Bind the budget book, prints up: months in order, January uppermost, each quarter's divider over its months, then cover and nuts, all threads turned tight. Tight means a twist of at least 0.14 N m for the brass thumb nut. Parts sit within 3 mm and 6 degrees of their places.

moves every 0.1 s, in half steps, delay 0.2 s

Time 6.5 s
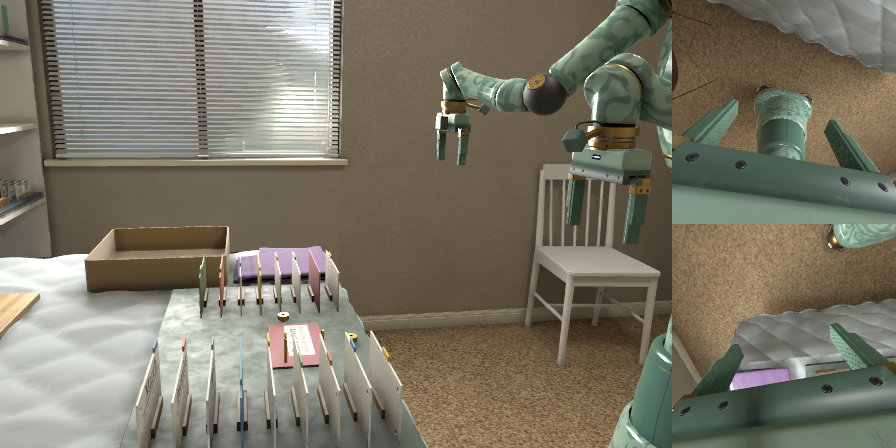C514 R579543624500600500527500404110e617497562 L604550453501600500471501596110e673513444

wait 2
L497500499499498503500
L492500497499496503500
L485500495498492505500
R502498499 L480502493496490510500
L475504491495488513500e496498491
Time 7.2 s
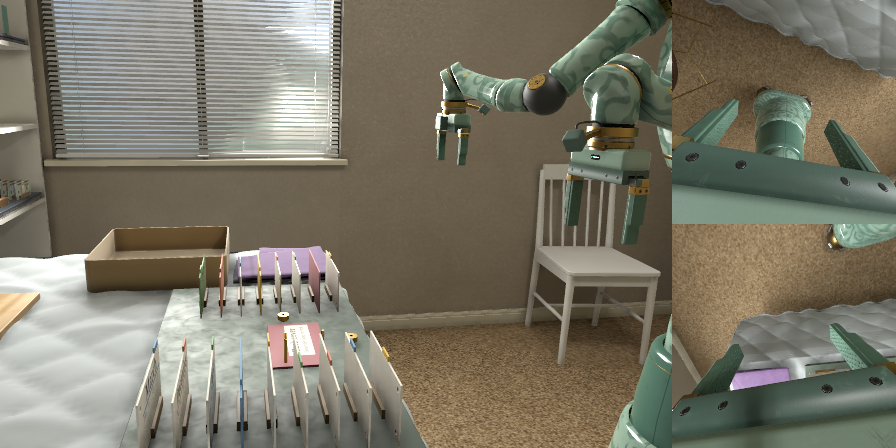C514 R579543624500600500527500404110e617497563 L603550452499600499469501595110e673513443

L467504488494486516500e494498492
L457502485493484520500e491496484
L448498478493484525500e492496480
L442496474491484530500e491496478
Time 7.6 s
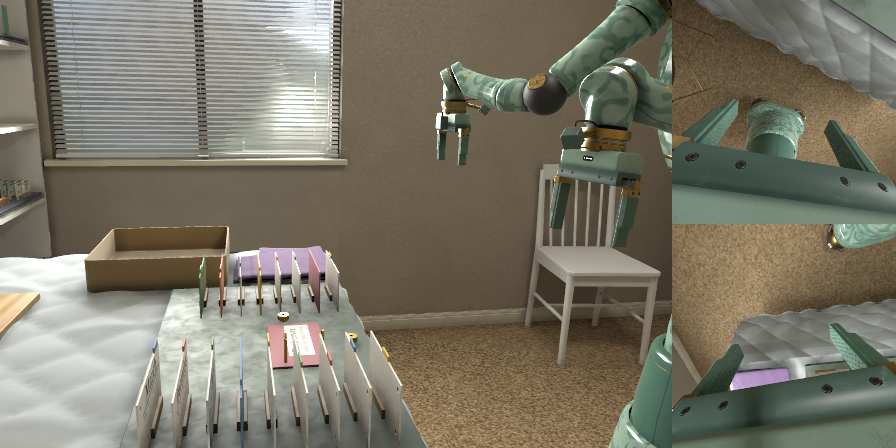C514 R579543624499600500527500404110e617497562 L596551450489599494460501592110e671512441

L435492469489484535500e492494475
L427486465488488540500e491492473
L419478462486492545500e490492472
R500500500 L413468463483496548500e490492470
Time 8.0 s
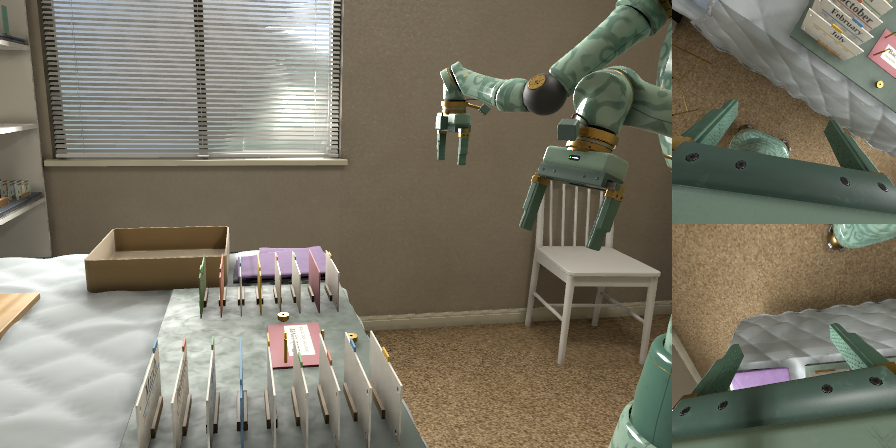C514 R579543624499600500527500404110e617497562 L582550444468593484449498586110e669511437

L411458463483502553500e489490468
L411446468482510555500e490490465
L414438475480516556500e490488465
L420430486477524555500e490488465
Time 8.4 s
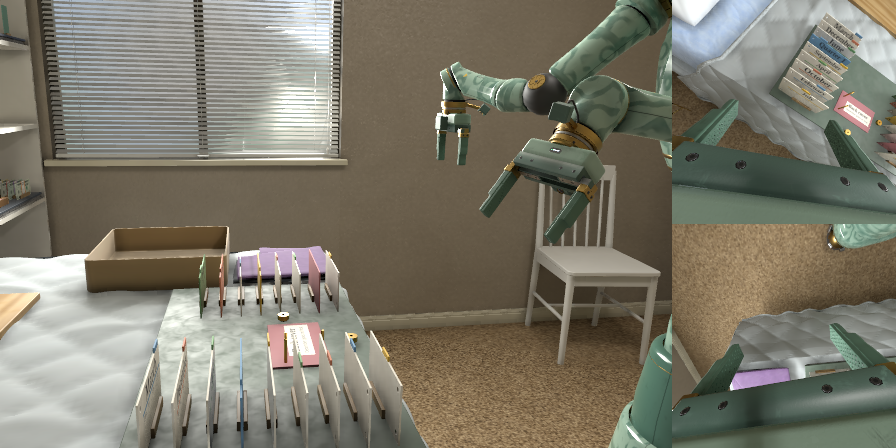C514 R579543624500600500527500404110e617497562 L563543436438573473450490586110e666509430

L429428501477532553500e491486463
L440430516475540549500e491484463
L452434531473548544500
L466446544470554538500
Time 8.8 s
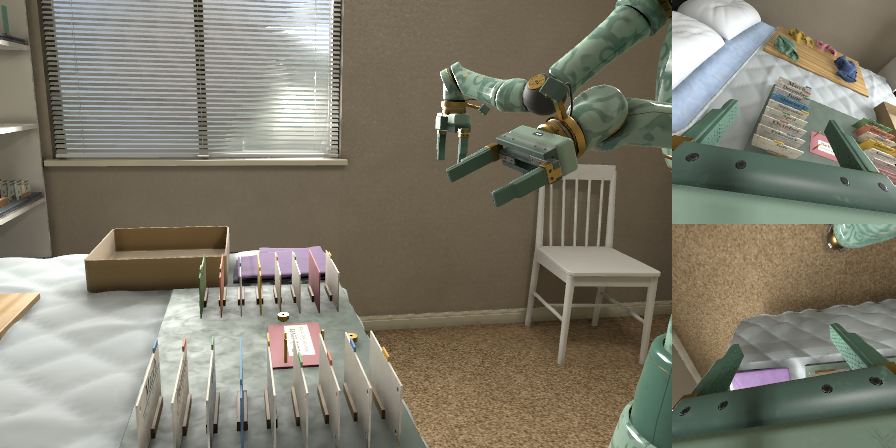C514 R579543624500600500527500404110e617497562 L546528434410539479473490596110e664506423

L483462557470558532500
L496478564471562523500
L511496567469564513500
L522512562467564505500
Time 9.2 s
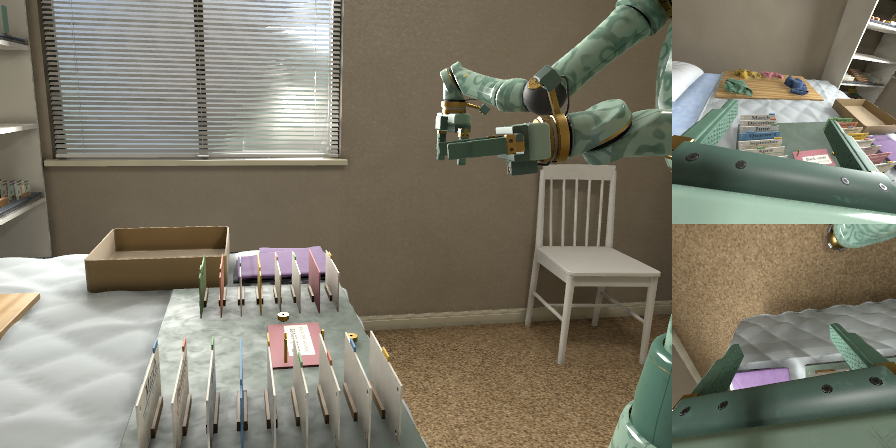C514 R579543624499600500527500404110e617497562 L539518445402513512514509599110e662502416

L532530552468562496500e481468469
L541544537467558488500e482470477
L548556521466554480500e480466478
L550558501465548473500e478464479
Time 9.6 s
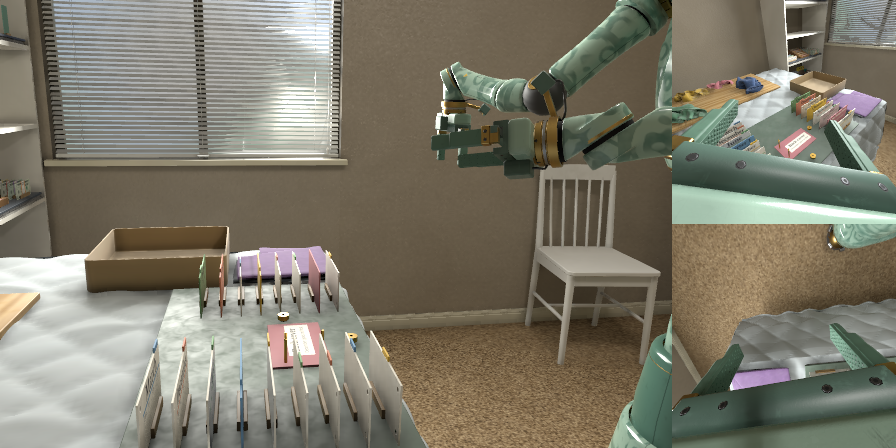C514 R579543624500600500527500404110e617497562 L544522457417519552555531577110e658495409

L552562480464540470500e481464480
L552560463465532467500e482464482
L549552451466526466500e483466485
L546544444467520468500e484470487
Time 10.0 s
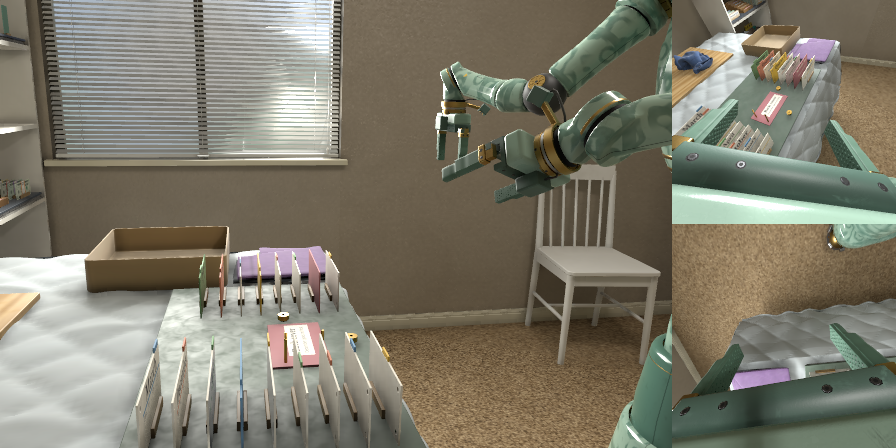C514 R579543624499600500527500404110e617497562 L555535456444549567583533545110e654488405

L542536439470514469500e486472488
L537530439473508472500e487476490
L533522443477506475500e491478493
L527514450480504478500e492482497
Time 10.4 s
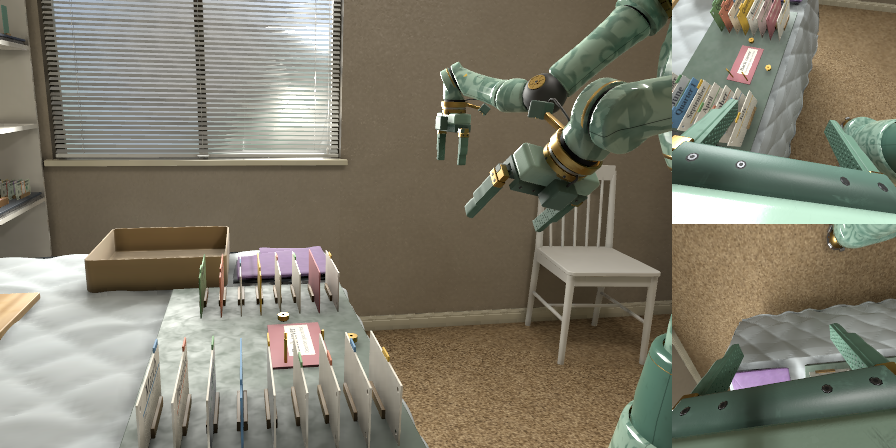C514 R579543624500600500527500404110e617497562 L565544444467574559594521527110e651482401

L522510458484502483500
L516506472488500488500
L510502483492500492500
hold
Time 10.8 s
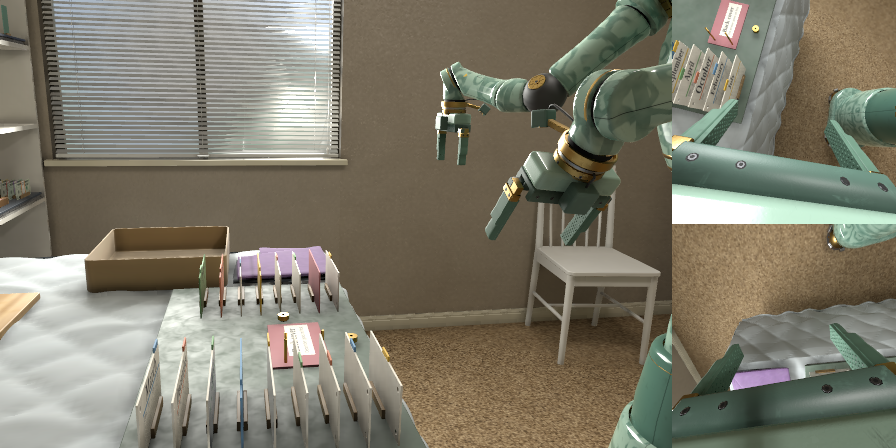C514 R579543624500600500527500404110e617497562 L570548434480585549597510523110e649478400

hold
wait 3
R503498501
R507498506503498497500
R514496514509494490500
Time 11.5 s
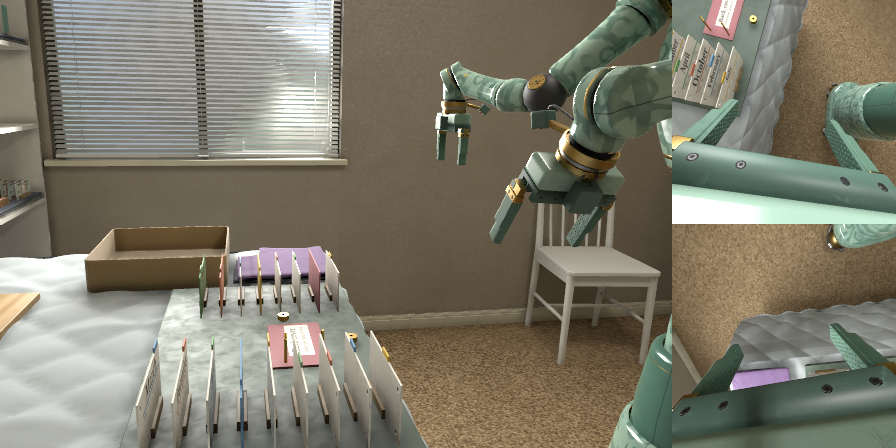C514 R579543624500600500527500404110e617497562 L571548433482586547597508523110e649477400

R521494524512490482500
R528490532516488476500e512508519
R536486539521484472500e518514523
R542478548527482465500e518512523
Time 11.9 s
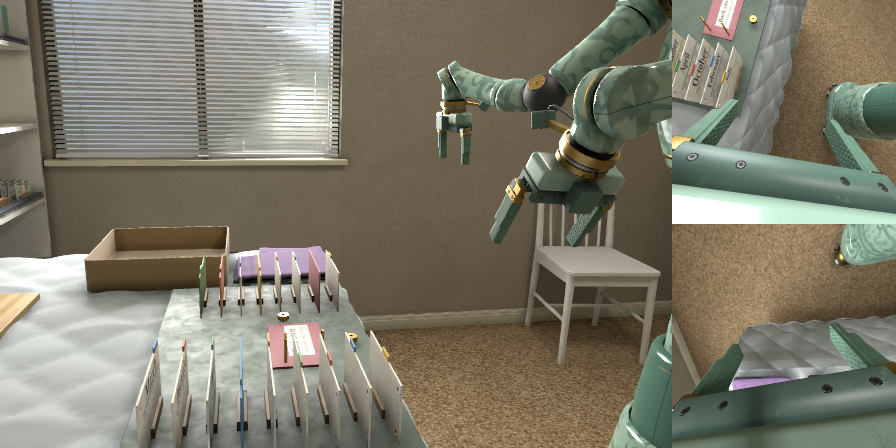C514 R582542628509599507533504406110e617497564 L571548433482586547597508523110e649477400

R547468556530478457500e518512527
R551458561535478449500e521512530
R550446562539476443500e525512533
R546428563543476437500e528512536
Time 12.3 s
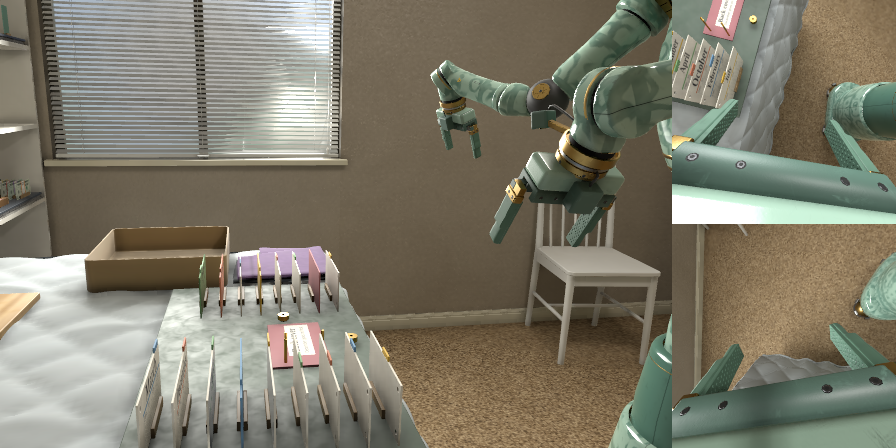C514 R592536639534589530548511413110e621500569 L571548433482586547597508523110e649477400

R541414561549476430500e531512539
R530400552553476424500e534512540
R515388537558476420500e537510543
R498380520565478412500e543510545
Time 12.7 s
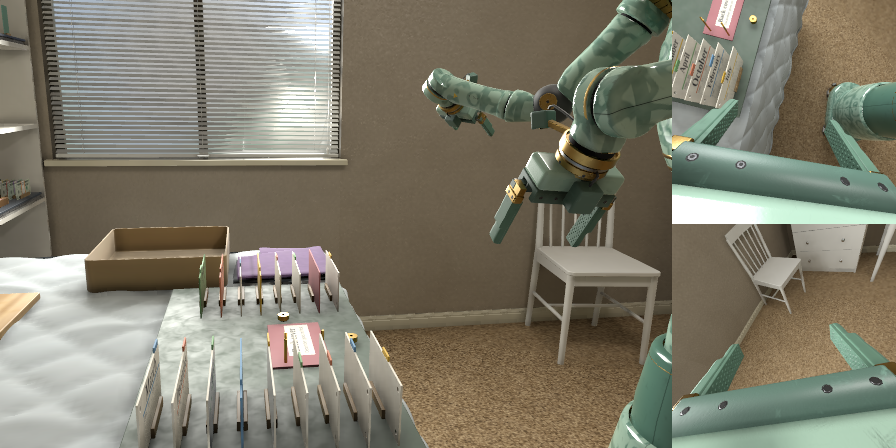C514 R601520652561548563568508428110e627503577 L571548433482586547597508523110e649477400

R479382496571480410500e543506547
R460394467577480409500e546504548
R443412435584480406500e549500551
R432442405591480406500e549496551
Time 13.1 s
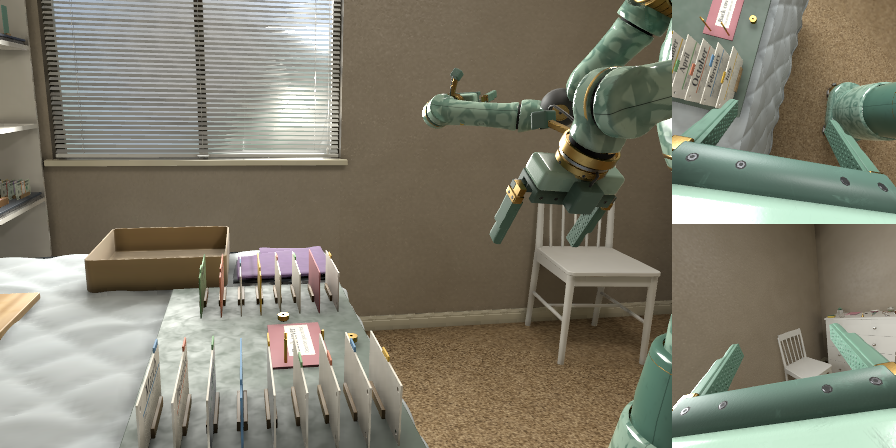C514 R599494654555470577579492440110e636505586 L571548433482586547597508523110e649477400

R415450379595494406500e534484551
R400446353604522411500e508470551
R393462321622542428500e494462548
R406494268625526461500e479468528
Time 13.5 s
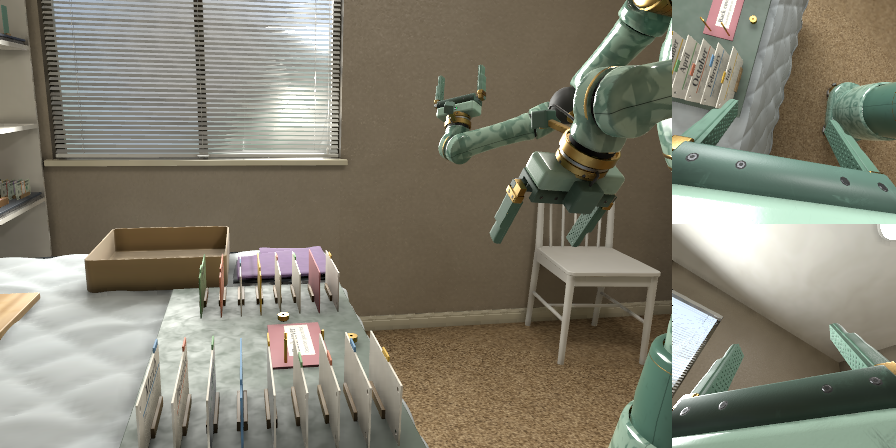C514 R582480632503406534572478434110e645503597 L571548433482586547597508523110e649477400

R435520219618494492500e465480504
R475540201611476512500e456486488
R514566217607472529500e455484486
R547592253604472546500
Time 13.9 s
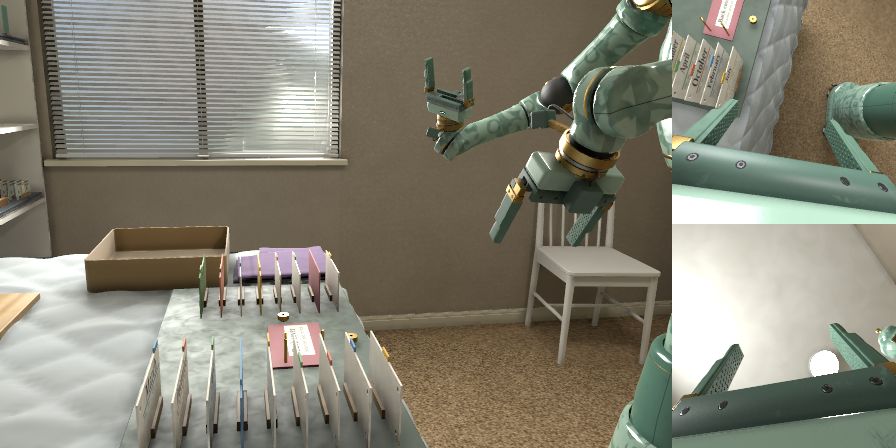C514 R565481579484415450562531428110e641497602 L571548433482586547597508523110e649477400

R565614297599472561500
R568628342592470574500
R560634384586468586500
R544636423576464594500
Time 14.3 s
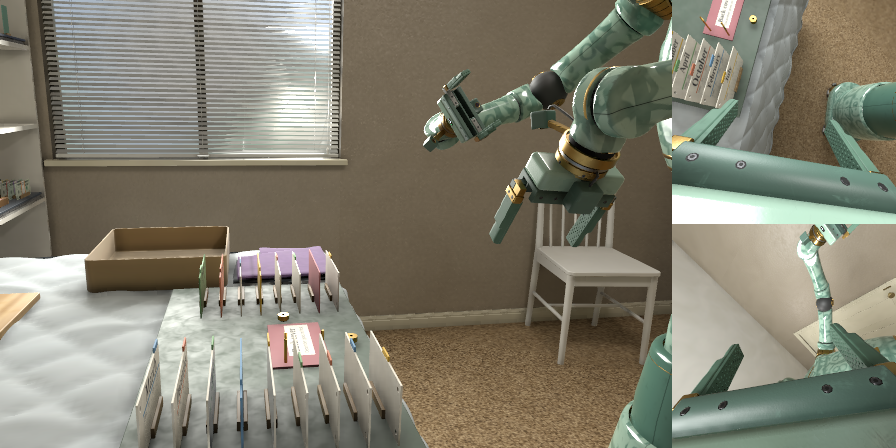C514 R575503529520473406547587485110e632494598 L571548433482586547597508523110e649477400

R522626458564462597500
R500612480557456600500
R479592496550454600500
R458570504543452597500
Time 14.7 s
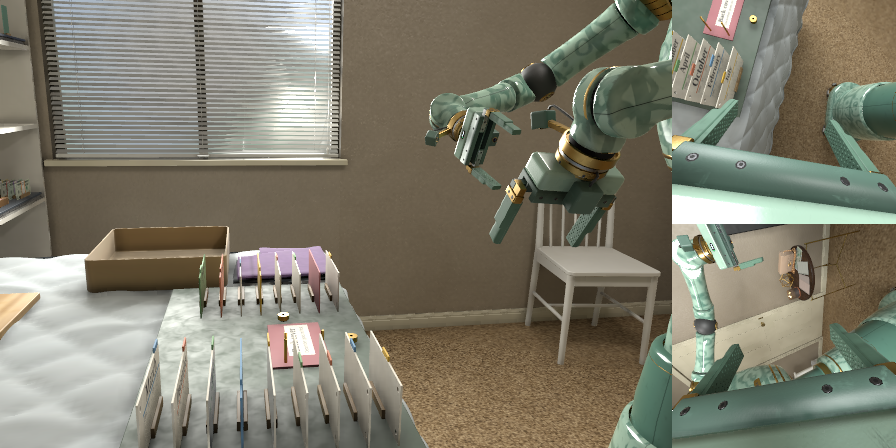C514 R583532514538545419477589539110e624490595 L571548433482586547597508523110e649477400

R447548507537448593500
R439528504531446589500
R435508499526446584500
R439492493524448579500e479474496
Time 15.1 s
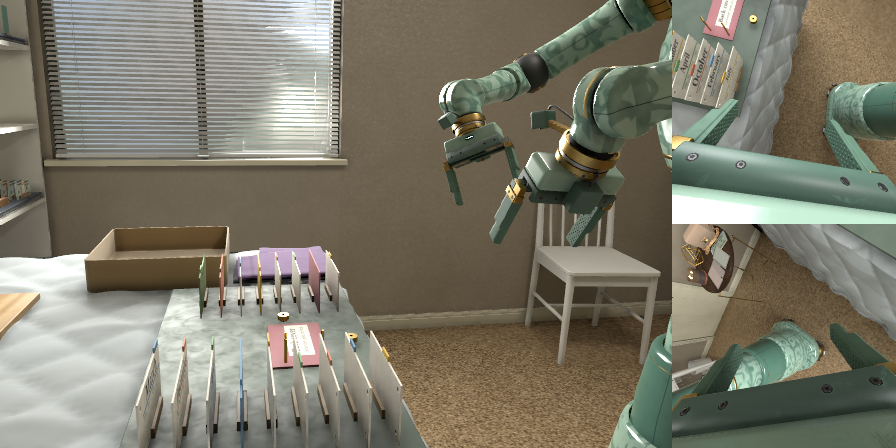C514 R574546515513586451413534537110e617485592 L571548433482586547597508523110e649477400

R444482486519450572500e481474497
R452474479516452565500e483478496
R460468476516454558500e485482495
R470466474514460550500e488484496
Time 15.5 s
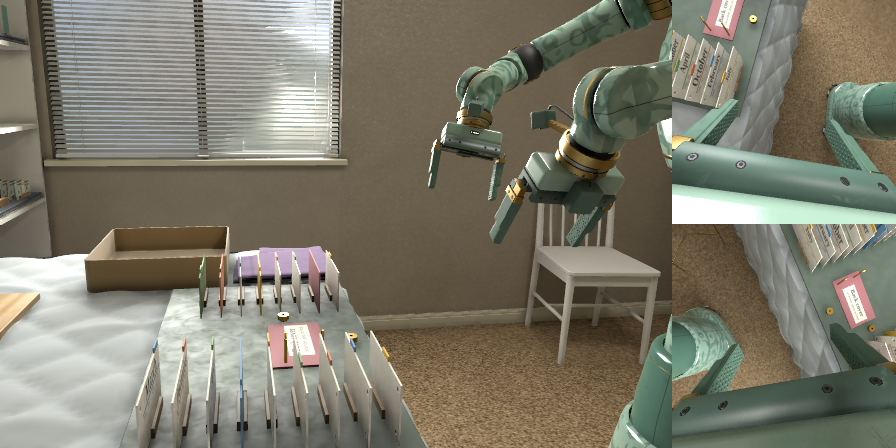C514 R560544513477590464403475499110e613479591 L571548433482586547597508523110e649477400

R476466473512464545500e490484496
R485470474509468537500e492488497
R489474479507472532500e495490498
R492478482506478526500e496492500
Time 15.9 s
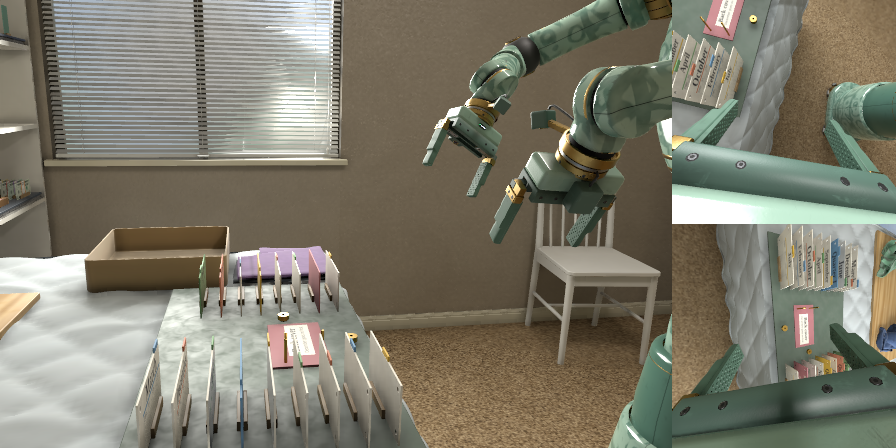C514 R554537507456582463424444468110e610476590 L571548433482586547597508523110e649477400

R496482486505484517500e495492498
R501490491502490510500
R500492496500494506500
hold
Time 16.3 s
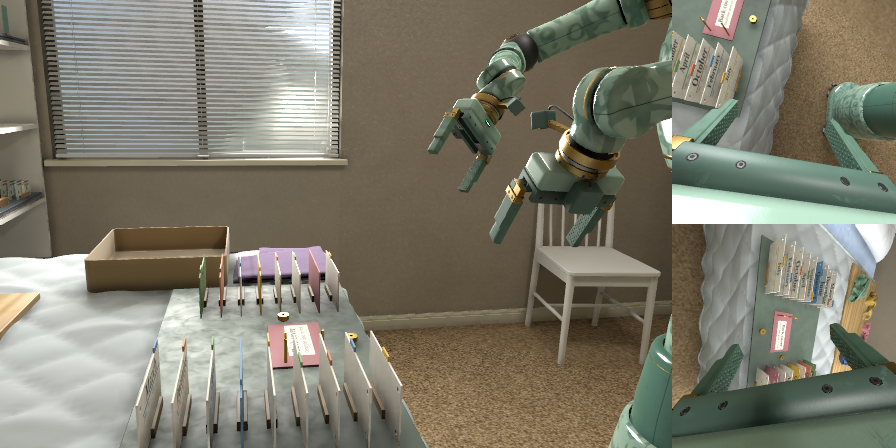C514 R553533503449575459440434454110e609474590 L571548433482586547597508523110e649477400

hold
R500500500
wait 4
Re498504501 Le502506495
R500498500
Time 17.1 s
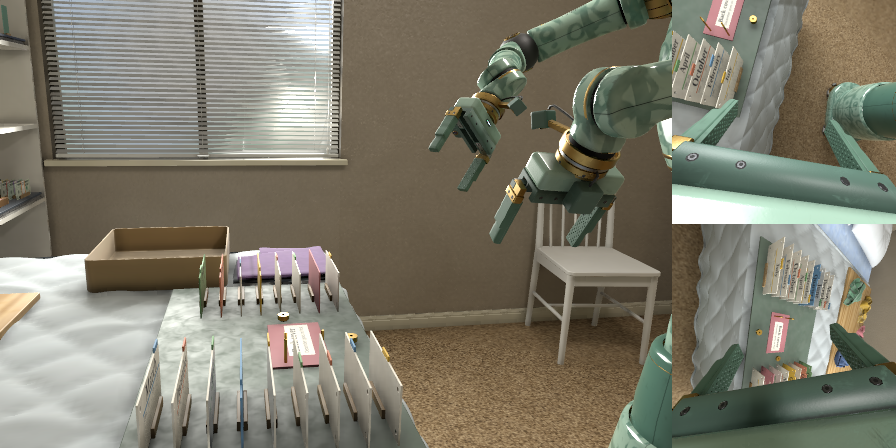C514 R552533503448574458442433453110e609473590 L571548433482586547597508523110e649477400

Re497506503 Le502510490
Re497508503 Le502510488
Re497510503 L502498499e504512488
Re497508503 Le502508488
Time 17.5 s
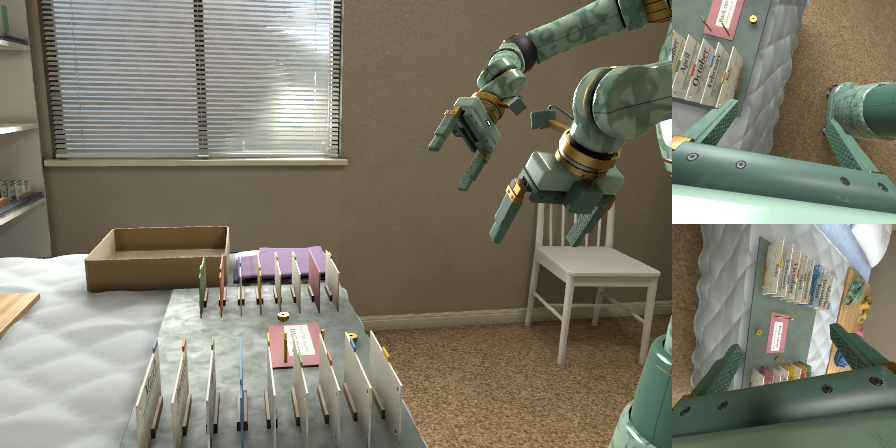C514 R552533503448574458442433453110e609474590 L571548433482586547597508523110e649479399

Re495510504 Le502510488
Re495512504 Le501514487
Re495514504 Le501516487
R500496500e493514505 L500498500e501514487
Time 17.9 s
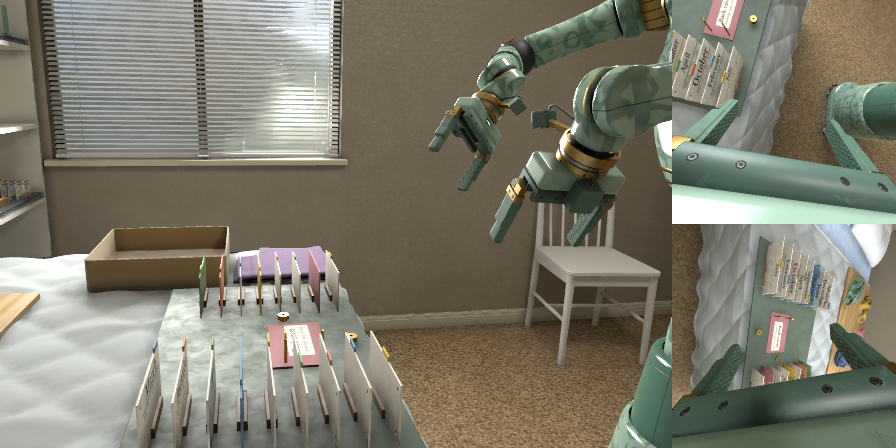C514 R552532503448574458442433453110e608476591 L571548432481586547597508523110e650481396

Re493514505 Le500516485
Re493516505 Le500518485
Re493518505 Le500518485
Re493518505 Le500518485
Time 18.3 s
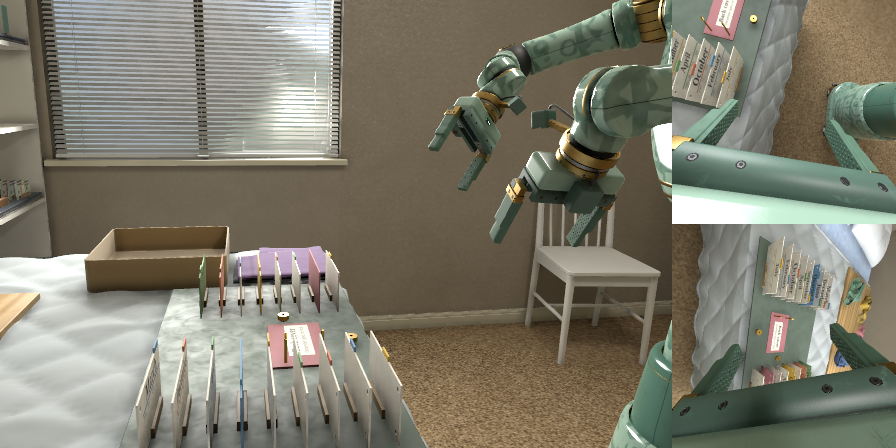C514 R552532503448574458442433453110e607480592 L571548432481586547597508523110e650484393

Re493518505 Le500520485
Re493520503 Le500520485
Re491522504 Le500522485
Re491522504 Le498524484
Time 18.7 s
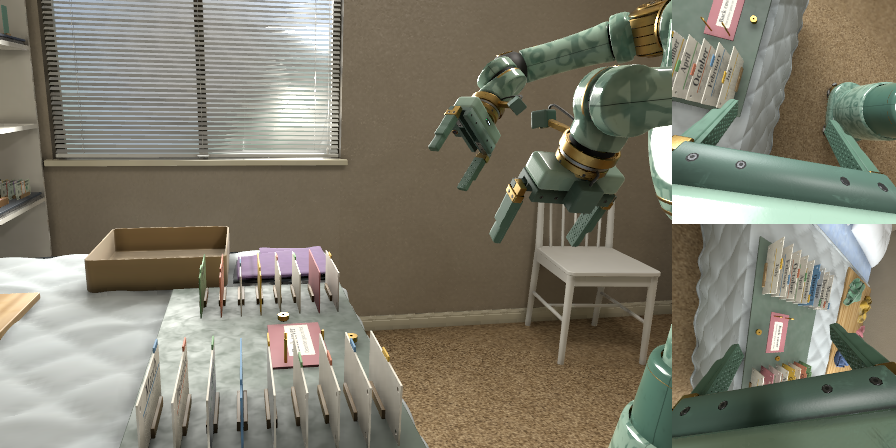C514 R552532503448574458442433453110e605484593 L571548432481586547597508523110e650489389

Re491522504 Le498524484
R500498500e491522504 Le498524486
Re490522502 L501498502500500500500e496522486
Re490524502 Le496524486
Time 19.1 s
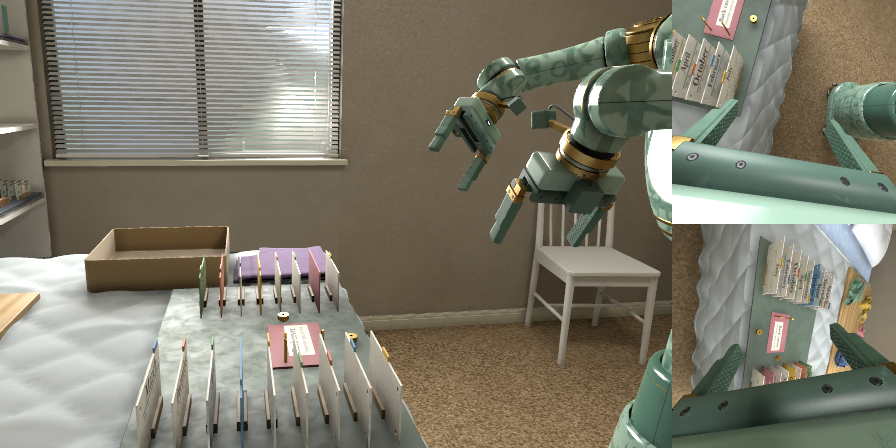C514 R552532503448574458442433453110e603488595 L571548432481586547597508523110e650494386

Re490524502 L502498499e496524486
Re490522502 Le495522487
Re489522500 Le495524487
Re489524500 Le494526490
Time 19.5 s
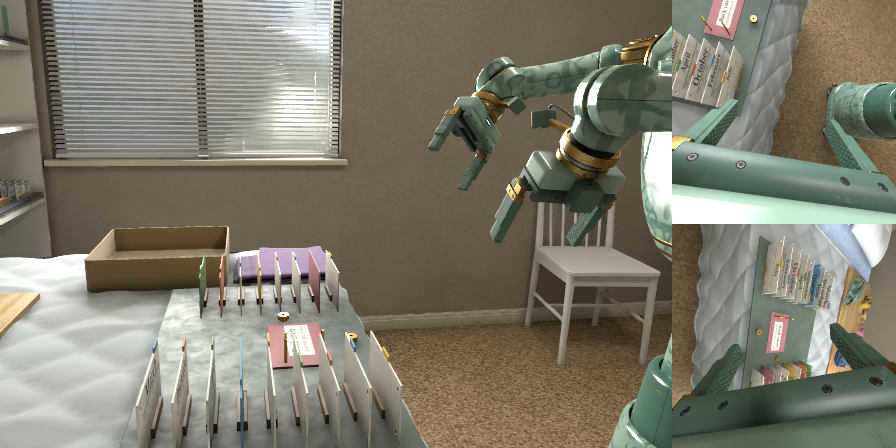C514 R552532503448574458442433454110e601493595 L571547432481586547597509523110e649499383

Re489522500 Le494522490
Re489522500 Le494522490
Re488522498 Le494522490
Re488522498 Le492522490
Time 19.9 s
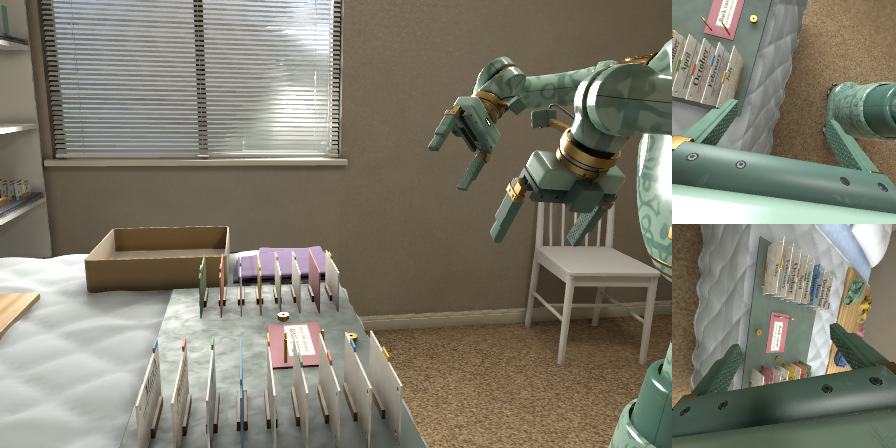C514 R553532503448574458442433454110e599498595 L571547432481586547597509523110e648504380

Re488522498 Le492524490
Re488522498 Le492524490
Re488522496 Le492524490
R500498500e488522496 Le490524491
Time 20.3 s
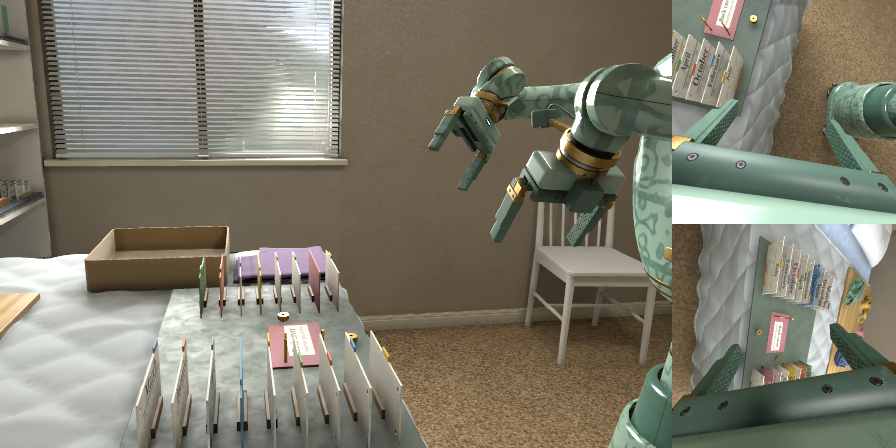C514 R553532503448574458442433454110e597503595 L571547432481586547597509523110e646509378

Re488522496 Le490524491
Re485524495 Le490524491
R500500500e485524495 Le488524492
Re484524494 Le488524492
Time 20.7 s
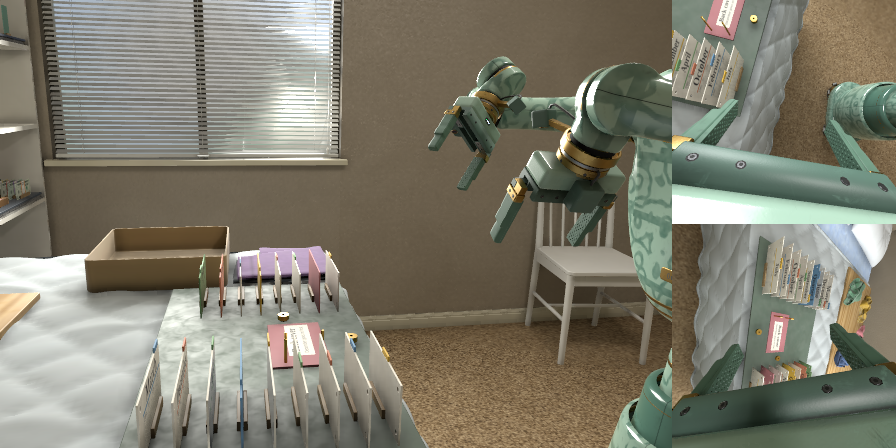C514 R553532503448574458442433454110e594508595 L571547432481586547597509523110e644514376

Re484524494 L500500500e488524492
Re484522494 Le488526492
Re484522494 Le486526493
R501500502e484524492 Le486526493
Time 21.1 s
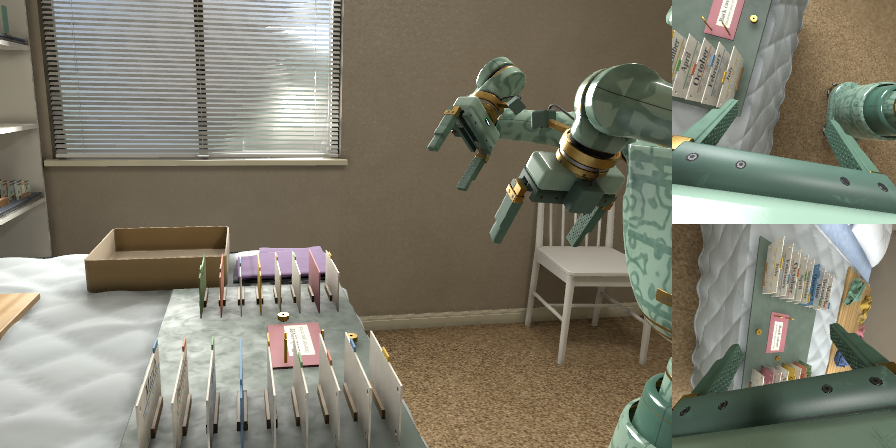C514 R553532503448574458442433454110e591514594 L571548432481586547597508523110e642520374

Re484524494 Le487524495
R500500500e485518491 L503500501e488520496
Re488516492 Le490518496
Re488514492 Le488518496
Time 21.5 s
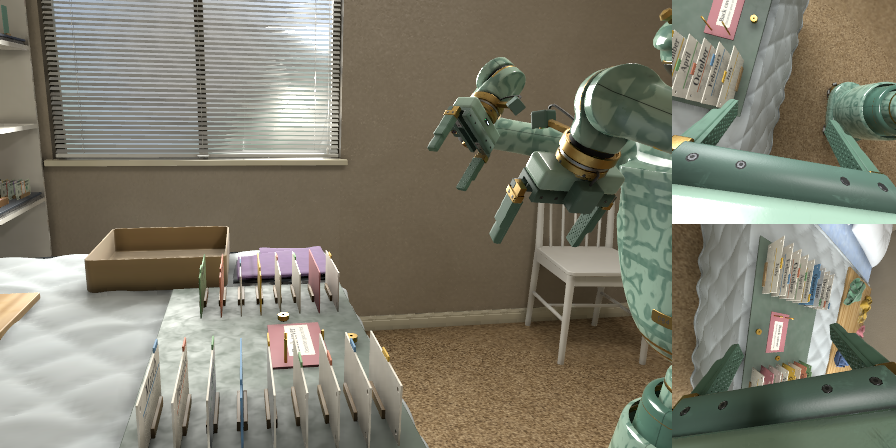C514 R552532503448574458442433454110e587519593 L571548432481586547597508523110e639525372

Re488514492 Le488516496
Re489514494 Le490516498
R500500500e491512493 L500500500e491514499
Re491510493 Le491512499
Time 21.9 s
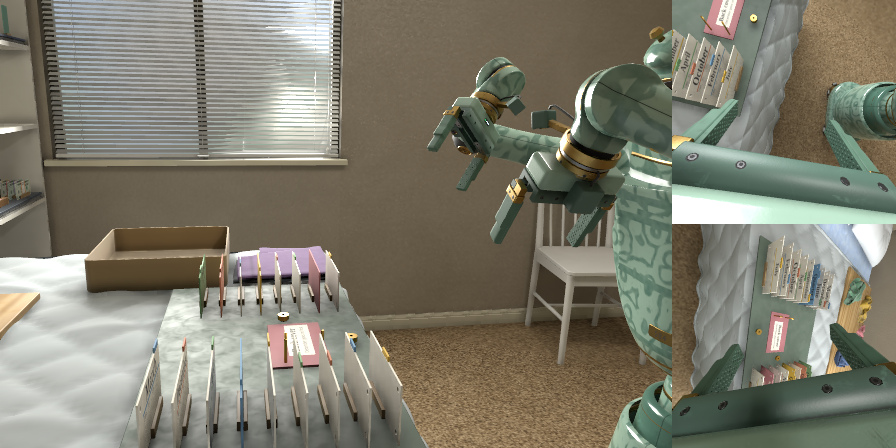C514 R552532503448574458442433454110e585522591 L571548432481586547597508523110e637529371

Re491510495 Le490512498
hold
Re493506494 Le493508499
hold
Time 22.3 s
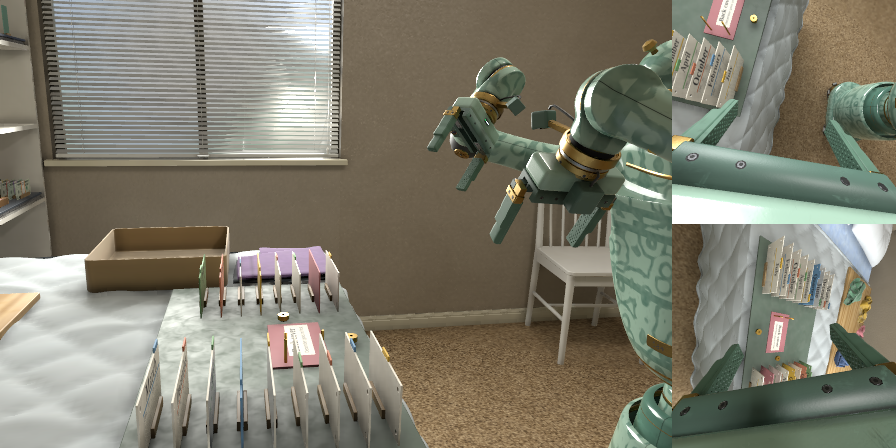C514 R552533503448574458442433454110e583525590 L571548432482586547597508523110e635532371

R500504500502500499500
R500500500e496504495 L500500500e496506500
Re495508498 Le494510500
hold
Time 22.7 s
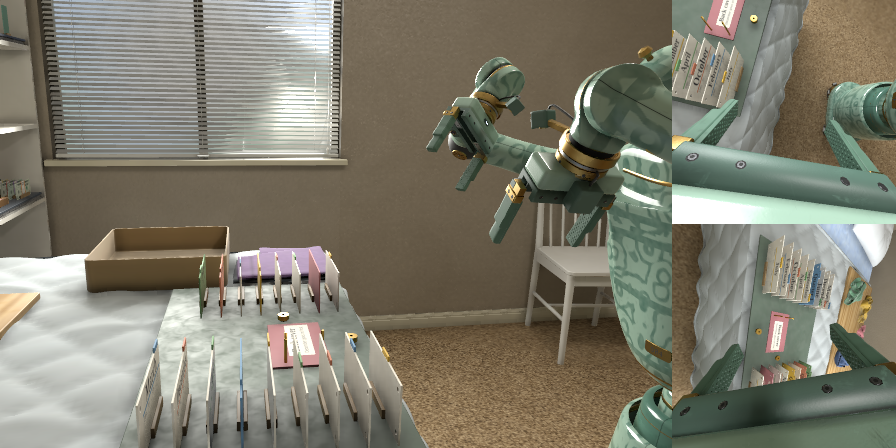C514 R552532503448575458442434453110e582525589 L571548432481586547597508523110e634533371

hold
hold
hold
hold
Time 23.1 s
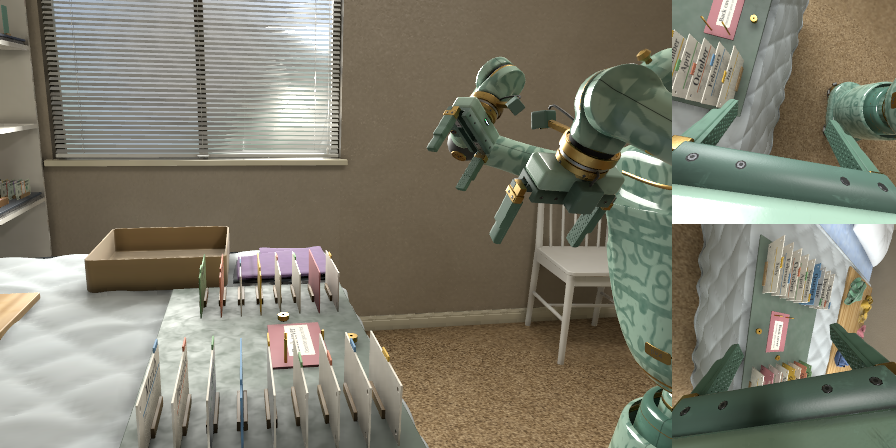C514 R553532503448575458442433453110e582526589 L571548432481586547597508523110e633534371

hold
R501502502 L503502501
R500510500e498508501 L500510500e497510499
R497524499e494520500 L497524499e492526497
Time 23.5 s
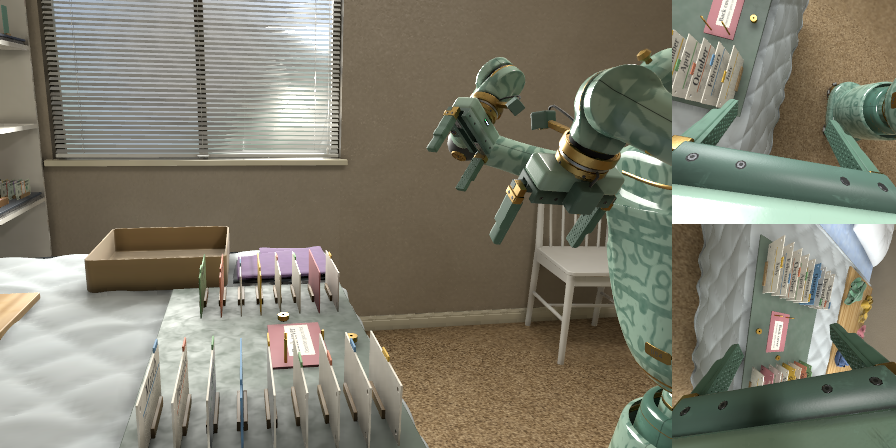C514 R552533503448575458442434453110e582526589 L571548432482586547597508523110e633534371

R496536500e489530500 L497538499499500498500e489540494
R497548499e488538503 L497548499e487548490
R500550500e486544502 L500548500e486552488
R500544500e484544498 L500546500e486552488
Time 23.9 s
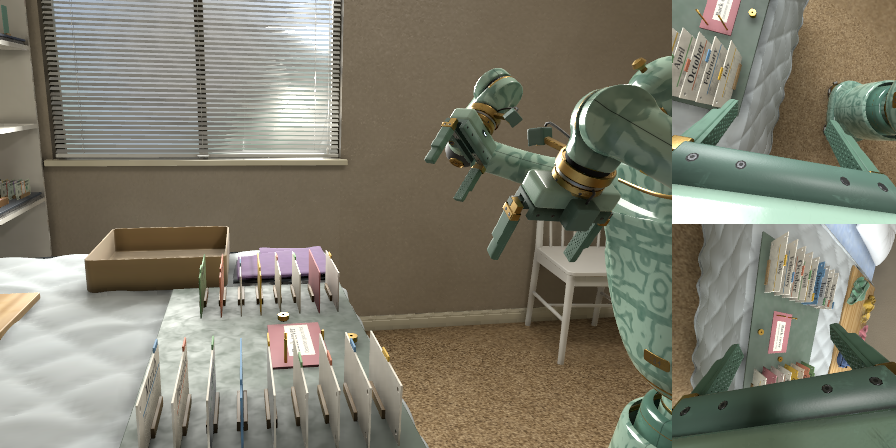C514 R552539503448575458442434453110e580530589 L570555432482587547597508523110e632539370

R500544500499500498500e484544498 L500544500e486552488
R500544500e484544498 L500544500502500499500e486552488
R501542502e484542498 L502542499e485552489
R503542501e482542499 L503542501e485552489
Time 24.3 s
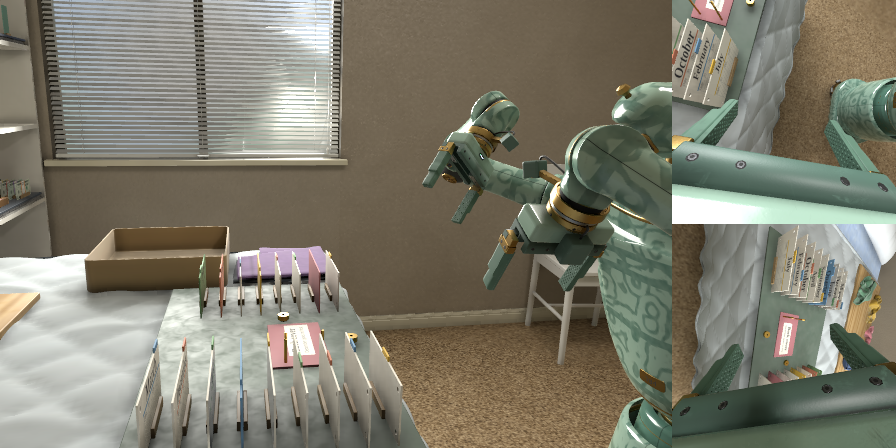C514 R551550503449575458441434453110e577540590 L570565432482587547597508523110e629551367

R502542499e481542497 L503542501e485550491
R503542501e483542496 L503542501e485550491
R503538501e484538498 L502538499e485546491
R503538501501500502500e484538498 L503538501e485548491
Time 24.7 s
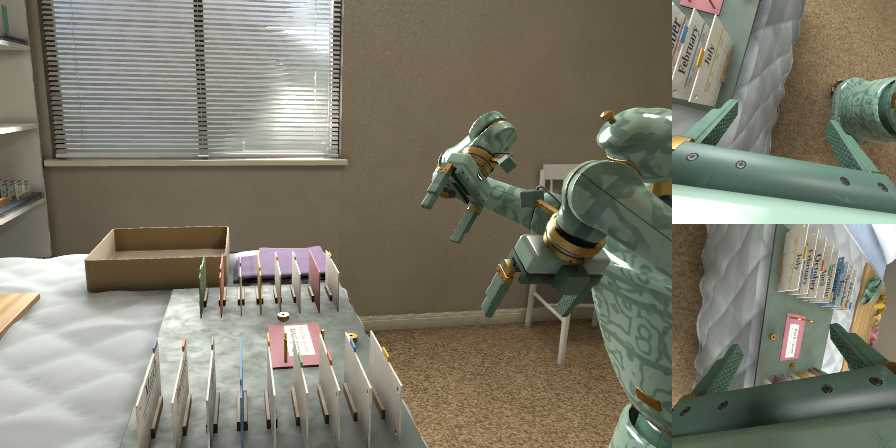C514 R551560503449575458441434453110e573550590 L570575432482586547597507523110e626562365

R503536501e484536498 L503534501498500501500e484544492
R505526502e485532495 L505526502e482540492
R507512501e490518496 L505512502501500502500e488526496
R507500501 L504500500e496510500
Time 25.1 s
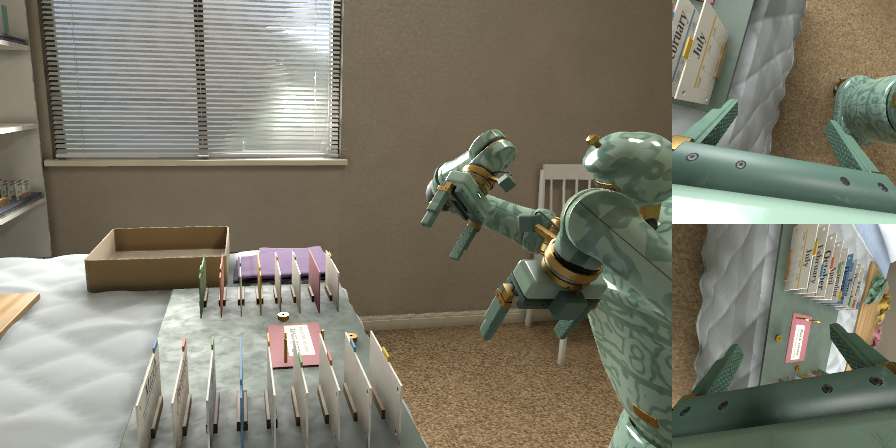C514 R552568503448575458442434453110e570559589 L570583432482587546597508523110e623573363

hold
L503500501
R497504499500500500500
hold
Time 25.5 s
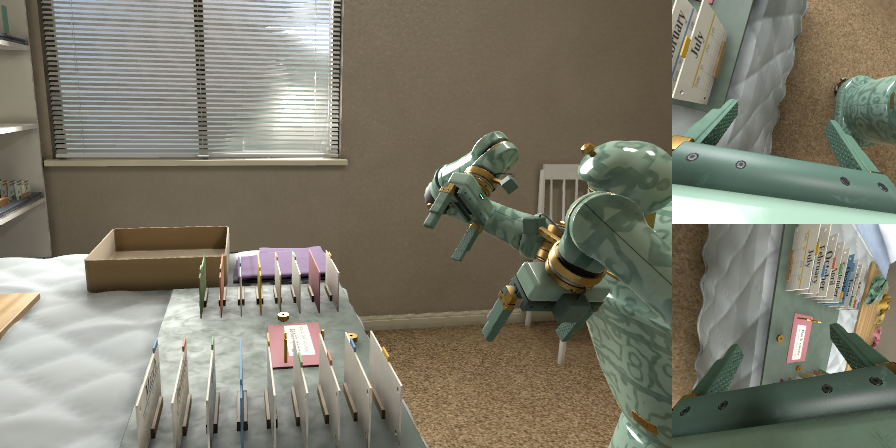C514 R553568503448575458442434453110e569560589 L571584432481586547597509523110e621576362

R500504500 L496500500500500500460
R493514499 L481502495500500500460
R488520496 L456506488500500500460
R490522496 L429508480500500500460
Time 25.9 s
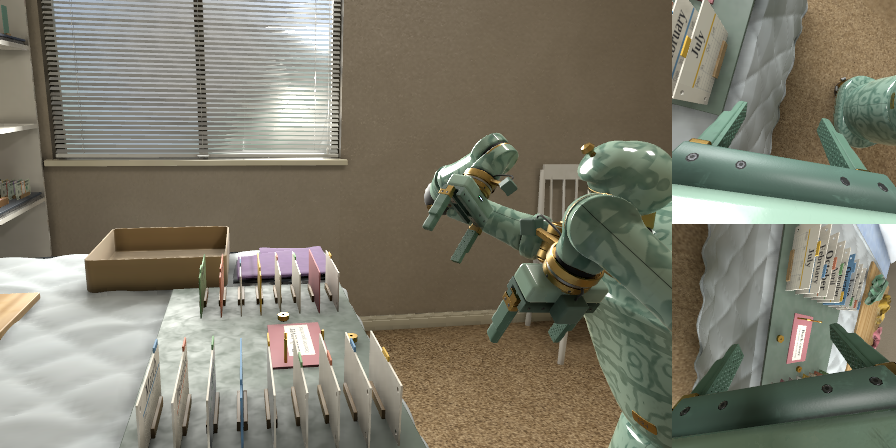C514 R552569503448575458442433453110e569561589 L570584432481586547597508523074e621576362

R492518497499500503500 L411508474498500501472
L400508472
L395508472
L396510470
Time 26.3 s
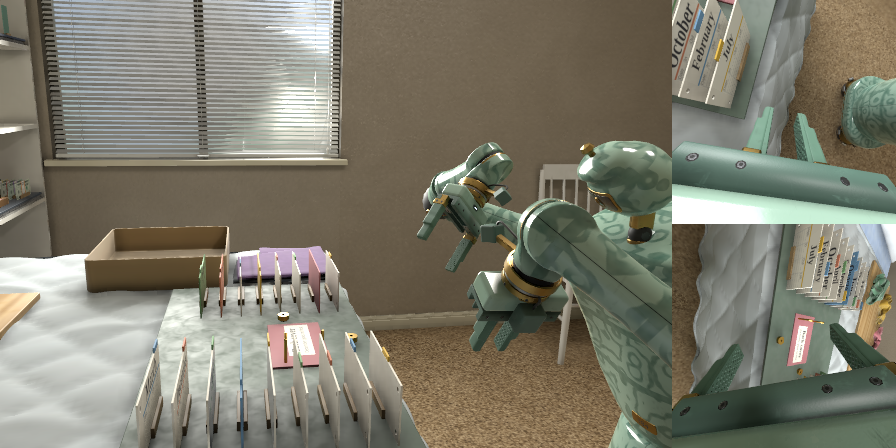C514 R550574502447574458443433453110e568564589 L553586427482587547597508522027e616575366

L396510470
L397508471
L409506475
L431504481
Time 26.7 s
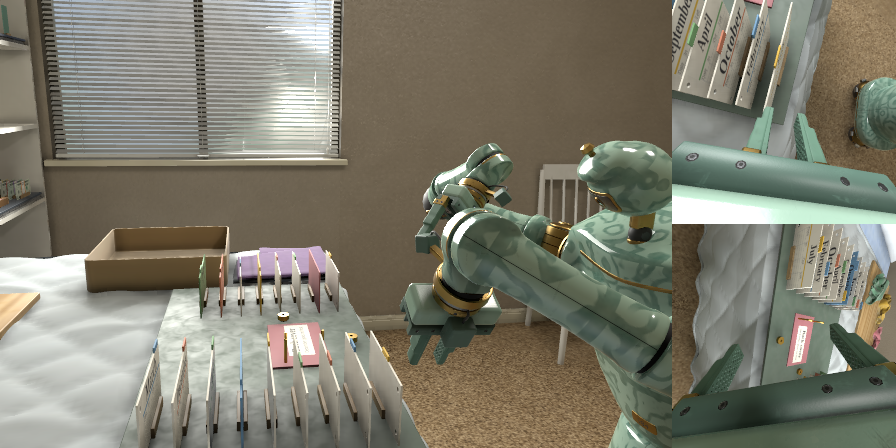C514 R550574502447574458443433453110e568564589 L531588421483587547597508522027e605570376

L459502489
L482500494
hold
hold
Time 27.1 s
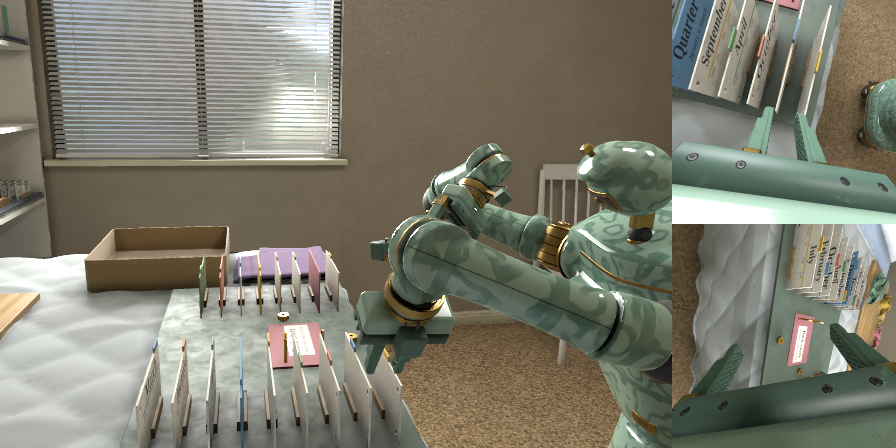C514 R550574502447574458443433453110e568564589 L518589417482587547597508523027e596565390

hold
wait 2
L503496501
hold
hold
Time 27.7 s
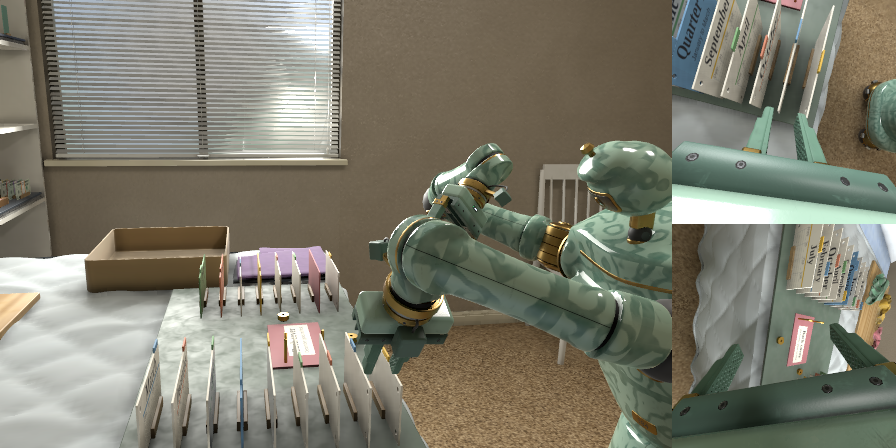C514 R550574502447574458443433453110e568564589 L518589417481587546597509523027e596565391

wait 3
B501499500
B502499500
B503499500
B503498499
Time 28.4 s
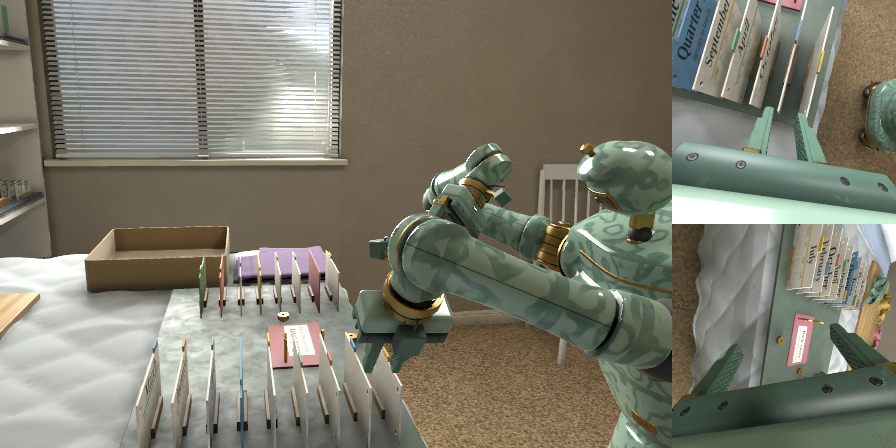C514 R549573502447574458443433453110e568564589 L517589417481587546597509523027e596565391

B504498499
B505498499
B505497500
B506496500
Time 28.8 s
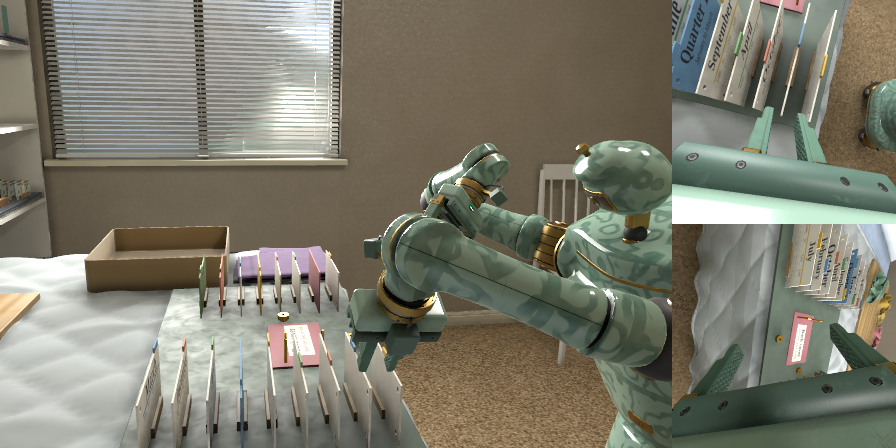C514 R548574503447574458442433454110e567564590 L515589418481587546597509523027e594565391

B506496499
B507497499
B507496499
B508496499
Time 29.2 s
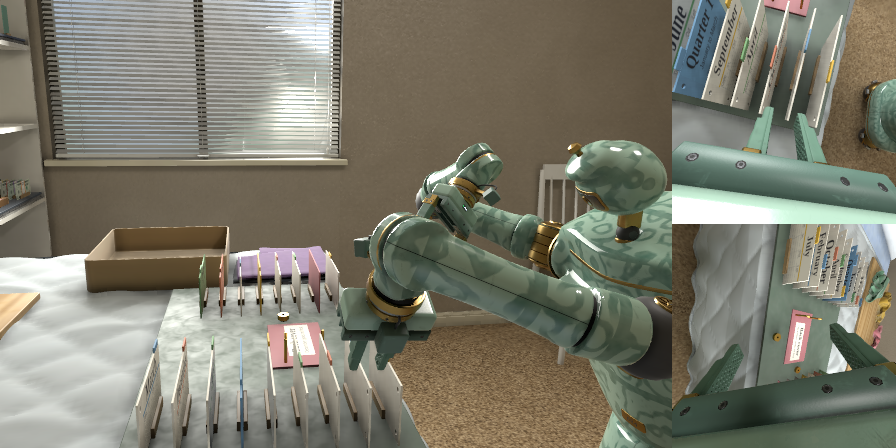C514 R545574504447574458442433454110e564564591 L512589419482587546597509523027e591565392

B509495499
B509495499
B510495499
B510495499
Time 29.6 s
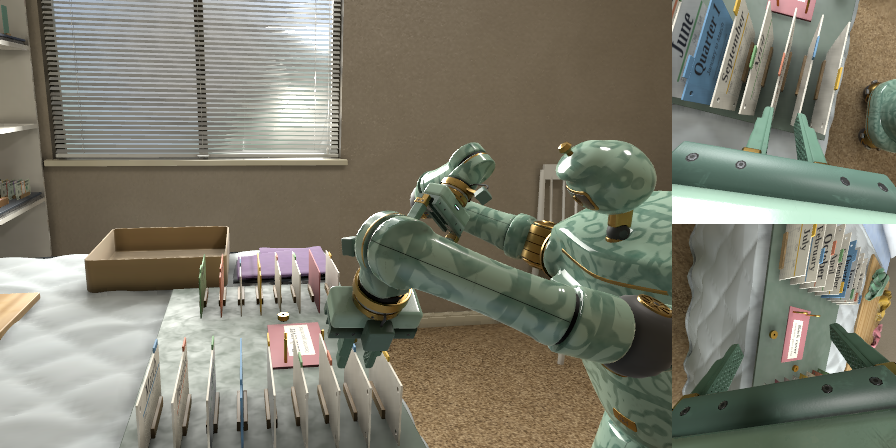C514 R541574505447574458442433454110e560564592 L508589420482587547597509522027e587565393

B510494499
B511494498
B511494498
B511494499
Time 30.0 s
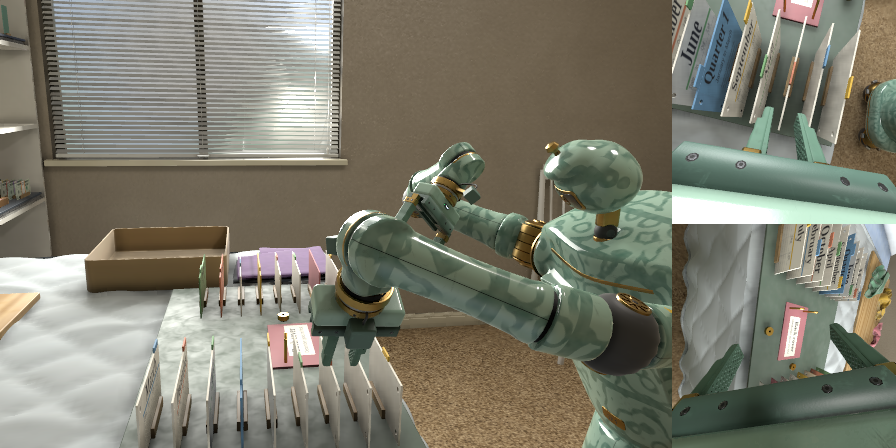C514 R536574507447574459442433454110e556564594 L503589422482587547597509522027e582565395

B512494499
B513493498
B513493498
B513493499
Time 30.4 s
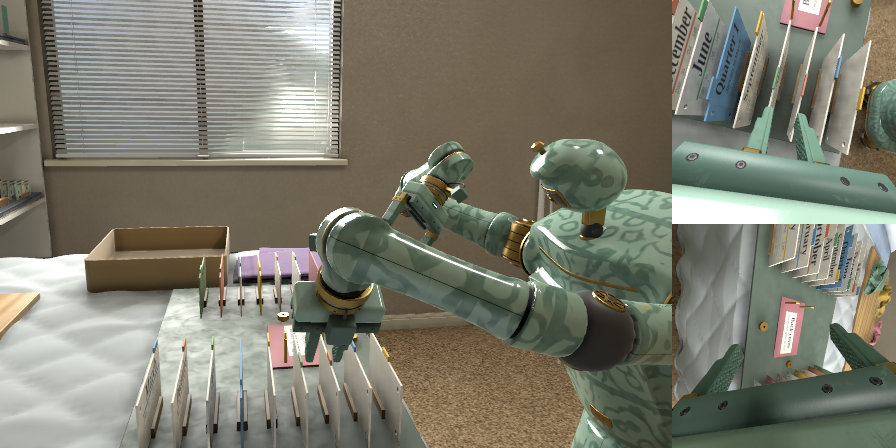C514 R530573508447574459442433454110e551564595 L497589424482587547597509521027e576565396

B513493499
B513493498
B513493498
B513493498
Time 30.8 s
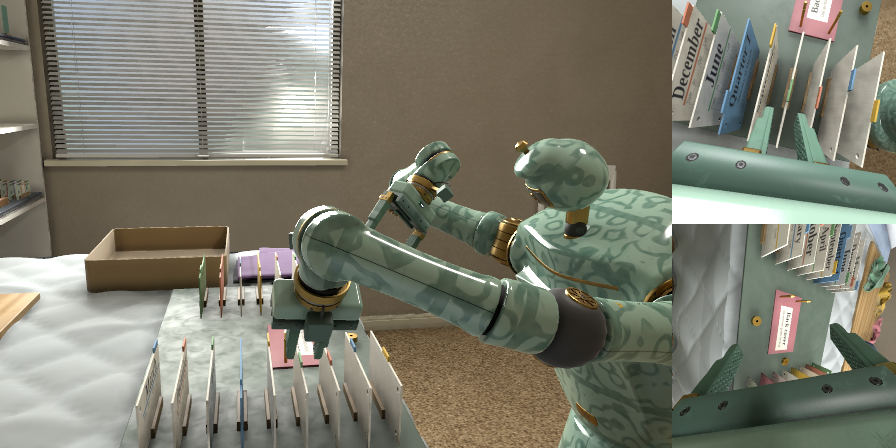C514 R524574511447574459442433455110e545564597 L490589427482587547597509521027e569565398

B513493499
B514493499
B514492498
B513492498
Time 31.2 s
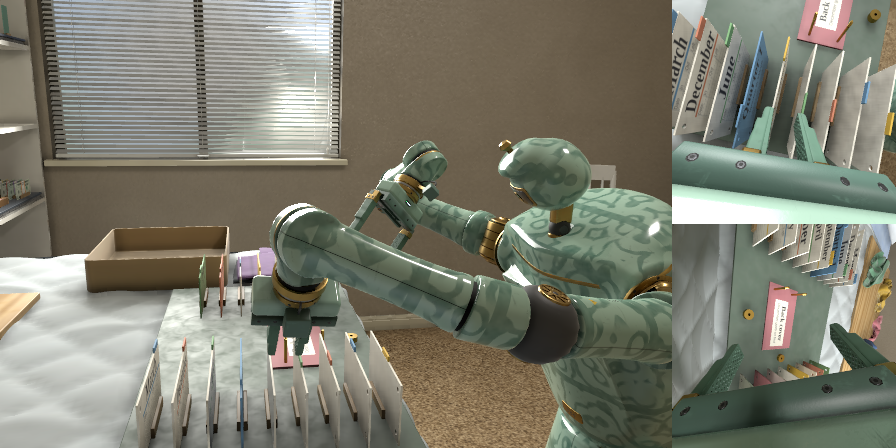C514 R517574513446574459441433455110e539564600 L483589429482587547597509521027e562565400

B513493498
B513493499
B513493499
B513493498
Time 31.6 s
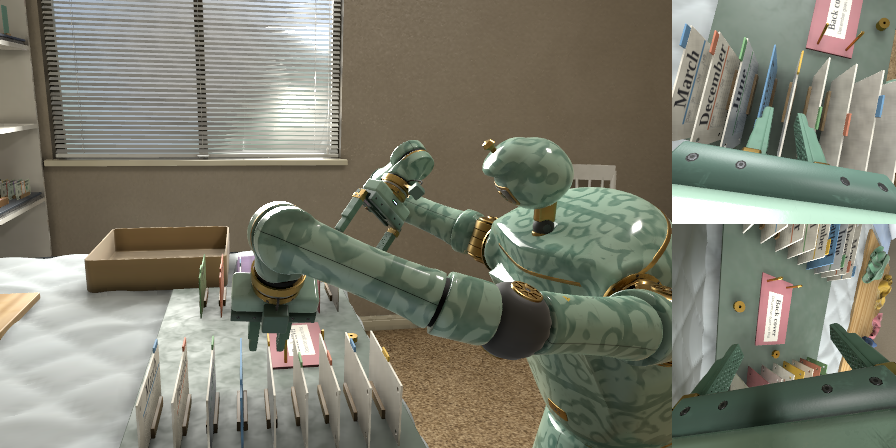C514 R511573515446574460441433455110e533564602 L476589432483587547598509520027e555565403

B513493498
B513493499
B513493499
B512494498
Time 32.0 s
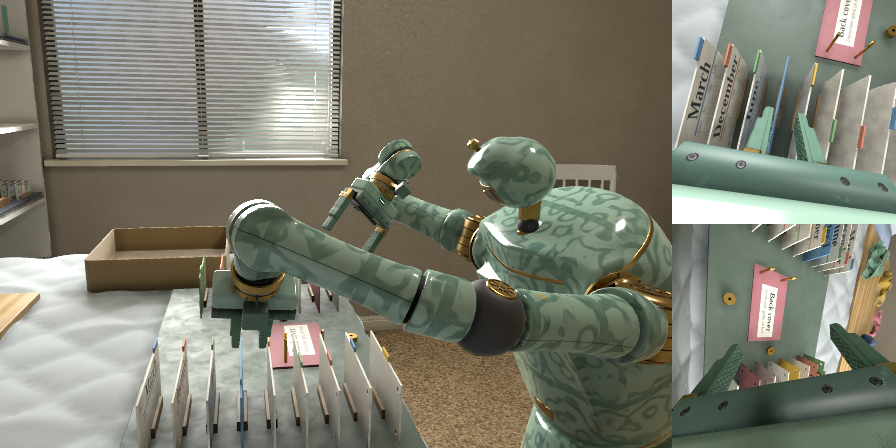C514 R505574518446574460441433455110e527564604 L470589434483587547598509520027e548565405

B512494498
B512494499
B511494499
B510494498
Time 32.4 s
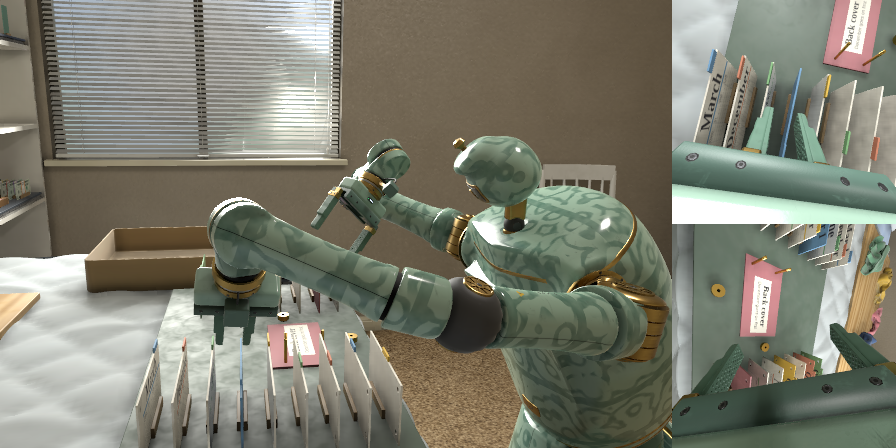C514 R499573520446574460441433456110e521564606 L463589436483587547598509519027e542565407

B510494498
B510494499
B510495499
B509495499
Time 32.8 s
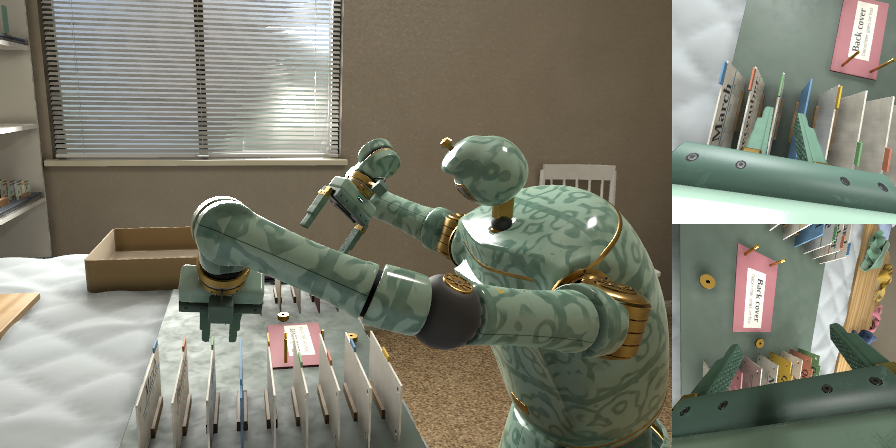C514 R494574522446574460441433456110e517564608 L458589439483587547598509519027e536565409

B508496499
B508496499
B508496499
B507496500
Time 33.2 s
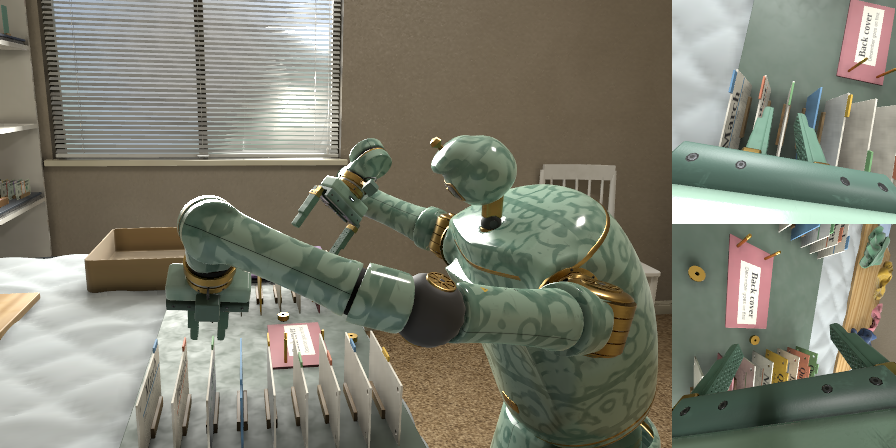C514 R489574523445574460440433456110e513564610 L453589440484587547598509518027e531565410

B506497499
B505497499
B505497499
B504498500
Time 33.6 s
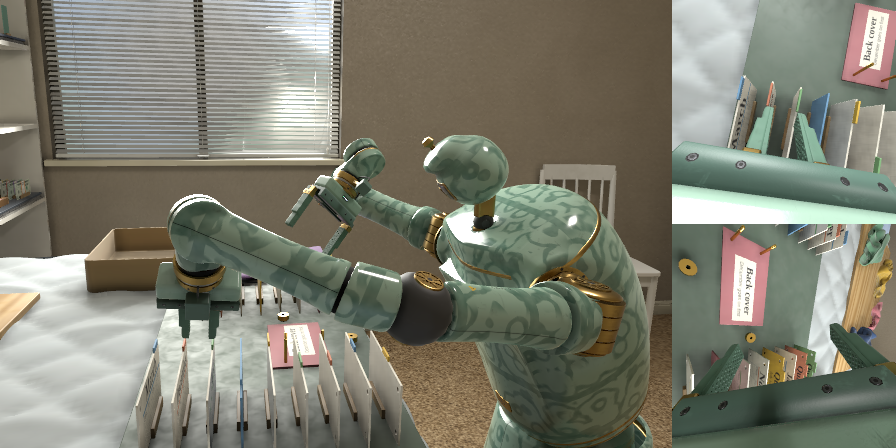C514 R486574524445574461440433456110e509564611 L450589441484587547598509518027e528565411

B504498500
B503498500
B502499500
B501499499
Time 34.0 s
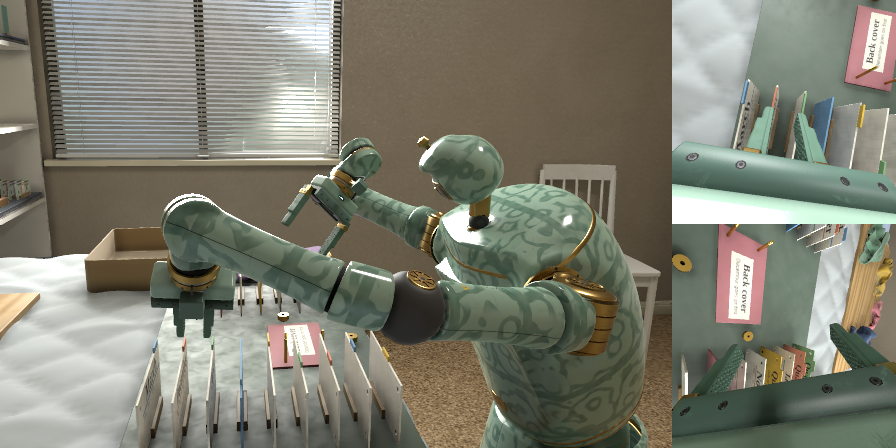C514 R484574525445574461440433456110e507564611 L448589442484587547598509518027e525565412

hold
B501500500
hold
hold
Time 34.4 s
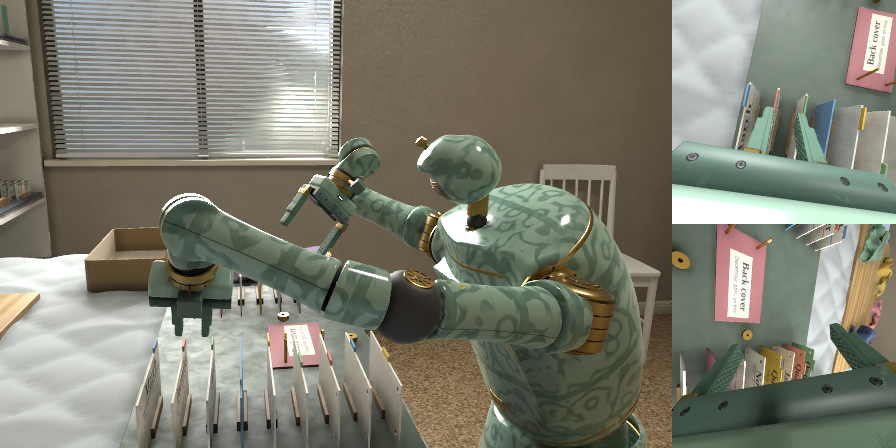C514 R484574526445574461440433457110e507564612 L447589443484587547598509518027e525565412

hold
hold
hold
L498504501
L494514502
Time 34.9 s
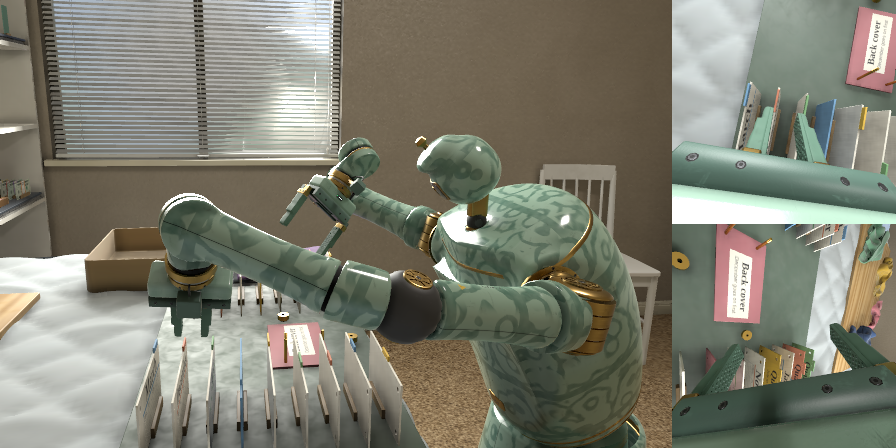C514 R484574525445574461440433456110e507564612 L447589442484587547598509518027e524565412

L491530504
L490542502
L494550502
L501546502
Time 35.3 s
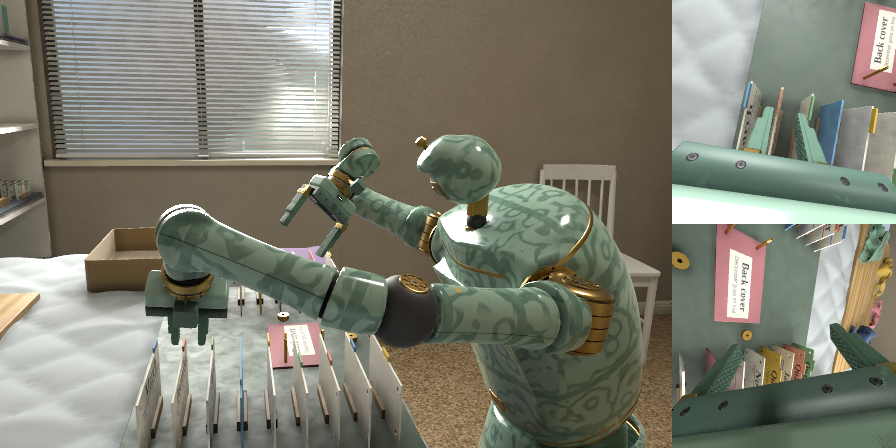C514 R484574525445574461440433456110e507564612 L445594443484587547598509518027e524567413

L502532499
L502518499
hold
L500500500
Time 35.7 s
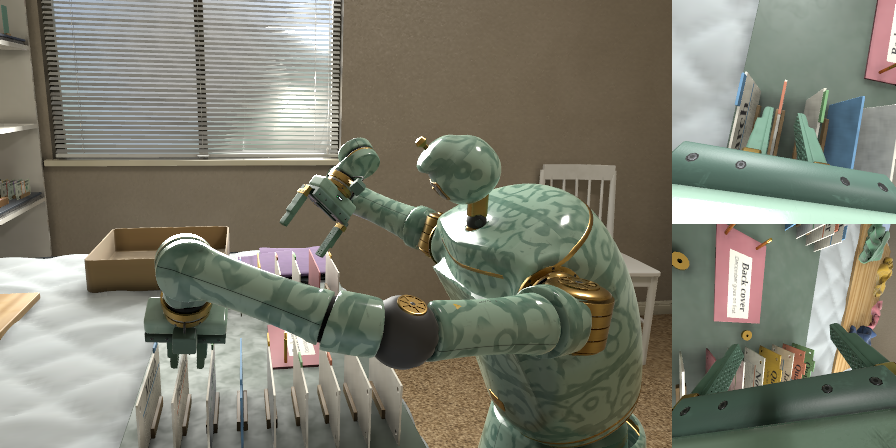C514 R483574525445574461440433456110e507564612 L445603443484587547598509518027e524573411

hold
L502498499500500500472
L503498501
hold
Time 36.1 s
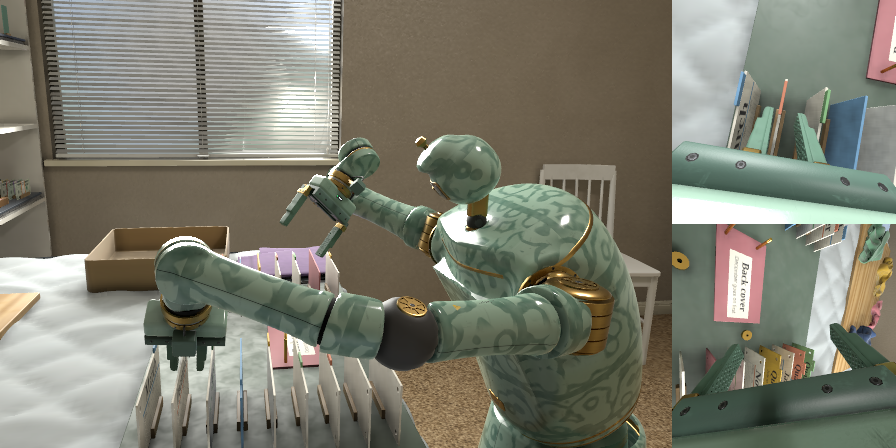C514 R483574525445574461440433456110e507564612 L445603443484587547598509518027e524573411

hold
L503490501
L505476502501500502500
L507448506500500506500
L509422511498500510500
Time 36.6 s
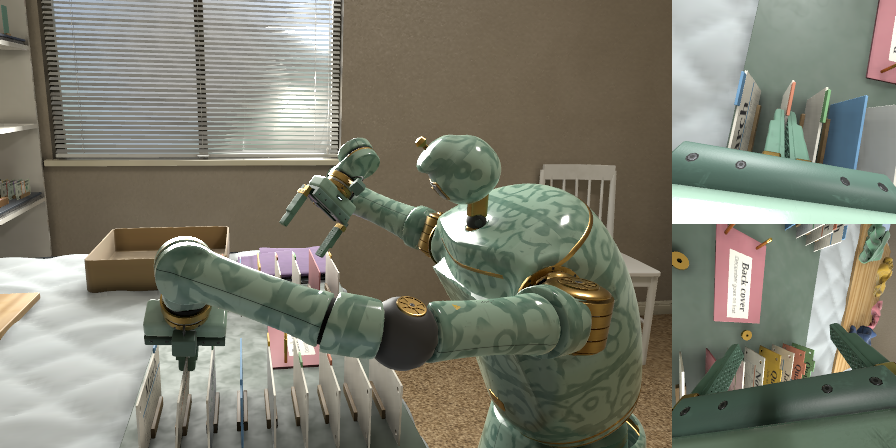C514 R483574525445574461440433456110e507564612 L445603443484587547598508518002e524573411

L510404518498500510500
L510400524498498510500
L511416532501496502500
L517442541503494492500
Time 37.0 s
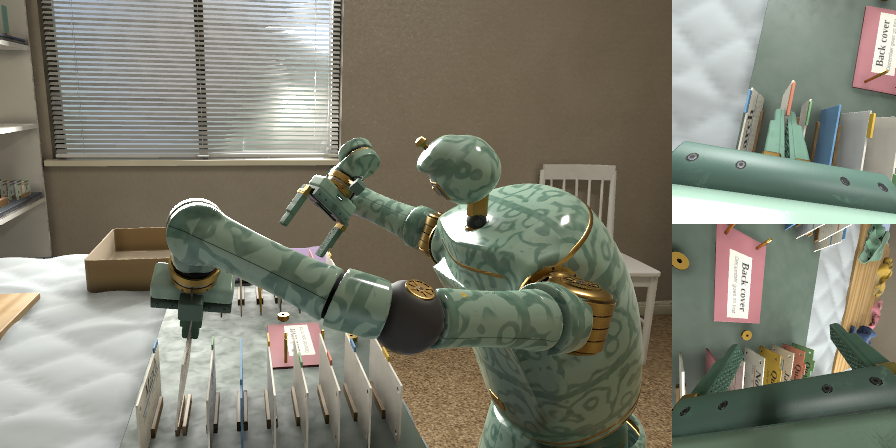C514 R484574525445574461440433456110e507564612 L446588445479586547597514518002e525566410

R502498499 L523470549505490481500
R502498495 L527488554507488471500
R508500477 L528496556508486468500
R515500453 L528500556510486468500
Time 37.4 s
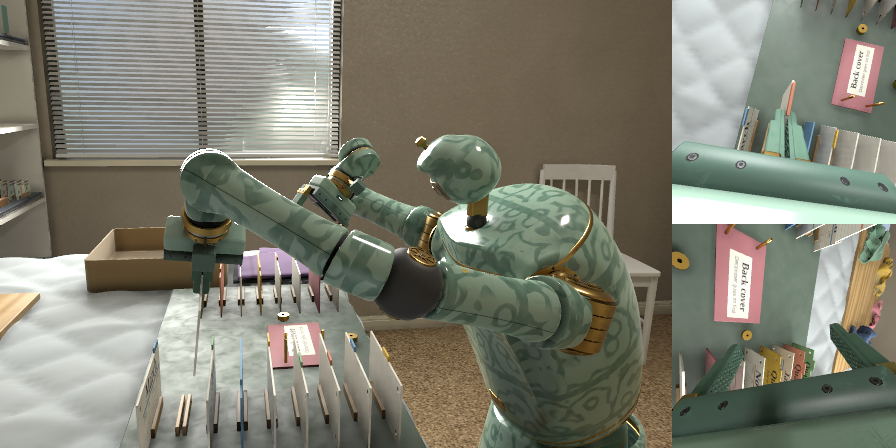C514 R484574525445574461440433456110e506564612 L450575454481586547597509523002e525558416

R521500426 L529500555512486467500
R524500408 L528500556512486467500
R527502398500500500500 L528500558512486467500
R528502395 L528500558513486469500
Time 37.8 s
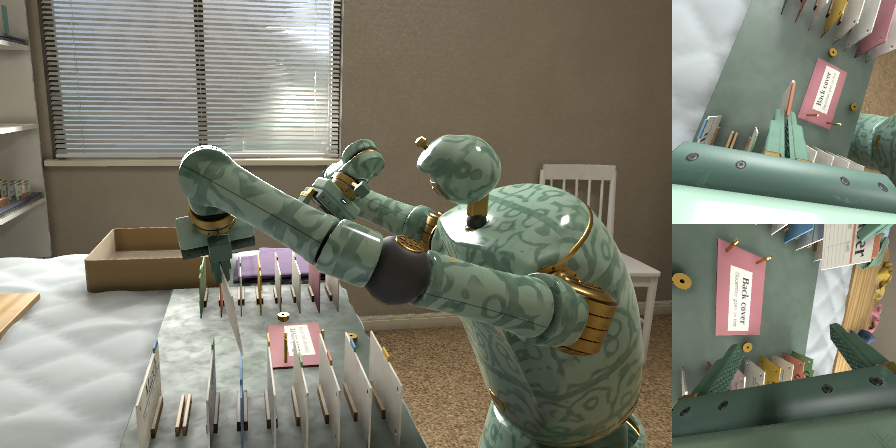C514 R486574515445574461440433456110e501560602 L455575466497585553593482533002e522557424

R530500394 L528498558514486470500
R530500396 L528498558516486470500
R526500411 L526500556517486469500
R517500432499500498500 L527500560517486469500
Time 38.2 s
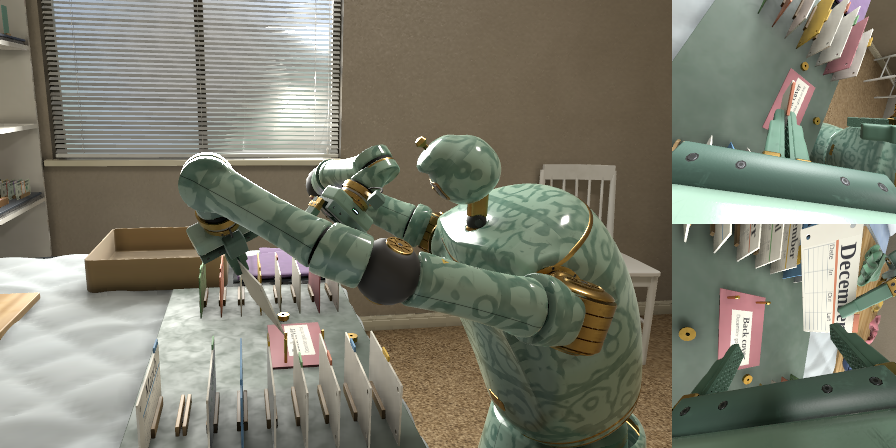C514 R492574493445574462440433456110e494552578 L461575479511578561581457539002e520559429

R511498459 L526500558516486472500
R506498484 L524500553517486473500
L518498542515490479500
L511498526510494487500
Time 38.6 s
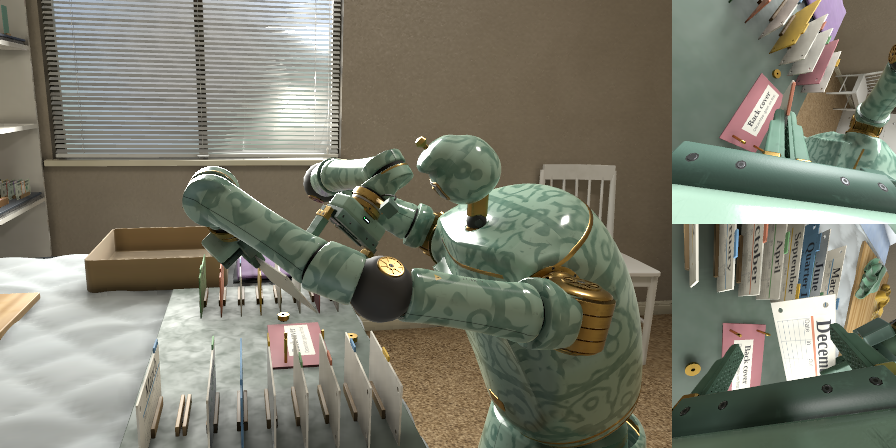C514 R495575477446575462439434456110e494549562 L466575492521566572565435541002e518567430

L507498512504496494500
R502498499 L503498503
hold
hold
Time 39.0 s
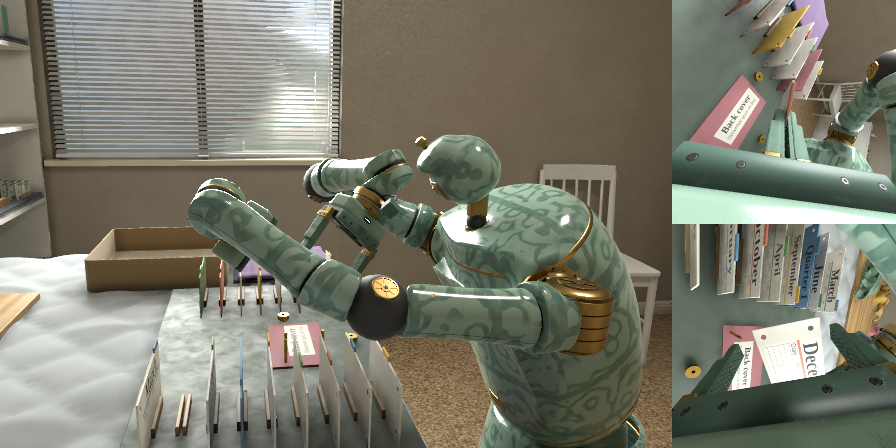C514 R496575477446575461439434457110e494549562 L469575498524558578554426539002e517573430

hold
R497504497
R491510495
R484518492499502503500
R478522488e491524493
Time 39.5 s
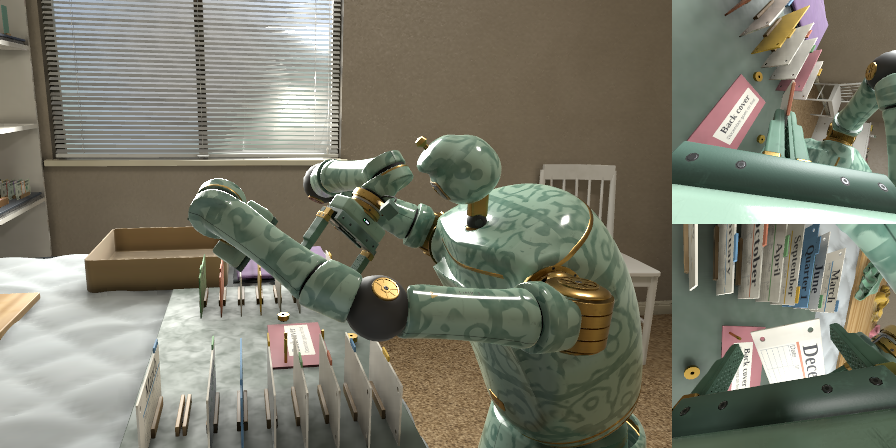C514 R495576477446575461439434457110e494549561 L469575498524558578554426539002e517572430

R483520490
R491512493
hold
L503498501
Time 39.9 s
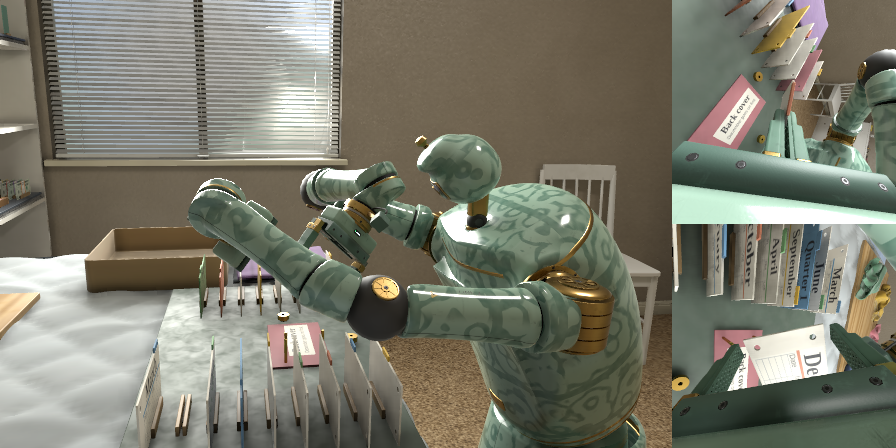C514 R491580474445574462439433457110e492553560 L469575498524558578554426539002e517572430

R501498502500502500478
hold
hold
hold
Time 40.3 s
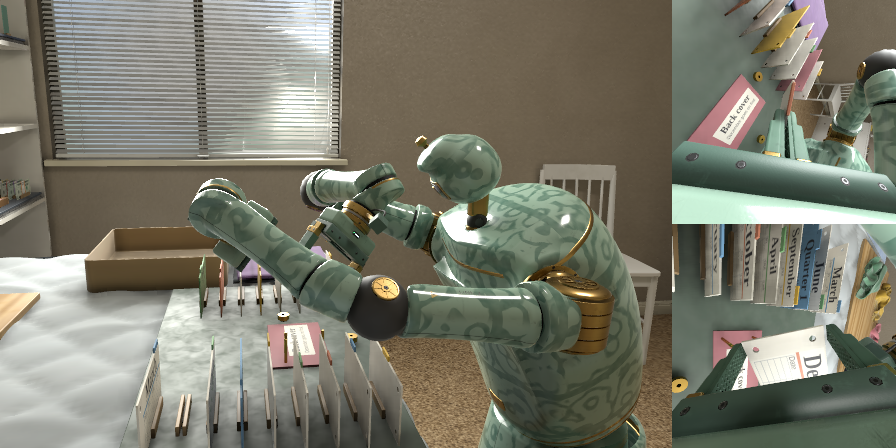C514 R490580474445574462439433458094e492554560 L469575498524558578554426539002e517572430

L502498499500500500538
hold
R502498499500500500490
hold
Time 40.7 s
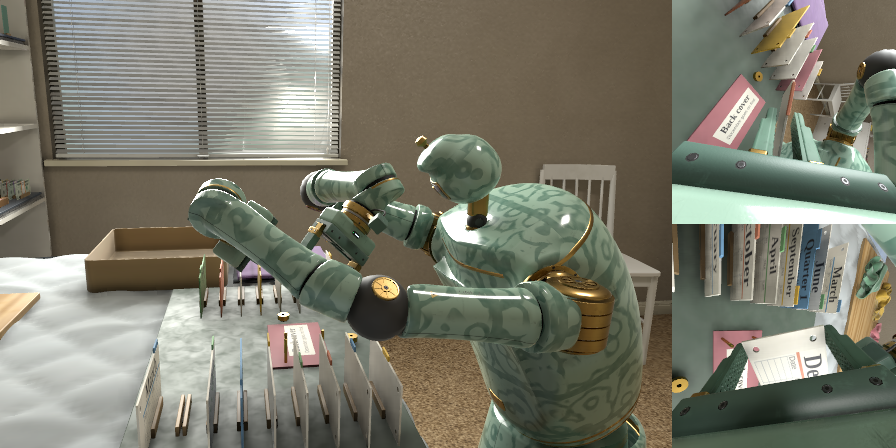C514 R490580474445574462439433458095e492553560 L469575498524558578554426539034e517572430

L502496499
L498490490
R503500501 L494482474
R502504504501502497500 L491472447498502505500
R500508506503506492500 L489468422493504509500
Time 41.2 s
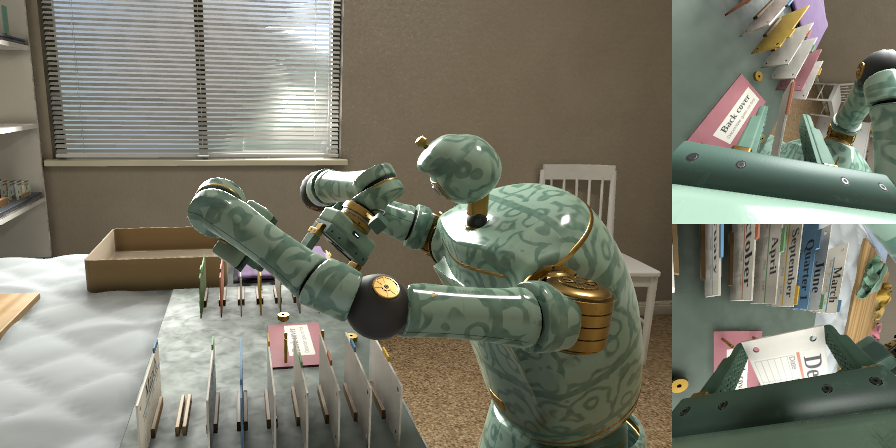C514 R490580474445574462439433458095e492554560 L469575497524558578554425539040e517571430

R499518509508510484500 L494480403487506516500
R496526512512514476500 L501496393481508523500
R495532515512518471500 L503506388478510526500
R496532517513518469500 L505508387479510528540
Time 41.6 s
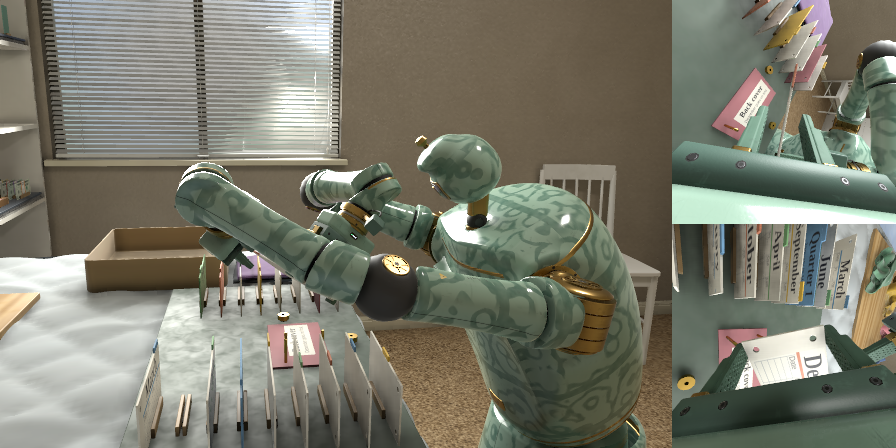C514 R490583475448579466433438459095e492554559 L467570481521563574560432541040e520563426

R498530516514518470500 L514508399479510528540e532494430
R498530516514518470500 L523508410477512529540e535500429
R498530516512518471500 L537508433477512527530
R499530518512518471500 L553506450477510527500
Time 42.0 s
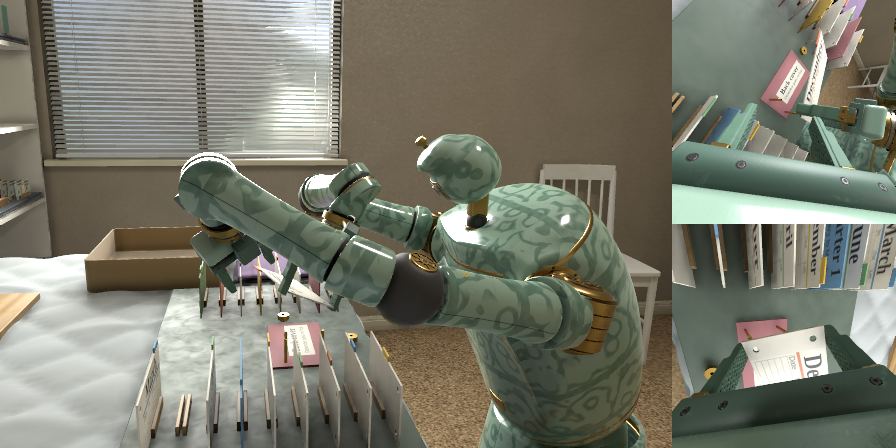C514 R489590479465592481416460464095e491557557 L468571457511578562576453545079e526559411

R500528515512518471500 L559504460477510529500
R500528515514518470500 L560504462477512529500
R499524513511516474500 L552502470481510523500
R499518509508512482500 L541502479485508517500
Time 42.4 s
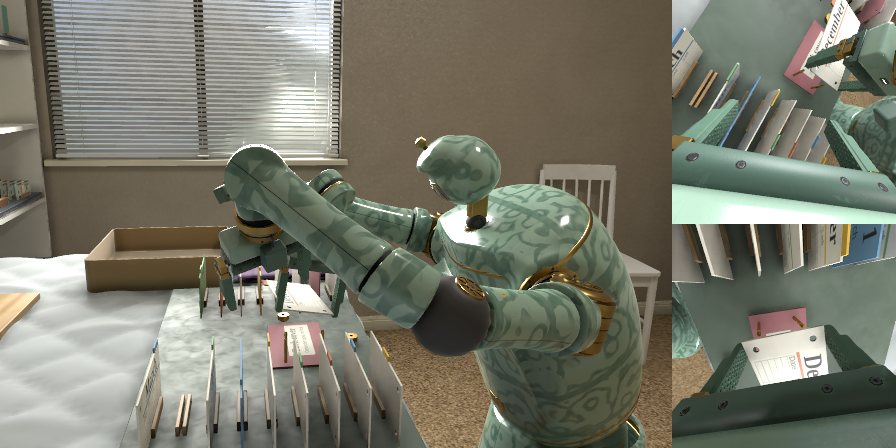C514 R488597482485599493405483474095e490561556 L478573445497588547587479545109e537562395

R500510506504506490500 L525500487491504510500
R502502504503502497500 L511498495497502503500
L504498500
hold
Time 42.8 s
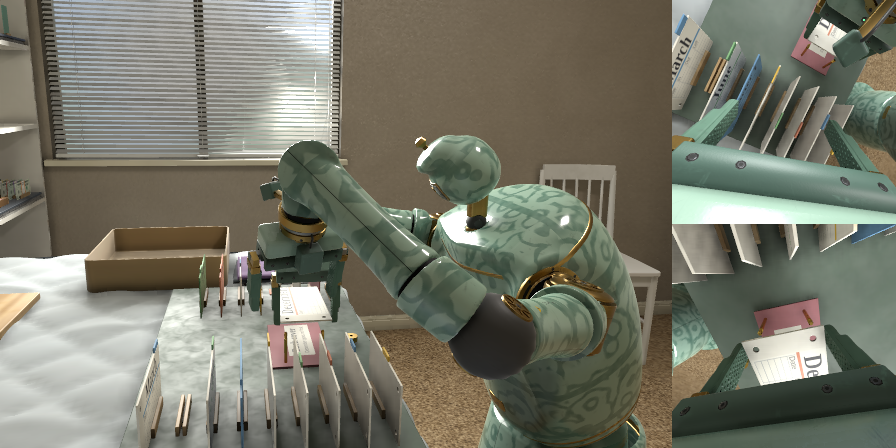C514 R488601484500600500402499482095e490563555 L487574439486592537591497541109e545563387

R500498500500500500500
hold
R502500499
R501502497
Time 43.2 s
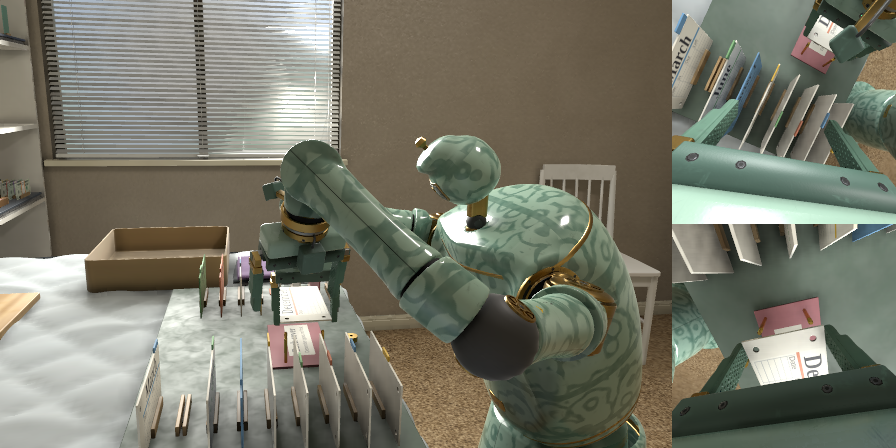C514 R488601484500600500402500483095e490563554 L487574439487592537591497541109e545563386

R500502494500502500500
R501502491
R501504491
R499506492500500500500
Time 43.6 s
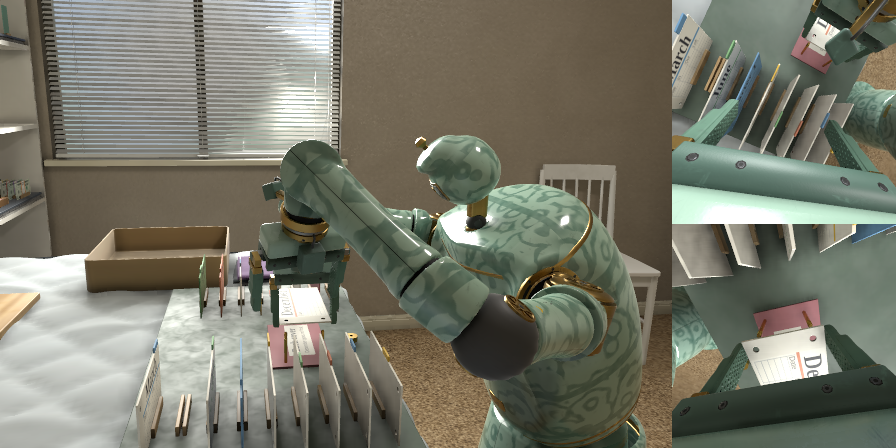C514 R488602483500600500401500483095e490563554 L487574439487592537591496541109e545563386

R500508494
R501508497
R502510499
R501510502
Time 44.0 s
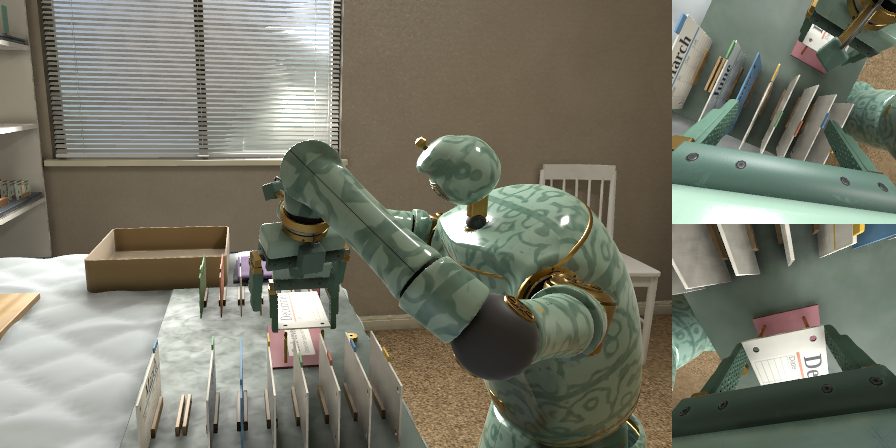C514 R487604482500600500401500483095e490564552 L487574439487592537591496541109e545563387

R501510502
R503510501
R503508501
R502508499
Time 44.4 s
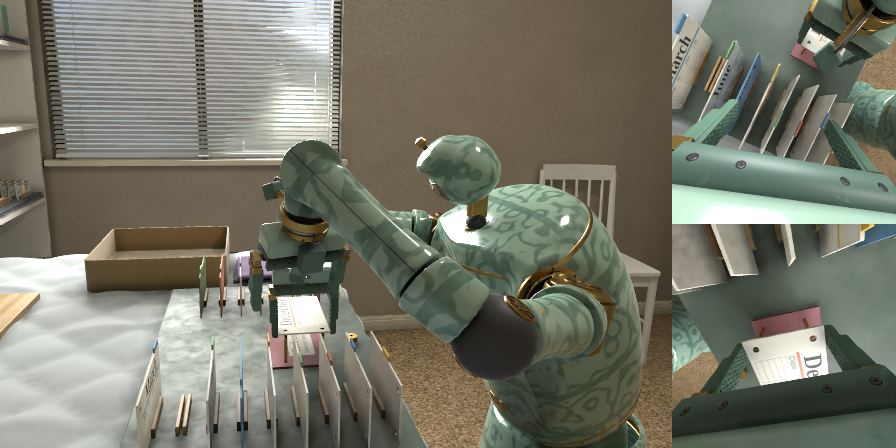C514 R487606482500600500401500483095e490566552 L487574439487592537591496541109e545563387

R502510499
R503510501
R501510502
R501508502
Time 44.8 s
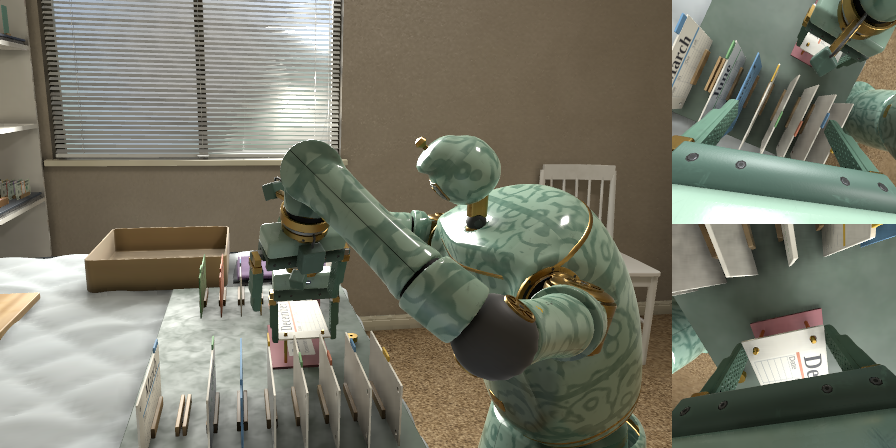C514 R488609482500600500401500483095e489567552 L487574439487592537591496541109e545563387

hold
hold
R502506499
R502518499e497522499
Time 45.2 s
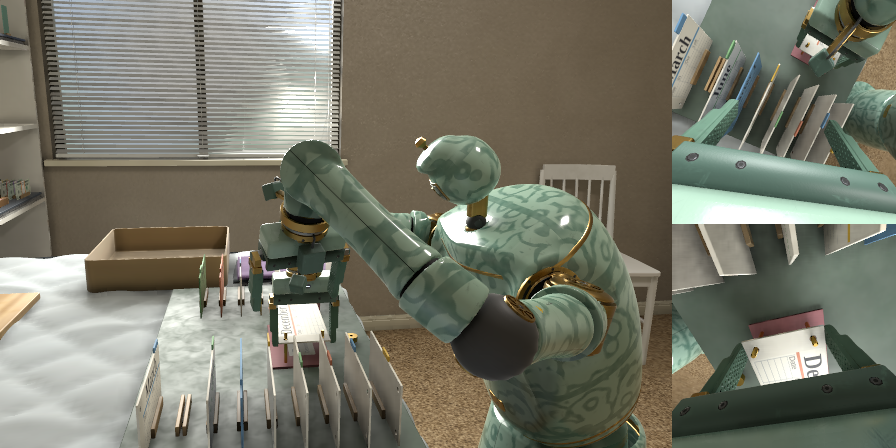C514 R487610482500600500401500483095e489569552 L487574439487592537591496541109e545563387

R502532499
R503538501
R501530502
R500516500500500500516
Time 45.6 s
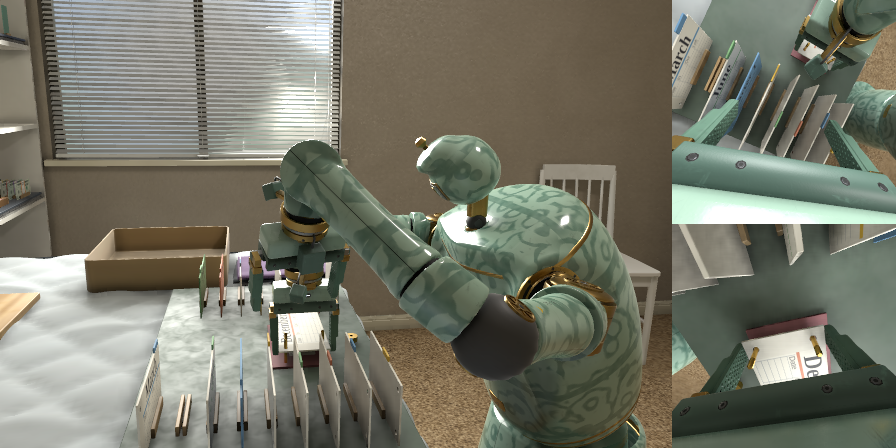C514 R487616482500600500401500483095e489573552 L487574439487592537591496541109e545563387

R502506499
hold
hold
R501496502
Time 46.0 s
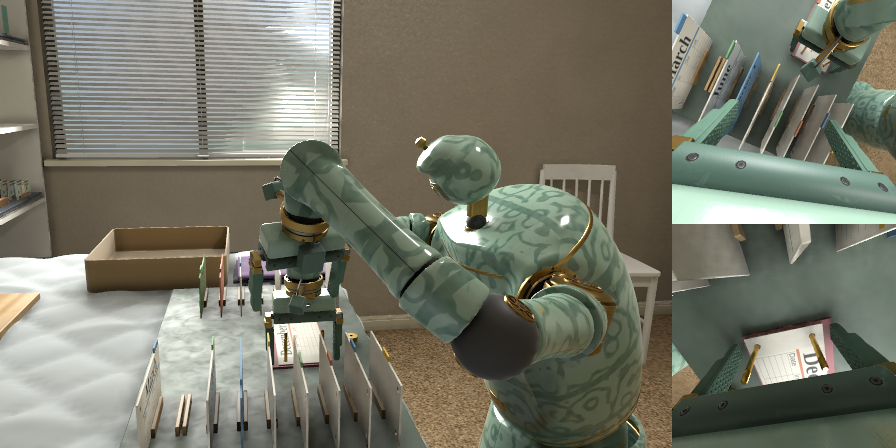C514 R487619482500600500401501483110e488575553 L487574439487592537591496541109e545563387

R500484506
R499466513
R497440523
R493422535497502499500
R490428554493500499500
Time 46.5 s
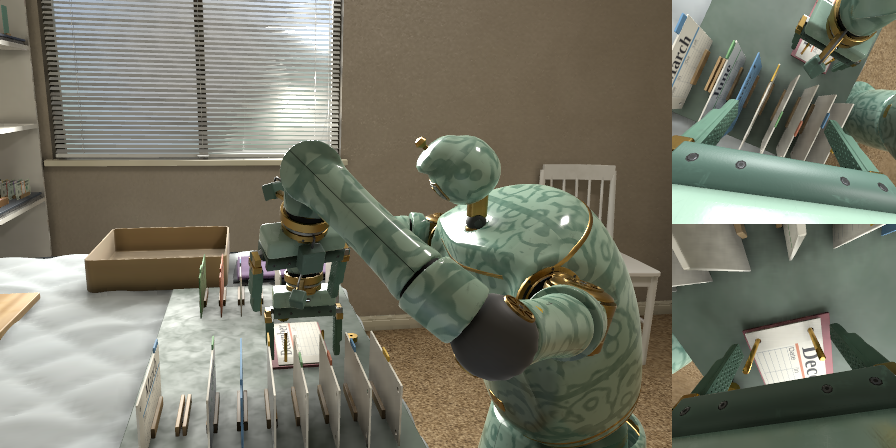C514 R487616483500600500401500483110e488573554 L487574439487592537591496541109e545563387

R484444572488500498500
R479464585483500496500
R476476594481500495460e511522610
R476482599481500497460e520526611
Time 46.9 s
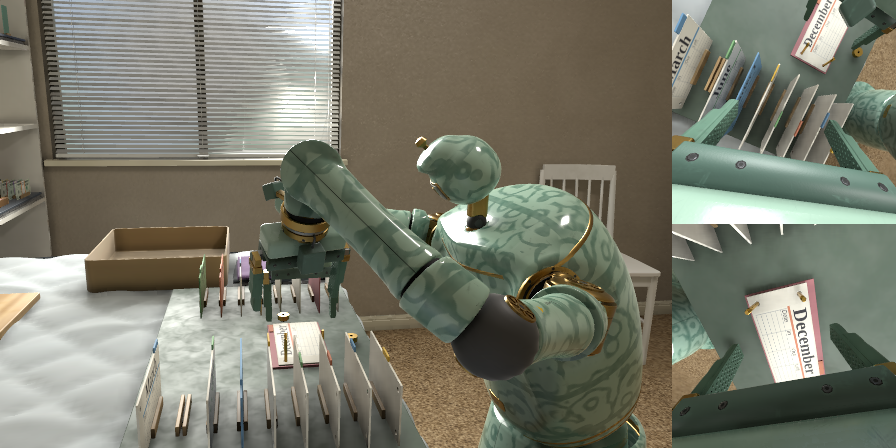C514 R485601494501600495401500484110e489566566 L487574439487592537591496541109e545563386

R476482599480500498460e531524611
R475482601479500496460e538526608
R475482601481500495469
R474482598481498495500
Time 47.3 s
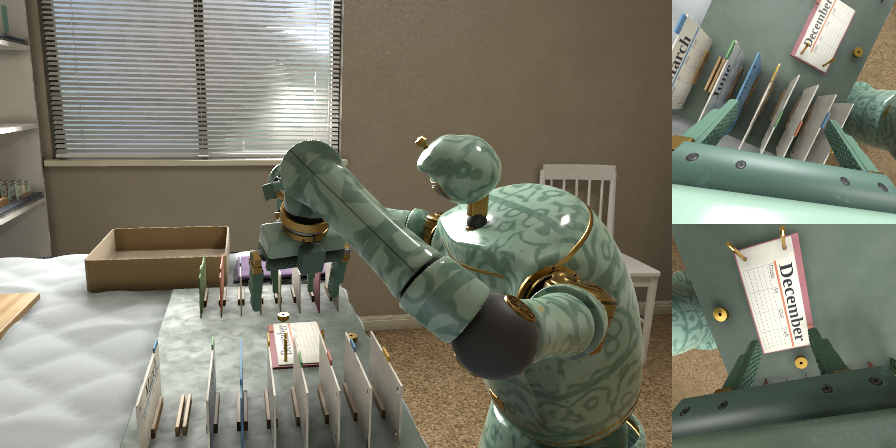C514 R479597515503598479401500483059e493571591 L487574439487592537591496541109e545562386

R474478598480498498500
R474480600480500498500
R477482596481500495500
R481484579483500496500
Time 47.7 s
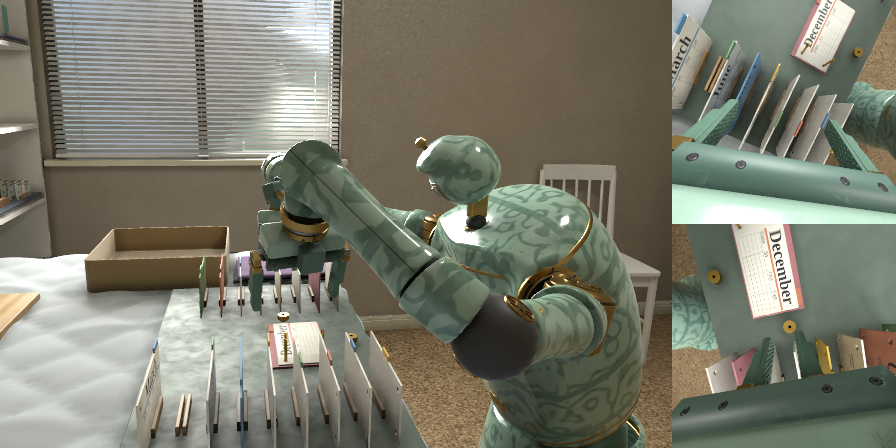C514 R473593537506593464402500482028e504575611 L487574439487592537591496541109e545563386

R485486563488500498500
R493492535495500498500
R496498512
R501500502500500500500
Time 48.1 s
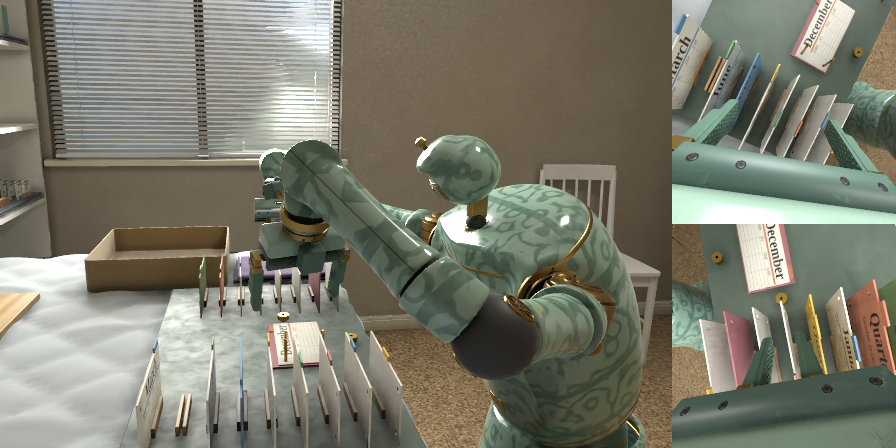C514 R469589555508587452402500482028e513576621 L487574440487592537591496541109e545563386

R502498499
hold
hold
R500508500
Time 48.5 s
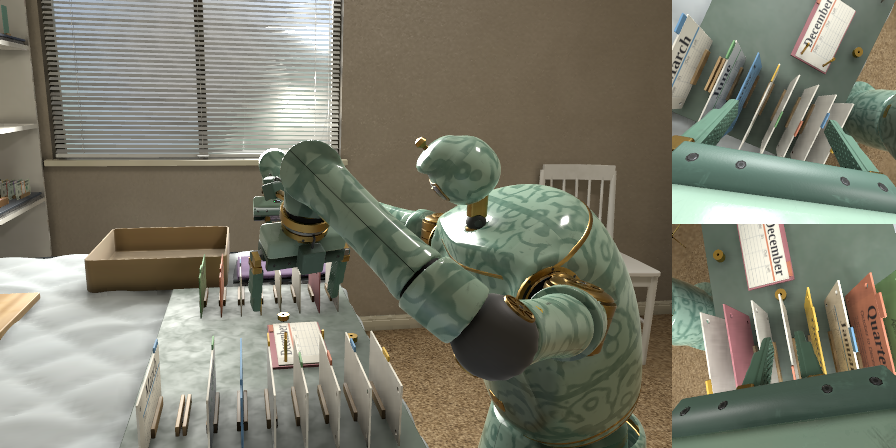C514 R469589557509587451402500482028e514576622 L487574439487592537591496541109e545563386

R500518500
R501536502500502500500
R501548502
R501548502
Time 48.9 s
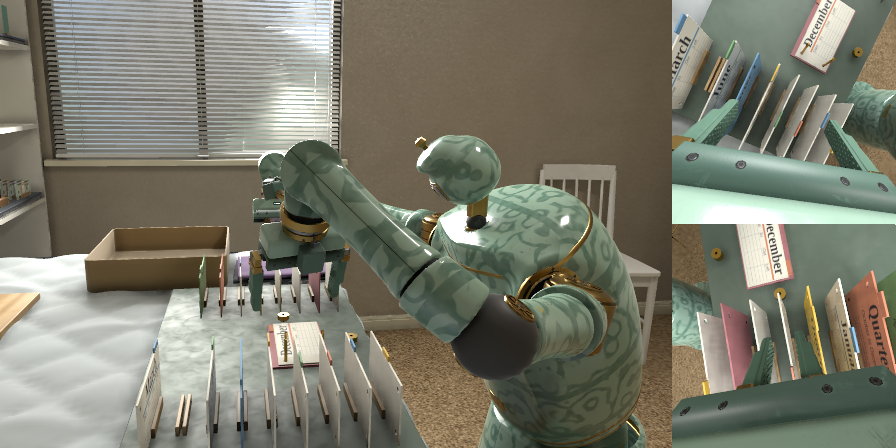C514 R468591557509587451402500482028e514577622 L487574440487592537591496541109e545563387

R500540500
R500524500 L502498499
R501508502
R503500501
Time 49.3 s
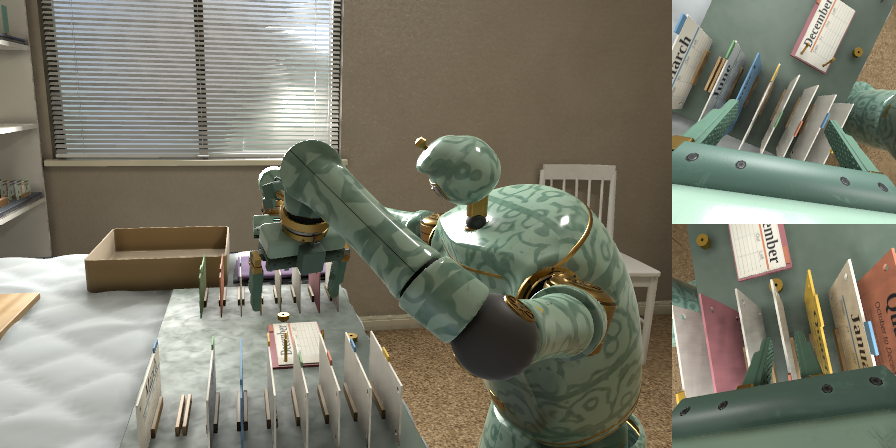C514 R468601557509587451401500483028e516581624 L487574440487592537591496541109e545563387

hold
hold
R500498500500502500472
hold
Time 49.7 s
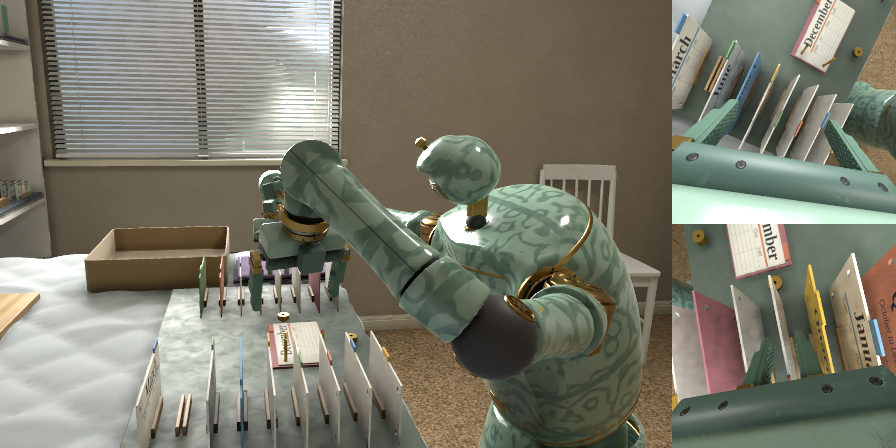C514 R468603557509587451401500483028e517581625 L487574439487592537591496541109e545563386

hold
hold
R502496499 L501498502498500501500
R502484499 L500500511495502504500
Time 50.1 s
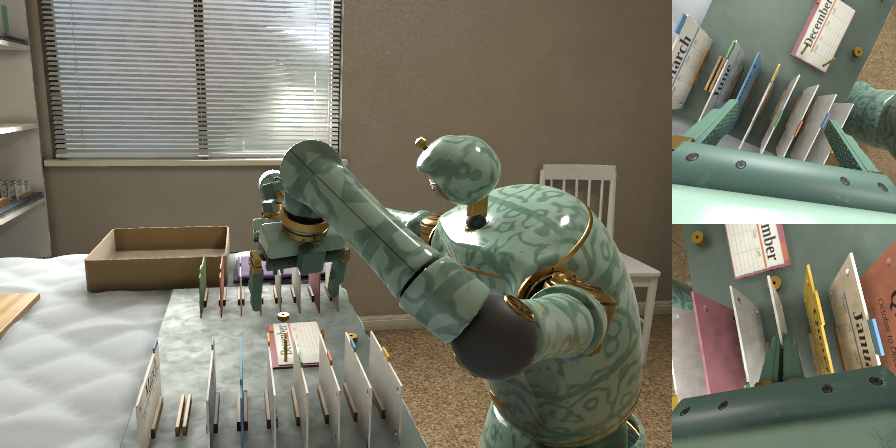C514 R468603557508587451401500484002e517581625 L487574439487592537591496541109e545563386

R501464497 L498500522493504509500
R499438487501500493500 L495500539488506518500
R496416476503498486500 L492502553482508525500
R494408464503500481500 L491502562479510528500
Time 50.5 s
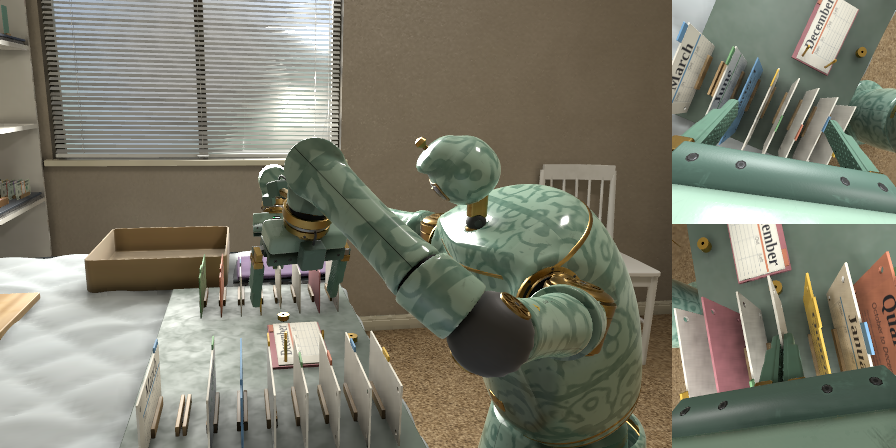C514 R468597556509587451401501484002e516580624 L486574443483593534592503539109e544562387

R495408452503502477500 L491500567479510528500
R499428440504502472500 L491500567479510528500
R501452430505504470500 L489500567479512528500
R504476420506508467500 L489500567477512529500
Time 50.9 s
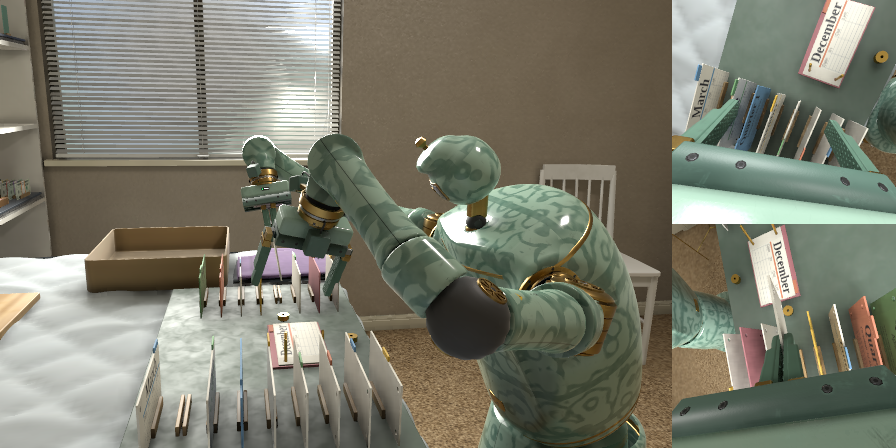C514 R467578547523585453403518484002e505570612 L484575457466592521591527530109e539560393

R507492413503512466500 L489500567477510529500
R510500409503512466500 L492498568480510530500
R510502409502512464500 L492498568480512530500
R509504407501512465500 L493498566479512528500
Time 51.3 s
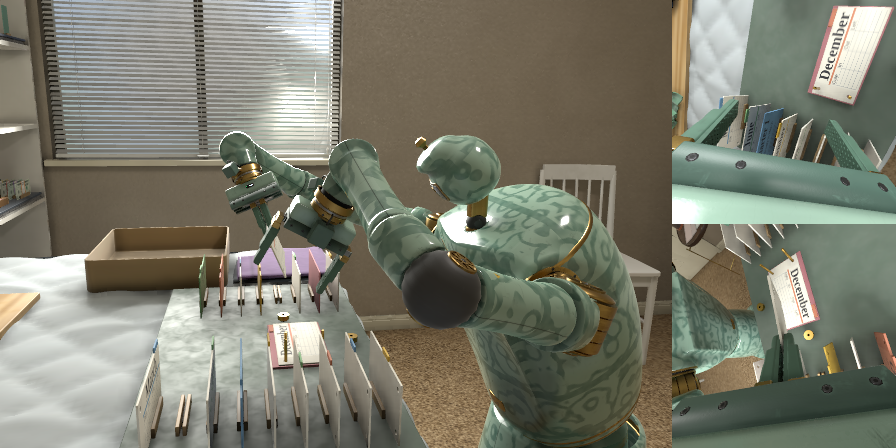C514 R467574529541579454410542492002e496565595 L481575472448585509585550516109e533555402

R508504410499510466500 L492498560482510525500
R507504423500510470500 L494496544488506518500
R506504437501508476500 L497496525491504510500
R504500462498506486500 L500498511
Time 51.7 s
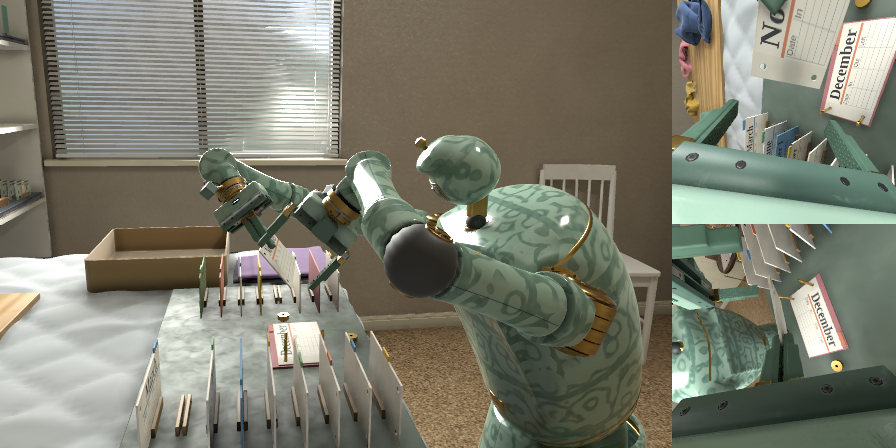C514 R469575510557566451424565499002e490568578 L479575485433574502574567501109e529550414

R502498484
hold
R502498499500500500500
hold
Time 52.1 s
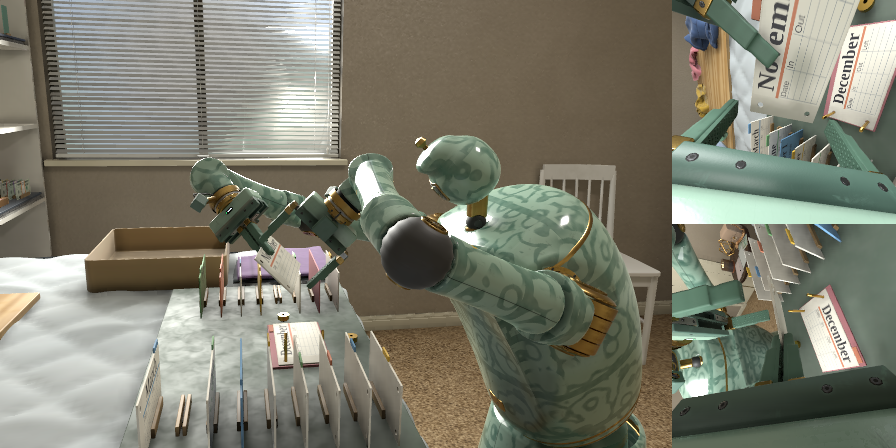C514 R469575502561560449430572501002e488571571 L479575487431572501572569499109e528548417

hold
L497504499
L491510499
L480520500502500499500
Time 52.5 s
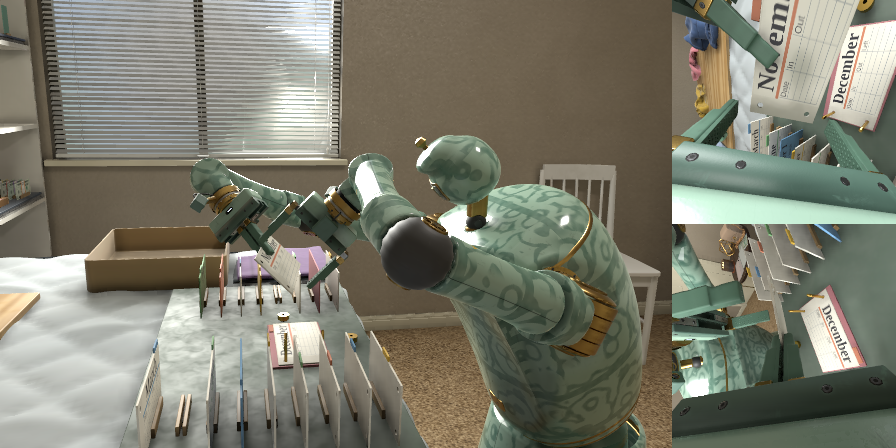C514 R469575502561560449430572501002e488571571 L479575487431572501572569499109e528548417

L476526499
L480522500
R503498501 L489514500
L496504500
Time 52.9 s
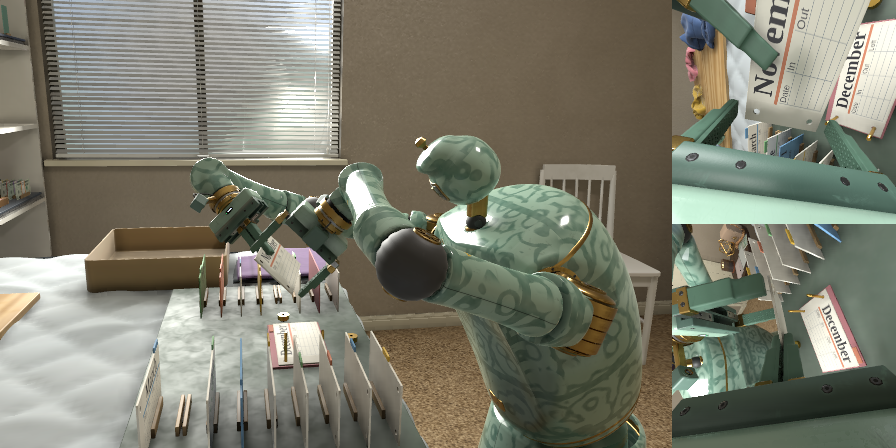C514 R469575502561560449430572501002e488571571 L474580487431572502572569499109e526552417

hold
hold
L503498501502500499478
hold
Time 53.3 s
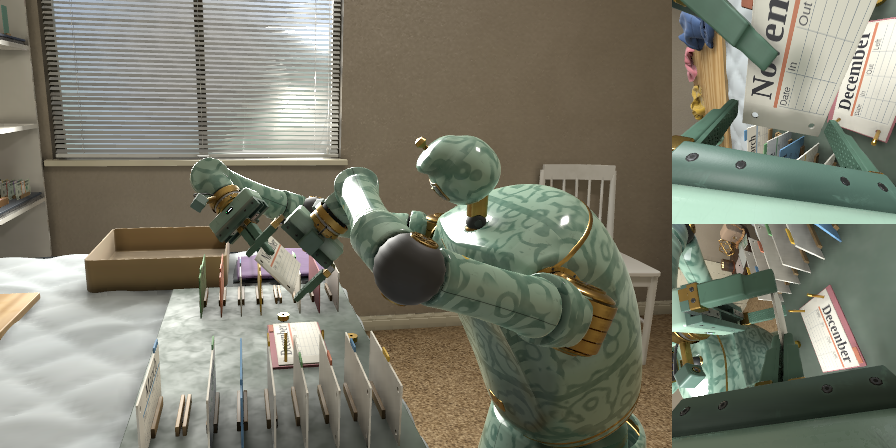C514 R469575502561560449430572501002e488571571 L473581487431572502572569499109e526554417

hold
hold
R502498499500500500538
hold
L502498499501500502490
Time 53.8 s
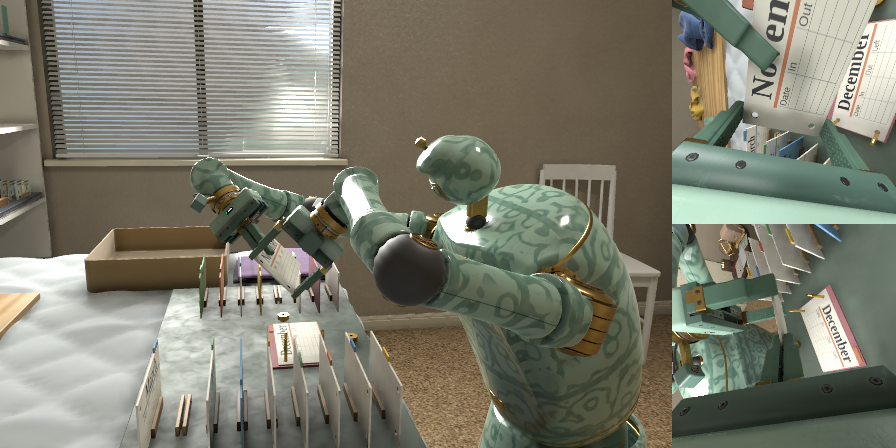C514 R469575503561560449430572501002e488571571 L473581487431573502573569500094e526554417

hold
R501498502
R493490509
R482480518501500502500 L503500501499500498500
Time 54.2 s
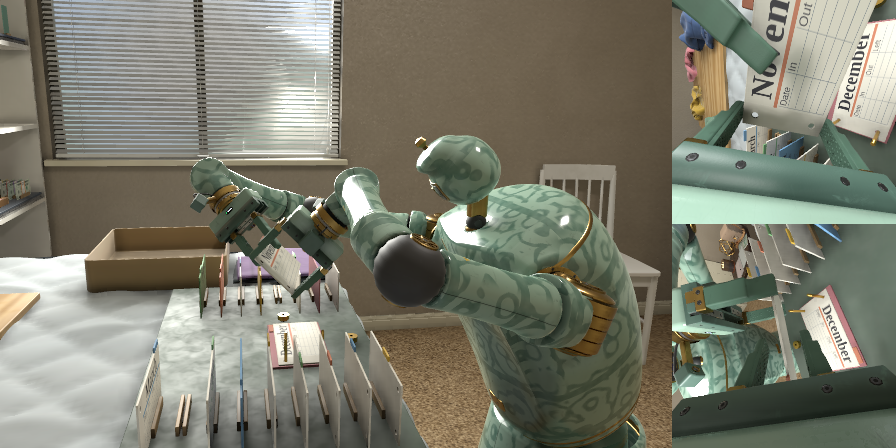C514 R469575502561560449431572501040e488571571 L473581487431572502572569500094e526554416

R473472533500498506500 L504502500500498494500
R472468548501496513500 L508508499500496489500
R484478561502494521500 L514518498500496480500
R501494565503490529500 L520526496501494471500
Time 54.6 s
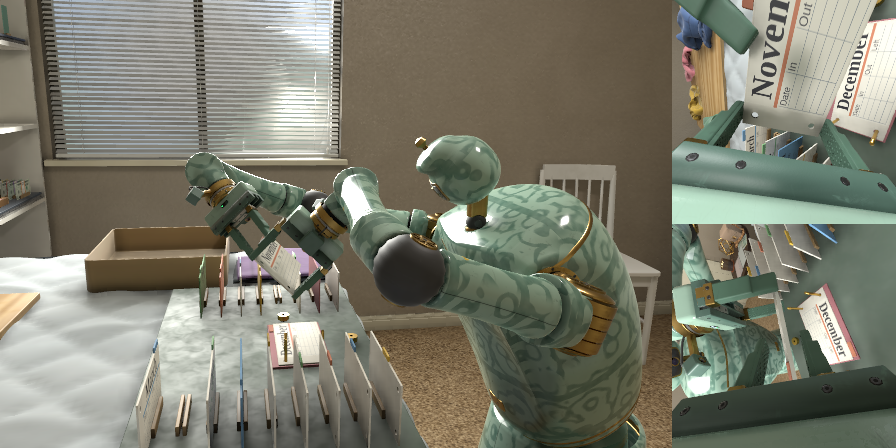C514 R466572506561562450429571501040e489565570 L473582487432574502574568500094e526554417

R512506560503488533500 L522530495503492466500
R522508552502488536540 L522530495502492464500
R537508537502490536540 L524530494502492462500
R550508522502490536540 L524530496502492462500
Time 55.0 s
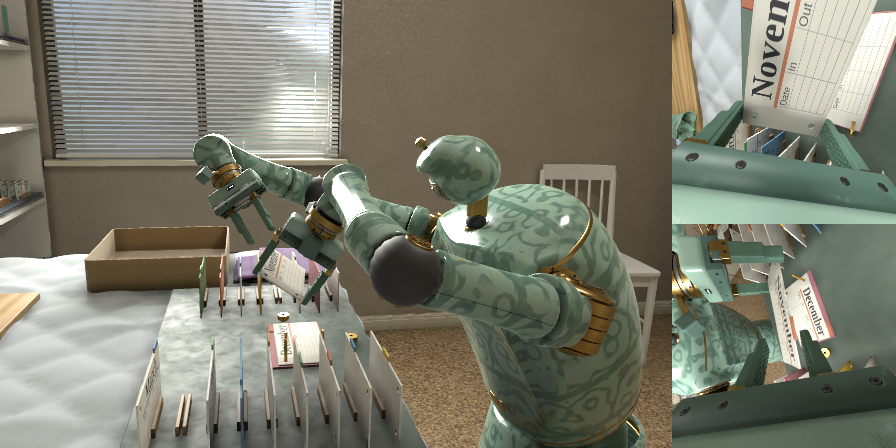C514 R464570520550573454417555497040e492560580 L477587486448586500585552504094e525555418

R557508513502488536532 L524528496502492464500
R560508508503488533500e516522543 L526528494502492464500
R561508505503488533500e511522532 L524526494502492464500
R561508505501488534500e514516533 L523524497502492469500
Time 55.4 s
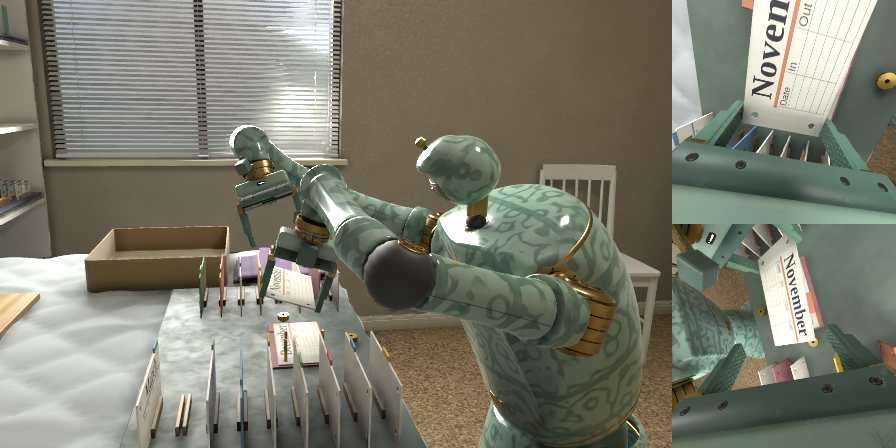C514 R474572525531586459405530490110e496564595 L482594485474597499596526510094e523557421

R550506505501490528500 L514516498500494478500
R541502505502492521500 L510508498501496487500
R525500503501496513500
L502500499499500498500
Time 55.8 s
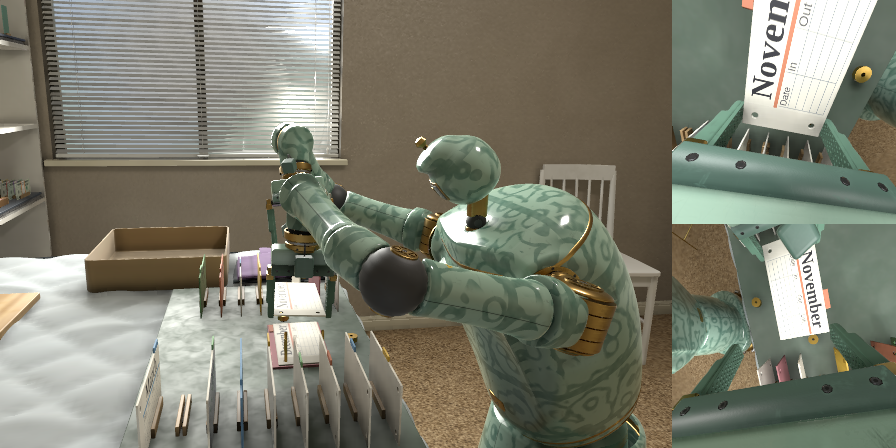C514 R486574527512592462402505483110e499567602 L486600484497600500599503516094e521560423

R504498500
hold
hold
hold
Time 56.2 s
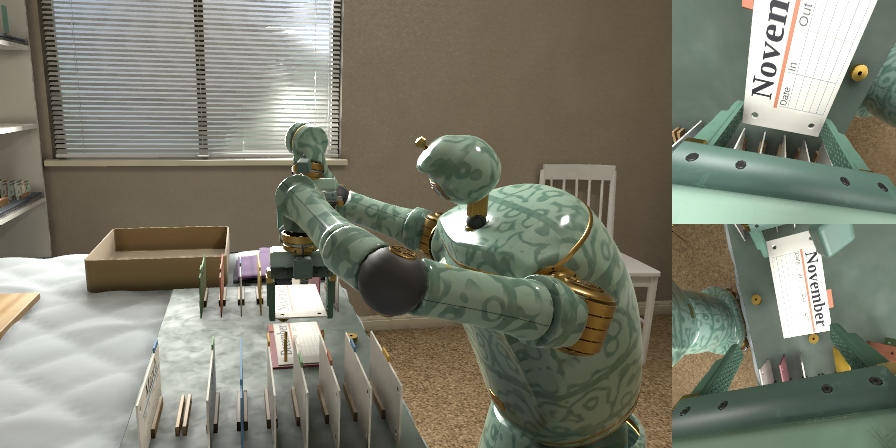C514 R489575527507592463402500481110e500567603 L486600484500600500599500517094e521560423

L502500499
L503502497
L505506496
L506506493502498499500
R500500500501500502500 L506506493
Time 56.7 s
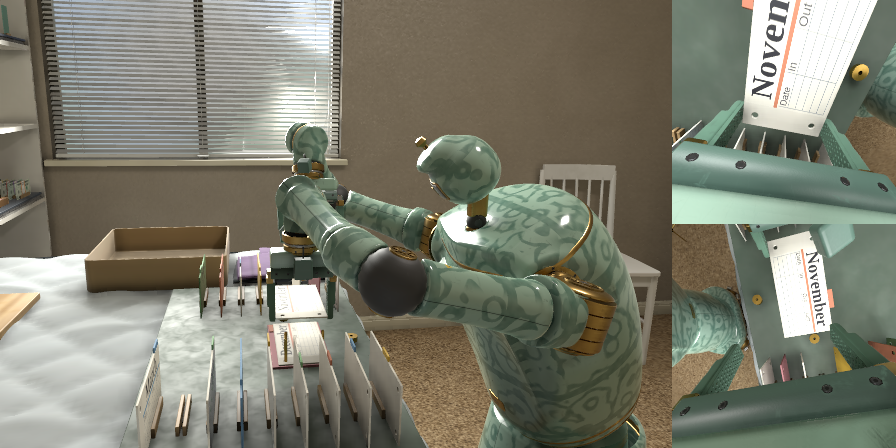C514 R489575527507592463402500481110e500567603 L486600484500600500599500517094e521560423

L504506494
L504508494
R503498501 L506508493
L507508495
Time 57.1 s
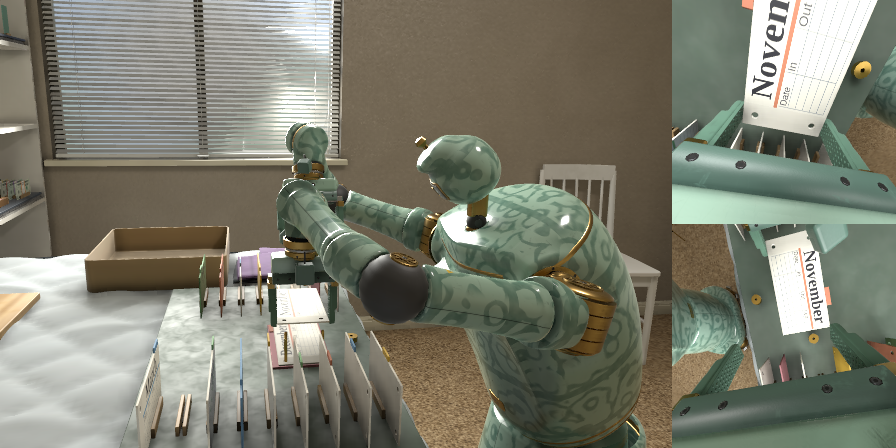C514 R489575527507593463402500481110e500567603 L487602482500600501598500517094e522562421

L505508496502498499500
L502508499
L500508500500500500500
L503510501
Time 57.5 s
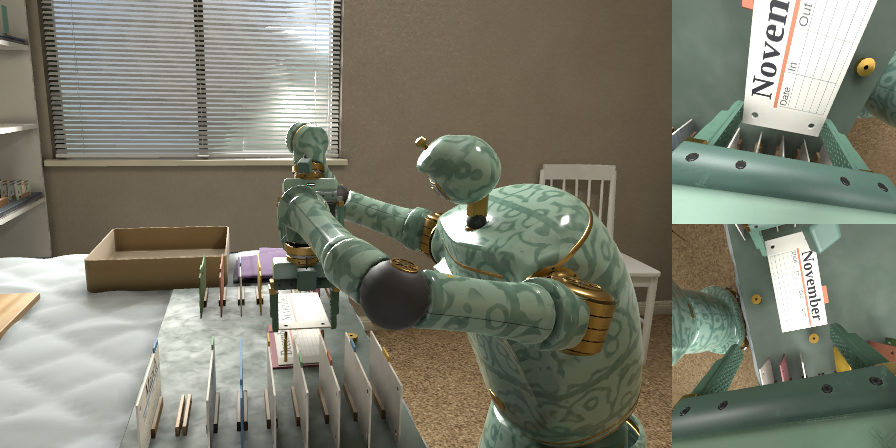C514 R489575527507593463402500481110e500567603 L488604481501600501598499518094e522564419

L503510501
L502510499
L502510499
L500508500
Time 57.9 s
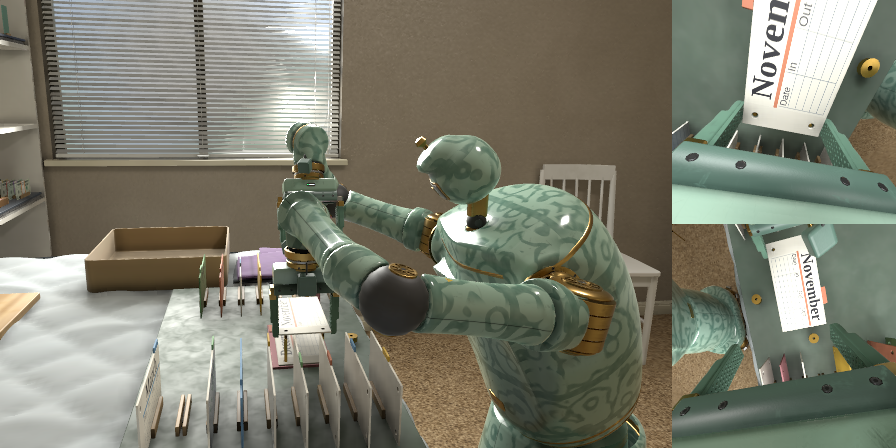C514 R489575527507593463402500481110e500567603 L488607481501600501598499518094e521565419

L500508500
L503510501
L503510501
L500506500
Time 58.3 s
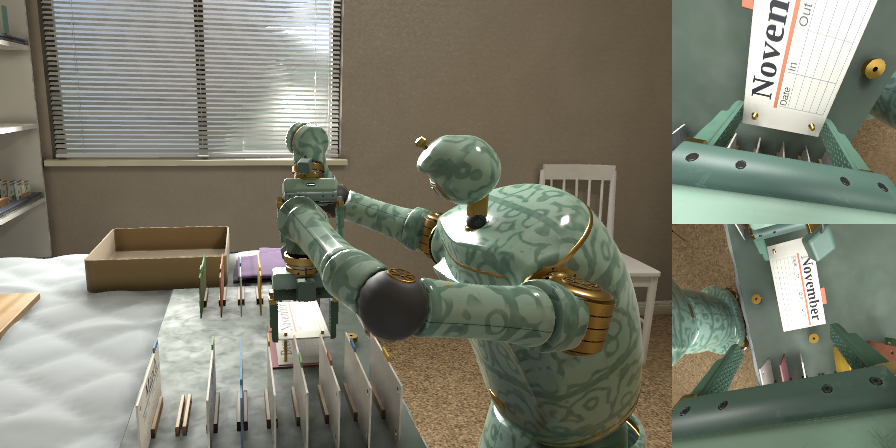C514 R489575527507593463402500481110e500567603 L488609481501600501598499518094e521567418

hold
hold
L503508501
L503518501
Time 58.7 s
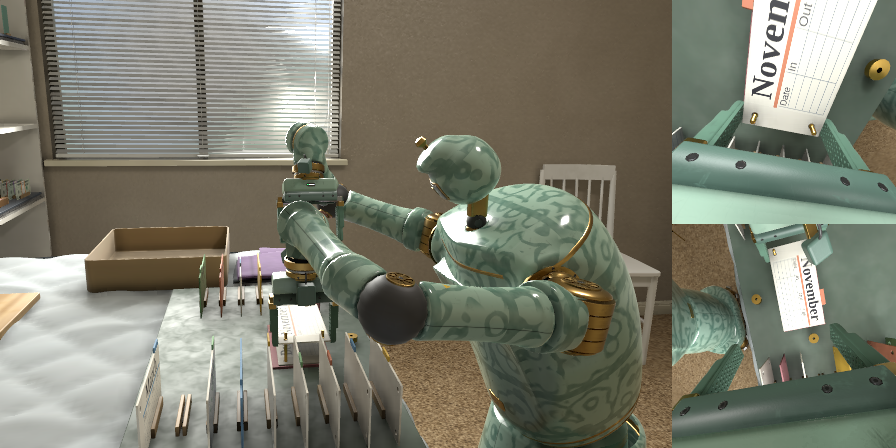C514 R489575527507593463402500481110e500567603 L488611481501600501598499518094e521568418

L502530499
L502536499
L502528499
L500514500500500500516
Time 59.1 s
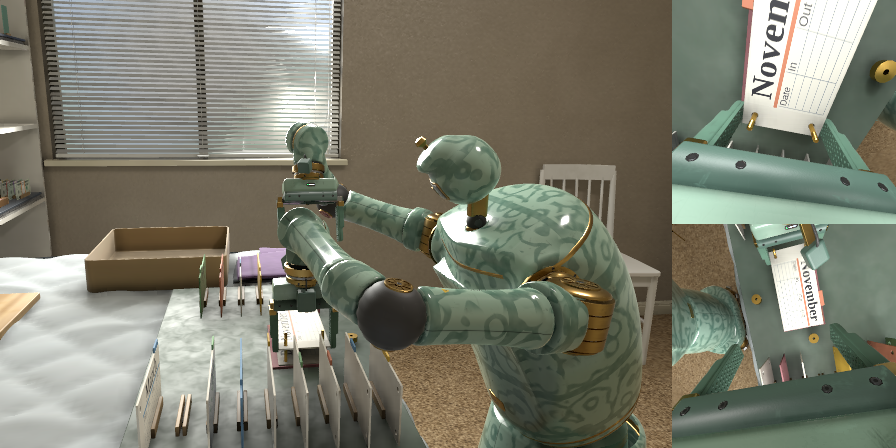C514 R489575527507593463402500481110e500567603 L488615481501600501598499518094e521571418

hold
hold
L503498501
L503496501
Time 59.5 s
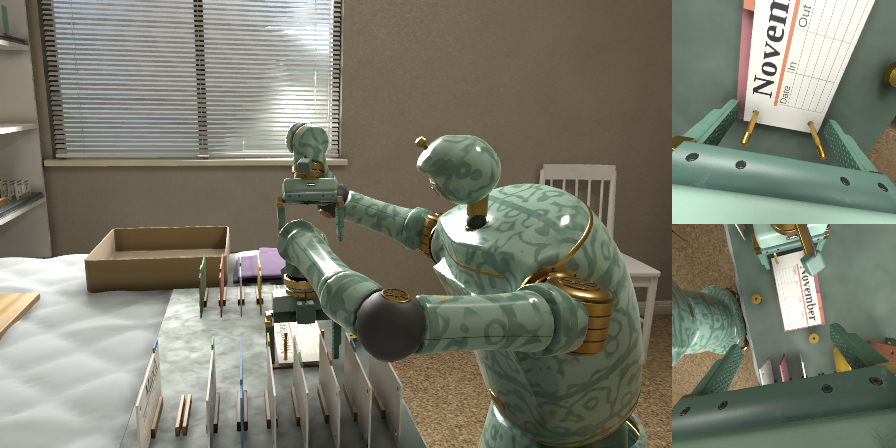C514 R489575527507593463402500481110e500567603 L488619481501600501598499518110e521573418

L501484497
L502464495
L504436490503500501500
L508416482505500502500
L511412469514500503500
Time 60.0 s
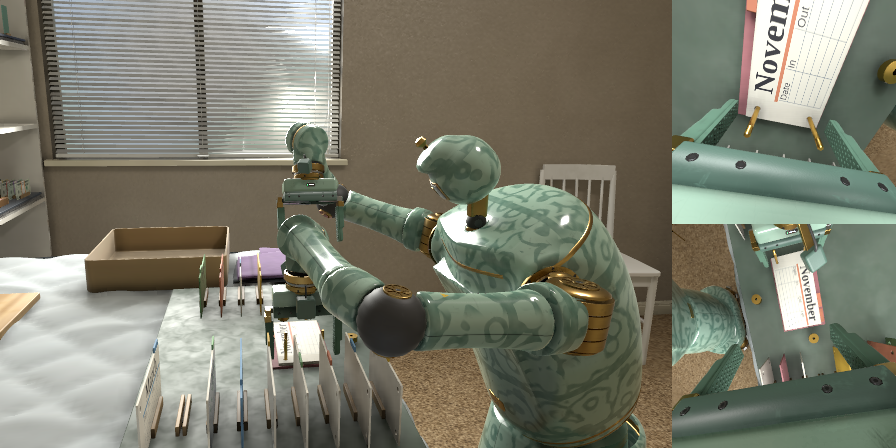C514 R489575527507593463402500481110e500567603 L488616481501600501598499518110e521571417

L515418459523500503500
L521438446530500505500
L524456438535500505460
L524476432537500506460
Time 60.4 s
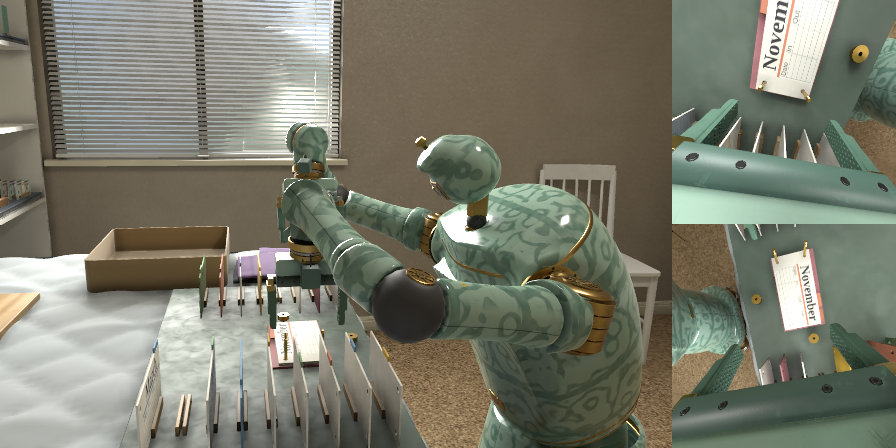C514 R489575527507593463402500481110e500567603 L490598474498599511598500518110e526564409

L523490430535500507460
L522496439530500505460
L519496451525500503463
L511496469516502502500
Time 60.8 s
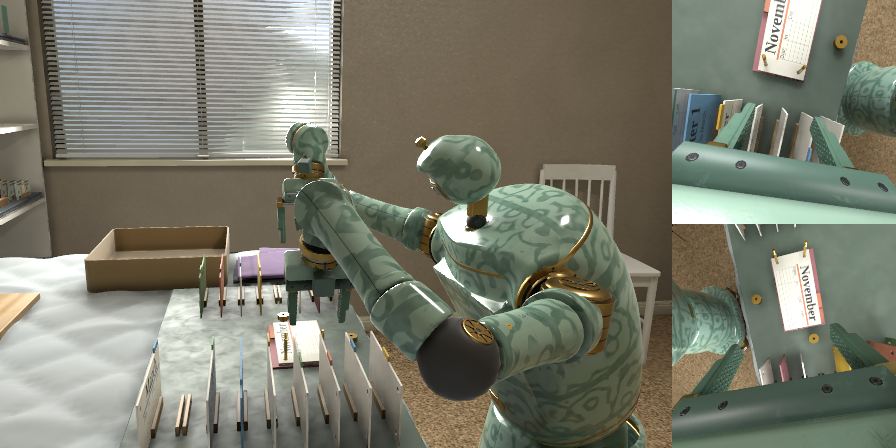C514 R489575527507593463402500481110e500567603 L495591460493592537598500518065e539573389

L505498487
hold
L501500502500500500500
hold
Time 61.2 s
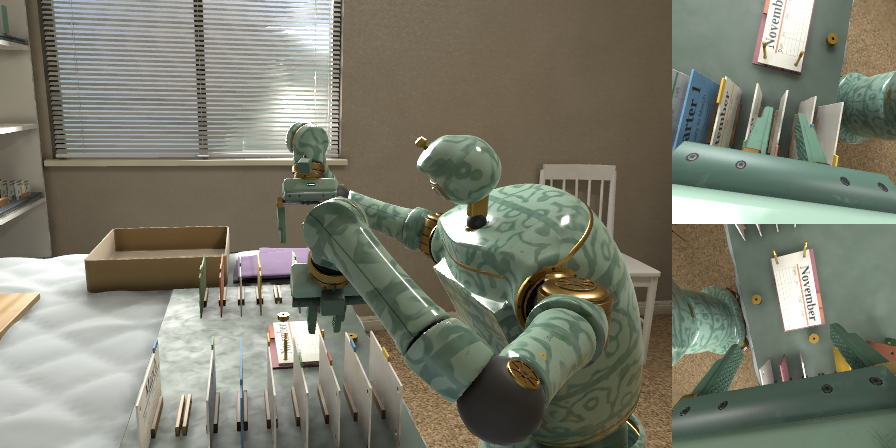C514 R489575527507593463402500481110e500567603 L498591452491587549599500517028e547579382

hold
L502506499
L502518499
L503536501500498500500
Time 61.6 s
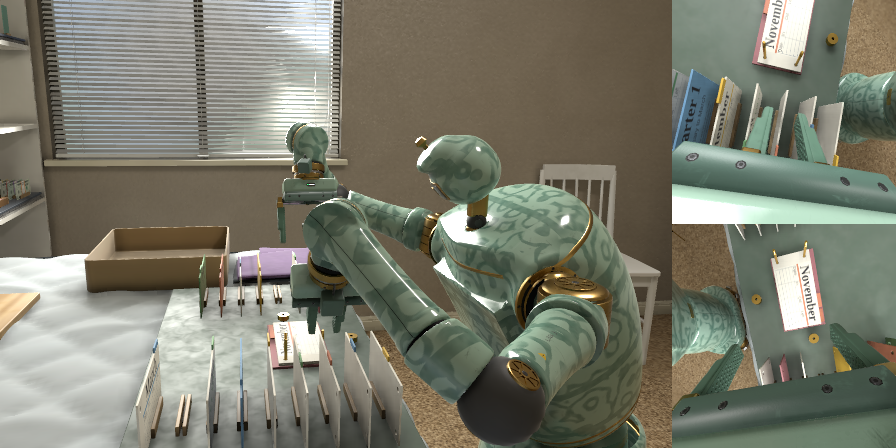C514 R489575527507593463402500481110e500567603 L497591452492587549599500517028e547579382

L503548501
L503544501
L501534502
L500518500
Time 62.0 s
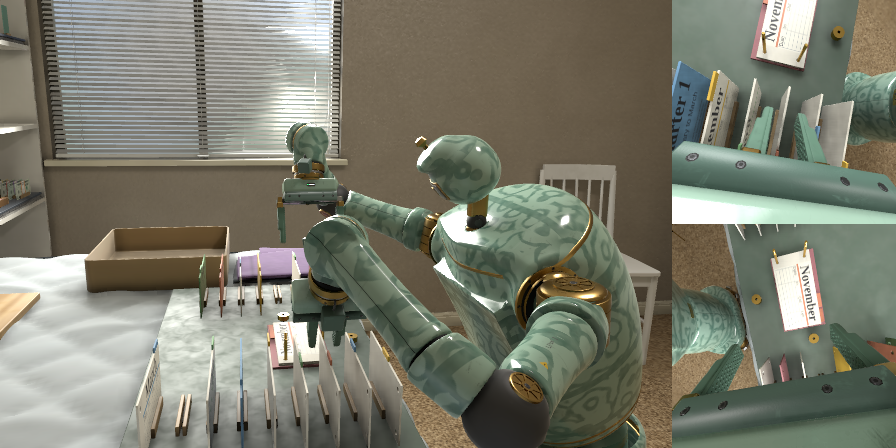C514 R489575527507593463402500481110e500567603 L498598452491587549598500518028e549583381

L502506499
hold
hold
L500498500500500500472
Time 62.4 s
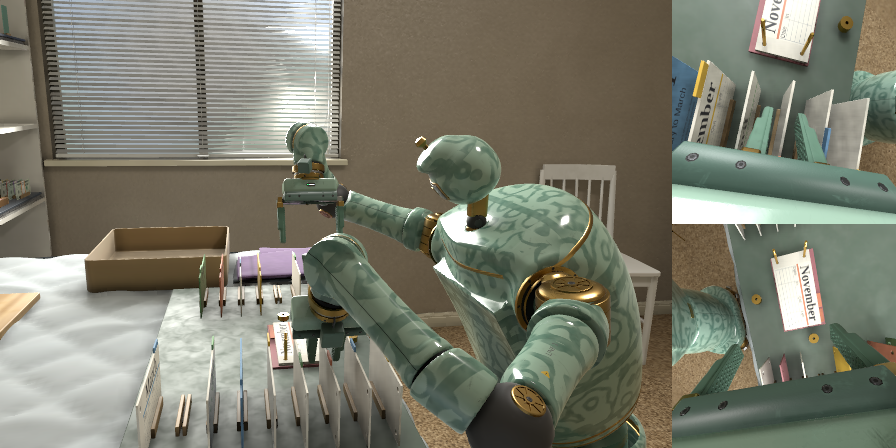C514 R489575527507593463402500481110e500567603 L498603452491587549598500518028e550586381

hold
hold
L503498501
L503496501
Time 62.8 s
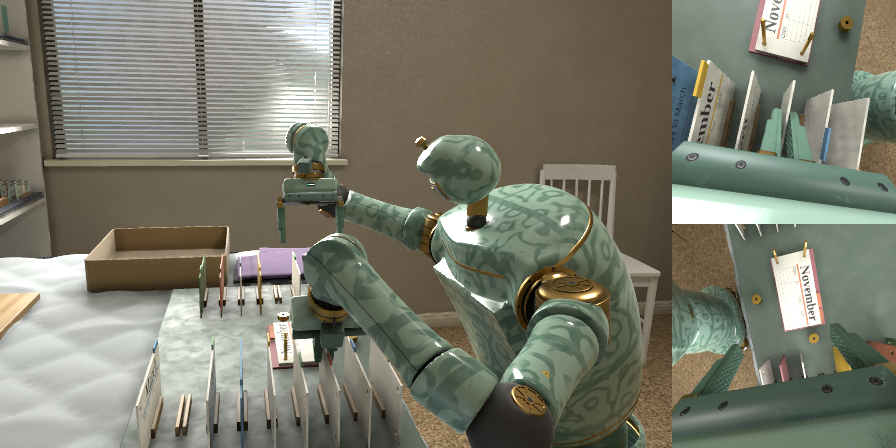C514 R489575527507593463402500481110e500567603 L497603452491587549598500518002e550586381

L502482499
L500464500501500497500
R503498497 L496436500501500493500
R503498492502498504500 L491412499501500487500
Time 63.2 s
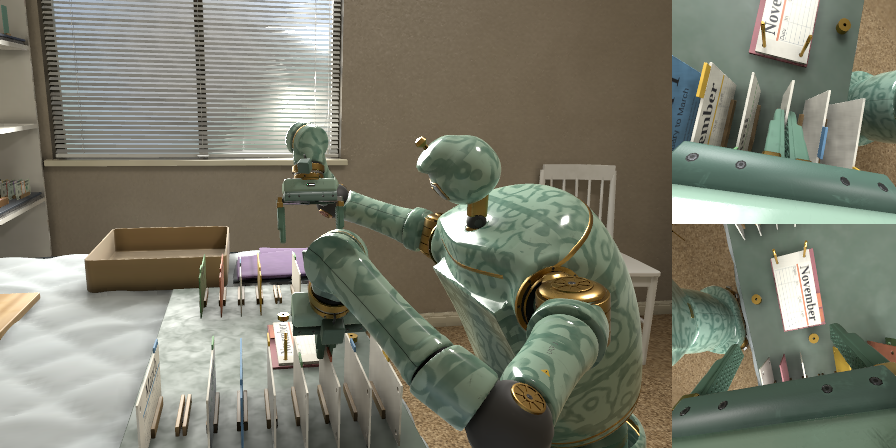C514 R489575527507593463402500481110e500567603 L498601452491587549598499518002e550586381

R505500476501496513500 L488402503504500479500
R506500458500494522500 L482408510504496474500
R508500440501490528500 L476430525506492472500
R509500429501488534500 L470454547507488471500
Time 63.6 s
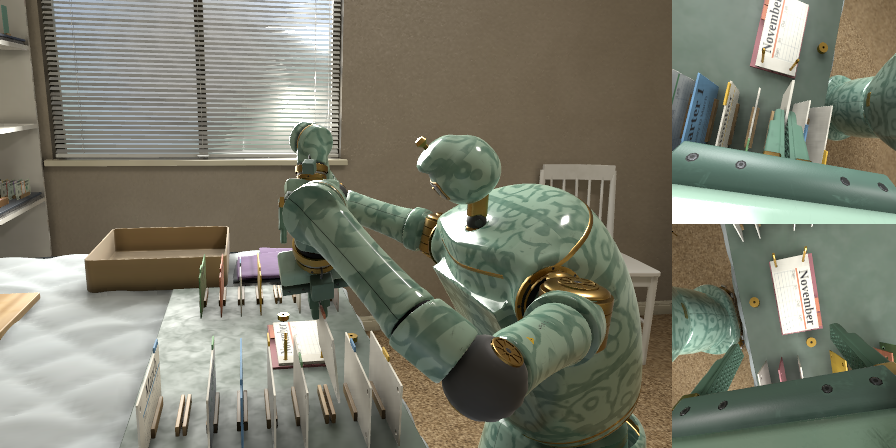C514 R490575523502593464402494479110e499566601 L495582453503586551597486518002e543575386

R510500424502488536500 L466480564508482473500
R512498424502490536500 L461494573508478473500
R512498424502490536500 L459500578510478472500
R512498424502488536500 L460502580513478473500
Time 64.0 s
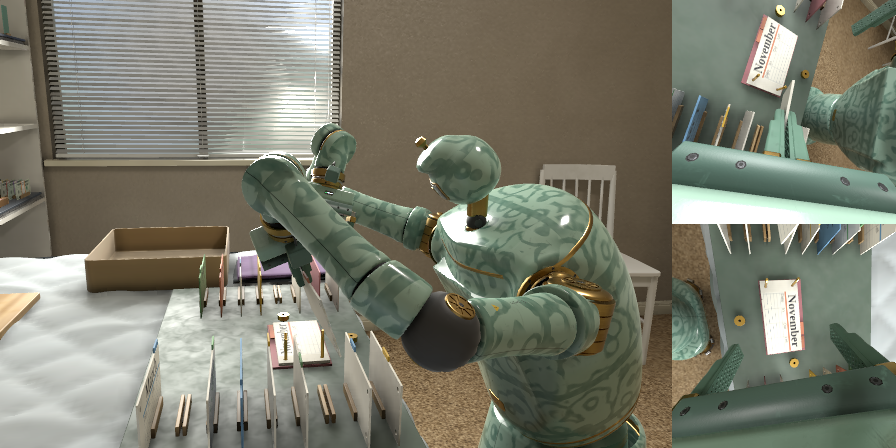C514 R491575508481592465409470471110e495562590 L488574464516581557589464527002e533566398

R512498424500488537500 L460502580513478473500
R512496424500488537500 L460502580513478473500
R511496428501488534500e502474432 L460502580515476474500
R511496433500490532500e503482434 L461504577516478476500
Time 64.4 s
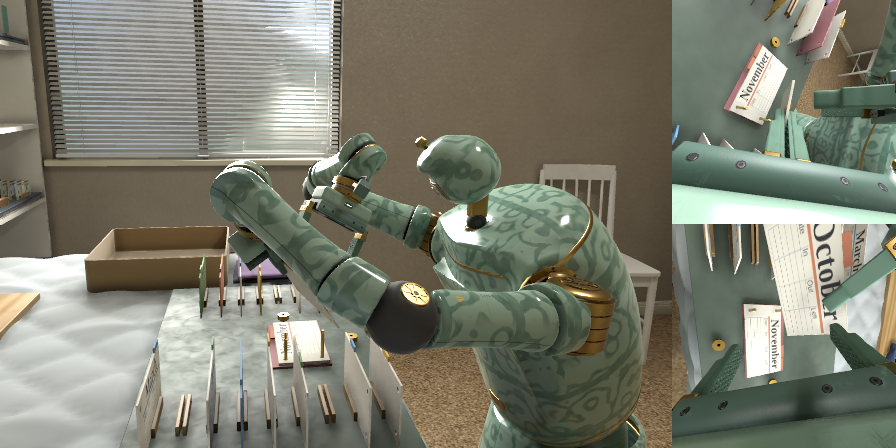C514 R493575491460584464423448463110e493555576 L479574481523571566574443536002e523568413

R510498450501492523500e506482452 L466504564513482479500
R506498472499496513500e504490474 L472502548511486485500
R504496488499498507500 L486502528508490492500
L496500512
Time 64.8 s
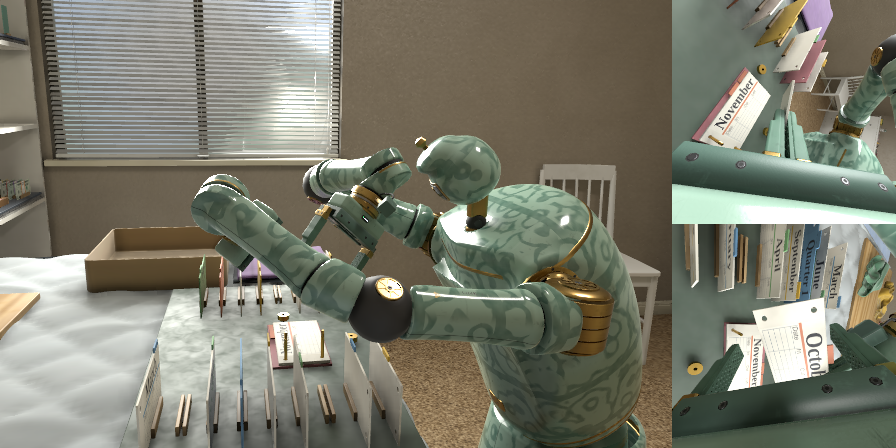C514 R495575478446575462438434457110e494550563 L471575496525560576557428539002e518571427

hold
L500498500
hold
hold
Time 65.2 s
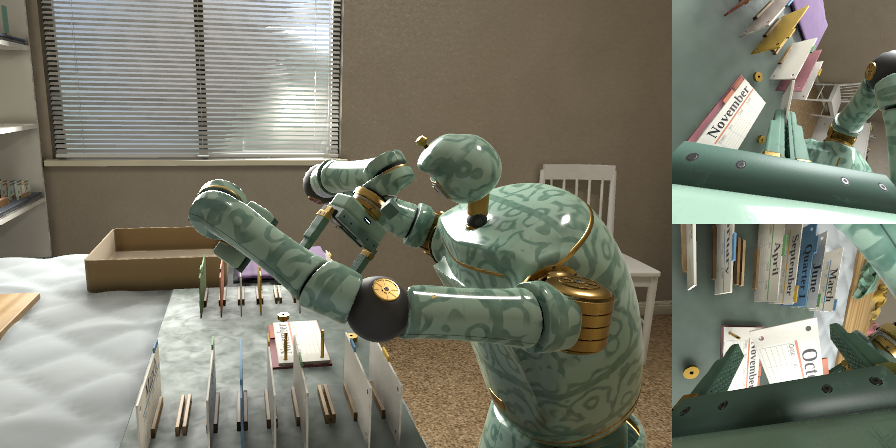C514 R495575477445574461440433457110e494549561 L469576498523558578554426539002e517573430

R497504497
R491512495
R483520490501502502500
R479524487
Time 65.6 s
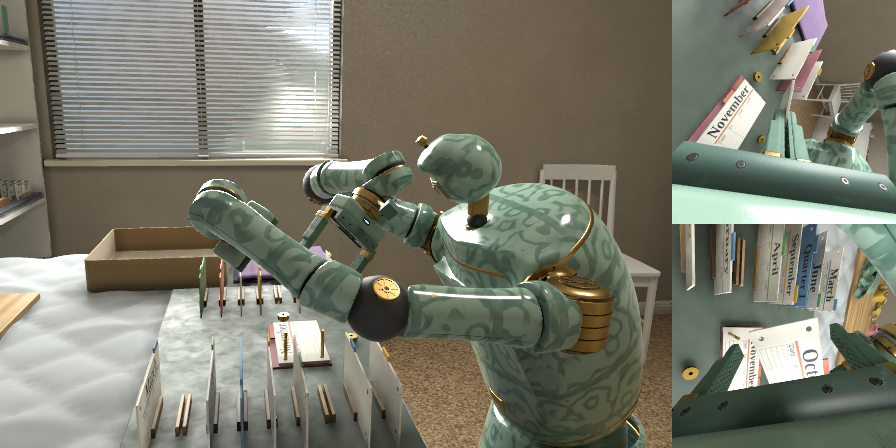C514 R495575477445574461440433457110e494550561 L469575498523558578555426539002e517572430

R485520491
R491512495 L500498500499500498500
hold
L503498501
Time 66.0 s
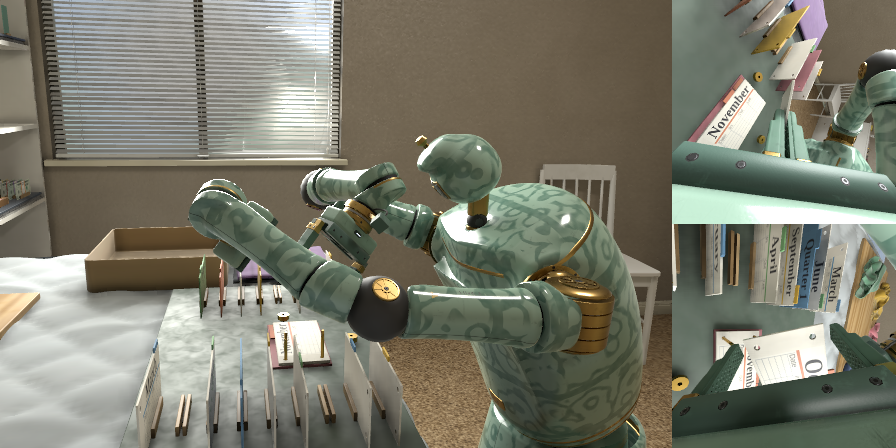C514 R491580475444574462440433458110e493553560 L469575498523558578554426539002e517573430

hold
R502498499498500501478
hold
hold
hold
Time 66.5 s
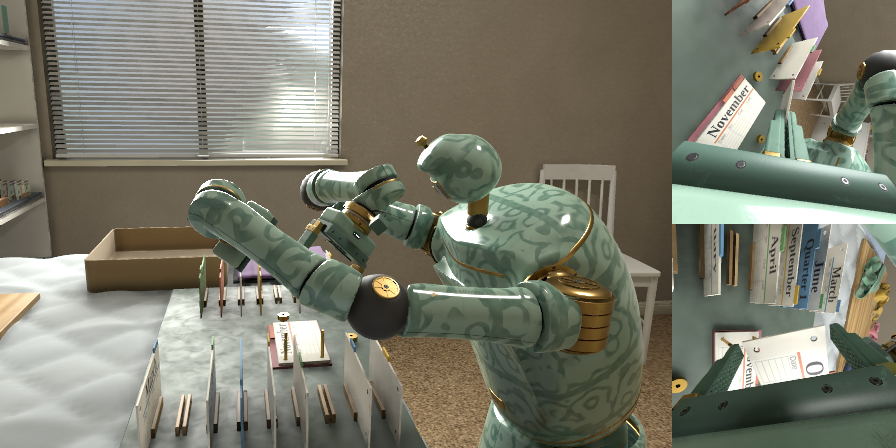C514 R490580474444573462440432458110e492553560 L469575498524558578554425539002e517572430

L502498499500500500538
hold
R503498501501500502490
hold
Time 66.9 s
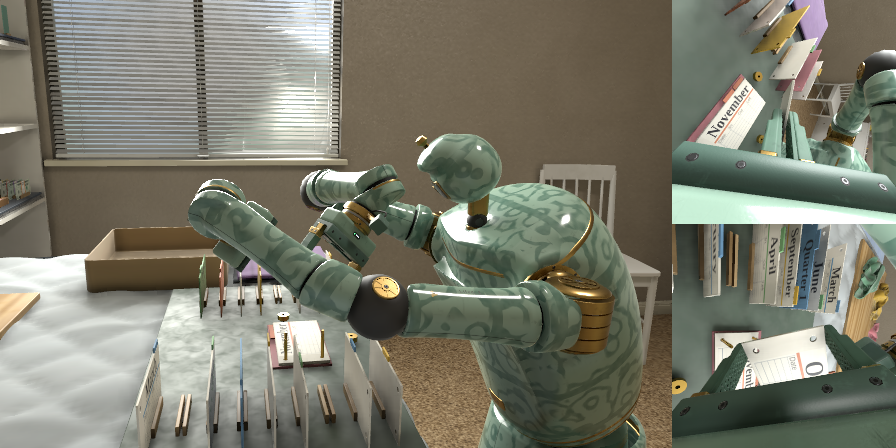C514 R490580474444573462440432458095e492554560 L469575498524558578554425539022e517572430

L500494496
L498486484
R501500502501502497500 L492476460499500503500
R500506504503504492500 L488468434495502509500
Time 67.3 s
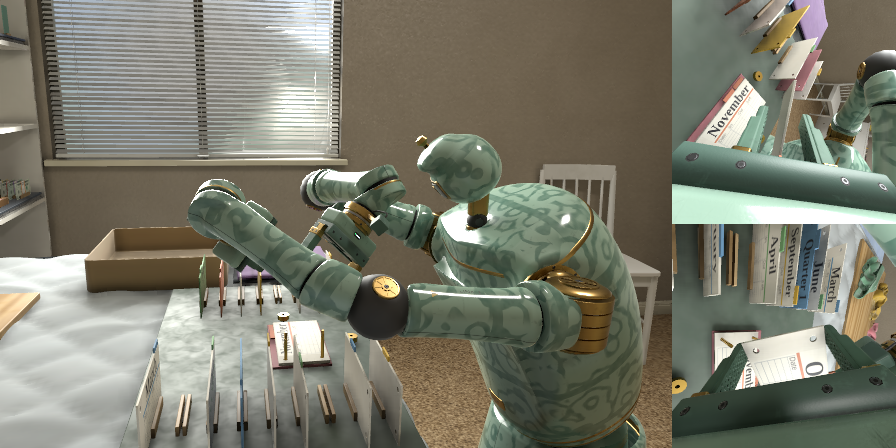C514 R490580474443573462440432458095e492553560 L469575497524558578554425539040e517572430

R499514507505508487500 L490472413490506513500
R496520512509512479500 L495486400484508520500
R495526513511516474500 L498500390480508526500
R495530515512518471500 L500504385479510528500
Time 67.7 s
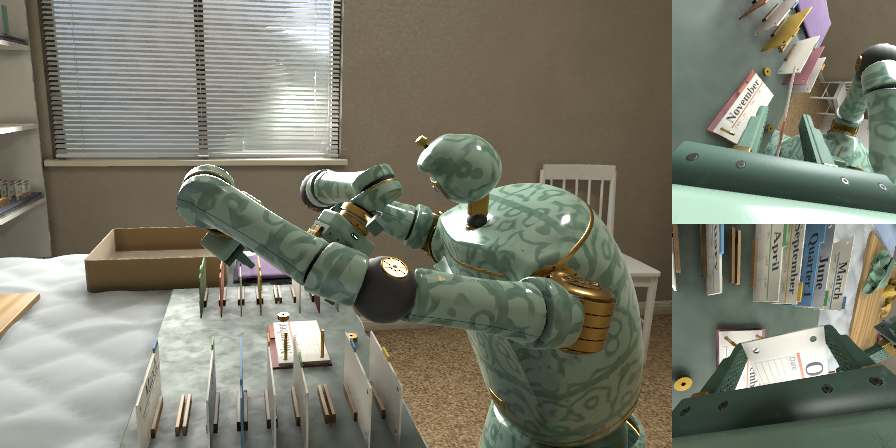C514 R490582475446577465435436459095e492554559 L467570484522562575559430540040e519563427

R495530515513520469500 L507506391477512529540
R496528517513520469500 L516506404476512530540e531494433
R498528516512518471500 L531508424477510527540
R496528517512518471500 L547508441477510529530
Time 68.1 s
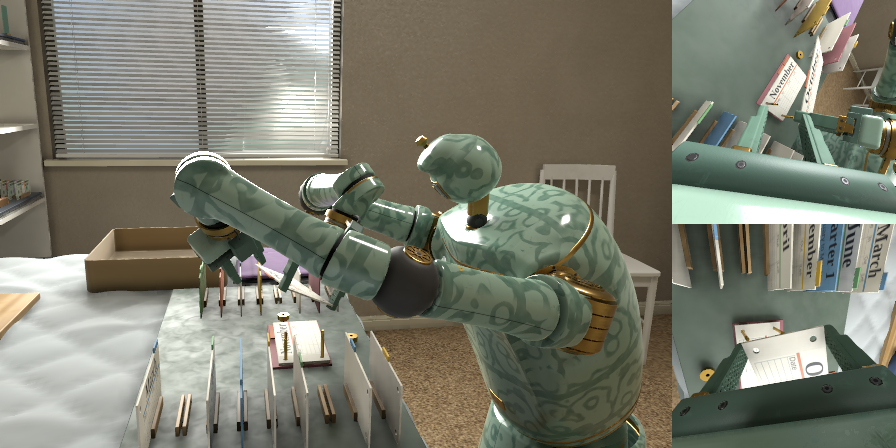C514 R489589478462590479418456464095e492556558 L466570460513576564574450545051e525558415

R498526516512518471500 L560508456477512529500
R498526516514518470500 L566508462477512529500
R497526514512516471500 L560508466480510524500
R498520512510514476500 L549506473484508520500
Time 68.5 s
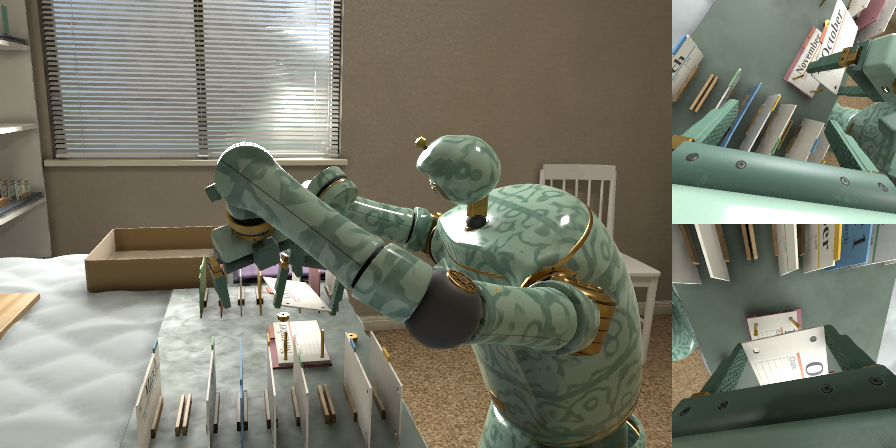C514 R488595482481598491406479473095e491559556 L476573446499587549586476545109e535561397

R499514509506510484500 L534502484488506514500
R500506504503506492500 L518500492
L506500498498502501500
hold
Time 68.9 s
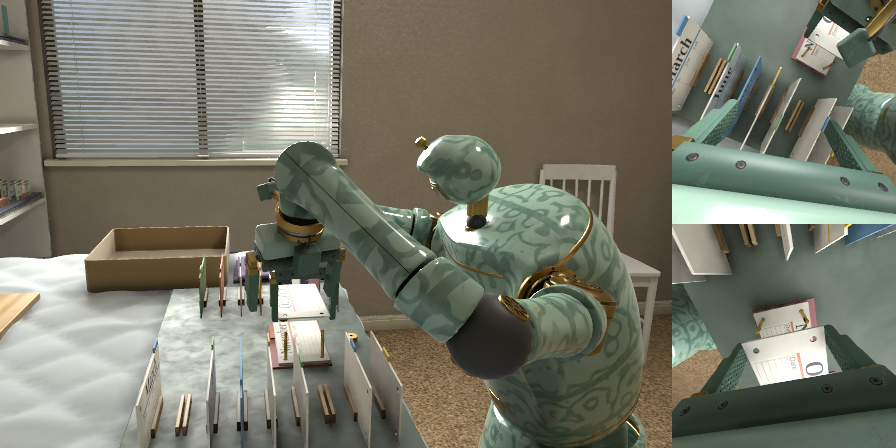C514 R487600484499600499402499483095e490562555 L486574440487592538591496542109e545563387

L503498501
hold
hold
R502500499
R502504495
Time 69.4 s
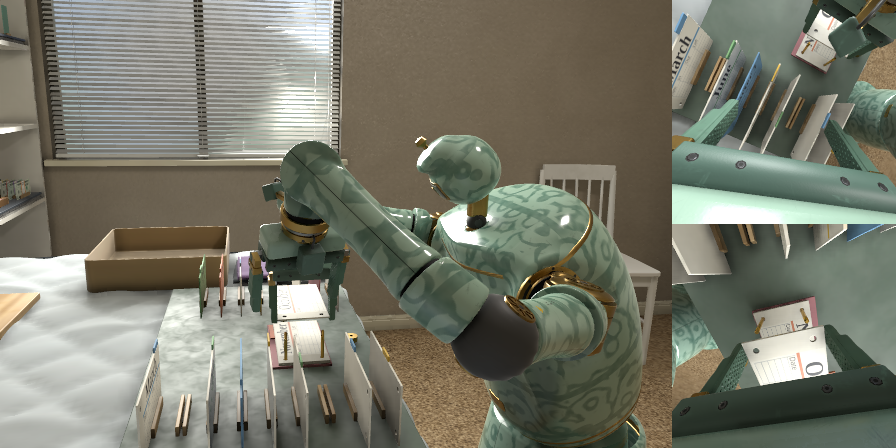C514 R487600484500600500401500484095e490562554 L487574439487592537591497541109e545563386

R503506492
R503506492
R504506494
R504506494501500502500
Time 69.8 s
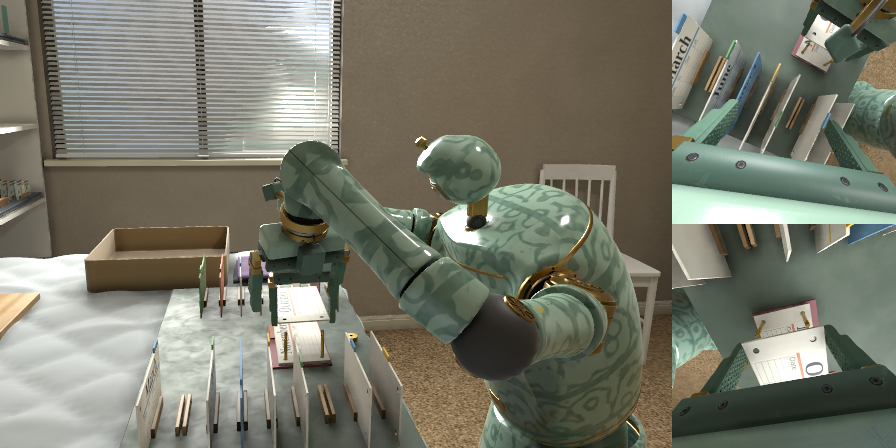C514 R487602483500600500401500484095e490563554 L487574439487592537591497541109e545563387

R504508494
R502508495
R501508497
R502510499
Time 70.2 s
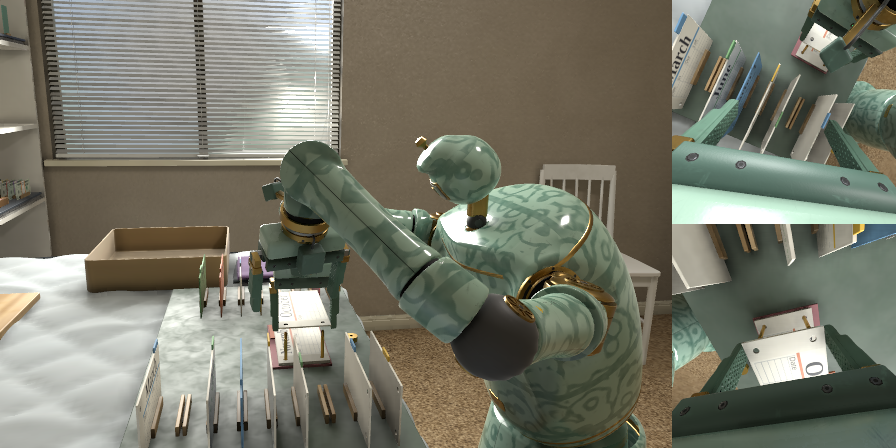C514 R488603482499600500401499484095e490564552 L487574439487592537591497541109e545563387

R503510501
R501510502
R501510502
R503510501
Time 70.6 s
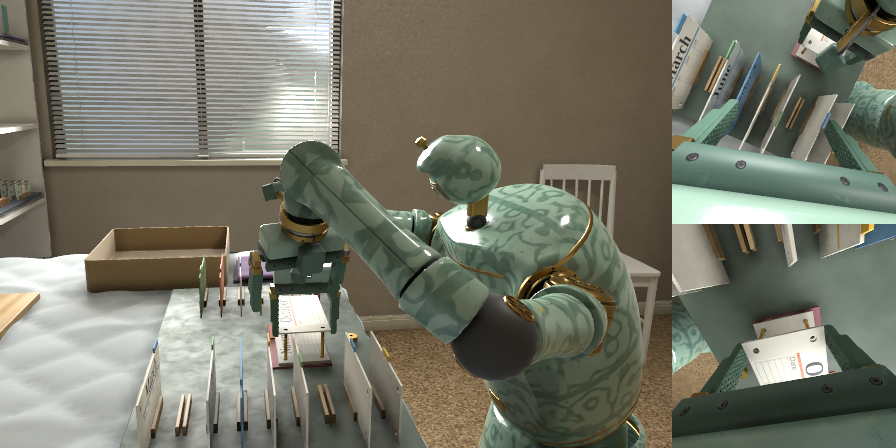C514 R488606481499600500401499484095e490565552 L487574439487592537591497541109e545563387

R503508501e498516501
R500508500e498516501
R502510499
R502510499
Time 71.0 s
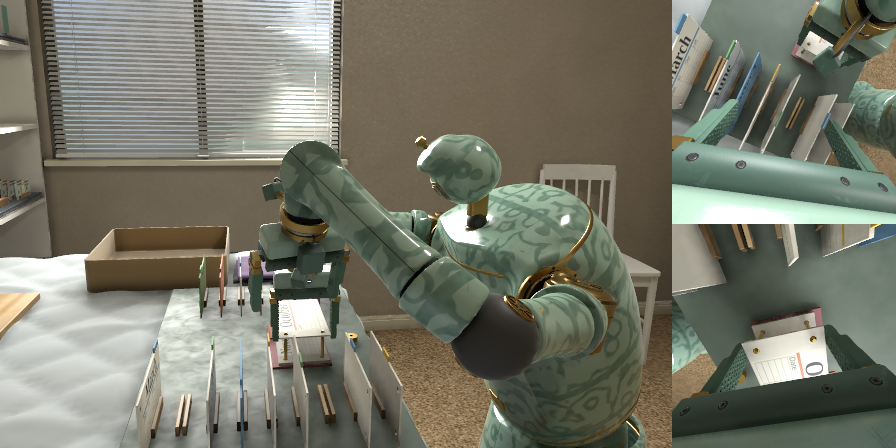C514 R488608482499600500401499484095e489568552 L487574439487592537591497541109e545563387

R503506501
R501502502
hold
hold
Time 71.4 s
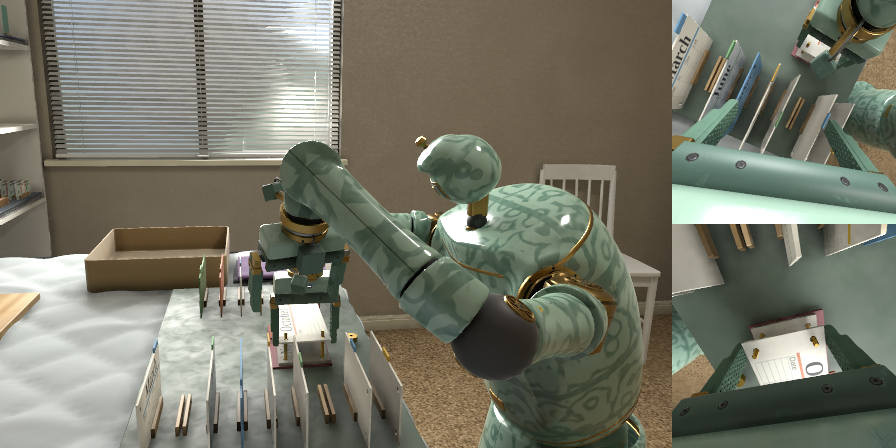C514 R488610482499600500401499484095e489570552 L487574439487592537591497541109e545563387

hold
R503506501
R503518501
R500528500
R500530500
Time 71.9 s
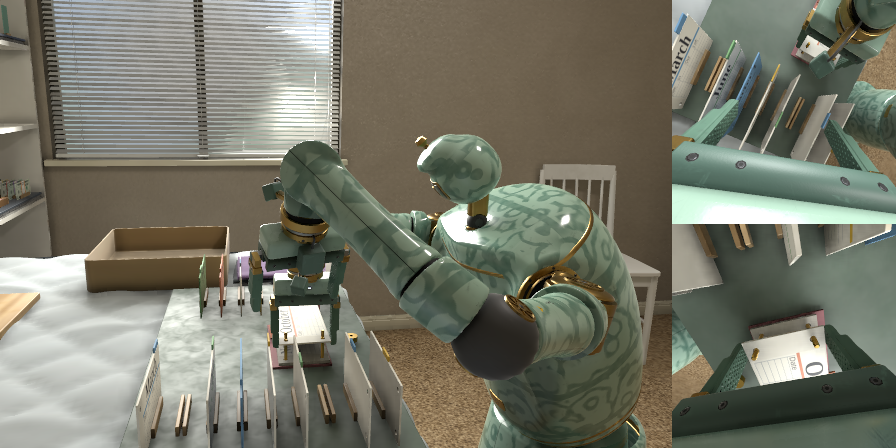C514 R488612482499600500401499484095e489570552 L487574439487592537591497541109e545563387

R503524501
R503510501498500501516
R502502499
hold
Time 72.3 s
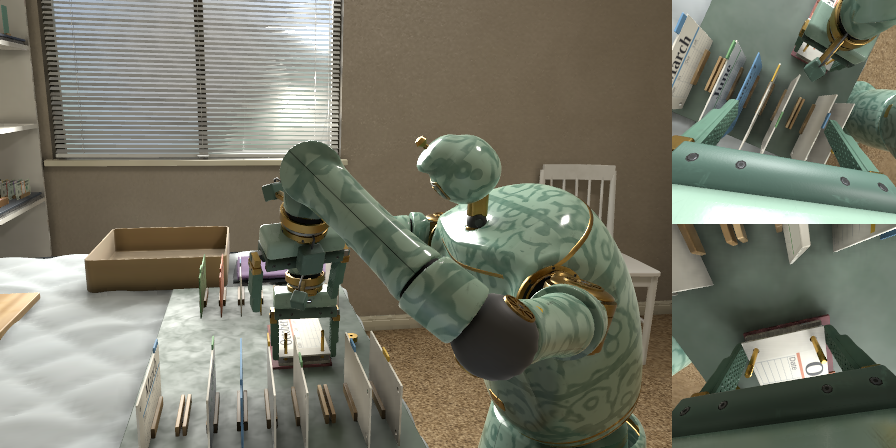C514 R488618482499600500401499484095e489574552 L487574439487592537591497541109e545563387

hold
R501496502
R502482504
R500466506
R495442513
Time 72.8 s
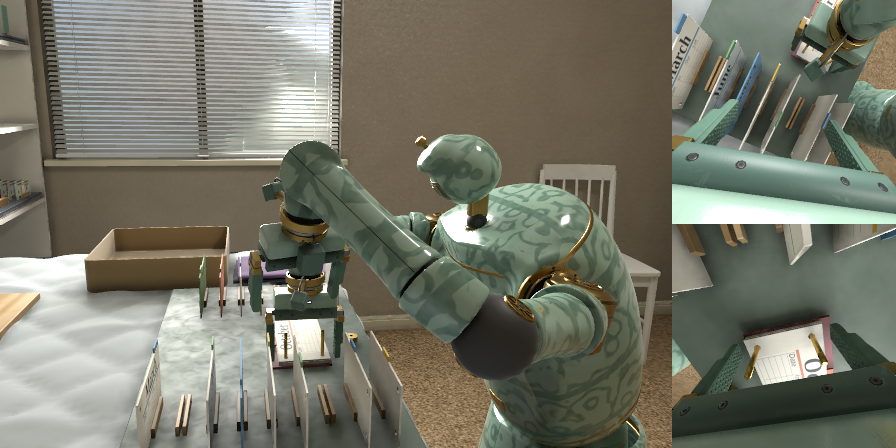C514 R488618482499600500401499484110e488575553 L487574439487592537591497541109e545563387

R488422524498500501500
R474428541493500499500
R460446556488500496500
R447460570485500495500
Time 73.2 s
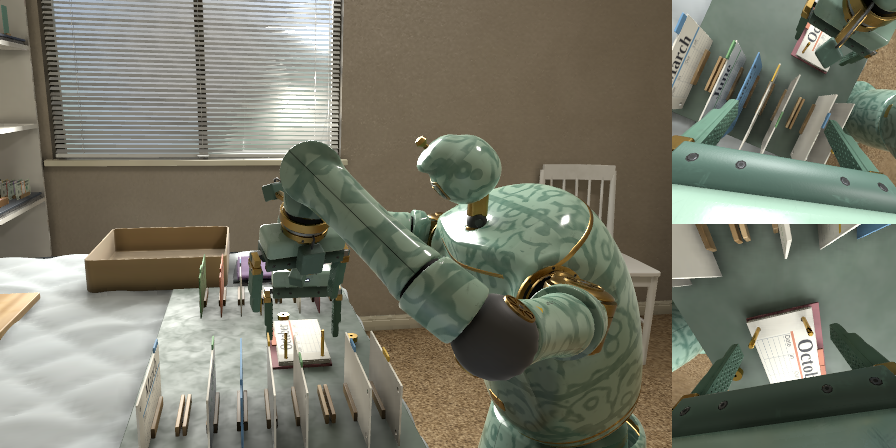C514 R486606485499600499401499484110e489567556 L487574439487592537591497541109e545563387

R441466577483500496460
R438470580482500499460e508510581
R436472581482500499460e512510575
R436478581483500496460e512512566
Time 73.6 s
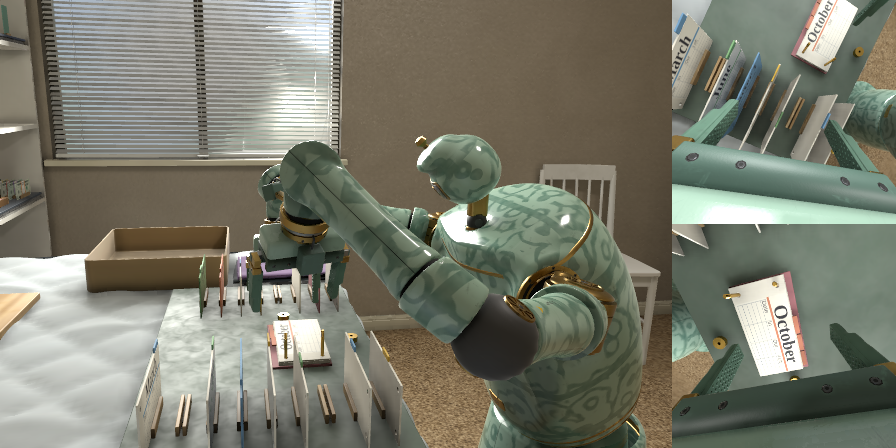C514 R475596499502599488401500484102e490564572 L487574439487592537591497541109e545563387

R438482580483500496466e514512559
R439490582483500496500e517508556
R438492584482500499500
R440496584482500499500
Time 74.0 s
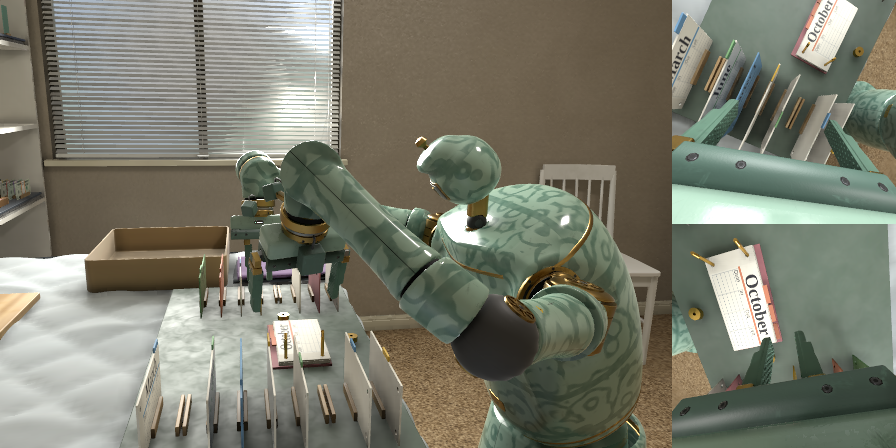C514 R461592516504597474401500483028e492567588 L487575439487592537591497541109e545563386

R440498584483500496500
R438498584483500496500
R440496579484498498500
R452496568487498499500
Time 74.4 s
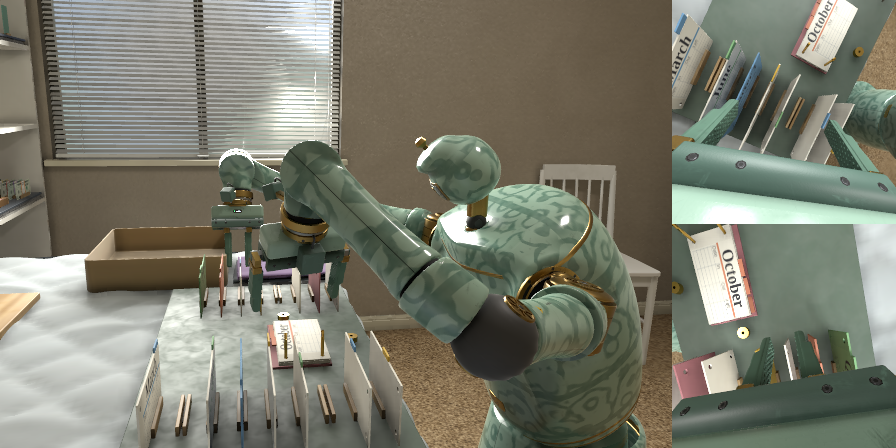C514 R447591535507592461401500483028e496569597 L487574439487592537591497541109e545563387

R466496549491500499500
R480498526
R493498509
R500498500500500500500
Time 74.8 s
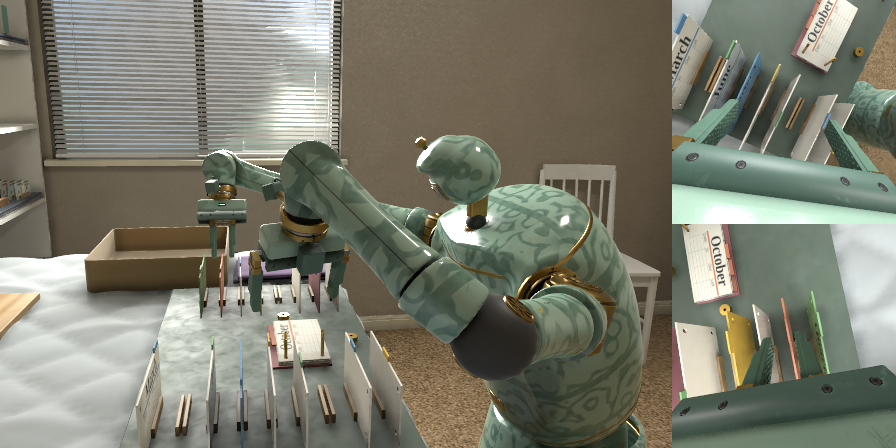C514 R437590550509587451402500482028e496567597 L487574439487592537591497541109e545563387

R502498499
hold
hold
R502506499
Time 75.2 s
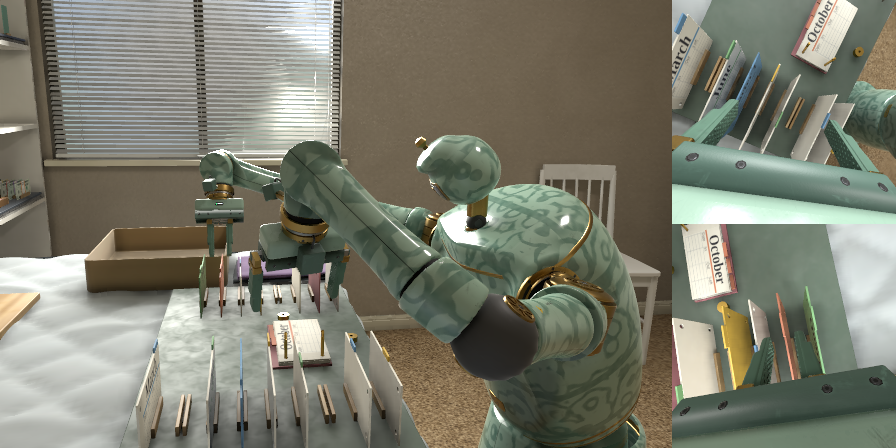C514 R436590551509587451402500482028e496567597 L487574439487592537591497541109e545563387

R503518501
R501536502500502500500
R501548502
R503544501
R503532501
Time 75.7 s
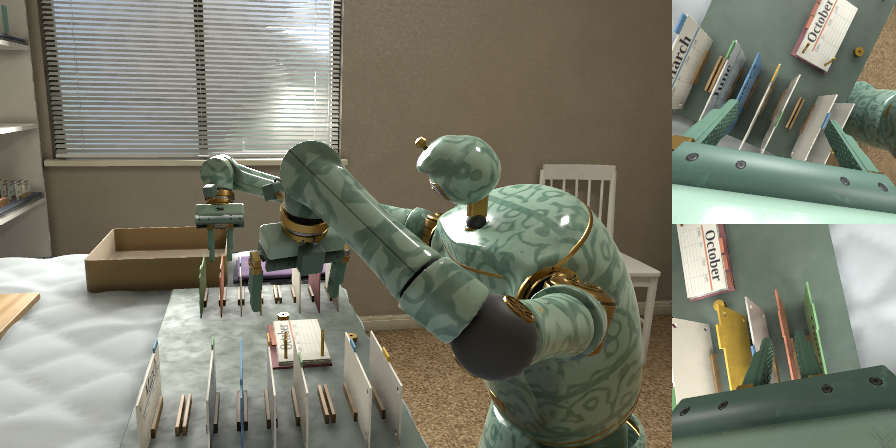C514 R436595551509587451401500483028e496570598 L487574439487592537591497541109e545563387

R502516499
R502506499
hold
hold
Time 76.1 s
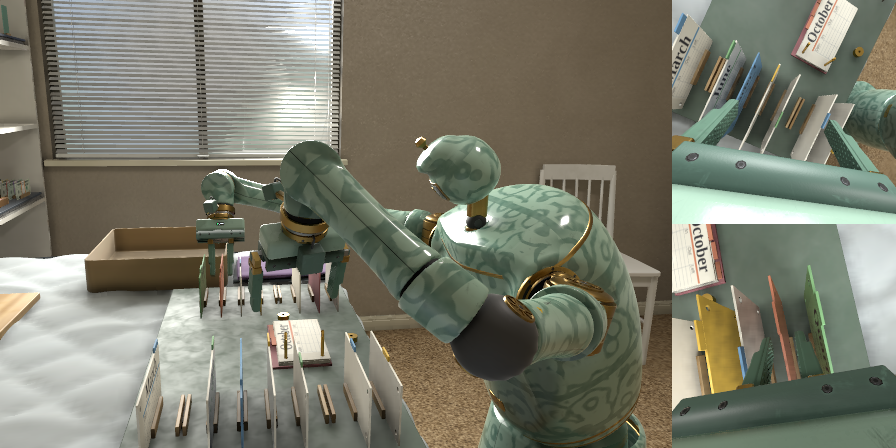C514 R436602551508587451401500483028e497574600 L487574440487592537591497541109e545563387

R500496500500500500472
hold
R503498501
hold
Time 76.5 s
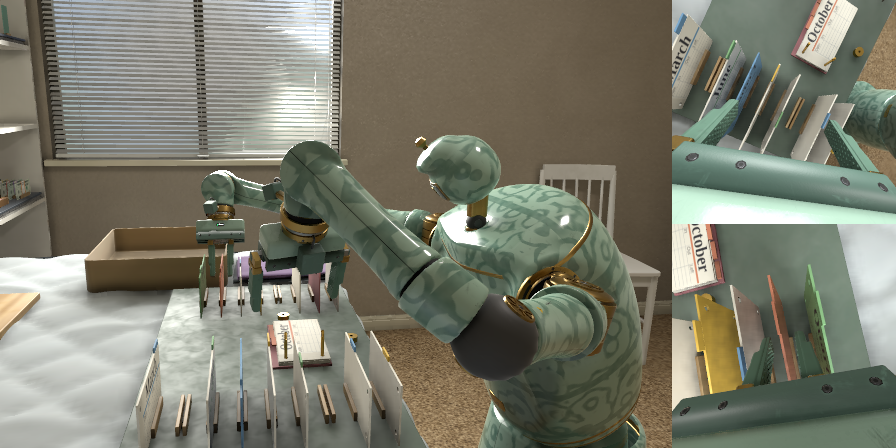C514 R435603551508587451401500483017e497574600 L487574439487592537591497541109e545563387

R503496501
R502484499
R501464497
R502436490 L501498502
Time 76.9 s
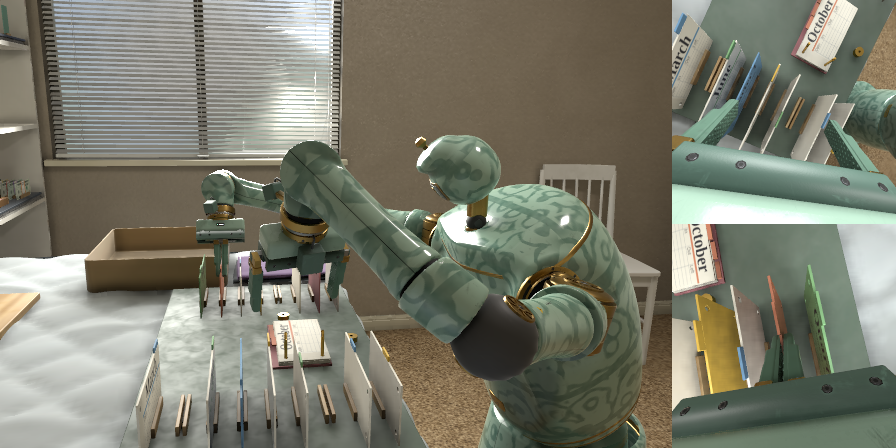C514 R436602551508587451401500483002e497574600 L487574439487592537591497541109e545563387

R506412482 L500498506497502503500
R508402473 L498500522494504511500
R511406465501502497500 L495500539488506518500
R521428457502504488500 L493502555481508523500
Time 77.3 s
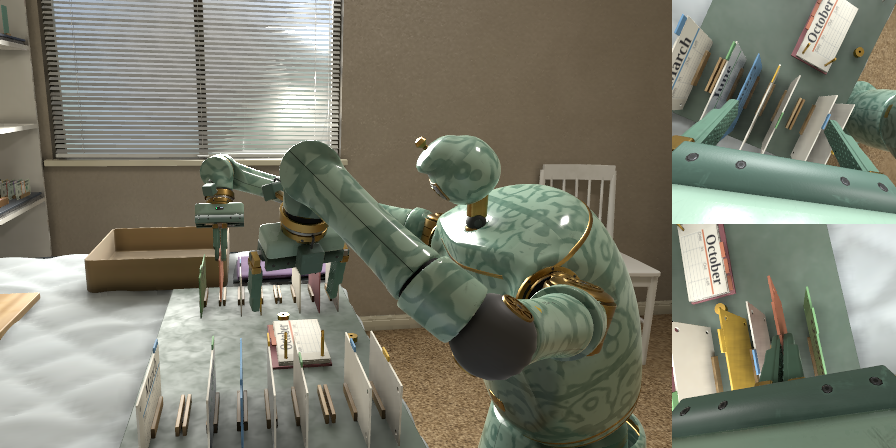C514 R436590549509587451401500483002e496567596 L487574440486592536591498540109e545563387

R533454449502504480500 L492502564478510526500
R544478440504506472500 L489502567477510529500
R550494438506508467500 L488500566480510530500
R554500436504508464500 L490500569480512530500
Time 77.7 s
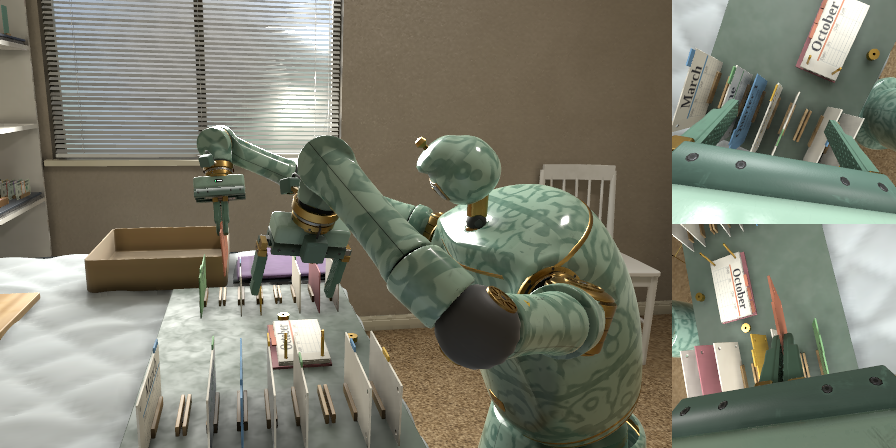C514 R440574540515586452401509485002e495556586 L485575451473593526592518534109e541561391

R555500434502508462500 L492500568477512529500
R556502436502508462500 L492498568477510529500
R555502434502508464500 L490498569479510528500
R555502434502508462500e487538473 L490498569479512528500
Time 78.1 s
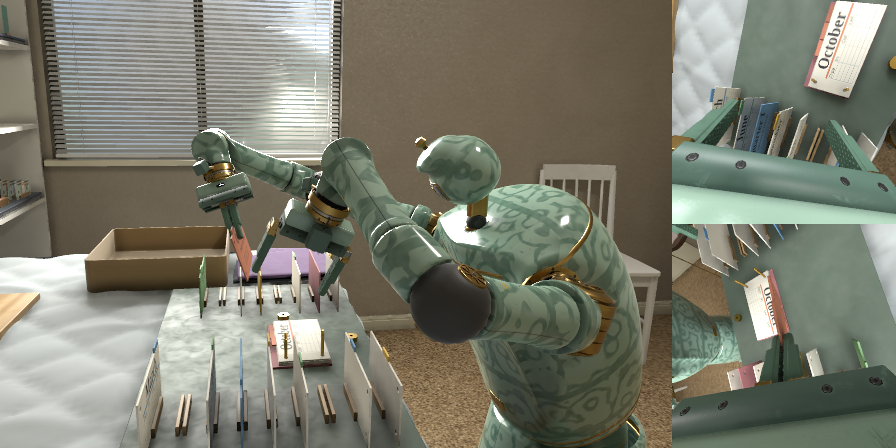C514 R451574526534581453407535492002e493557580 L482576466454588513588542521109e535557399

R553502435500508463500 L491498567479512528500
R549502441499508466500 L493498555482508525500
R541502448499508472500 L495496541488506518500
R530500464500506480500 L499498524494504511500
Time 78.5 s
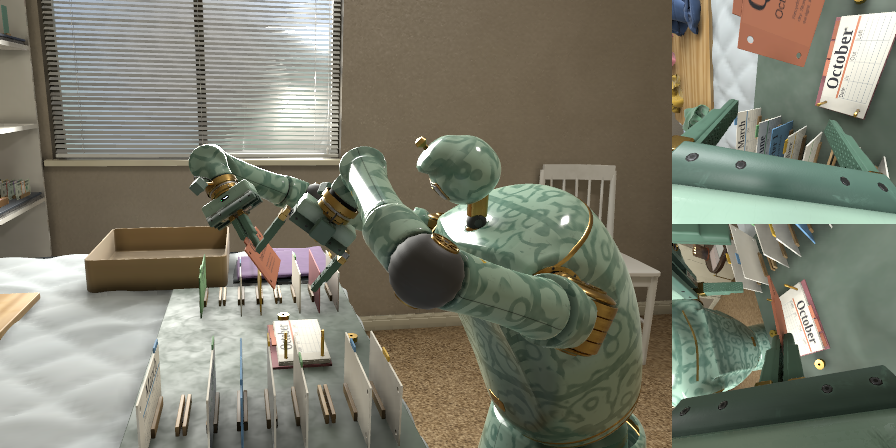C514 R463575511553570452420559498002e490564574 L479576481437578504578562506109e529551411

R516500480500502489500 L501498508
L501498502
hold
R503498501
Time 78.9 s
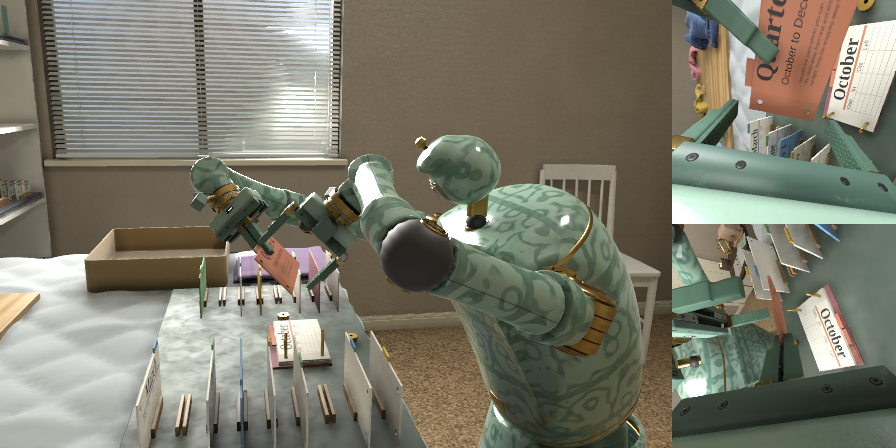C514 R469575503561561450430571501002e488570571 L479575487430572501572570500109e528549416

hold
hold
L497504499
L491510499
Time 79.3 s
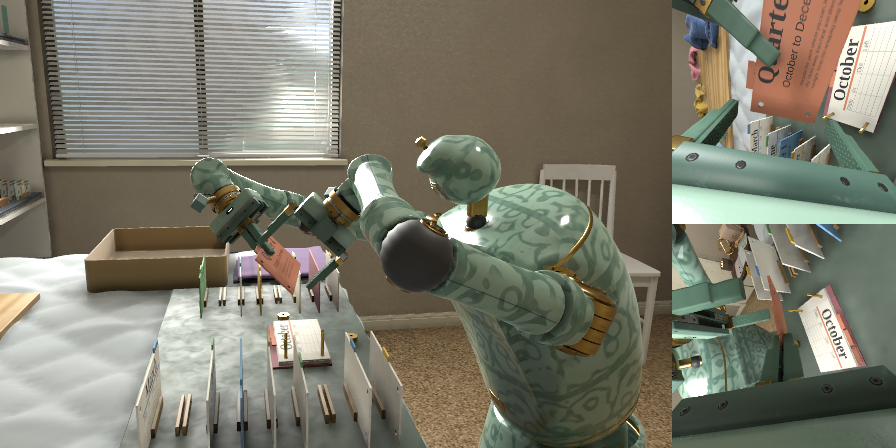C514 R469575503561561449430571501002e488571571 L478575487431572502572569500109e528549416

L483520501
L477526503501500502500
L481522501
L489512500501498502500
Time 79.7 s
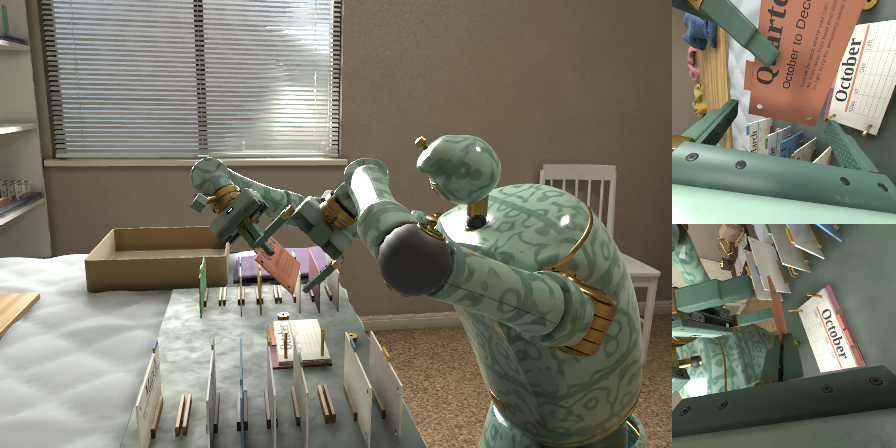C514 R469575503561561450430571501002e488571571 L476578487431572502572569500109e527551417

L496504502
hold
hold
L502498499498500501478
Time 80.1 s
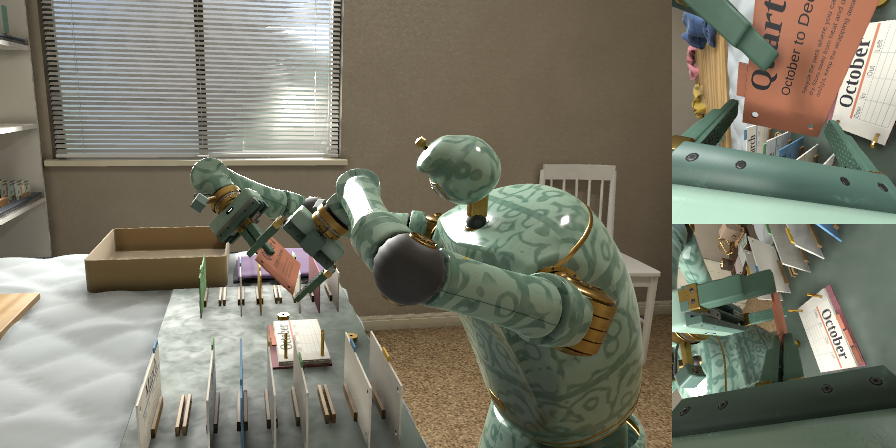C514 R469575503561561450430571501002e488571571 L473582487430571501571570501109e526554417

hold
hold
hold
R500498500500500500538
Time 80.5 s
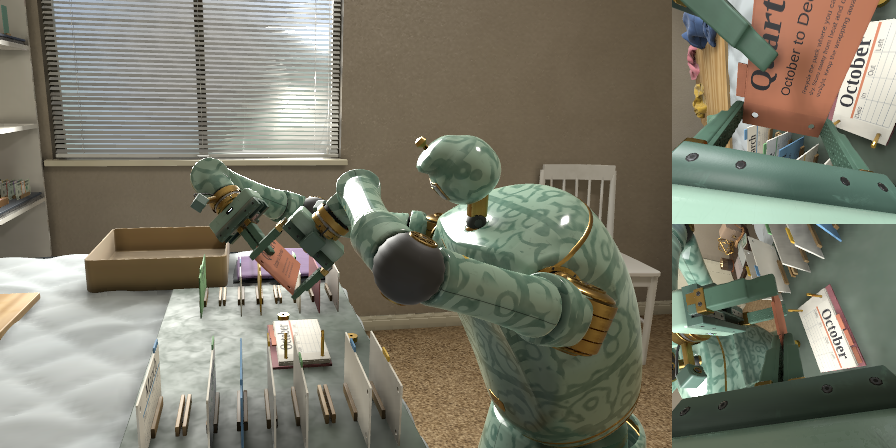C514 R469575503561561450430571501002e488571571 L473582487430571501571570500094e526554417

hold
L503498501500500500490
hold
R501496502
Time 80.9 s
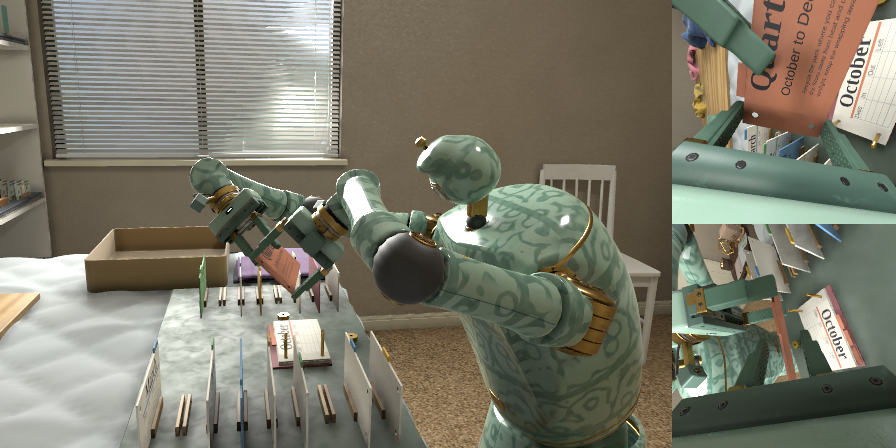C514 R469575503561561450430571501040e488571570 L473582487430571501571570500094e526554417

R492488508
R485480517 L502498499
R479472528500500504500 L506502498502500495500
R480470536500498511500 L508508499502498488500
R502482536502494521500 L514518498502496480500
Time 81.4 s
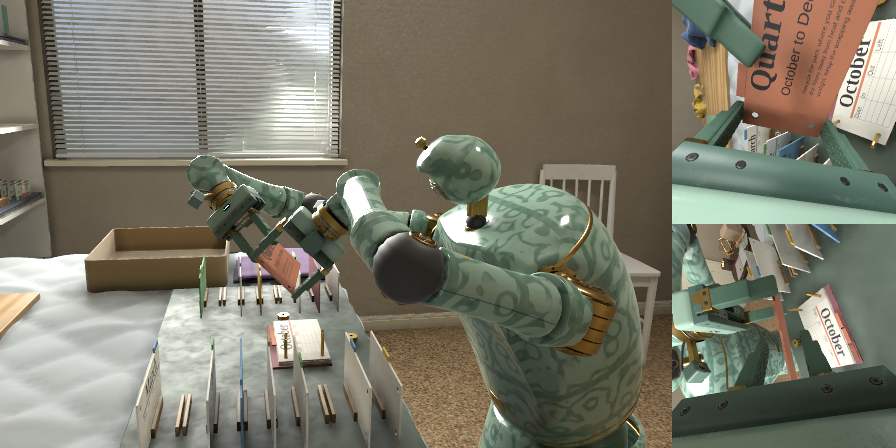C514 R467573504562561450430572501040e489568570 L473582487430571501571570500094e526553417

R525496535503490529500 L521526498503494471500
R537506532503488533500 L524530494501492467500
R543508530502488536540 L526532494502490462500
R545508529502490536540 L526532494502492462500
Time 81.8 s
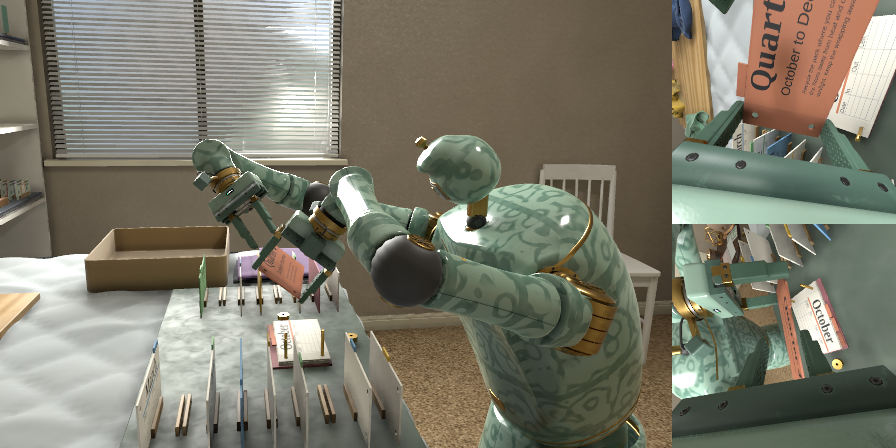C514 R467570512554569453421561499040e491563576 L476586487441581501581559504094e525555418

R542508528502490536540 L524530496502492464500
R542508528502488536530 L524528496502490464500
R543508530504488535500 L526528494502490464500
R543506530504488535500 L526528496502492464500
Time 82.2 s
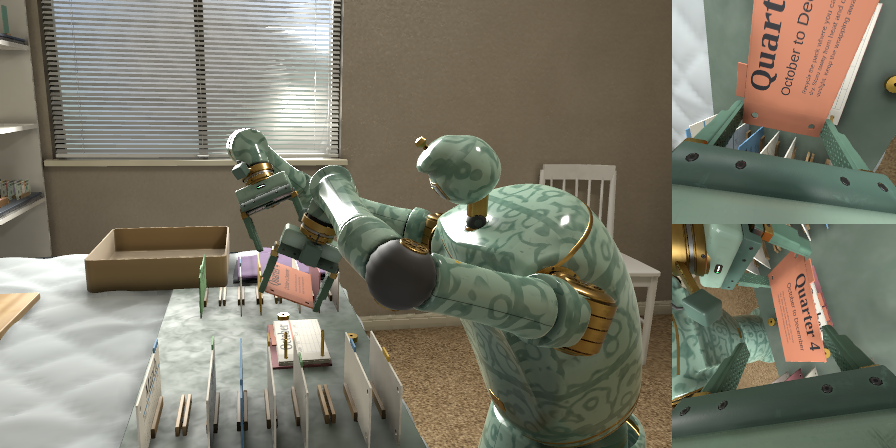C514 R476572518536583458407537492095e494565589 L481593485466594499594534510094e523557420

R542506528503488533500 L524526496503494466500
R535504522501490528500 L518518497503494475500
R527504517502492521500e511506521 L512510497500496485500
R517502510501496513500 L506504500500498494500
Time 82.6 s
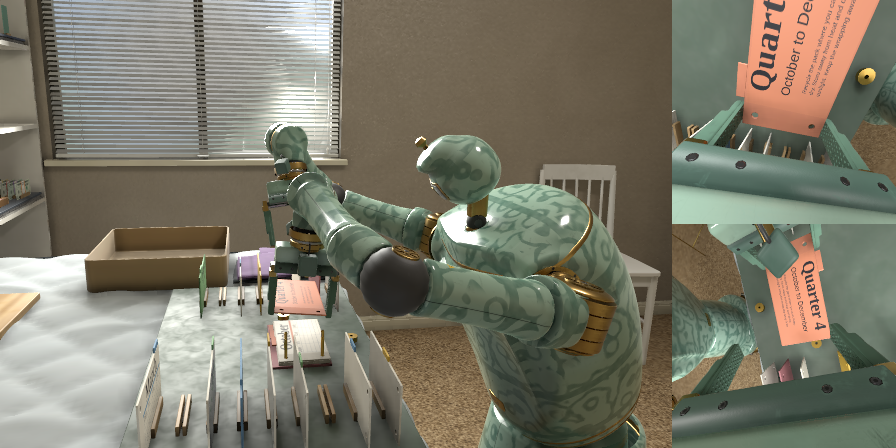C514 R485574525516591462402510485110e498566600 L486599484493600500598507516094e522560422

hold
R503498501
hold
hold
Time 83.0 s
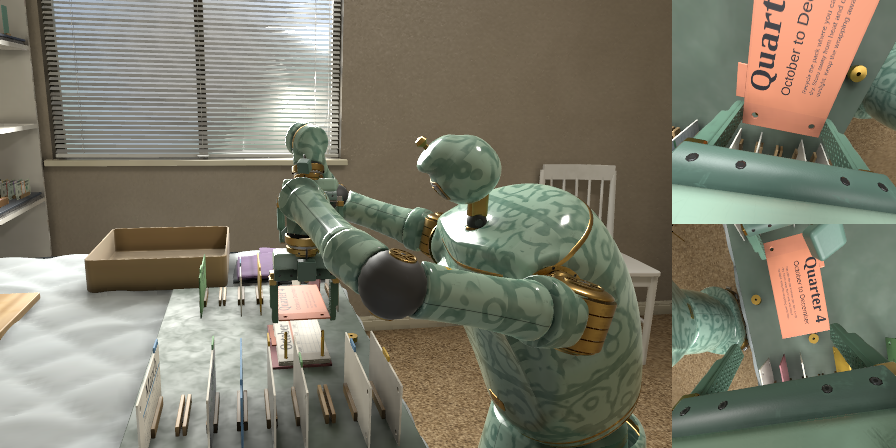C514 R489575527507593463402500482110e500567603 L488601484500600500598500518094e521561422

R502498499501500502500 L501500497
L502504495
L503506492
L503506492
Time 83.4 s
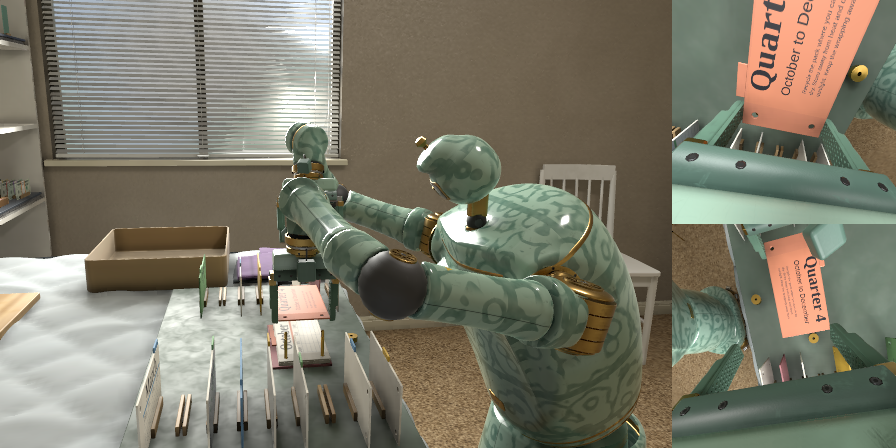C514 R489575527506593463402500482110e500567603 L487601484499600500598501518094e521561422

L503506492
L503506492
L501506493
L502508495
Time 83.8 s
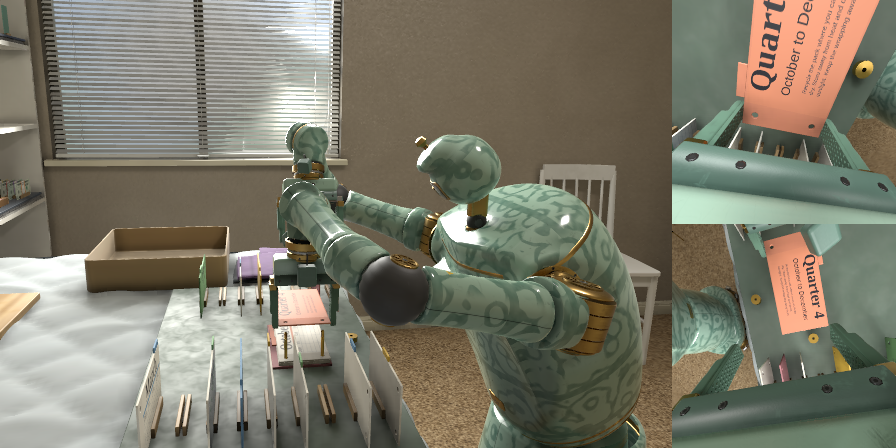C514 R489575527506593463402499482110e500567603 L488603482499600500598501518094e522562420

L501510497
L502508499
L502508499
L500510500
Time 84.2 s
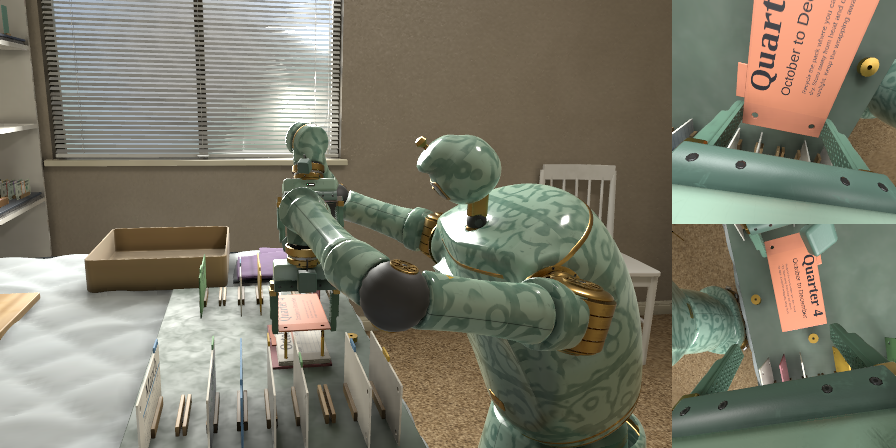C514 R489575527506593463402499482110e500567603 L488605481500600500598500518094e522564419

L500510500
L503510501
L503510501
L502510499
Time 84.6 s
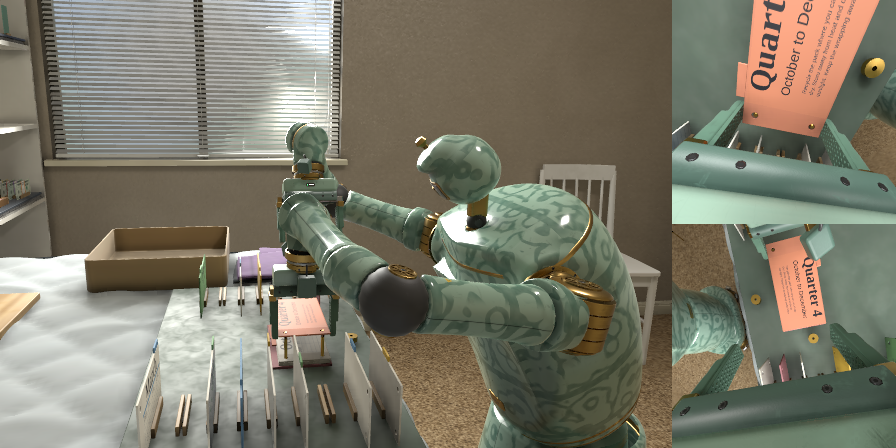C514 R489575527506593463402500482110e500567603 L488608481499600500598501518094e521565419

L500510500
L501508502
L502498499
hold
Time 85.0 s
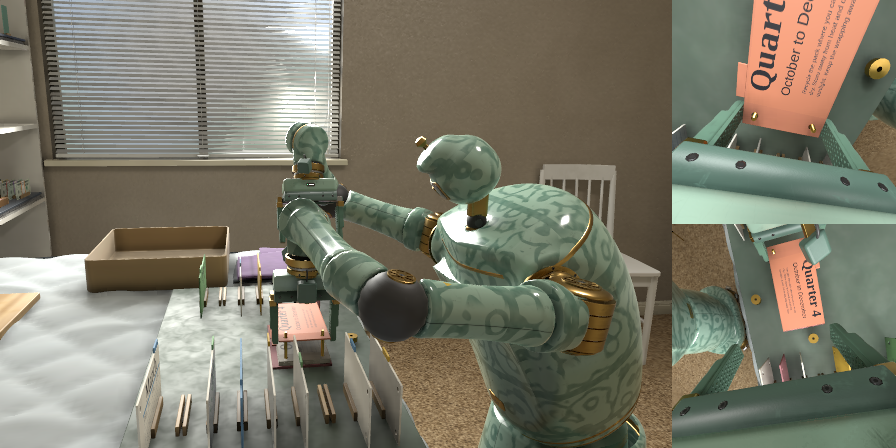C514 R489575527506593463402499482110e500567603 L488610481499600500598501518094e521567418

L501498502
hold
hold
L502498499
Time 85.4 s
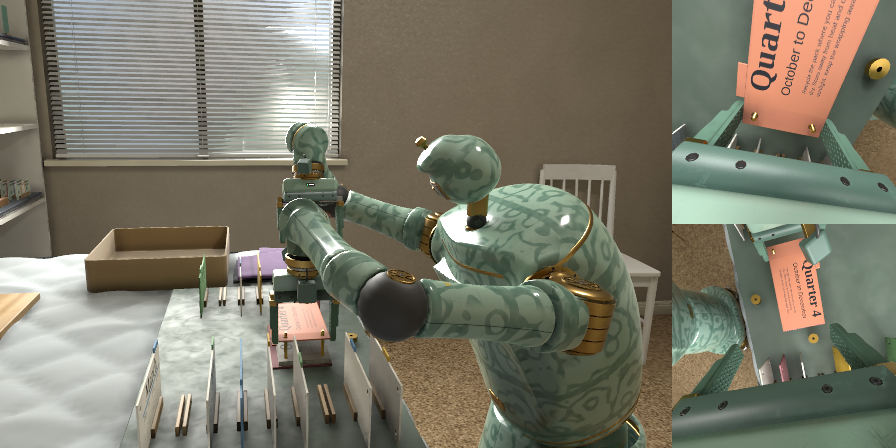C514 R489575527506593463402499482110e500567603 L488610481499600500598501518094e521567418

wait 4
L502496499499502498500
L503500501
L503506501500500500500
L502508499
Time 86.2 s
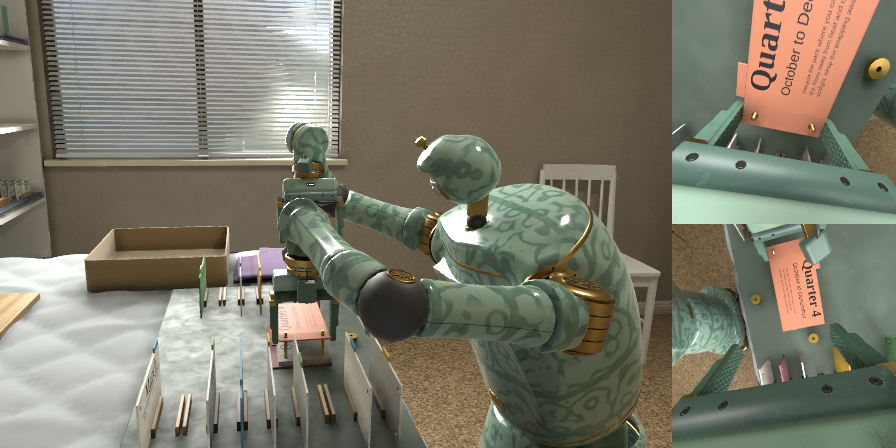C514 R489575527506593463402499482110e500567603 L488610481500600500598500518094e521567419

hold
hold
hold
L500508500
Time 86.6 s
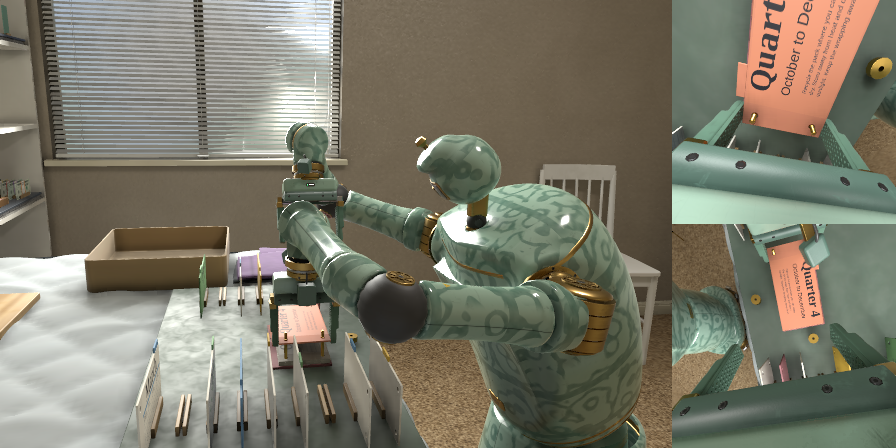C514 R489575527506593463402499482110e500567603 L488611481500600500598500518094e521568418

L501518502
L503526501
L502528499
L500522500
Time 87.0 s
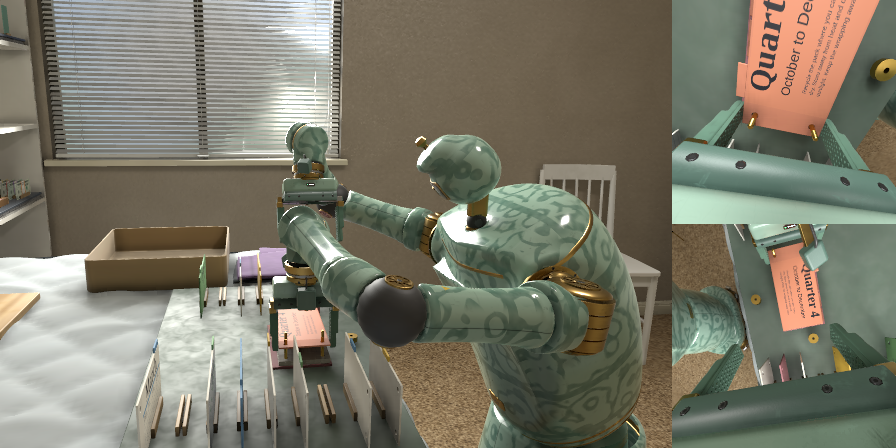C514 R489575527506593463402500482110e500567603 L488614481500600499598500518094e521569418

L500510500501500502516
hold
hold
hold
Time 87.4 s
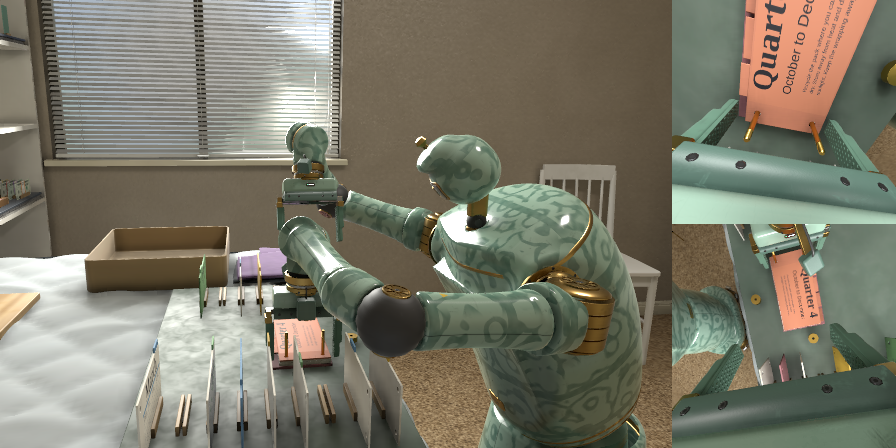C514 R489575527506593463402499482110e500567603 L488618481500600500598500518110e521572418

L503496501
L504482498
L502464495
L499438487502500499500
L497418477506500500500
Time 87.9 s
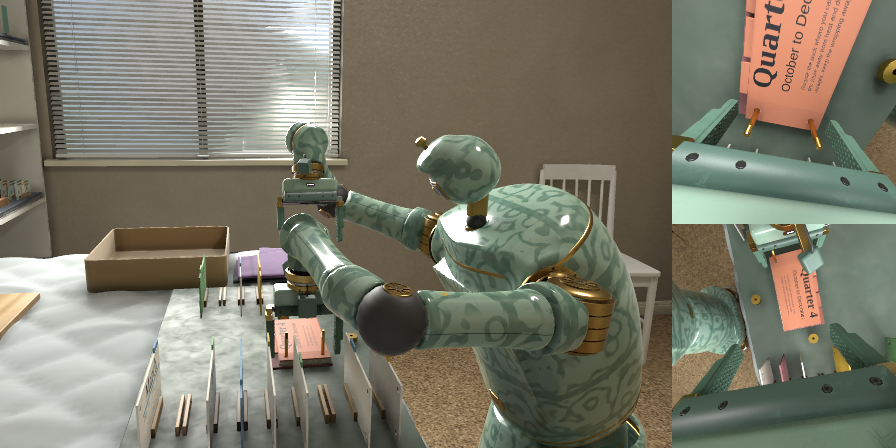C514 R489575527506593463402500482110e500567603 L488616481500600500598500518110e521571418

L489414463516500502500
L479420450526500504500
L474440437533500506500
L471460430535500507460
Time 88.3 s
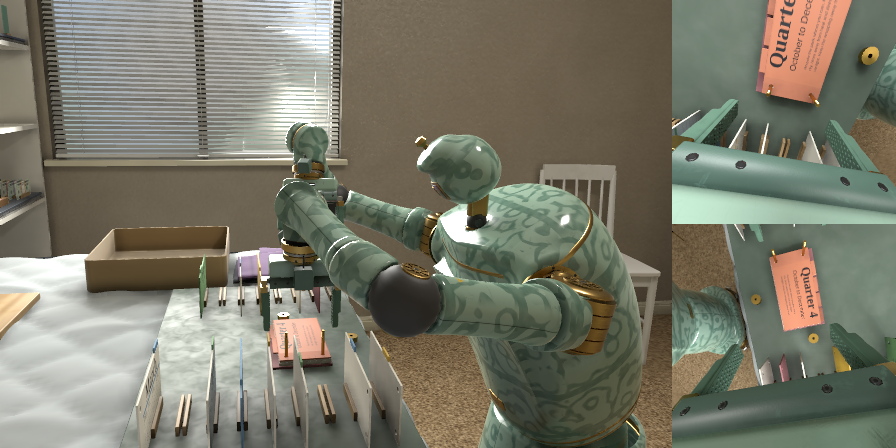C514 R489575527506593463402499482110e500567603 L486599474499600509598500517110e524563413

L471478425537500506460
L472490423537500506460
L476498432531500507460
L480498448524500505469
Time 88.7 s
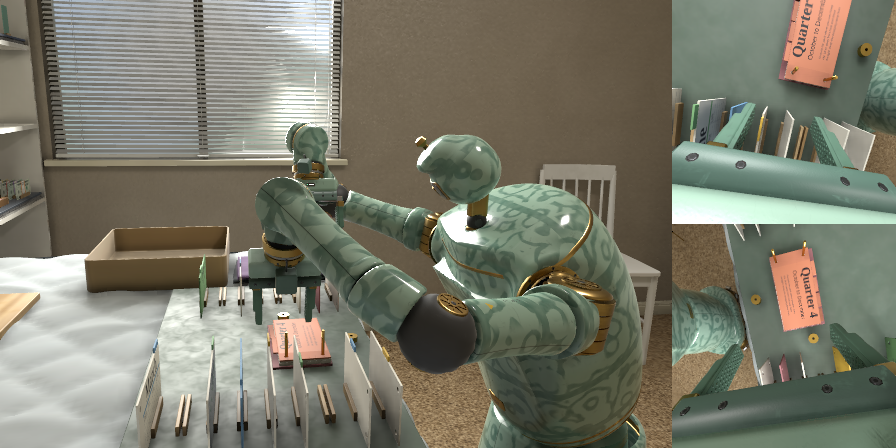C514 R489575527506593463402499482110e500567603 L480591459494593535598500517070e532568399

L489496468514500503500
L496498486
hold
hold
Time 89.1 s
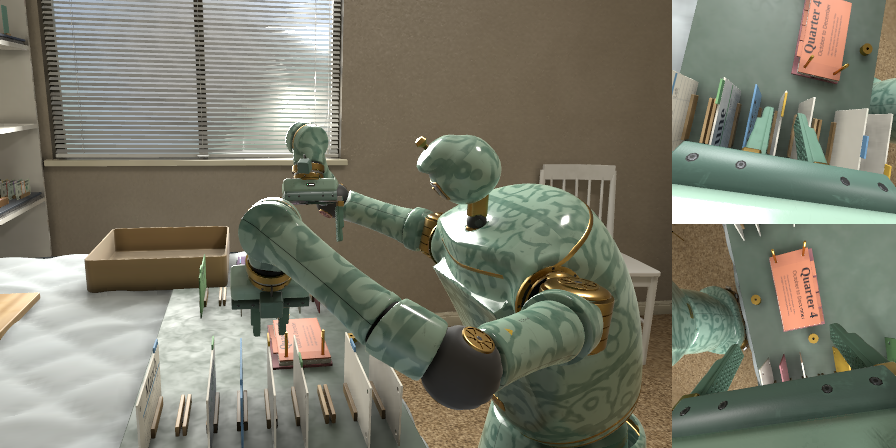C514 R489575527506593463402499482110e500567603 L476591449491587549598500517027e538574391

hold
L502508499
L502518499
L500536500500498500500
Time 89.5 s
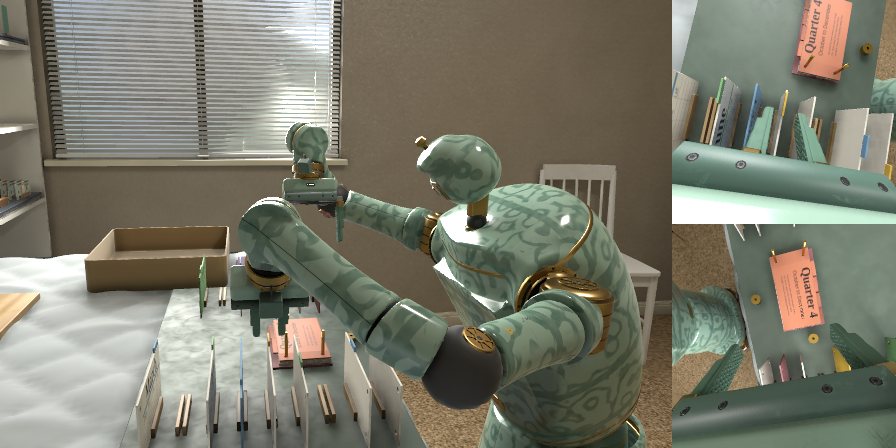C514 R489575527506593463402499482110e500567603 L476591449491587549598500517027e538574391

L500548500
L502546499
L502534499
L502518499
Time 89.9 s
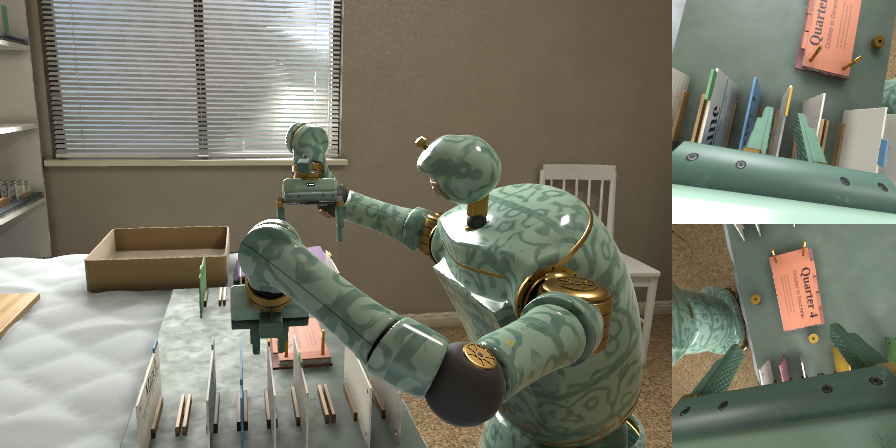C514 R489575527506593463402500482110e500567603 L476600448491587549598500518027e539579390

hold
hold
L501498502500500500472
hold
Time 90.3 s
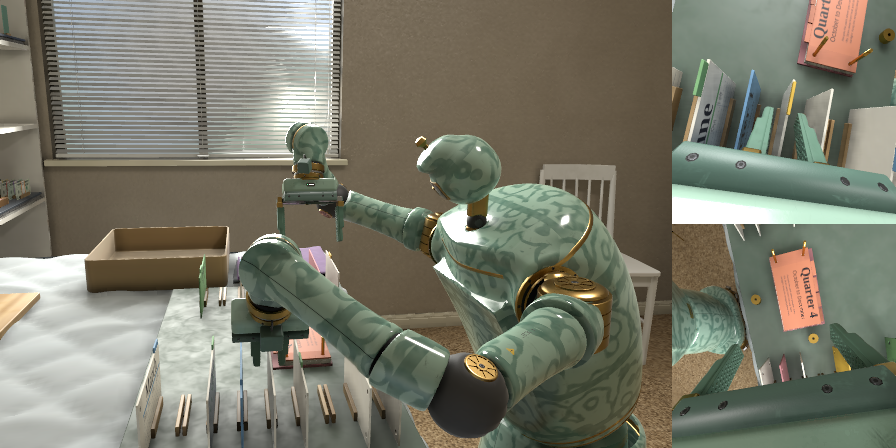C514 R489575527506593463402499482110e500567603 L476603448491587549598500518027e540582389

hold
L502498499
L502496499
L501482502
L500464504501500497500
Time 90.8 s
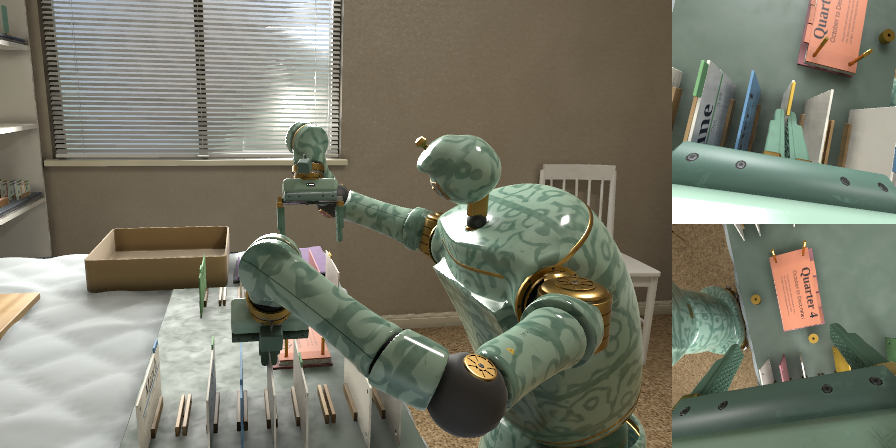C514 R489575527506593463402499482110e500567603 L476603448491587549598500518002e540582389

R502498499 L495438513501500493500
R503498492500498504500 L490418522502500488500
R505500476501496513500 L485406532503500481500
R506500458502494521500 L482408540505498476500
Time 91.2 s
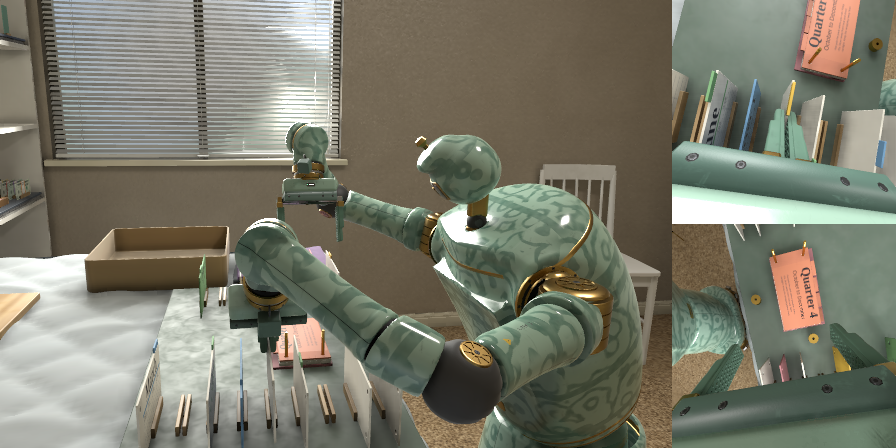C514 R489575527506593463402500482110e500567603 L475596450493587549598497518002e537577391

R508500440502492530500 L483426548506492474500
R509500429501490534500 L488450555506488474500
R512500424502488536500 L493474561506484474500
R512498424502488536500 L497490566508480473500
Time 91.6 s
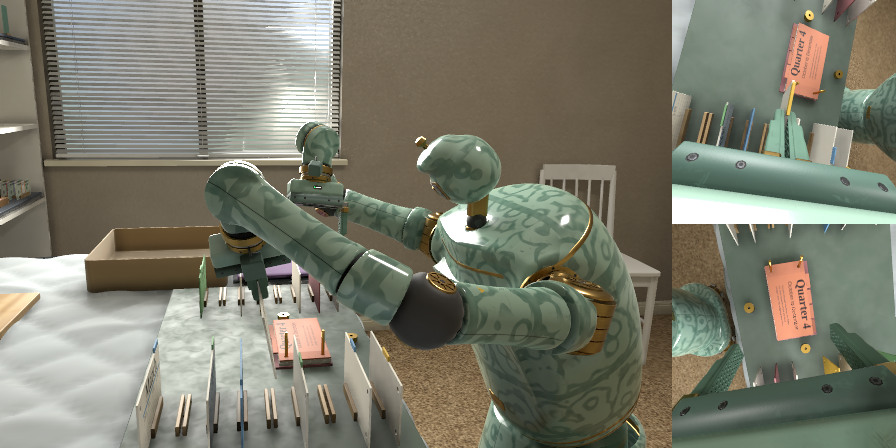C514 R490575518494593464404485477110e497565597 L471577458507585553596479520002e528561406

R512498424502488536500 L501498569509478470500
R510498424502488536500 L501500569512478471500
R512496426500488537500 L501500569513478473500
R512496426500490537500 L500502567513480473500
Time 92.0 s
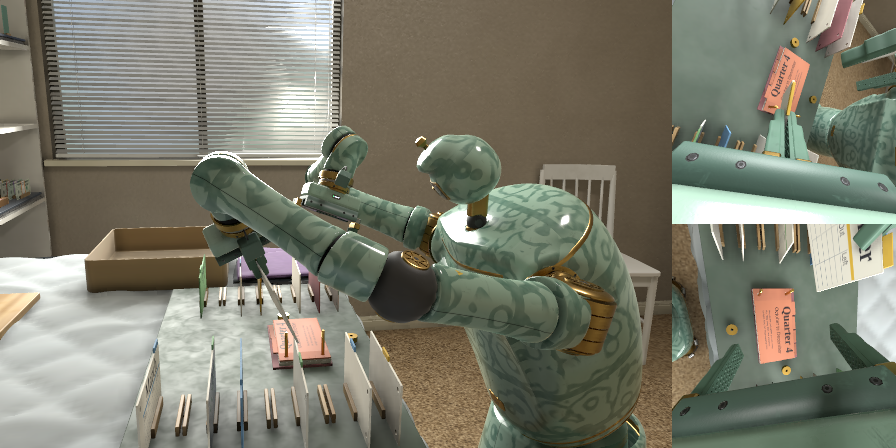C514 R492575501472590465413461468110e493559583 L470574472518579559585458531002e523560418

R511496428501490534500e502474428 L498502568514480472500
R509496433502490532500 L498502568515478474500
R507498449501492523500 L499502559515480479500
R507498469500494515500 L498502548512486482500
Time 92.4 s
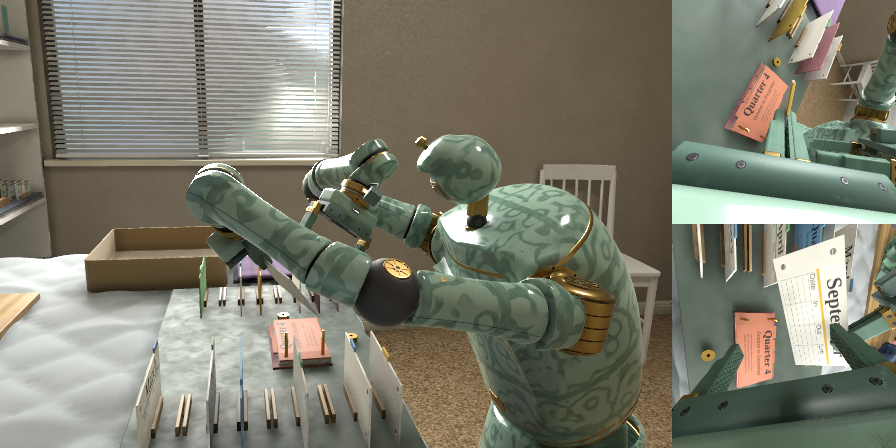C514 R494575485452580464430440461110e493552568 L470575487523568570569438538002e519566426

R504498488 L499500529508492488500
R503498497499500503500 L502500514
L502500504500498500500
L501498502500498500500
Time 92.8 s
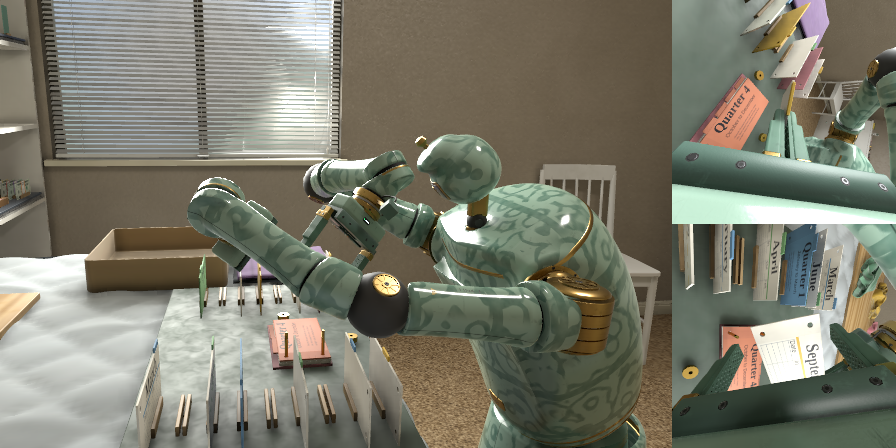C514 R495575477444574462440433458110e494549561 L469575498524558578555426538002e517572430

hold
L502498499
hold
R497504499
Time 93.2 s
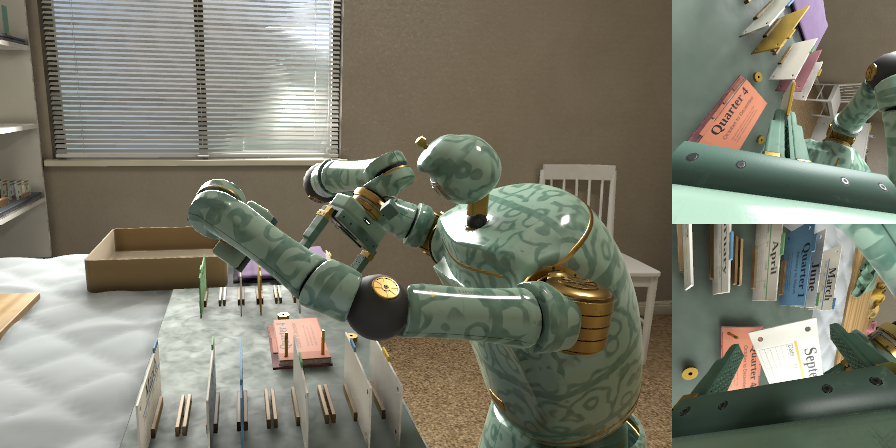C514 R495575477444573462440432458110e494549561 L469575498524558578554425539002e517572430

R491512495
R485520489
R482524488
R485520491
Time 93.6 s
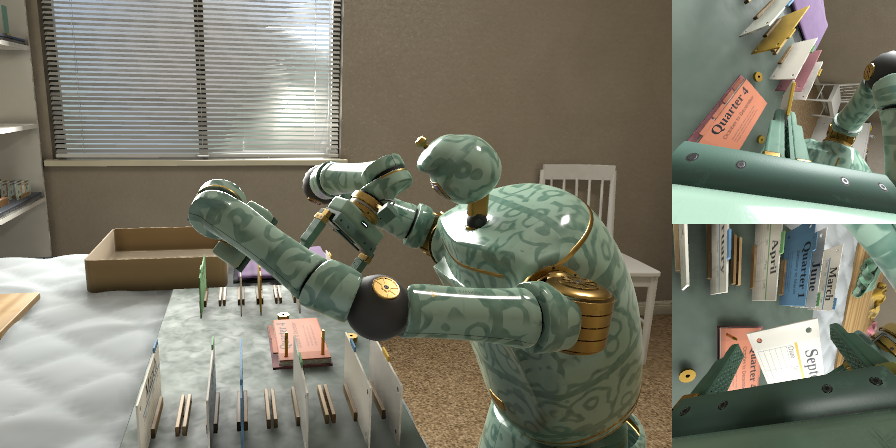C514 R493576476444573462440432458110e494550561 L469575498524558578554425539002e517572430

R491510495
R497504499
R500500500
hold
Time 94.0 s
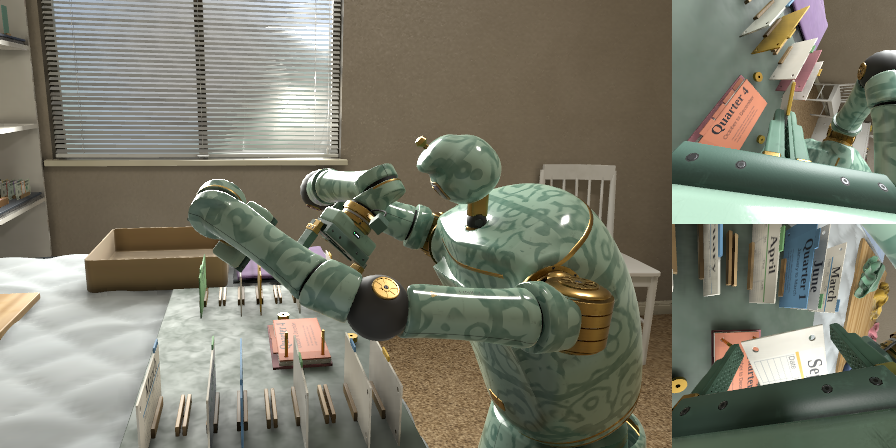C514 R490580474444573462440432458110e492553560 L469575498524558578554425539002e517572430

R503498501500498500478
R503498501
hold
hold
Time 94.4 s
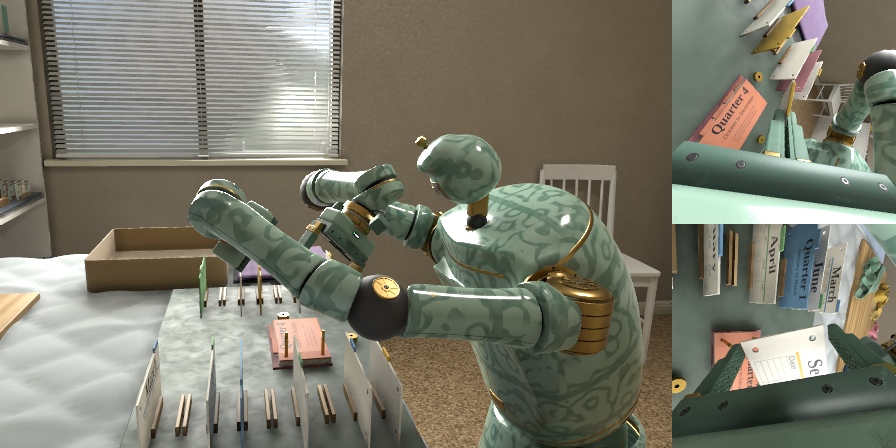C514 R490580474444574462440432458094e492553560 L469575498523558578554425539002e517572430

L502498499500500500538
hold
R502498499500500500490
hold
L502498499
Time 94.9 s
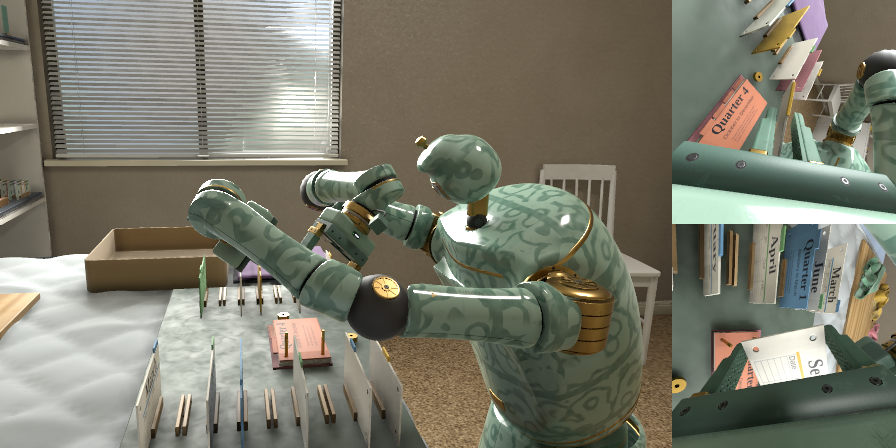C514 R490580474444573462440432458095e492553560 L469575498524558578554425539034e517572430

L498490490
R501500502 L494480474
R502502504502504495500 L491472447497502503500
R500508504504506490500 L489468422493504509500
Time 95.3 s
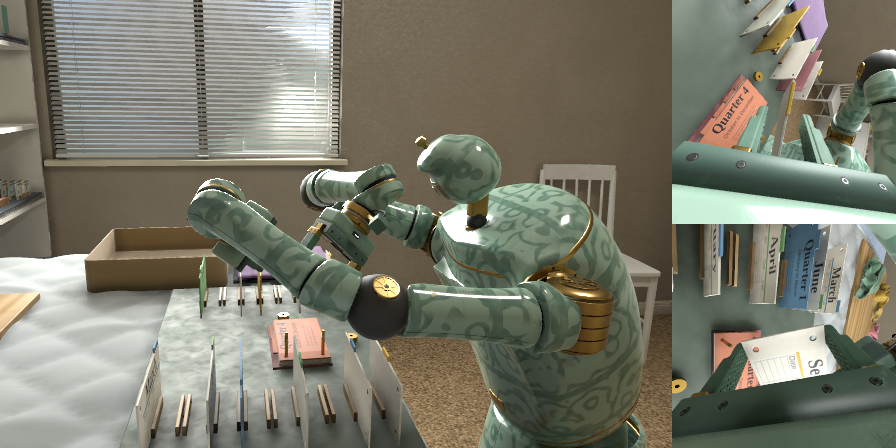C514 R490580474444574462440432458095e492553560 L469575497524558578554425539040e517571430

R497516508506510484500 L492478402488506518500
R495526515510516476500 L497494393482508525500
R495530515512518471500 L500504390478510526500
R495530515514518470500 L502504391477510527540
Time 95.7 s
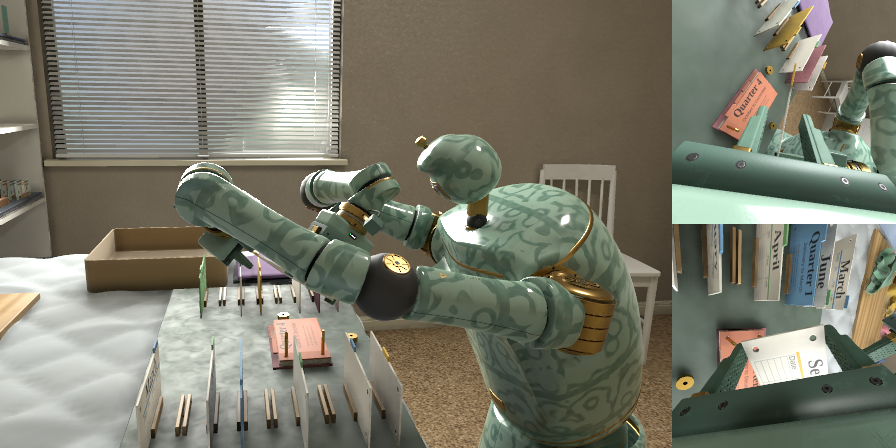C514 R490583475448579466433438459095e492554560 L466569481521563575560432541040e520563426

R495528515514518470500 L512506398477510529540
R497528514512518471500 L521508411477512529540
R496528517512520471500 L538508430477512529537e542510420
R496528517512520471500 L555508451477510527500e550520416
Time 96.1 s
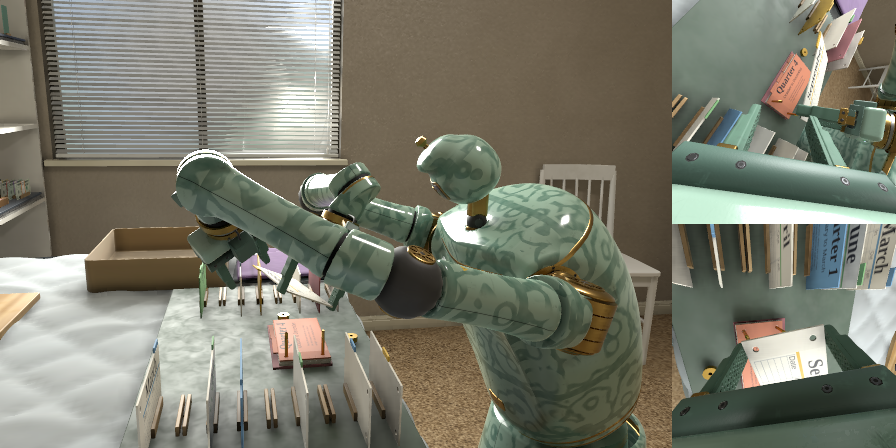C514 R488589479464591480416459465095e492556558 L467571458511578562576453545072e526558413

R497528514513518469500 L565510458477510527500
R497526514512518471500 L565508464479510528500
R499522513510516476500 L555508471481510523500
R498518512509512481500 L545506477485508517500
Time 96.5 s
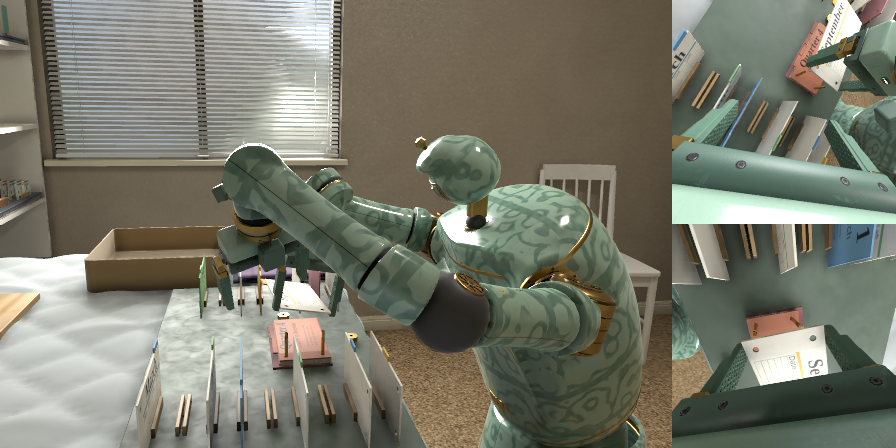C514 R487596482485599493405483475095e491560556 L477573445497588547587479545109e537561395

R499508507506506489500 L525502487491504510500
R501502502502504495500 L511498495
L504498500
hold
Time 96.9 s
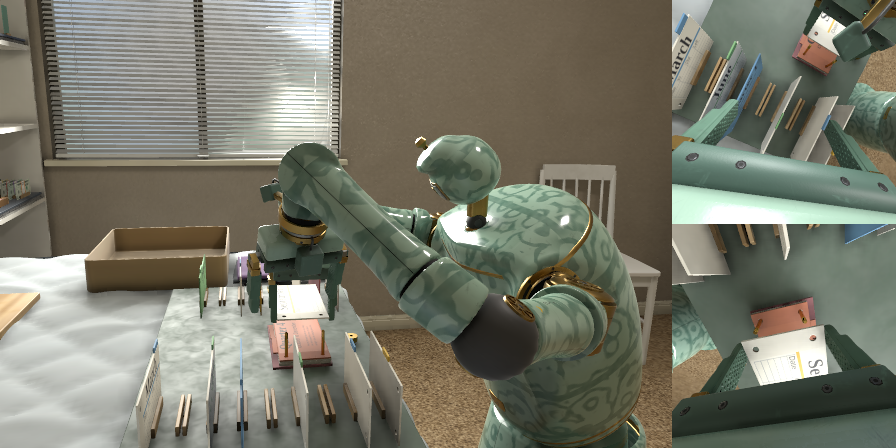C514 R487600484499600500401499483095e490562554 L486575439486592537591497542109e546563386

hold
hold
hold
R501502497
R504506494
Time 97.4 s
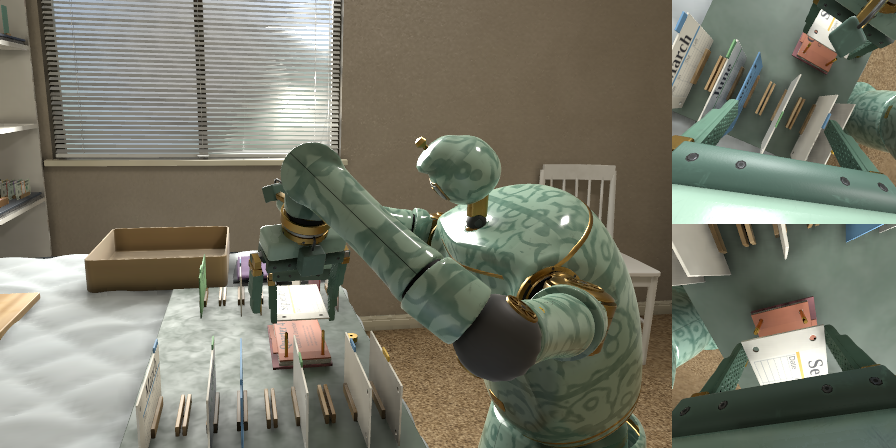C514 R487600484500600500401500484095e490562554 L487575439486592537591497542109e546563386

R504506494
R504506494
R504506494
R504508494501498502500
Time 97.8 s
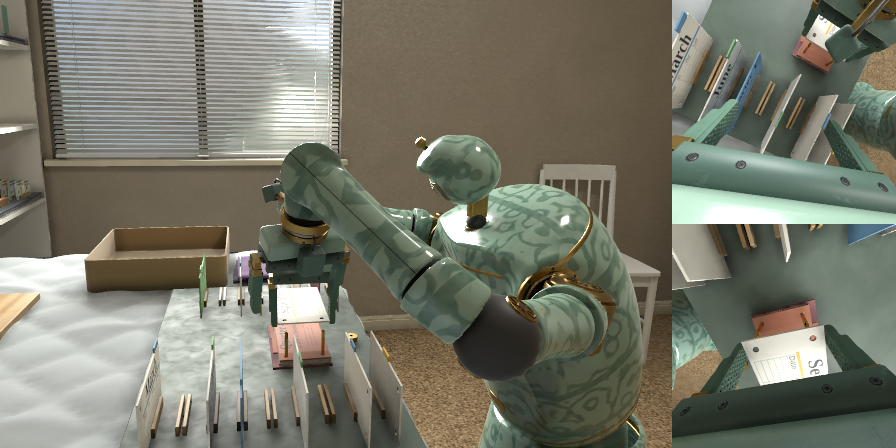C514 R487602483500600500401500484095e490563553 L487575439486592537591497542109e546563386

R503508497
R504510498e497516499
R502510499
R502510499
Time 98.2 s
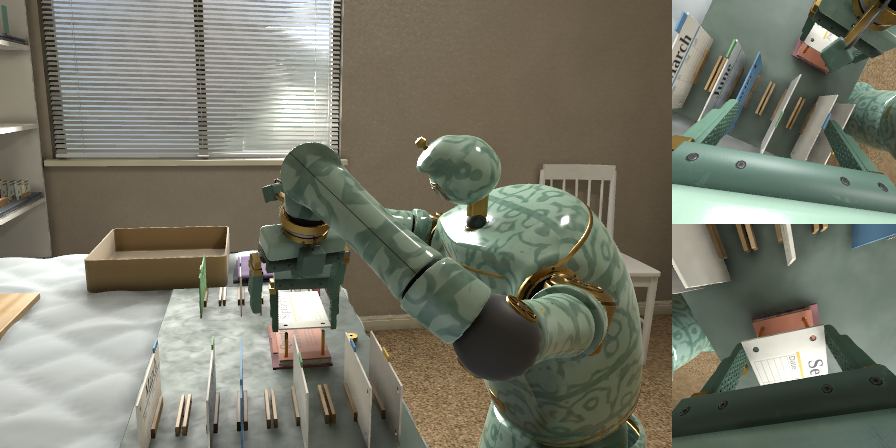C514 R487604482499600500401499483095e490564552 L487575439486592537591497542109e546563386

R503508501
R501508502
R501510502
R502510499
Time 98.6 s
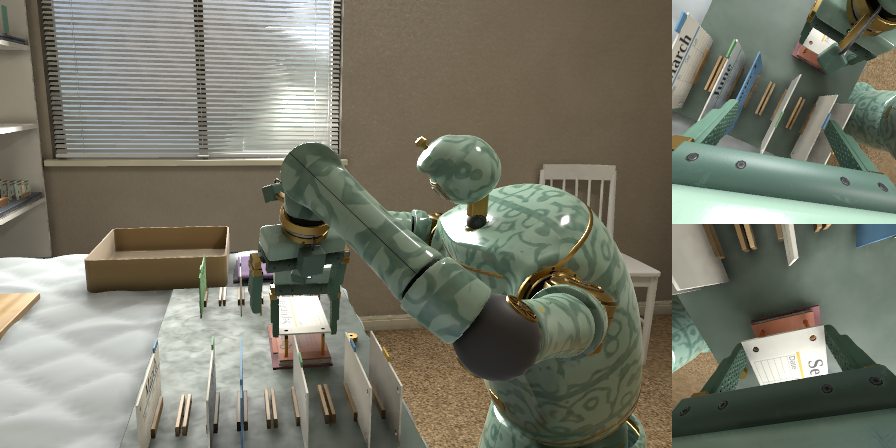C514 R488606482499600500401499483095e490567552 L487575439486592537591497542109e546563386

R502510499
R501510502
R501510502
R502506499
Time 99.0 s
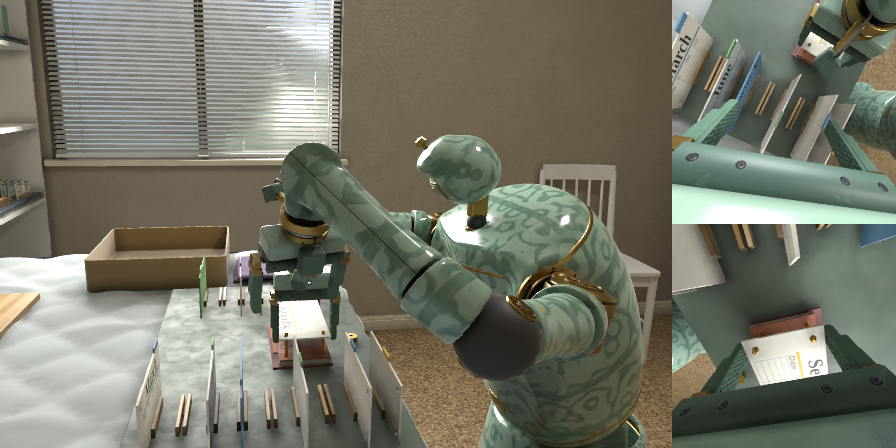C514 R488609482499600500401499483095e489568552 L487575439486592537591497542109e546563386

R502502499
hold
hold
R501506502
R501516502
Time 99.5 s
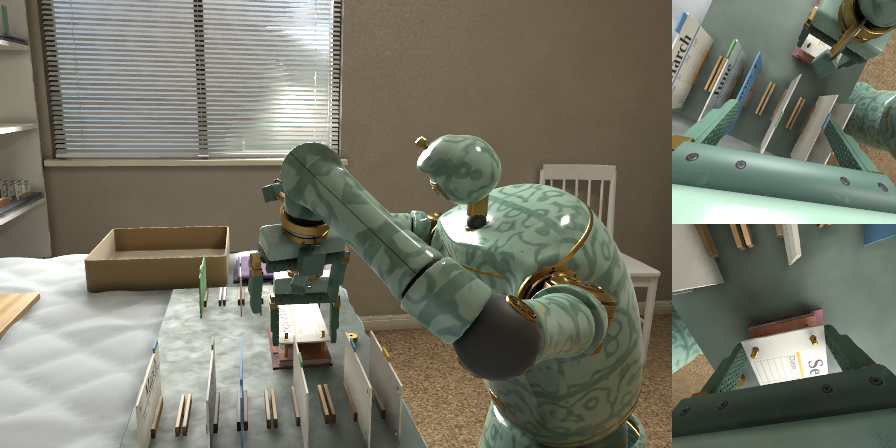C514 R488610482499600500401499483095e489569552 L487575439486592537591497542109e546563386

R502524499
R502526499
R503516501
R503506501500500500516
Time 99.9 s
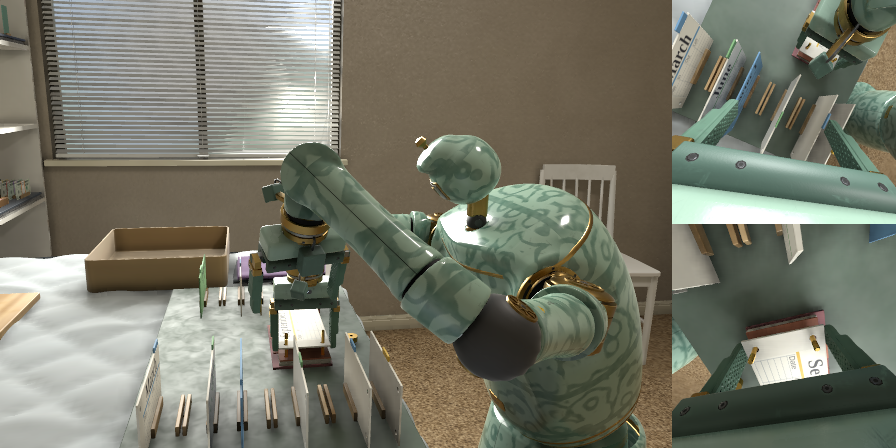C514 R487614482499600500401499483095e489572552 L487575439486592537591497542109e546563386

hold
hold
hold
R501496502
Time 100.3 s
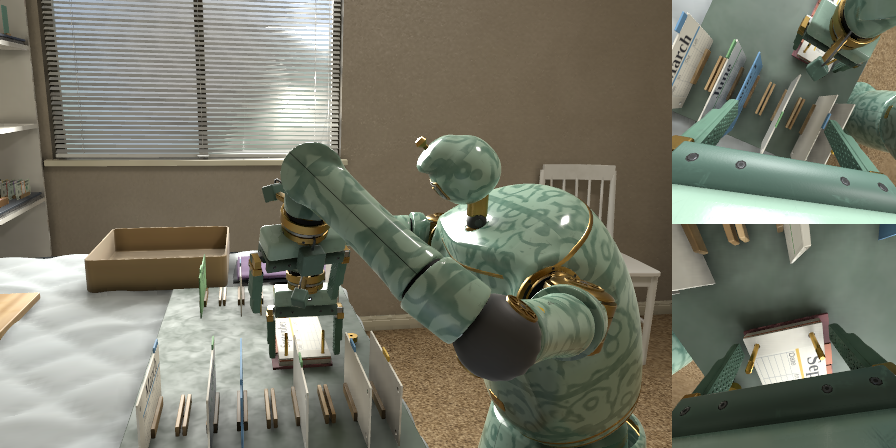C514 R488616482499600501401499483110e489573553 L487575439486592537591497542109e546563386

R500484506
R499468513
R499446529497500499500
R500430546496500500500
R505438565493500499500
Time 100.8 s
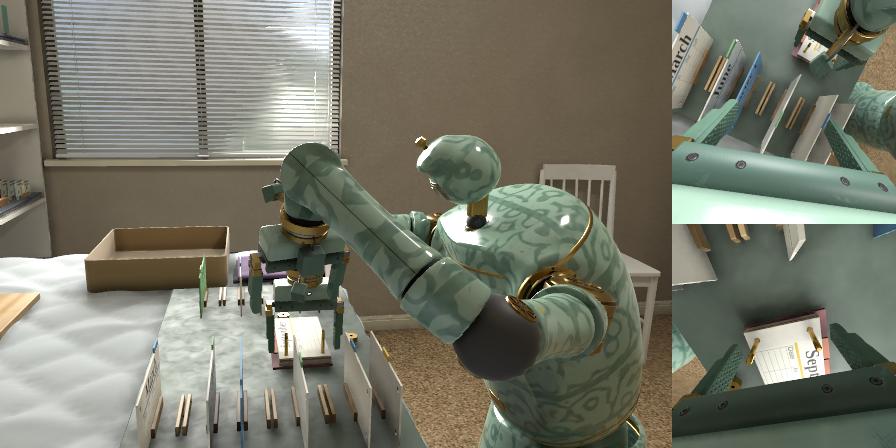C514 R487613483499600500401499483110e489571554 L487575439486592537591497542109e546563386

R512456582488500496500e502504592
R515472593483500496500 L501498502
R518482601481500495460
R522484604481500495460
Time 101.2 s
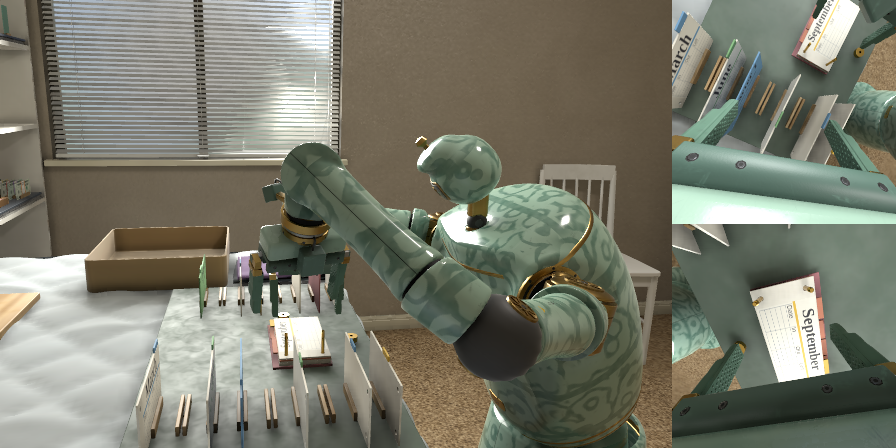C514 R488601496500600494401499483110e489567569 L487575439486592537591497542109e546562386

R521484602481500495460
R522484604481500495460
R519484603481500495460
R519484603481500495488
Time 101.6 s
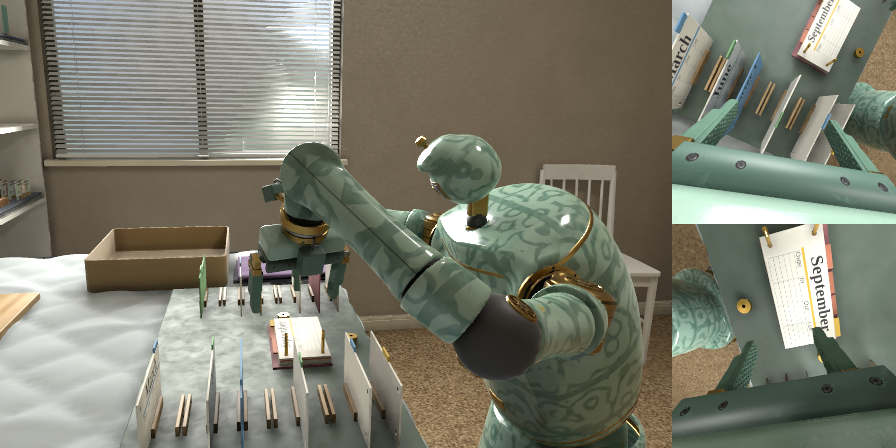C514 R492597519503598478401499483070e495573596 L487575439486592537591497542109e546562386

R521484602482498494500
R521484602482498494500
R521484602481500495500
R518486590483500496500
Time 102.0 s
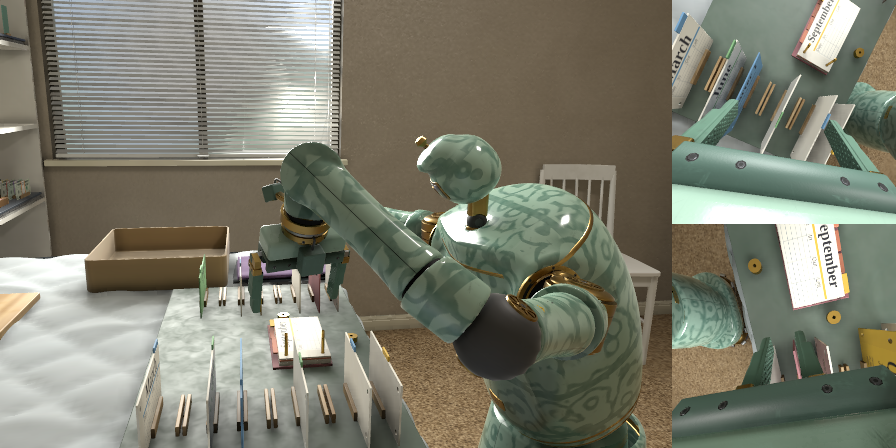C514 R496593541505593464401499483029e512578620 L487575439486592537591497542109e546562386

R515488572488500496500
R510492544493500499500
R504496520
R500498506500500500500
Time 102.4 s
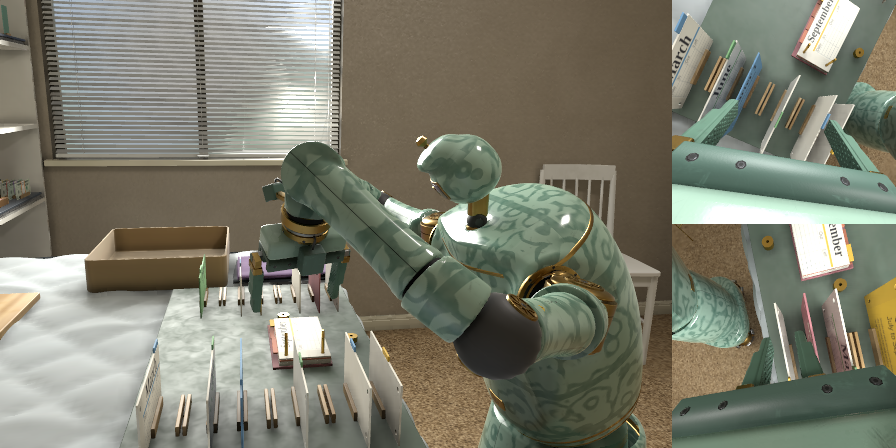C514 R500590560508588452401500483029e535577635 L487575439486592537591497542109e546562386

hold
hold
hold
R502508499
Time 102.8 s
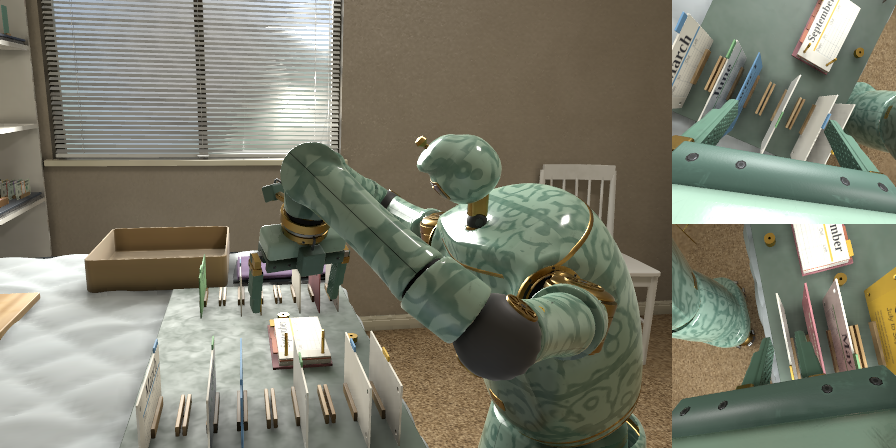C514 R501590563508587451401499483029e538577637 L487575439486592537591497542109e546562386

R502520499
R502536499
R502548499
R502546499500502500500
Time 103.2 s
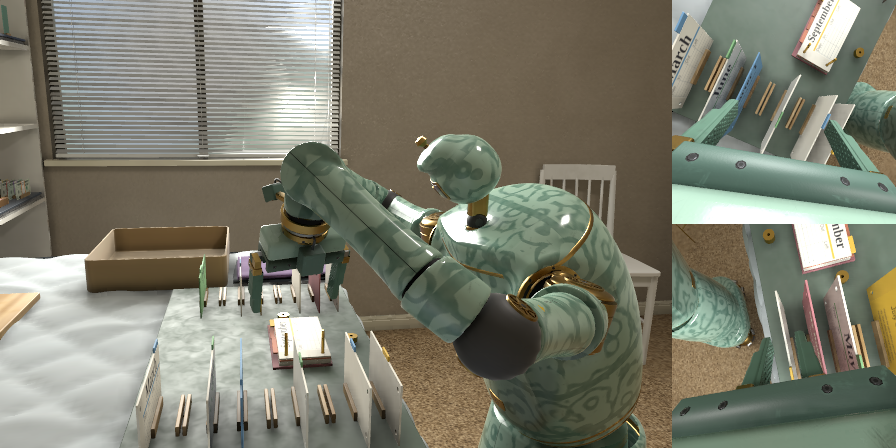C514 R500593562508587451401499483029e539577637 L487575439486592537591497542109e546562386

R500534500
R501518502
R503506501
hold
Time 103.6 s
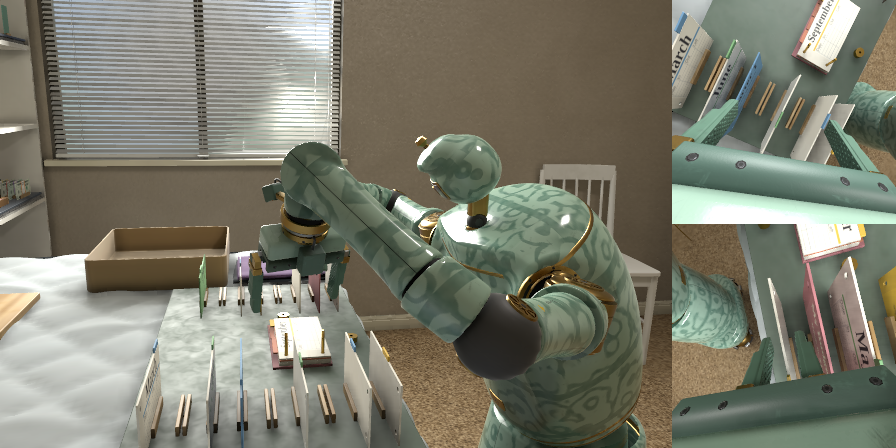C514 R500602562508587451401500484029e544577638 L487575439486592537591497542109e546562386

hold
R500498500500500500472
hold
hold
hold
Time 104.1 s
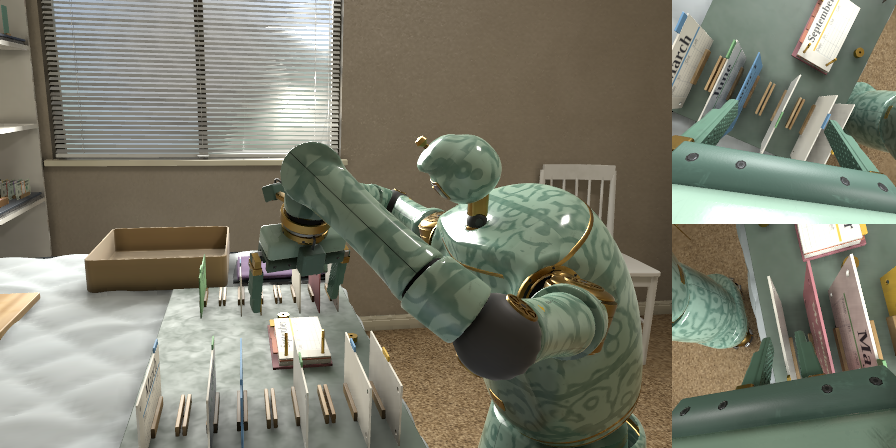C514 R500603562508587451401500484014e544577638 L487575439486592537591497542109e546562386

hold
R502484499 L499500509498502505500
R500466496499500498500 L498500522493504509500
R499438487501500493500 L495500541487506516500
R497416477503500486500 L493502555481508523500
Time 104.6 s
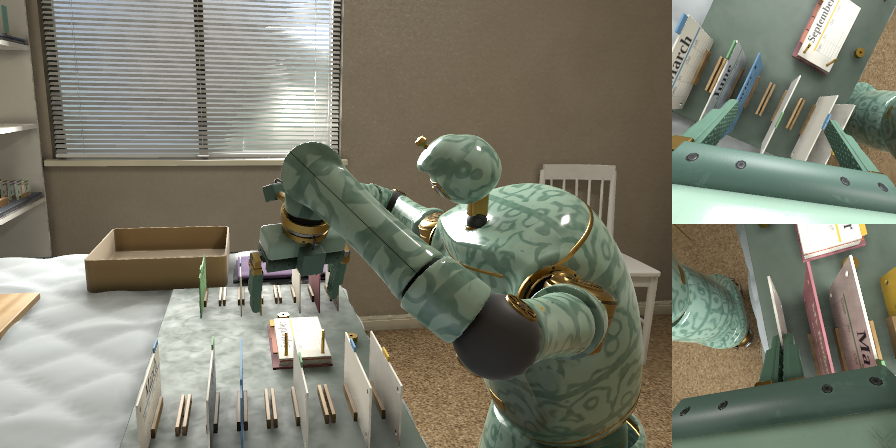C514 R500601562508587451401499484002e544577638 L487575440485592537591498541109e546563386

R494408464502500480500 L489502563479510528500
R488412451503500477500e391486435 L490502565479512528500
R479428439504502474500 L491500567479512528500
R470448428503506471500 L489500567478510531500
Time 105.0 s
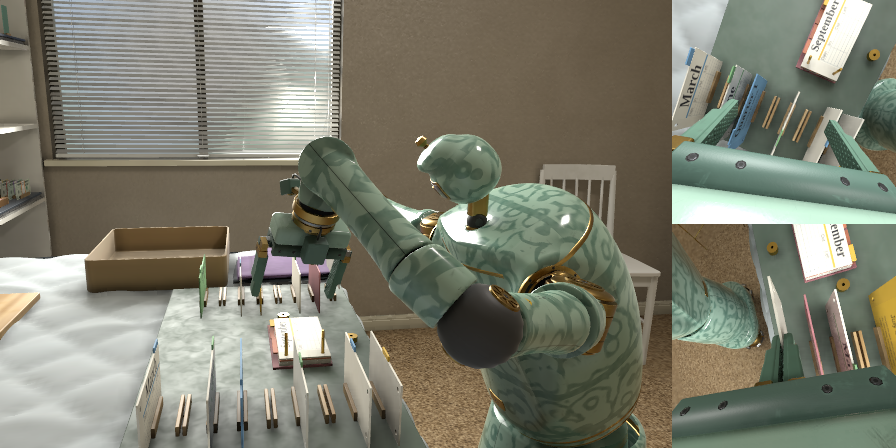C514 R499585557516586452402509484002e527578631 L485575451472593526592518535109e541561391

R460476419502508469500 L489500567478510531500
R452494412505510470500 L489500567479510528500
R446500408505510470500 L489498567479510528500
R446502408502510469500 L491498567479510528500
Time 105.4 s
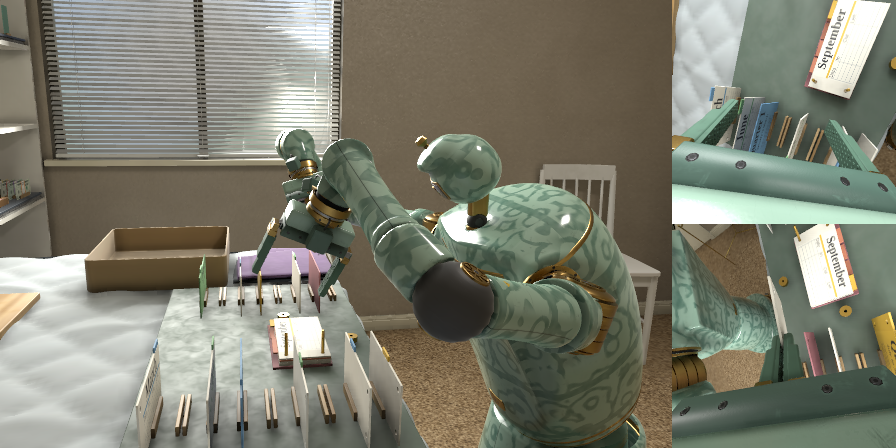C514 R493574542533582454406531488002e506574614 L482576466454588514588543522109e535557399

R446504406500512470500 L493496566479510528500
R446504406500512470500 L492498560482510525500
R449504409500512470500 L495498541488508518500
R452506416499510472500 L498498522493504509500
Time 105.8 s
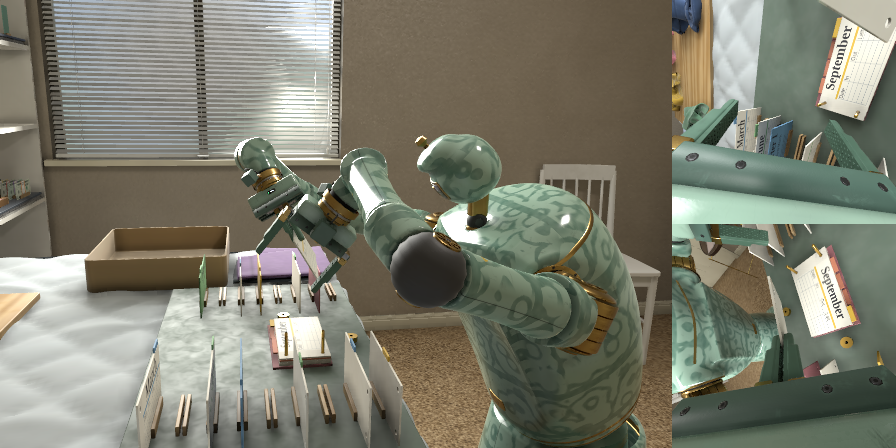C514 R481574522549574453416553495002e494573593 L479576481437577504577563507109e530551411

R462506436500508480500 L500498511498502505500
R477504460499506487500 L502498504
R488502481
hold
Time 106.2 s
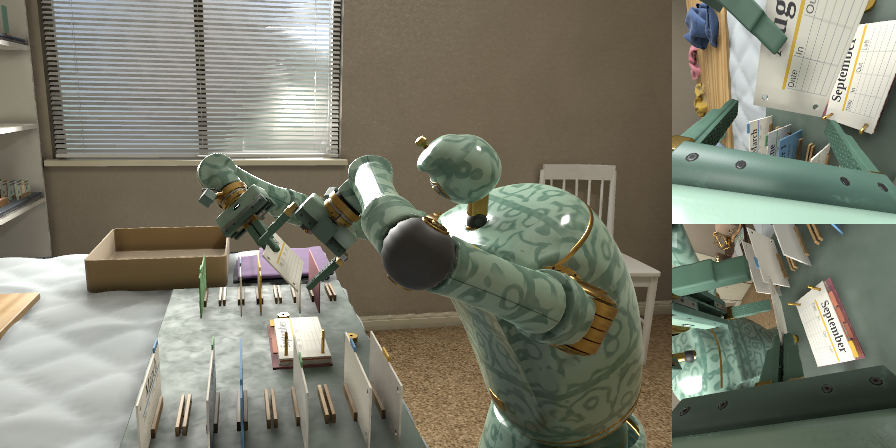C514 R471575505560562450428570500002e489571574 L478576487430572501572570500109e528548416

hold
hold
L496504500
L489510500
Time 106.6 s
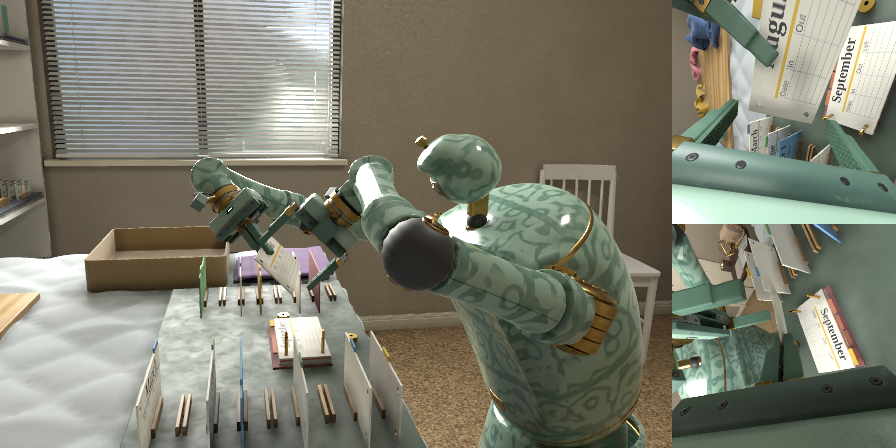C514 R469575503561561449430571501002e489571571 L479576487430571502571570500109e528548416

L481518501499500498500
L477524501
L480520500500502500500
R502498499 L489510500
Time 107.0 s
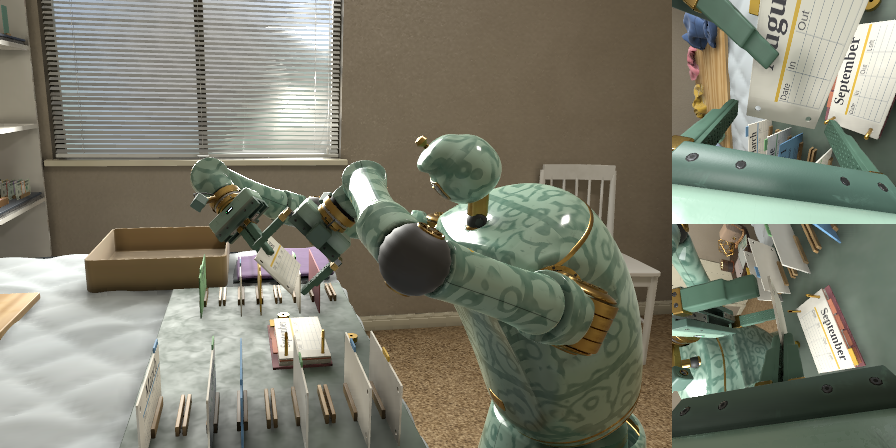C514 R469575503561561449430571501002e489571571 L475579487431572502572569500109e527550417

hold
L501500502
L500500500500500500478
L502498499
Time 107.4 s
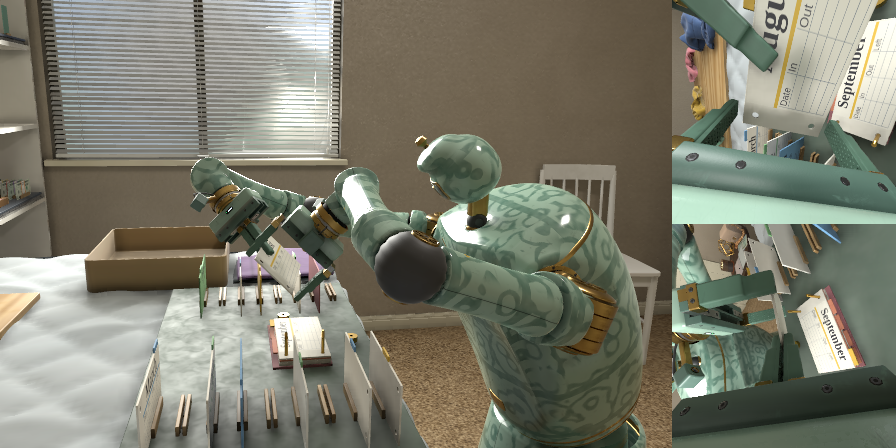C514 R469575502561561449430571501002e489571571 L473581487431572502572569500109e526553417

hold
hold
R503498501502500499538
hold
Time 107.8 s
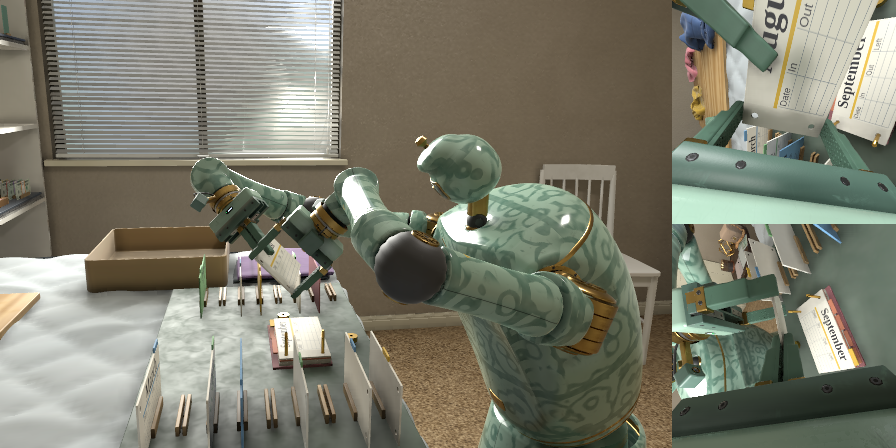C514 R469575502561561449430571501002e489571571 L473581487431572502572569500094e526553417

L503498501500500500490
hold
R499498503
R490490508
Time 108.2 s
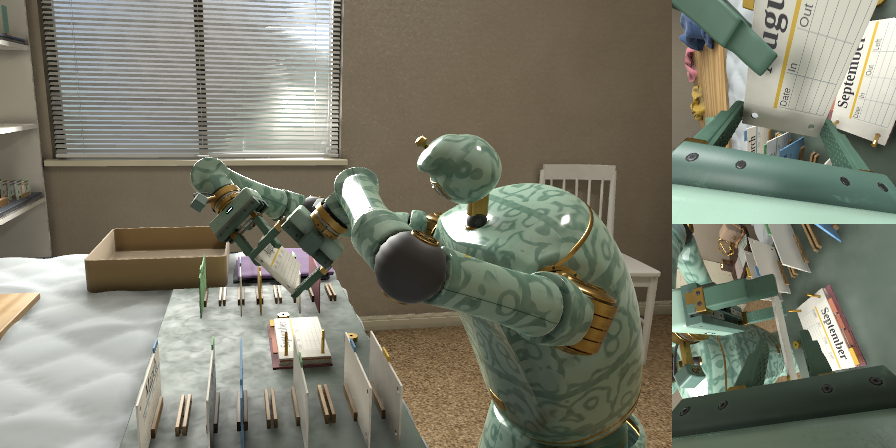C514 R469575502561561449430572502040e489570571 L473581487431572502572569500094e526553417

R483480516
R476472532500498506500 L504502500500498496500
R472470548501496513500 L508510499500498489500
R483480559500494522500 L516518496500496480500
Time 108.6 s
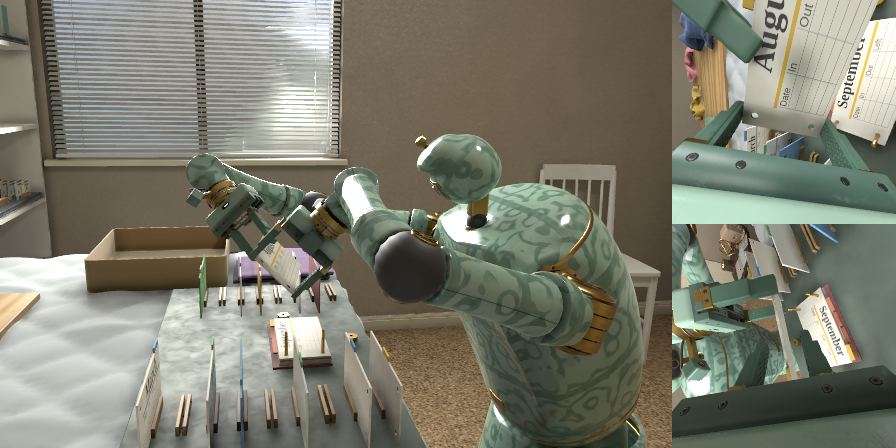C514 R466573505561561450430571501040e489567570 L473581487431573502573569500094e526553417

R501498560502492530500 L522526495503492471500
R516508558503490533500 L524530496502490464500
R523510551504488535540 L526532494502490464500
R537510537504488535540 L527532493502492464500
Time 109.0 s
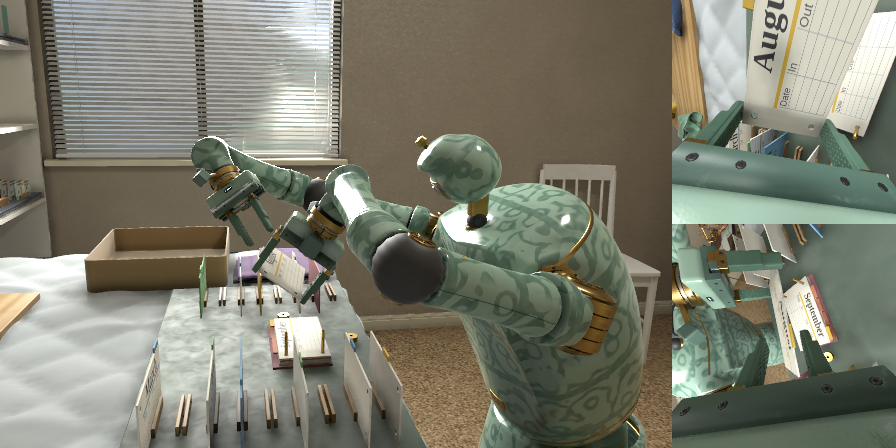C514 R464570518551572453418557498040e491560576 L476586486445584500584555504094e525554418

R549508523502488536540 L528532495502492464500
R556506514502490536530e515524552 L526530496502490464500
R558506508502490536500e513522542 L526528496502490464500
R557506507503488533500 L524528496502492464500
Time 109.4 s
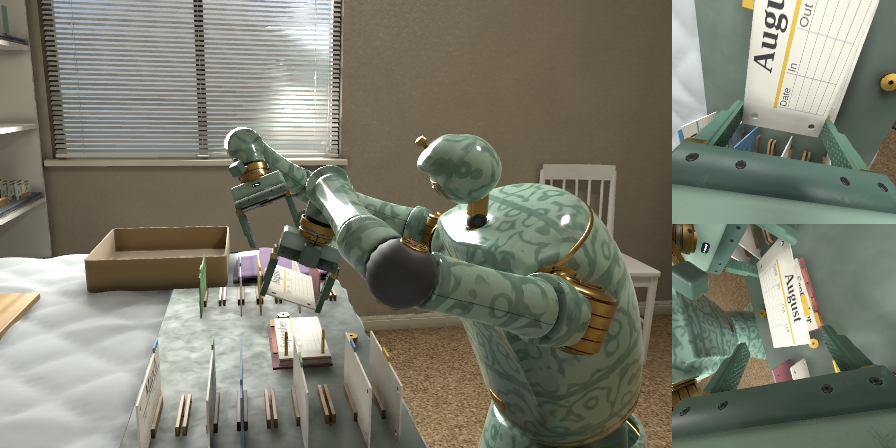C514 R473573525533585458406533491106e495563592 L482594485470595499595530511094e524556420

R557504507503488533500 L524526496501492467500
R551502507502490530500 L518518497501494476500
R539502505500492522500 L512510497501496487500
R522502502500496511500
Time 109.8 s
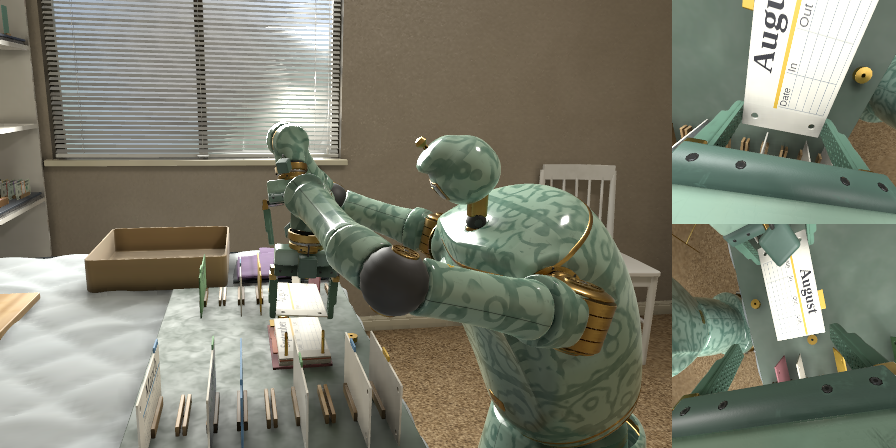C514 R485574526513592462402507484110e498567600 L487600484496600499598505517094e522560422

R511500500502498504500
R504498500 L502498499500500500500
hold
hold
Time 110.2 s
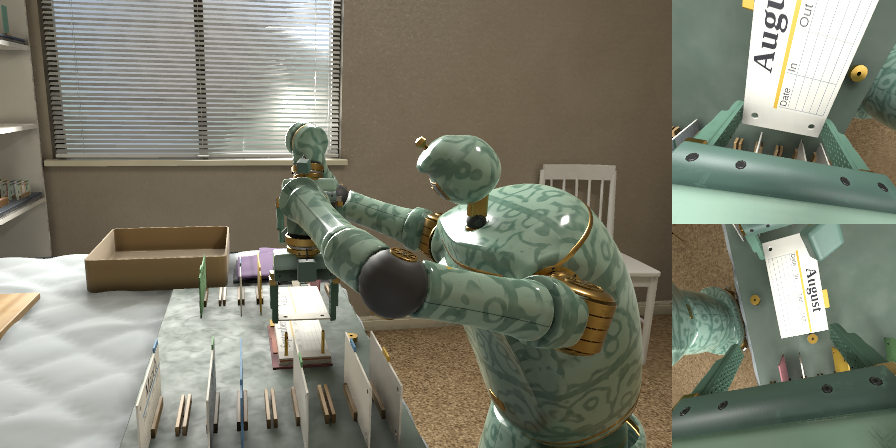C514 R489575527506593463402499482110e500567603 L488601484500600500598500518094e521561422

L501498502
hold
L501502497
L503504492502500499500
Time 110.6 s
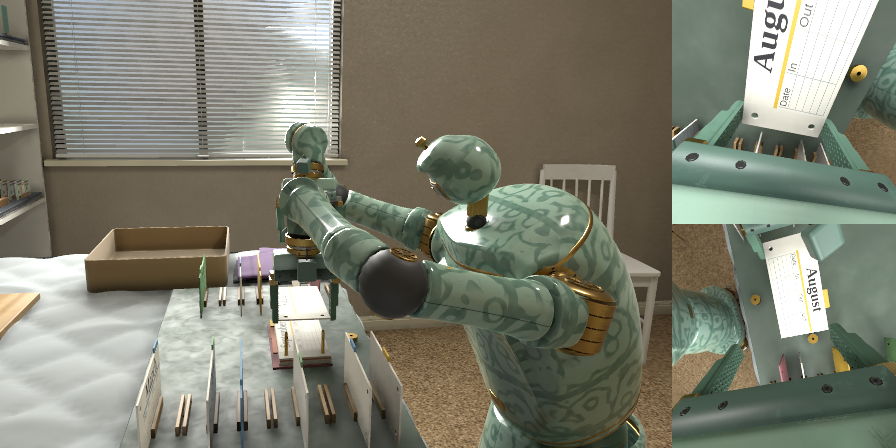C514 R489575527507593463402500481110e500567603 L488601484500600500598500518094e521561422

L503506492
L501506493
L501508493500498500500
L503508492
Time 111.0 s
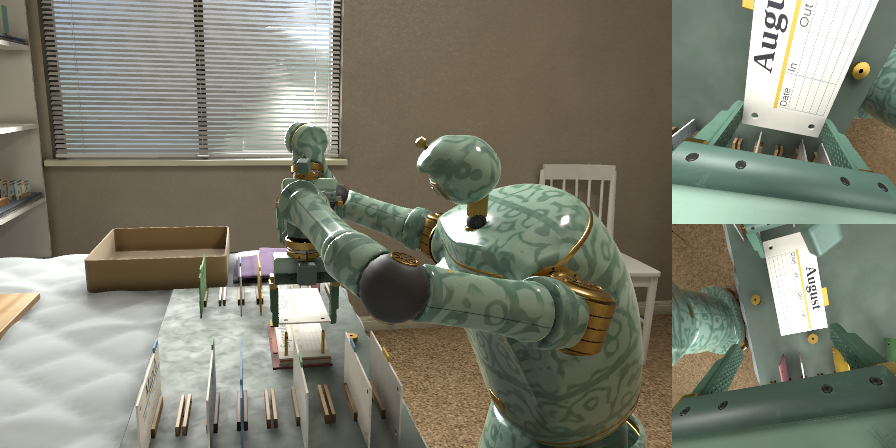C514 R489575527507593463402500481110e500567603 L488602483500600501598500518094e522562421

L502508495502500499500
L501508497
L502508499
L502510499
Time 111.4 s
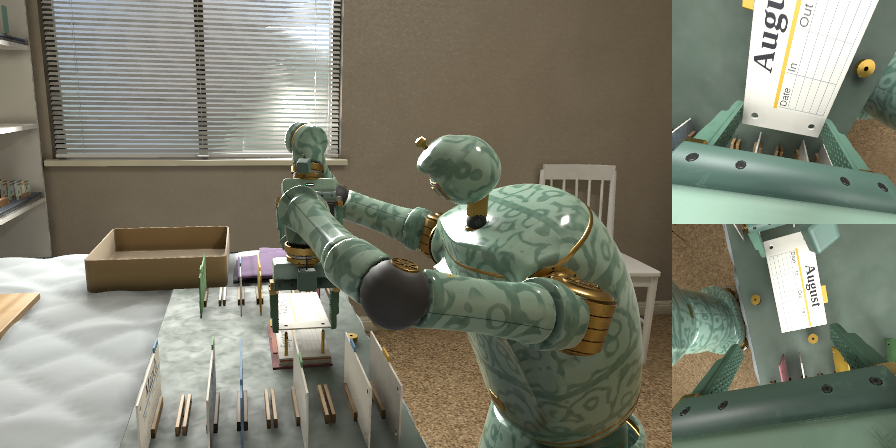C514 R489575527507593463402500481110e500567603 L488605481501600501598499519094e522563419

L503510501
L503510501
L502510499
L500510500
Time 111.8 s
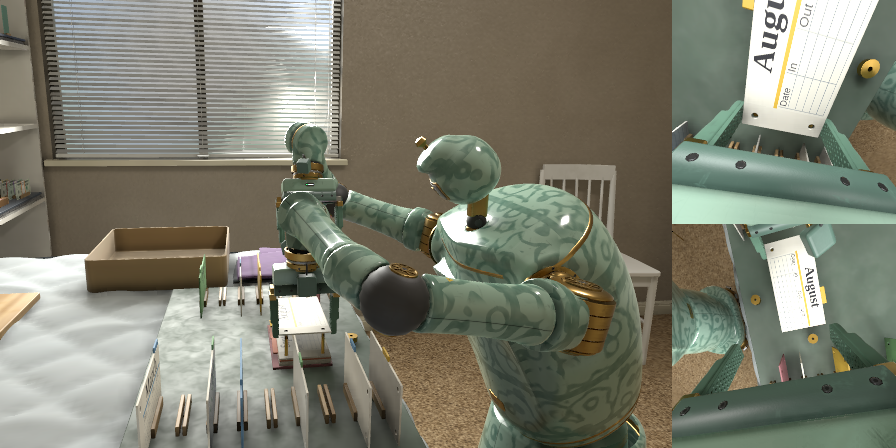C514 R489575527507593463402500481110e500567603 L488607481501600501598499519094e522565418

L501508502
L503508501
L502510499
L502508499
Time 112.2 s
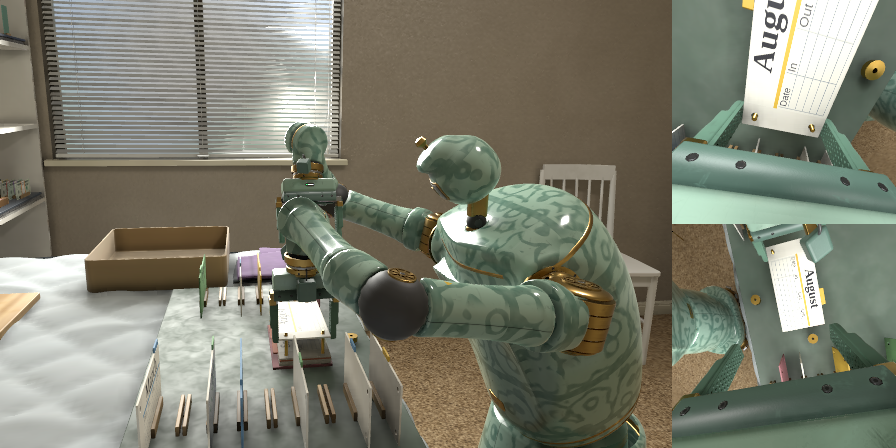C514 R489575527507593463402500481110e500567603 L488609481501600501598499519094e521567418

L502504499
hold
hold
L501506502
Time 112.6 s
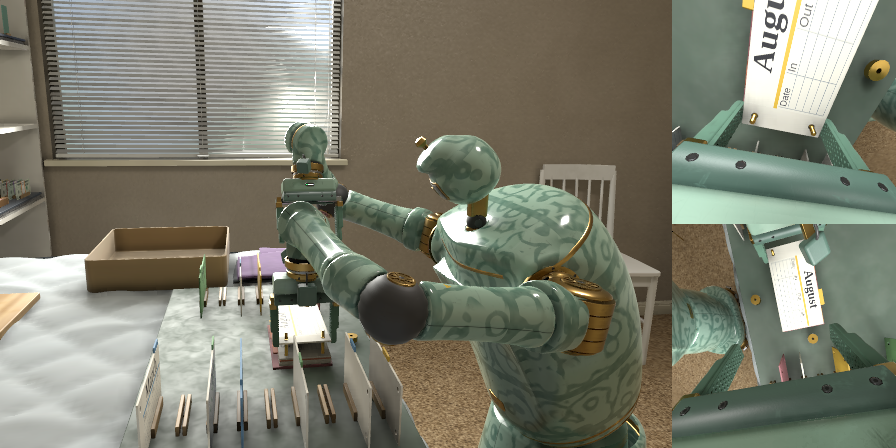C514 R489575527507593463402500481110e500567603 L488611481501600501598499519094e521568418

L501516502
L500522500
L502522499
L502514499
L502504499500500500516
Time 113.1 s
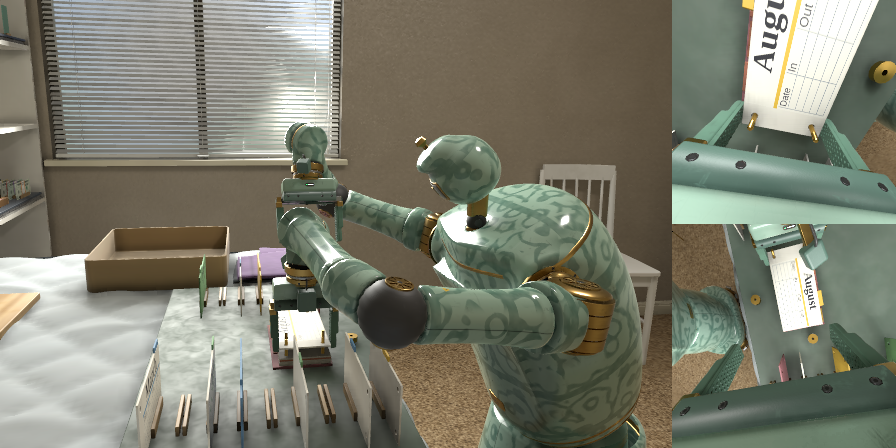C514 R489575527507593463402500481110e500567603 L488614481501600501598499519094e521570418

hold
hold
hold
L501496502
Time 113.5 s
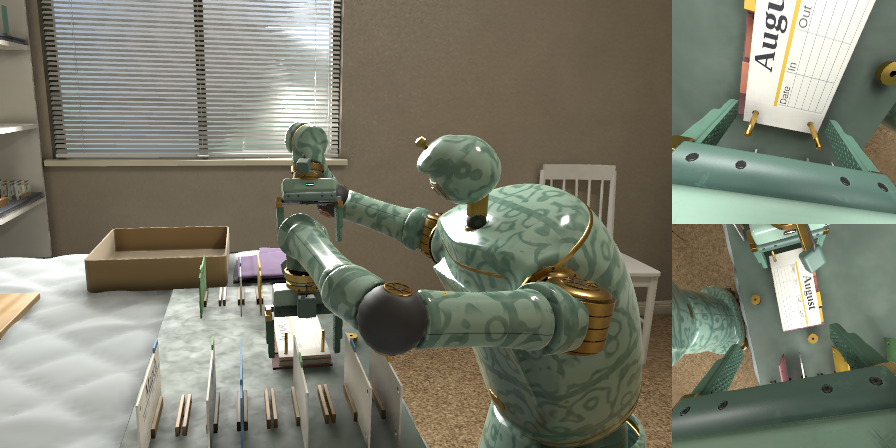C514 R489575527507593463402500481110e500567603 L488616481501600501598499519110e521571417

L502482499
L504464494
L509440485503500501500
L519422479507500501500
L538418471517500504500
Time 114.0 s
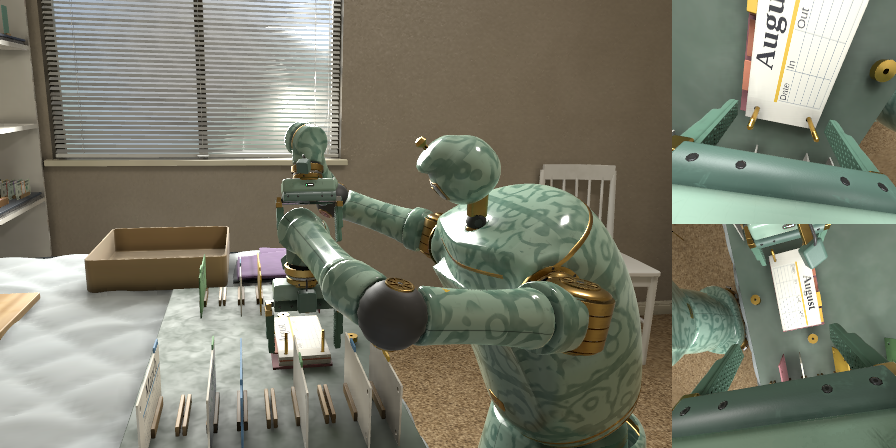C514 R488575527507593463402500481110e500567603 L488613481501600501598499519110e521569417

L554426462526500504500
L565446453530500505500
L574466448533502506460
L579480441537502506460
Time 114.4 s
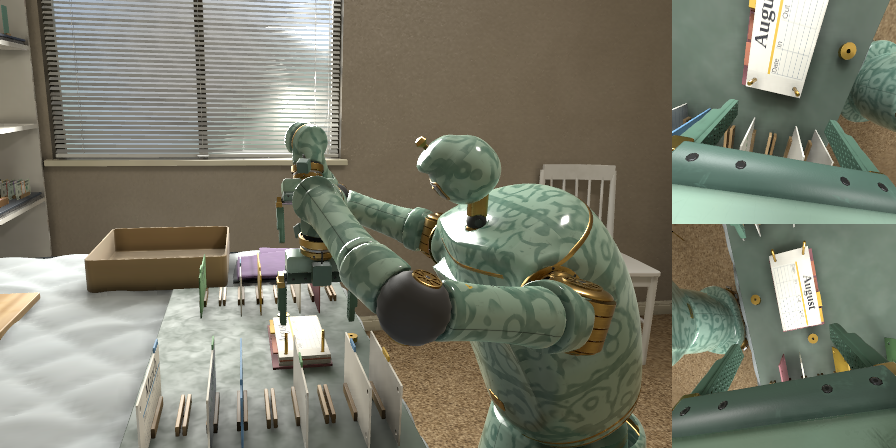C514 R489575527507593463402500481110e500567603 L496596474498599513598500519110e528564406

L579492439536502504460
L566498446530500505460
L552498459523500503460
L532498478513502501500
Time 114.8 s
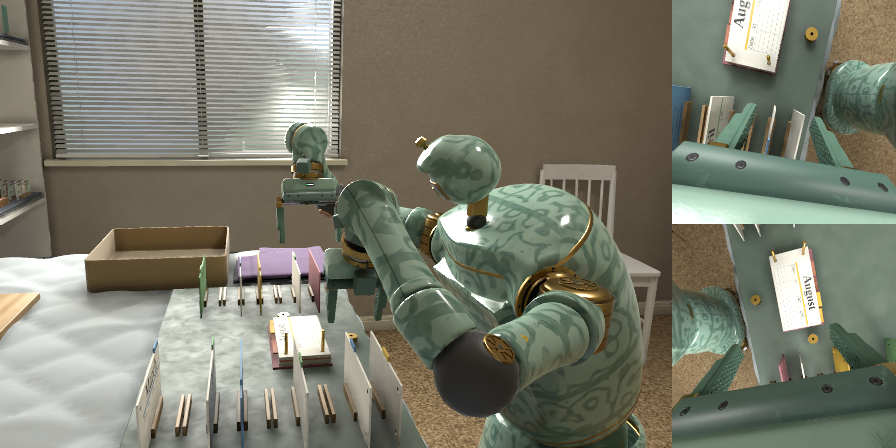C514 R489575527507593463402500481110e500567603 L512591462493592539598500518068e544576385

L514500492506502500500
L504500498
hold
hold
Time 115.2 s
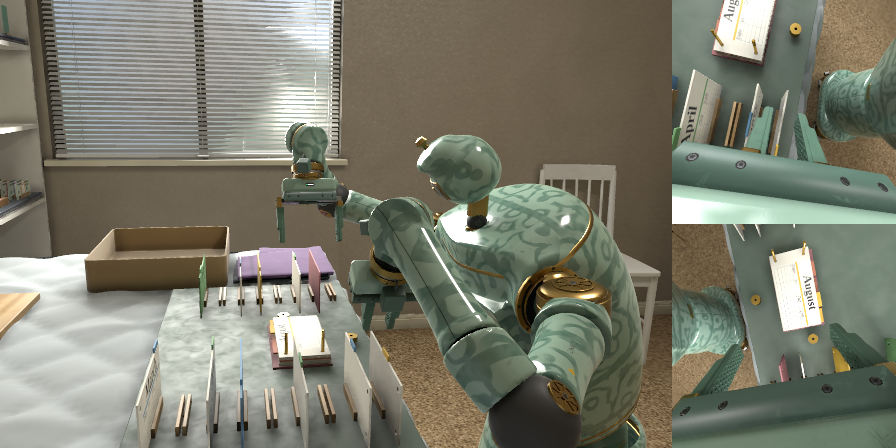C514 R489575527507593463402500481110e500567603 L519591456491587549598501517028e555582377

hold
L501508502
L503520501
L503536501
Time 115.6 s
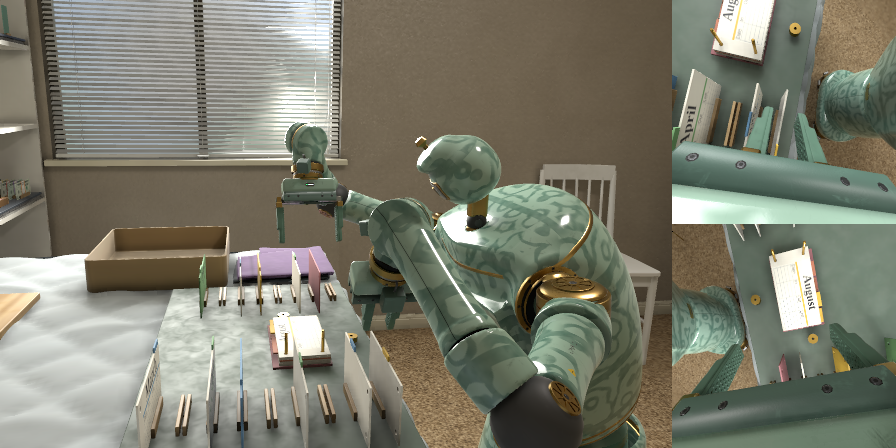C514 R489575527507593463402500481110e500567603 L519591456491587549598500517028e555582377

L501548502500498500500
L501546502
L500534500
L502518499
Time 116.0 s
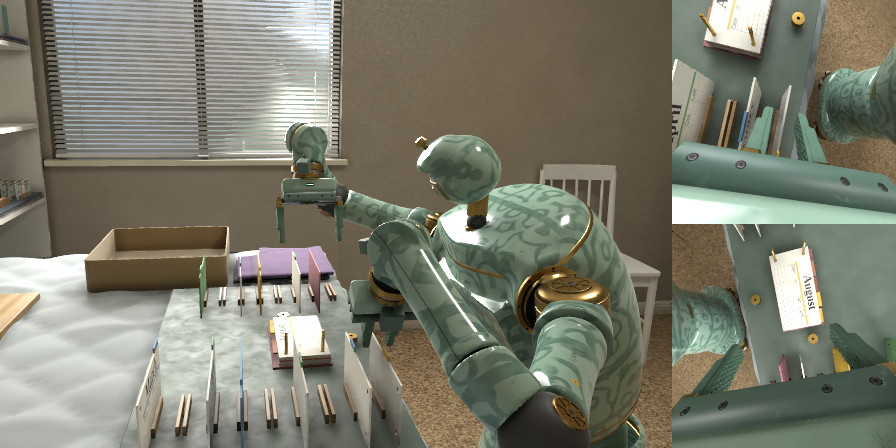C514 R489575527507593463402500481110e500567603 L519600456491587549598500518028e557586376

hold
L501500502
L501500502500500500472
hold
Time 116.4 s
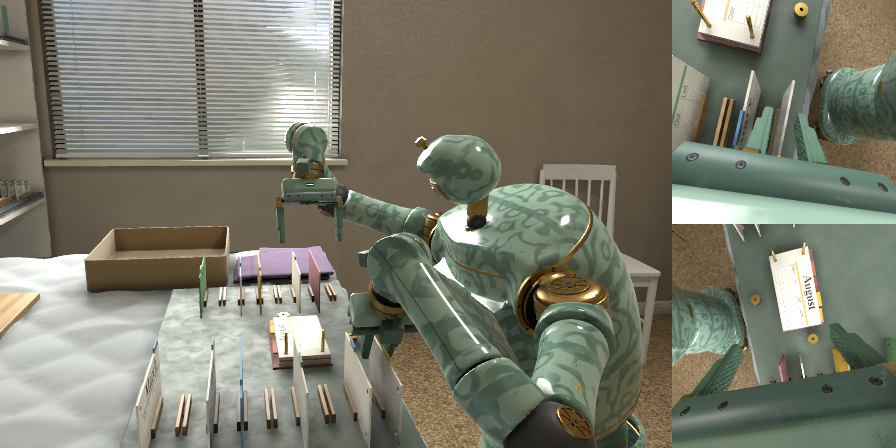C514 R489575527507593463402500481110e500567603 L519603456491587549598500518028e559589376

L502498499
hold
L502496499
L500484500
L500464500499500498500
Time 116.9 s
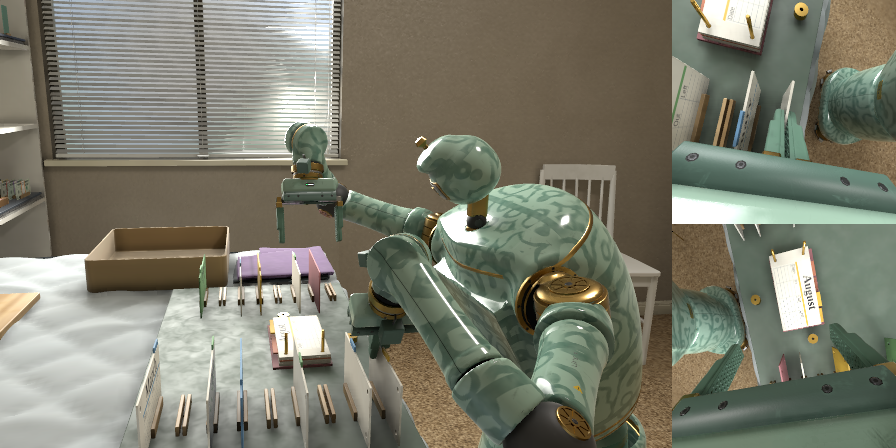C514 R489575527507593463402500481110e500567603 L519603456491587549598500518002e559589376

R502498499499500503500 L496436502501500493500
R503498492500498504500 L491412499503500486500
R505500476501496513500 L485400500504500479500
R506500456502494521500 L476406504504498474500
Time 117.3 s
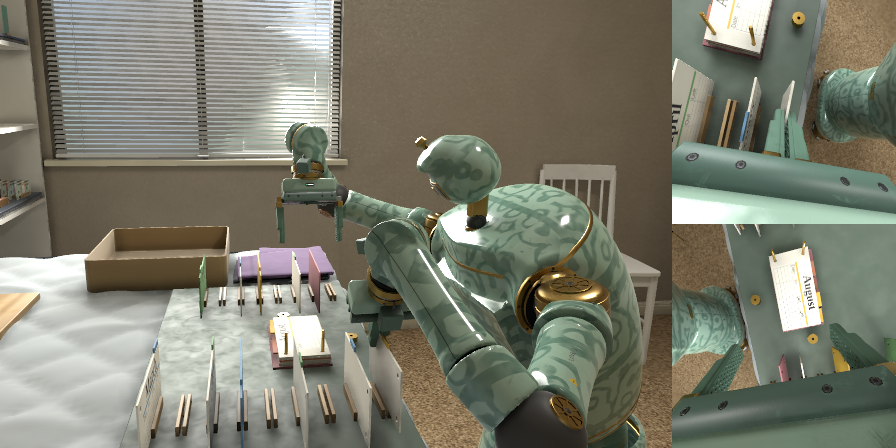C514 R489575527506593463402499481110e500567603 L519596456493587549598497518002e556585377

R508500440501492528500 L455428512506492472500
R510500431501490534500 L434452523507486471500
R510500426502488536500 L416474533508482473500
R512498424502488536500 L403488538508480473500
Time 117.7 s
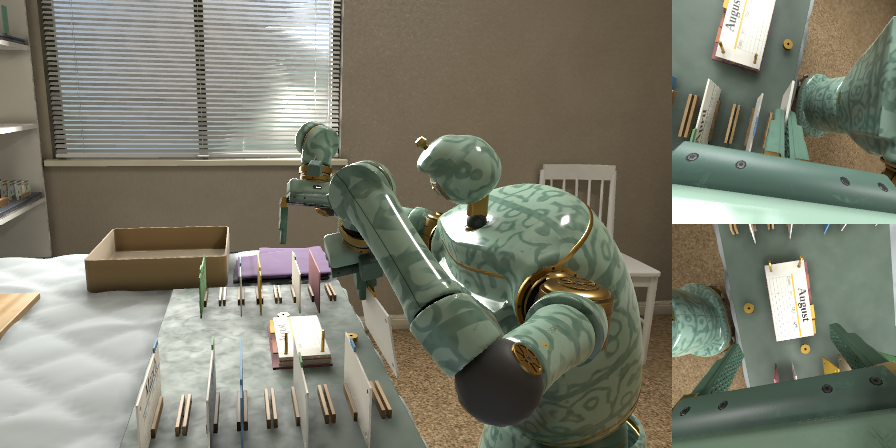C514 R490575518494593464404485477110e497565597 L512576457508585552596478520002e545573384

R512498426502488536500 L402498541509480475500
R510498426502488536500 L404504546509478475500
R512498424500490537500 L416504559511478474500
R512496424500490537500e497474430 L429506575512478476500
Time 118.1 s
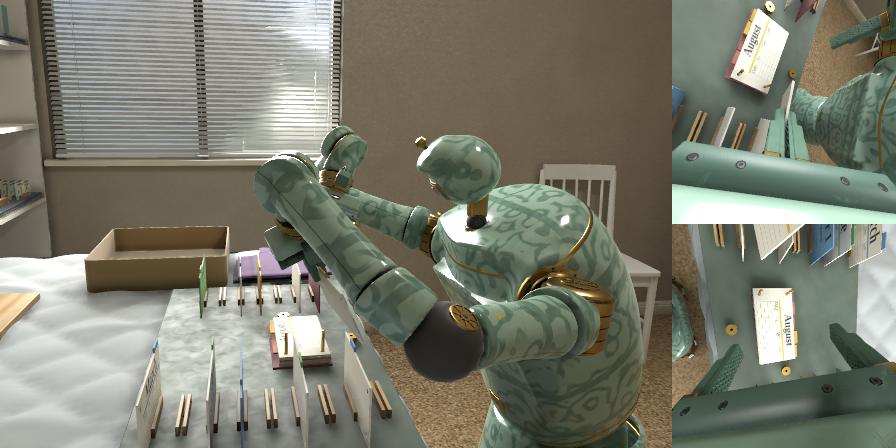C514 R492575501472590465414461468110e493558583 L493573465519578560585457530002e532569398

R511496428501488534500e501476430 L443508591512478476500
R512496434502490532500e506474437 L453508600514478477500
R509496453501492523500 L461508594513480479500
R507496469500494515500 L468510580512482482500
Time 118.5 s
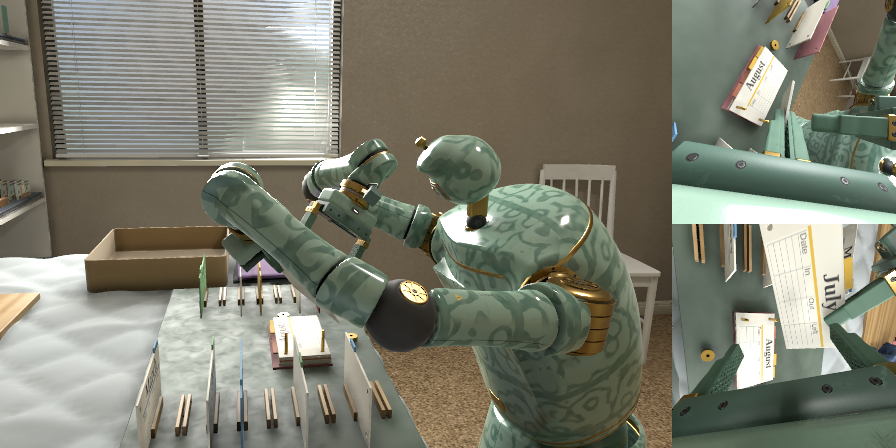C514 R494575485452580463430440461110e493552568 L477573480524568569569438537002e522568416

R503498486499498507500 L479508554508488488500
L490506528506492493500
L496502510
hold
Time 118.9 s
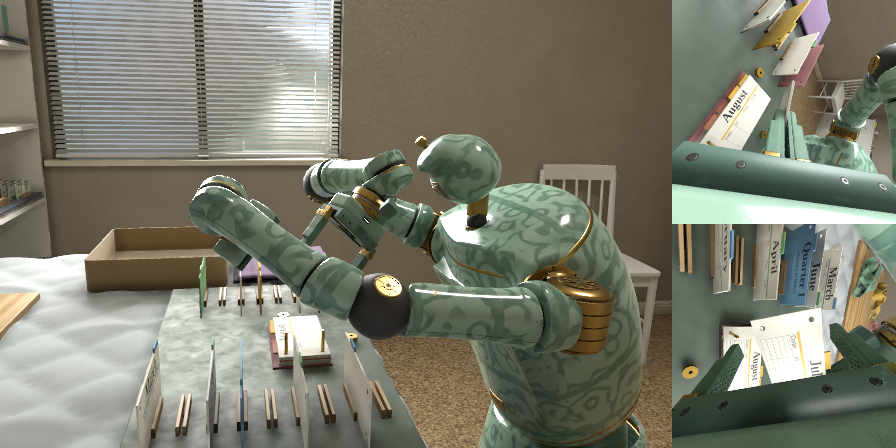C514 R495574477444574462440432458110e494549561 L470575497524559577555426539002e518571429

hold
hold
R497504497
R491512493
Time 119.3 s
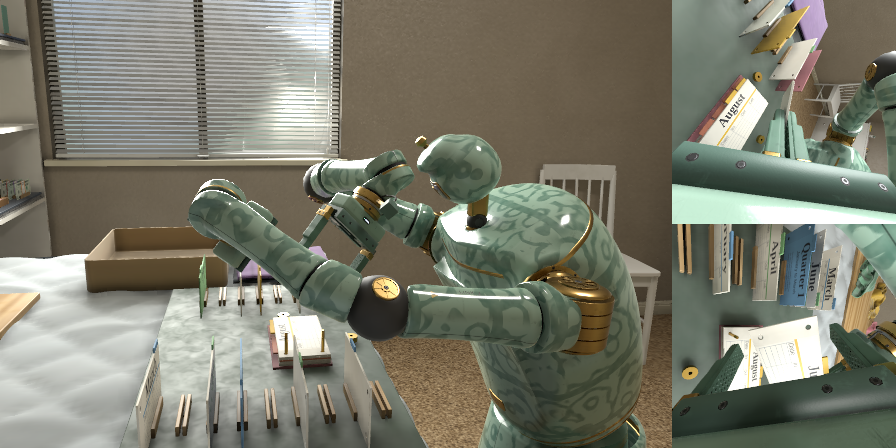C514 R495574477444574462440432458110e494549561 L469575498524558578554425539002e517572430

R485520489
R483522485
R486518488
R493510494
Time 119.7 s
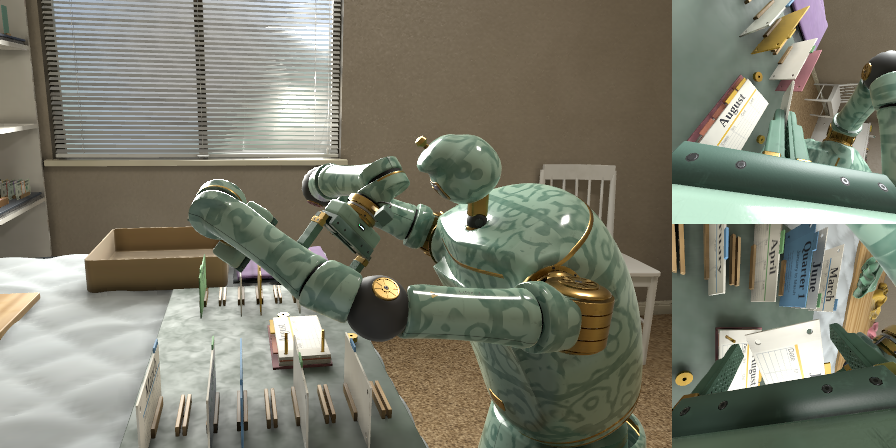C514 R492578475444574462439432458110e493551561 L469576498523558578554425539002e517572430

R497504499
hold
hold
R502498499501500502478
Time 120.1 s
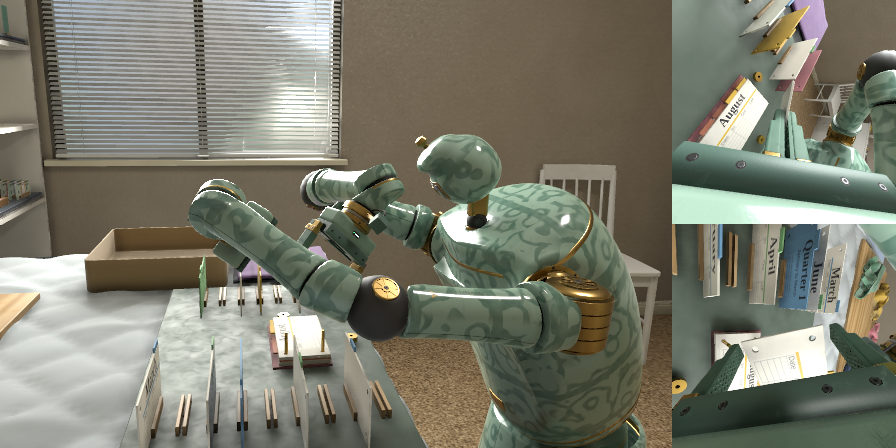C514 R490580474444574462439432458110e492553560 L469575498523558578554425539002e517572430

hold
hold
hold
L503498501500500500538
hold
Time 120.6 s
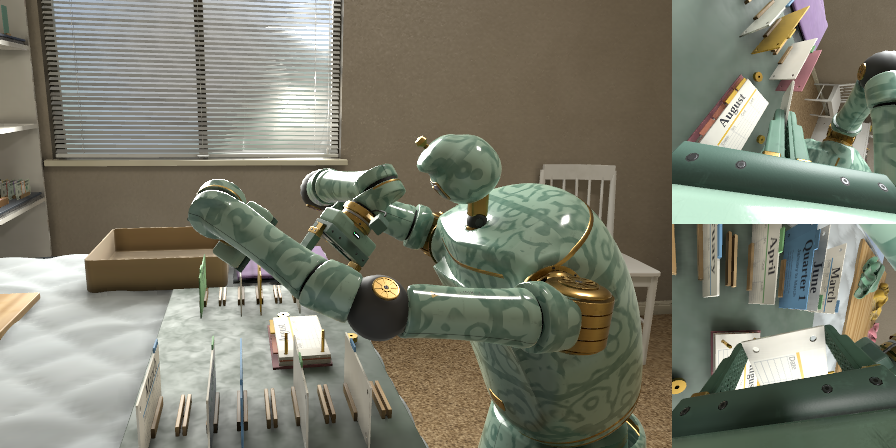C514 R490580474444573462440432458095e493553559 L469575498524558578554425539002e517572430

R503498501500500500490
hold
L501498497
L497490488
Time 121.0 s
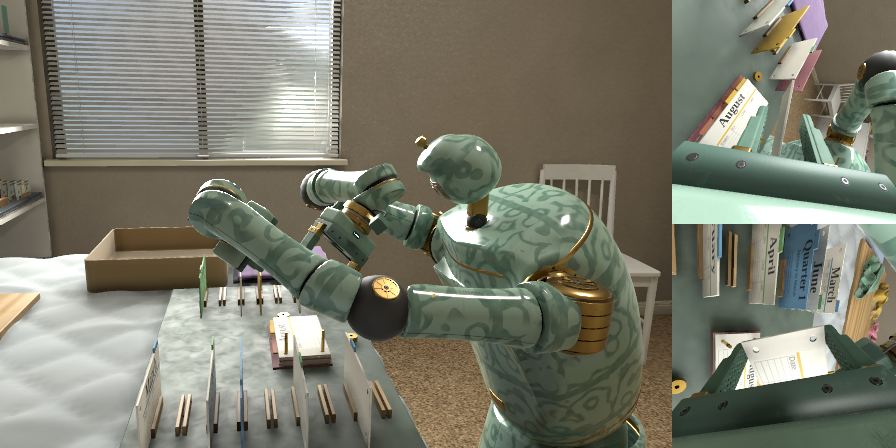C514 R490580474444573462440432458095e493553560 L469575498524558578554425539040e517572430

L493480473
R501502502500504496500 L491472447497502503500
R498508505502506490500 L489468422493504509500
R498518510508510484500 L492478404488506518500
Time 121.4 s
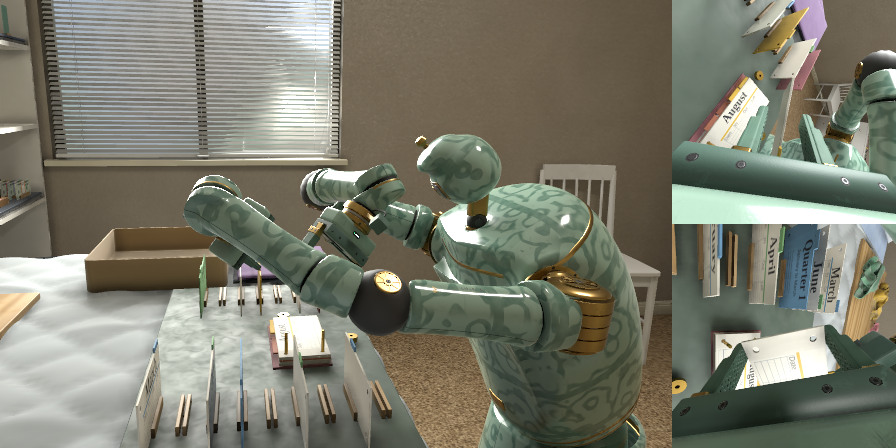C514 R490580474444574462439432458095e493553560 L468573494524558578554425539040e518570429

R497526514512514476500 L497492393482508525500
R495530515512518471500 L501502389478510526500
R494530518512518471500 L504506390477510527540
R496530517512518471500 L512508398477512529540
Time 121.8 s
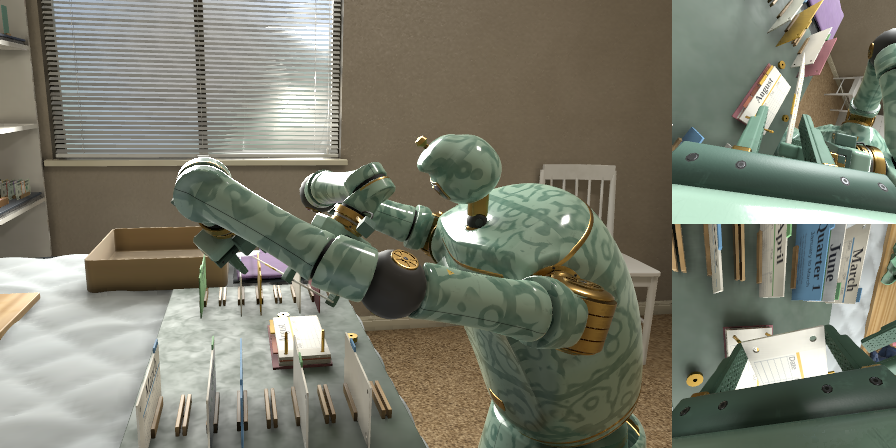C514 R489585476453584472426445461095e492554559 L466570472518569571566439543040e521561423

R497528514513518469500 L521508411477512529540
R497528514513518469500 L539508432477510527530
R496528517512518471500 L555508449477510529500e548516417
R496528517512518471500e494522492 L563510459477512529500e552522422
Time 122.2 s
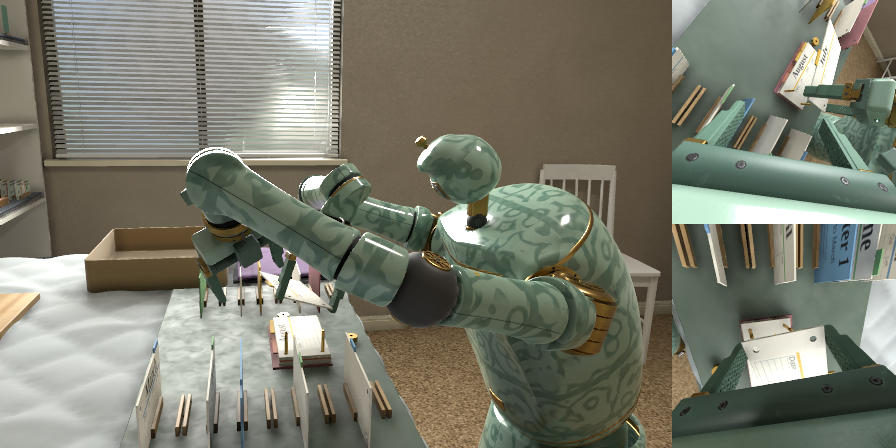C514 R488592480471595485411468468095e491557557 L469572451506582557581462545107e528558409

R498526516512518471500e495522487 L563508463478510526500
R499522513512516476500 L554508469481508523500
R500516511509512481500 L545504477486508519500
R500510506505508487500 L527502487491506510500
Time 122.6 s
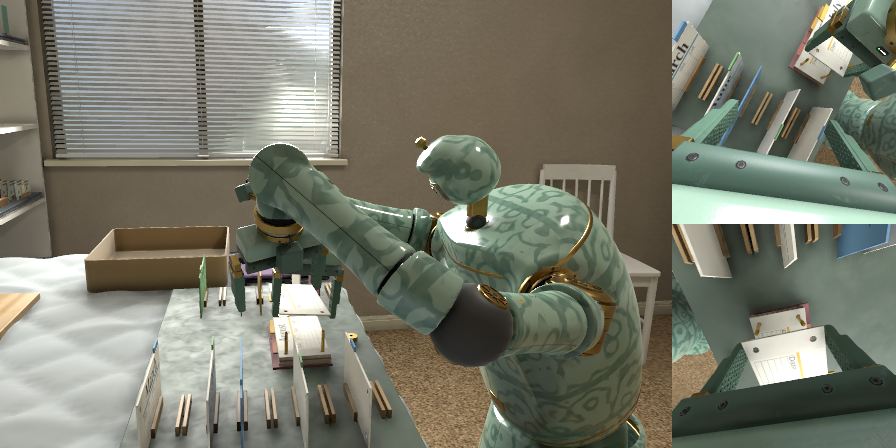C514 R487598483492600496403491479095e490562555 L482574442491590542589488543110e540561392

R499504503 L511500495
hold
hold
hold
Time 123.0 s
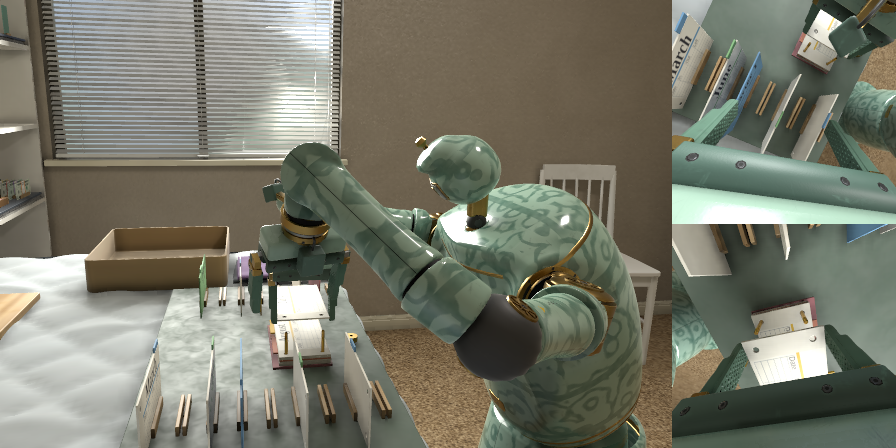C514 R487600484500600500401500484095e490563554 L487575439486592537591497541110e546562386

hold
R502500499
R503504497
R504506494
R503506492
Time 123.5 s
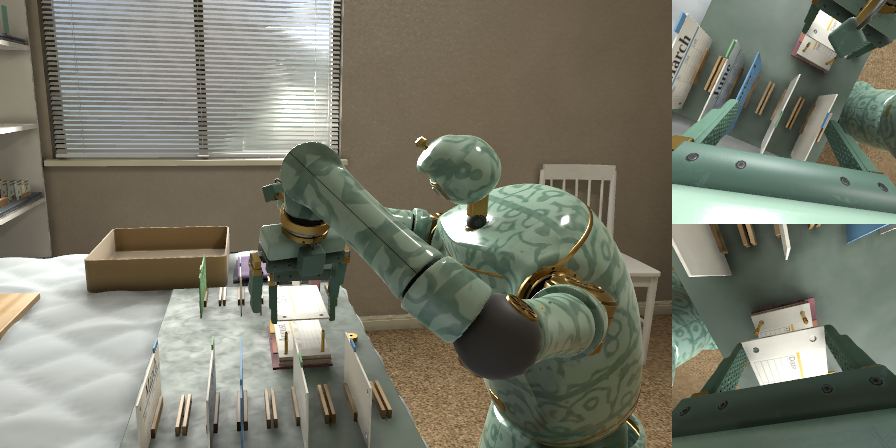C514 R487601484500600500401500484095e490563554 L487575439487592537591496541110e546562386

R503506492
R504508494501498502500
R503508497
R503508497
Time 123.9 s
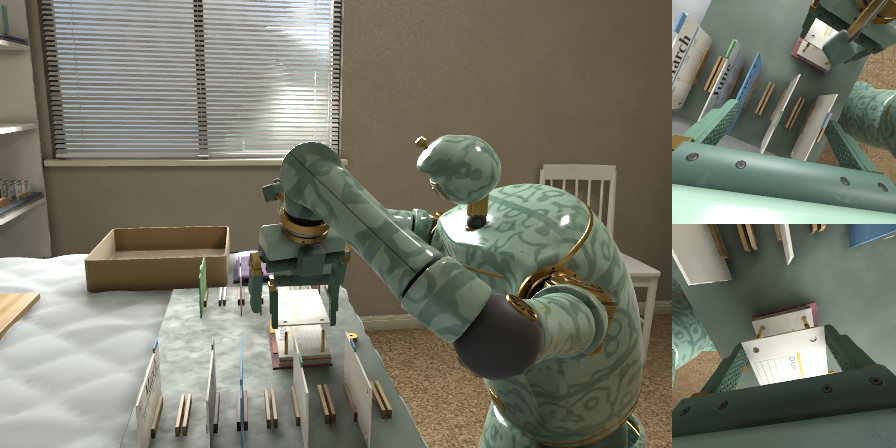C514 R487602482499600500401499483095e490564552 L487575439487592537591496541110e546562386

R502508499
R503510501
R501510502
R500510500
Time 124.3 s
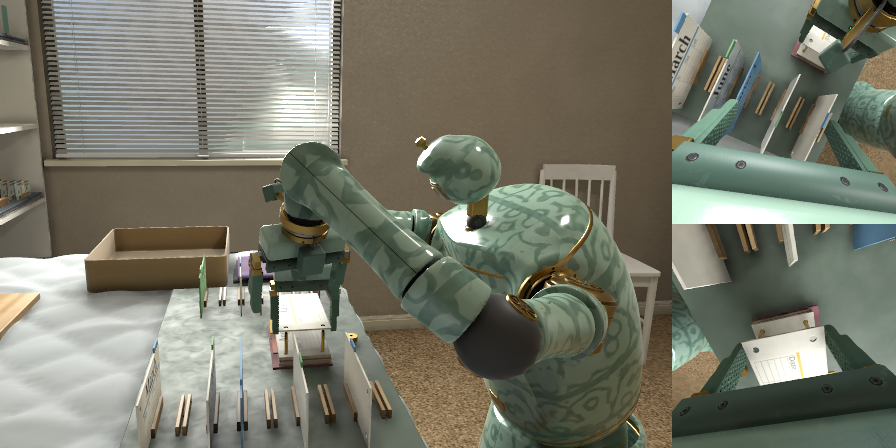C514 R488605482499600500402499483095e490565552 L487575439487592537591496541110e546562386

R502510499
R503510501
R501508502
R501508502
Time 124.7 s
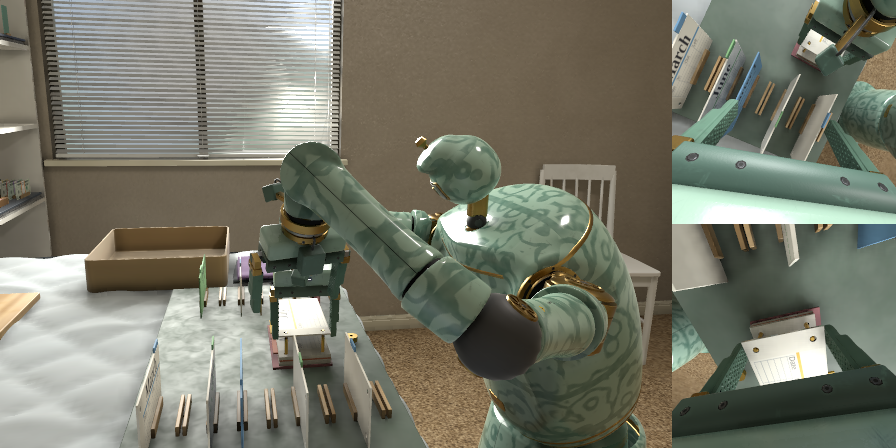C514 R488607482499600500402499483095e489567552 L487575439487592537591496541110e546562386

R502510499
R502510499
hold
hold
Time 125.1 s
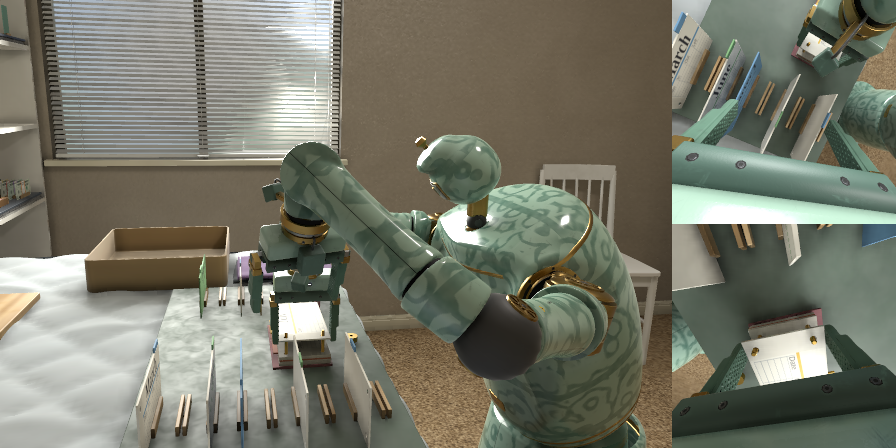C514 R488610482499600500402499483095e489569552 L487575439487592537591496541110e546562386

hold
R501506502
R501514502
R502520499
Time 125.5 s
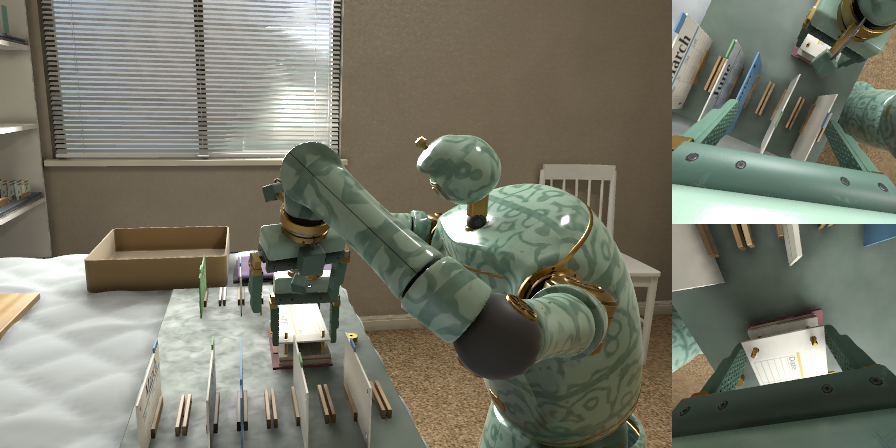C514 R488610482499600500402499483095e489569552 L487575439487592537591496541110e546562386

R502518499500500500516
R503510501
hold
hold
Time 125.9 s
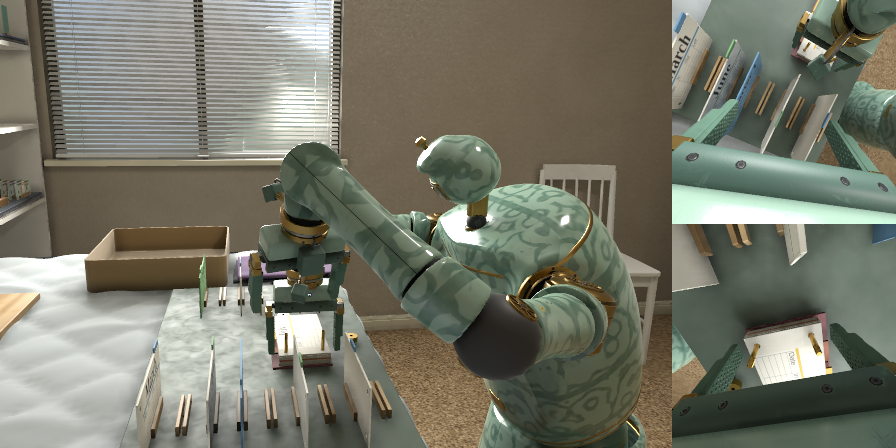C514 R487615482499600500402499483110e489572552 L487575439487592537591496541110e546562386

R500496500
R500486506
R498470516
R493448531498500501500
R488434548496500500500
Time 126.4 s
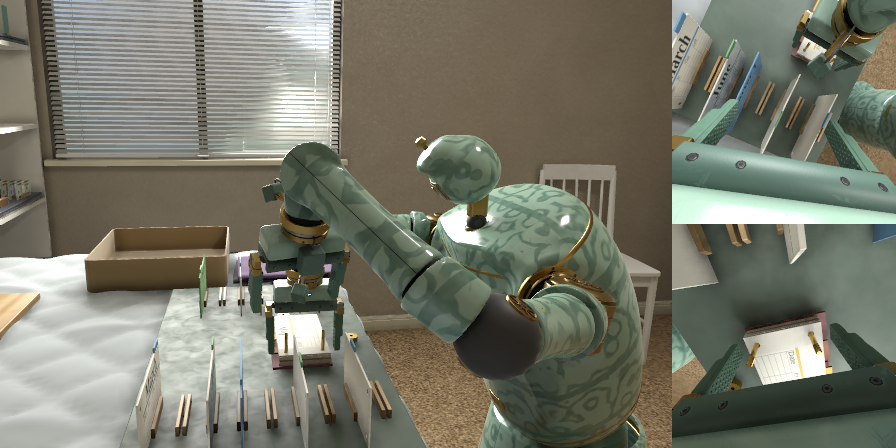C514 R487614482499600500402499483110e489571553 L487575439487592537591496541110e546562386

R478444568490500498500
R470462580486500497500e502506592
R463476589483500496500
R460482592481500495460
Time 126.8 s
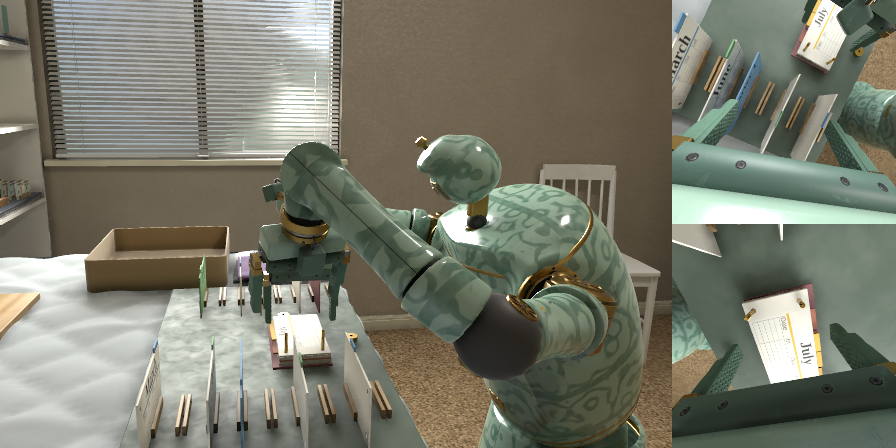C514 R484602492499600496402499483110e489565564 L487574439487592538591496541110e546562386

R461484594481500495460
R459484595481500495460
R459482595479500496460
R459482593479500496460
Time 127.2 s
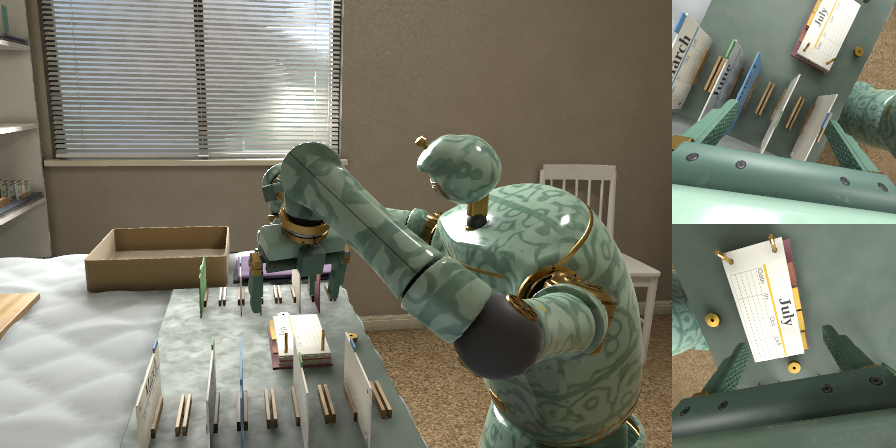C514 R476598512502598481401499483078e492570587 L487575439487592538591496541110e546562386

R459482595481500497500
R459482595481500497500
R460482592481500495500
R462484590481500495500
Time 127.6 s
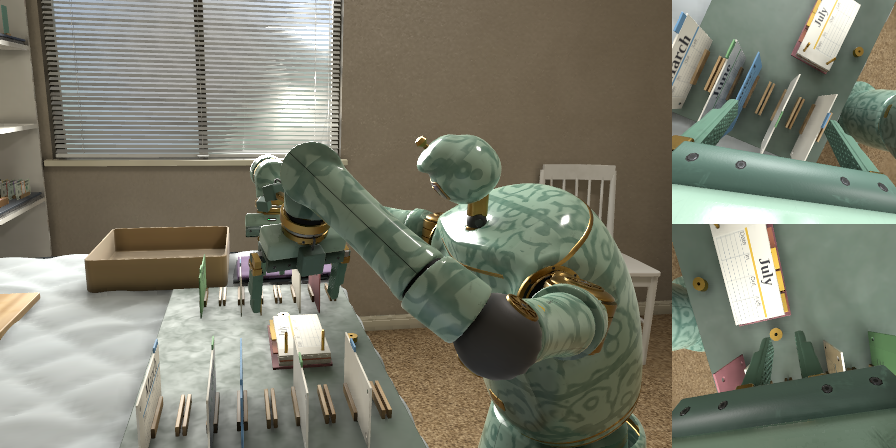C514 R467594533505594466402499483029e500573606 L487575439487592537591496541110e546562386

R471488571486500497500
R480490550491500499500
R490492524496500500500
hold
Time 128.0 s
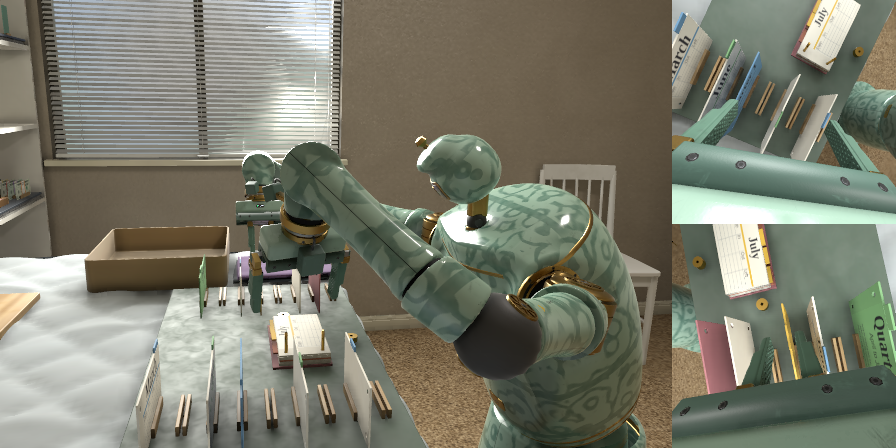C514 R459591552508588453402500482029e507574615 L487575439487592537591496541110e546562386

R502500499
hold
hold
R500506500
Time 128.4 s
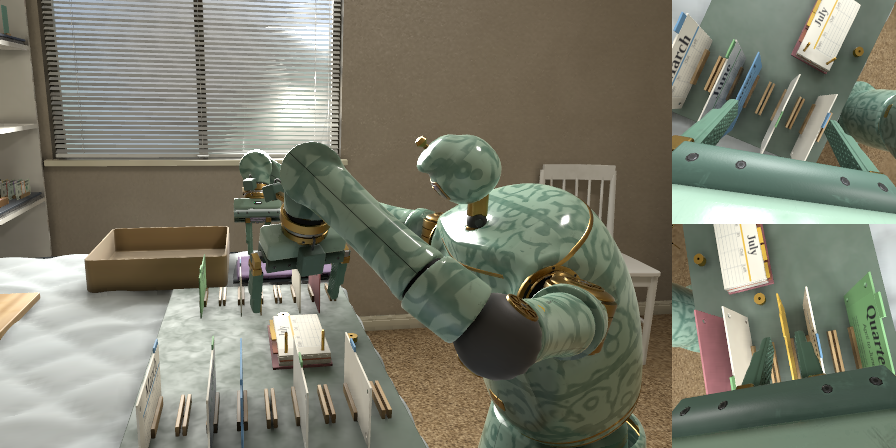C514 R457590555508587451402500482029e508574616 L487575439487592537591496541110e546562386

R500518500500502500500
R503536501
R503548501
R503544501
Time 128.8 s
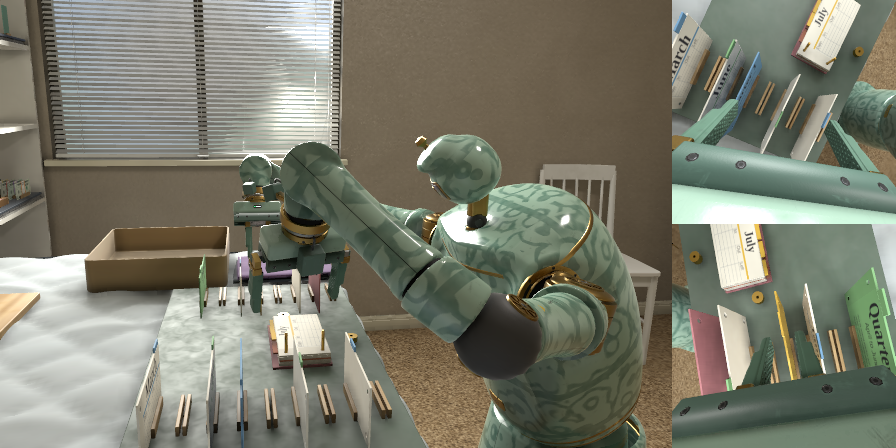C514 R457593555508587451401500483029e508575616 L487575439487592537591496541110e546562386

R503532501
R502516499
hold
R502500499
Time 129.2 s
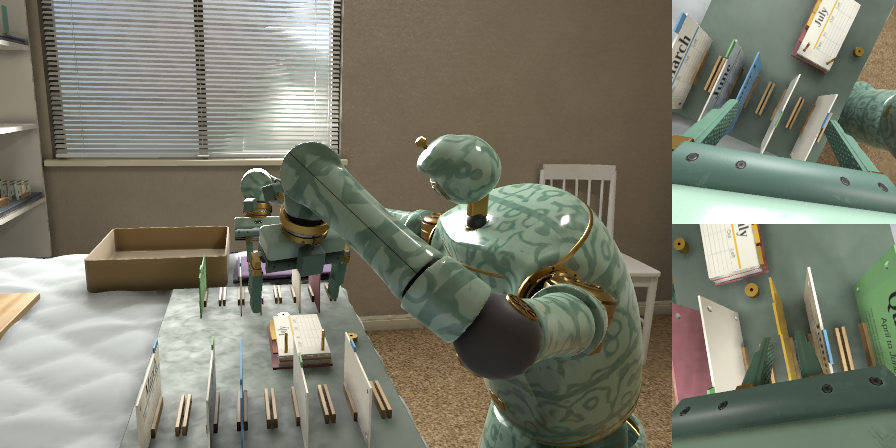C514 R457602555508587451401500483029e510579618 L487575439487592537591496541110e546562386

R503498501500502500472
hold
hold
hold
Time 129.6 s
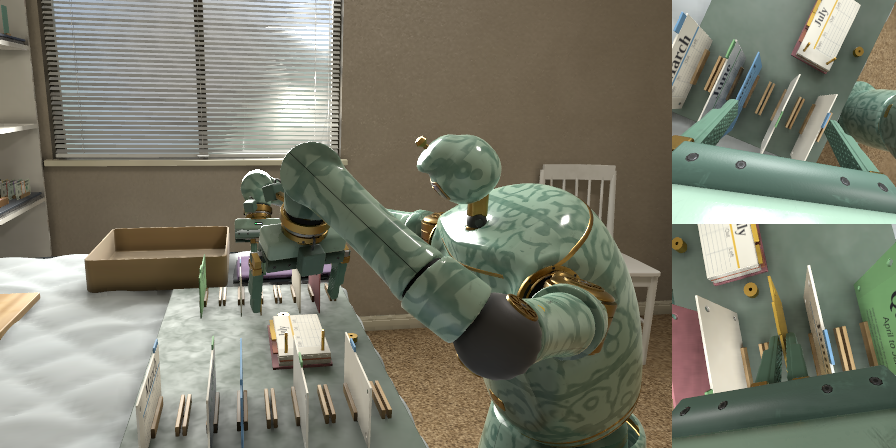C514 R457602555508587451401500484002e510579618 L487575439487592537591496541110e546562386

R500496500 L501498502
R502484499 L499498509496502506500
R500466496 L498500520493504509500
R499438487501500493500 L495500541487506516500
R497416477503500486500 L493502555482508525500
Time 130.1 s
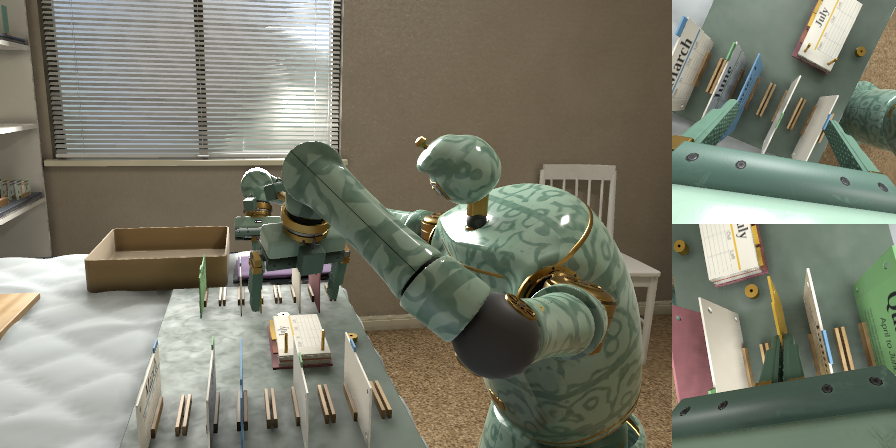C514 R457600555508587451401500484002e510579618 L487575441485592536592500540110e546562386

R495406463503500481500 L489502563479510528500
R495408452503500477500 L489502567479510528500
R502428443506502472500 L490500569479510528500
R513450432505506470500 L491500567477512529500
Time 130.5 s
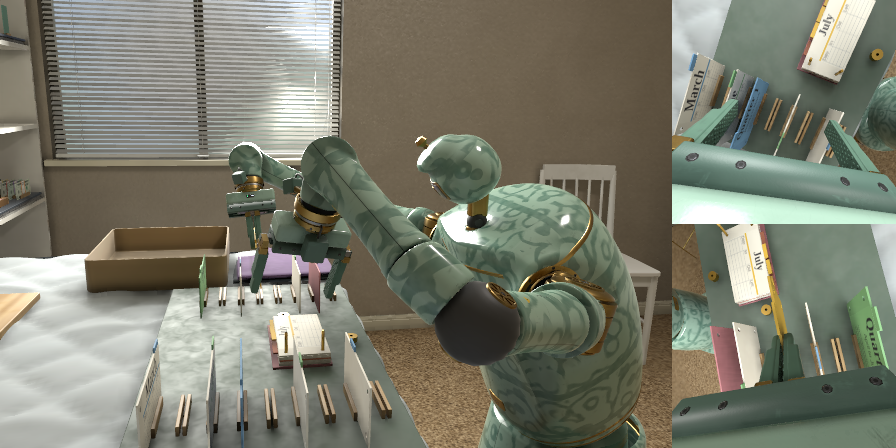C514 R456582548518586452402512484002e503570609 L484575453470592524592521533110e542561391

R522474422504508468500 L489500567478512531500
R528492417503510466500 L490498569480510530500
R531502413502512464500 L490498569479510528500
R531502413502512464500 L490498569479510528500
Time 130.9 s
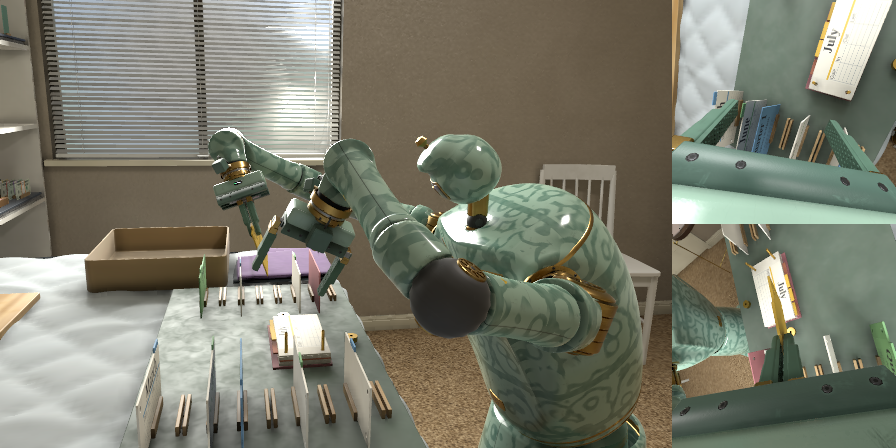C514 R459573533536581454407536489002e496560593 L482576468452587512587545520110e535556399

R531502413501510465500 L490498565479510528500
R531504413501510465500 L493498557482510525500
R526504426500510470500e486540452 L495498541488508518500
R521502441499508477500 L499498524493504509500
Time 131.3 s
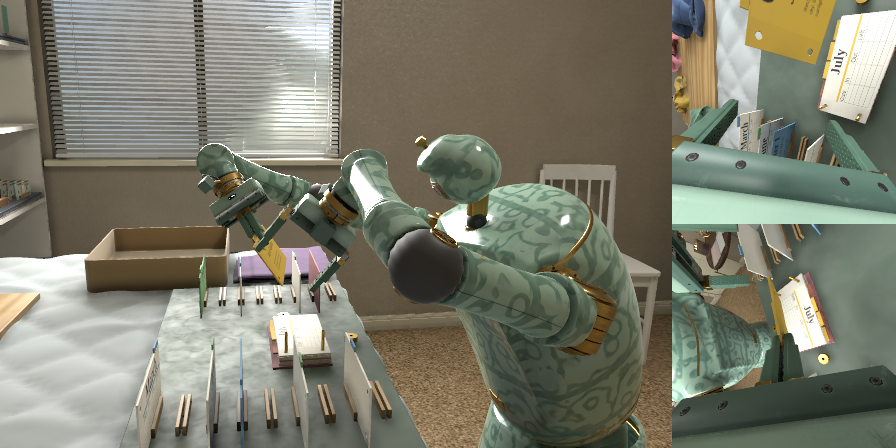C514 R466574514553570452420560497002e491564580 L479576482435576503576564505110e530551411

R513500464498506486500
R506498484
R503500497 L500498500
R502500499500500500500
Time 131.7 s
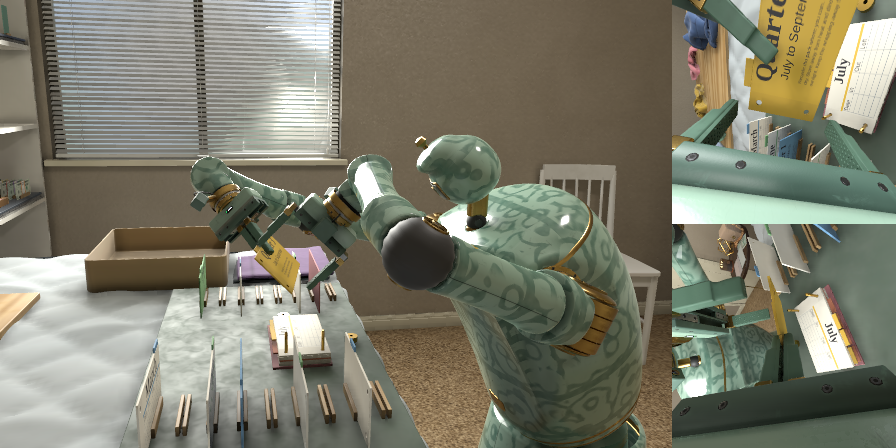C514 R469575503561561449430571501002e488571571 L479576487431572502572569500110e528548416

hold
hold
L498504501
L491510499499500503500
L480520500
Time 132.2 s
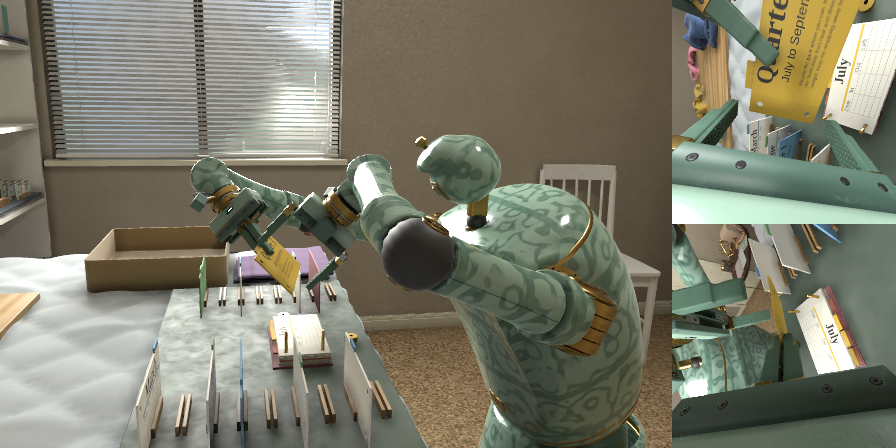C514 R469575502561561449430571501002e488571571 L478576487431572502572569500110e528548416

L477524501
L481520501
L489512500
hold
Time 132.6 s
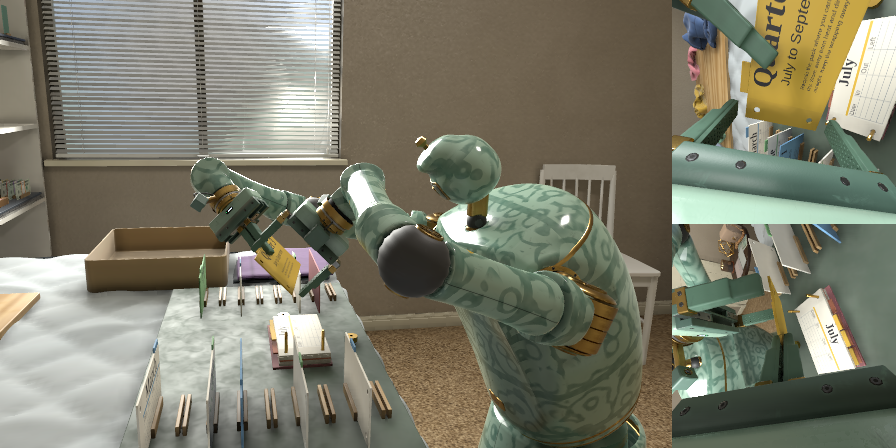C514 R469575502561561449430571501002e488571571 L474580487430572501572570500110e527551417

hold
L503498501501502502478
hold
L502498499500500500500
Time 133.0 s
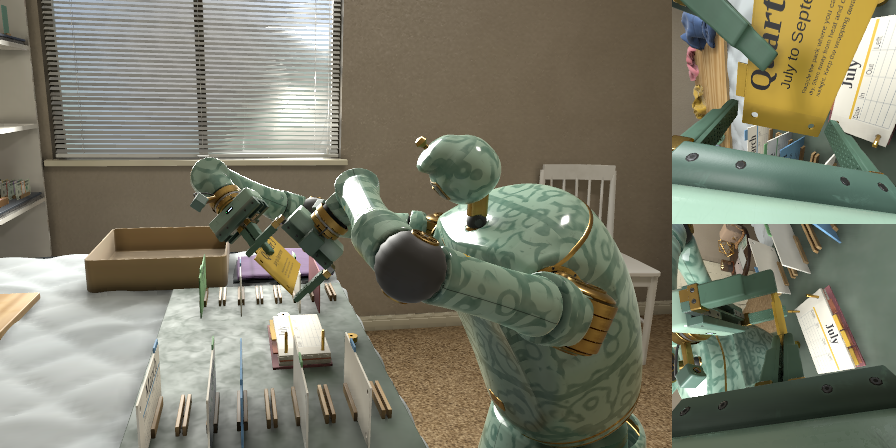C514 R469575502561561449430571501002e488571571 L473581487430572501572570500110e526553417

hold
R503498501500500500538
L502498499500500500490
hold
hold
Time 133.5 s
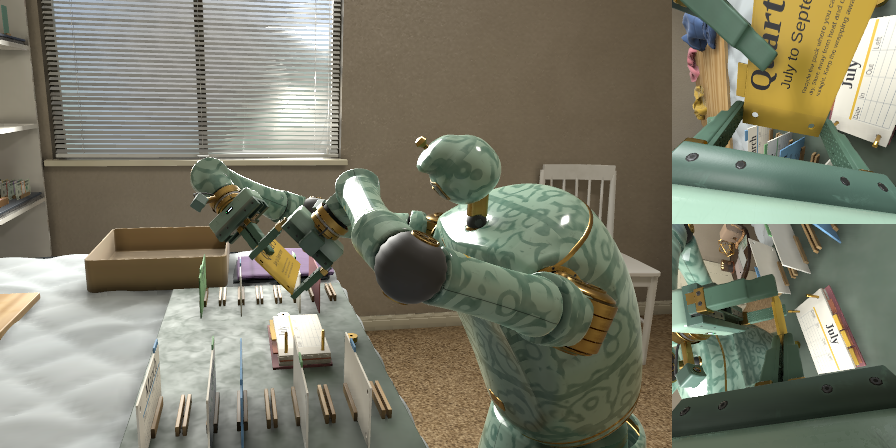C514 R469575502561561449430571501002e488571571 L473581487430571502571570499094e526553416

R500496500
R492488508
R484480518 L503500501
R477472529500498506500 L504504500500498496500
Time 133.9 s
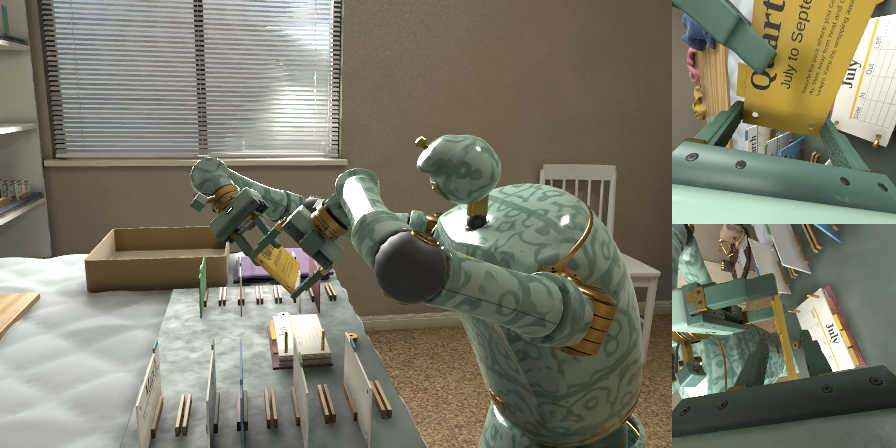C514 R469575503561561449430571501040e488571571 L473581487430571502571570499094e526553416

R480468536501496513500 L508508499502498488500
R503480538502494521500 L516518498502496478500
R525496533503492529500 L522526495503492471500
R537506532503490533500 L524530496501490467500
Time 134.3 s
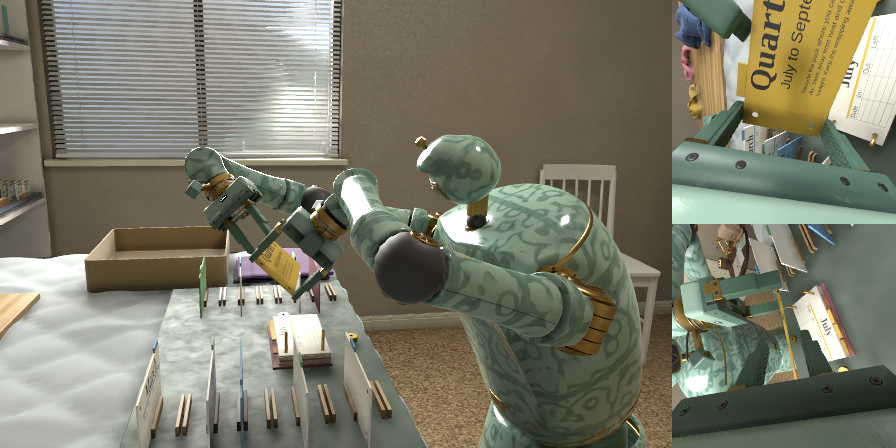C514 R465570508559563450427568500040e490563570 L473583487433574502574567500094e526553417

R542508528502488536540 L526530496502490464500
R542508528502488536540 L526530496502492464500
R542508528504490535540 L526530494502492464500
R543508530503488533530 L526530496502490464500
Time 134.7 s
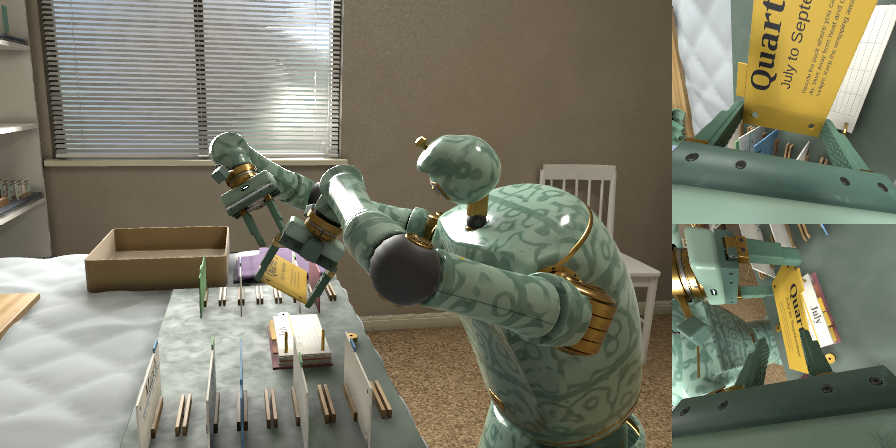C514 R472571515545577455413549496052e492564583 L478589486453588499588547507094e525555419

R543508530502488536500 L526530496502490462500
R542508528502488536500 L524528496502492464500
R541506526503488533500 L524524496503492466500
R535504522503490529500 L520518496503494475500
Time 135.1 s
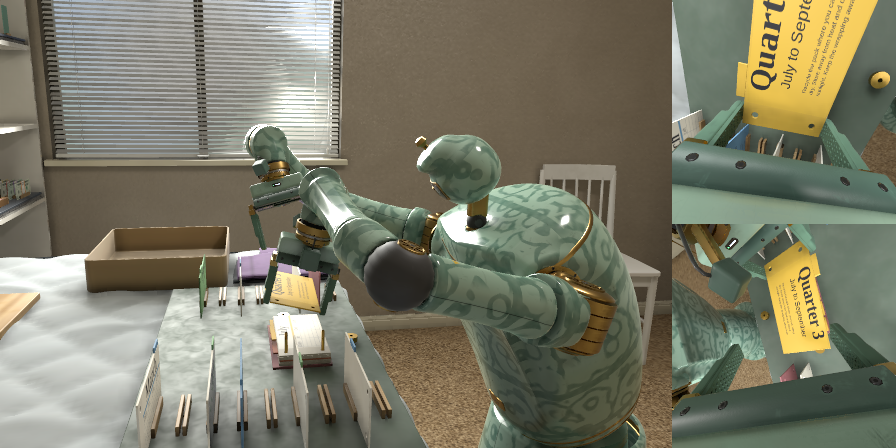C514 R481573521526588460403523489110e496566595 L484596485479598499597521513094e523558421

R527502519502494521500e511506521 L512512497500496485500
R515500511501496513500 L506504500
R508500503 L503500501
hold
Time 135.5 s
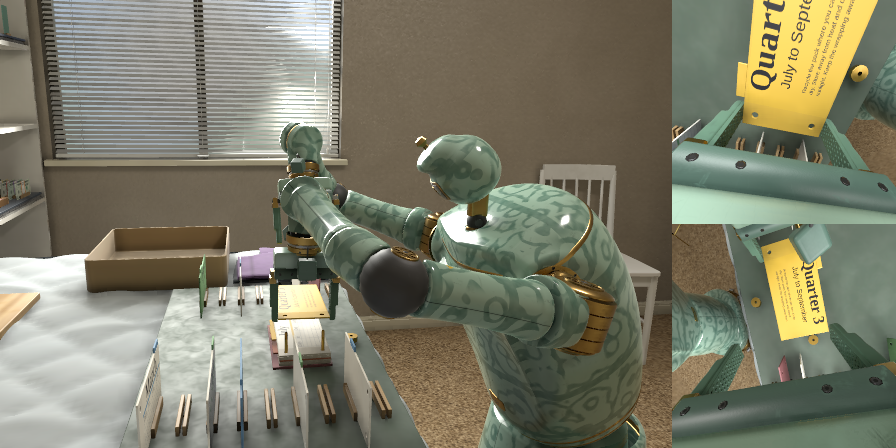C514 R488574526508592463402501483110e499567602 L488601484499600500598501518094e522560422

hold
L500498500502500499500
hold
L502498499
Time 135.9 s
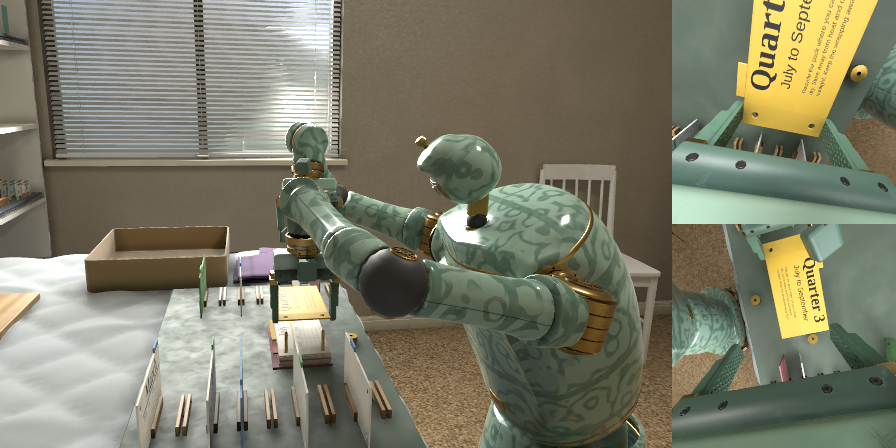C514 R489574527506593463402500482110e499567603 L488601484500600500598501518094e522560422

hold
L503500497
L504504494
L503506492
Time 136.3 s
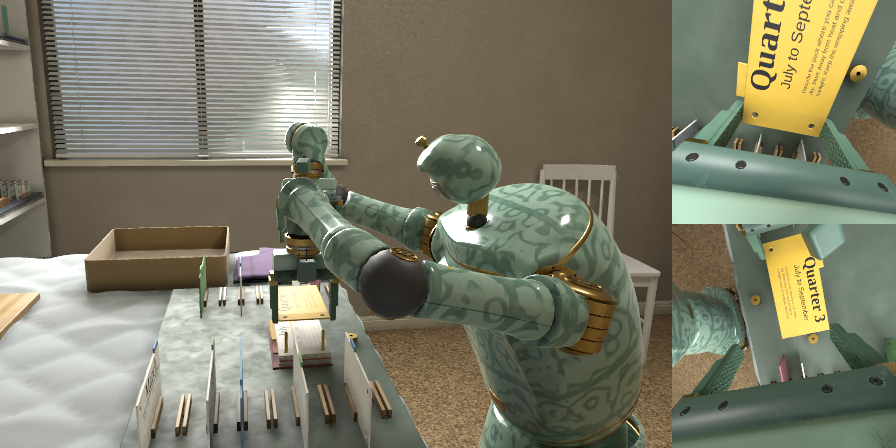C514 R489574527507593463402500482110e499567603 L488601484500600500598500518094e522561422

L501506493
L503508492
L503508492
L501508493
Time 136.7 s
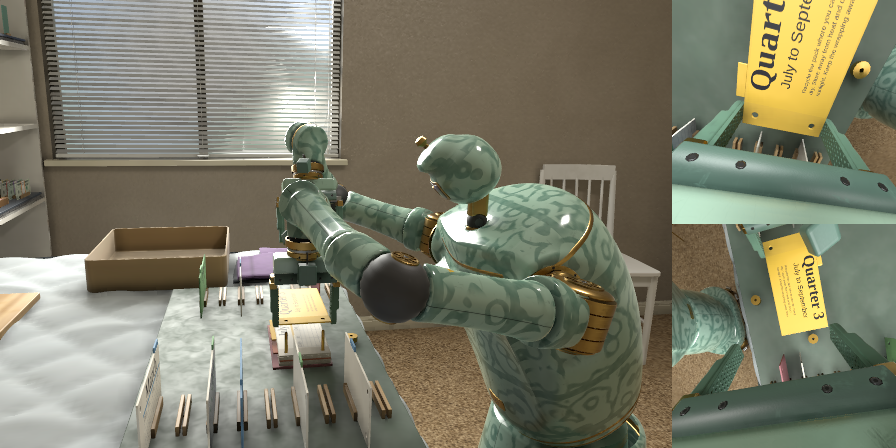C514 R489574527507593463402500482110e499567603 L488602482500600500598500518094e522562420

L501508497
L502508499
L502508499
L502510499
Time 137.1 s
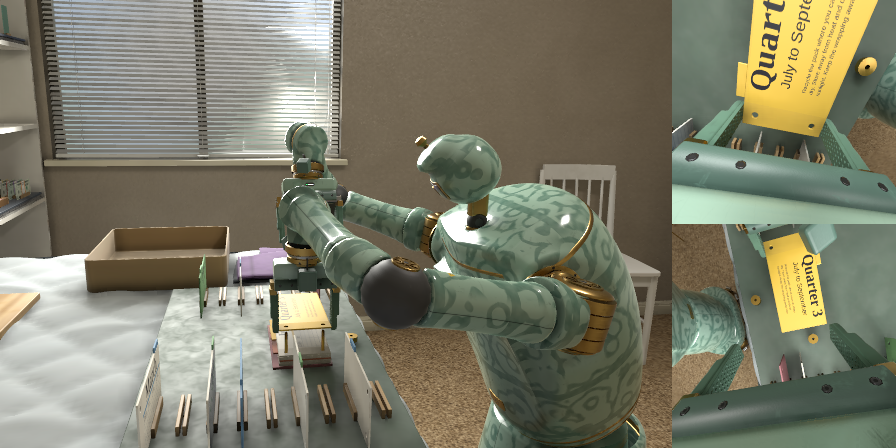C514 R489574527507593463402500482110e499567603 L488605481500600500598500518094e522563419

L503510501
L503510501
L503510501
L500510500
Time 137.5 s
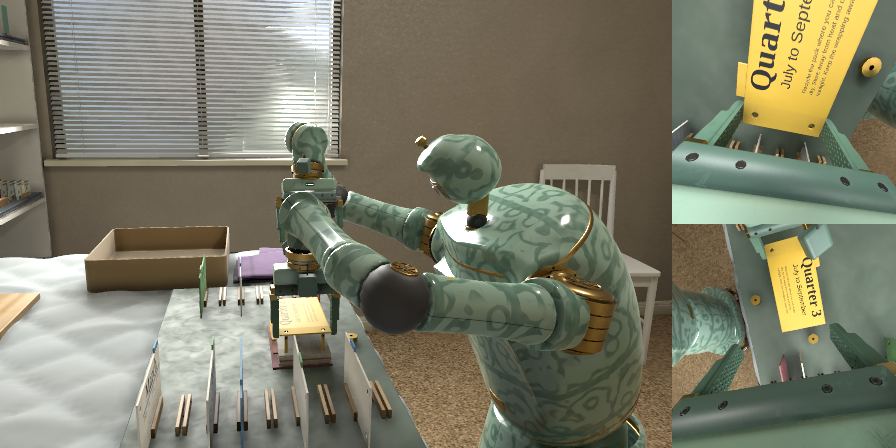C514 R489574527507593463402500482110e499567603 L488607481500600500598500518094e522565418

L500510500
L502510499
L502508499
hold
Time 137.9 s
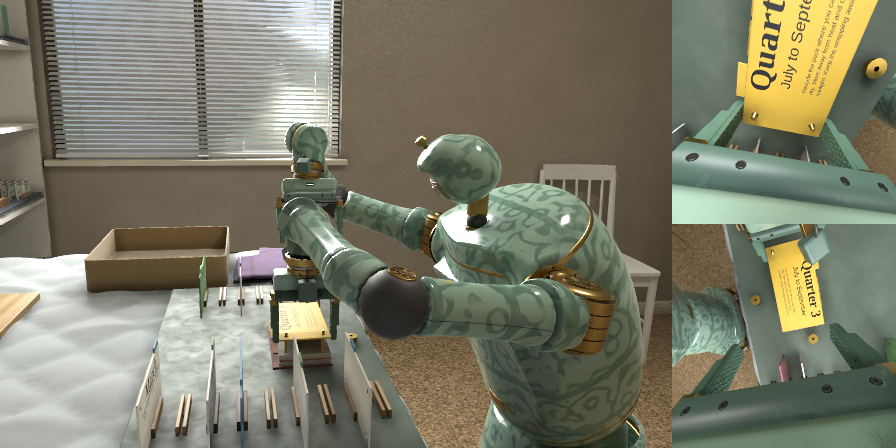C514 R489574527507593463402500482110e499567603 L488610481500600500598500518094e522566418

hold
L503500501
L503506501
L500512500
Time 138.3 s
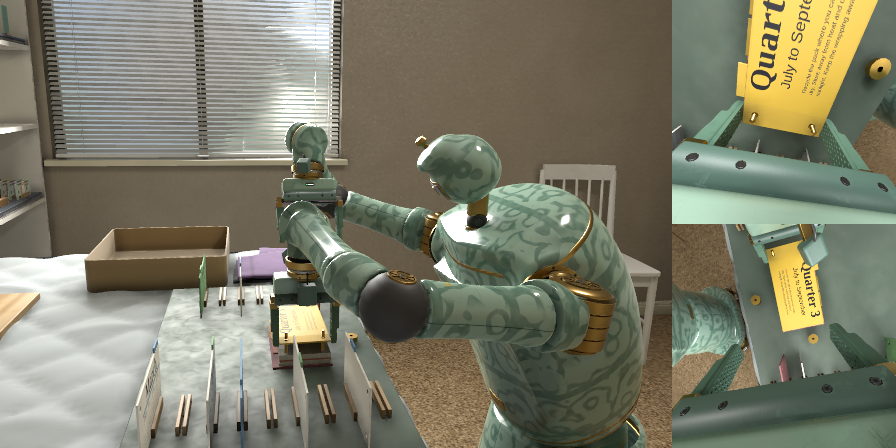C514 R489574527507593463402500482110e499567603 L488611481500600500598500518094e521567418

L500516500
L500516500500500500516
hold
L503502501
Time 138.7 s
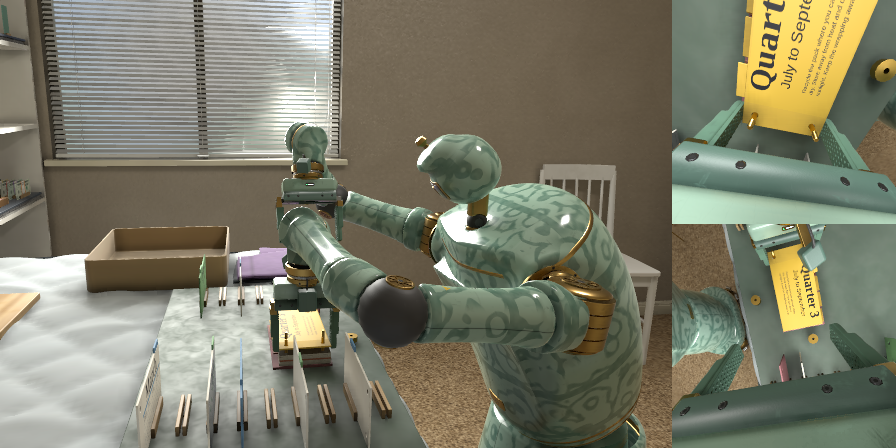C514 R489574527507593463402500482110e499567603 L488614481500600500598500518094e521569418

hold
L502496499
L503482497
L501466493501500502500
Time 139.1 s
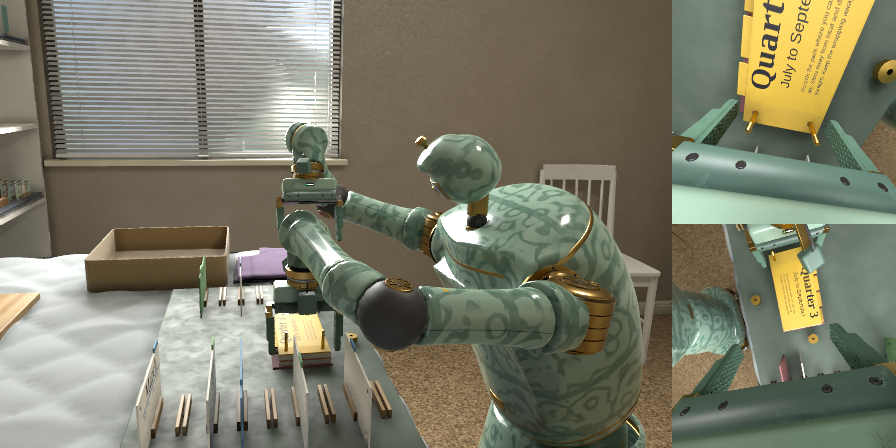C514 R489574527507593463402500482110e499567603 L488615481500600500598500518110e521570418

L493442483503500503500
L484426472509500501500
L466426460516500502500
L448438452521500504500
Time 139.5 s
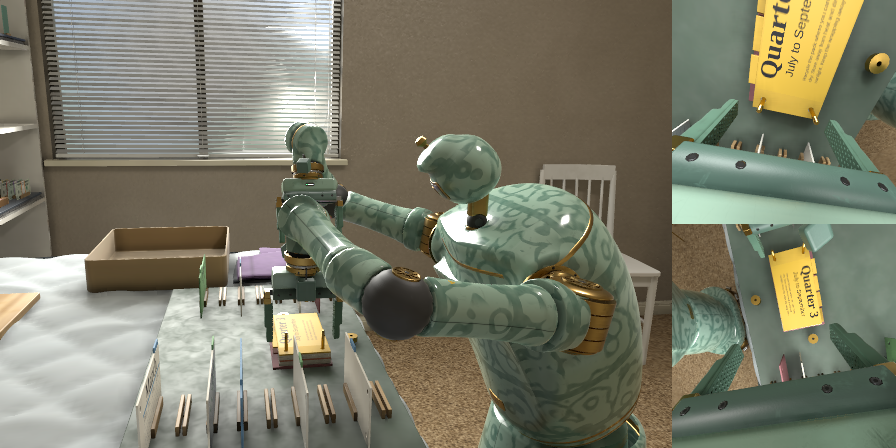C514 R489574527507593463402500482110e499567603 L487606478499600502598501518110e522566416

L437452442526500504500
L432464435530500505460
L430478430531500507460
L431490427531500507460
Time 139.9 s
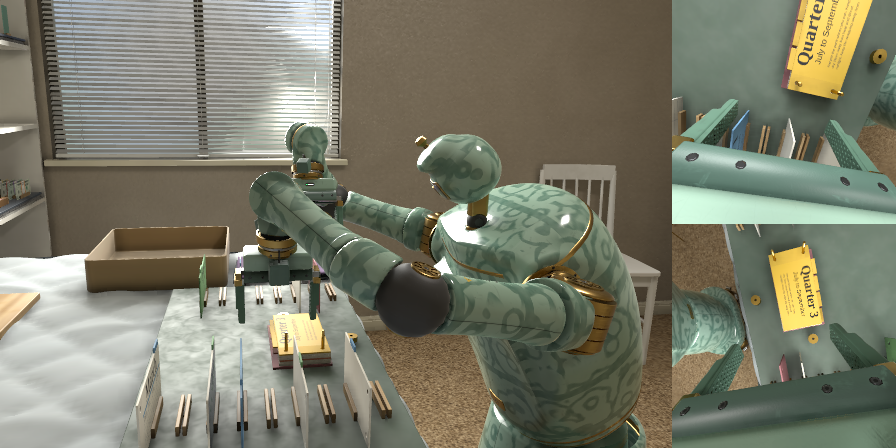C514 R489575527507593463402500482110e499567603 L475593467497598520598500518110e526562410

L433496428528500506460
L437496433526500506460
L453496450519500505500
L472498468512500504500
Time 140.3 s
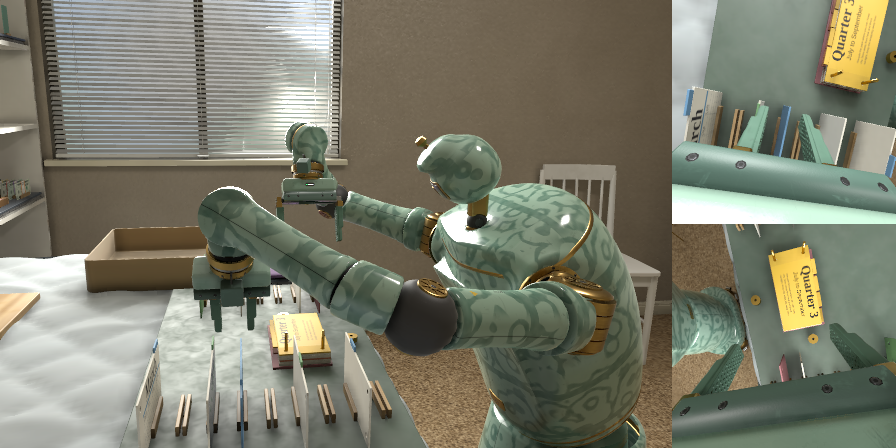C514 R489574527507593463402500482110e499567603 L460591451493591542598499518029e528565405

L488498486505500502500
L497498497
hold
hold
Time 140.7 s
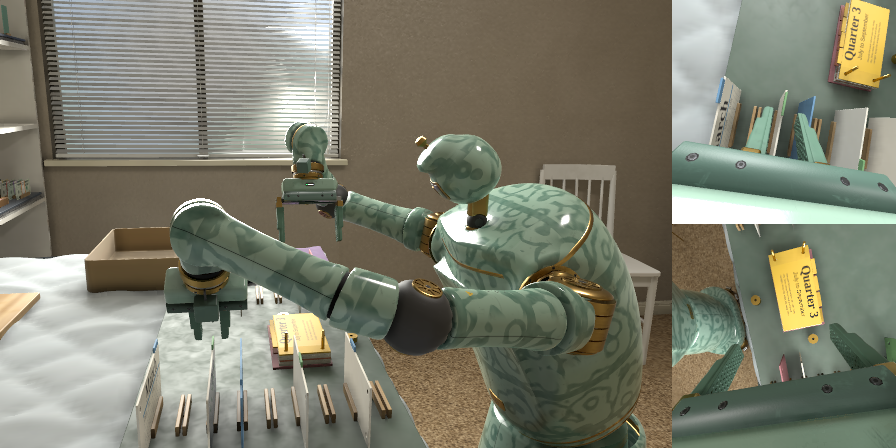C514 R489574527507593463402500482110e499567603 L454591445492587549598500517028e527566407

L501508502
L503520501
L502536499
L500546500
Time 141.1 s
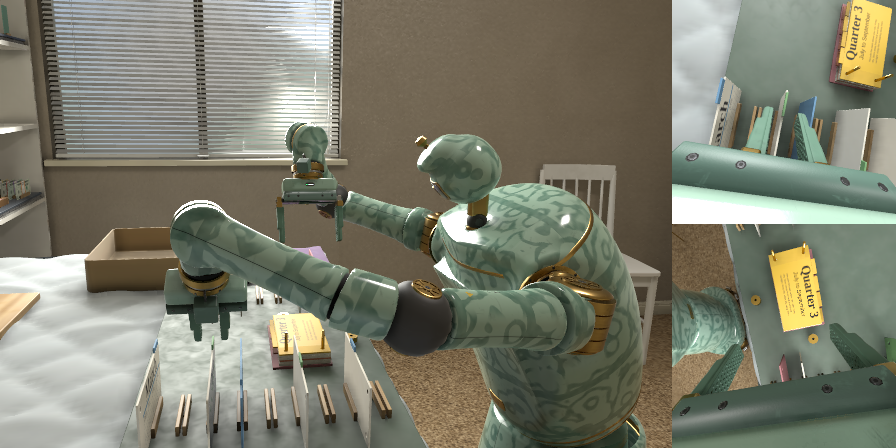C514 R489574527507593463402500482110e499567603 L454592445491587549598500517028e527566407

L502544499500498500500
L502534499
L502518499
hold
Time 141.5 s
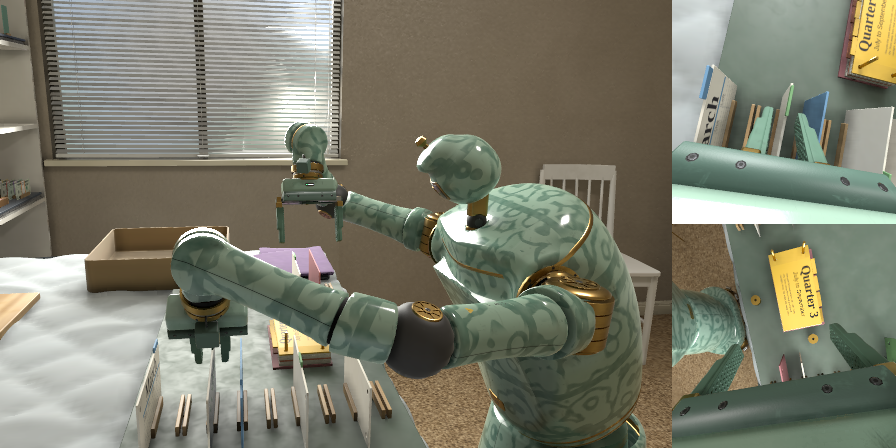C514 R489575527507593463402500482110e499567603 L454602445491587549598500518028e527572405

hold
L500498500500500500472
hold
L503498501
hold
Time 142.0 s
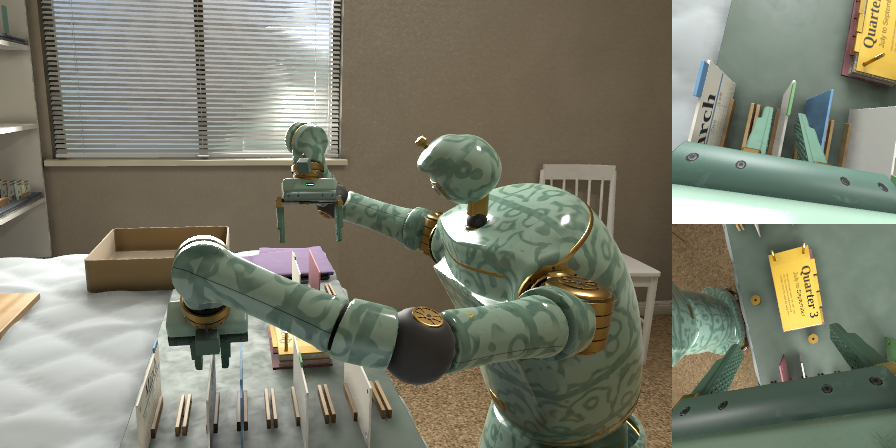C514 R489574527507593463402500482110e499567603 L454603444491587549598500518020e528574404

L502496499
L501484502
L502464504
R502498499501500502500 L500436511
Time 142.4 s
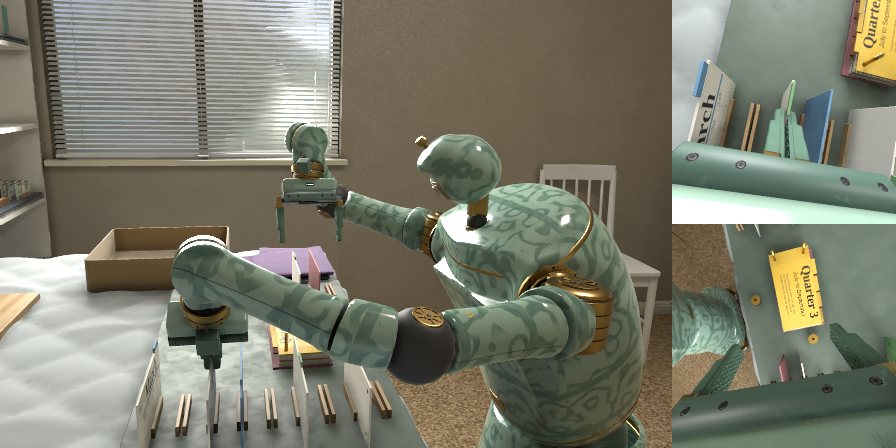C514 R489574527507593463402500482110e499567603 L454603444491587549598500518002e528574404

R503498492500498504500 L499412518
R505498476501496513500 L498402527
R508500458500494522500 L499406535501498497500
R510500440502492530500 L505426543502494490500
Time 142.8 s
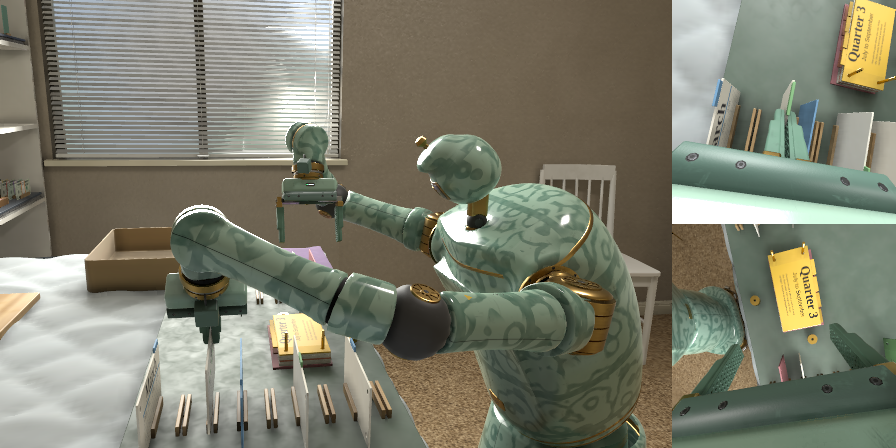C514 R489574526505593463402498481110e499567602 L454591447491587549598500518002e526566408

R510500431501488534500 L511452552504490483500
R510500426502488536500 L519478555507486475500
R510500424502490536500 L523492560509484470500
R512496424502490536500 L526500563508484468500
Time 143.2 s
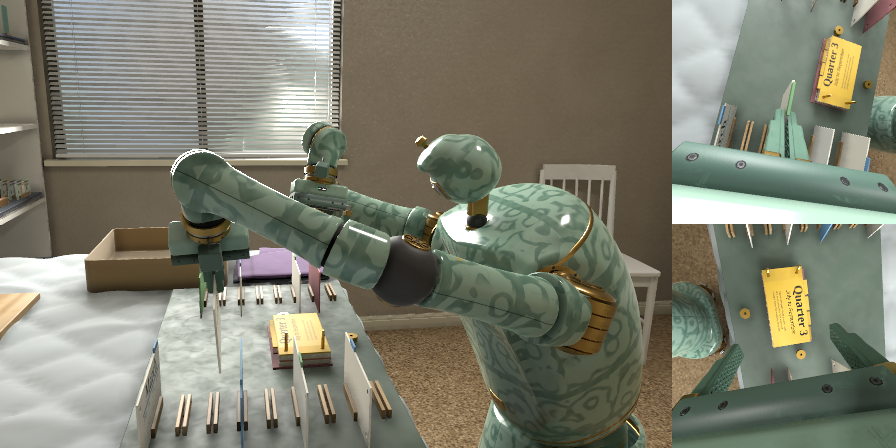C514 R490575514489593464406479475110e495564593 L455575456495586550597492522002e524555421

R512496424502488536500 L527500565510484468500
R512498426502488536500 L524500564513482469500
R512498426502488536500 L524500564514482470500
R511496428501490534500 L524500564514484470500
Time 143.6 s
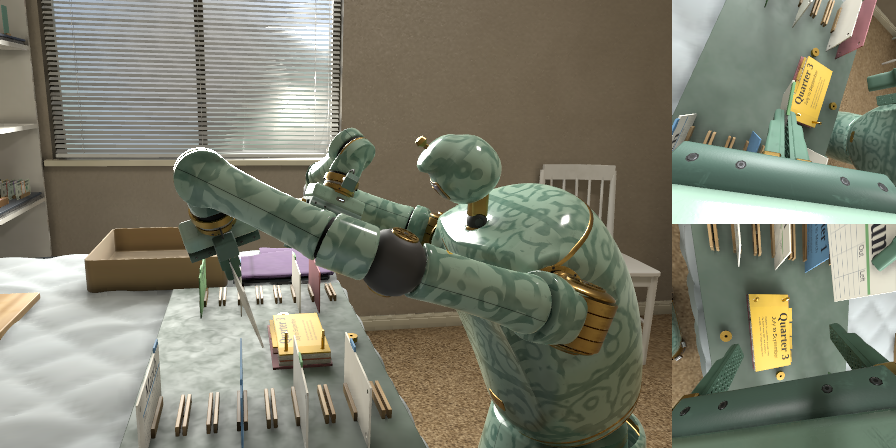C514 R492575497467587465417455467110e493557579 L460574469509582556589468532002e521555428

R511496433500490532500e504480436 L524500564516484470500
R508496451501492523500 L523502566516482472500
R505498470500494515500 L522502564516482472500
R504498488 L520500559515484474500e490552502
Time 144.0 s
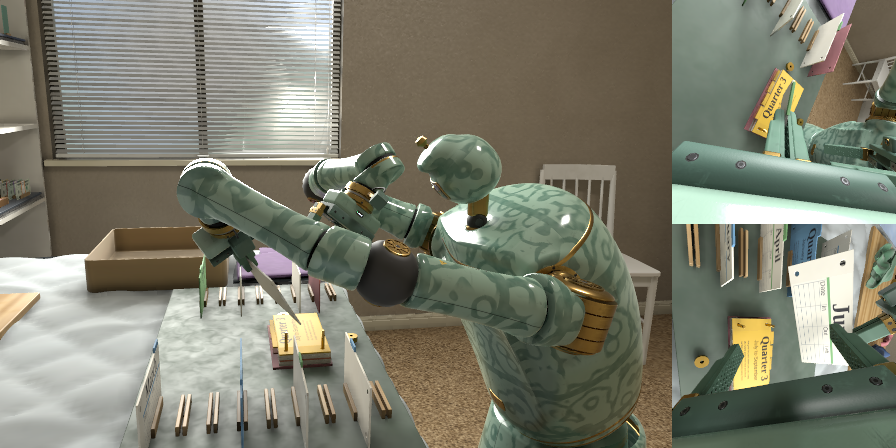C514 R494574481448577463434436460110e493551565 L464575483519572566574445539002e519561430

R503498497 L516500550513488479500e494548502
R502498499500500500500 L510500530510492487500
L508498514506496493500
L504498505
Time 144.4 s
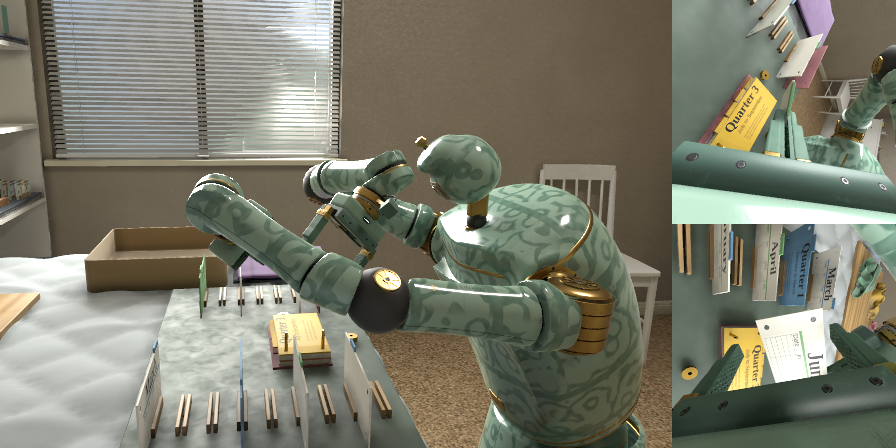C514 R495574477444573462440432458110e494550561 L468575496523561576557428539002e517571430

R501500502
hold
hold
R497504497
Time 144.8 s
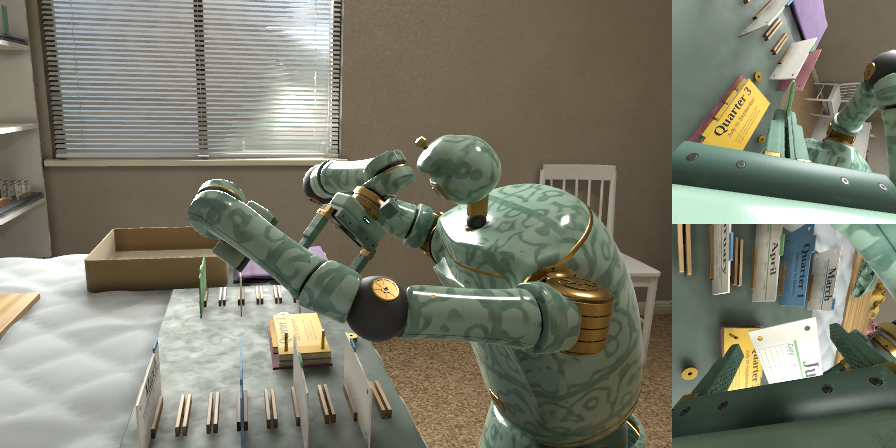C514 R495574477444573462440432458110e494550561 L469575498524558578554425538002e517573430

R491510495
R485520491
R481526486
R485520489
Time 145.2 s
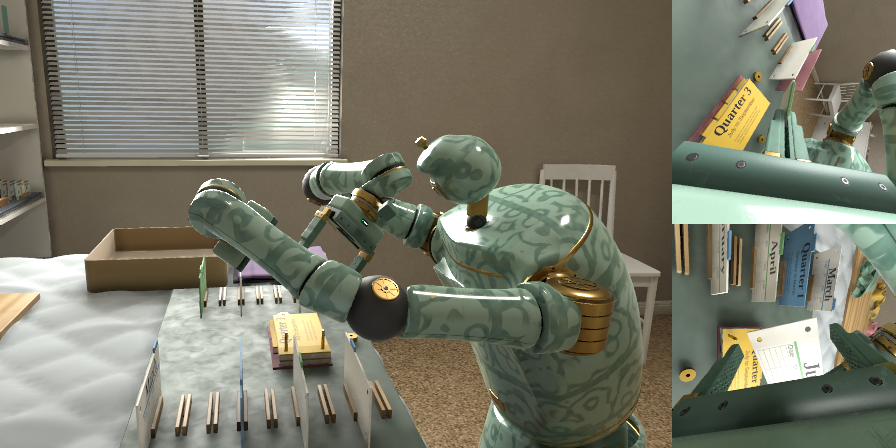C514 R494576477444573462440432458110e493551561 L469575498524558578555426538002e517573430

R493512494
R498504496
hold
hold
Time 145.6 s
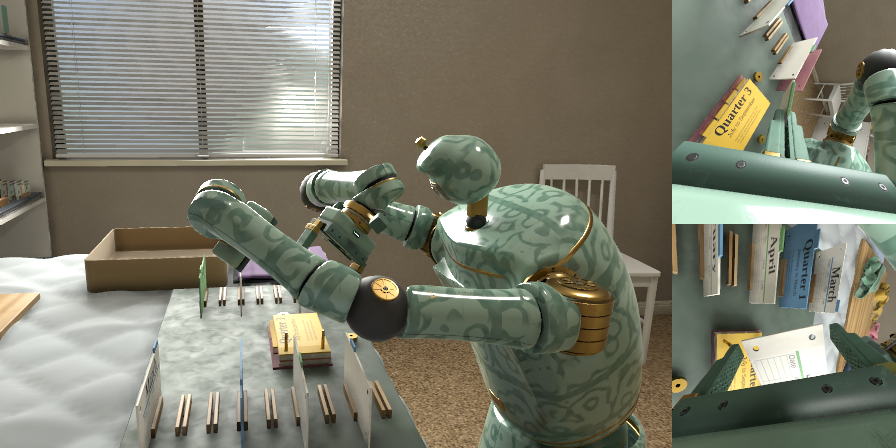C514 R490580474444574462440432458110e492554560 L469575498524558578555426538002e517573430

R503498501500500500478
hold
hold
hold
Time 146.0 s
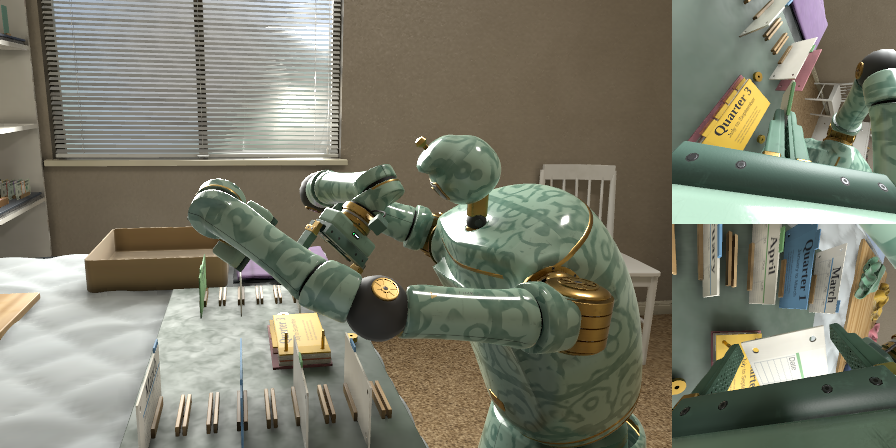C514 R490580474444574462440432458105e492554560 L469575498524558578555426538002e517573430

L502498499500500500538
hold
R501498502500500500490
hold
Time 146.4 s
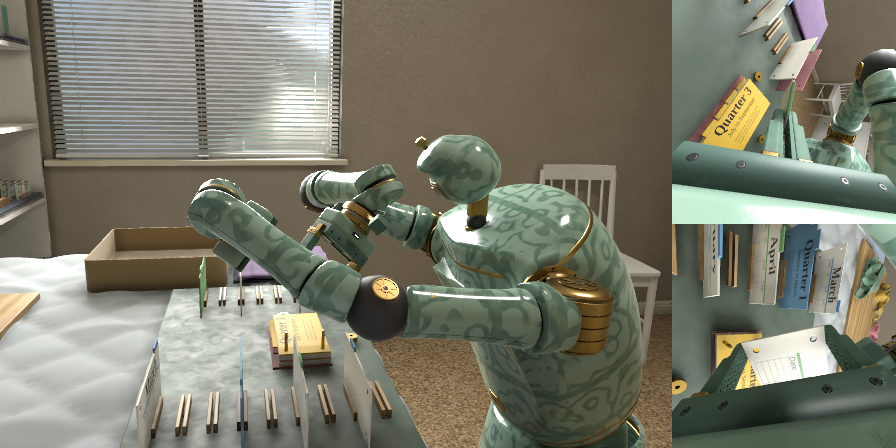C514 R490580474444574462439432458095e492554560 L469575498524558578555426539019e517573430

hold
R502498499 L498490490
R502498499500502500500 L494480474
R501502502503504497500 L491472447497500503500
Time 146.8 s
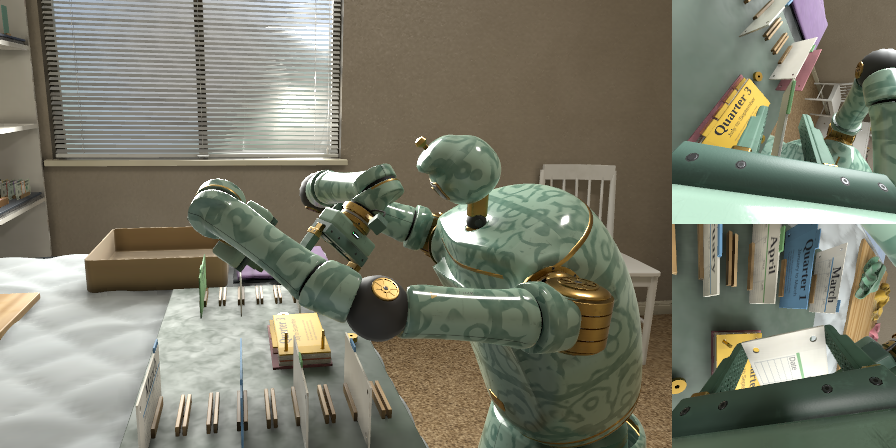C514 R490580474444574462439432458095e492554560 L469575498524558578554426538040e517573430

R500508504505506491500 L489470422493502509500
R499516509508510484500 L492480404487506516500
R497526514510514476500 L497492393481508523500
R495530515512518471500 L501502387479510528500
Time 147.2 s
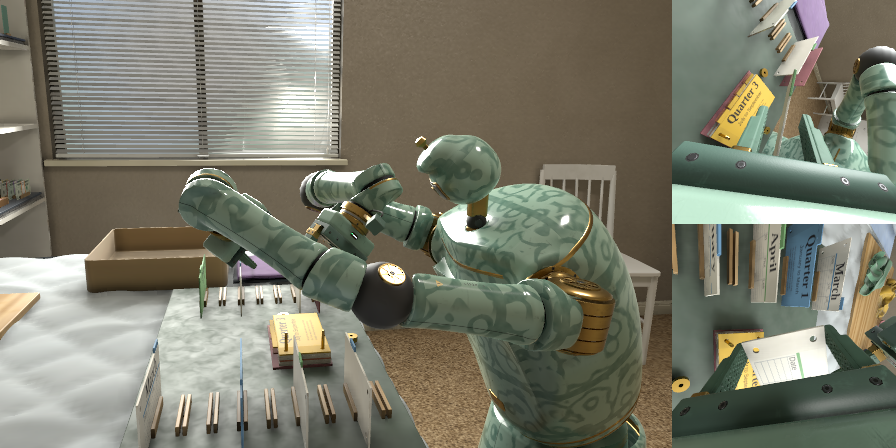C514 R490581475446576465436435459095e492554559 L467570487522560577557428540040e519566428

R496530517513518469500 L503506388477512529540
R496530517513518469500 L512506398477512529540
R496530517512518471500 L522506413477510529540
R496528517512518471500 L538510430477510529530
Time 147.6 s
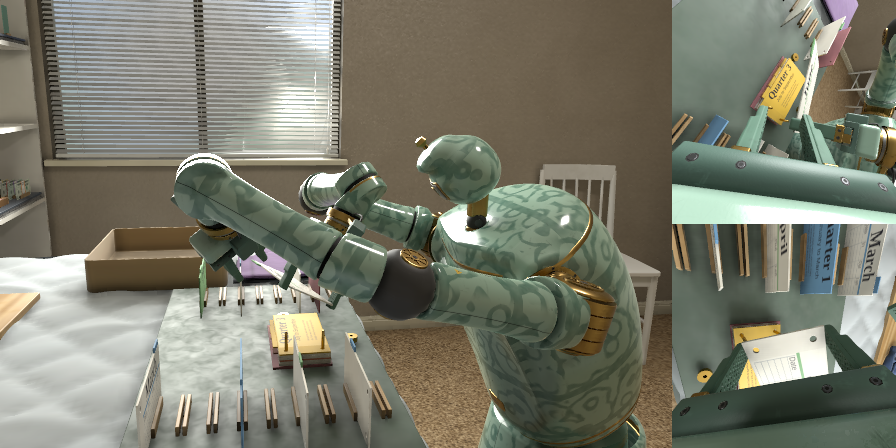C514 R489588478460589477420454463095e492556557 L466570463514574565572447544054e524559417

R498528516514520470500 L554510447477510527500
R498528516514520470500 L563508459477512527500
R497526514512518471500 L563508463478512526500
R498522512509514475500 L555508471481510523500
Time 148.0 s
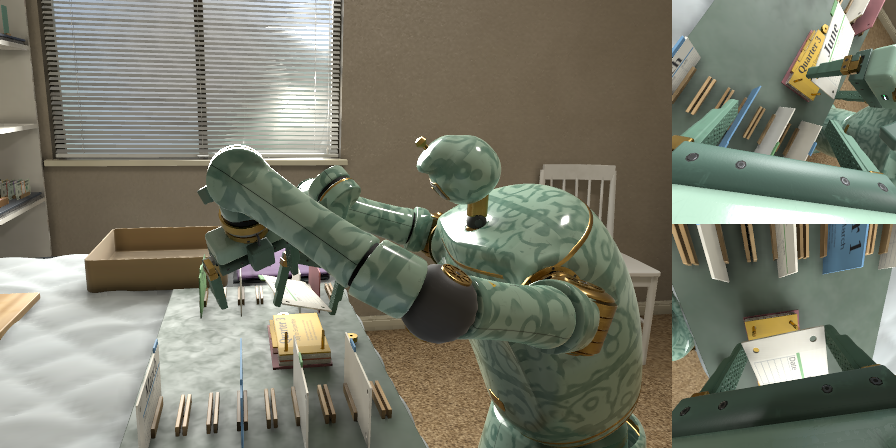C514 R488595481479597490407477472095e491559556 L474573447501586551585472546110e534559399

R500516511508512482500 L543506478486508519500
R500508506504506490500 L527502487491504510500
R502502504502502495500 L511498495497502503500
R501500502
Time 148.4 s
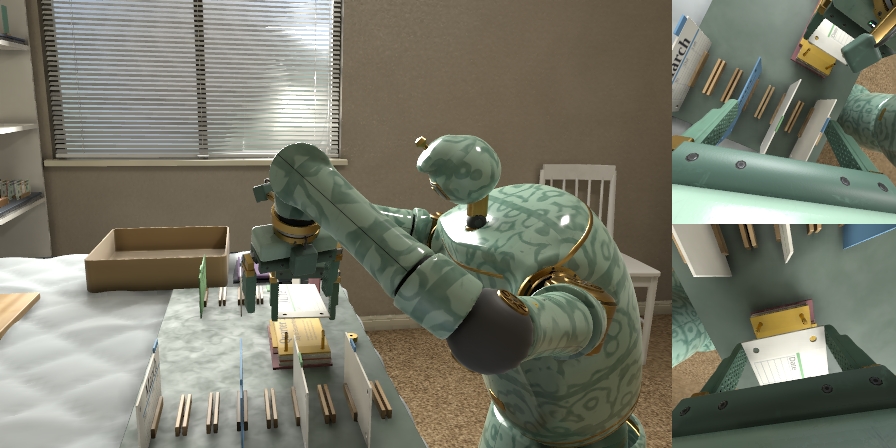C514 R487600484497600499402497482095e490562554 L486575440487591538591495542110e545562387

hold
L503498501
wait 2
R501502497
R502506495
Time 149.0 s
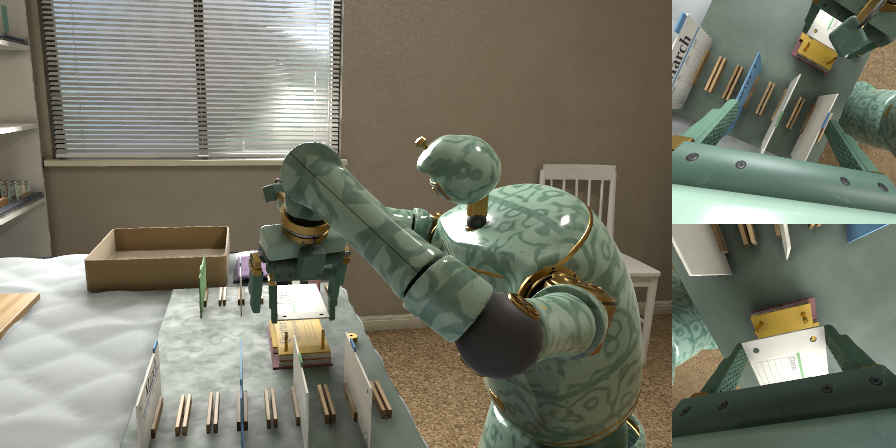C514 R487600484500600500401500483095e490562554 L487575439486592537591497541110e546562386

R504508494
R504506494e498514490
R503506492e499514492
R504508494
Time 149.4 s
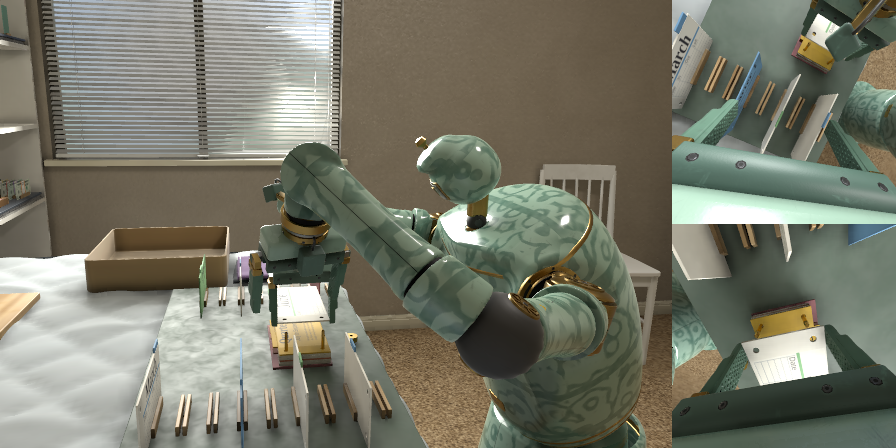C514 R487602483500600500401500483095e490563553 L487575439487592537591497541110e546562386

R505508496
R503508497
R502510499
R501510502
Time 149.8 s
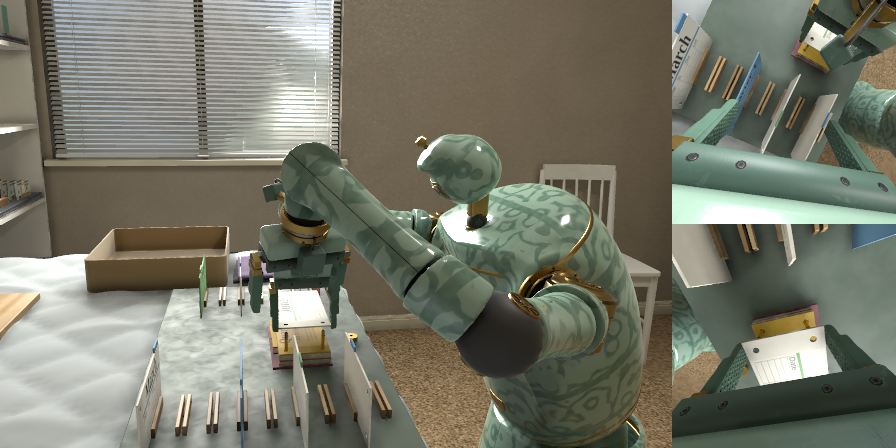C514 R488604482500600500401500483095e490566552 L487575439486592537591497541110e546562386

R501510502
R503510501
R502510499
R500508500
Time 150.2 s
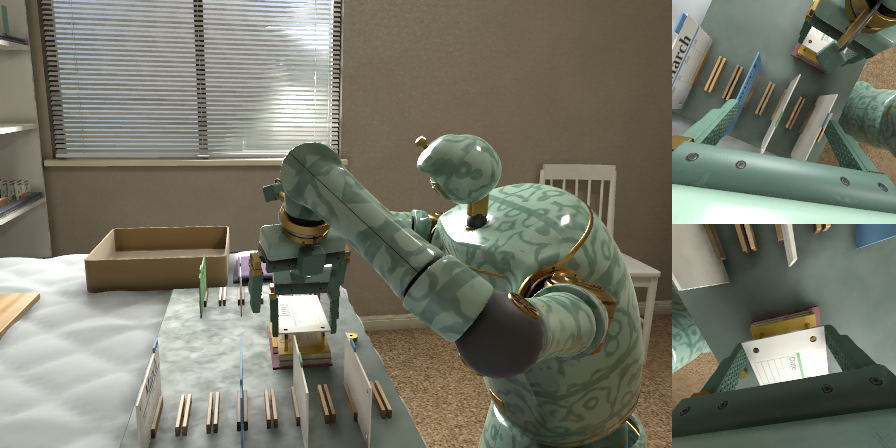C514 R488606482500600500401500483095e489567552 L487575439487592537591497541110e546562386

R501508502
R501510502
R502510499
R502508499
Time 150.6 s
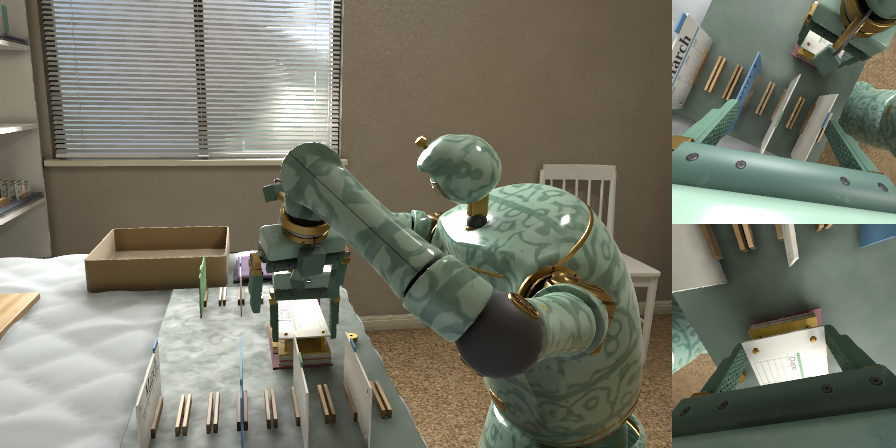C514 R488608482500600500401500483095e489569552 L487575439487592537591497541110e546562386

hold
hold
R503504501
R501510502
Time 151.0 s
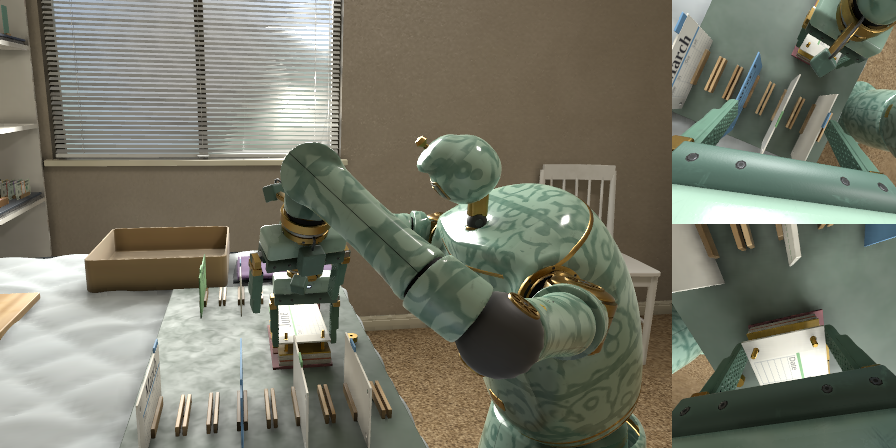C514 R488611481500600500401500483095e489570552 L487575439487592537591497541110e546562386

R500512500
R502510499498500501516
hold
hold
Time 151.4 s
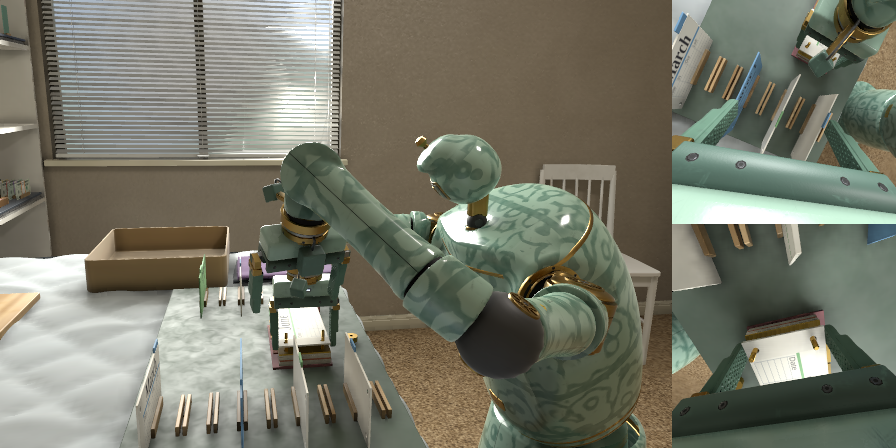C514 R487613482500600500401500483095e489571552 L487575439487592537591497541110e546562386

hold
R501496502
R499486509
R499470518
R498452536
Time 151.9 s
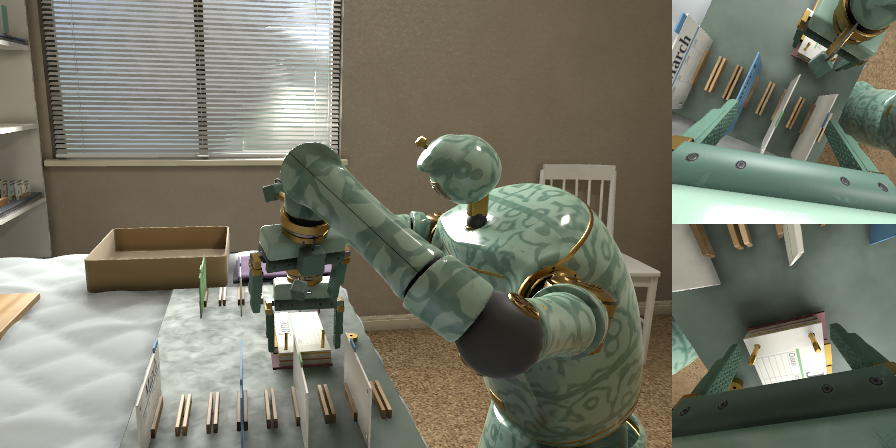C514 R487613482499600499401499483110e489572553 L487575439487592537591497541110e546562386

R494440554496500500500
R492450575488500498500
R489466589483500496500
R490478600481500495500e511528619
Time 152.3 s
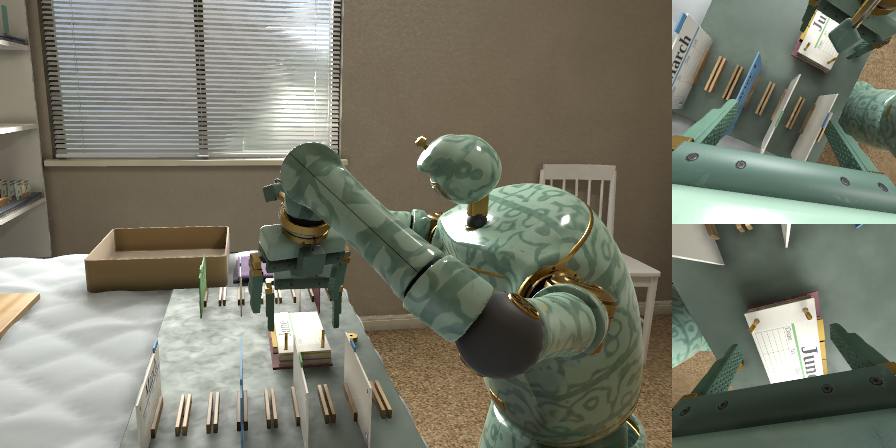C514 R487604489499600498401499483110e489567560 L487575439486592538591497541110e546562386

R490482602481500495460
R489482604481500495460
R491482603481500495460
R489484604481500495460
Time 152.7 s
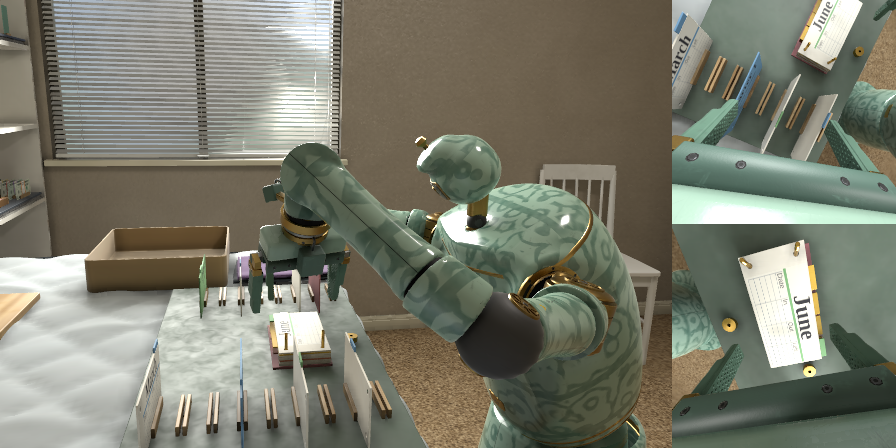C514 R484598510502599483401499483096e491571585 L487575439487592538591497541110e546562386

R489484604481500495463
R489482604479500496500
R490482602479500496500
R490482600481500497500
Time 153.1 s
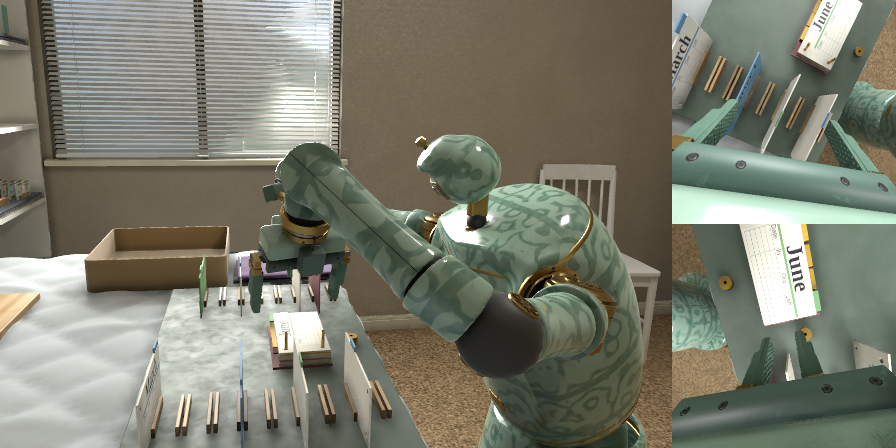C514 R482594532505595468401499483029e503575609 L487575439486592538591497541110e546562386

R491484588483498496500
R495488565488500496500
R496494538493500499500
R498496516
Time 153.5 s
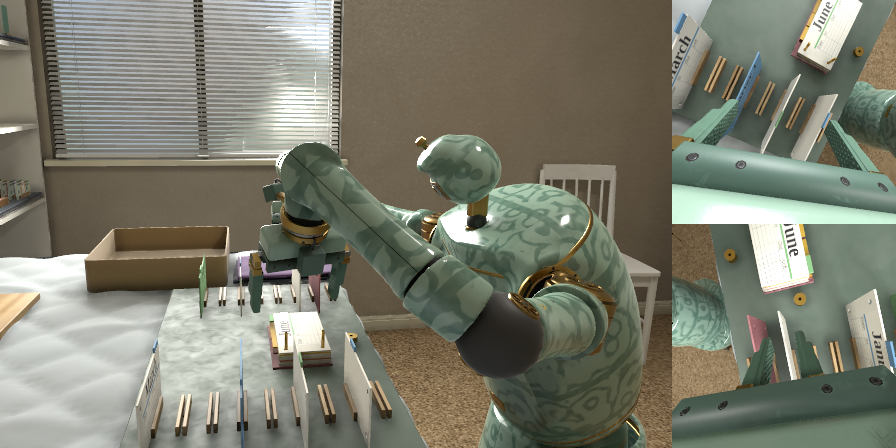C514 R479591553507588454401499483029e518578625 L487575439486592538591497541110e546562386

R500498504
hold
hold
R502508499
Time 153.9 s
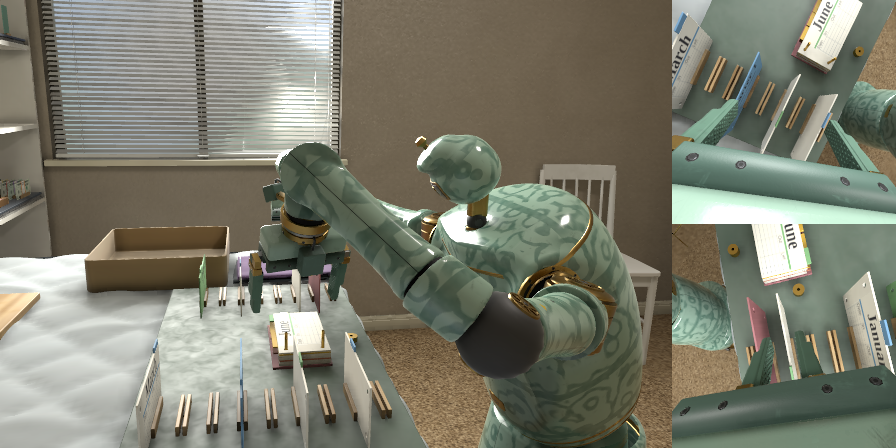C514 R479590559508587451401499483029e521578628 L487575439487592537591497541110e546562386

R502518499
R503536501
R503548501500502500500
R502544499
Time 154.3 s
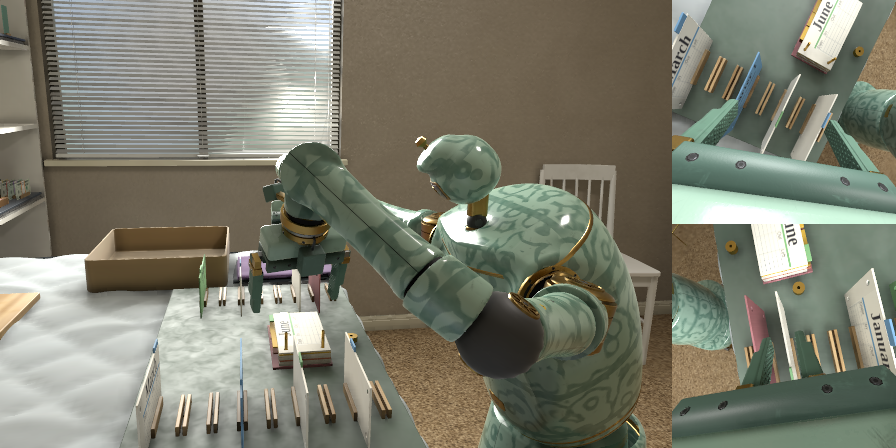C514 R479593559508587451402499483029e522578628 L487575439487592537591497541110e546562386

R500534500
R500520500
hold
R503500501
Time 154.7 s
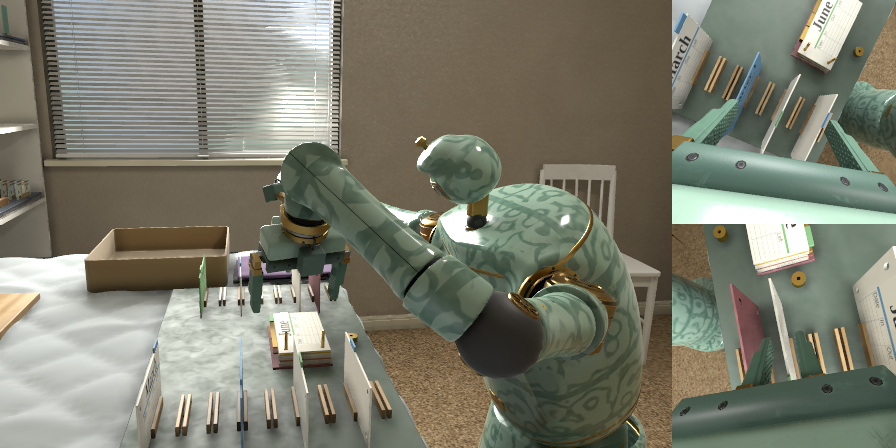C514 R479602558508587451401499483029e525581630 L487575439487592537591497541110e546562386

R503498501500502500472
hold
hold
hold
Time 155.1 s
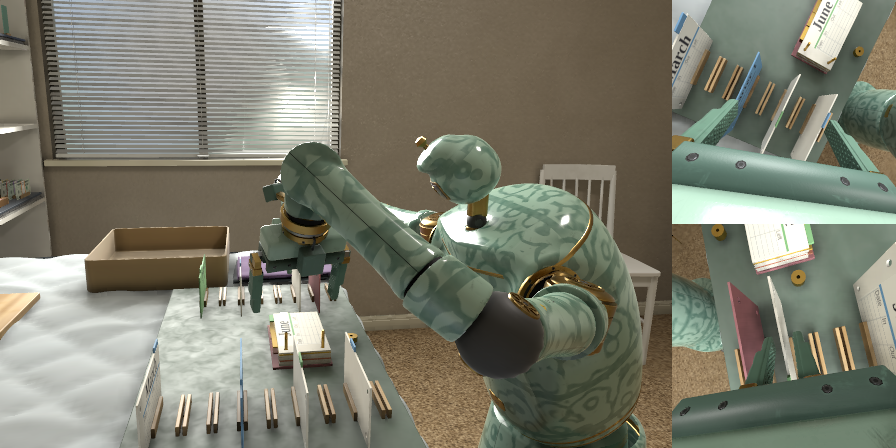C514 R479603559507587451401499484008e525581630 L487575439487592537591497541110e546562386

R500496500 L501498502
R500484500 L500500511497502503500
R500466500501500497500 L498500520493502509500
R497436499501500491500 L495500539488506518500
R492410497503498486500 L493502555482508525500
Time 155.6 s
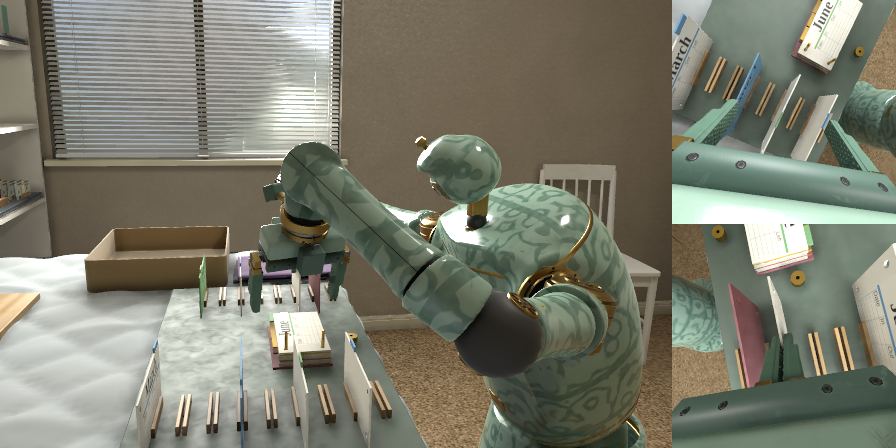C514 R479601559507587451401500484002e525581630 L487575440486592537592498540110e546562386

R487402495504500479500 L490502565478510526500
R487406484504502474500 L490500565479510528500
R487424458506504472500 L489500567477510529500
R489446431505506470500 L489500567477512529500
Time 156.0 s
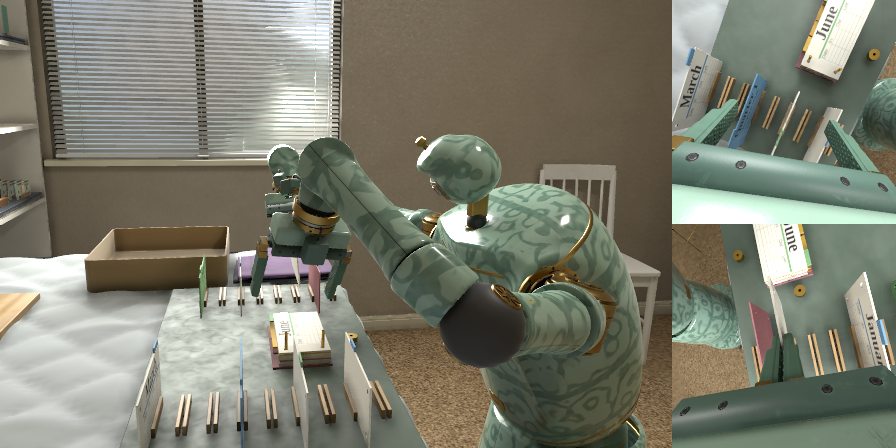C514 R477584558517586452402511484002e515575623 L485575451473593526592518534110e542560390

R489468411504508468500 L489500567480512530500
R491484400502510469500 L491500567480510530500
R490494394502510469500 L490498569479510528500
R490500392501510467500 L490498569479512528500
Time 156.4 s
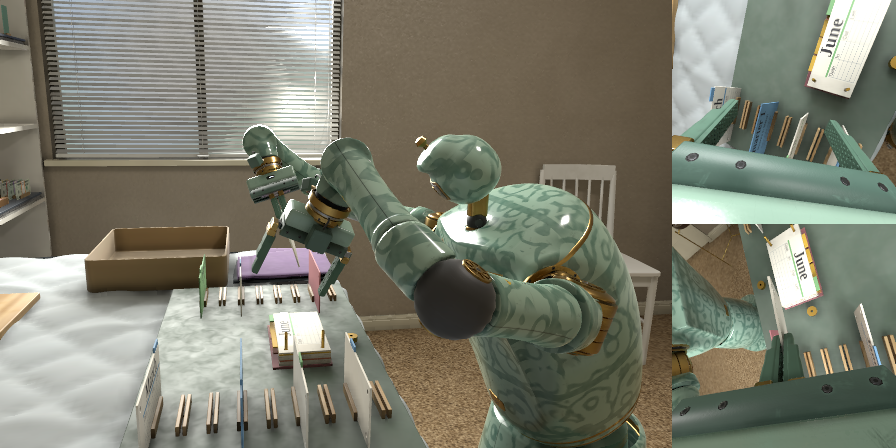C514 R474572545535582454407534489002e502567607 L482576466454588514588543522110e536556399

R490508392501512467500 L490498565479512528500
R490512394500512468500 L492498558482508525500
R492516402498510470500 L496498543488506518500
R492518419499508477500 L498498522492504512500
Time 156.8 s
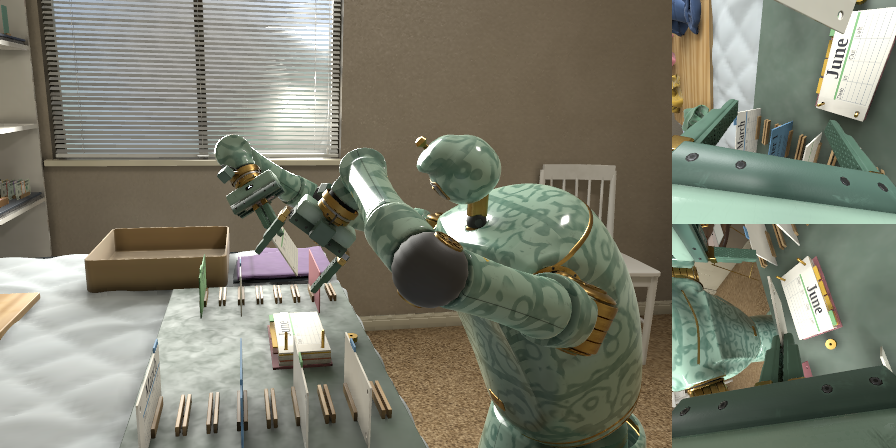C514 R471571521551572453417556497002e492568587 L479576481437578505578563506110e530550410

R495512446500506485500 L499498509
R497506473499504492500 L502498504
hold
hold
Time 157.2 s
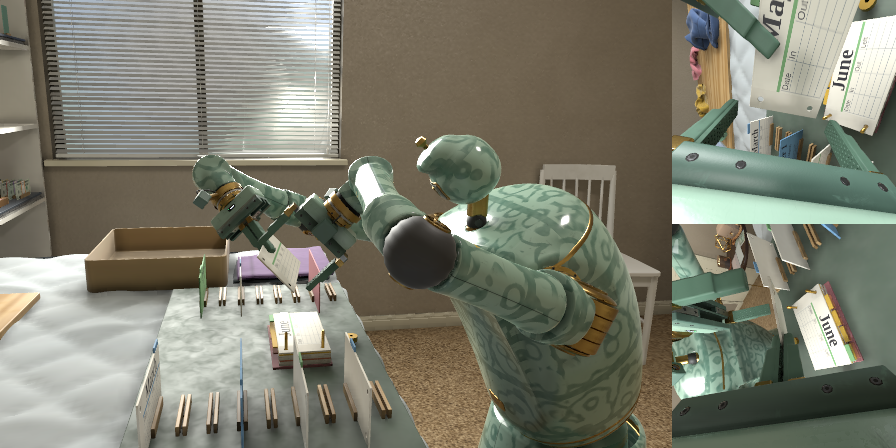C514 R470575504561562450429571501002e488571571 L478576487430571501571570500110e529548416

R500498500
hold
hold
L496504502
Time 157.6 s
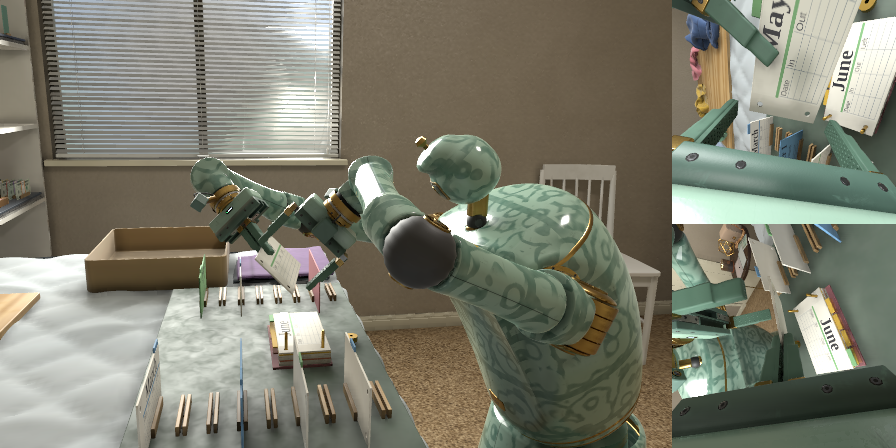C514 R469575502561561449430571501002e488572570 L478576487430572502572570500110e529548416

L490510502
L481518501
L477524501
L483520501
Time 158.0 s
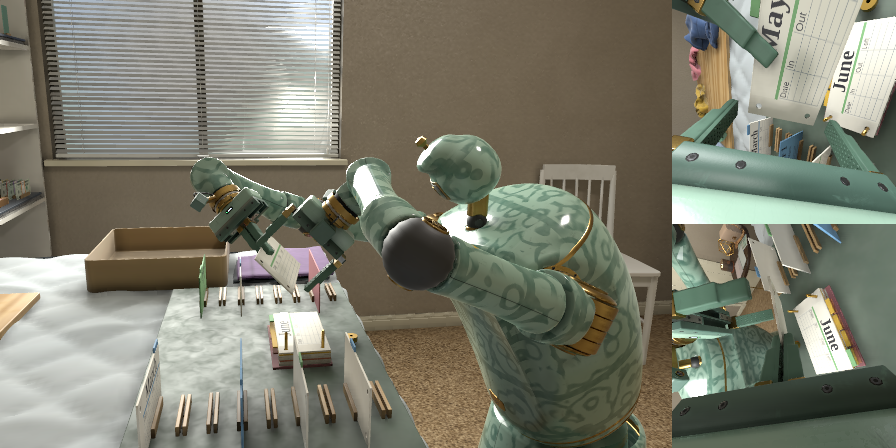C514 R469575502561561449430571501002e488572570 L477577487430572502572570500110e528549416

L489510500
hold
hold
L503498501500500500478
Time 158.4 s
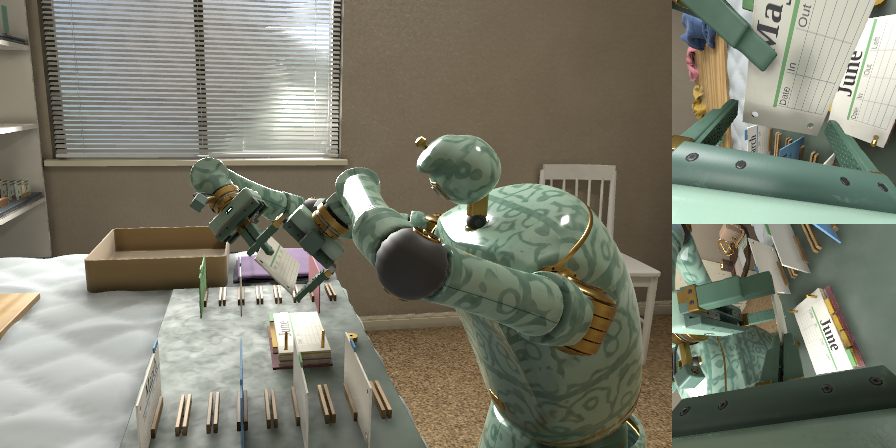C514 R469575502561561449430571501002e488572570 L473581487430572502572570500110e526552417

hold
hold
hold
R503498501500500500538
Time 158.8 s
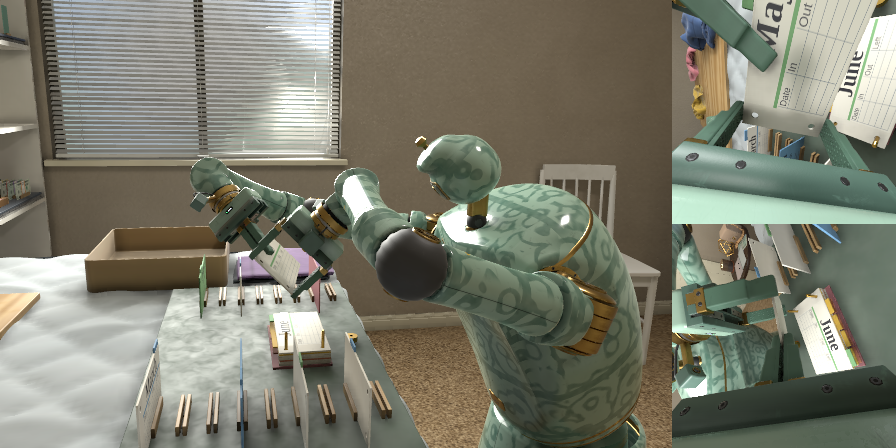C514 R469575502561561449430571501002e488572570 L473581487430572502572570500094e526552417

hold
L502498499500500500490
hold
R500498500
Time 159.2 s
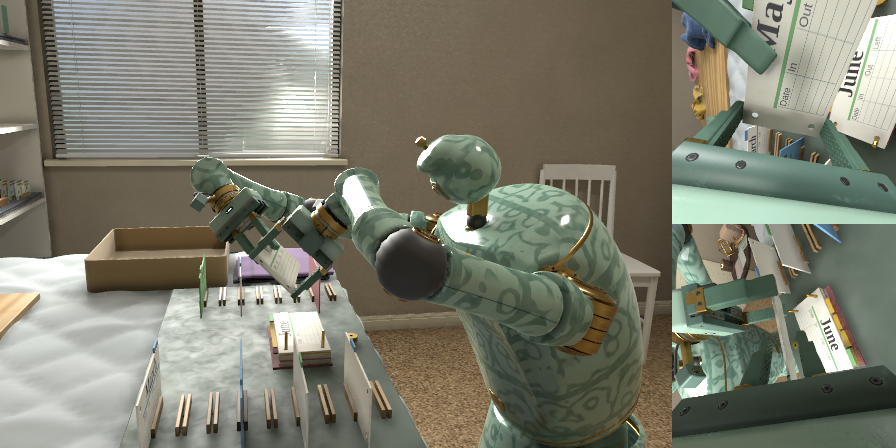C514 R469575503561561449430571501040e488572570 L473581487430572502572570500094e526552417

R492490508
R484480518 L503500501
R475472534502498506500 L504504500500498496500
R472470548503496512500 L508510499502498488500
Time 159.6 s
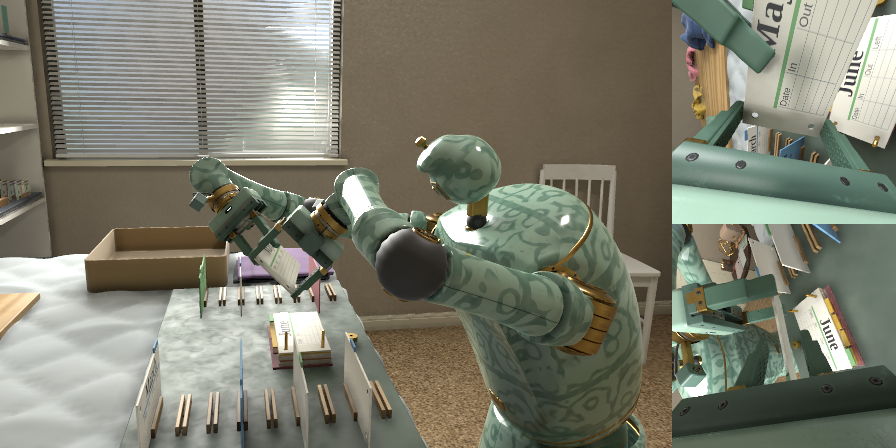C514 R468574503561561449430571501040e488570570 L473581487430572501572570500094e526552417

R484480556500494522500 L516518498502496480500
R503498559502492530500 L522526495501492471500
R516508558503490533500 L524532496501490465500
R523510551504488535540 L526532494502492464500
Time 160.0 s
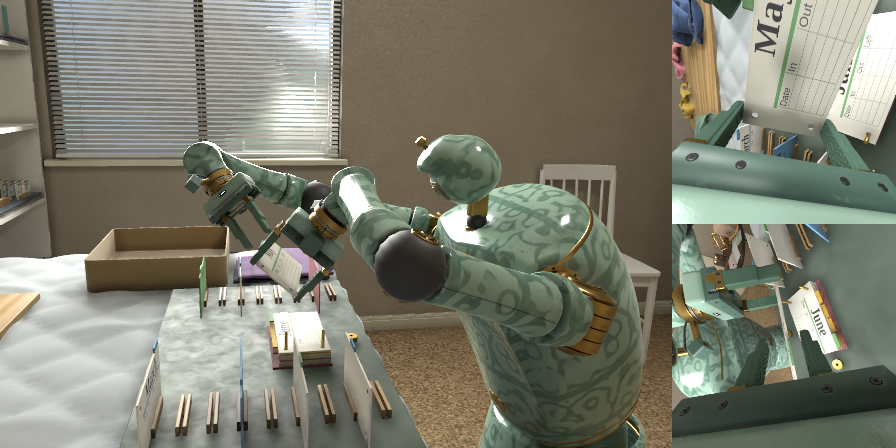C514 R463569513557566451424565500040e490561572 L474584487437577501577563502094e526553417

R536510535502488536540 L526530494504492464500
R548508521502490536540 L526530494504490464500
R554506514504490535530 L526530496502490464500
R558504510504488535500 L526530496502492464500
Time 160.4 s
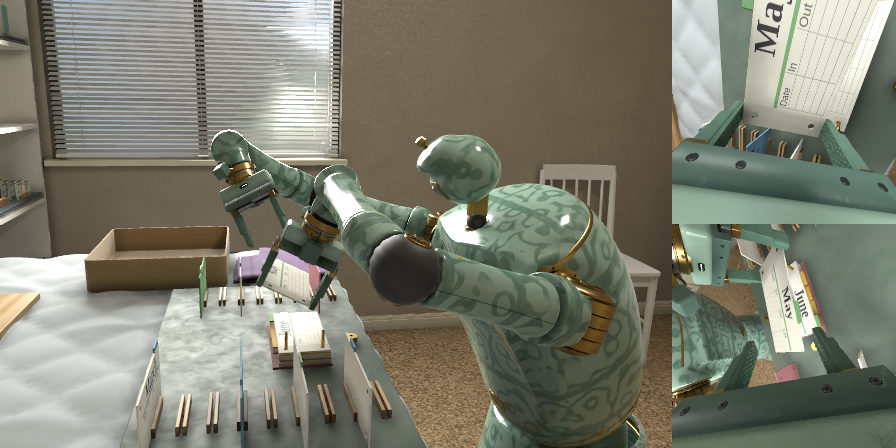C514 R468572523541580456410542494080e494563588 L480591485460592499591540508094e524555419

R560504508501488534500 L526528496502492464500
R557506507501488534500 L524526496501492467500
R550504505503490529500 L518518497501494476500
R538502504502492521500 L512508497501496487500
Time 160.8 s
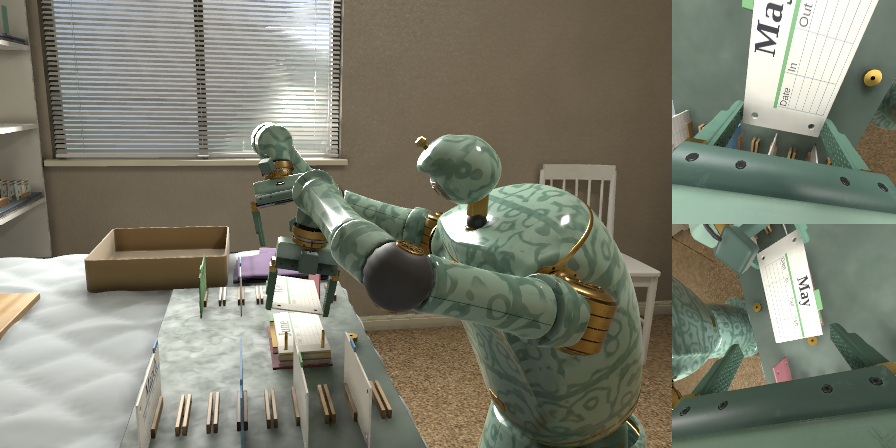C514 R480573526520590461402516487110e497567598 L485598484487599499598513515094e523558421

R523500503500496511500 L506504500501498493500
R510500502502498504500
hold
R504498498500500500500
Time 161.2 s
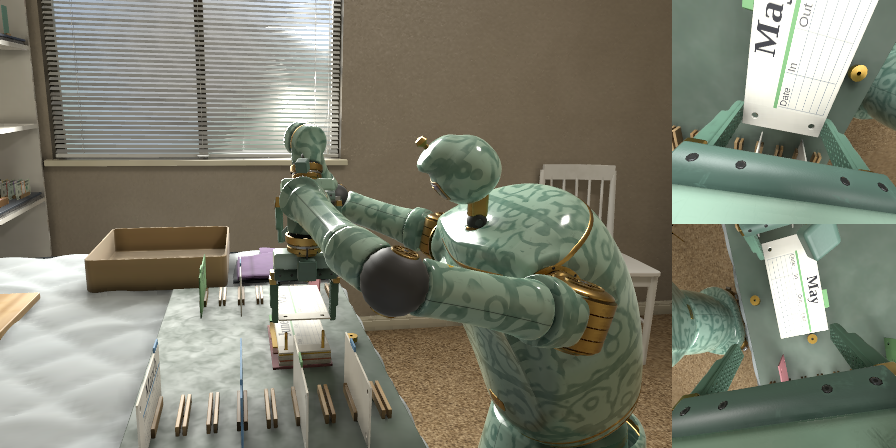C514 R488575527506593463402500482110e499567603 L488601484500600500598500518094e522560422

hold
L502498499
hold
L503500497
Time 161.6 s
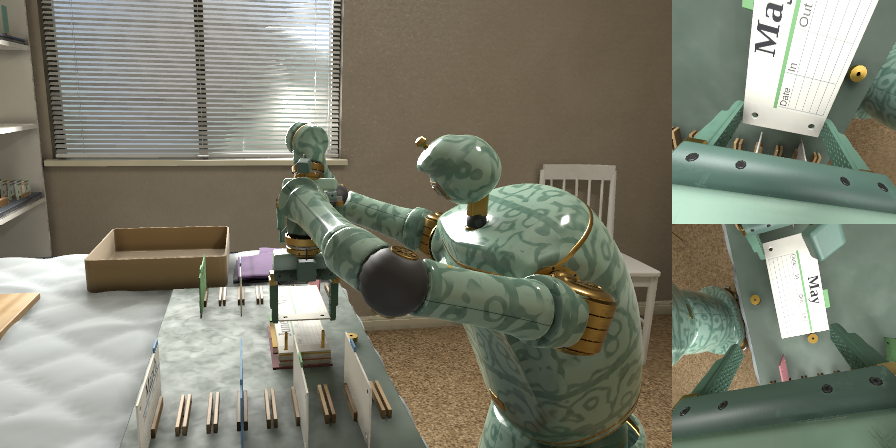C514 R489575527506593463402499482110e499567603 L488601484500600500598500518094e522560422

L501504493
L503506492
L503508492
L503506492
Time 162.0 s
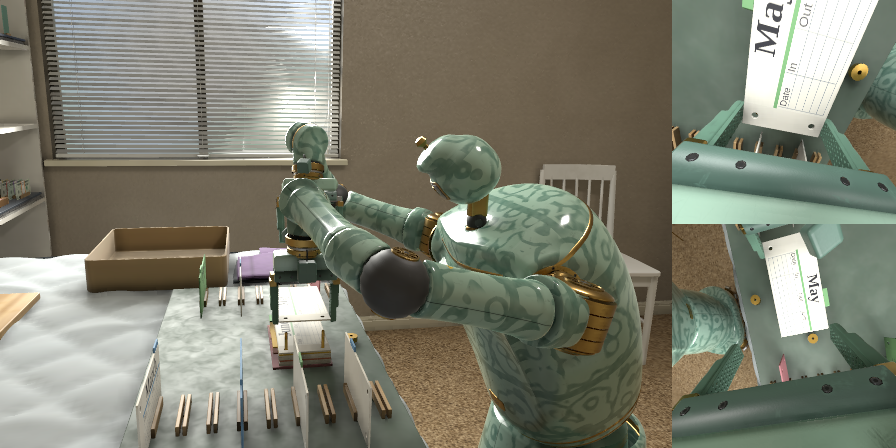C514 R489575527506593463402499482110e499567603 L488602483500600500598500518094e522560421

L503506492
L502508495
L501510497
L502510499
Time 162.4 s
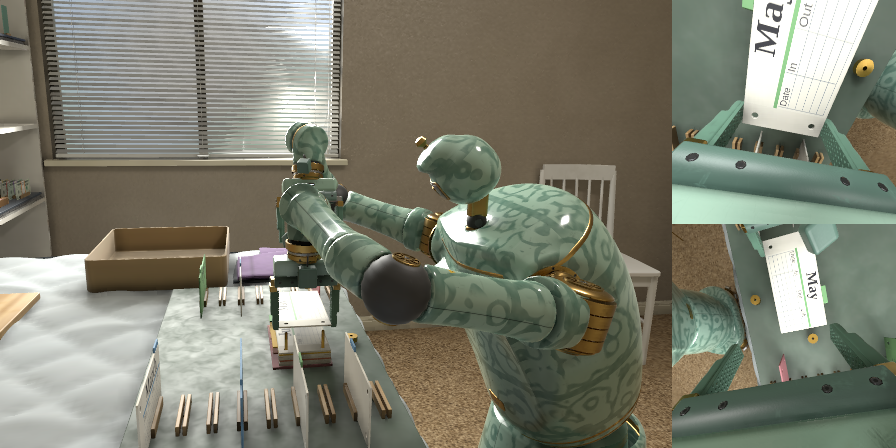C514 R489575527506593463402499482110e499567603 L488603481500600500598500518094e522562419

L503508501
L503508501
L502510499
L500510500
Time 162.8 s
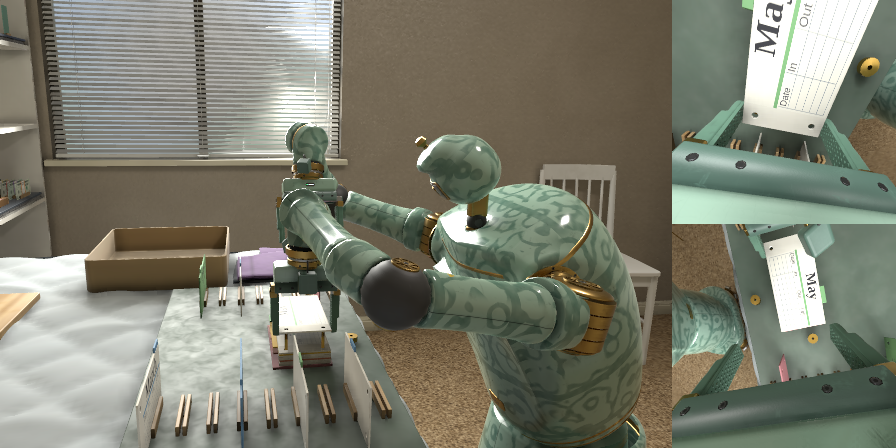C514 R489575527506593463402499482110e499567603 L488606481500600500598500518094e522563419

L501510502
L503510501
L502510499
L500508500
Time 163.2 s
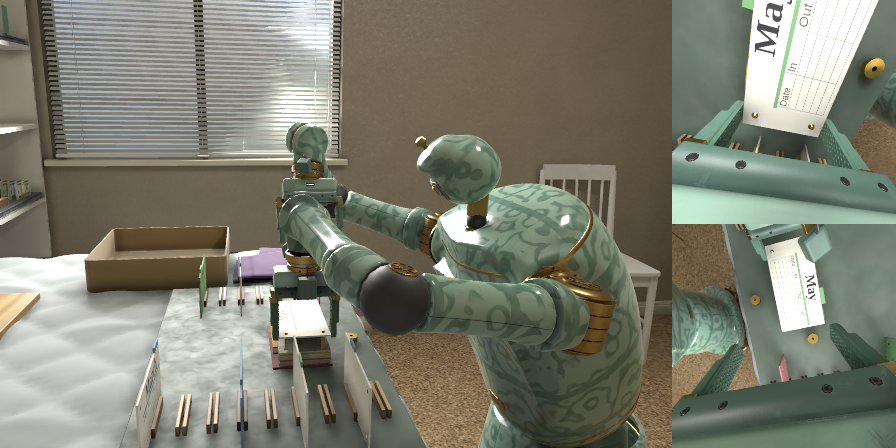C514 R489575527506593463402499482110e499567603 L488608481500600500598500518094e522565418

L500506500
hold
L502500499
hold
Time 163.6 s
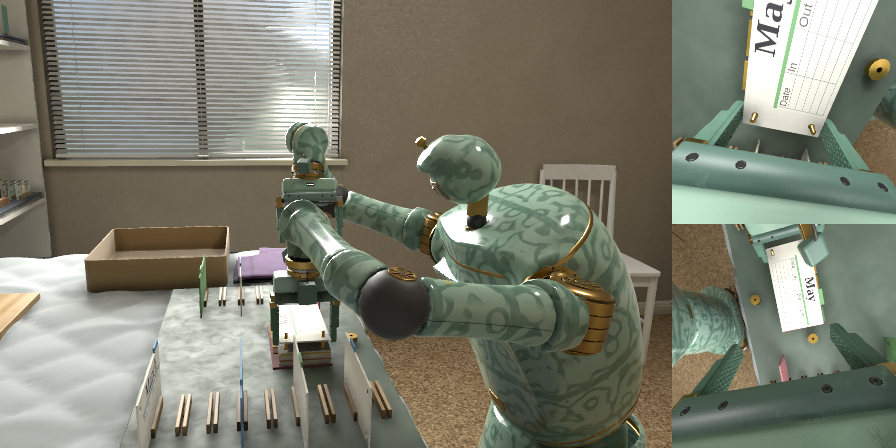C514 R489575527506593463402499482110e499567603 L488611481500600500598500518094e521566418

hold
L503504501
L503508501
L500510500
L500508500502498499516
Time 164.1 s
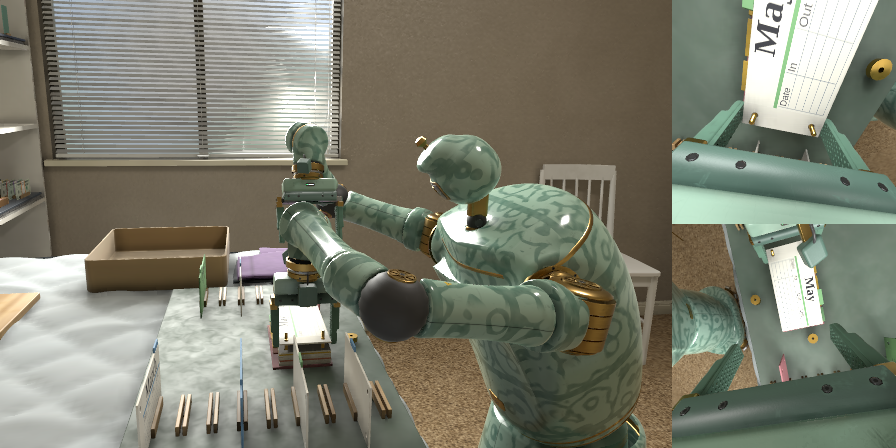C514 R489575527506593463402499482110e499567603 L488612481500600500598500518094e521567418

L503504501
L503500501500500500500
hold
L502496499
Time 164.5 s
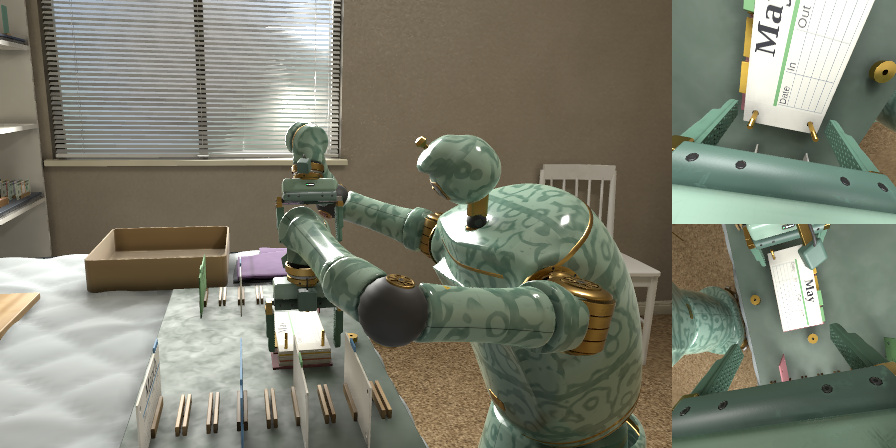C514 R489575527506593463402499482110e499567603 L488613481500600501598500519110e521568418

L502484495
L502466490
L501442482505500502500
L500424470512500504500
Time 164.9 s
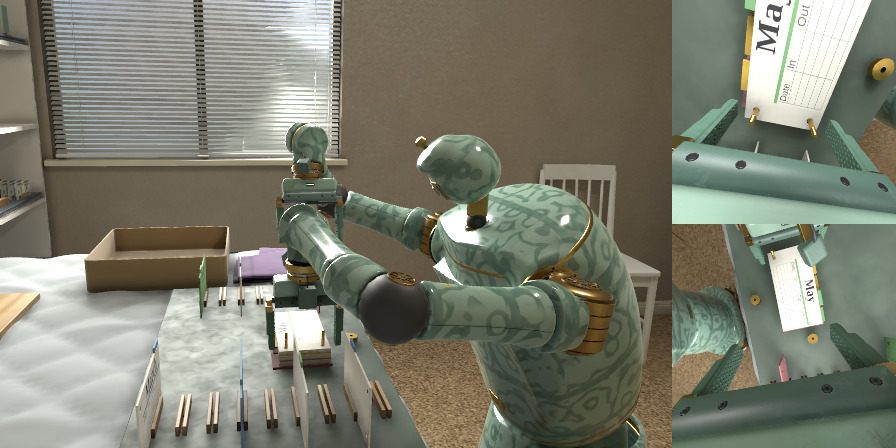C514 R489575527506593463402499482110e499567603 L488611480500600501598500519110e522568417

L500424452523500503500
L498436442532502504460
L496458432535502505460
L496474428535500507460
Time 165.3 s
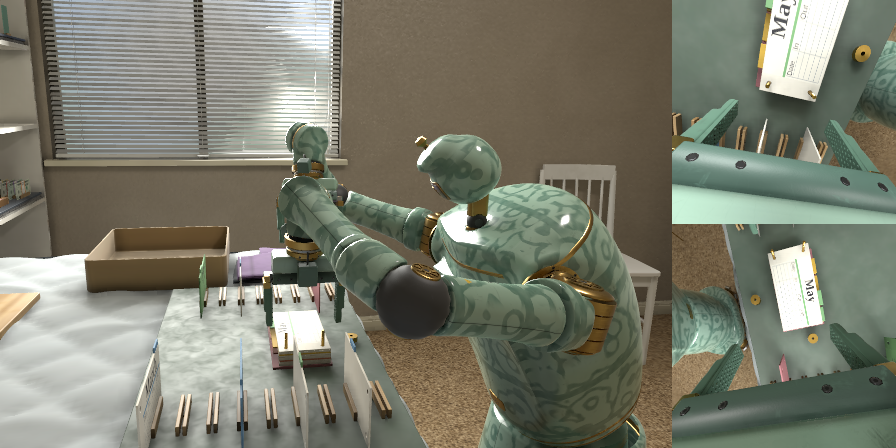C514 R489575527506593463402499482110e499567603 L488596472497599513598500519110e526562410

L496488428535500507460
L497494430535500505460
L499496446526500504488
L499496466516500502500
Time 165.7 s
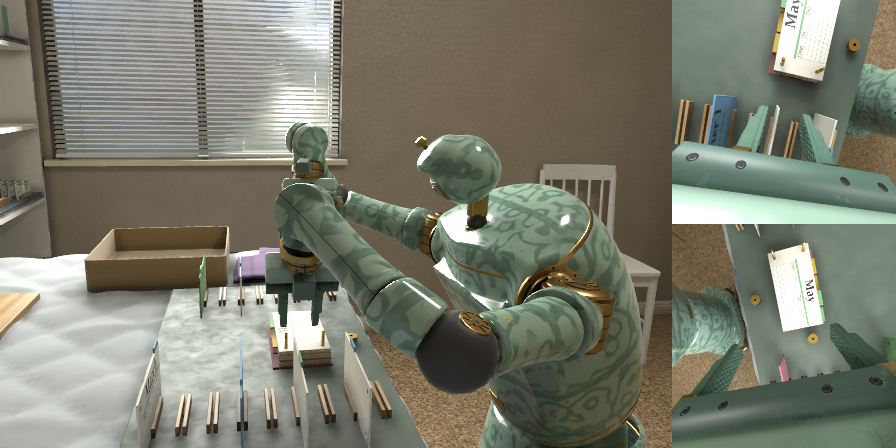C514 R489575527506593463402499482110e499567603 L487591457493592539598500518030e537570392

R501498502 L501498487507502501500
L501500497
hold
hold
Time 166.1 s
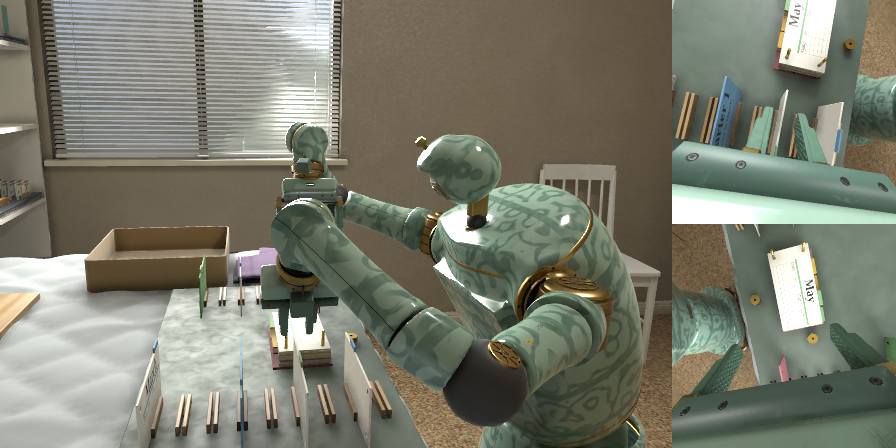C514 R488575527506593463402499482110e499567603 L487591450491587549599500517028e543576386

L502508499
L502518499
L501534502
L501548502500498500500
L503546501
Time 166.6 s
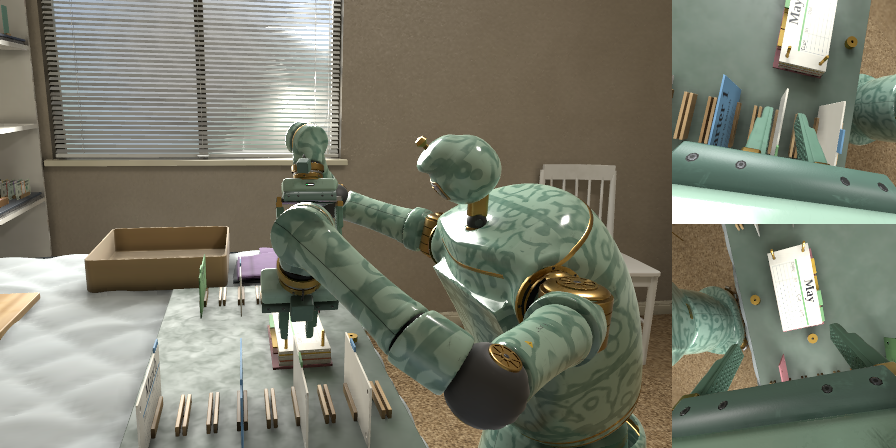C514 R488575527506593463402499482110e499567603 L487593450491587549599500517028e544577385

L503532501
L503516501
hold
L500500500
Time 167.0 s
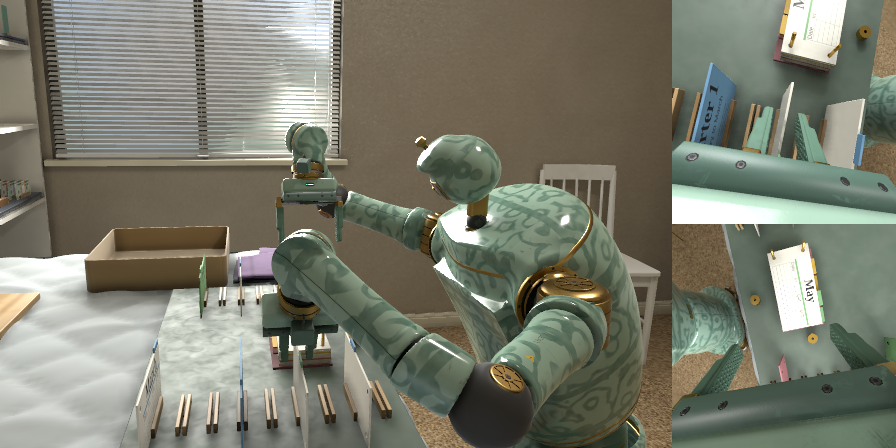C514 R488575527506593463402499482110e499567603 L487602451491587549598500518028e545582384

L500500500500500500472
hold
hold
hold
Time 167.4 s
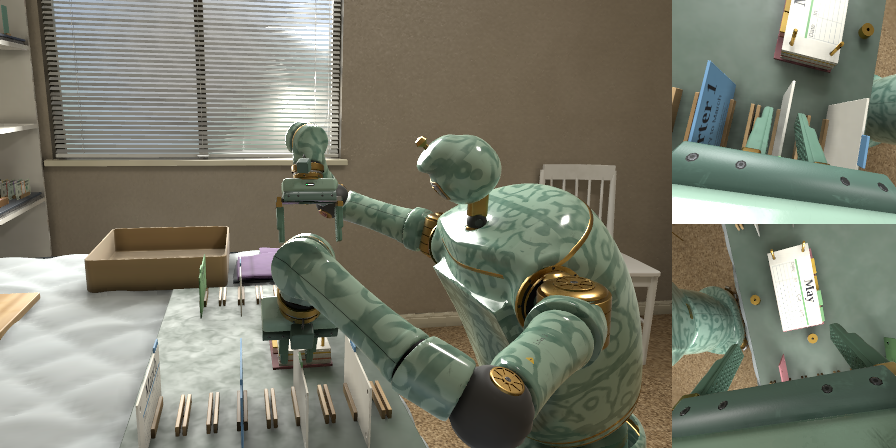C514 R488575527506593463402499482110e499567603 L487603450491587549598500518017e545583384

L503496501
L501482502
R502498499 L499464503499500498500
R503498497 L494438511501500493500
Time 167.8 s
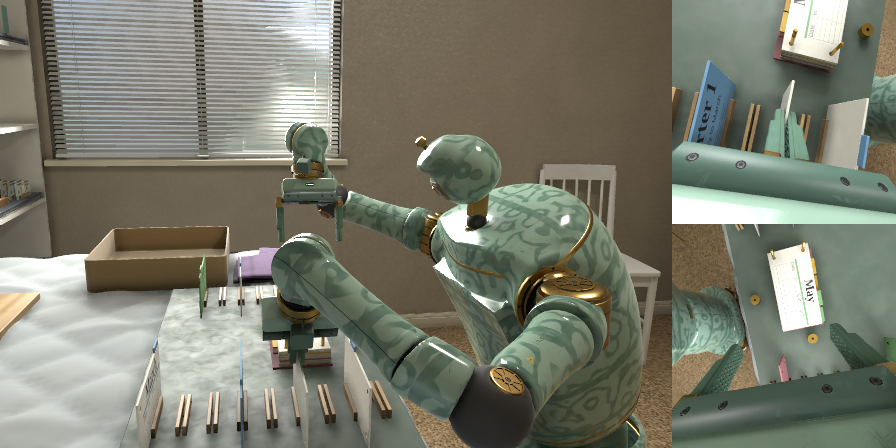C514 R488575527506593463402499482110e499567603 L487603451491587549598500518002e545583384

R503498492500498504500 L490416522502500488500
R505500476501496513500 L484406535503500481500
R506500458500494522500 L481410543503498477500
R508500440501492528500 L479428548506494474500
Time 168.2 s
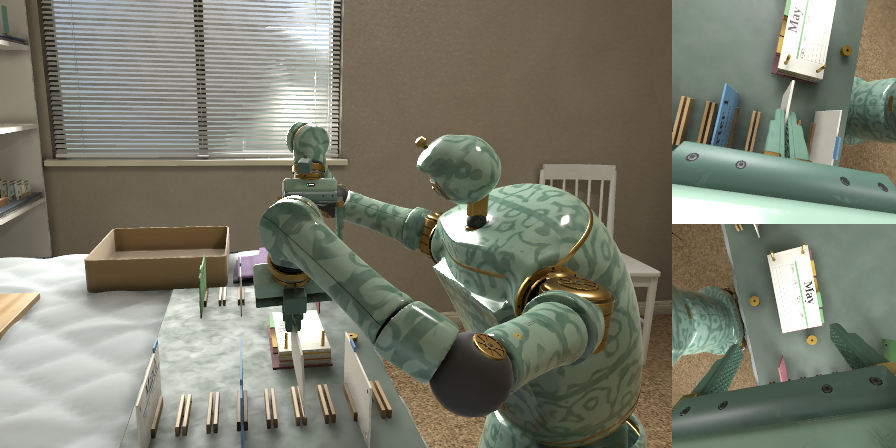C514 R489575525504593463402497481110e499567602 L485588454497587550598493518002e540575388

R510500431503488533500 L479450554506488474500
R512500426502488536500 L481474558508484473500
R512498424502490536500 L482490562508480473500
R510498424502490536500 L481498564510478472500
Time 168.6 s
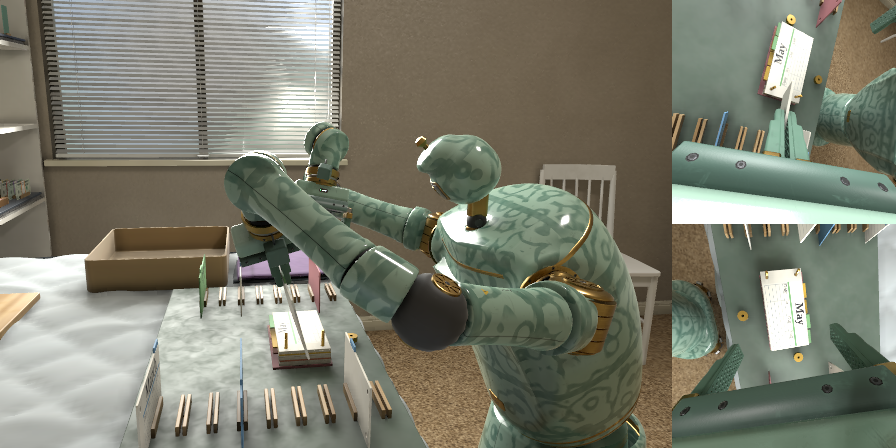C514 R490575512486593465407476474110e495563593 L480574465512583554593472523002e530563403

R512498426502488536500 L481500564512478471500
R512496426502488536500 L482502566512478471500
R512496426502488536500 L482502566513478473500
R511496428499488535500 L481502564513478475500
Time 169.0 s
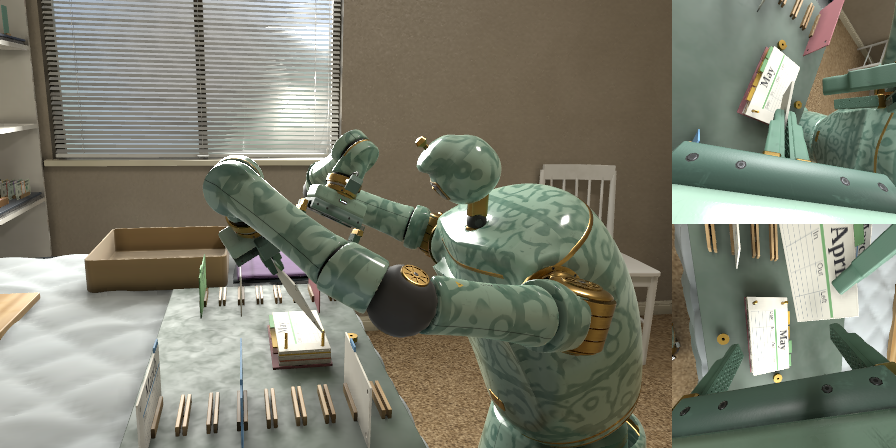C514 R492575495464587465419453466110e493557579 L475574479521575563580450534002e523564415

R509498433500490532500 L480502562515478474500
R508498451501494523500 L483502557514482477500
R507496469500496515500 L485502547512484482500
R504496488 L491500530507490491500
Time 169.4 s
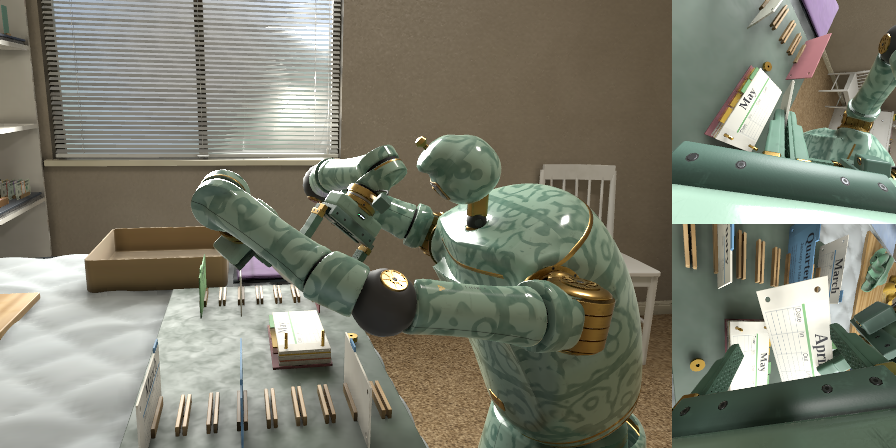C514 R494575480447576463436435459110e494550565 L471575493524563574562431539002e519568425

L496498512503496497500
L502498504
hold
hold
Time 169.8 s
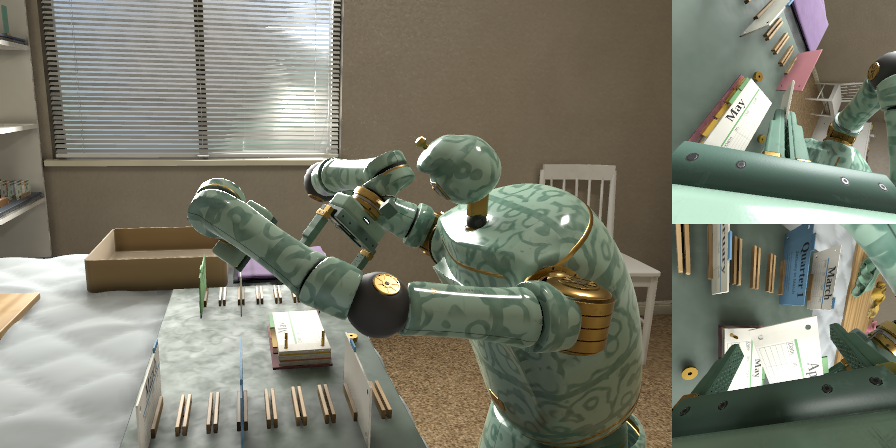C514 R495574477444573462439432459110e494548561 L469575498524558578554426539002e517571430

hold
R497504497
R492512492
R486520488
R481524486
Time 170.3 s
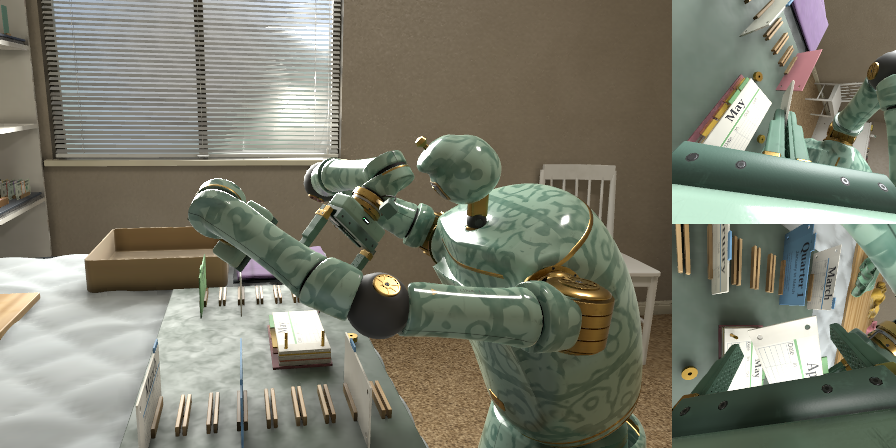C514 R494575477444573462439432459110e494549561 L469575498524558578554426539002e517571429

R485520489
R491512495
hold
hold
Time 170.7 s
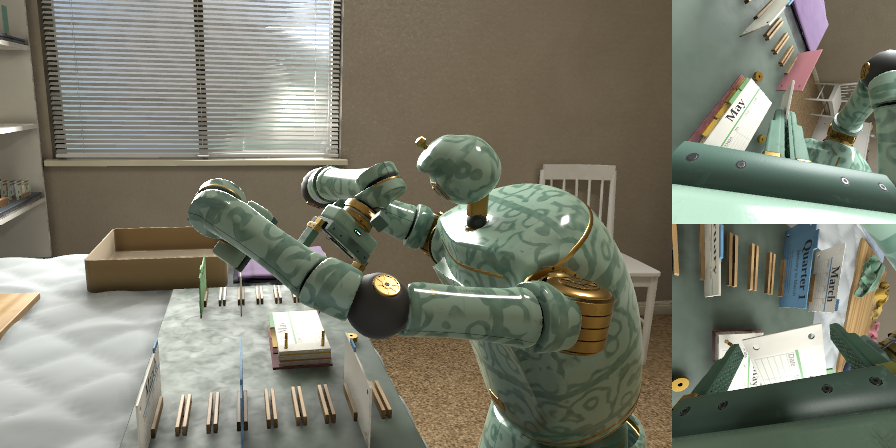C514 R491580474444574462439432459110e493552560 L469575498524558578554426539002e517571429

R502498499501500502478
hold
hold
hold
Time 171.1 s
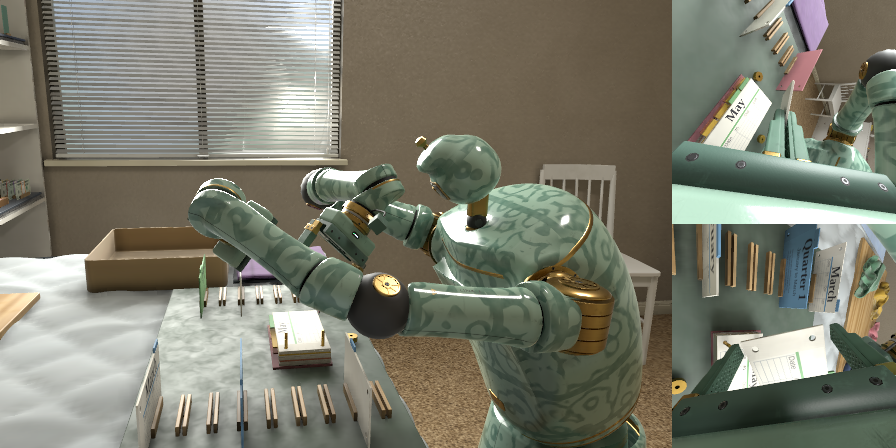C514 R490580474444573462440432458099e493552560 L469575498524558578554426539002e517571429

L501498502500500500538
hold
R501498502500500500490
hold
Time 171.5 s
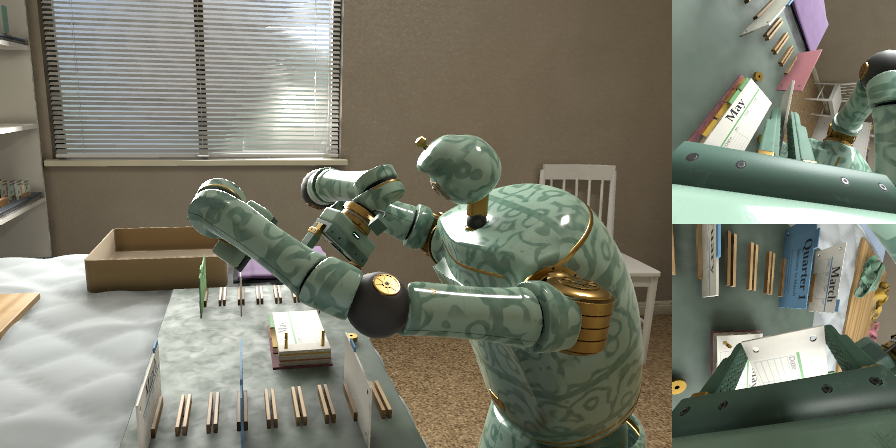C514 R490580474443573462440432458095e493552560 L469575498524558578554426539025e517571430

L501498497
R502498499 L499490487
R502500499 L495480472
R501502502501504497500 L491470447497500503500
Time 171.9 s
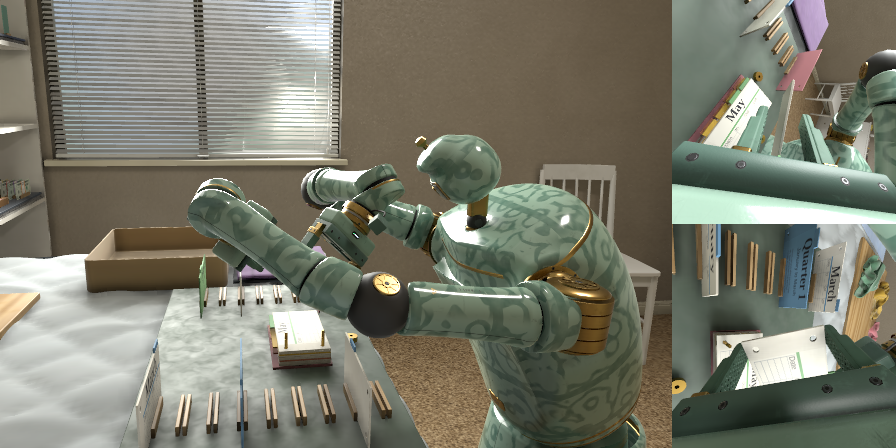C514 R490580474444573462439432458095e493552560 L469575498524558578554426539040e517571430

R500508506502506490500 L487468423493502509500
R499518509508510482500 L492480404488506518500
R497526514512514476500 L499494394481510523500
R495528515512518471500 L501502389478510526500
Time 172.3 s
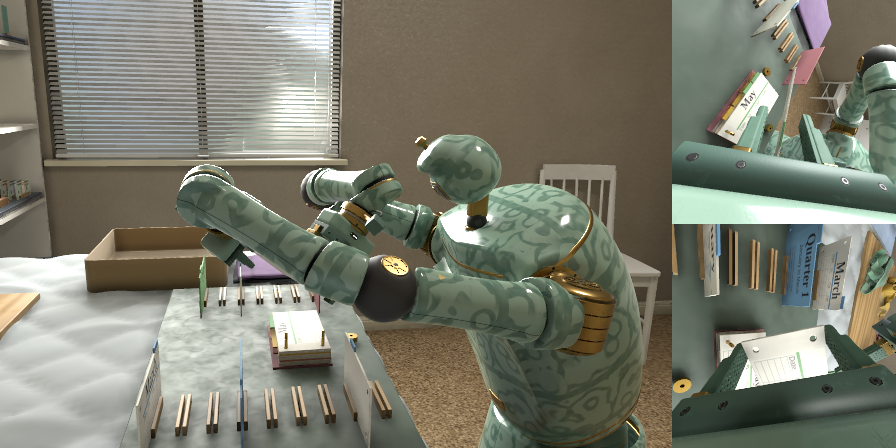C514 R490582475446577465435436460095e493553560 L466570484522562576558430541040e519564428

R496528517512518471500 L504504390479510528540
R496530517512518471500 L512506398477512529540
R496530517513518469500 L521508411477512529540e537498428
R498530516513518469500 L539508432477510529537e540512420
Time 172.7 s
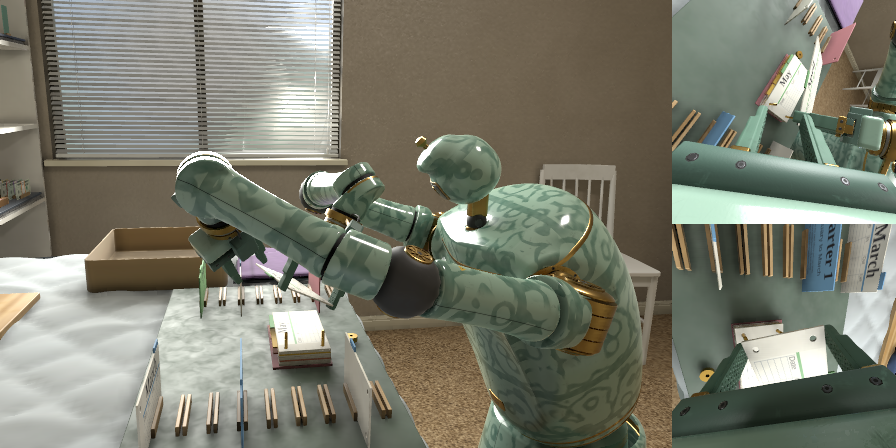C514 R488588478461589479418455464095e492555558 L467571460513576564574450545057e524558417

R498530516514518470500e496520491 L554510447477510527500e553516415
R498526516512518471500 L563508459477510529500e555512423
R498526516512518471500 L563510463478510526500
R499522513511514474500 L553508471481510523500
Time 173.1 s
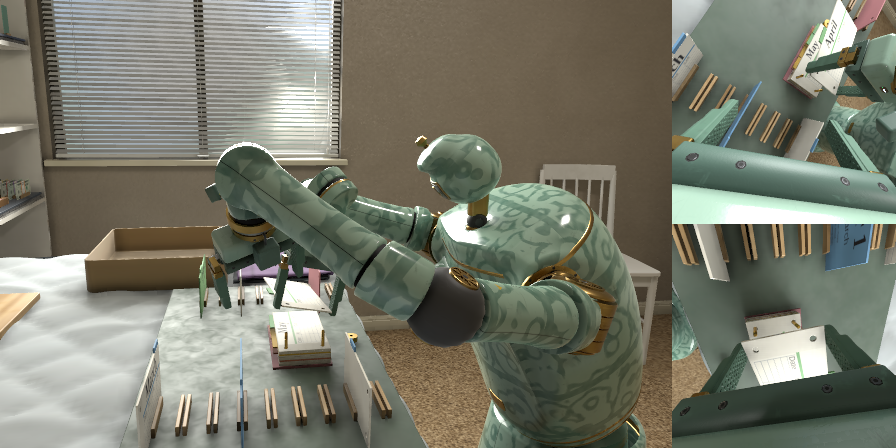C514 R488595482481598492406480474095e491559556 L476573446499587549586476545110e534559399

R499516509508512482500 L543504478485508517500
R499510507504508490500 L527502487491506510500
L513500495
hold
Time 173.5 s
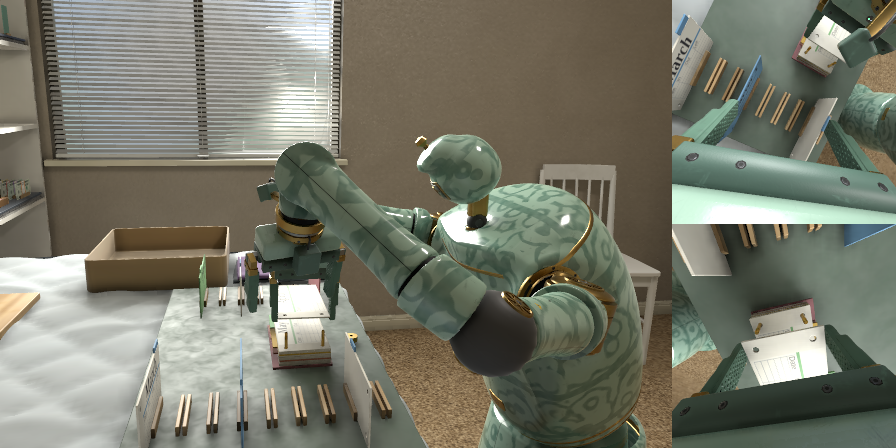C514 R487600484498600499401498483095e490562554 L486574439487592538591496542109e545562387

R501498502500500500500
hold
R502498499
hold
R503502497
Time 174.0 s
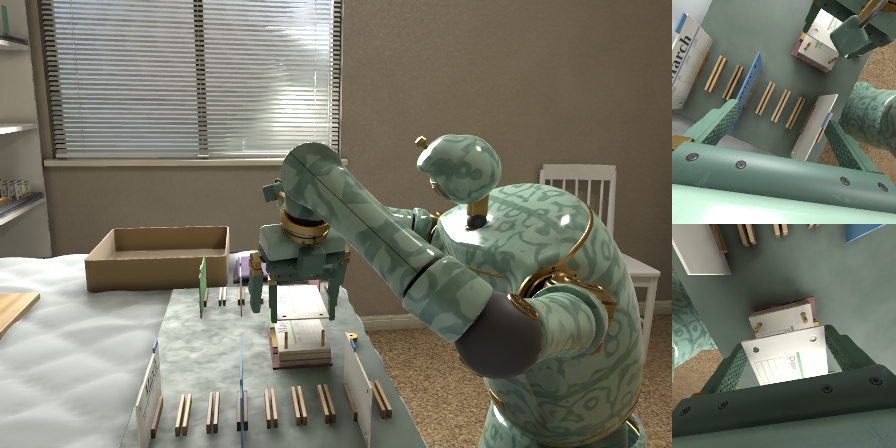C514 R487600484499600500401499483095e490562554 L487575439486592537591497541109e546562386

R502506495
R504506494
R504506494
R503506492
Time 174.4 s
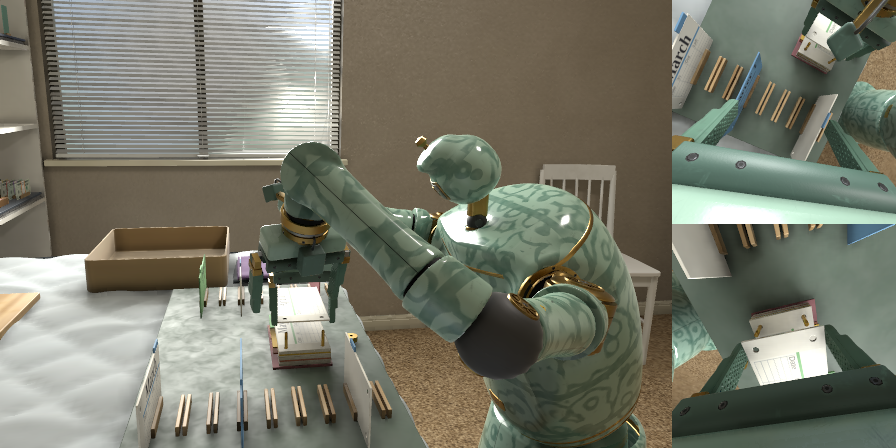C514 R487601483499600500401499483095e490563554 L487575439487592537591497541109e546562386

R504508494
R503508497
R502508499
R502510499
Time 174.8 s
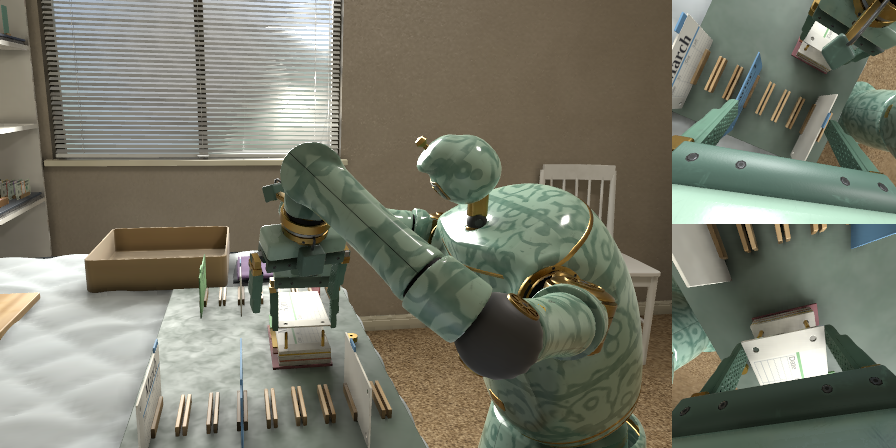C514 R488603482499600500401499483095e490564552 L487575439487592537591497541109e546562386

R502510499
R503510501
R503510501
R501508502
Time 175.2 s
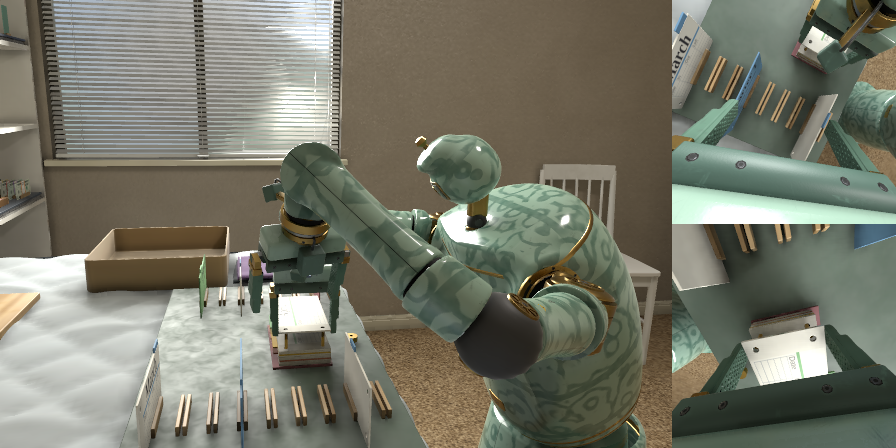C514 R488606482499600500401499483095e490565552 L487575439487592537591497541109e546562386

R500508500
R502510499
R503510501
R501510502
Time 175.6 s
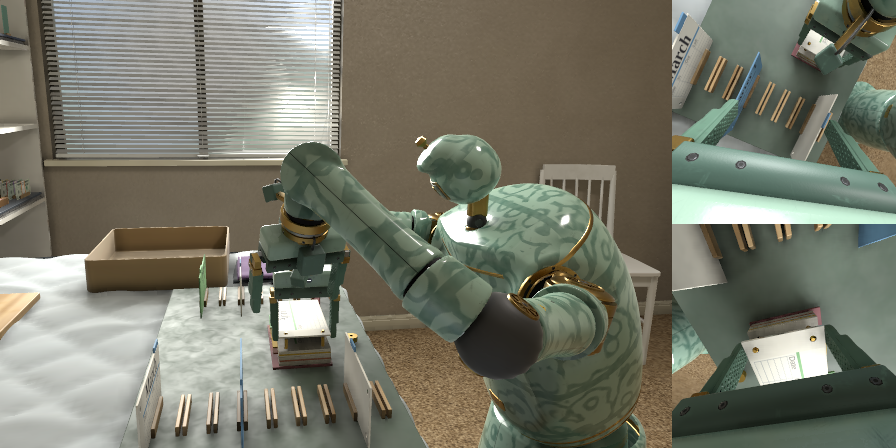C514 R488608482499600500401499483095e489567553 L487575439487592537591497541109e546562386

R500510500
R502510499
R503508501
R501504502
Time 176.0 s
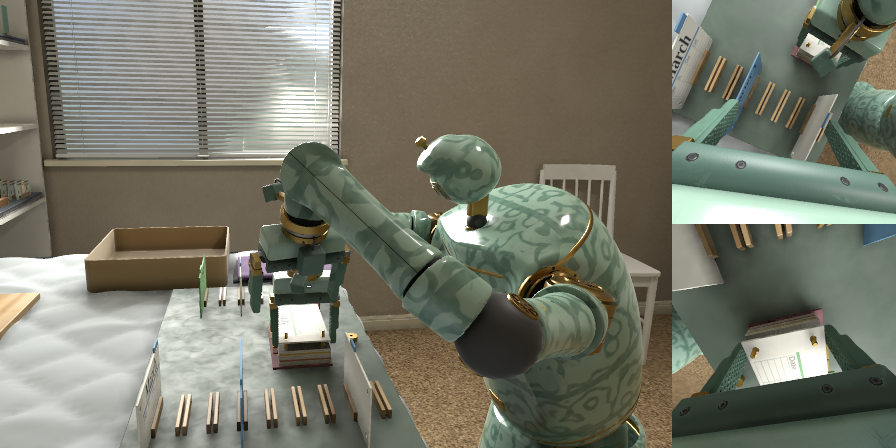C514 R487611482499600500401499483095e489569553 L487575439487592537591497541109e546562386

hold
hold
R502498499500500500516
hold
hold
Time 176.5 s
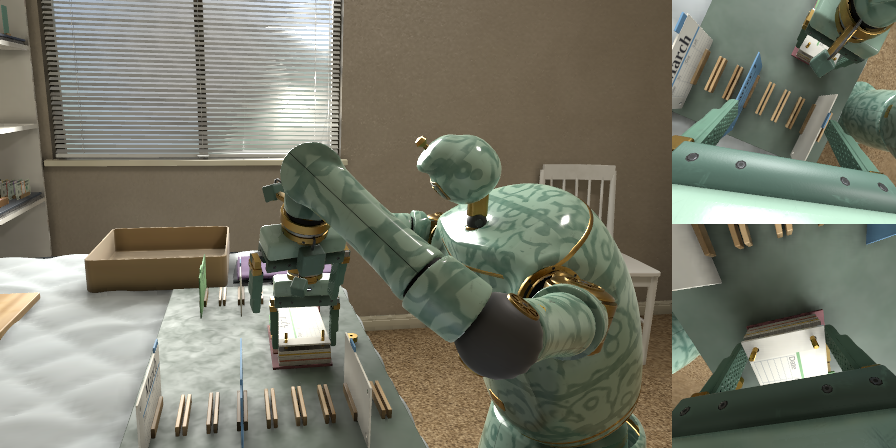C514 R487612482499600500401499483095e489570553 L487575439487592537591497541109e546562386

hold
R501498502
R501488508
R499472518
R488456533498500501500
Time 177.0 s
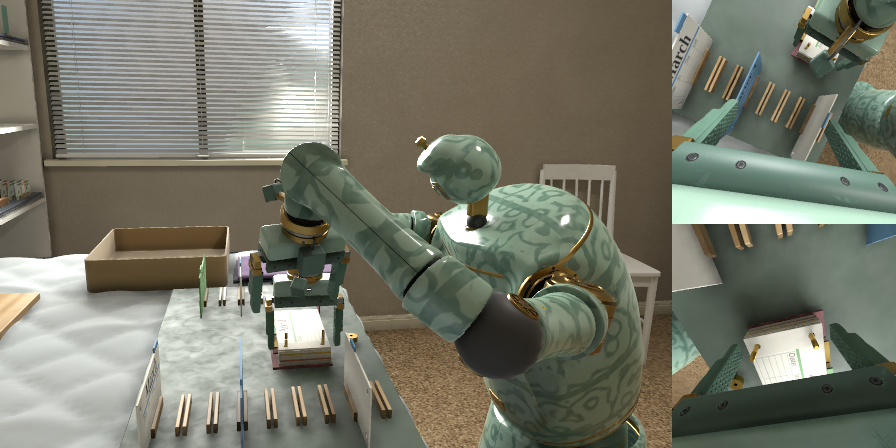C514 R487612482499600500401499483110e489570553 L487575439487592537591497541109e546562386

R475448549496500500500
R457456563491500499500e500490567
R440470570487498499500
R431482574482498499500
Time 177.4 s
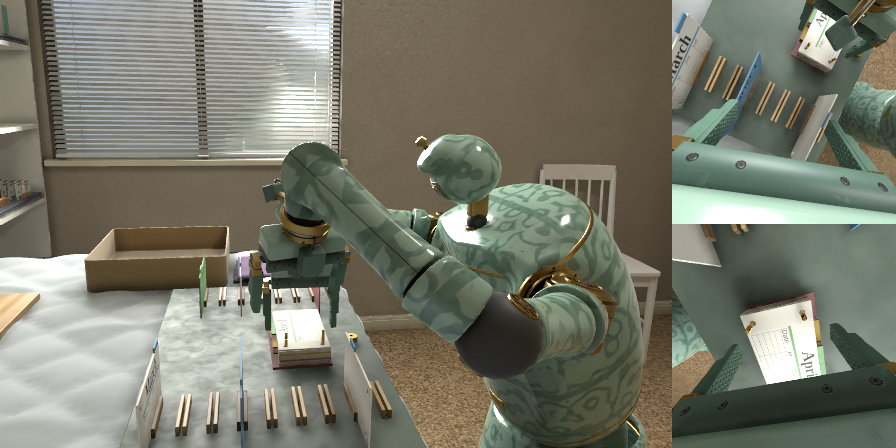C514 R485604489499600498401499483110e489565560 L487575439486592537591497541109e546562386

R428484576482500499460
R428484576483500501460
R429484573483500501460
R429484573483500501460
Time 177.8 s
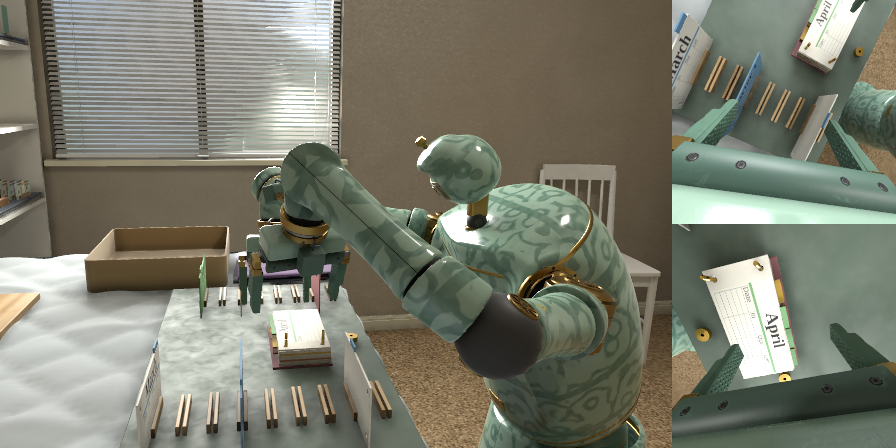C514 R470599505500599486402498483102e490567578 L487575439487592537591497541109e546562386

R428486576483498501466
R428486576481498501500
R429484575480500500500
R429484573483500501500
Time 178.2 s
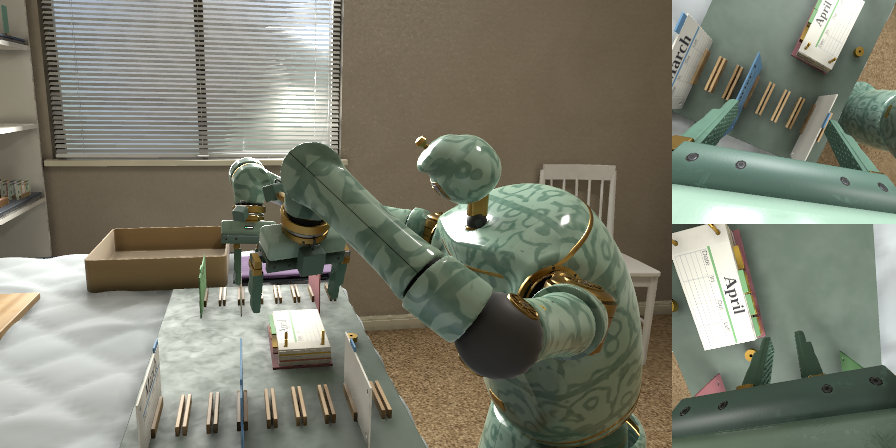C514 R454595521500596472402495482028e493568591 L487575439486592537591497541109e546562386

R427484574483500501500
R429484573483500501500
R435484568485500500500
R452488550489500500500
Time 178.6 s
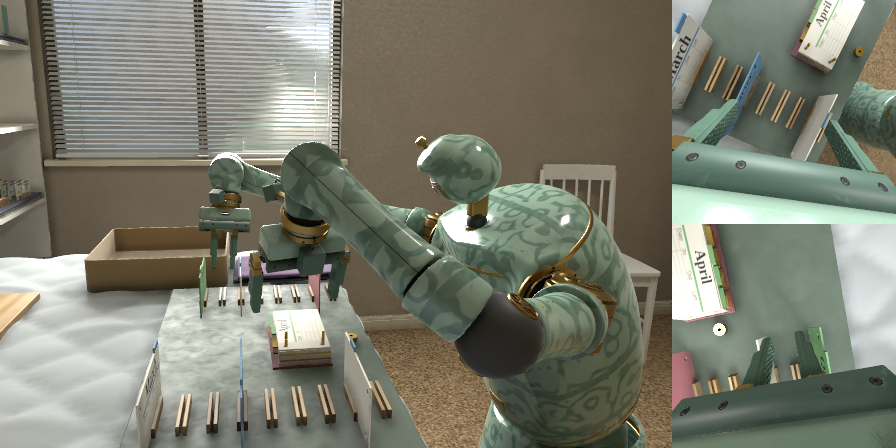C514 R438592537501591458402493483028e495568595 L487575439486592537591497541109e546562386

R469492530492500501500
R486494512
R497496503501500502500
hold
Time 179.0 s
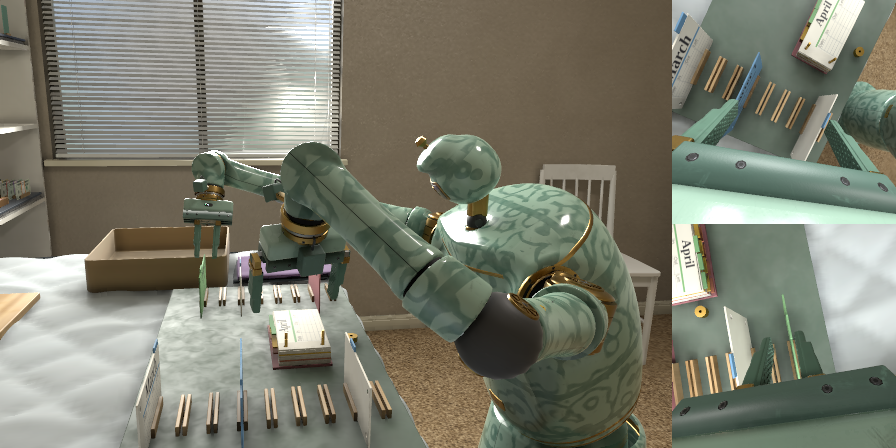C514 R427590549501586450402492483028e494565590 L487575439486592537591497541109e546562386

hold
R502506499
R502518499
R500536500
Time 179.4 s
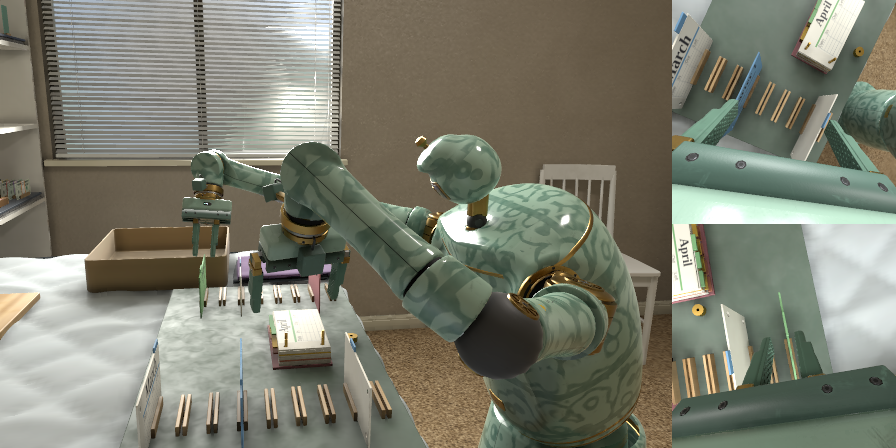C514 R426590550501586450402491483028e494565589 L487575439487592537591497541109e546562386

R501546502500502500500
R501544502
R503532501
R503516501
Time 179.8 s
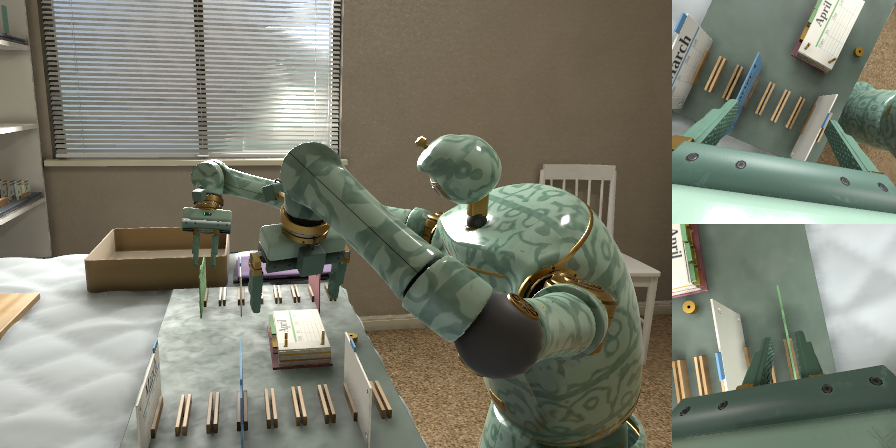C514 R426597550501587450402491483028e494570592 L487575439487592537591497541109e546562386

R501504502
R502500499
hold
hold
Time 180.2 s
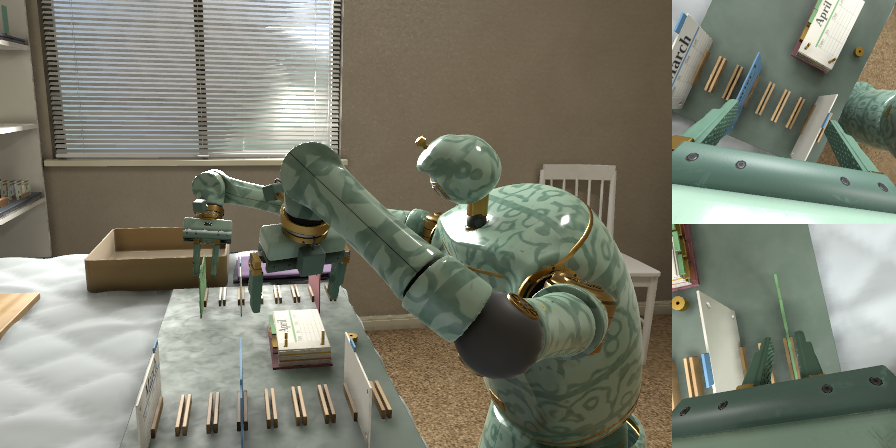C514 R426602550500587450402491484028e494572593 L487575439487592537591497541109e546562386

R501498502500500500472
hold
R502498499
hold
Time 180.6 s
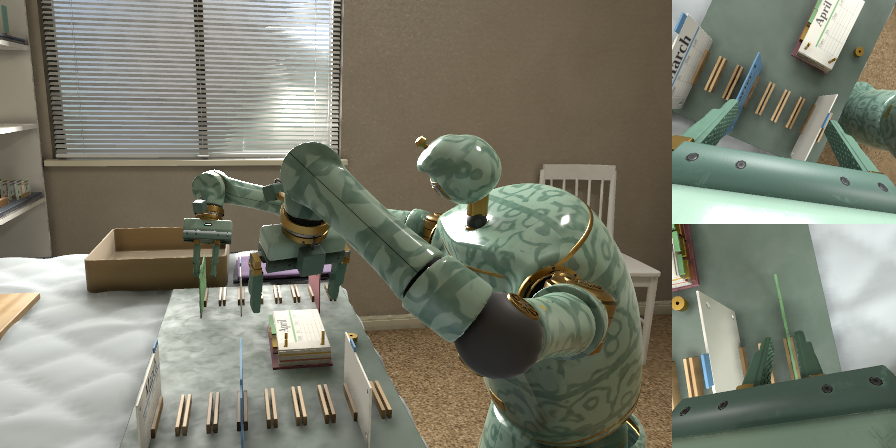C514 R426602550500587450402491484027e494573593 L487575439487592537591497541109e546562386

R502496499
R504482498
R506464498
R506436493 L501498502
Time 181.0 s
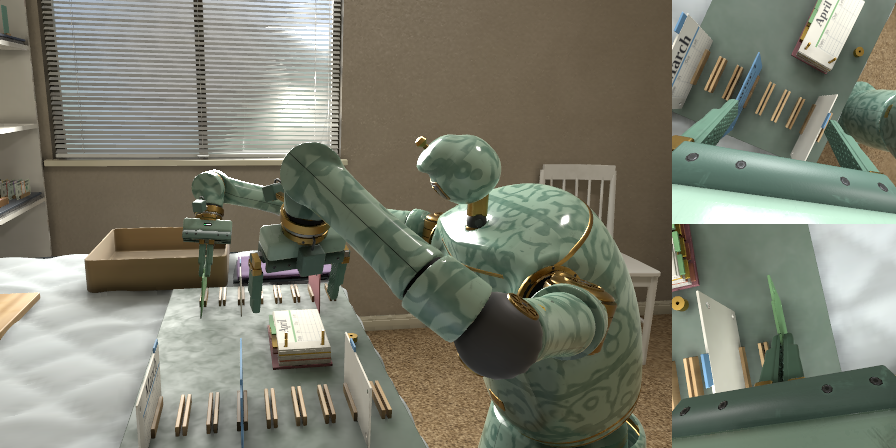C514 R426602550501587450402491484002e494572593 L487575439487592537591497541109e546562386

R508412484 L501498508497500503500
R510402472 L498500522491504510500
R512406467501502497500 L495500539488506518500
R524428460502502488500 L493502555484508524500
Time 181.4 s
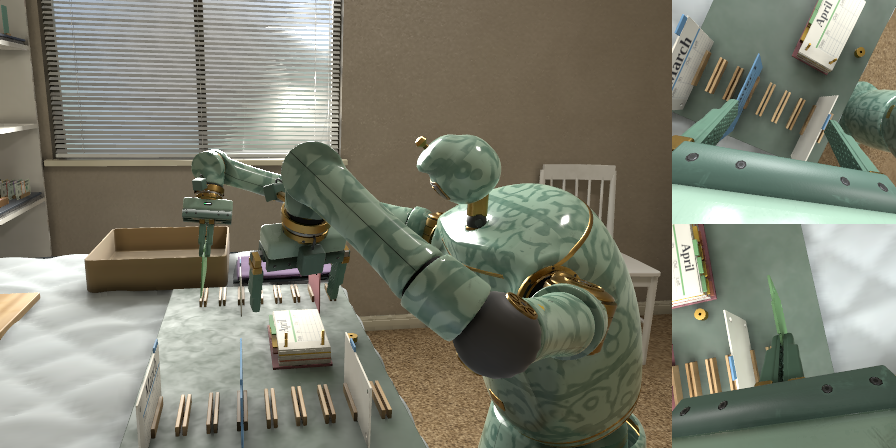C514 R427587547501586450402491484002e494565590 L487575441485592536591499541109e546562386

R538452452502504480500 L489502563479510528500
R550478449504506472500 L489500567477510529500
R558494448505508465500 L489500567477510529500
R563500443504508464500 L490500569477512529500
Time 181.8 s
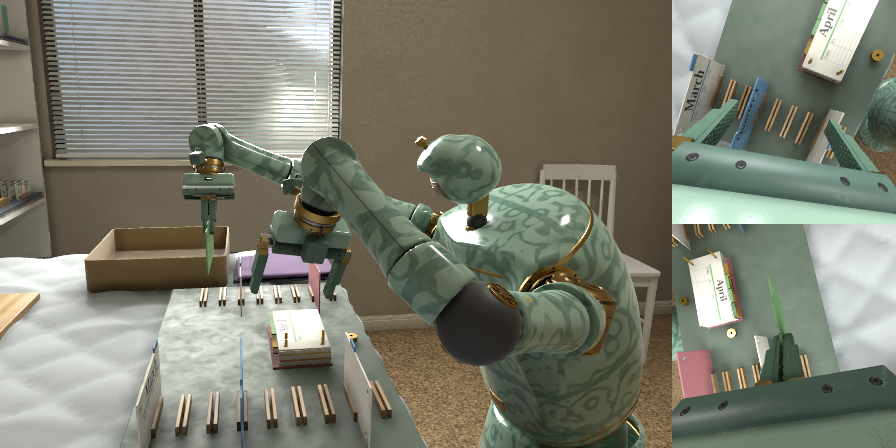C514 R433573537509587451401502486002e494554579 L484575453470592524592521533110e542560390

R562502442504506464500 L491500567479512528500
R561502444502506462500 L491498567480510530500
R562502442502508462500e488528486 L490498569480510530500
R563502443502508462500e491534493 L490498569477512529500
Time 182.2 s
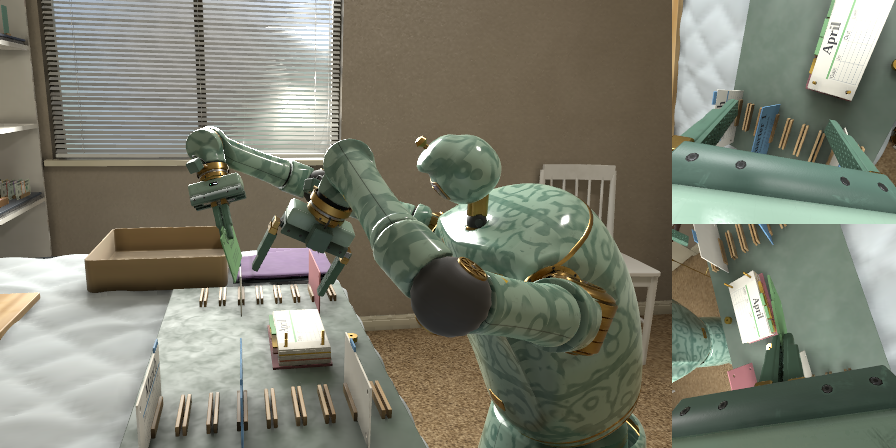C514 R446574525530583453405530492002e493555576 L482576468452587512587545520110e536556399

R561502444500508463500e488534492 L491498567479510528500
R560502442500508463500 L493498557484508524500
R559502443498508464500 L494496544488508518500
R550502453498506470500 L497498523491504510500
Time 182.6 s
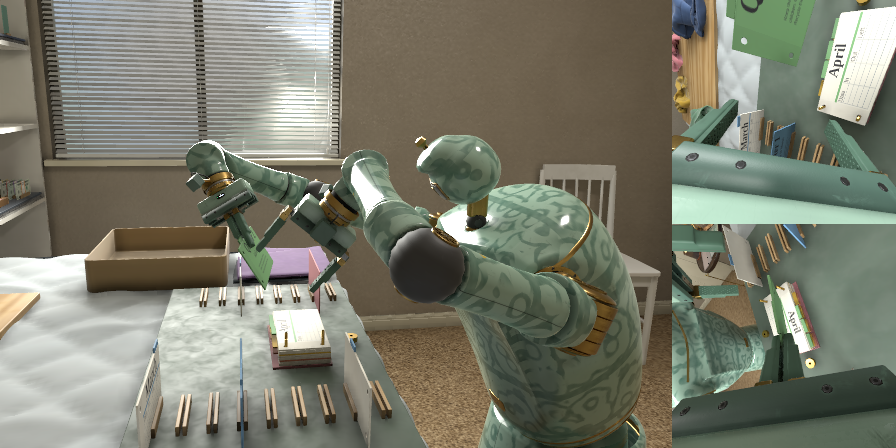C514 R460574512549573452417555498002e491561573 L479576482435576504576565505109e530550411

R536500468500504478500 L499498509
R520498481499502487500
hold
R502498499
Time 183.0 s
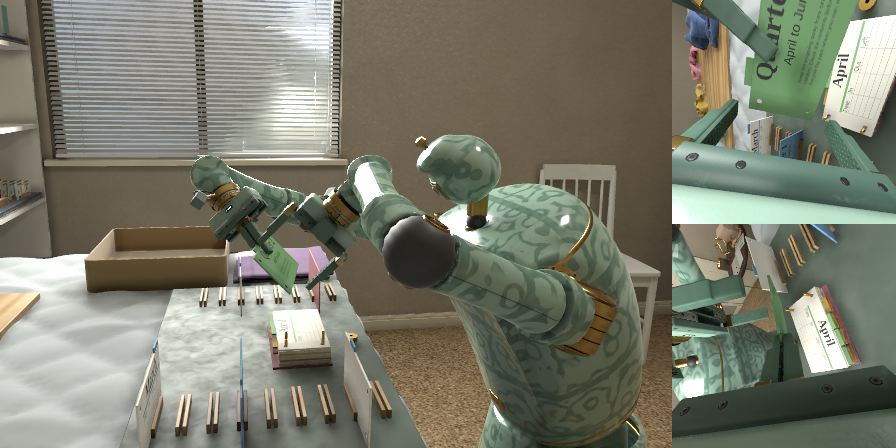C514 R469575503560562449429571501002e489570571 L478575487430572501572570500109e529548416

R502498499500500500500
hold
hold
L497504499
L491512499
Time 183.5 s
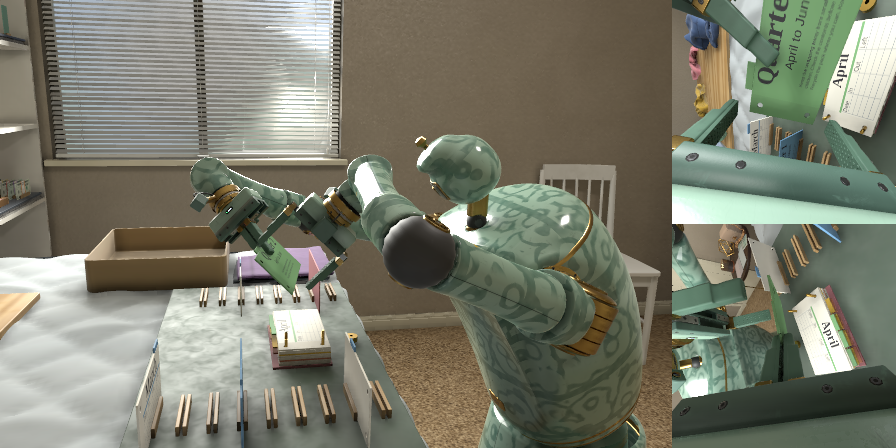C514 R469575502561561449430572501002e488570570 L478575487430572501572570500109e529548416

L482520499501502502500
L477522501
L482518499
L489510500
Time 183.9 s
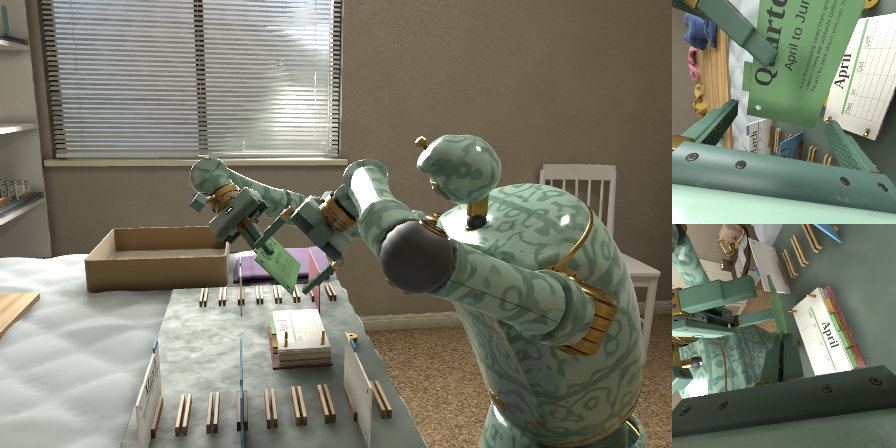C514 R469575502561561449430571501002e488570570 L476578487430572502572570500109e528550416

hold
hold
L503500501500500500478
hold
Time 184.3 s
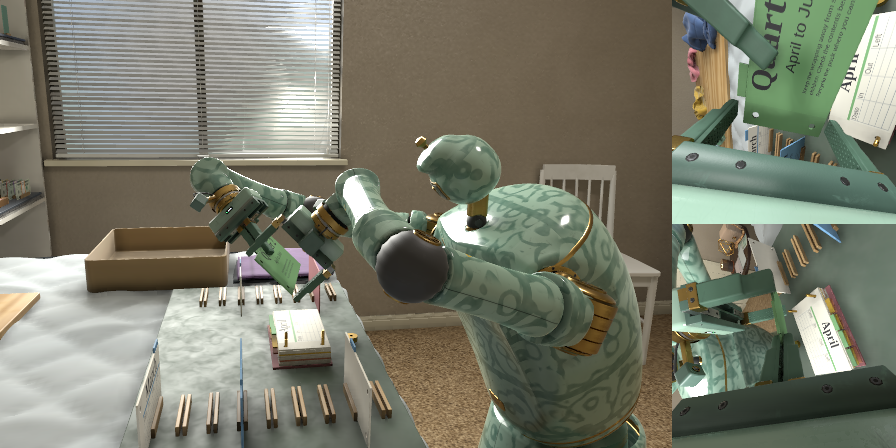C514 R469575502561561449430571501002e488570570 L473581487430571502571570500109e526553416

hold
L502498499
R503498501500500500538
hold
L502498499500500500490
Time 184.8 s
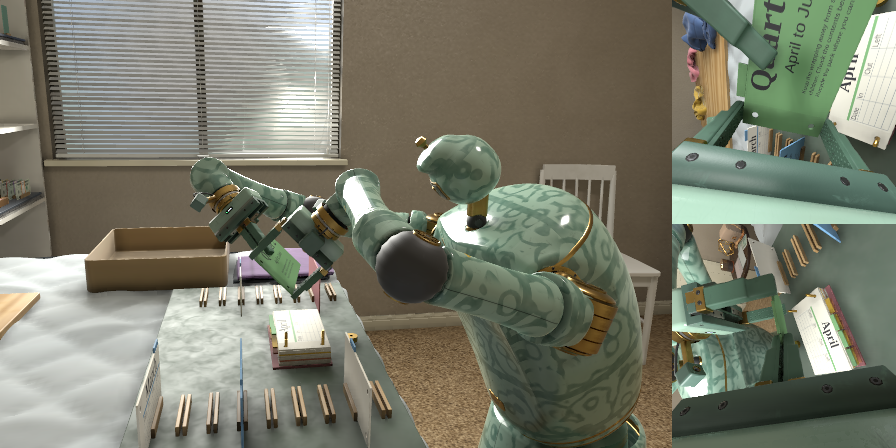C514 R469575502561561449430571501002e488570570 L473581487430571502571570500094e526553416

hold
R500498500
R492490508
R484480518 L503498501
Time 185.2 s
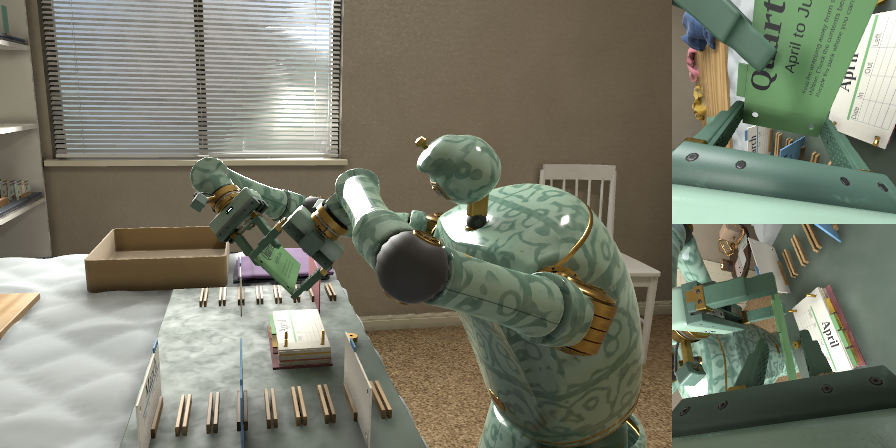C514 R469575503561561449430572501040e488570571 L473581487430571502571570499094e527553416

R479470528500498506500 L504502500500498496500
R480468536501498513500 L509508501500496489500
R502480536502494521500 L516518498502496478500
R525498533503490529500 L521528498503494471500
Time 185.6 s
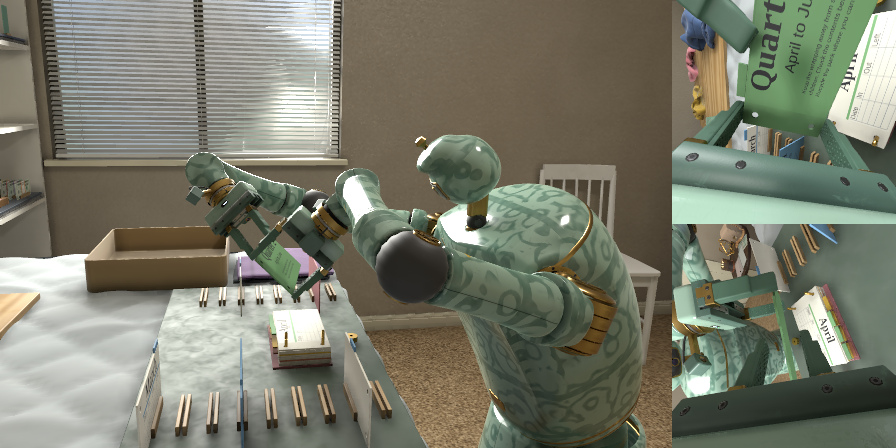C514 R466571506560562450429570501040e489565570 L473582487431572502573569500094e526553416

R536506530503490533500 L524532494503492466500
R541508531502490536500 L524530496502490464500
R543508530502488536500 L524530496502490464500
R543508530502488536500 L526532496502490462500
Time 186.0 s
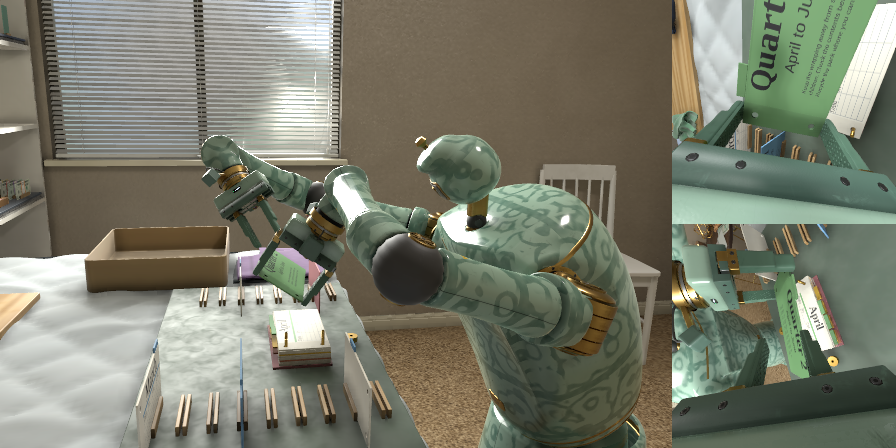C514 R469570513549574454416555498040e491563580 L477588486447585500585553505094e525554418

R542508528504490535500 L526530496502492464500
R542508528503490533500e517510545 L526528496502492464500
R542506528503488533500e518508542 L526528496502490464500
R539506527503488533500e519504540 L524526496501492467500
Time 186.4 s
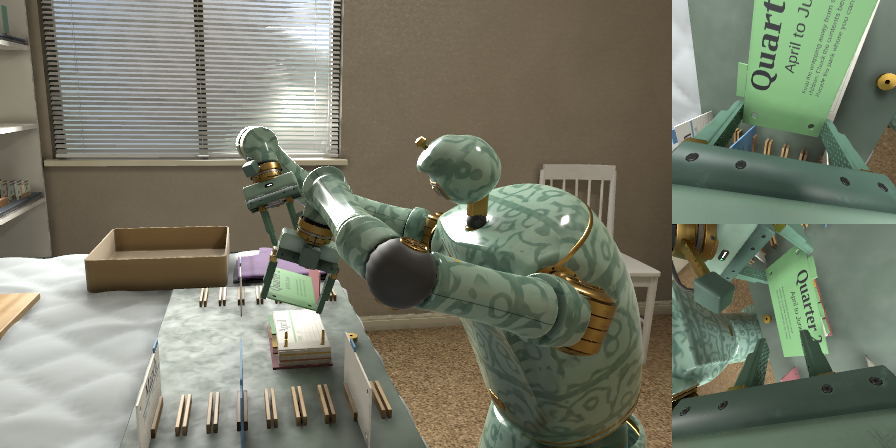C514 R478572520530586459405529491040e495565592 L482595485473596499596527512094e523557420

R535504522502490530500e515506531 L518518497501494476500
R527502517503492523500e512504523 L513510499501496487500
R517502510501496513500e508500514 L506504500501498493500
R508500503 L502500499
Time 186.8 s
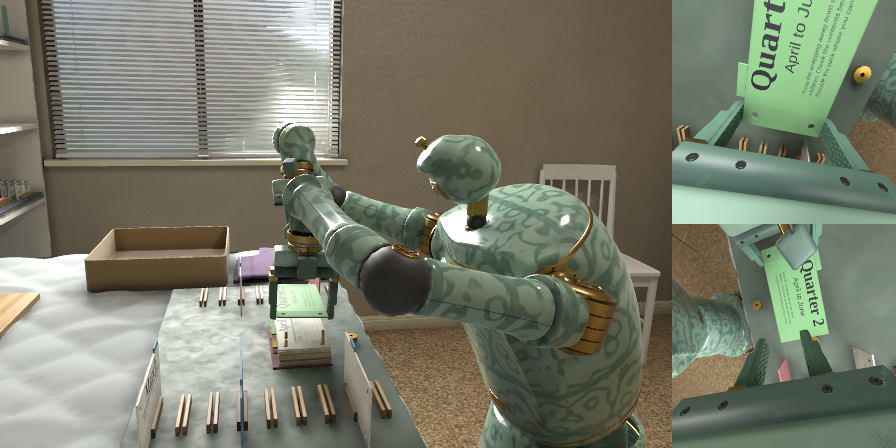C514 R486574525511592462401505484040e498567601 L487600484497600500598503517094e522560422

hold
R503498501
hold
hold
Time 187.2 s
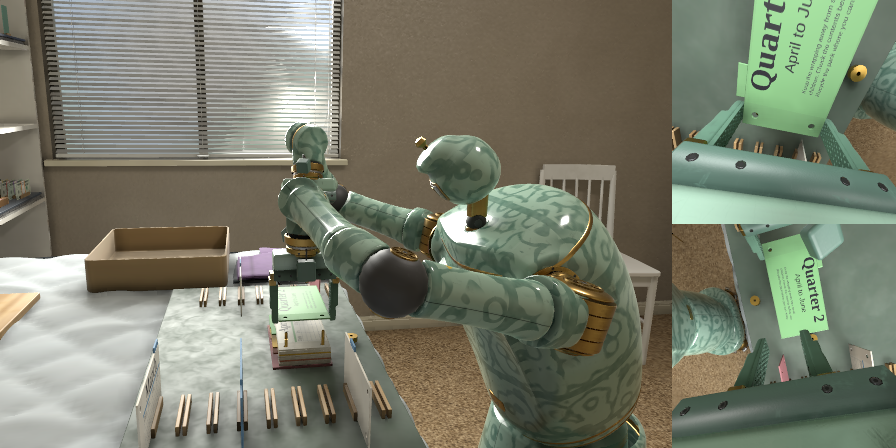C514 R488575527506593463402499482040e499567603 L488601484500600500598500518094e522560422

hold
L503502497
L504504494
L503506492
R500498500501500502500 L503506492503500501500
L503506492
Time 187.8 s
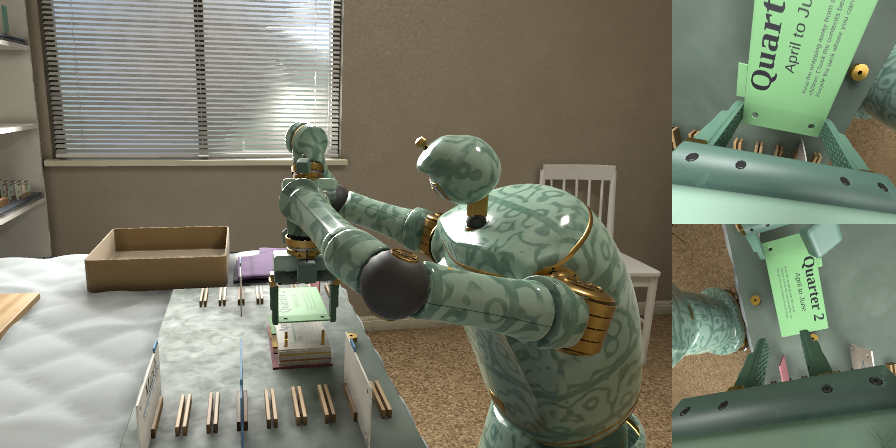C514 R488575527506593463402500482040e499567603 L488602483500600500598500518094e522561421

L503506492
L502508495
L502510499
L503510501
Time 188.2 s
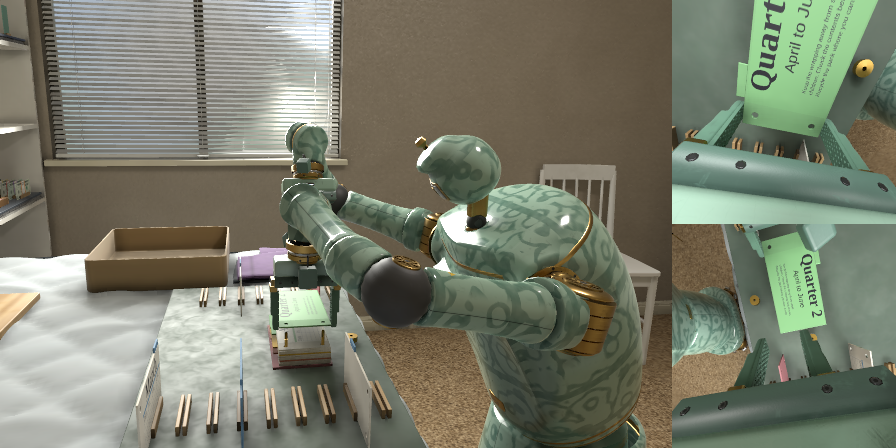C514 R488574527506593463402499482040e499567603 L488603481499600501598501518094e522562419

L503510501
L500510500
L500510500
L502508499
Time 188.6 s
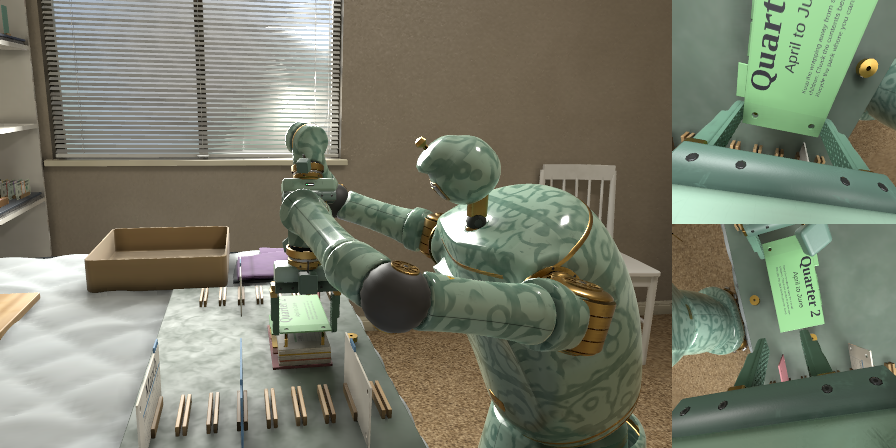C514 R488575527506593463402499482040e499567603 L488606481499600501598500518094e522564418

L502508499
L500510500
L500510500
L503510501
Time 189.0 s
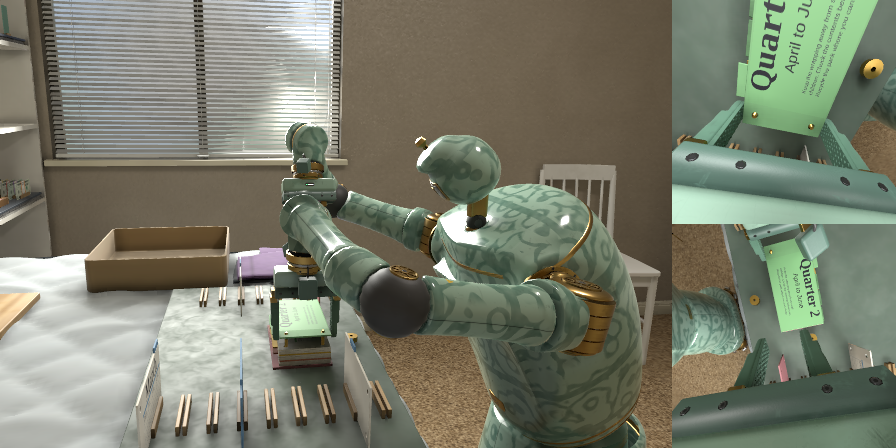C514 R488574527506593463402499482040e499567603 L488608481499600501598500518094e522566418

L503510501
L502510499
L502506499
hold
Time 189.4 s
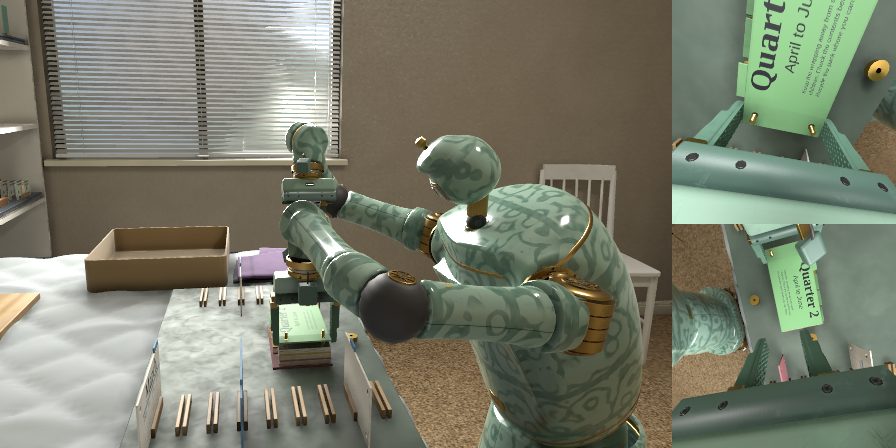C514 R488574527506593463402499482040e499567603 L488611481499600501598501518094e521567418

hold
L500498500501500502516
hold
hold
L503498501
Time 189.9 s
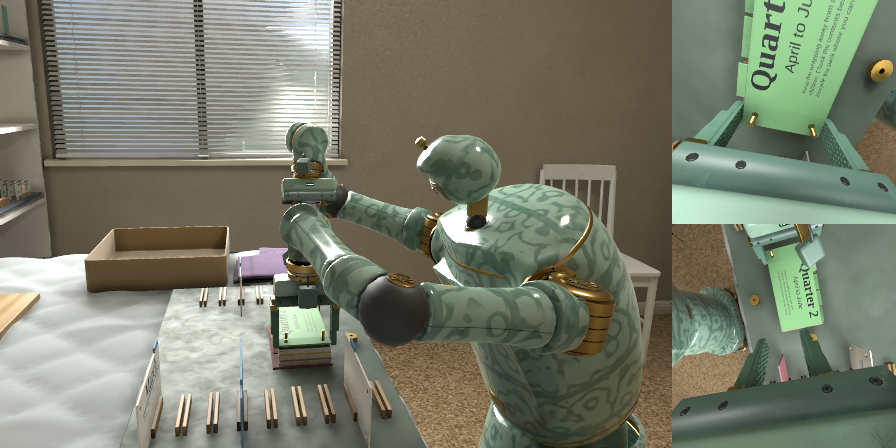C514 R488575527506593463402499482040e499567603 L488612481499600501598501518094e521568417

hold
hold
R503498501500500500540
R501498497502498504540 L501488497
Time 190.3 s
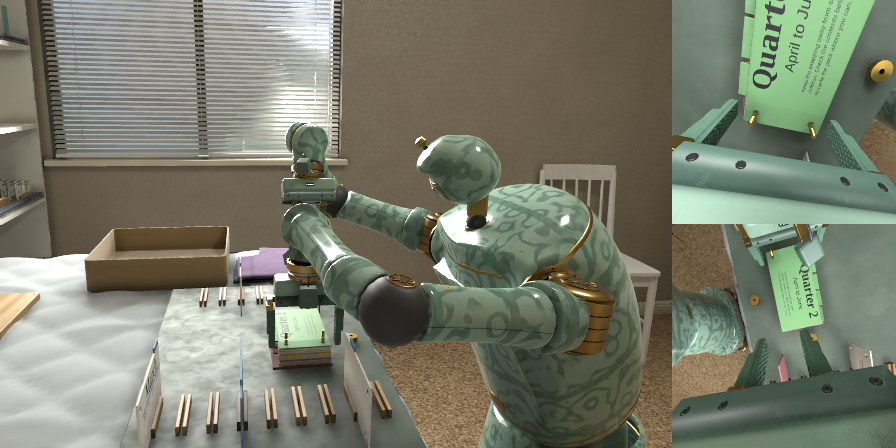C514 R488574527506593463402499482040e499567603 L488612481499600502598501518110e521568417

R498498490501496508540 L501472493
R492498482502494516534 L496450480503498501500
R487498475504490526500 L488432466507496501500
R484496468505488533500 L476426452510496504500
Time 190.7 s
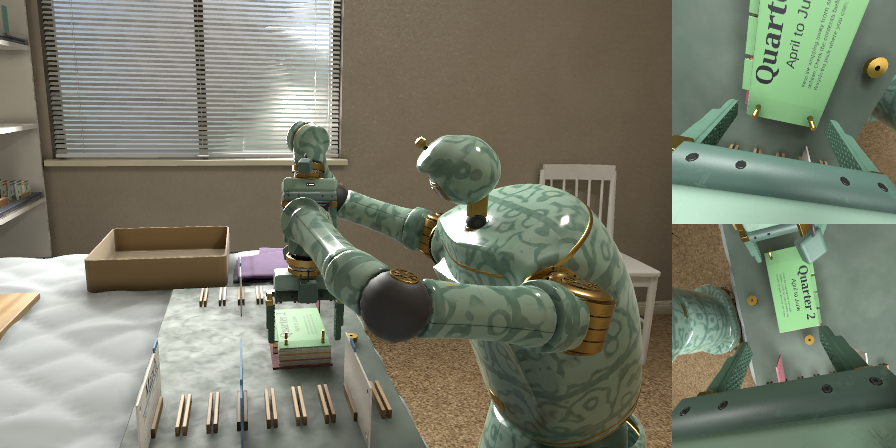C514 R488574525502593464402495480099e499566602 L488608480499600502598501518110e522566417

R483496464506488534500 L462432440516494508460
R483498464506488534500 L453452429519494509460
R481494465506486536500 L450470417518494508460
R483494464506486534500 L450486412516494508460
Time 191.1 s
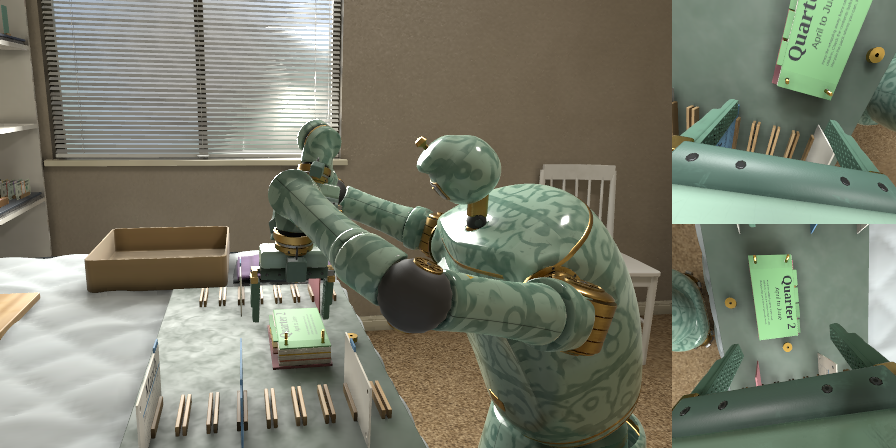C514 R484574518483593467408473471110e498563597 L481593469494599512597503522095e527560410

R483494464506488534500 L450494410516494508460
R484494466506488534500 L449496409516494508460
R485494469505488533500 L449496409515494509460
R490494476503490523500 L449496409515494509500
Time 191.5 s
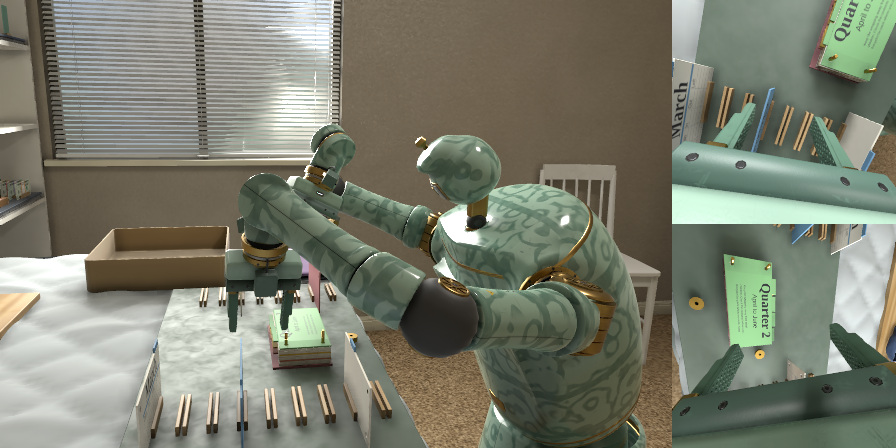C514 R479573510462587469422452461110e496558592 L470591449488596525596505527070e533563400

R494496485501494513500 L449496409516492508500
R498498494499498507500 L448496407516492508488
L449496409515494509500
R503498501 L455496423512494508500
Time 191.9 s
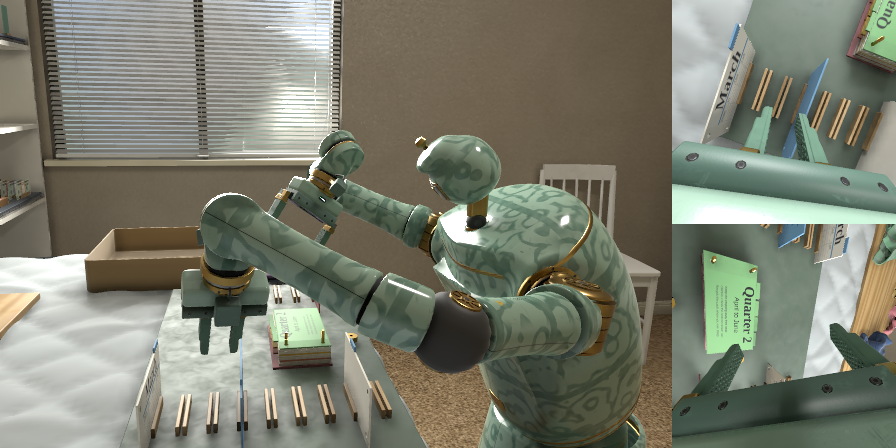C514 R477573506451581468432442455110e496556589 L459590428481591536594507533029e535565395

L466496440510496504500
L478496464506498504500
L490496487
L497496499
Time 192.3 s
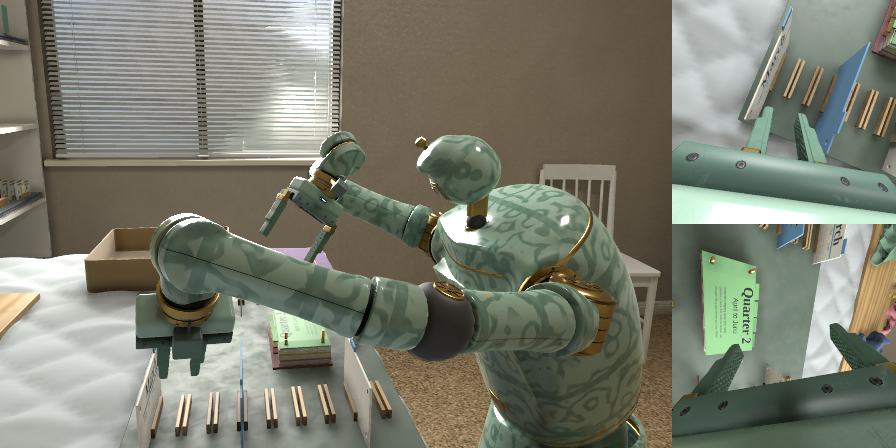C514 R477573506451581468433441455110e496557589 L450590412476587544593508537028e532564400

L500498500
hold
hold
hold
B500502493
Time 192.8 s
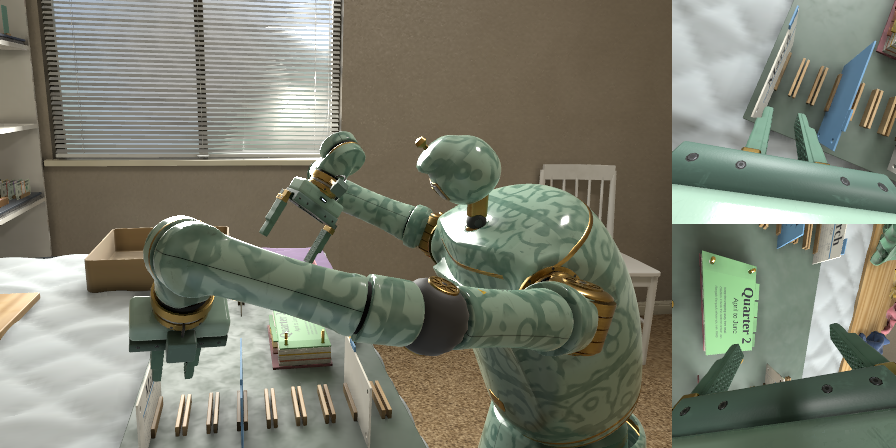C514 R477573506451581468432441455110e496557589 L449590411475586543593509537028e530564402

B499507478
B498512460
B498516449
B498517447
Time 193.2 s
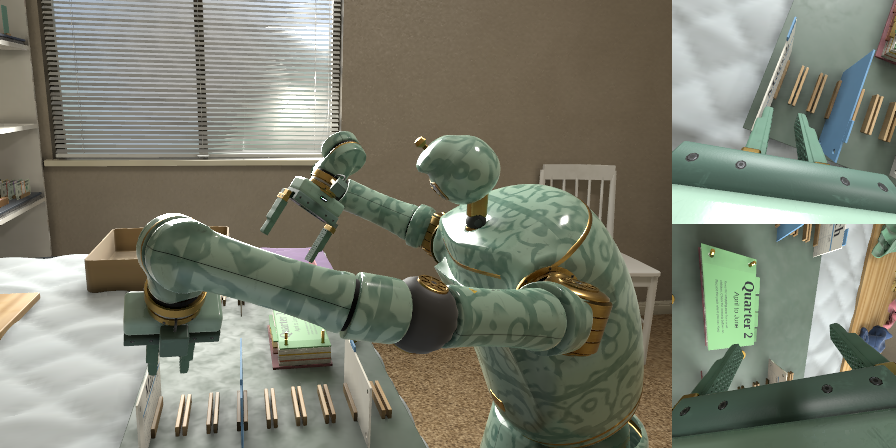C514 R477573510449581470430441459110e498557591 L445590418477586545594509533028e528564404

B499514454
B499510469
B499504487
hold
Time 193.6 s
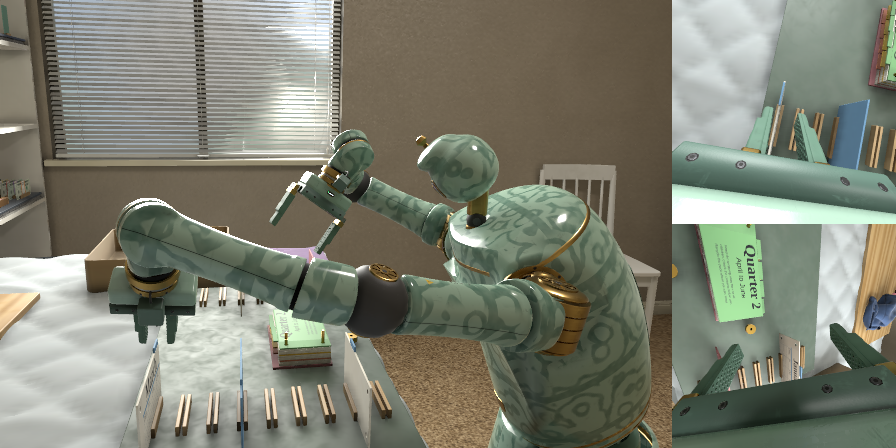C514 R480572527445581478425441469110e513557604 L435590440484587547598509518028e514564414

hold
hold
hold
hold
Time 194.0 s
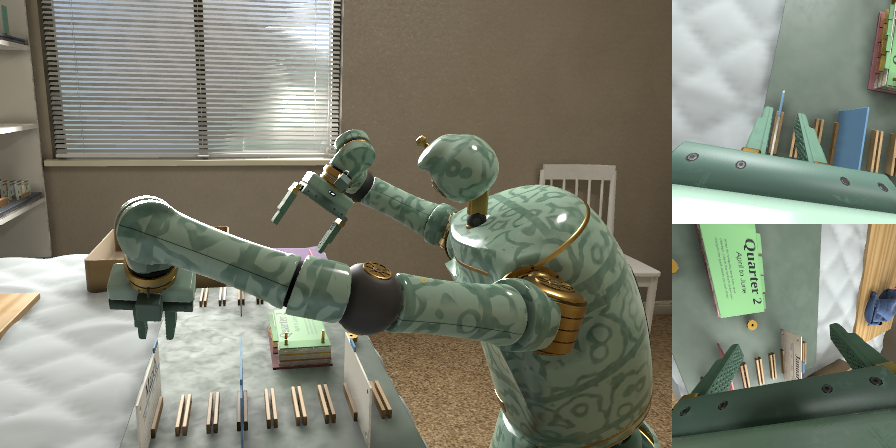C514 R481573528445581478425441470110e516557605 L434590441484587548598509517028e512564416

L502506499
L502518499
L500536500
L500550500
L502548499500498500500
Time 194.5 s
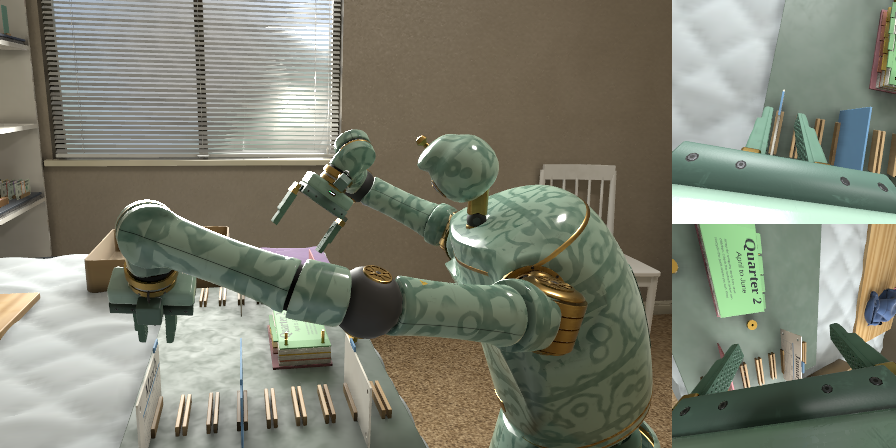C514 R481573528445581478425441470110e516557606 L434592441484587548598509517028e512565414

L502538499
L502522499
L502510499
hold
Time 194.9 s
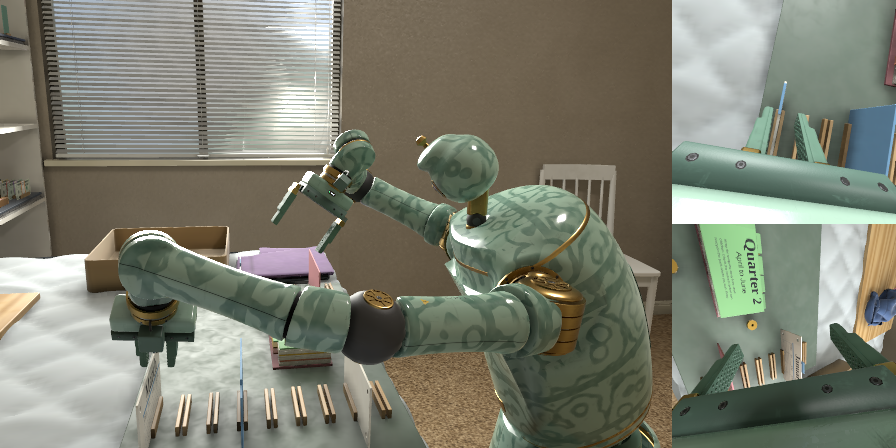C514 R481573528445581478425441470110e516557606 L434602441484587547598509518028e513572410

hold
L501498502500500500472
hold
hold
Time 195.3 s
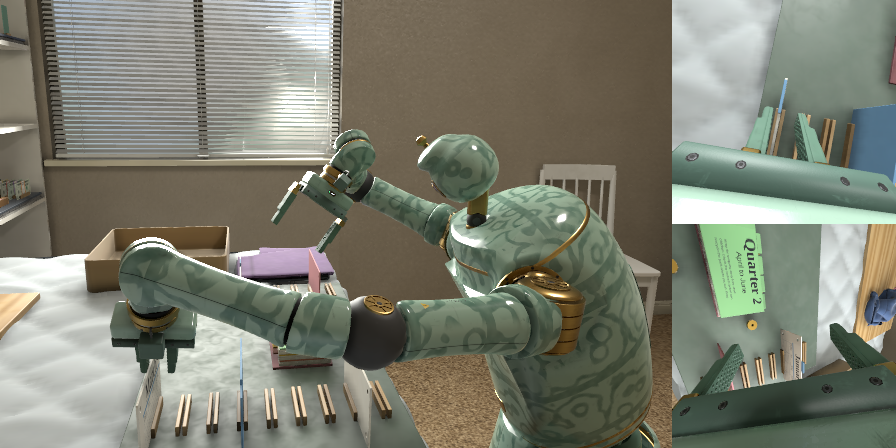C514 R481573528445581478425441470110e516557606 L434604441484587547598509518028e513573410

hold
L504494498
L504482500501500502500
L507462501500500504500
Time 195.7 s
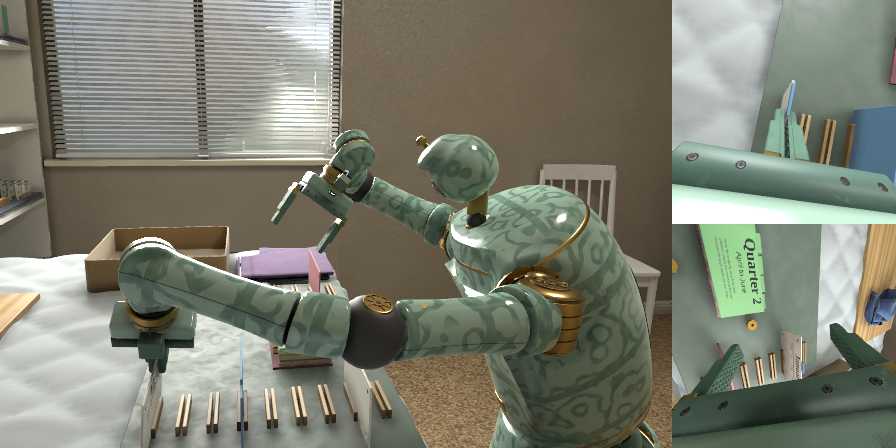C514 R481573528445581479425441470110e516557606 L434604441484587547598508518002e513573410

L510428509499500507500
L511410515498500510500
L509404522498500510500
L510406528499500507500
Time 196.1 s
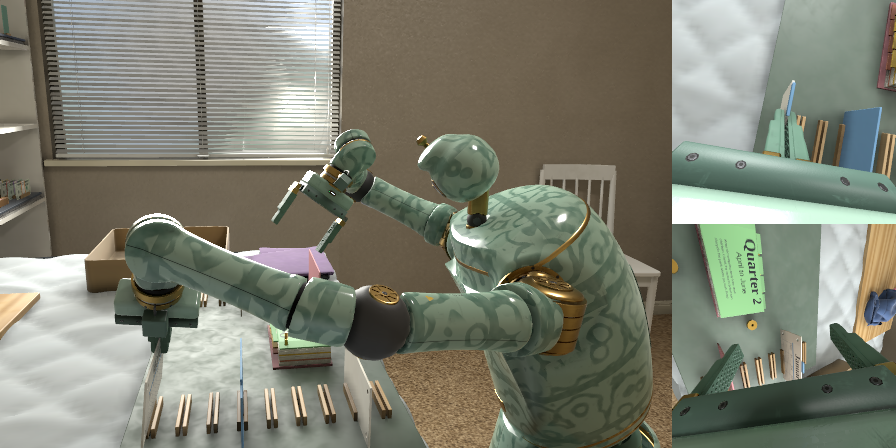C514 R481572528445581478425441470110e516557605 L435593442481586547598512518002e514569409

L518430538501498497500
L528458547505494485500
L536482554506494474500
L541494561508494466500
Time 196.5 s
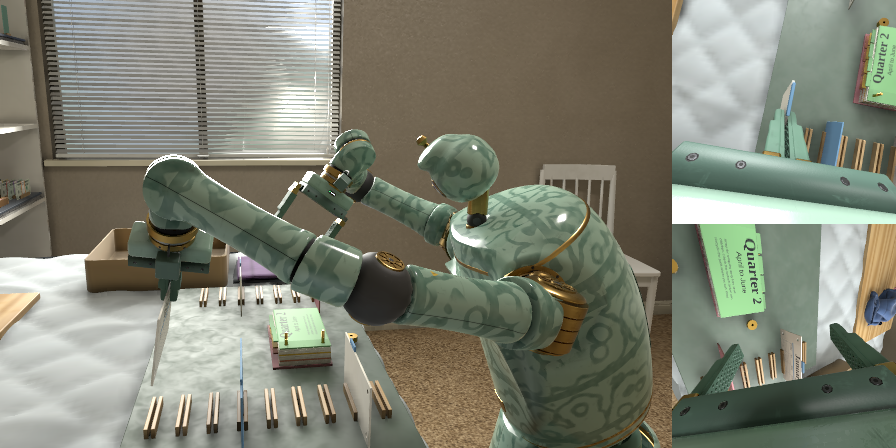C514 R481573528445581478425441470110e516557605 L438576449479586547597513519002e515559413

L541498563509494464500
R503498497 L541500563509494464500
R505498485 L544500564509494464500
R508500468 L543500562509494464500
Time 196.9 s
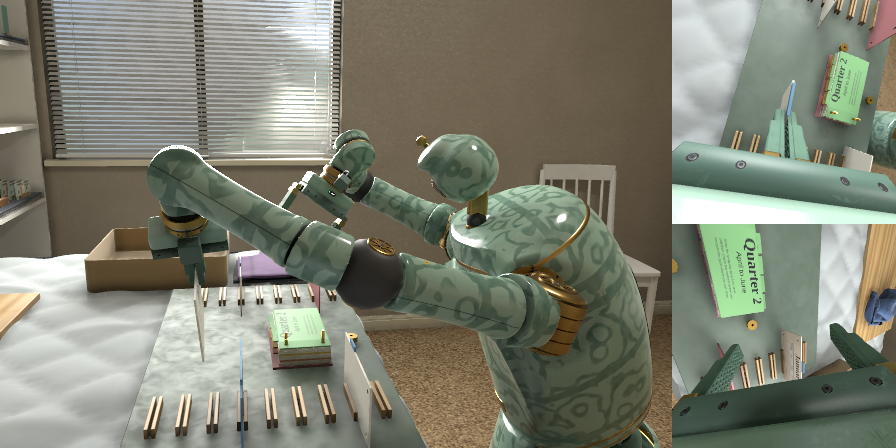C514 R481573528445581479425441470110e516557605 L446575463498586551596487524002e513557420

R516500439 L541500561511494465500
R522500413 L541500563511494465500
R525502399 L543500562511494465500
R526502396 L541500561511492465500
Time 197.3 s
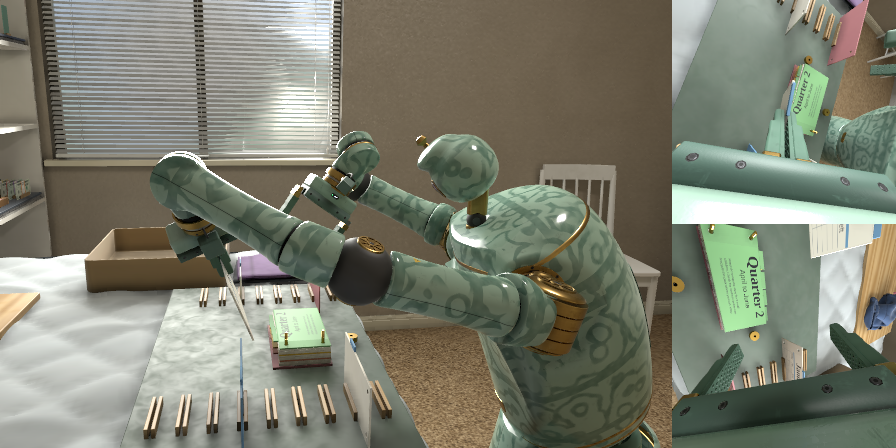C514 R483573518445581479425441470110e513555599 L455575477518579558588460527002e510558426

R527502393 L540500564513492464500
R525500394e488490394 L540500564514494466500
R524500401 L541500561514494466500
R521502411 L538500560512494467500
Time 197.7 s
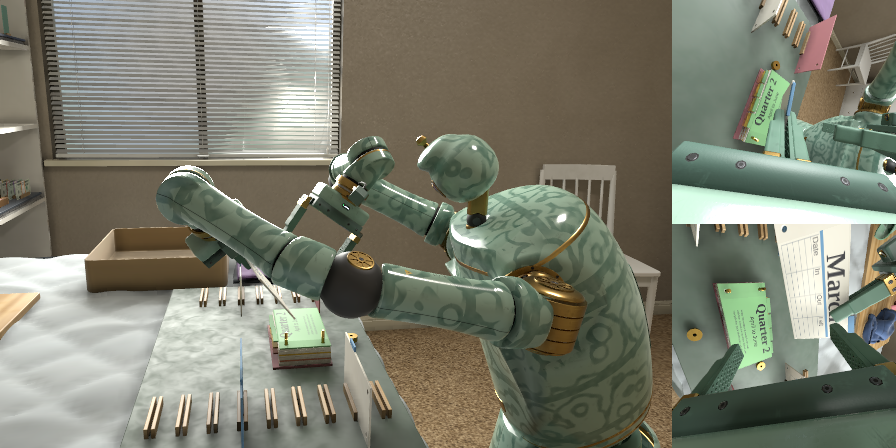C514 R488574495445581479425441470110e508549578 L464576491535567566572436526002e508564430

R518500438 L532496550511496474500
R510498468 L521498535508496482500
R504498488 L511500517
L504498505501500497500
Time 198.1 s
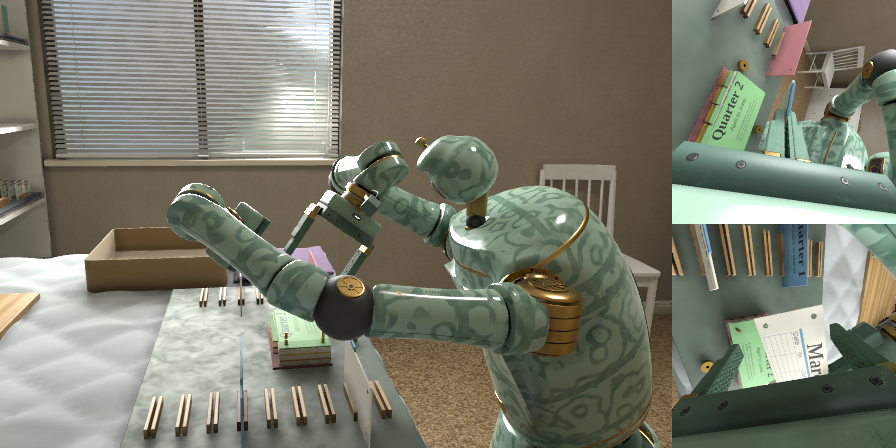C514 R492574478445581479425441470110e509547559 L471576502545552572555420523002e506573432

hold
hold
R497504499
R492512497
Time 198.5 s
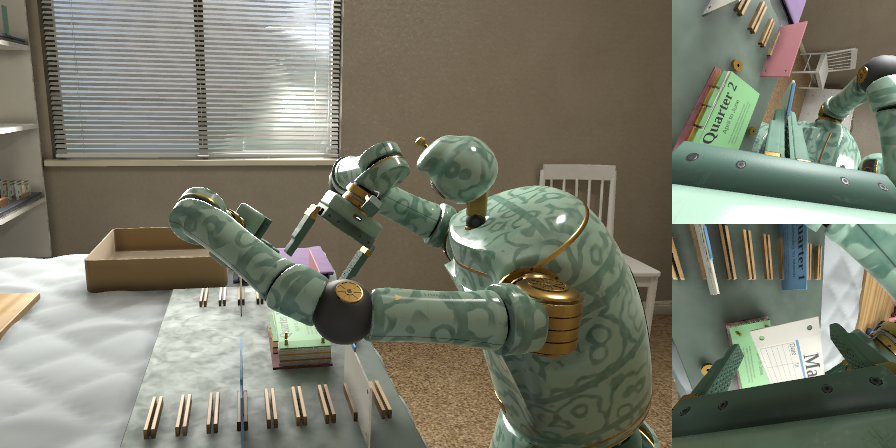C514 R492574477445581479425441470110e509547558 L472576503547550573553418522002e505575432

R486520493
R482526492499498498500
R487520495
R492510497
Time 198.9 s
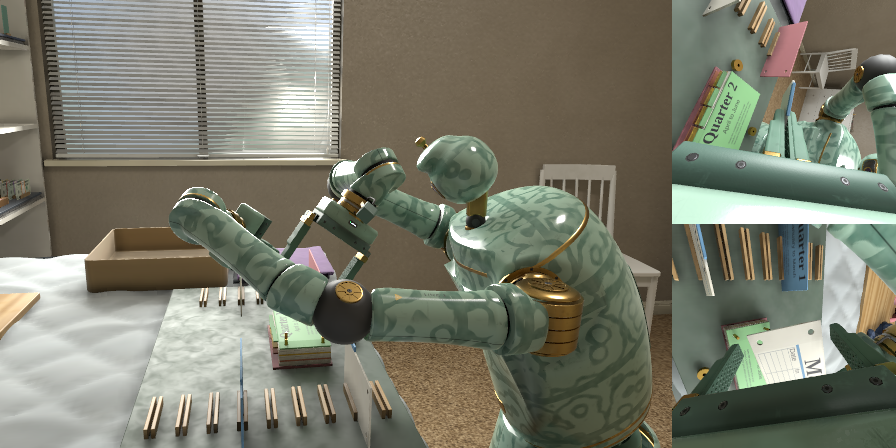C514 R490578476445581478425441470110e508549557 L472576503546550573553418522002e505575432

hold
hold
R503498501500500500478
hold
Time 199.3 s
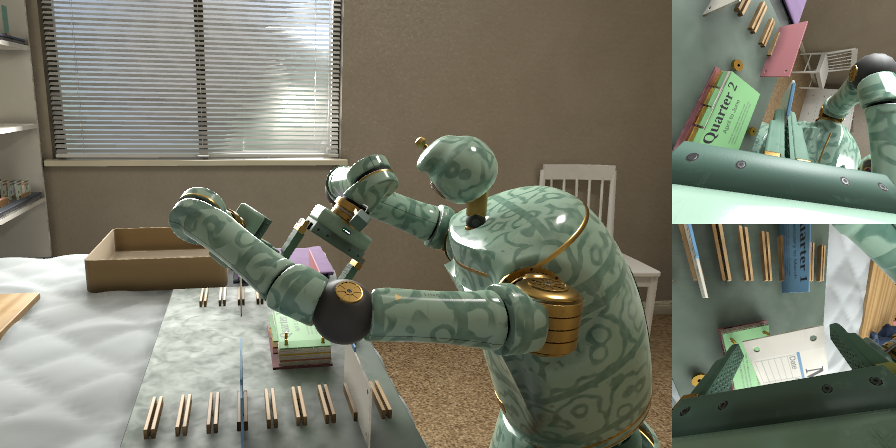C514 R488580476446581478425442470110e507552557 L472576503546550573553418522002e505575432

hold
hold
L502500499500500500538
hold
R502498499500500500490
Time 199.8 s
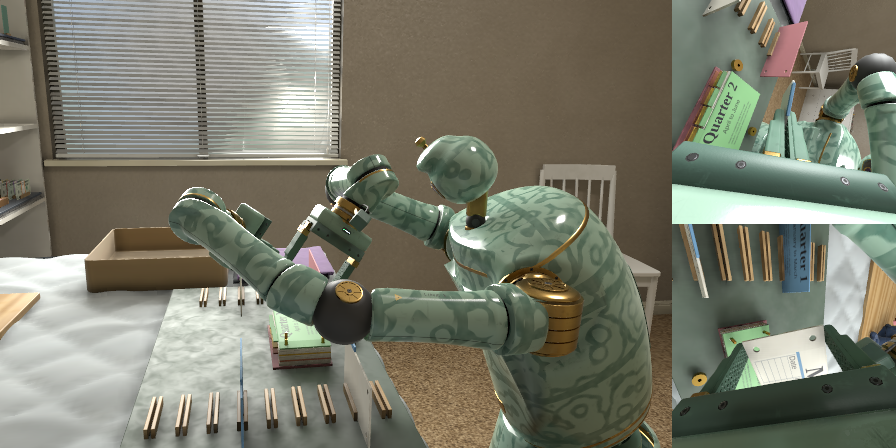C514 R488580476446581478425442469095e507552557 L472576503546550573553418522002e505575432

L503498501
L502496499
L495490489
L487482475
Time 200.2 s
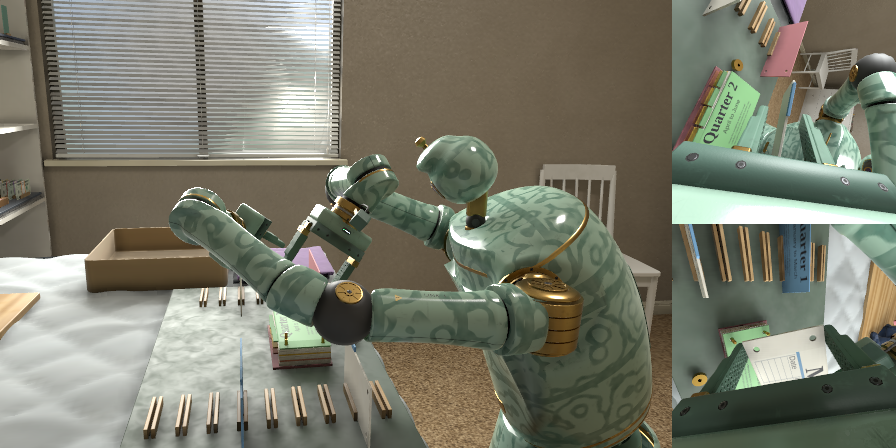C514 R488580476446582478424442470095e507552557 L472576503547550573553418522040e505575432

L482474451500500504500
R501500502 L482470430496502512500
R502504504501502497500 L496478413494504522500
R500512506502504490500 L509490403493506529500
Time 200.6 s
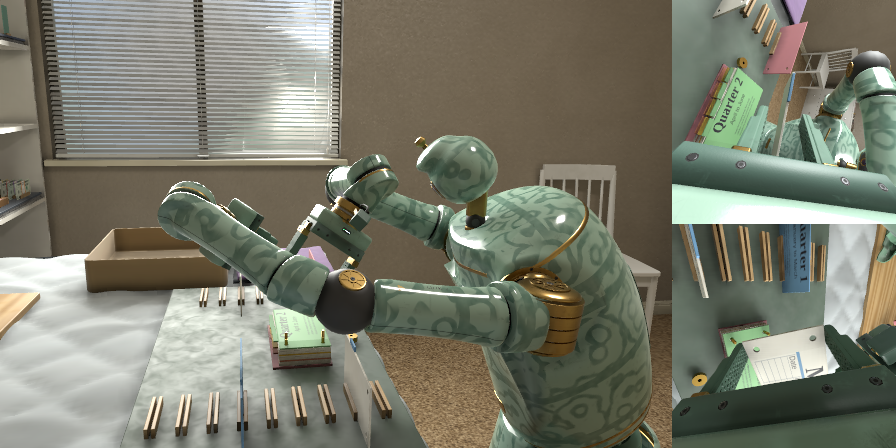C514 R488580476446581478424442470095e507552557 L468572495545551573555419523040e506571431

R502524510507508480500 L518496397490508532500
R500532515508510473500 L523500399489508535500
R499536518510510468500 L532506411489510535500
R500540520510512468500 L542516424489510535488
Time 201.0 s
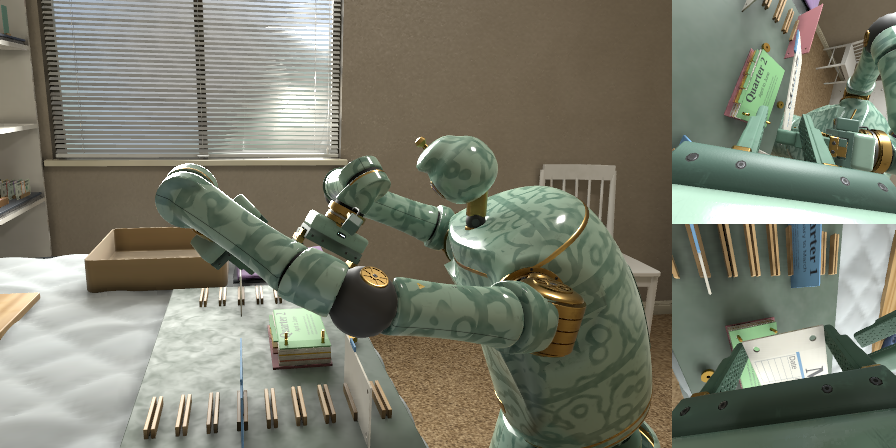C514 R488584477455587482417451471095e506553557 L470570474535565567572435524040e511565417

R501540519510512468500 L558528448490508534500
R501538519510512466500 L576538468490508534500
R501536517510512468500 L582544479489510535500e558546430
R501532517509510470500e496522484 L584546484488510533500
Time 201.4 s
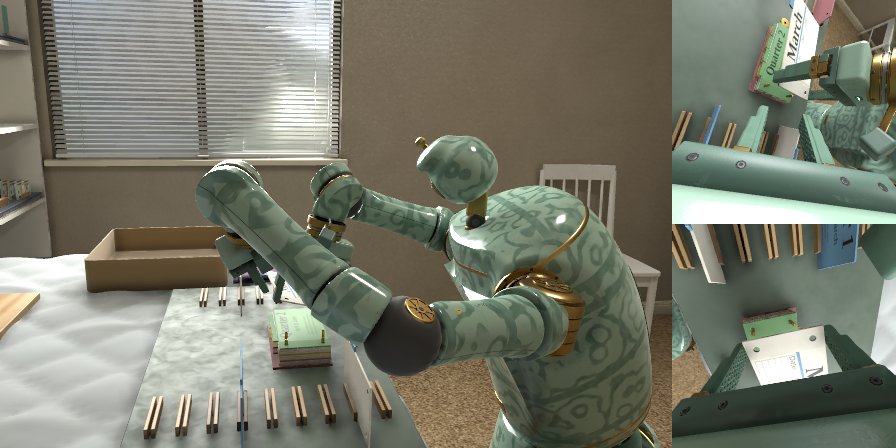C514 R487593482478597492406477476095e505557556 L481575460519578560588459524040e522568397

R501524513508508477500 L586546484490508534500
R501518508505506485500 L584546484492508532500
L571536488492508527500
L553526493493506520500
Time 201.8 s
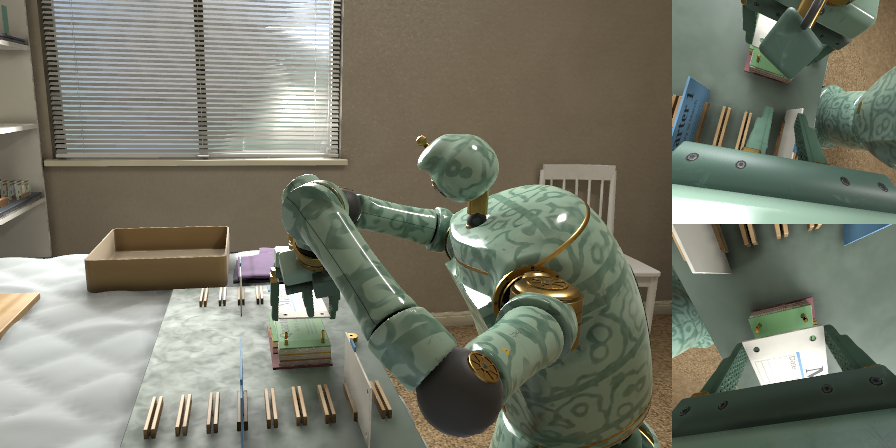C514 R487600485498600499402498483095e504562553 L499586456501585552597487521028e536577383

R501498502 L531514496498504510500
L513506499499502503500
L504500500
L503498501
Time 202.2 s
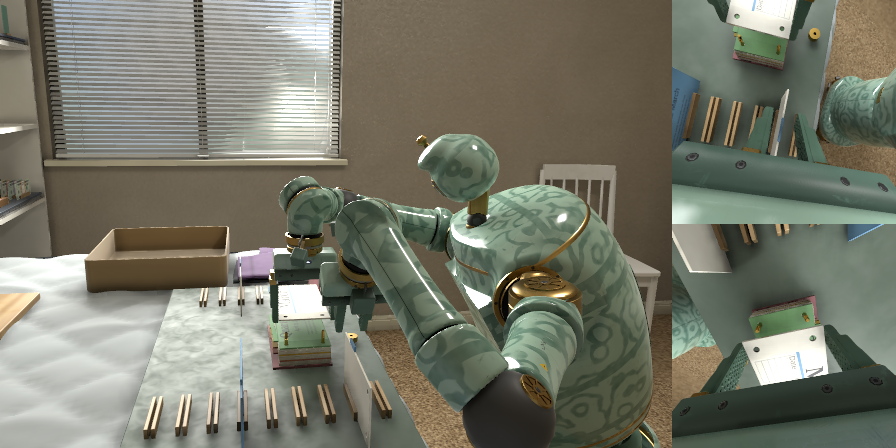C514 R487600485499600499401499483095e504562553 L508591454491587549598500517028e547580376

hold
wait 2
R503502497
R503504492
R502506490
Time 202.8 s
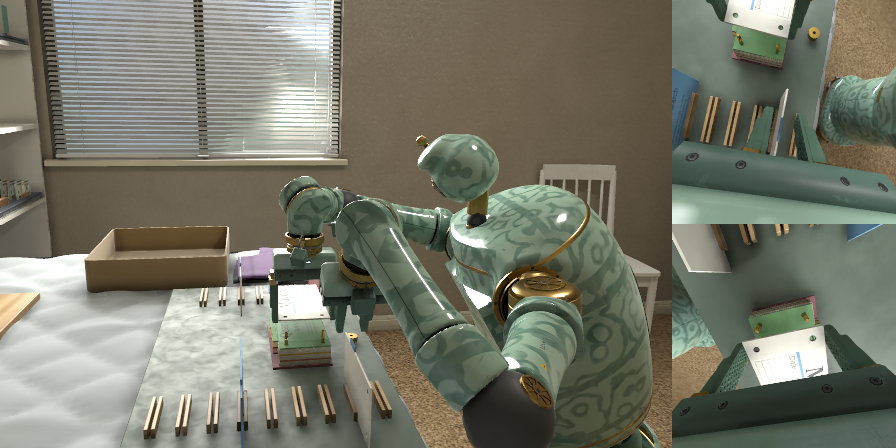C514 R487600485499600499401499483095e504562553 L509591454492587549598500517028e547580376

R502506490
R503506492
R503506492499500498500
R503506492
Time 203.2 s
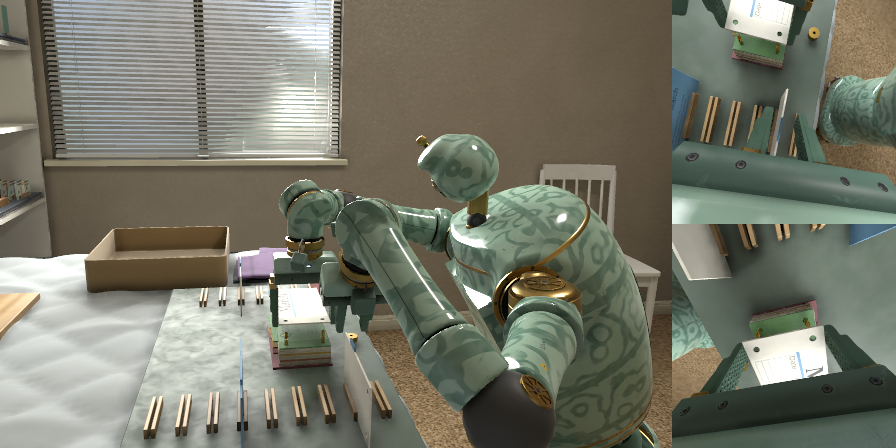C514 R487602483499600500401499483095e504563552 L509591454492587549598500517028e547580376

R503508497
R502508499
R501508502
R501510502
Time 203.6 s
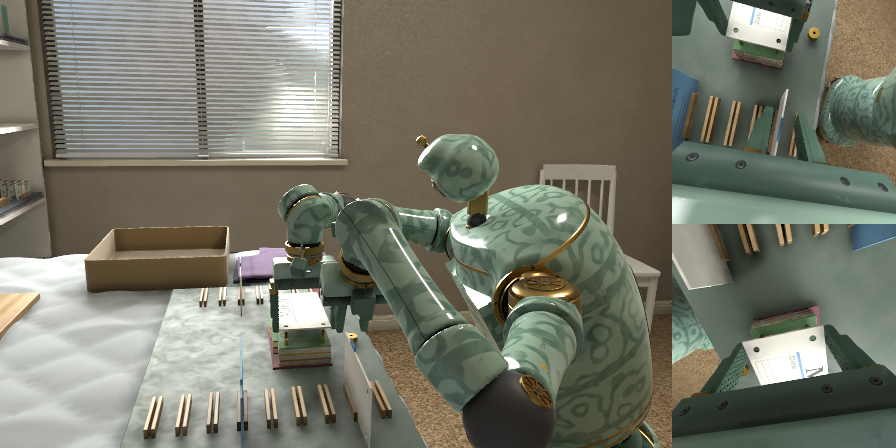C514 R488604482500600499401500483095e504564550 L509591454492587549598500517028e547580376

R502510499
R502510499
R502510499
R501508502
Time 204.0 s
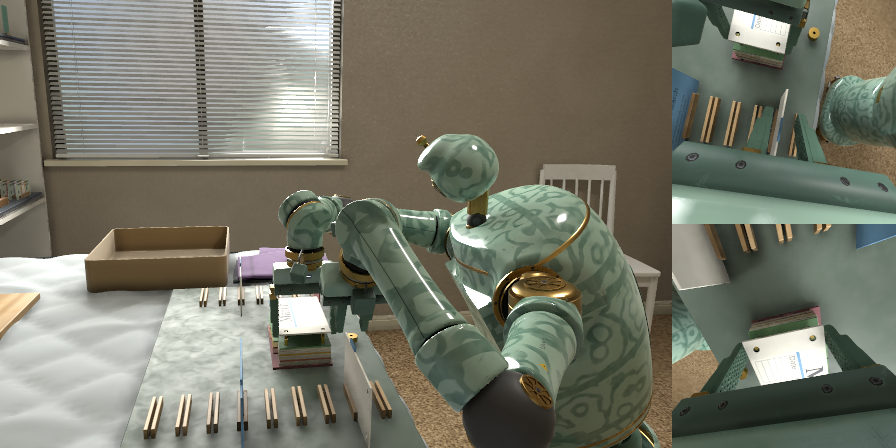C514 R488606482500600499401500483095e504566551 L509591454492587549598500517028e547580376

R501508502
R503510501
R502510499
R500508500
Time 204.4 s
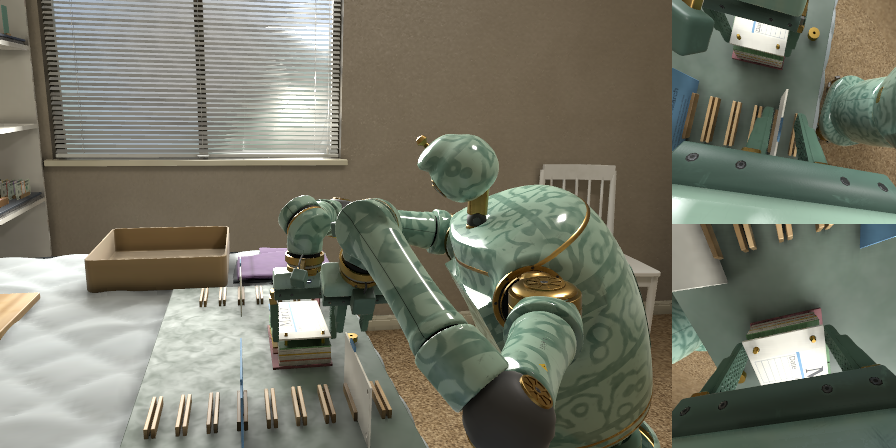C514 R488609482500600499401500483095e504567551 L509591454492587549598500517028e547580376

hold
hold
hold
L503508501
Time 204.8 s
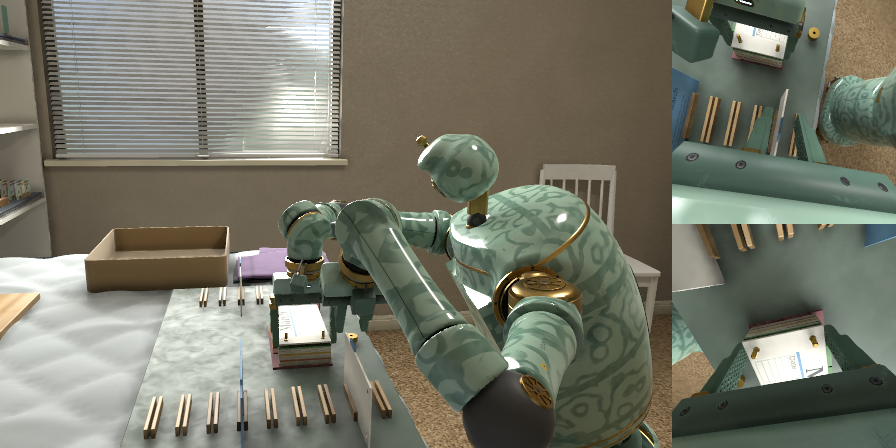C514 R488611482500600499401500483095e503569551 L509591454492587549598500517028e547580376

L501520502
L501536502
L502546504
L502544504500498500500
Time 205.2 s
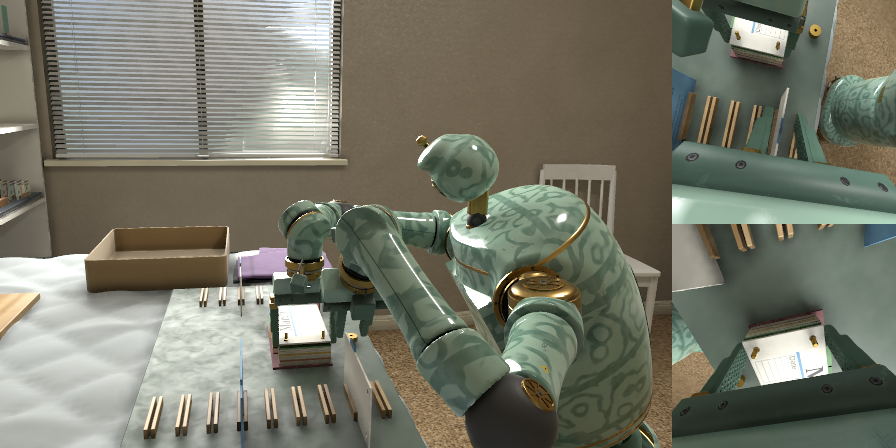C514 R488610482500600499401500483095e503569551 L508594454492587549598500517028e548581375

L502534504
L503518501
L503506501
hold
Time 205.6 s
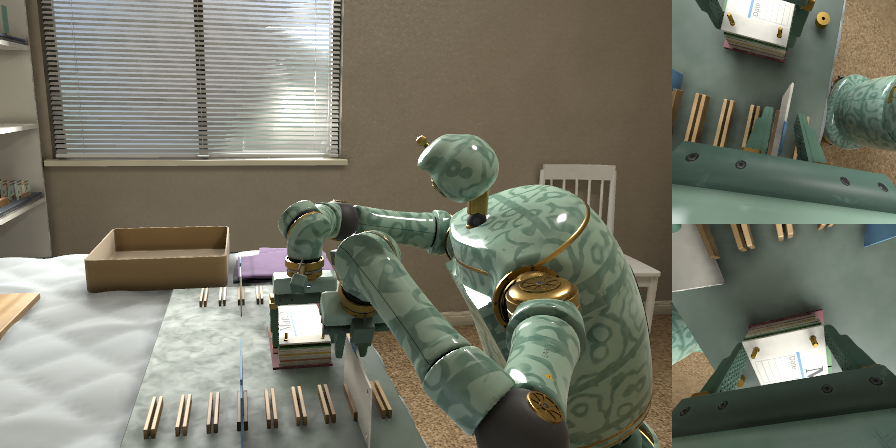C514 R488610482500600499401500483095e503569551 L509603455491587549598500518028e551584374

hold
R503498501500500500516 L502498499500500500472
hold
hold
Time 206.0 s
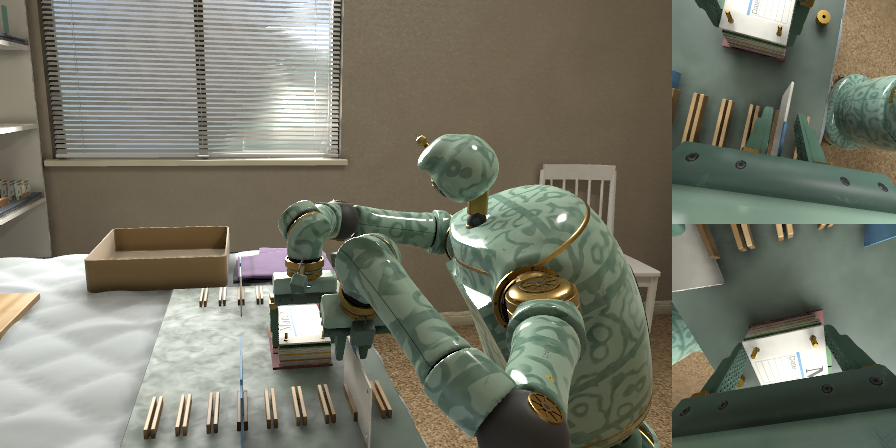C514 R488610482500600499401500483100e503569551 L509603455491587549598500518023e551585374

hold
R500496500 L500496500
R500484500 L500482500
R503468501501500502500 L500464500
R505446507499498507500 L498436501501500493500
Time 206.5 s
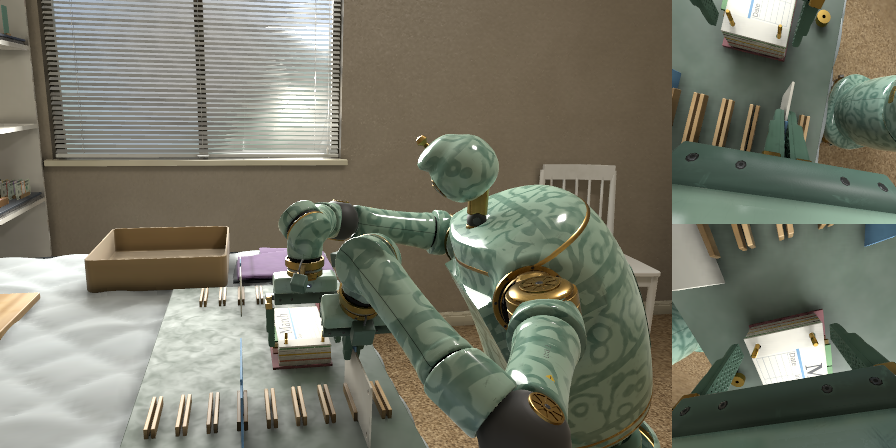C514 R488610482500600499401500483110e503569551 L509603455491587549598500518002e551584374

R505430511498496512500 L492412501503500486500
R505428517496494517500 L486402504504500479500
R507432521493492520500e504466531 L479408507504500472500
R506434526492492523500 L465432525505496470500
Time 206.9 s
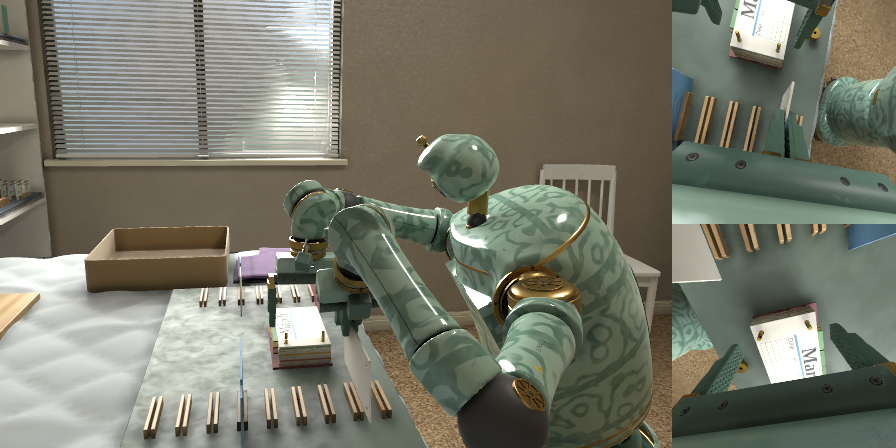C514 R488600483495600499402495482110e505561553 L507590455496587550598494518002e545580377

R508434525494492522500 L452462546507492469500
R507432523495492524500 L443486561508490466500
R508434520495492524500 L435500568510490466500
R508440514493492525500 L431506574510490466500
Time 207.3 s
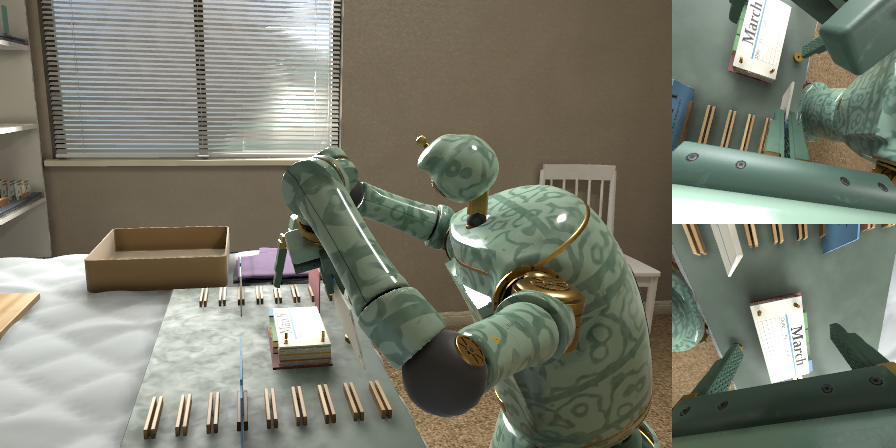C514 R489585488479598493405478477110e506553560 L500575460514583554594471520002e531573388

R507452501493492525500 L432508576510488466500
R508476468492490527500 L435508577510488468500
R508498440493490529500e496508465 L437508578510488468500
R507510439493492525500 L449504586512488467500
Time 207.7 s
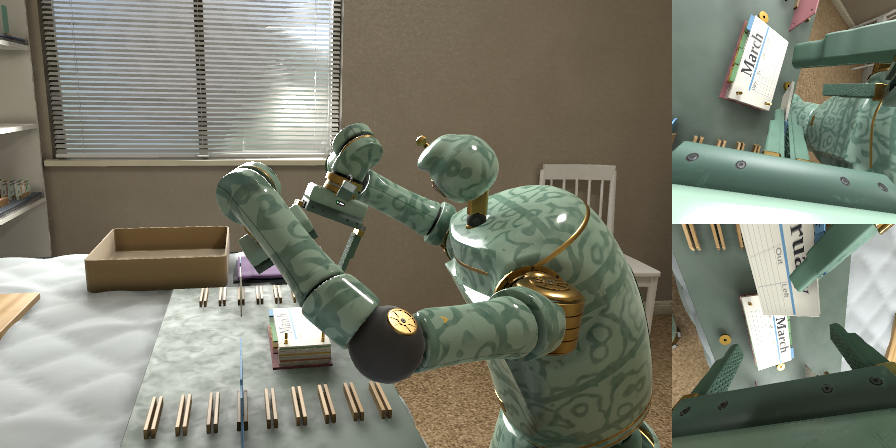C514 R491572491462591486413459472110e509546566 L485576475532573561581446523002e516573404

R506510452494494518500 L465500593513488469500
R504506472496496510500 L477496585511488474500
L485496567509490479500
L491500541505494487500
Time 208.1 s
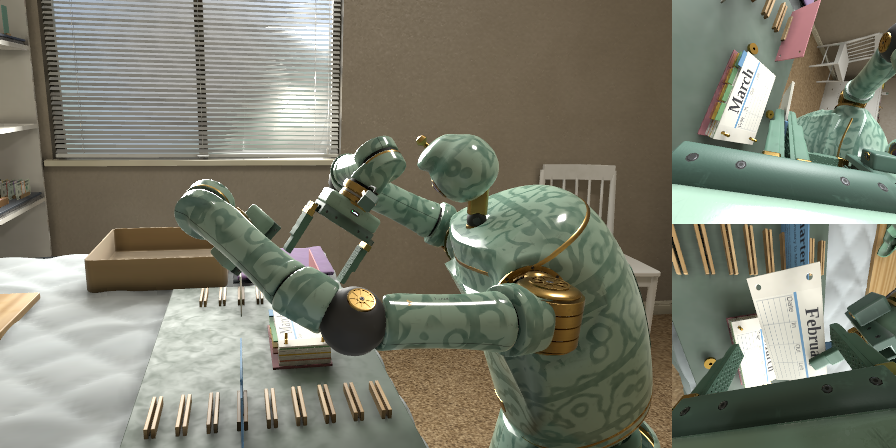C514 R492573479447582479424443470110e509547559 L474576494543558569563426523002e508574424

L497500519502498495500
hold
hold
hold
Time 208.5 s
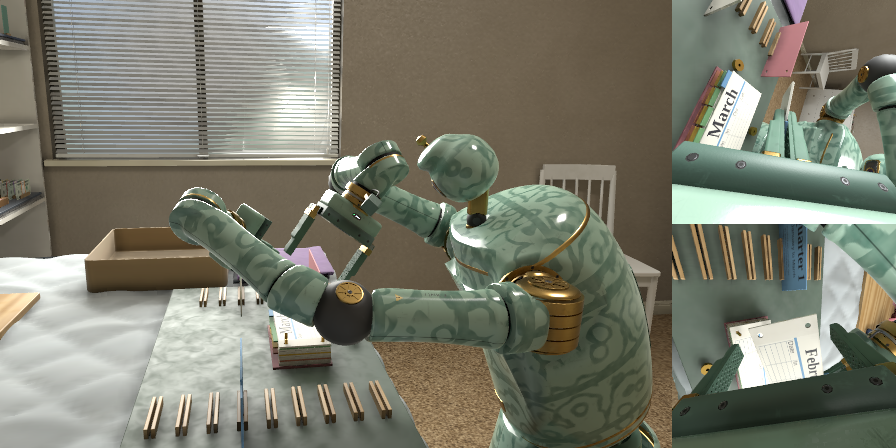C514 R492574477446581478425441470110e509547558 L471576503546550573553418523002e506575432

R497504499
R494512496
R488522492
R483528490
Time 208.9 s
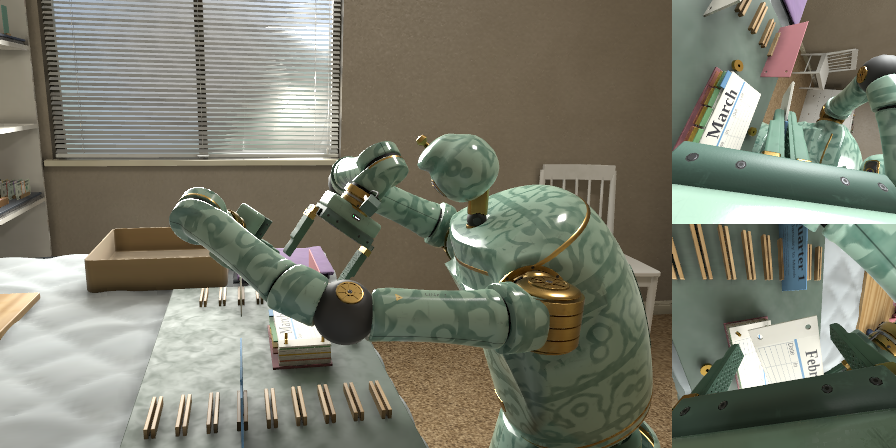C514 R491575477446581478425442470110e509548558 L472576503546550573553418523002e506575432

R486522493
R494512496
R499504498
R500500500
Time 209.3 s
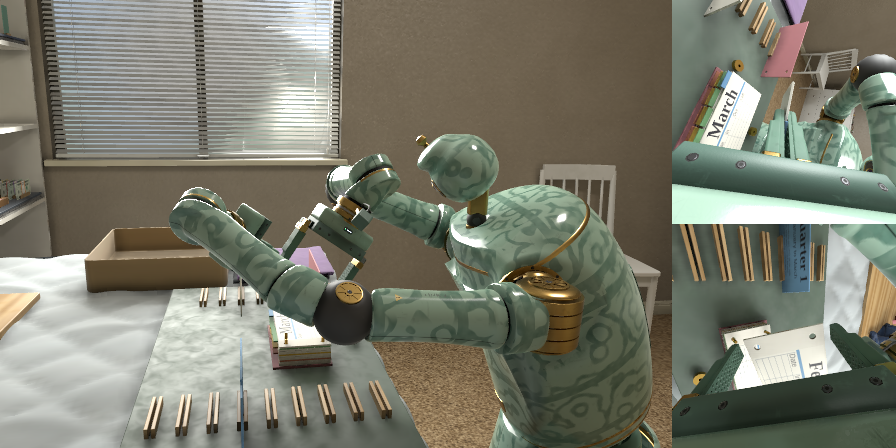C514 R488580476446581478425442470110e507551557 L471576503546550573553418523002e506575432

hold
R502498499500500500478
R502498499
hold
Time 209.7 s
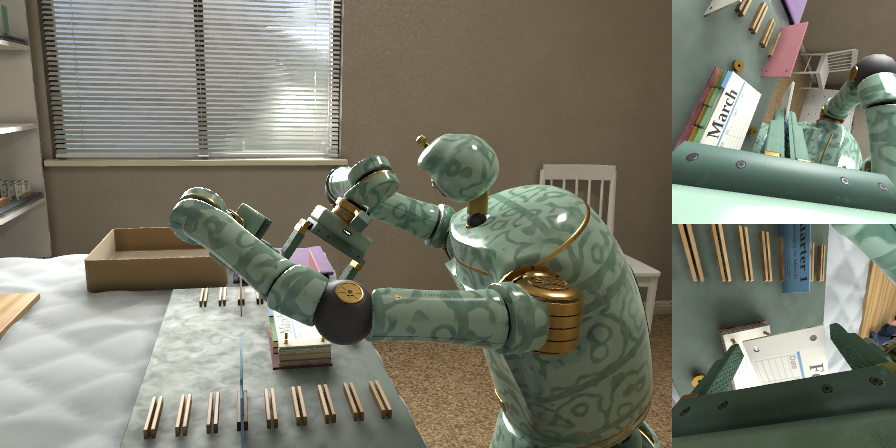C514 R488580475446581478425442470110e507552557 L472576503546550573553418523002e506575432

hold
L503498501500500500538
hold
R503498501500500500490
hold
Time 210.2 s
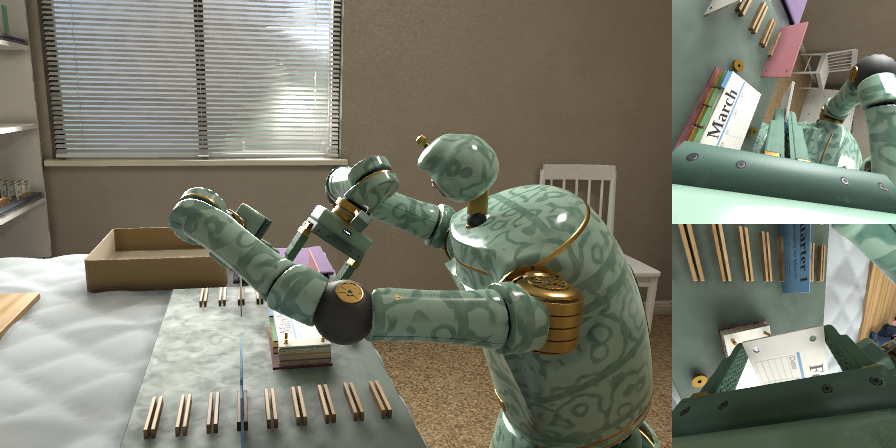C514 R488580475446581478425442470095e507552557 L472576503546550573553418523002e506575432

L501496497
L495490487
L487482475
R501504502500502496500 L479476450500500504500
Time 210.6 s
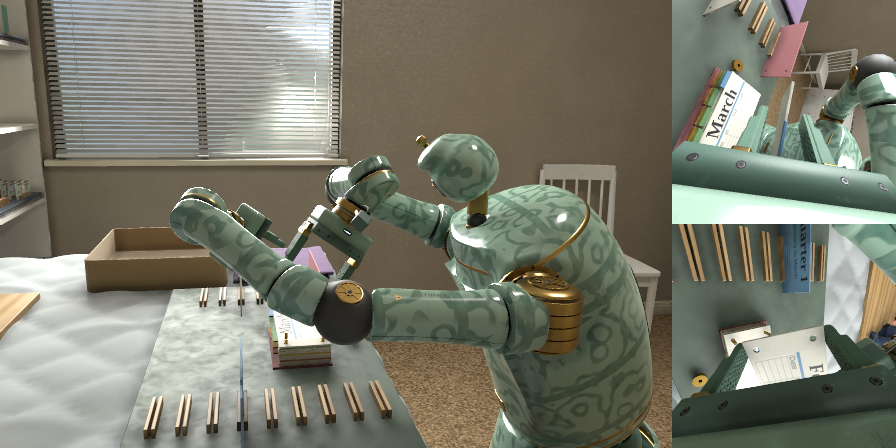C514 R488580475446581478425442470095e507552557 L472576503546550573553418523040e506575432

R500512506504504488500 L477472425497502508500
R500524511507506480500 L487478406492506516500
R500532515508508473500 L498488397490508524500
R501538517510512468500 L504496390489508526500
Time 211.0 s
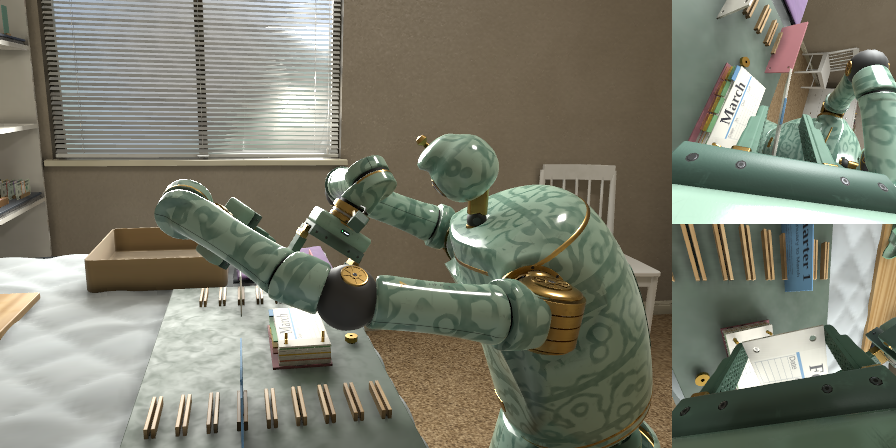C514 R488582476449584480422445470095e507553557 L467571493545552573555420523040e507568431

R501540519510512468500 L507500387487508527500
R501538519510512468500 L511500391486510530500
R500536520510512466500 L516500398486510530540
R501536517510512468500 L532504415486510530540
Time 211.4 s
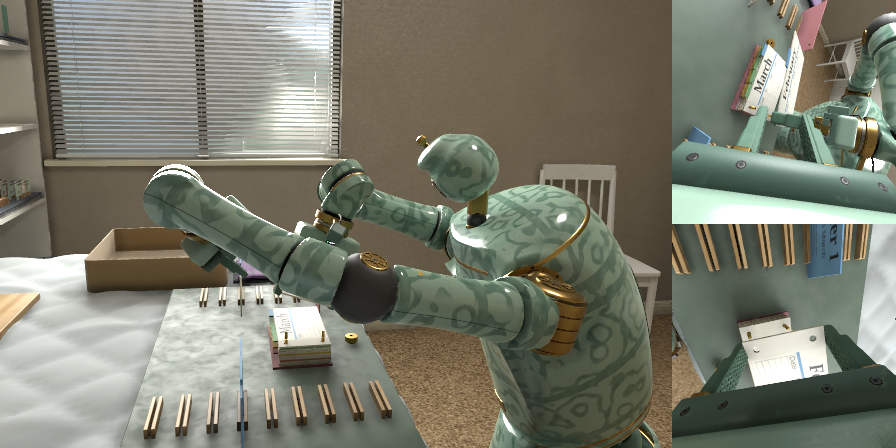C514 R488590480469594489409467474095e506556556 L467570469538565566571434525040e512561418

R502534516509510470500 L548506434484510530540
R503524512508508477500 L565508449485510532530
R501514508505506487500 L573510463485510532500
R502506504502502495500 L575510467485510532500
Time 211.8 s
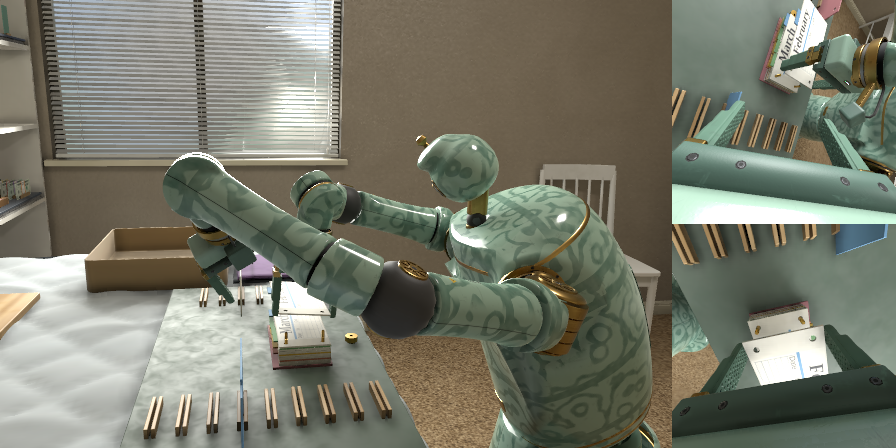C514 R487598483493600497402492481095e505560554 L474571450525579556586455525098e522559401

L570508471487510527500
R503498501500500500500 L552506480491508519500
L532504489495504513500
R500498500 L516500496
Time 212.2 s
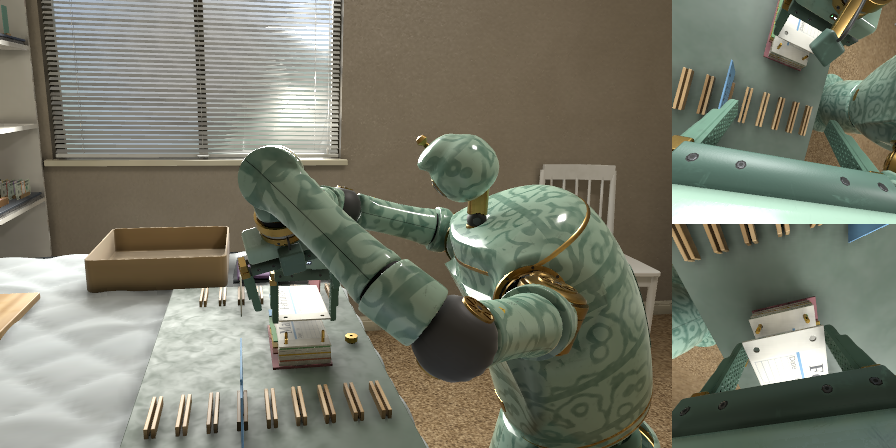C514 R487600484499600500401499483095e505561553 L489574442509589545595479523110e536564385

hold
hold
hold
hold
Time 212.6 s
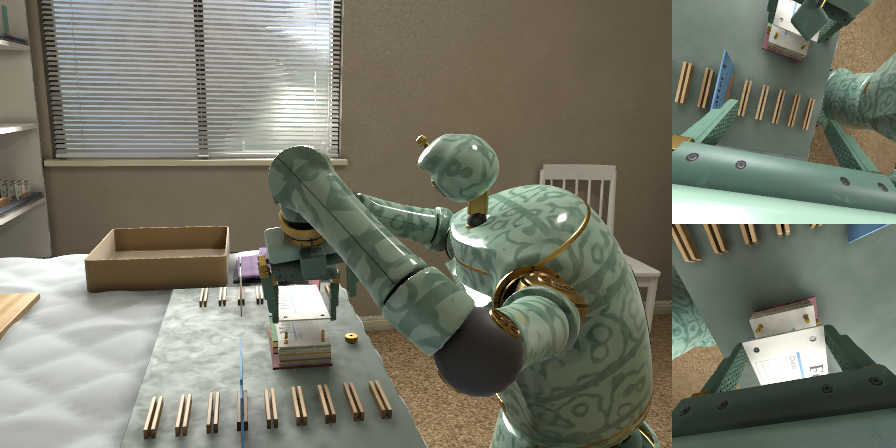C514 R487600484499600500401499483095e505561553 L493574441504590543597486521110e540565382

hold
R501502497
R502504495e498510490
R503506492
R504506490
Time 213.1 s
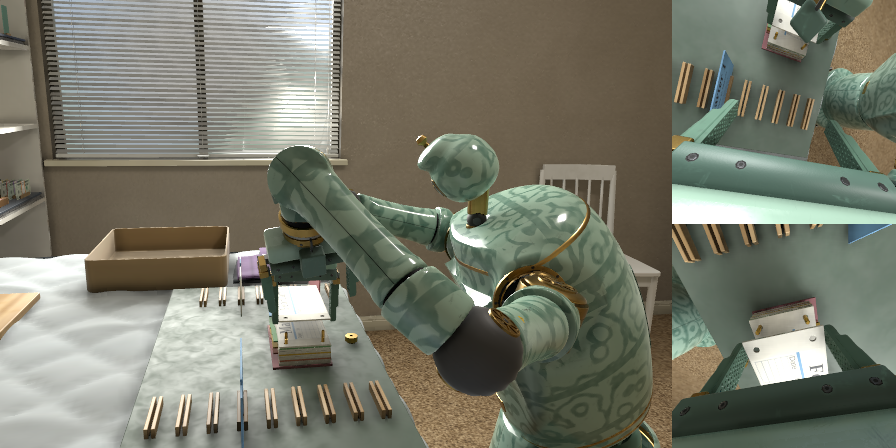C514 R487601484499600500401499483095e505561553 L493574441504590543597485521110e540565382

R503506492 L503498501
R502506495
R502508495
R501510497
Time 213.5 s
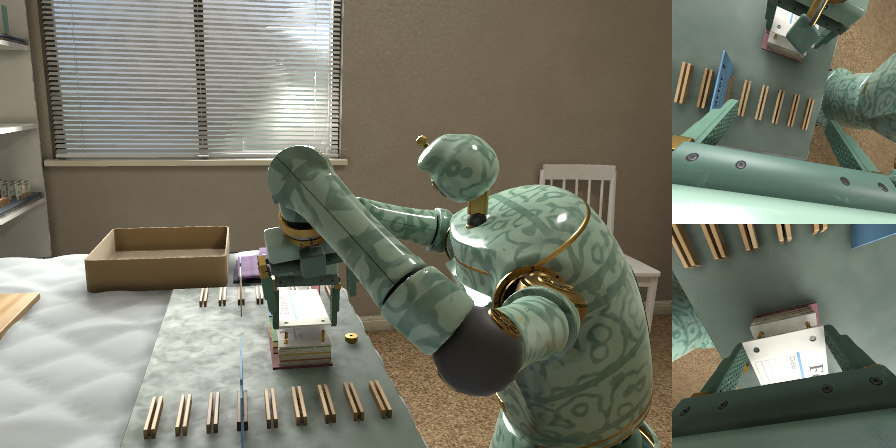C514 R488603482499600500401499483095e504563551 L494574441504590543597485521110e540565382

R502510499
R503508501
R503508501
R500510500
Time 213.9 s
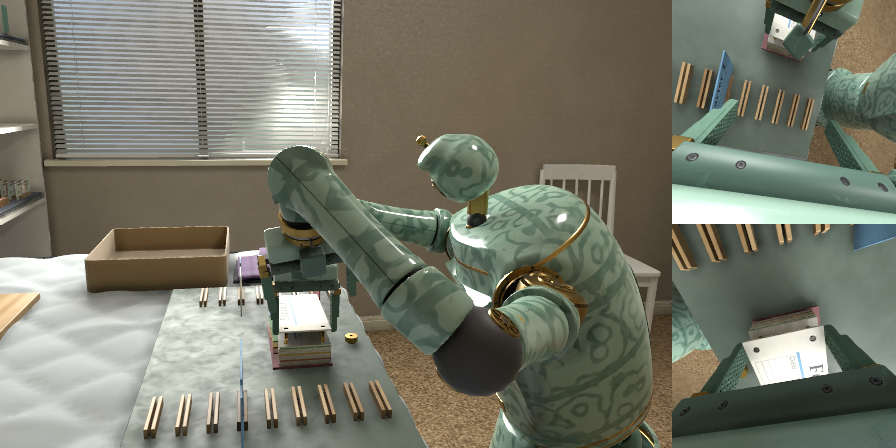C514 R488605482499600500401499483095e504565550 L493574441504590543597485521110e540565382

R500510500
R502510499
R503510501
R501510502
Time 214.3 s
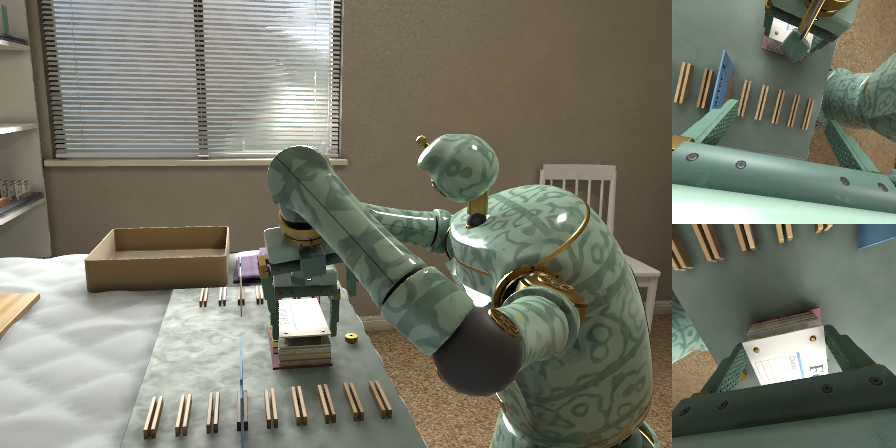C514 R488607482499600500401499483095e504566551 L493574441504590543597485521110e540565382

R501508502
R502504499
hold
hold
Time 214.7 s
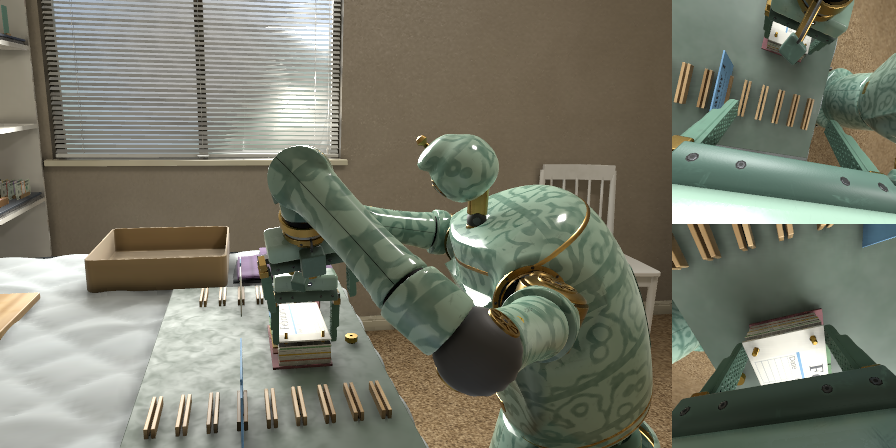C514 R488610482499600500401499483095e503568551 L493574441504590543597485521110e540565382

R501498502
R501498502500502500516
hold
R502498499500500500500
hold
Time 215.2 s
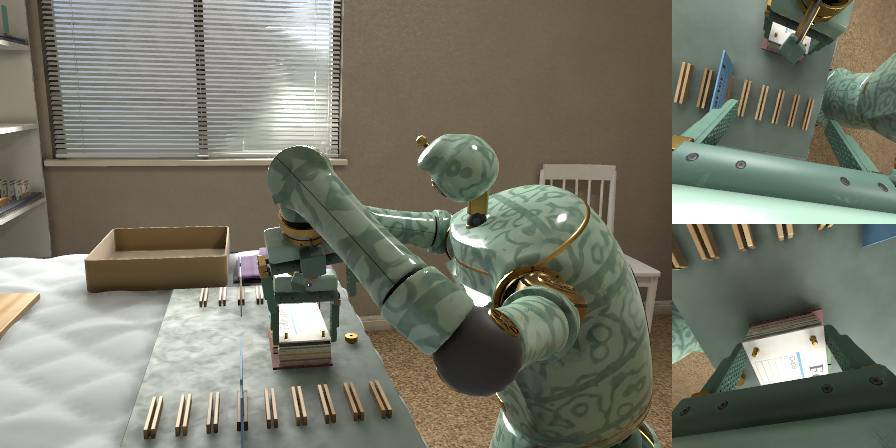C514 R488610482499600500401499484095e503568551 L493574441504590543597485521110e540565382

R501498502
R500488511
R496474521
R487460542496500500500
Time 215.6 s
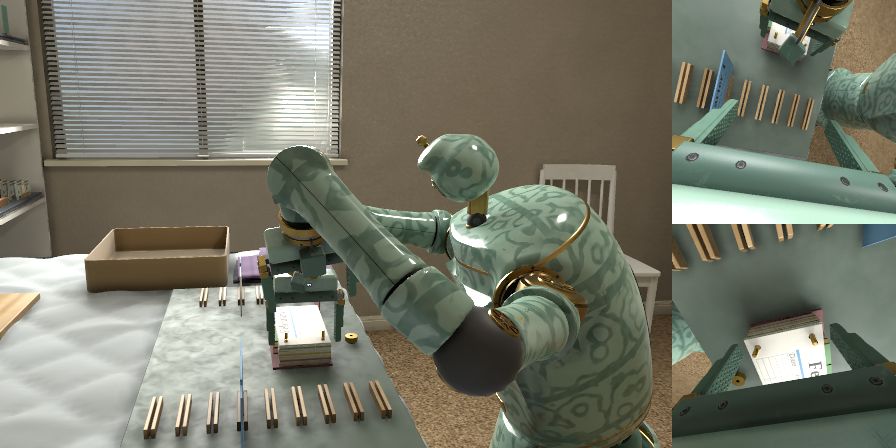C514 R488610482499600500401499484110e503568551 L493574441504590543597485521110e540565382

R476456562493500499500
R462464576488500496500
R453476585483500496460e496512590
R448482589481500497460e501520591
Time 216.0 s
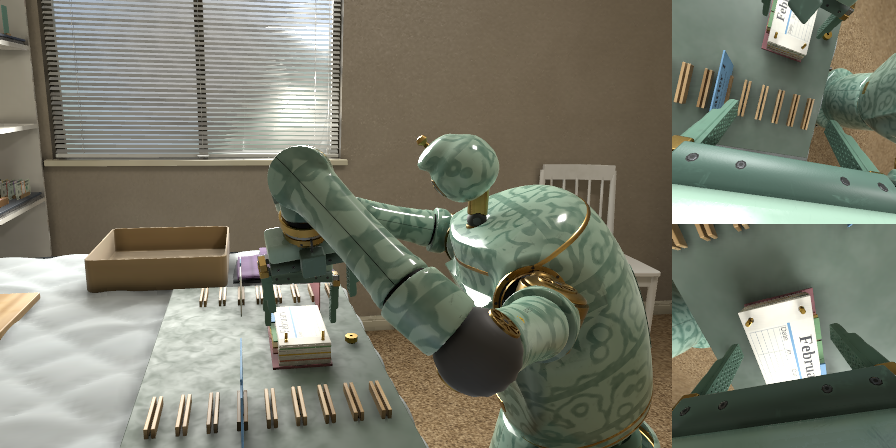C514 R484602491500600497401499484110e503564560 L493574441504590543597485521110e540565382

R448484589481500497460
R447482587481500497460
R446484590481500495466
R446484590481500495500
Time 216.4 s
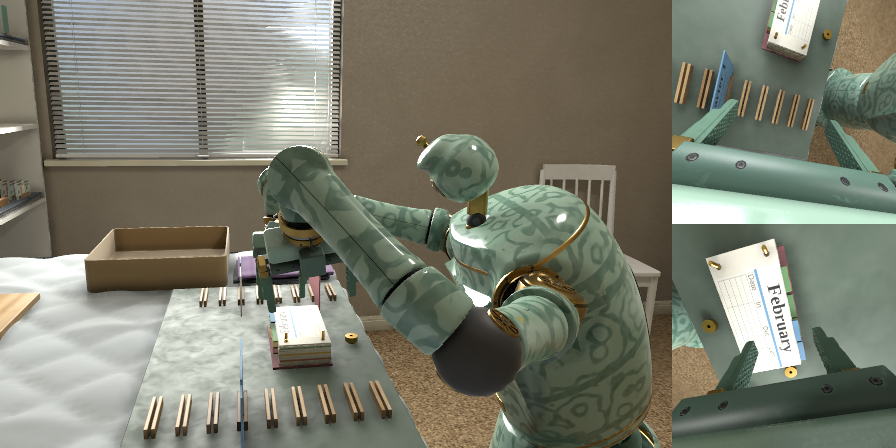C514 R474598509502599483401499483062e503567580 L493574441504590543597485521110e540565382

R448482589481500497500
R447482587481500497500
R447482587481500497500
R447484587481500497500
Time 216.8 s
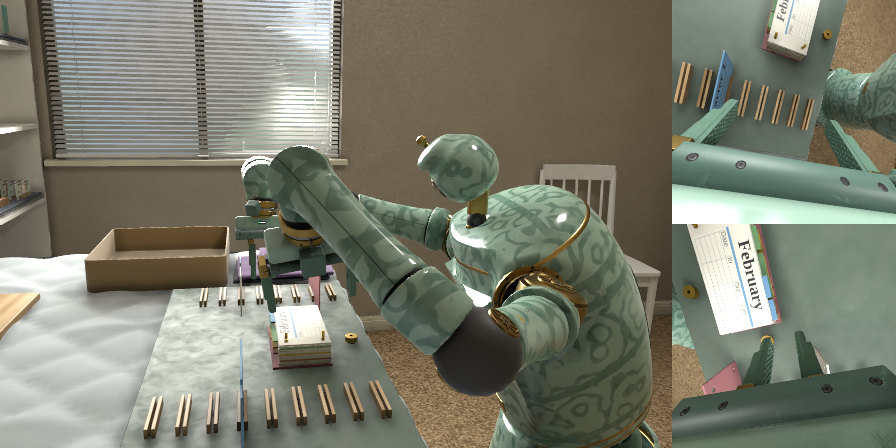C514 R462594529505595468401500483028e507569593 L493574441504590543597485521110e540565382

R452484583484500498500
R462486566487500499500
R475490543491500499500
R487494521496500500500
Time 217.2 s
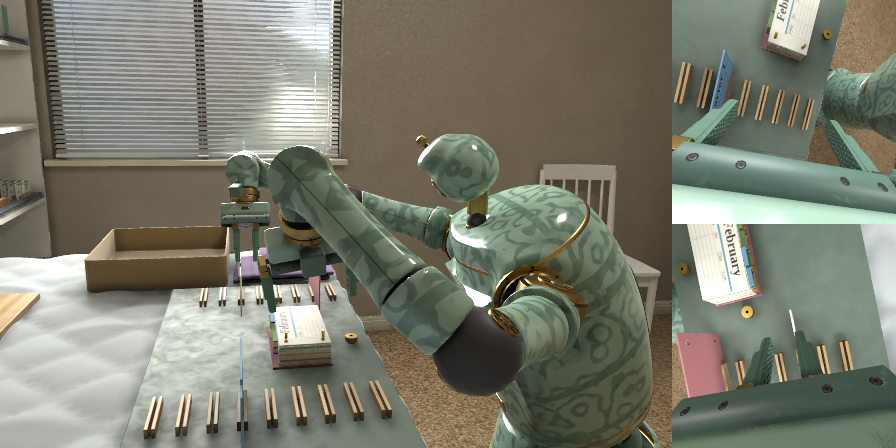C514 R450591548508589455401500483028e509567598 L493574441504590543597485521110e540565382

hold
hold
hold
R502508499
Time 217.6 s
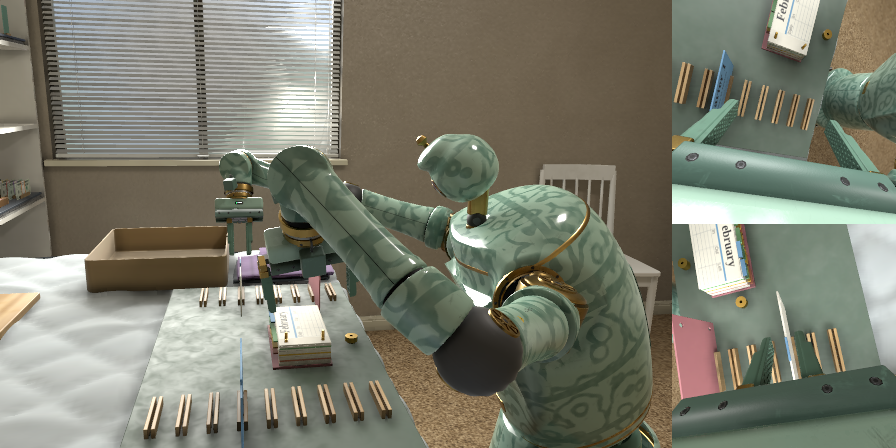C514 R446590554509587451401500483028e509565597 L493574441504590543597485521110e540565382

R502518499
R501536497
R501548497
R501546497
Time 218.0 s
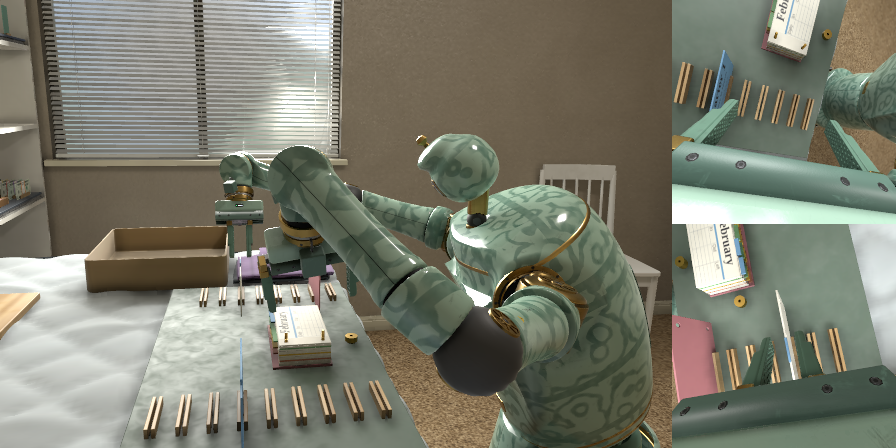C514 R447592554508587451401500483028e509567597 L493574441504590543597485521110e540565382

R502534499
R502518499
R502506499
hold
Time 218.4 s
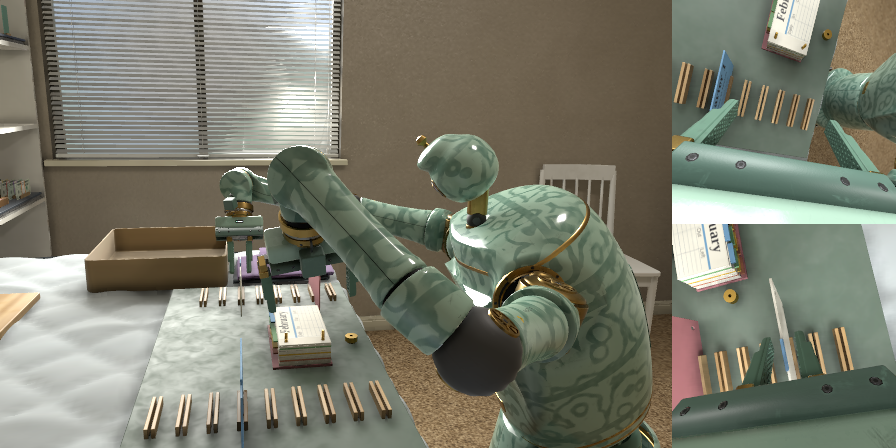C514 R446602553508587451401500483028e509573600 L493574441504590543597485521110e540565382

hold
R501498502500502500472
hold
R502498499500500500500
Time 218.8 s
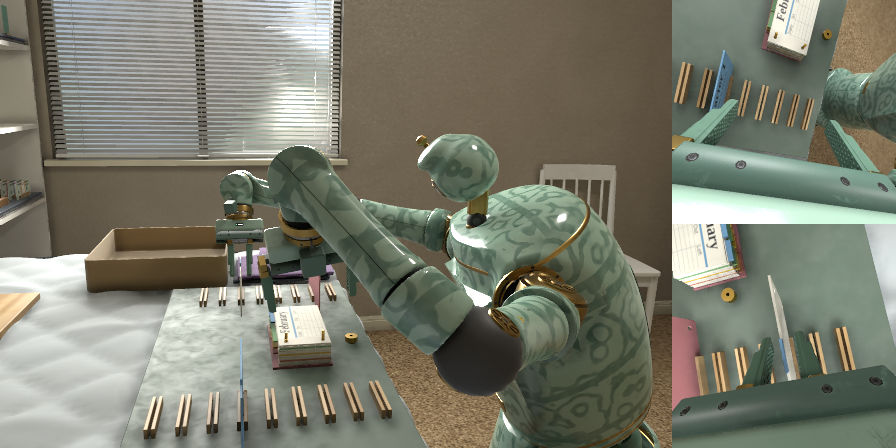C514 R446603553508587451401500483028e509573600 L493574441504590543597485521110e540565382

hold
R502496499
R502482499501500502500
R504464498500500504500
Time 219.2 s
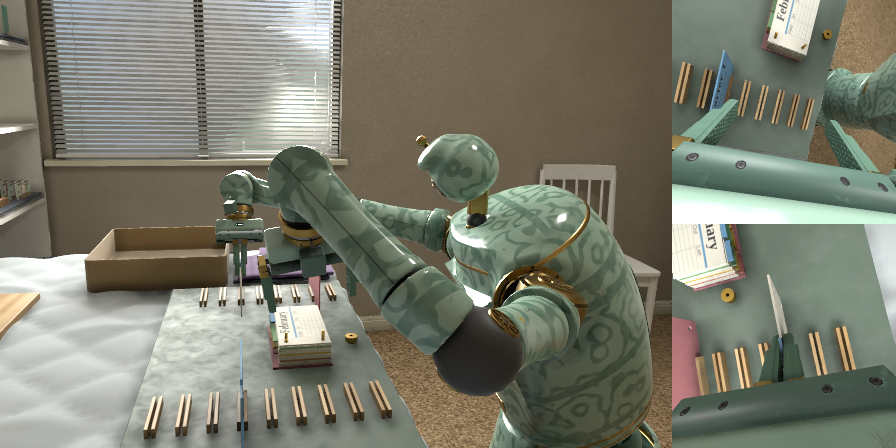C514 R446603553508587451401500484003e509574600 L493574441504590543597485521110e540565382

R508436494499500507500e503478501 L501498502499502503500
R511412489498500510500 L500498506497502503500
R512400482498500510500 L498500520496502510500
R516404476499502507500 L495500535493506520500
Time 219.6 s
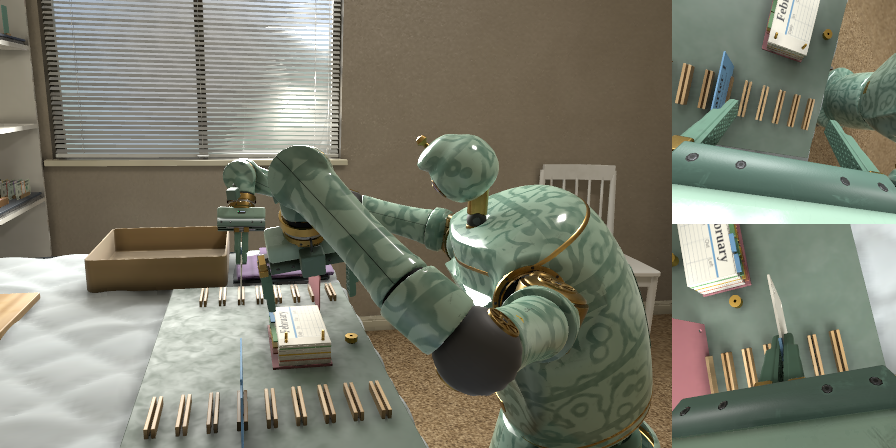C514 R447593552505587450401496484003e509570600 L493574441504590543597486521110e540565382

R523428467501506497500 L492502549487508527500
R529456460501508487500 L491502556485510532500
R535480453501512476500 L490502558486510534500
R539494449502514469500 L489502561486510534500
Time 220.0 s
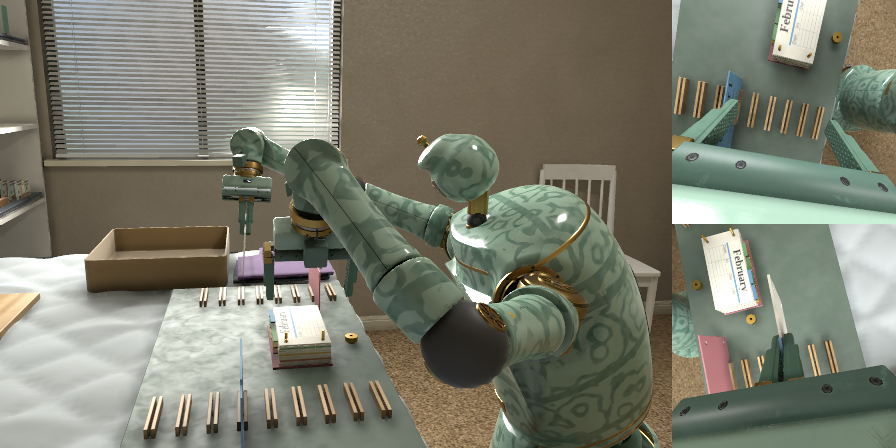C514 R451575546502587450401495486003e510561597 L492575450491593536599503517110e537564384

R540500446502514464500 L489500561488510533500
R540500446501514465500 L490500558488510533500
R540500444501514465500 L490500558486510534500
R540500446499514466500 L490498560486510534500
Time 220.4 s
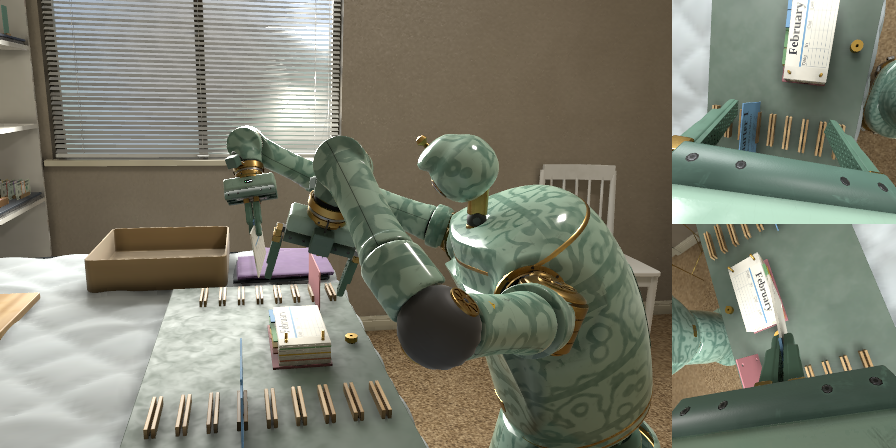C514 R459574535518585450402519497003e508559591 L489576463470591527595530507110e531562390

R540500444499516466500 L490498560486510534500
R540500444497516467500 L489498563486512534500
R540500444494516466500 L490498560485510532500
R540502444494514466500 L492496558487510531500
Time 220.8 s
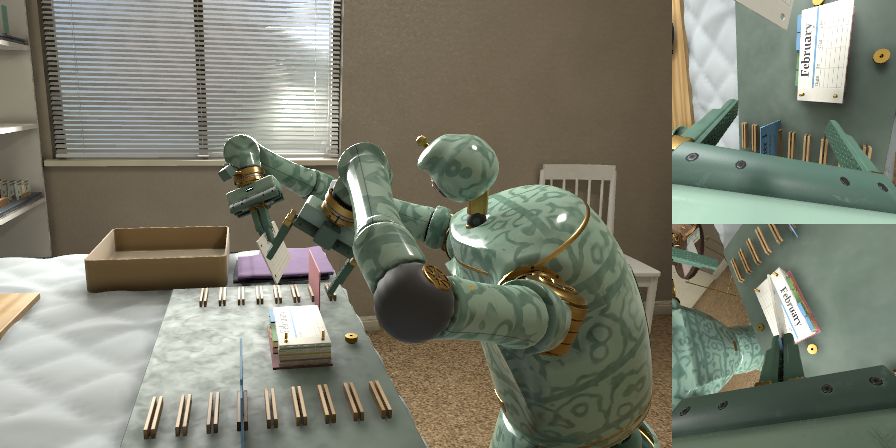C514 R468574522533578447410544508003e506562585 L486576476449583521585553496110e525558398

R538502445495514467500e487550479 L493498546491508525500
R533500449494514470500 L496498532494506518500
R523500462495510478500 L498498516495502509500
R515498479496506486500
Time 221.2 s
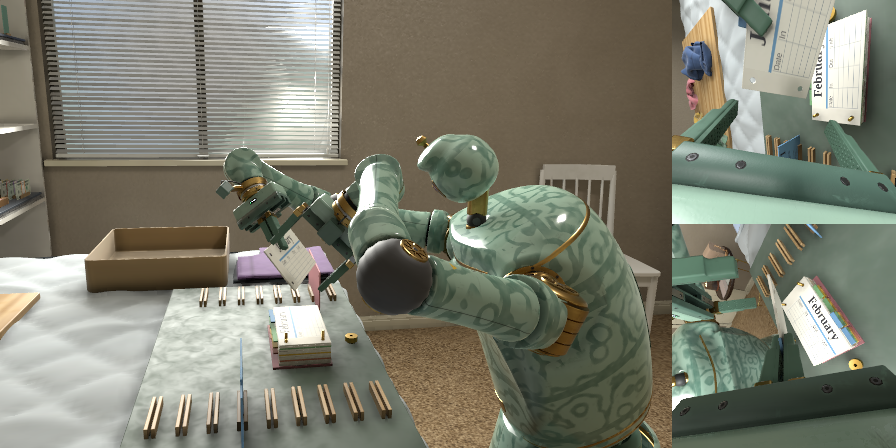C514 R476575510546566440425565515003e503571581 L484576487434573518572568485110e520553407

R511498489
hold
hold
hold
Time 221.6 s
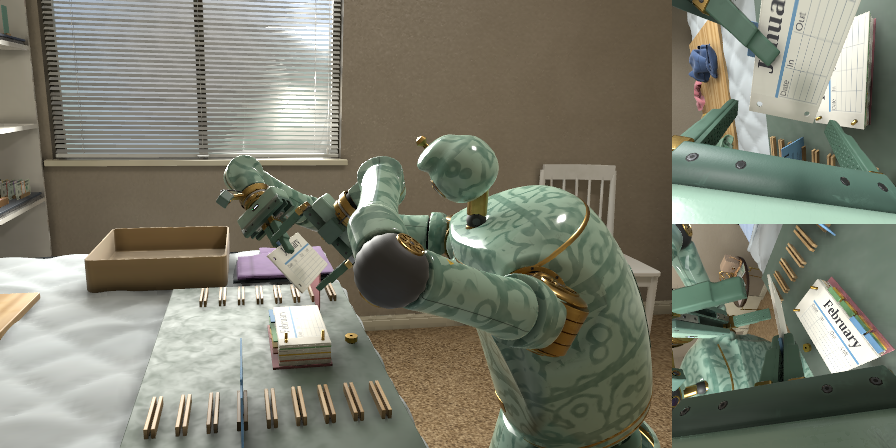C514 R478575506549560437432572516003e502576579 L484575489432572517570570484110e519552409

L496504502
L491510504
L483518505
L481522506
L486516504501500502500
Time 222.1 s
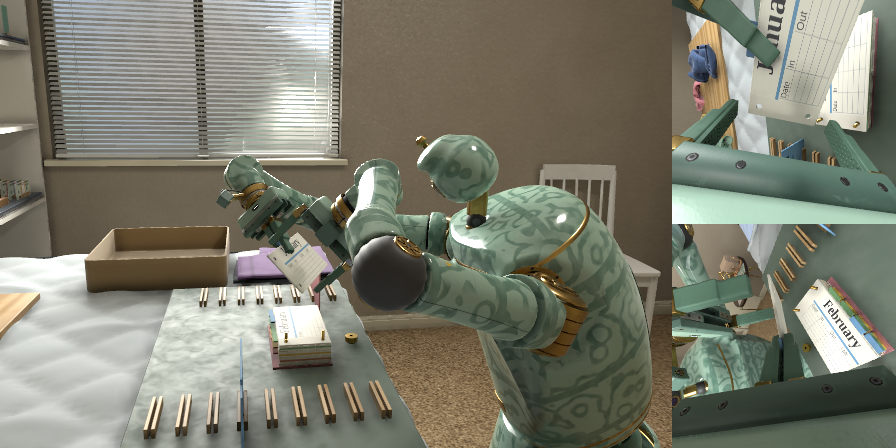C514 R478575506549560437432572516003e502577579 L482577489432572517570570484110e519553410

L493508503
hold
hold
L502498499500500500478
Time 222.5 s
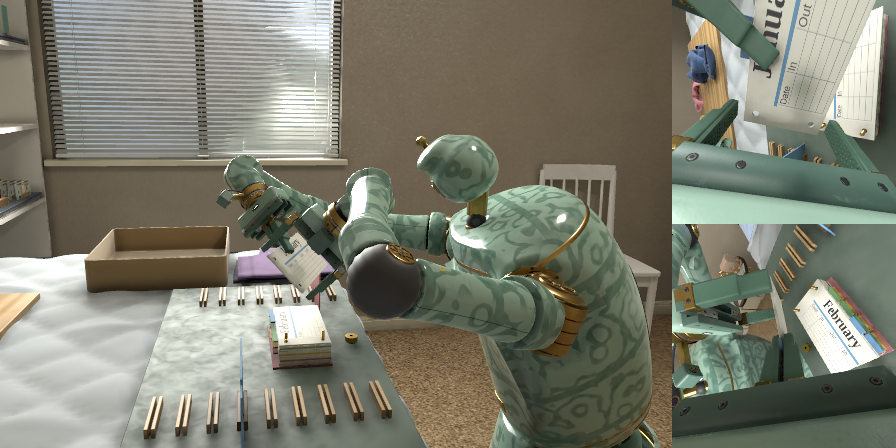C514 R478575506549561437432572516003e502576579 L479581490432571517570570484110e517556410

hold
hold
hold
R503498501500500500538
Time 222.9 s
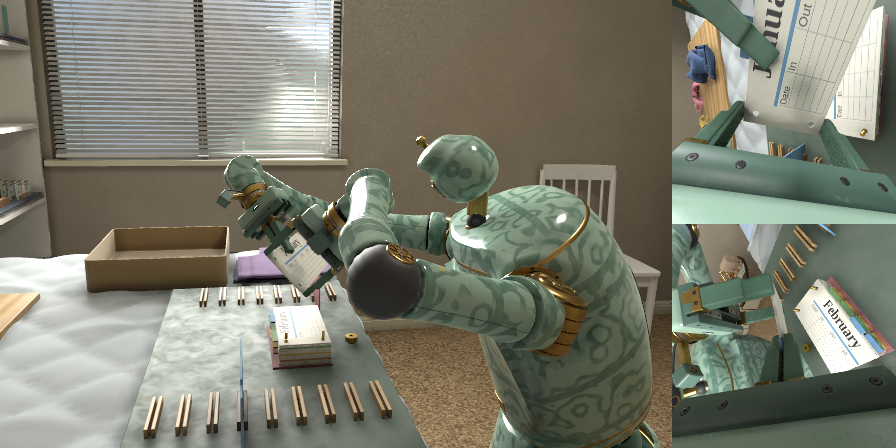C514 R478575506549561437432572516003e502576579 L479581490432571517570570484094e517556410

hold
L503498501500500500490
hold
R500498500
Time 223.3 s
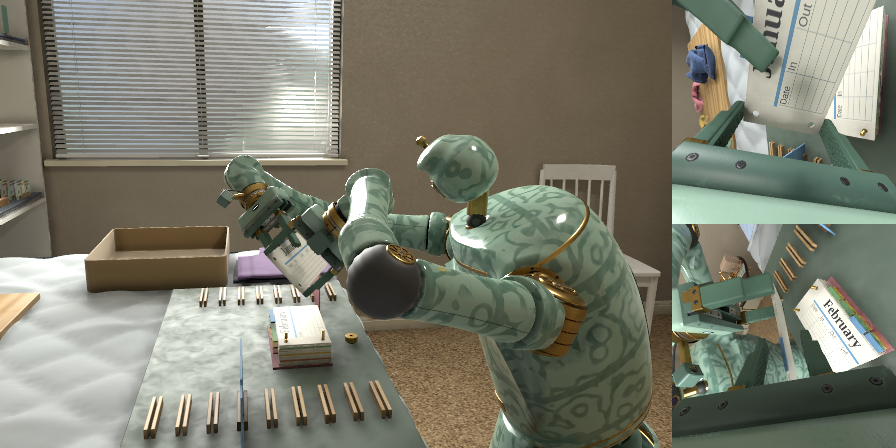C514 R478575506549560437432572516041e502577579 L479581490432572517570570484094e517556410

R493490509
R487480521 L502500499
R482470534502498506500 L504504498500498496500
R480468541505496511500 L505508496500494489500
R493480535506494519500 L508516494499490481500
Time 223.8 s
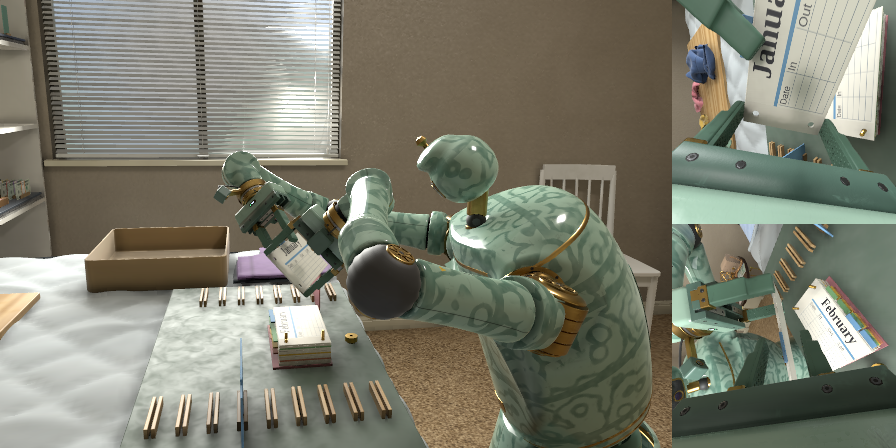C514 R476573509549561437432571516041e502574580 L479581490432572517570570484094e517556410

R510494528509490527500 L512524493499486472500
R518504523511488532500 L514528492500484468500
R522508521510486535540 L513528490500482468500
R522508521510486535540 L515530489498482468500
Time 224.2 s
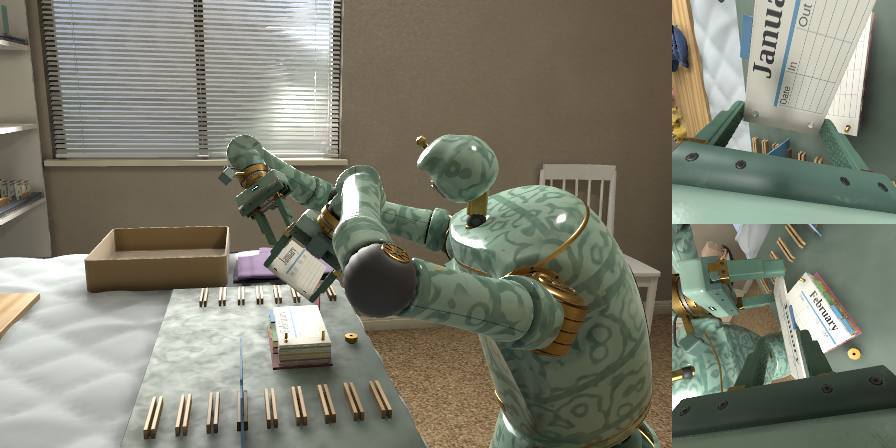C514 R476569516542571444420559515041e504566583 L481585489444582511582557490094e516556412

R519506520512488534540 L516530491497484467500
R521504519511488532531 L516528491499484466500
R521506519511486532500 L516526491499482466500
R519506520510486535500 L516526491499482466500
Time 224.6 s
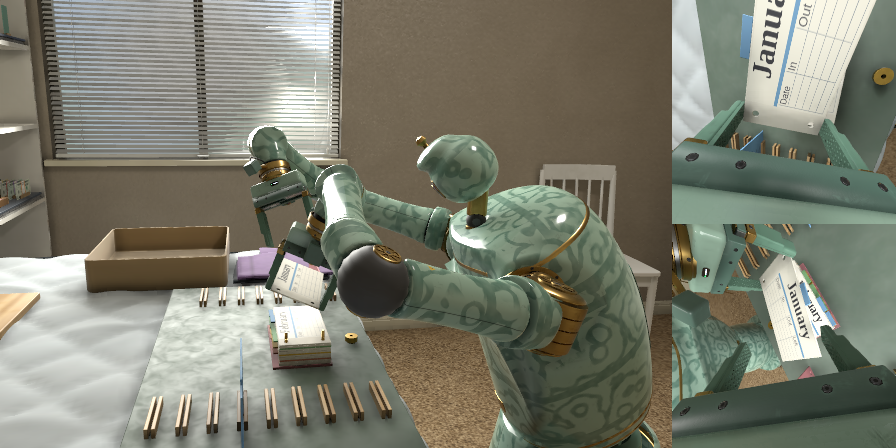C514 R480571521526585454407534511103e507564591 L484592486466594504594534501094e514558415

R519504520509488533500 L515526494500484468500
R518502516509490527500 L513522495499486472500
R514502512507492521500 L511518495499488477500
R509500507505494513500 L509510496499492487500
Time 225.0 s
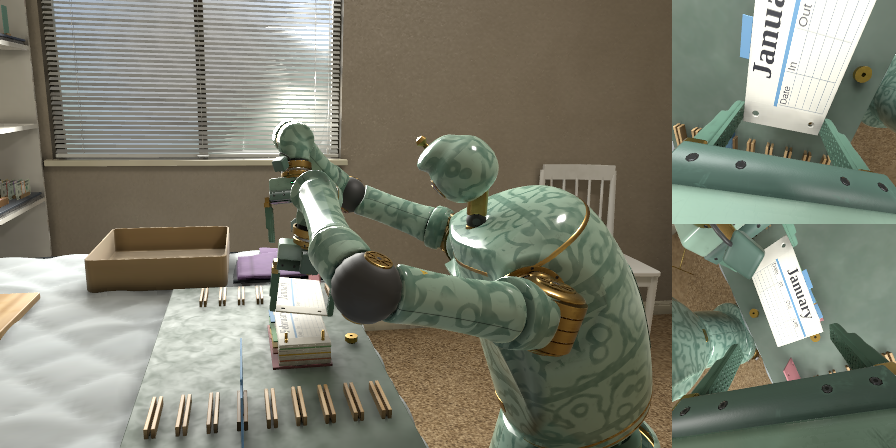C514 R484573525508592462401510503110e510562598 L487598485490600501599510513094e512561417

L506504498500496494500
hold
R502498499500500500500
hold
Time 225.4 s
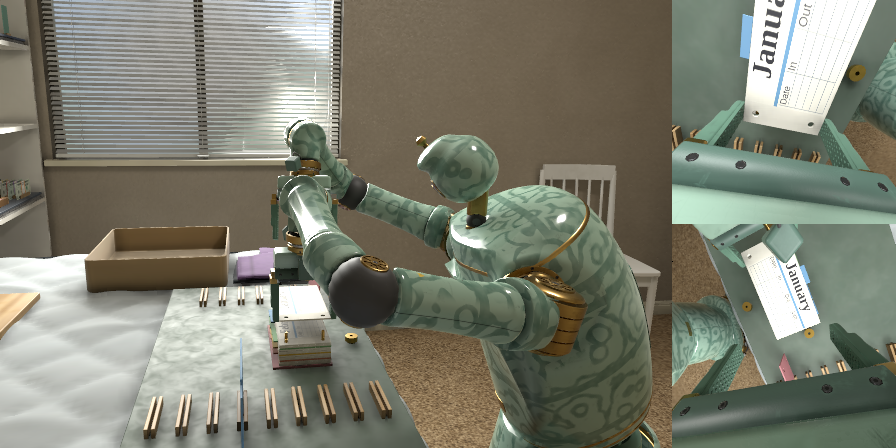C514 R485573526501594465400502500110e511561600 L488600484500600500598500518094e511562418

R503498501
hold
L501500497
L503504492
L502506490
L502504490
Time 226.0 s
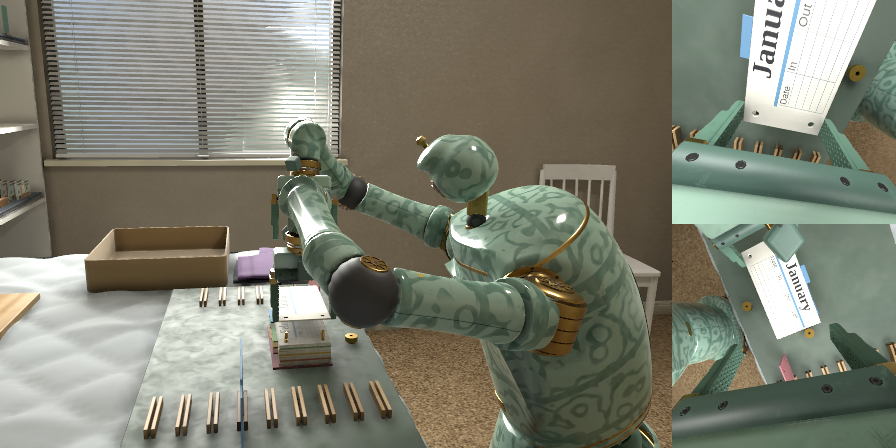C514 R485573527501594465400502500110e511561600 L488601484500600500598500518094e511562418

L503506492
L503508492
L501508493
L503508497
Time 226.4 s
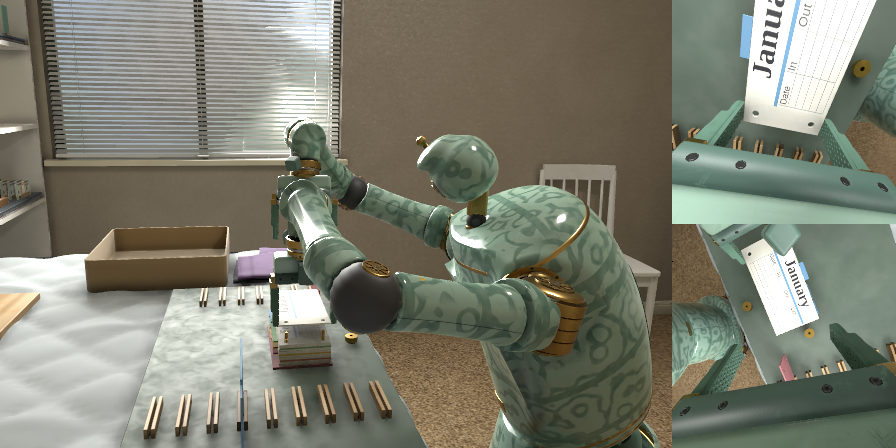C514 R485573527501594465400502500110e511561600 L488602482499600500598501518094e512564416

L502508499
L502508499
L502510499
L501510502
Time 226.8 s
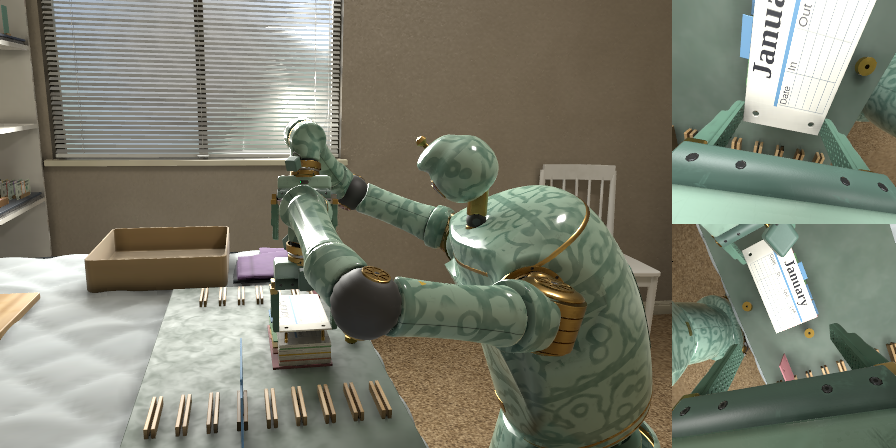C514 R485573527501594465400502500110e511561600 L488604481500600500598500518094e512565415

L501510502
L502510499
L502510499
L502508499
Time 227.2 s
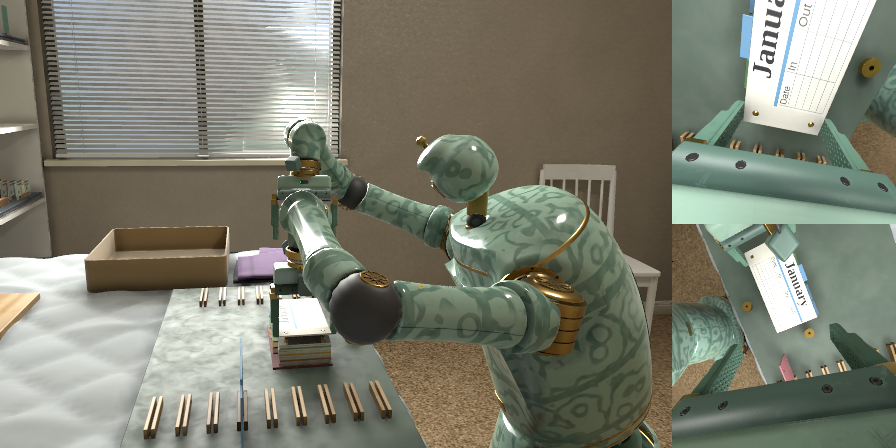C514 R485573527501594465400502500110e511561600 L488607481500600500598500518094e512567415

L501510502
L500508500
L502502499
hold
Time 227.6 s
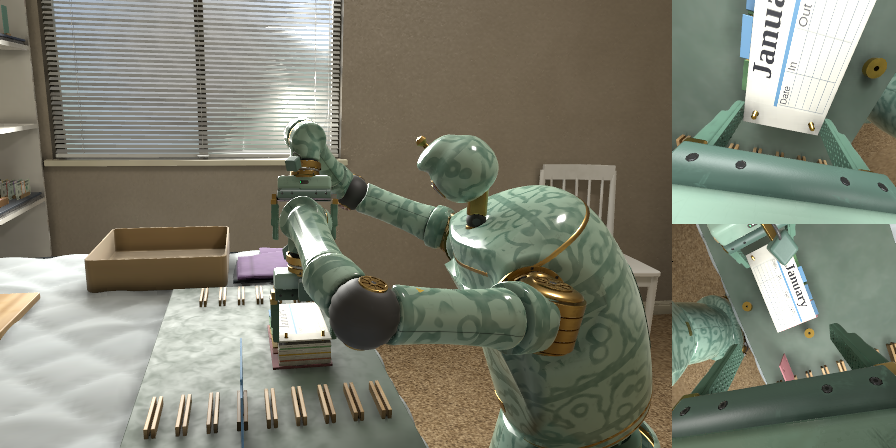C514 R485573527501594465400502500110e511561600 L488609481500600500598500518094e512568414

hold
hold
L501498502500500500516
hold
L502498499
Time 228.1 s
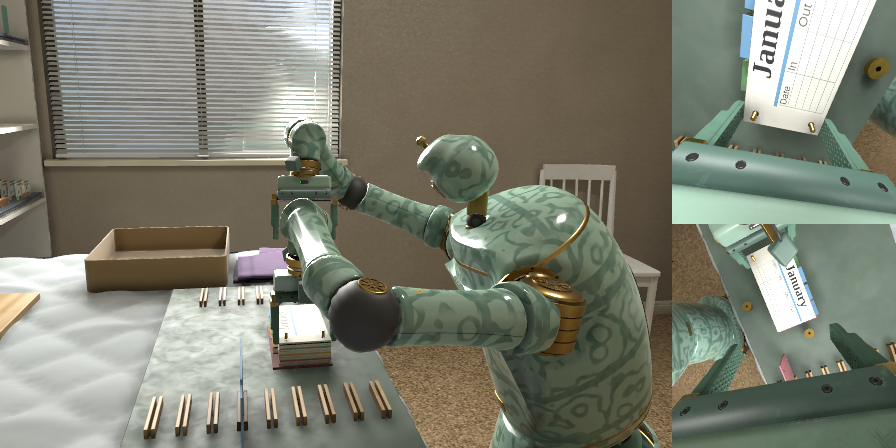C514 R485573527501594465400502500110e511561600 L488610481500600500598500518094e512569414

hold
L501492497
L501478493
L496458480505500502500
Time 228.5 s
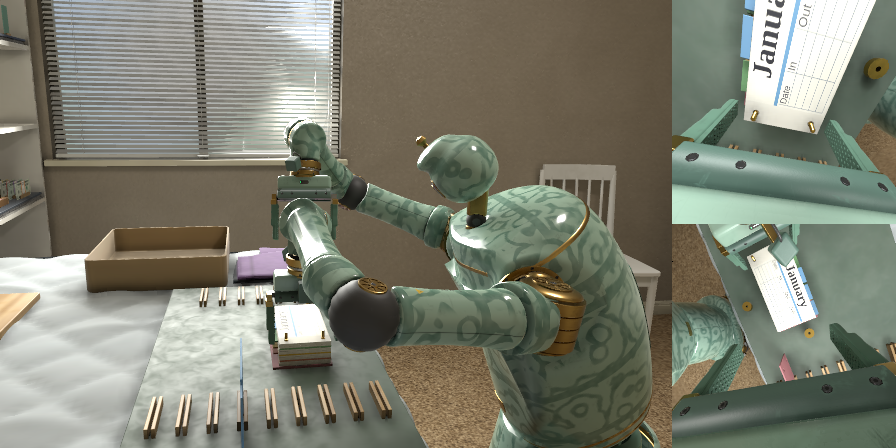C514 R485573527501594465400502500110e511561600 L488610481500600500598500518110e512569414

L485438465512500504500
L470434450520500502500
L458440440528500504500
L449456430533502506460
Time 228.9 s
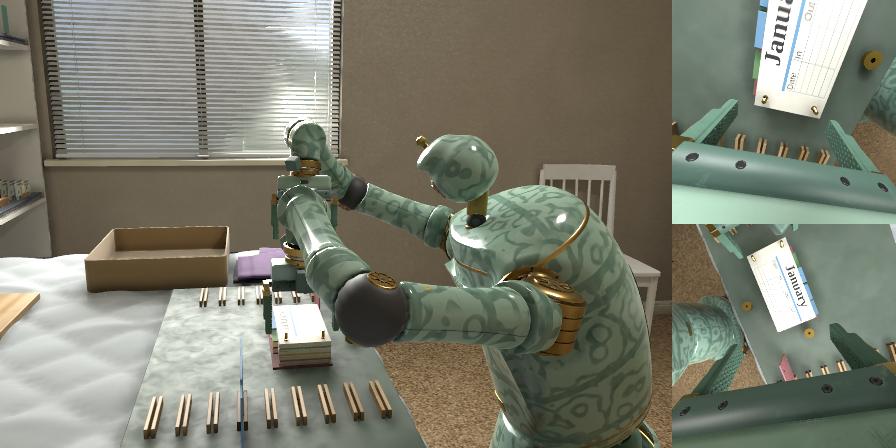C514 R485573527501594465400502500110e511561600 L487601477498600504598501518110e514565410

L448474422533502506460
L448486418535500505460
L449494419535500505460
L456496432528500506460
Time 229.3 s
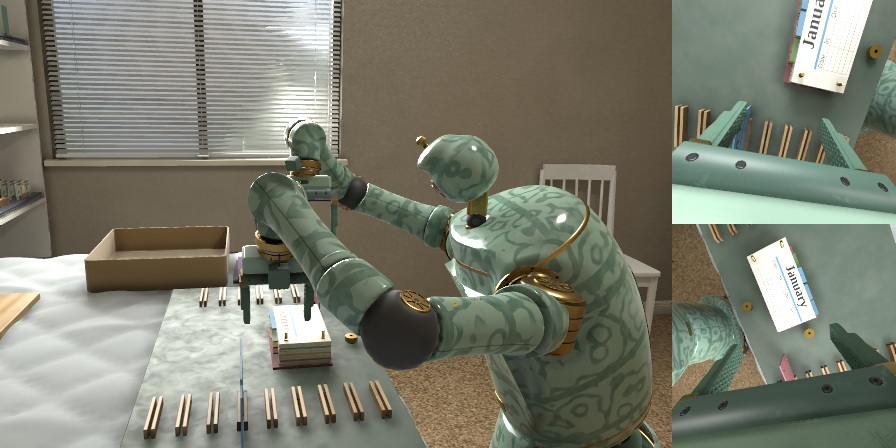C514 R485573527501594465400502500110e511561600 L476592462495596527598500517074e522567397

L470496450519500505488
L484496472512500504500
L494498490
hold
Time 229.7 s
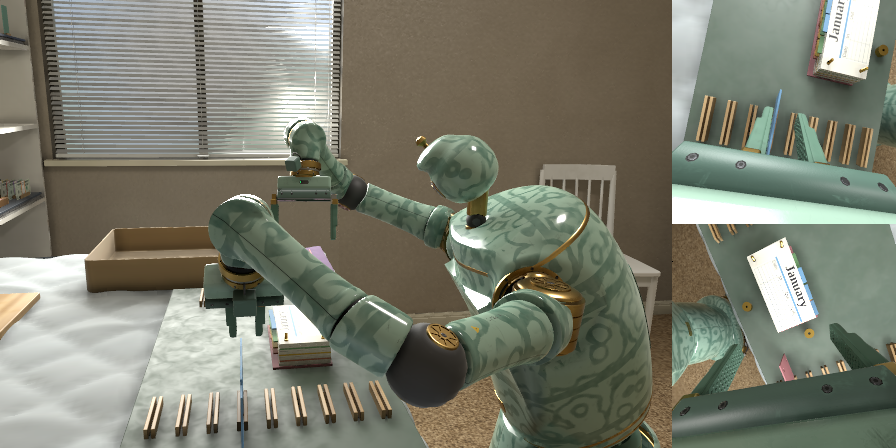C514 R485573527501594465400502500110e511561600 L467591447492588547599500517028e528573390

hold
hold
hold
L502508499
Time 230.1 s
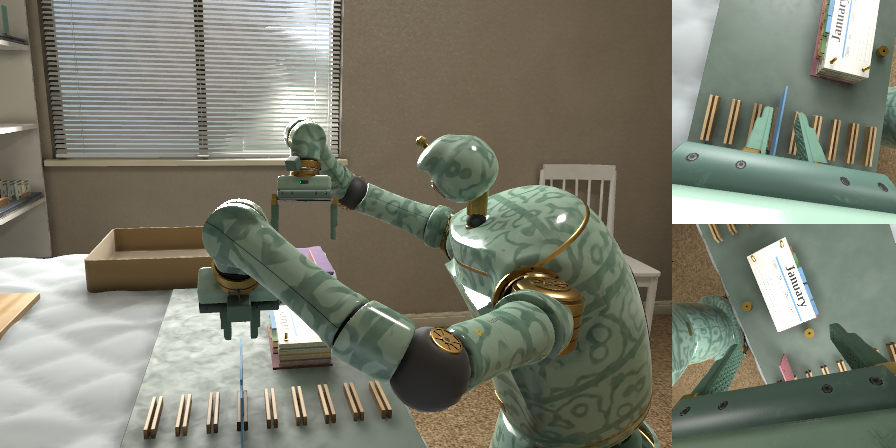C514 R485573527501594465400502500110e511561600 L466591445491587549599500517028e529574389

L502520499
L501536497
L501546497
L503544497
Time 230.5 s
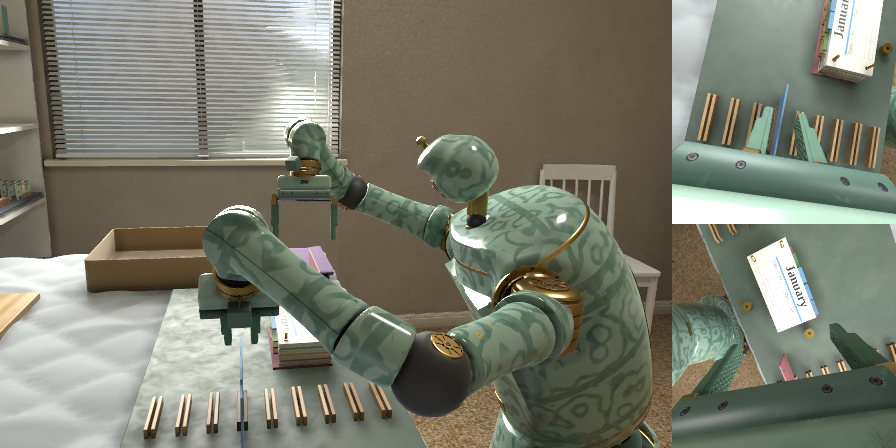C514 R485573527501594465400502500110e511561600 L466594445491587549599500517028e529575389

L501534497
L502518499
L502508499
L502500499500498500500
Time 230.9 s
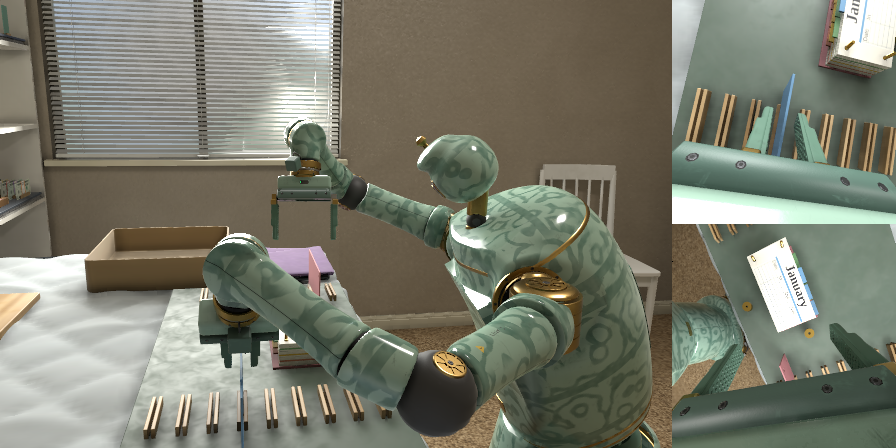C514 R485573527501594465400502500110e511561600 L466603444491587549599500517028e531580387

hold
hold
L500498500500500500472
hold
L503498501
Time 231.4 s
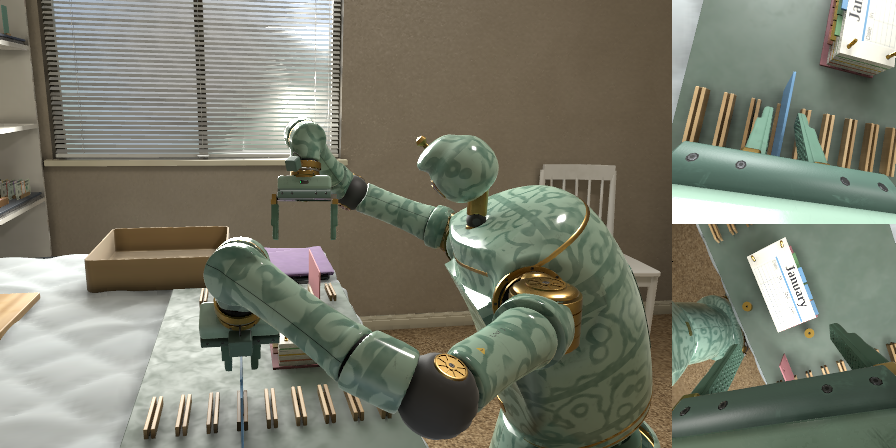C514 R485573527501594465400502500110e511561600 L466603444491587549598500518028e531581387

hold
hold
hold
hold
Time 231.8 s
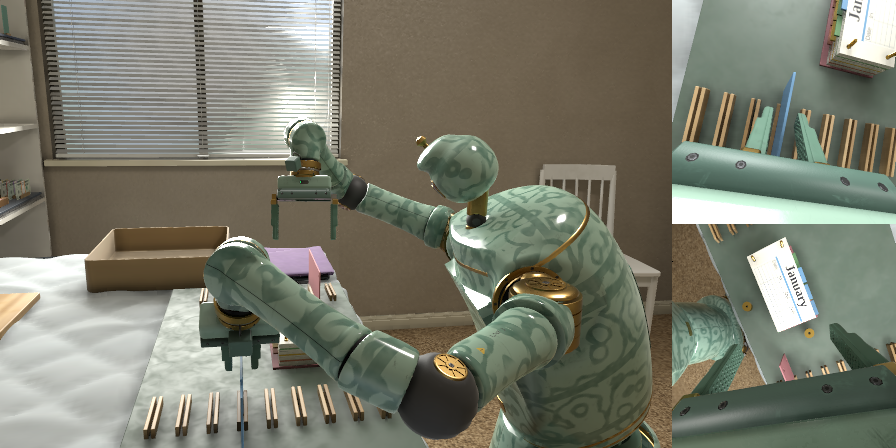C514 R485573527501594465400502500110e511561600 L466603444491587549598500518028e531581387

hold
L500496500
L500482500
L500464500499500498500
R501498497 L497436499501500493500
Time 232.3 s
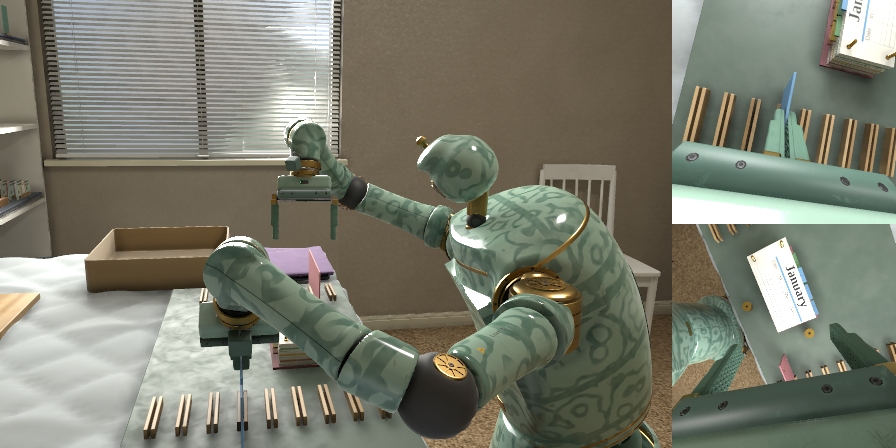C514 R485573527501594465400502500110e511561600 L466603444491587549598500518002e531581387

R502500490500498504500 L493412499503500486500
R506500472503496512500e489504479 L490402502502500480500
R509500453506494519500e485496465 L489406511504500474500
R512500434509490527500 L497430534505496470500
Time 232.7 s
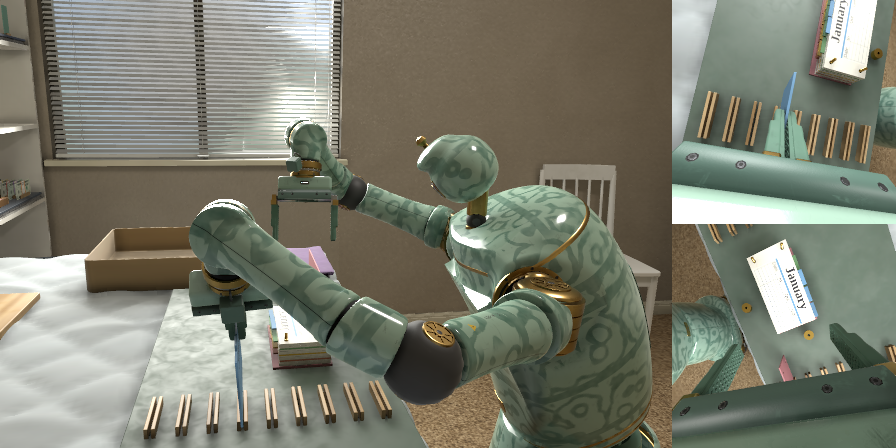C514 R485573525499594465400499499110e511561600 L464588444498586550598491518002e527573391

R513500421511488532500 L506454560506492467500
R515500416510486535500 L512480582508490466500
R515500416510486535500 L517494593510490466500
R514498418509488533500 L518500596510490466500
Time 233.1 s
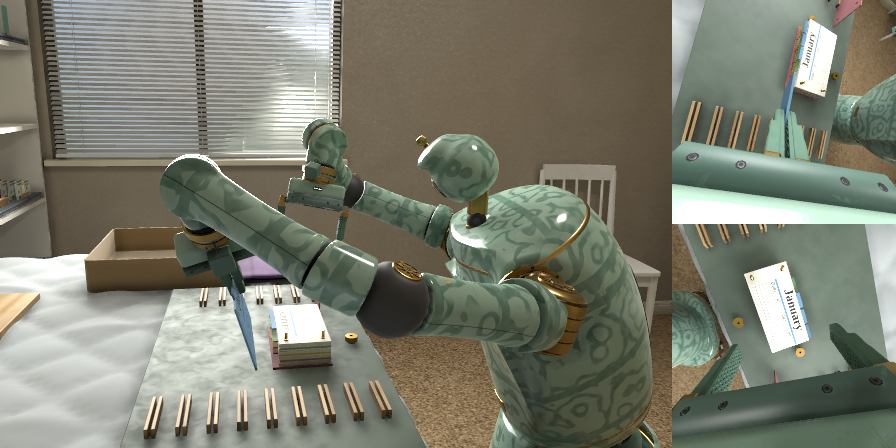C514 R487574510482594472403479491110e508558589 L464574454516582554592468521002e519560405

R513496417510488535500 L519500598510490466500
R515498416510486535500 L517502599510490468500
R516498418509486533500e507478423 L518502601512488467500
R511498433507490527500 L517502599512488467500
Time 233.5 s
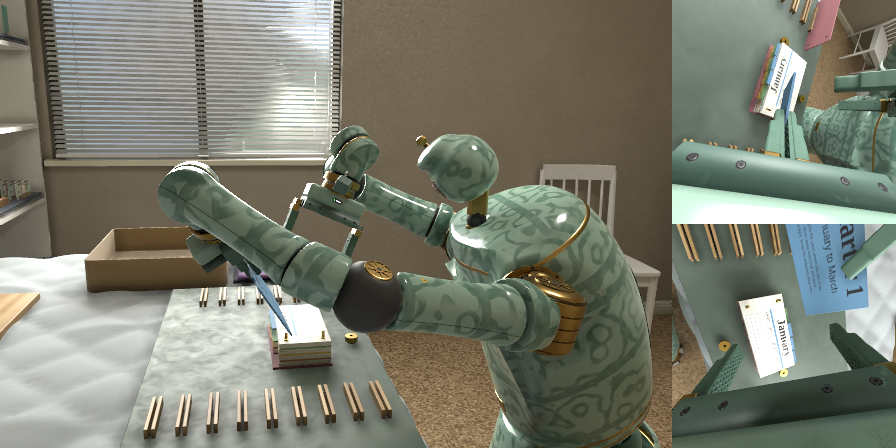C514 R490574491461589477413456479110e507551574 L467575475533572561579444524002e512563416

R510496450504492520500 L516502595512490467500
R506498472503494512500 L514504585512492471500
R502498490 L510502565510492478500
L507500538505494487500
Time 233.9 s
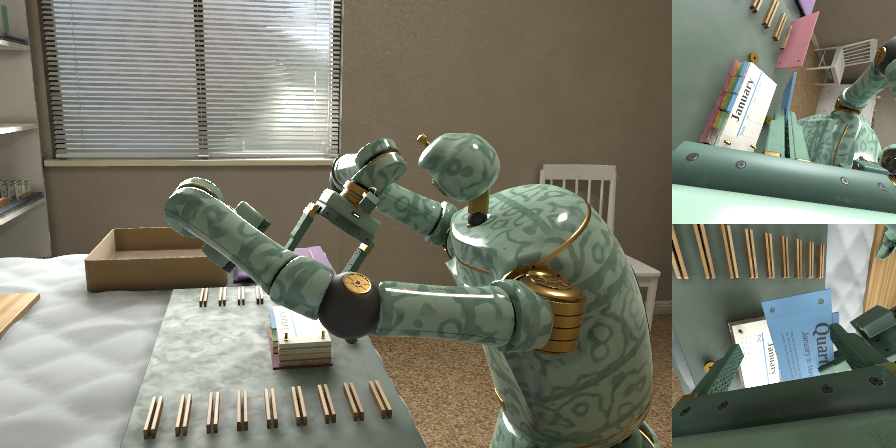C514 R492574478447582478424443470110e509546560 L471576496544556570560424524002e507571428

L504498516502498495500
L502498506
hold
hold
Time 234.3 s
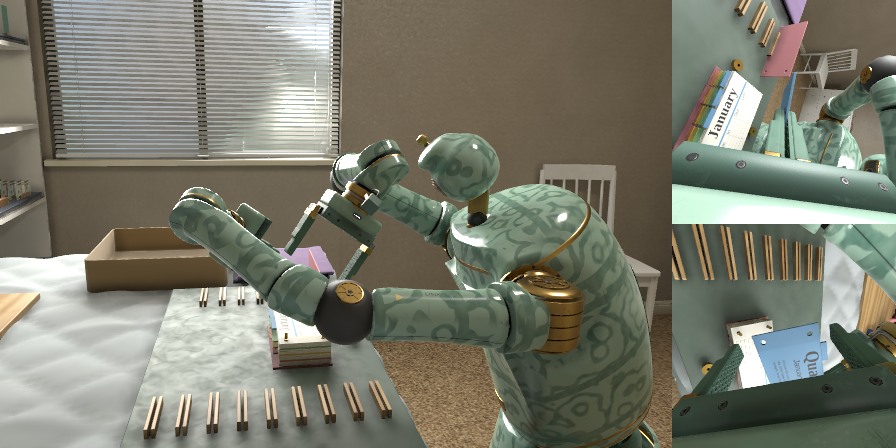C514 R492574477446581478425442469110e510546558 L472576503546550573553418522002e506575432

hold
R496504502
R490512502 L502498499
R484520502
R480526504
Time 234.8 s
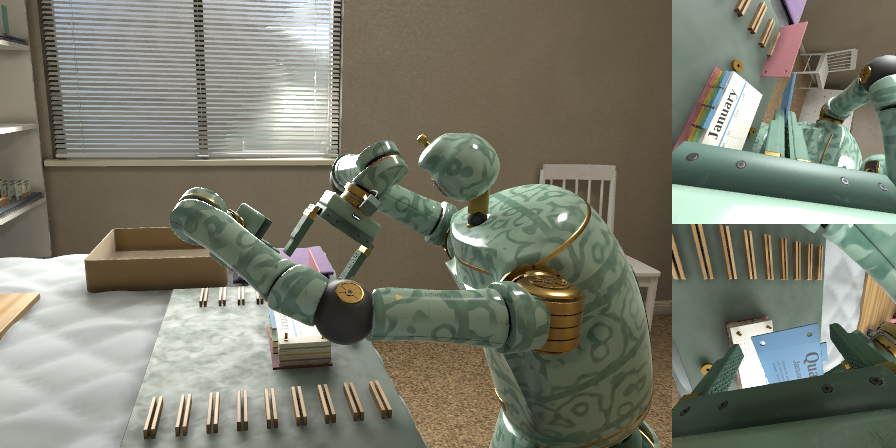C514 R491575478446582478424442470110e509546559 L472576504546550573553418522002e506575433

R484522504
R492512501
R498502501
hold
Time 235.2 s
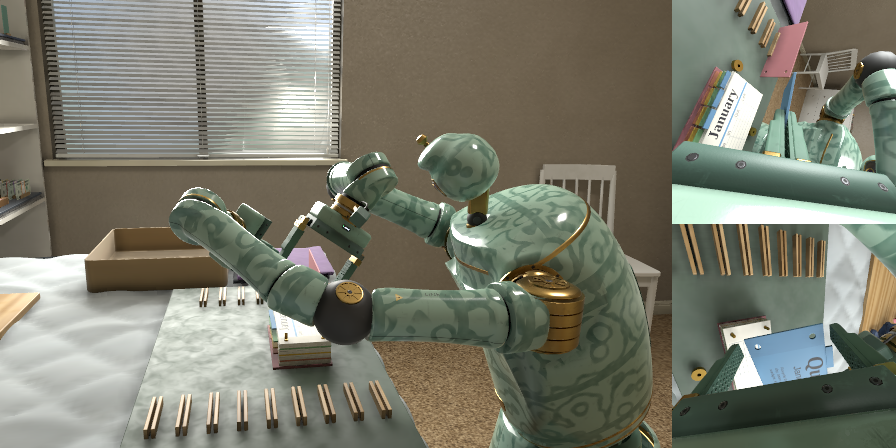C514 R487579478446581478424442470110e508550560 L472576504546550573553418522002e506575433

hold
R502498499498500501478
hold
R503500501500500500500
hold
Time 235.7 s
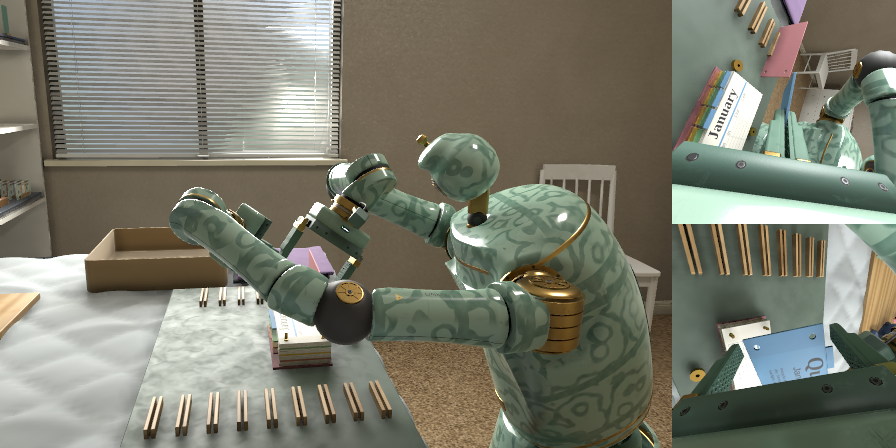C514 R487580478446581478425442470110e507550560 L472576503546550573553418522002e506575433

L502498499500500500538
R502498499
R502498499500500500490
hold
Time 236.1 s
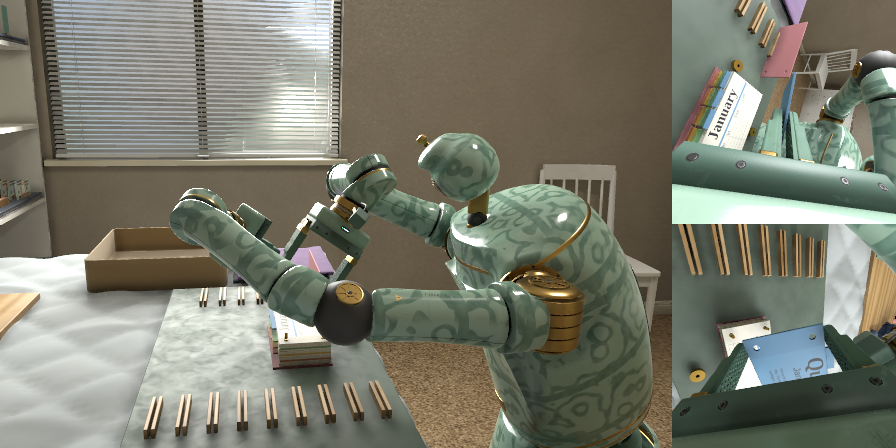C514 R487580478446581478425442470095e507550560 L472576503546550573553418522022e506576432

L502496499
L495490489
L487482475
L479474450500500504500
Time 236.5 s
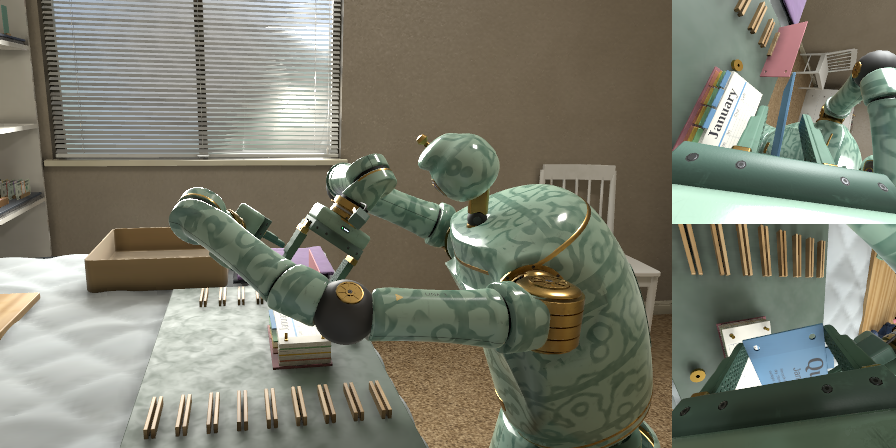C514 R487580478446581478425442470095e507550560 L471576503546550573553418522040e506575432

L478472427496502510500
R501504502502502495500 L487480406492506516500
R502512506504504490500 L497490395490508522500
R501524508505506481500 L503496388489508526500
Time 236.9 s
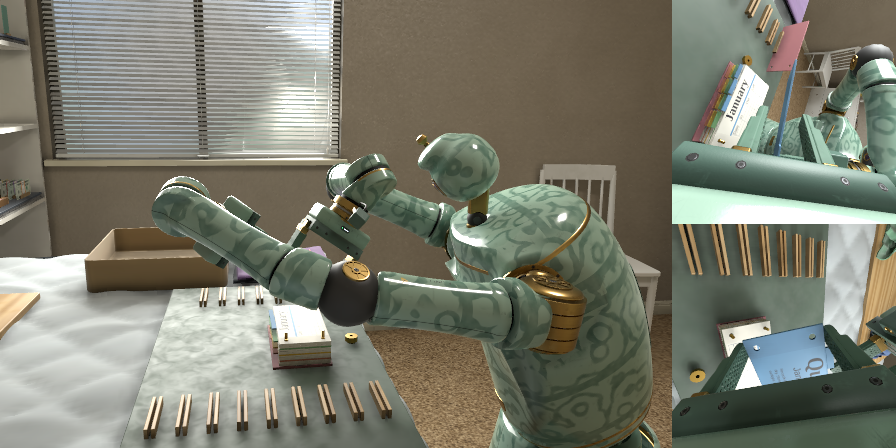C514 R487580478447582478424442470095e507550560 L467571490545554572557421523040e507568431

R502532510508510473500 L506498389488508529500
R500536511510512468500 L509500392486508530500
R501538513510512468500 L516500398486510528540
R502538514510512468500 L531504413486510530540
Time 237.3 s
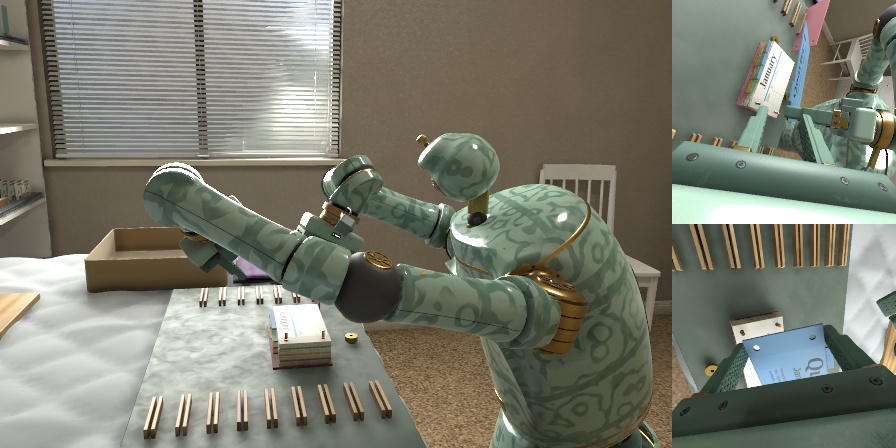C514 R487586480460591485414458472095e507552559 L467570466536567564573436526040e512560418

R503538512510512468500 L550508434484510530540
R504536509510512468500e494526481 L565508449485510532530
R503532512508510468500 L575508462485510532500
R502524510508508477500 L576510468486510530500
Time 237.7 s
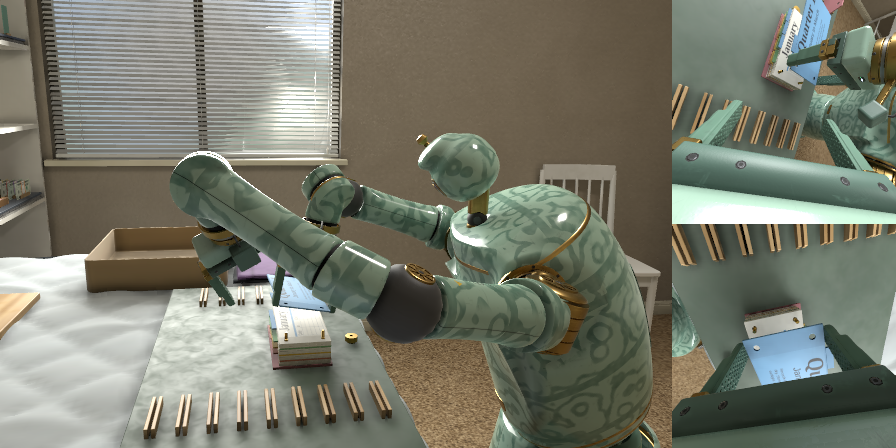C514 R487595483484599495404483478095e506556556 L476572449523581554587458526109e522559401

R502514506505506485500 L571506473488510529500
L554504480491508521500
L532502489494504511500
R501500502 L516502496
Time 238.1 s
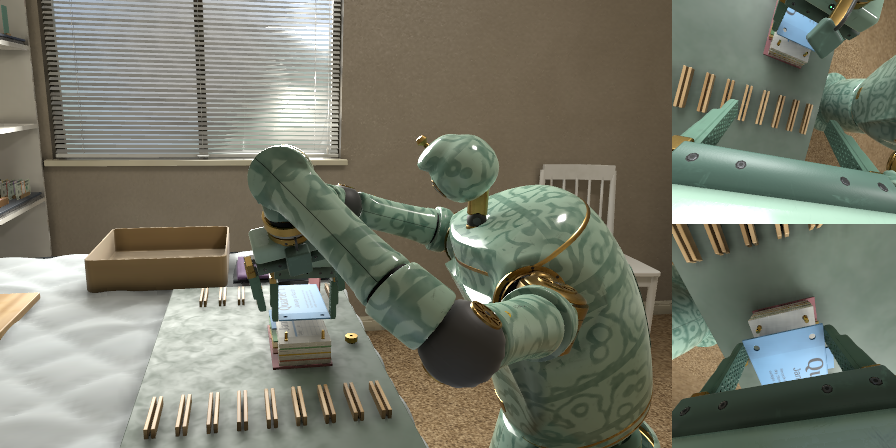C514 R487600484500600500401500483095e505560553 L491574442506589545596482522110e536564385

L506498500498502501500
L501498502500502500500
L501498502
hold
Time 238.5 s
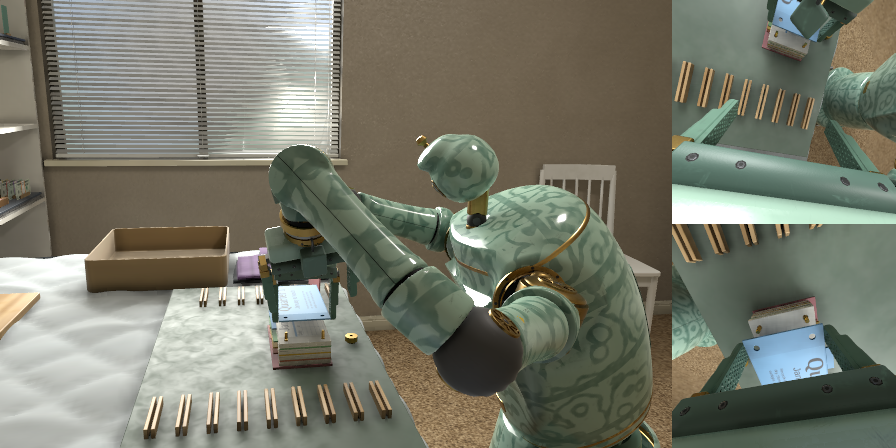C514 R487600484500600500401499483095e505560553 L494574441504590542597486521110e540565382

R503500497
R504504494
R503508492
R501508493
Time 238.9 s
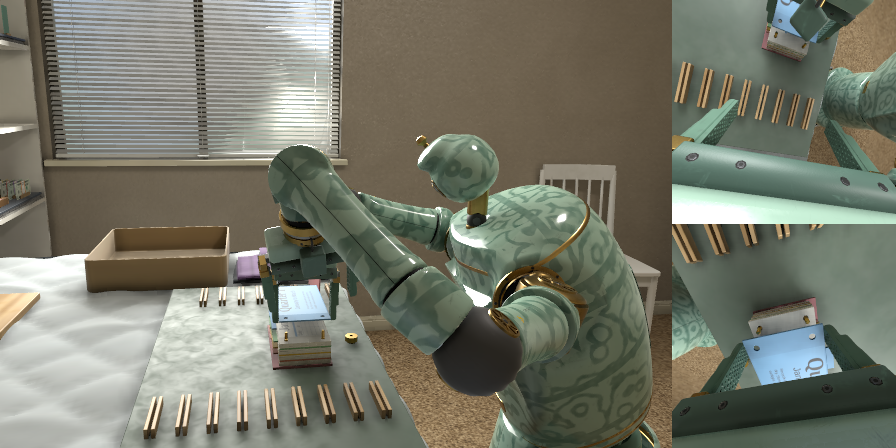C514 R487600484500600500401499483095e505560553 L494574441504590543597485521110e540565382

R501506493
R502506495
R503508497
R502510499
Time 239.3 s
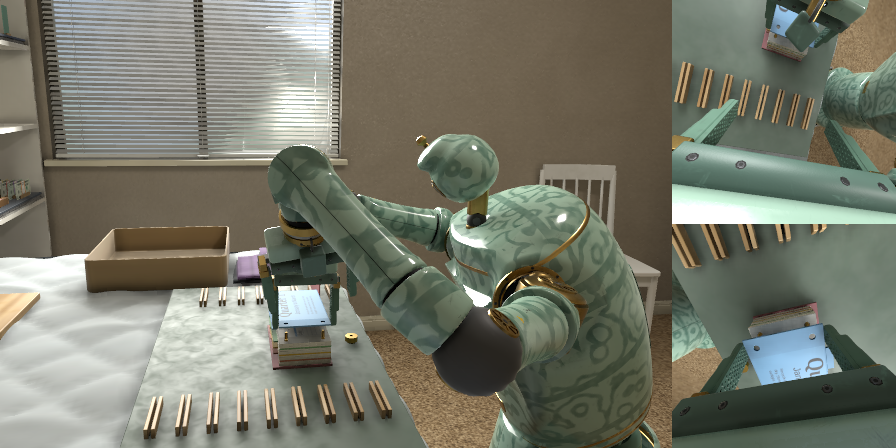C514 R488602482500600500401499483095e505562551 L494574441504590543597485521110e540565382

R502510499
R501510502
R501510502
R502510499
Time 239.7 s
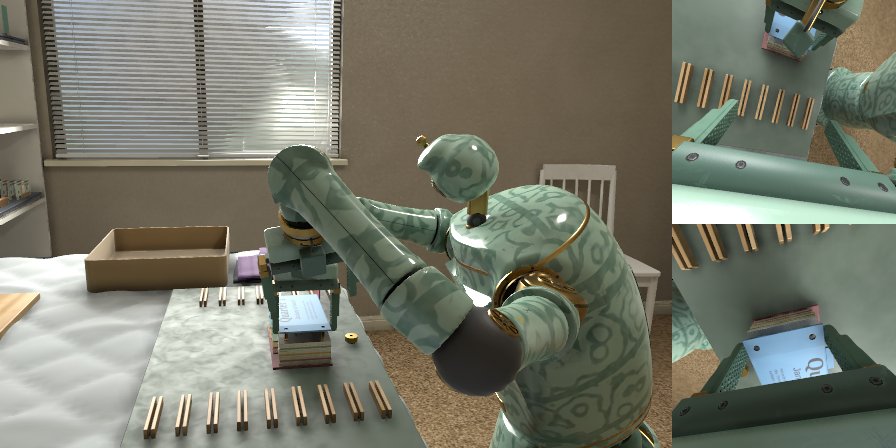C514 R488605482500600500401499483095e504563551 L494574441504590543597485521110e540565382

R502508499
R502508499
R501510502
hold
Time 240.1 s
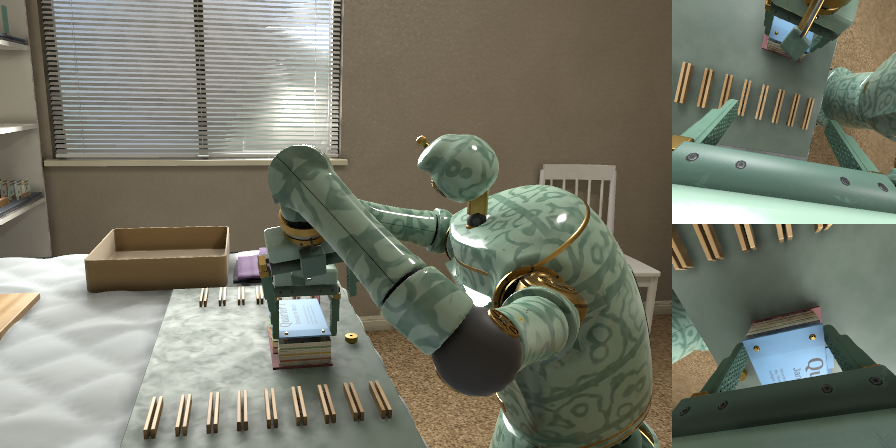C514 R488607482499600500401499483095e504565551 L494574441504590543597485521110e540565382

R503502501
hold
hold
R500498500500500500516
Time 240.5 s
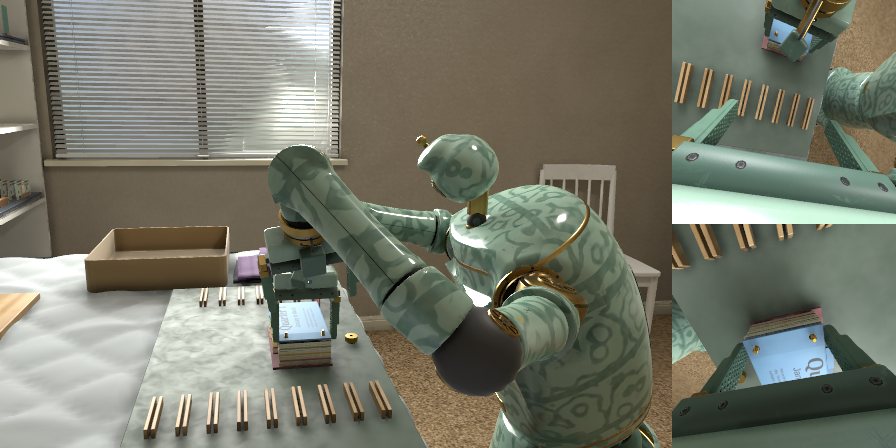C514 R488609482499600500401499483095e504566551 L494574441504590543597485521110e540565382

hold
hold
hold
hold
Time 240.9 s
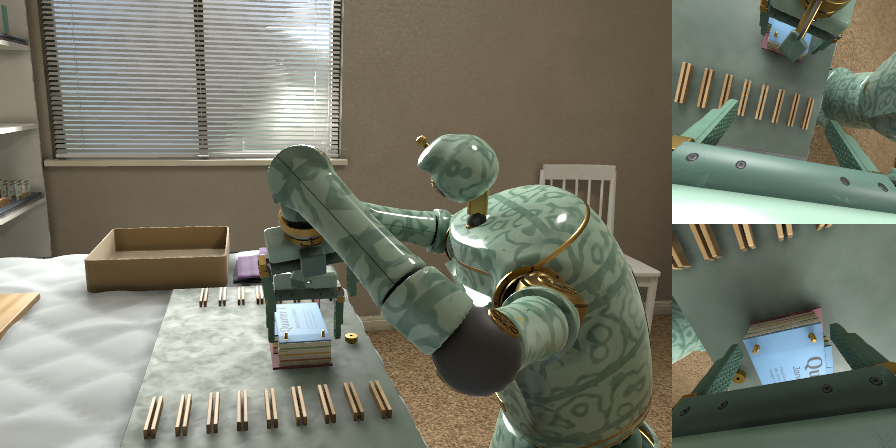C514 R488608482500600500401499483110e504566551 L494574441504590543597485521110e540565382

R501490508
R499480518
R498468542496500500500
R497460566493500499500
R499464585488500496500
R503472596483500496460e499520617
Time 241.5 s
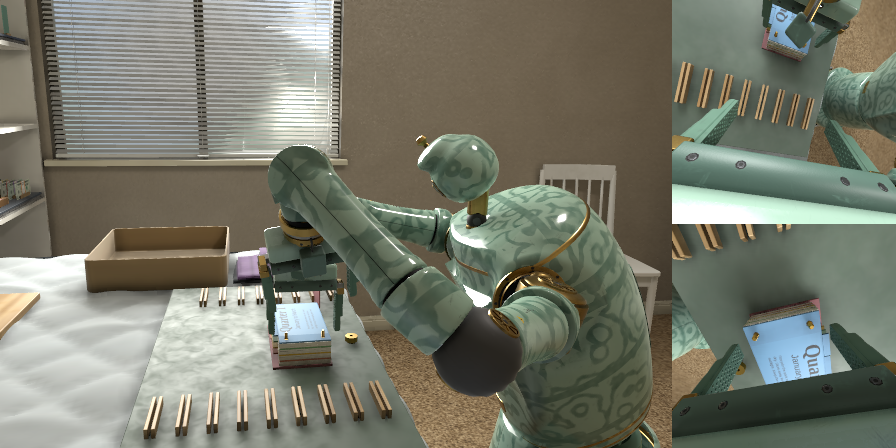C514 R487605486499600498401499483110e503564556 L494574441504590543597485521110e540565382

R506480604481500495460
R504482604481500495460
R506482602481500495500
R506482604481500495500
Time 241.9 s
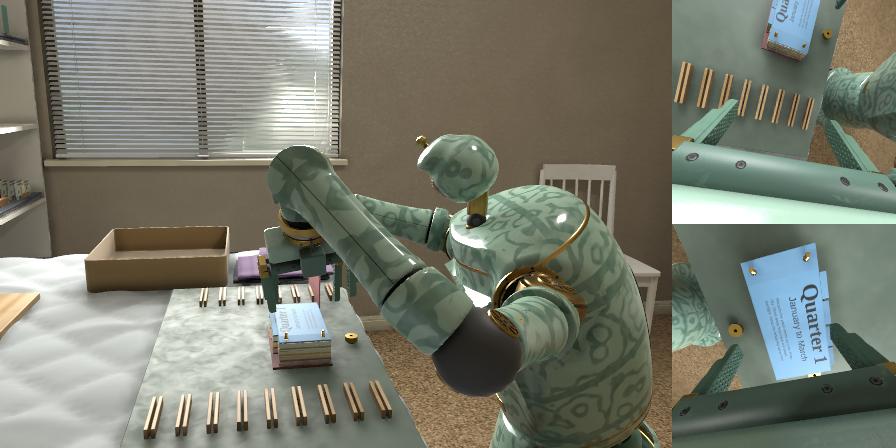C514 R487599507502599486401499483110e503567581 L493574441504590543597485521110e540565382

R505482606481500495460
R506480604481498495460
R506480602481498495466
R506482602481500495500
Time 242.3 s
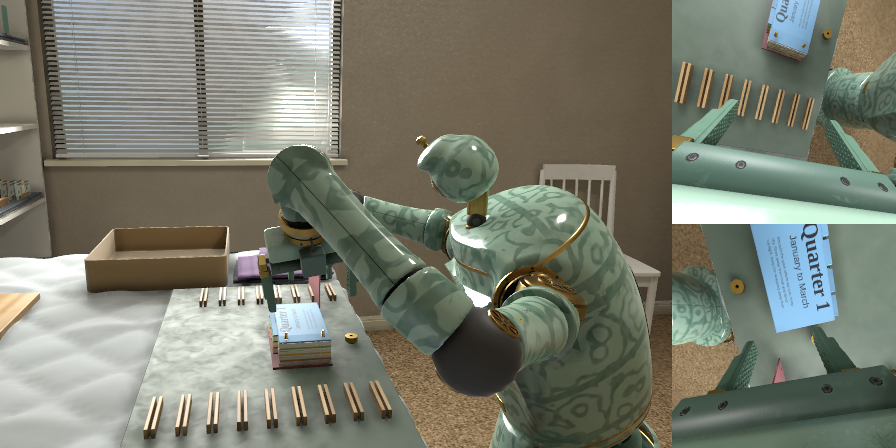C514 R488595529504596471401499483062e512572606 L494574441504590543597485521110e540565382

R507482599481500495500
R505482589483500496500
R503488564488500496500
R503494533
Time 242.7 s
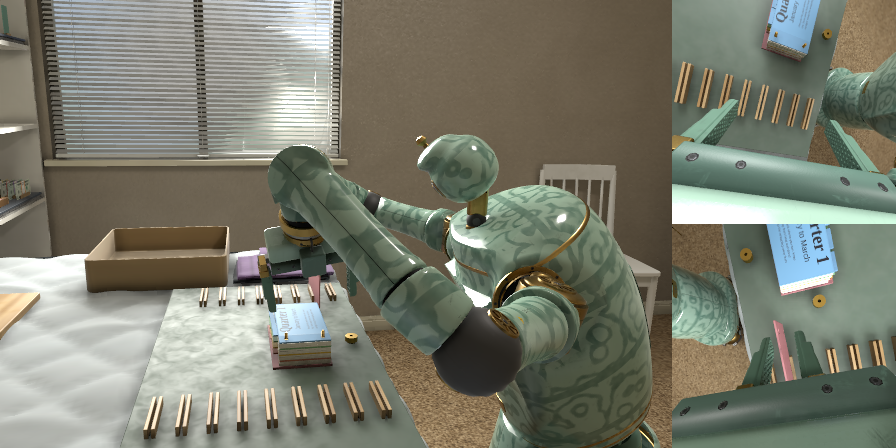C514 R489591551507590457401499483028e526576624 L494574441504590543597485521110e540565382

R502496514497500499500
R502498504
hold
hold
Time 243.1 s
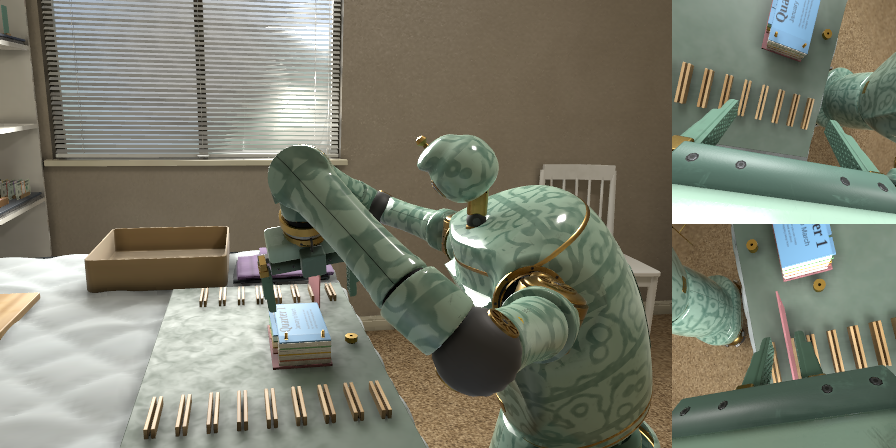C514 R490589561508587451401500483028e533577629 L494574441504590543597485521110e540565382

R502508499
R502518499
R500534500
R501548502
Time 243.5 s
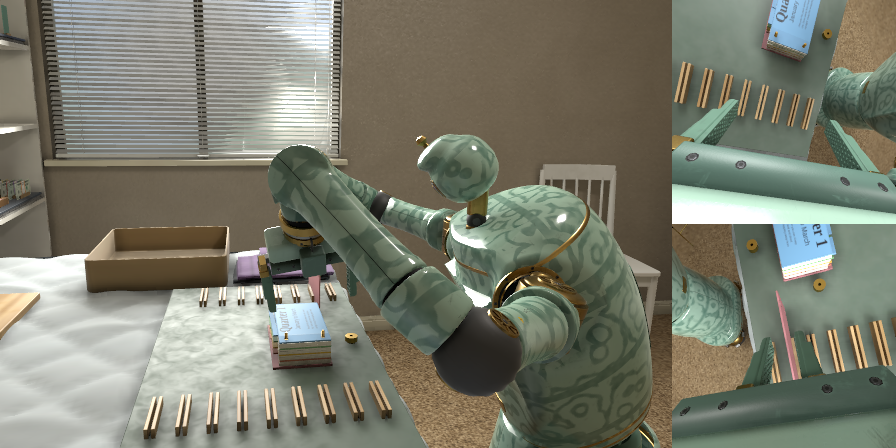C514 R490590561508587451401500483028e533577629 L494574441504590543597485521110e540565382

R501546502
R502534499
R502518499
hold
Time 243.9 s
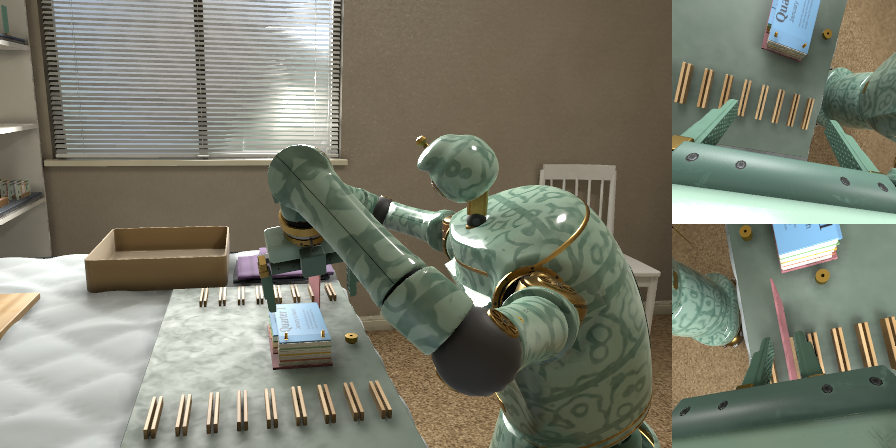C514 R490599561509587451401500483028e535581631 L494574441504590543597485521110e540565382

hold
R502498499500502500472
hold
hold
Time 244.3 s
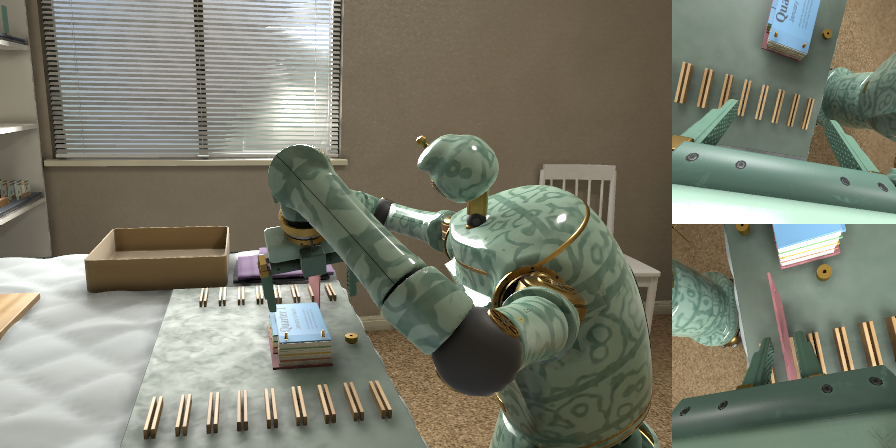C514 R490602561508587451401500483028e535582631 L494574441504590543597485521110e540565382

hold
R501496502 L501498502
R500484500 L499498509498502505500
R500466496501500497500 L499500518496504510500
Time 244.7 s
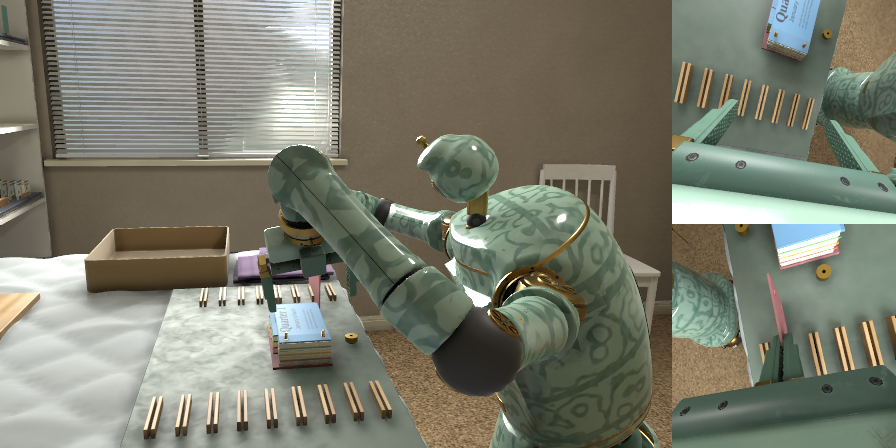C514 R490602561508587451401500484002e535582631 L494574441504590543597485521110e540565382

R499438487501498493500 L495502535491506519500
R496416476502500488500 L491504547487508527500
R494408464503500481500 L491502556487508531500
R493410453505502476500 L490500558488510533500
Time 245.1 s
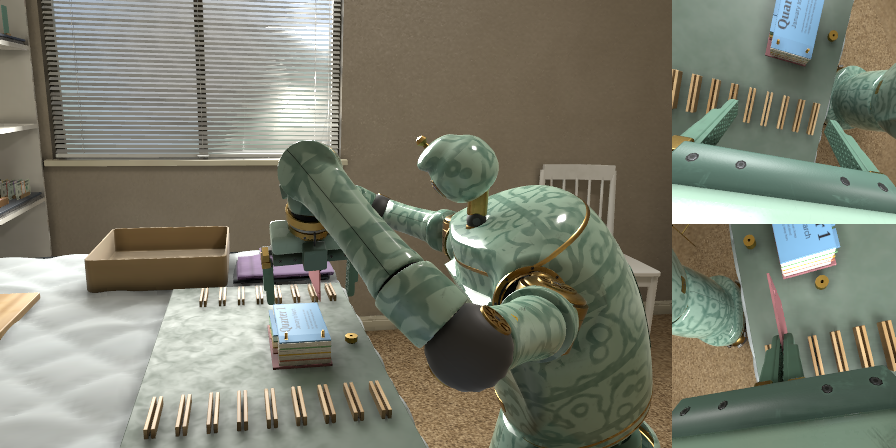C514 R489592559512587451401504483002e532579629 L492575447496592538598497518110e538564383

R490428444504506474500 L489502561486510534500
R488452436504510472500 L490500560486510534500
R487476427503516471500 L490500560486510534500
R486492424501520471500 L490500558486510534500
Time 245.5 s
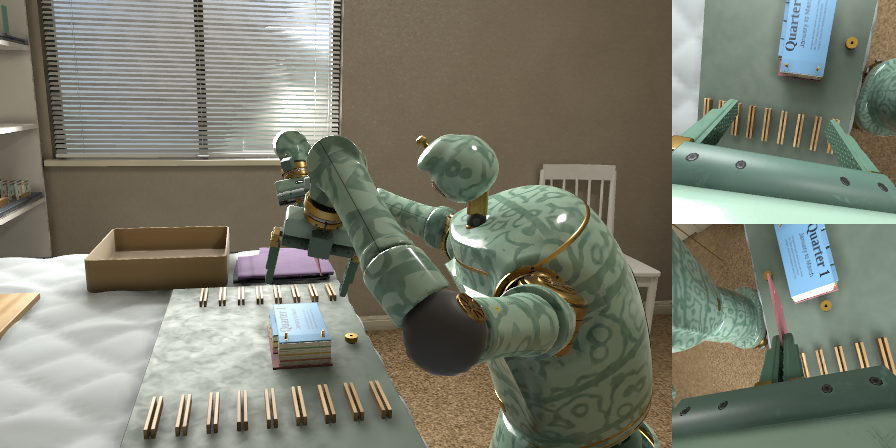C514 R487574548526585454404523487002e520567616 L490575460475592529597523510110e532562388

R485500422498522470500 L489498561486510534500
R485502422498522470500 L489498561488510533500
R484504420498522470500 L490498560488512533500
R485504417498522468500e470530434 L490498560486512534500
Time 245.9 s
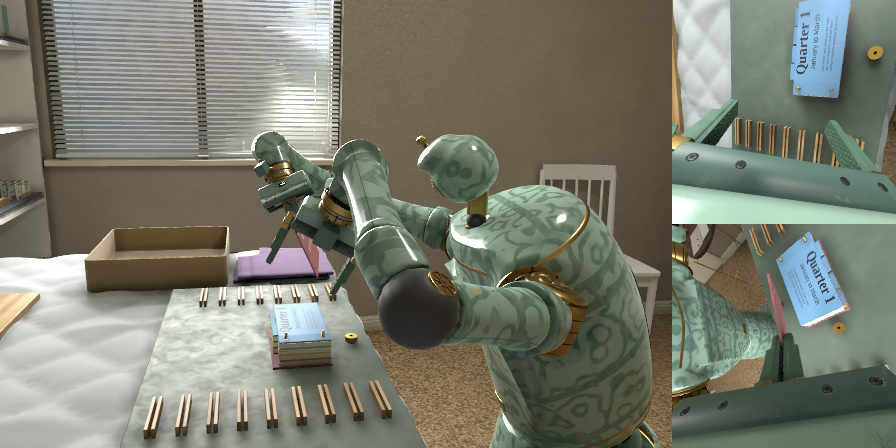C514 R484573531538578450411545501002e511566601 L487576473454586521588547499110e526559396

R485506422496522469500e474534437 L493498555486508530500
R484506424495520472500e482532442 L494498548489508526500
R488504440495516478500 L496496532494506518500
R493502457496512486500 L500496515497502508500
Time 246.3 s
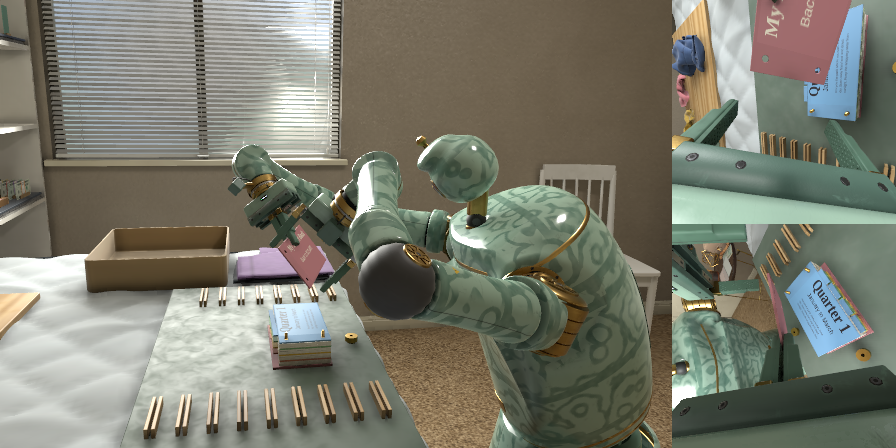C514 R480574514547566442425565513002e504571587 L485576485436575517574566487110e521554406

R495502478497506493500 L500498506499500503500
hold
hold
hold
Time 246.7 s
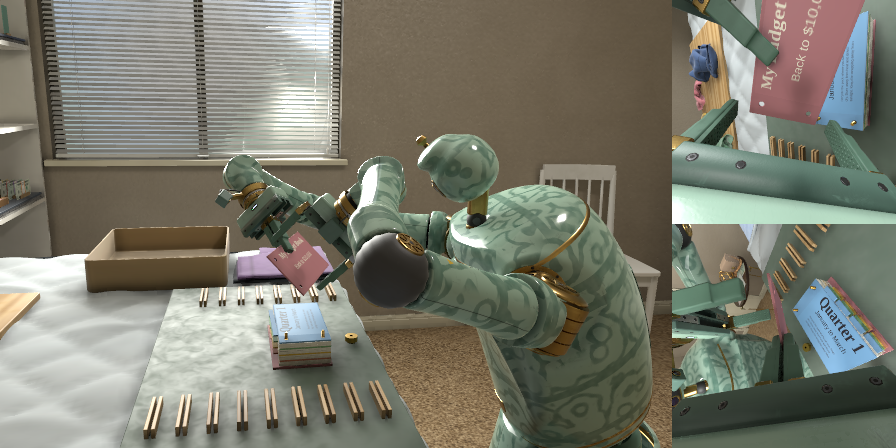C514 R478575506549560437433572516002e502575580 L484575489432572517570570484110e519552410

hold
L498506501
L492512501
L484520504
L481524506
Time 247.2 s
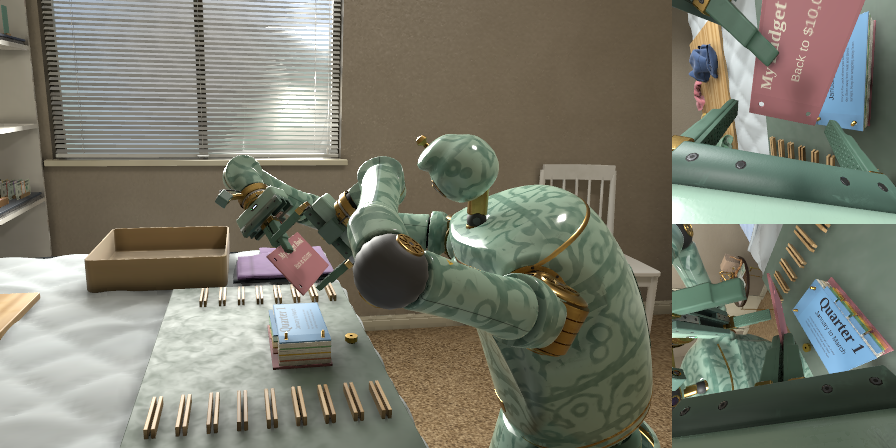C514 R478575506549560437432572516002e502575580 L484576489432572517570570484110e519552410

L485518506
L493508503
hold
hold
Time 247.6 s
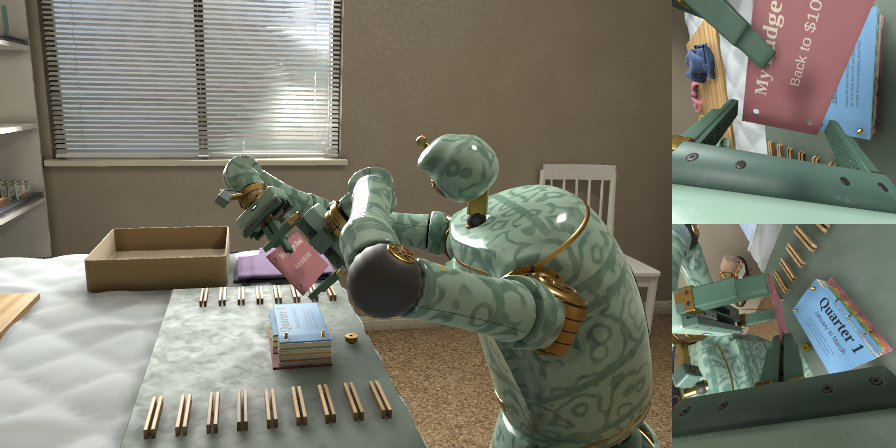C514 R478575506549560437432572516002e502575580 L480581490432572517570570484110e517556410

L502498499500500500482
hold
hold
hold
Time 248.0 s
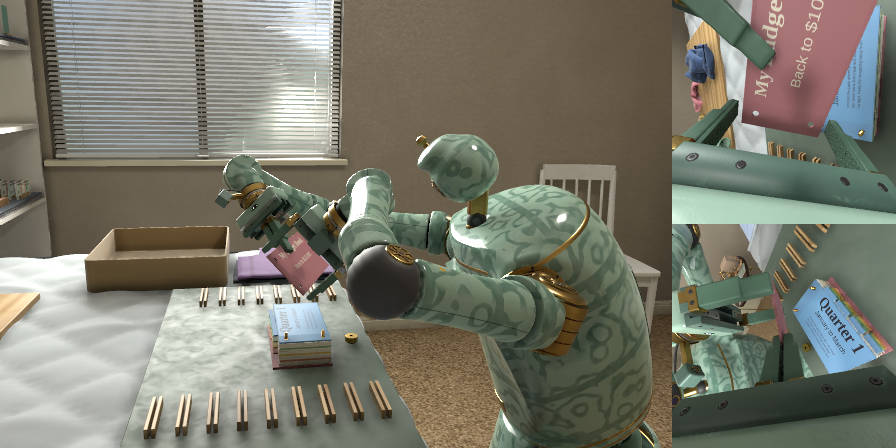C514 R478575506549560437432572516002e502575580 L479581490432572517570570484098e517556410

R503498501500500500538
L501498502500500500490
hold
hold
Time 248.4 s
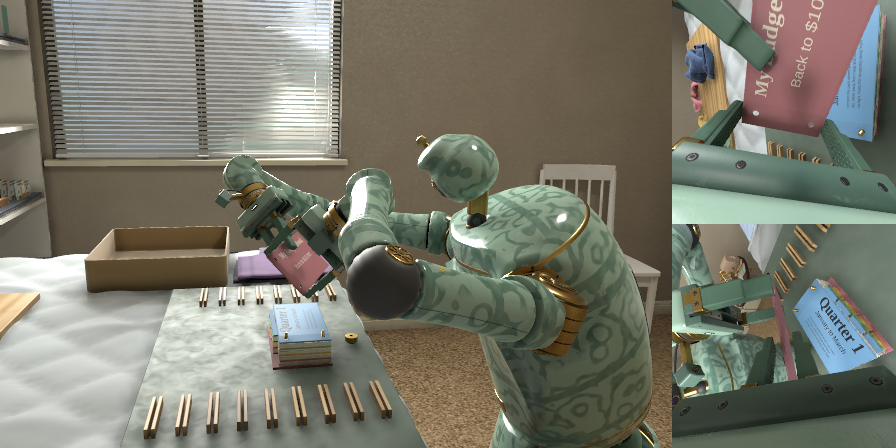C514 R478575506549560437432572516037e502575580 L479581490432572517570570484098e517556410

R500496500 L502498499
R493488509
R487480521501500502500 L502500499500498500500
R482472534502500506500 L504504498500496496500
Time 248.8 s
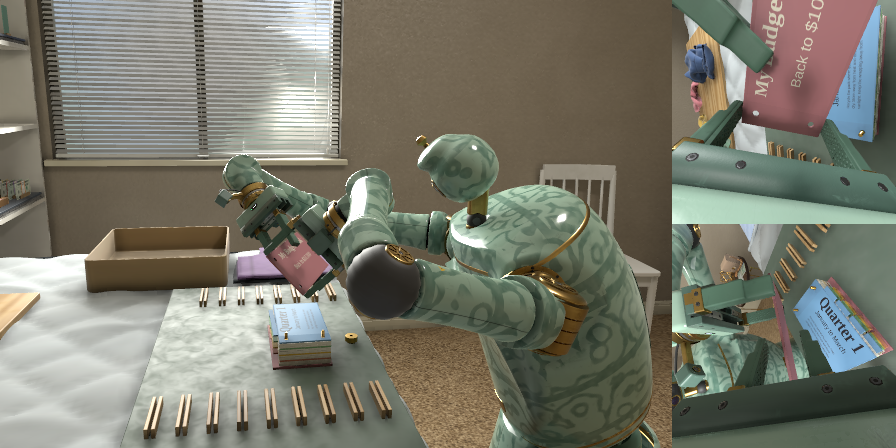C514 R478575506549560437432572516040e502575580 L479581490433572517570570484098e517556410

R482468540505496511500 L507508497500496489500
R496480536506492519500 L510516494499490481500
R510496528509490527500 L511524491499486472500
R517506525511488532500 L512528493500484468500
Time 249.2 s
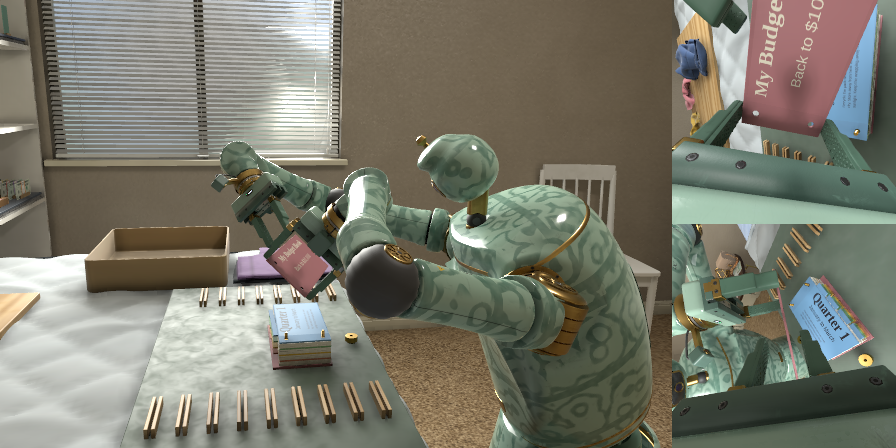C514 R474569514546564439428567516040e503567580 L480583489436576515575565486098e517556411

R519506520510486535500 L513528490500484468500
R523506519510486535500 L515528489498482468500
R521508519512488534500 L516528491499482466500
R522506521511488532500 L515528494499484466500
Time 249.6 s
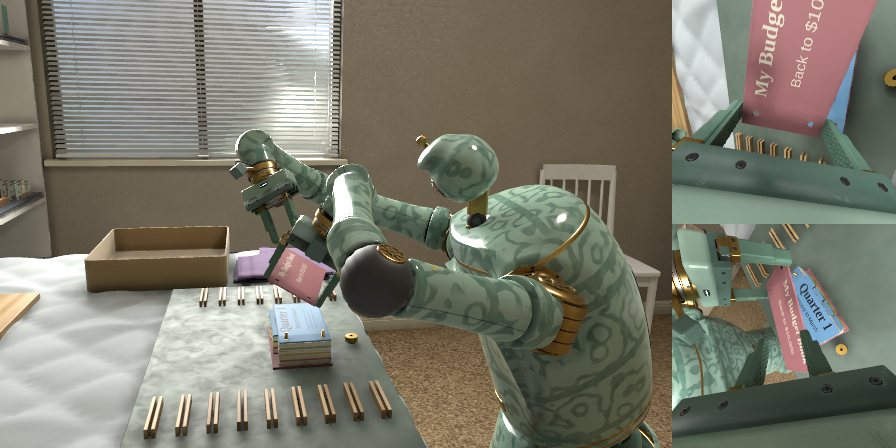C514 R477570519534579448413547513040e506564587 L482589487455589507589546496098e515557414

R521506519509486533500 L514526492500484468500
R521506519510486535500 L516526491500482468500
R519504520511488532500 L516526491500482468500
R516502517509490527500 L512520493499486472500
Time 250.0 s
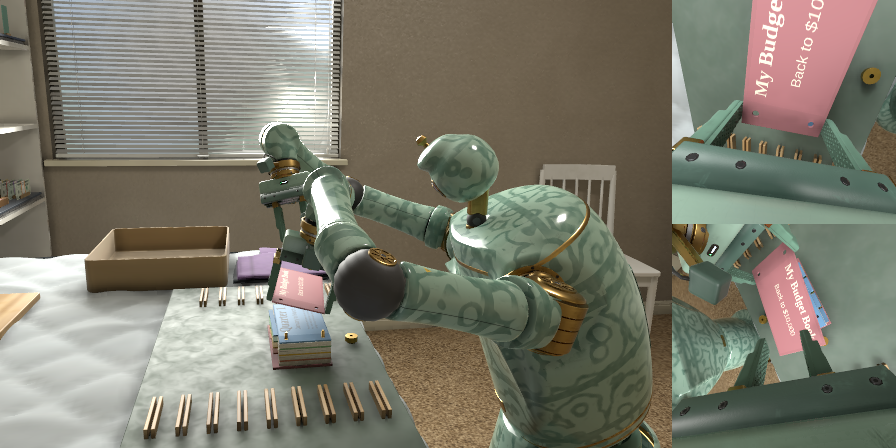C514 R482572523517589458403522507040e508562594 L485595486478598502597521508098e513559416

R514502512507492521500 L510516494499490477500
R509502507505494513500 L507510497498494486500
L504504498500496494500
R503498501500500500500
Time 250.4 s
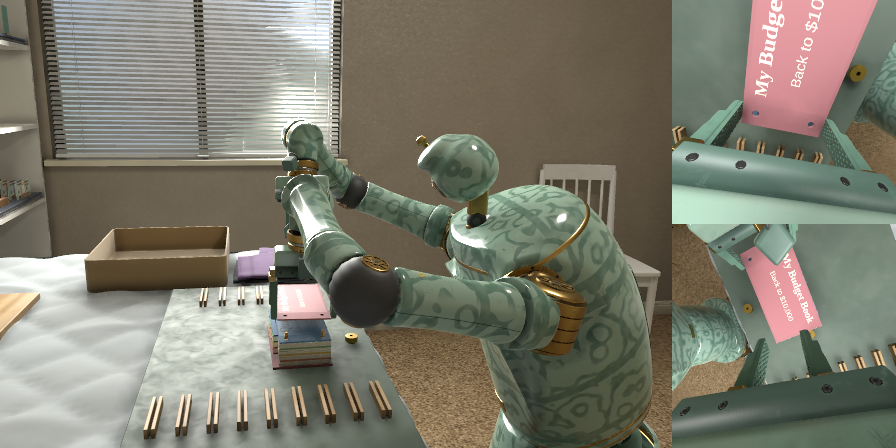C514 R485573526502593464400502501040e511560600 L488600484499600500598501517098e512562418

hold
hold
hold
L502498499
L502502495
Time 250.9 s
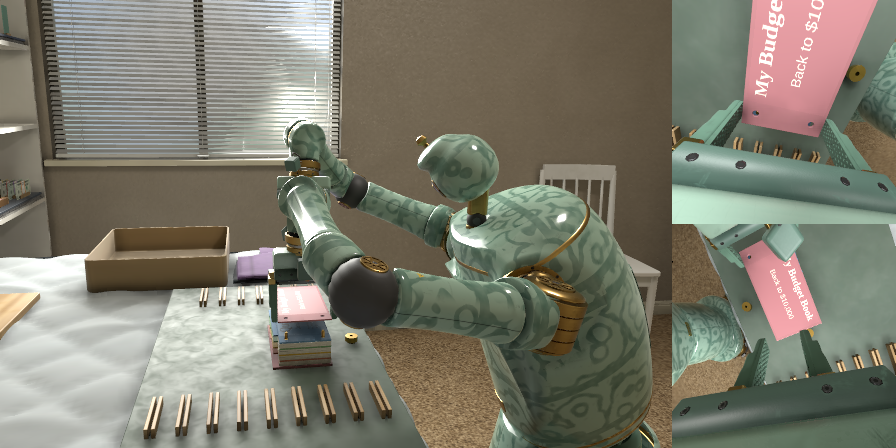C514 R485573527501594465400502500040e512560601 L488601484500600500598500519098e511563418

L503504492
L502504490
L503504492
L503506492
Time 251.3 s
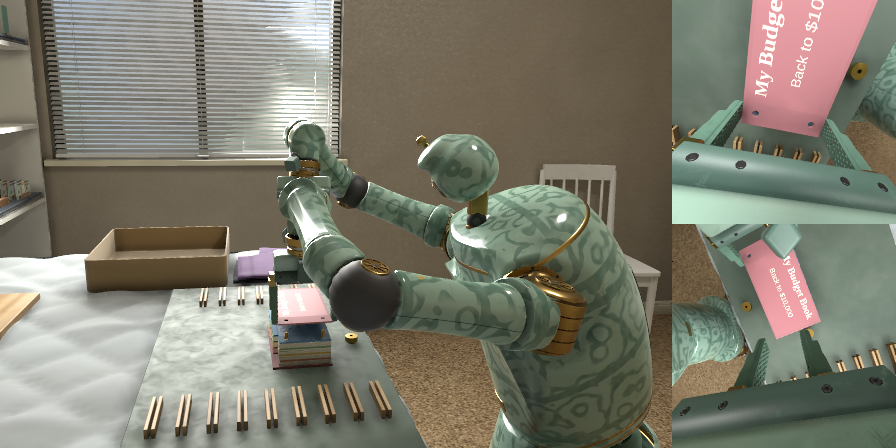C514 R485573527501594465400502500040e512560601 L488601483500600500598500519098e512563417

L504508494501500502500
L503508497
L501508497
L502510499
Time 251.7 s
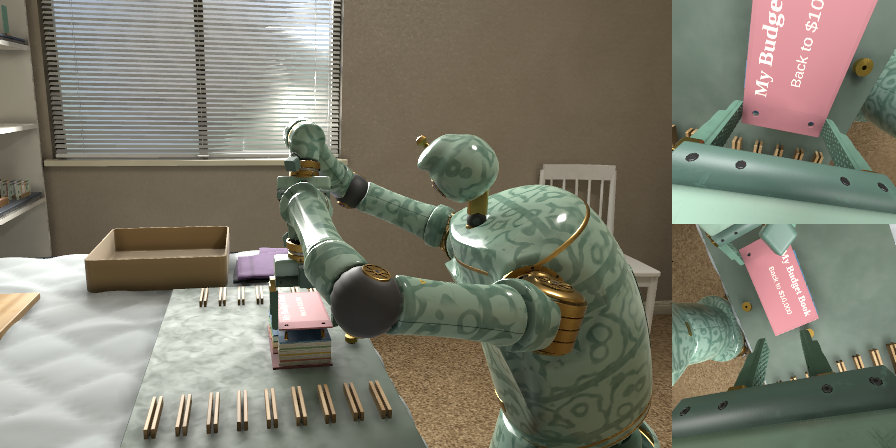C514 R485573527501594465400502500040e512560601 L488603481499600500598501519098e512564415

L502510499
L500510500
L501510502
L503510501
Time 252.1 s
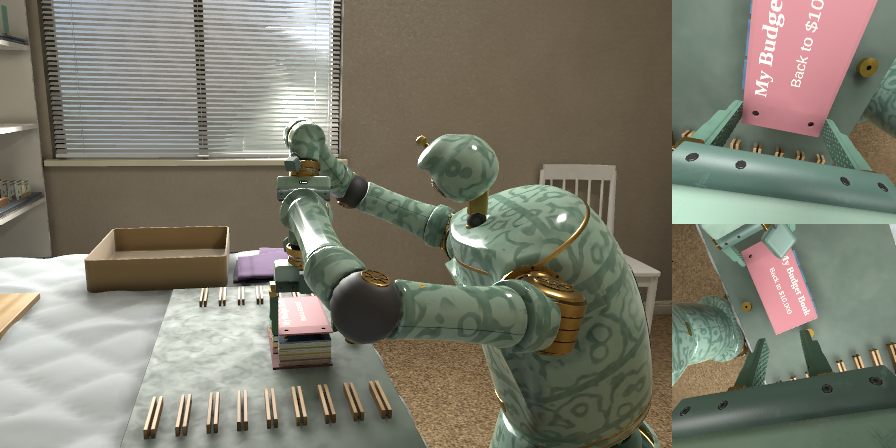C514 R485573527501594465400502500040e512560601 L488606481499600500598501519098e512566415

L502508499
L502508499
hold
hold
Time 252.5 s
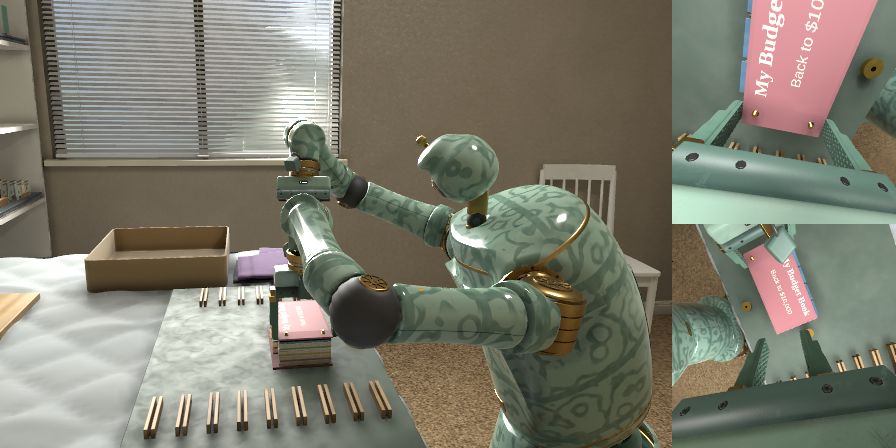C514 R485573527501594465400502500040e512560601 L488608481499600500598501519098e512568414

hold
R496504502504498500506 L500498500500502500512
R489514505510494502500 L500496500
R478528509519490503500 L502484499500500500500
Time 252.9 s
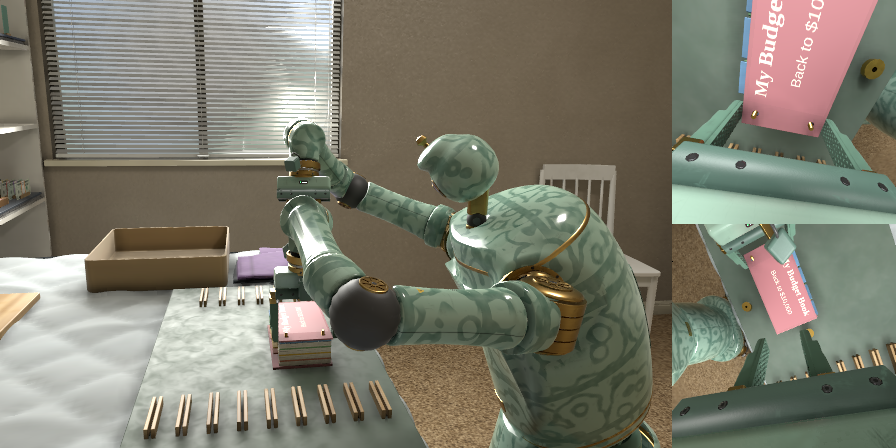C514 R485573527502594465400502500042e512560601 L488609481499600501598501519098e512568414

R469536513526488504500 L502470495
R465542515530486505500 L503458477500498500500
R465546515528486506500 L505452455500496500500
R474552511523490503500 L508466425500494500500
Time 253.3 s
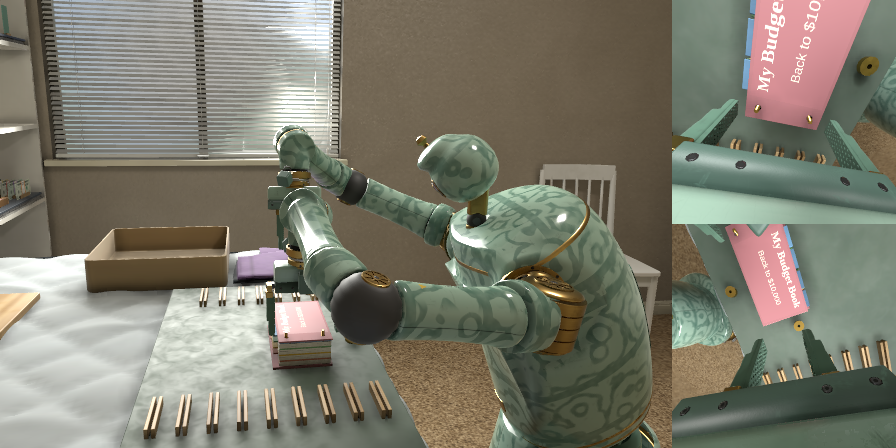C514 R479580529502598480400500492046e511557597 L488604480499600501598500518110e512566414

R483558507516492502500 L508482404500492500500
R493562503510494502500e488532498 L507490393499490498500
R501562502505498502500e489542505 L507492393497492499460
R503564501505498502500 L510492398498492501460
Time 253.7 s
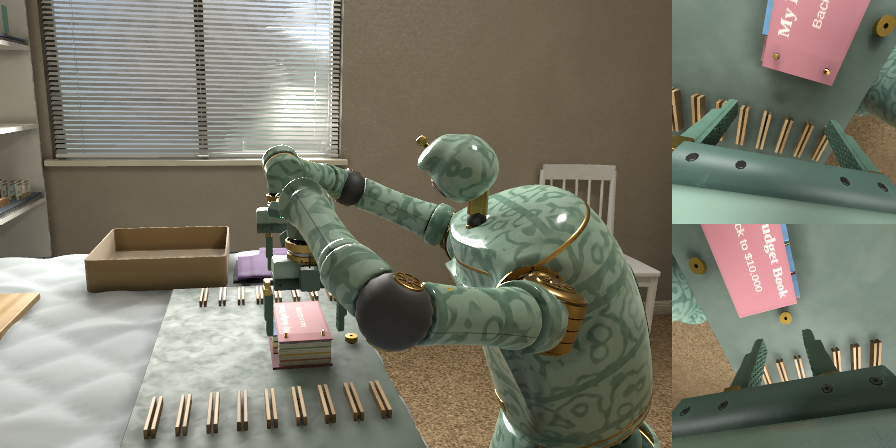C514 R473593531501600496401500485046e509557593 L490598463499600501597500523110e520562402

R503562501 L509494407500492500460
R503550501503498501500 L505496435499494498476
R501534502 L502496462
R500516500 L502498484
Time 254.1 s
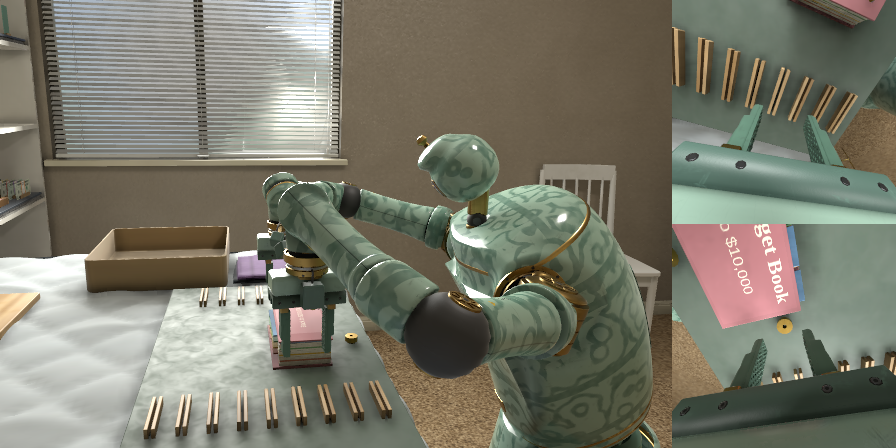C514 R474607531500600499401500483046e507565594 L491597442499600501596500529046e533563388

R500504500 L502498495
L502498499498500501500
hold
R503500501
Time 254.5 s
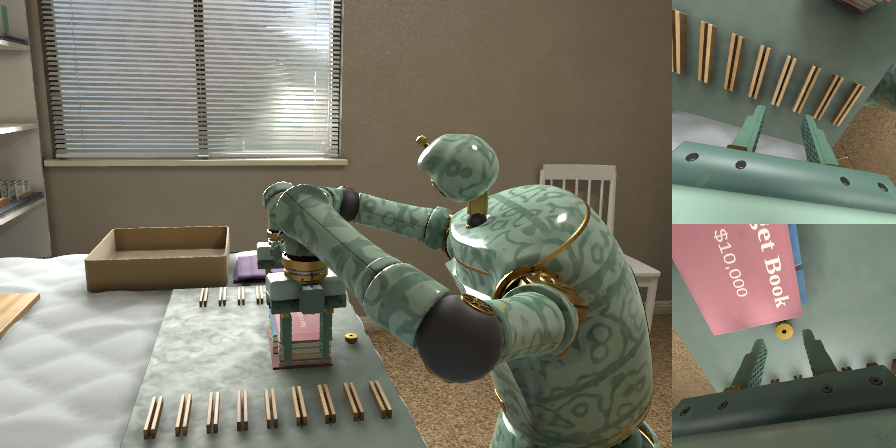C514 R473610531500600500401500483046e507568594 L491597438500600500595500530046e536563385

R502506499
R502514499
R502528499
R501538502
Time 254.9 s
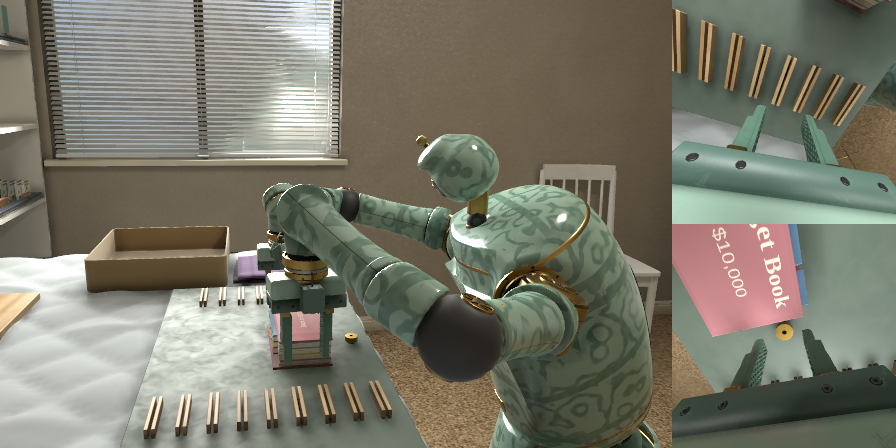C514 R473611531500600499401500483046e507568594 L491597438500600500595500530046e536563385

R501536502
R502526499
R502512499
hold
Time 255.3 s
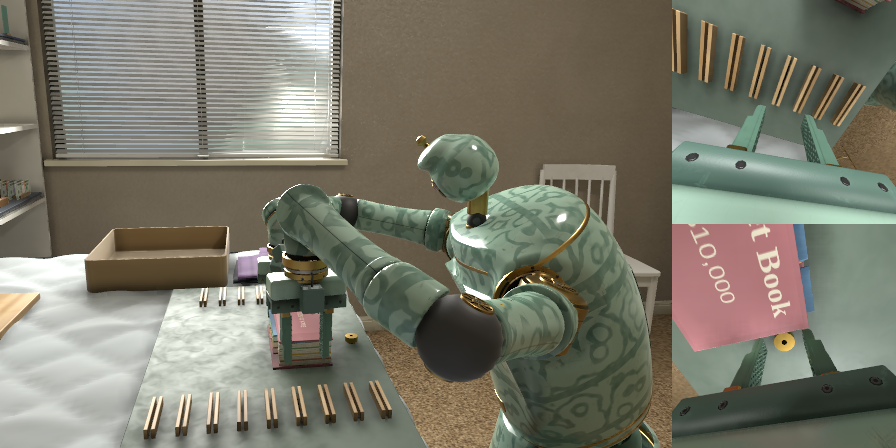C514 R473619531500600500401500483046e507573595 L491597438500600500595500530046e536563385

R500498500
hold
R500498500502500499473
hold
R502498499500500500500
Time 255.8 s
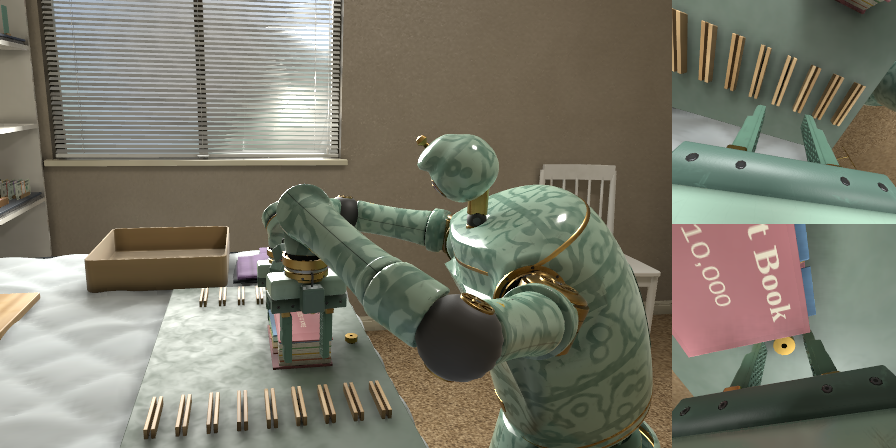C514 R473620531500600500401500483046e507574595 L491597438500600500595500530046e536563386

hold
R503496501
R501482502
R500464500500500500490
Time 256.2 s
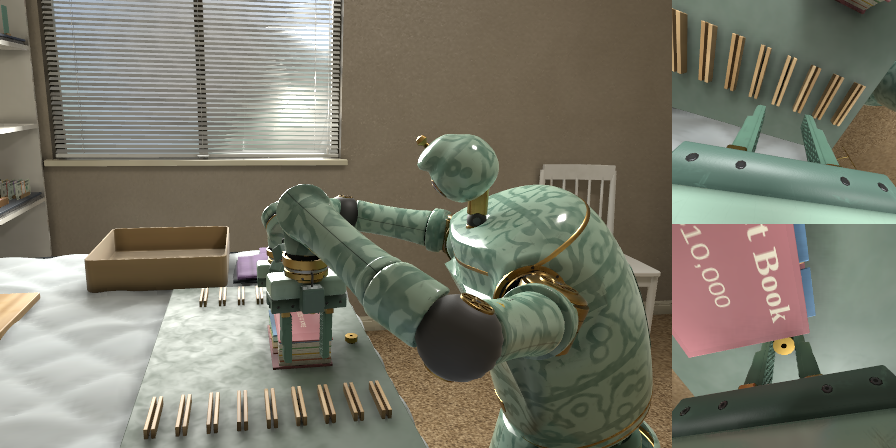C514 R473620531500600500401500483025e506574594 L491597438500600500595500530046e536563386

R502438495
R504418488
R505422465
R509438438
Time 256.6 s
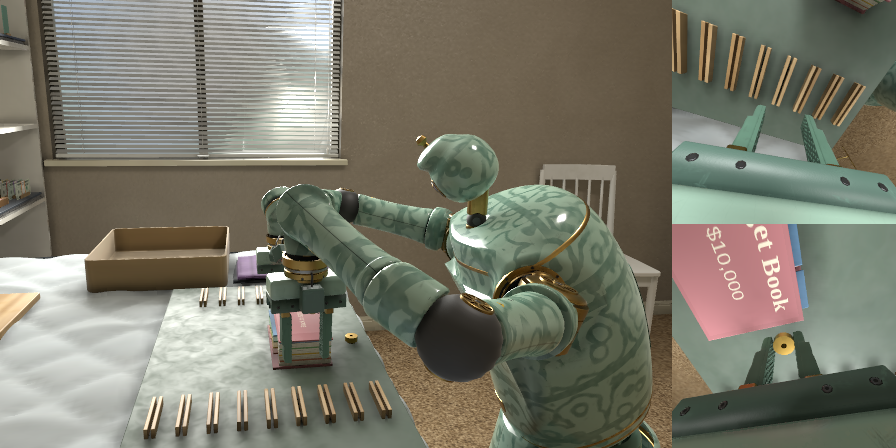C514 R473610531500600500401500483025e507569594 L491597438500600500595500530046e536563386

R512458415e486478424
R515470401
R513486397
R514498394
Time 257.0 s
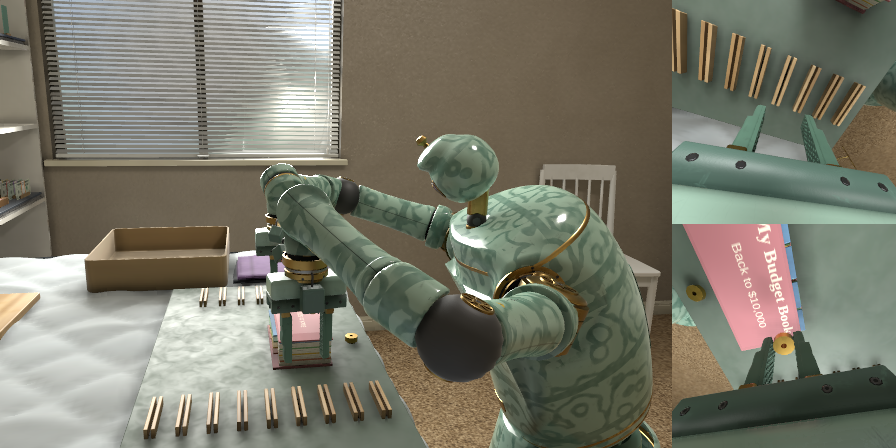C514 R475598516501600500401501483025e505560582 L491597438500600500595500530046e536563385

R514506394
R512510400
R512508419
R508506442
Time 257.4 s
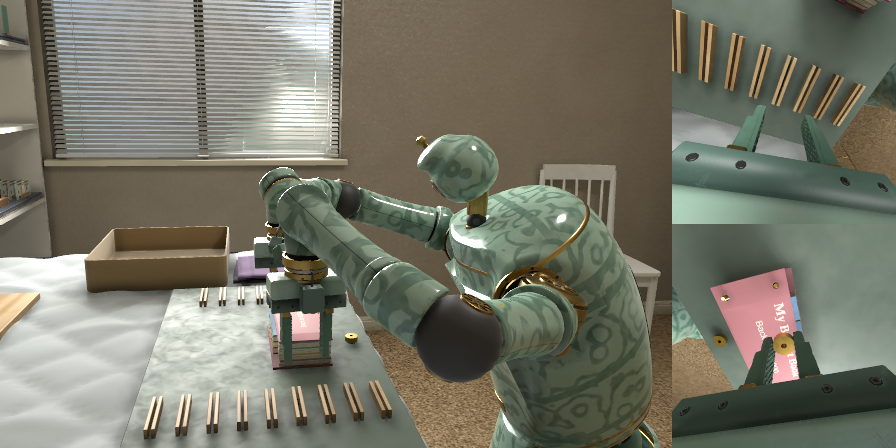C514 R478598493501600501401501483025e504558560 L491597438500600500595500530046e536563386

R503502471
R501500491
hold
hold
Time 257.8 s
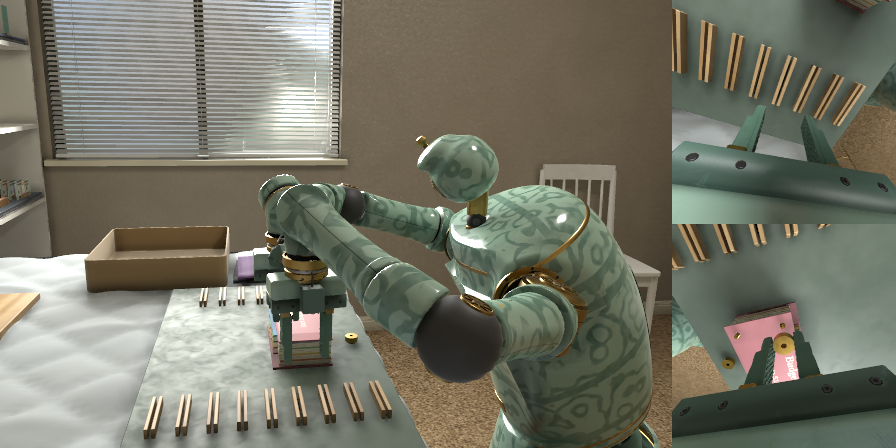C514 R479599482500600500401500483025e506559547 L491597438500600500595500530046e536563386

R503500501
R502502499
R502504495
R503506492
R503506492
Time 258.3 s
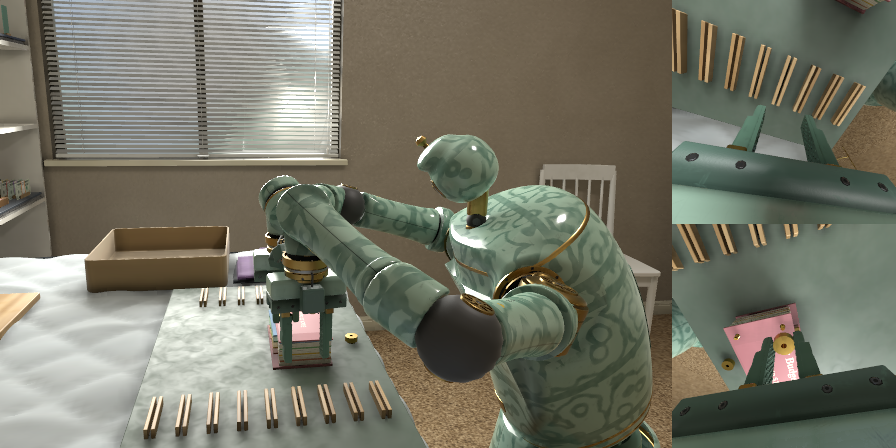C514 R479600482500600500401500483025e506559547 L491597438500600500595500530046e536563385

R502506495
R501508497
R502510499
R502510499
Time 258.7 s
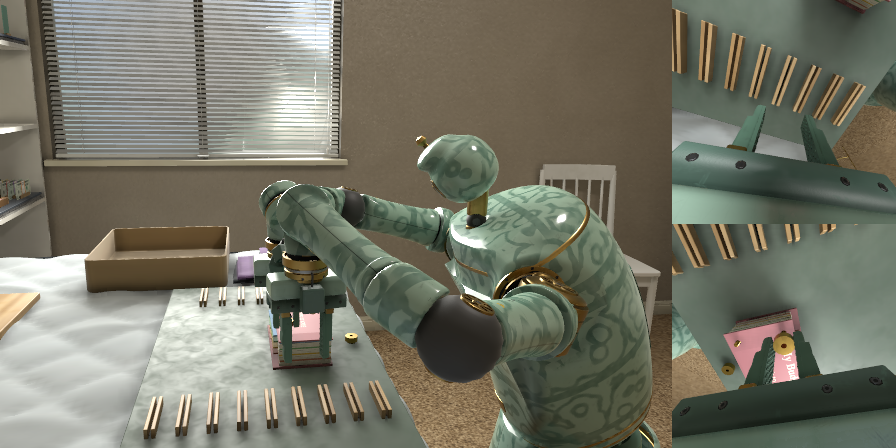C514 R479602480500600500401500483025e506560546 L491597438500600500595500530046e536563385

R500508500
R501508502e496514502
R503510501
R502510499
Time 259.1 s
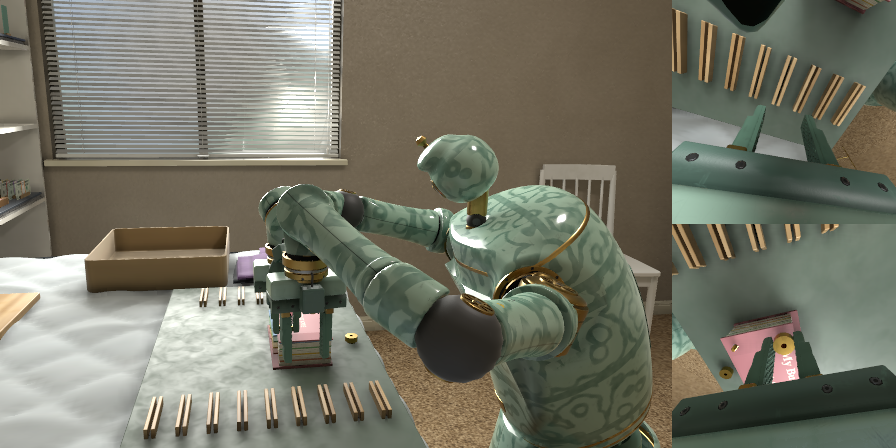C514 R479604480500600500401500483025e506562546 L491597438500600500595500530046e536563385

R502506499
R502498499
hold
hold
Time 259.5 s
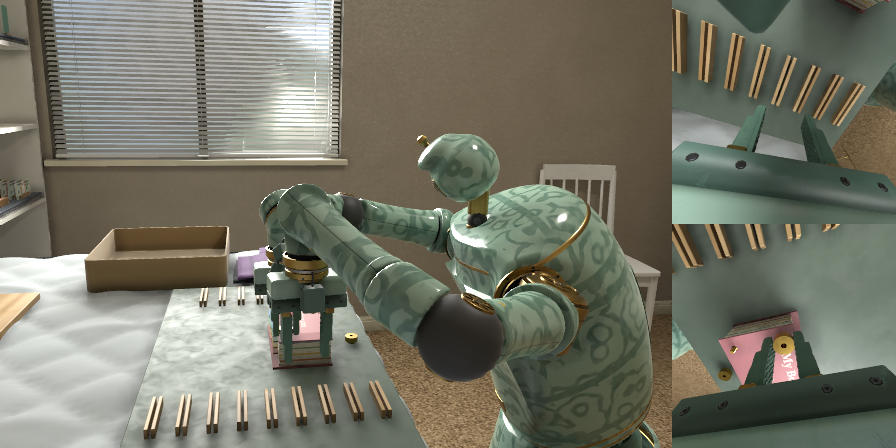C514 R479605480500600500401500483025e506564546 L491597438500600500595500530046e536563386

hold
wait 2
R502498499500500500521
hold
hold
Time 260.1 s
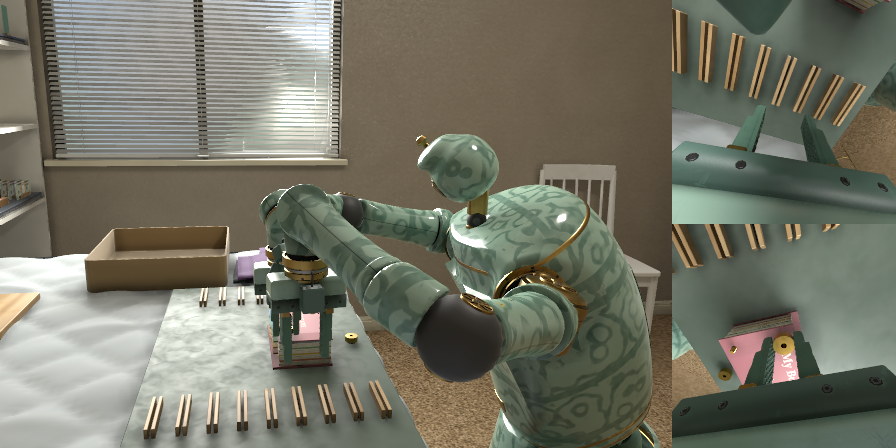C514 R479605480500600500401500483025e506563546 L491597438500600500595500530046e536563386

hold
R500492506
R502482514
R512474530
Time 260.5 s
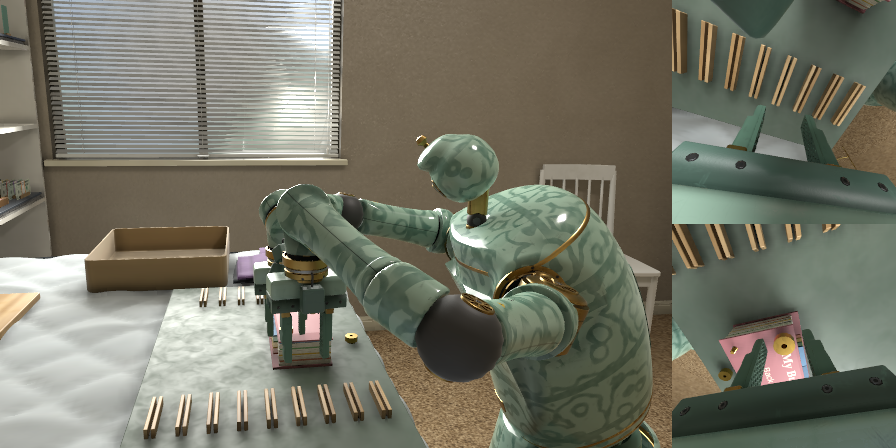C514 R479605480500600500401500483046e506563546 L491597438500600500595500530046e536563385

R529468544
R551474555
R577488559500500500500
R590498560
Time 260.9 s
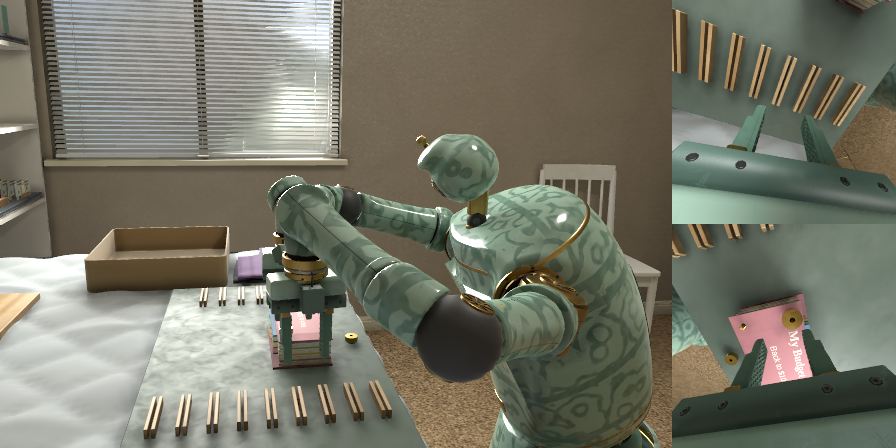C514 R484600488500600500401500483046e505561553 L491597438500600500595500530046e536563385

R594500560e495518565
R585508553e496526552
R570520542
R546532528
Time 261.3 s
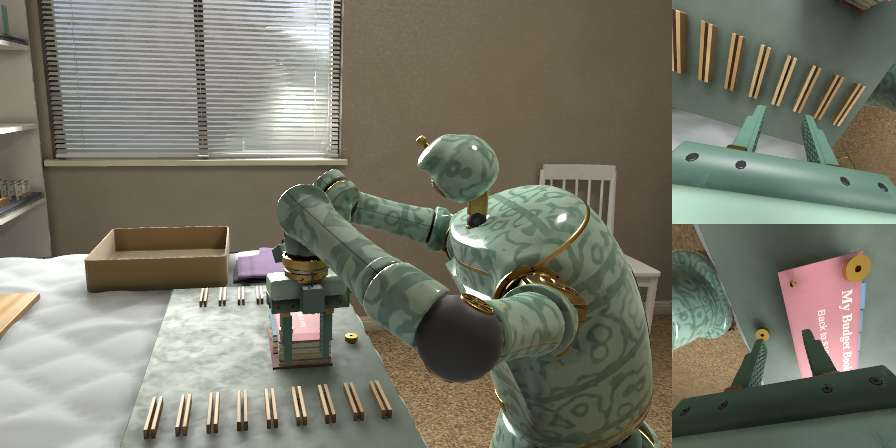C514 R502599500499600499401499483046e503562569 L491597438500600500595500530046e536563385

R525546513
R510544504
R503528501
R503510501
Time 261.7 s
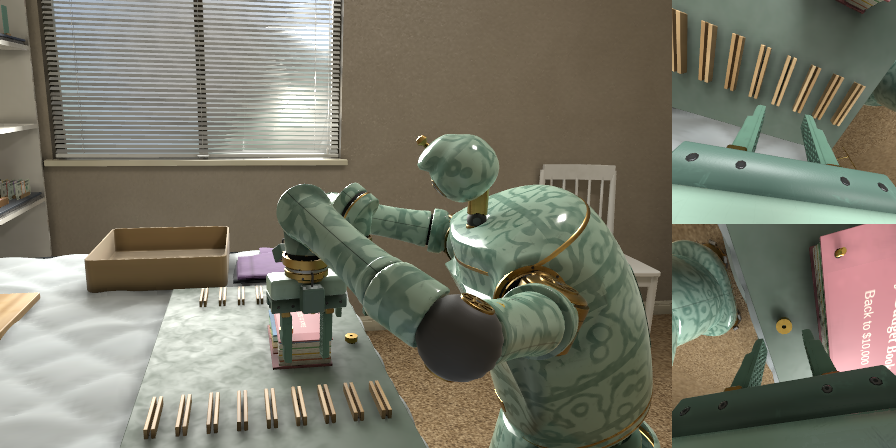C514 R510608505500600500401500483046e502569575 L491597438500600500595500530046e536563385

R503502501
hold
hold
R500506500
R500516500
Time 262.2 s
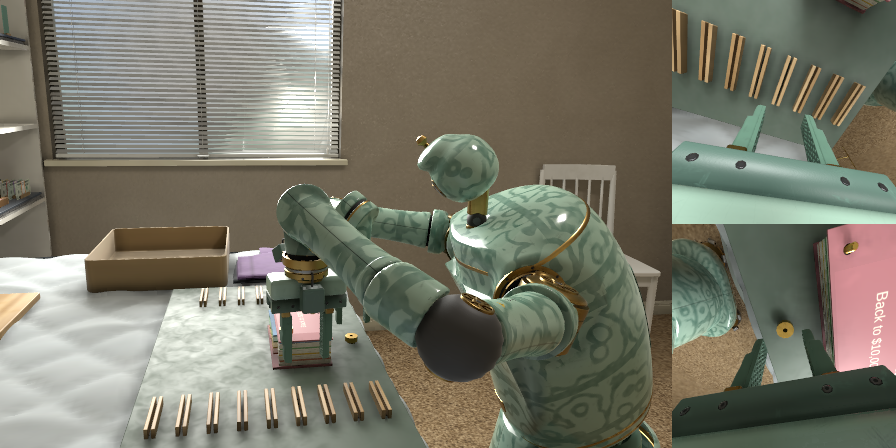C514 R510610505500600500401500483046e502571575 L491597438500600500595500530046e536563386

R500530500
R500540500
R500536500
R500526500
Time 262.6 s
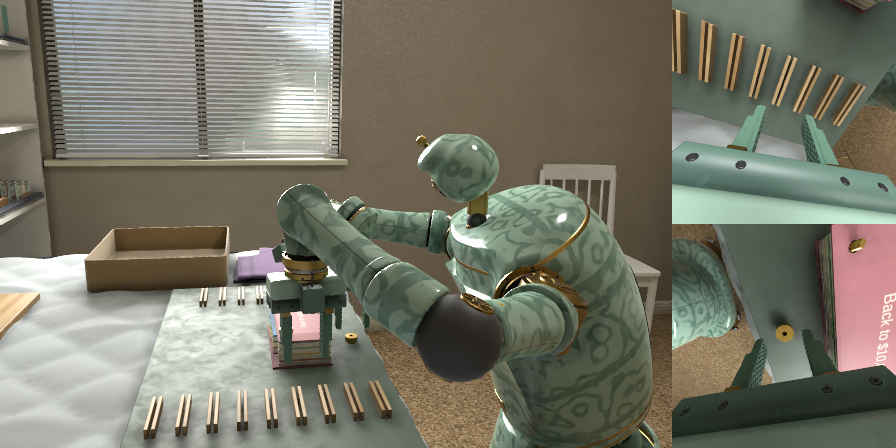C514 R510614505500600500401500483046e502574575 L491597438500600500595500530046e536563386

R502514499
hold
hold
hold
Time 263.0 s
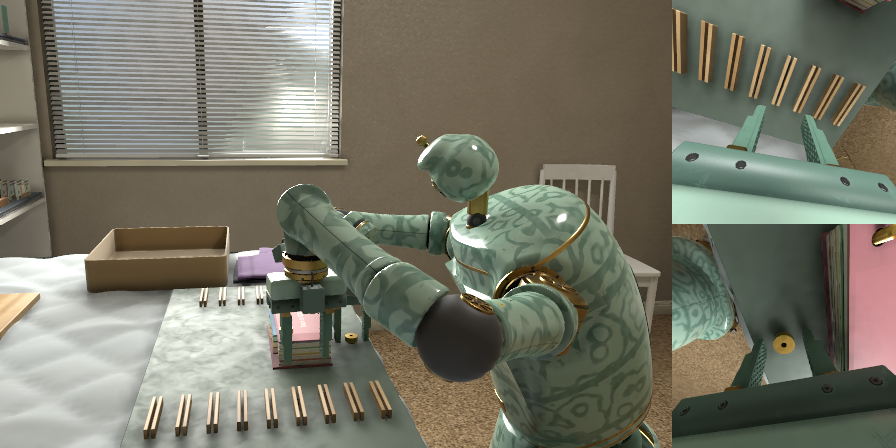C514 R510620505500600500401500483046e502578576 L491597438500600500595500530046e536563386

R500498500500500500473
hold
hold
hold
R502490499
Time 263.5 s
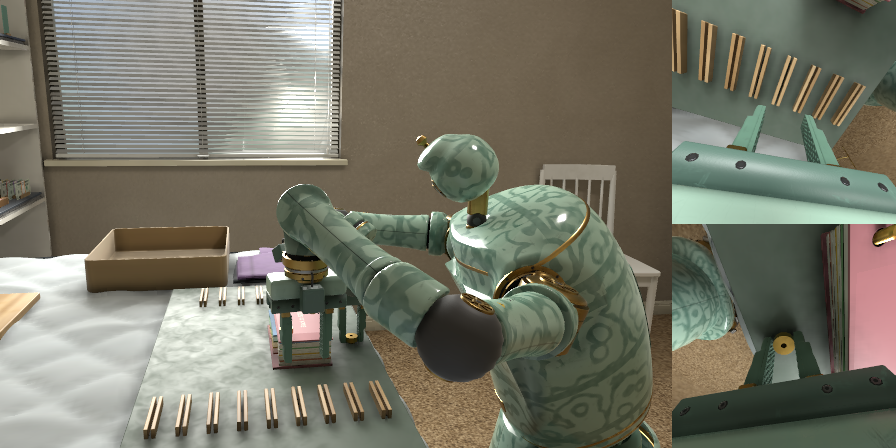C514 R510620505500600500401500483025e501578576 L491597438500600500595500530046e536563386

R502476499500500500491
R500452500
R497424497e503454492
R489412483e505444481
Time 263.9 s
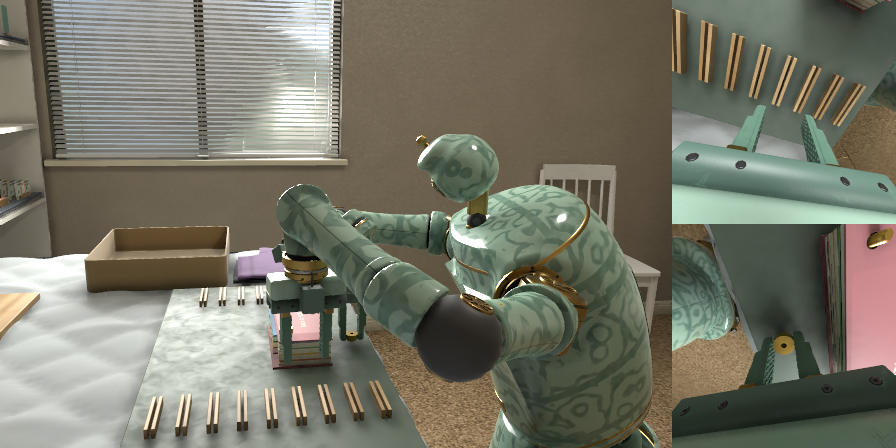C514 R510618505500600500401500483025e502576575 L491597438500600500595500530046e536563386

R476422464e506444463
R464446444
R453476429
R451496429499500503500
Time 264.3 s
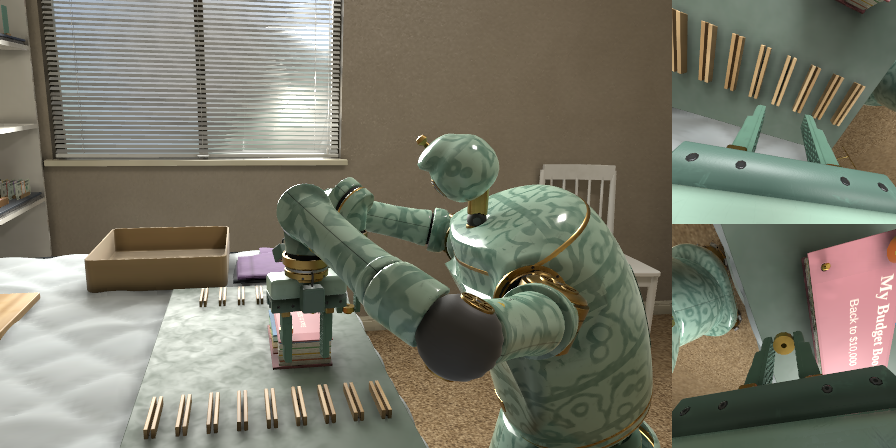C514 R507601501500600500401500483025e503565571 L491597438500600500595500530046e536563386

R461506443
R475508465
R489504485
hold
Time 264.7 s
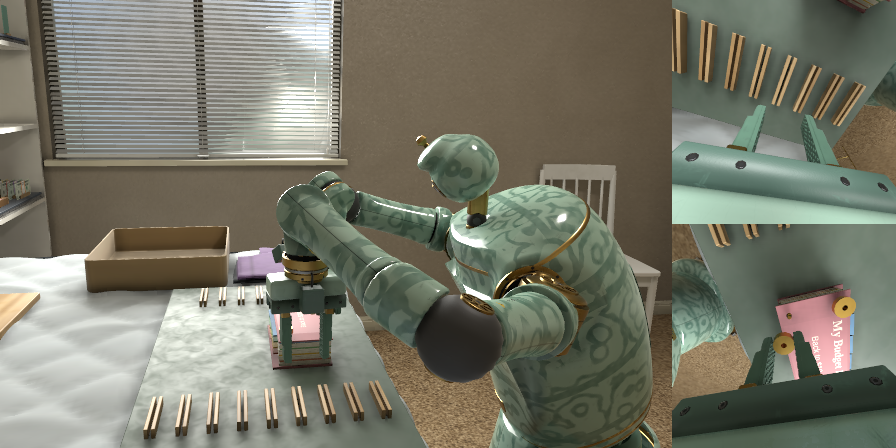C514 R497599487500600501401501483025e504560557 L491597438500600500595500530046e536563386

hold
R502500499
R501502497
R502506495
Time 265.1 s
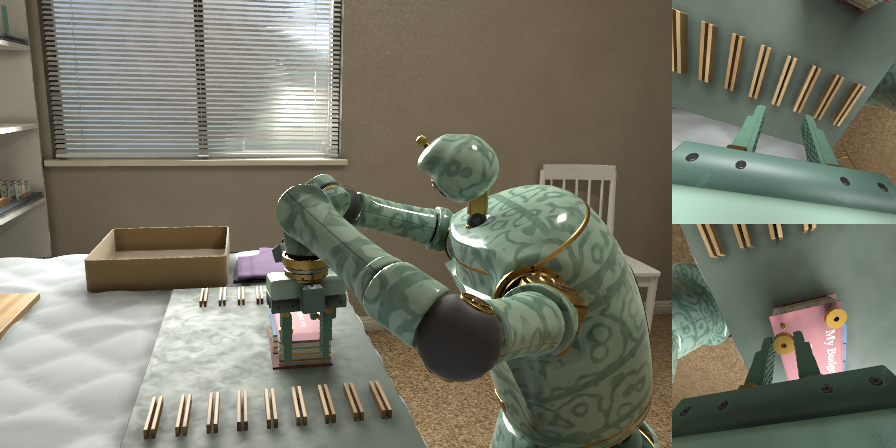C514 R496599485500600500401500483025e504561555 L491597438500600500595500530046e536563386

R503506492
R503506492
R501508493
R501508497
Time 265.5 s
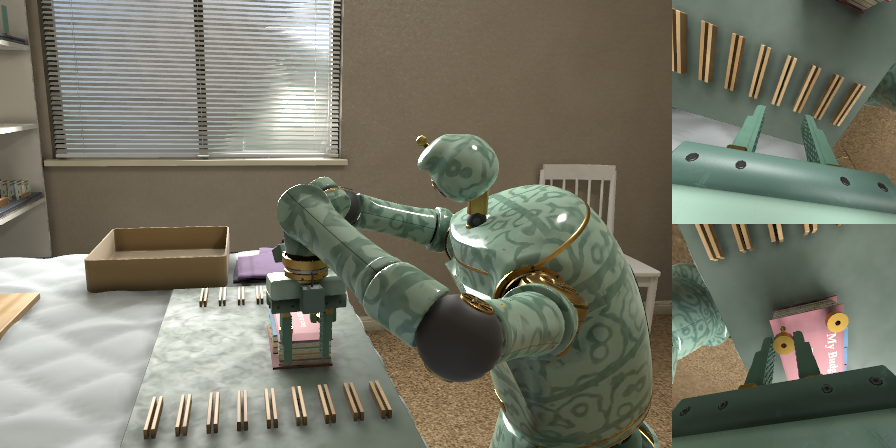C514 R496601484500600500401500483025e504561554 L491597438500600500595500530046e536563385

R502508499
R502510499
R502510499
R503510501
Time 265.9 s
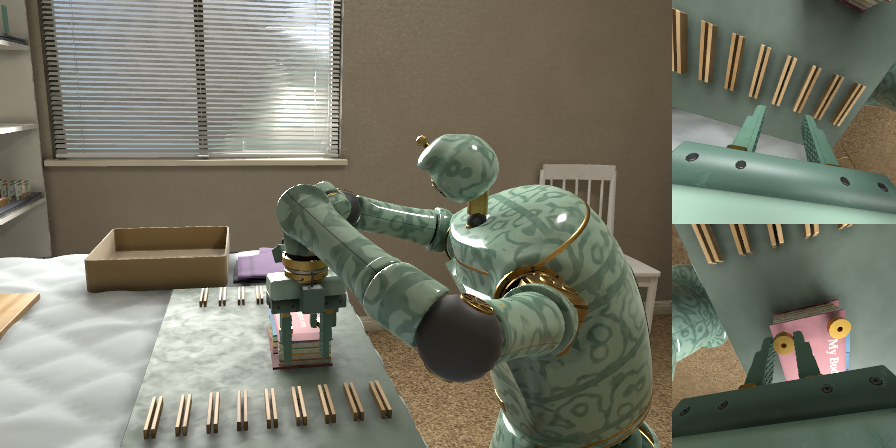C514 R496603483500600500401500483025e504563553 L491597438500600500595500530046e536563385

R501508502
R500508500
R500506500
R500498500
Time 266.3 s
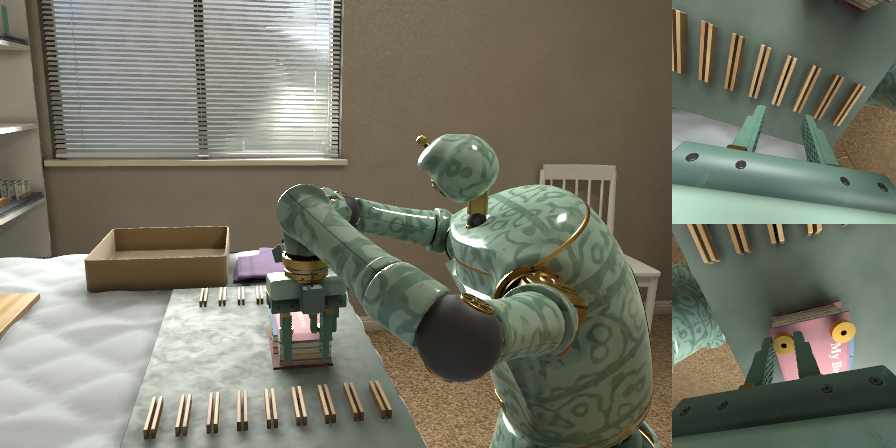C514 R496605483500600500401500483025e504564553 L491597438500600500595500530046e536563385

hold
hold
hold
hold
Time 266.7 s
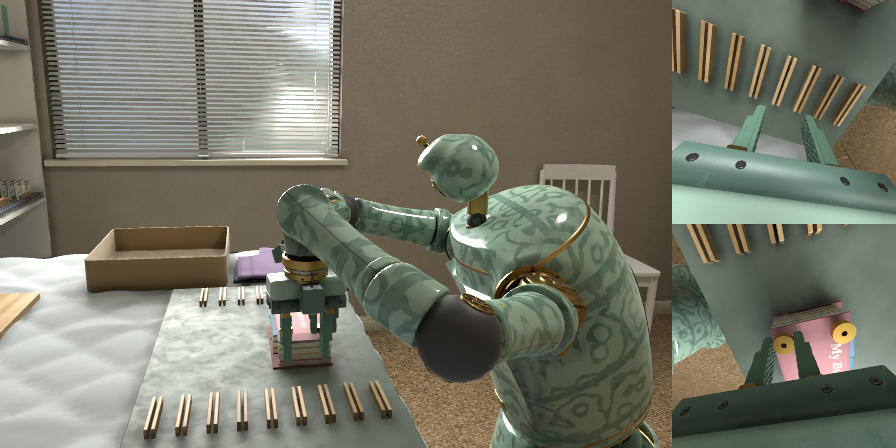C514 R496605483500600500401500483025e504564553 L491597438500600500595500530046e536563386

hold
R500498500500500500521
hold
hold
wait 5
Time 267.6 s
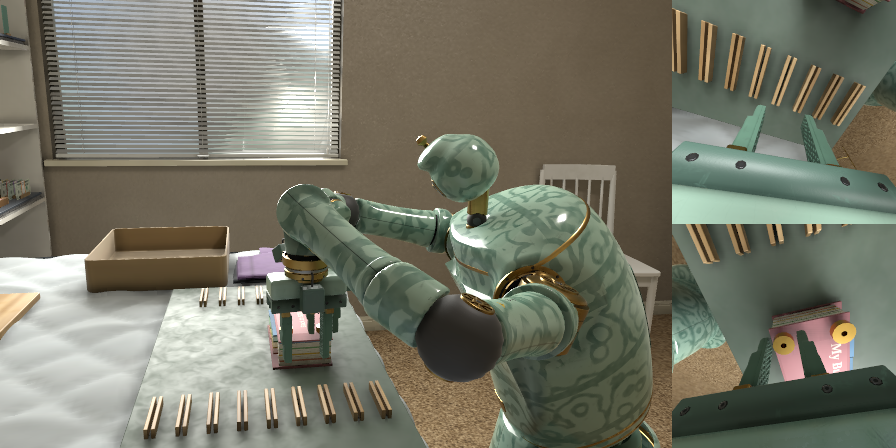C514 R496605483500600500401500483045e504564553 L491597438500600500595500530046e536563386

R502494504
R501484513
R496474526496500500500 L503498507
R489470541491500499500 L505498522
R485476552486500497500 L506500545500498500500
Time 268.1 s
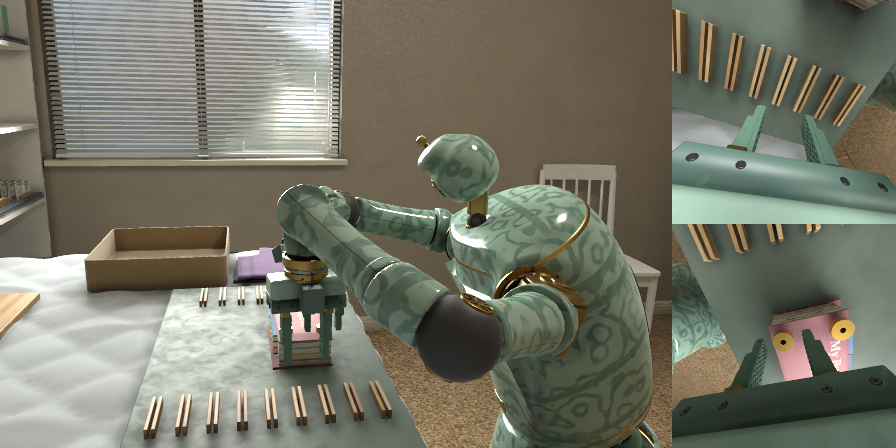C514 R496604484500600500401500483046e504563554 L491597438500600500595500530046e536563386

R481488553479500496500 L509502574
R477498553474500496460 L514502596500498500500
R477500553472500494460 L516504606500496500500
R477500553474500494463 L515504609
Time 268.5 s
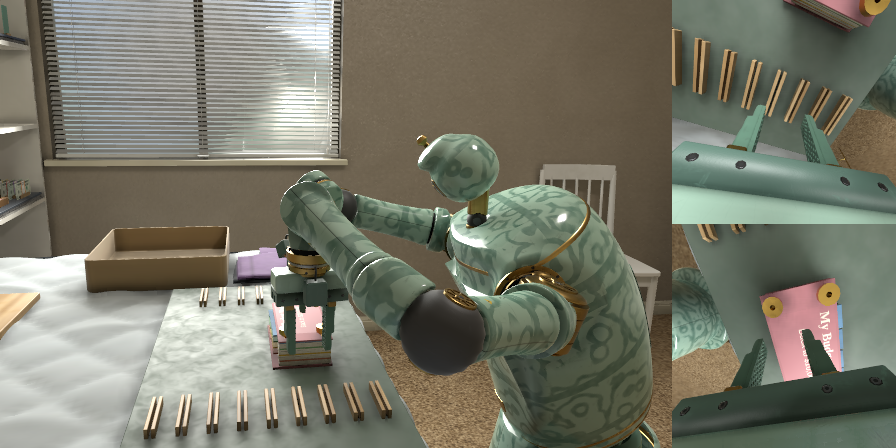C514 R492599494501599489401499483046e502565569 L492597448500600500595500531046e530563390

R478502550474500496500 L514502607500498500500
R478502550474502496500 L514502596500498500500
R478500550474500496500e520550563 L511500573503498501500
R480504545477500497500 L507500547503498501500
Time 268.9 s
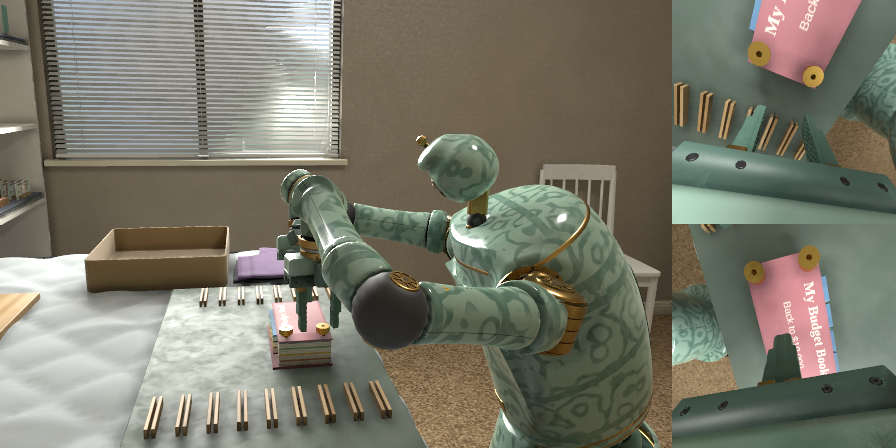C514 R487600506505595469401500483000e504575587 L495598471500600499594500533046e517563406

R486512534483500496500 L503500523
R491516521488500498500
R497516508
R501512502
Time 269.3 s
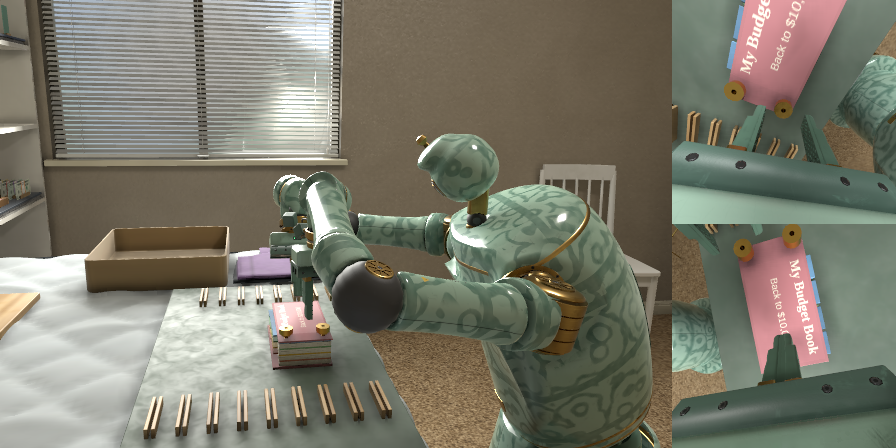C514 R482601516508588453401500483000e508585599 L497598483500600500594500534046e512563416

R502506499
hold
hold
hold
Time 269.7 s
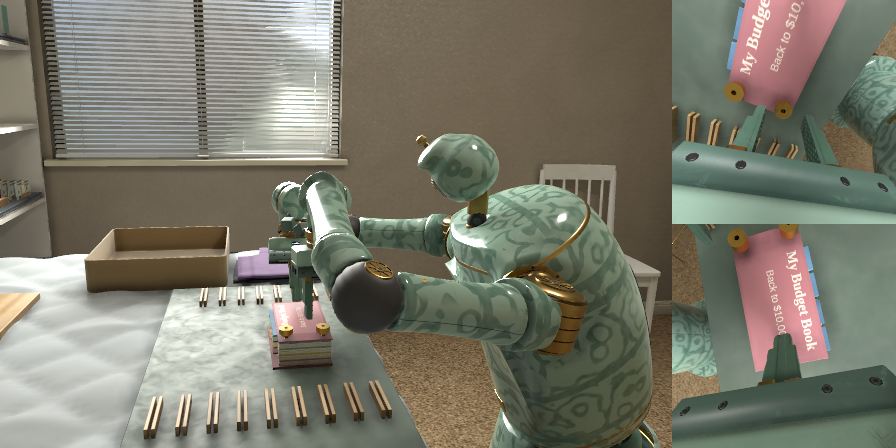C514 R482604517508587451401499483000e509588601 L497598483500600500594500534046e512563415

R502502499 L502504499
R502506499 L502512499500500500488
R502506499 L502524499
R500504500 L502532499
R500502500 L502528499
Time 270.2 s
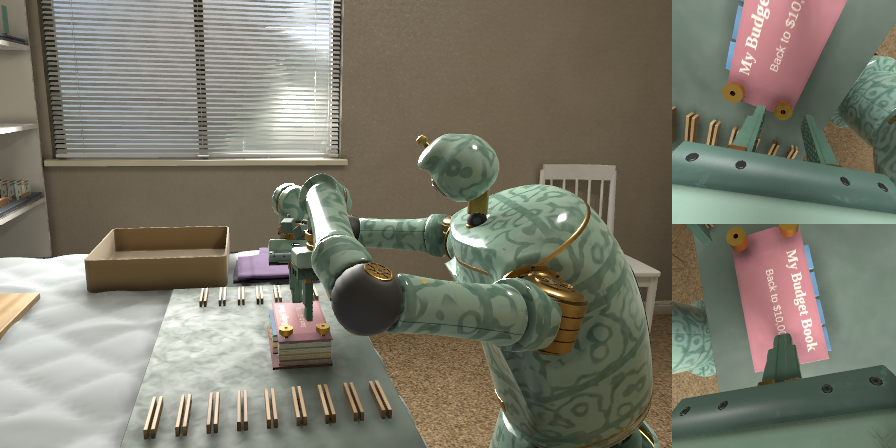C514 R482605517508587451401499483000e509588601 L497600483500600500594500534046e512564415

L500516500
L502506499
hold
hold
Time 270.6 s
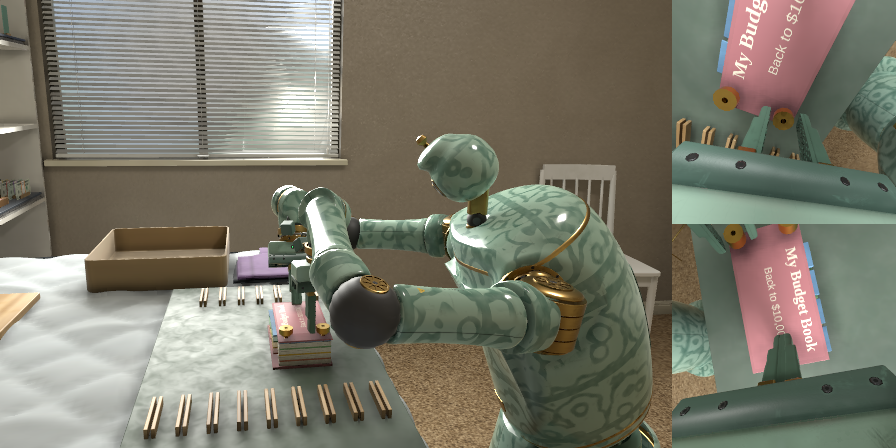C514 R482606517508587451401499483000e509589601 L497606483500600500594500534034e512568414

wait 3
R502500499
R502504499
R502506499
R503506501
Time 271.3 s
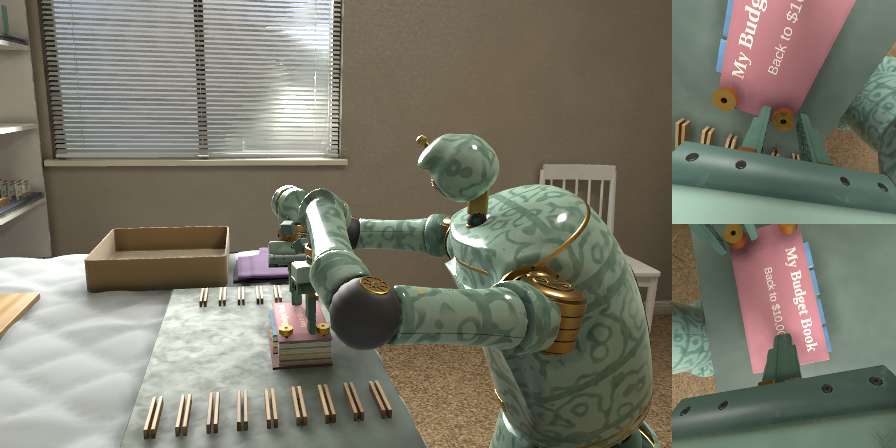C514 R482606516508587451401499483000e509589601 L497606483500600500594500534034e512568414

L500500500
hold
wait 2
R502506499 L501498502500544500487
L500498500500586500500
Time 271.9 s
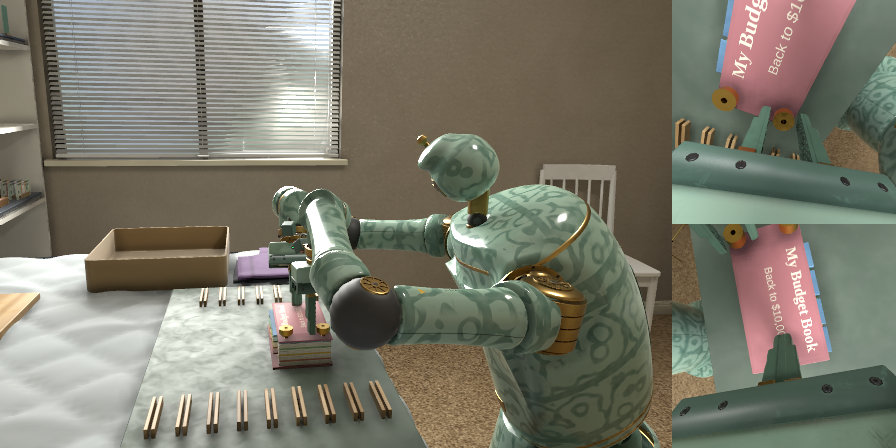C514 R482606516507587451401499483000e510589601 L497606482500600500594500534034e512568414

L500498500500600500500
L500498500500604500494
L500498500500604500500
L500498500500604500500
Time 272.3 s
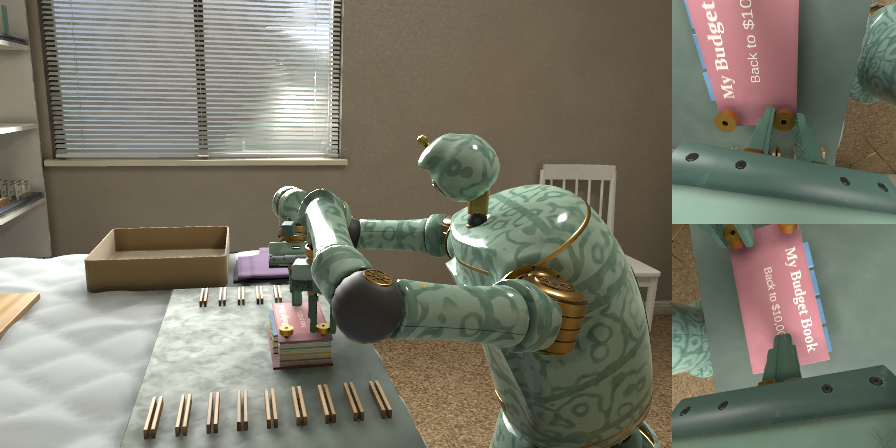C514 R482606517507587451401499483000e510589601 L497606483500600500599500484024e513565414

L500498500499602498500
L500498500499602498500
L500498500500602500500
L500498500500602500500
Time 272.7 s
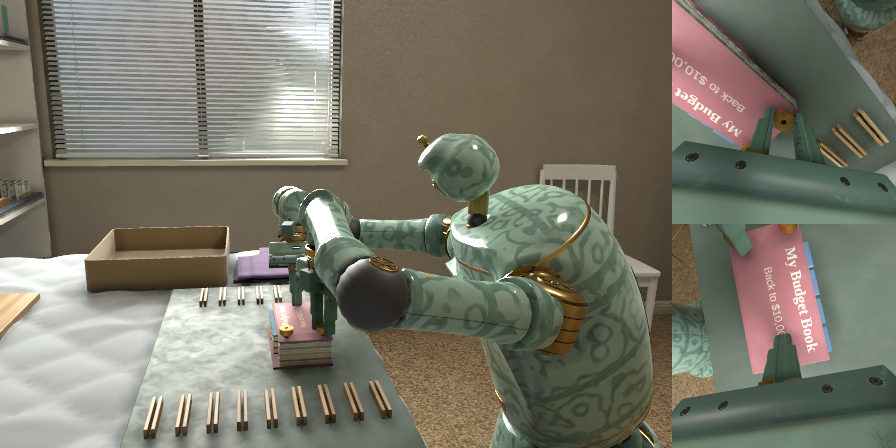C514 R482606517507587451401499483000e510589601 L497606483500600500558500418024e514561413

L500498500500602500500
L500498500500604500500
L500498500500604500500
L500498500500602500500
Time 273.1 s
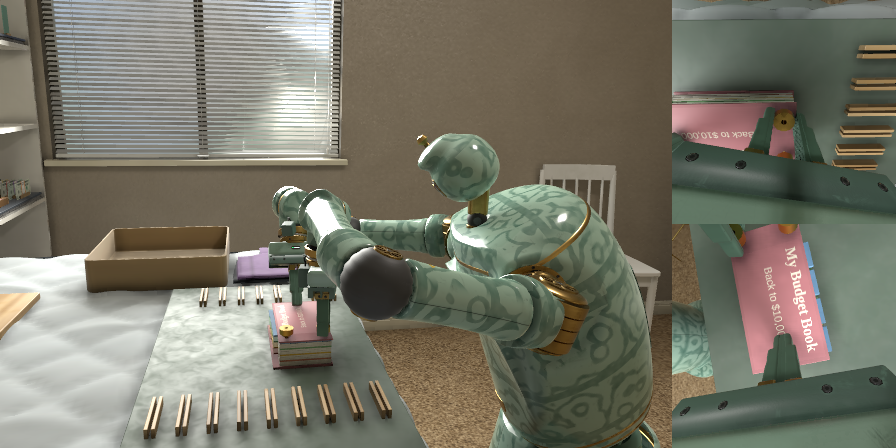C514 R482606517507587451401499483000e510589601 L497606483500600500485500401024e515557413

L500498500500602500500
L500498500500604500500
L500498500499602498500
L500498500499602498500
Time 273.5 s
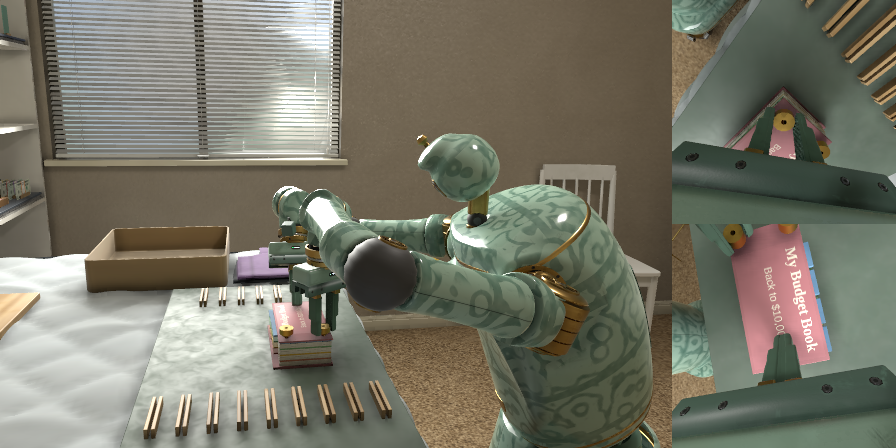C514 R482606517507587451401499483000e510589601 L497606483500600500419500441024e516554413

L500498500499604498500
L500498500500604500500
L500498500499602498500
L500498500499604498500
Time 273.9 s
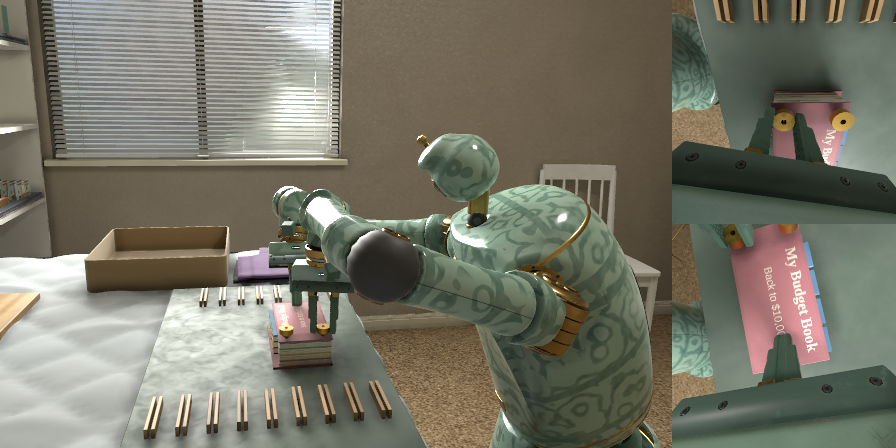C514 R482606517507587451401499483000e510589601 L497606483500600500401500515024e517552414

L500498500499602498500
L500498500499602498500
L500498500499604498500
L500498500500602500500
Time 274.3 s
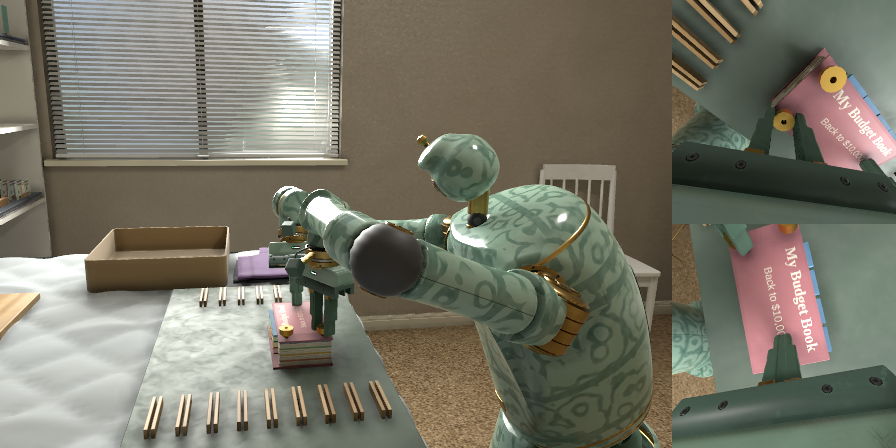C514 R482606517507587451401499483000e510589601 L497606483500600500440500580024e518550414

L500500500500602500500
L502500499499588498500
L502498499500514500500
L502498499500434500510
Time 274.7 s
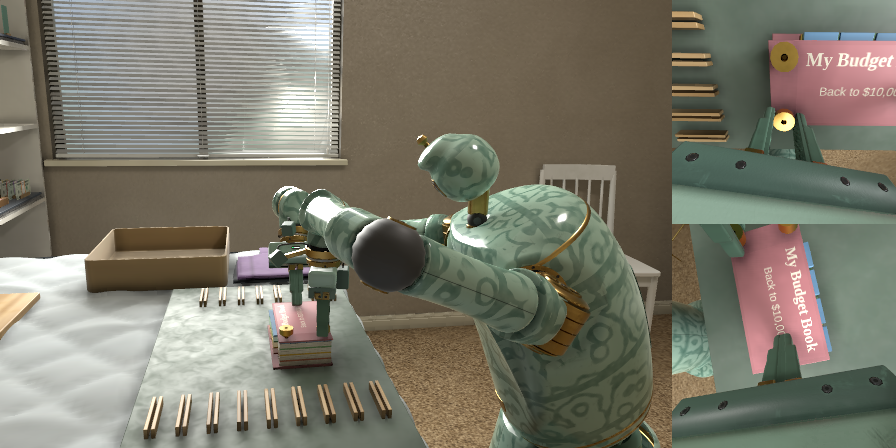C514 R482606517507587451401499483000e510589601 L497606483500600500514500599024e519548414

L502498499500398500500
L500500500500392500500
L500500500500390500500
L500500500501390502500
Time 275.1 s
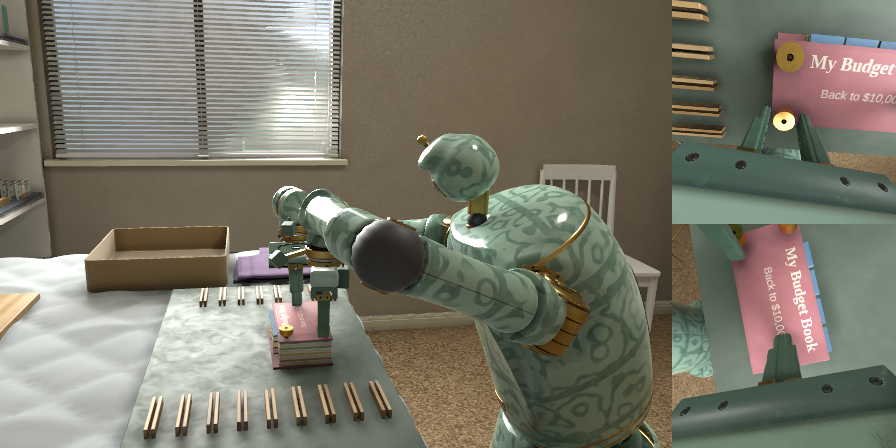C514 R482606516507587451401499483000e509589601 L497606483500600500486500599034e518549414

L500500500499390503500
L502500499500392500500
L501498502501390502500
L500498500501392502500
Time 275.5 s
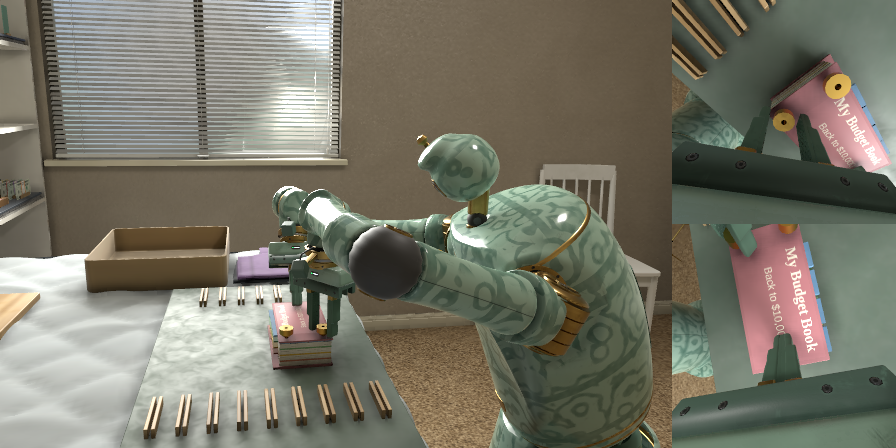C514 R482606516507587451401499483000e509589601 L497606483500600500417500556034e517551414

L500500500500390500500
L502500499500390500500
L502500499499392503500
L500498500499390503500
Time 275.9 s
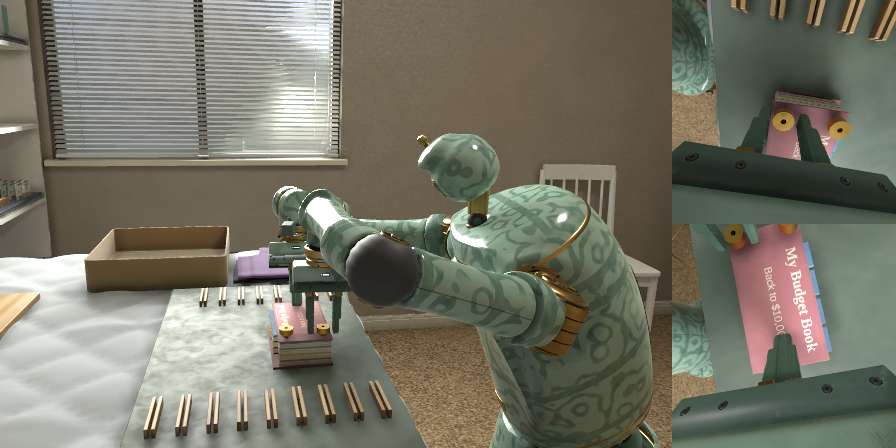C514 R482606516507587451401499483000e509589601 L497606483500600500403500477034e517553413

L500498500500390500500
L501500502500392500500
L503500501501392502500
L500500500501390502500
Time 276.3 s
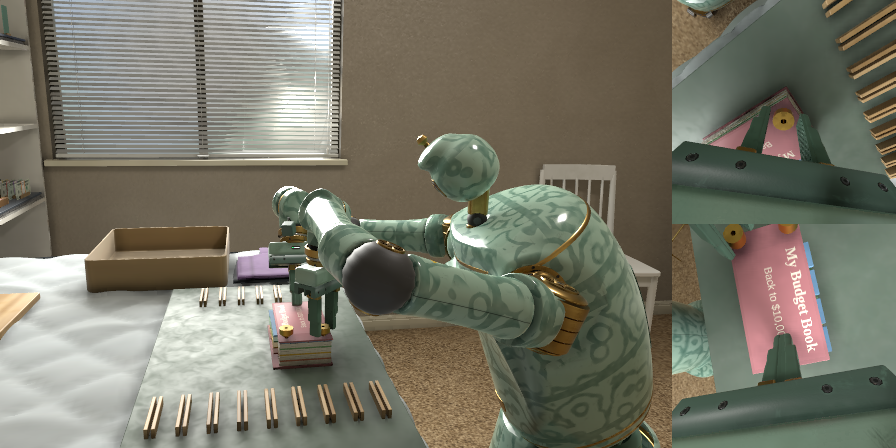C514 R482606516507587451401499483000e509589601 L497606483500600500451500413034e516556413

L500500500500390500500
L500498500500390500500
L502498499498392501500
L502500499498390501500
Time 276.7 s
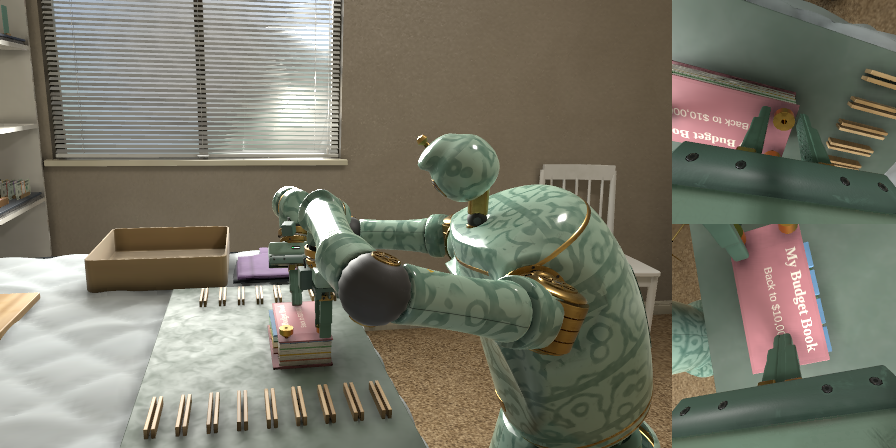C514 R482606516507587451401499483000e509589601 L497606483500600500532500405034e514560413

L501500502501390502500
L501500502501390502500
L500500500500392500500
L500500500500392500500
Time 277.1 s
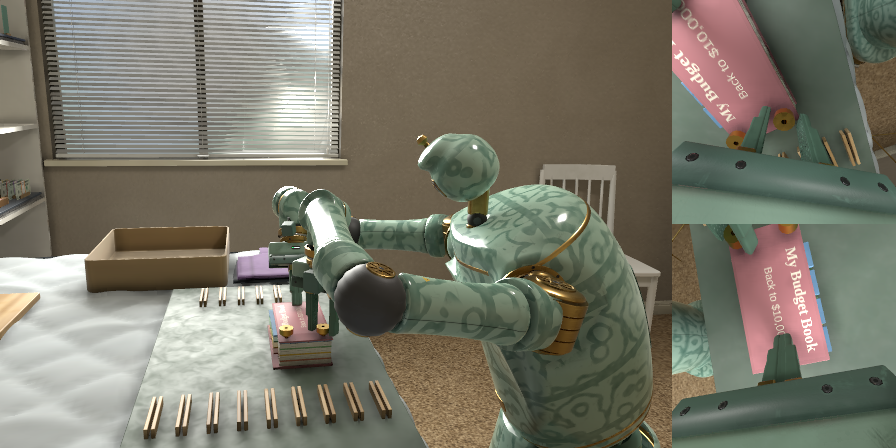C514 R482606516507587451401499483000e509589601 L497606483500600500591500460034e513564414

L502500499500392500500
L503500501500398500500
L501498502500436500500
hold
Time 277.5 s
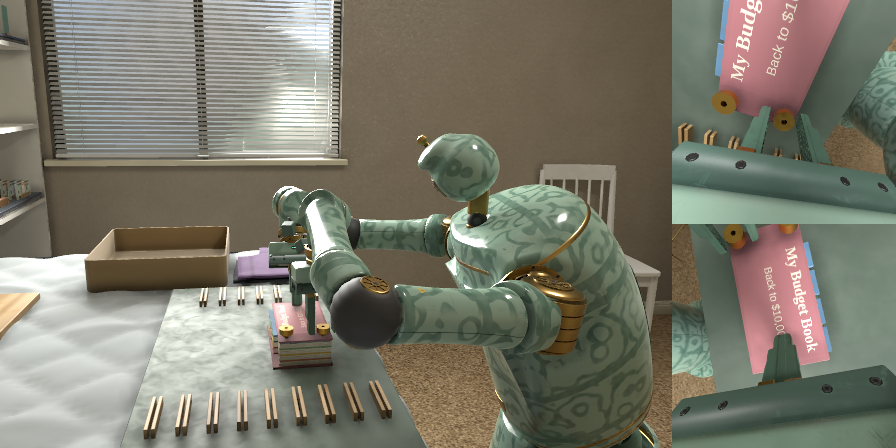C514 R482606516507587451401499483000e509589601 L497606482500600500592500539034e512569414

hold
hold
L502500499500546500486
L502500499500592500500
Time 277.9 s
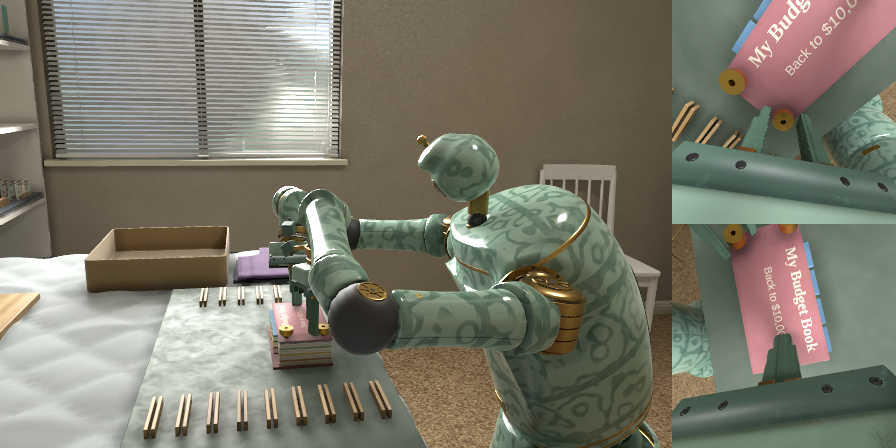C514 R482606516507587451401499483000e509589601 L497606483500600500577500564034e511570415

L502500499500608500500
L502500499500610500500
L499500498499610498494
L499500498497610499500
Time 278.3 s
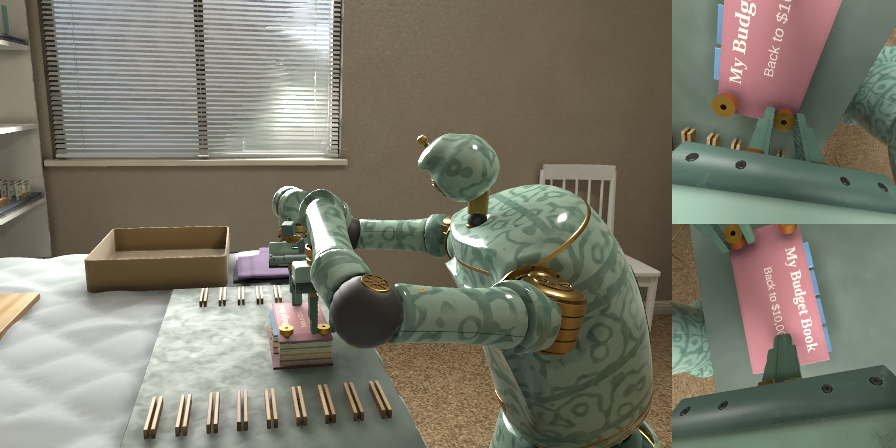C514 R482606517507587451401499483000e510589601 L497606483500600500599500515024e512567414

L499500498498608501500
L499500498500610500500
L499500498500610500500
L500500500500608500500
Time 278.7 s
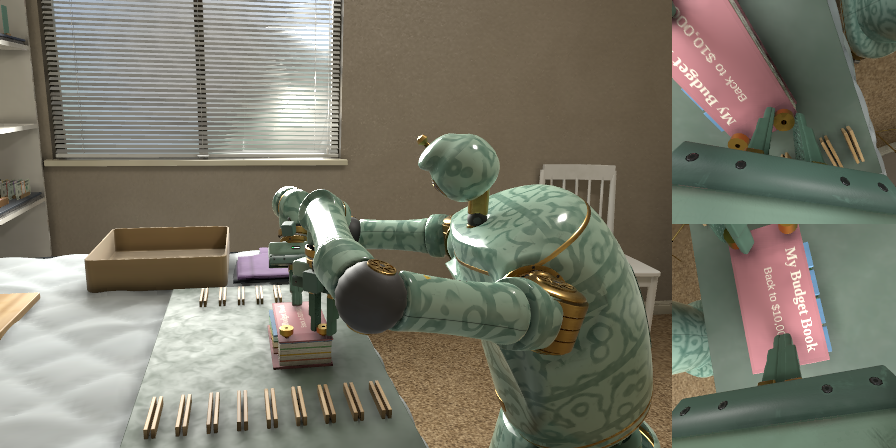C514 R482606516507587451401499483000e510589601 L497606483500600500578500437024e514562414

L500500500500608500500
L500500500499608498500
L500500500499608498500
L500500500500610500500
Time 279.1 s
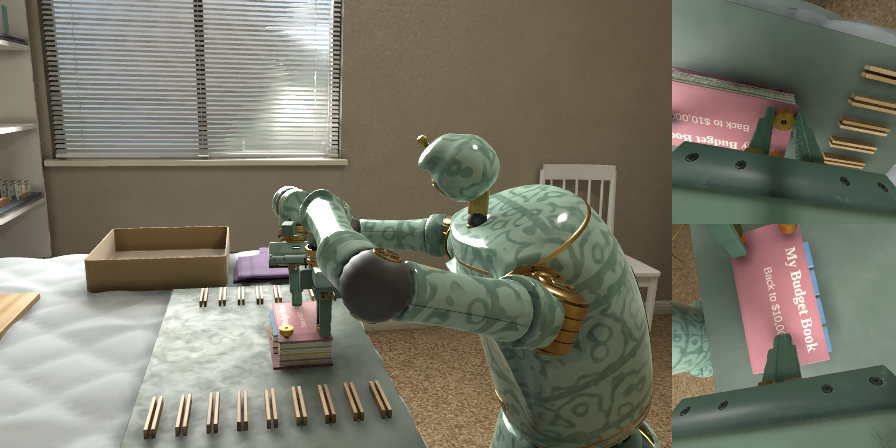C514 R482606516507587451401499483000e509589601 L497606483500600500506500400024e515558413

L500500500500610500500
L500500500499610498500
L500500500499610498500
L500500500500608500500
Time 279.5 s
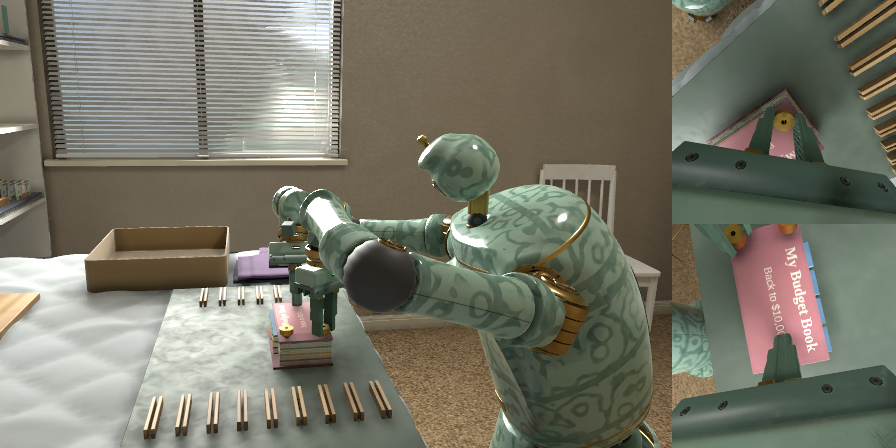C514 R482606516507587451401499483000e509589601 L497606483500600500431500428024e516555413

L500500500500610500500
L500500500499608498500
L500500500499608498500
L500500500501610497500
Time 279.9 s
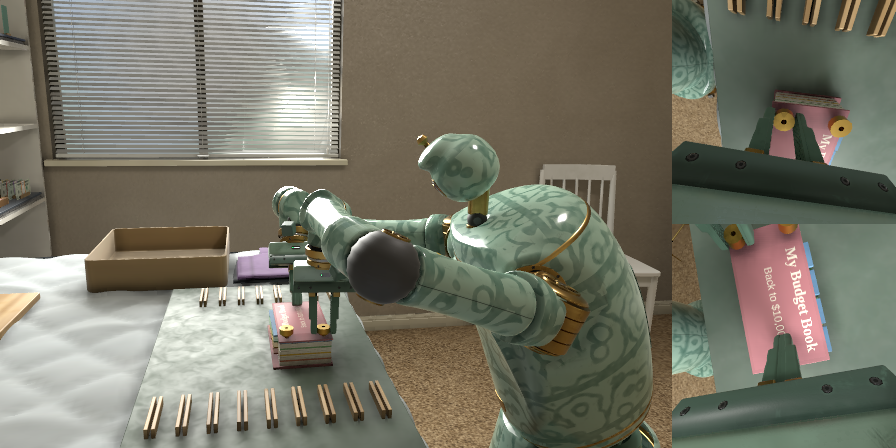C514 R482606516507587451401499483000e509589601 L497606483500600500400500502024e517552414

L500500500501610497500
L500500500499610498500
L500500500499608498500
L500500500499610498500
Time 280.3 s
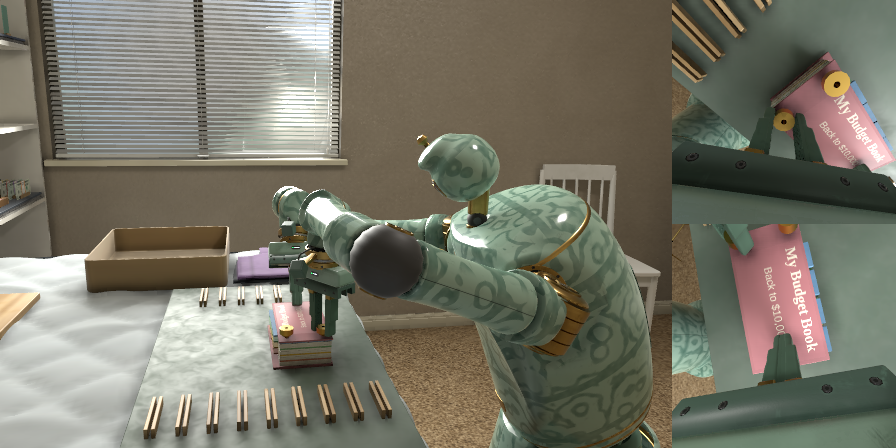C514 R482606516507587451401499483000e509589601 L497606483500600500434500575024e518550414

L500500500500608500500
L500500500500594500500
L500500500498518501500
L500500500498436501510
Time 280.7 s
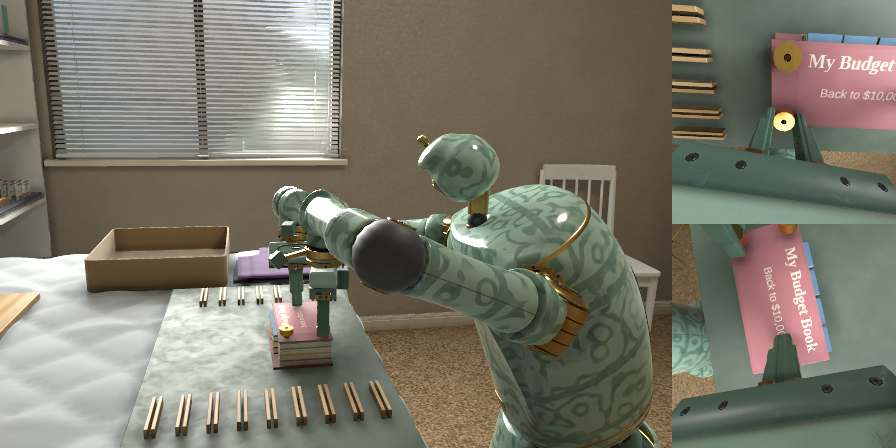C514 R482606516507587451401499483000e509589601 L497606483500600501510499600024e519548414

L500500500500398500500
L502500499500392500500
L502498499499390503500
L500498500499390503500
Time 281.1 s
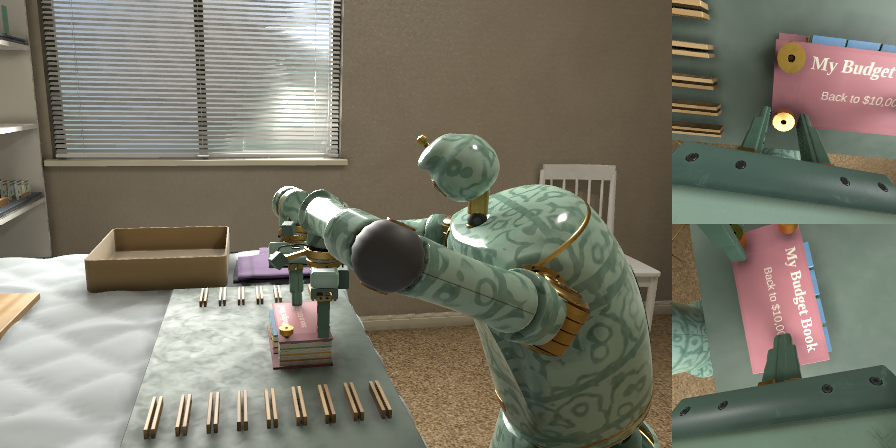C514 R482606516507587451401499483000e509589601 L497606483500600500484500599034e518549414

L500500500500392500500
L500500500500390500500
L500498500501390502500
L502498499501390502500
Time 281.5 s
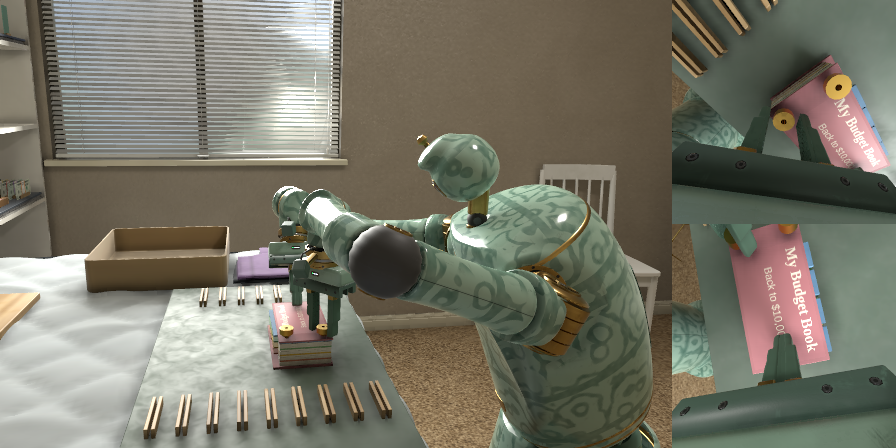C514 R482606516507587451401499483000e509589601 L497606483500600500416500555034e517551414

L502500499501390502500
L500500500501390502500
L500500500500392500500
L501500502500390500500
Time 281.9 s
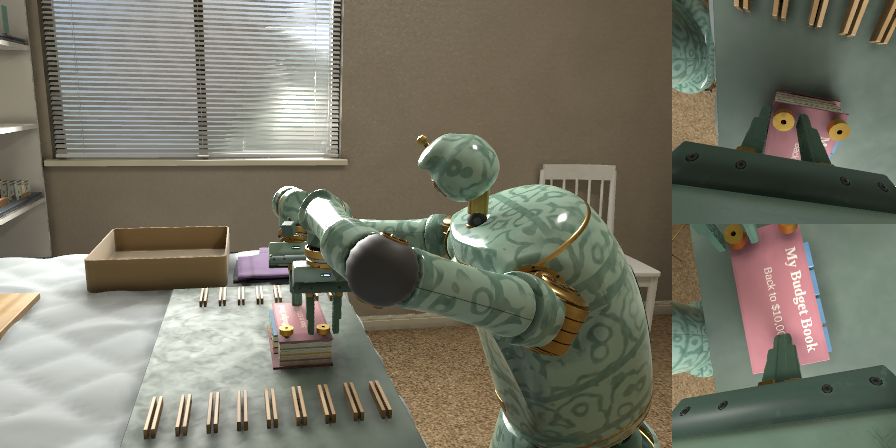C514 R482606516507587451401499483000e509589601 L497606483500600500403500475034e517553413

L501500502498392501500
L500500500499390503500
L502498499501390502500
L502498499501392502500
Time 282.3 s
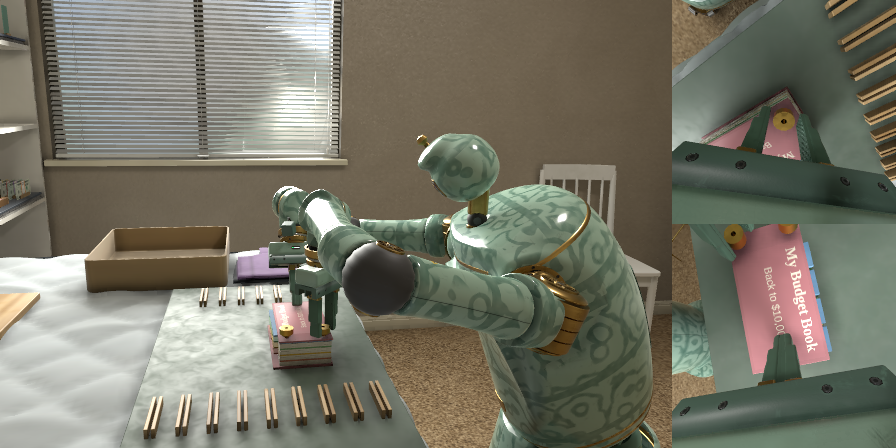C514 R482606516507587451401499483000e509589601 L497606483500600500453500412034e515556414

L500500500500392500500
L501500502500390500500
L500500500500390500500
L502500499500392500500
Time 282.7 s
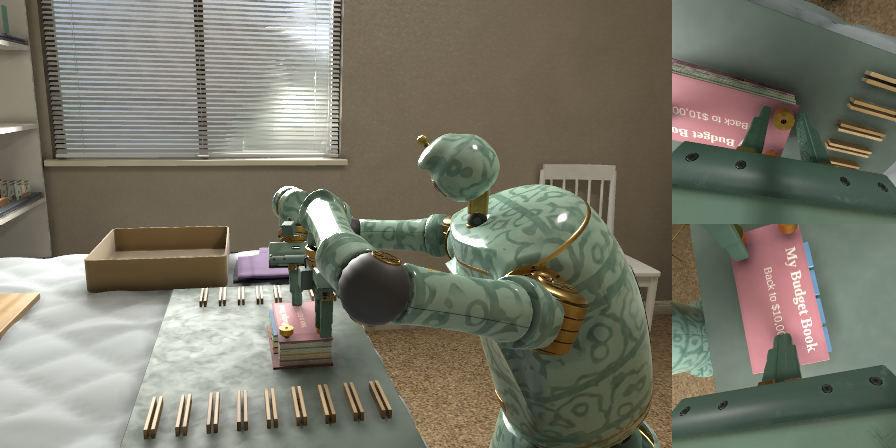C514 R482606516507587451401499483000e509589601 L497606483500600500533500406034e514560413

L502500499500390500500
L501498502499390503500
L501500502498390501500
L500500500500392500500e496514502
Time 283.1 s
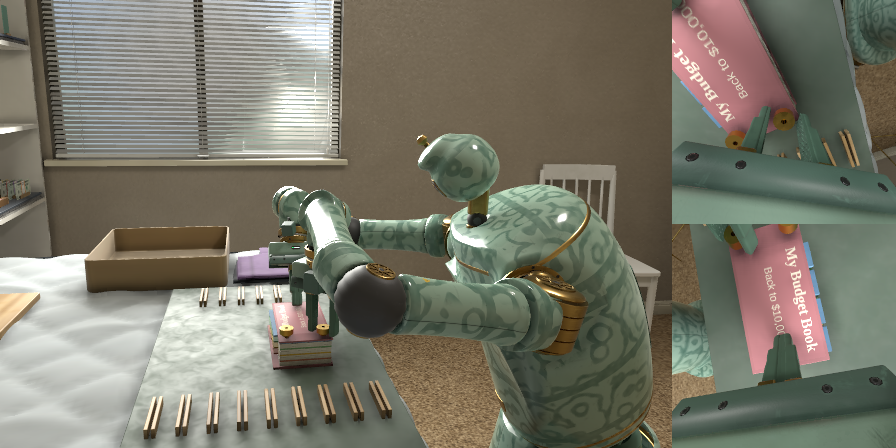C514 R482606516507587451401499483000e509589601 L497606482500600500592500461034e513564413

L500500500500392500500
L500500500501398502500
L503500501500436500500
L502498499500478500500
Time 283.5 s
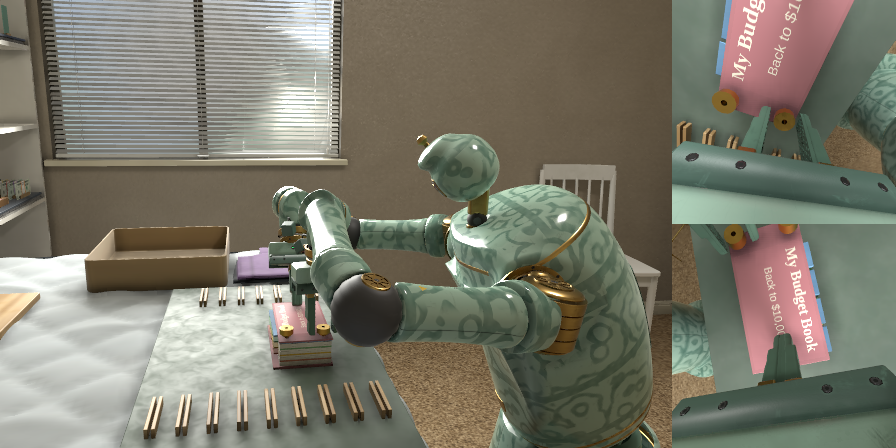C514 R482606516507587451401499483000e509589601 L497606483500600500591500541034e512568414

hold
L500500500
hold
hold
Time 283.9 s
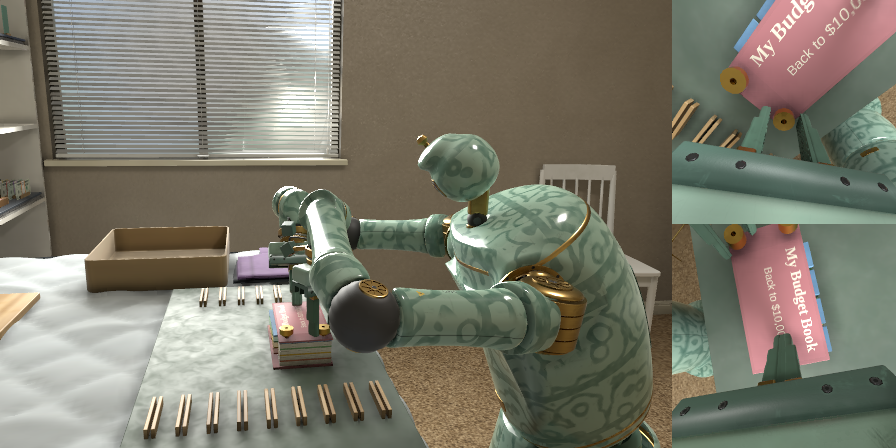C514 R482606516507587451401499483000e509589601 L497606483500600500576500566034e512569415

hold
hold
L500500500
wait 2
L500500500500546500486
L500500500500592500500
L502500499499608498500
L502498499499610498500
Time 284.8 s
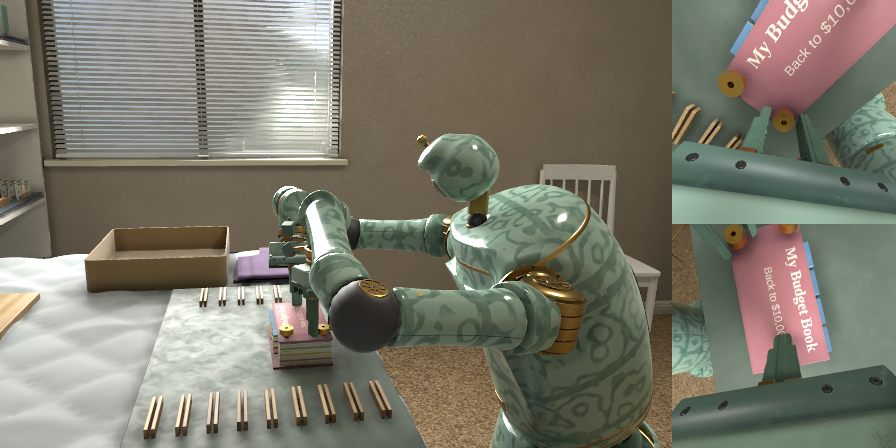C514 R482606516507587451401499483000e509589601 L497606483500600500584500554024e512569414

L500498500500610500494
L500498500500610500500
L500500500500610500500
L500500500500608500500
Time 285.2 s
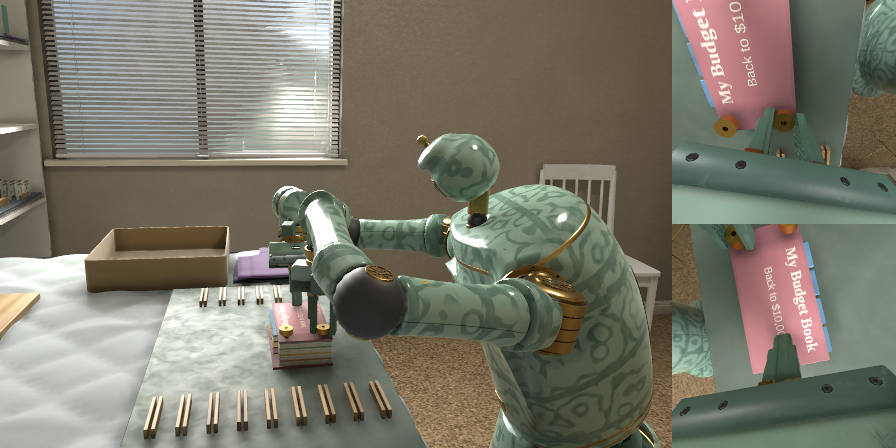C514 R482606516507587451401499483000e509589601 L497607483500600500597500475024e513564414

L499498498500608500500
L500498500500610500500
L500500500500610500500
L498500501500608500500
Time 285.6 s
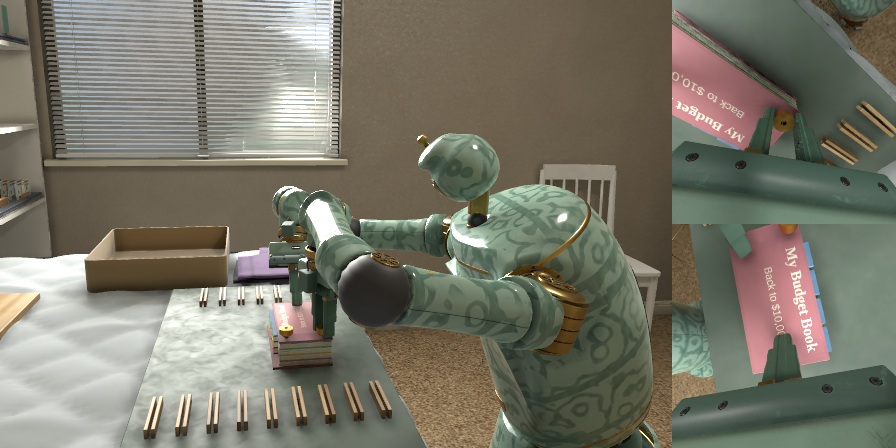C514 R482606516507587451401499483000e509589601 L497607483500600500547500412024e514559413

L498500501499608498500
L498500501500612500500
L498500501500610500500
R502508499 L498498501500610500500
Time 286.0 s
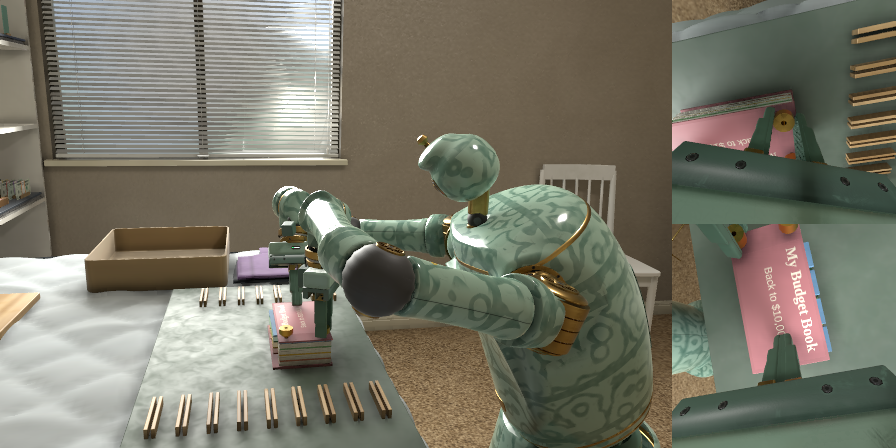C514 R482606516507587451401499483000e509589601 L497607483501600500467500406024e516556413

L499498503500610500500
L499500503500610500500
L501500502502610499500
L501500502502608499500
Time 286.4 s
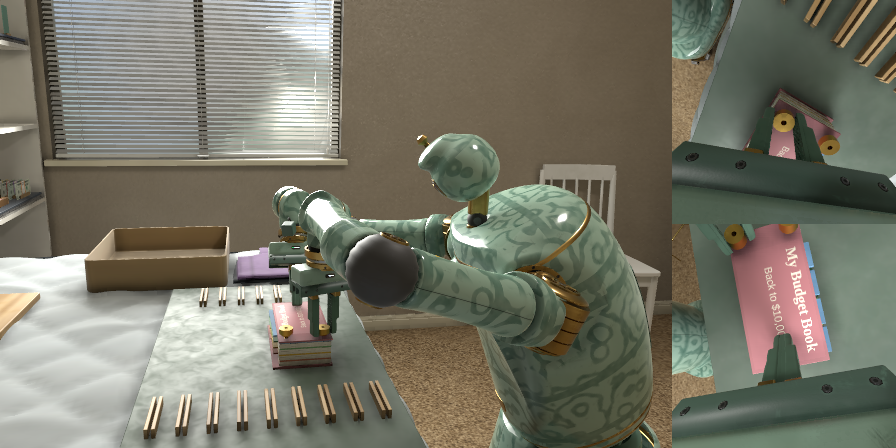C514 R482606516507587451401499483000e510589601 L497607482500600500408500461024e517553414

L501498502499610498500
R500506500 L501498502499610498500
L501498502499610498500
L501498502499608498500
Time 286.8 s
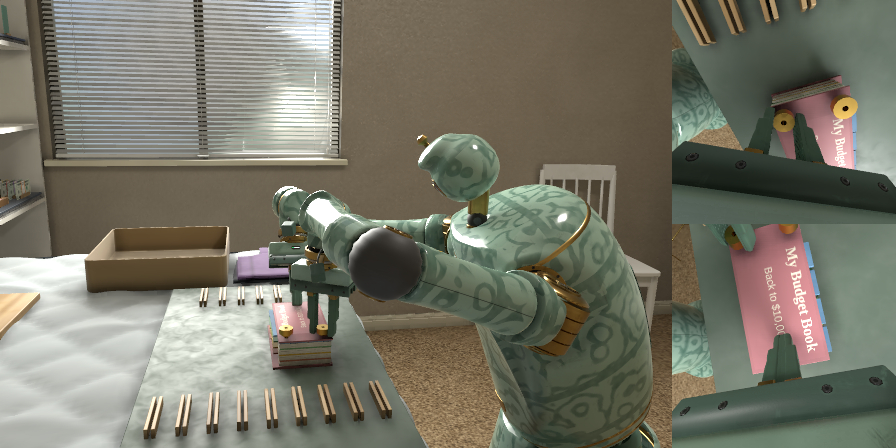C514 R482606516507587451401499483000e510589601 L497607482500600500409500542024e518551414

L501498502499608498500
L503498501499610498500
L502498499499612498500
L502498499499594498500
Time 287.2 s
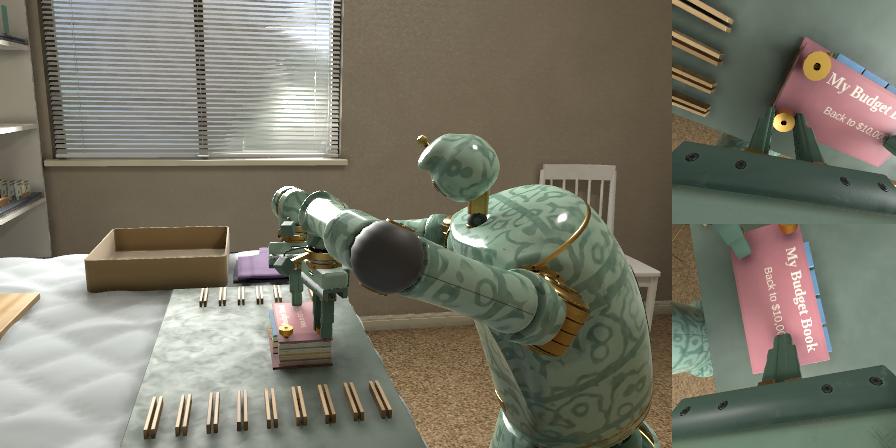C514 R482606516508587451401499483000e509589601 L497607483500600500469500595024e518549414

L502498499499516498500
L502498499500436500510
L502498499500398500509
L500500500500390500500
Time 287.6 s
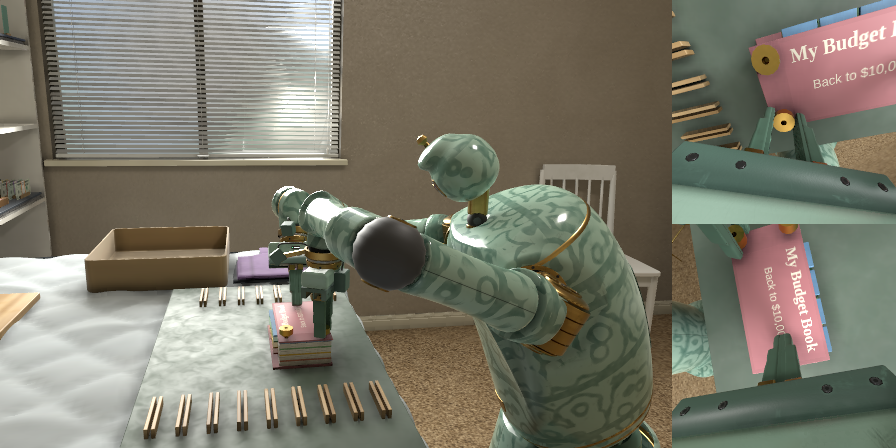C514 R482606516508587451401499483000e509589601 L497607483500600500523500597024e519548414

L500500500500390500500
L500500500499392503500
L500500500499390503500
L501500502501390502500
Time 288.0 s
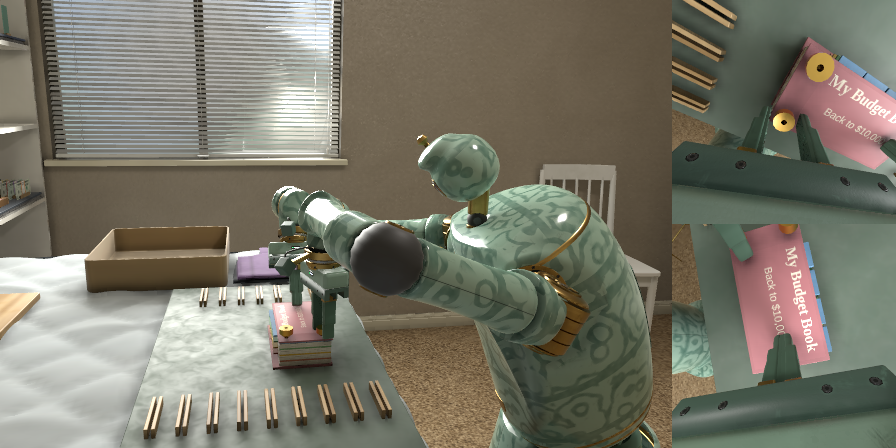C514 R482606516508587451401499483000e509589601 L497607483500600500447500585033e518550414

L500500500500390500500
L500500500500392500500
L500500500501392502500
L500498500501392502500
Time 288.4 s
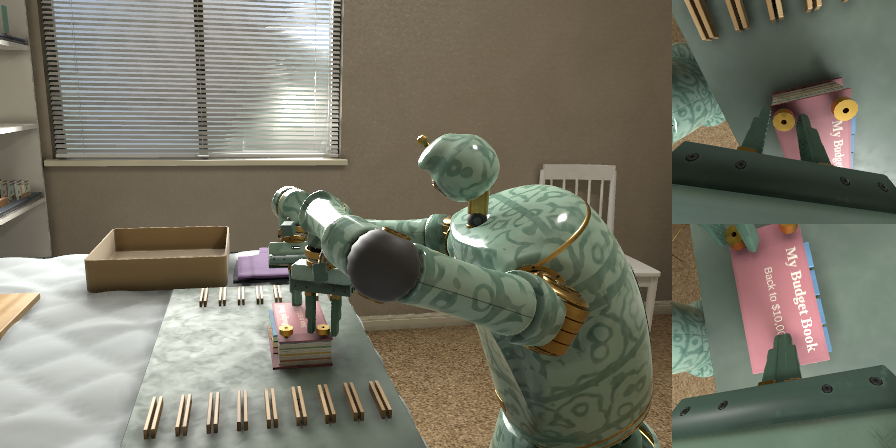C514 R482606516508587451401499483000e509589601 L497607483500600500402500517033e517552414

L502498499501390502500
L502500499500390500500
L501500502500392500500
L500500500498390501500
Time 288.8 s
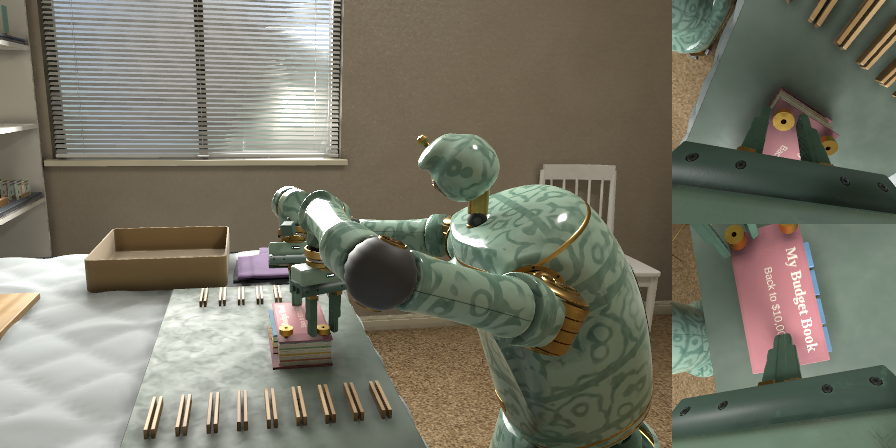C514 R482606516508587451401499483000e509589601 L497607483500600500421500439033e516555413

L500500500499390503500
L500500500501390502500
L501500502500390500500
L500500500500390500500
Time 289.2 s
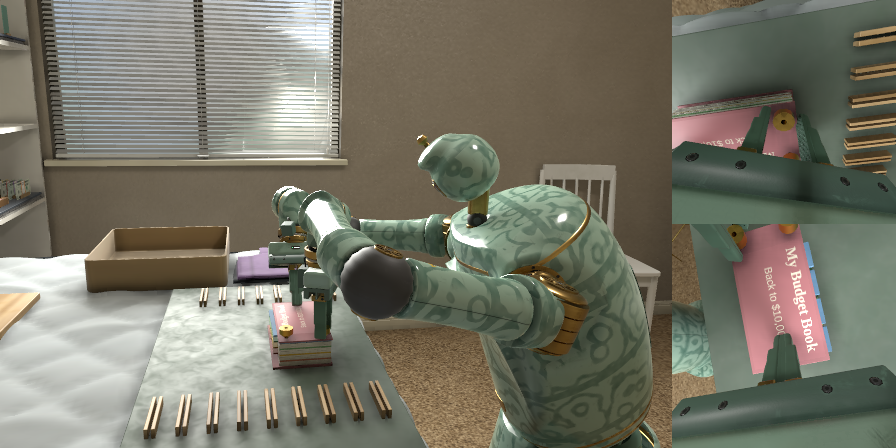C514 R482606516508587451401499483000e509589601 L497607483500600500491500400033e515558413

L500498500501390502500
L502498499501392502500
L503500501500392500500
L501500502500390500500e495512504
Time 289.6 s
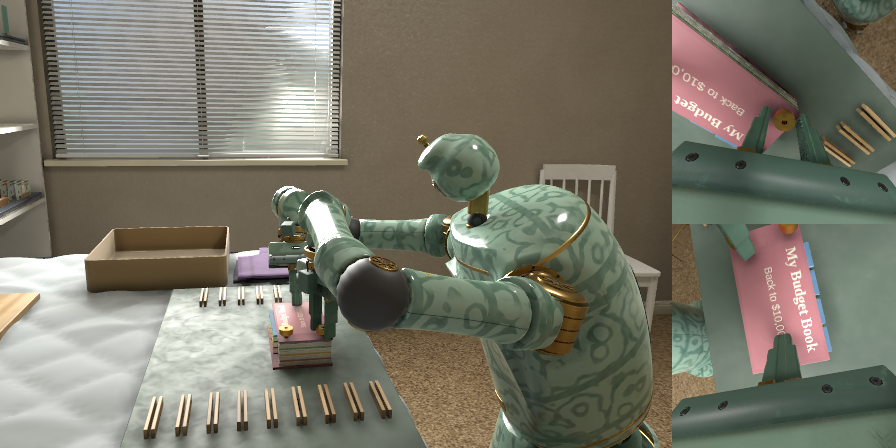C514 R482606516508587451401499483000e509589601 L496607483500600500568500427033e514562413

L500500500500390500500
L500500500500392500500
L500500500500392500500
L501500502500398500500
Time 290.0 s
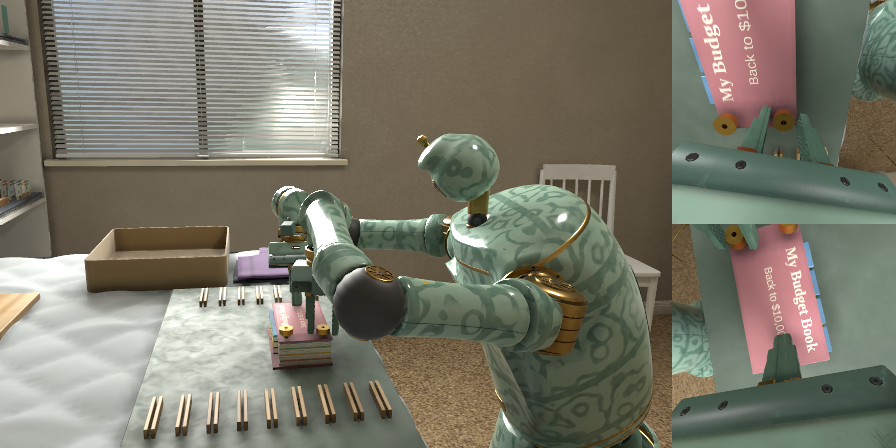C514 R482606517508587451401499483000e509589601 L497607483500600500600500500033e513565414

L503500501500436500500
hold
hold
hold
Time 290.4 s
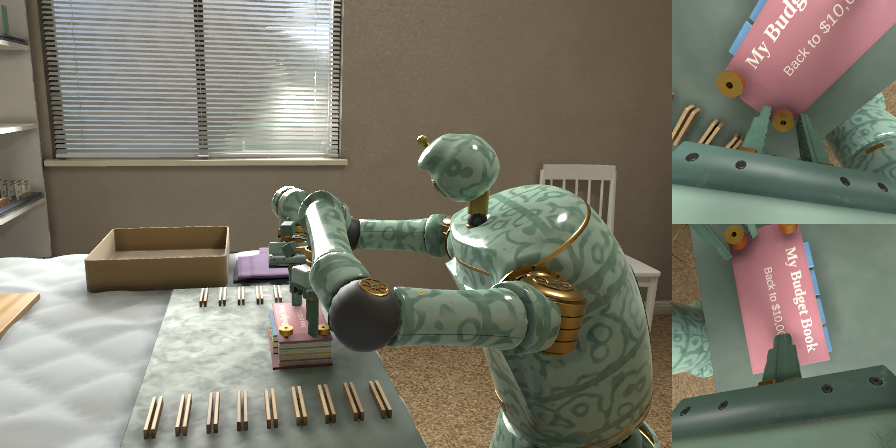C514 R482606517508587451401499483000e509589601 L497607483500600500577500563033e512569414

L500500500500546500487
L500500500500592500500
L500498500500608500500
L500498500499610498500
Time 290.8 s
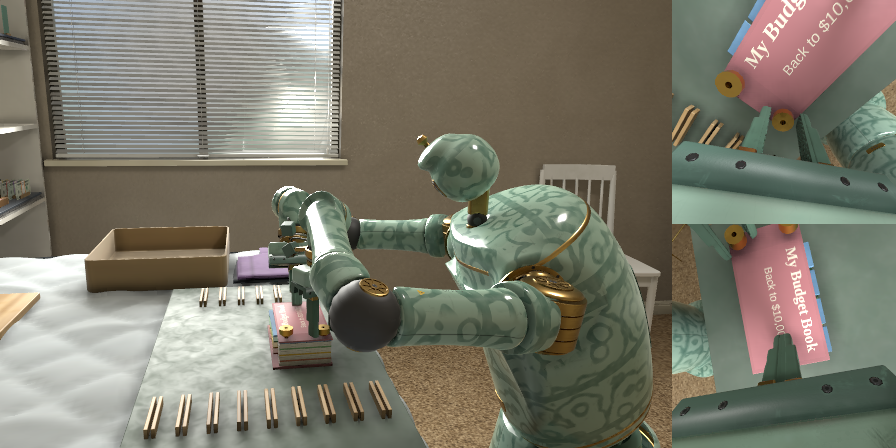C514 R482606517508587451401499483000e509589601 L497607483500600500585500553029e512568414

L500498500499610498500
L500498500500610500494
L499498498500610500500
L499498498500608500500
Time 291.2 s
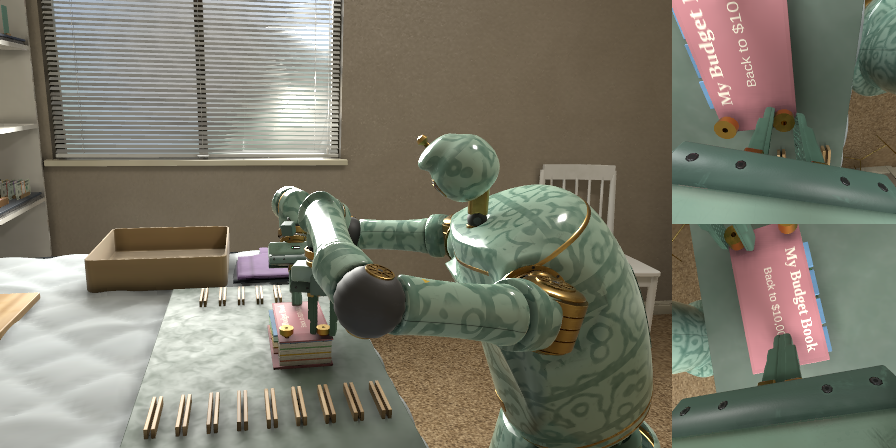C514 R482606517508587451401499483000e509589601 L497607483501600500597499474025e513563414

L499498498500610500500
L500498500500610500500
L500498500500610500500
L500498500500610500500
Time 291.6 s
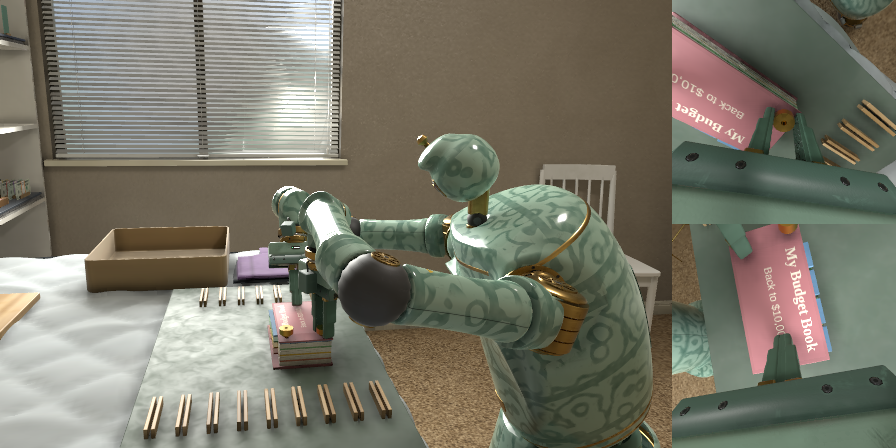C514 R482606516507587451401499483000e509589601 L497607483500600500546500411024e515559413

L500498500499610498500
L500498500499610498500
L500498500500610500500
L500498500500610500500
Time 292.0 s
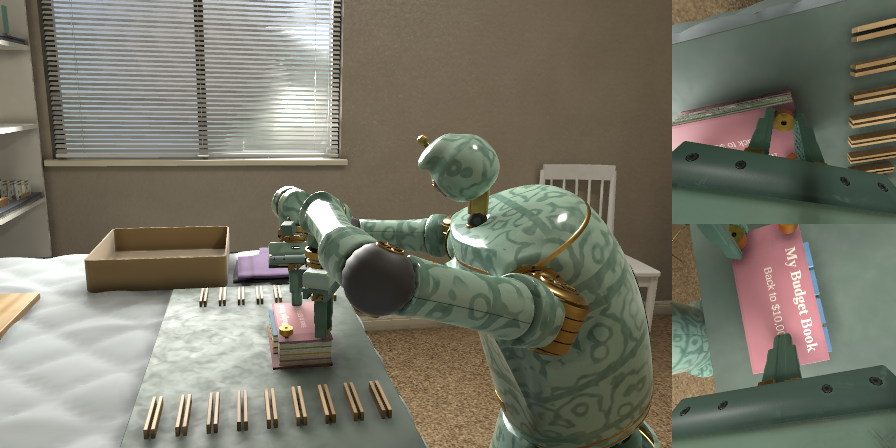C514 R482606516507587451401499483000e509589601 L497607483500600500465500406024e516556413

L500498500500610500500
L500498500499610498500
L500498500499610498500
L500498500499610498500
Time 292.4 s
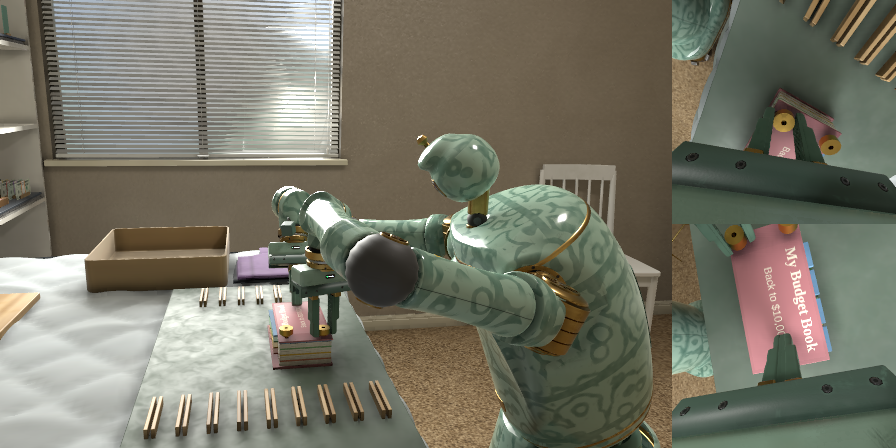C514 R482606516507587451401499483000e509589601 L497607483500600500407500462024e517553413

L500498500501610497500
L500498500501610497500
L500498500500610500500
L500498500500610500500
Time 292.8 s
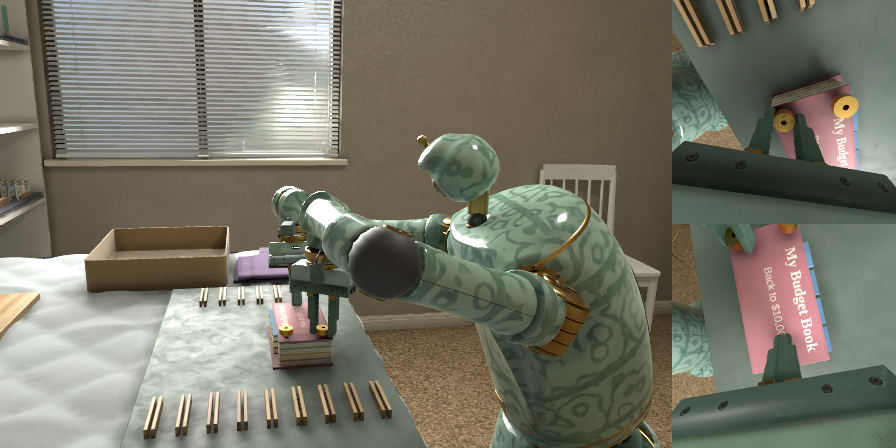C514 R482606516507587451401499483000e509589601 L497607483500600500410500544024e518551414

L500498500499608498500
L500498500499610498500
L500498500500610500500
L500498500500594500500
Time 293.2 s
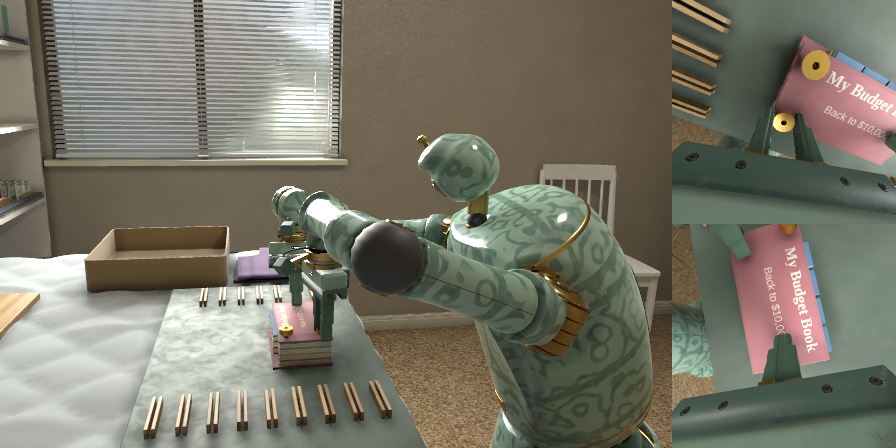C514 R482606516507587451401499483000e509589601 L497607483500600500472500596024e518549414

L502498499498518501500
L502498499498436501510
L502498499500398500500
L500498500500390500500
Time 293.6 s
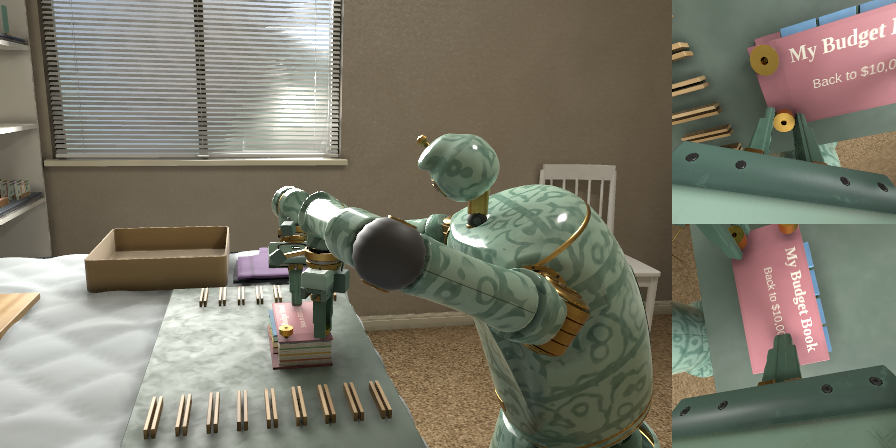C514 R482606516507587451401499483000e509589601 L497607483500600500524500597024e519548414

L500500500501392502500
L500500500501392502500
L500500500500390500500
L500500500500390500500
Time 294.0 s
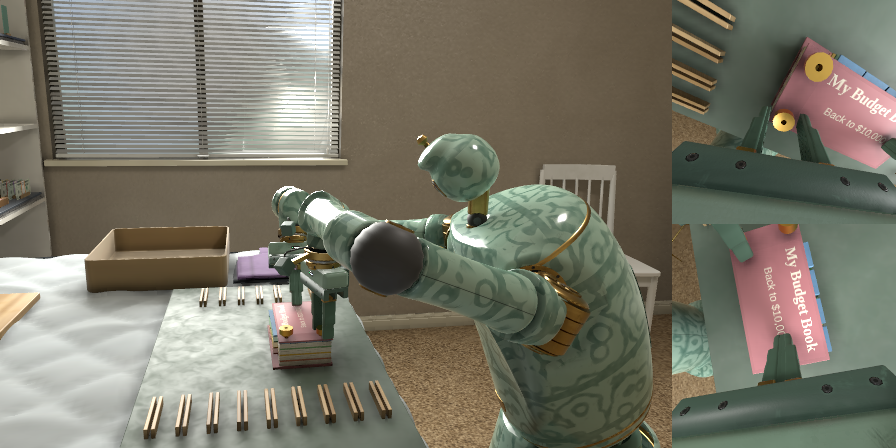C514 R482606516507587451401499483000e509589601 L497607483500600500448500585034e518550414

L502500499501392502500
L502498499501392502500
L501500502500390500500
L501500502500390500500
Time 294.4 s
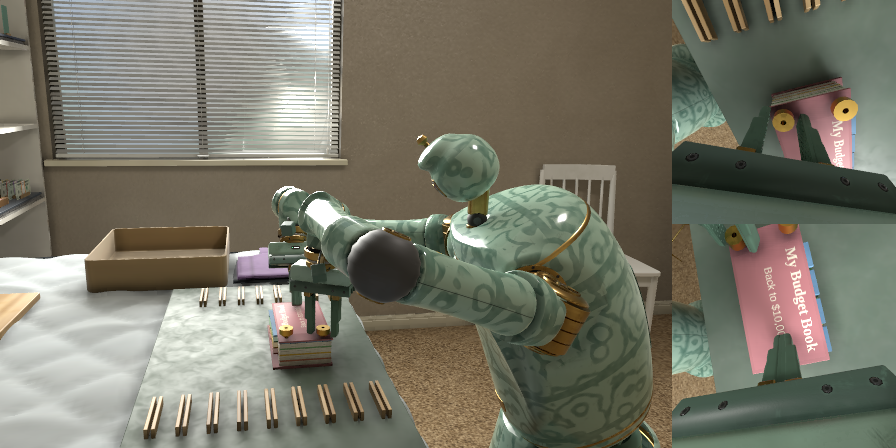C514 R482606516507587451401499483000e509589601 L497607483500600500402500519034e517552413

L500500500498392501500
L500500500498390501500
L501500502501390502500
L500498500501392502500e498508496
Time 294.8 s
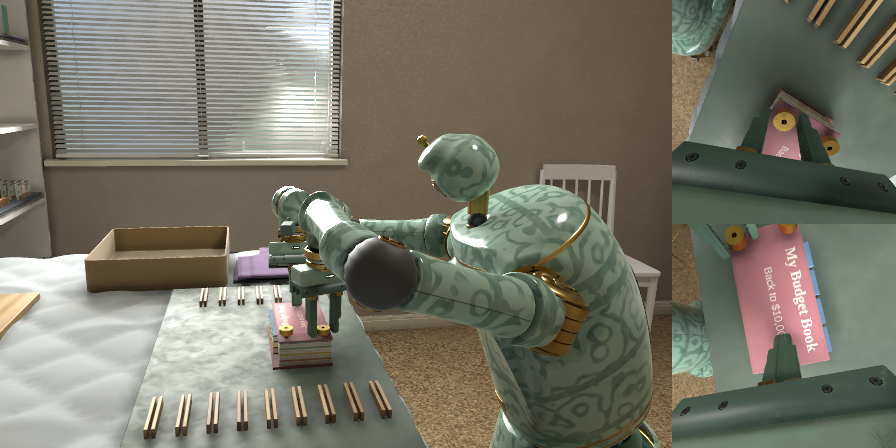C514 R482606516507587451401499483000e509589601 L497607483500600500419500441034e516555413

L502500499500390500500
L500498500500390500500
L500498500499392503500
L500500500499390503500
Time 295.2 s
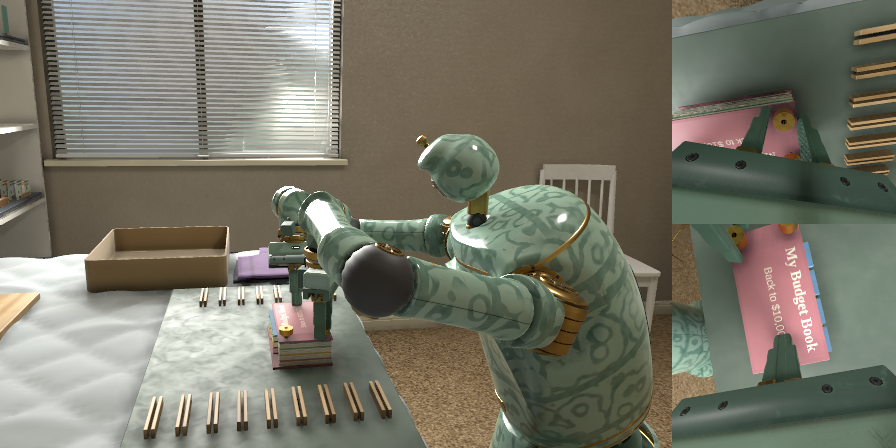C514 R482606516507587451401499483000e509589601 L497607483500600500490500401034e515557413

L503500501500390500500
L503500501500392500500
L500500500500392500500
L500500500500390500500
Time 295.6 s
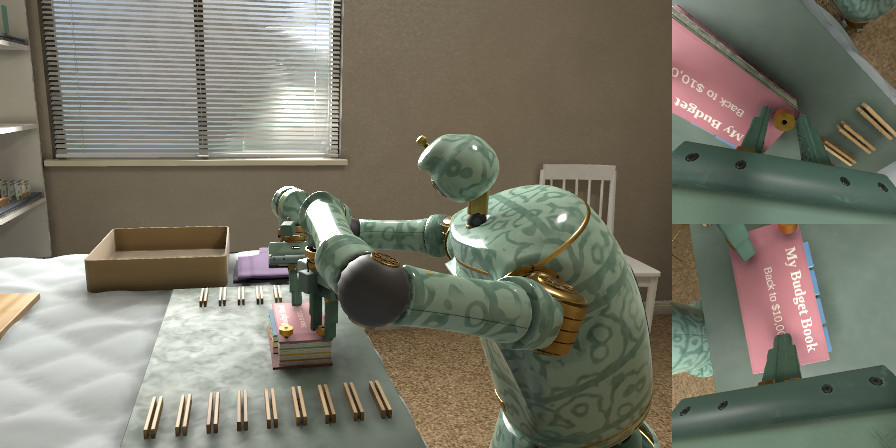C514 R482606516507587451401499483000e509589601 L497607483500600500567500426034e514560413

L500500500500390500500
L500498500499392503500
L500500500499392503500
L503500501500398500500
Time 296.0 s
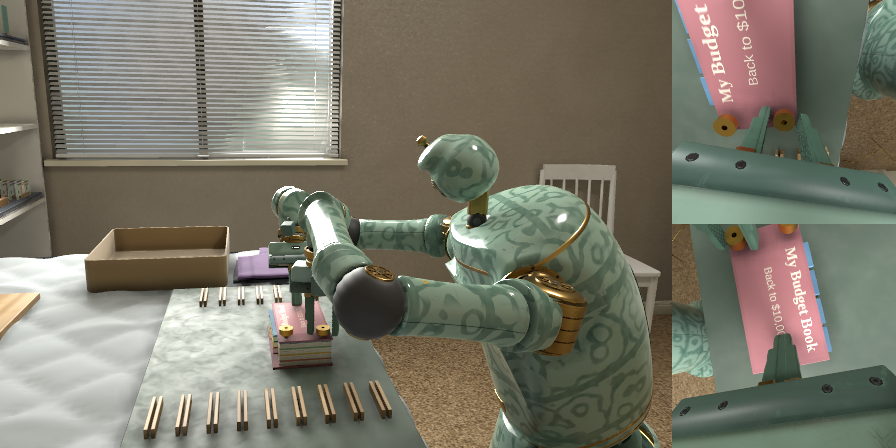C514 R482606516507587451401499483000e509589601 L497607483500600500600500499034e513565414

L501500502500438500500
L500500500500480500500
hold
hold
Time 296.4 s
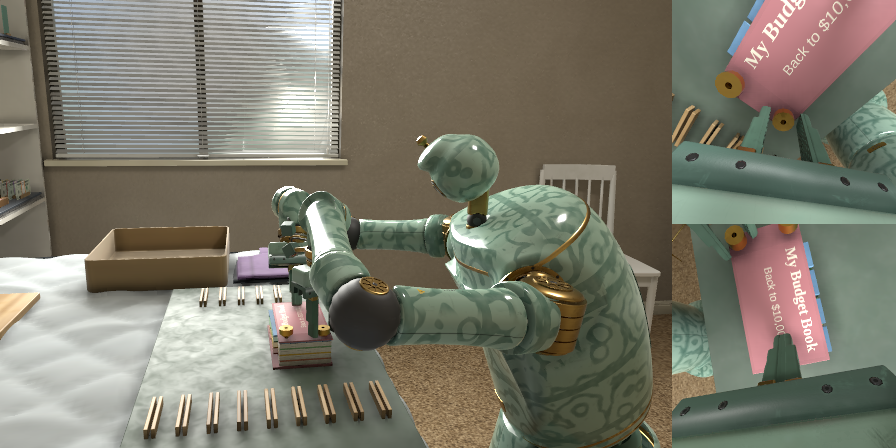C514 R482606516507587451401499483000e509589601 L497607483500600500578500562034e512569415

L500500500500546500484
L500500500500592500500
L500498500500610500500
L500498500499612498500
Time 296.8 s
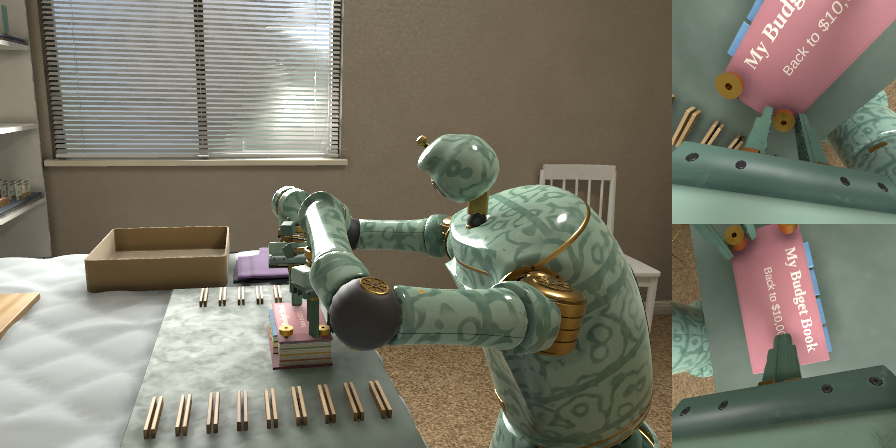C514 R482606516507587451401499483000e509589601 L497607483500600500585500552024e512568414

L500498500499610498500
L500498500500608500490
L500498500500610500500
L500498500500612500500
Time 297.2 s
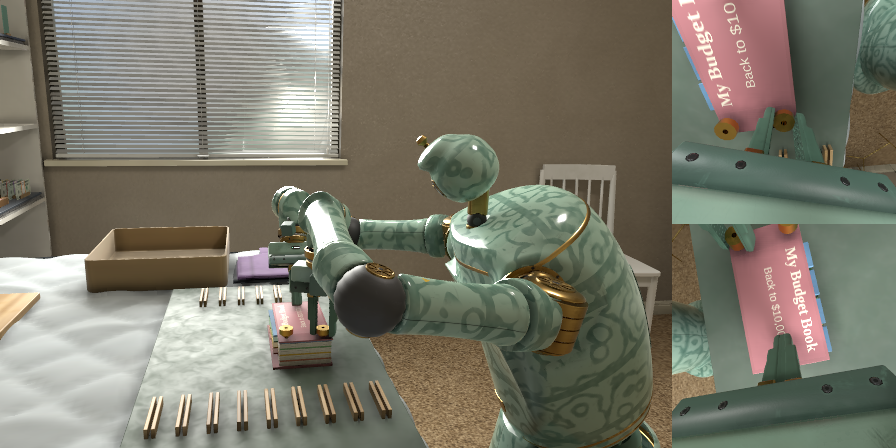C514 R482606516507587451401499483000e509589601 L497607483500600500596500472024e513563414

L500498500500610500500
L500498500499610498500
L500498500499610498500
L500498500499610498500
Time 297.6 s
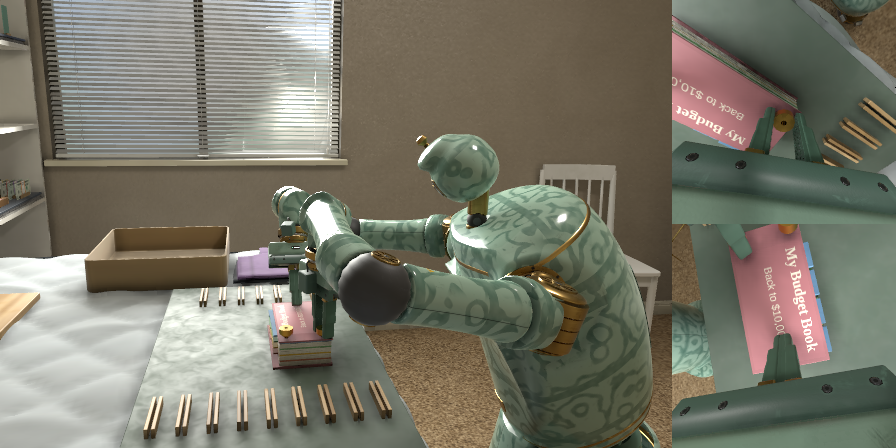C514 R482606517507587451401499483000e509589601 L497607483500600500543500410024e515559413

L500498500500612500500
L500498500500606500500
L500498500500590500500
L500498500500574500500
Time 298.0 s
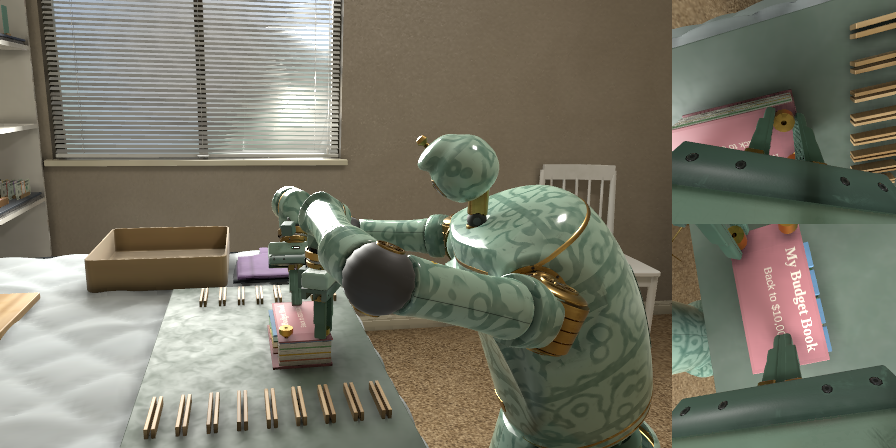C514 R482606517507587451401499483000e509589601 L497607483500600500462500408024e516556413

L500498500499566498500
L500498500499564498500
L500498500500564500500
L500498500500564500500
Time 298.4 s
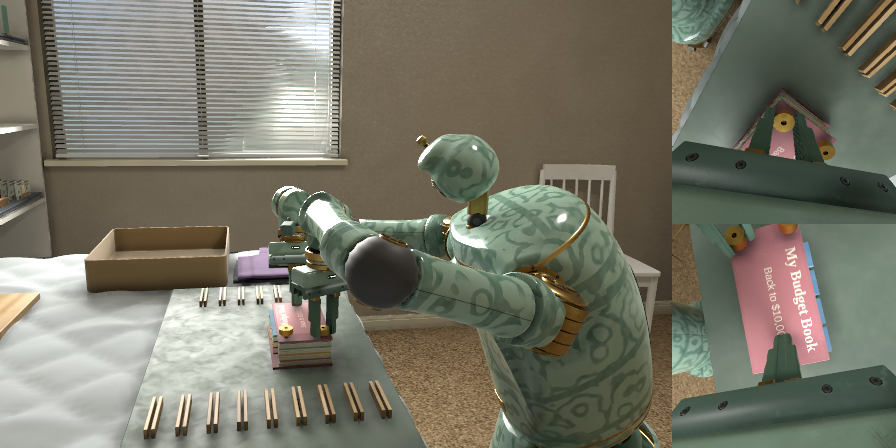C514 R482606517507587451401499483000e509589601 L497607483500600500416500446024e516554413

L500498500500564500500
L500498500500562500500
L500498500500548500500
L500500500500482500500
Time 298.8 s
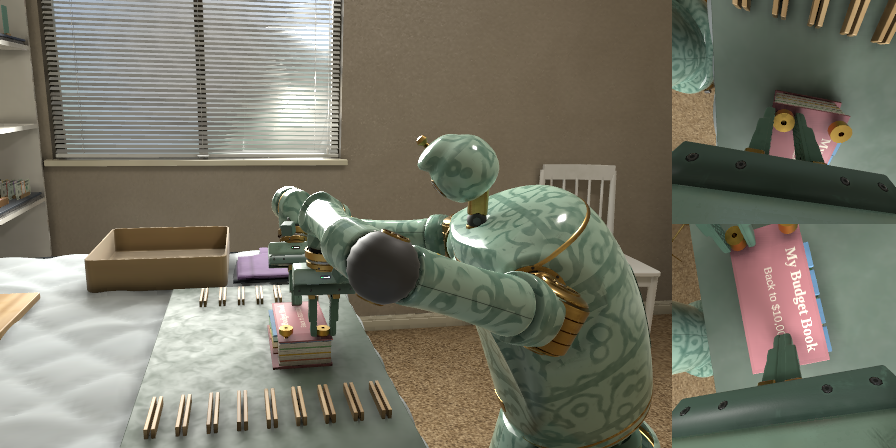C514 R482606517507587451401499483000e509589601 L497607483500600500400500491024e517552414

hold
hold
hold
hold
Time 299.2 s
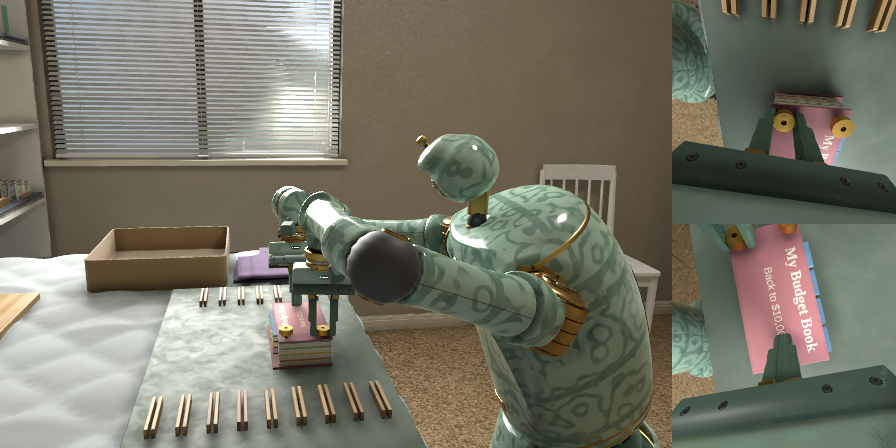C514 R482606517507587451401499483000e509589601 L497607483500600500400500495024e517552414

L500500500500520500500
L500500500500544500500
L500500500500554500500
L500500500500550500500
L502500499500532500500
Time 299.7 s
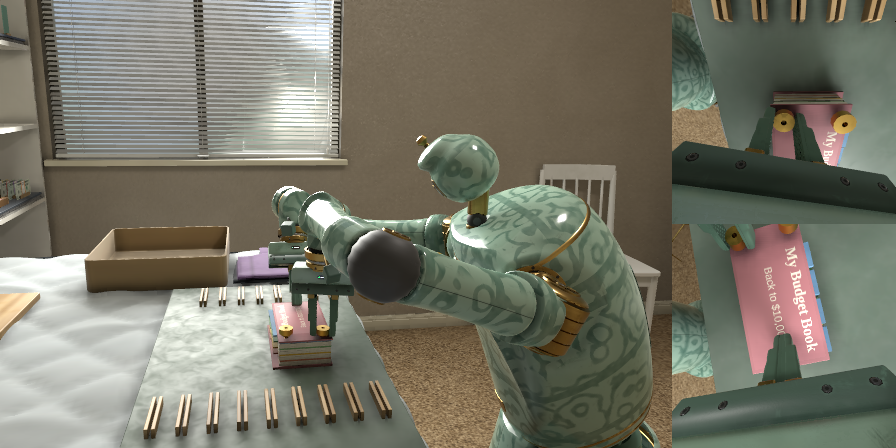C514 R482606517507587451401499483000e509589601 L497607483500600500400500510024e517552413

hold
hold
L502498499500502500521
hold
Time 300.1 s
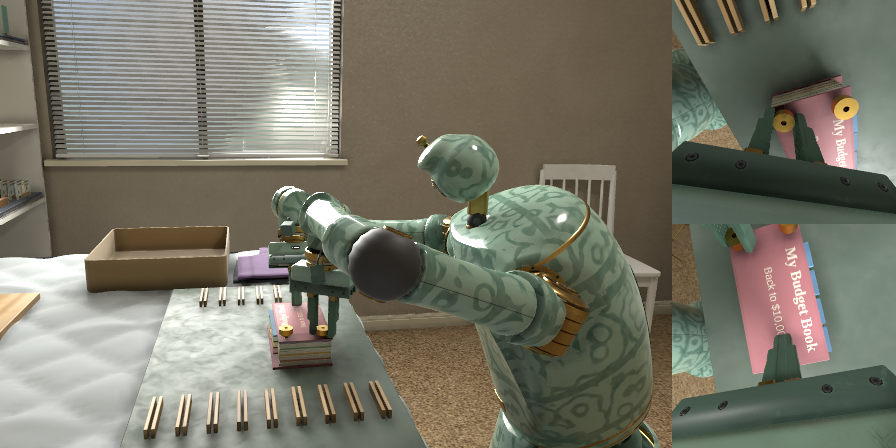C514 R482606517507587451401499483000e509589601 L497607483499600500405499533024e517551413

hold
L501500502
L501500502500492500500
L500500500500454500500
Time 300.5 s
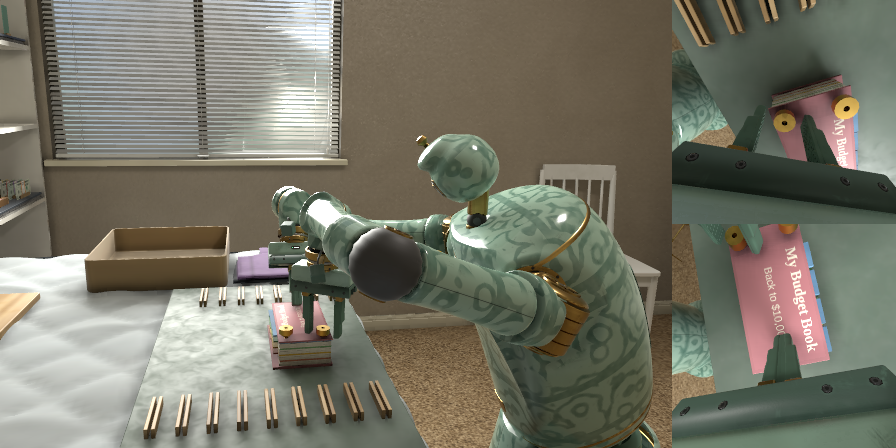C514 R482606517507587451401499483000e509589601 L497607482499600500406499533045e518551413

L500500500500414500500
L500498500500396500500
L500498500501394502500
L500500500501394502500
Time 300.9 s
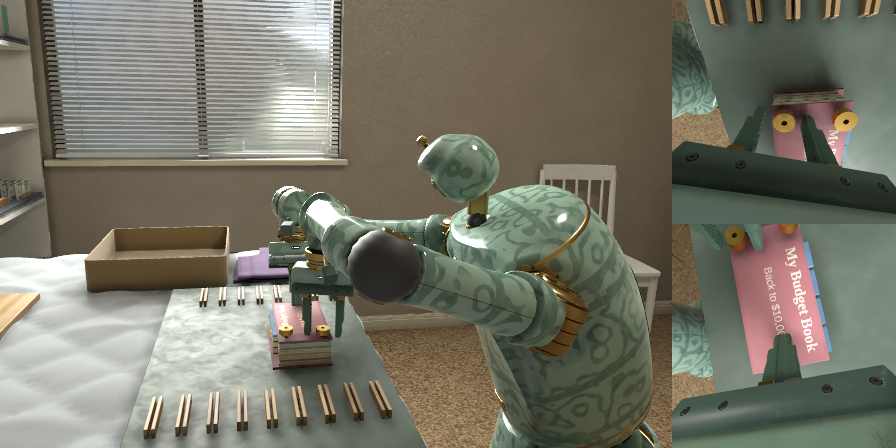C514 R482606517507587451401499483000e509589601 L497607483500600500400500500045e517552413

L500500500500392500500
L500500500500392500500
L503500501500394500500
L503500501501394502500
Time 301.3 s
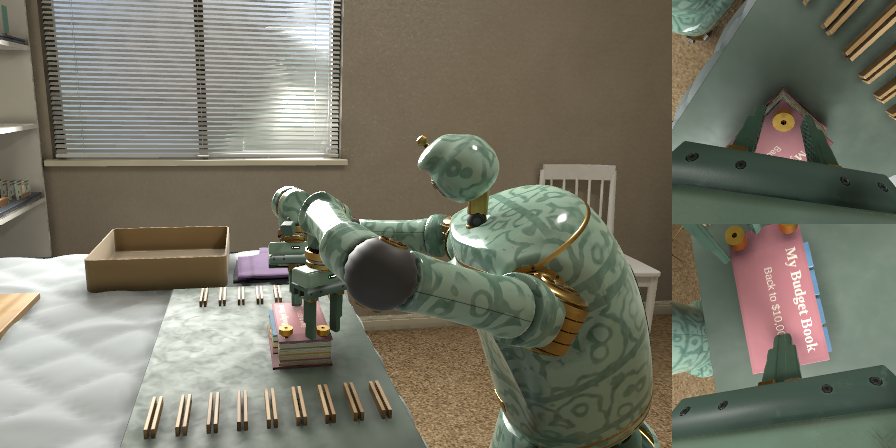C514 R482606517507587451401499483000e509589601 L496607482500600500431500427045e516555413

L500500500499392503500
L500498500500392500500
L500500500500394500500
L500500500500394500500
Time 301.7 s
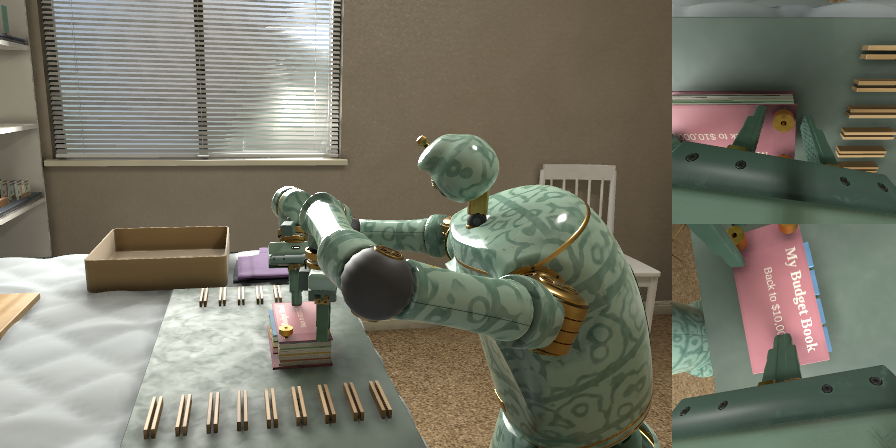C514 R482606517507587451401499483000e509589601 L497607483499600500506500400045e515558413

L501500502501400502500
L502500499500438500500
L502498499500478500500
hold
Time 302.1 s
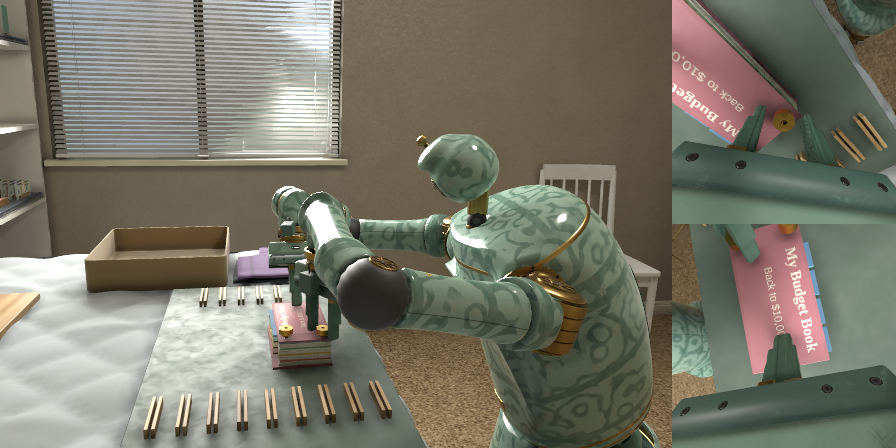C514 R482606517507587451401499483000e509589601 L497607483500600500575500434045e514561413

hold
L500486500
L500472500500498500500
L496464500500490500500
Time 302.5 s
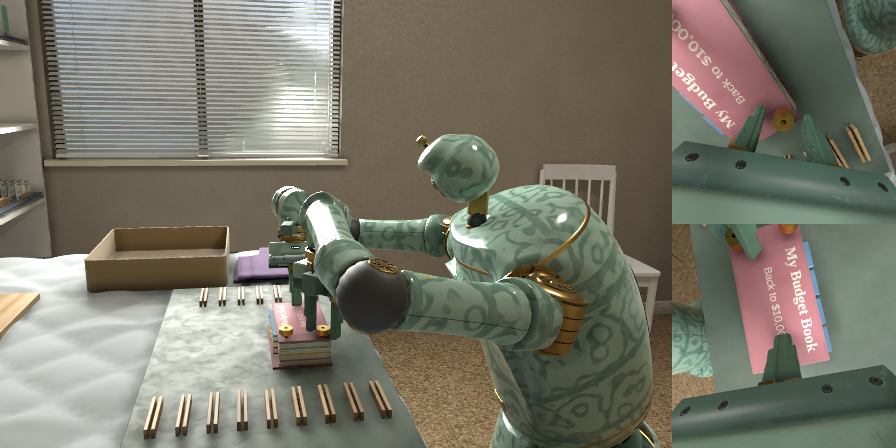C514 R482606517507587451401499483000e509589601 L497607482500600500581500442045e514562413

L491464499500482500500
L487476499500472500500
L484490498500464500500
L483498496500462500500
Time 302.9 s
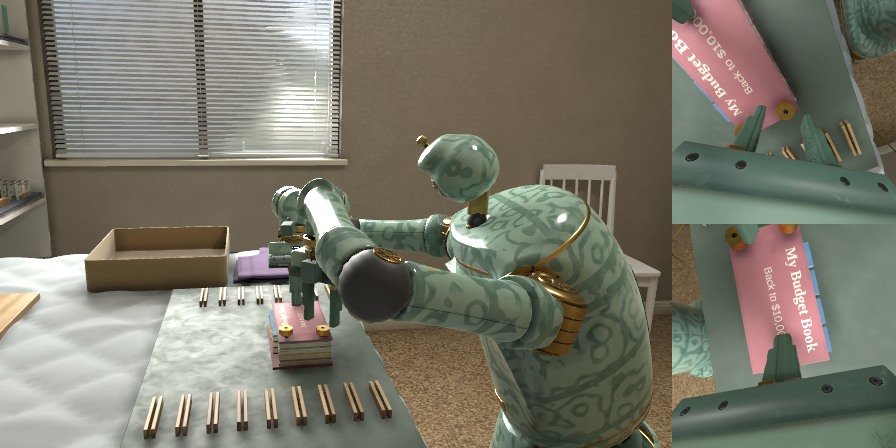C514 R482606517507587451401499483000e509589601 L496600482500600500585500448045e515558414

L481500497500464500500
L481498497498464501500
L481498497498462501500
L483498496501462502500
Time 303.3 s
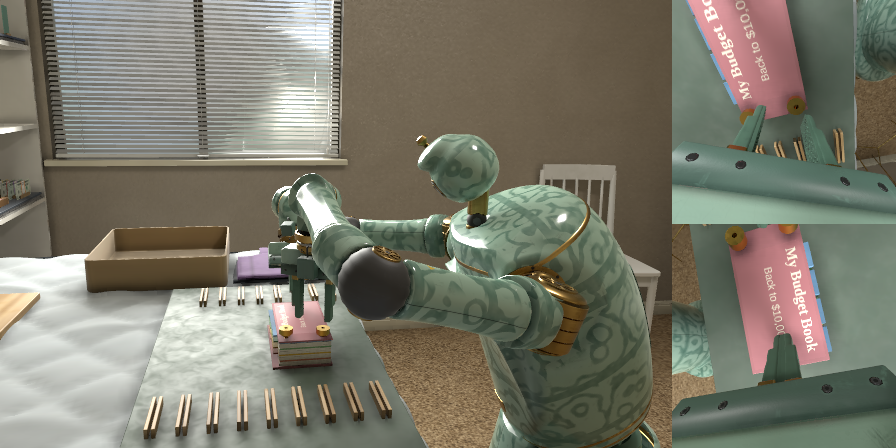C514 R482606517507587451401499483000e509589601 L492599482500600500596500473045e514558415

L481498497501462502500
L481498497500462500500
L483498496500464500500
L483498496500464500500
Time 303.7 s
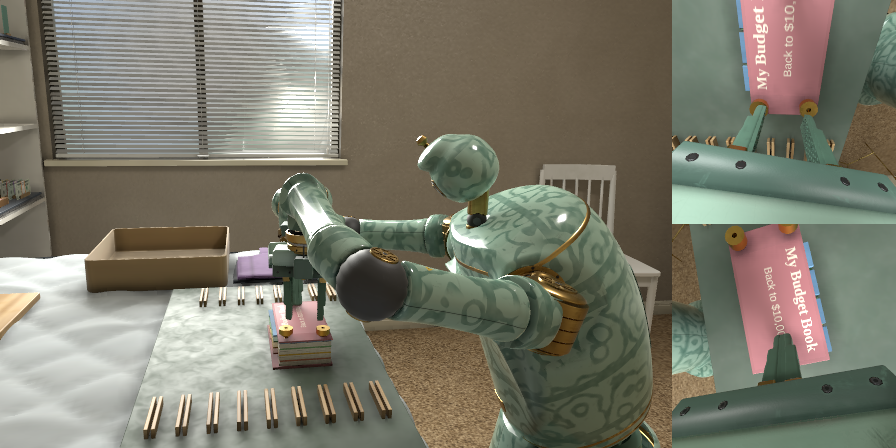C514 R482606517507587451401499483000e509589601 L488599481500600500600500502045e514559415

L481498497500462500500
L482500499501462502500
L484500498501464502500
L488498496500472500500
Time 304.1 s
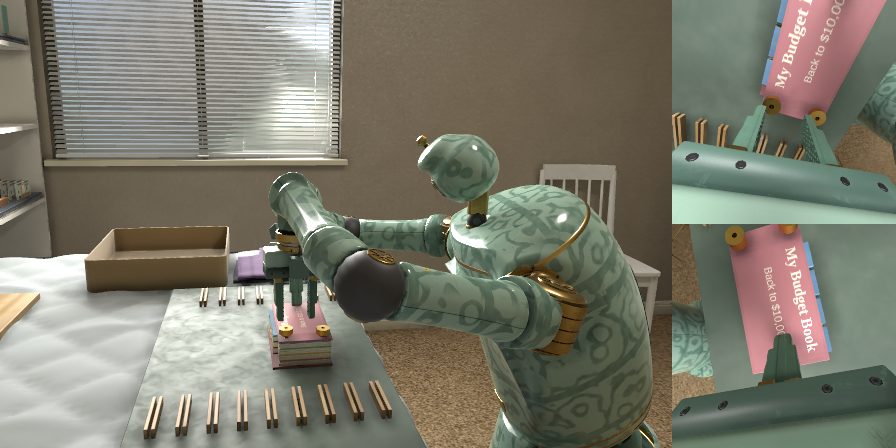C514 R482606517507587451401499483000e509589601 L484598480500600500595500530045e513560417

L490498498500480500500
L494498500500488500500
hold
L500500500
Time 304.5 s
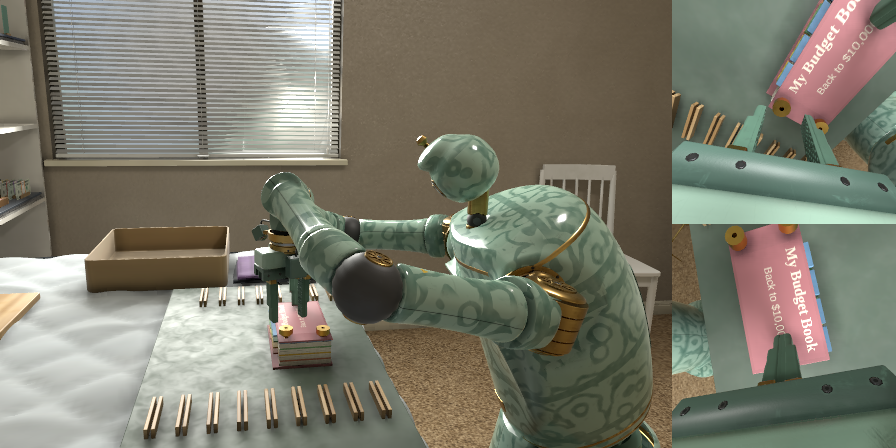C514 R482606517507587451401499483000e509589601 L481598480500600500586500550045e512561417

hold
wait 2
L500506500
L500514500500500500488
L500524500
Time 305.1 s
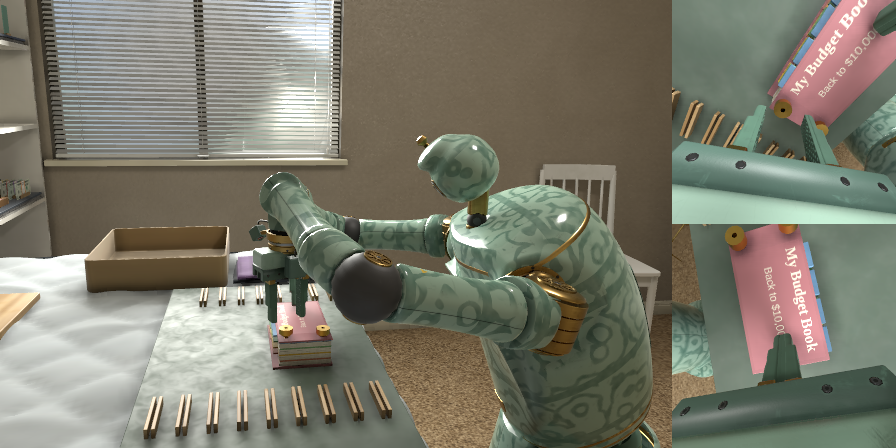C514 R482606517507587451401499483000e509589601 L480599480500600500585500552045e512561417

L500530500
L499526498
L500518500
L500508500
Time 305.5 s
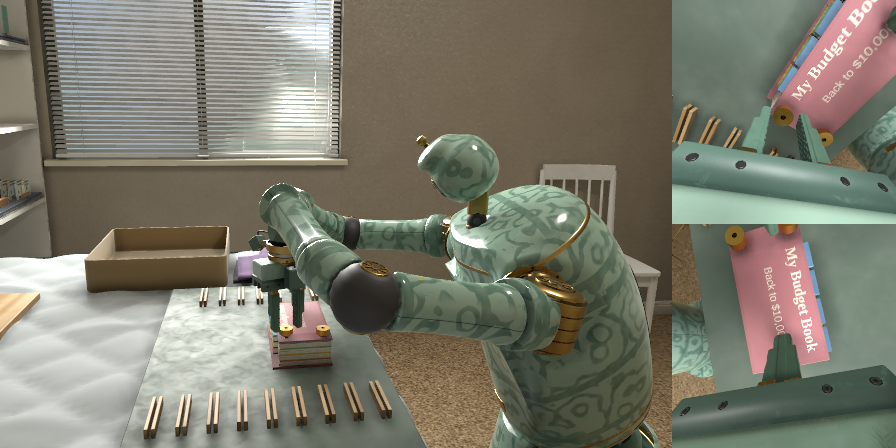C514 R482606517507587451401499483000e509589601 L480604480500600500585500552033e512564417

L500502500
hold
hold
L500500500500544500487
L500500500500586500500
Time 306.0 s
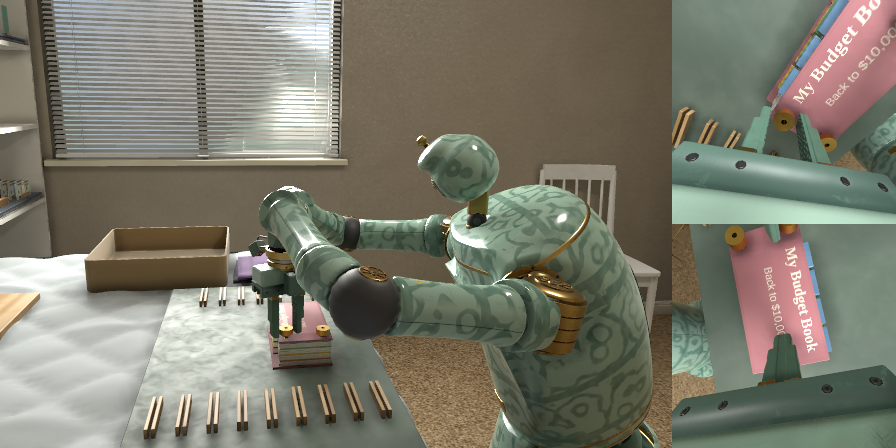C514 R482606517507587451401499483000e509589601 L480606479500600500585500552033e511566416

L500498500500602500500
L500498500500602500500
L500498500500602500500
L500498500500602500494
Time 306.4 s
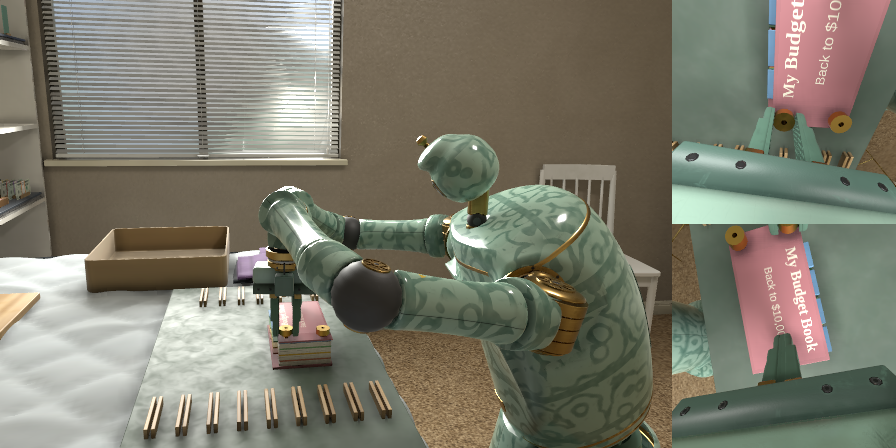C514 R482606517507587451401499483000e509589601 L480606479500600500600500493024e512563416

L500498500500604500500
L500498500500602500500
L500498500497602499500
L500498500497602499500
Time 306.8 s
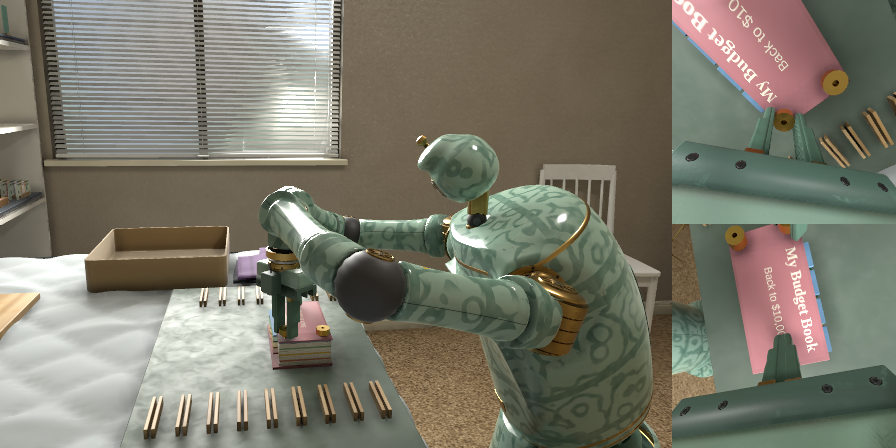C514 R482606517507587451401499483000e509589601 L480606480500600501566500425024e513559416

L500498500500604500500
L500498500500604500500
L500498500500602500500
L500498500500602500500
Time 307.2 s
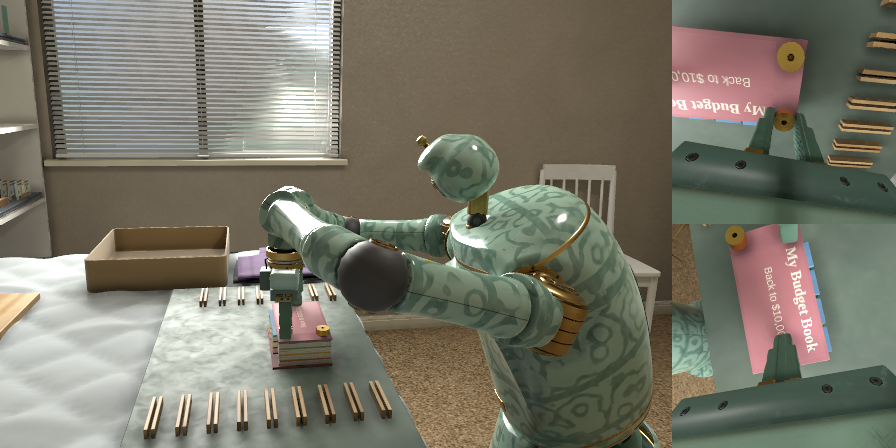C514 R482606517507587451401499483000e509589601 L480606480500600500494500400024e514556416

L500498500499604498500
L500498500499602498500
L500498500500602500500
L500498500500604500500
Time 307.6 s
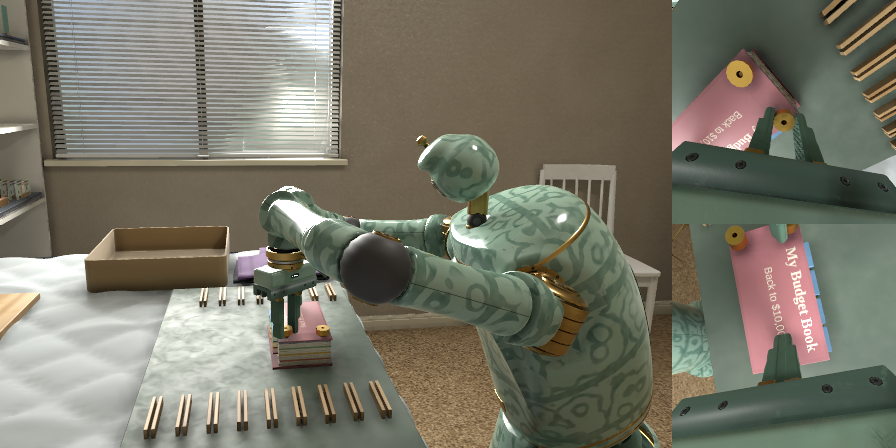C514 R482606517507587451401499483000e509589601 L480606480500600500426500433024e515554417

L500498500499602498500
L502498499499602498500
L502498499499604498500
L502498499499602498500
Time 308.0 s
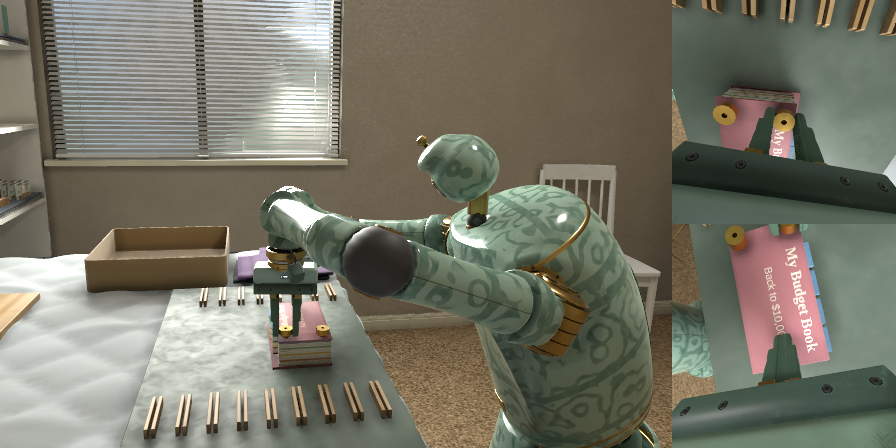C514 R482606517507587451401499483000e509589601 L480606480500600500400500504024e516551417

L500498500499600498500
L500498500499602498500
L500498500499604498500
L502498499499604498500
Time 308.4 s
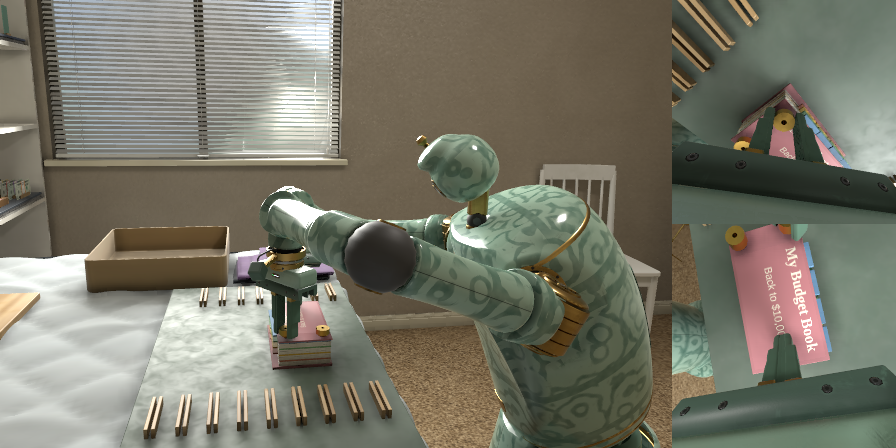C514 R482606517507587451401499483000e509589601 L480606480499600500431499573024e516550417

L502498499499604498500
L502498499499588498500
L500498500498514501500
L500498500498434501510
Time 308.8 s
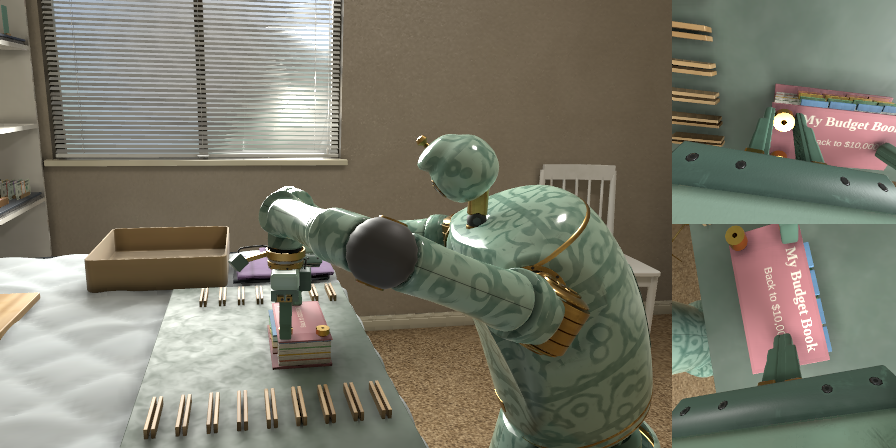C514 R482606517507587451401499483000e509589601 L480606480500600501502499600024e517549417

L500498500500396500500
L502498499500390500500
L502500499499392503500
L500500500499390503500
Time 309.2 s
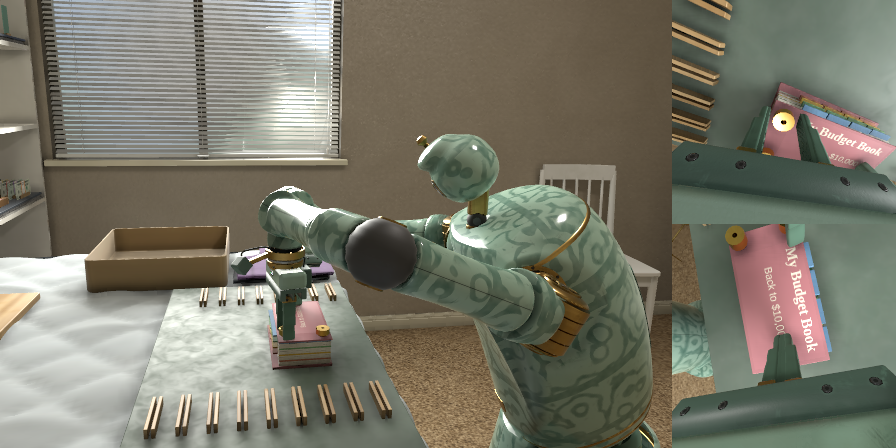C514 R482606517507587451401499483000e509589601 L480606480500600500456500590034e516549418

L500500500501390502500
L500500500501390502500
L502498499500392500500
L502498499500390500500
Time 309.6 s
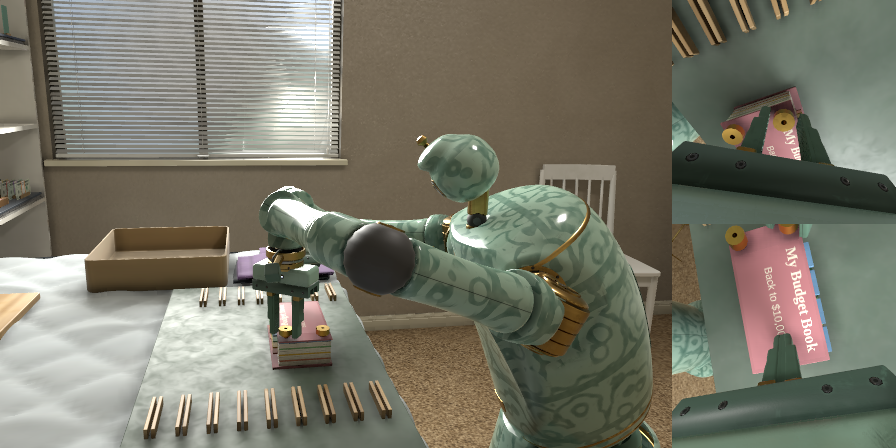C514 R482606517507587451401499483000e509589601 L480606479500600500404500528034e516551417

L500500500501390502500
L501500502501392502500
L501500502501392502500
L500498500501392502500
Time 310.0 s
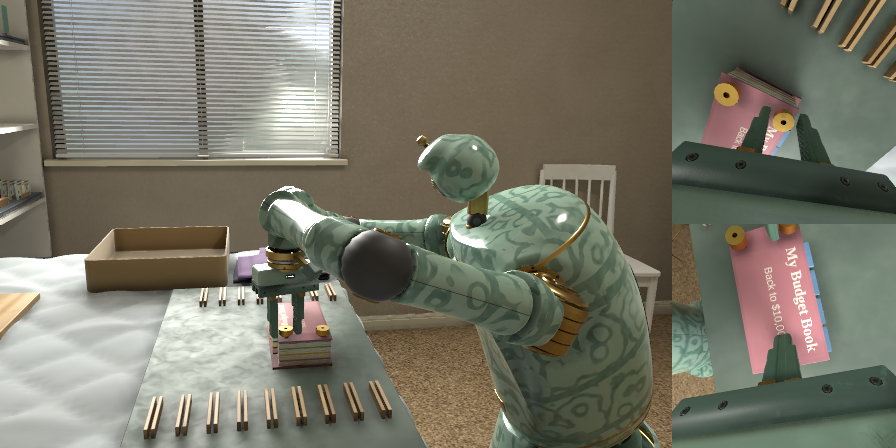C514 R482606517507587451401499483000e509589601 L480606479500600500414500448034e515553417

L502498499500390500500
L500500500500390500500
L501500502500390500500
L500500500498390501500
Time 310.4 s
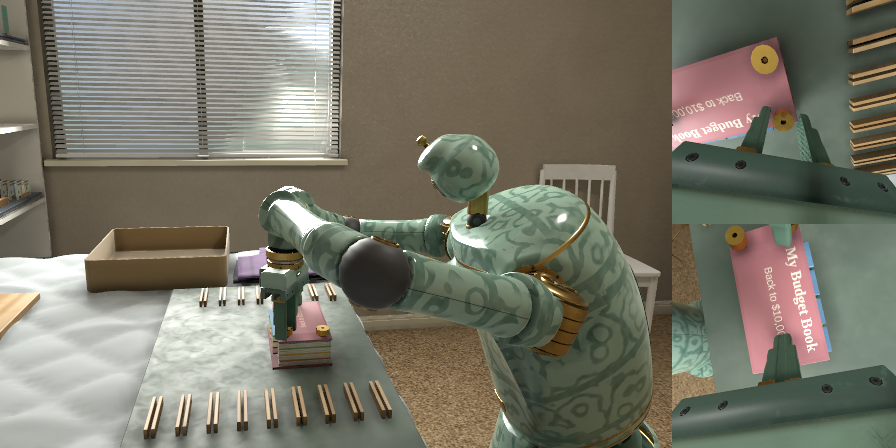C514 R482606517507587451401499483000e509589601 L480606479500600500480500402034e514555416

L502500499498392501500
L500500500501392502500
L501498502501390502500
L502498499500390500500
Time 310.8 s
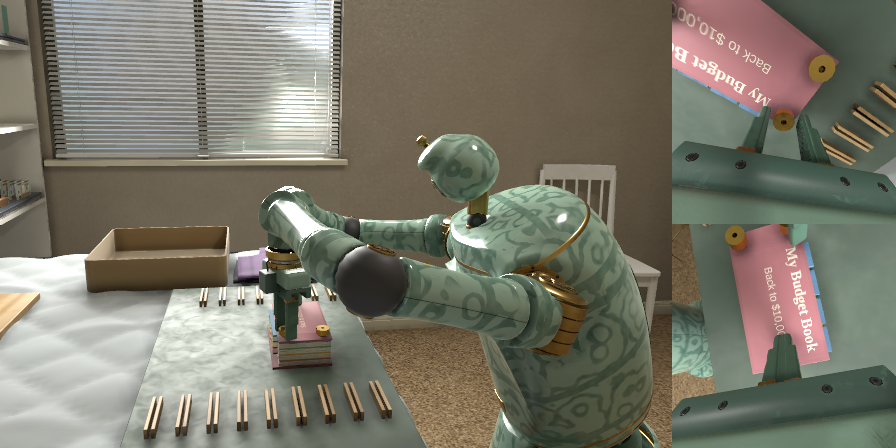C514 R482606517507587451401499483000e509589601 L480606479500600500558500419034e513558416

L500500500500390500500
L500500500500392500500
L501500502500392500500
L501500502499392503500
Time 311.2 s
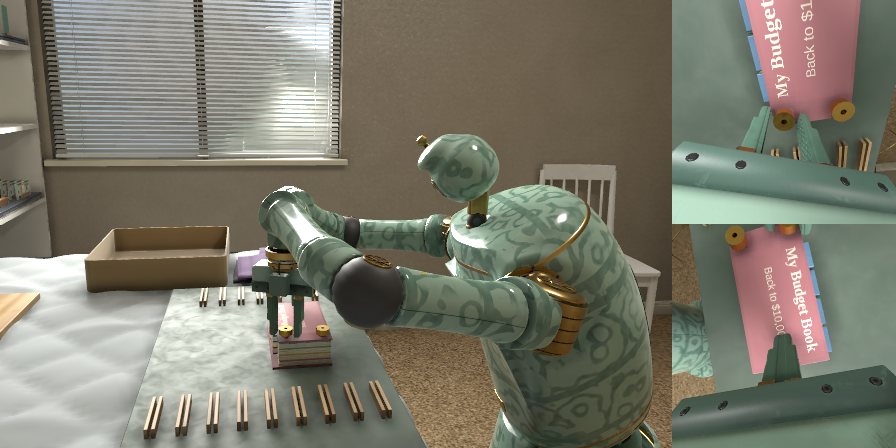C514 R482606517507587451401499483000e509589601 L480606479500600500599500489034e513562416

L502500499499392503500
L502498499500398500500
L500498500500436500500
L501500502500478500500
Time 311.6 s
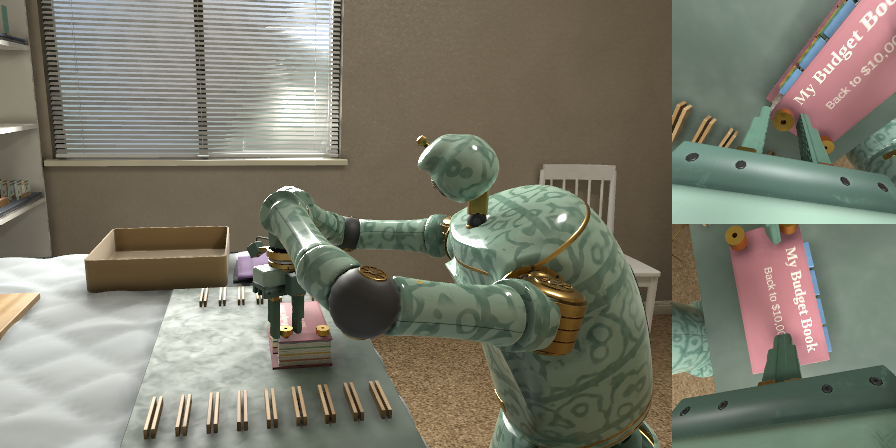C514 R482606517507587451401499483000e509589601 L480606479499600500576501565034e511565416

hold
hold
L500500500500546500486
L500500500500592500500
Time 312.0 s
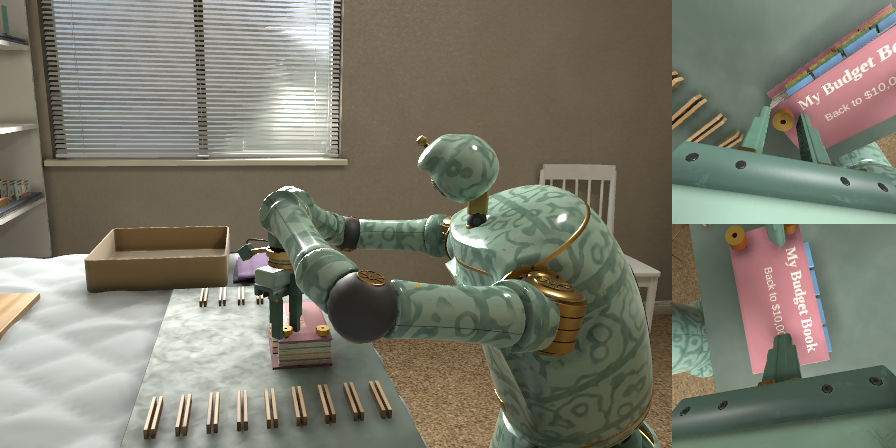C514 R482606517507587451401499483000e509589601 L480606480500600500562500578034e511567417

L500498500500608500500
L502498499499608498500
L500498500499608498500
L500498500500610500494
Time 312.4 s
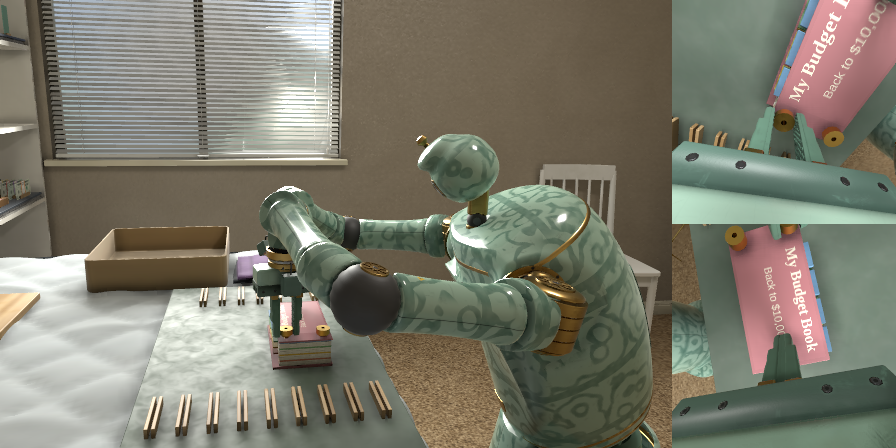C514 R482606517507587451401499483000e509589601 L480606480500600500597500525024e512564416

L500498500500610500500
L499498498500610500500
L499498498500610500500
L499498498500610500500
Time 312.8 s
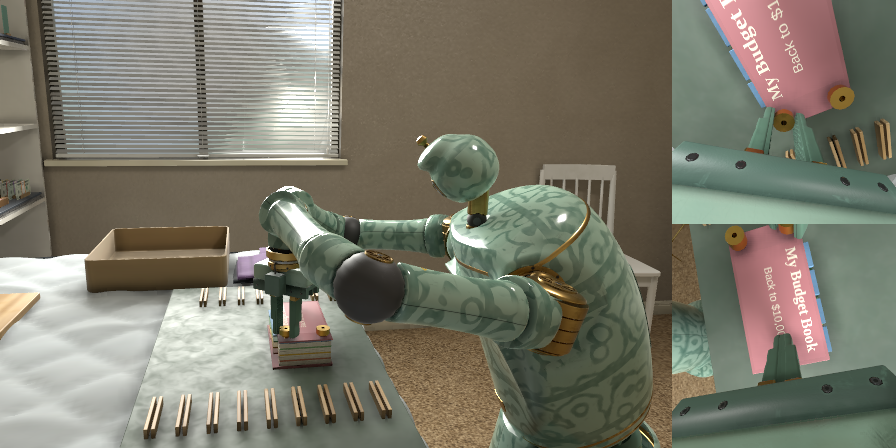C514 R482606517507587451401499483000e509589601 L480606480500600500584500445024e513560416

L500498500500610500500
L500498500499610498500
L500498500499608498500
L500498500500610500500
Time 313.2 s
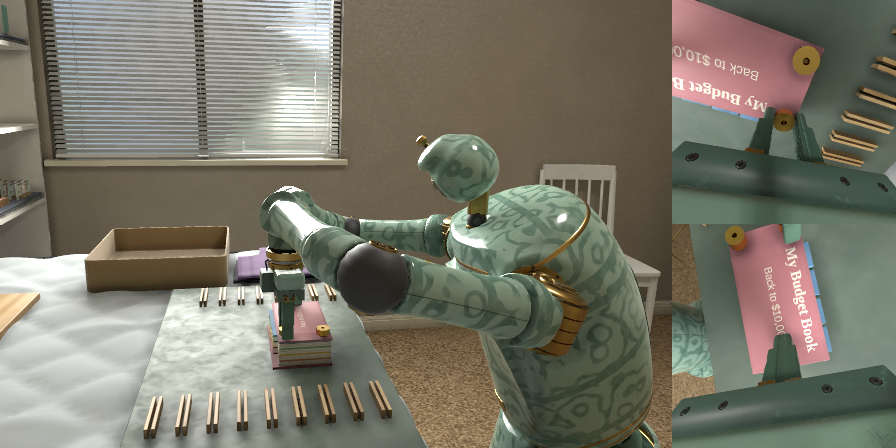C514 R482606517507587451401499483000e509589601 L480606480500600500516500401024e514557416

L500498500500610500500
L500498500500608500500
L500498500500608500500
L500498500500610500500
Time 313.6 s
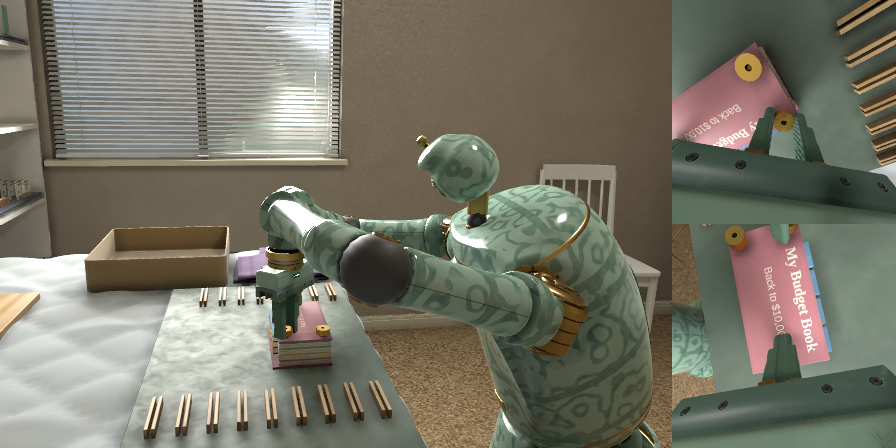C514 R482606517507587451401499483000e509589601 L480606480500600500439500421024e515554417

L500498500499608498500
L500498500499610498500
L500498500500610500500
L500498500500610500500
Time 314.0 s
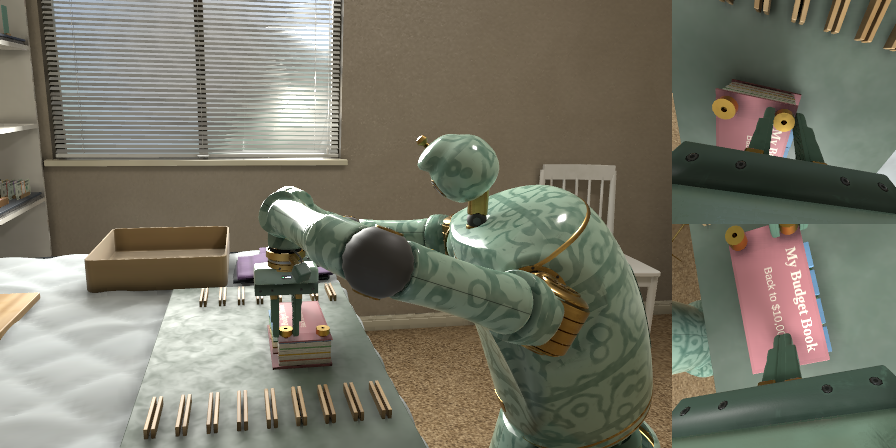C514 R482606517507587451401499483000e509589601 L480606480500600500400500492024e516552417

L500498500499610498500
L500498500499608498500
L502498499499610498500
L502498499499608498500
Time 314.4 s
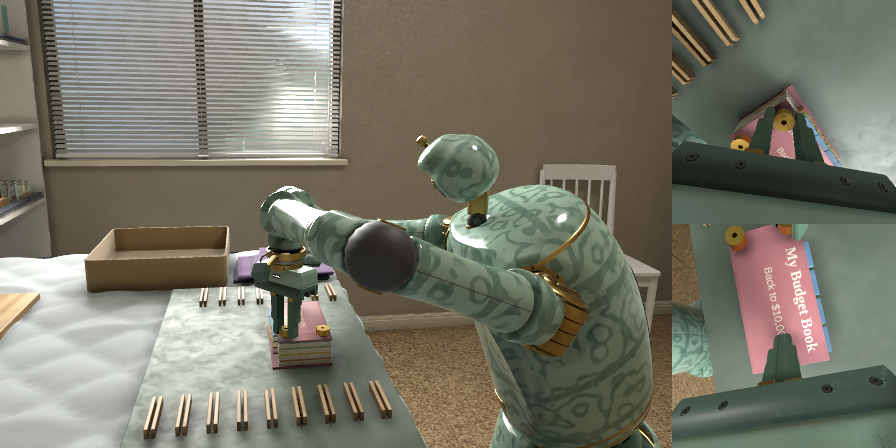C514 R482606517507587451401499483000e509589601 L480607480500600500427500568024e516550417

L502498499499608498500
L502498499499594498500
L502498499499518498500
L502498499498434501510
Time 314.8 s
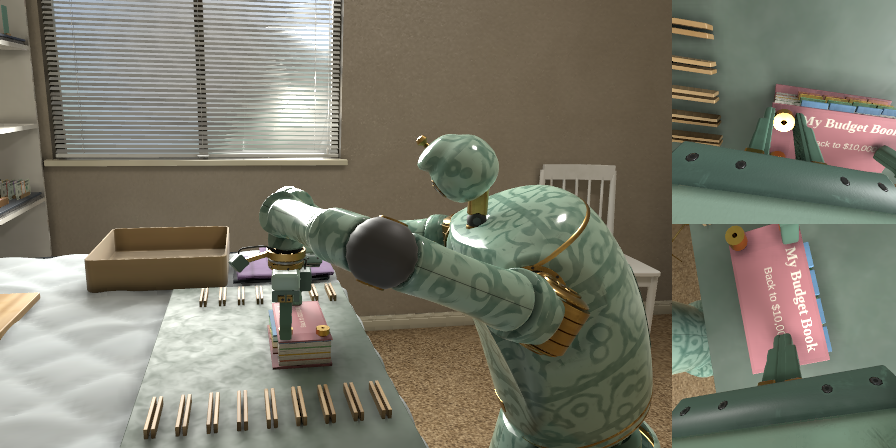C514 R482606517507587451401499483000e509589601 L480607480499600501499499600024e517549417

L502498499498398501500
L500498500500392500500
L500500500500390500500
L500500500501390502500
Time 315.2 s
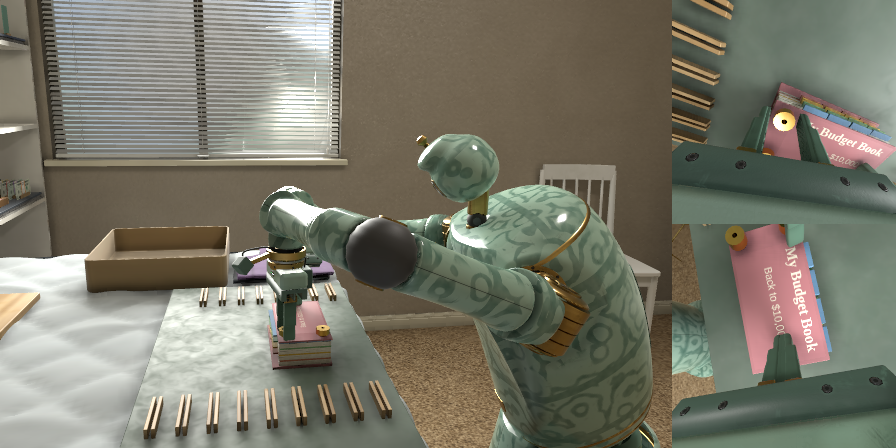C514 R482606517507587451401499483000e509589601 L480606480500600500456500590034e517549418

L500500500501390502500
L502500499500390500500
L502500499500392500500
L500498500501392502500
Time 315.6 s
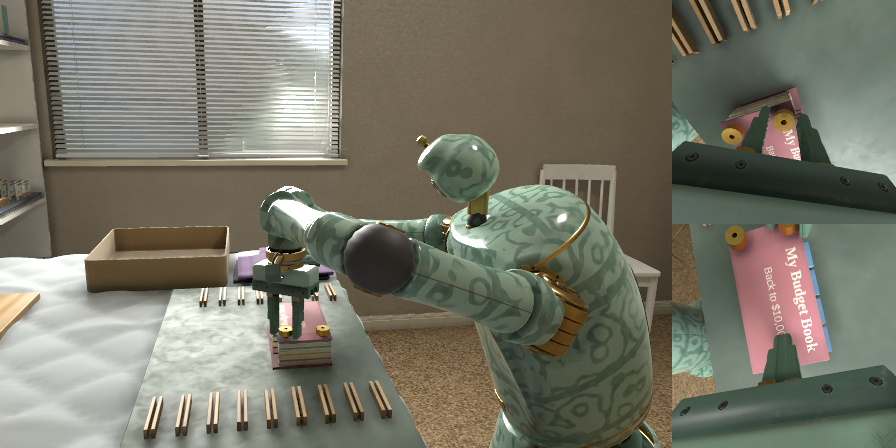C514 R482606517507587451401499483000e509589601 L480607480500600500404500527034e516551417

L500498500501390502500
L501500502500392500500
L501500502500390500500
L500500500499390503500
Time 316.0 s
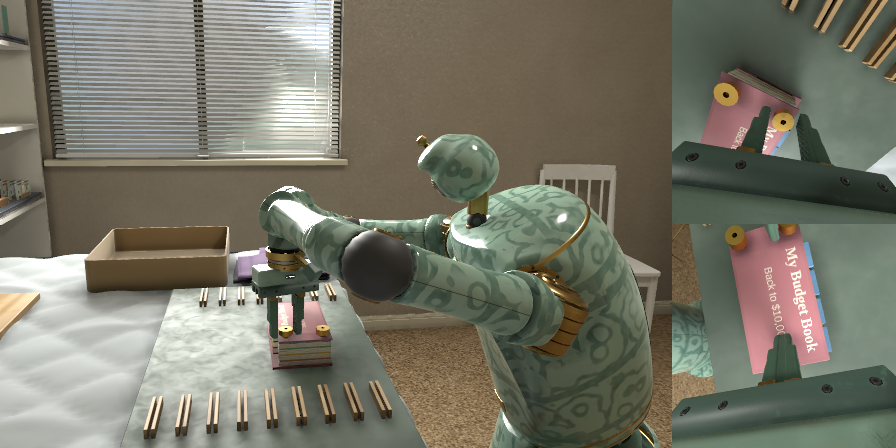C514 R482606517507587451401499483000e509589601 L480606479500600500415500448034e515553417

L502500499499390503500
L502500499500390500500
L500498500500390500500
L500498500501392502500
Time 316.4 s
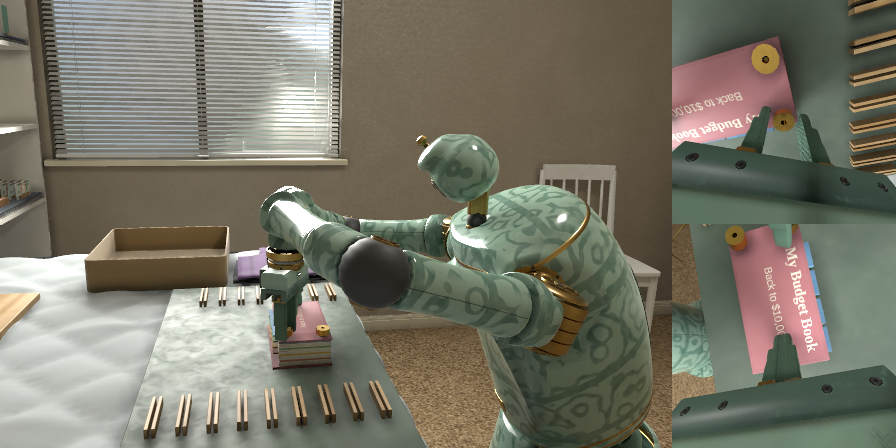C514 R482606517507587451401499483000e509589601 L480607479500600500481500402034e514555416

L501500502501392502500
L500500500500390500500
L502500499500392500500
L500500500500392500500
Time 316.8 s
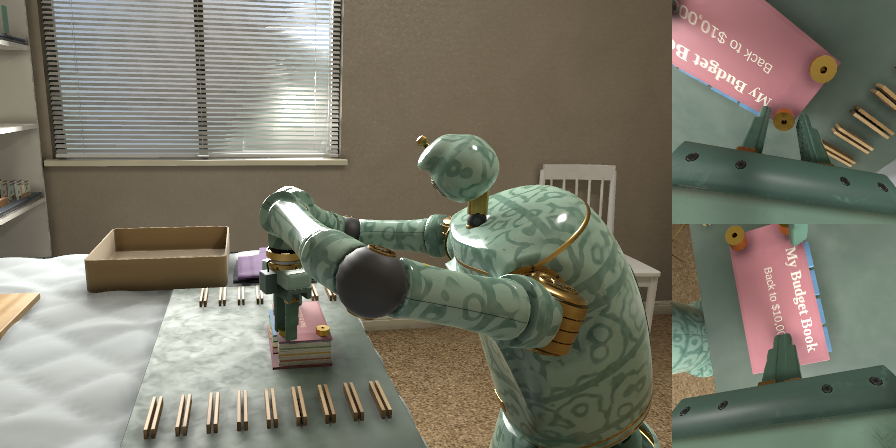C514 R482606517507587451401499483000e509589601 L480606480500600500560501420034e514558416

L501498502500390500500
L501500502500390500500
L502500499498390501500
L502500499498392501500
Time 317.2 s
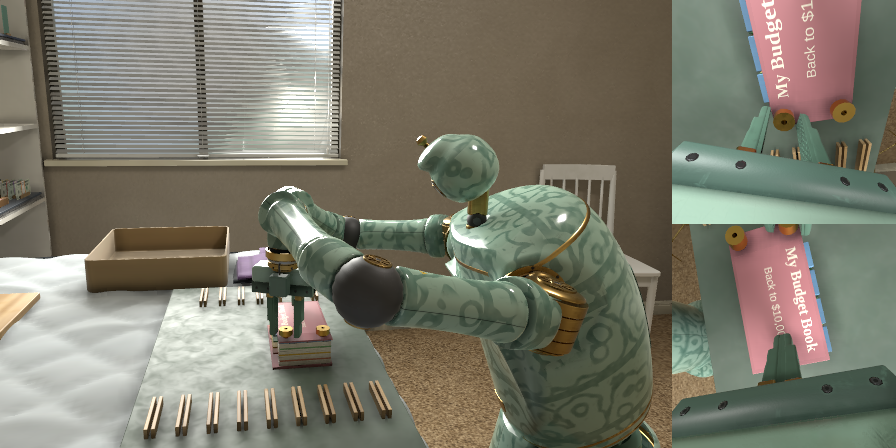C514 R482606517507587451401499483000e509589601 L480606480500600500600500490034e513561416

L500498500501392502500
L501498502501398502500
L500500500500436500500
hold
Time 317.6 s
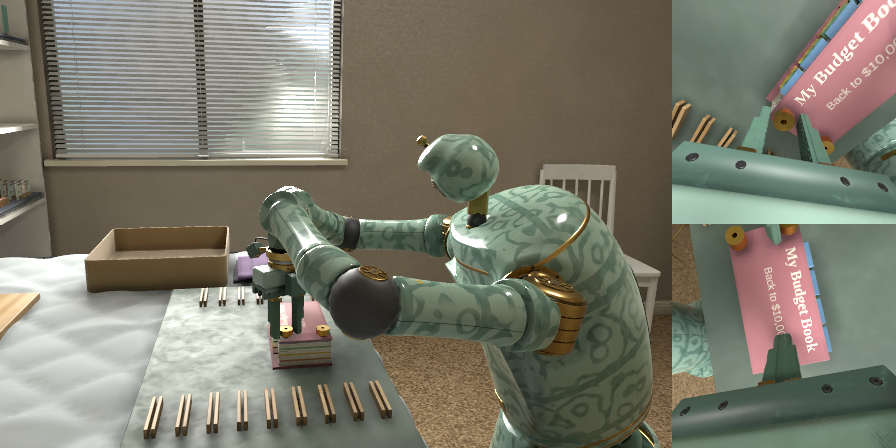C514 R482606517507587451401499483000e509589601 L480606479500600500575500566034e512565416

L500498500500498500500
hold
hold
hold
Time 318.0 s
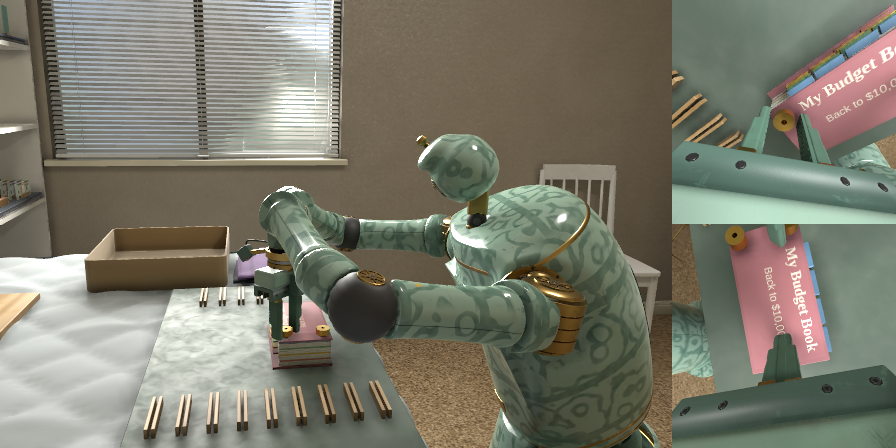C514 R482606517507587451401499483000e509589601 L480606479500600500561500579034e511567417

L502500499500546500486
L502500499500592500500
L500500500500608500500
L500500500499610498500
L500500500499610498500
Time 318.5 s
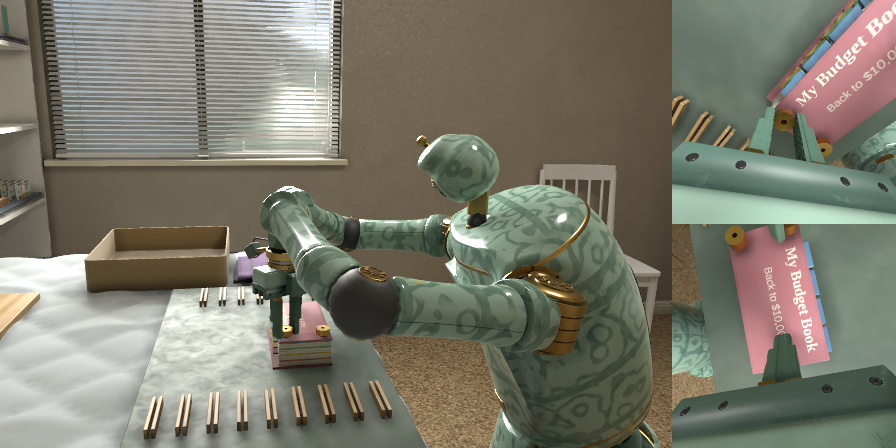C514 R482606517507587451401499483000e509589601 L480606479500600500584500554024e512565416

L500500500500610500494
L500500500500610500500
L500500500499608498500
L500500500499608498500
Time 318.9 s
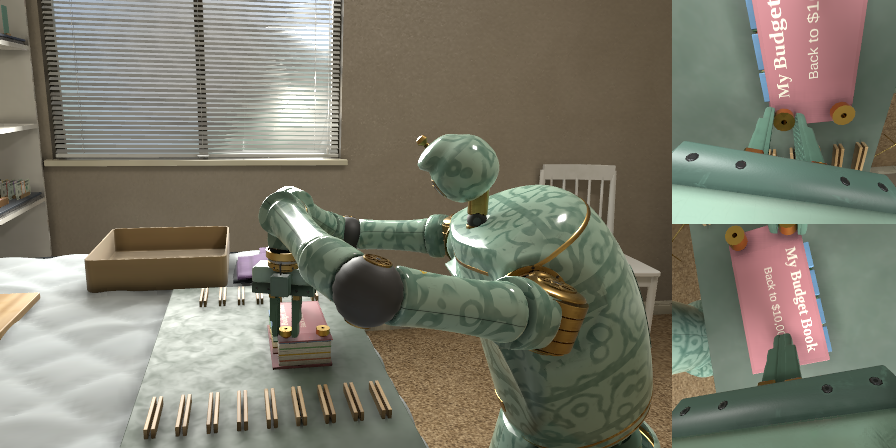C514 R482606517507587451401499483000e509589601 L480607480500600500597500474024e513561416

L500500500500610500500
L500498500500610500500
L500500500500610500500
L500500500500608500500
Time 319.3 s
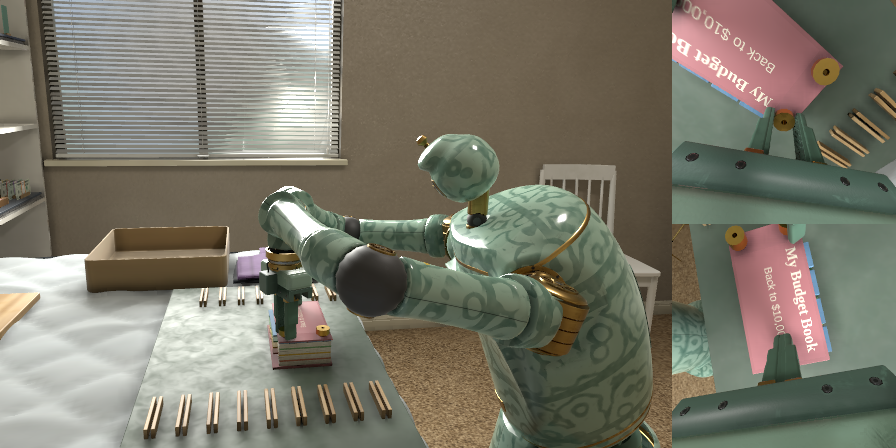C514 R482606517507587451401499483000e509589601 L480607480500600500547500412024e514557416

L500500500499610498500
L500500500499610498500
L500498500500610500500
L500498500500610500500
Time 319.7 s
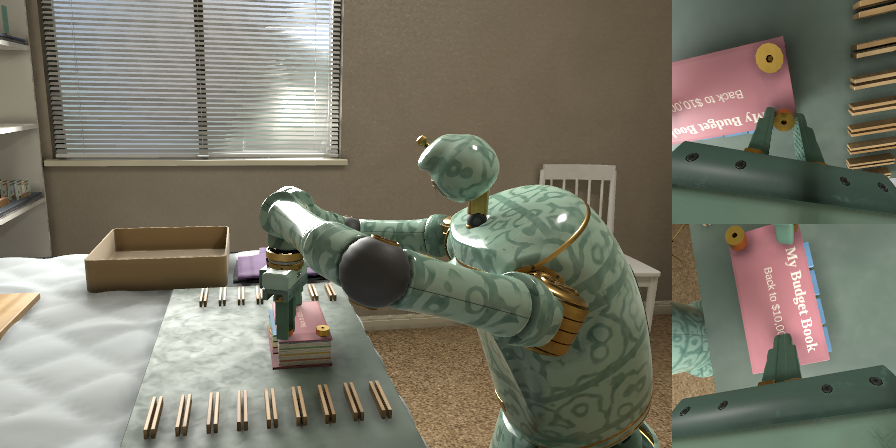C514 R482606517507587451401499483000e509589601 L480607480500600500466500406024e515555417

L500500500500610500500
L500500500499608498500
L500500500499610498500
L500498500500610500500
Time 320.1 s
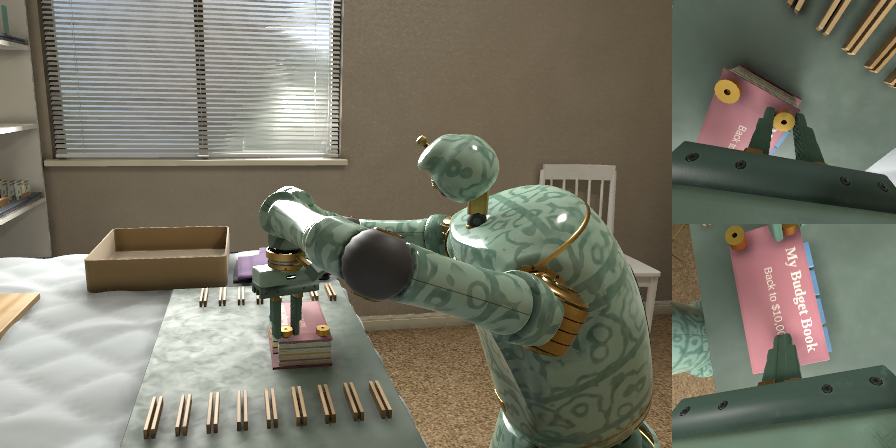C514 R482606517507587451401499483000e509589601 L480607480500600500408500462024e515552417

L500498500502610499500
L500498500499610498500
L499498498499608498500
L500500500499610498500
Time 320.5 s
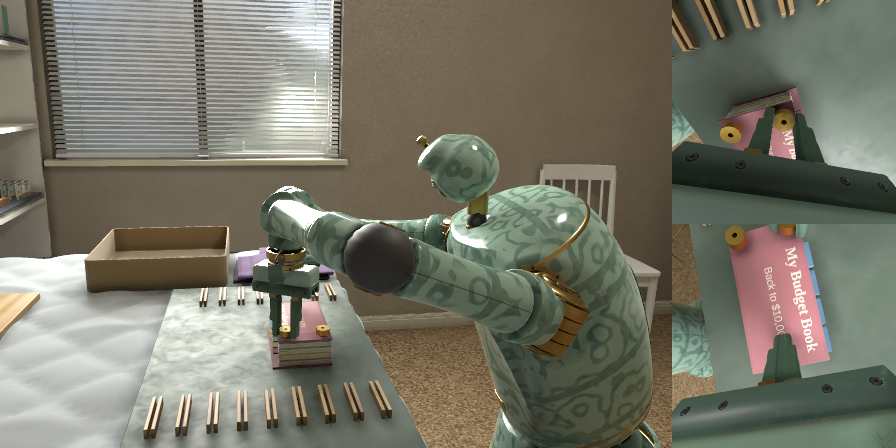C514 R482606517507587451401499483000e509589601 L480607480500600500410500543024e516550417

L500500500500608500500
L500500500500608500500
L501498497499594498500
L501498497500520500500
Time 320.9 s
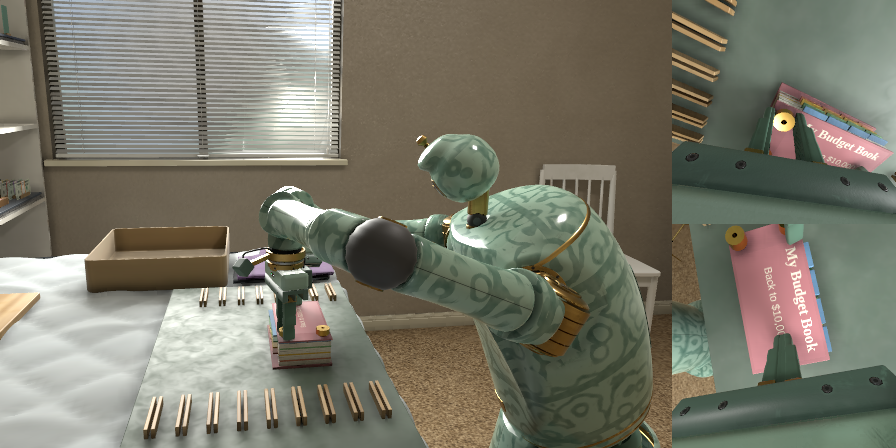C514 R482606517507587451401499483000e509589601 L480607480500600500470500595024e517549418

L500498500498436501510
L500498500498396501500
L502500499500390500500
L502500499501388502500
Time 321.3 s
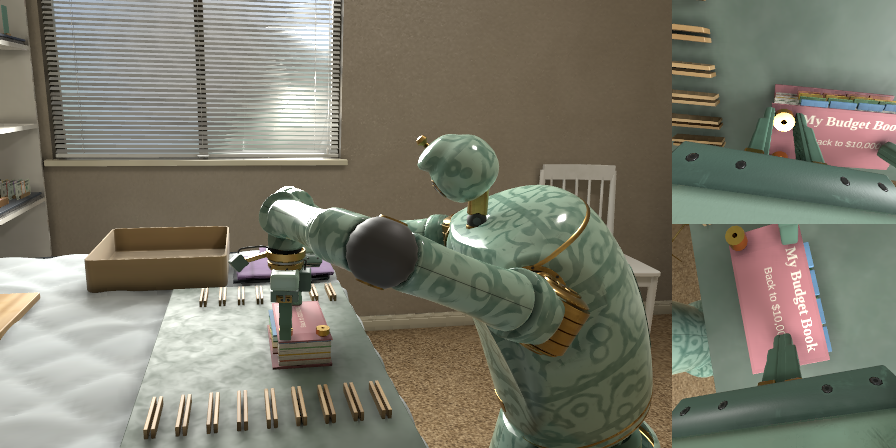C514 R482606517507587451401499483000e509589601 L480607480500600500485500599032e517549418

L500500500501390502500
L500498500501392502500
L500500500500392500500
L502500499500390500500
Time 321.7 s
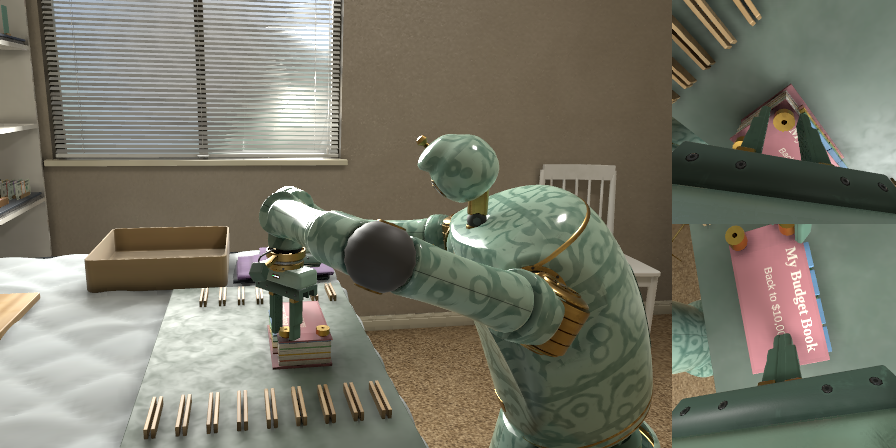C514 R482606517507587451401499483000e509589601 L480607480500600500417500555034e516550417

L500500500501390502500
L500498500501392502500
L501500502500392500500
L503500501500390500500
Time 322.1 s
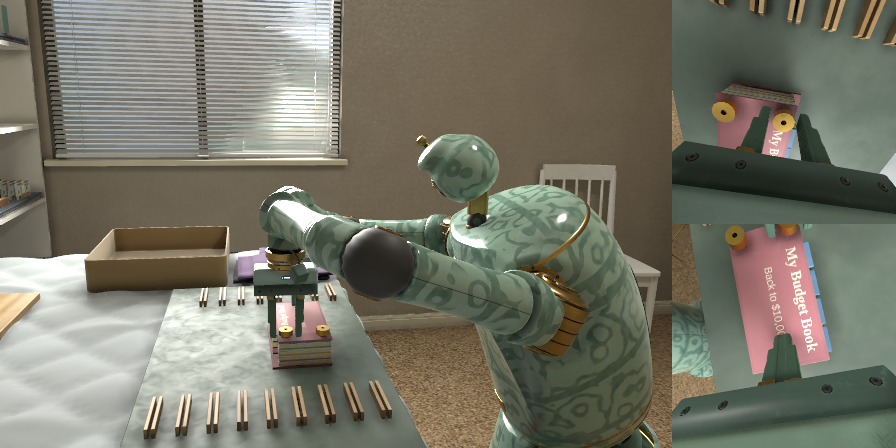C514 R482606517507587451401499483000e509589601 L480607479500600500403500476034e515552417

L500500500499390503500
L500498500499390503500
L501500502500390500500
L502500499500390500500
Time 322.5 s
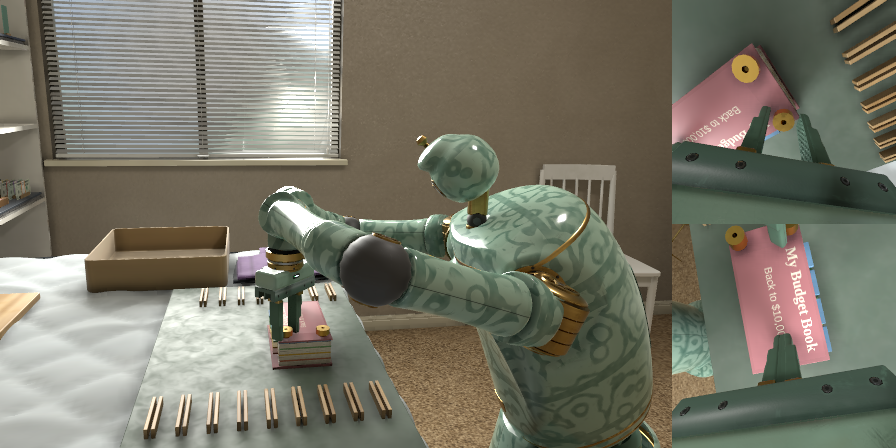C514 R482606517507587451401499483000e509589601 L480607479500600500452500412034e515554416

L502498499501392502500
L500500500501390502500
L500500500500390500500
L501500502500390500500
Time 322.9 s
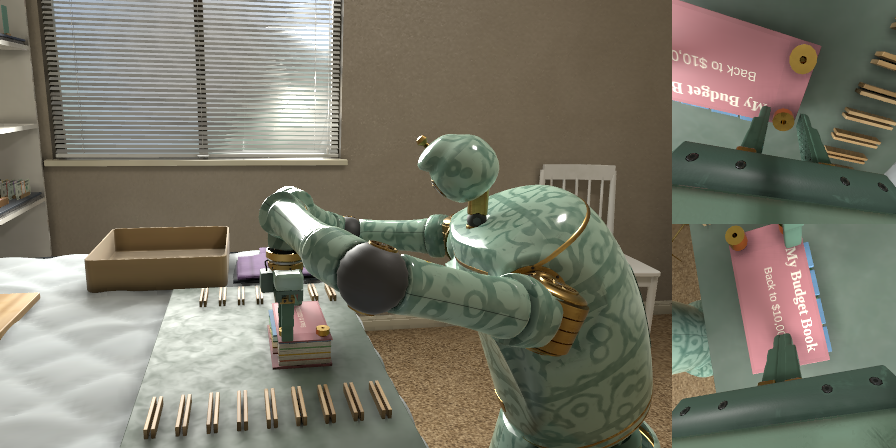C514 R482606517507587451401499483000e509589601 L480607479500600500532500405034e514557416

L501498502500390500500
L502498499500390500500
L502500499500392500500
L500500500499392503500
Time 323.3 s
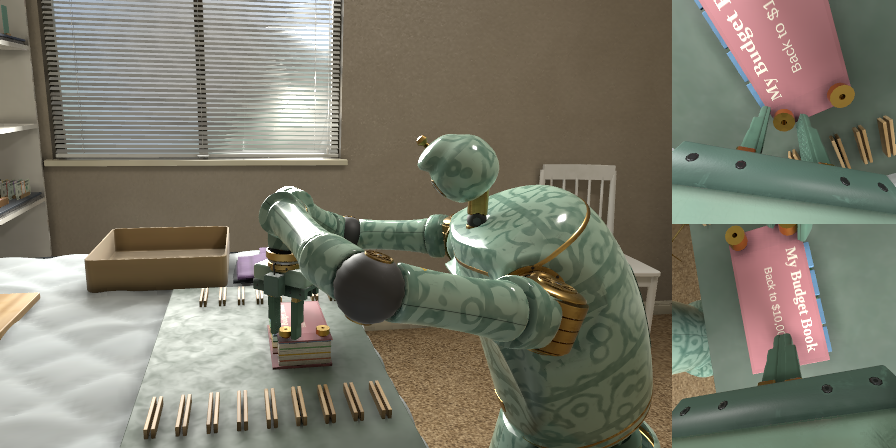C514 R482606517507587451401499483000e509589601 L480607480500600500592500460034e513561416

L500500500498392501500e496512502
L500500500500392500500
L501500502500398500500
L501500502500436500500
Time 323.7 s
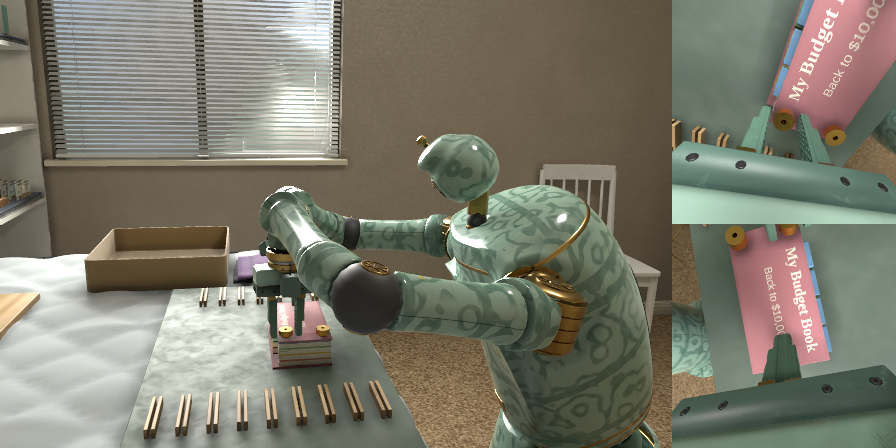C514 R482606517507587451401499483000e509589601 L480607479500600500592500540034e512564416

hold
hold
hold
L502498499500546500486
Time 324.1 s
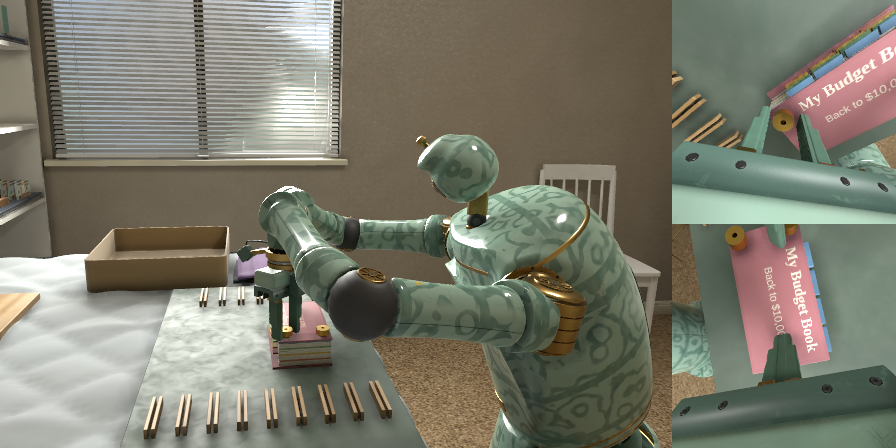C514 R482606517507587451401499483000e509589601 L480607480500600500561500579034e511566417

L502498499500592500500
L500498500500608500500
L500500500500610500500
L500500500500612500500
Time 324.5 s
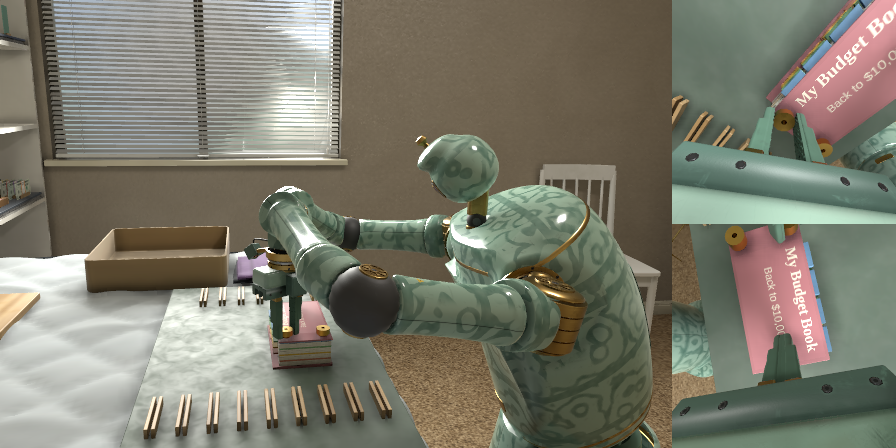C514 R482606517507587451401499483000e509589601 L480607480500600500584500554024e512564416

L500500500499610498494
L500500500499610498500
L500500500500608500500
L500500500500608500500
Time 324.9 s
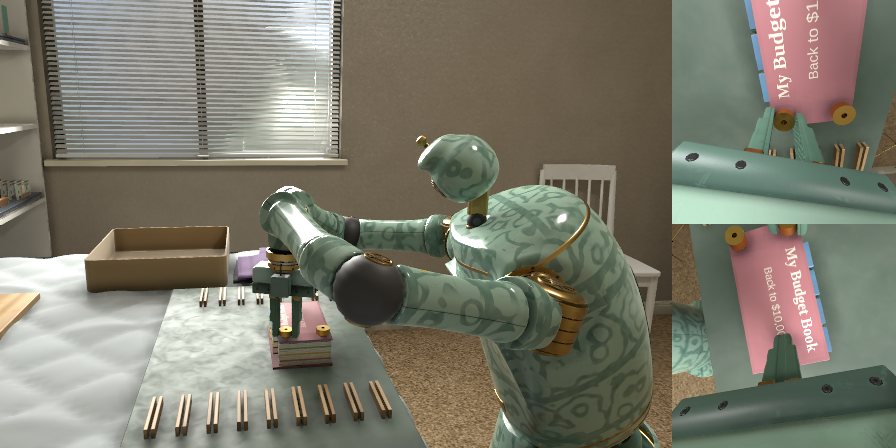C514 R482606517507587451401499483000e509589601 L480607480500600500596500474025e513560416

L500498500499610498500
L500498500499610498500
L500500500500610500500
L500500500500610500500
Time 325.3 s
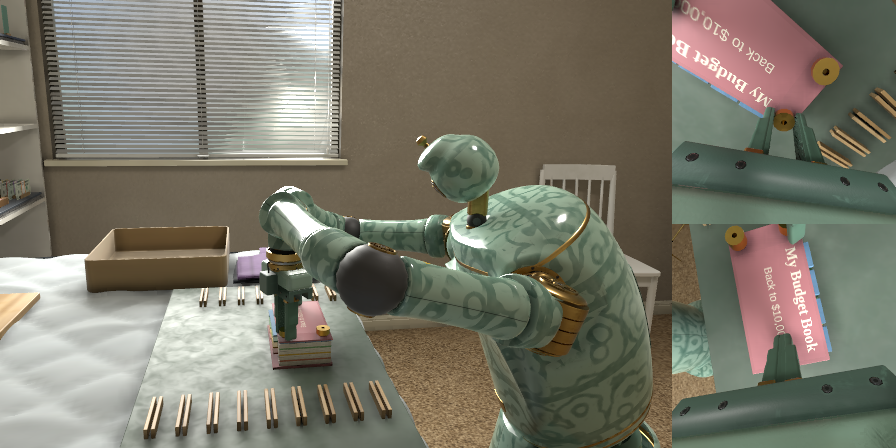C514 R482606517507587451401499483000e509589601 L480607480500600500546500411024e514557416

L500500500500608500500
L500500500500608500500
L500498500499610498500
L500498500499608498500
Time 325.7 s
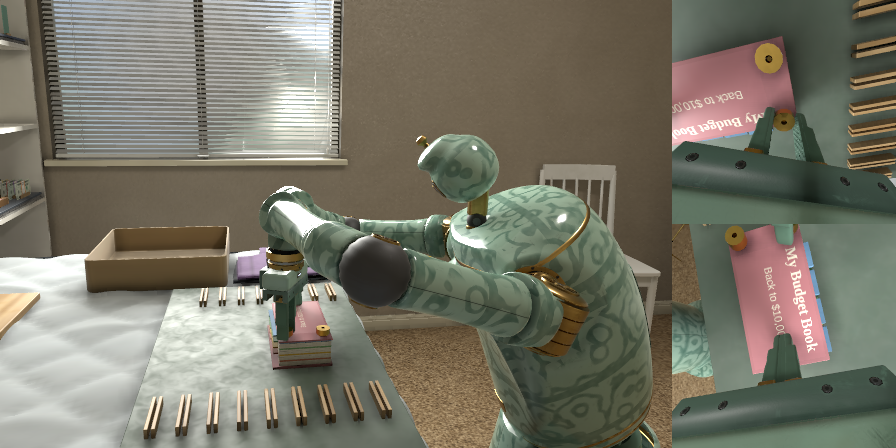C514 R482606517507587451401499483000e509589601 L480607480500600500466500406024e515554417

L500500500500612500500
L500500500500610500500
L499500498499610498500
L499500498499610498500
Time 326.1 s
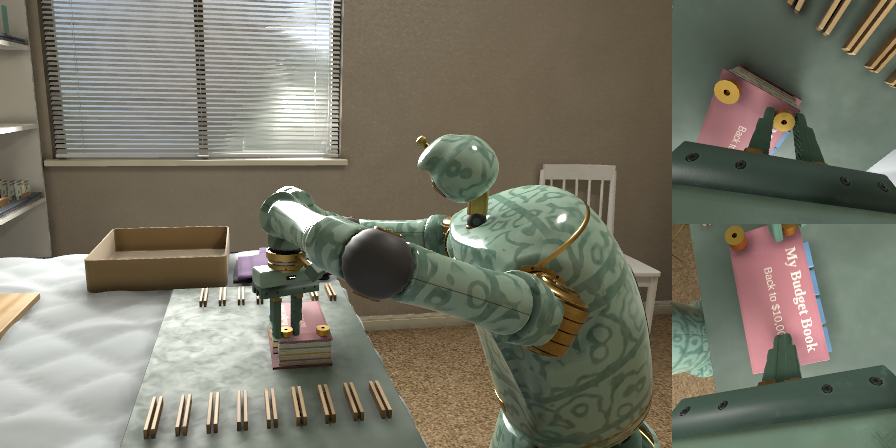C514 R482606517507587451401499483000e509589601 L480607480500600500407500462024e515552417

L500498500499610498500
L500498500499610498500
L500500500499610498500
L499500498499610498500
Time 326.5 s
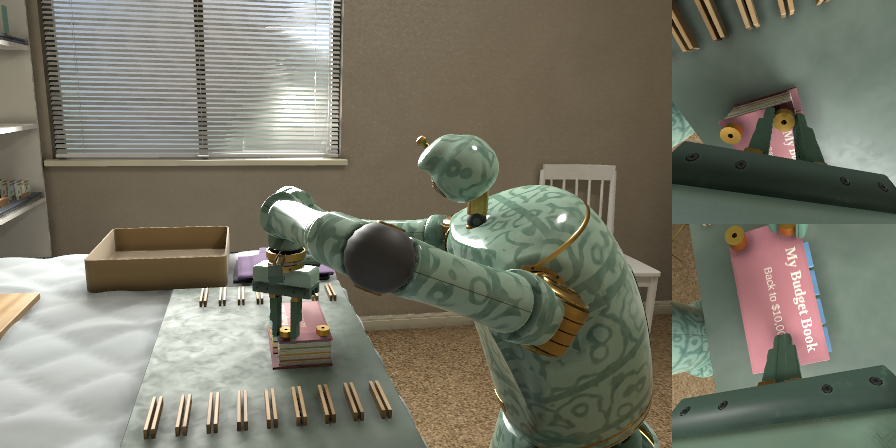C514 R482606517507587451401499483000e509589601 L480607480500600500410500543024e516550417

L499500498499610498500
L499498498499610498500
L499498498500596500500
L500498500500516500500
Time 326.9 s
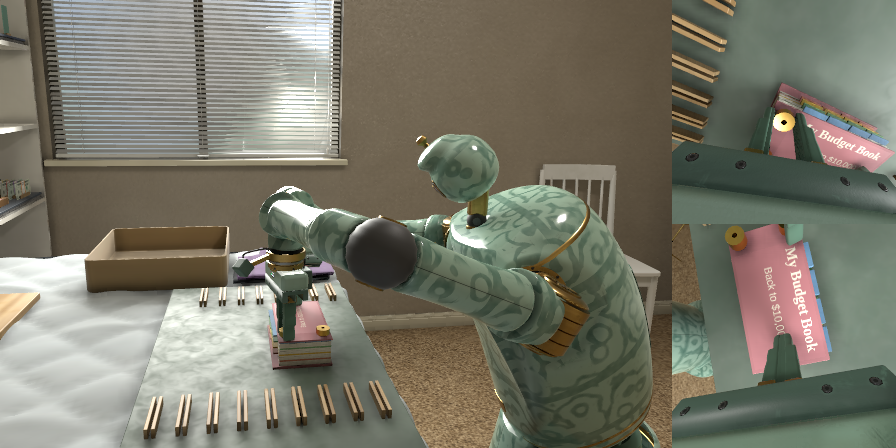C514 R482606517507587451401499483000e509589601 L480607480500600500471500596024e517549418

L500498500500434500510
L500498500500396500509
L500500500499390503500
L502500499499390503500
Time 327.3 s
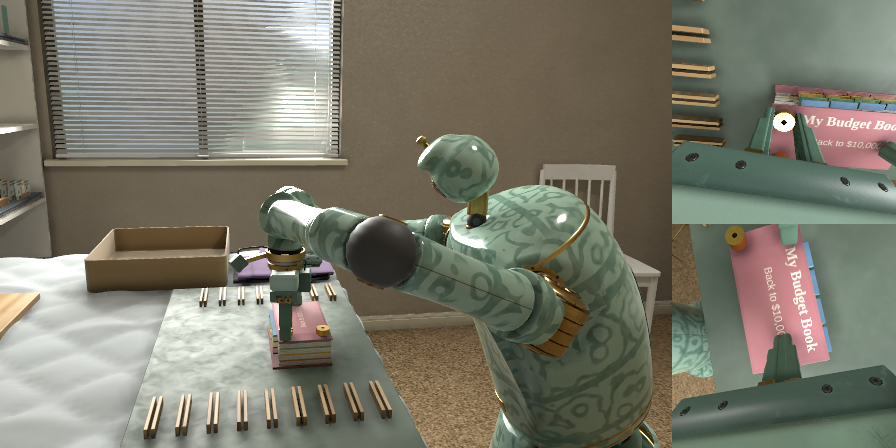C514 R482606517507587451401499483000e509589601 L480607480500600500486500599026e517549418

L502500499500390500500
L500500500502392499500
L500500500501392502500
L502500499499390503500
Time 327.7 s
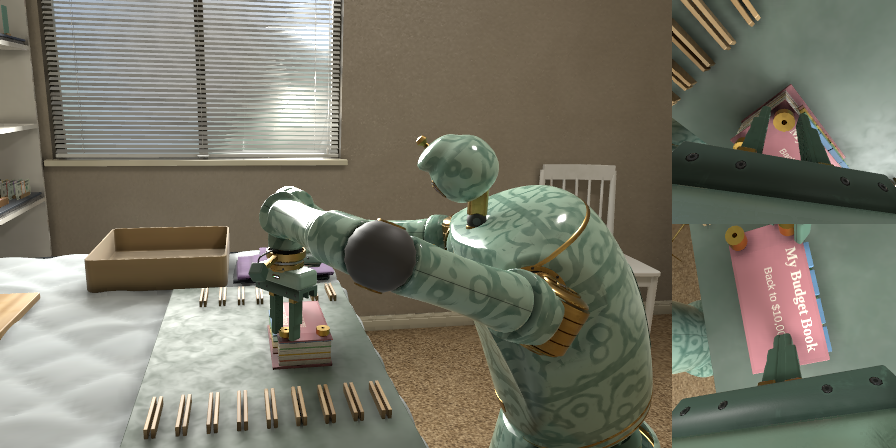C514 R482606517507587451401499483000e509589601 L480607480500600500417500556033e516550417

L502498499501390502500
L500498500501390502500
L500500500500390500500
L501500502500390500500
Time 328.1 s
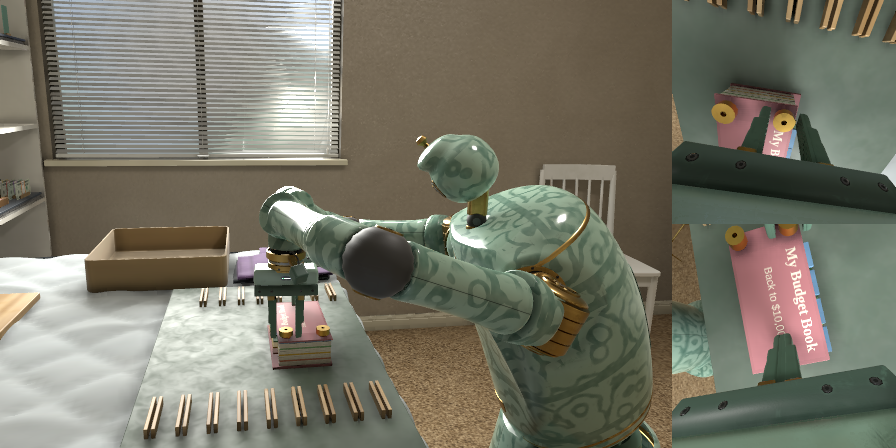C514 R482606517507587451401499483000e509589601 L480607479500600500403500478033e516552417

L501500502501392502500
L500498500501392502500
L502498499500390500500
L500500500500390500500
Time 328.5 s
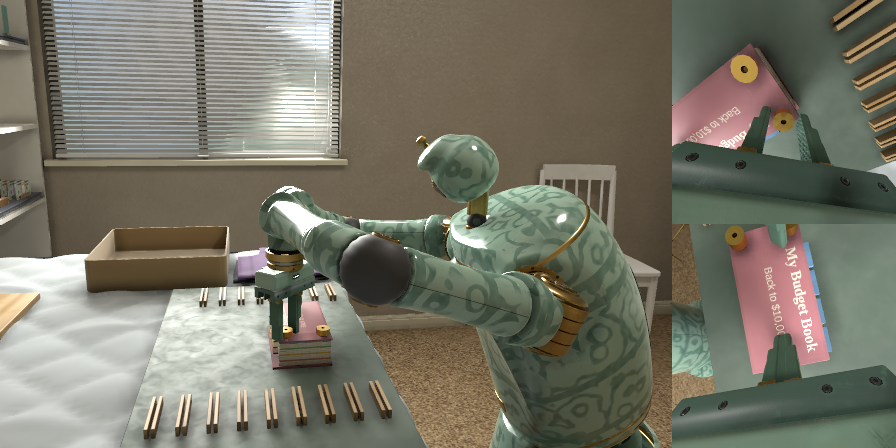C514 R482606517507587451401499483000e509589601 L480607480500600500451500413033e515554417

L501500502500390500500
L500500500498392501500
L502500499498392501500
L500500500501390502500
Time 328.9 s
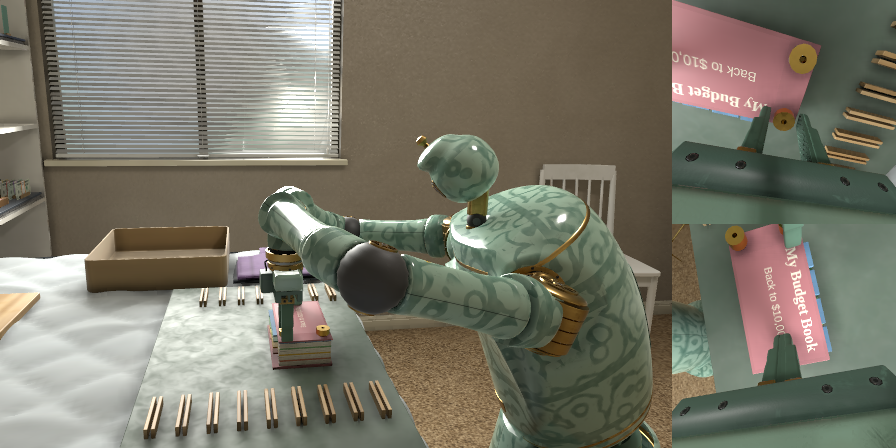C514 R482606517507587451401499483000e509589601 L480607480500600500531500405033e514557416

L500500500501390502500e497510499
L500498500500392500500
L503498501500392500500
L503500501500390500500
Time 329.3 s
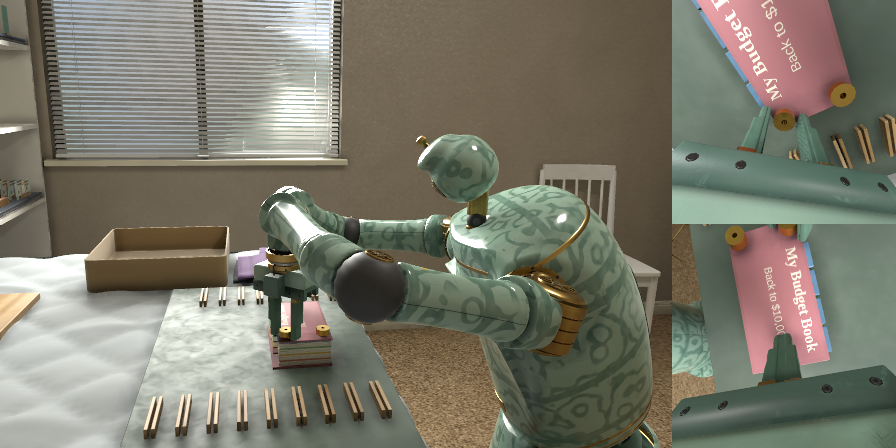C514 R482606517507587451401499483000e509589601 L480607479500600500591500459033e513560416

L500500500500390500500
L500500500500390500500
L500500500499398503500
L500500500498438501500
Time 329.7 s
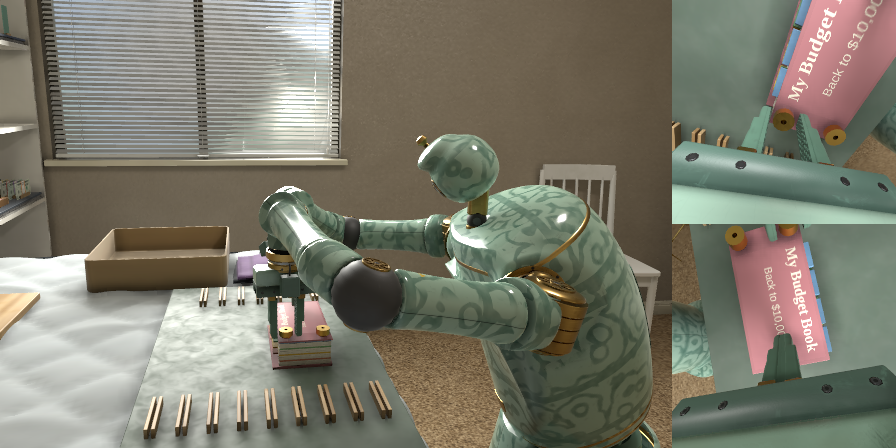C514 R482606517507587451401499483000e509589601 L480607480500600500592500539033e512563416

L503498501500480500500
hold
L500500500
L500500500500500500500
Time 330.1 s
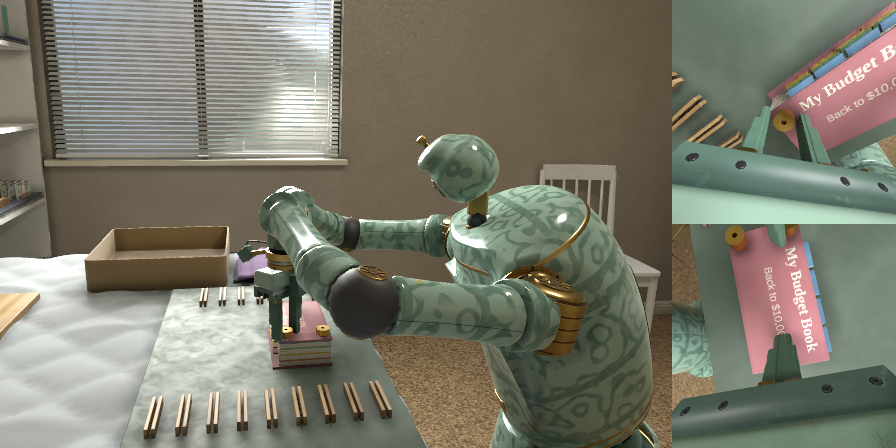C514 R482606517507587451401499483000e509589601 L480607480500600500563500578033e511565417

hold
L500500500500526500484
L500500500500570500500
L500498500499598498500
L502498499499608498500
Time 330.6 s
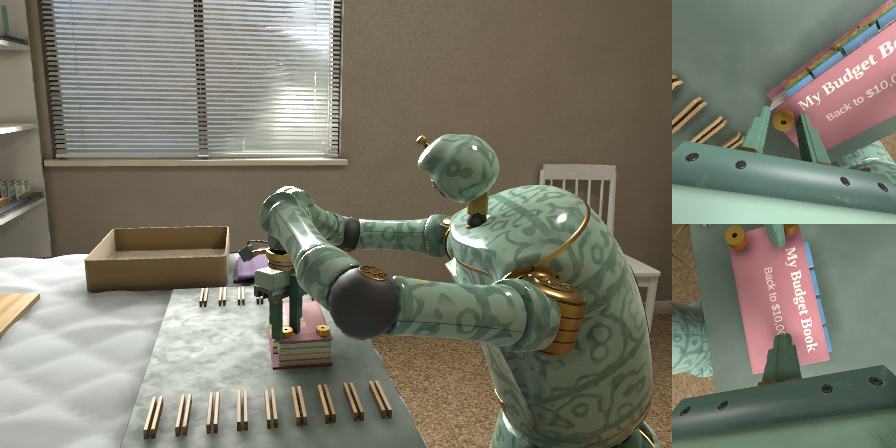C514 R482606517507587451401499483000e509589601 L480607480500600500569500573025e512565416

L502498499500610500500
L502498499500610500500
L500498500499612498490
L500498500499612498500
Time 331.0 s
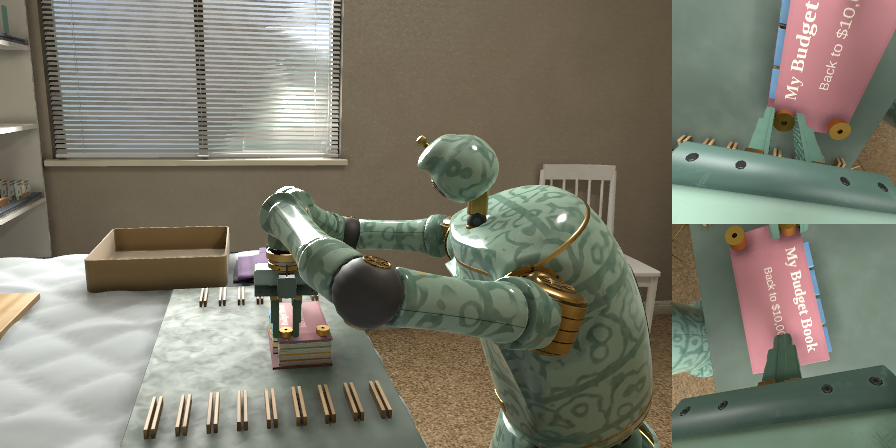C514 R482606517507587451401499483000e509589601 L480607480499600500600501504024e513561416

L499498498499612498500
L499498498500610500500
L499498498500608500500
L499498498500610500500
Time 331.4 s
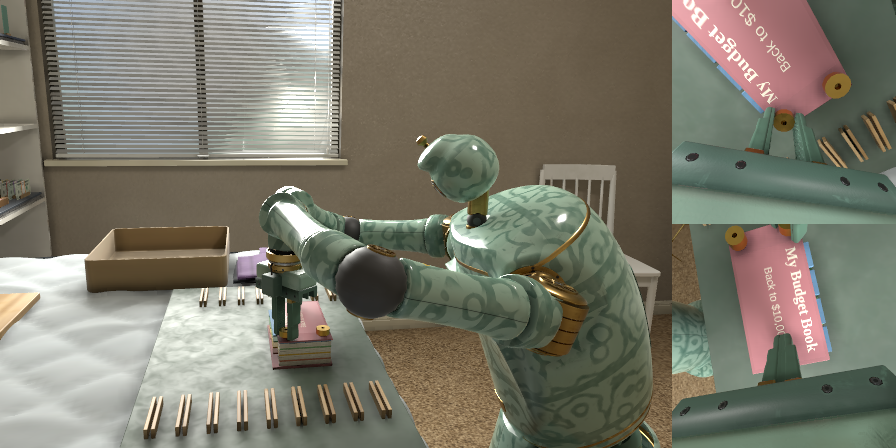C514 R482606517507587451401499483000e509589601 L480607480500600500569500427024e514558416

L500498500500610500500
L500498500498608501500
L500498500500600500500
L500498500499582498500
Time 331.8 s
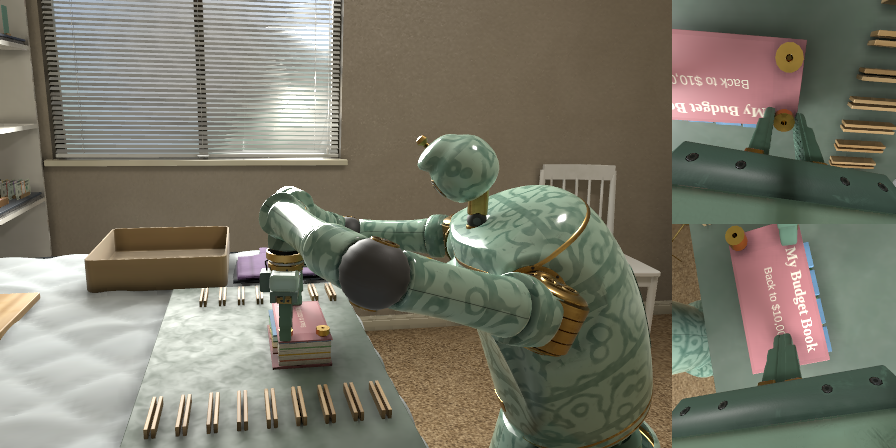C514 R482606517507587451401499483000e509589601 L480607480500600500493500400024e515555416

L500498500497568499500
L500498500500564500500
L500498500500564500500
L500498500500566500500
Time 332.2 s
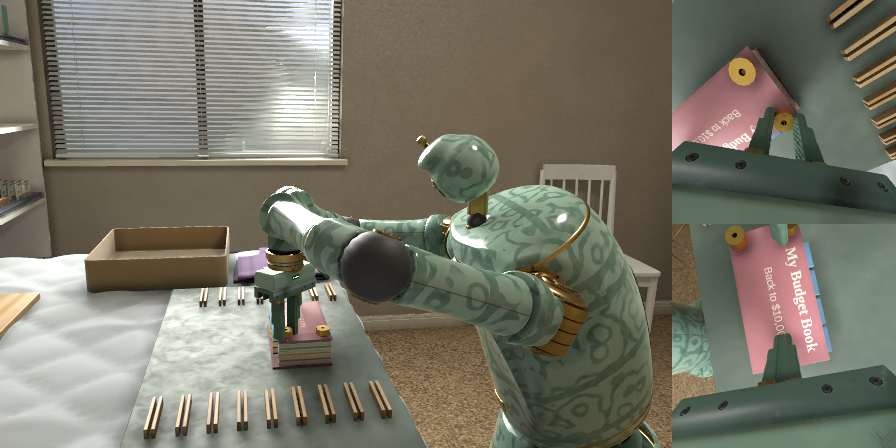C514 R482606517507587451401499483000e509589601 L480607480500600500434500425024e515553417

L500498500500564500500
L500498500500564500500
L500498500500564500500
L500498500500564500500
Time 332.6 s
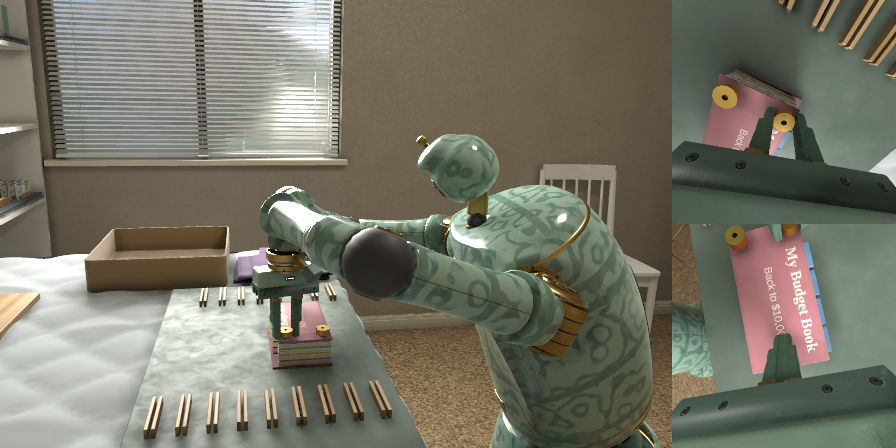C514 R482606517507587451401499483000e509589601 L480607480500600500406500465024e516552417

L500498500499564498500
L500498500499566498500
L500500500500494500500
hold
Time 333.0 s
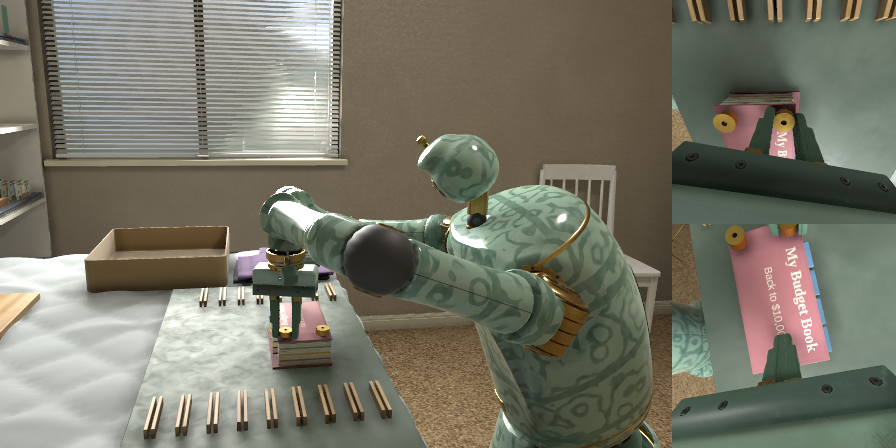C514 R482606517507587451401499483000e509589601 L480607480500600500401500512024e516551417

hold
hold
hold
L500500500500522500500
L500500500500544500500
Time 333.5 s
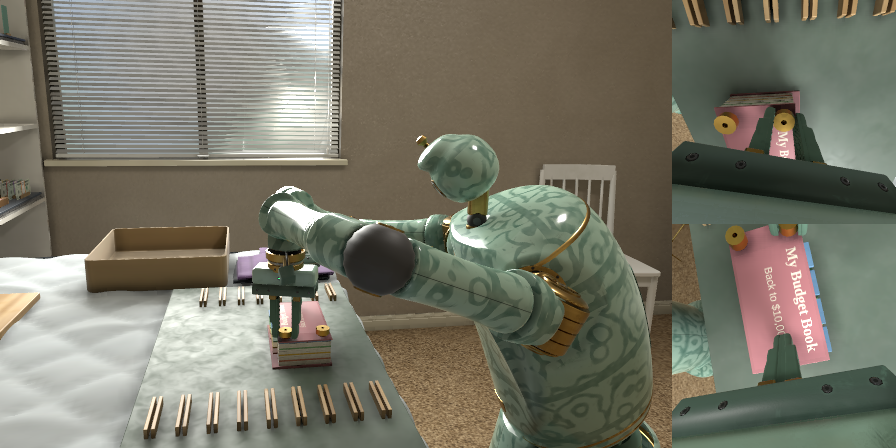C514 R482606517507587451401499483000e509589601 L480607480500600500401500510024e516551417

L500500500500554500500
L502500499500550500500
L502500499500532500500
hold
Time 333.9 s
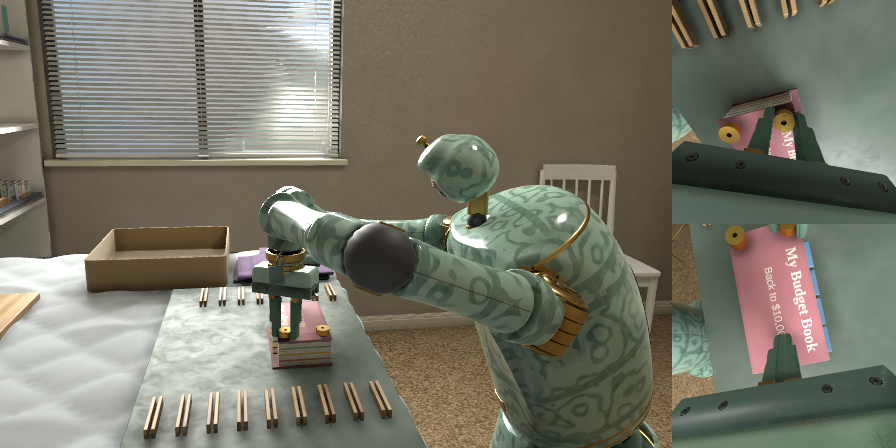C514 R482606517507587451401499483000e509589601 L480607480500600500406500535025e516550417

hold
L503498501499522498500
L503498501499544498500
L502498499500552500500
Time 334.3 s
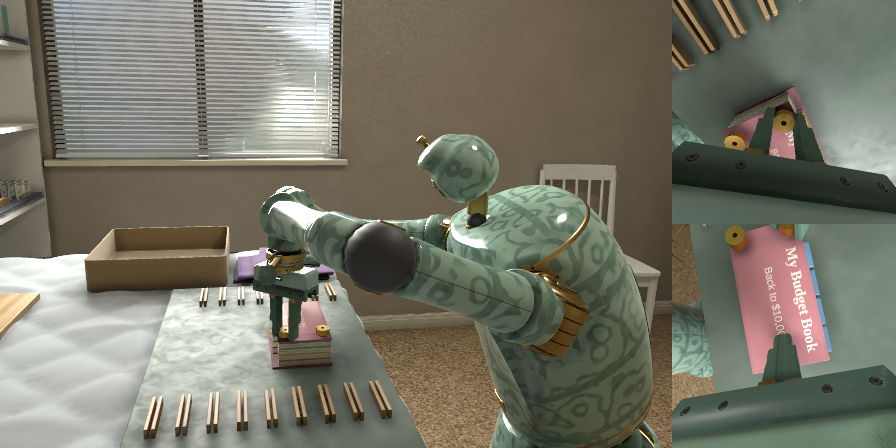C514 R482606517507587451401499483000e509589601 L480607479499600500412499548024e516550417

L502500499500552500500
L502500499500532500500
L502498499500512500500
hold
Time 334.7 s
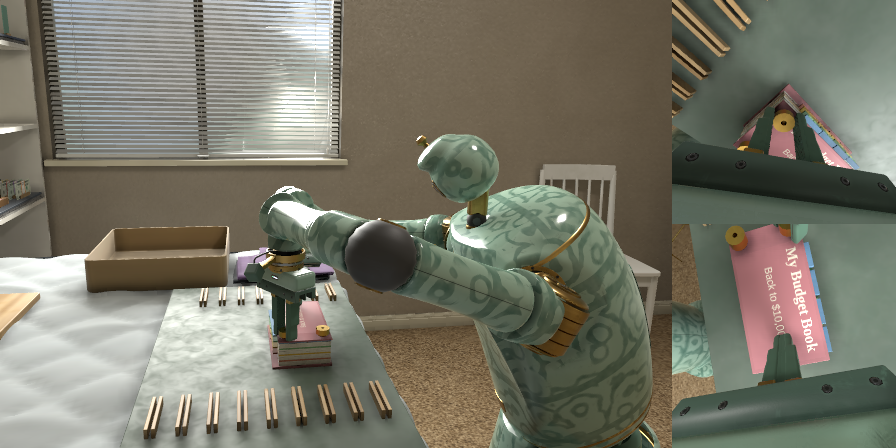C514 R482606517507587451401499483000e509589601 L480607480499600500434499575025e516550417

hold
L502498499500500500535
hold
hold
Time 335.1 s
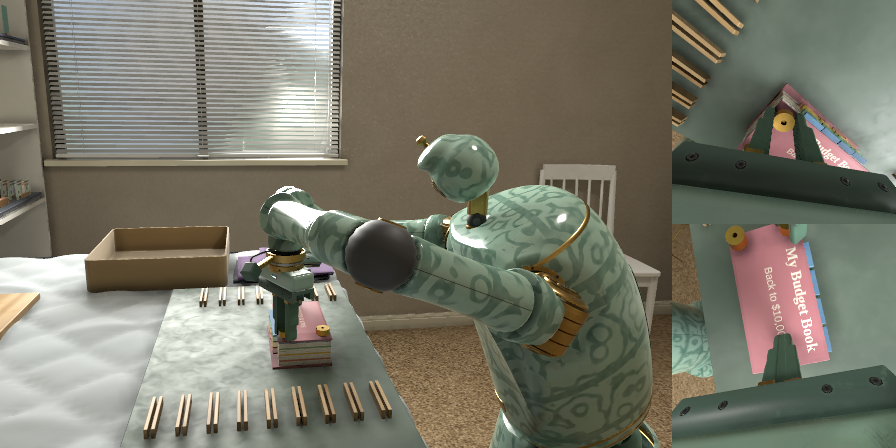C514 R482606517507587451401499483000e509589601 L480607480499600500438499578024e516549417

L500500500
R502504499 L500498500
R503492501 L500484500500498500500
R502474504 L501466497500494500500
R502446516 L506444482500486500500
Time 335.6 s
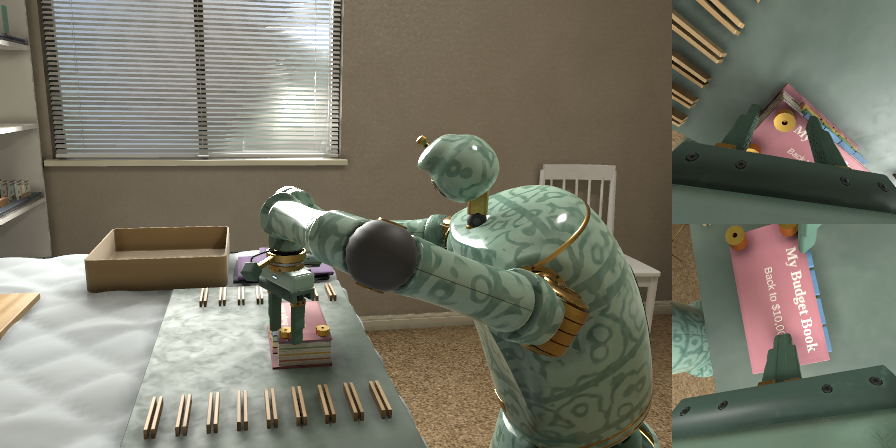C514 R482606517507587451401499483000e509589601 L480607479499600500437499578059e517549417

R506428534500500500540 L509430464500482500500
R507426558500500500540 L513430443500480500500
R507436573500500500540 L515438427500482500500
R507452564500500500520 L515452431499484498500e533494454
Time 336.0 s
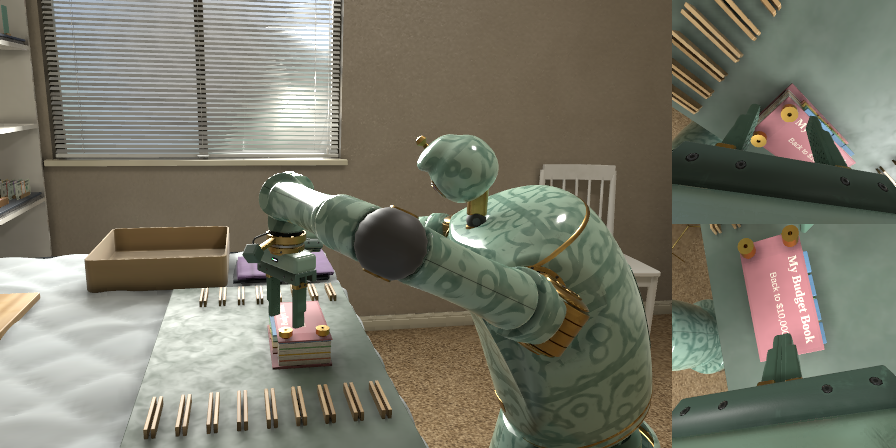C514 R482596520508587451401499483012e510583602 L480596475499600500431499572059e520544415

R506466545 L512466445497488499500e520508464
R501484523 L507484469e506514478
R501496508 L504494490500498500500
L501498497
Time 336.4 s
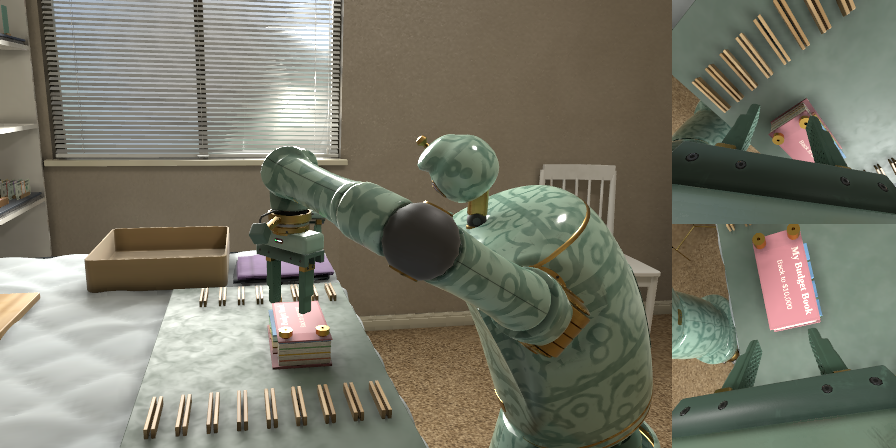C514 R483585534507587450401499484060e515576611 L483585461499600500423499563059e528542405

hold
hold
R502498499
hold
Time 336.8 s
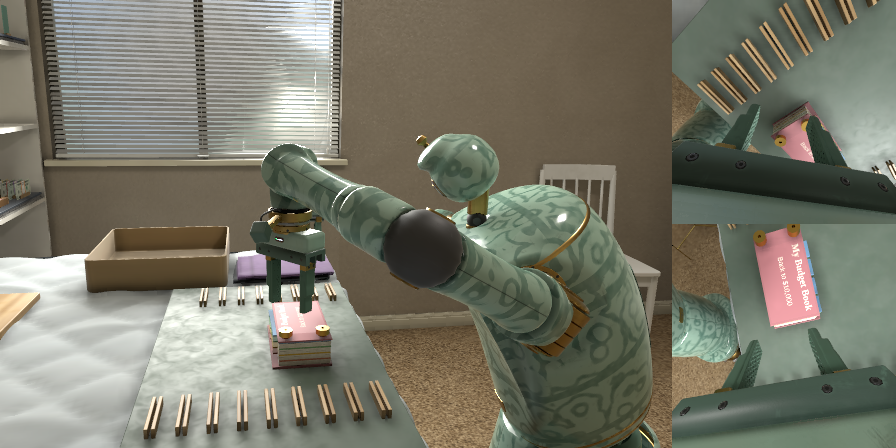C514 R483585535508587451401499484060e515576611 L483585460499600500422499563059e528543404

hold
hold
hold
hold
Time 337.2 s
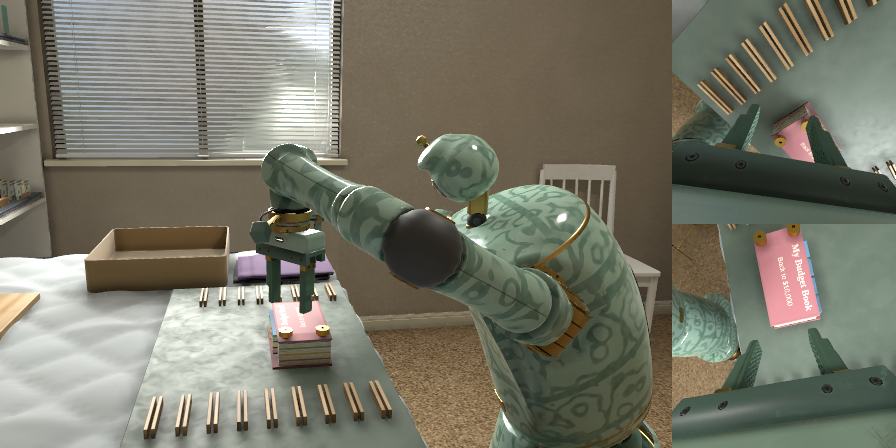C514 R483585535508587451401499484060e515576611 L483585460499600500422499563059e528543404

hold
hold
hold
hold
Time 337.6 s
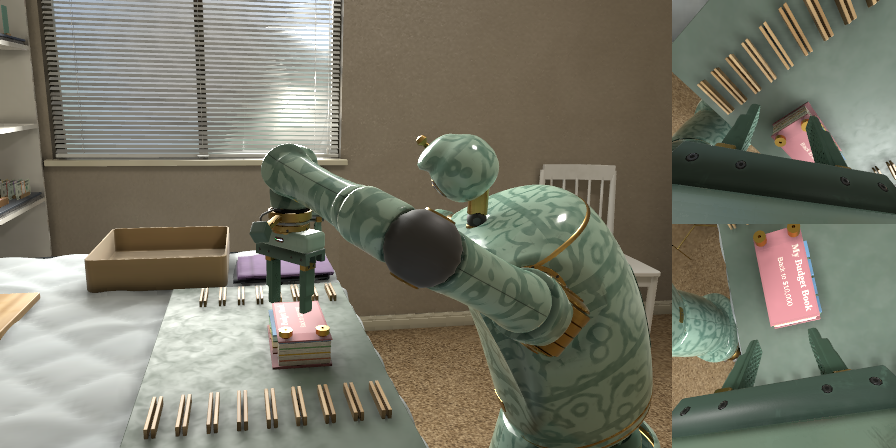C514 R483585535508587451401499484060e515576611 L483585460499600500422499563059e528543404

done
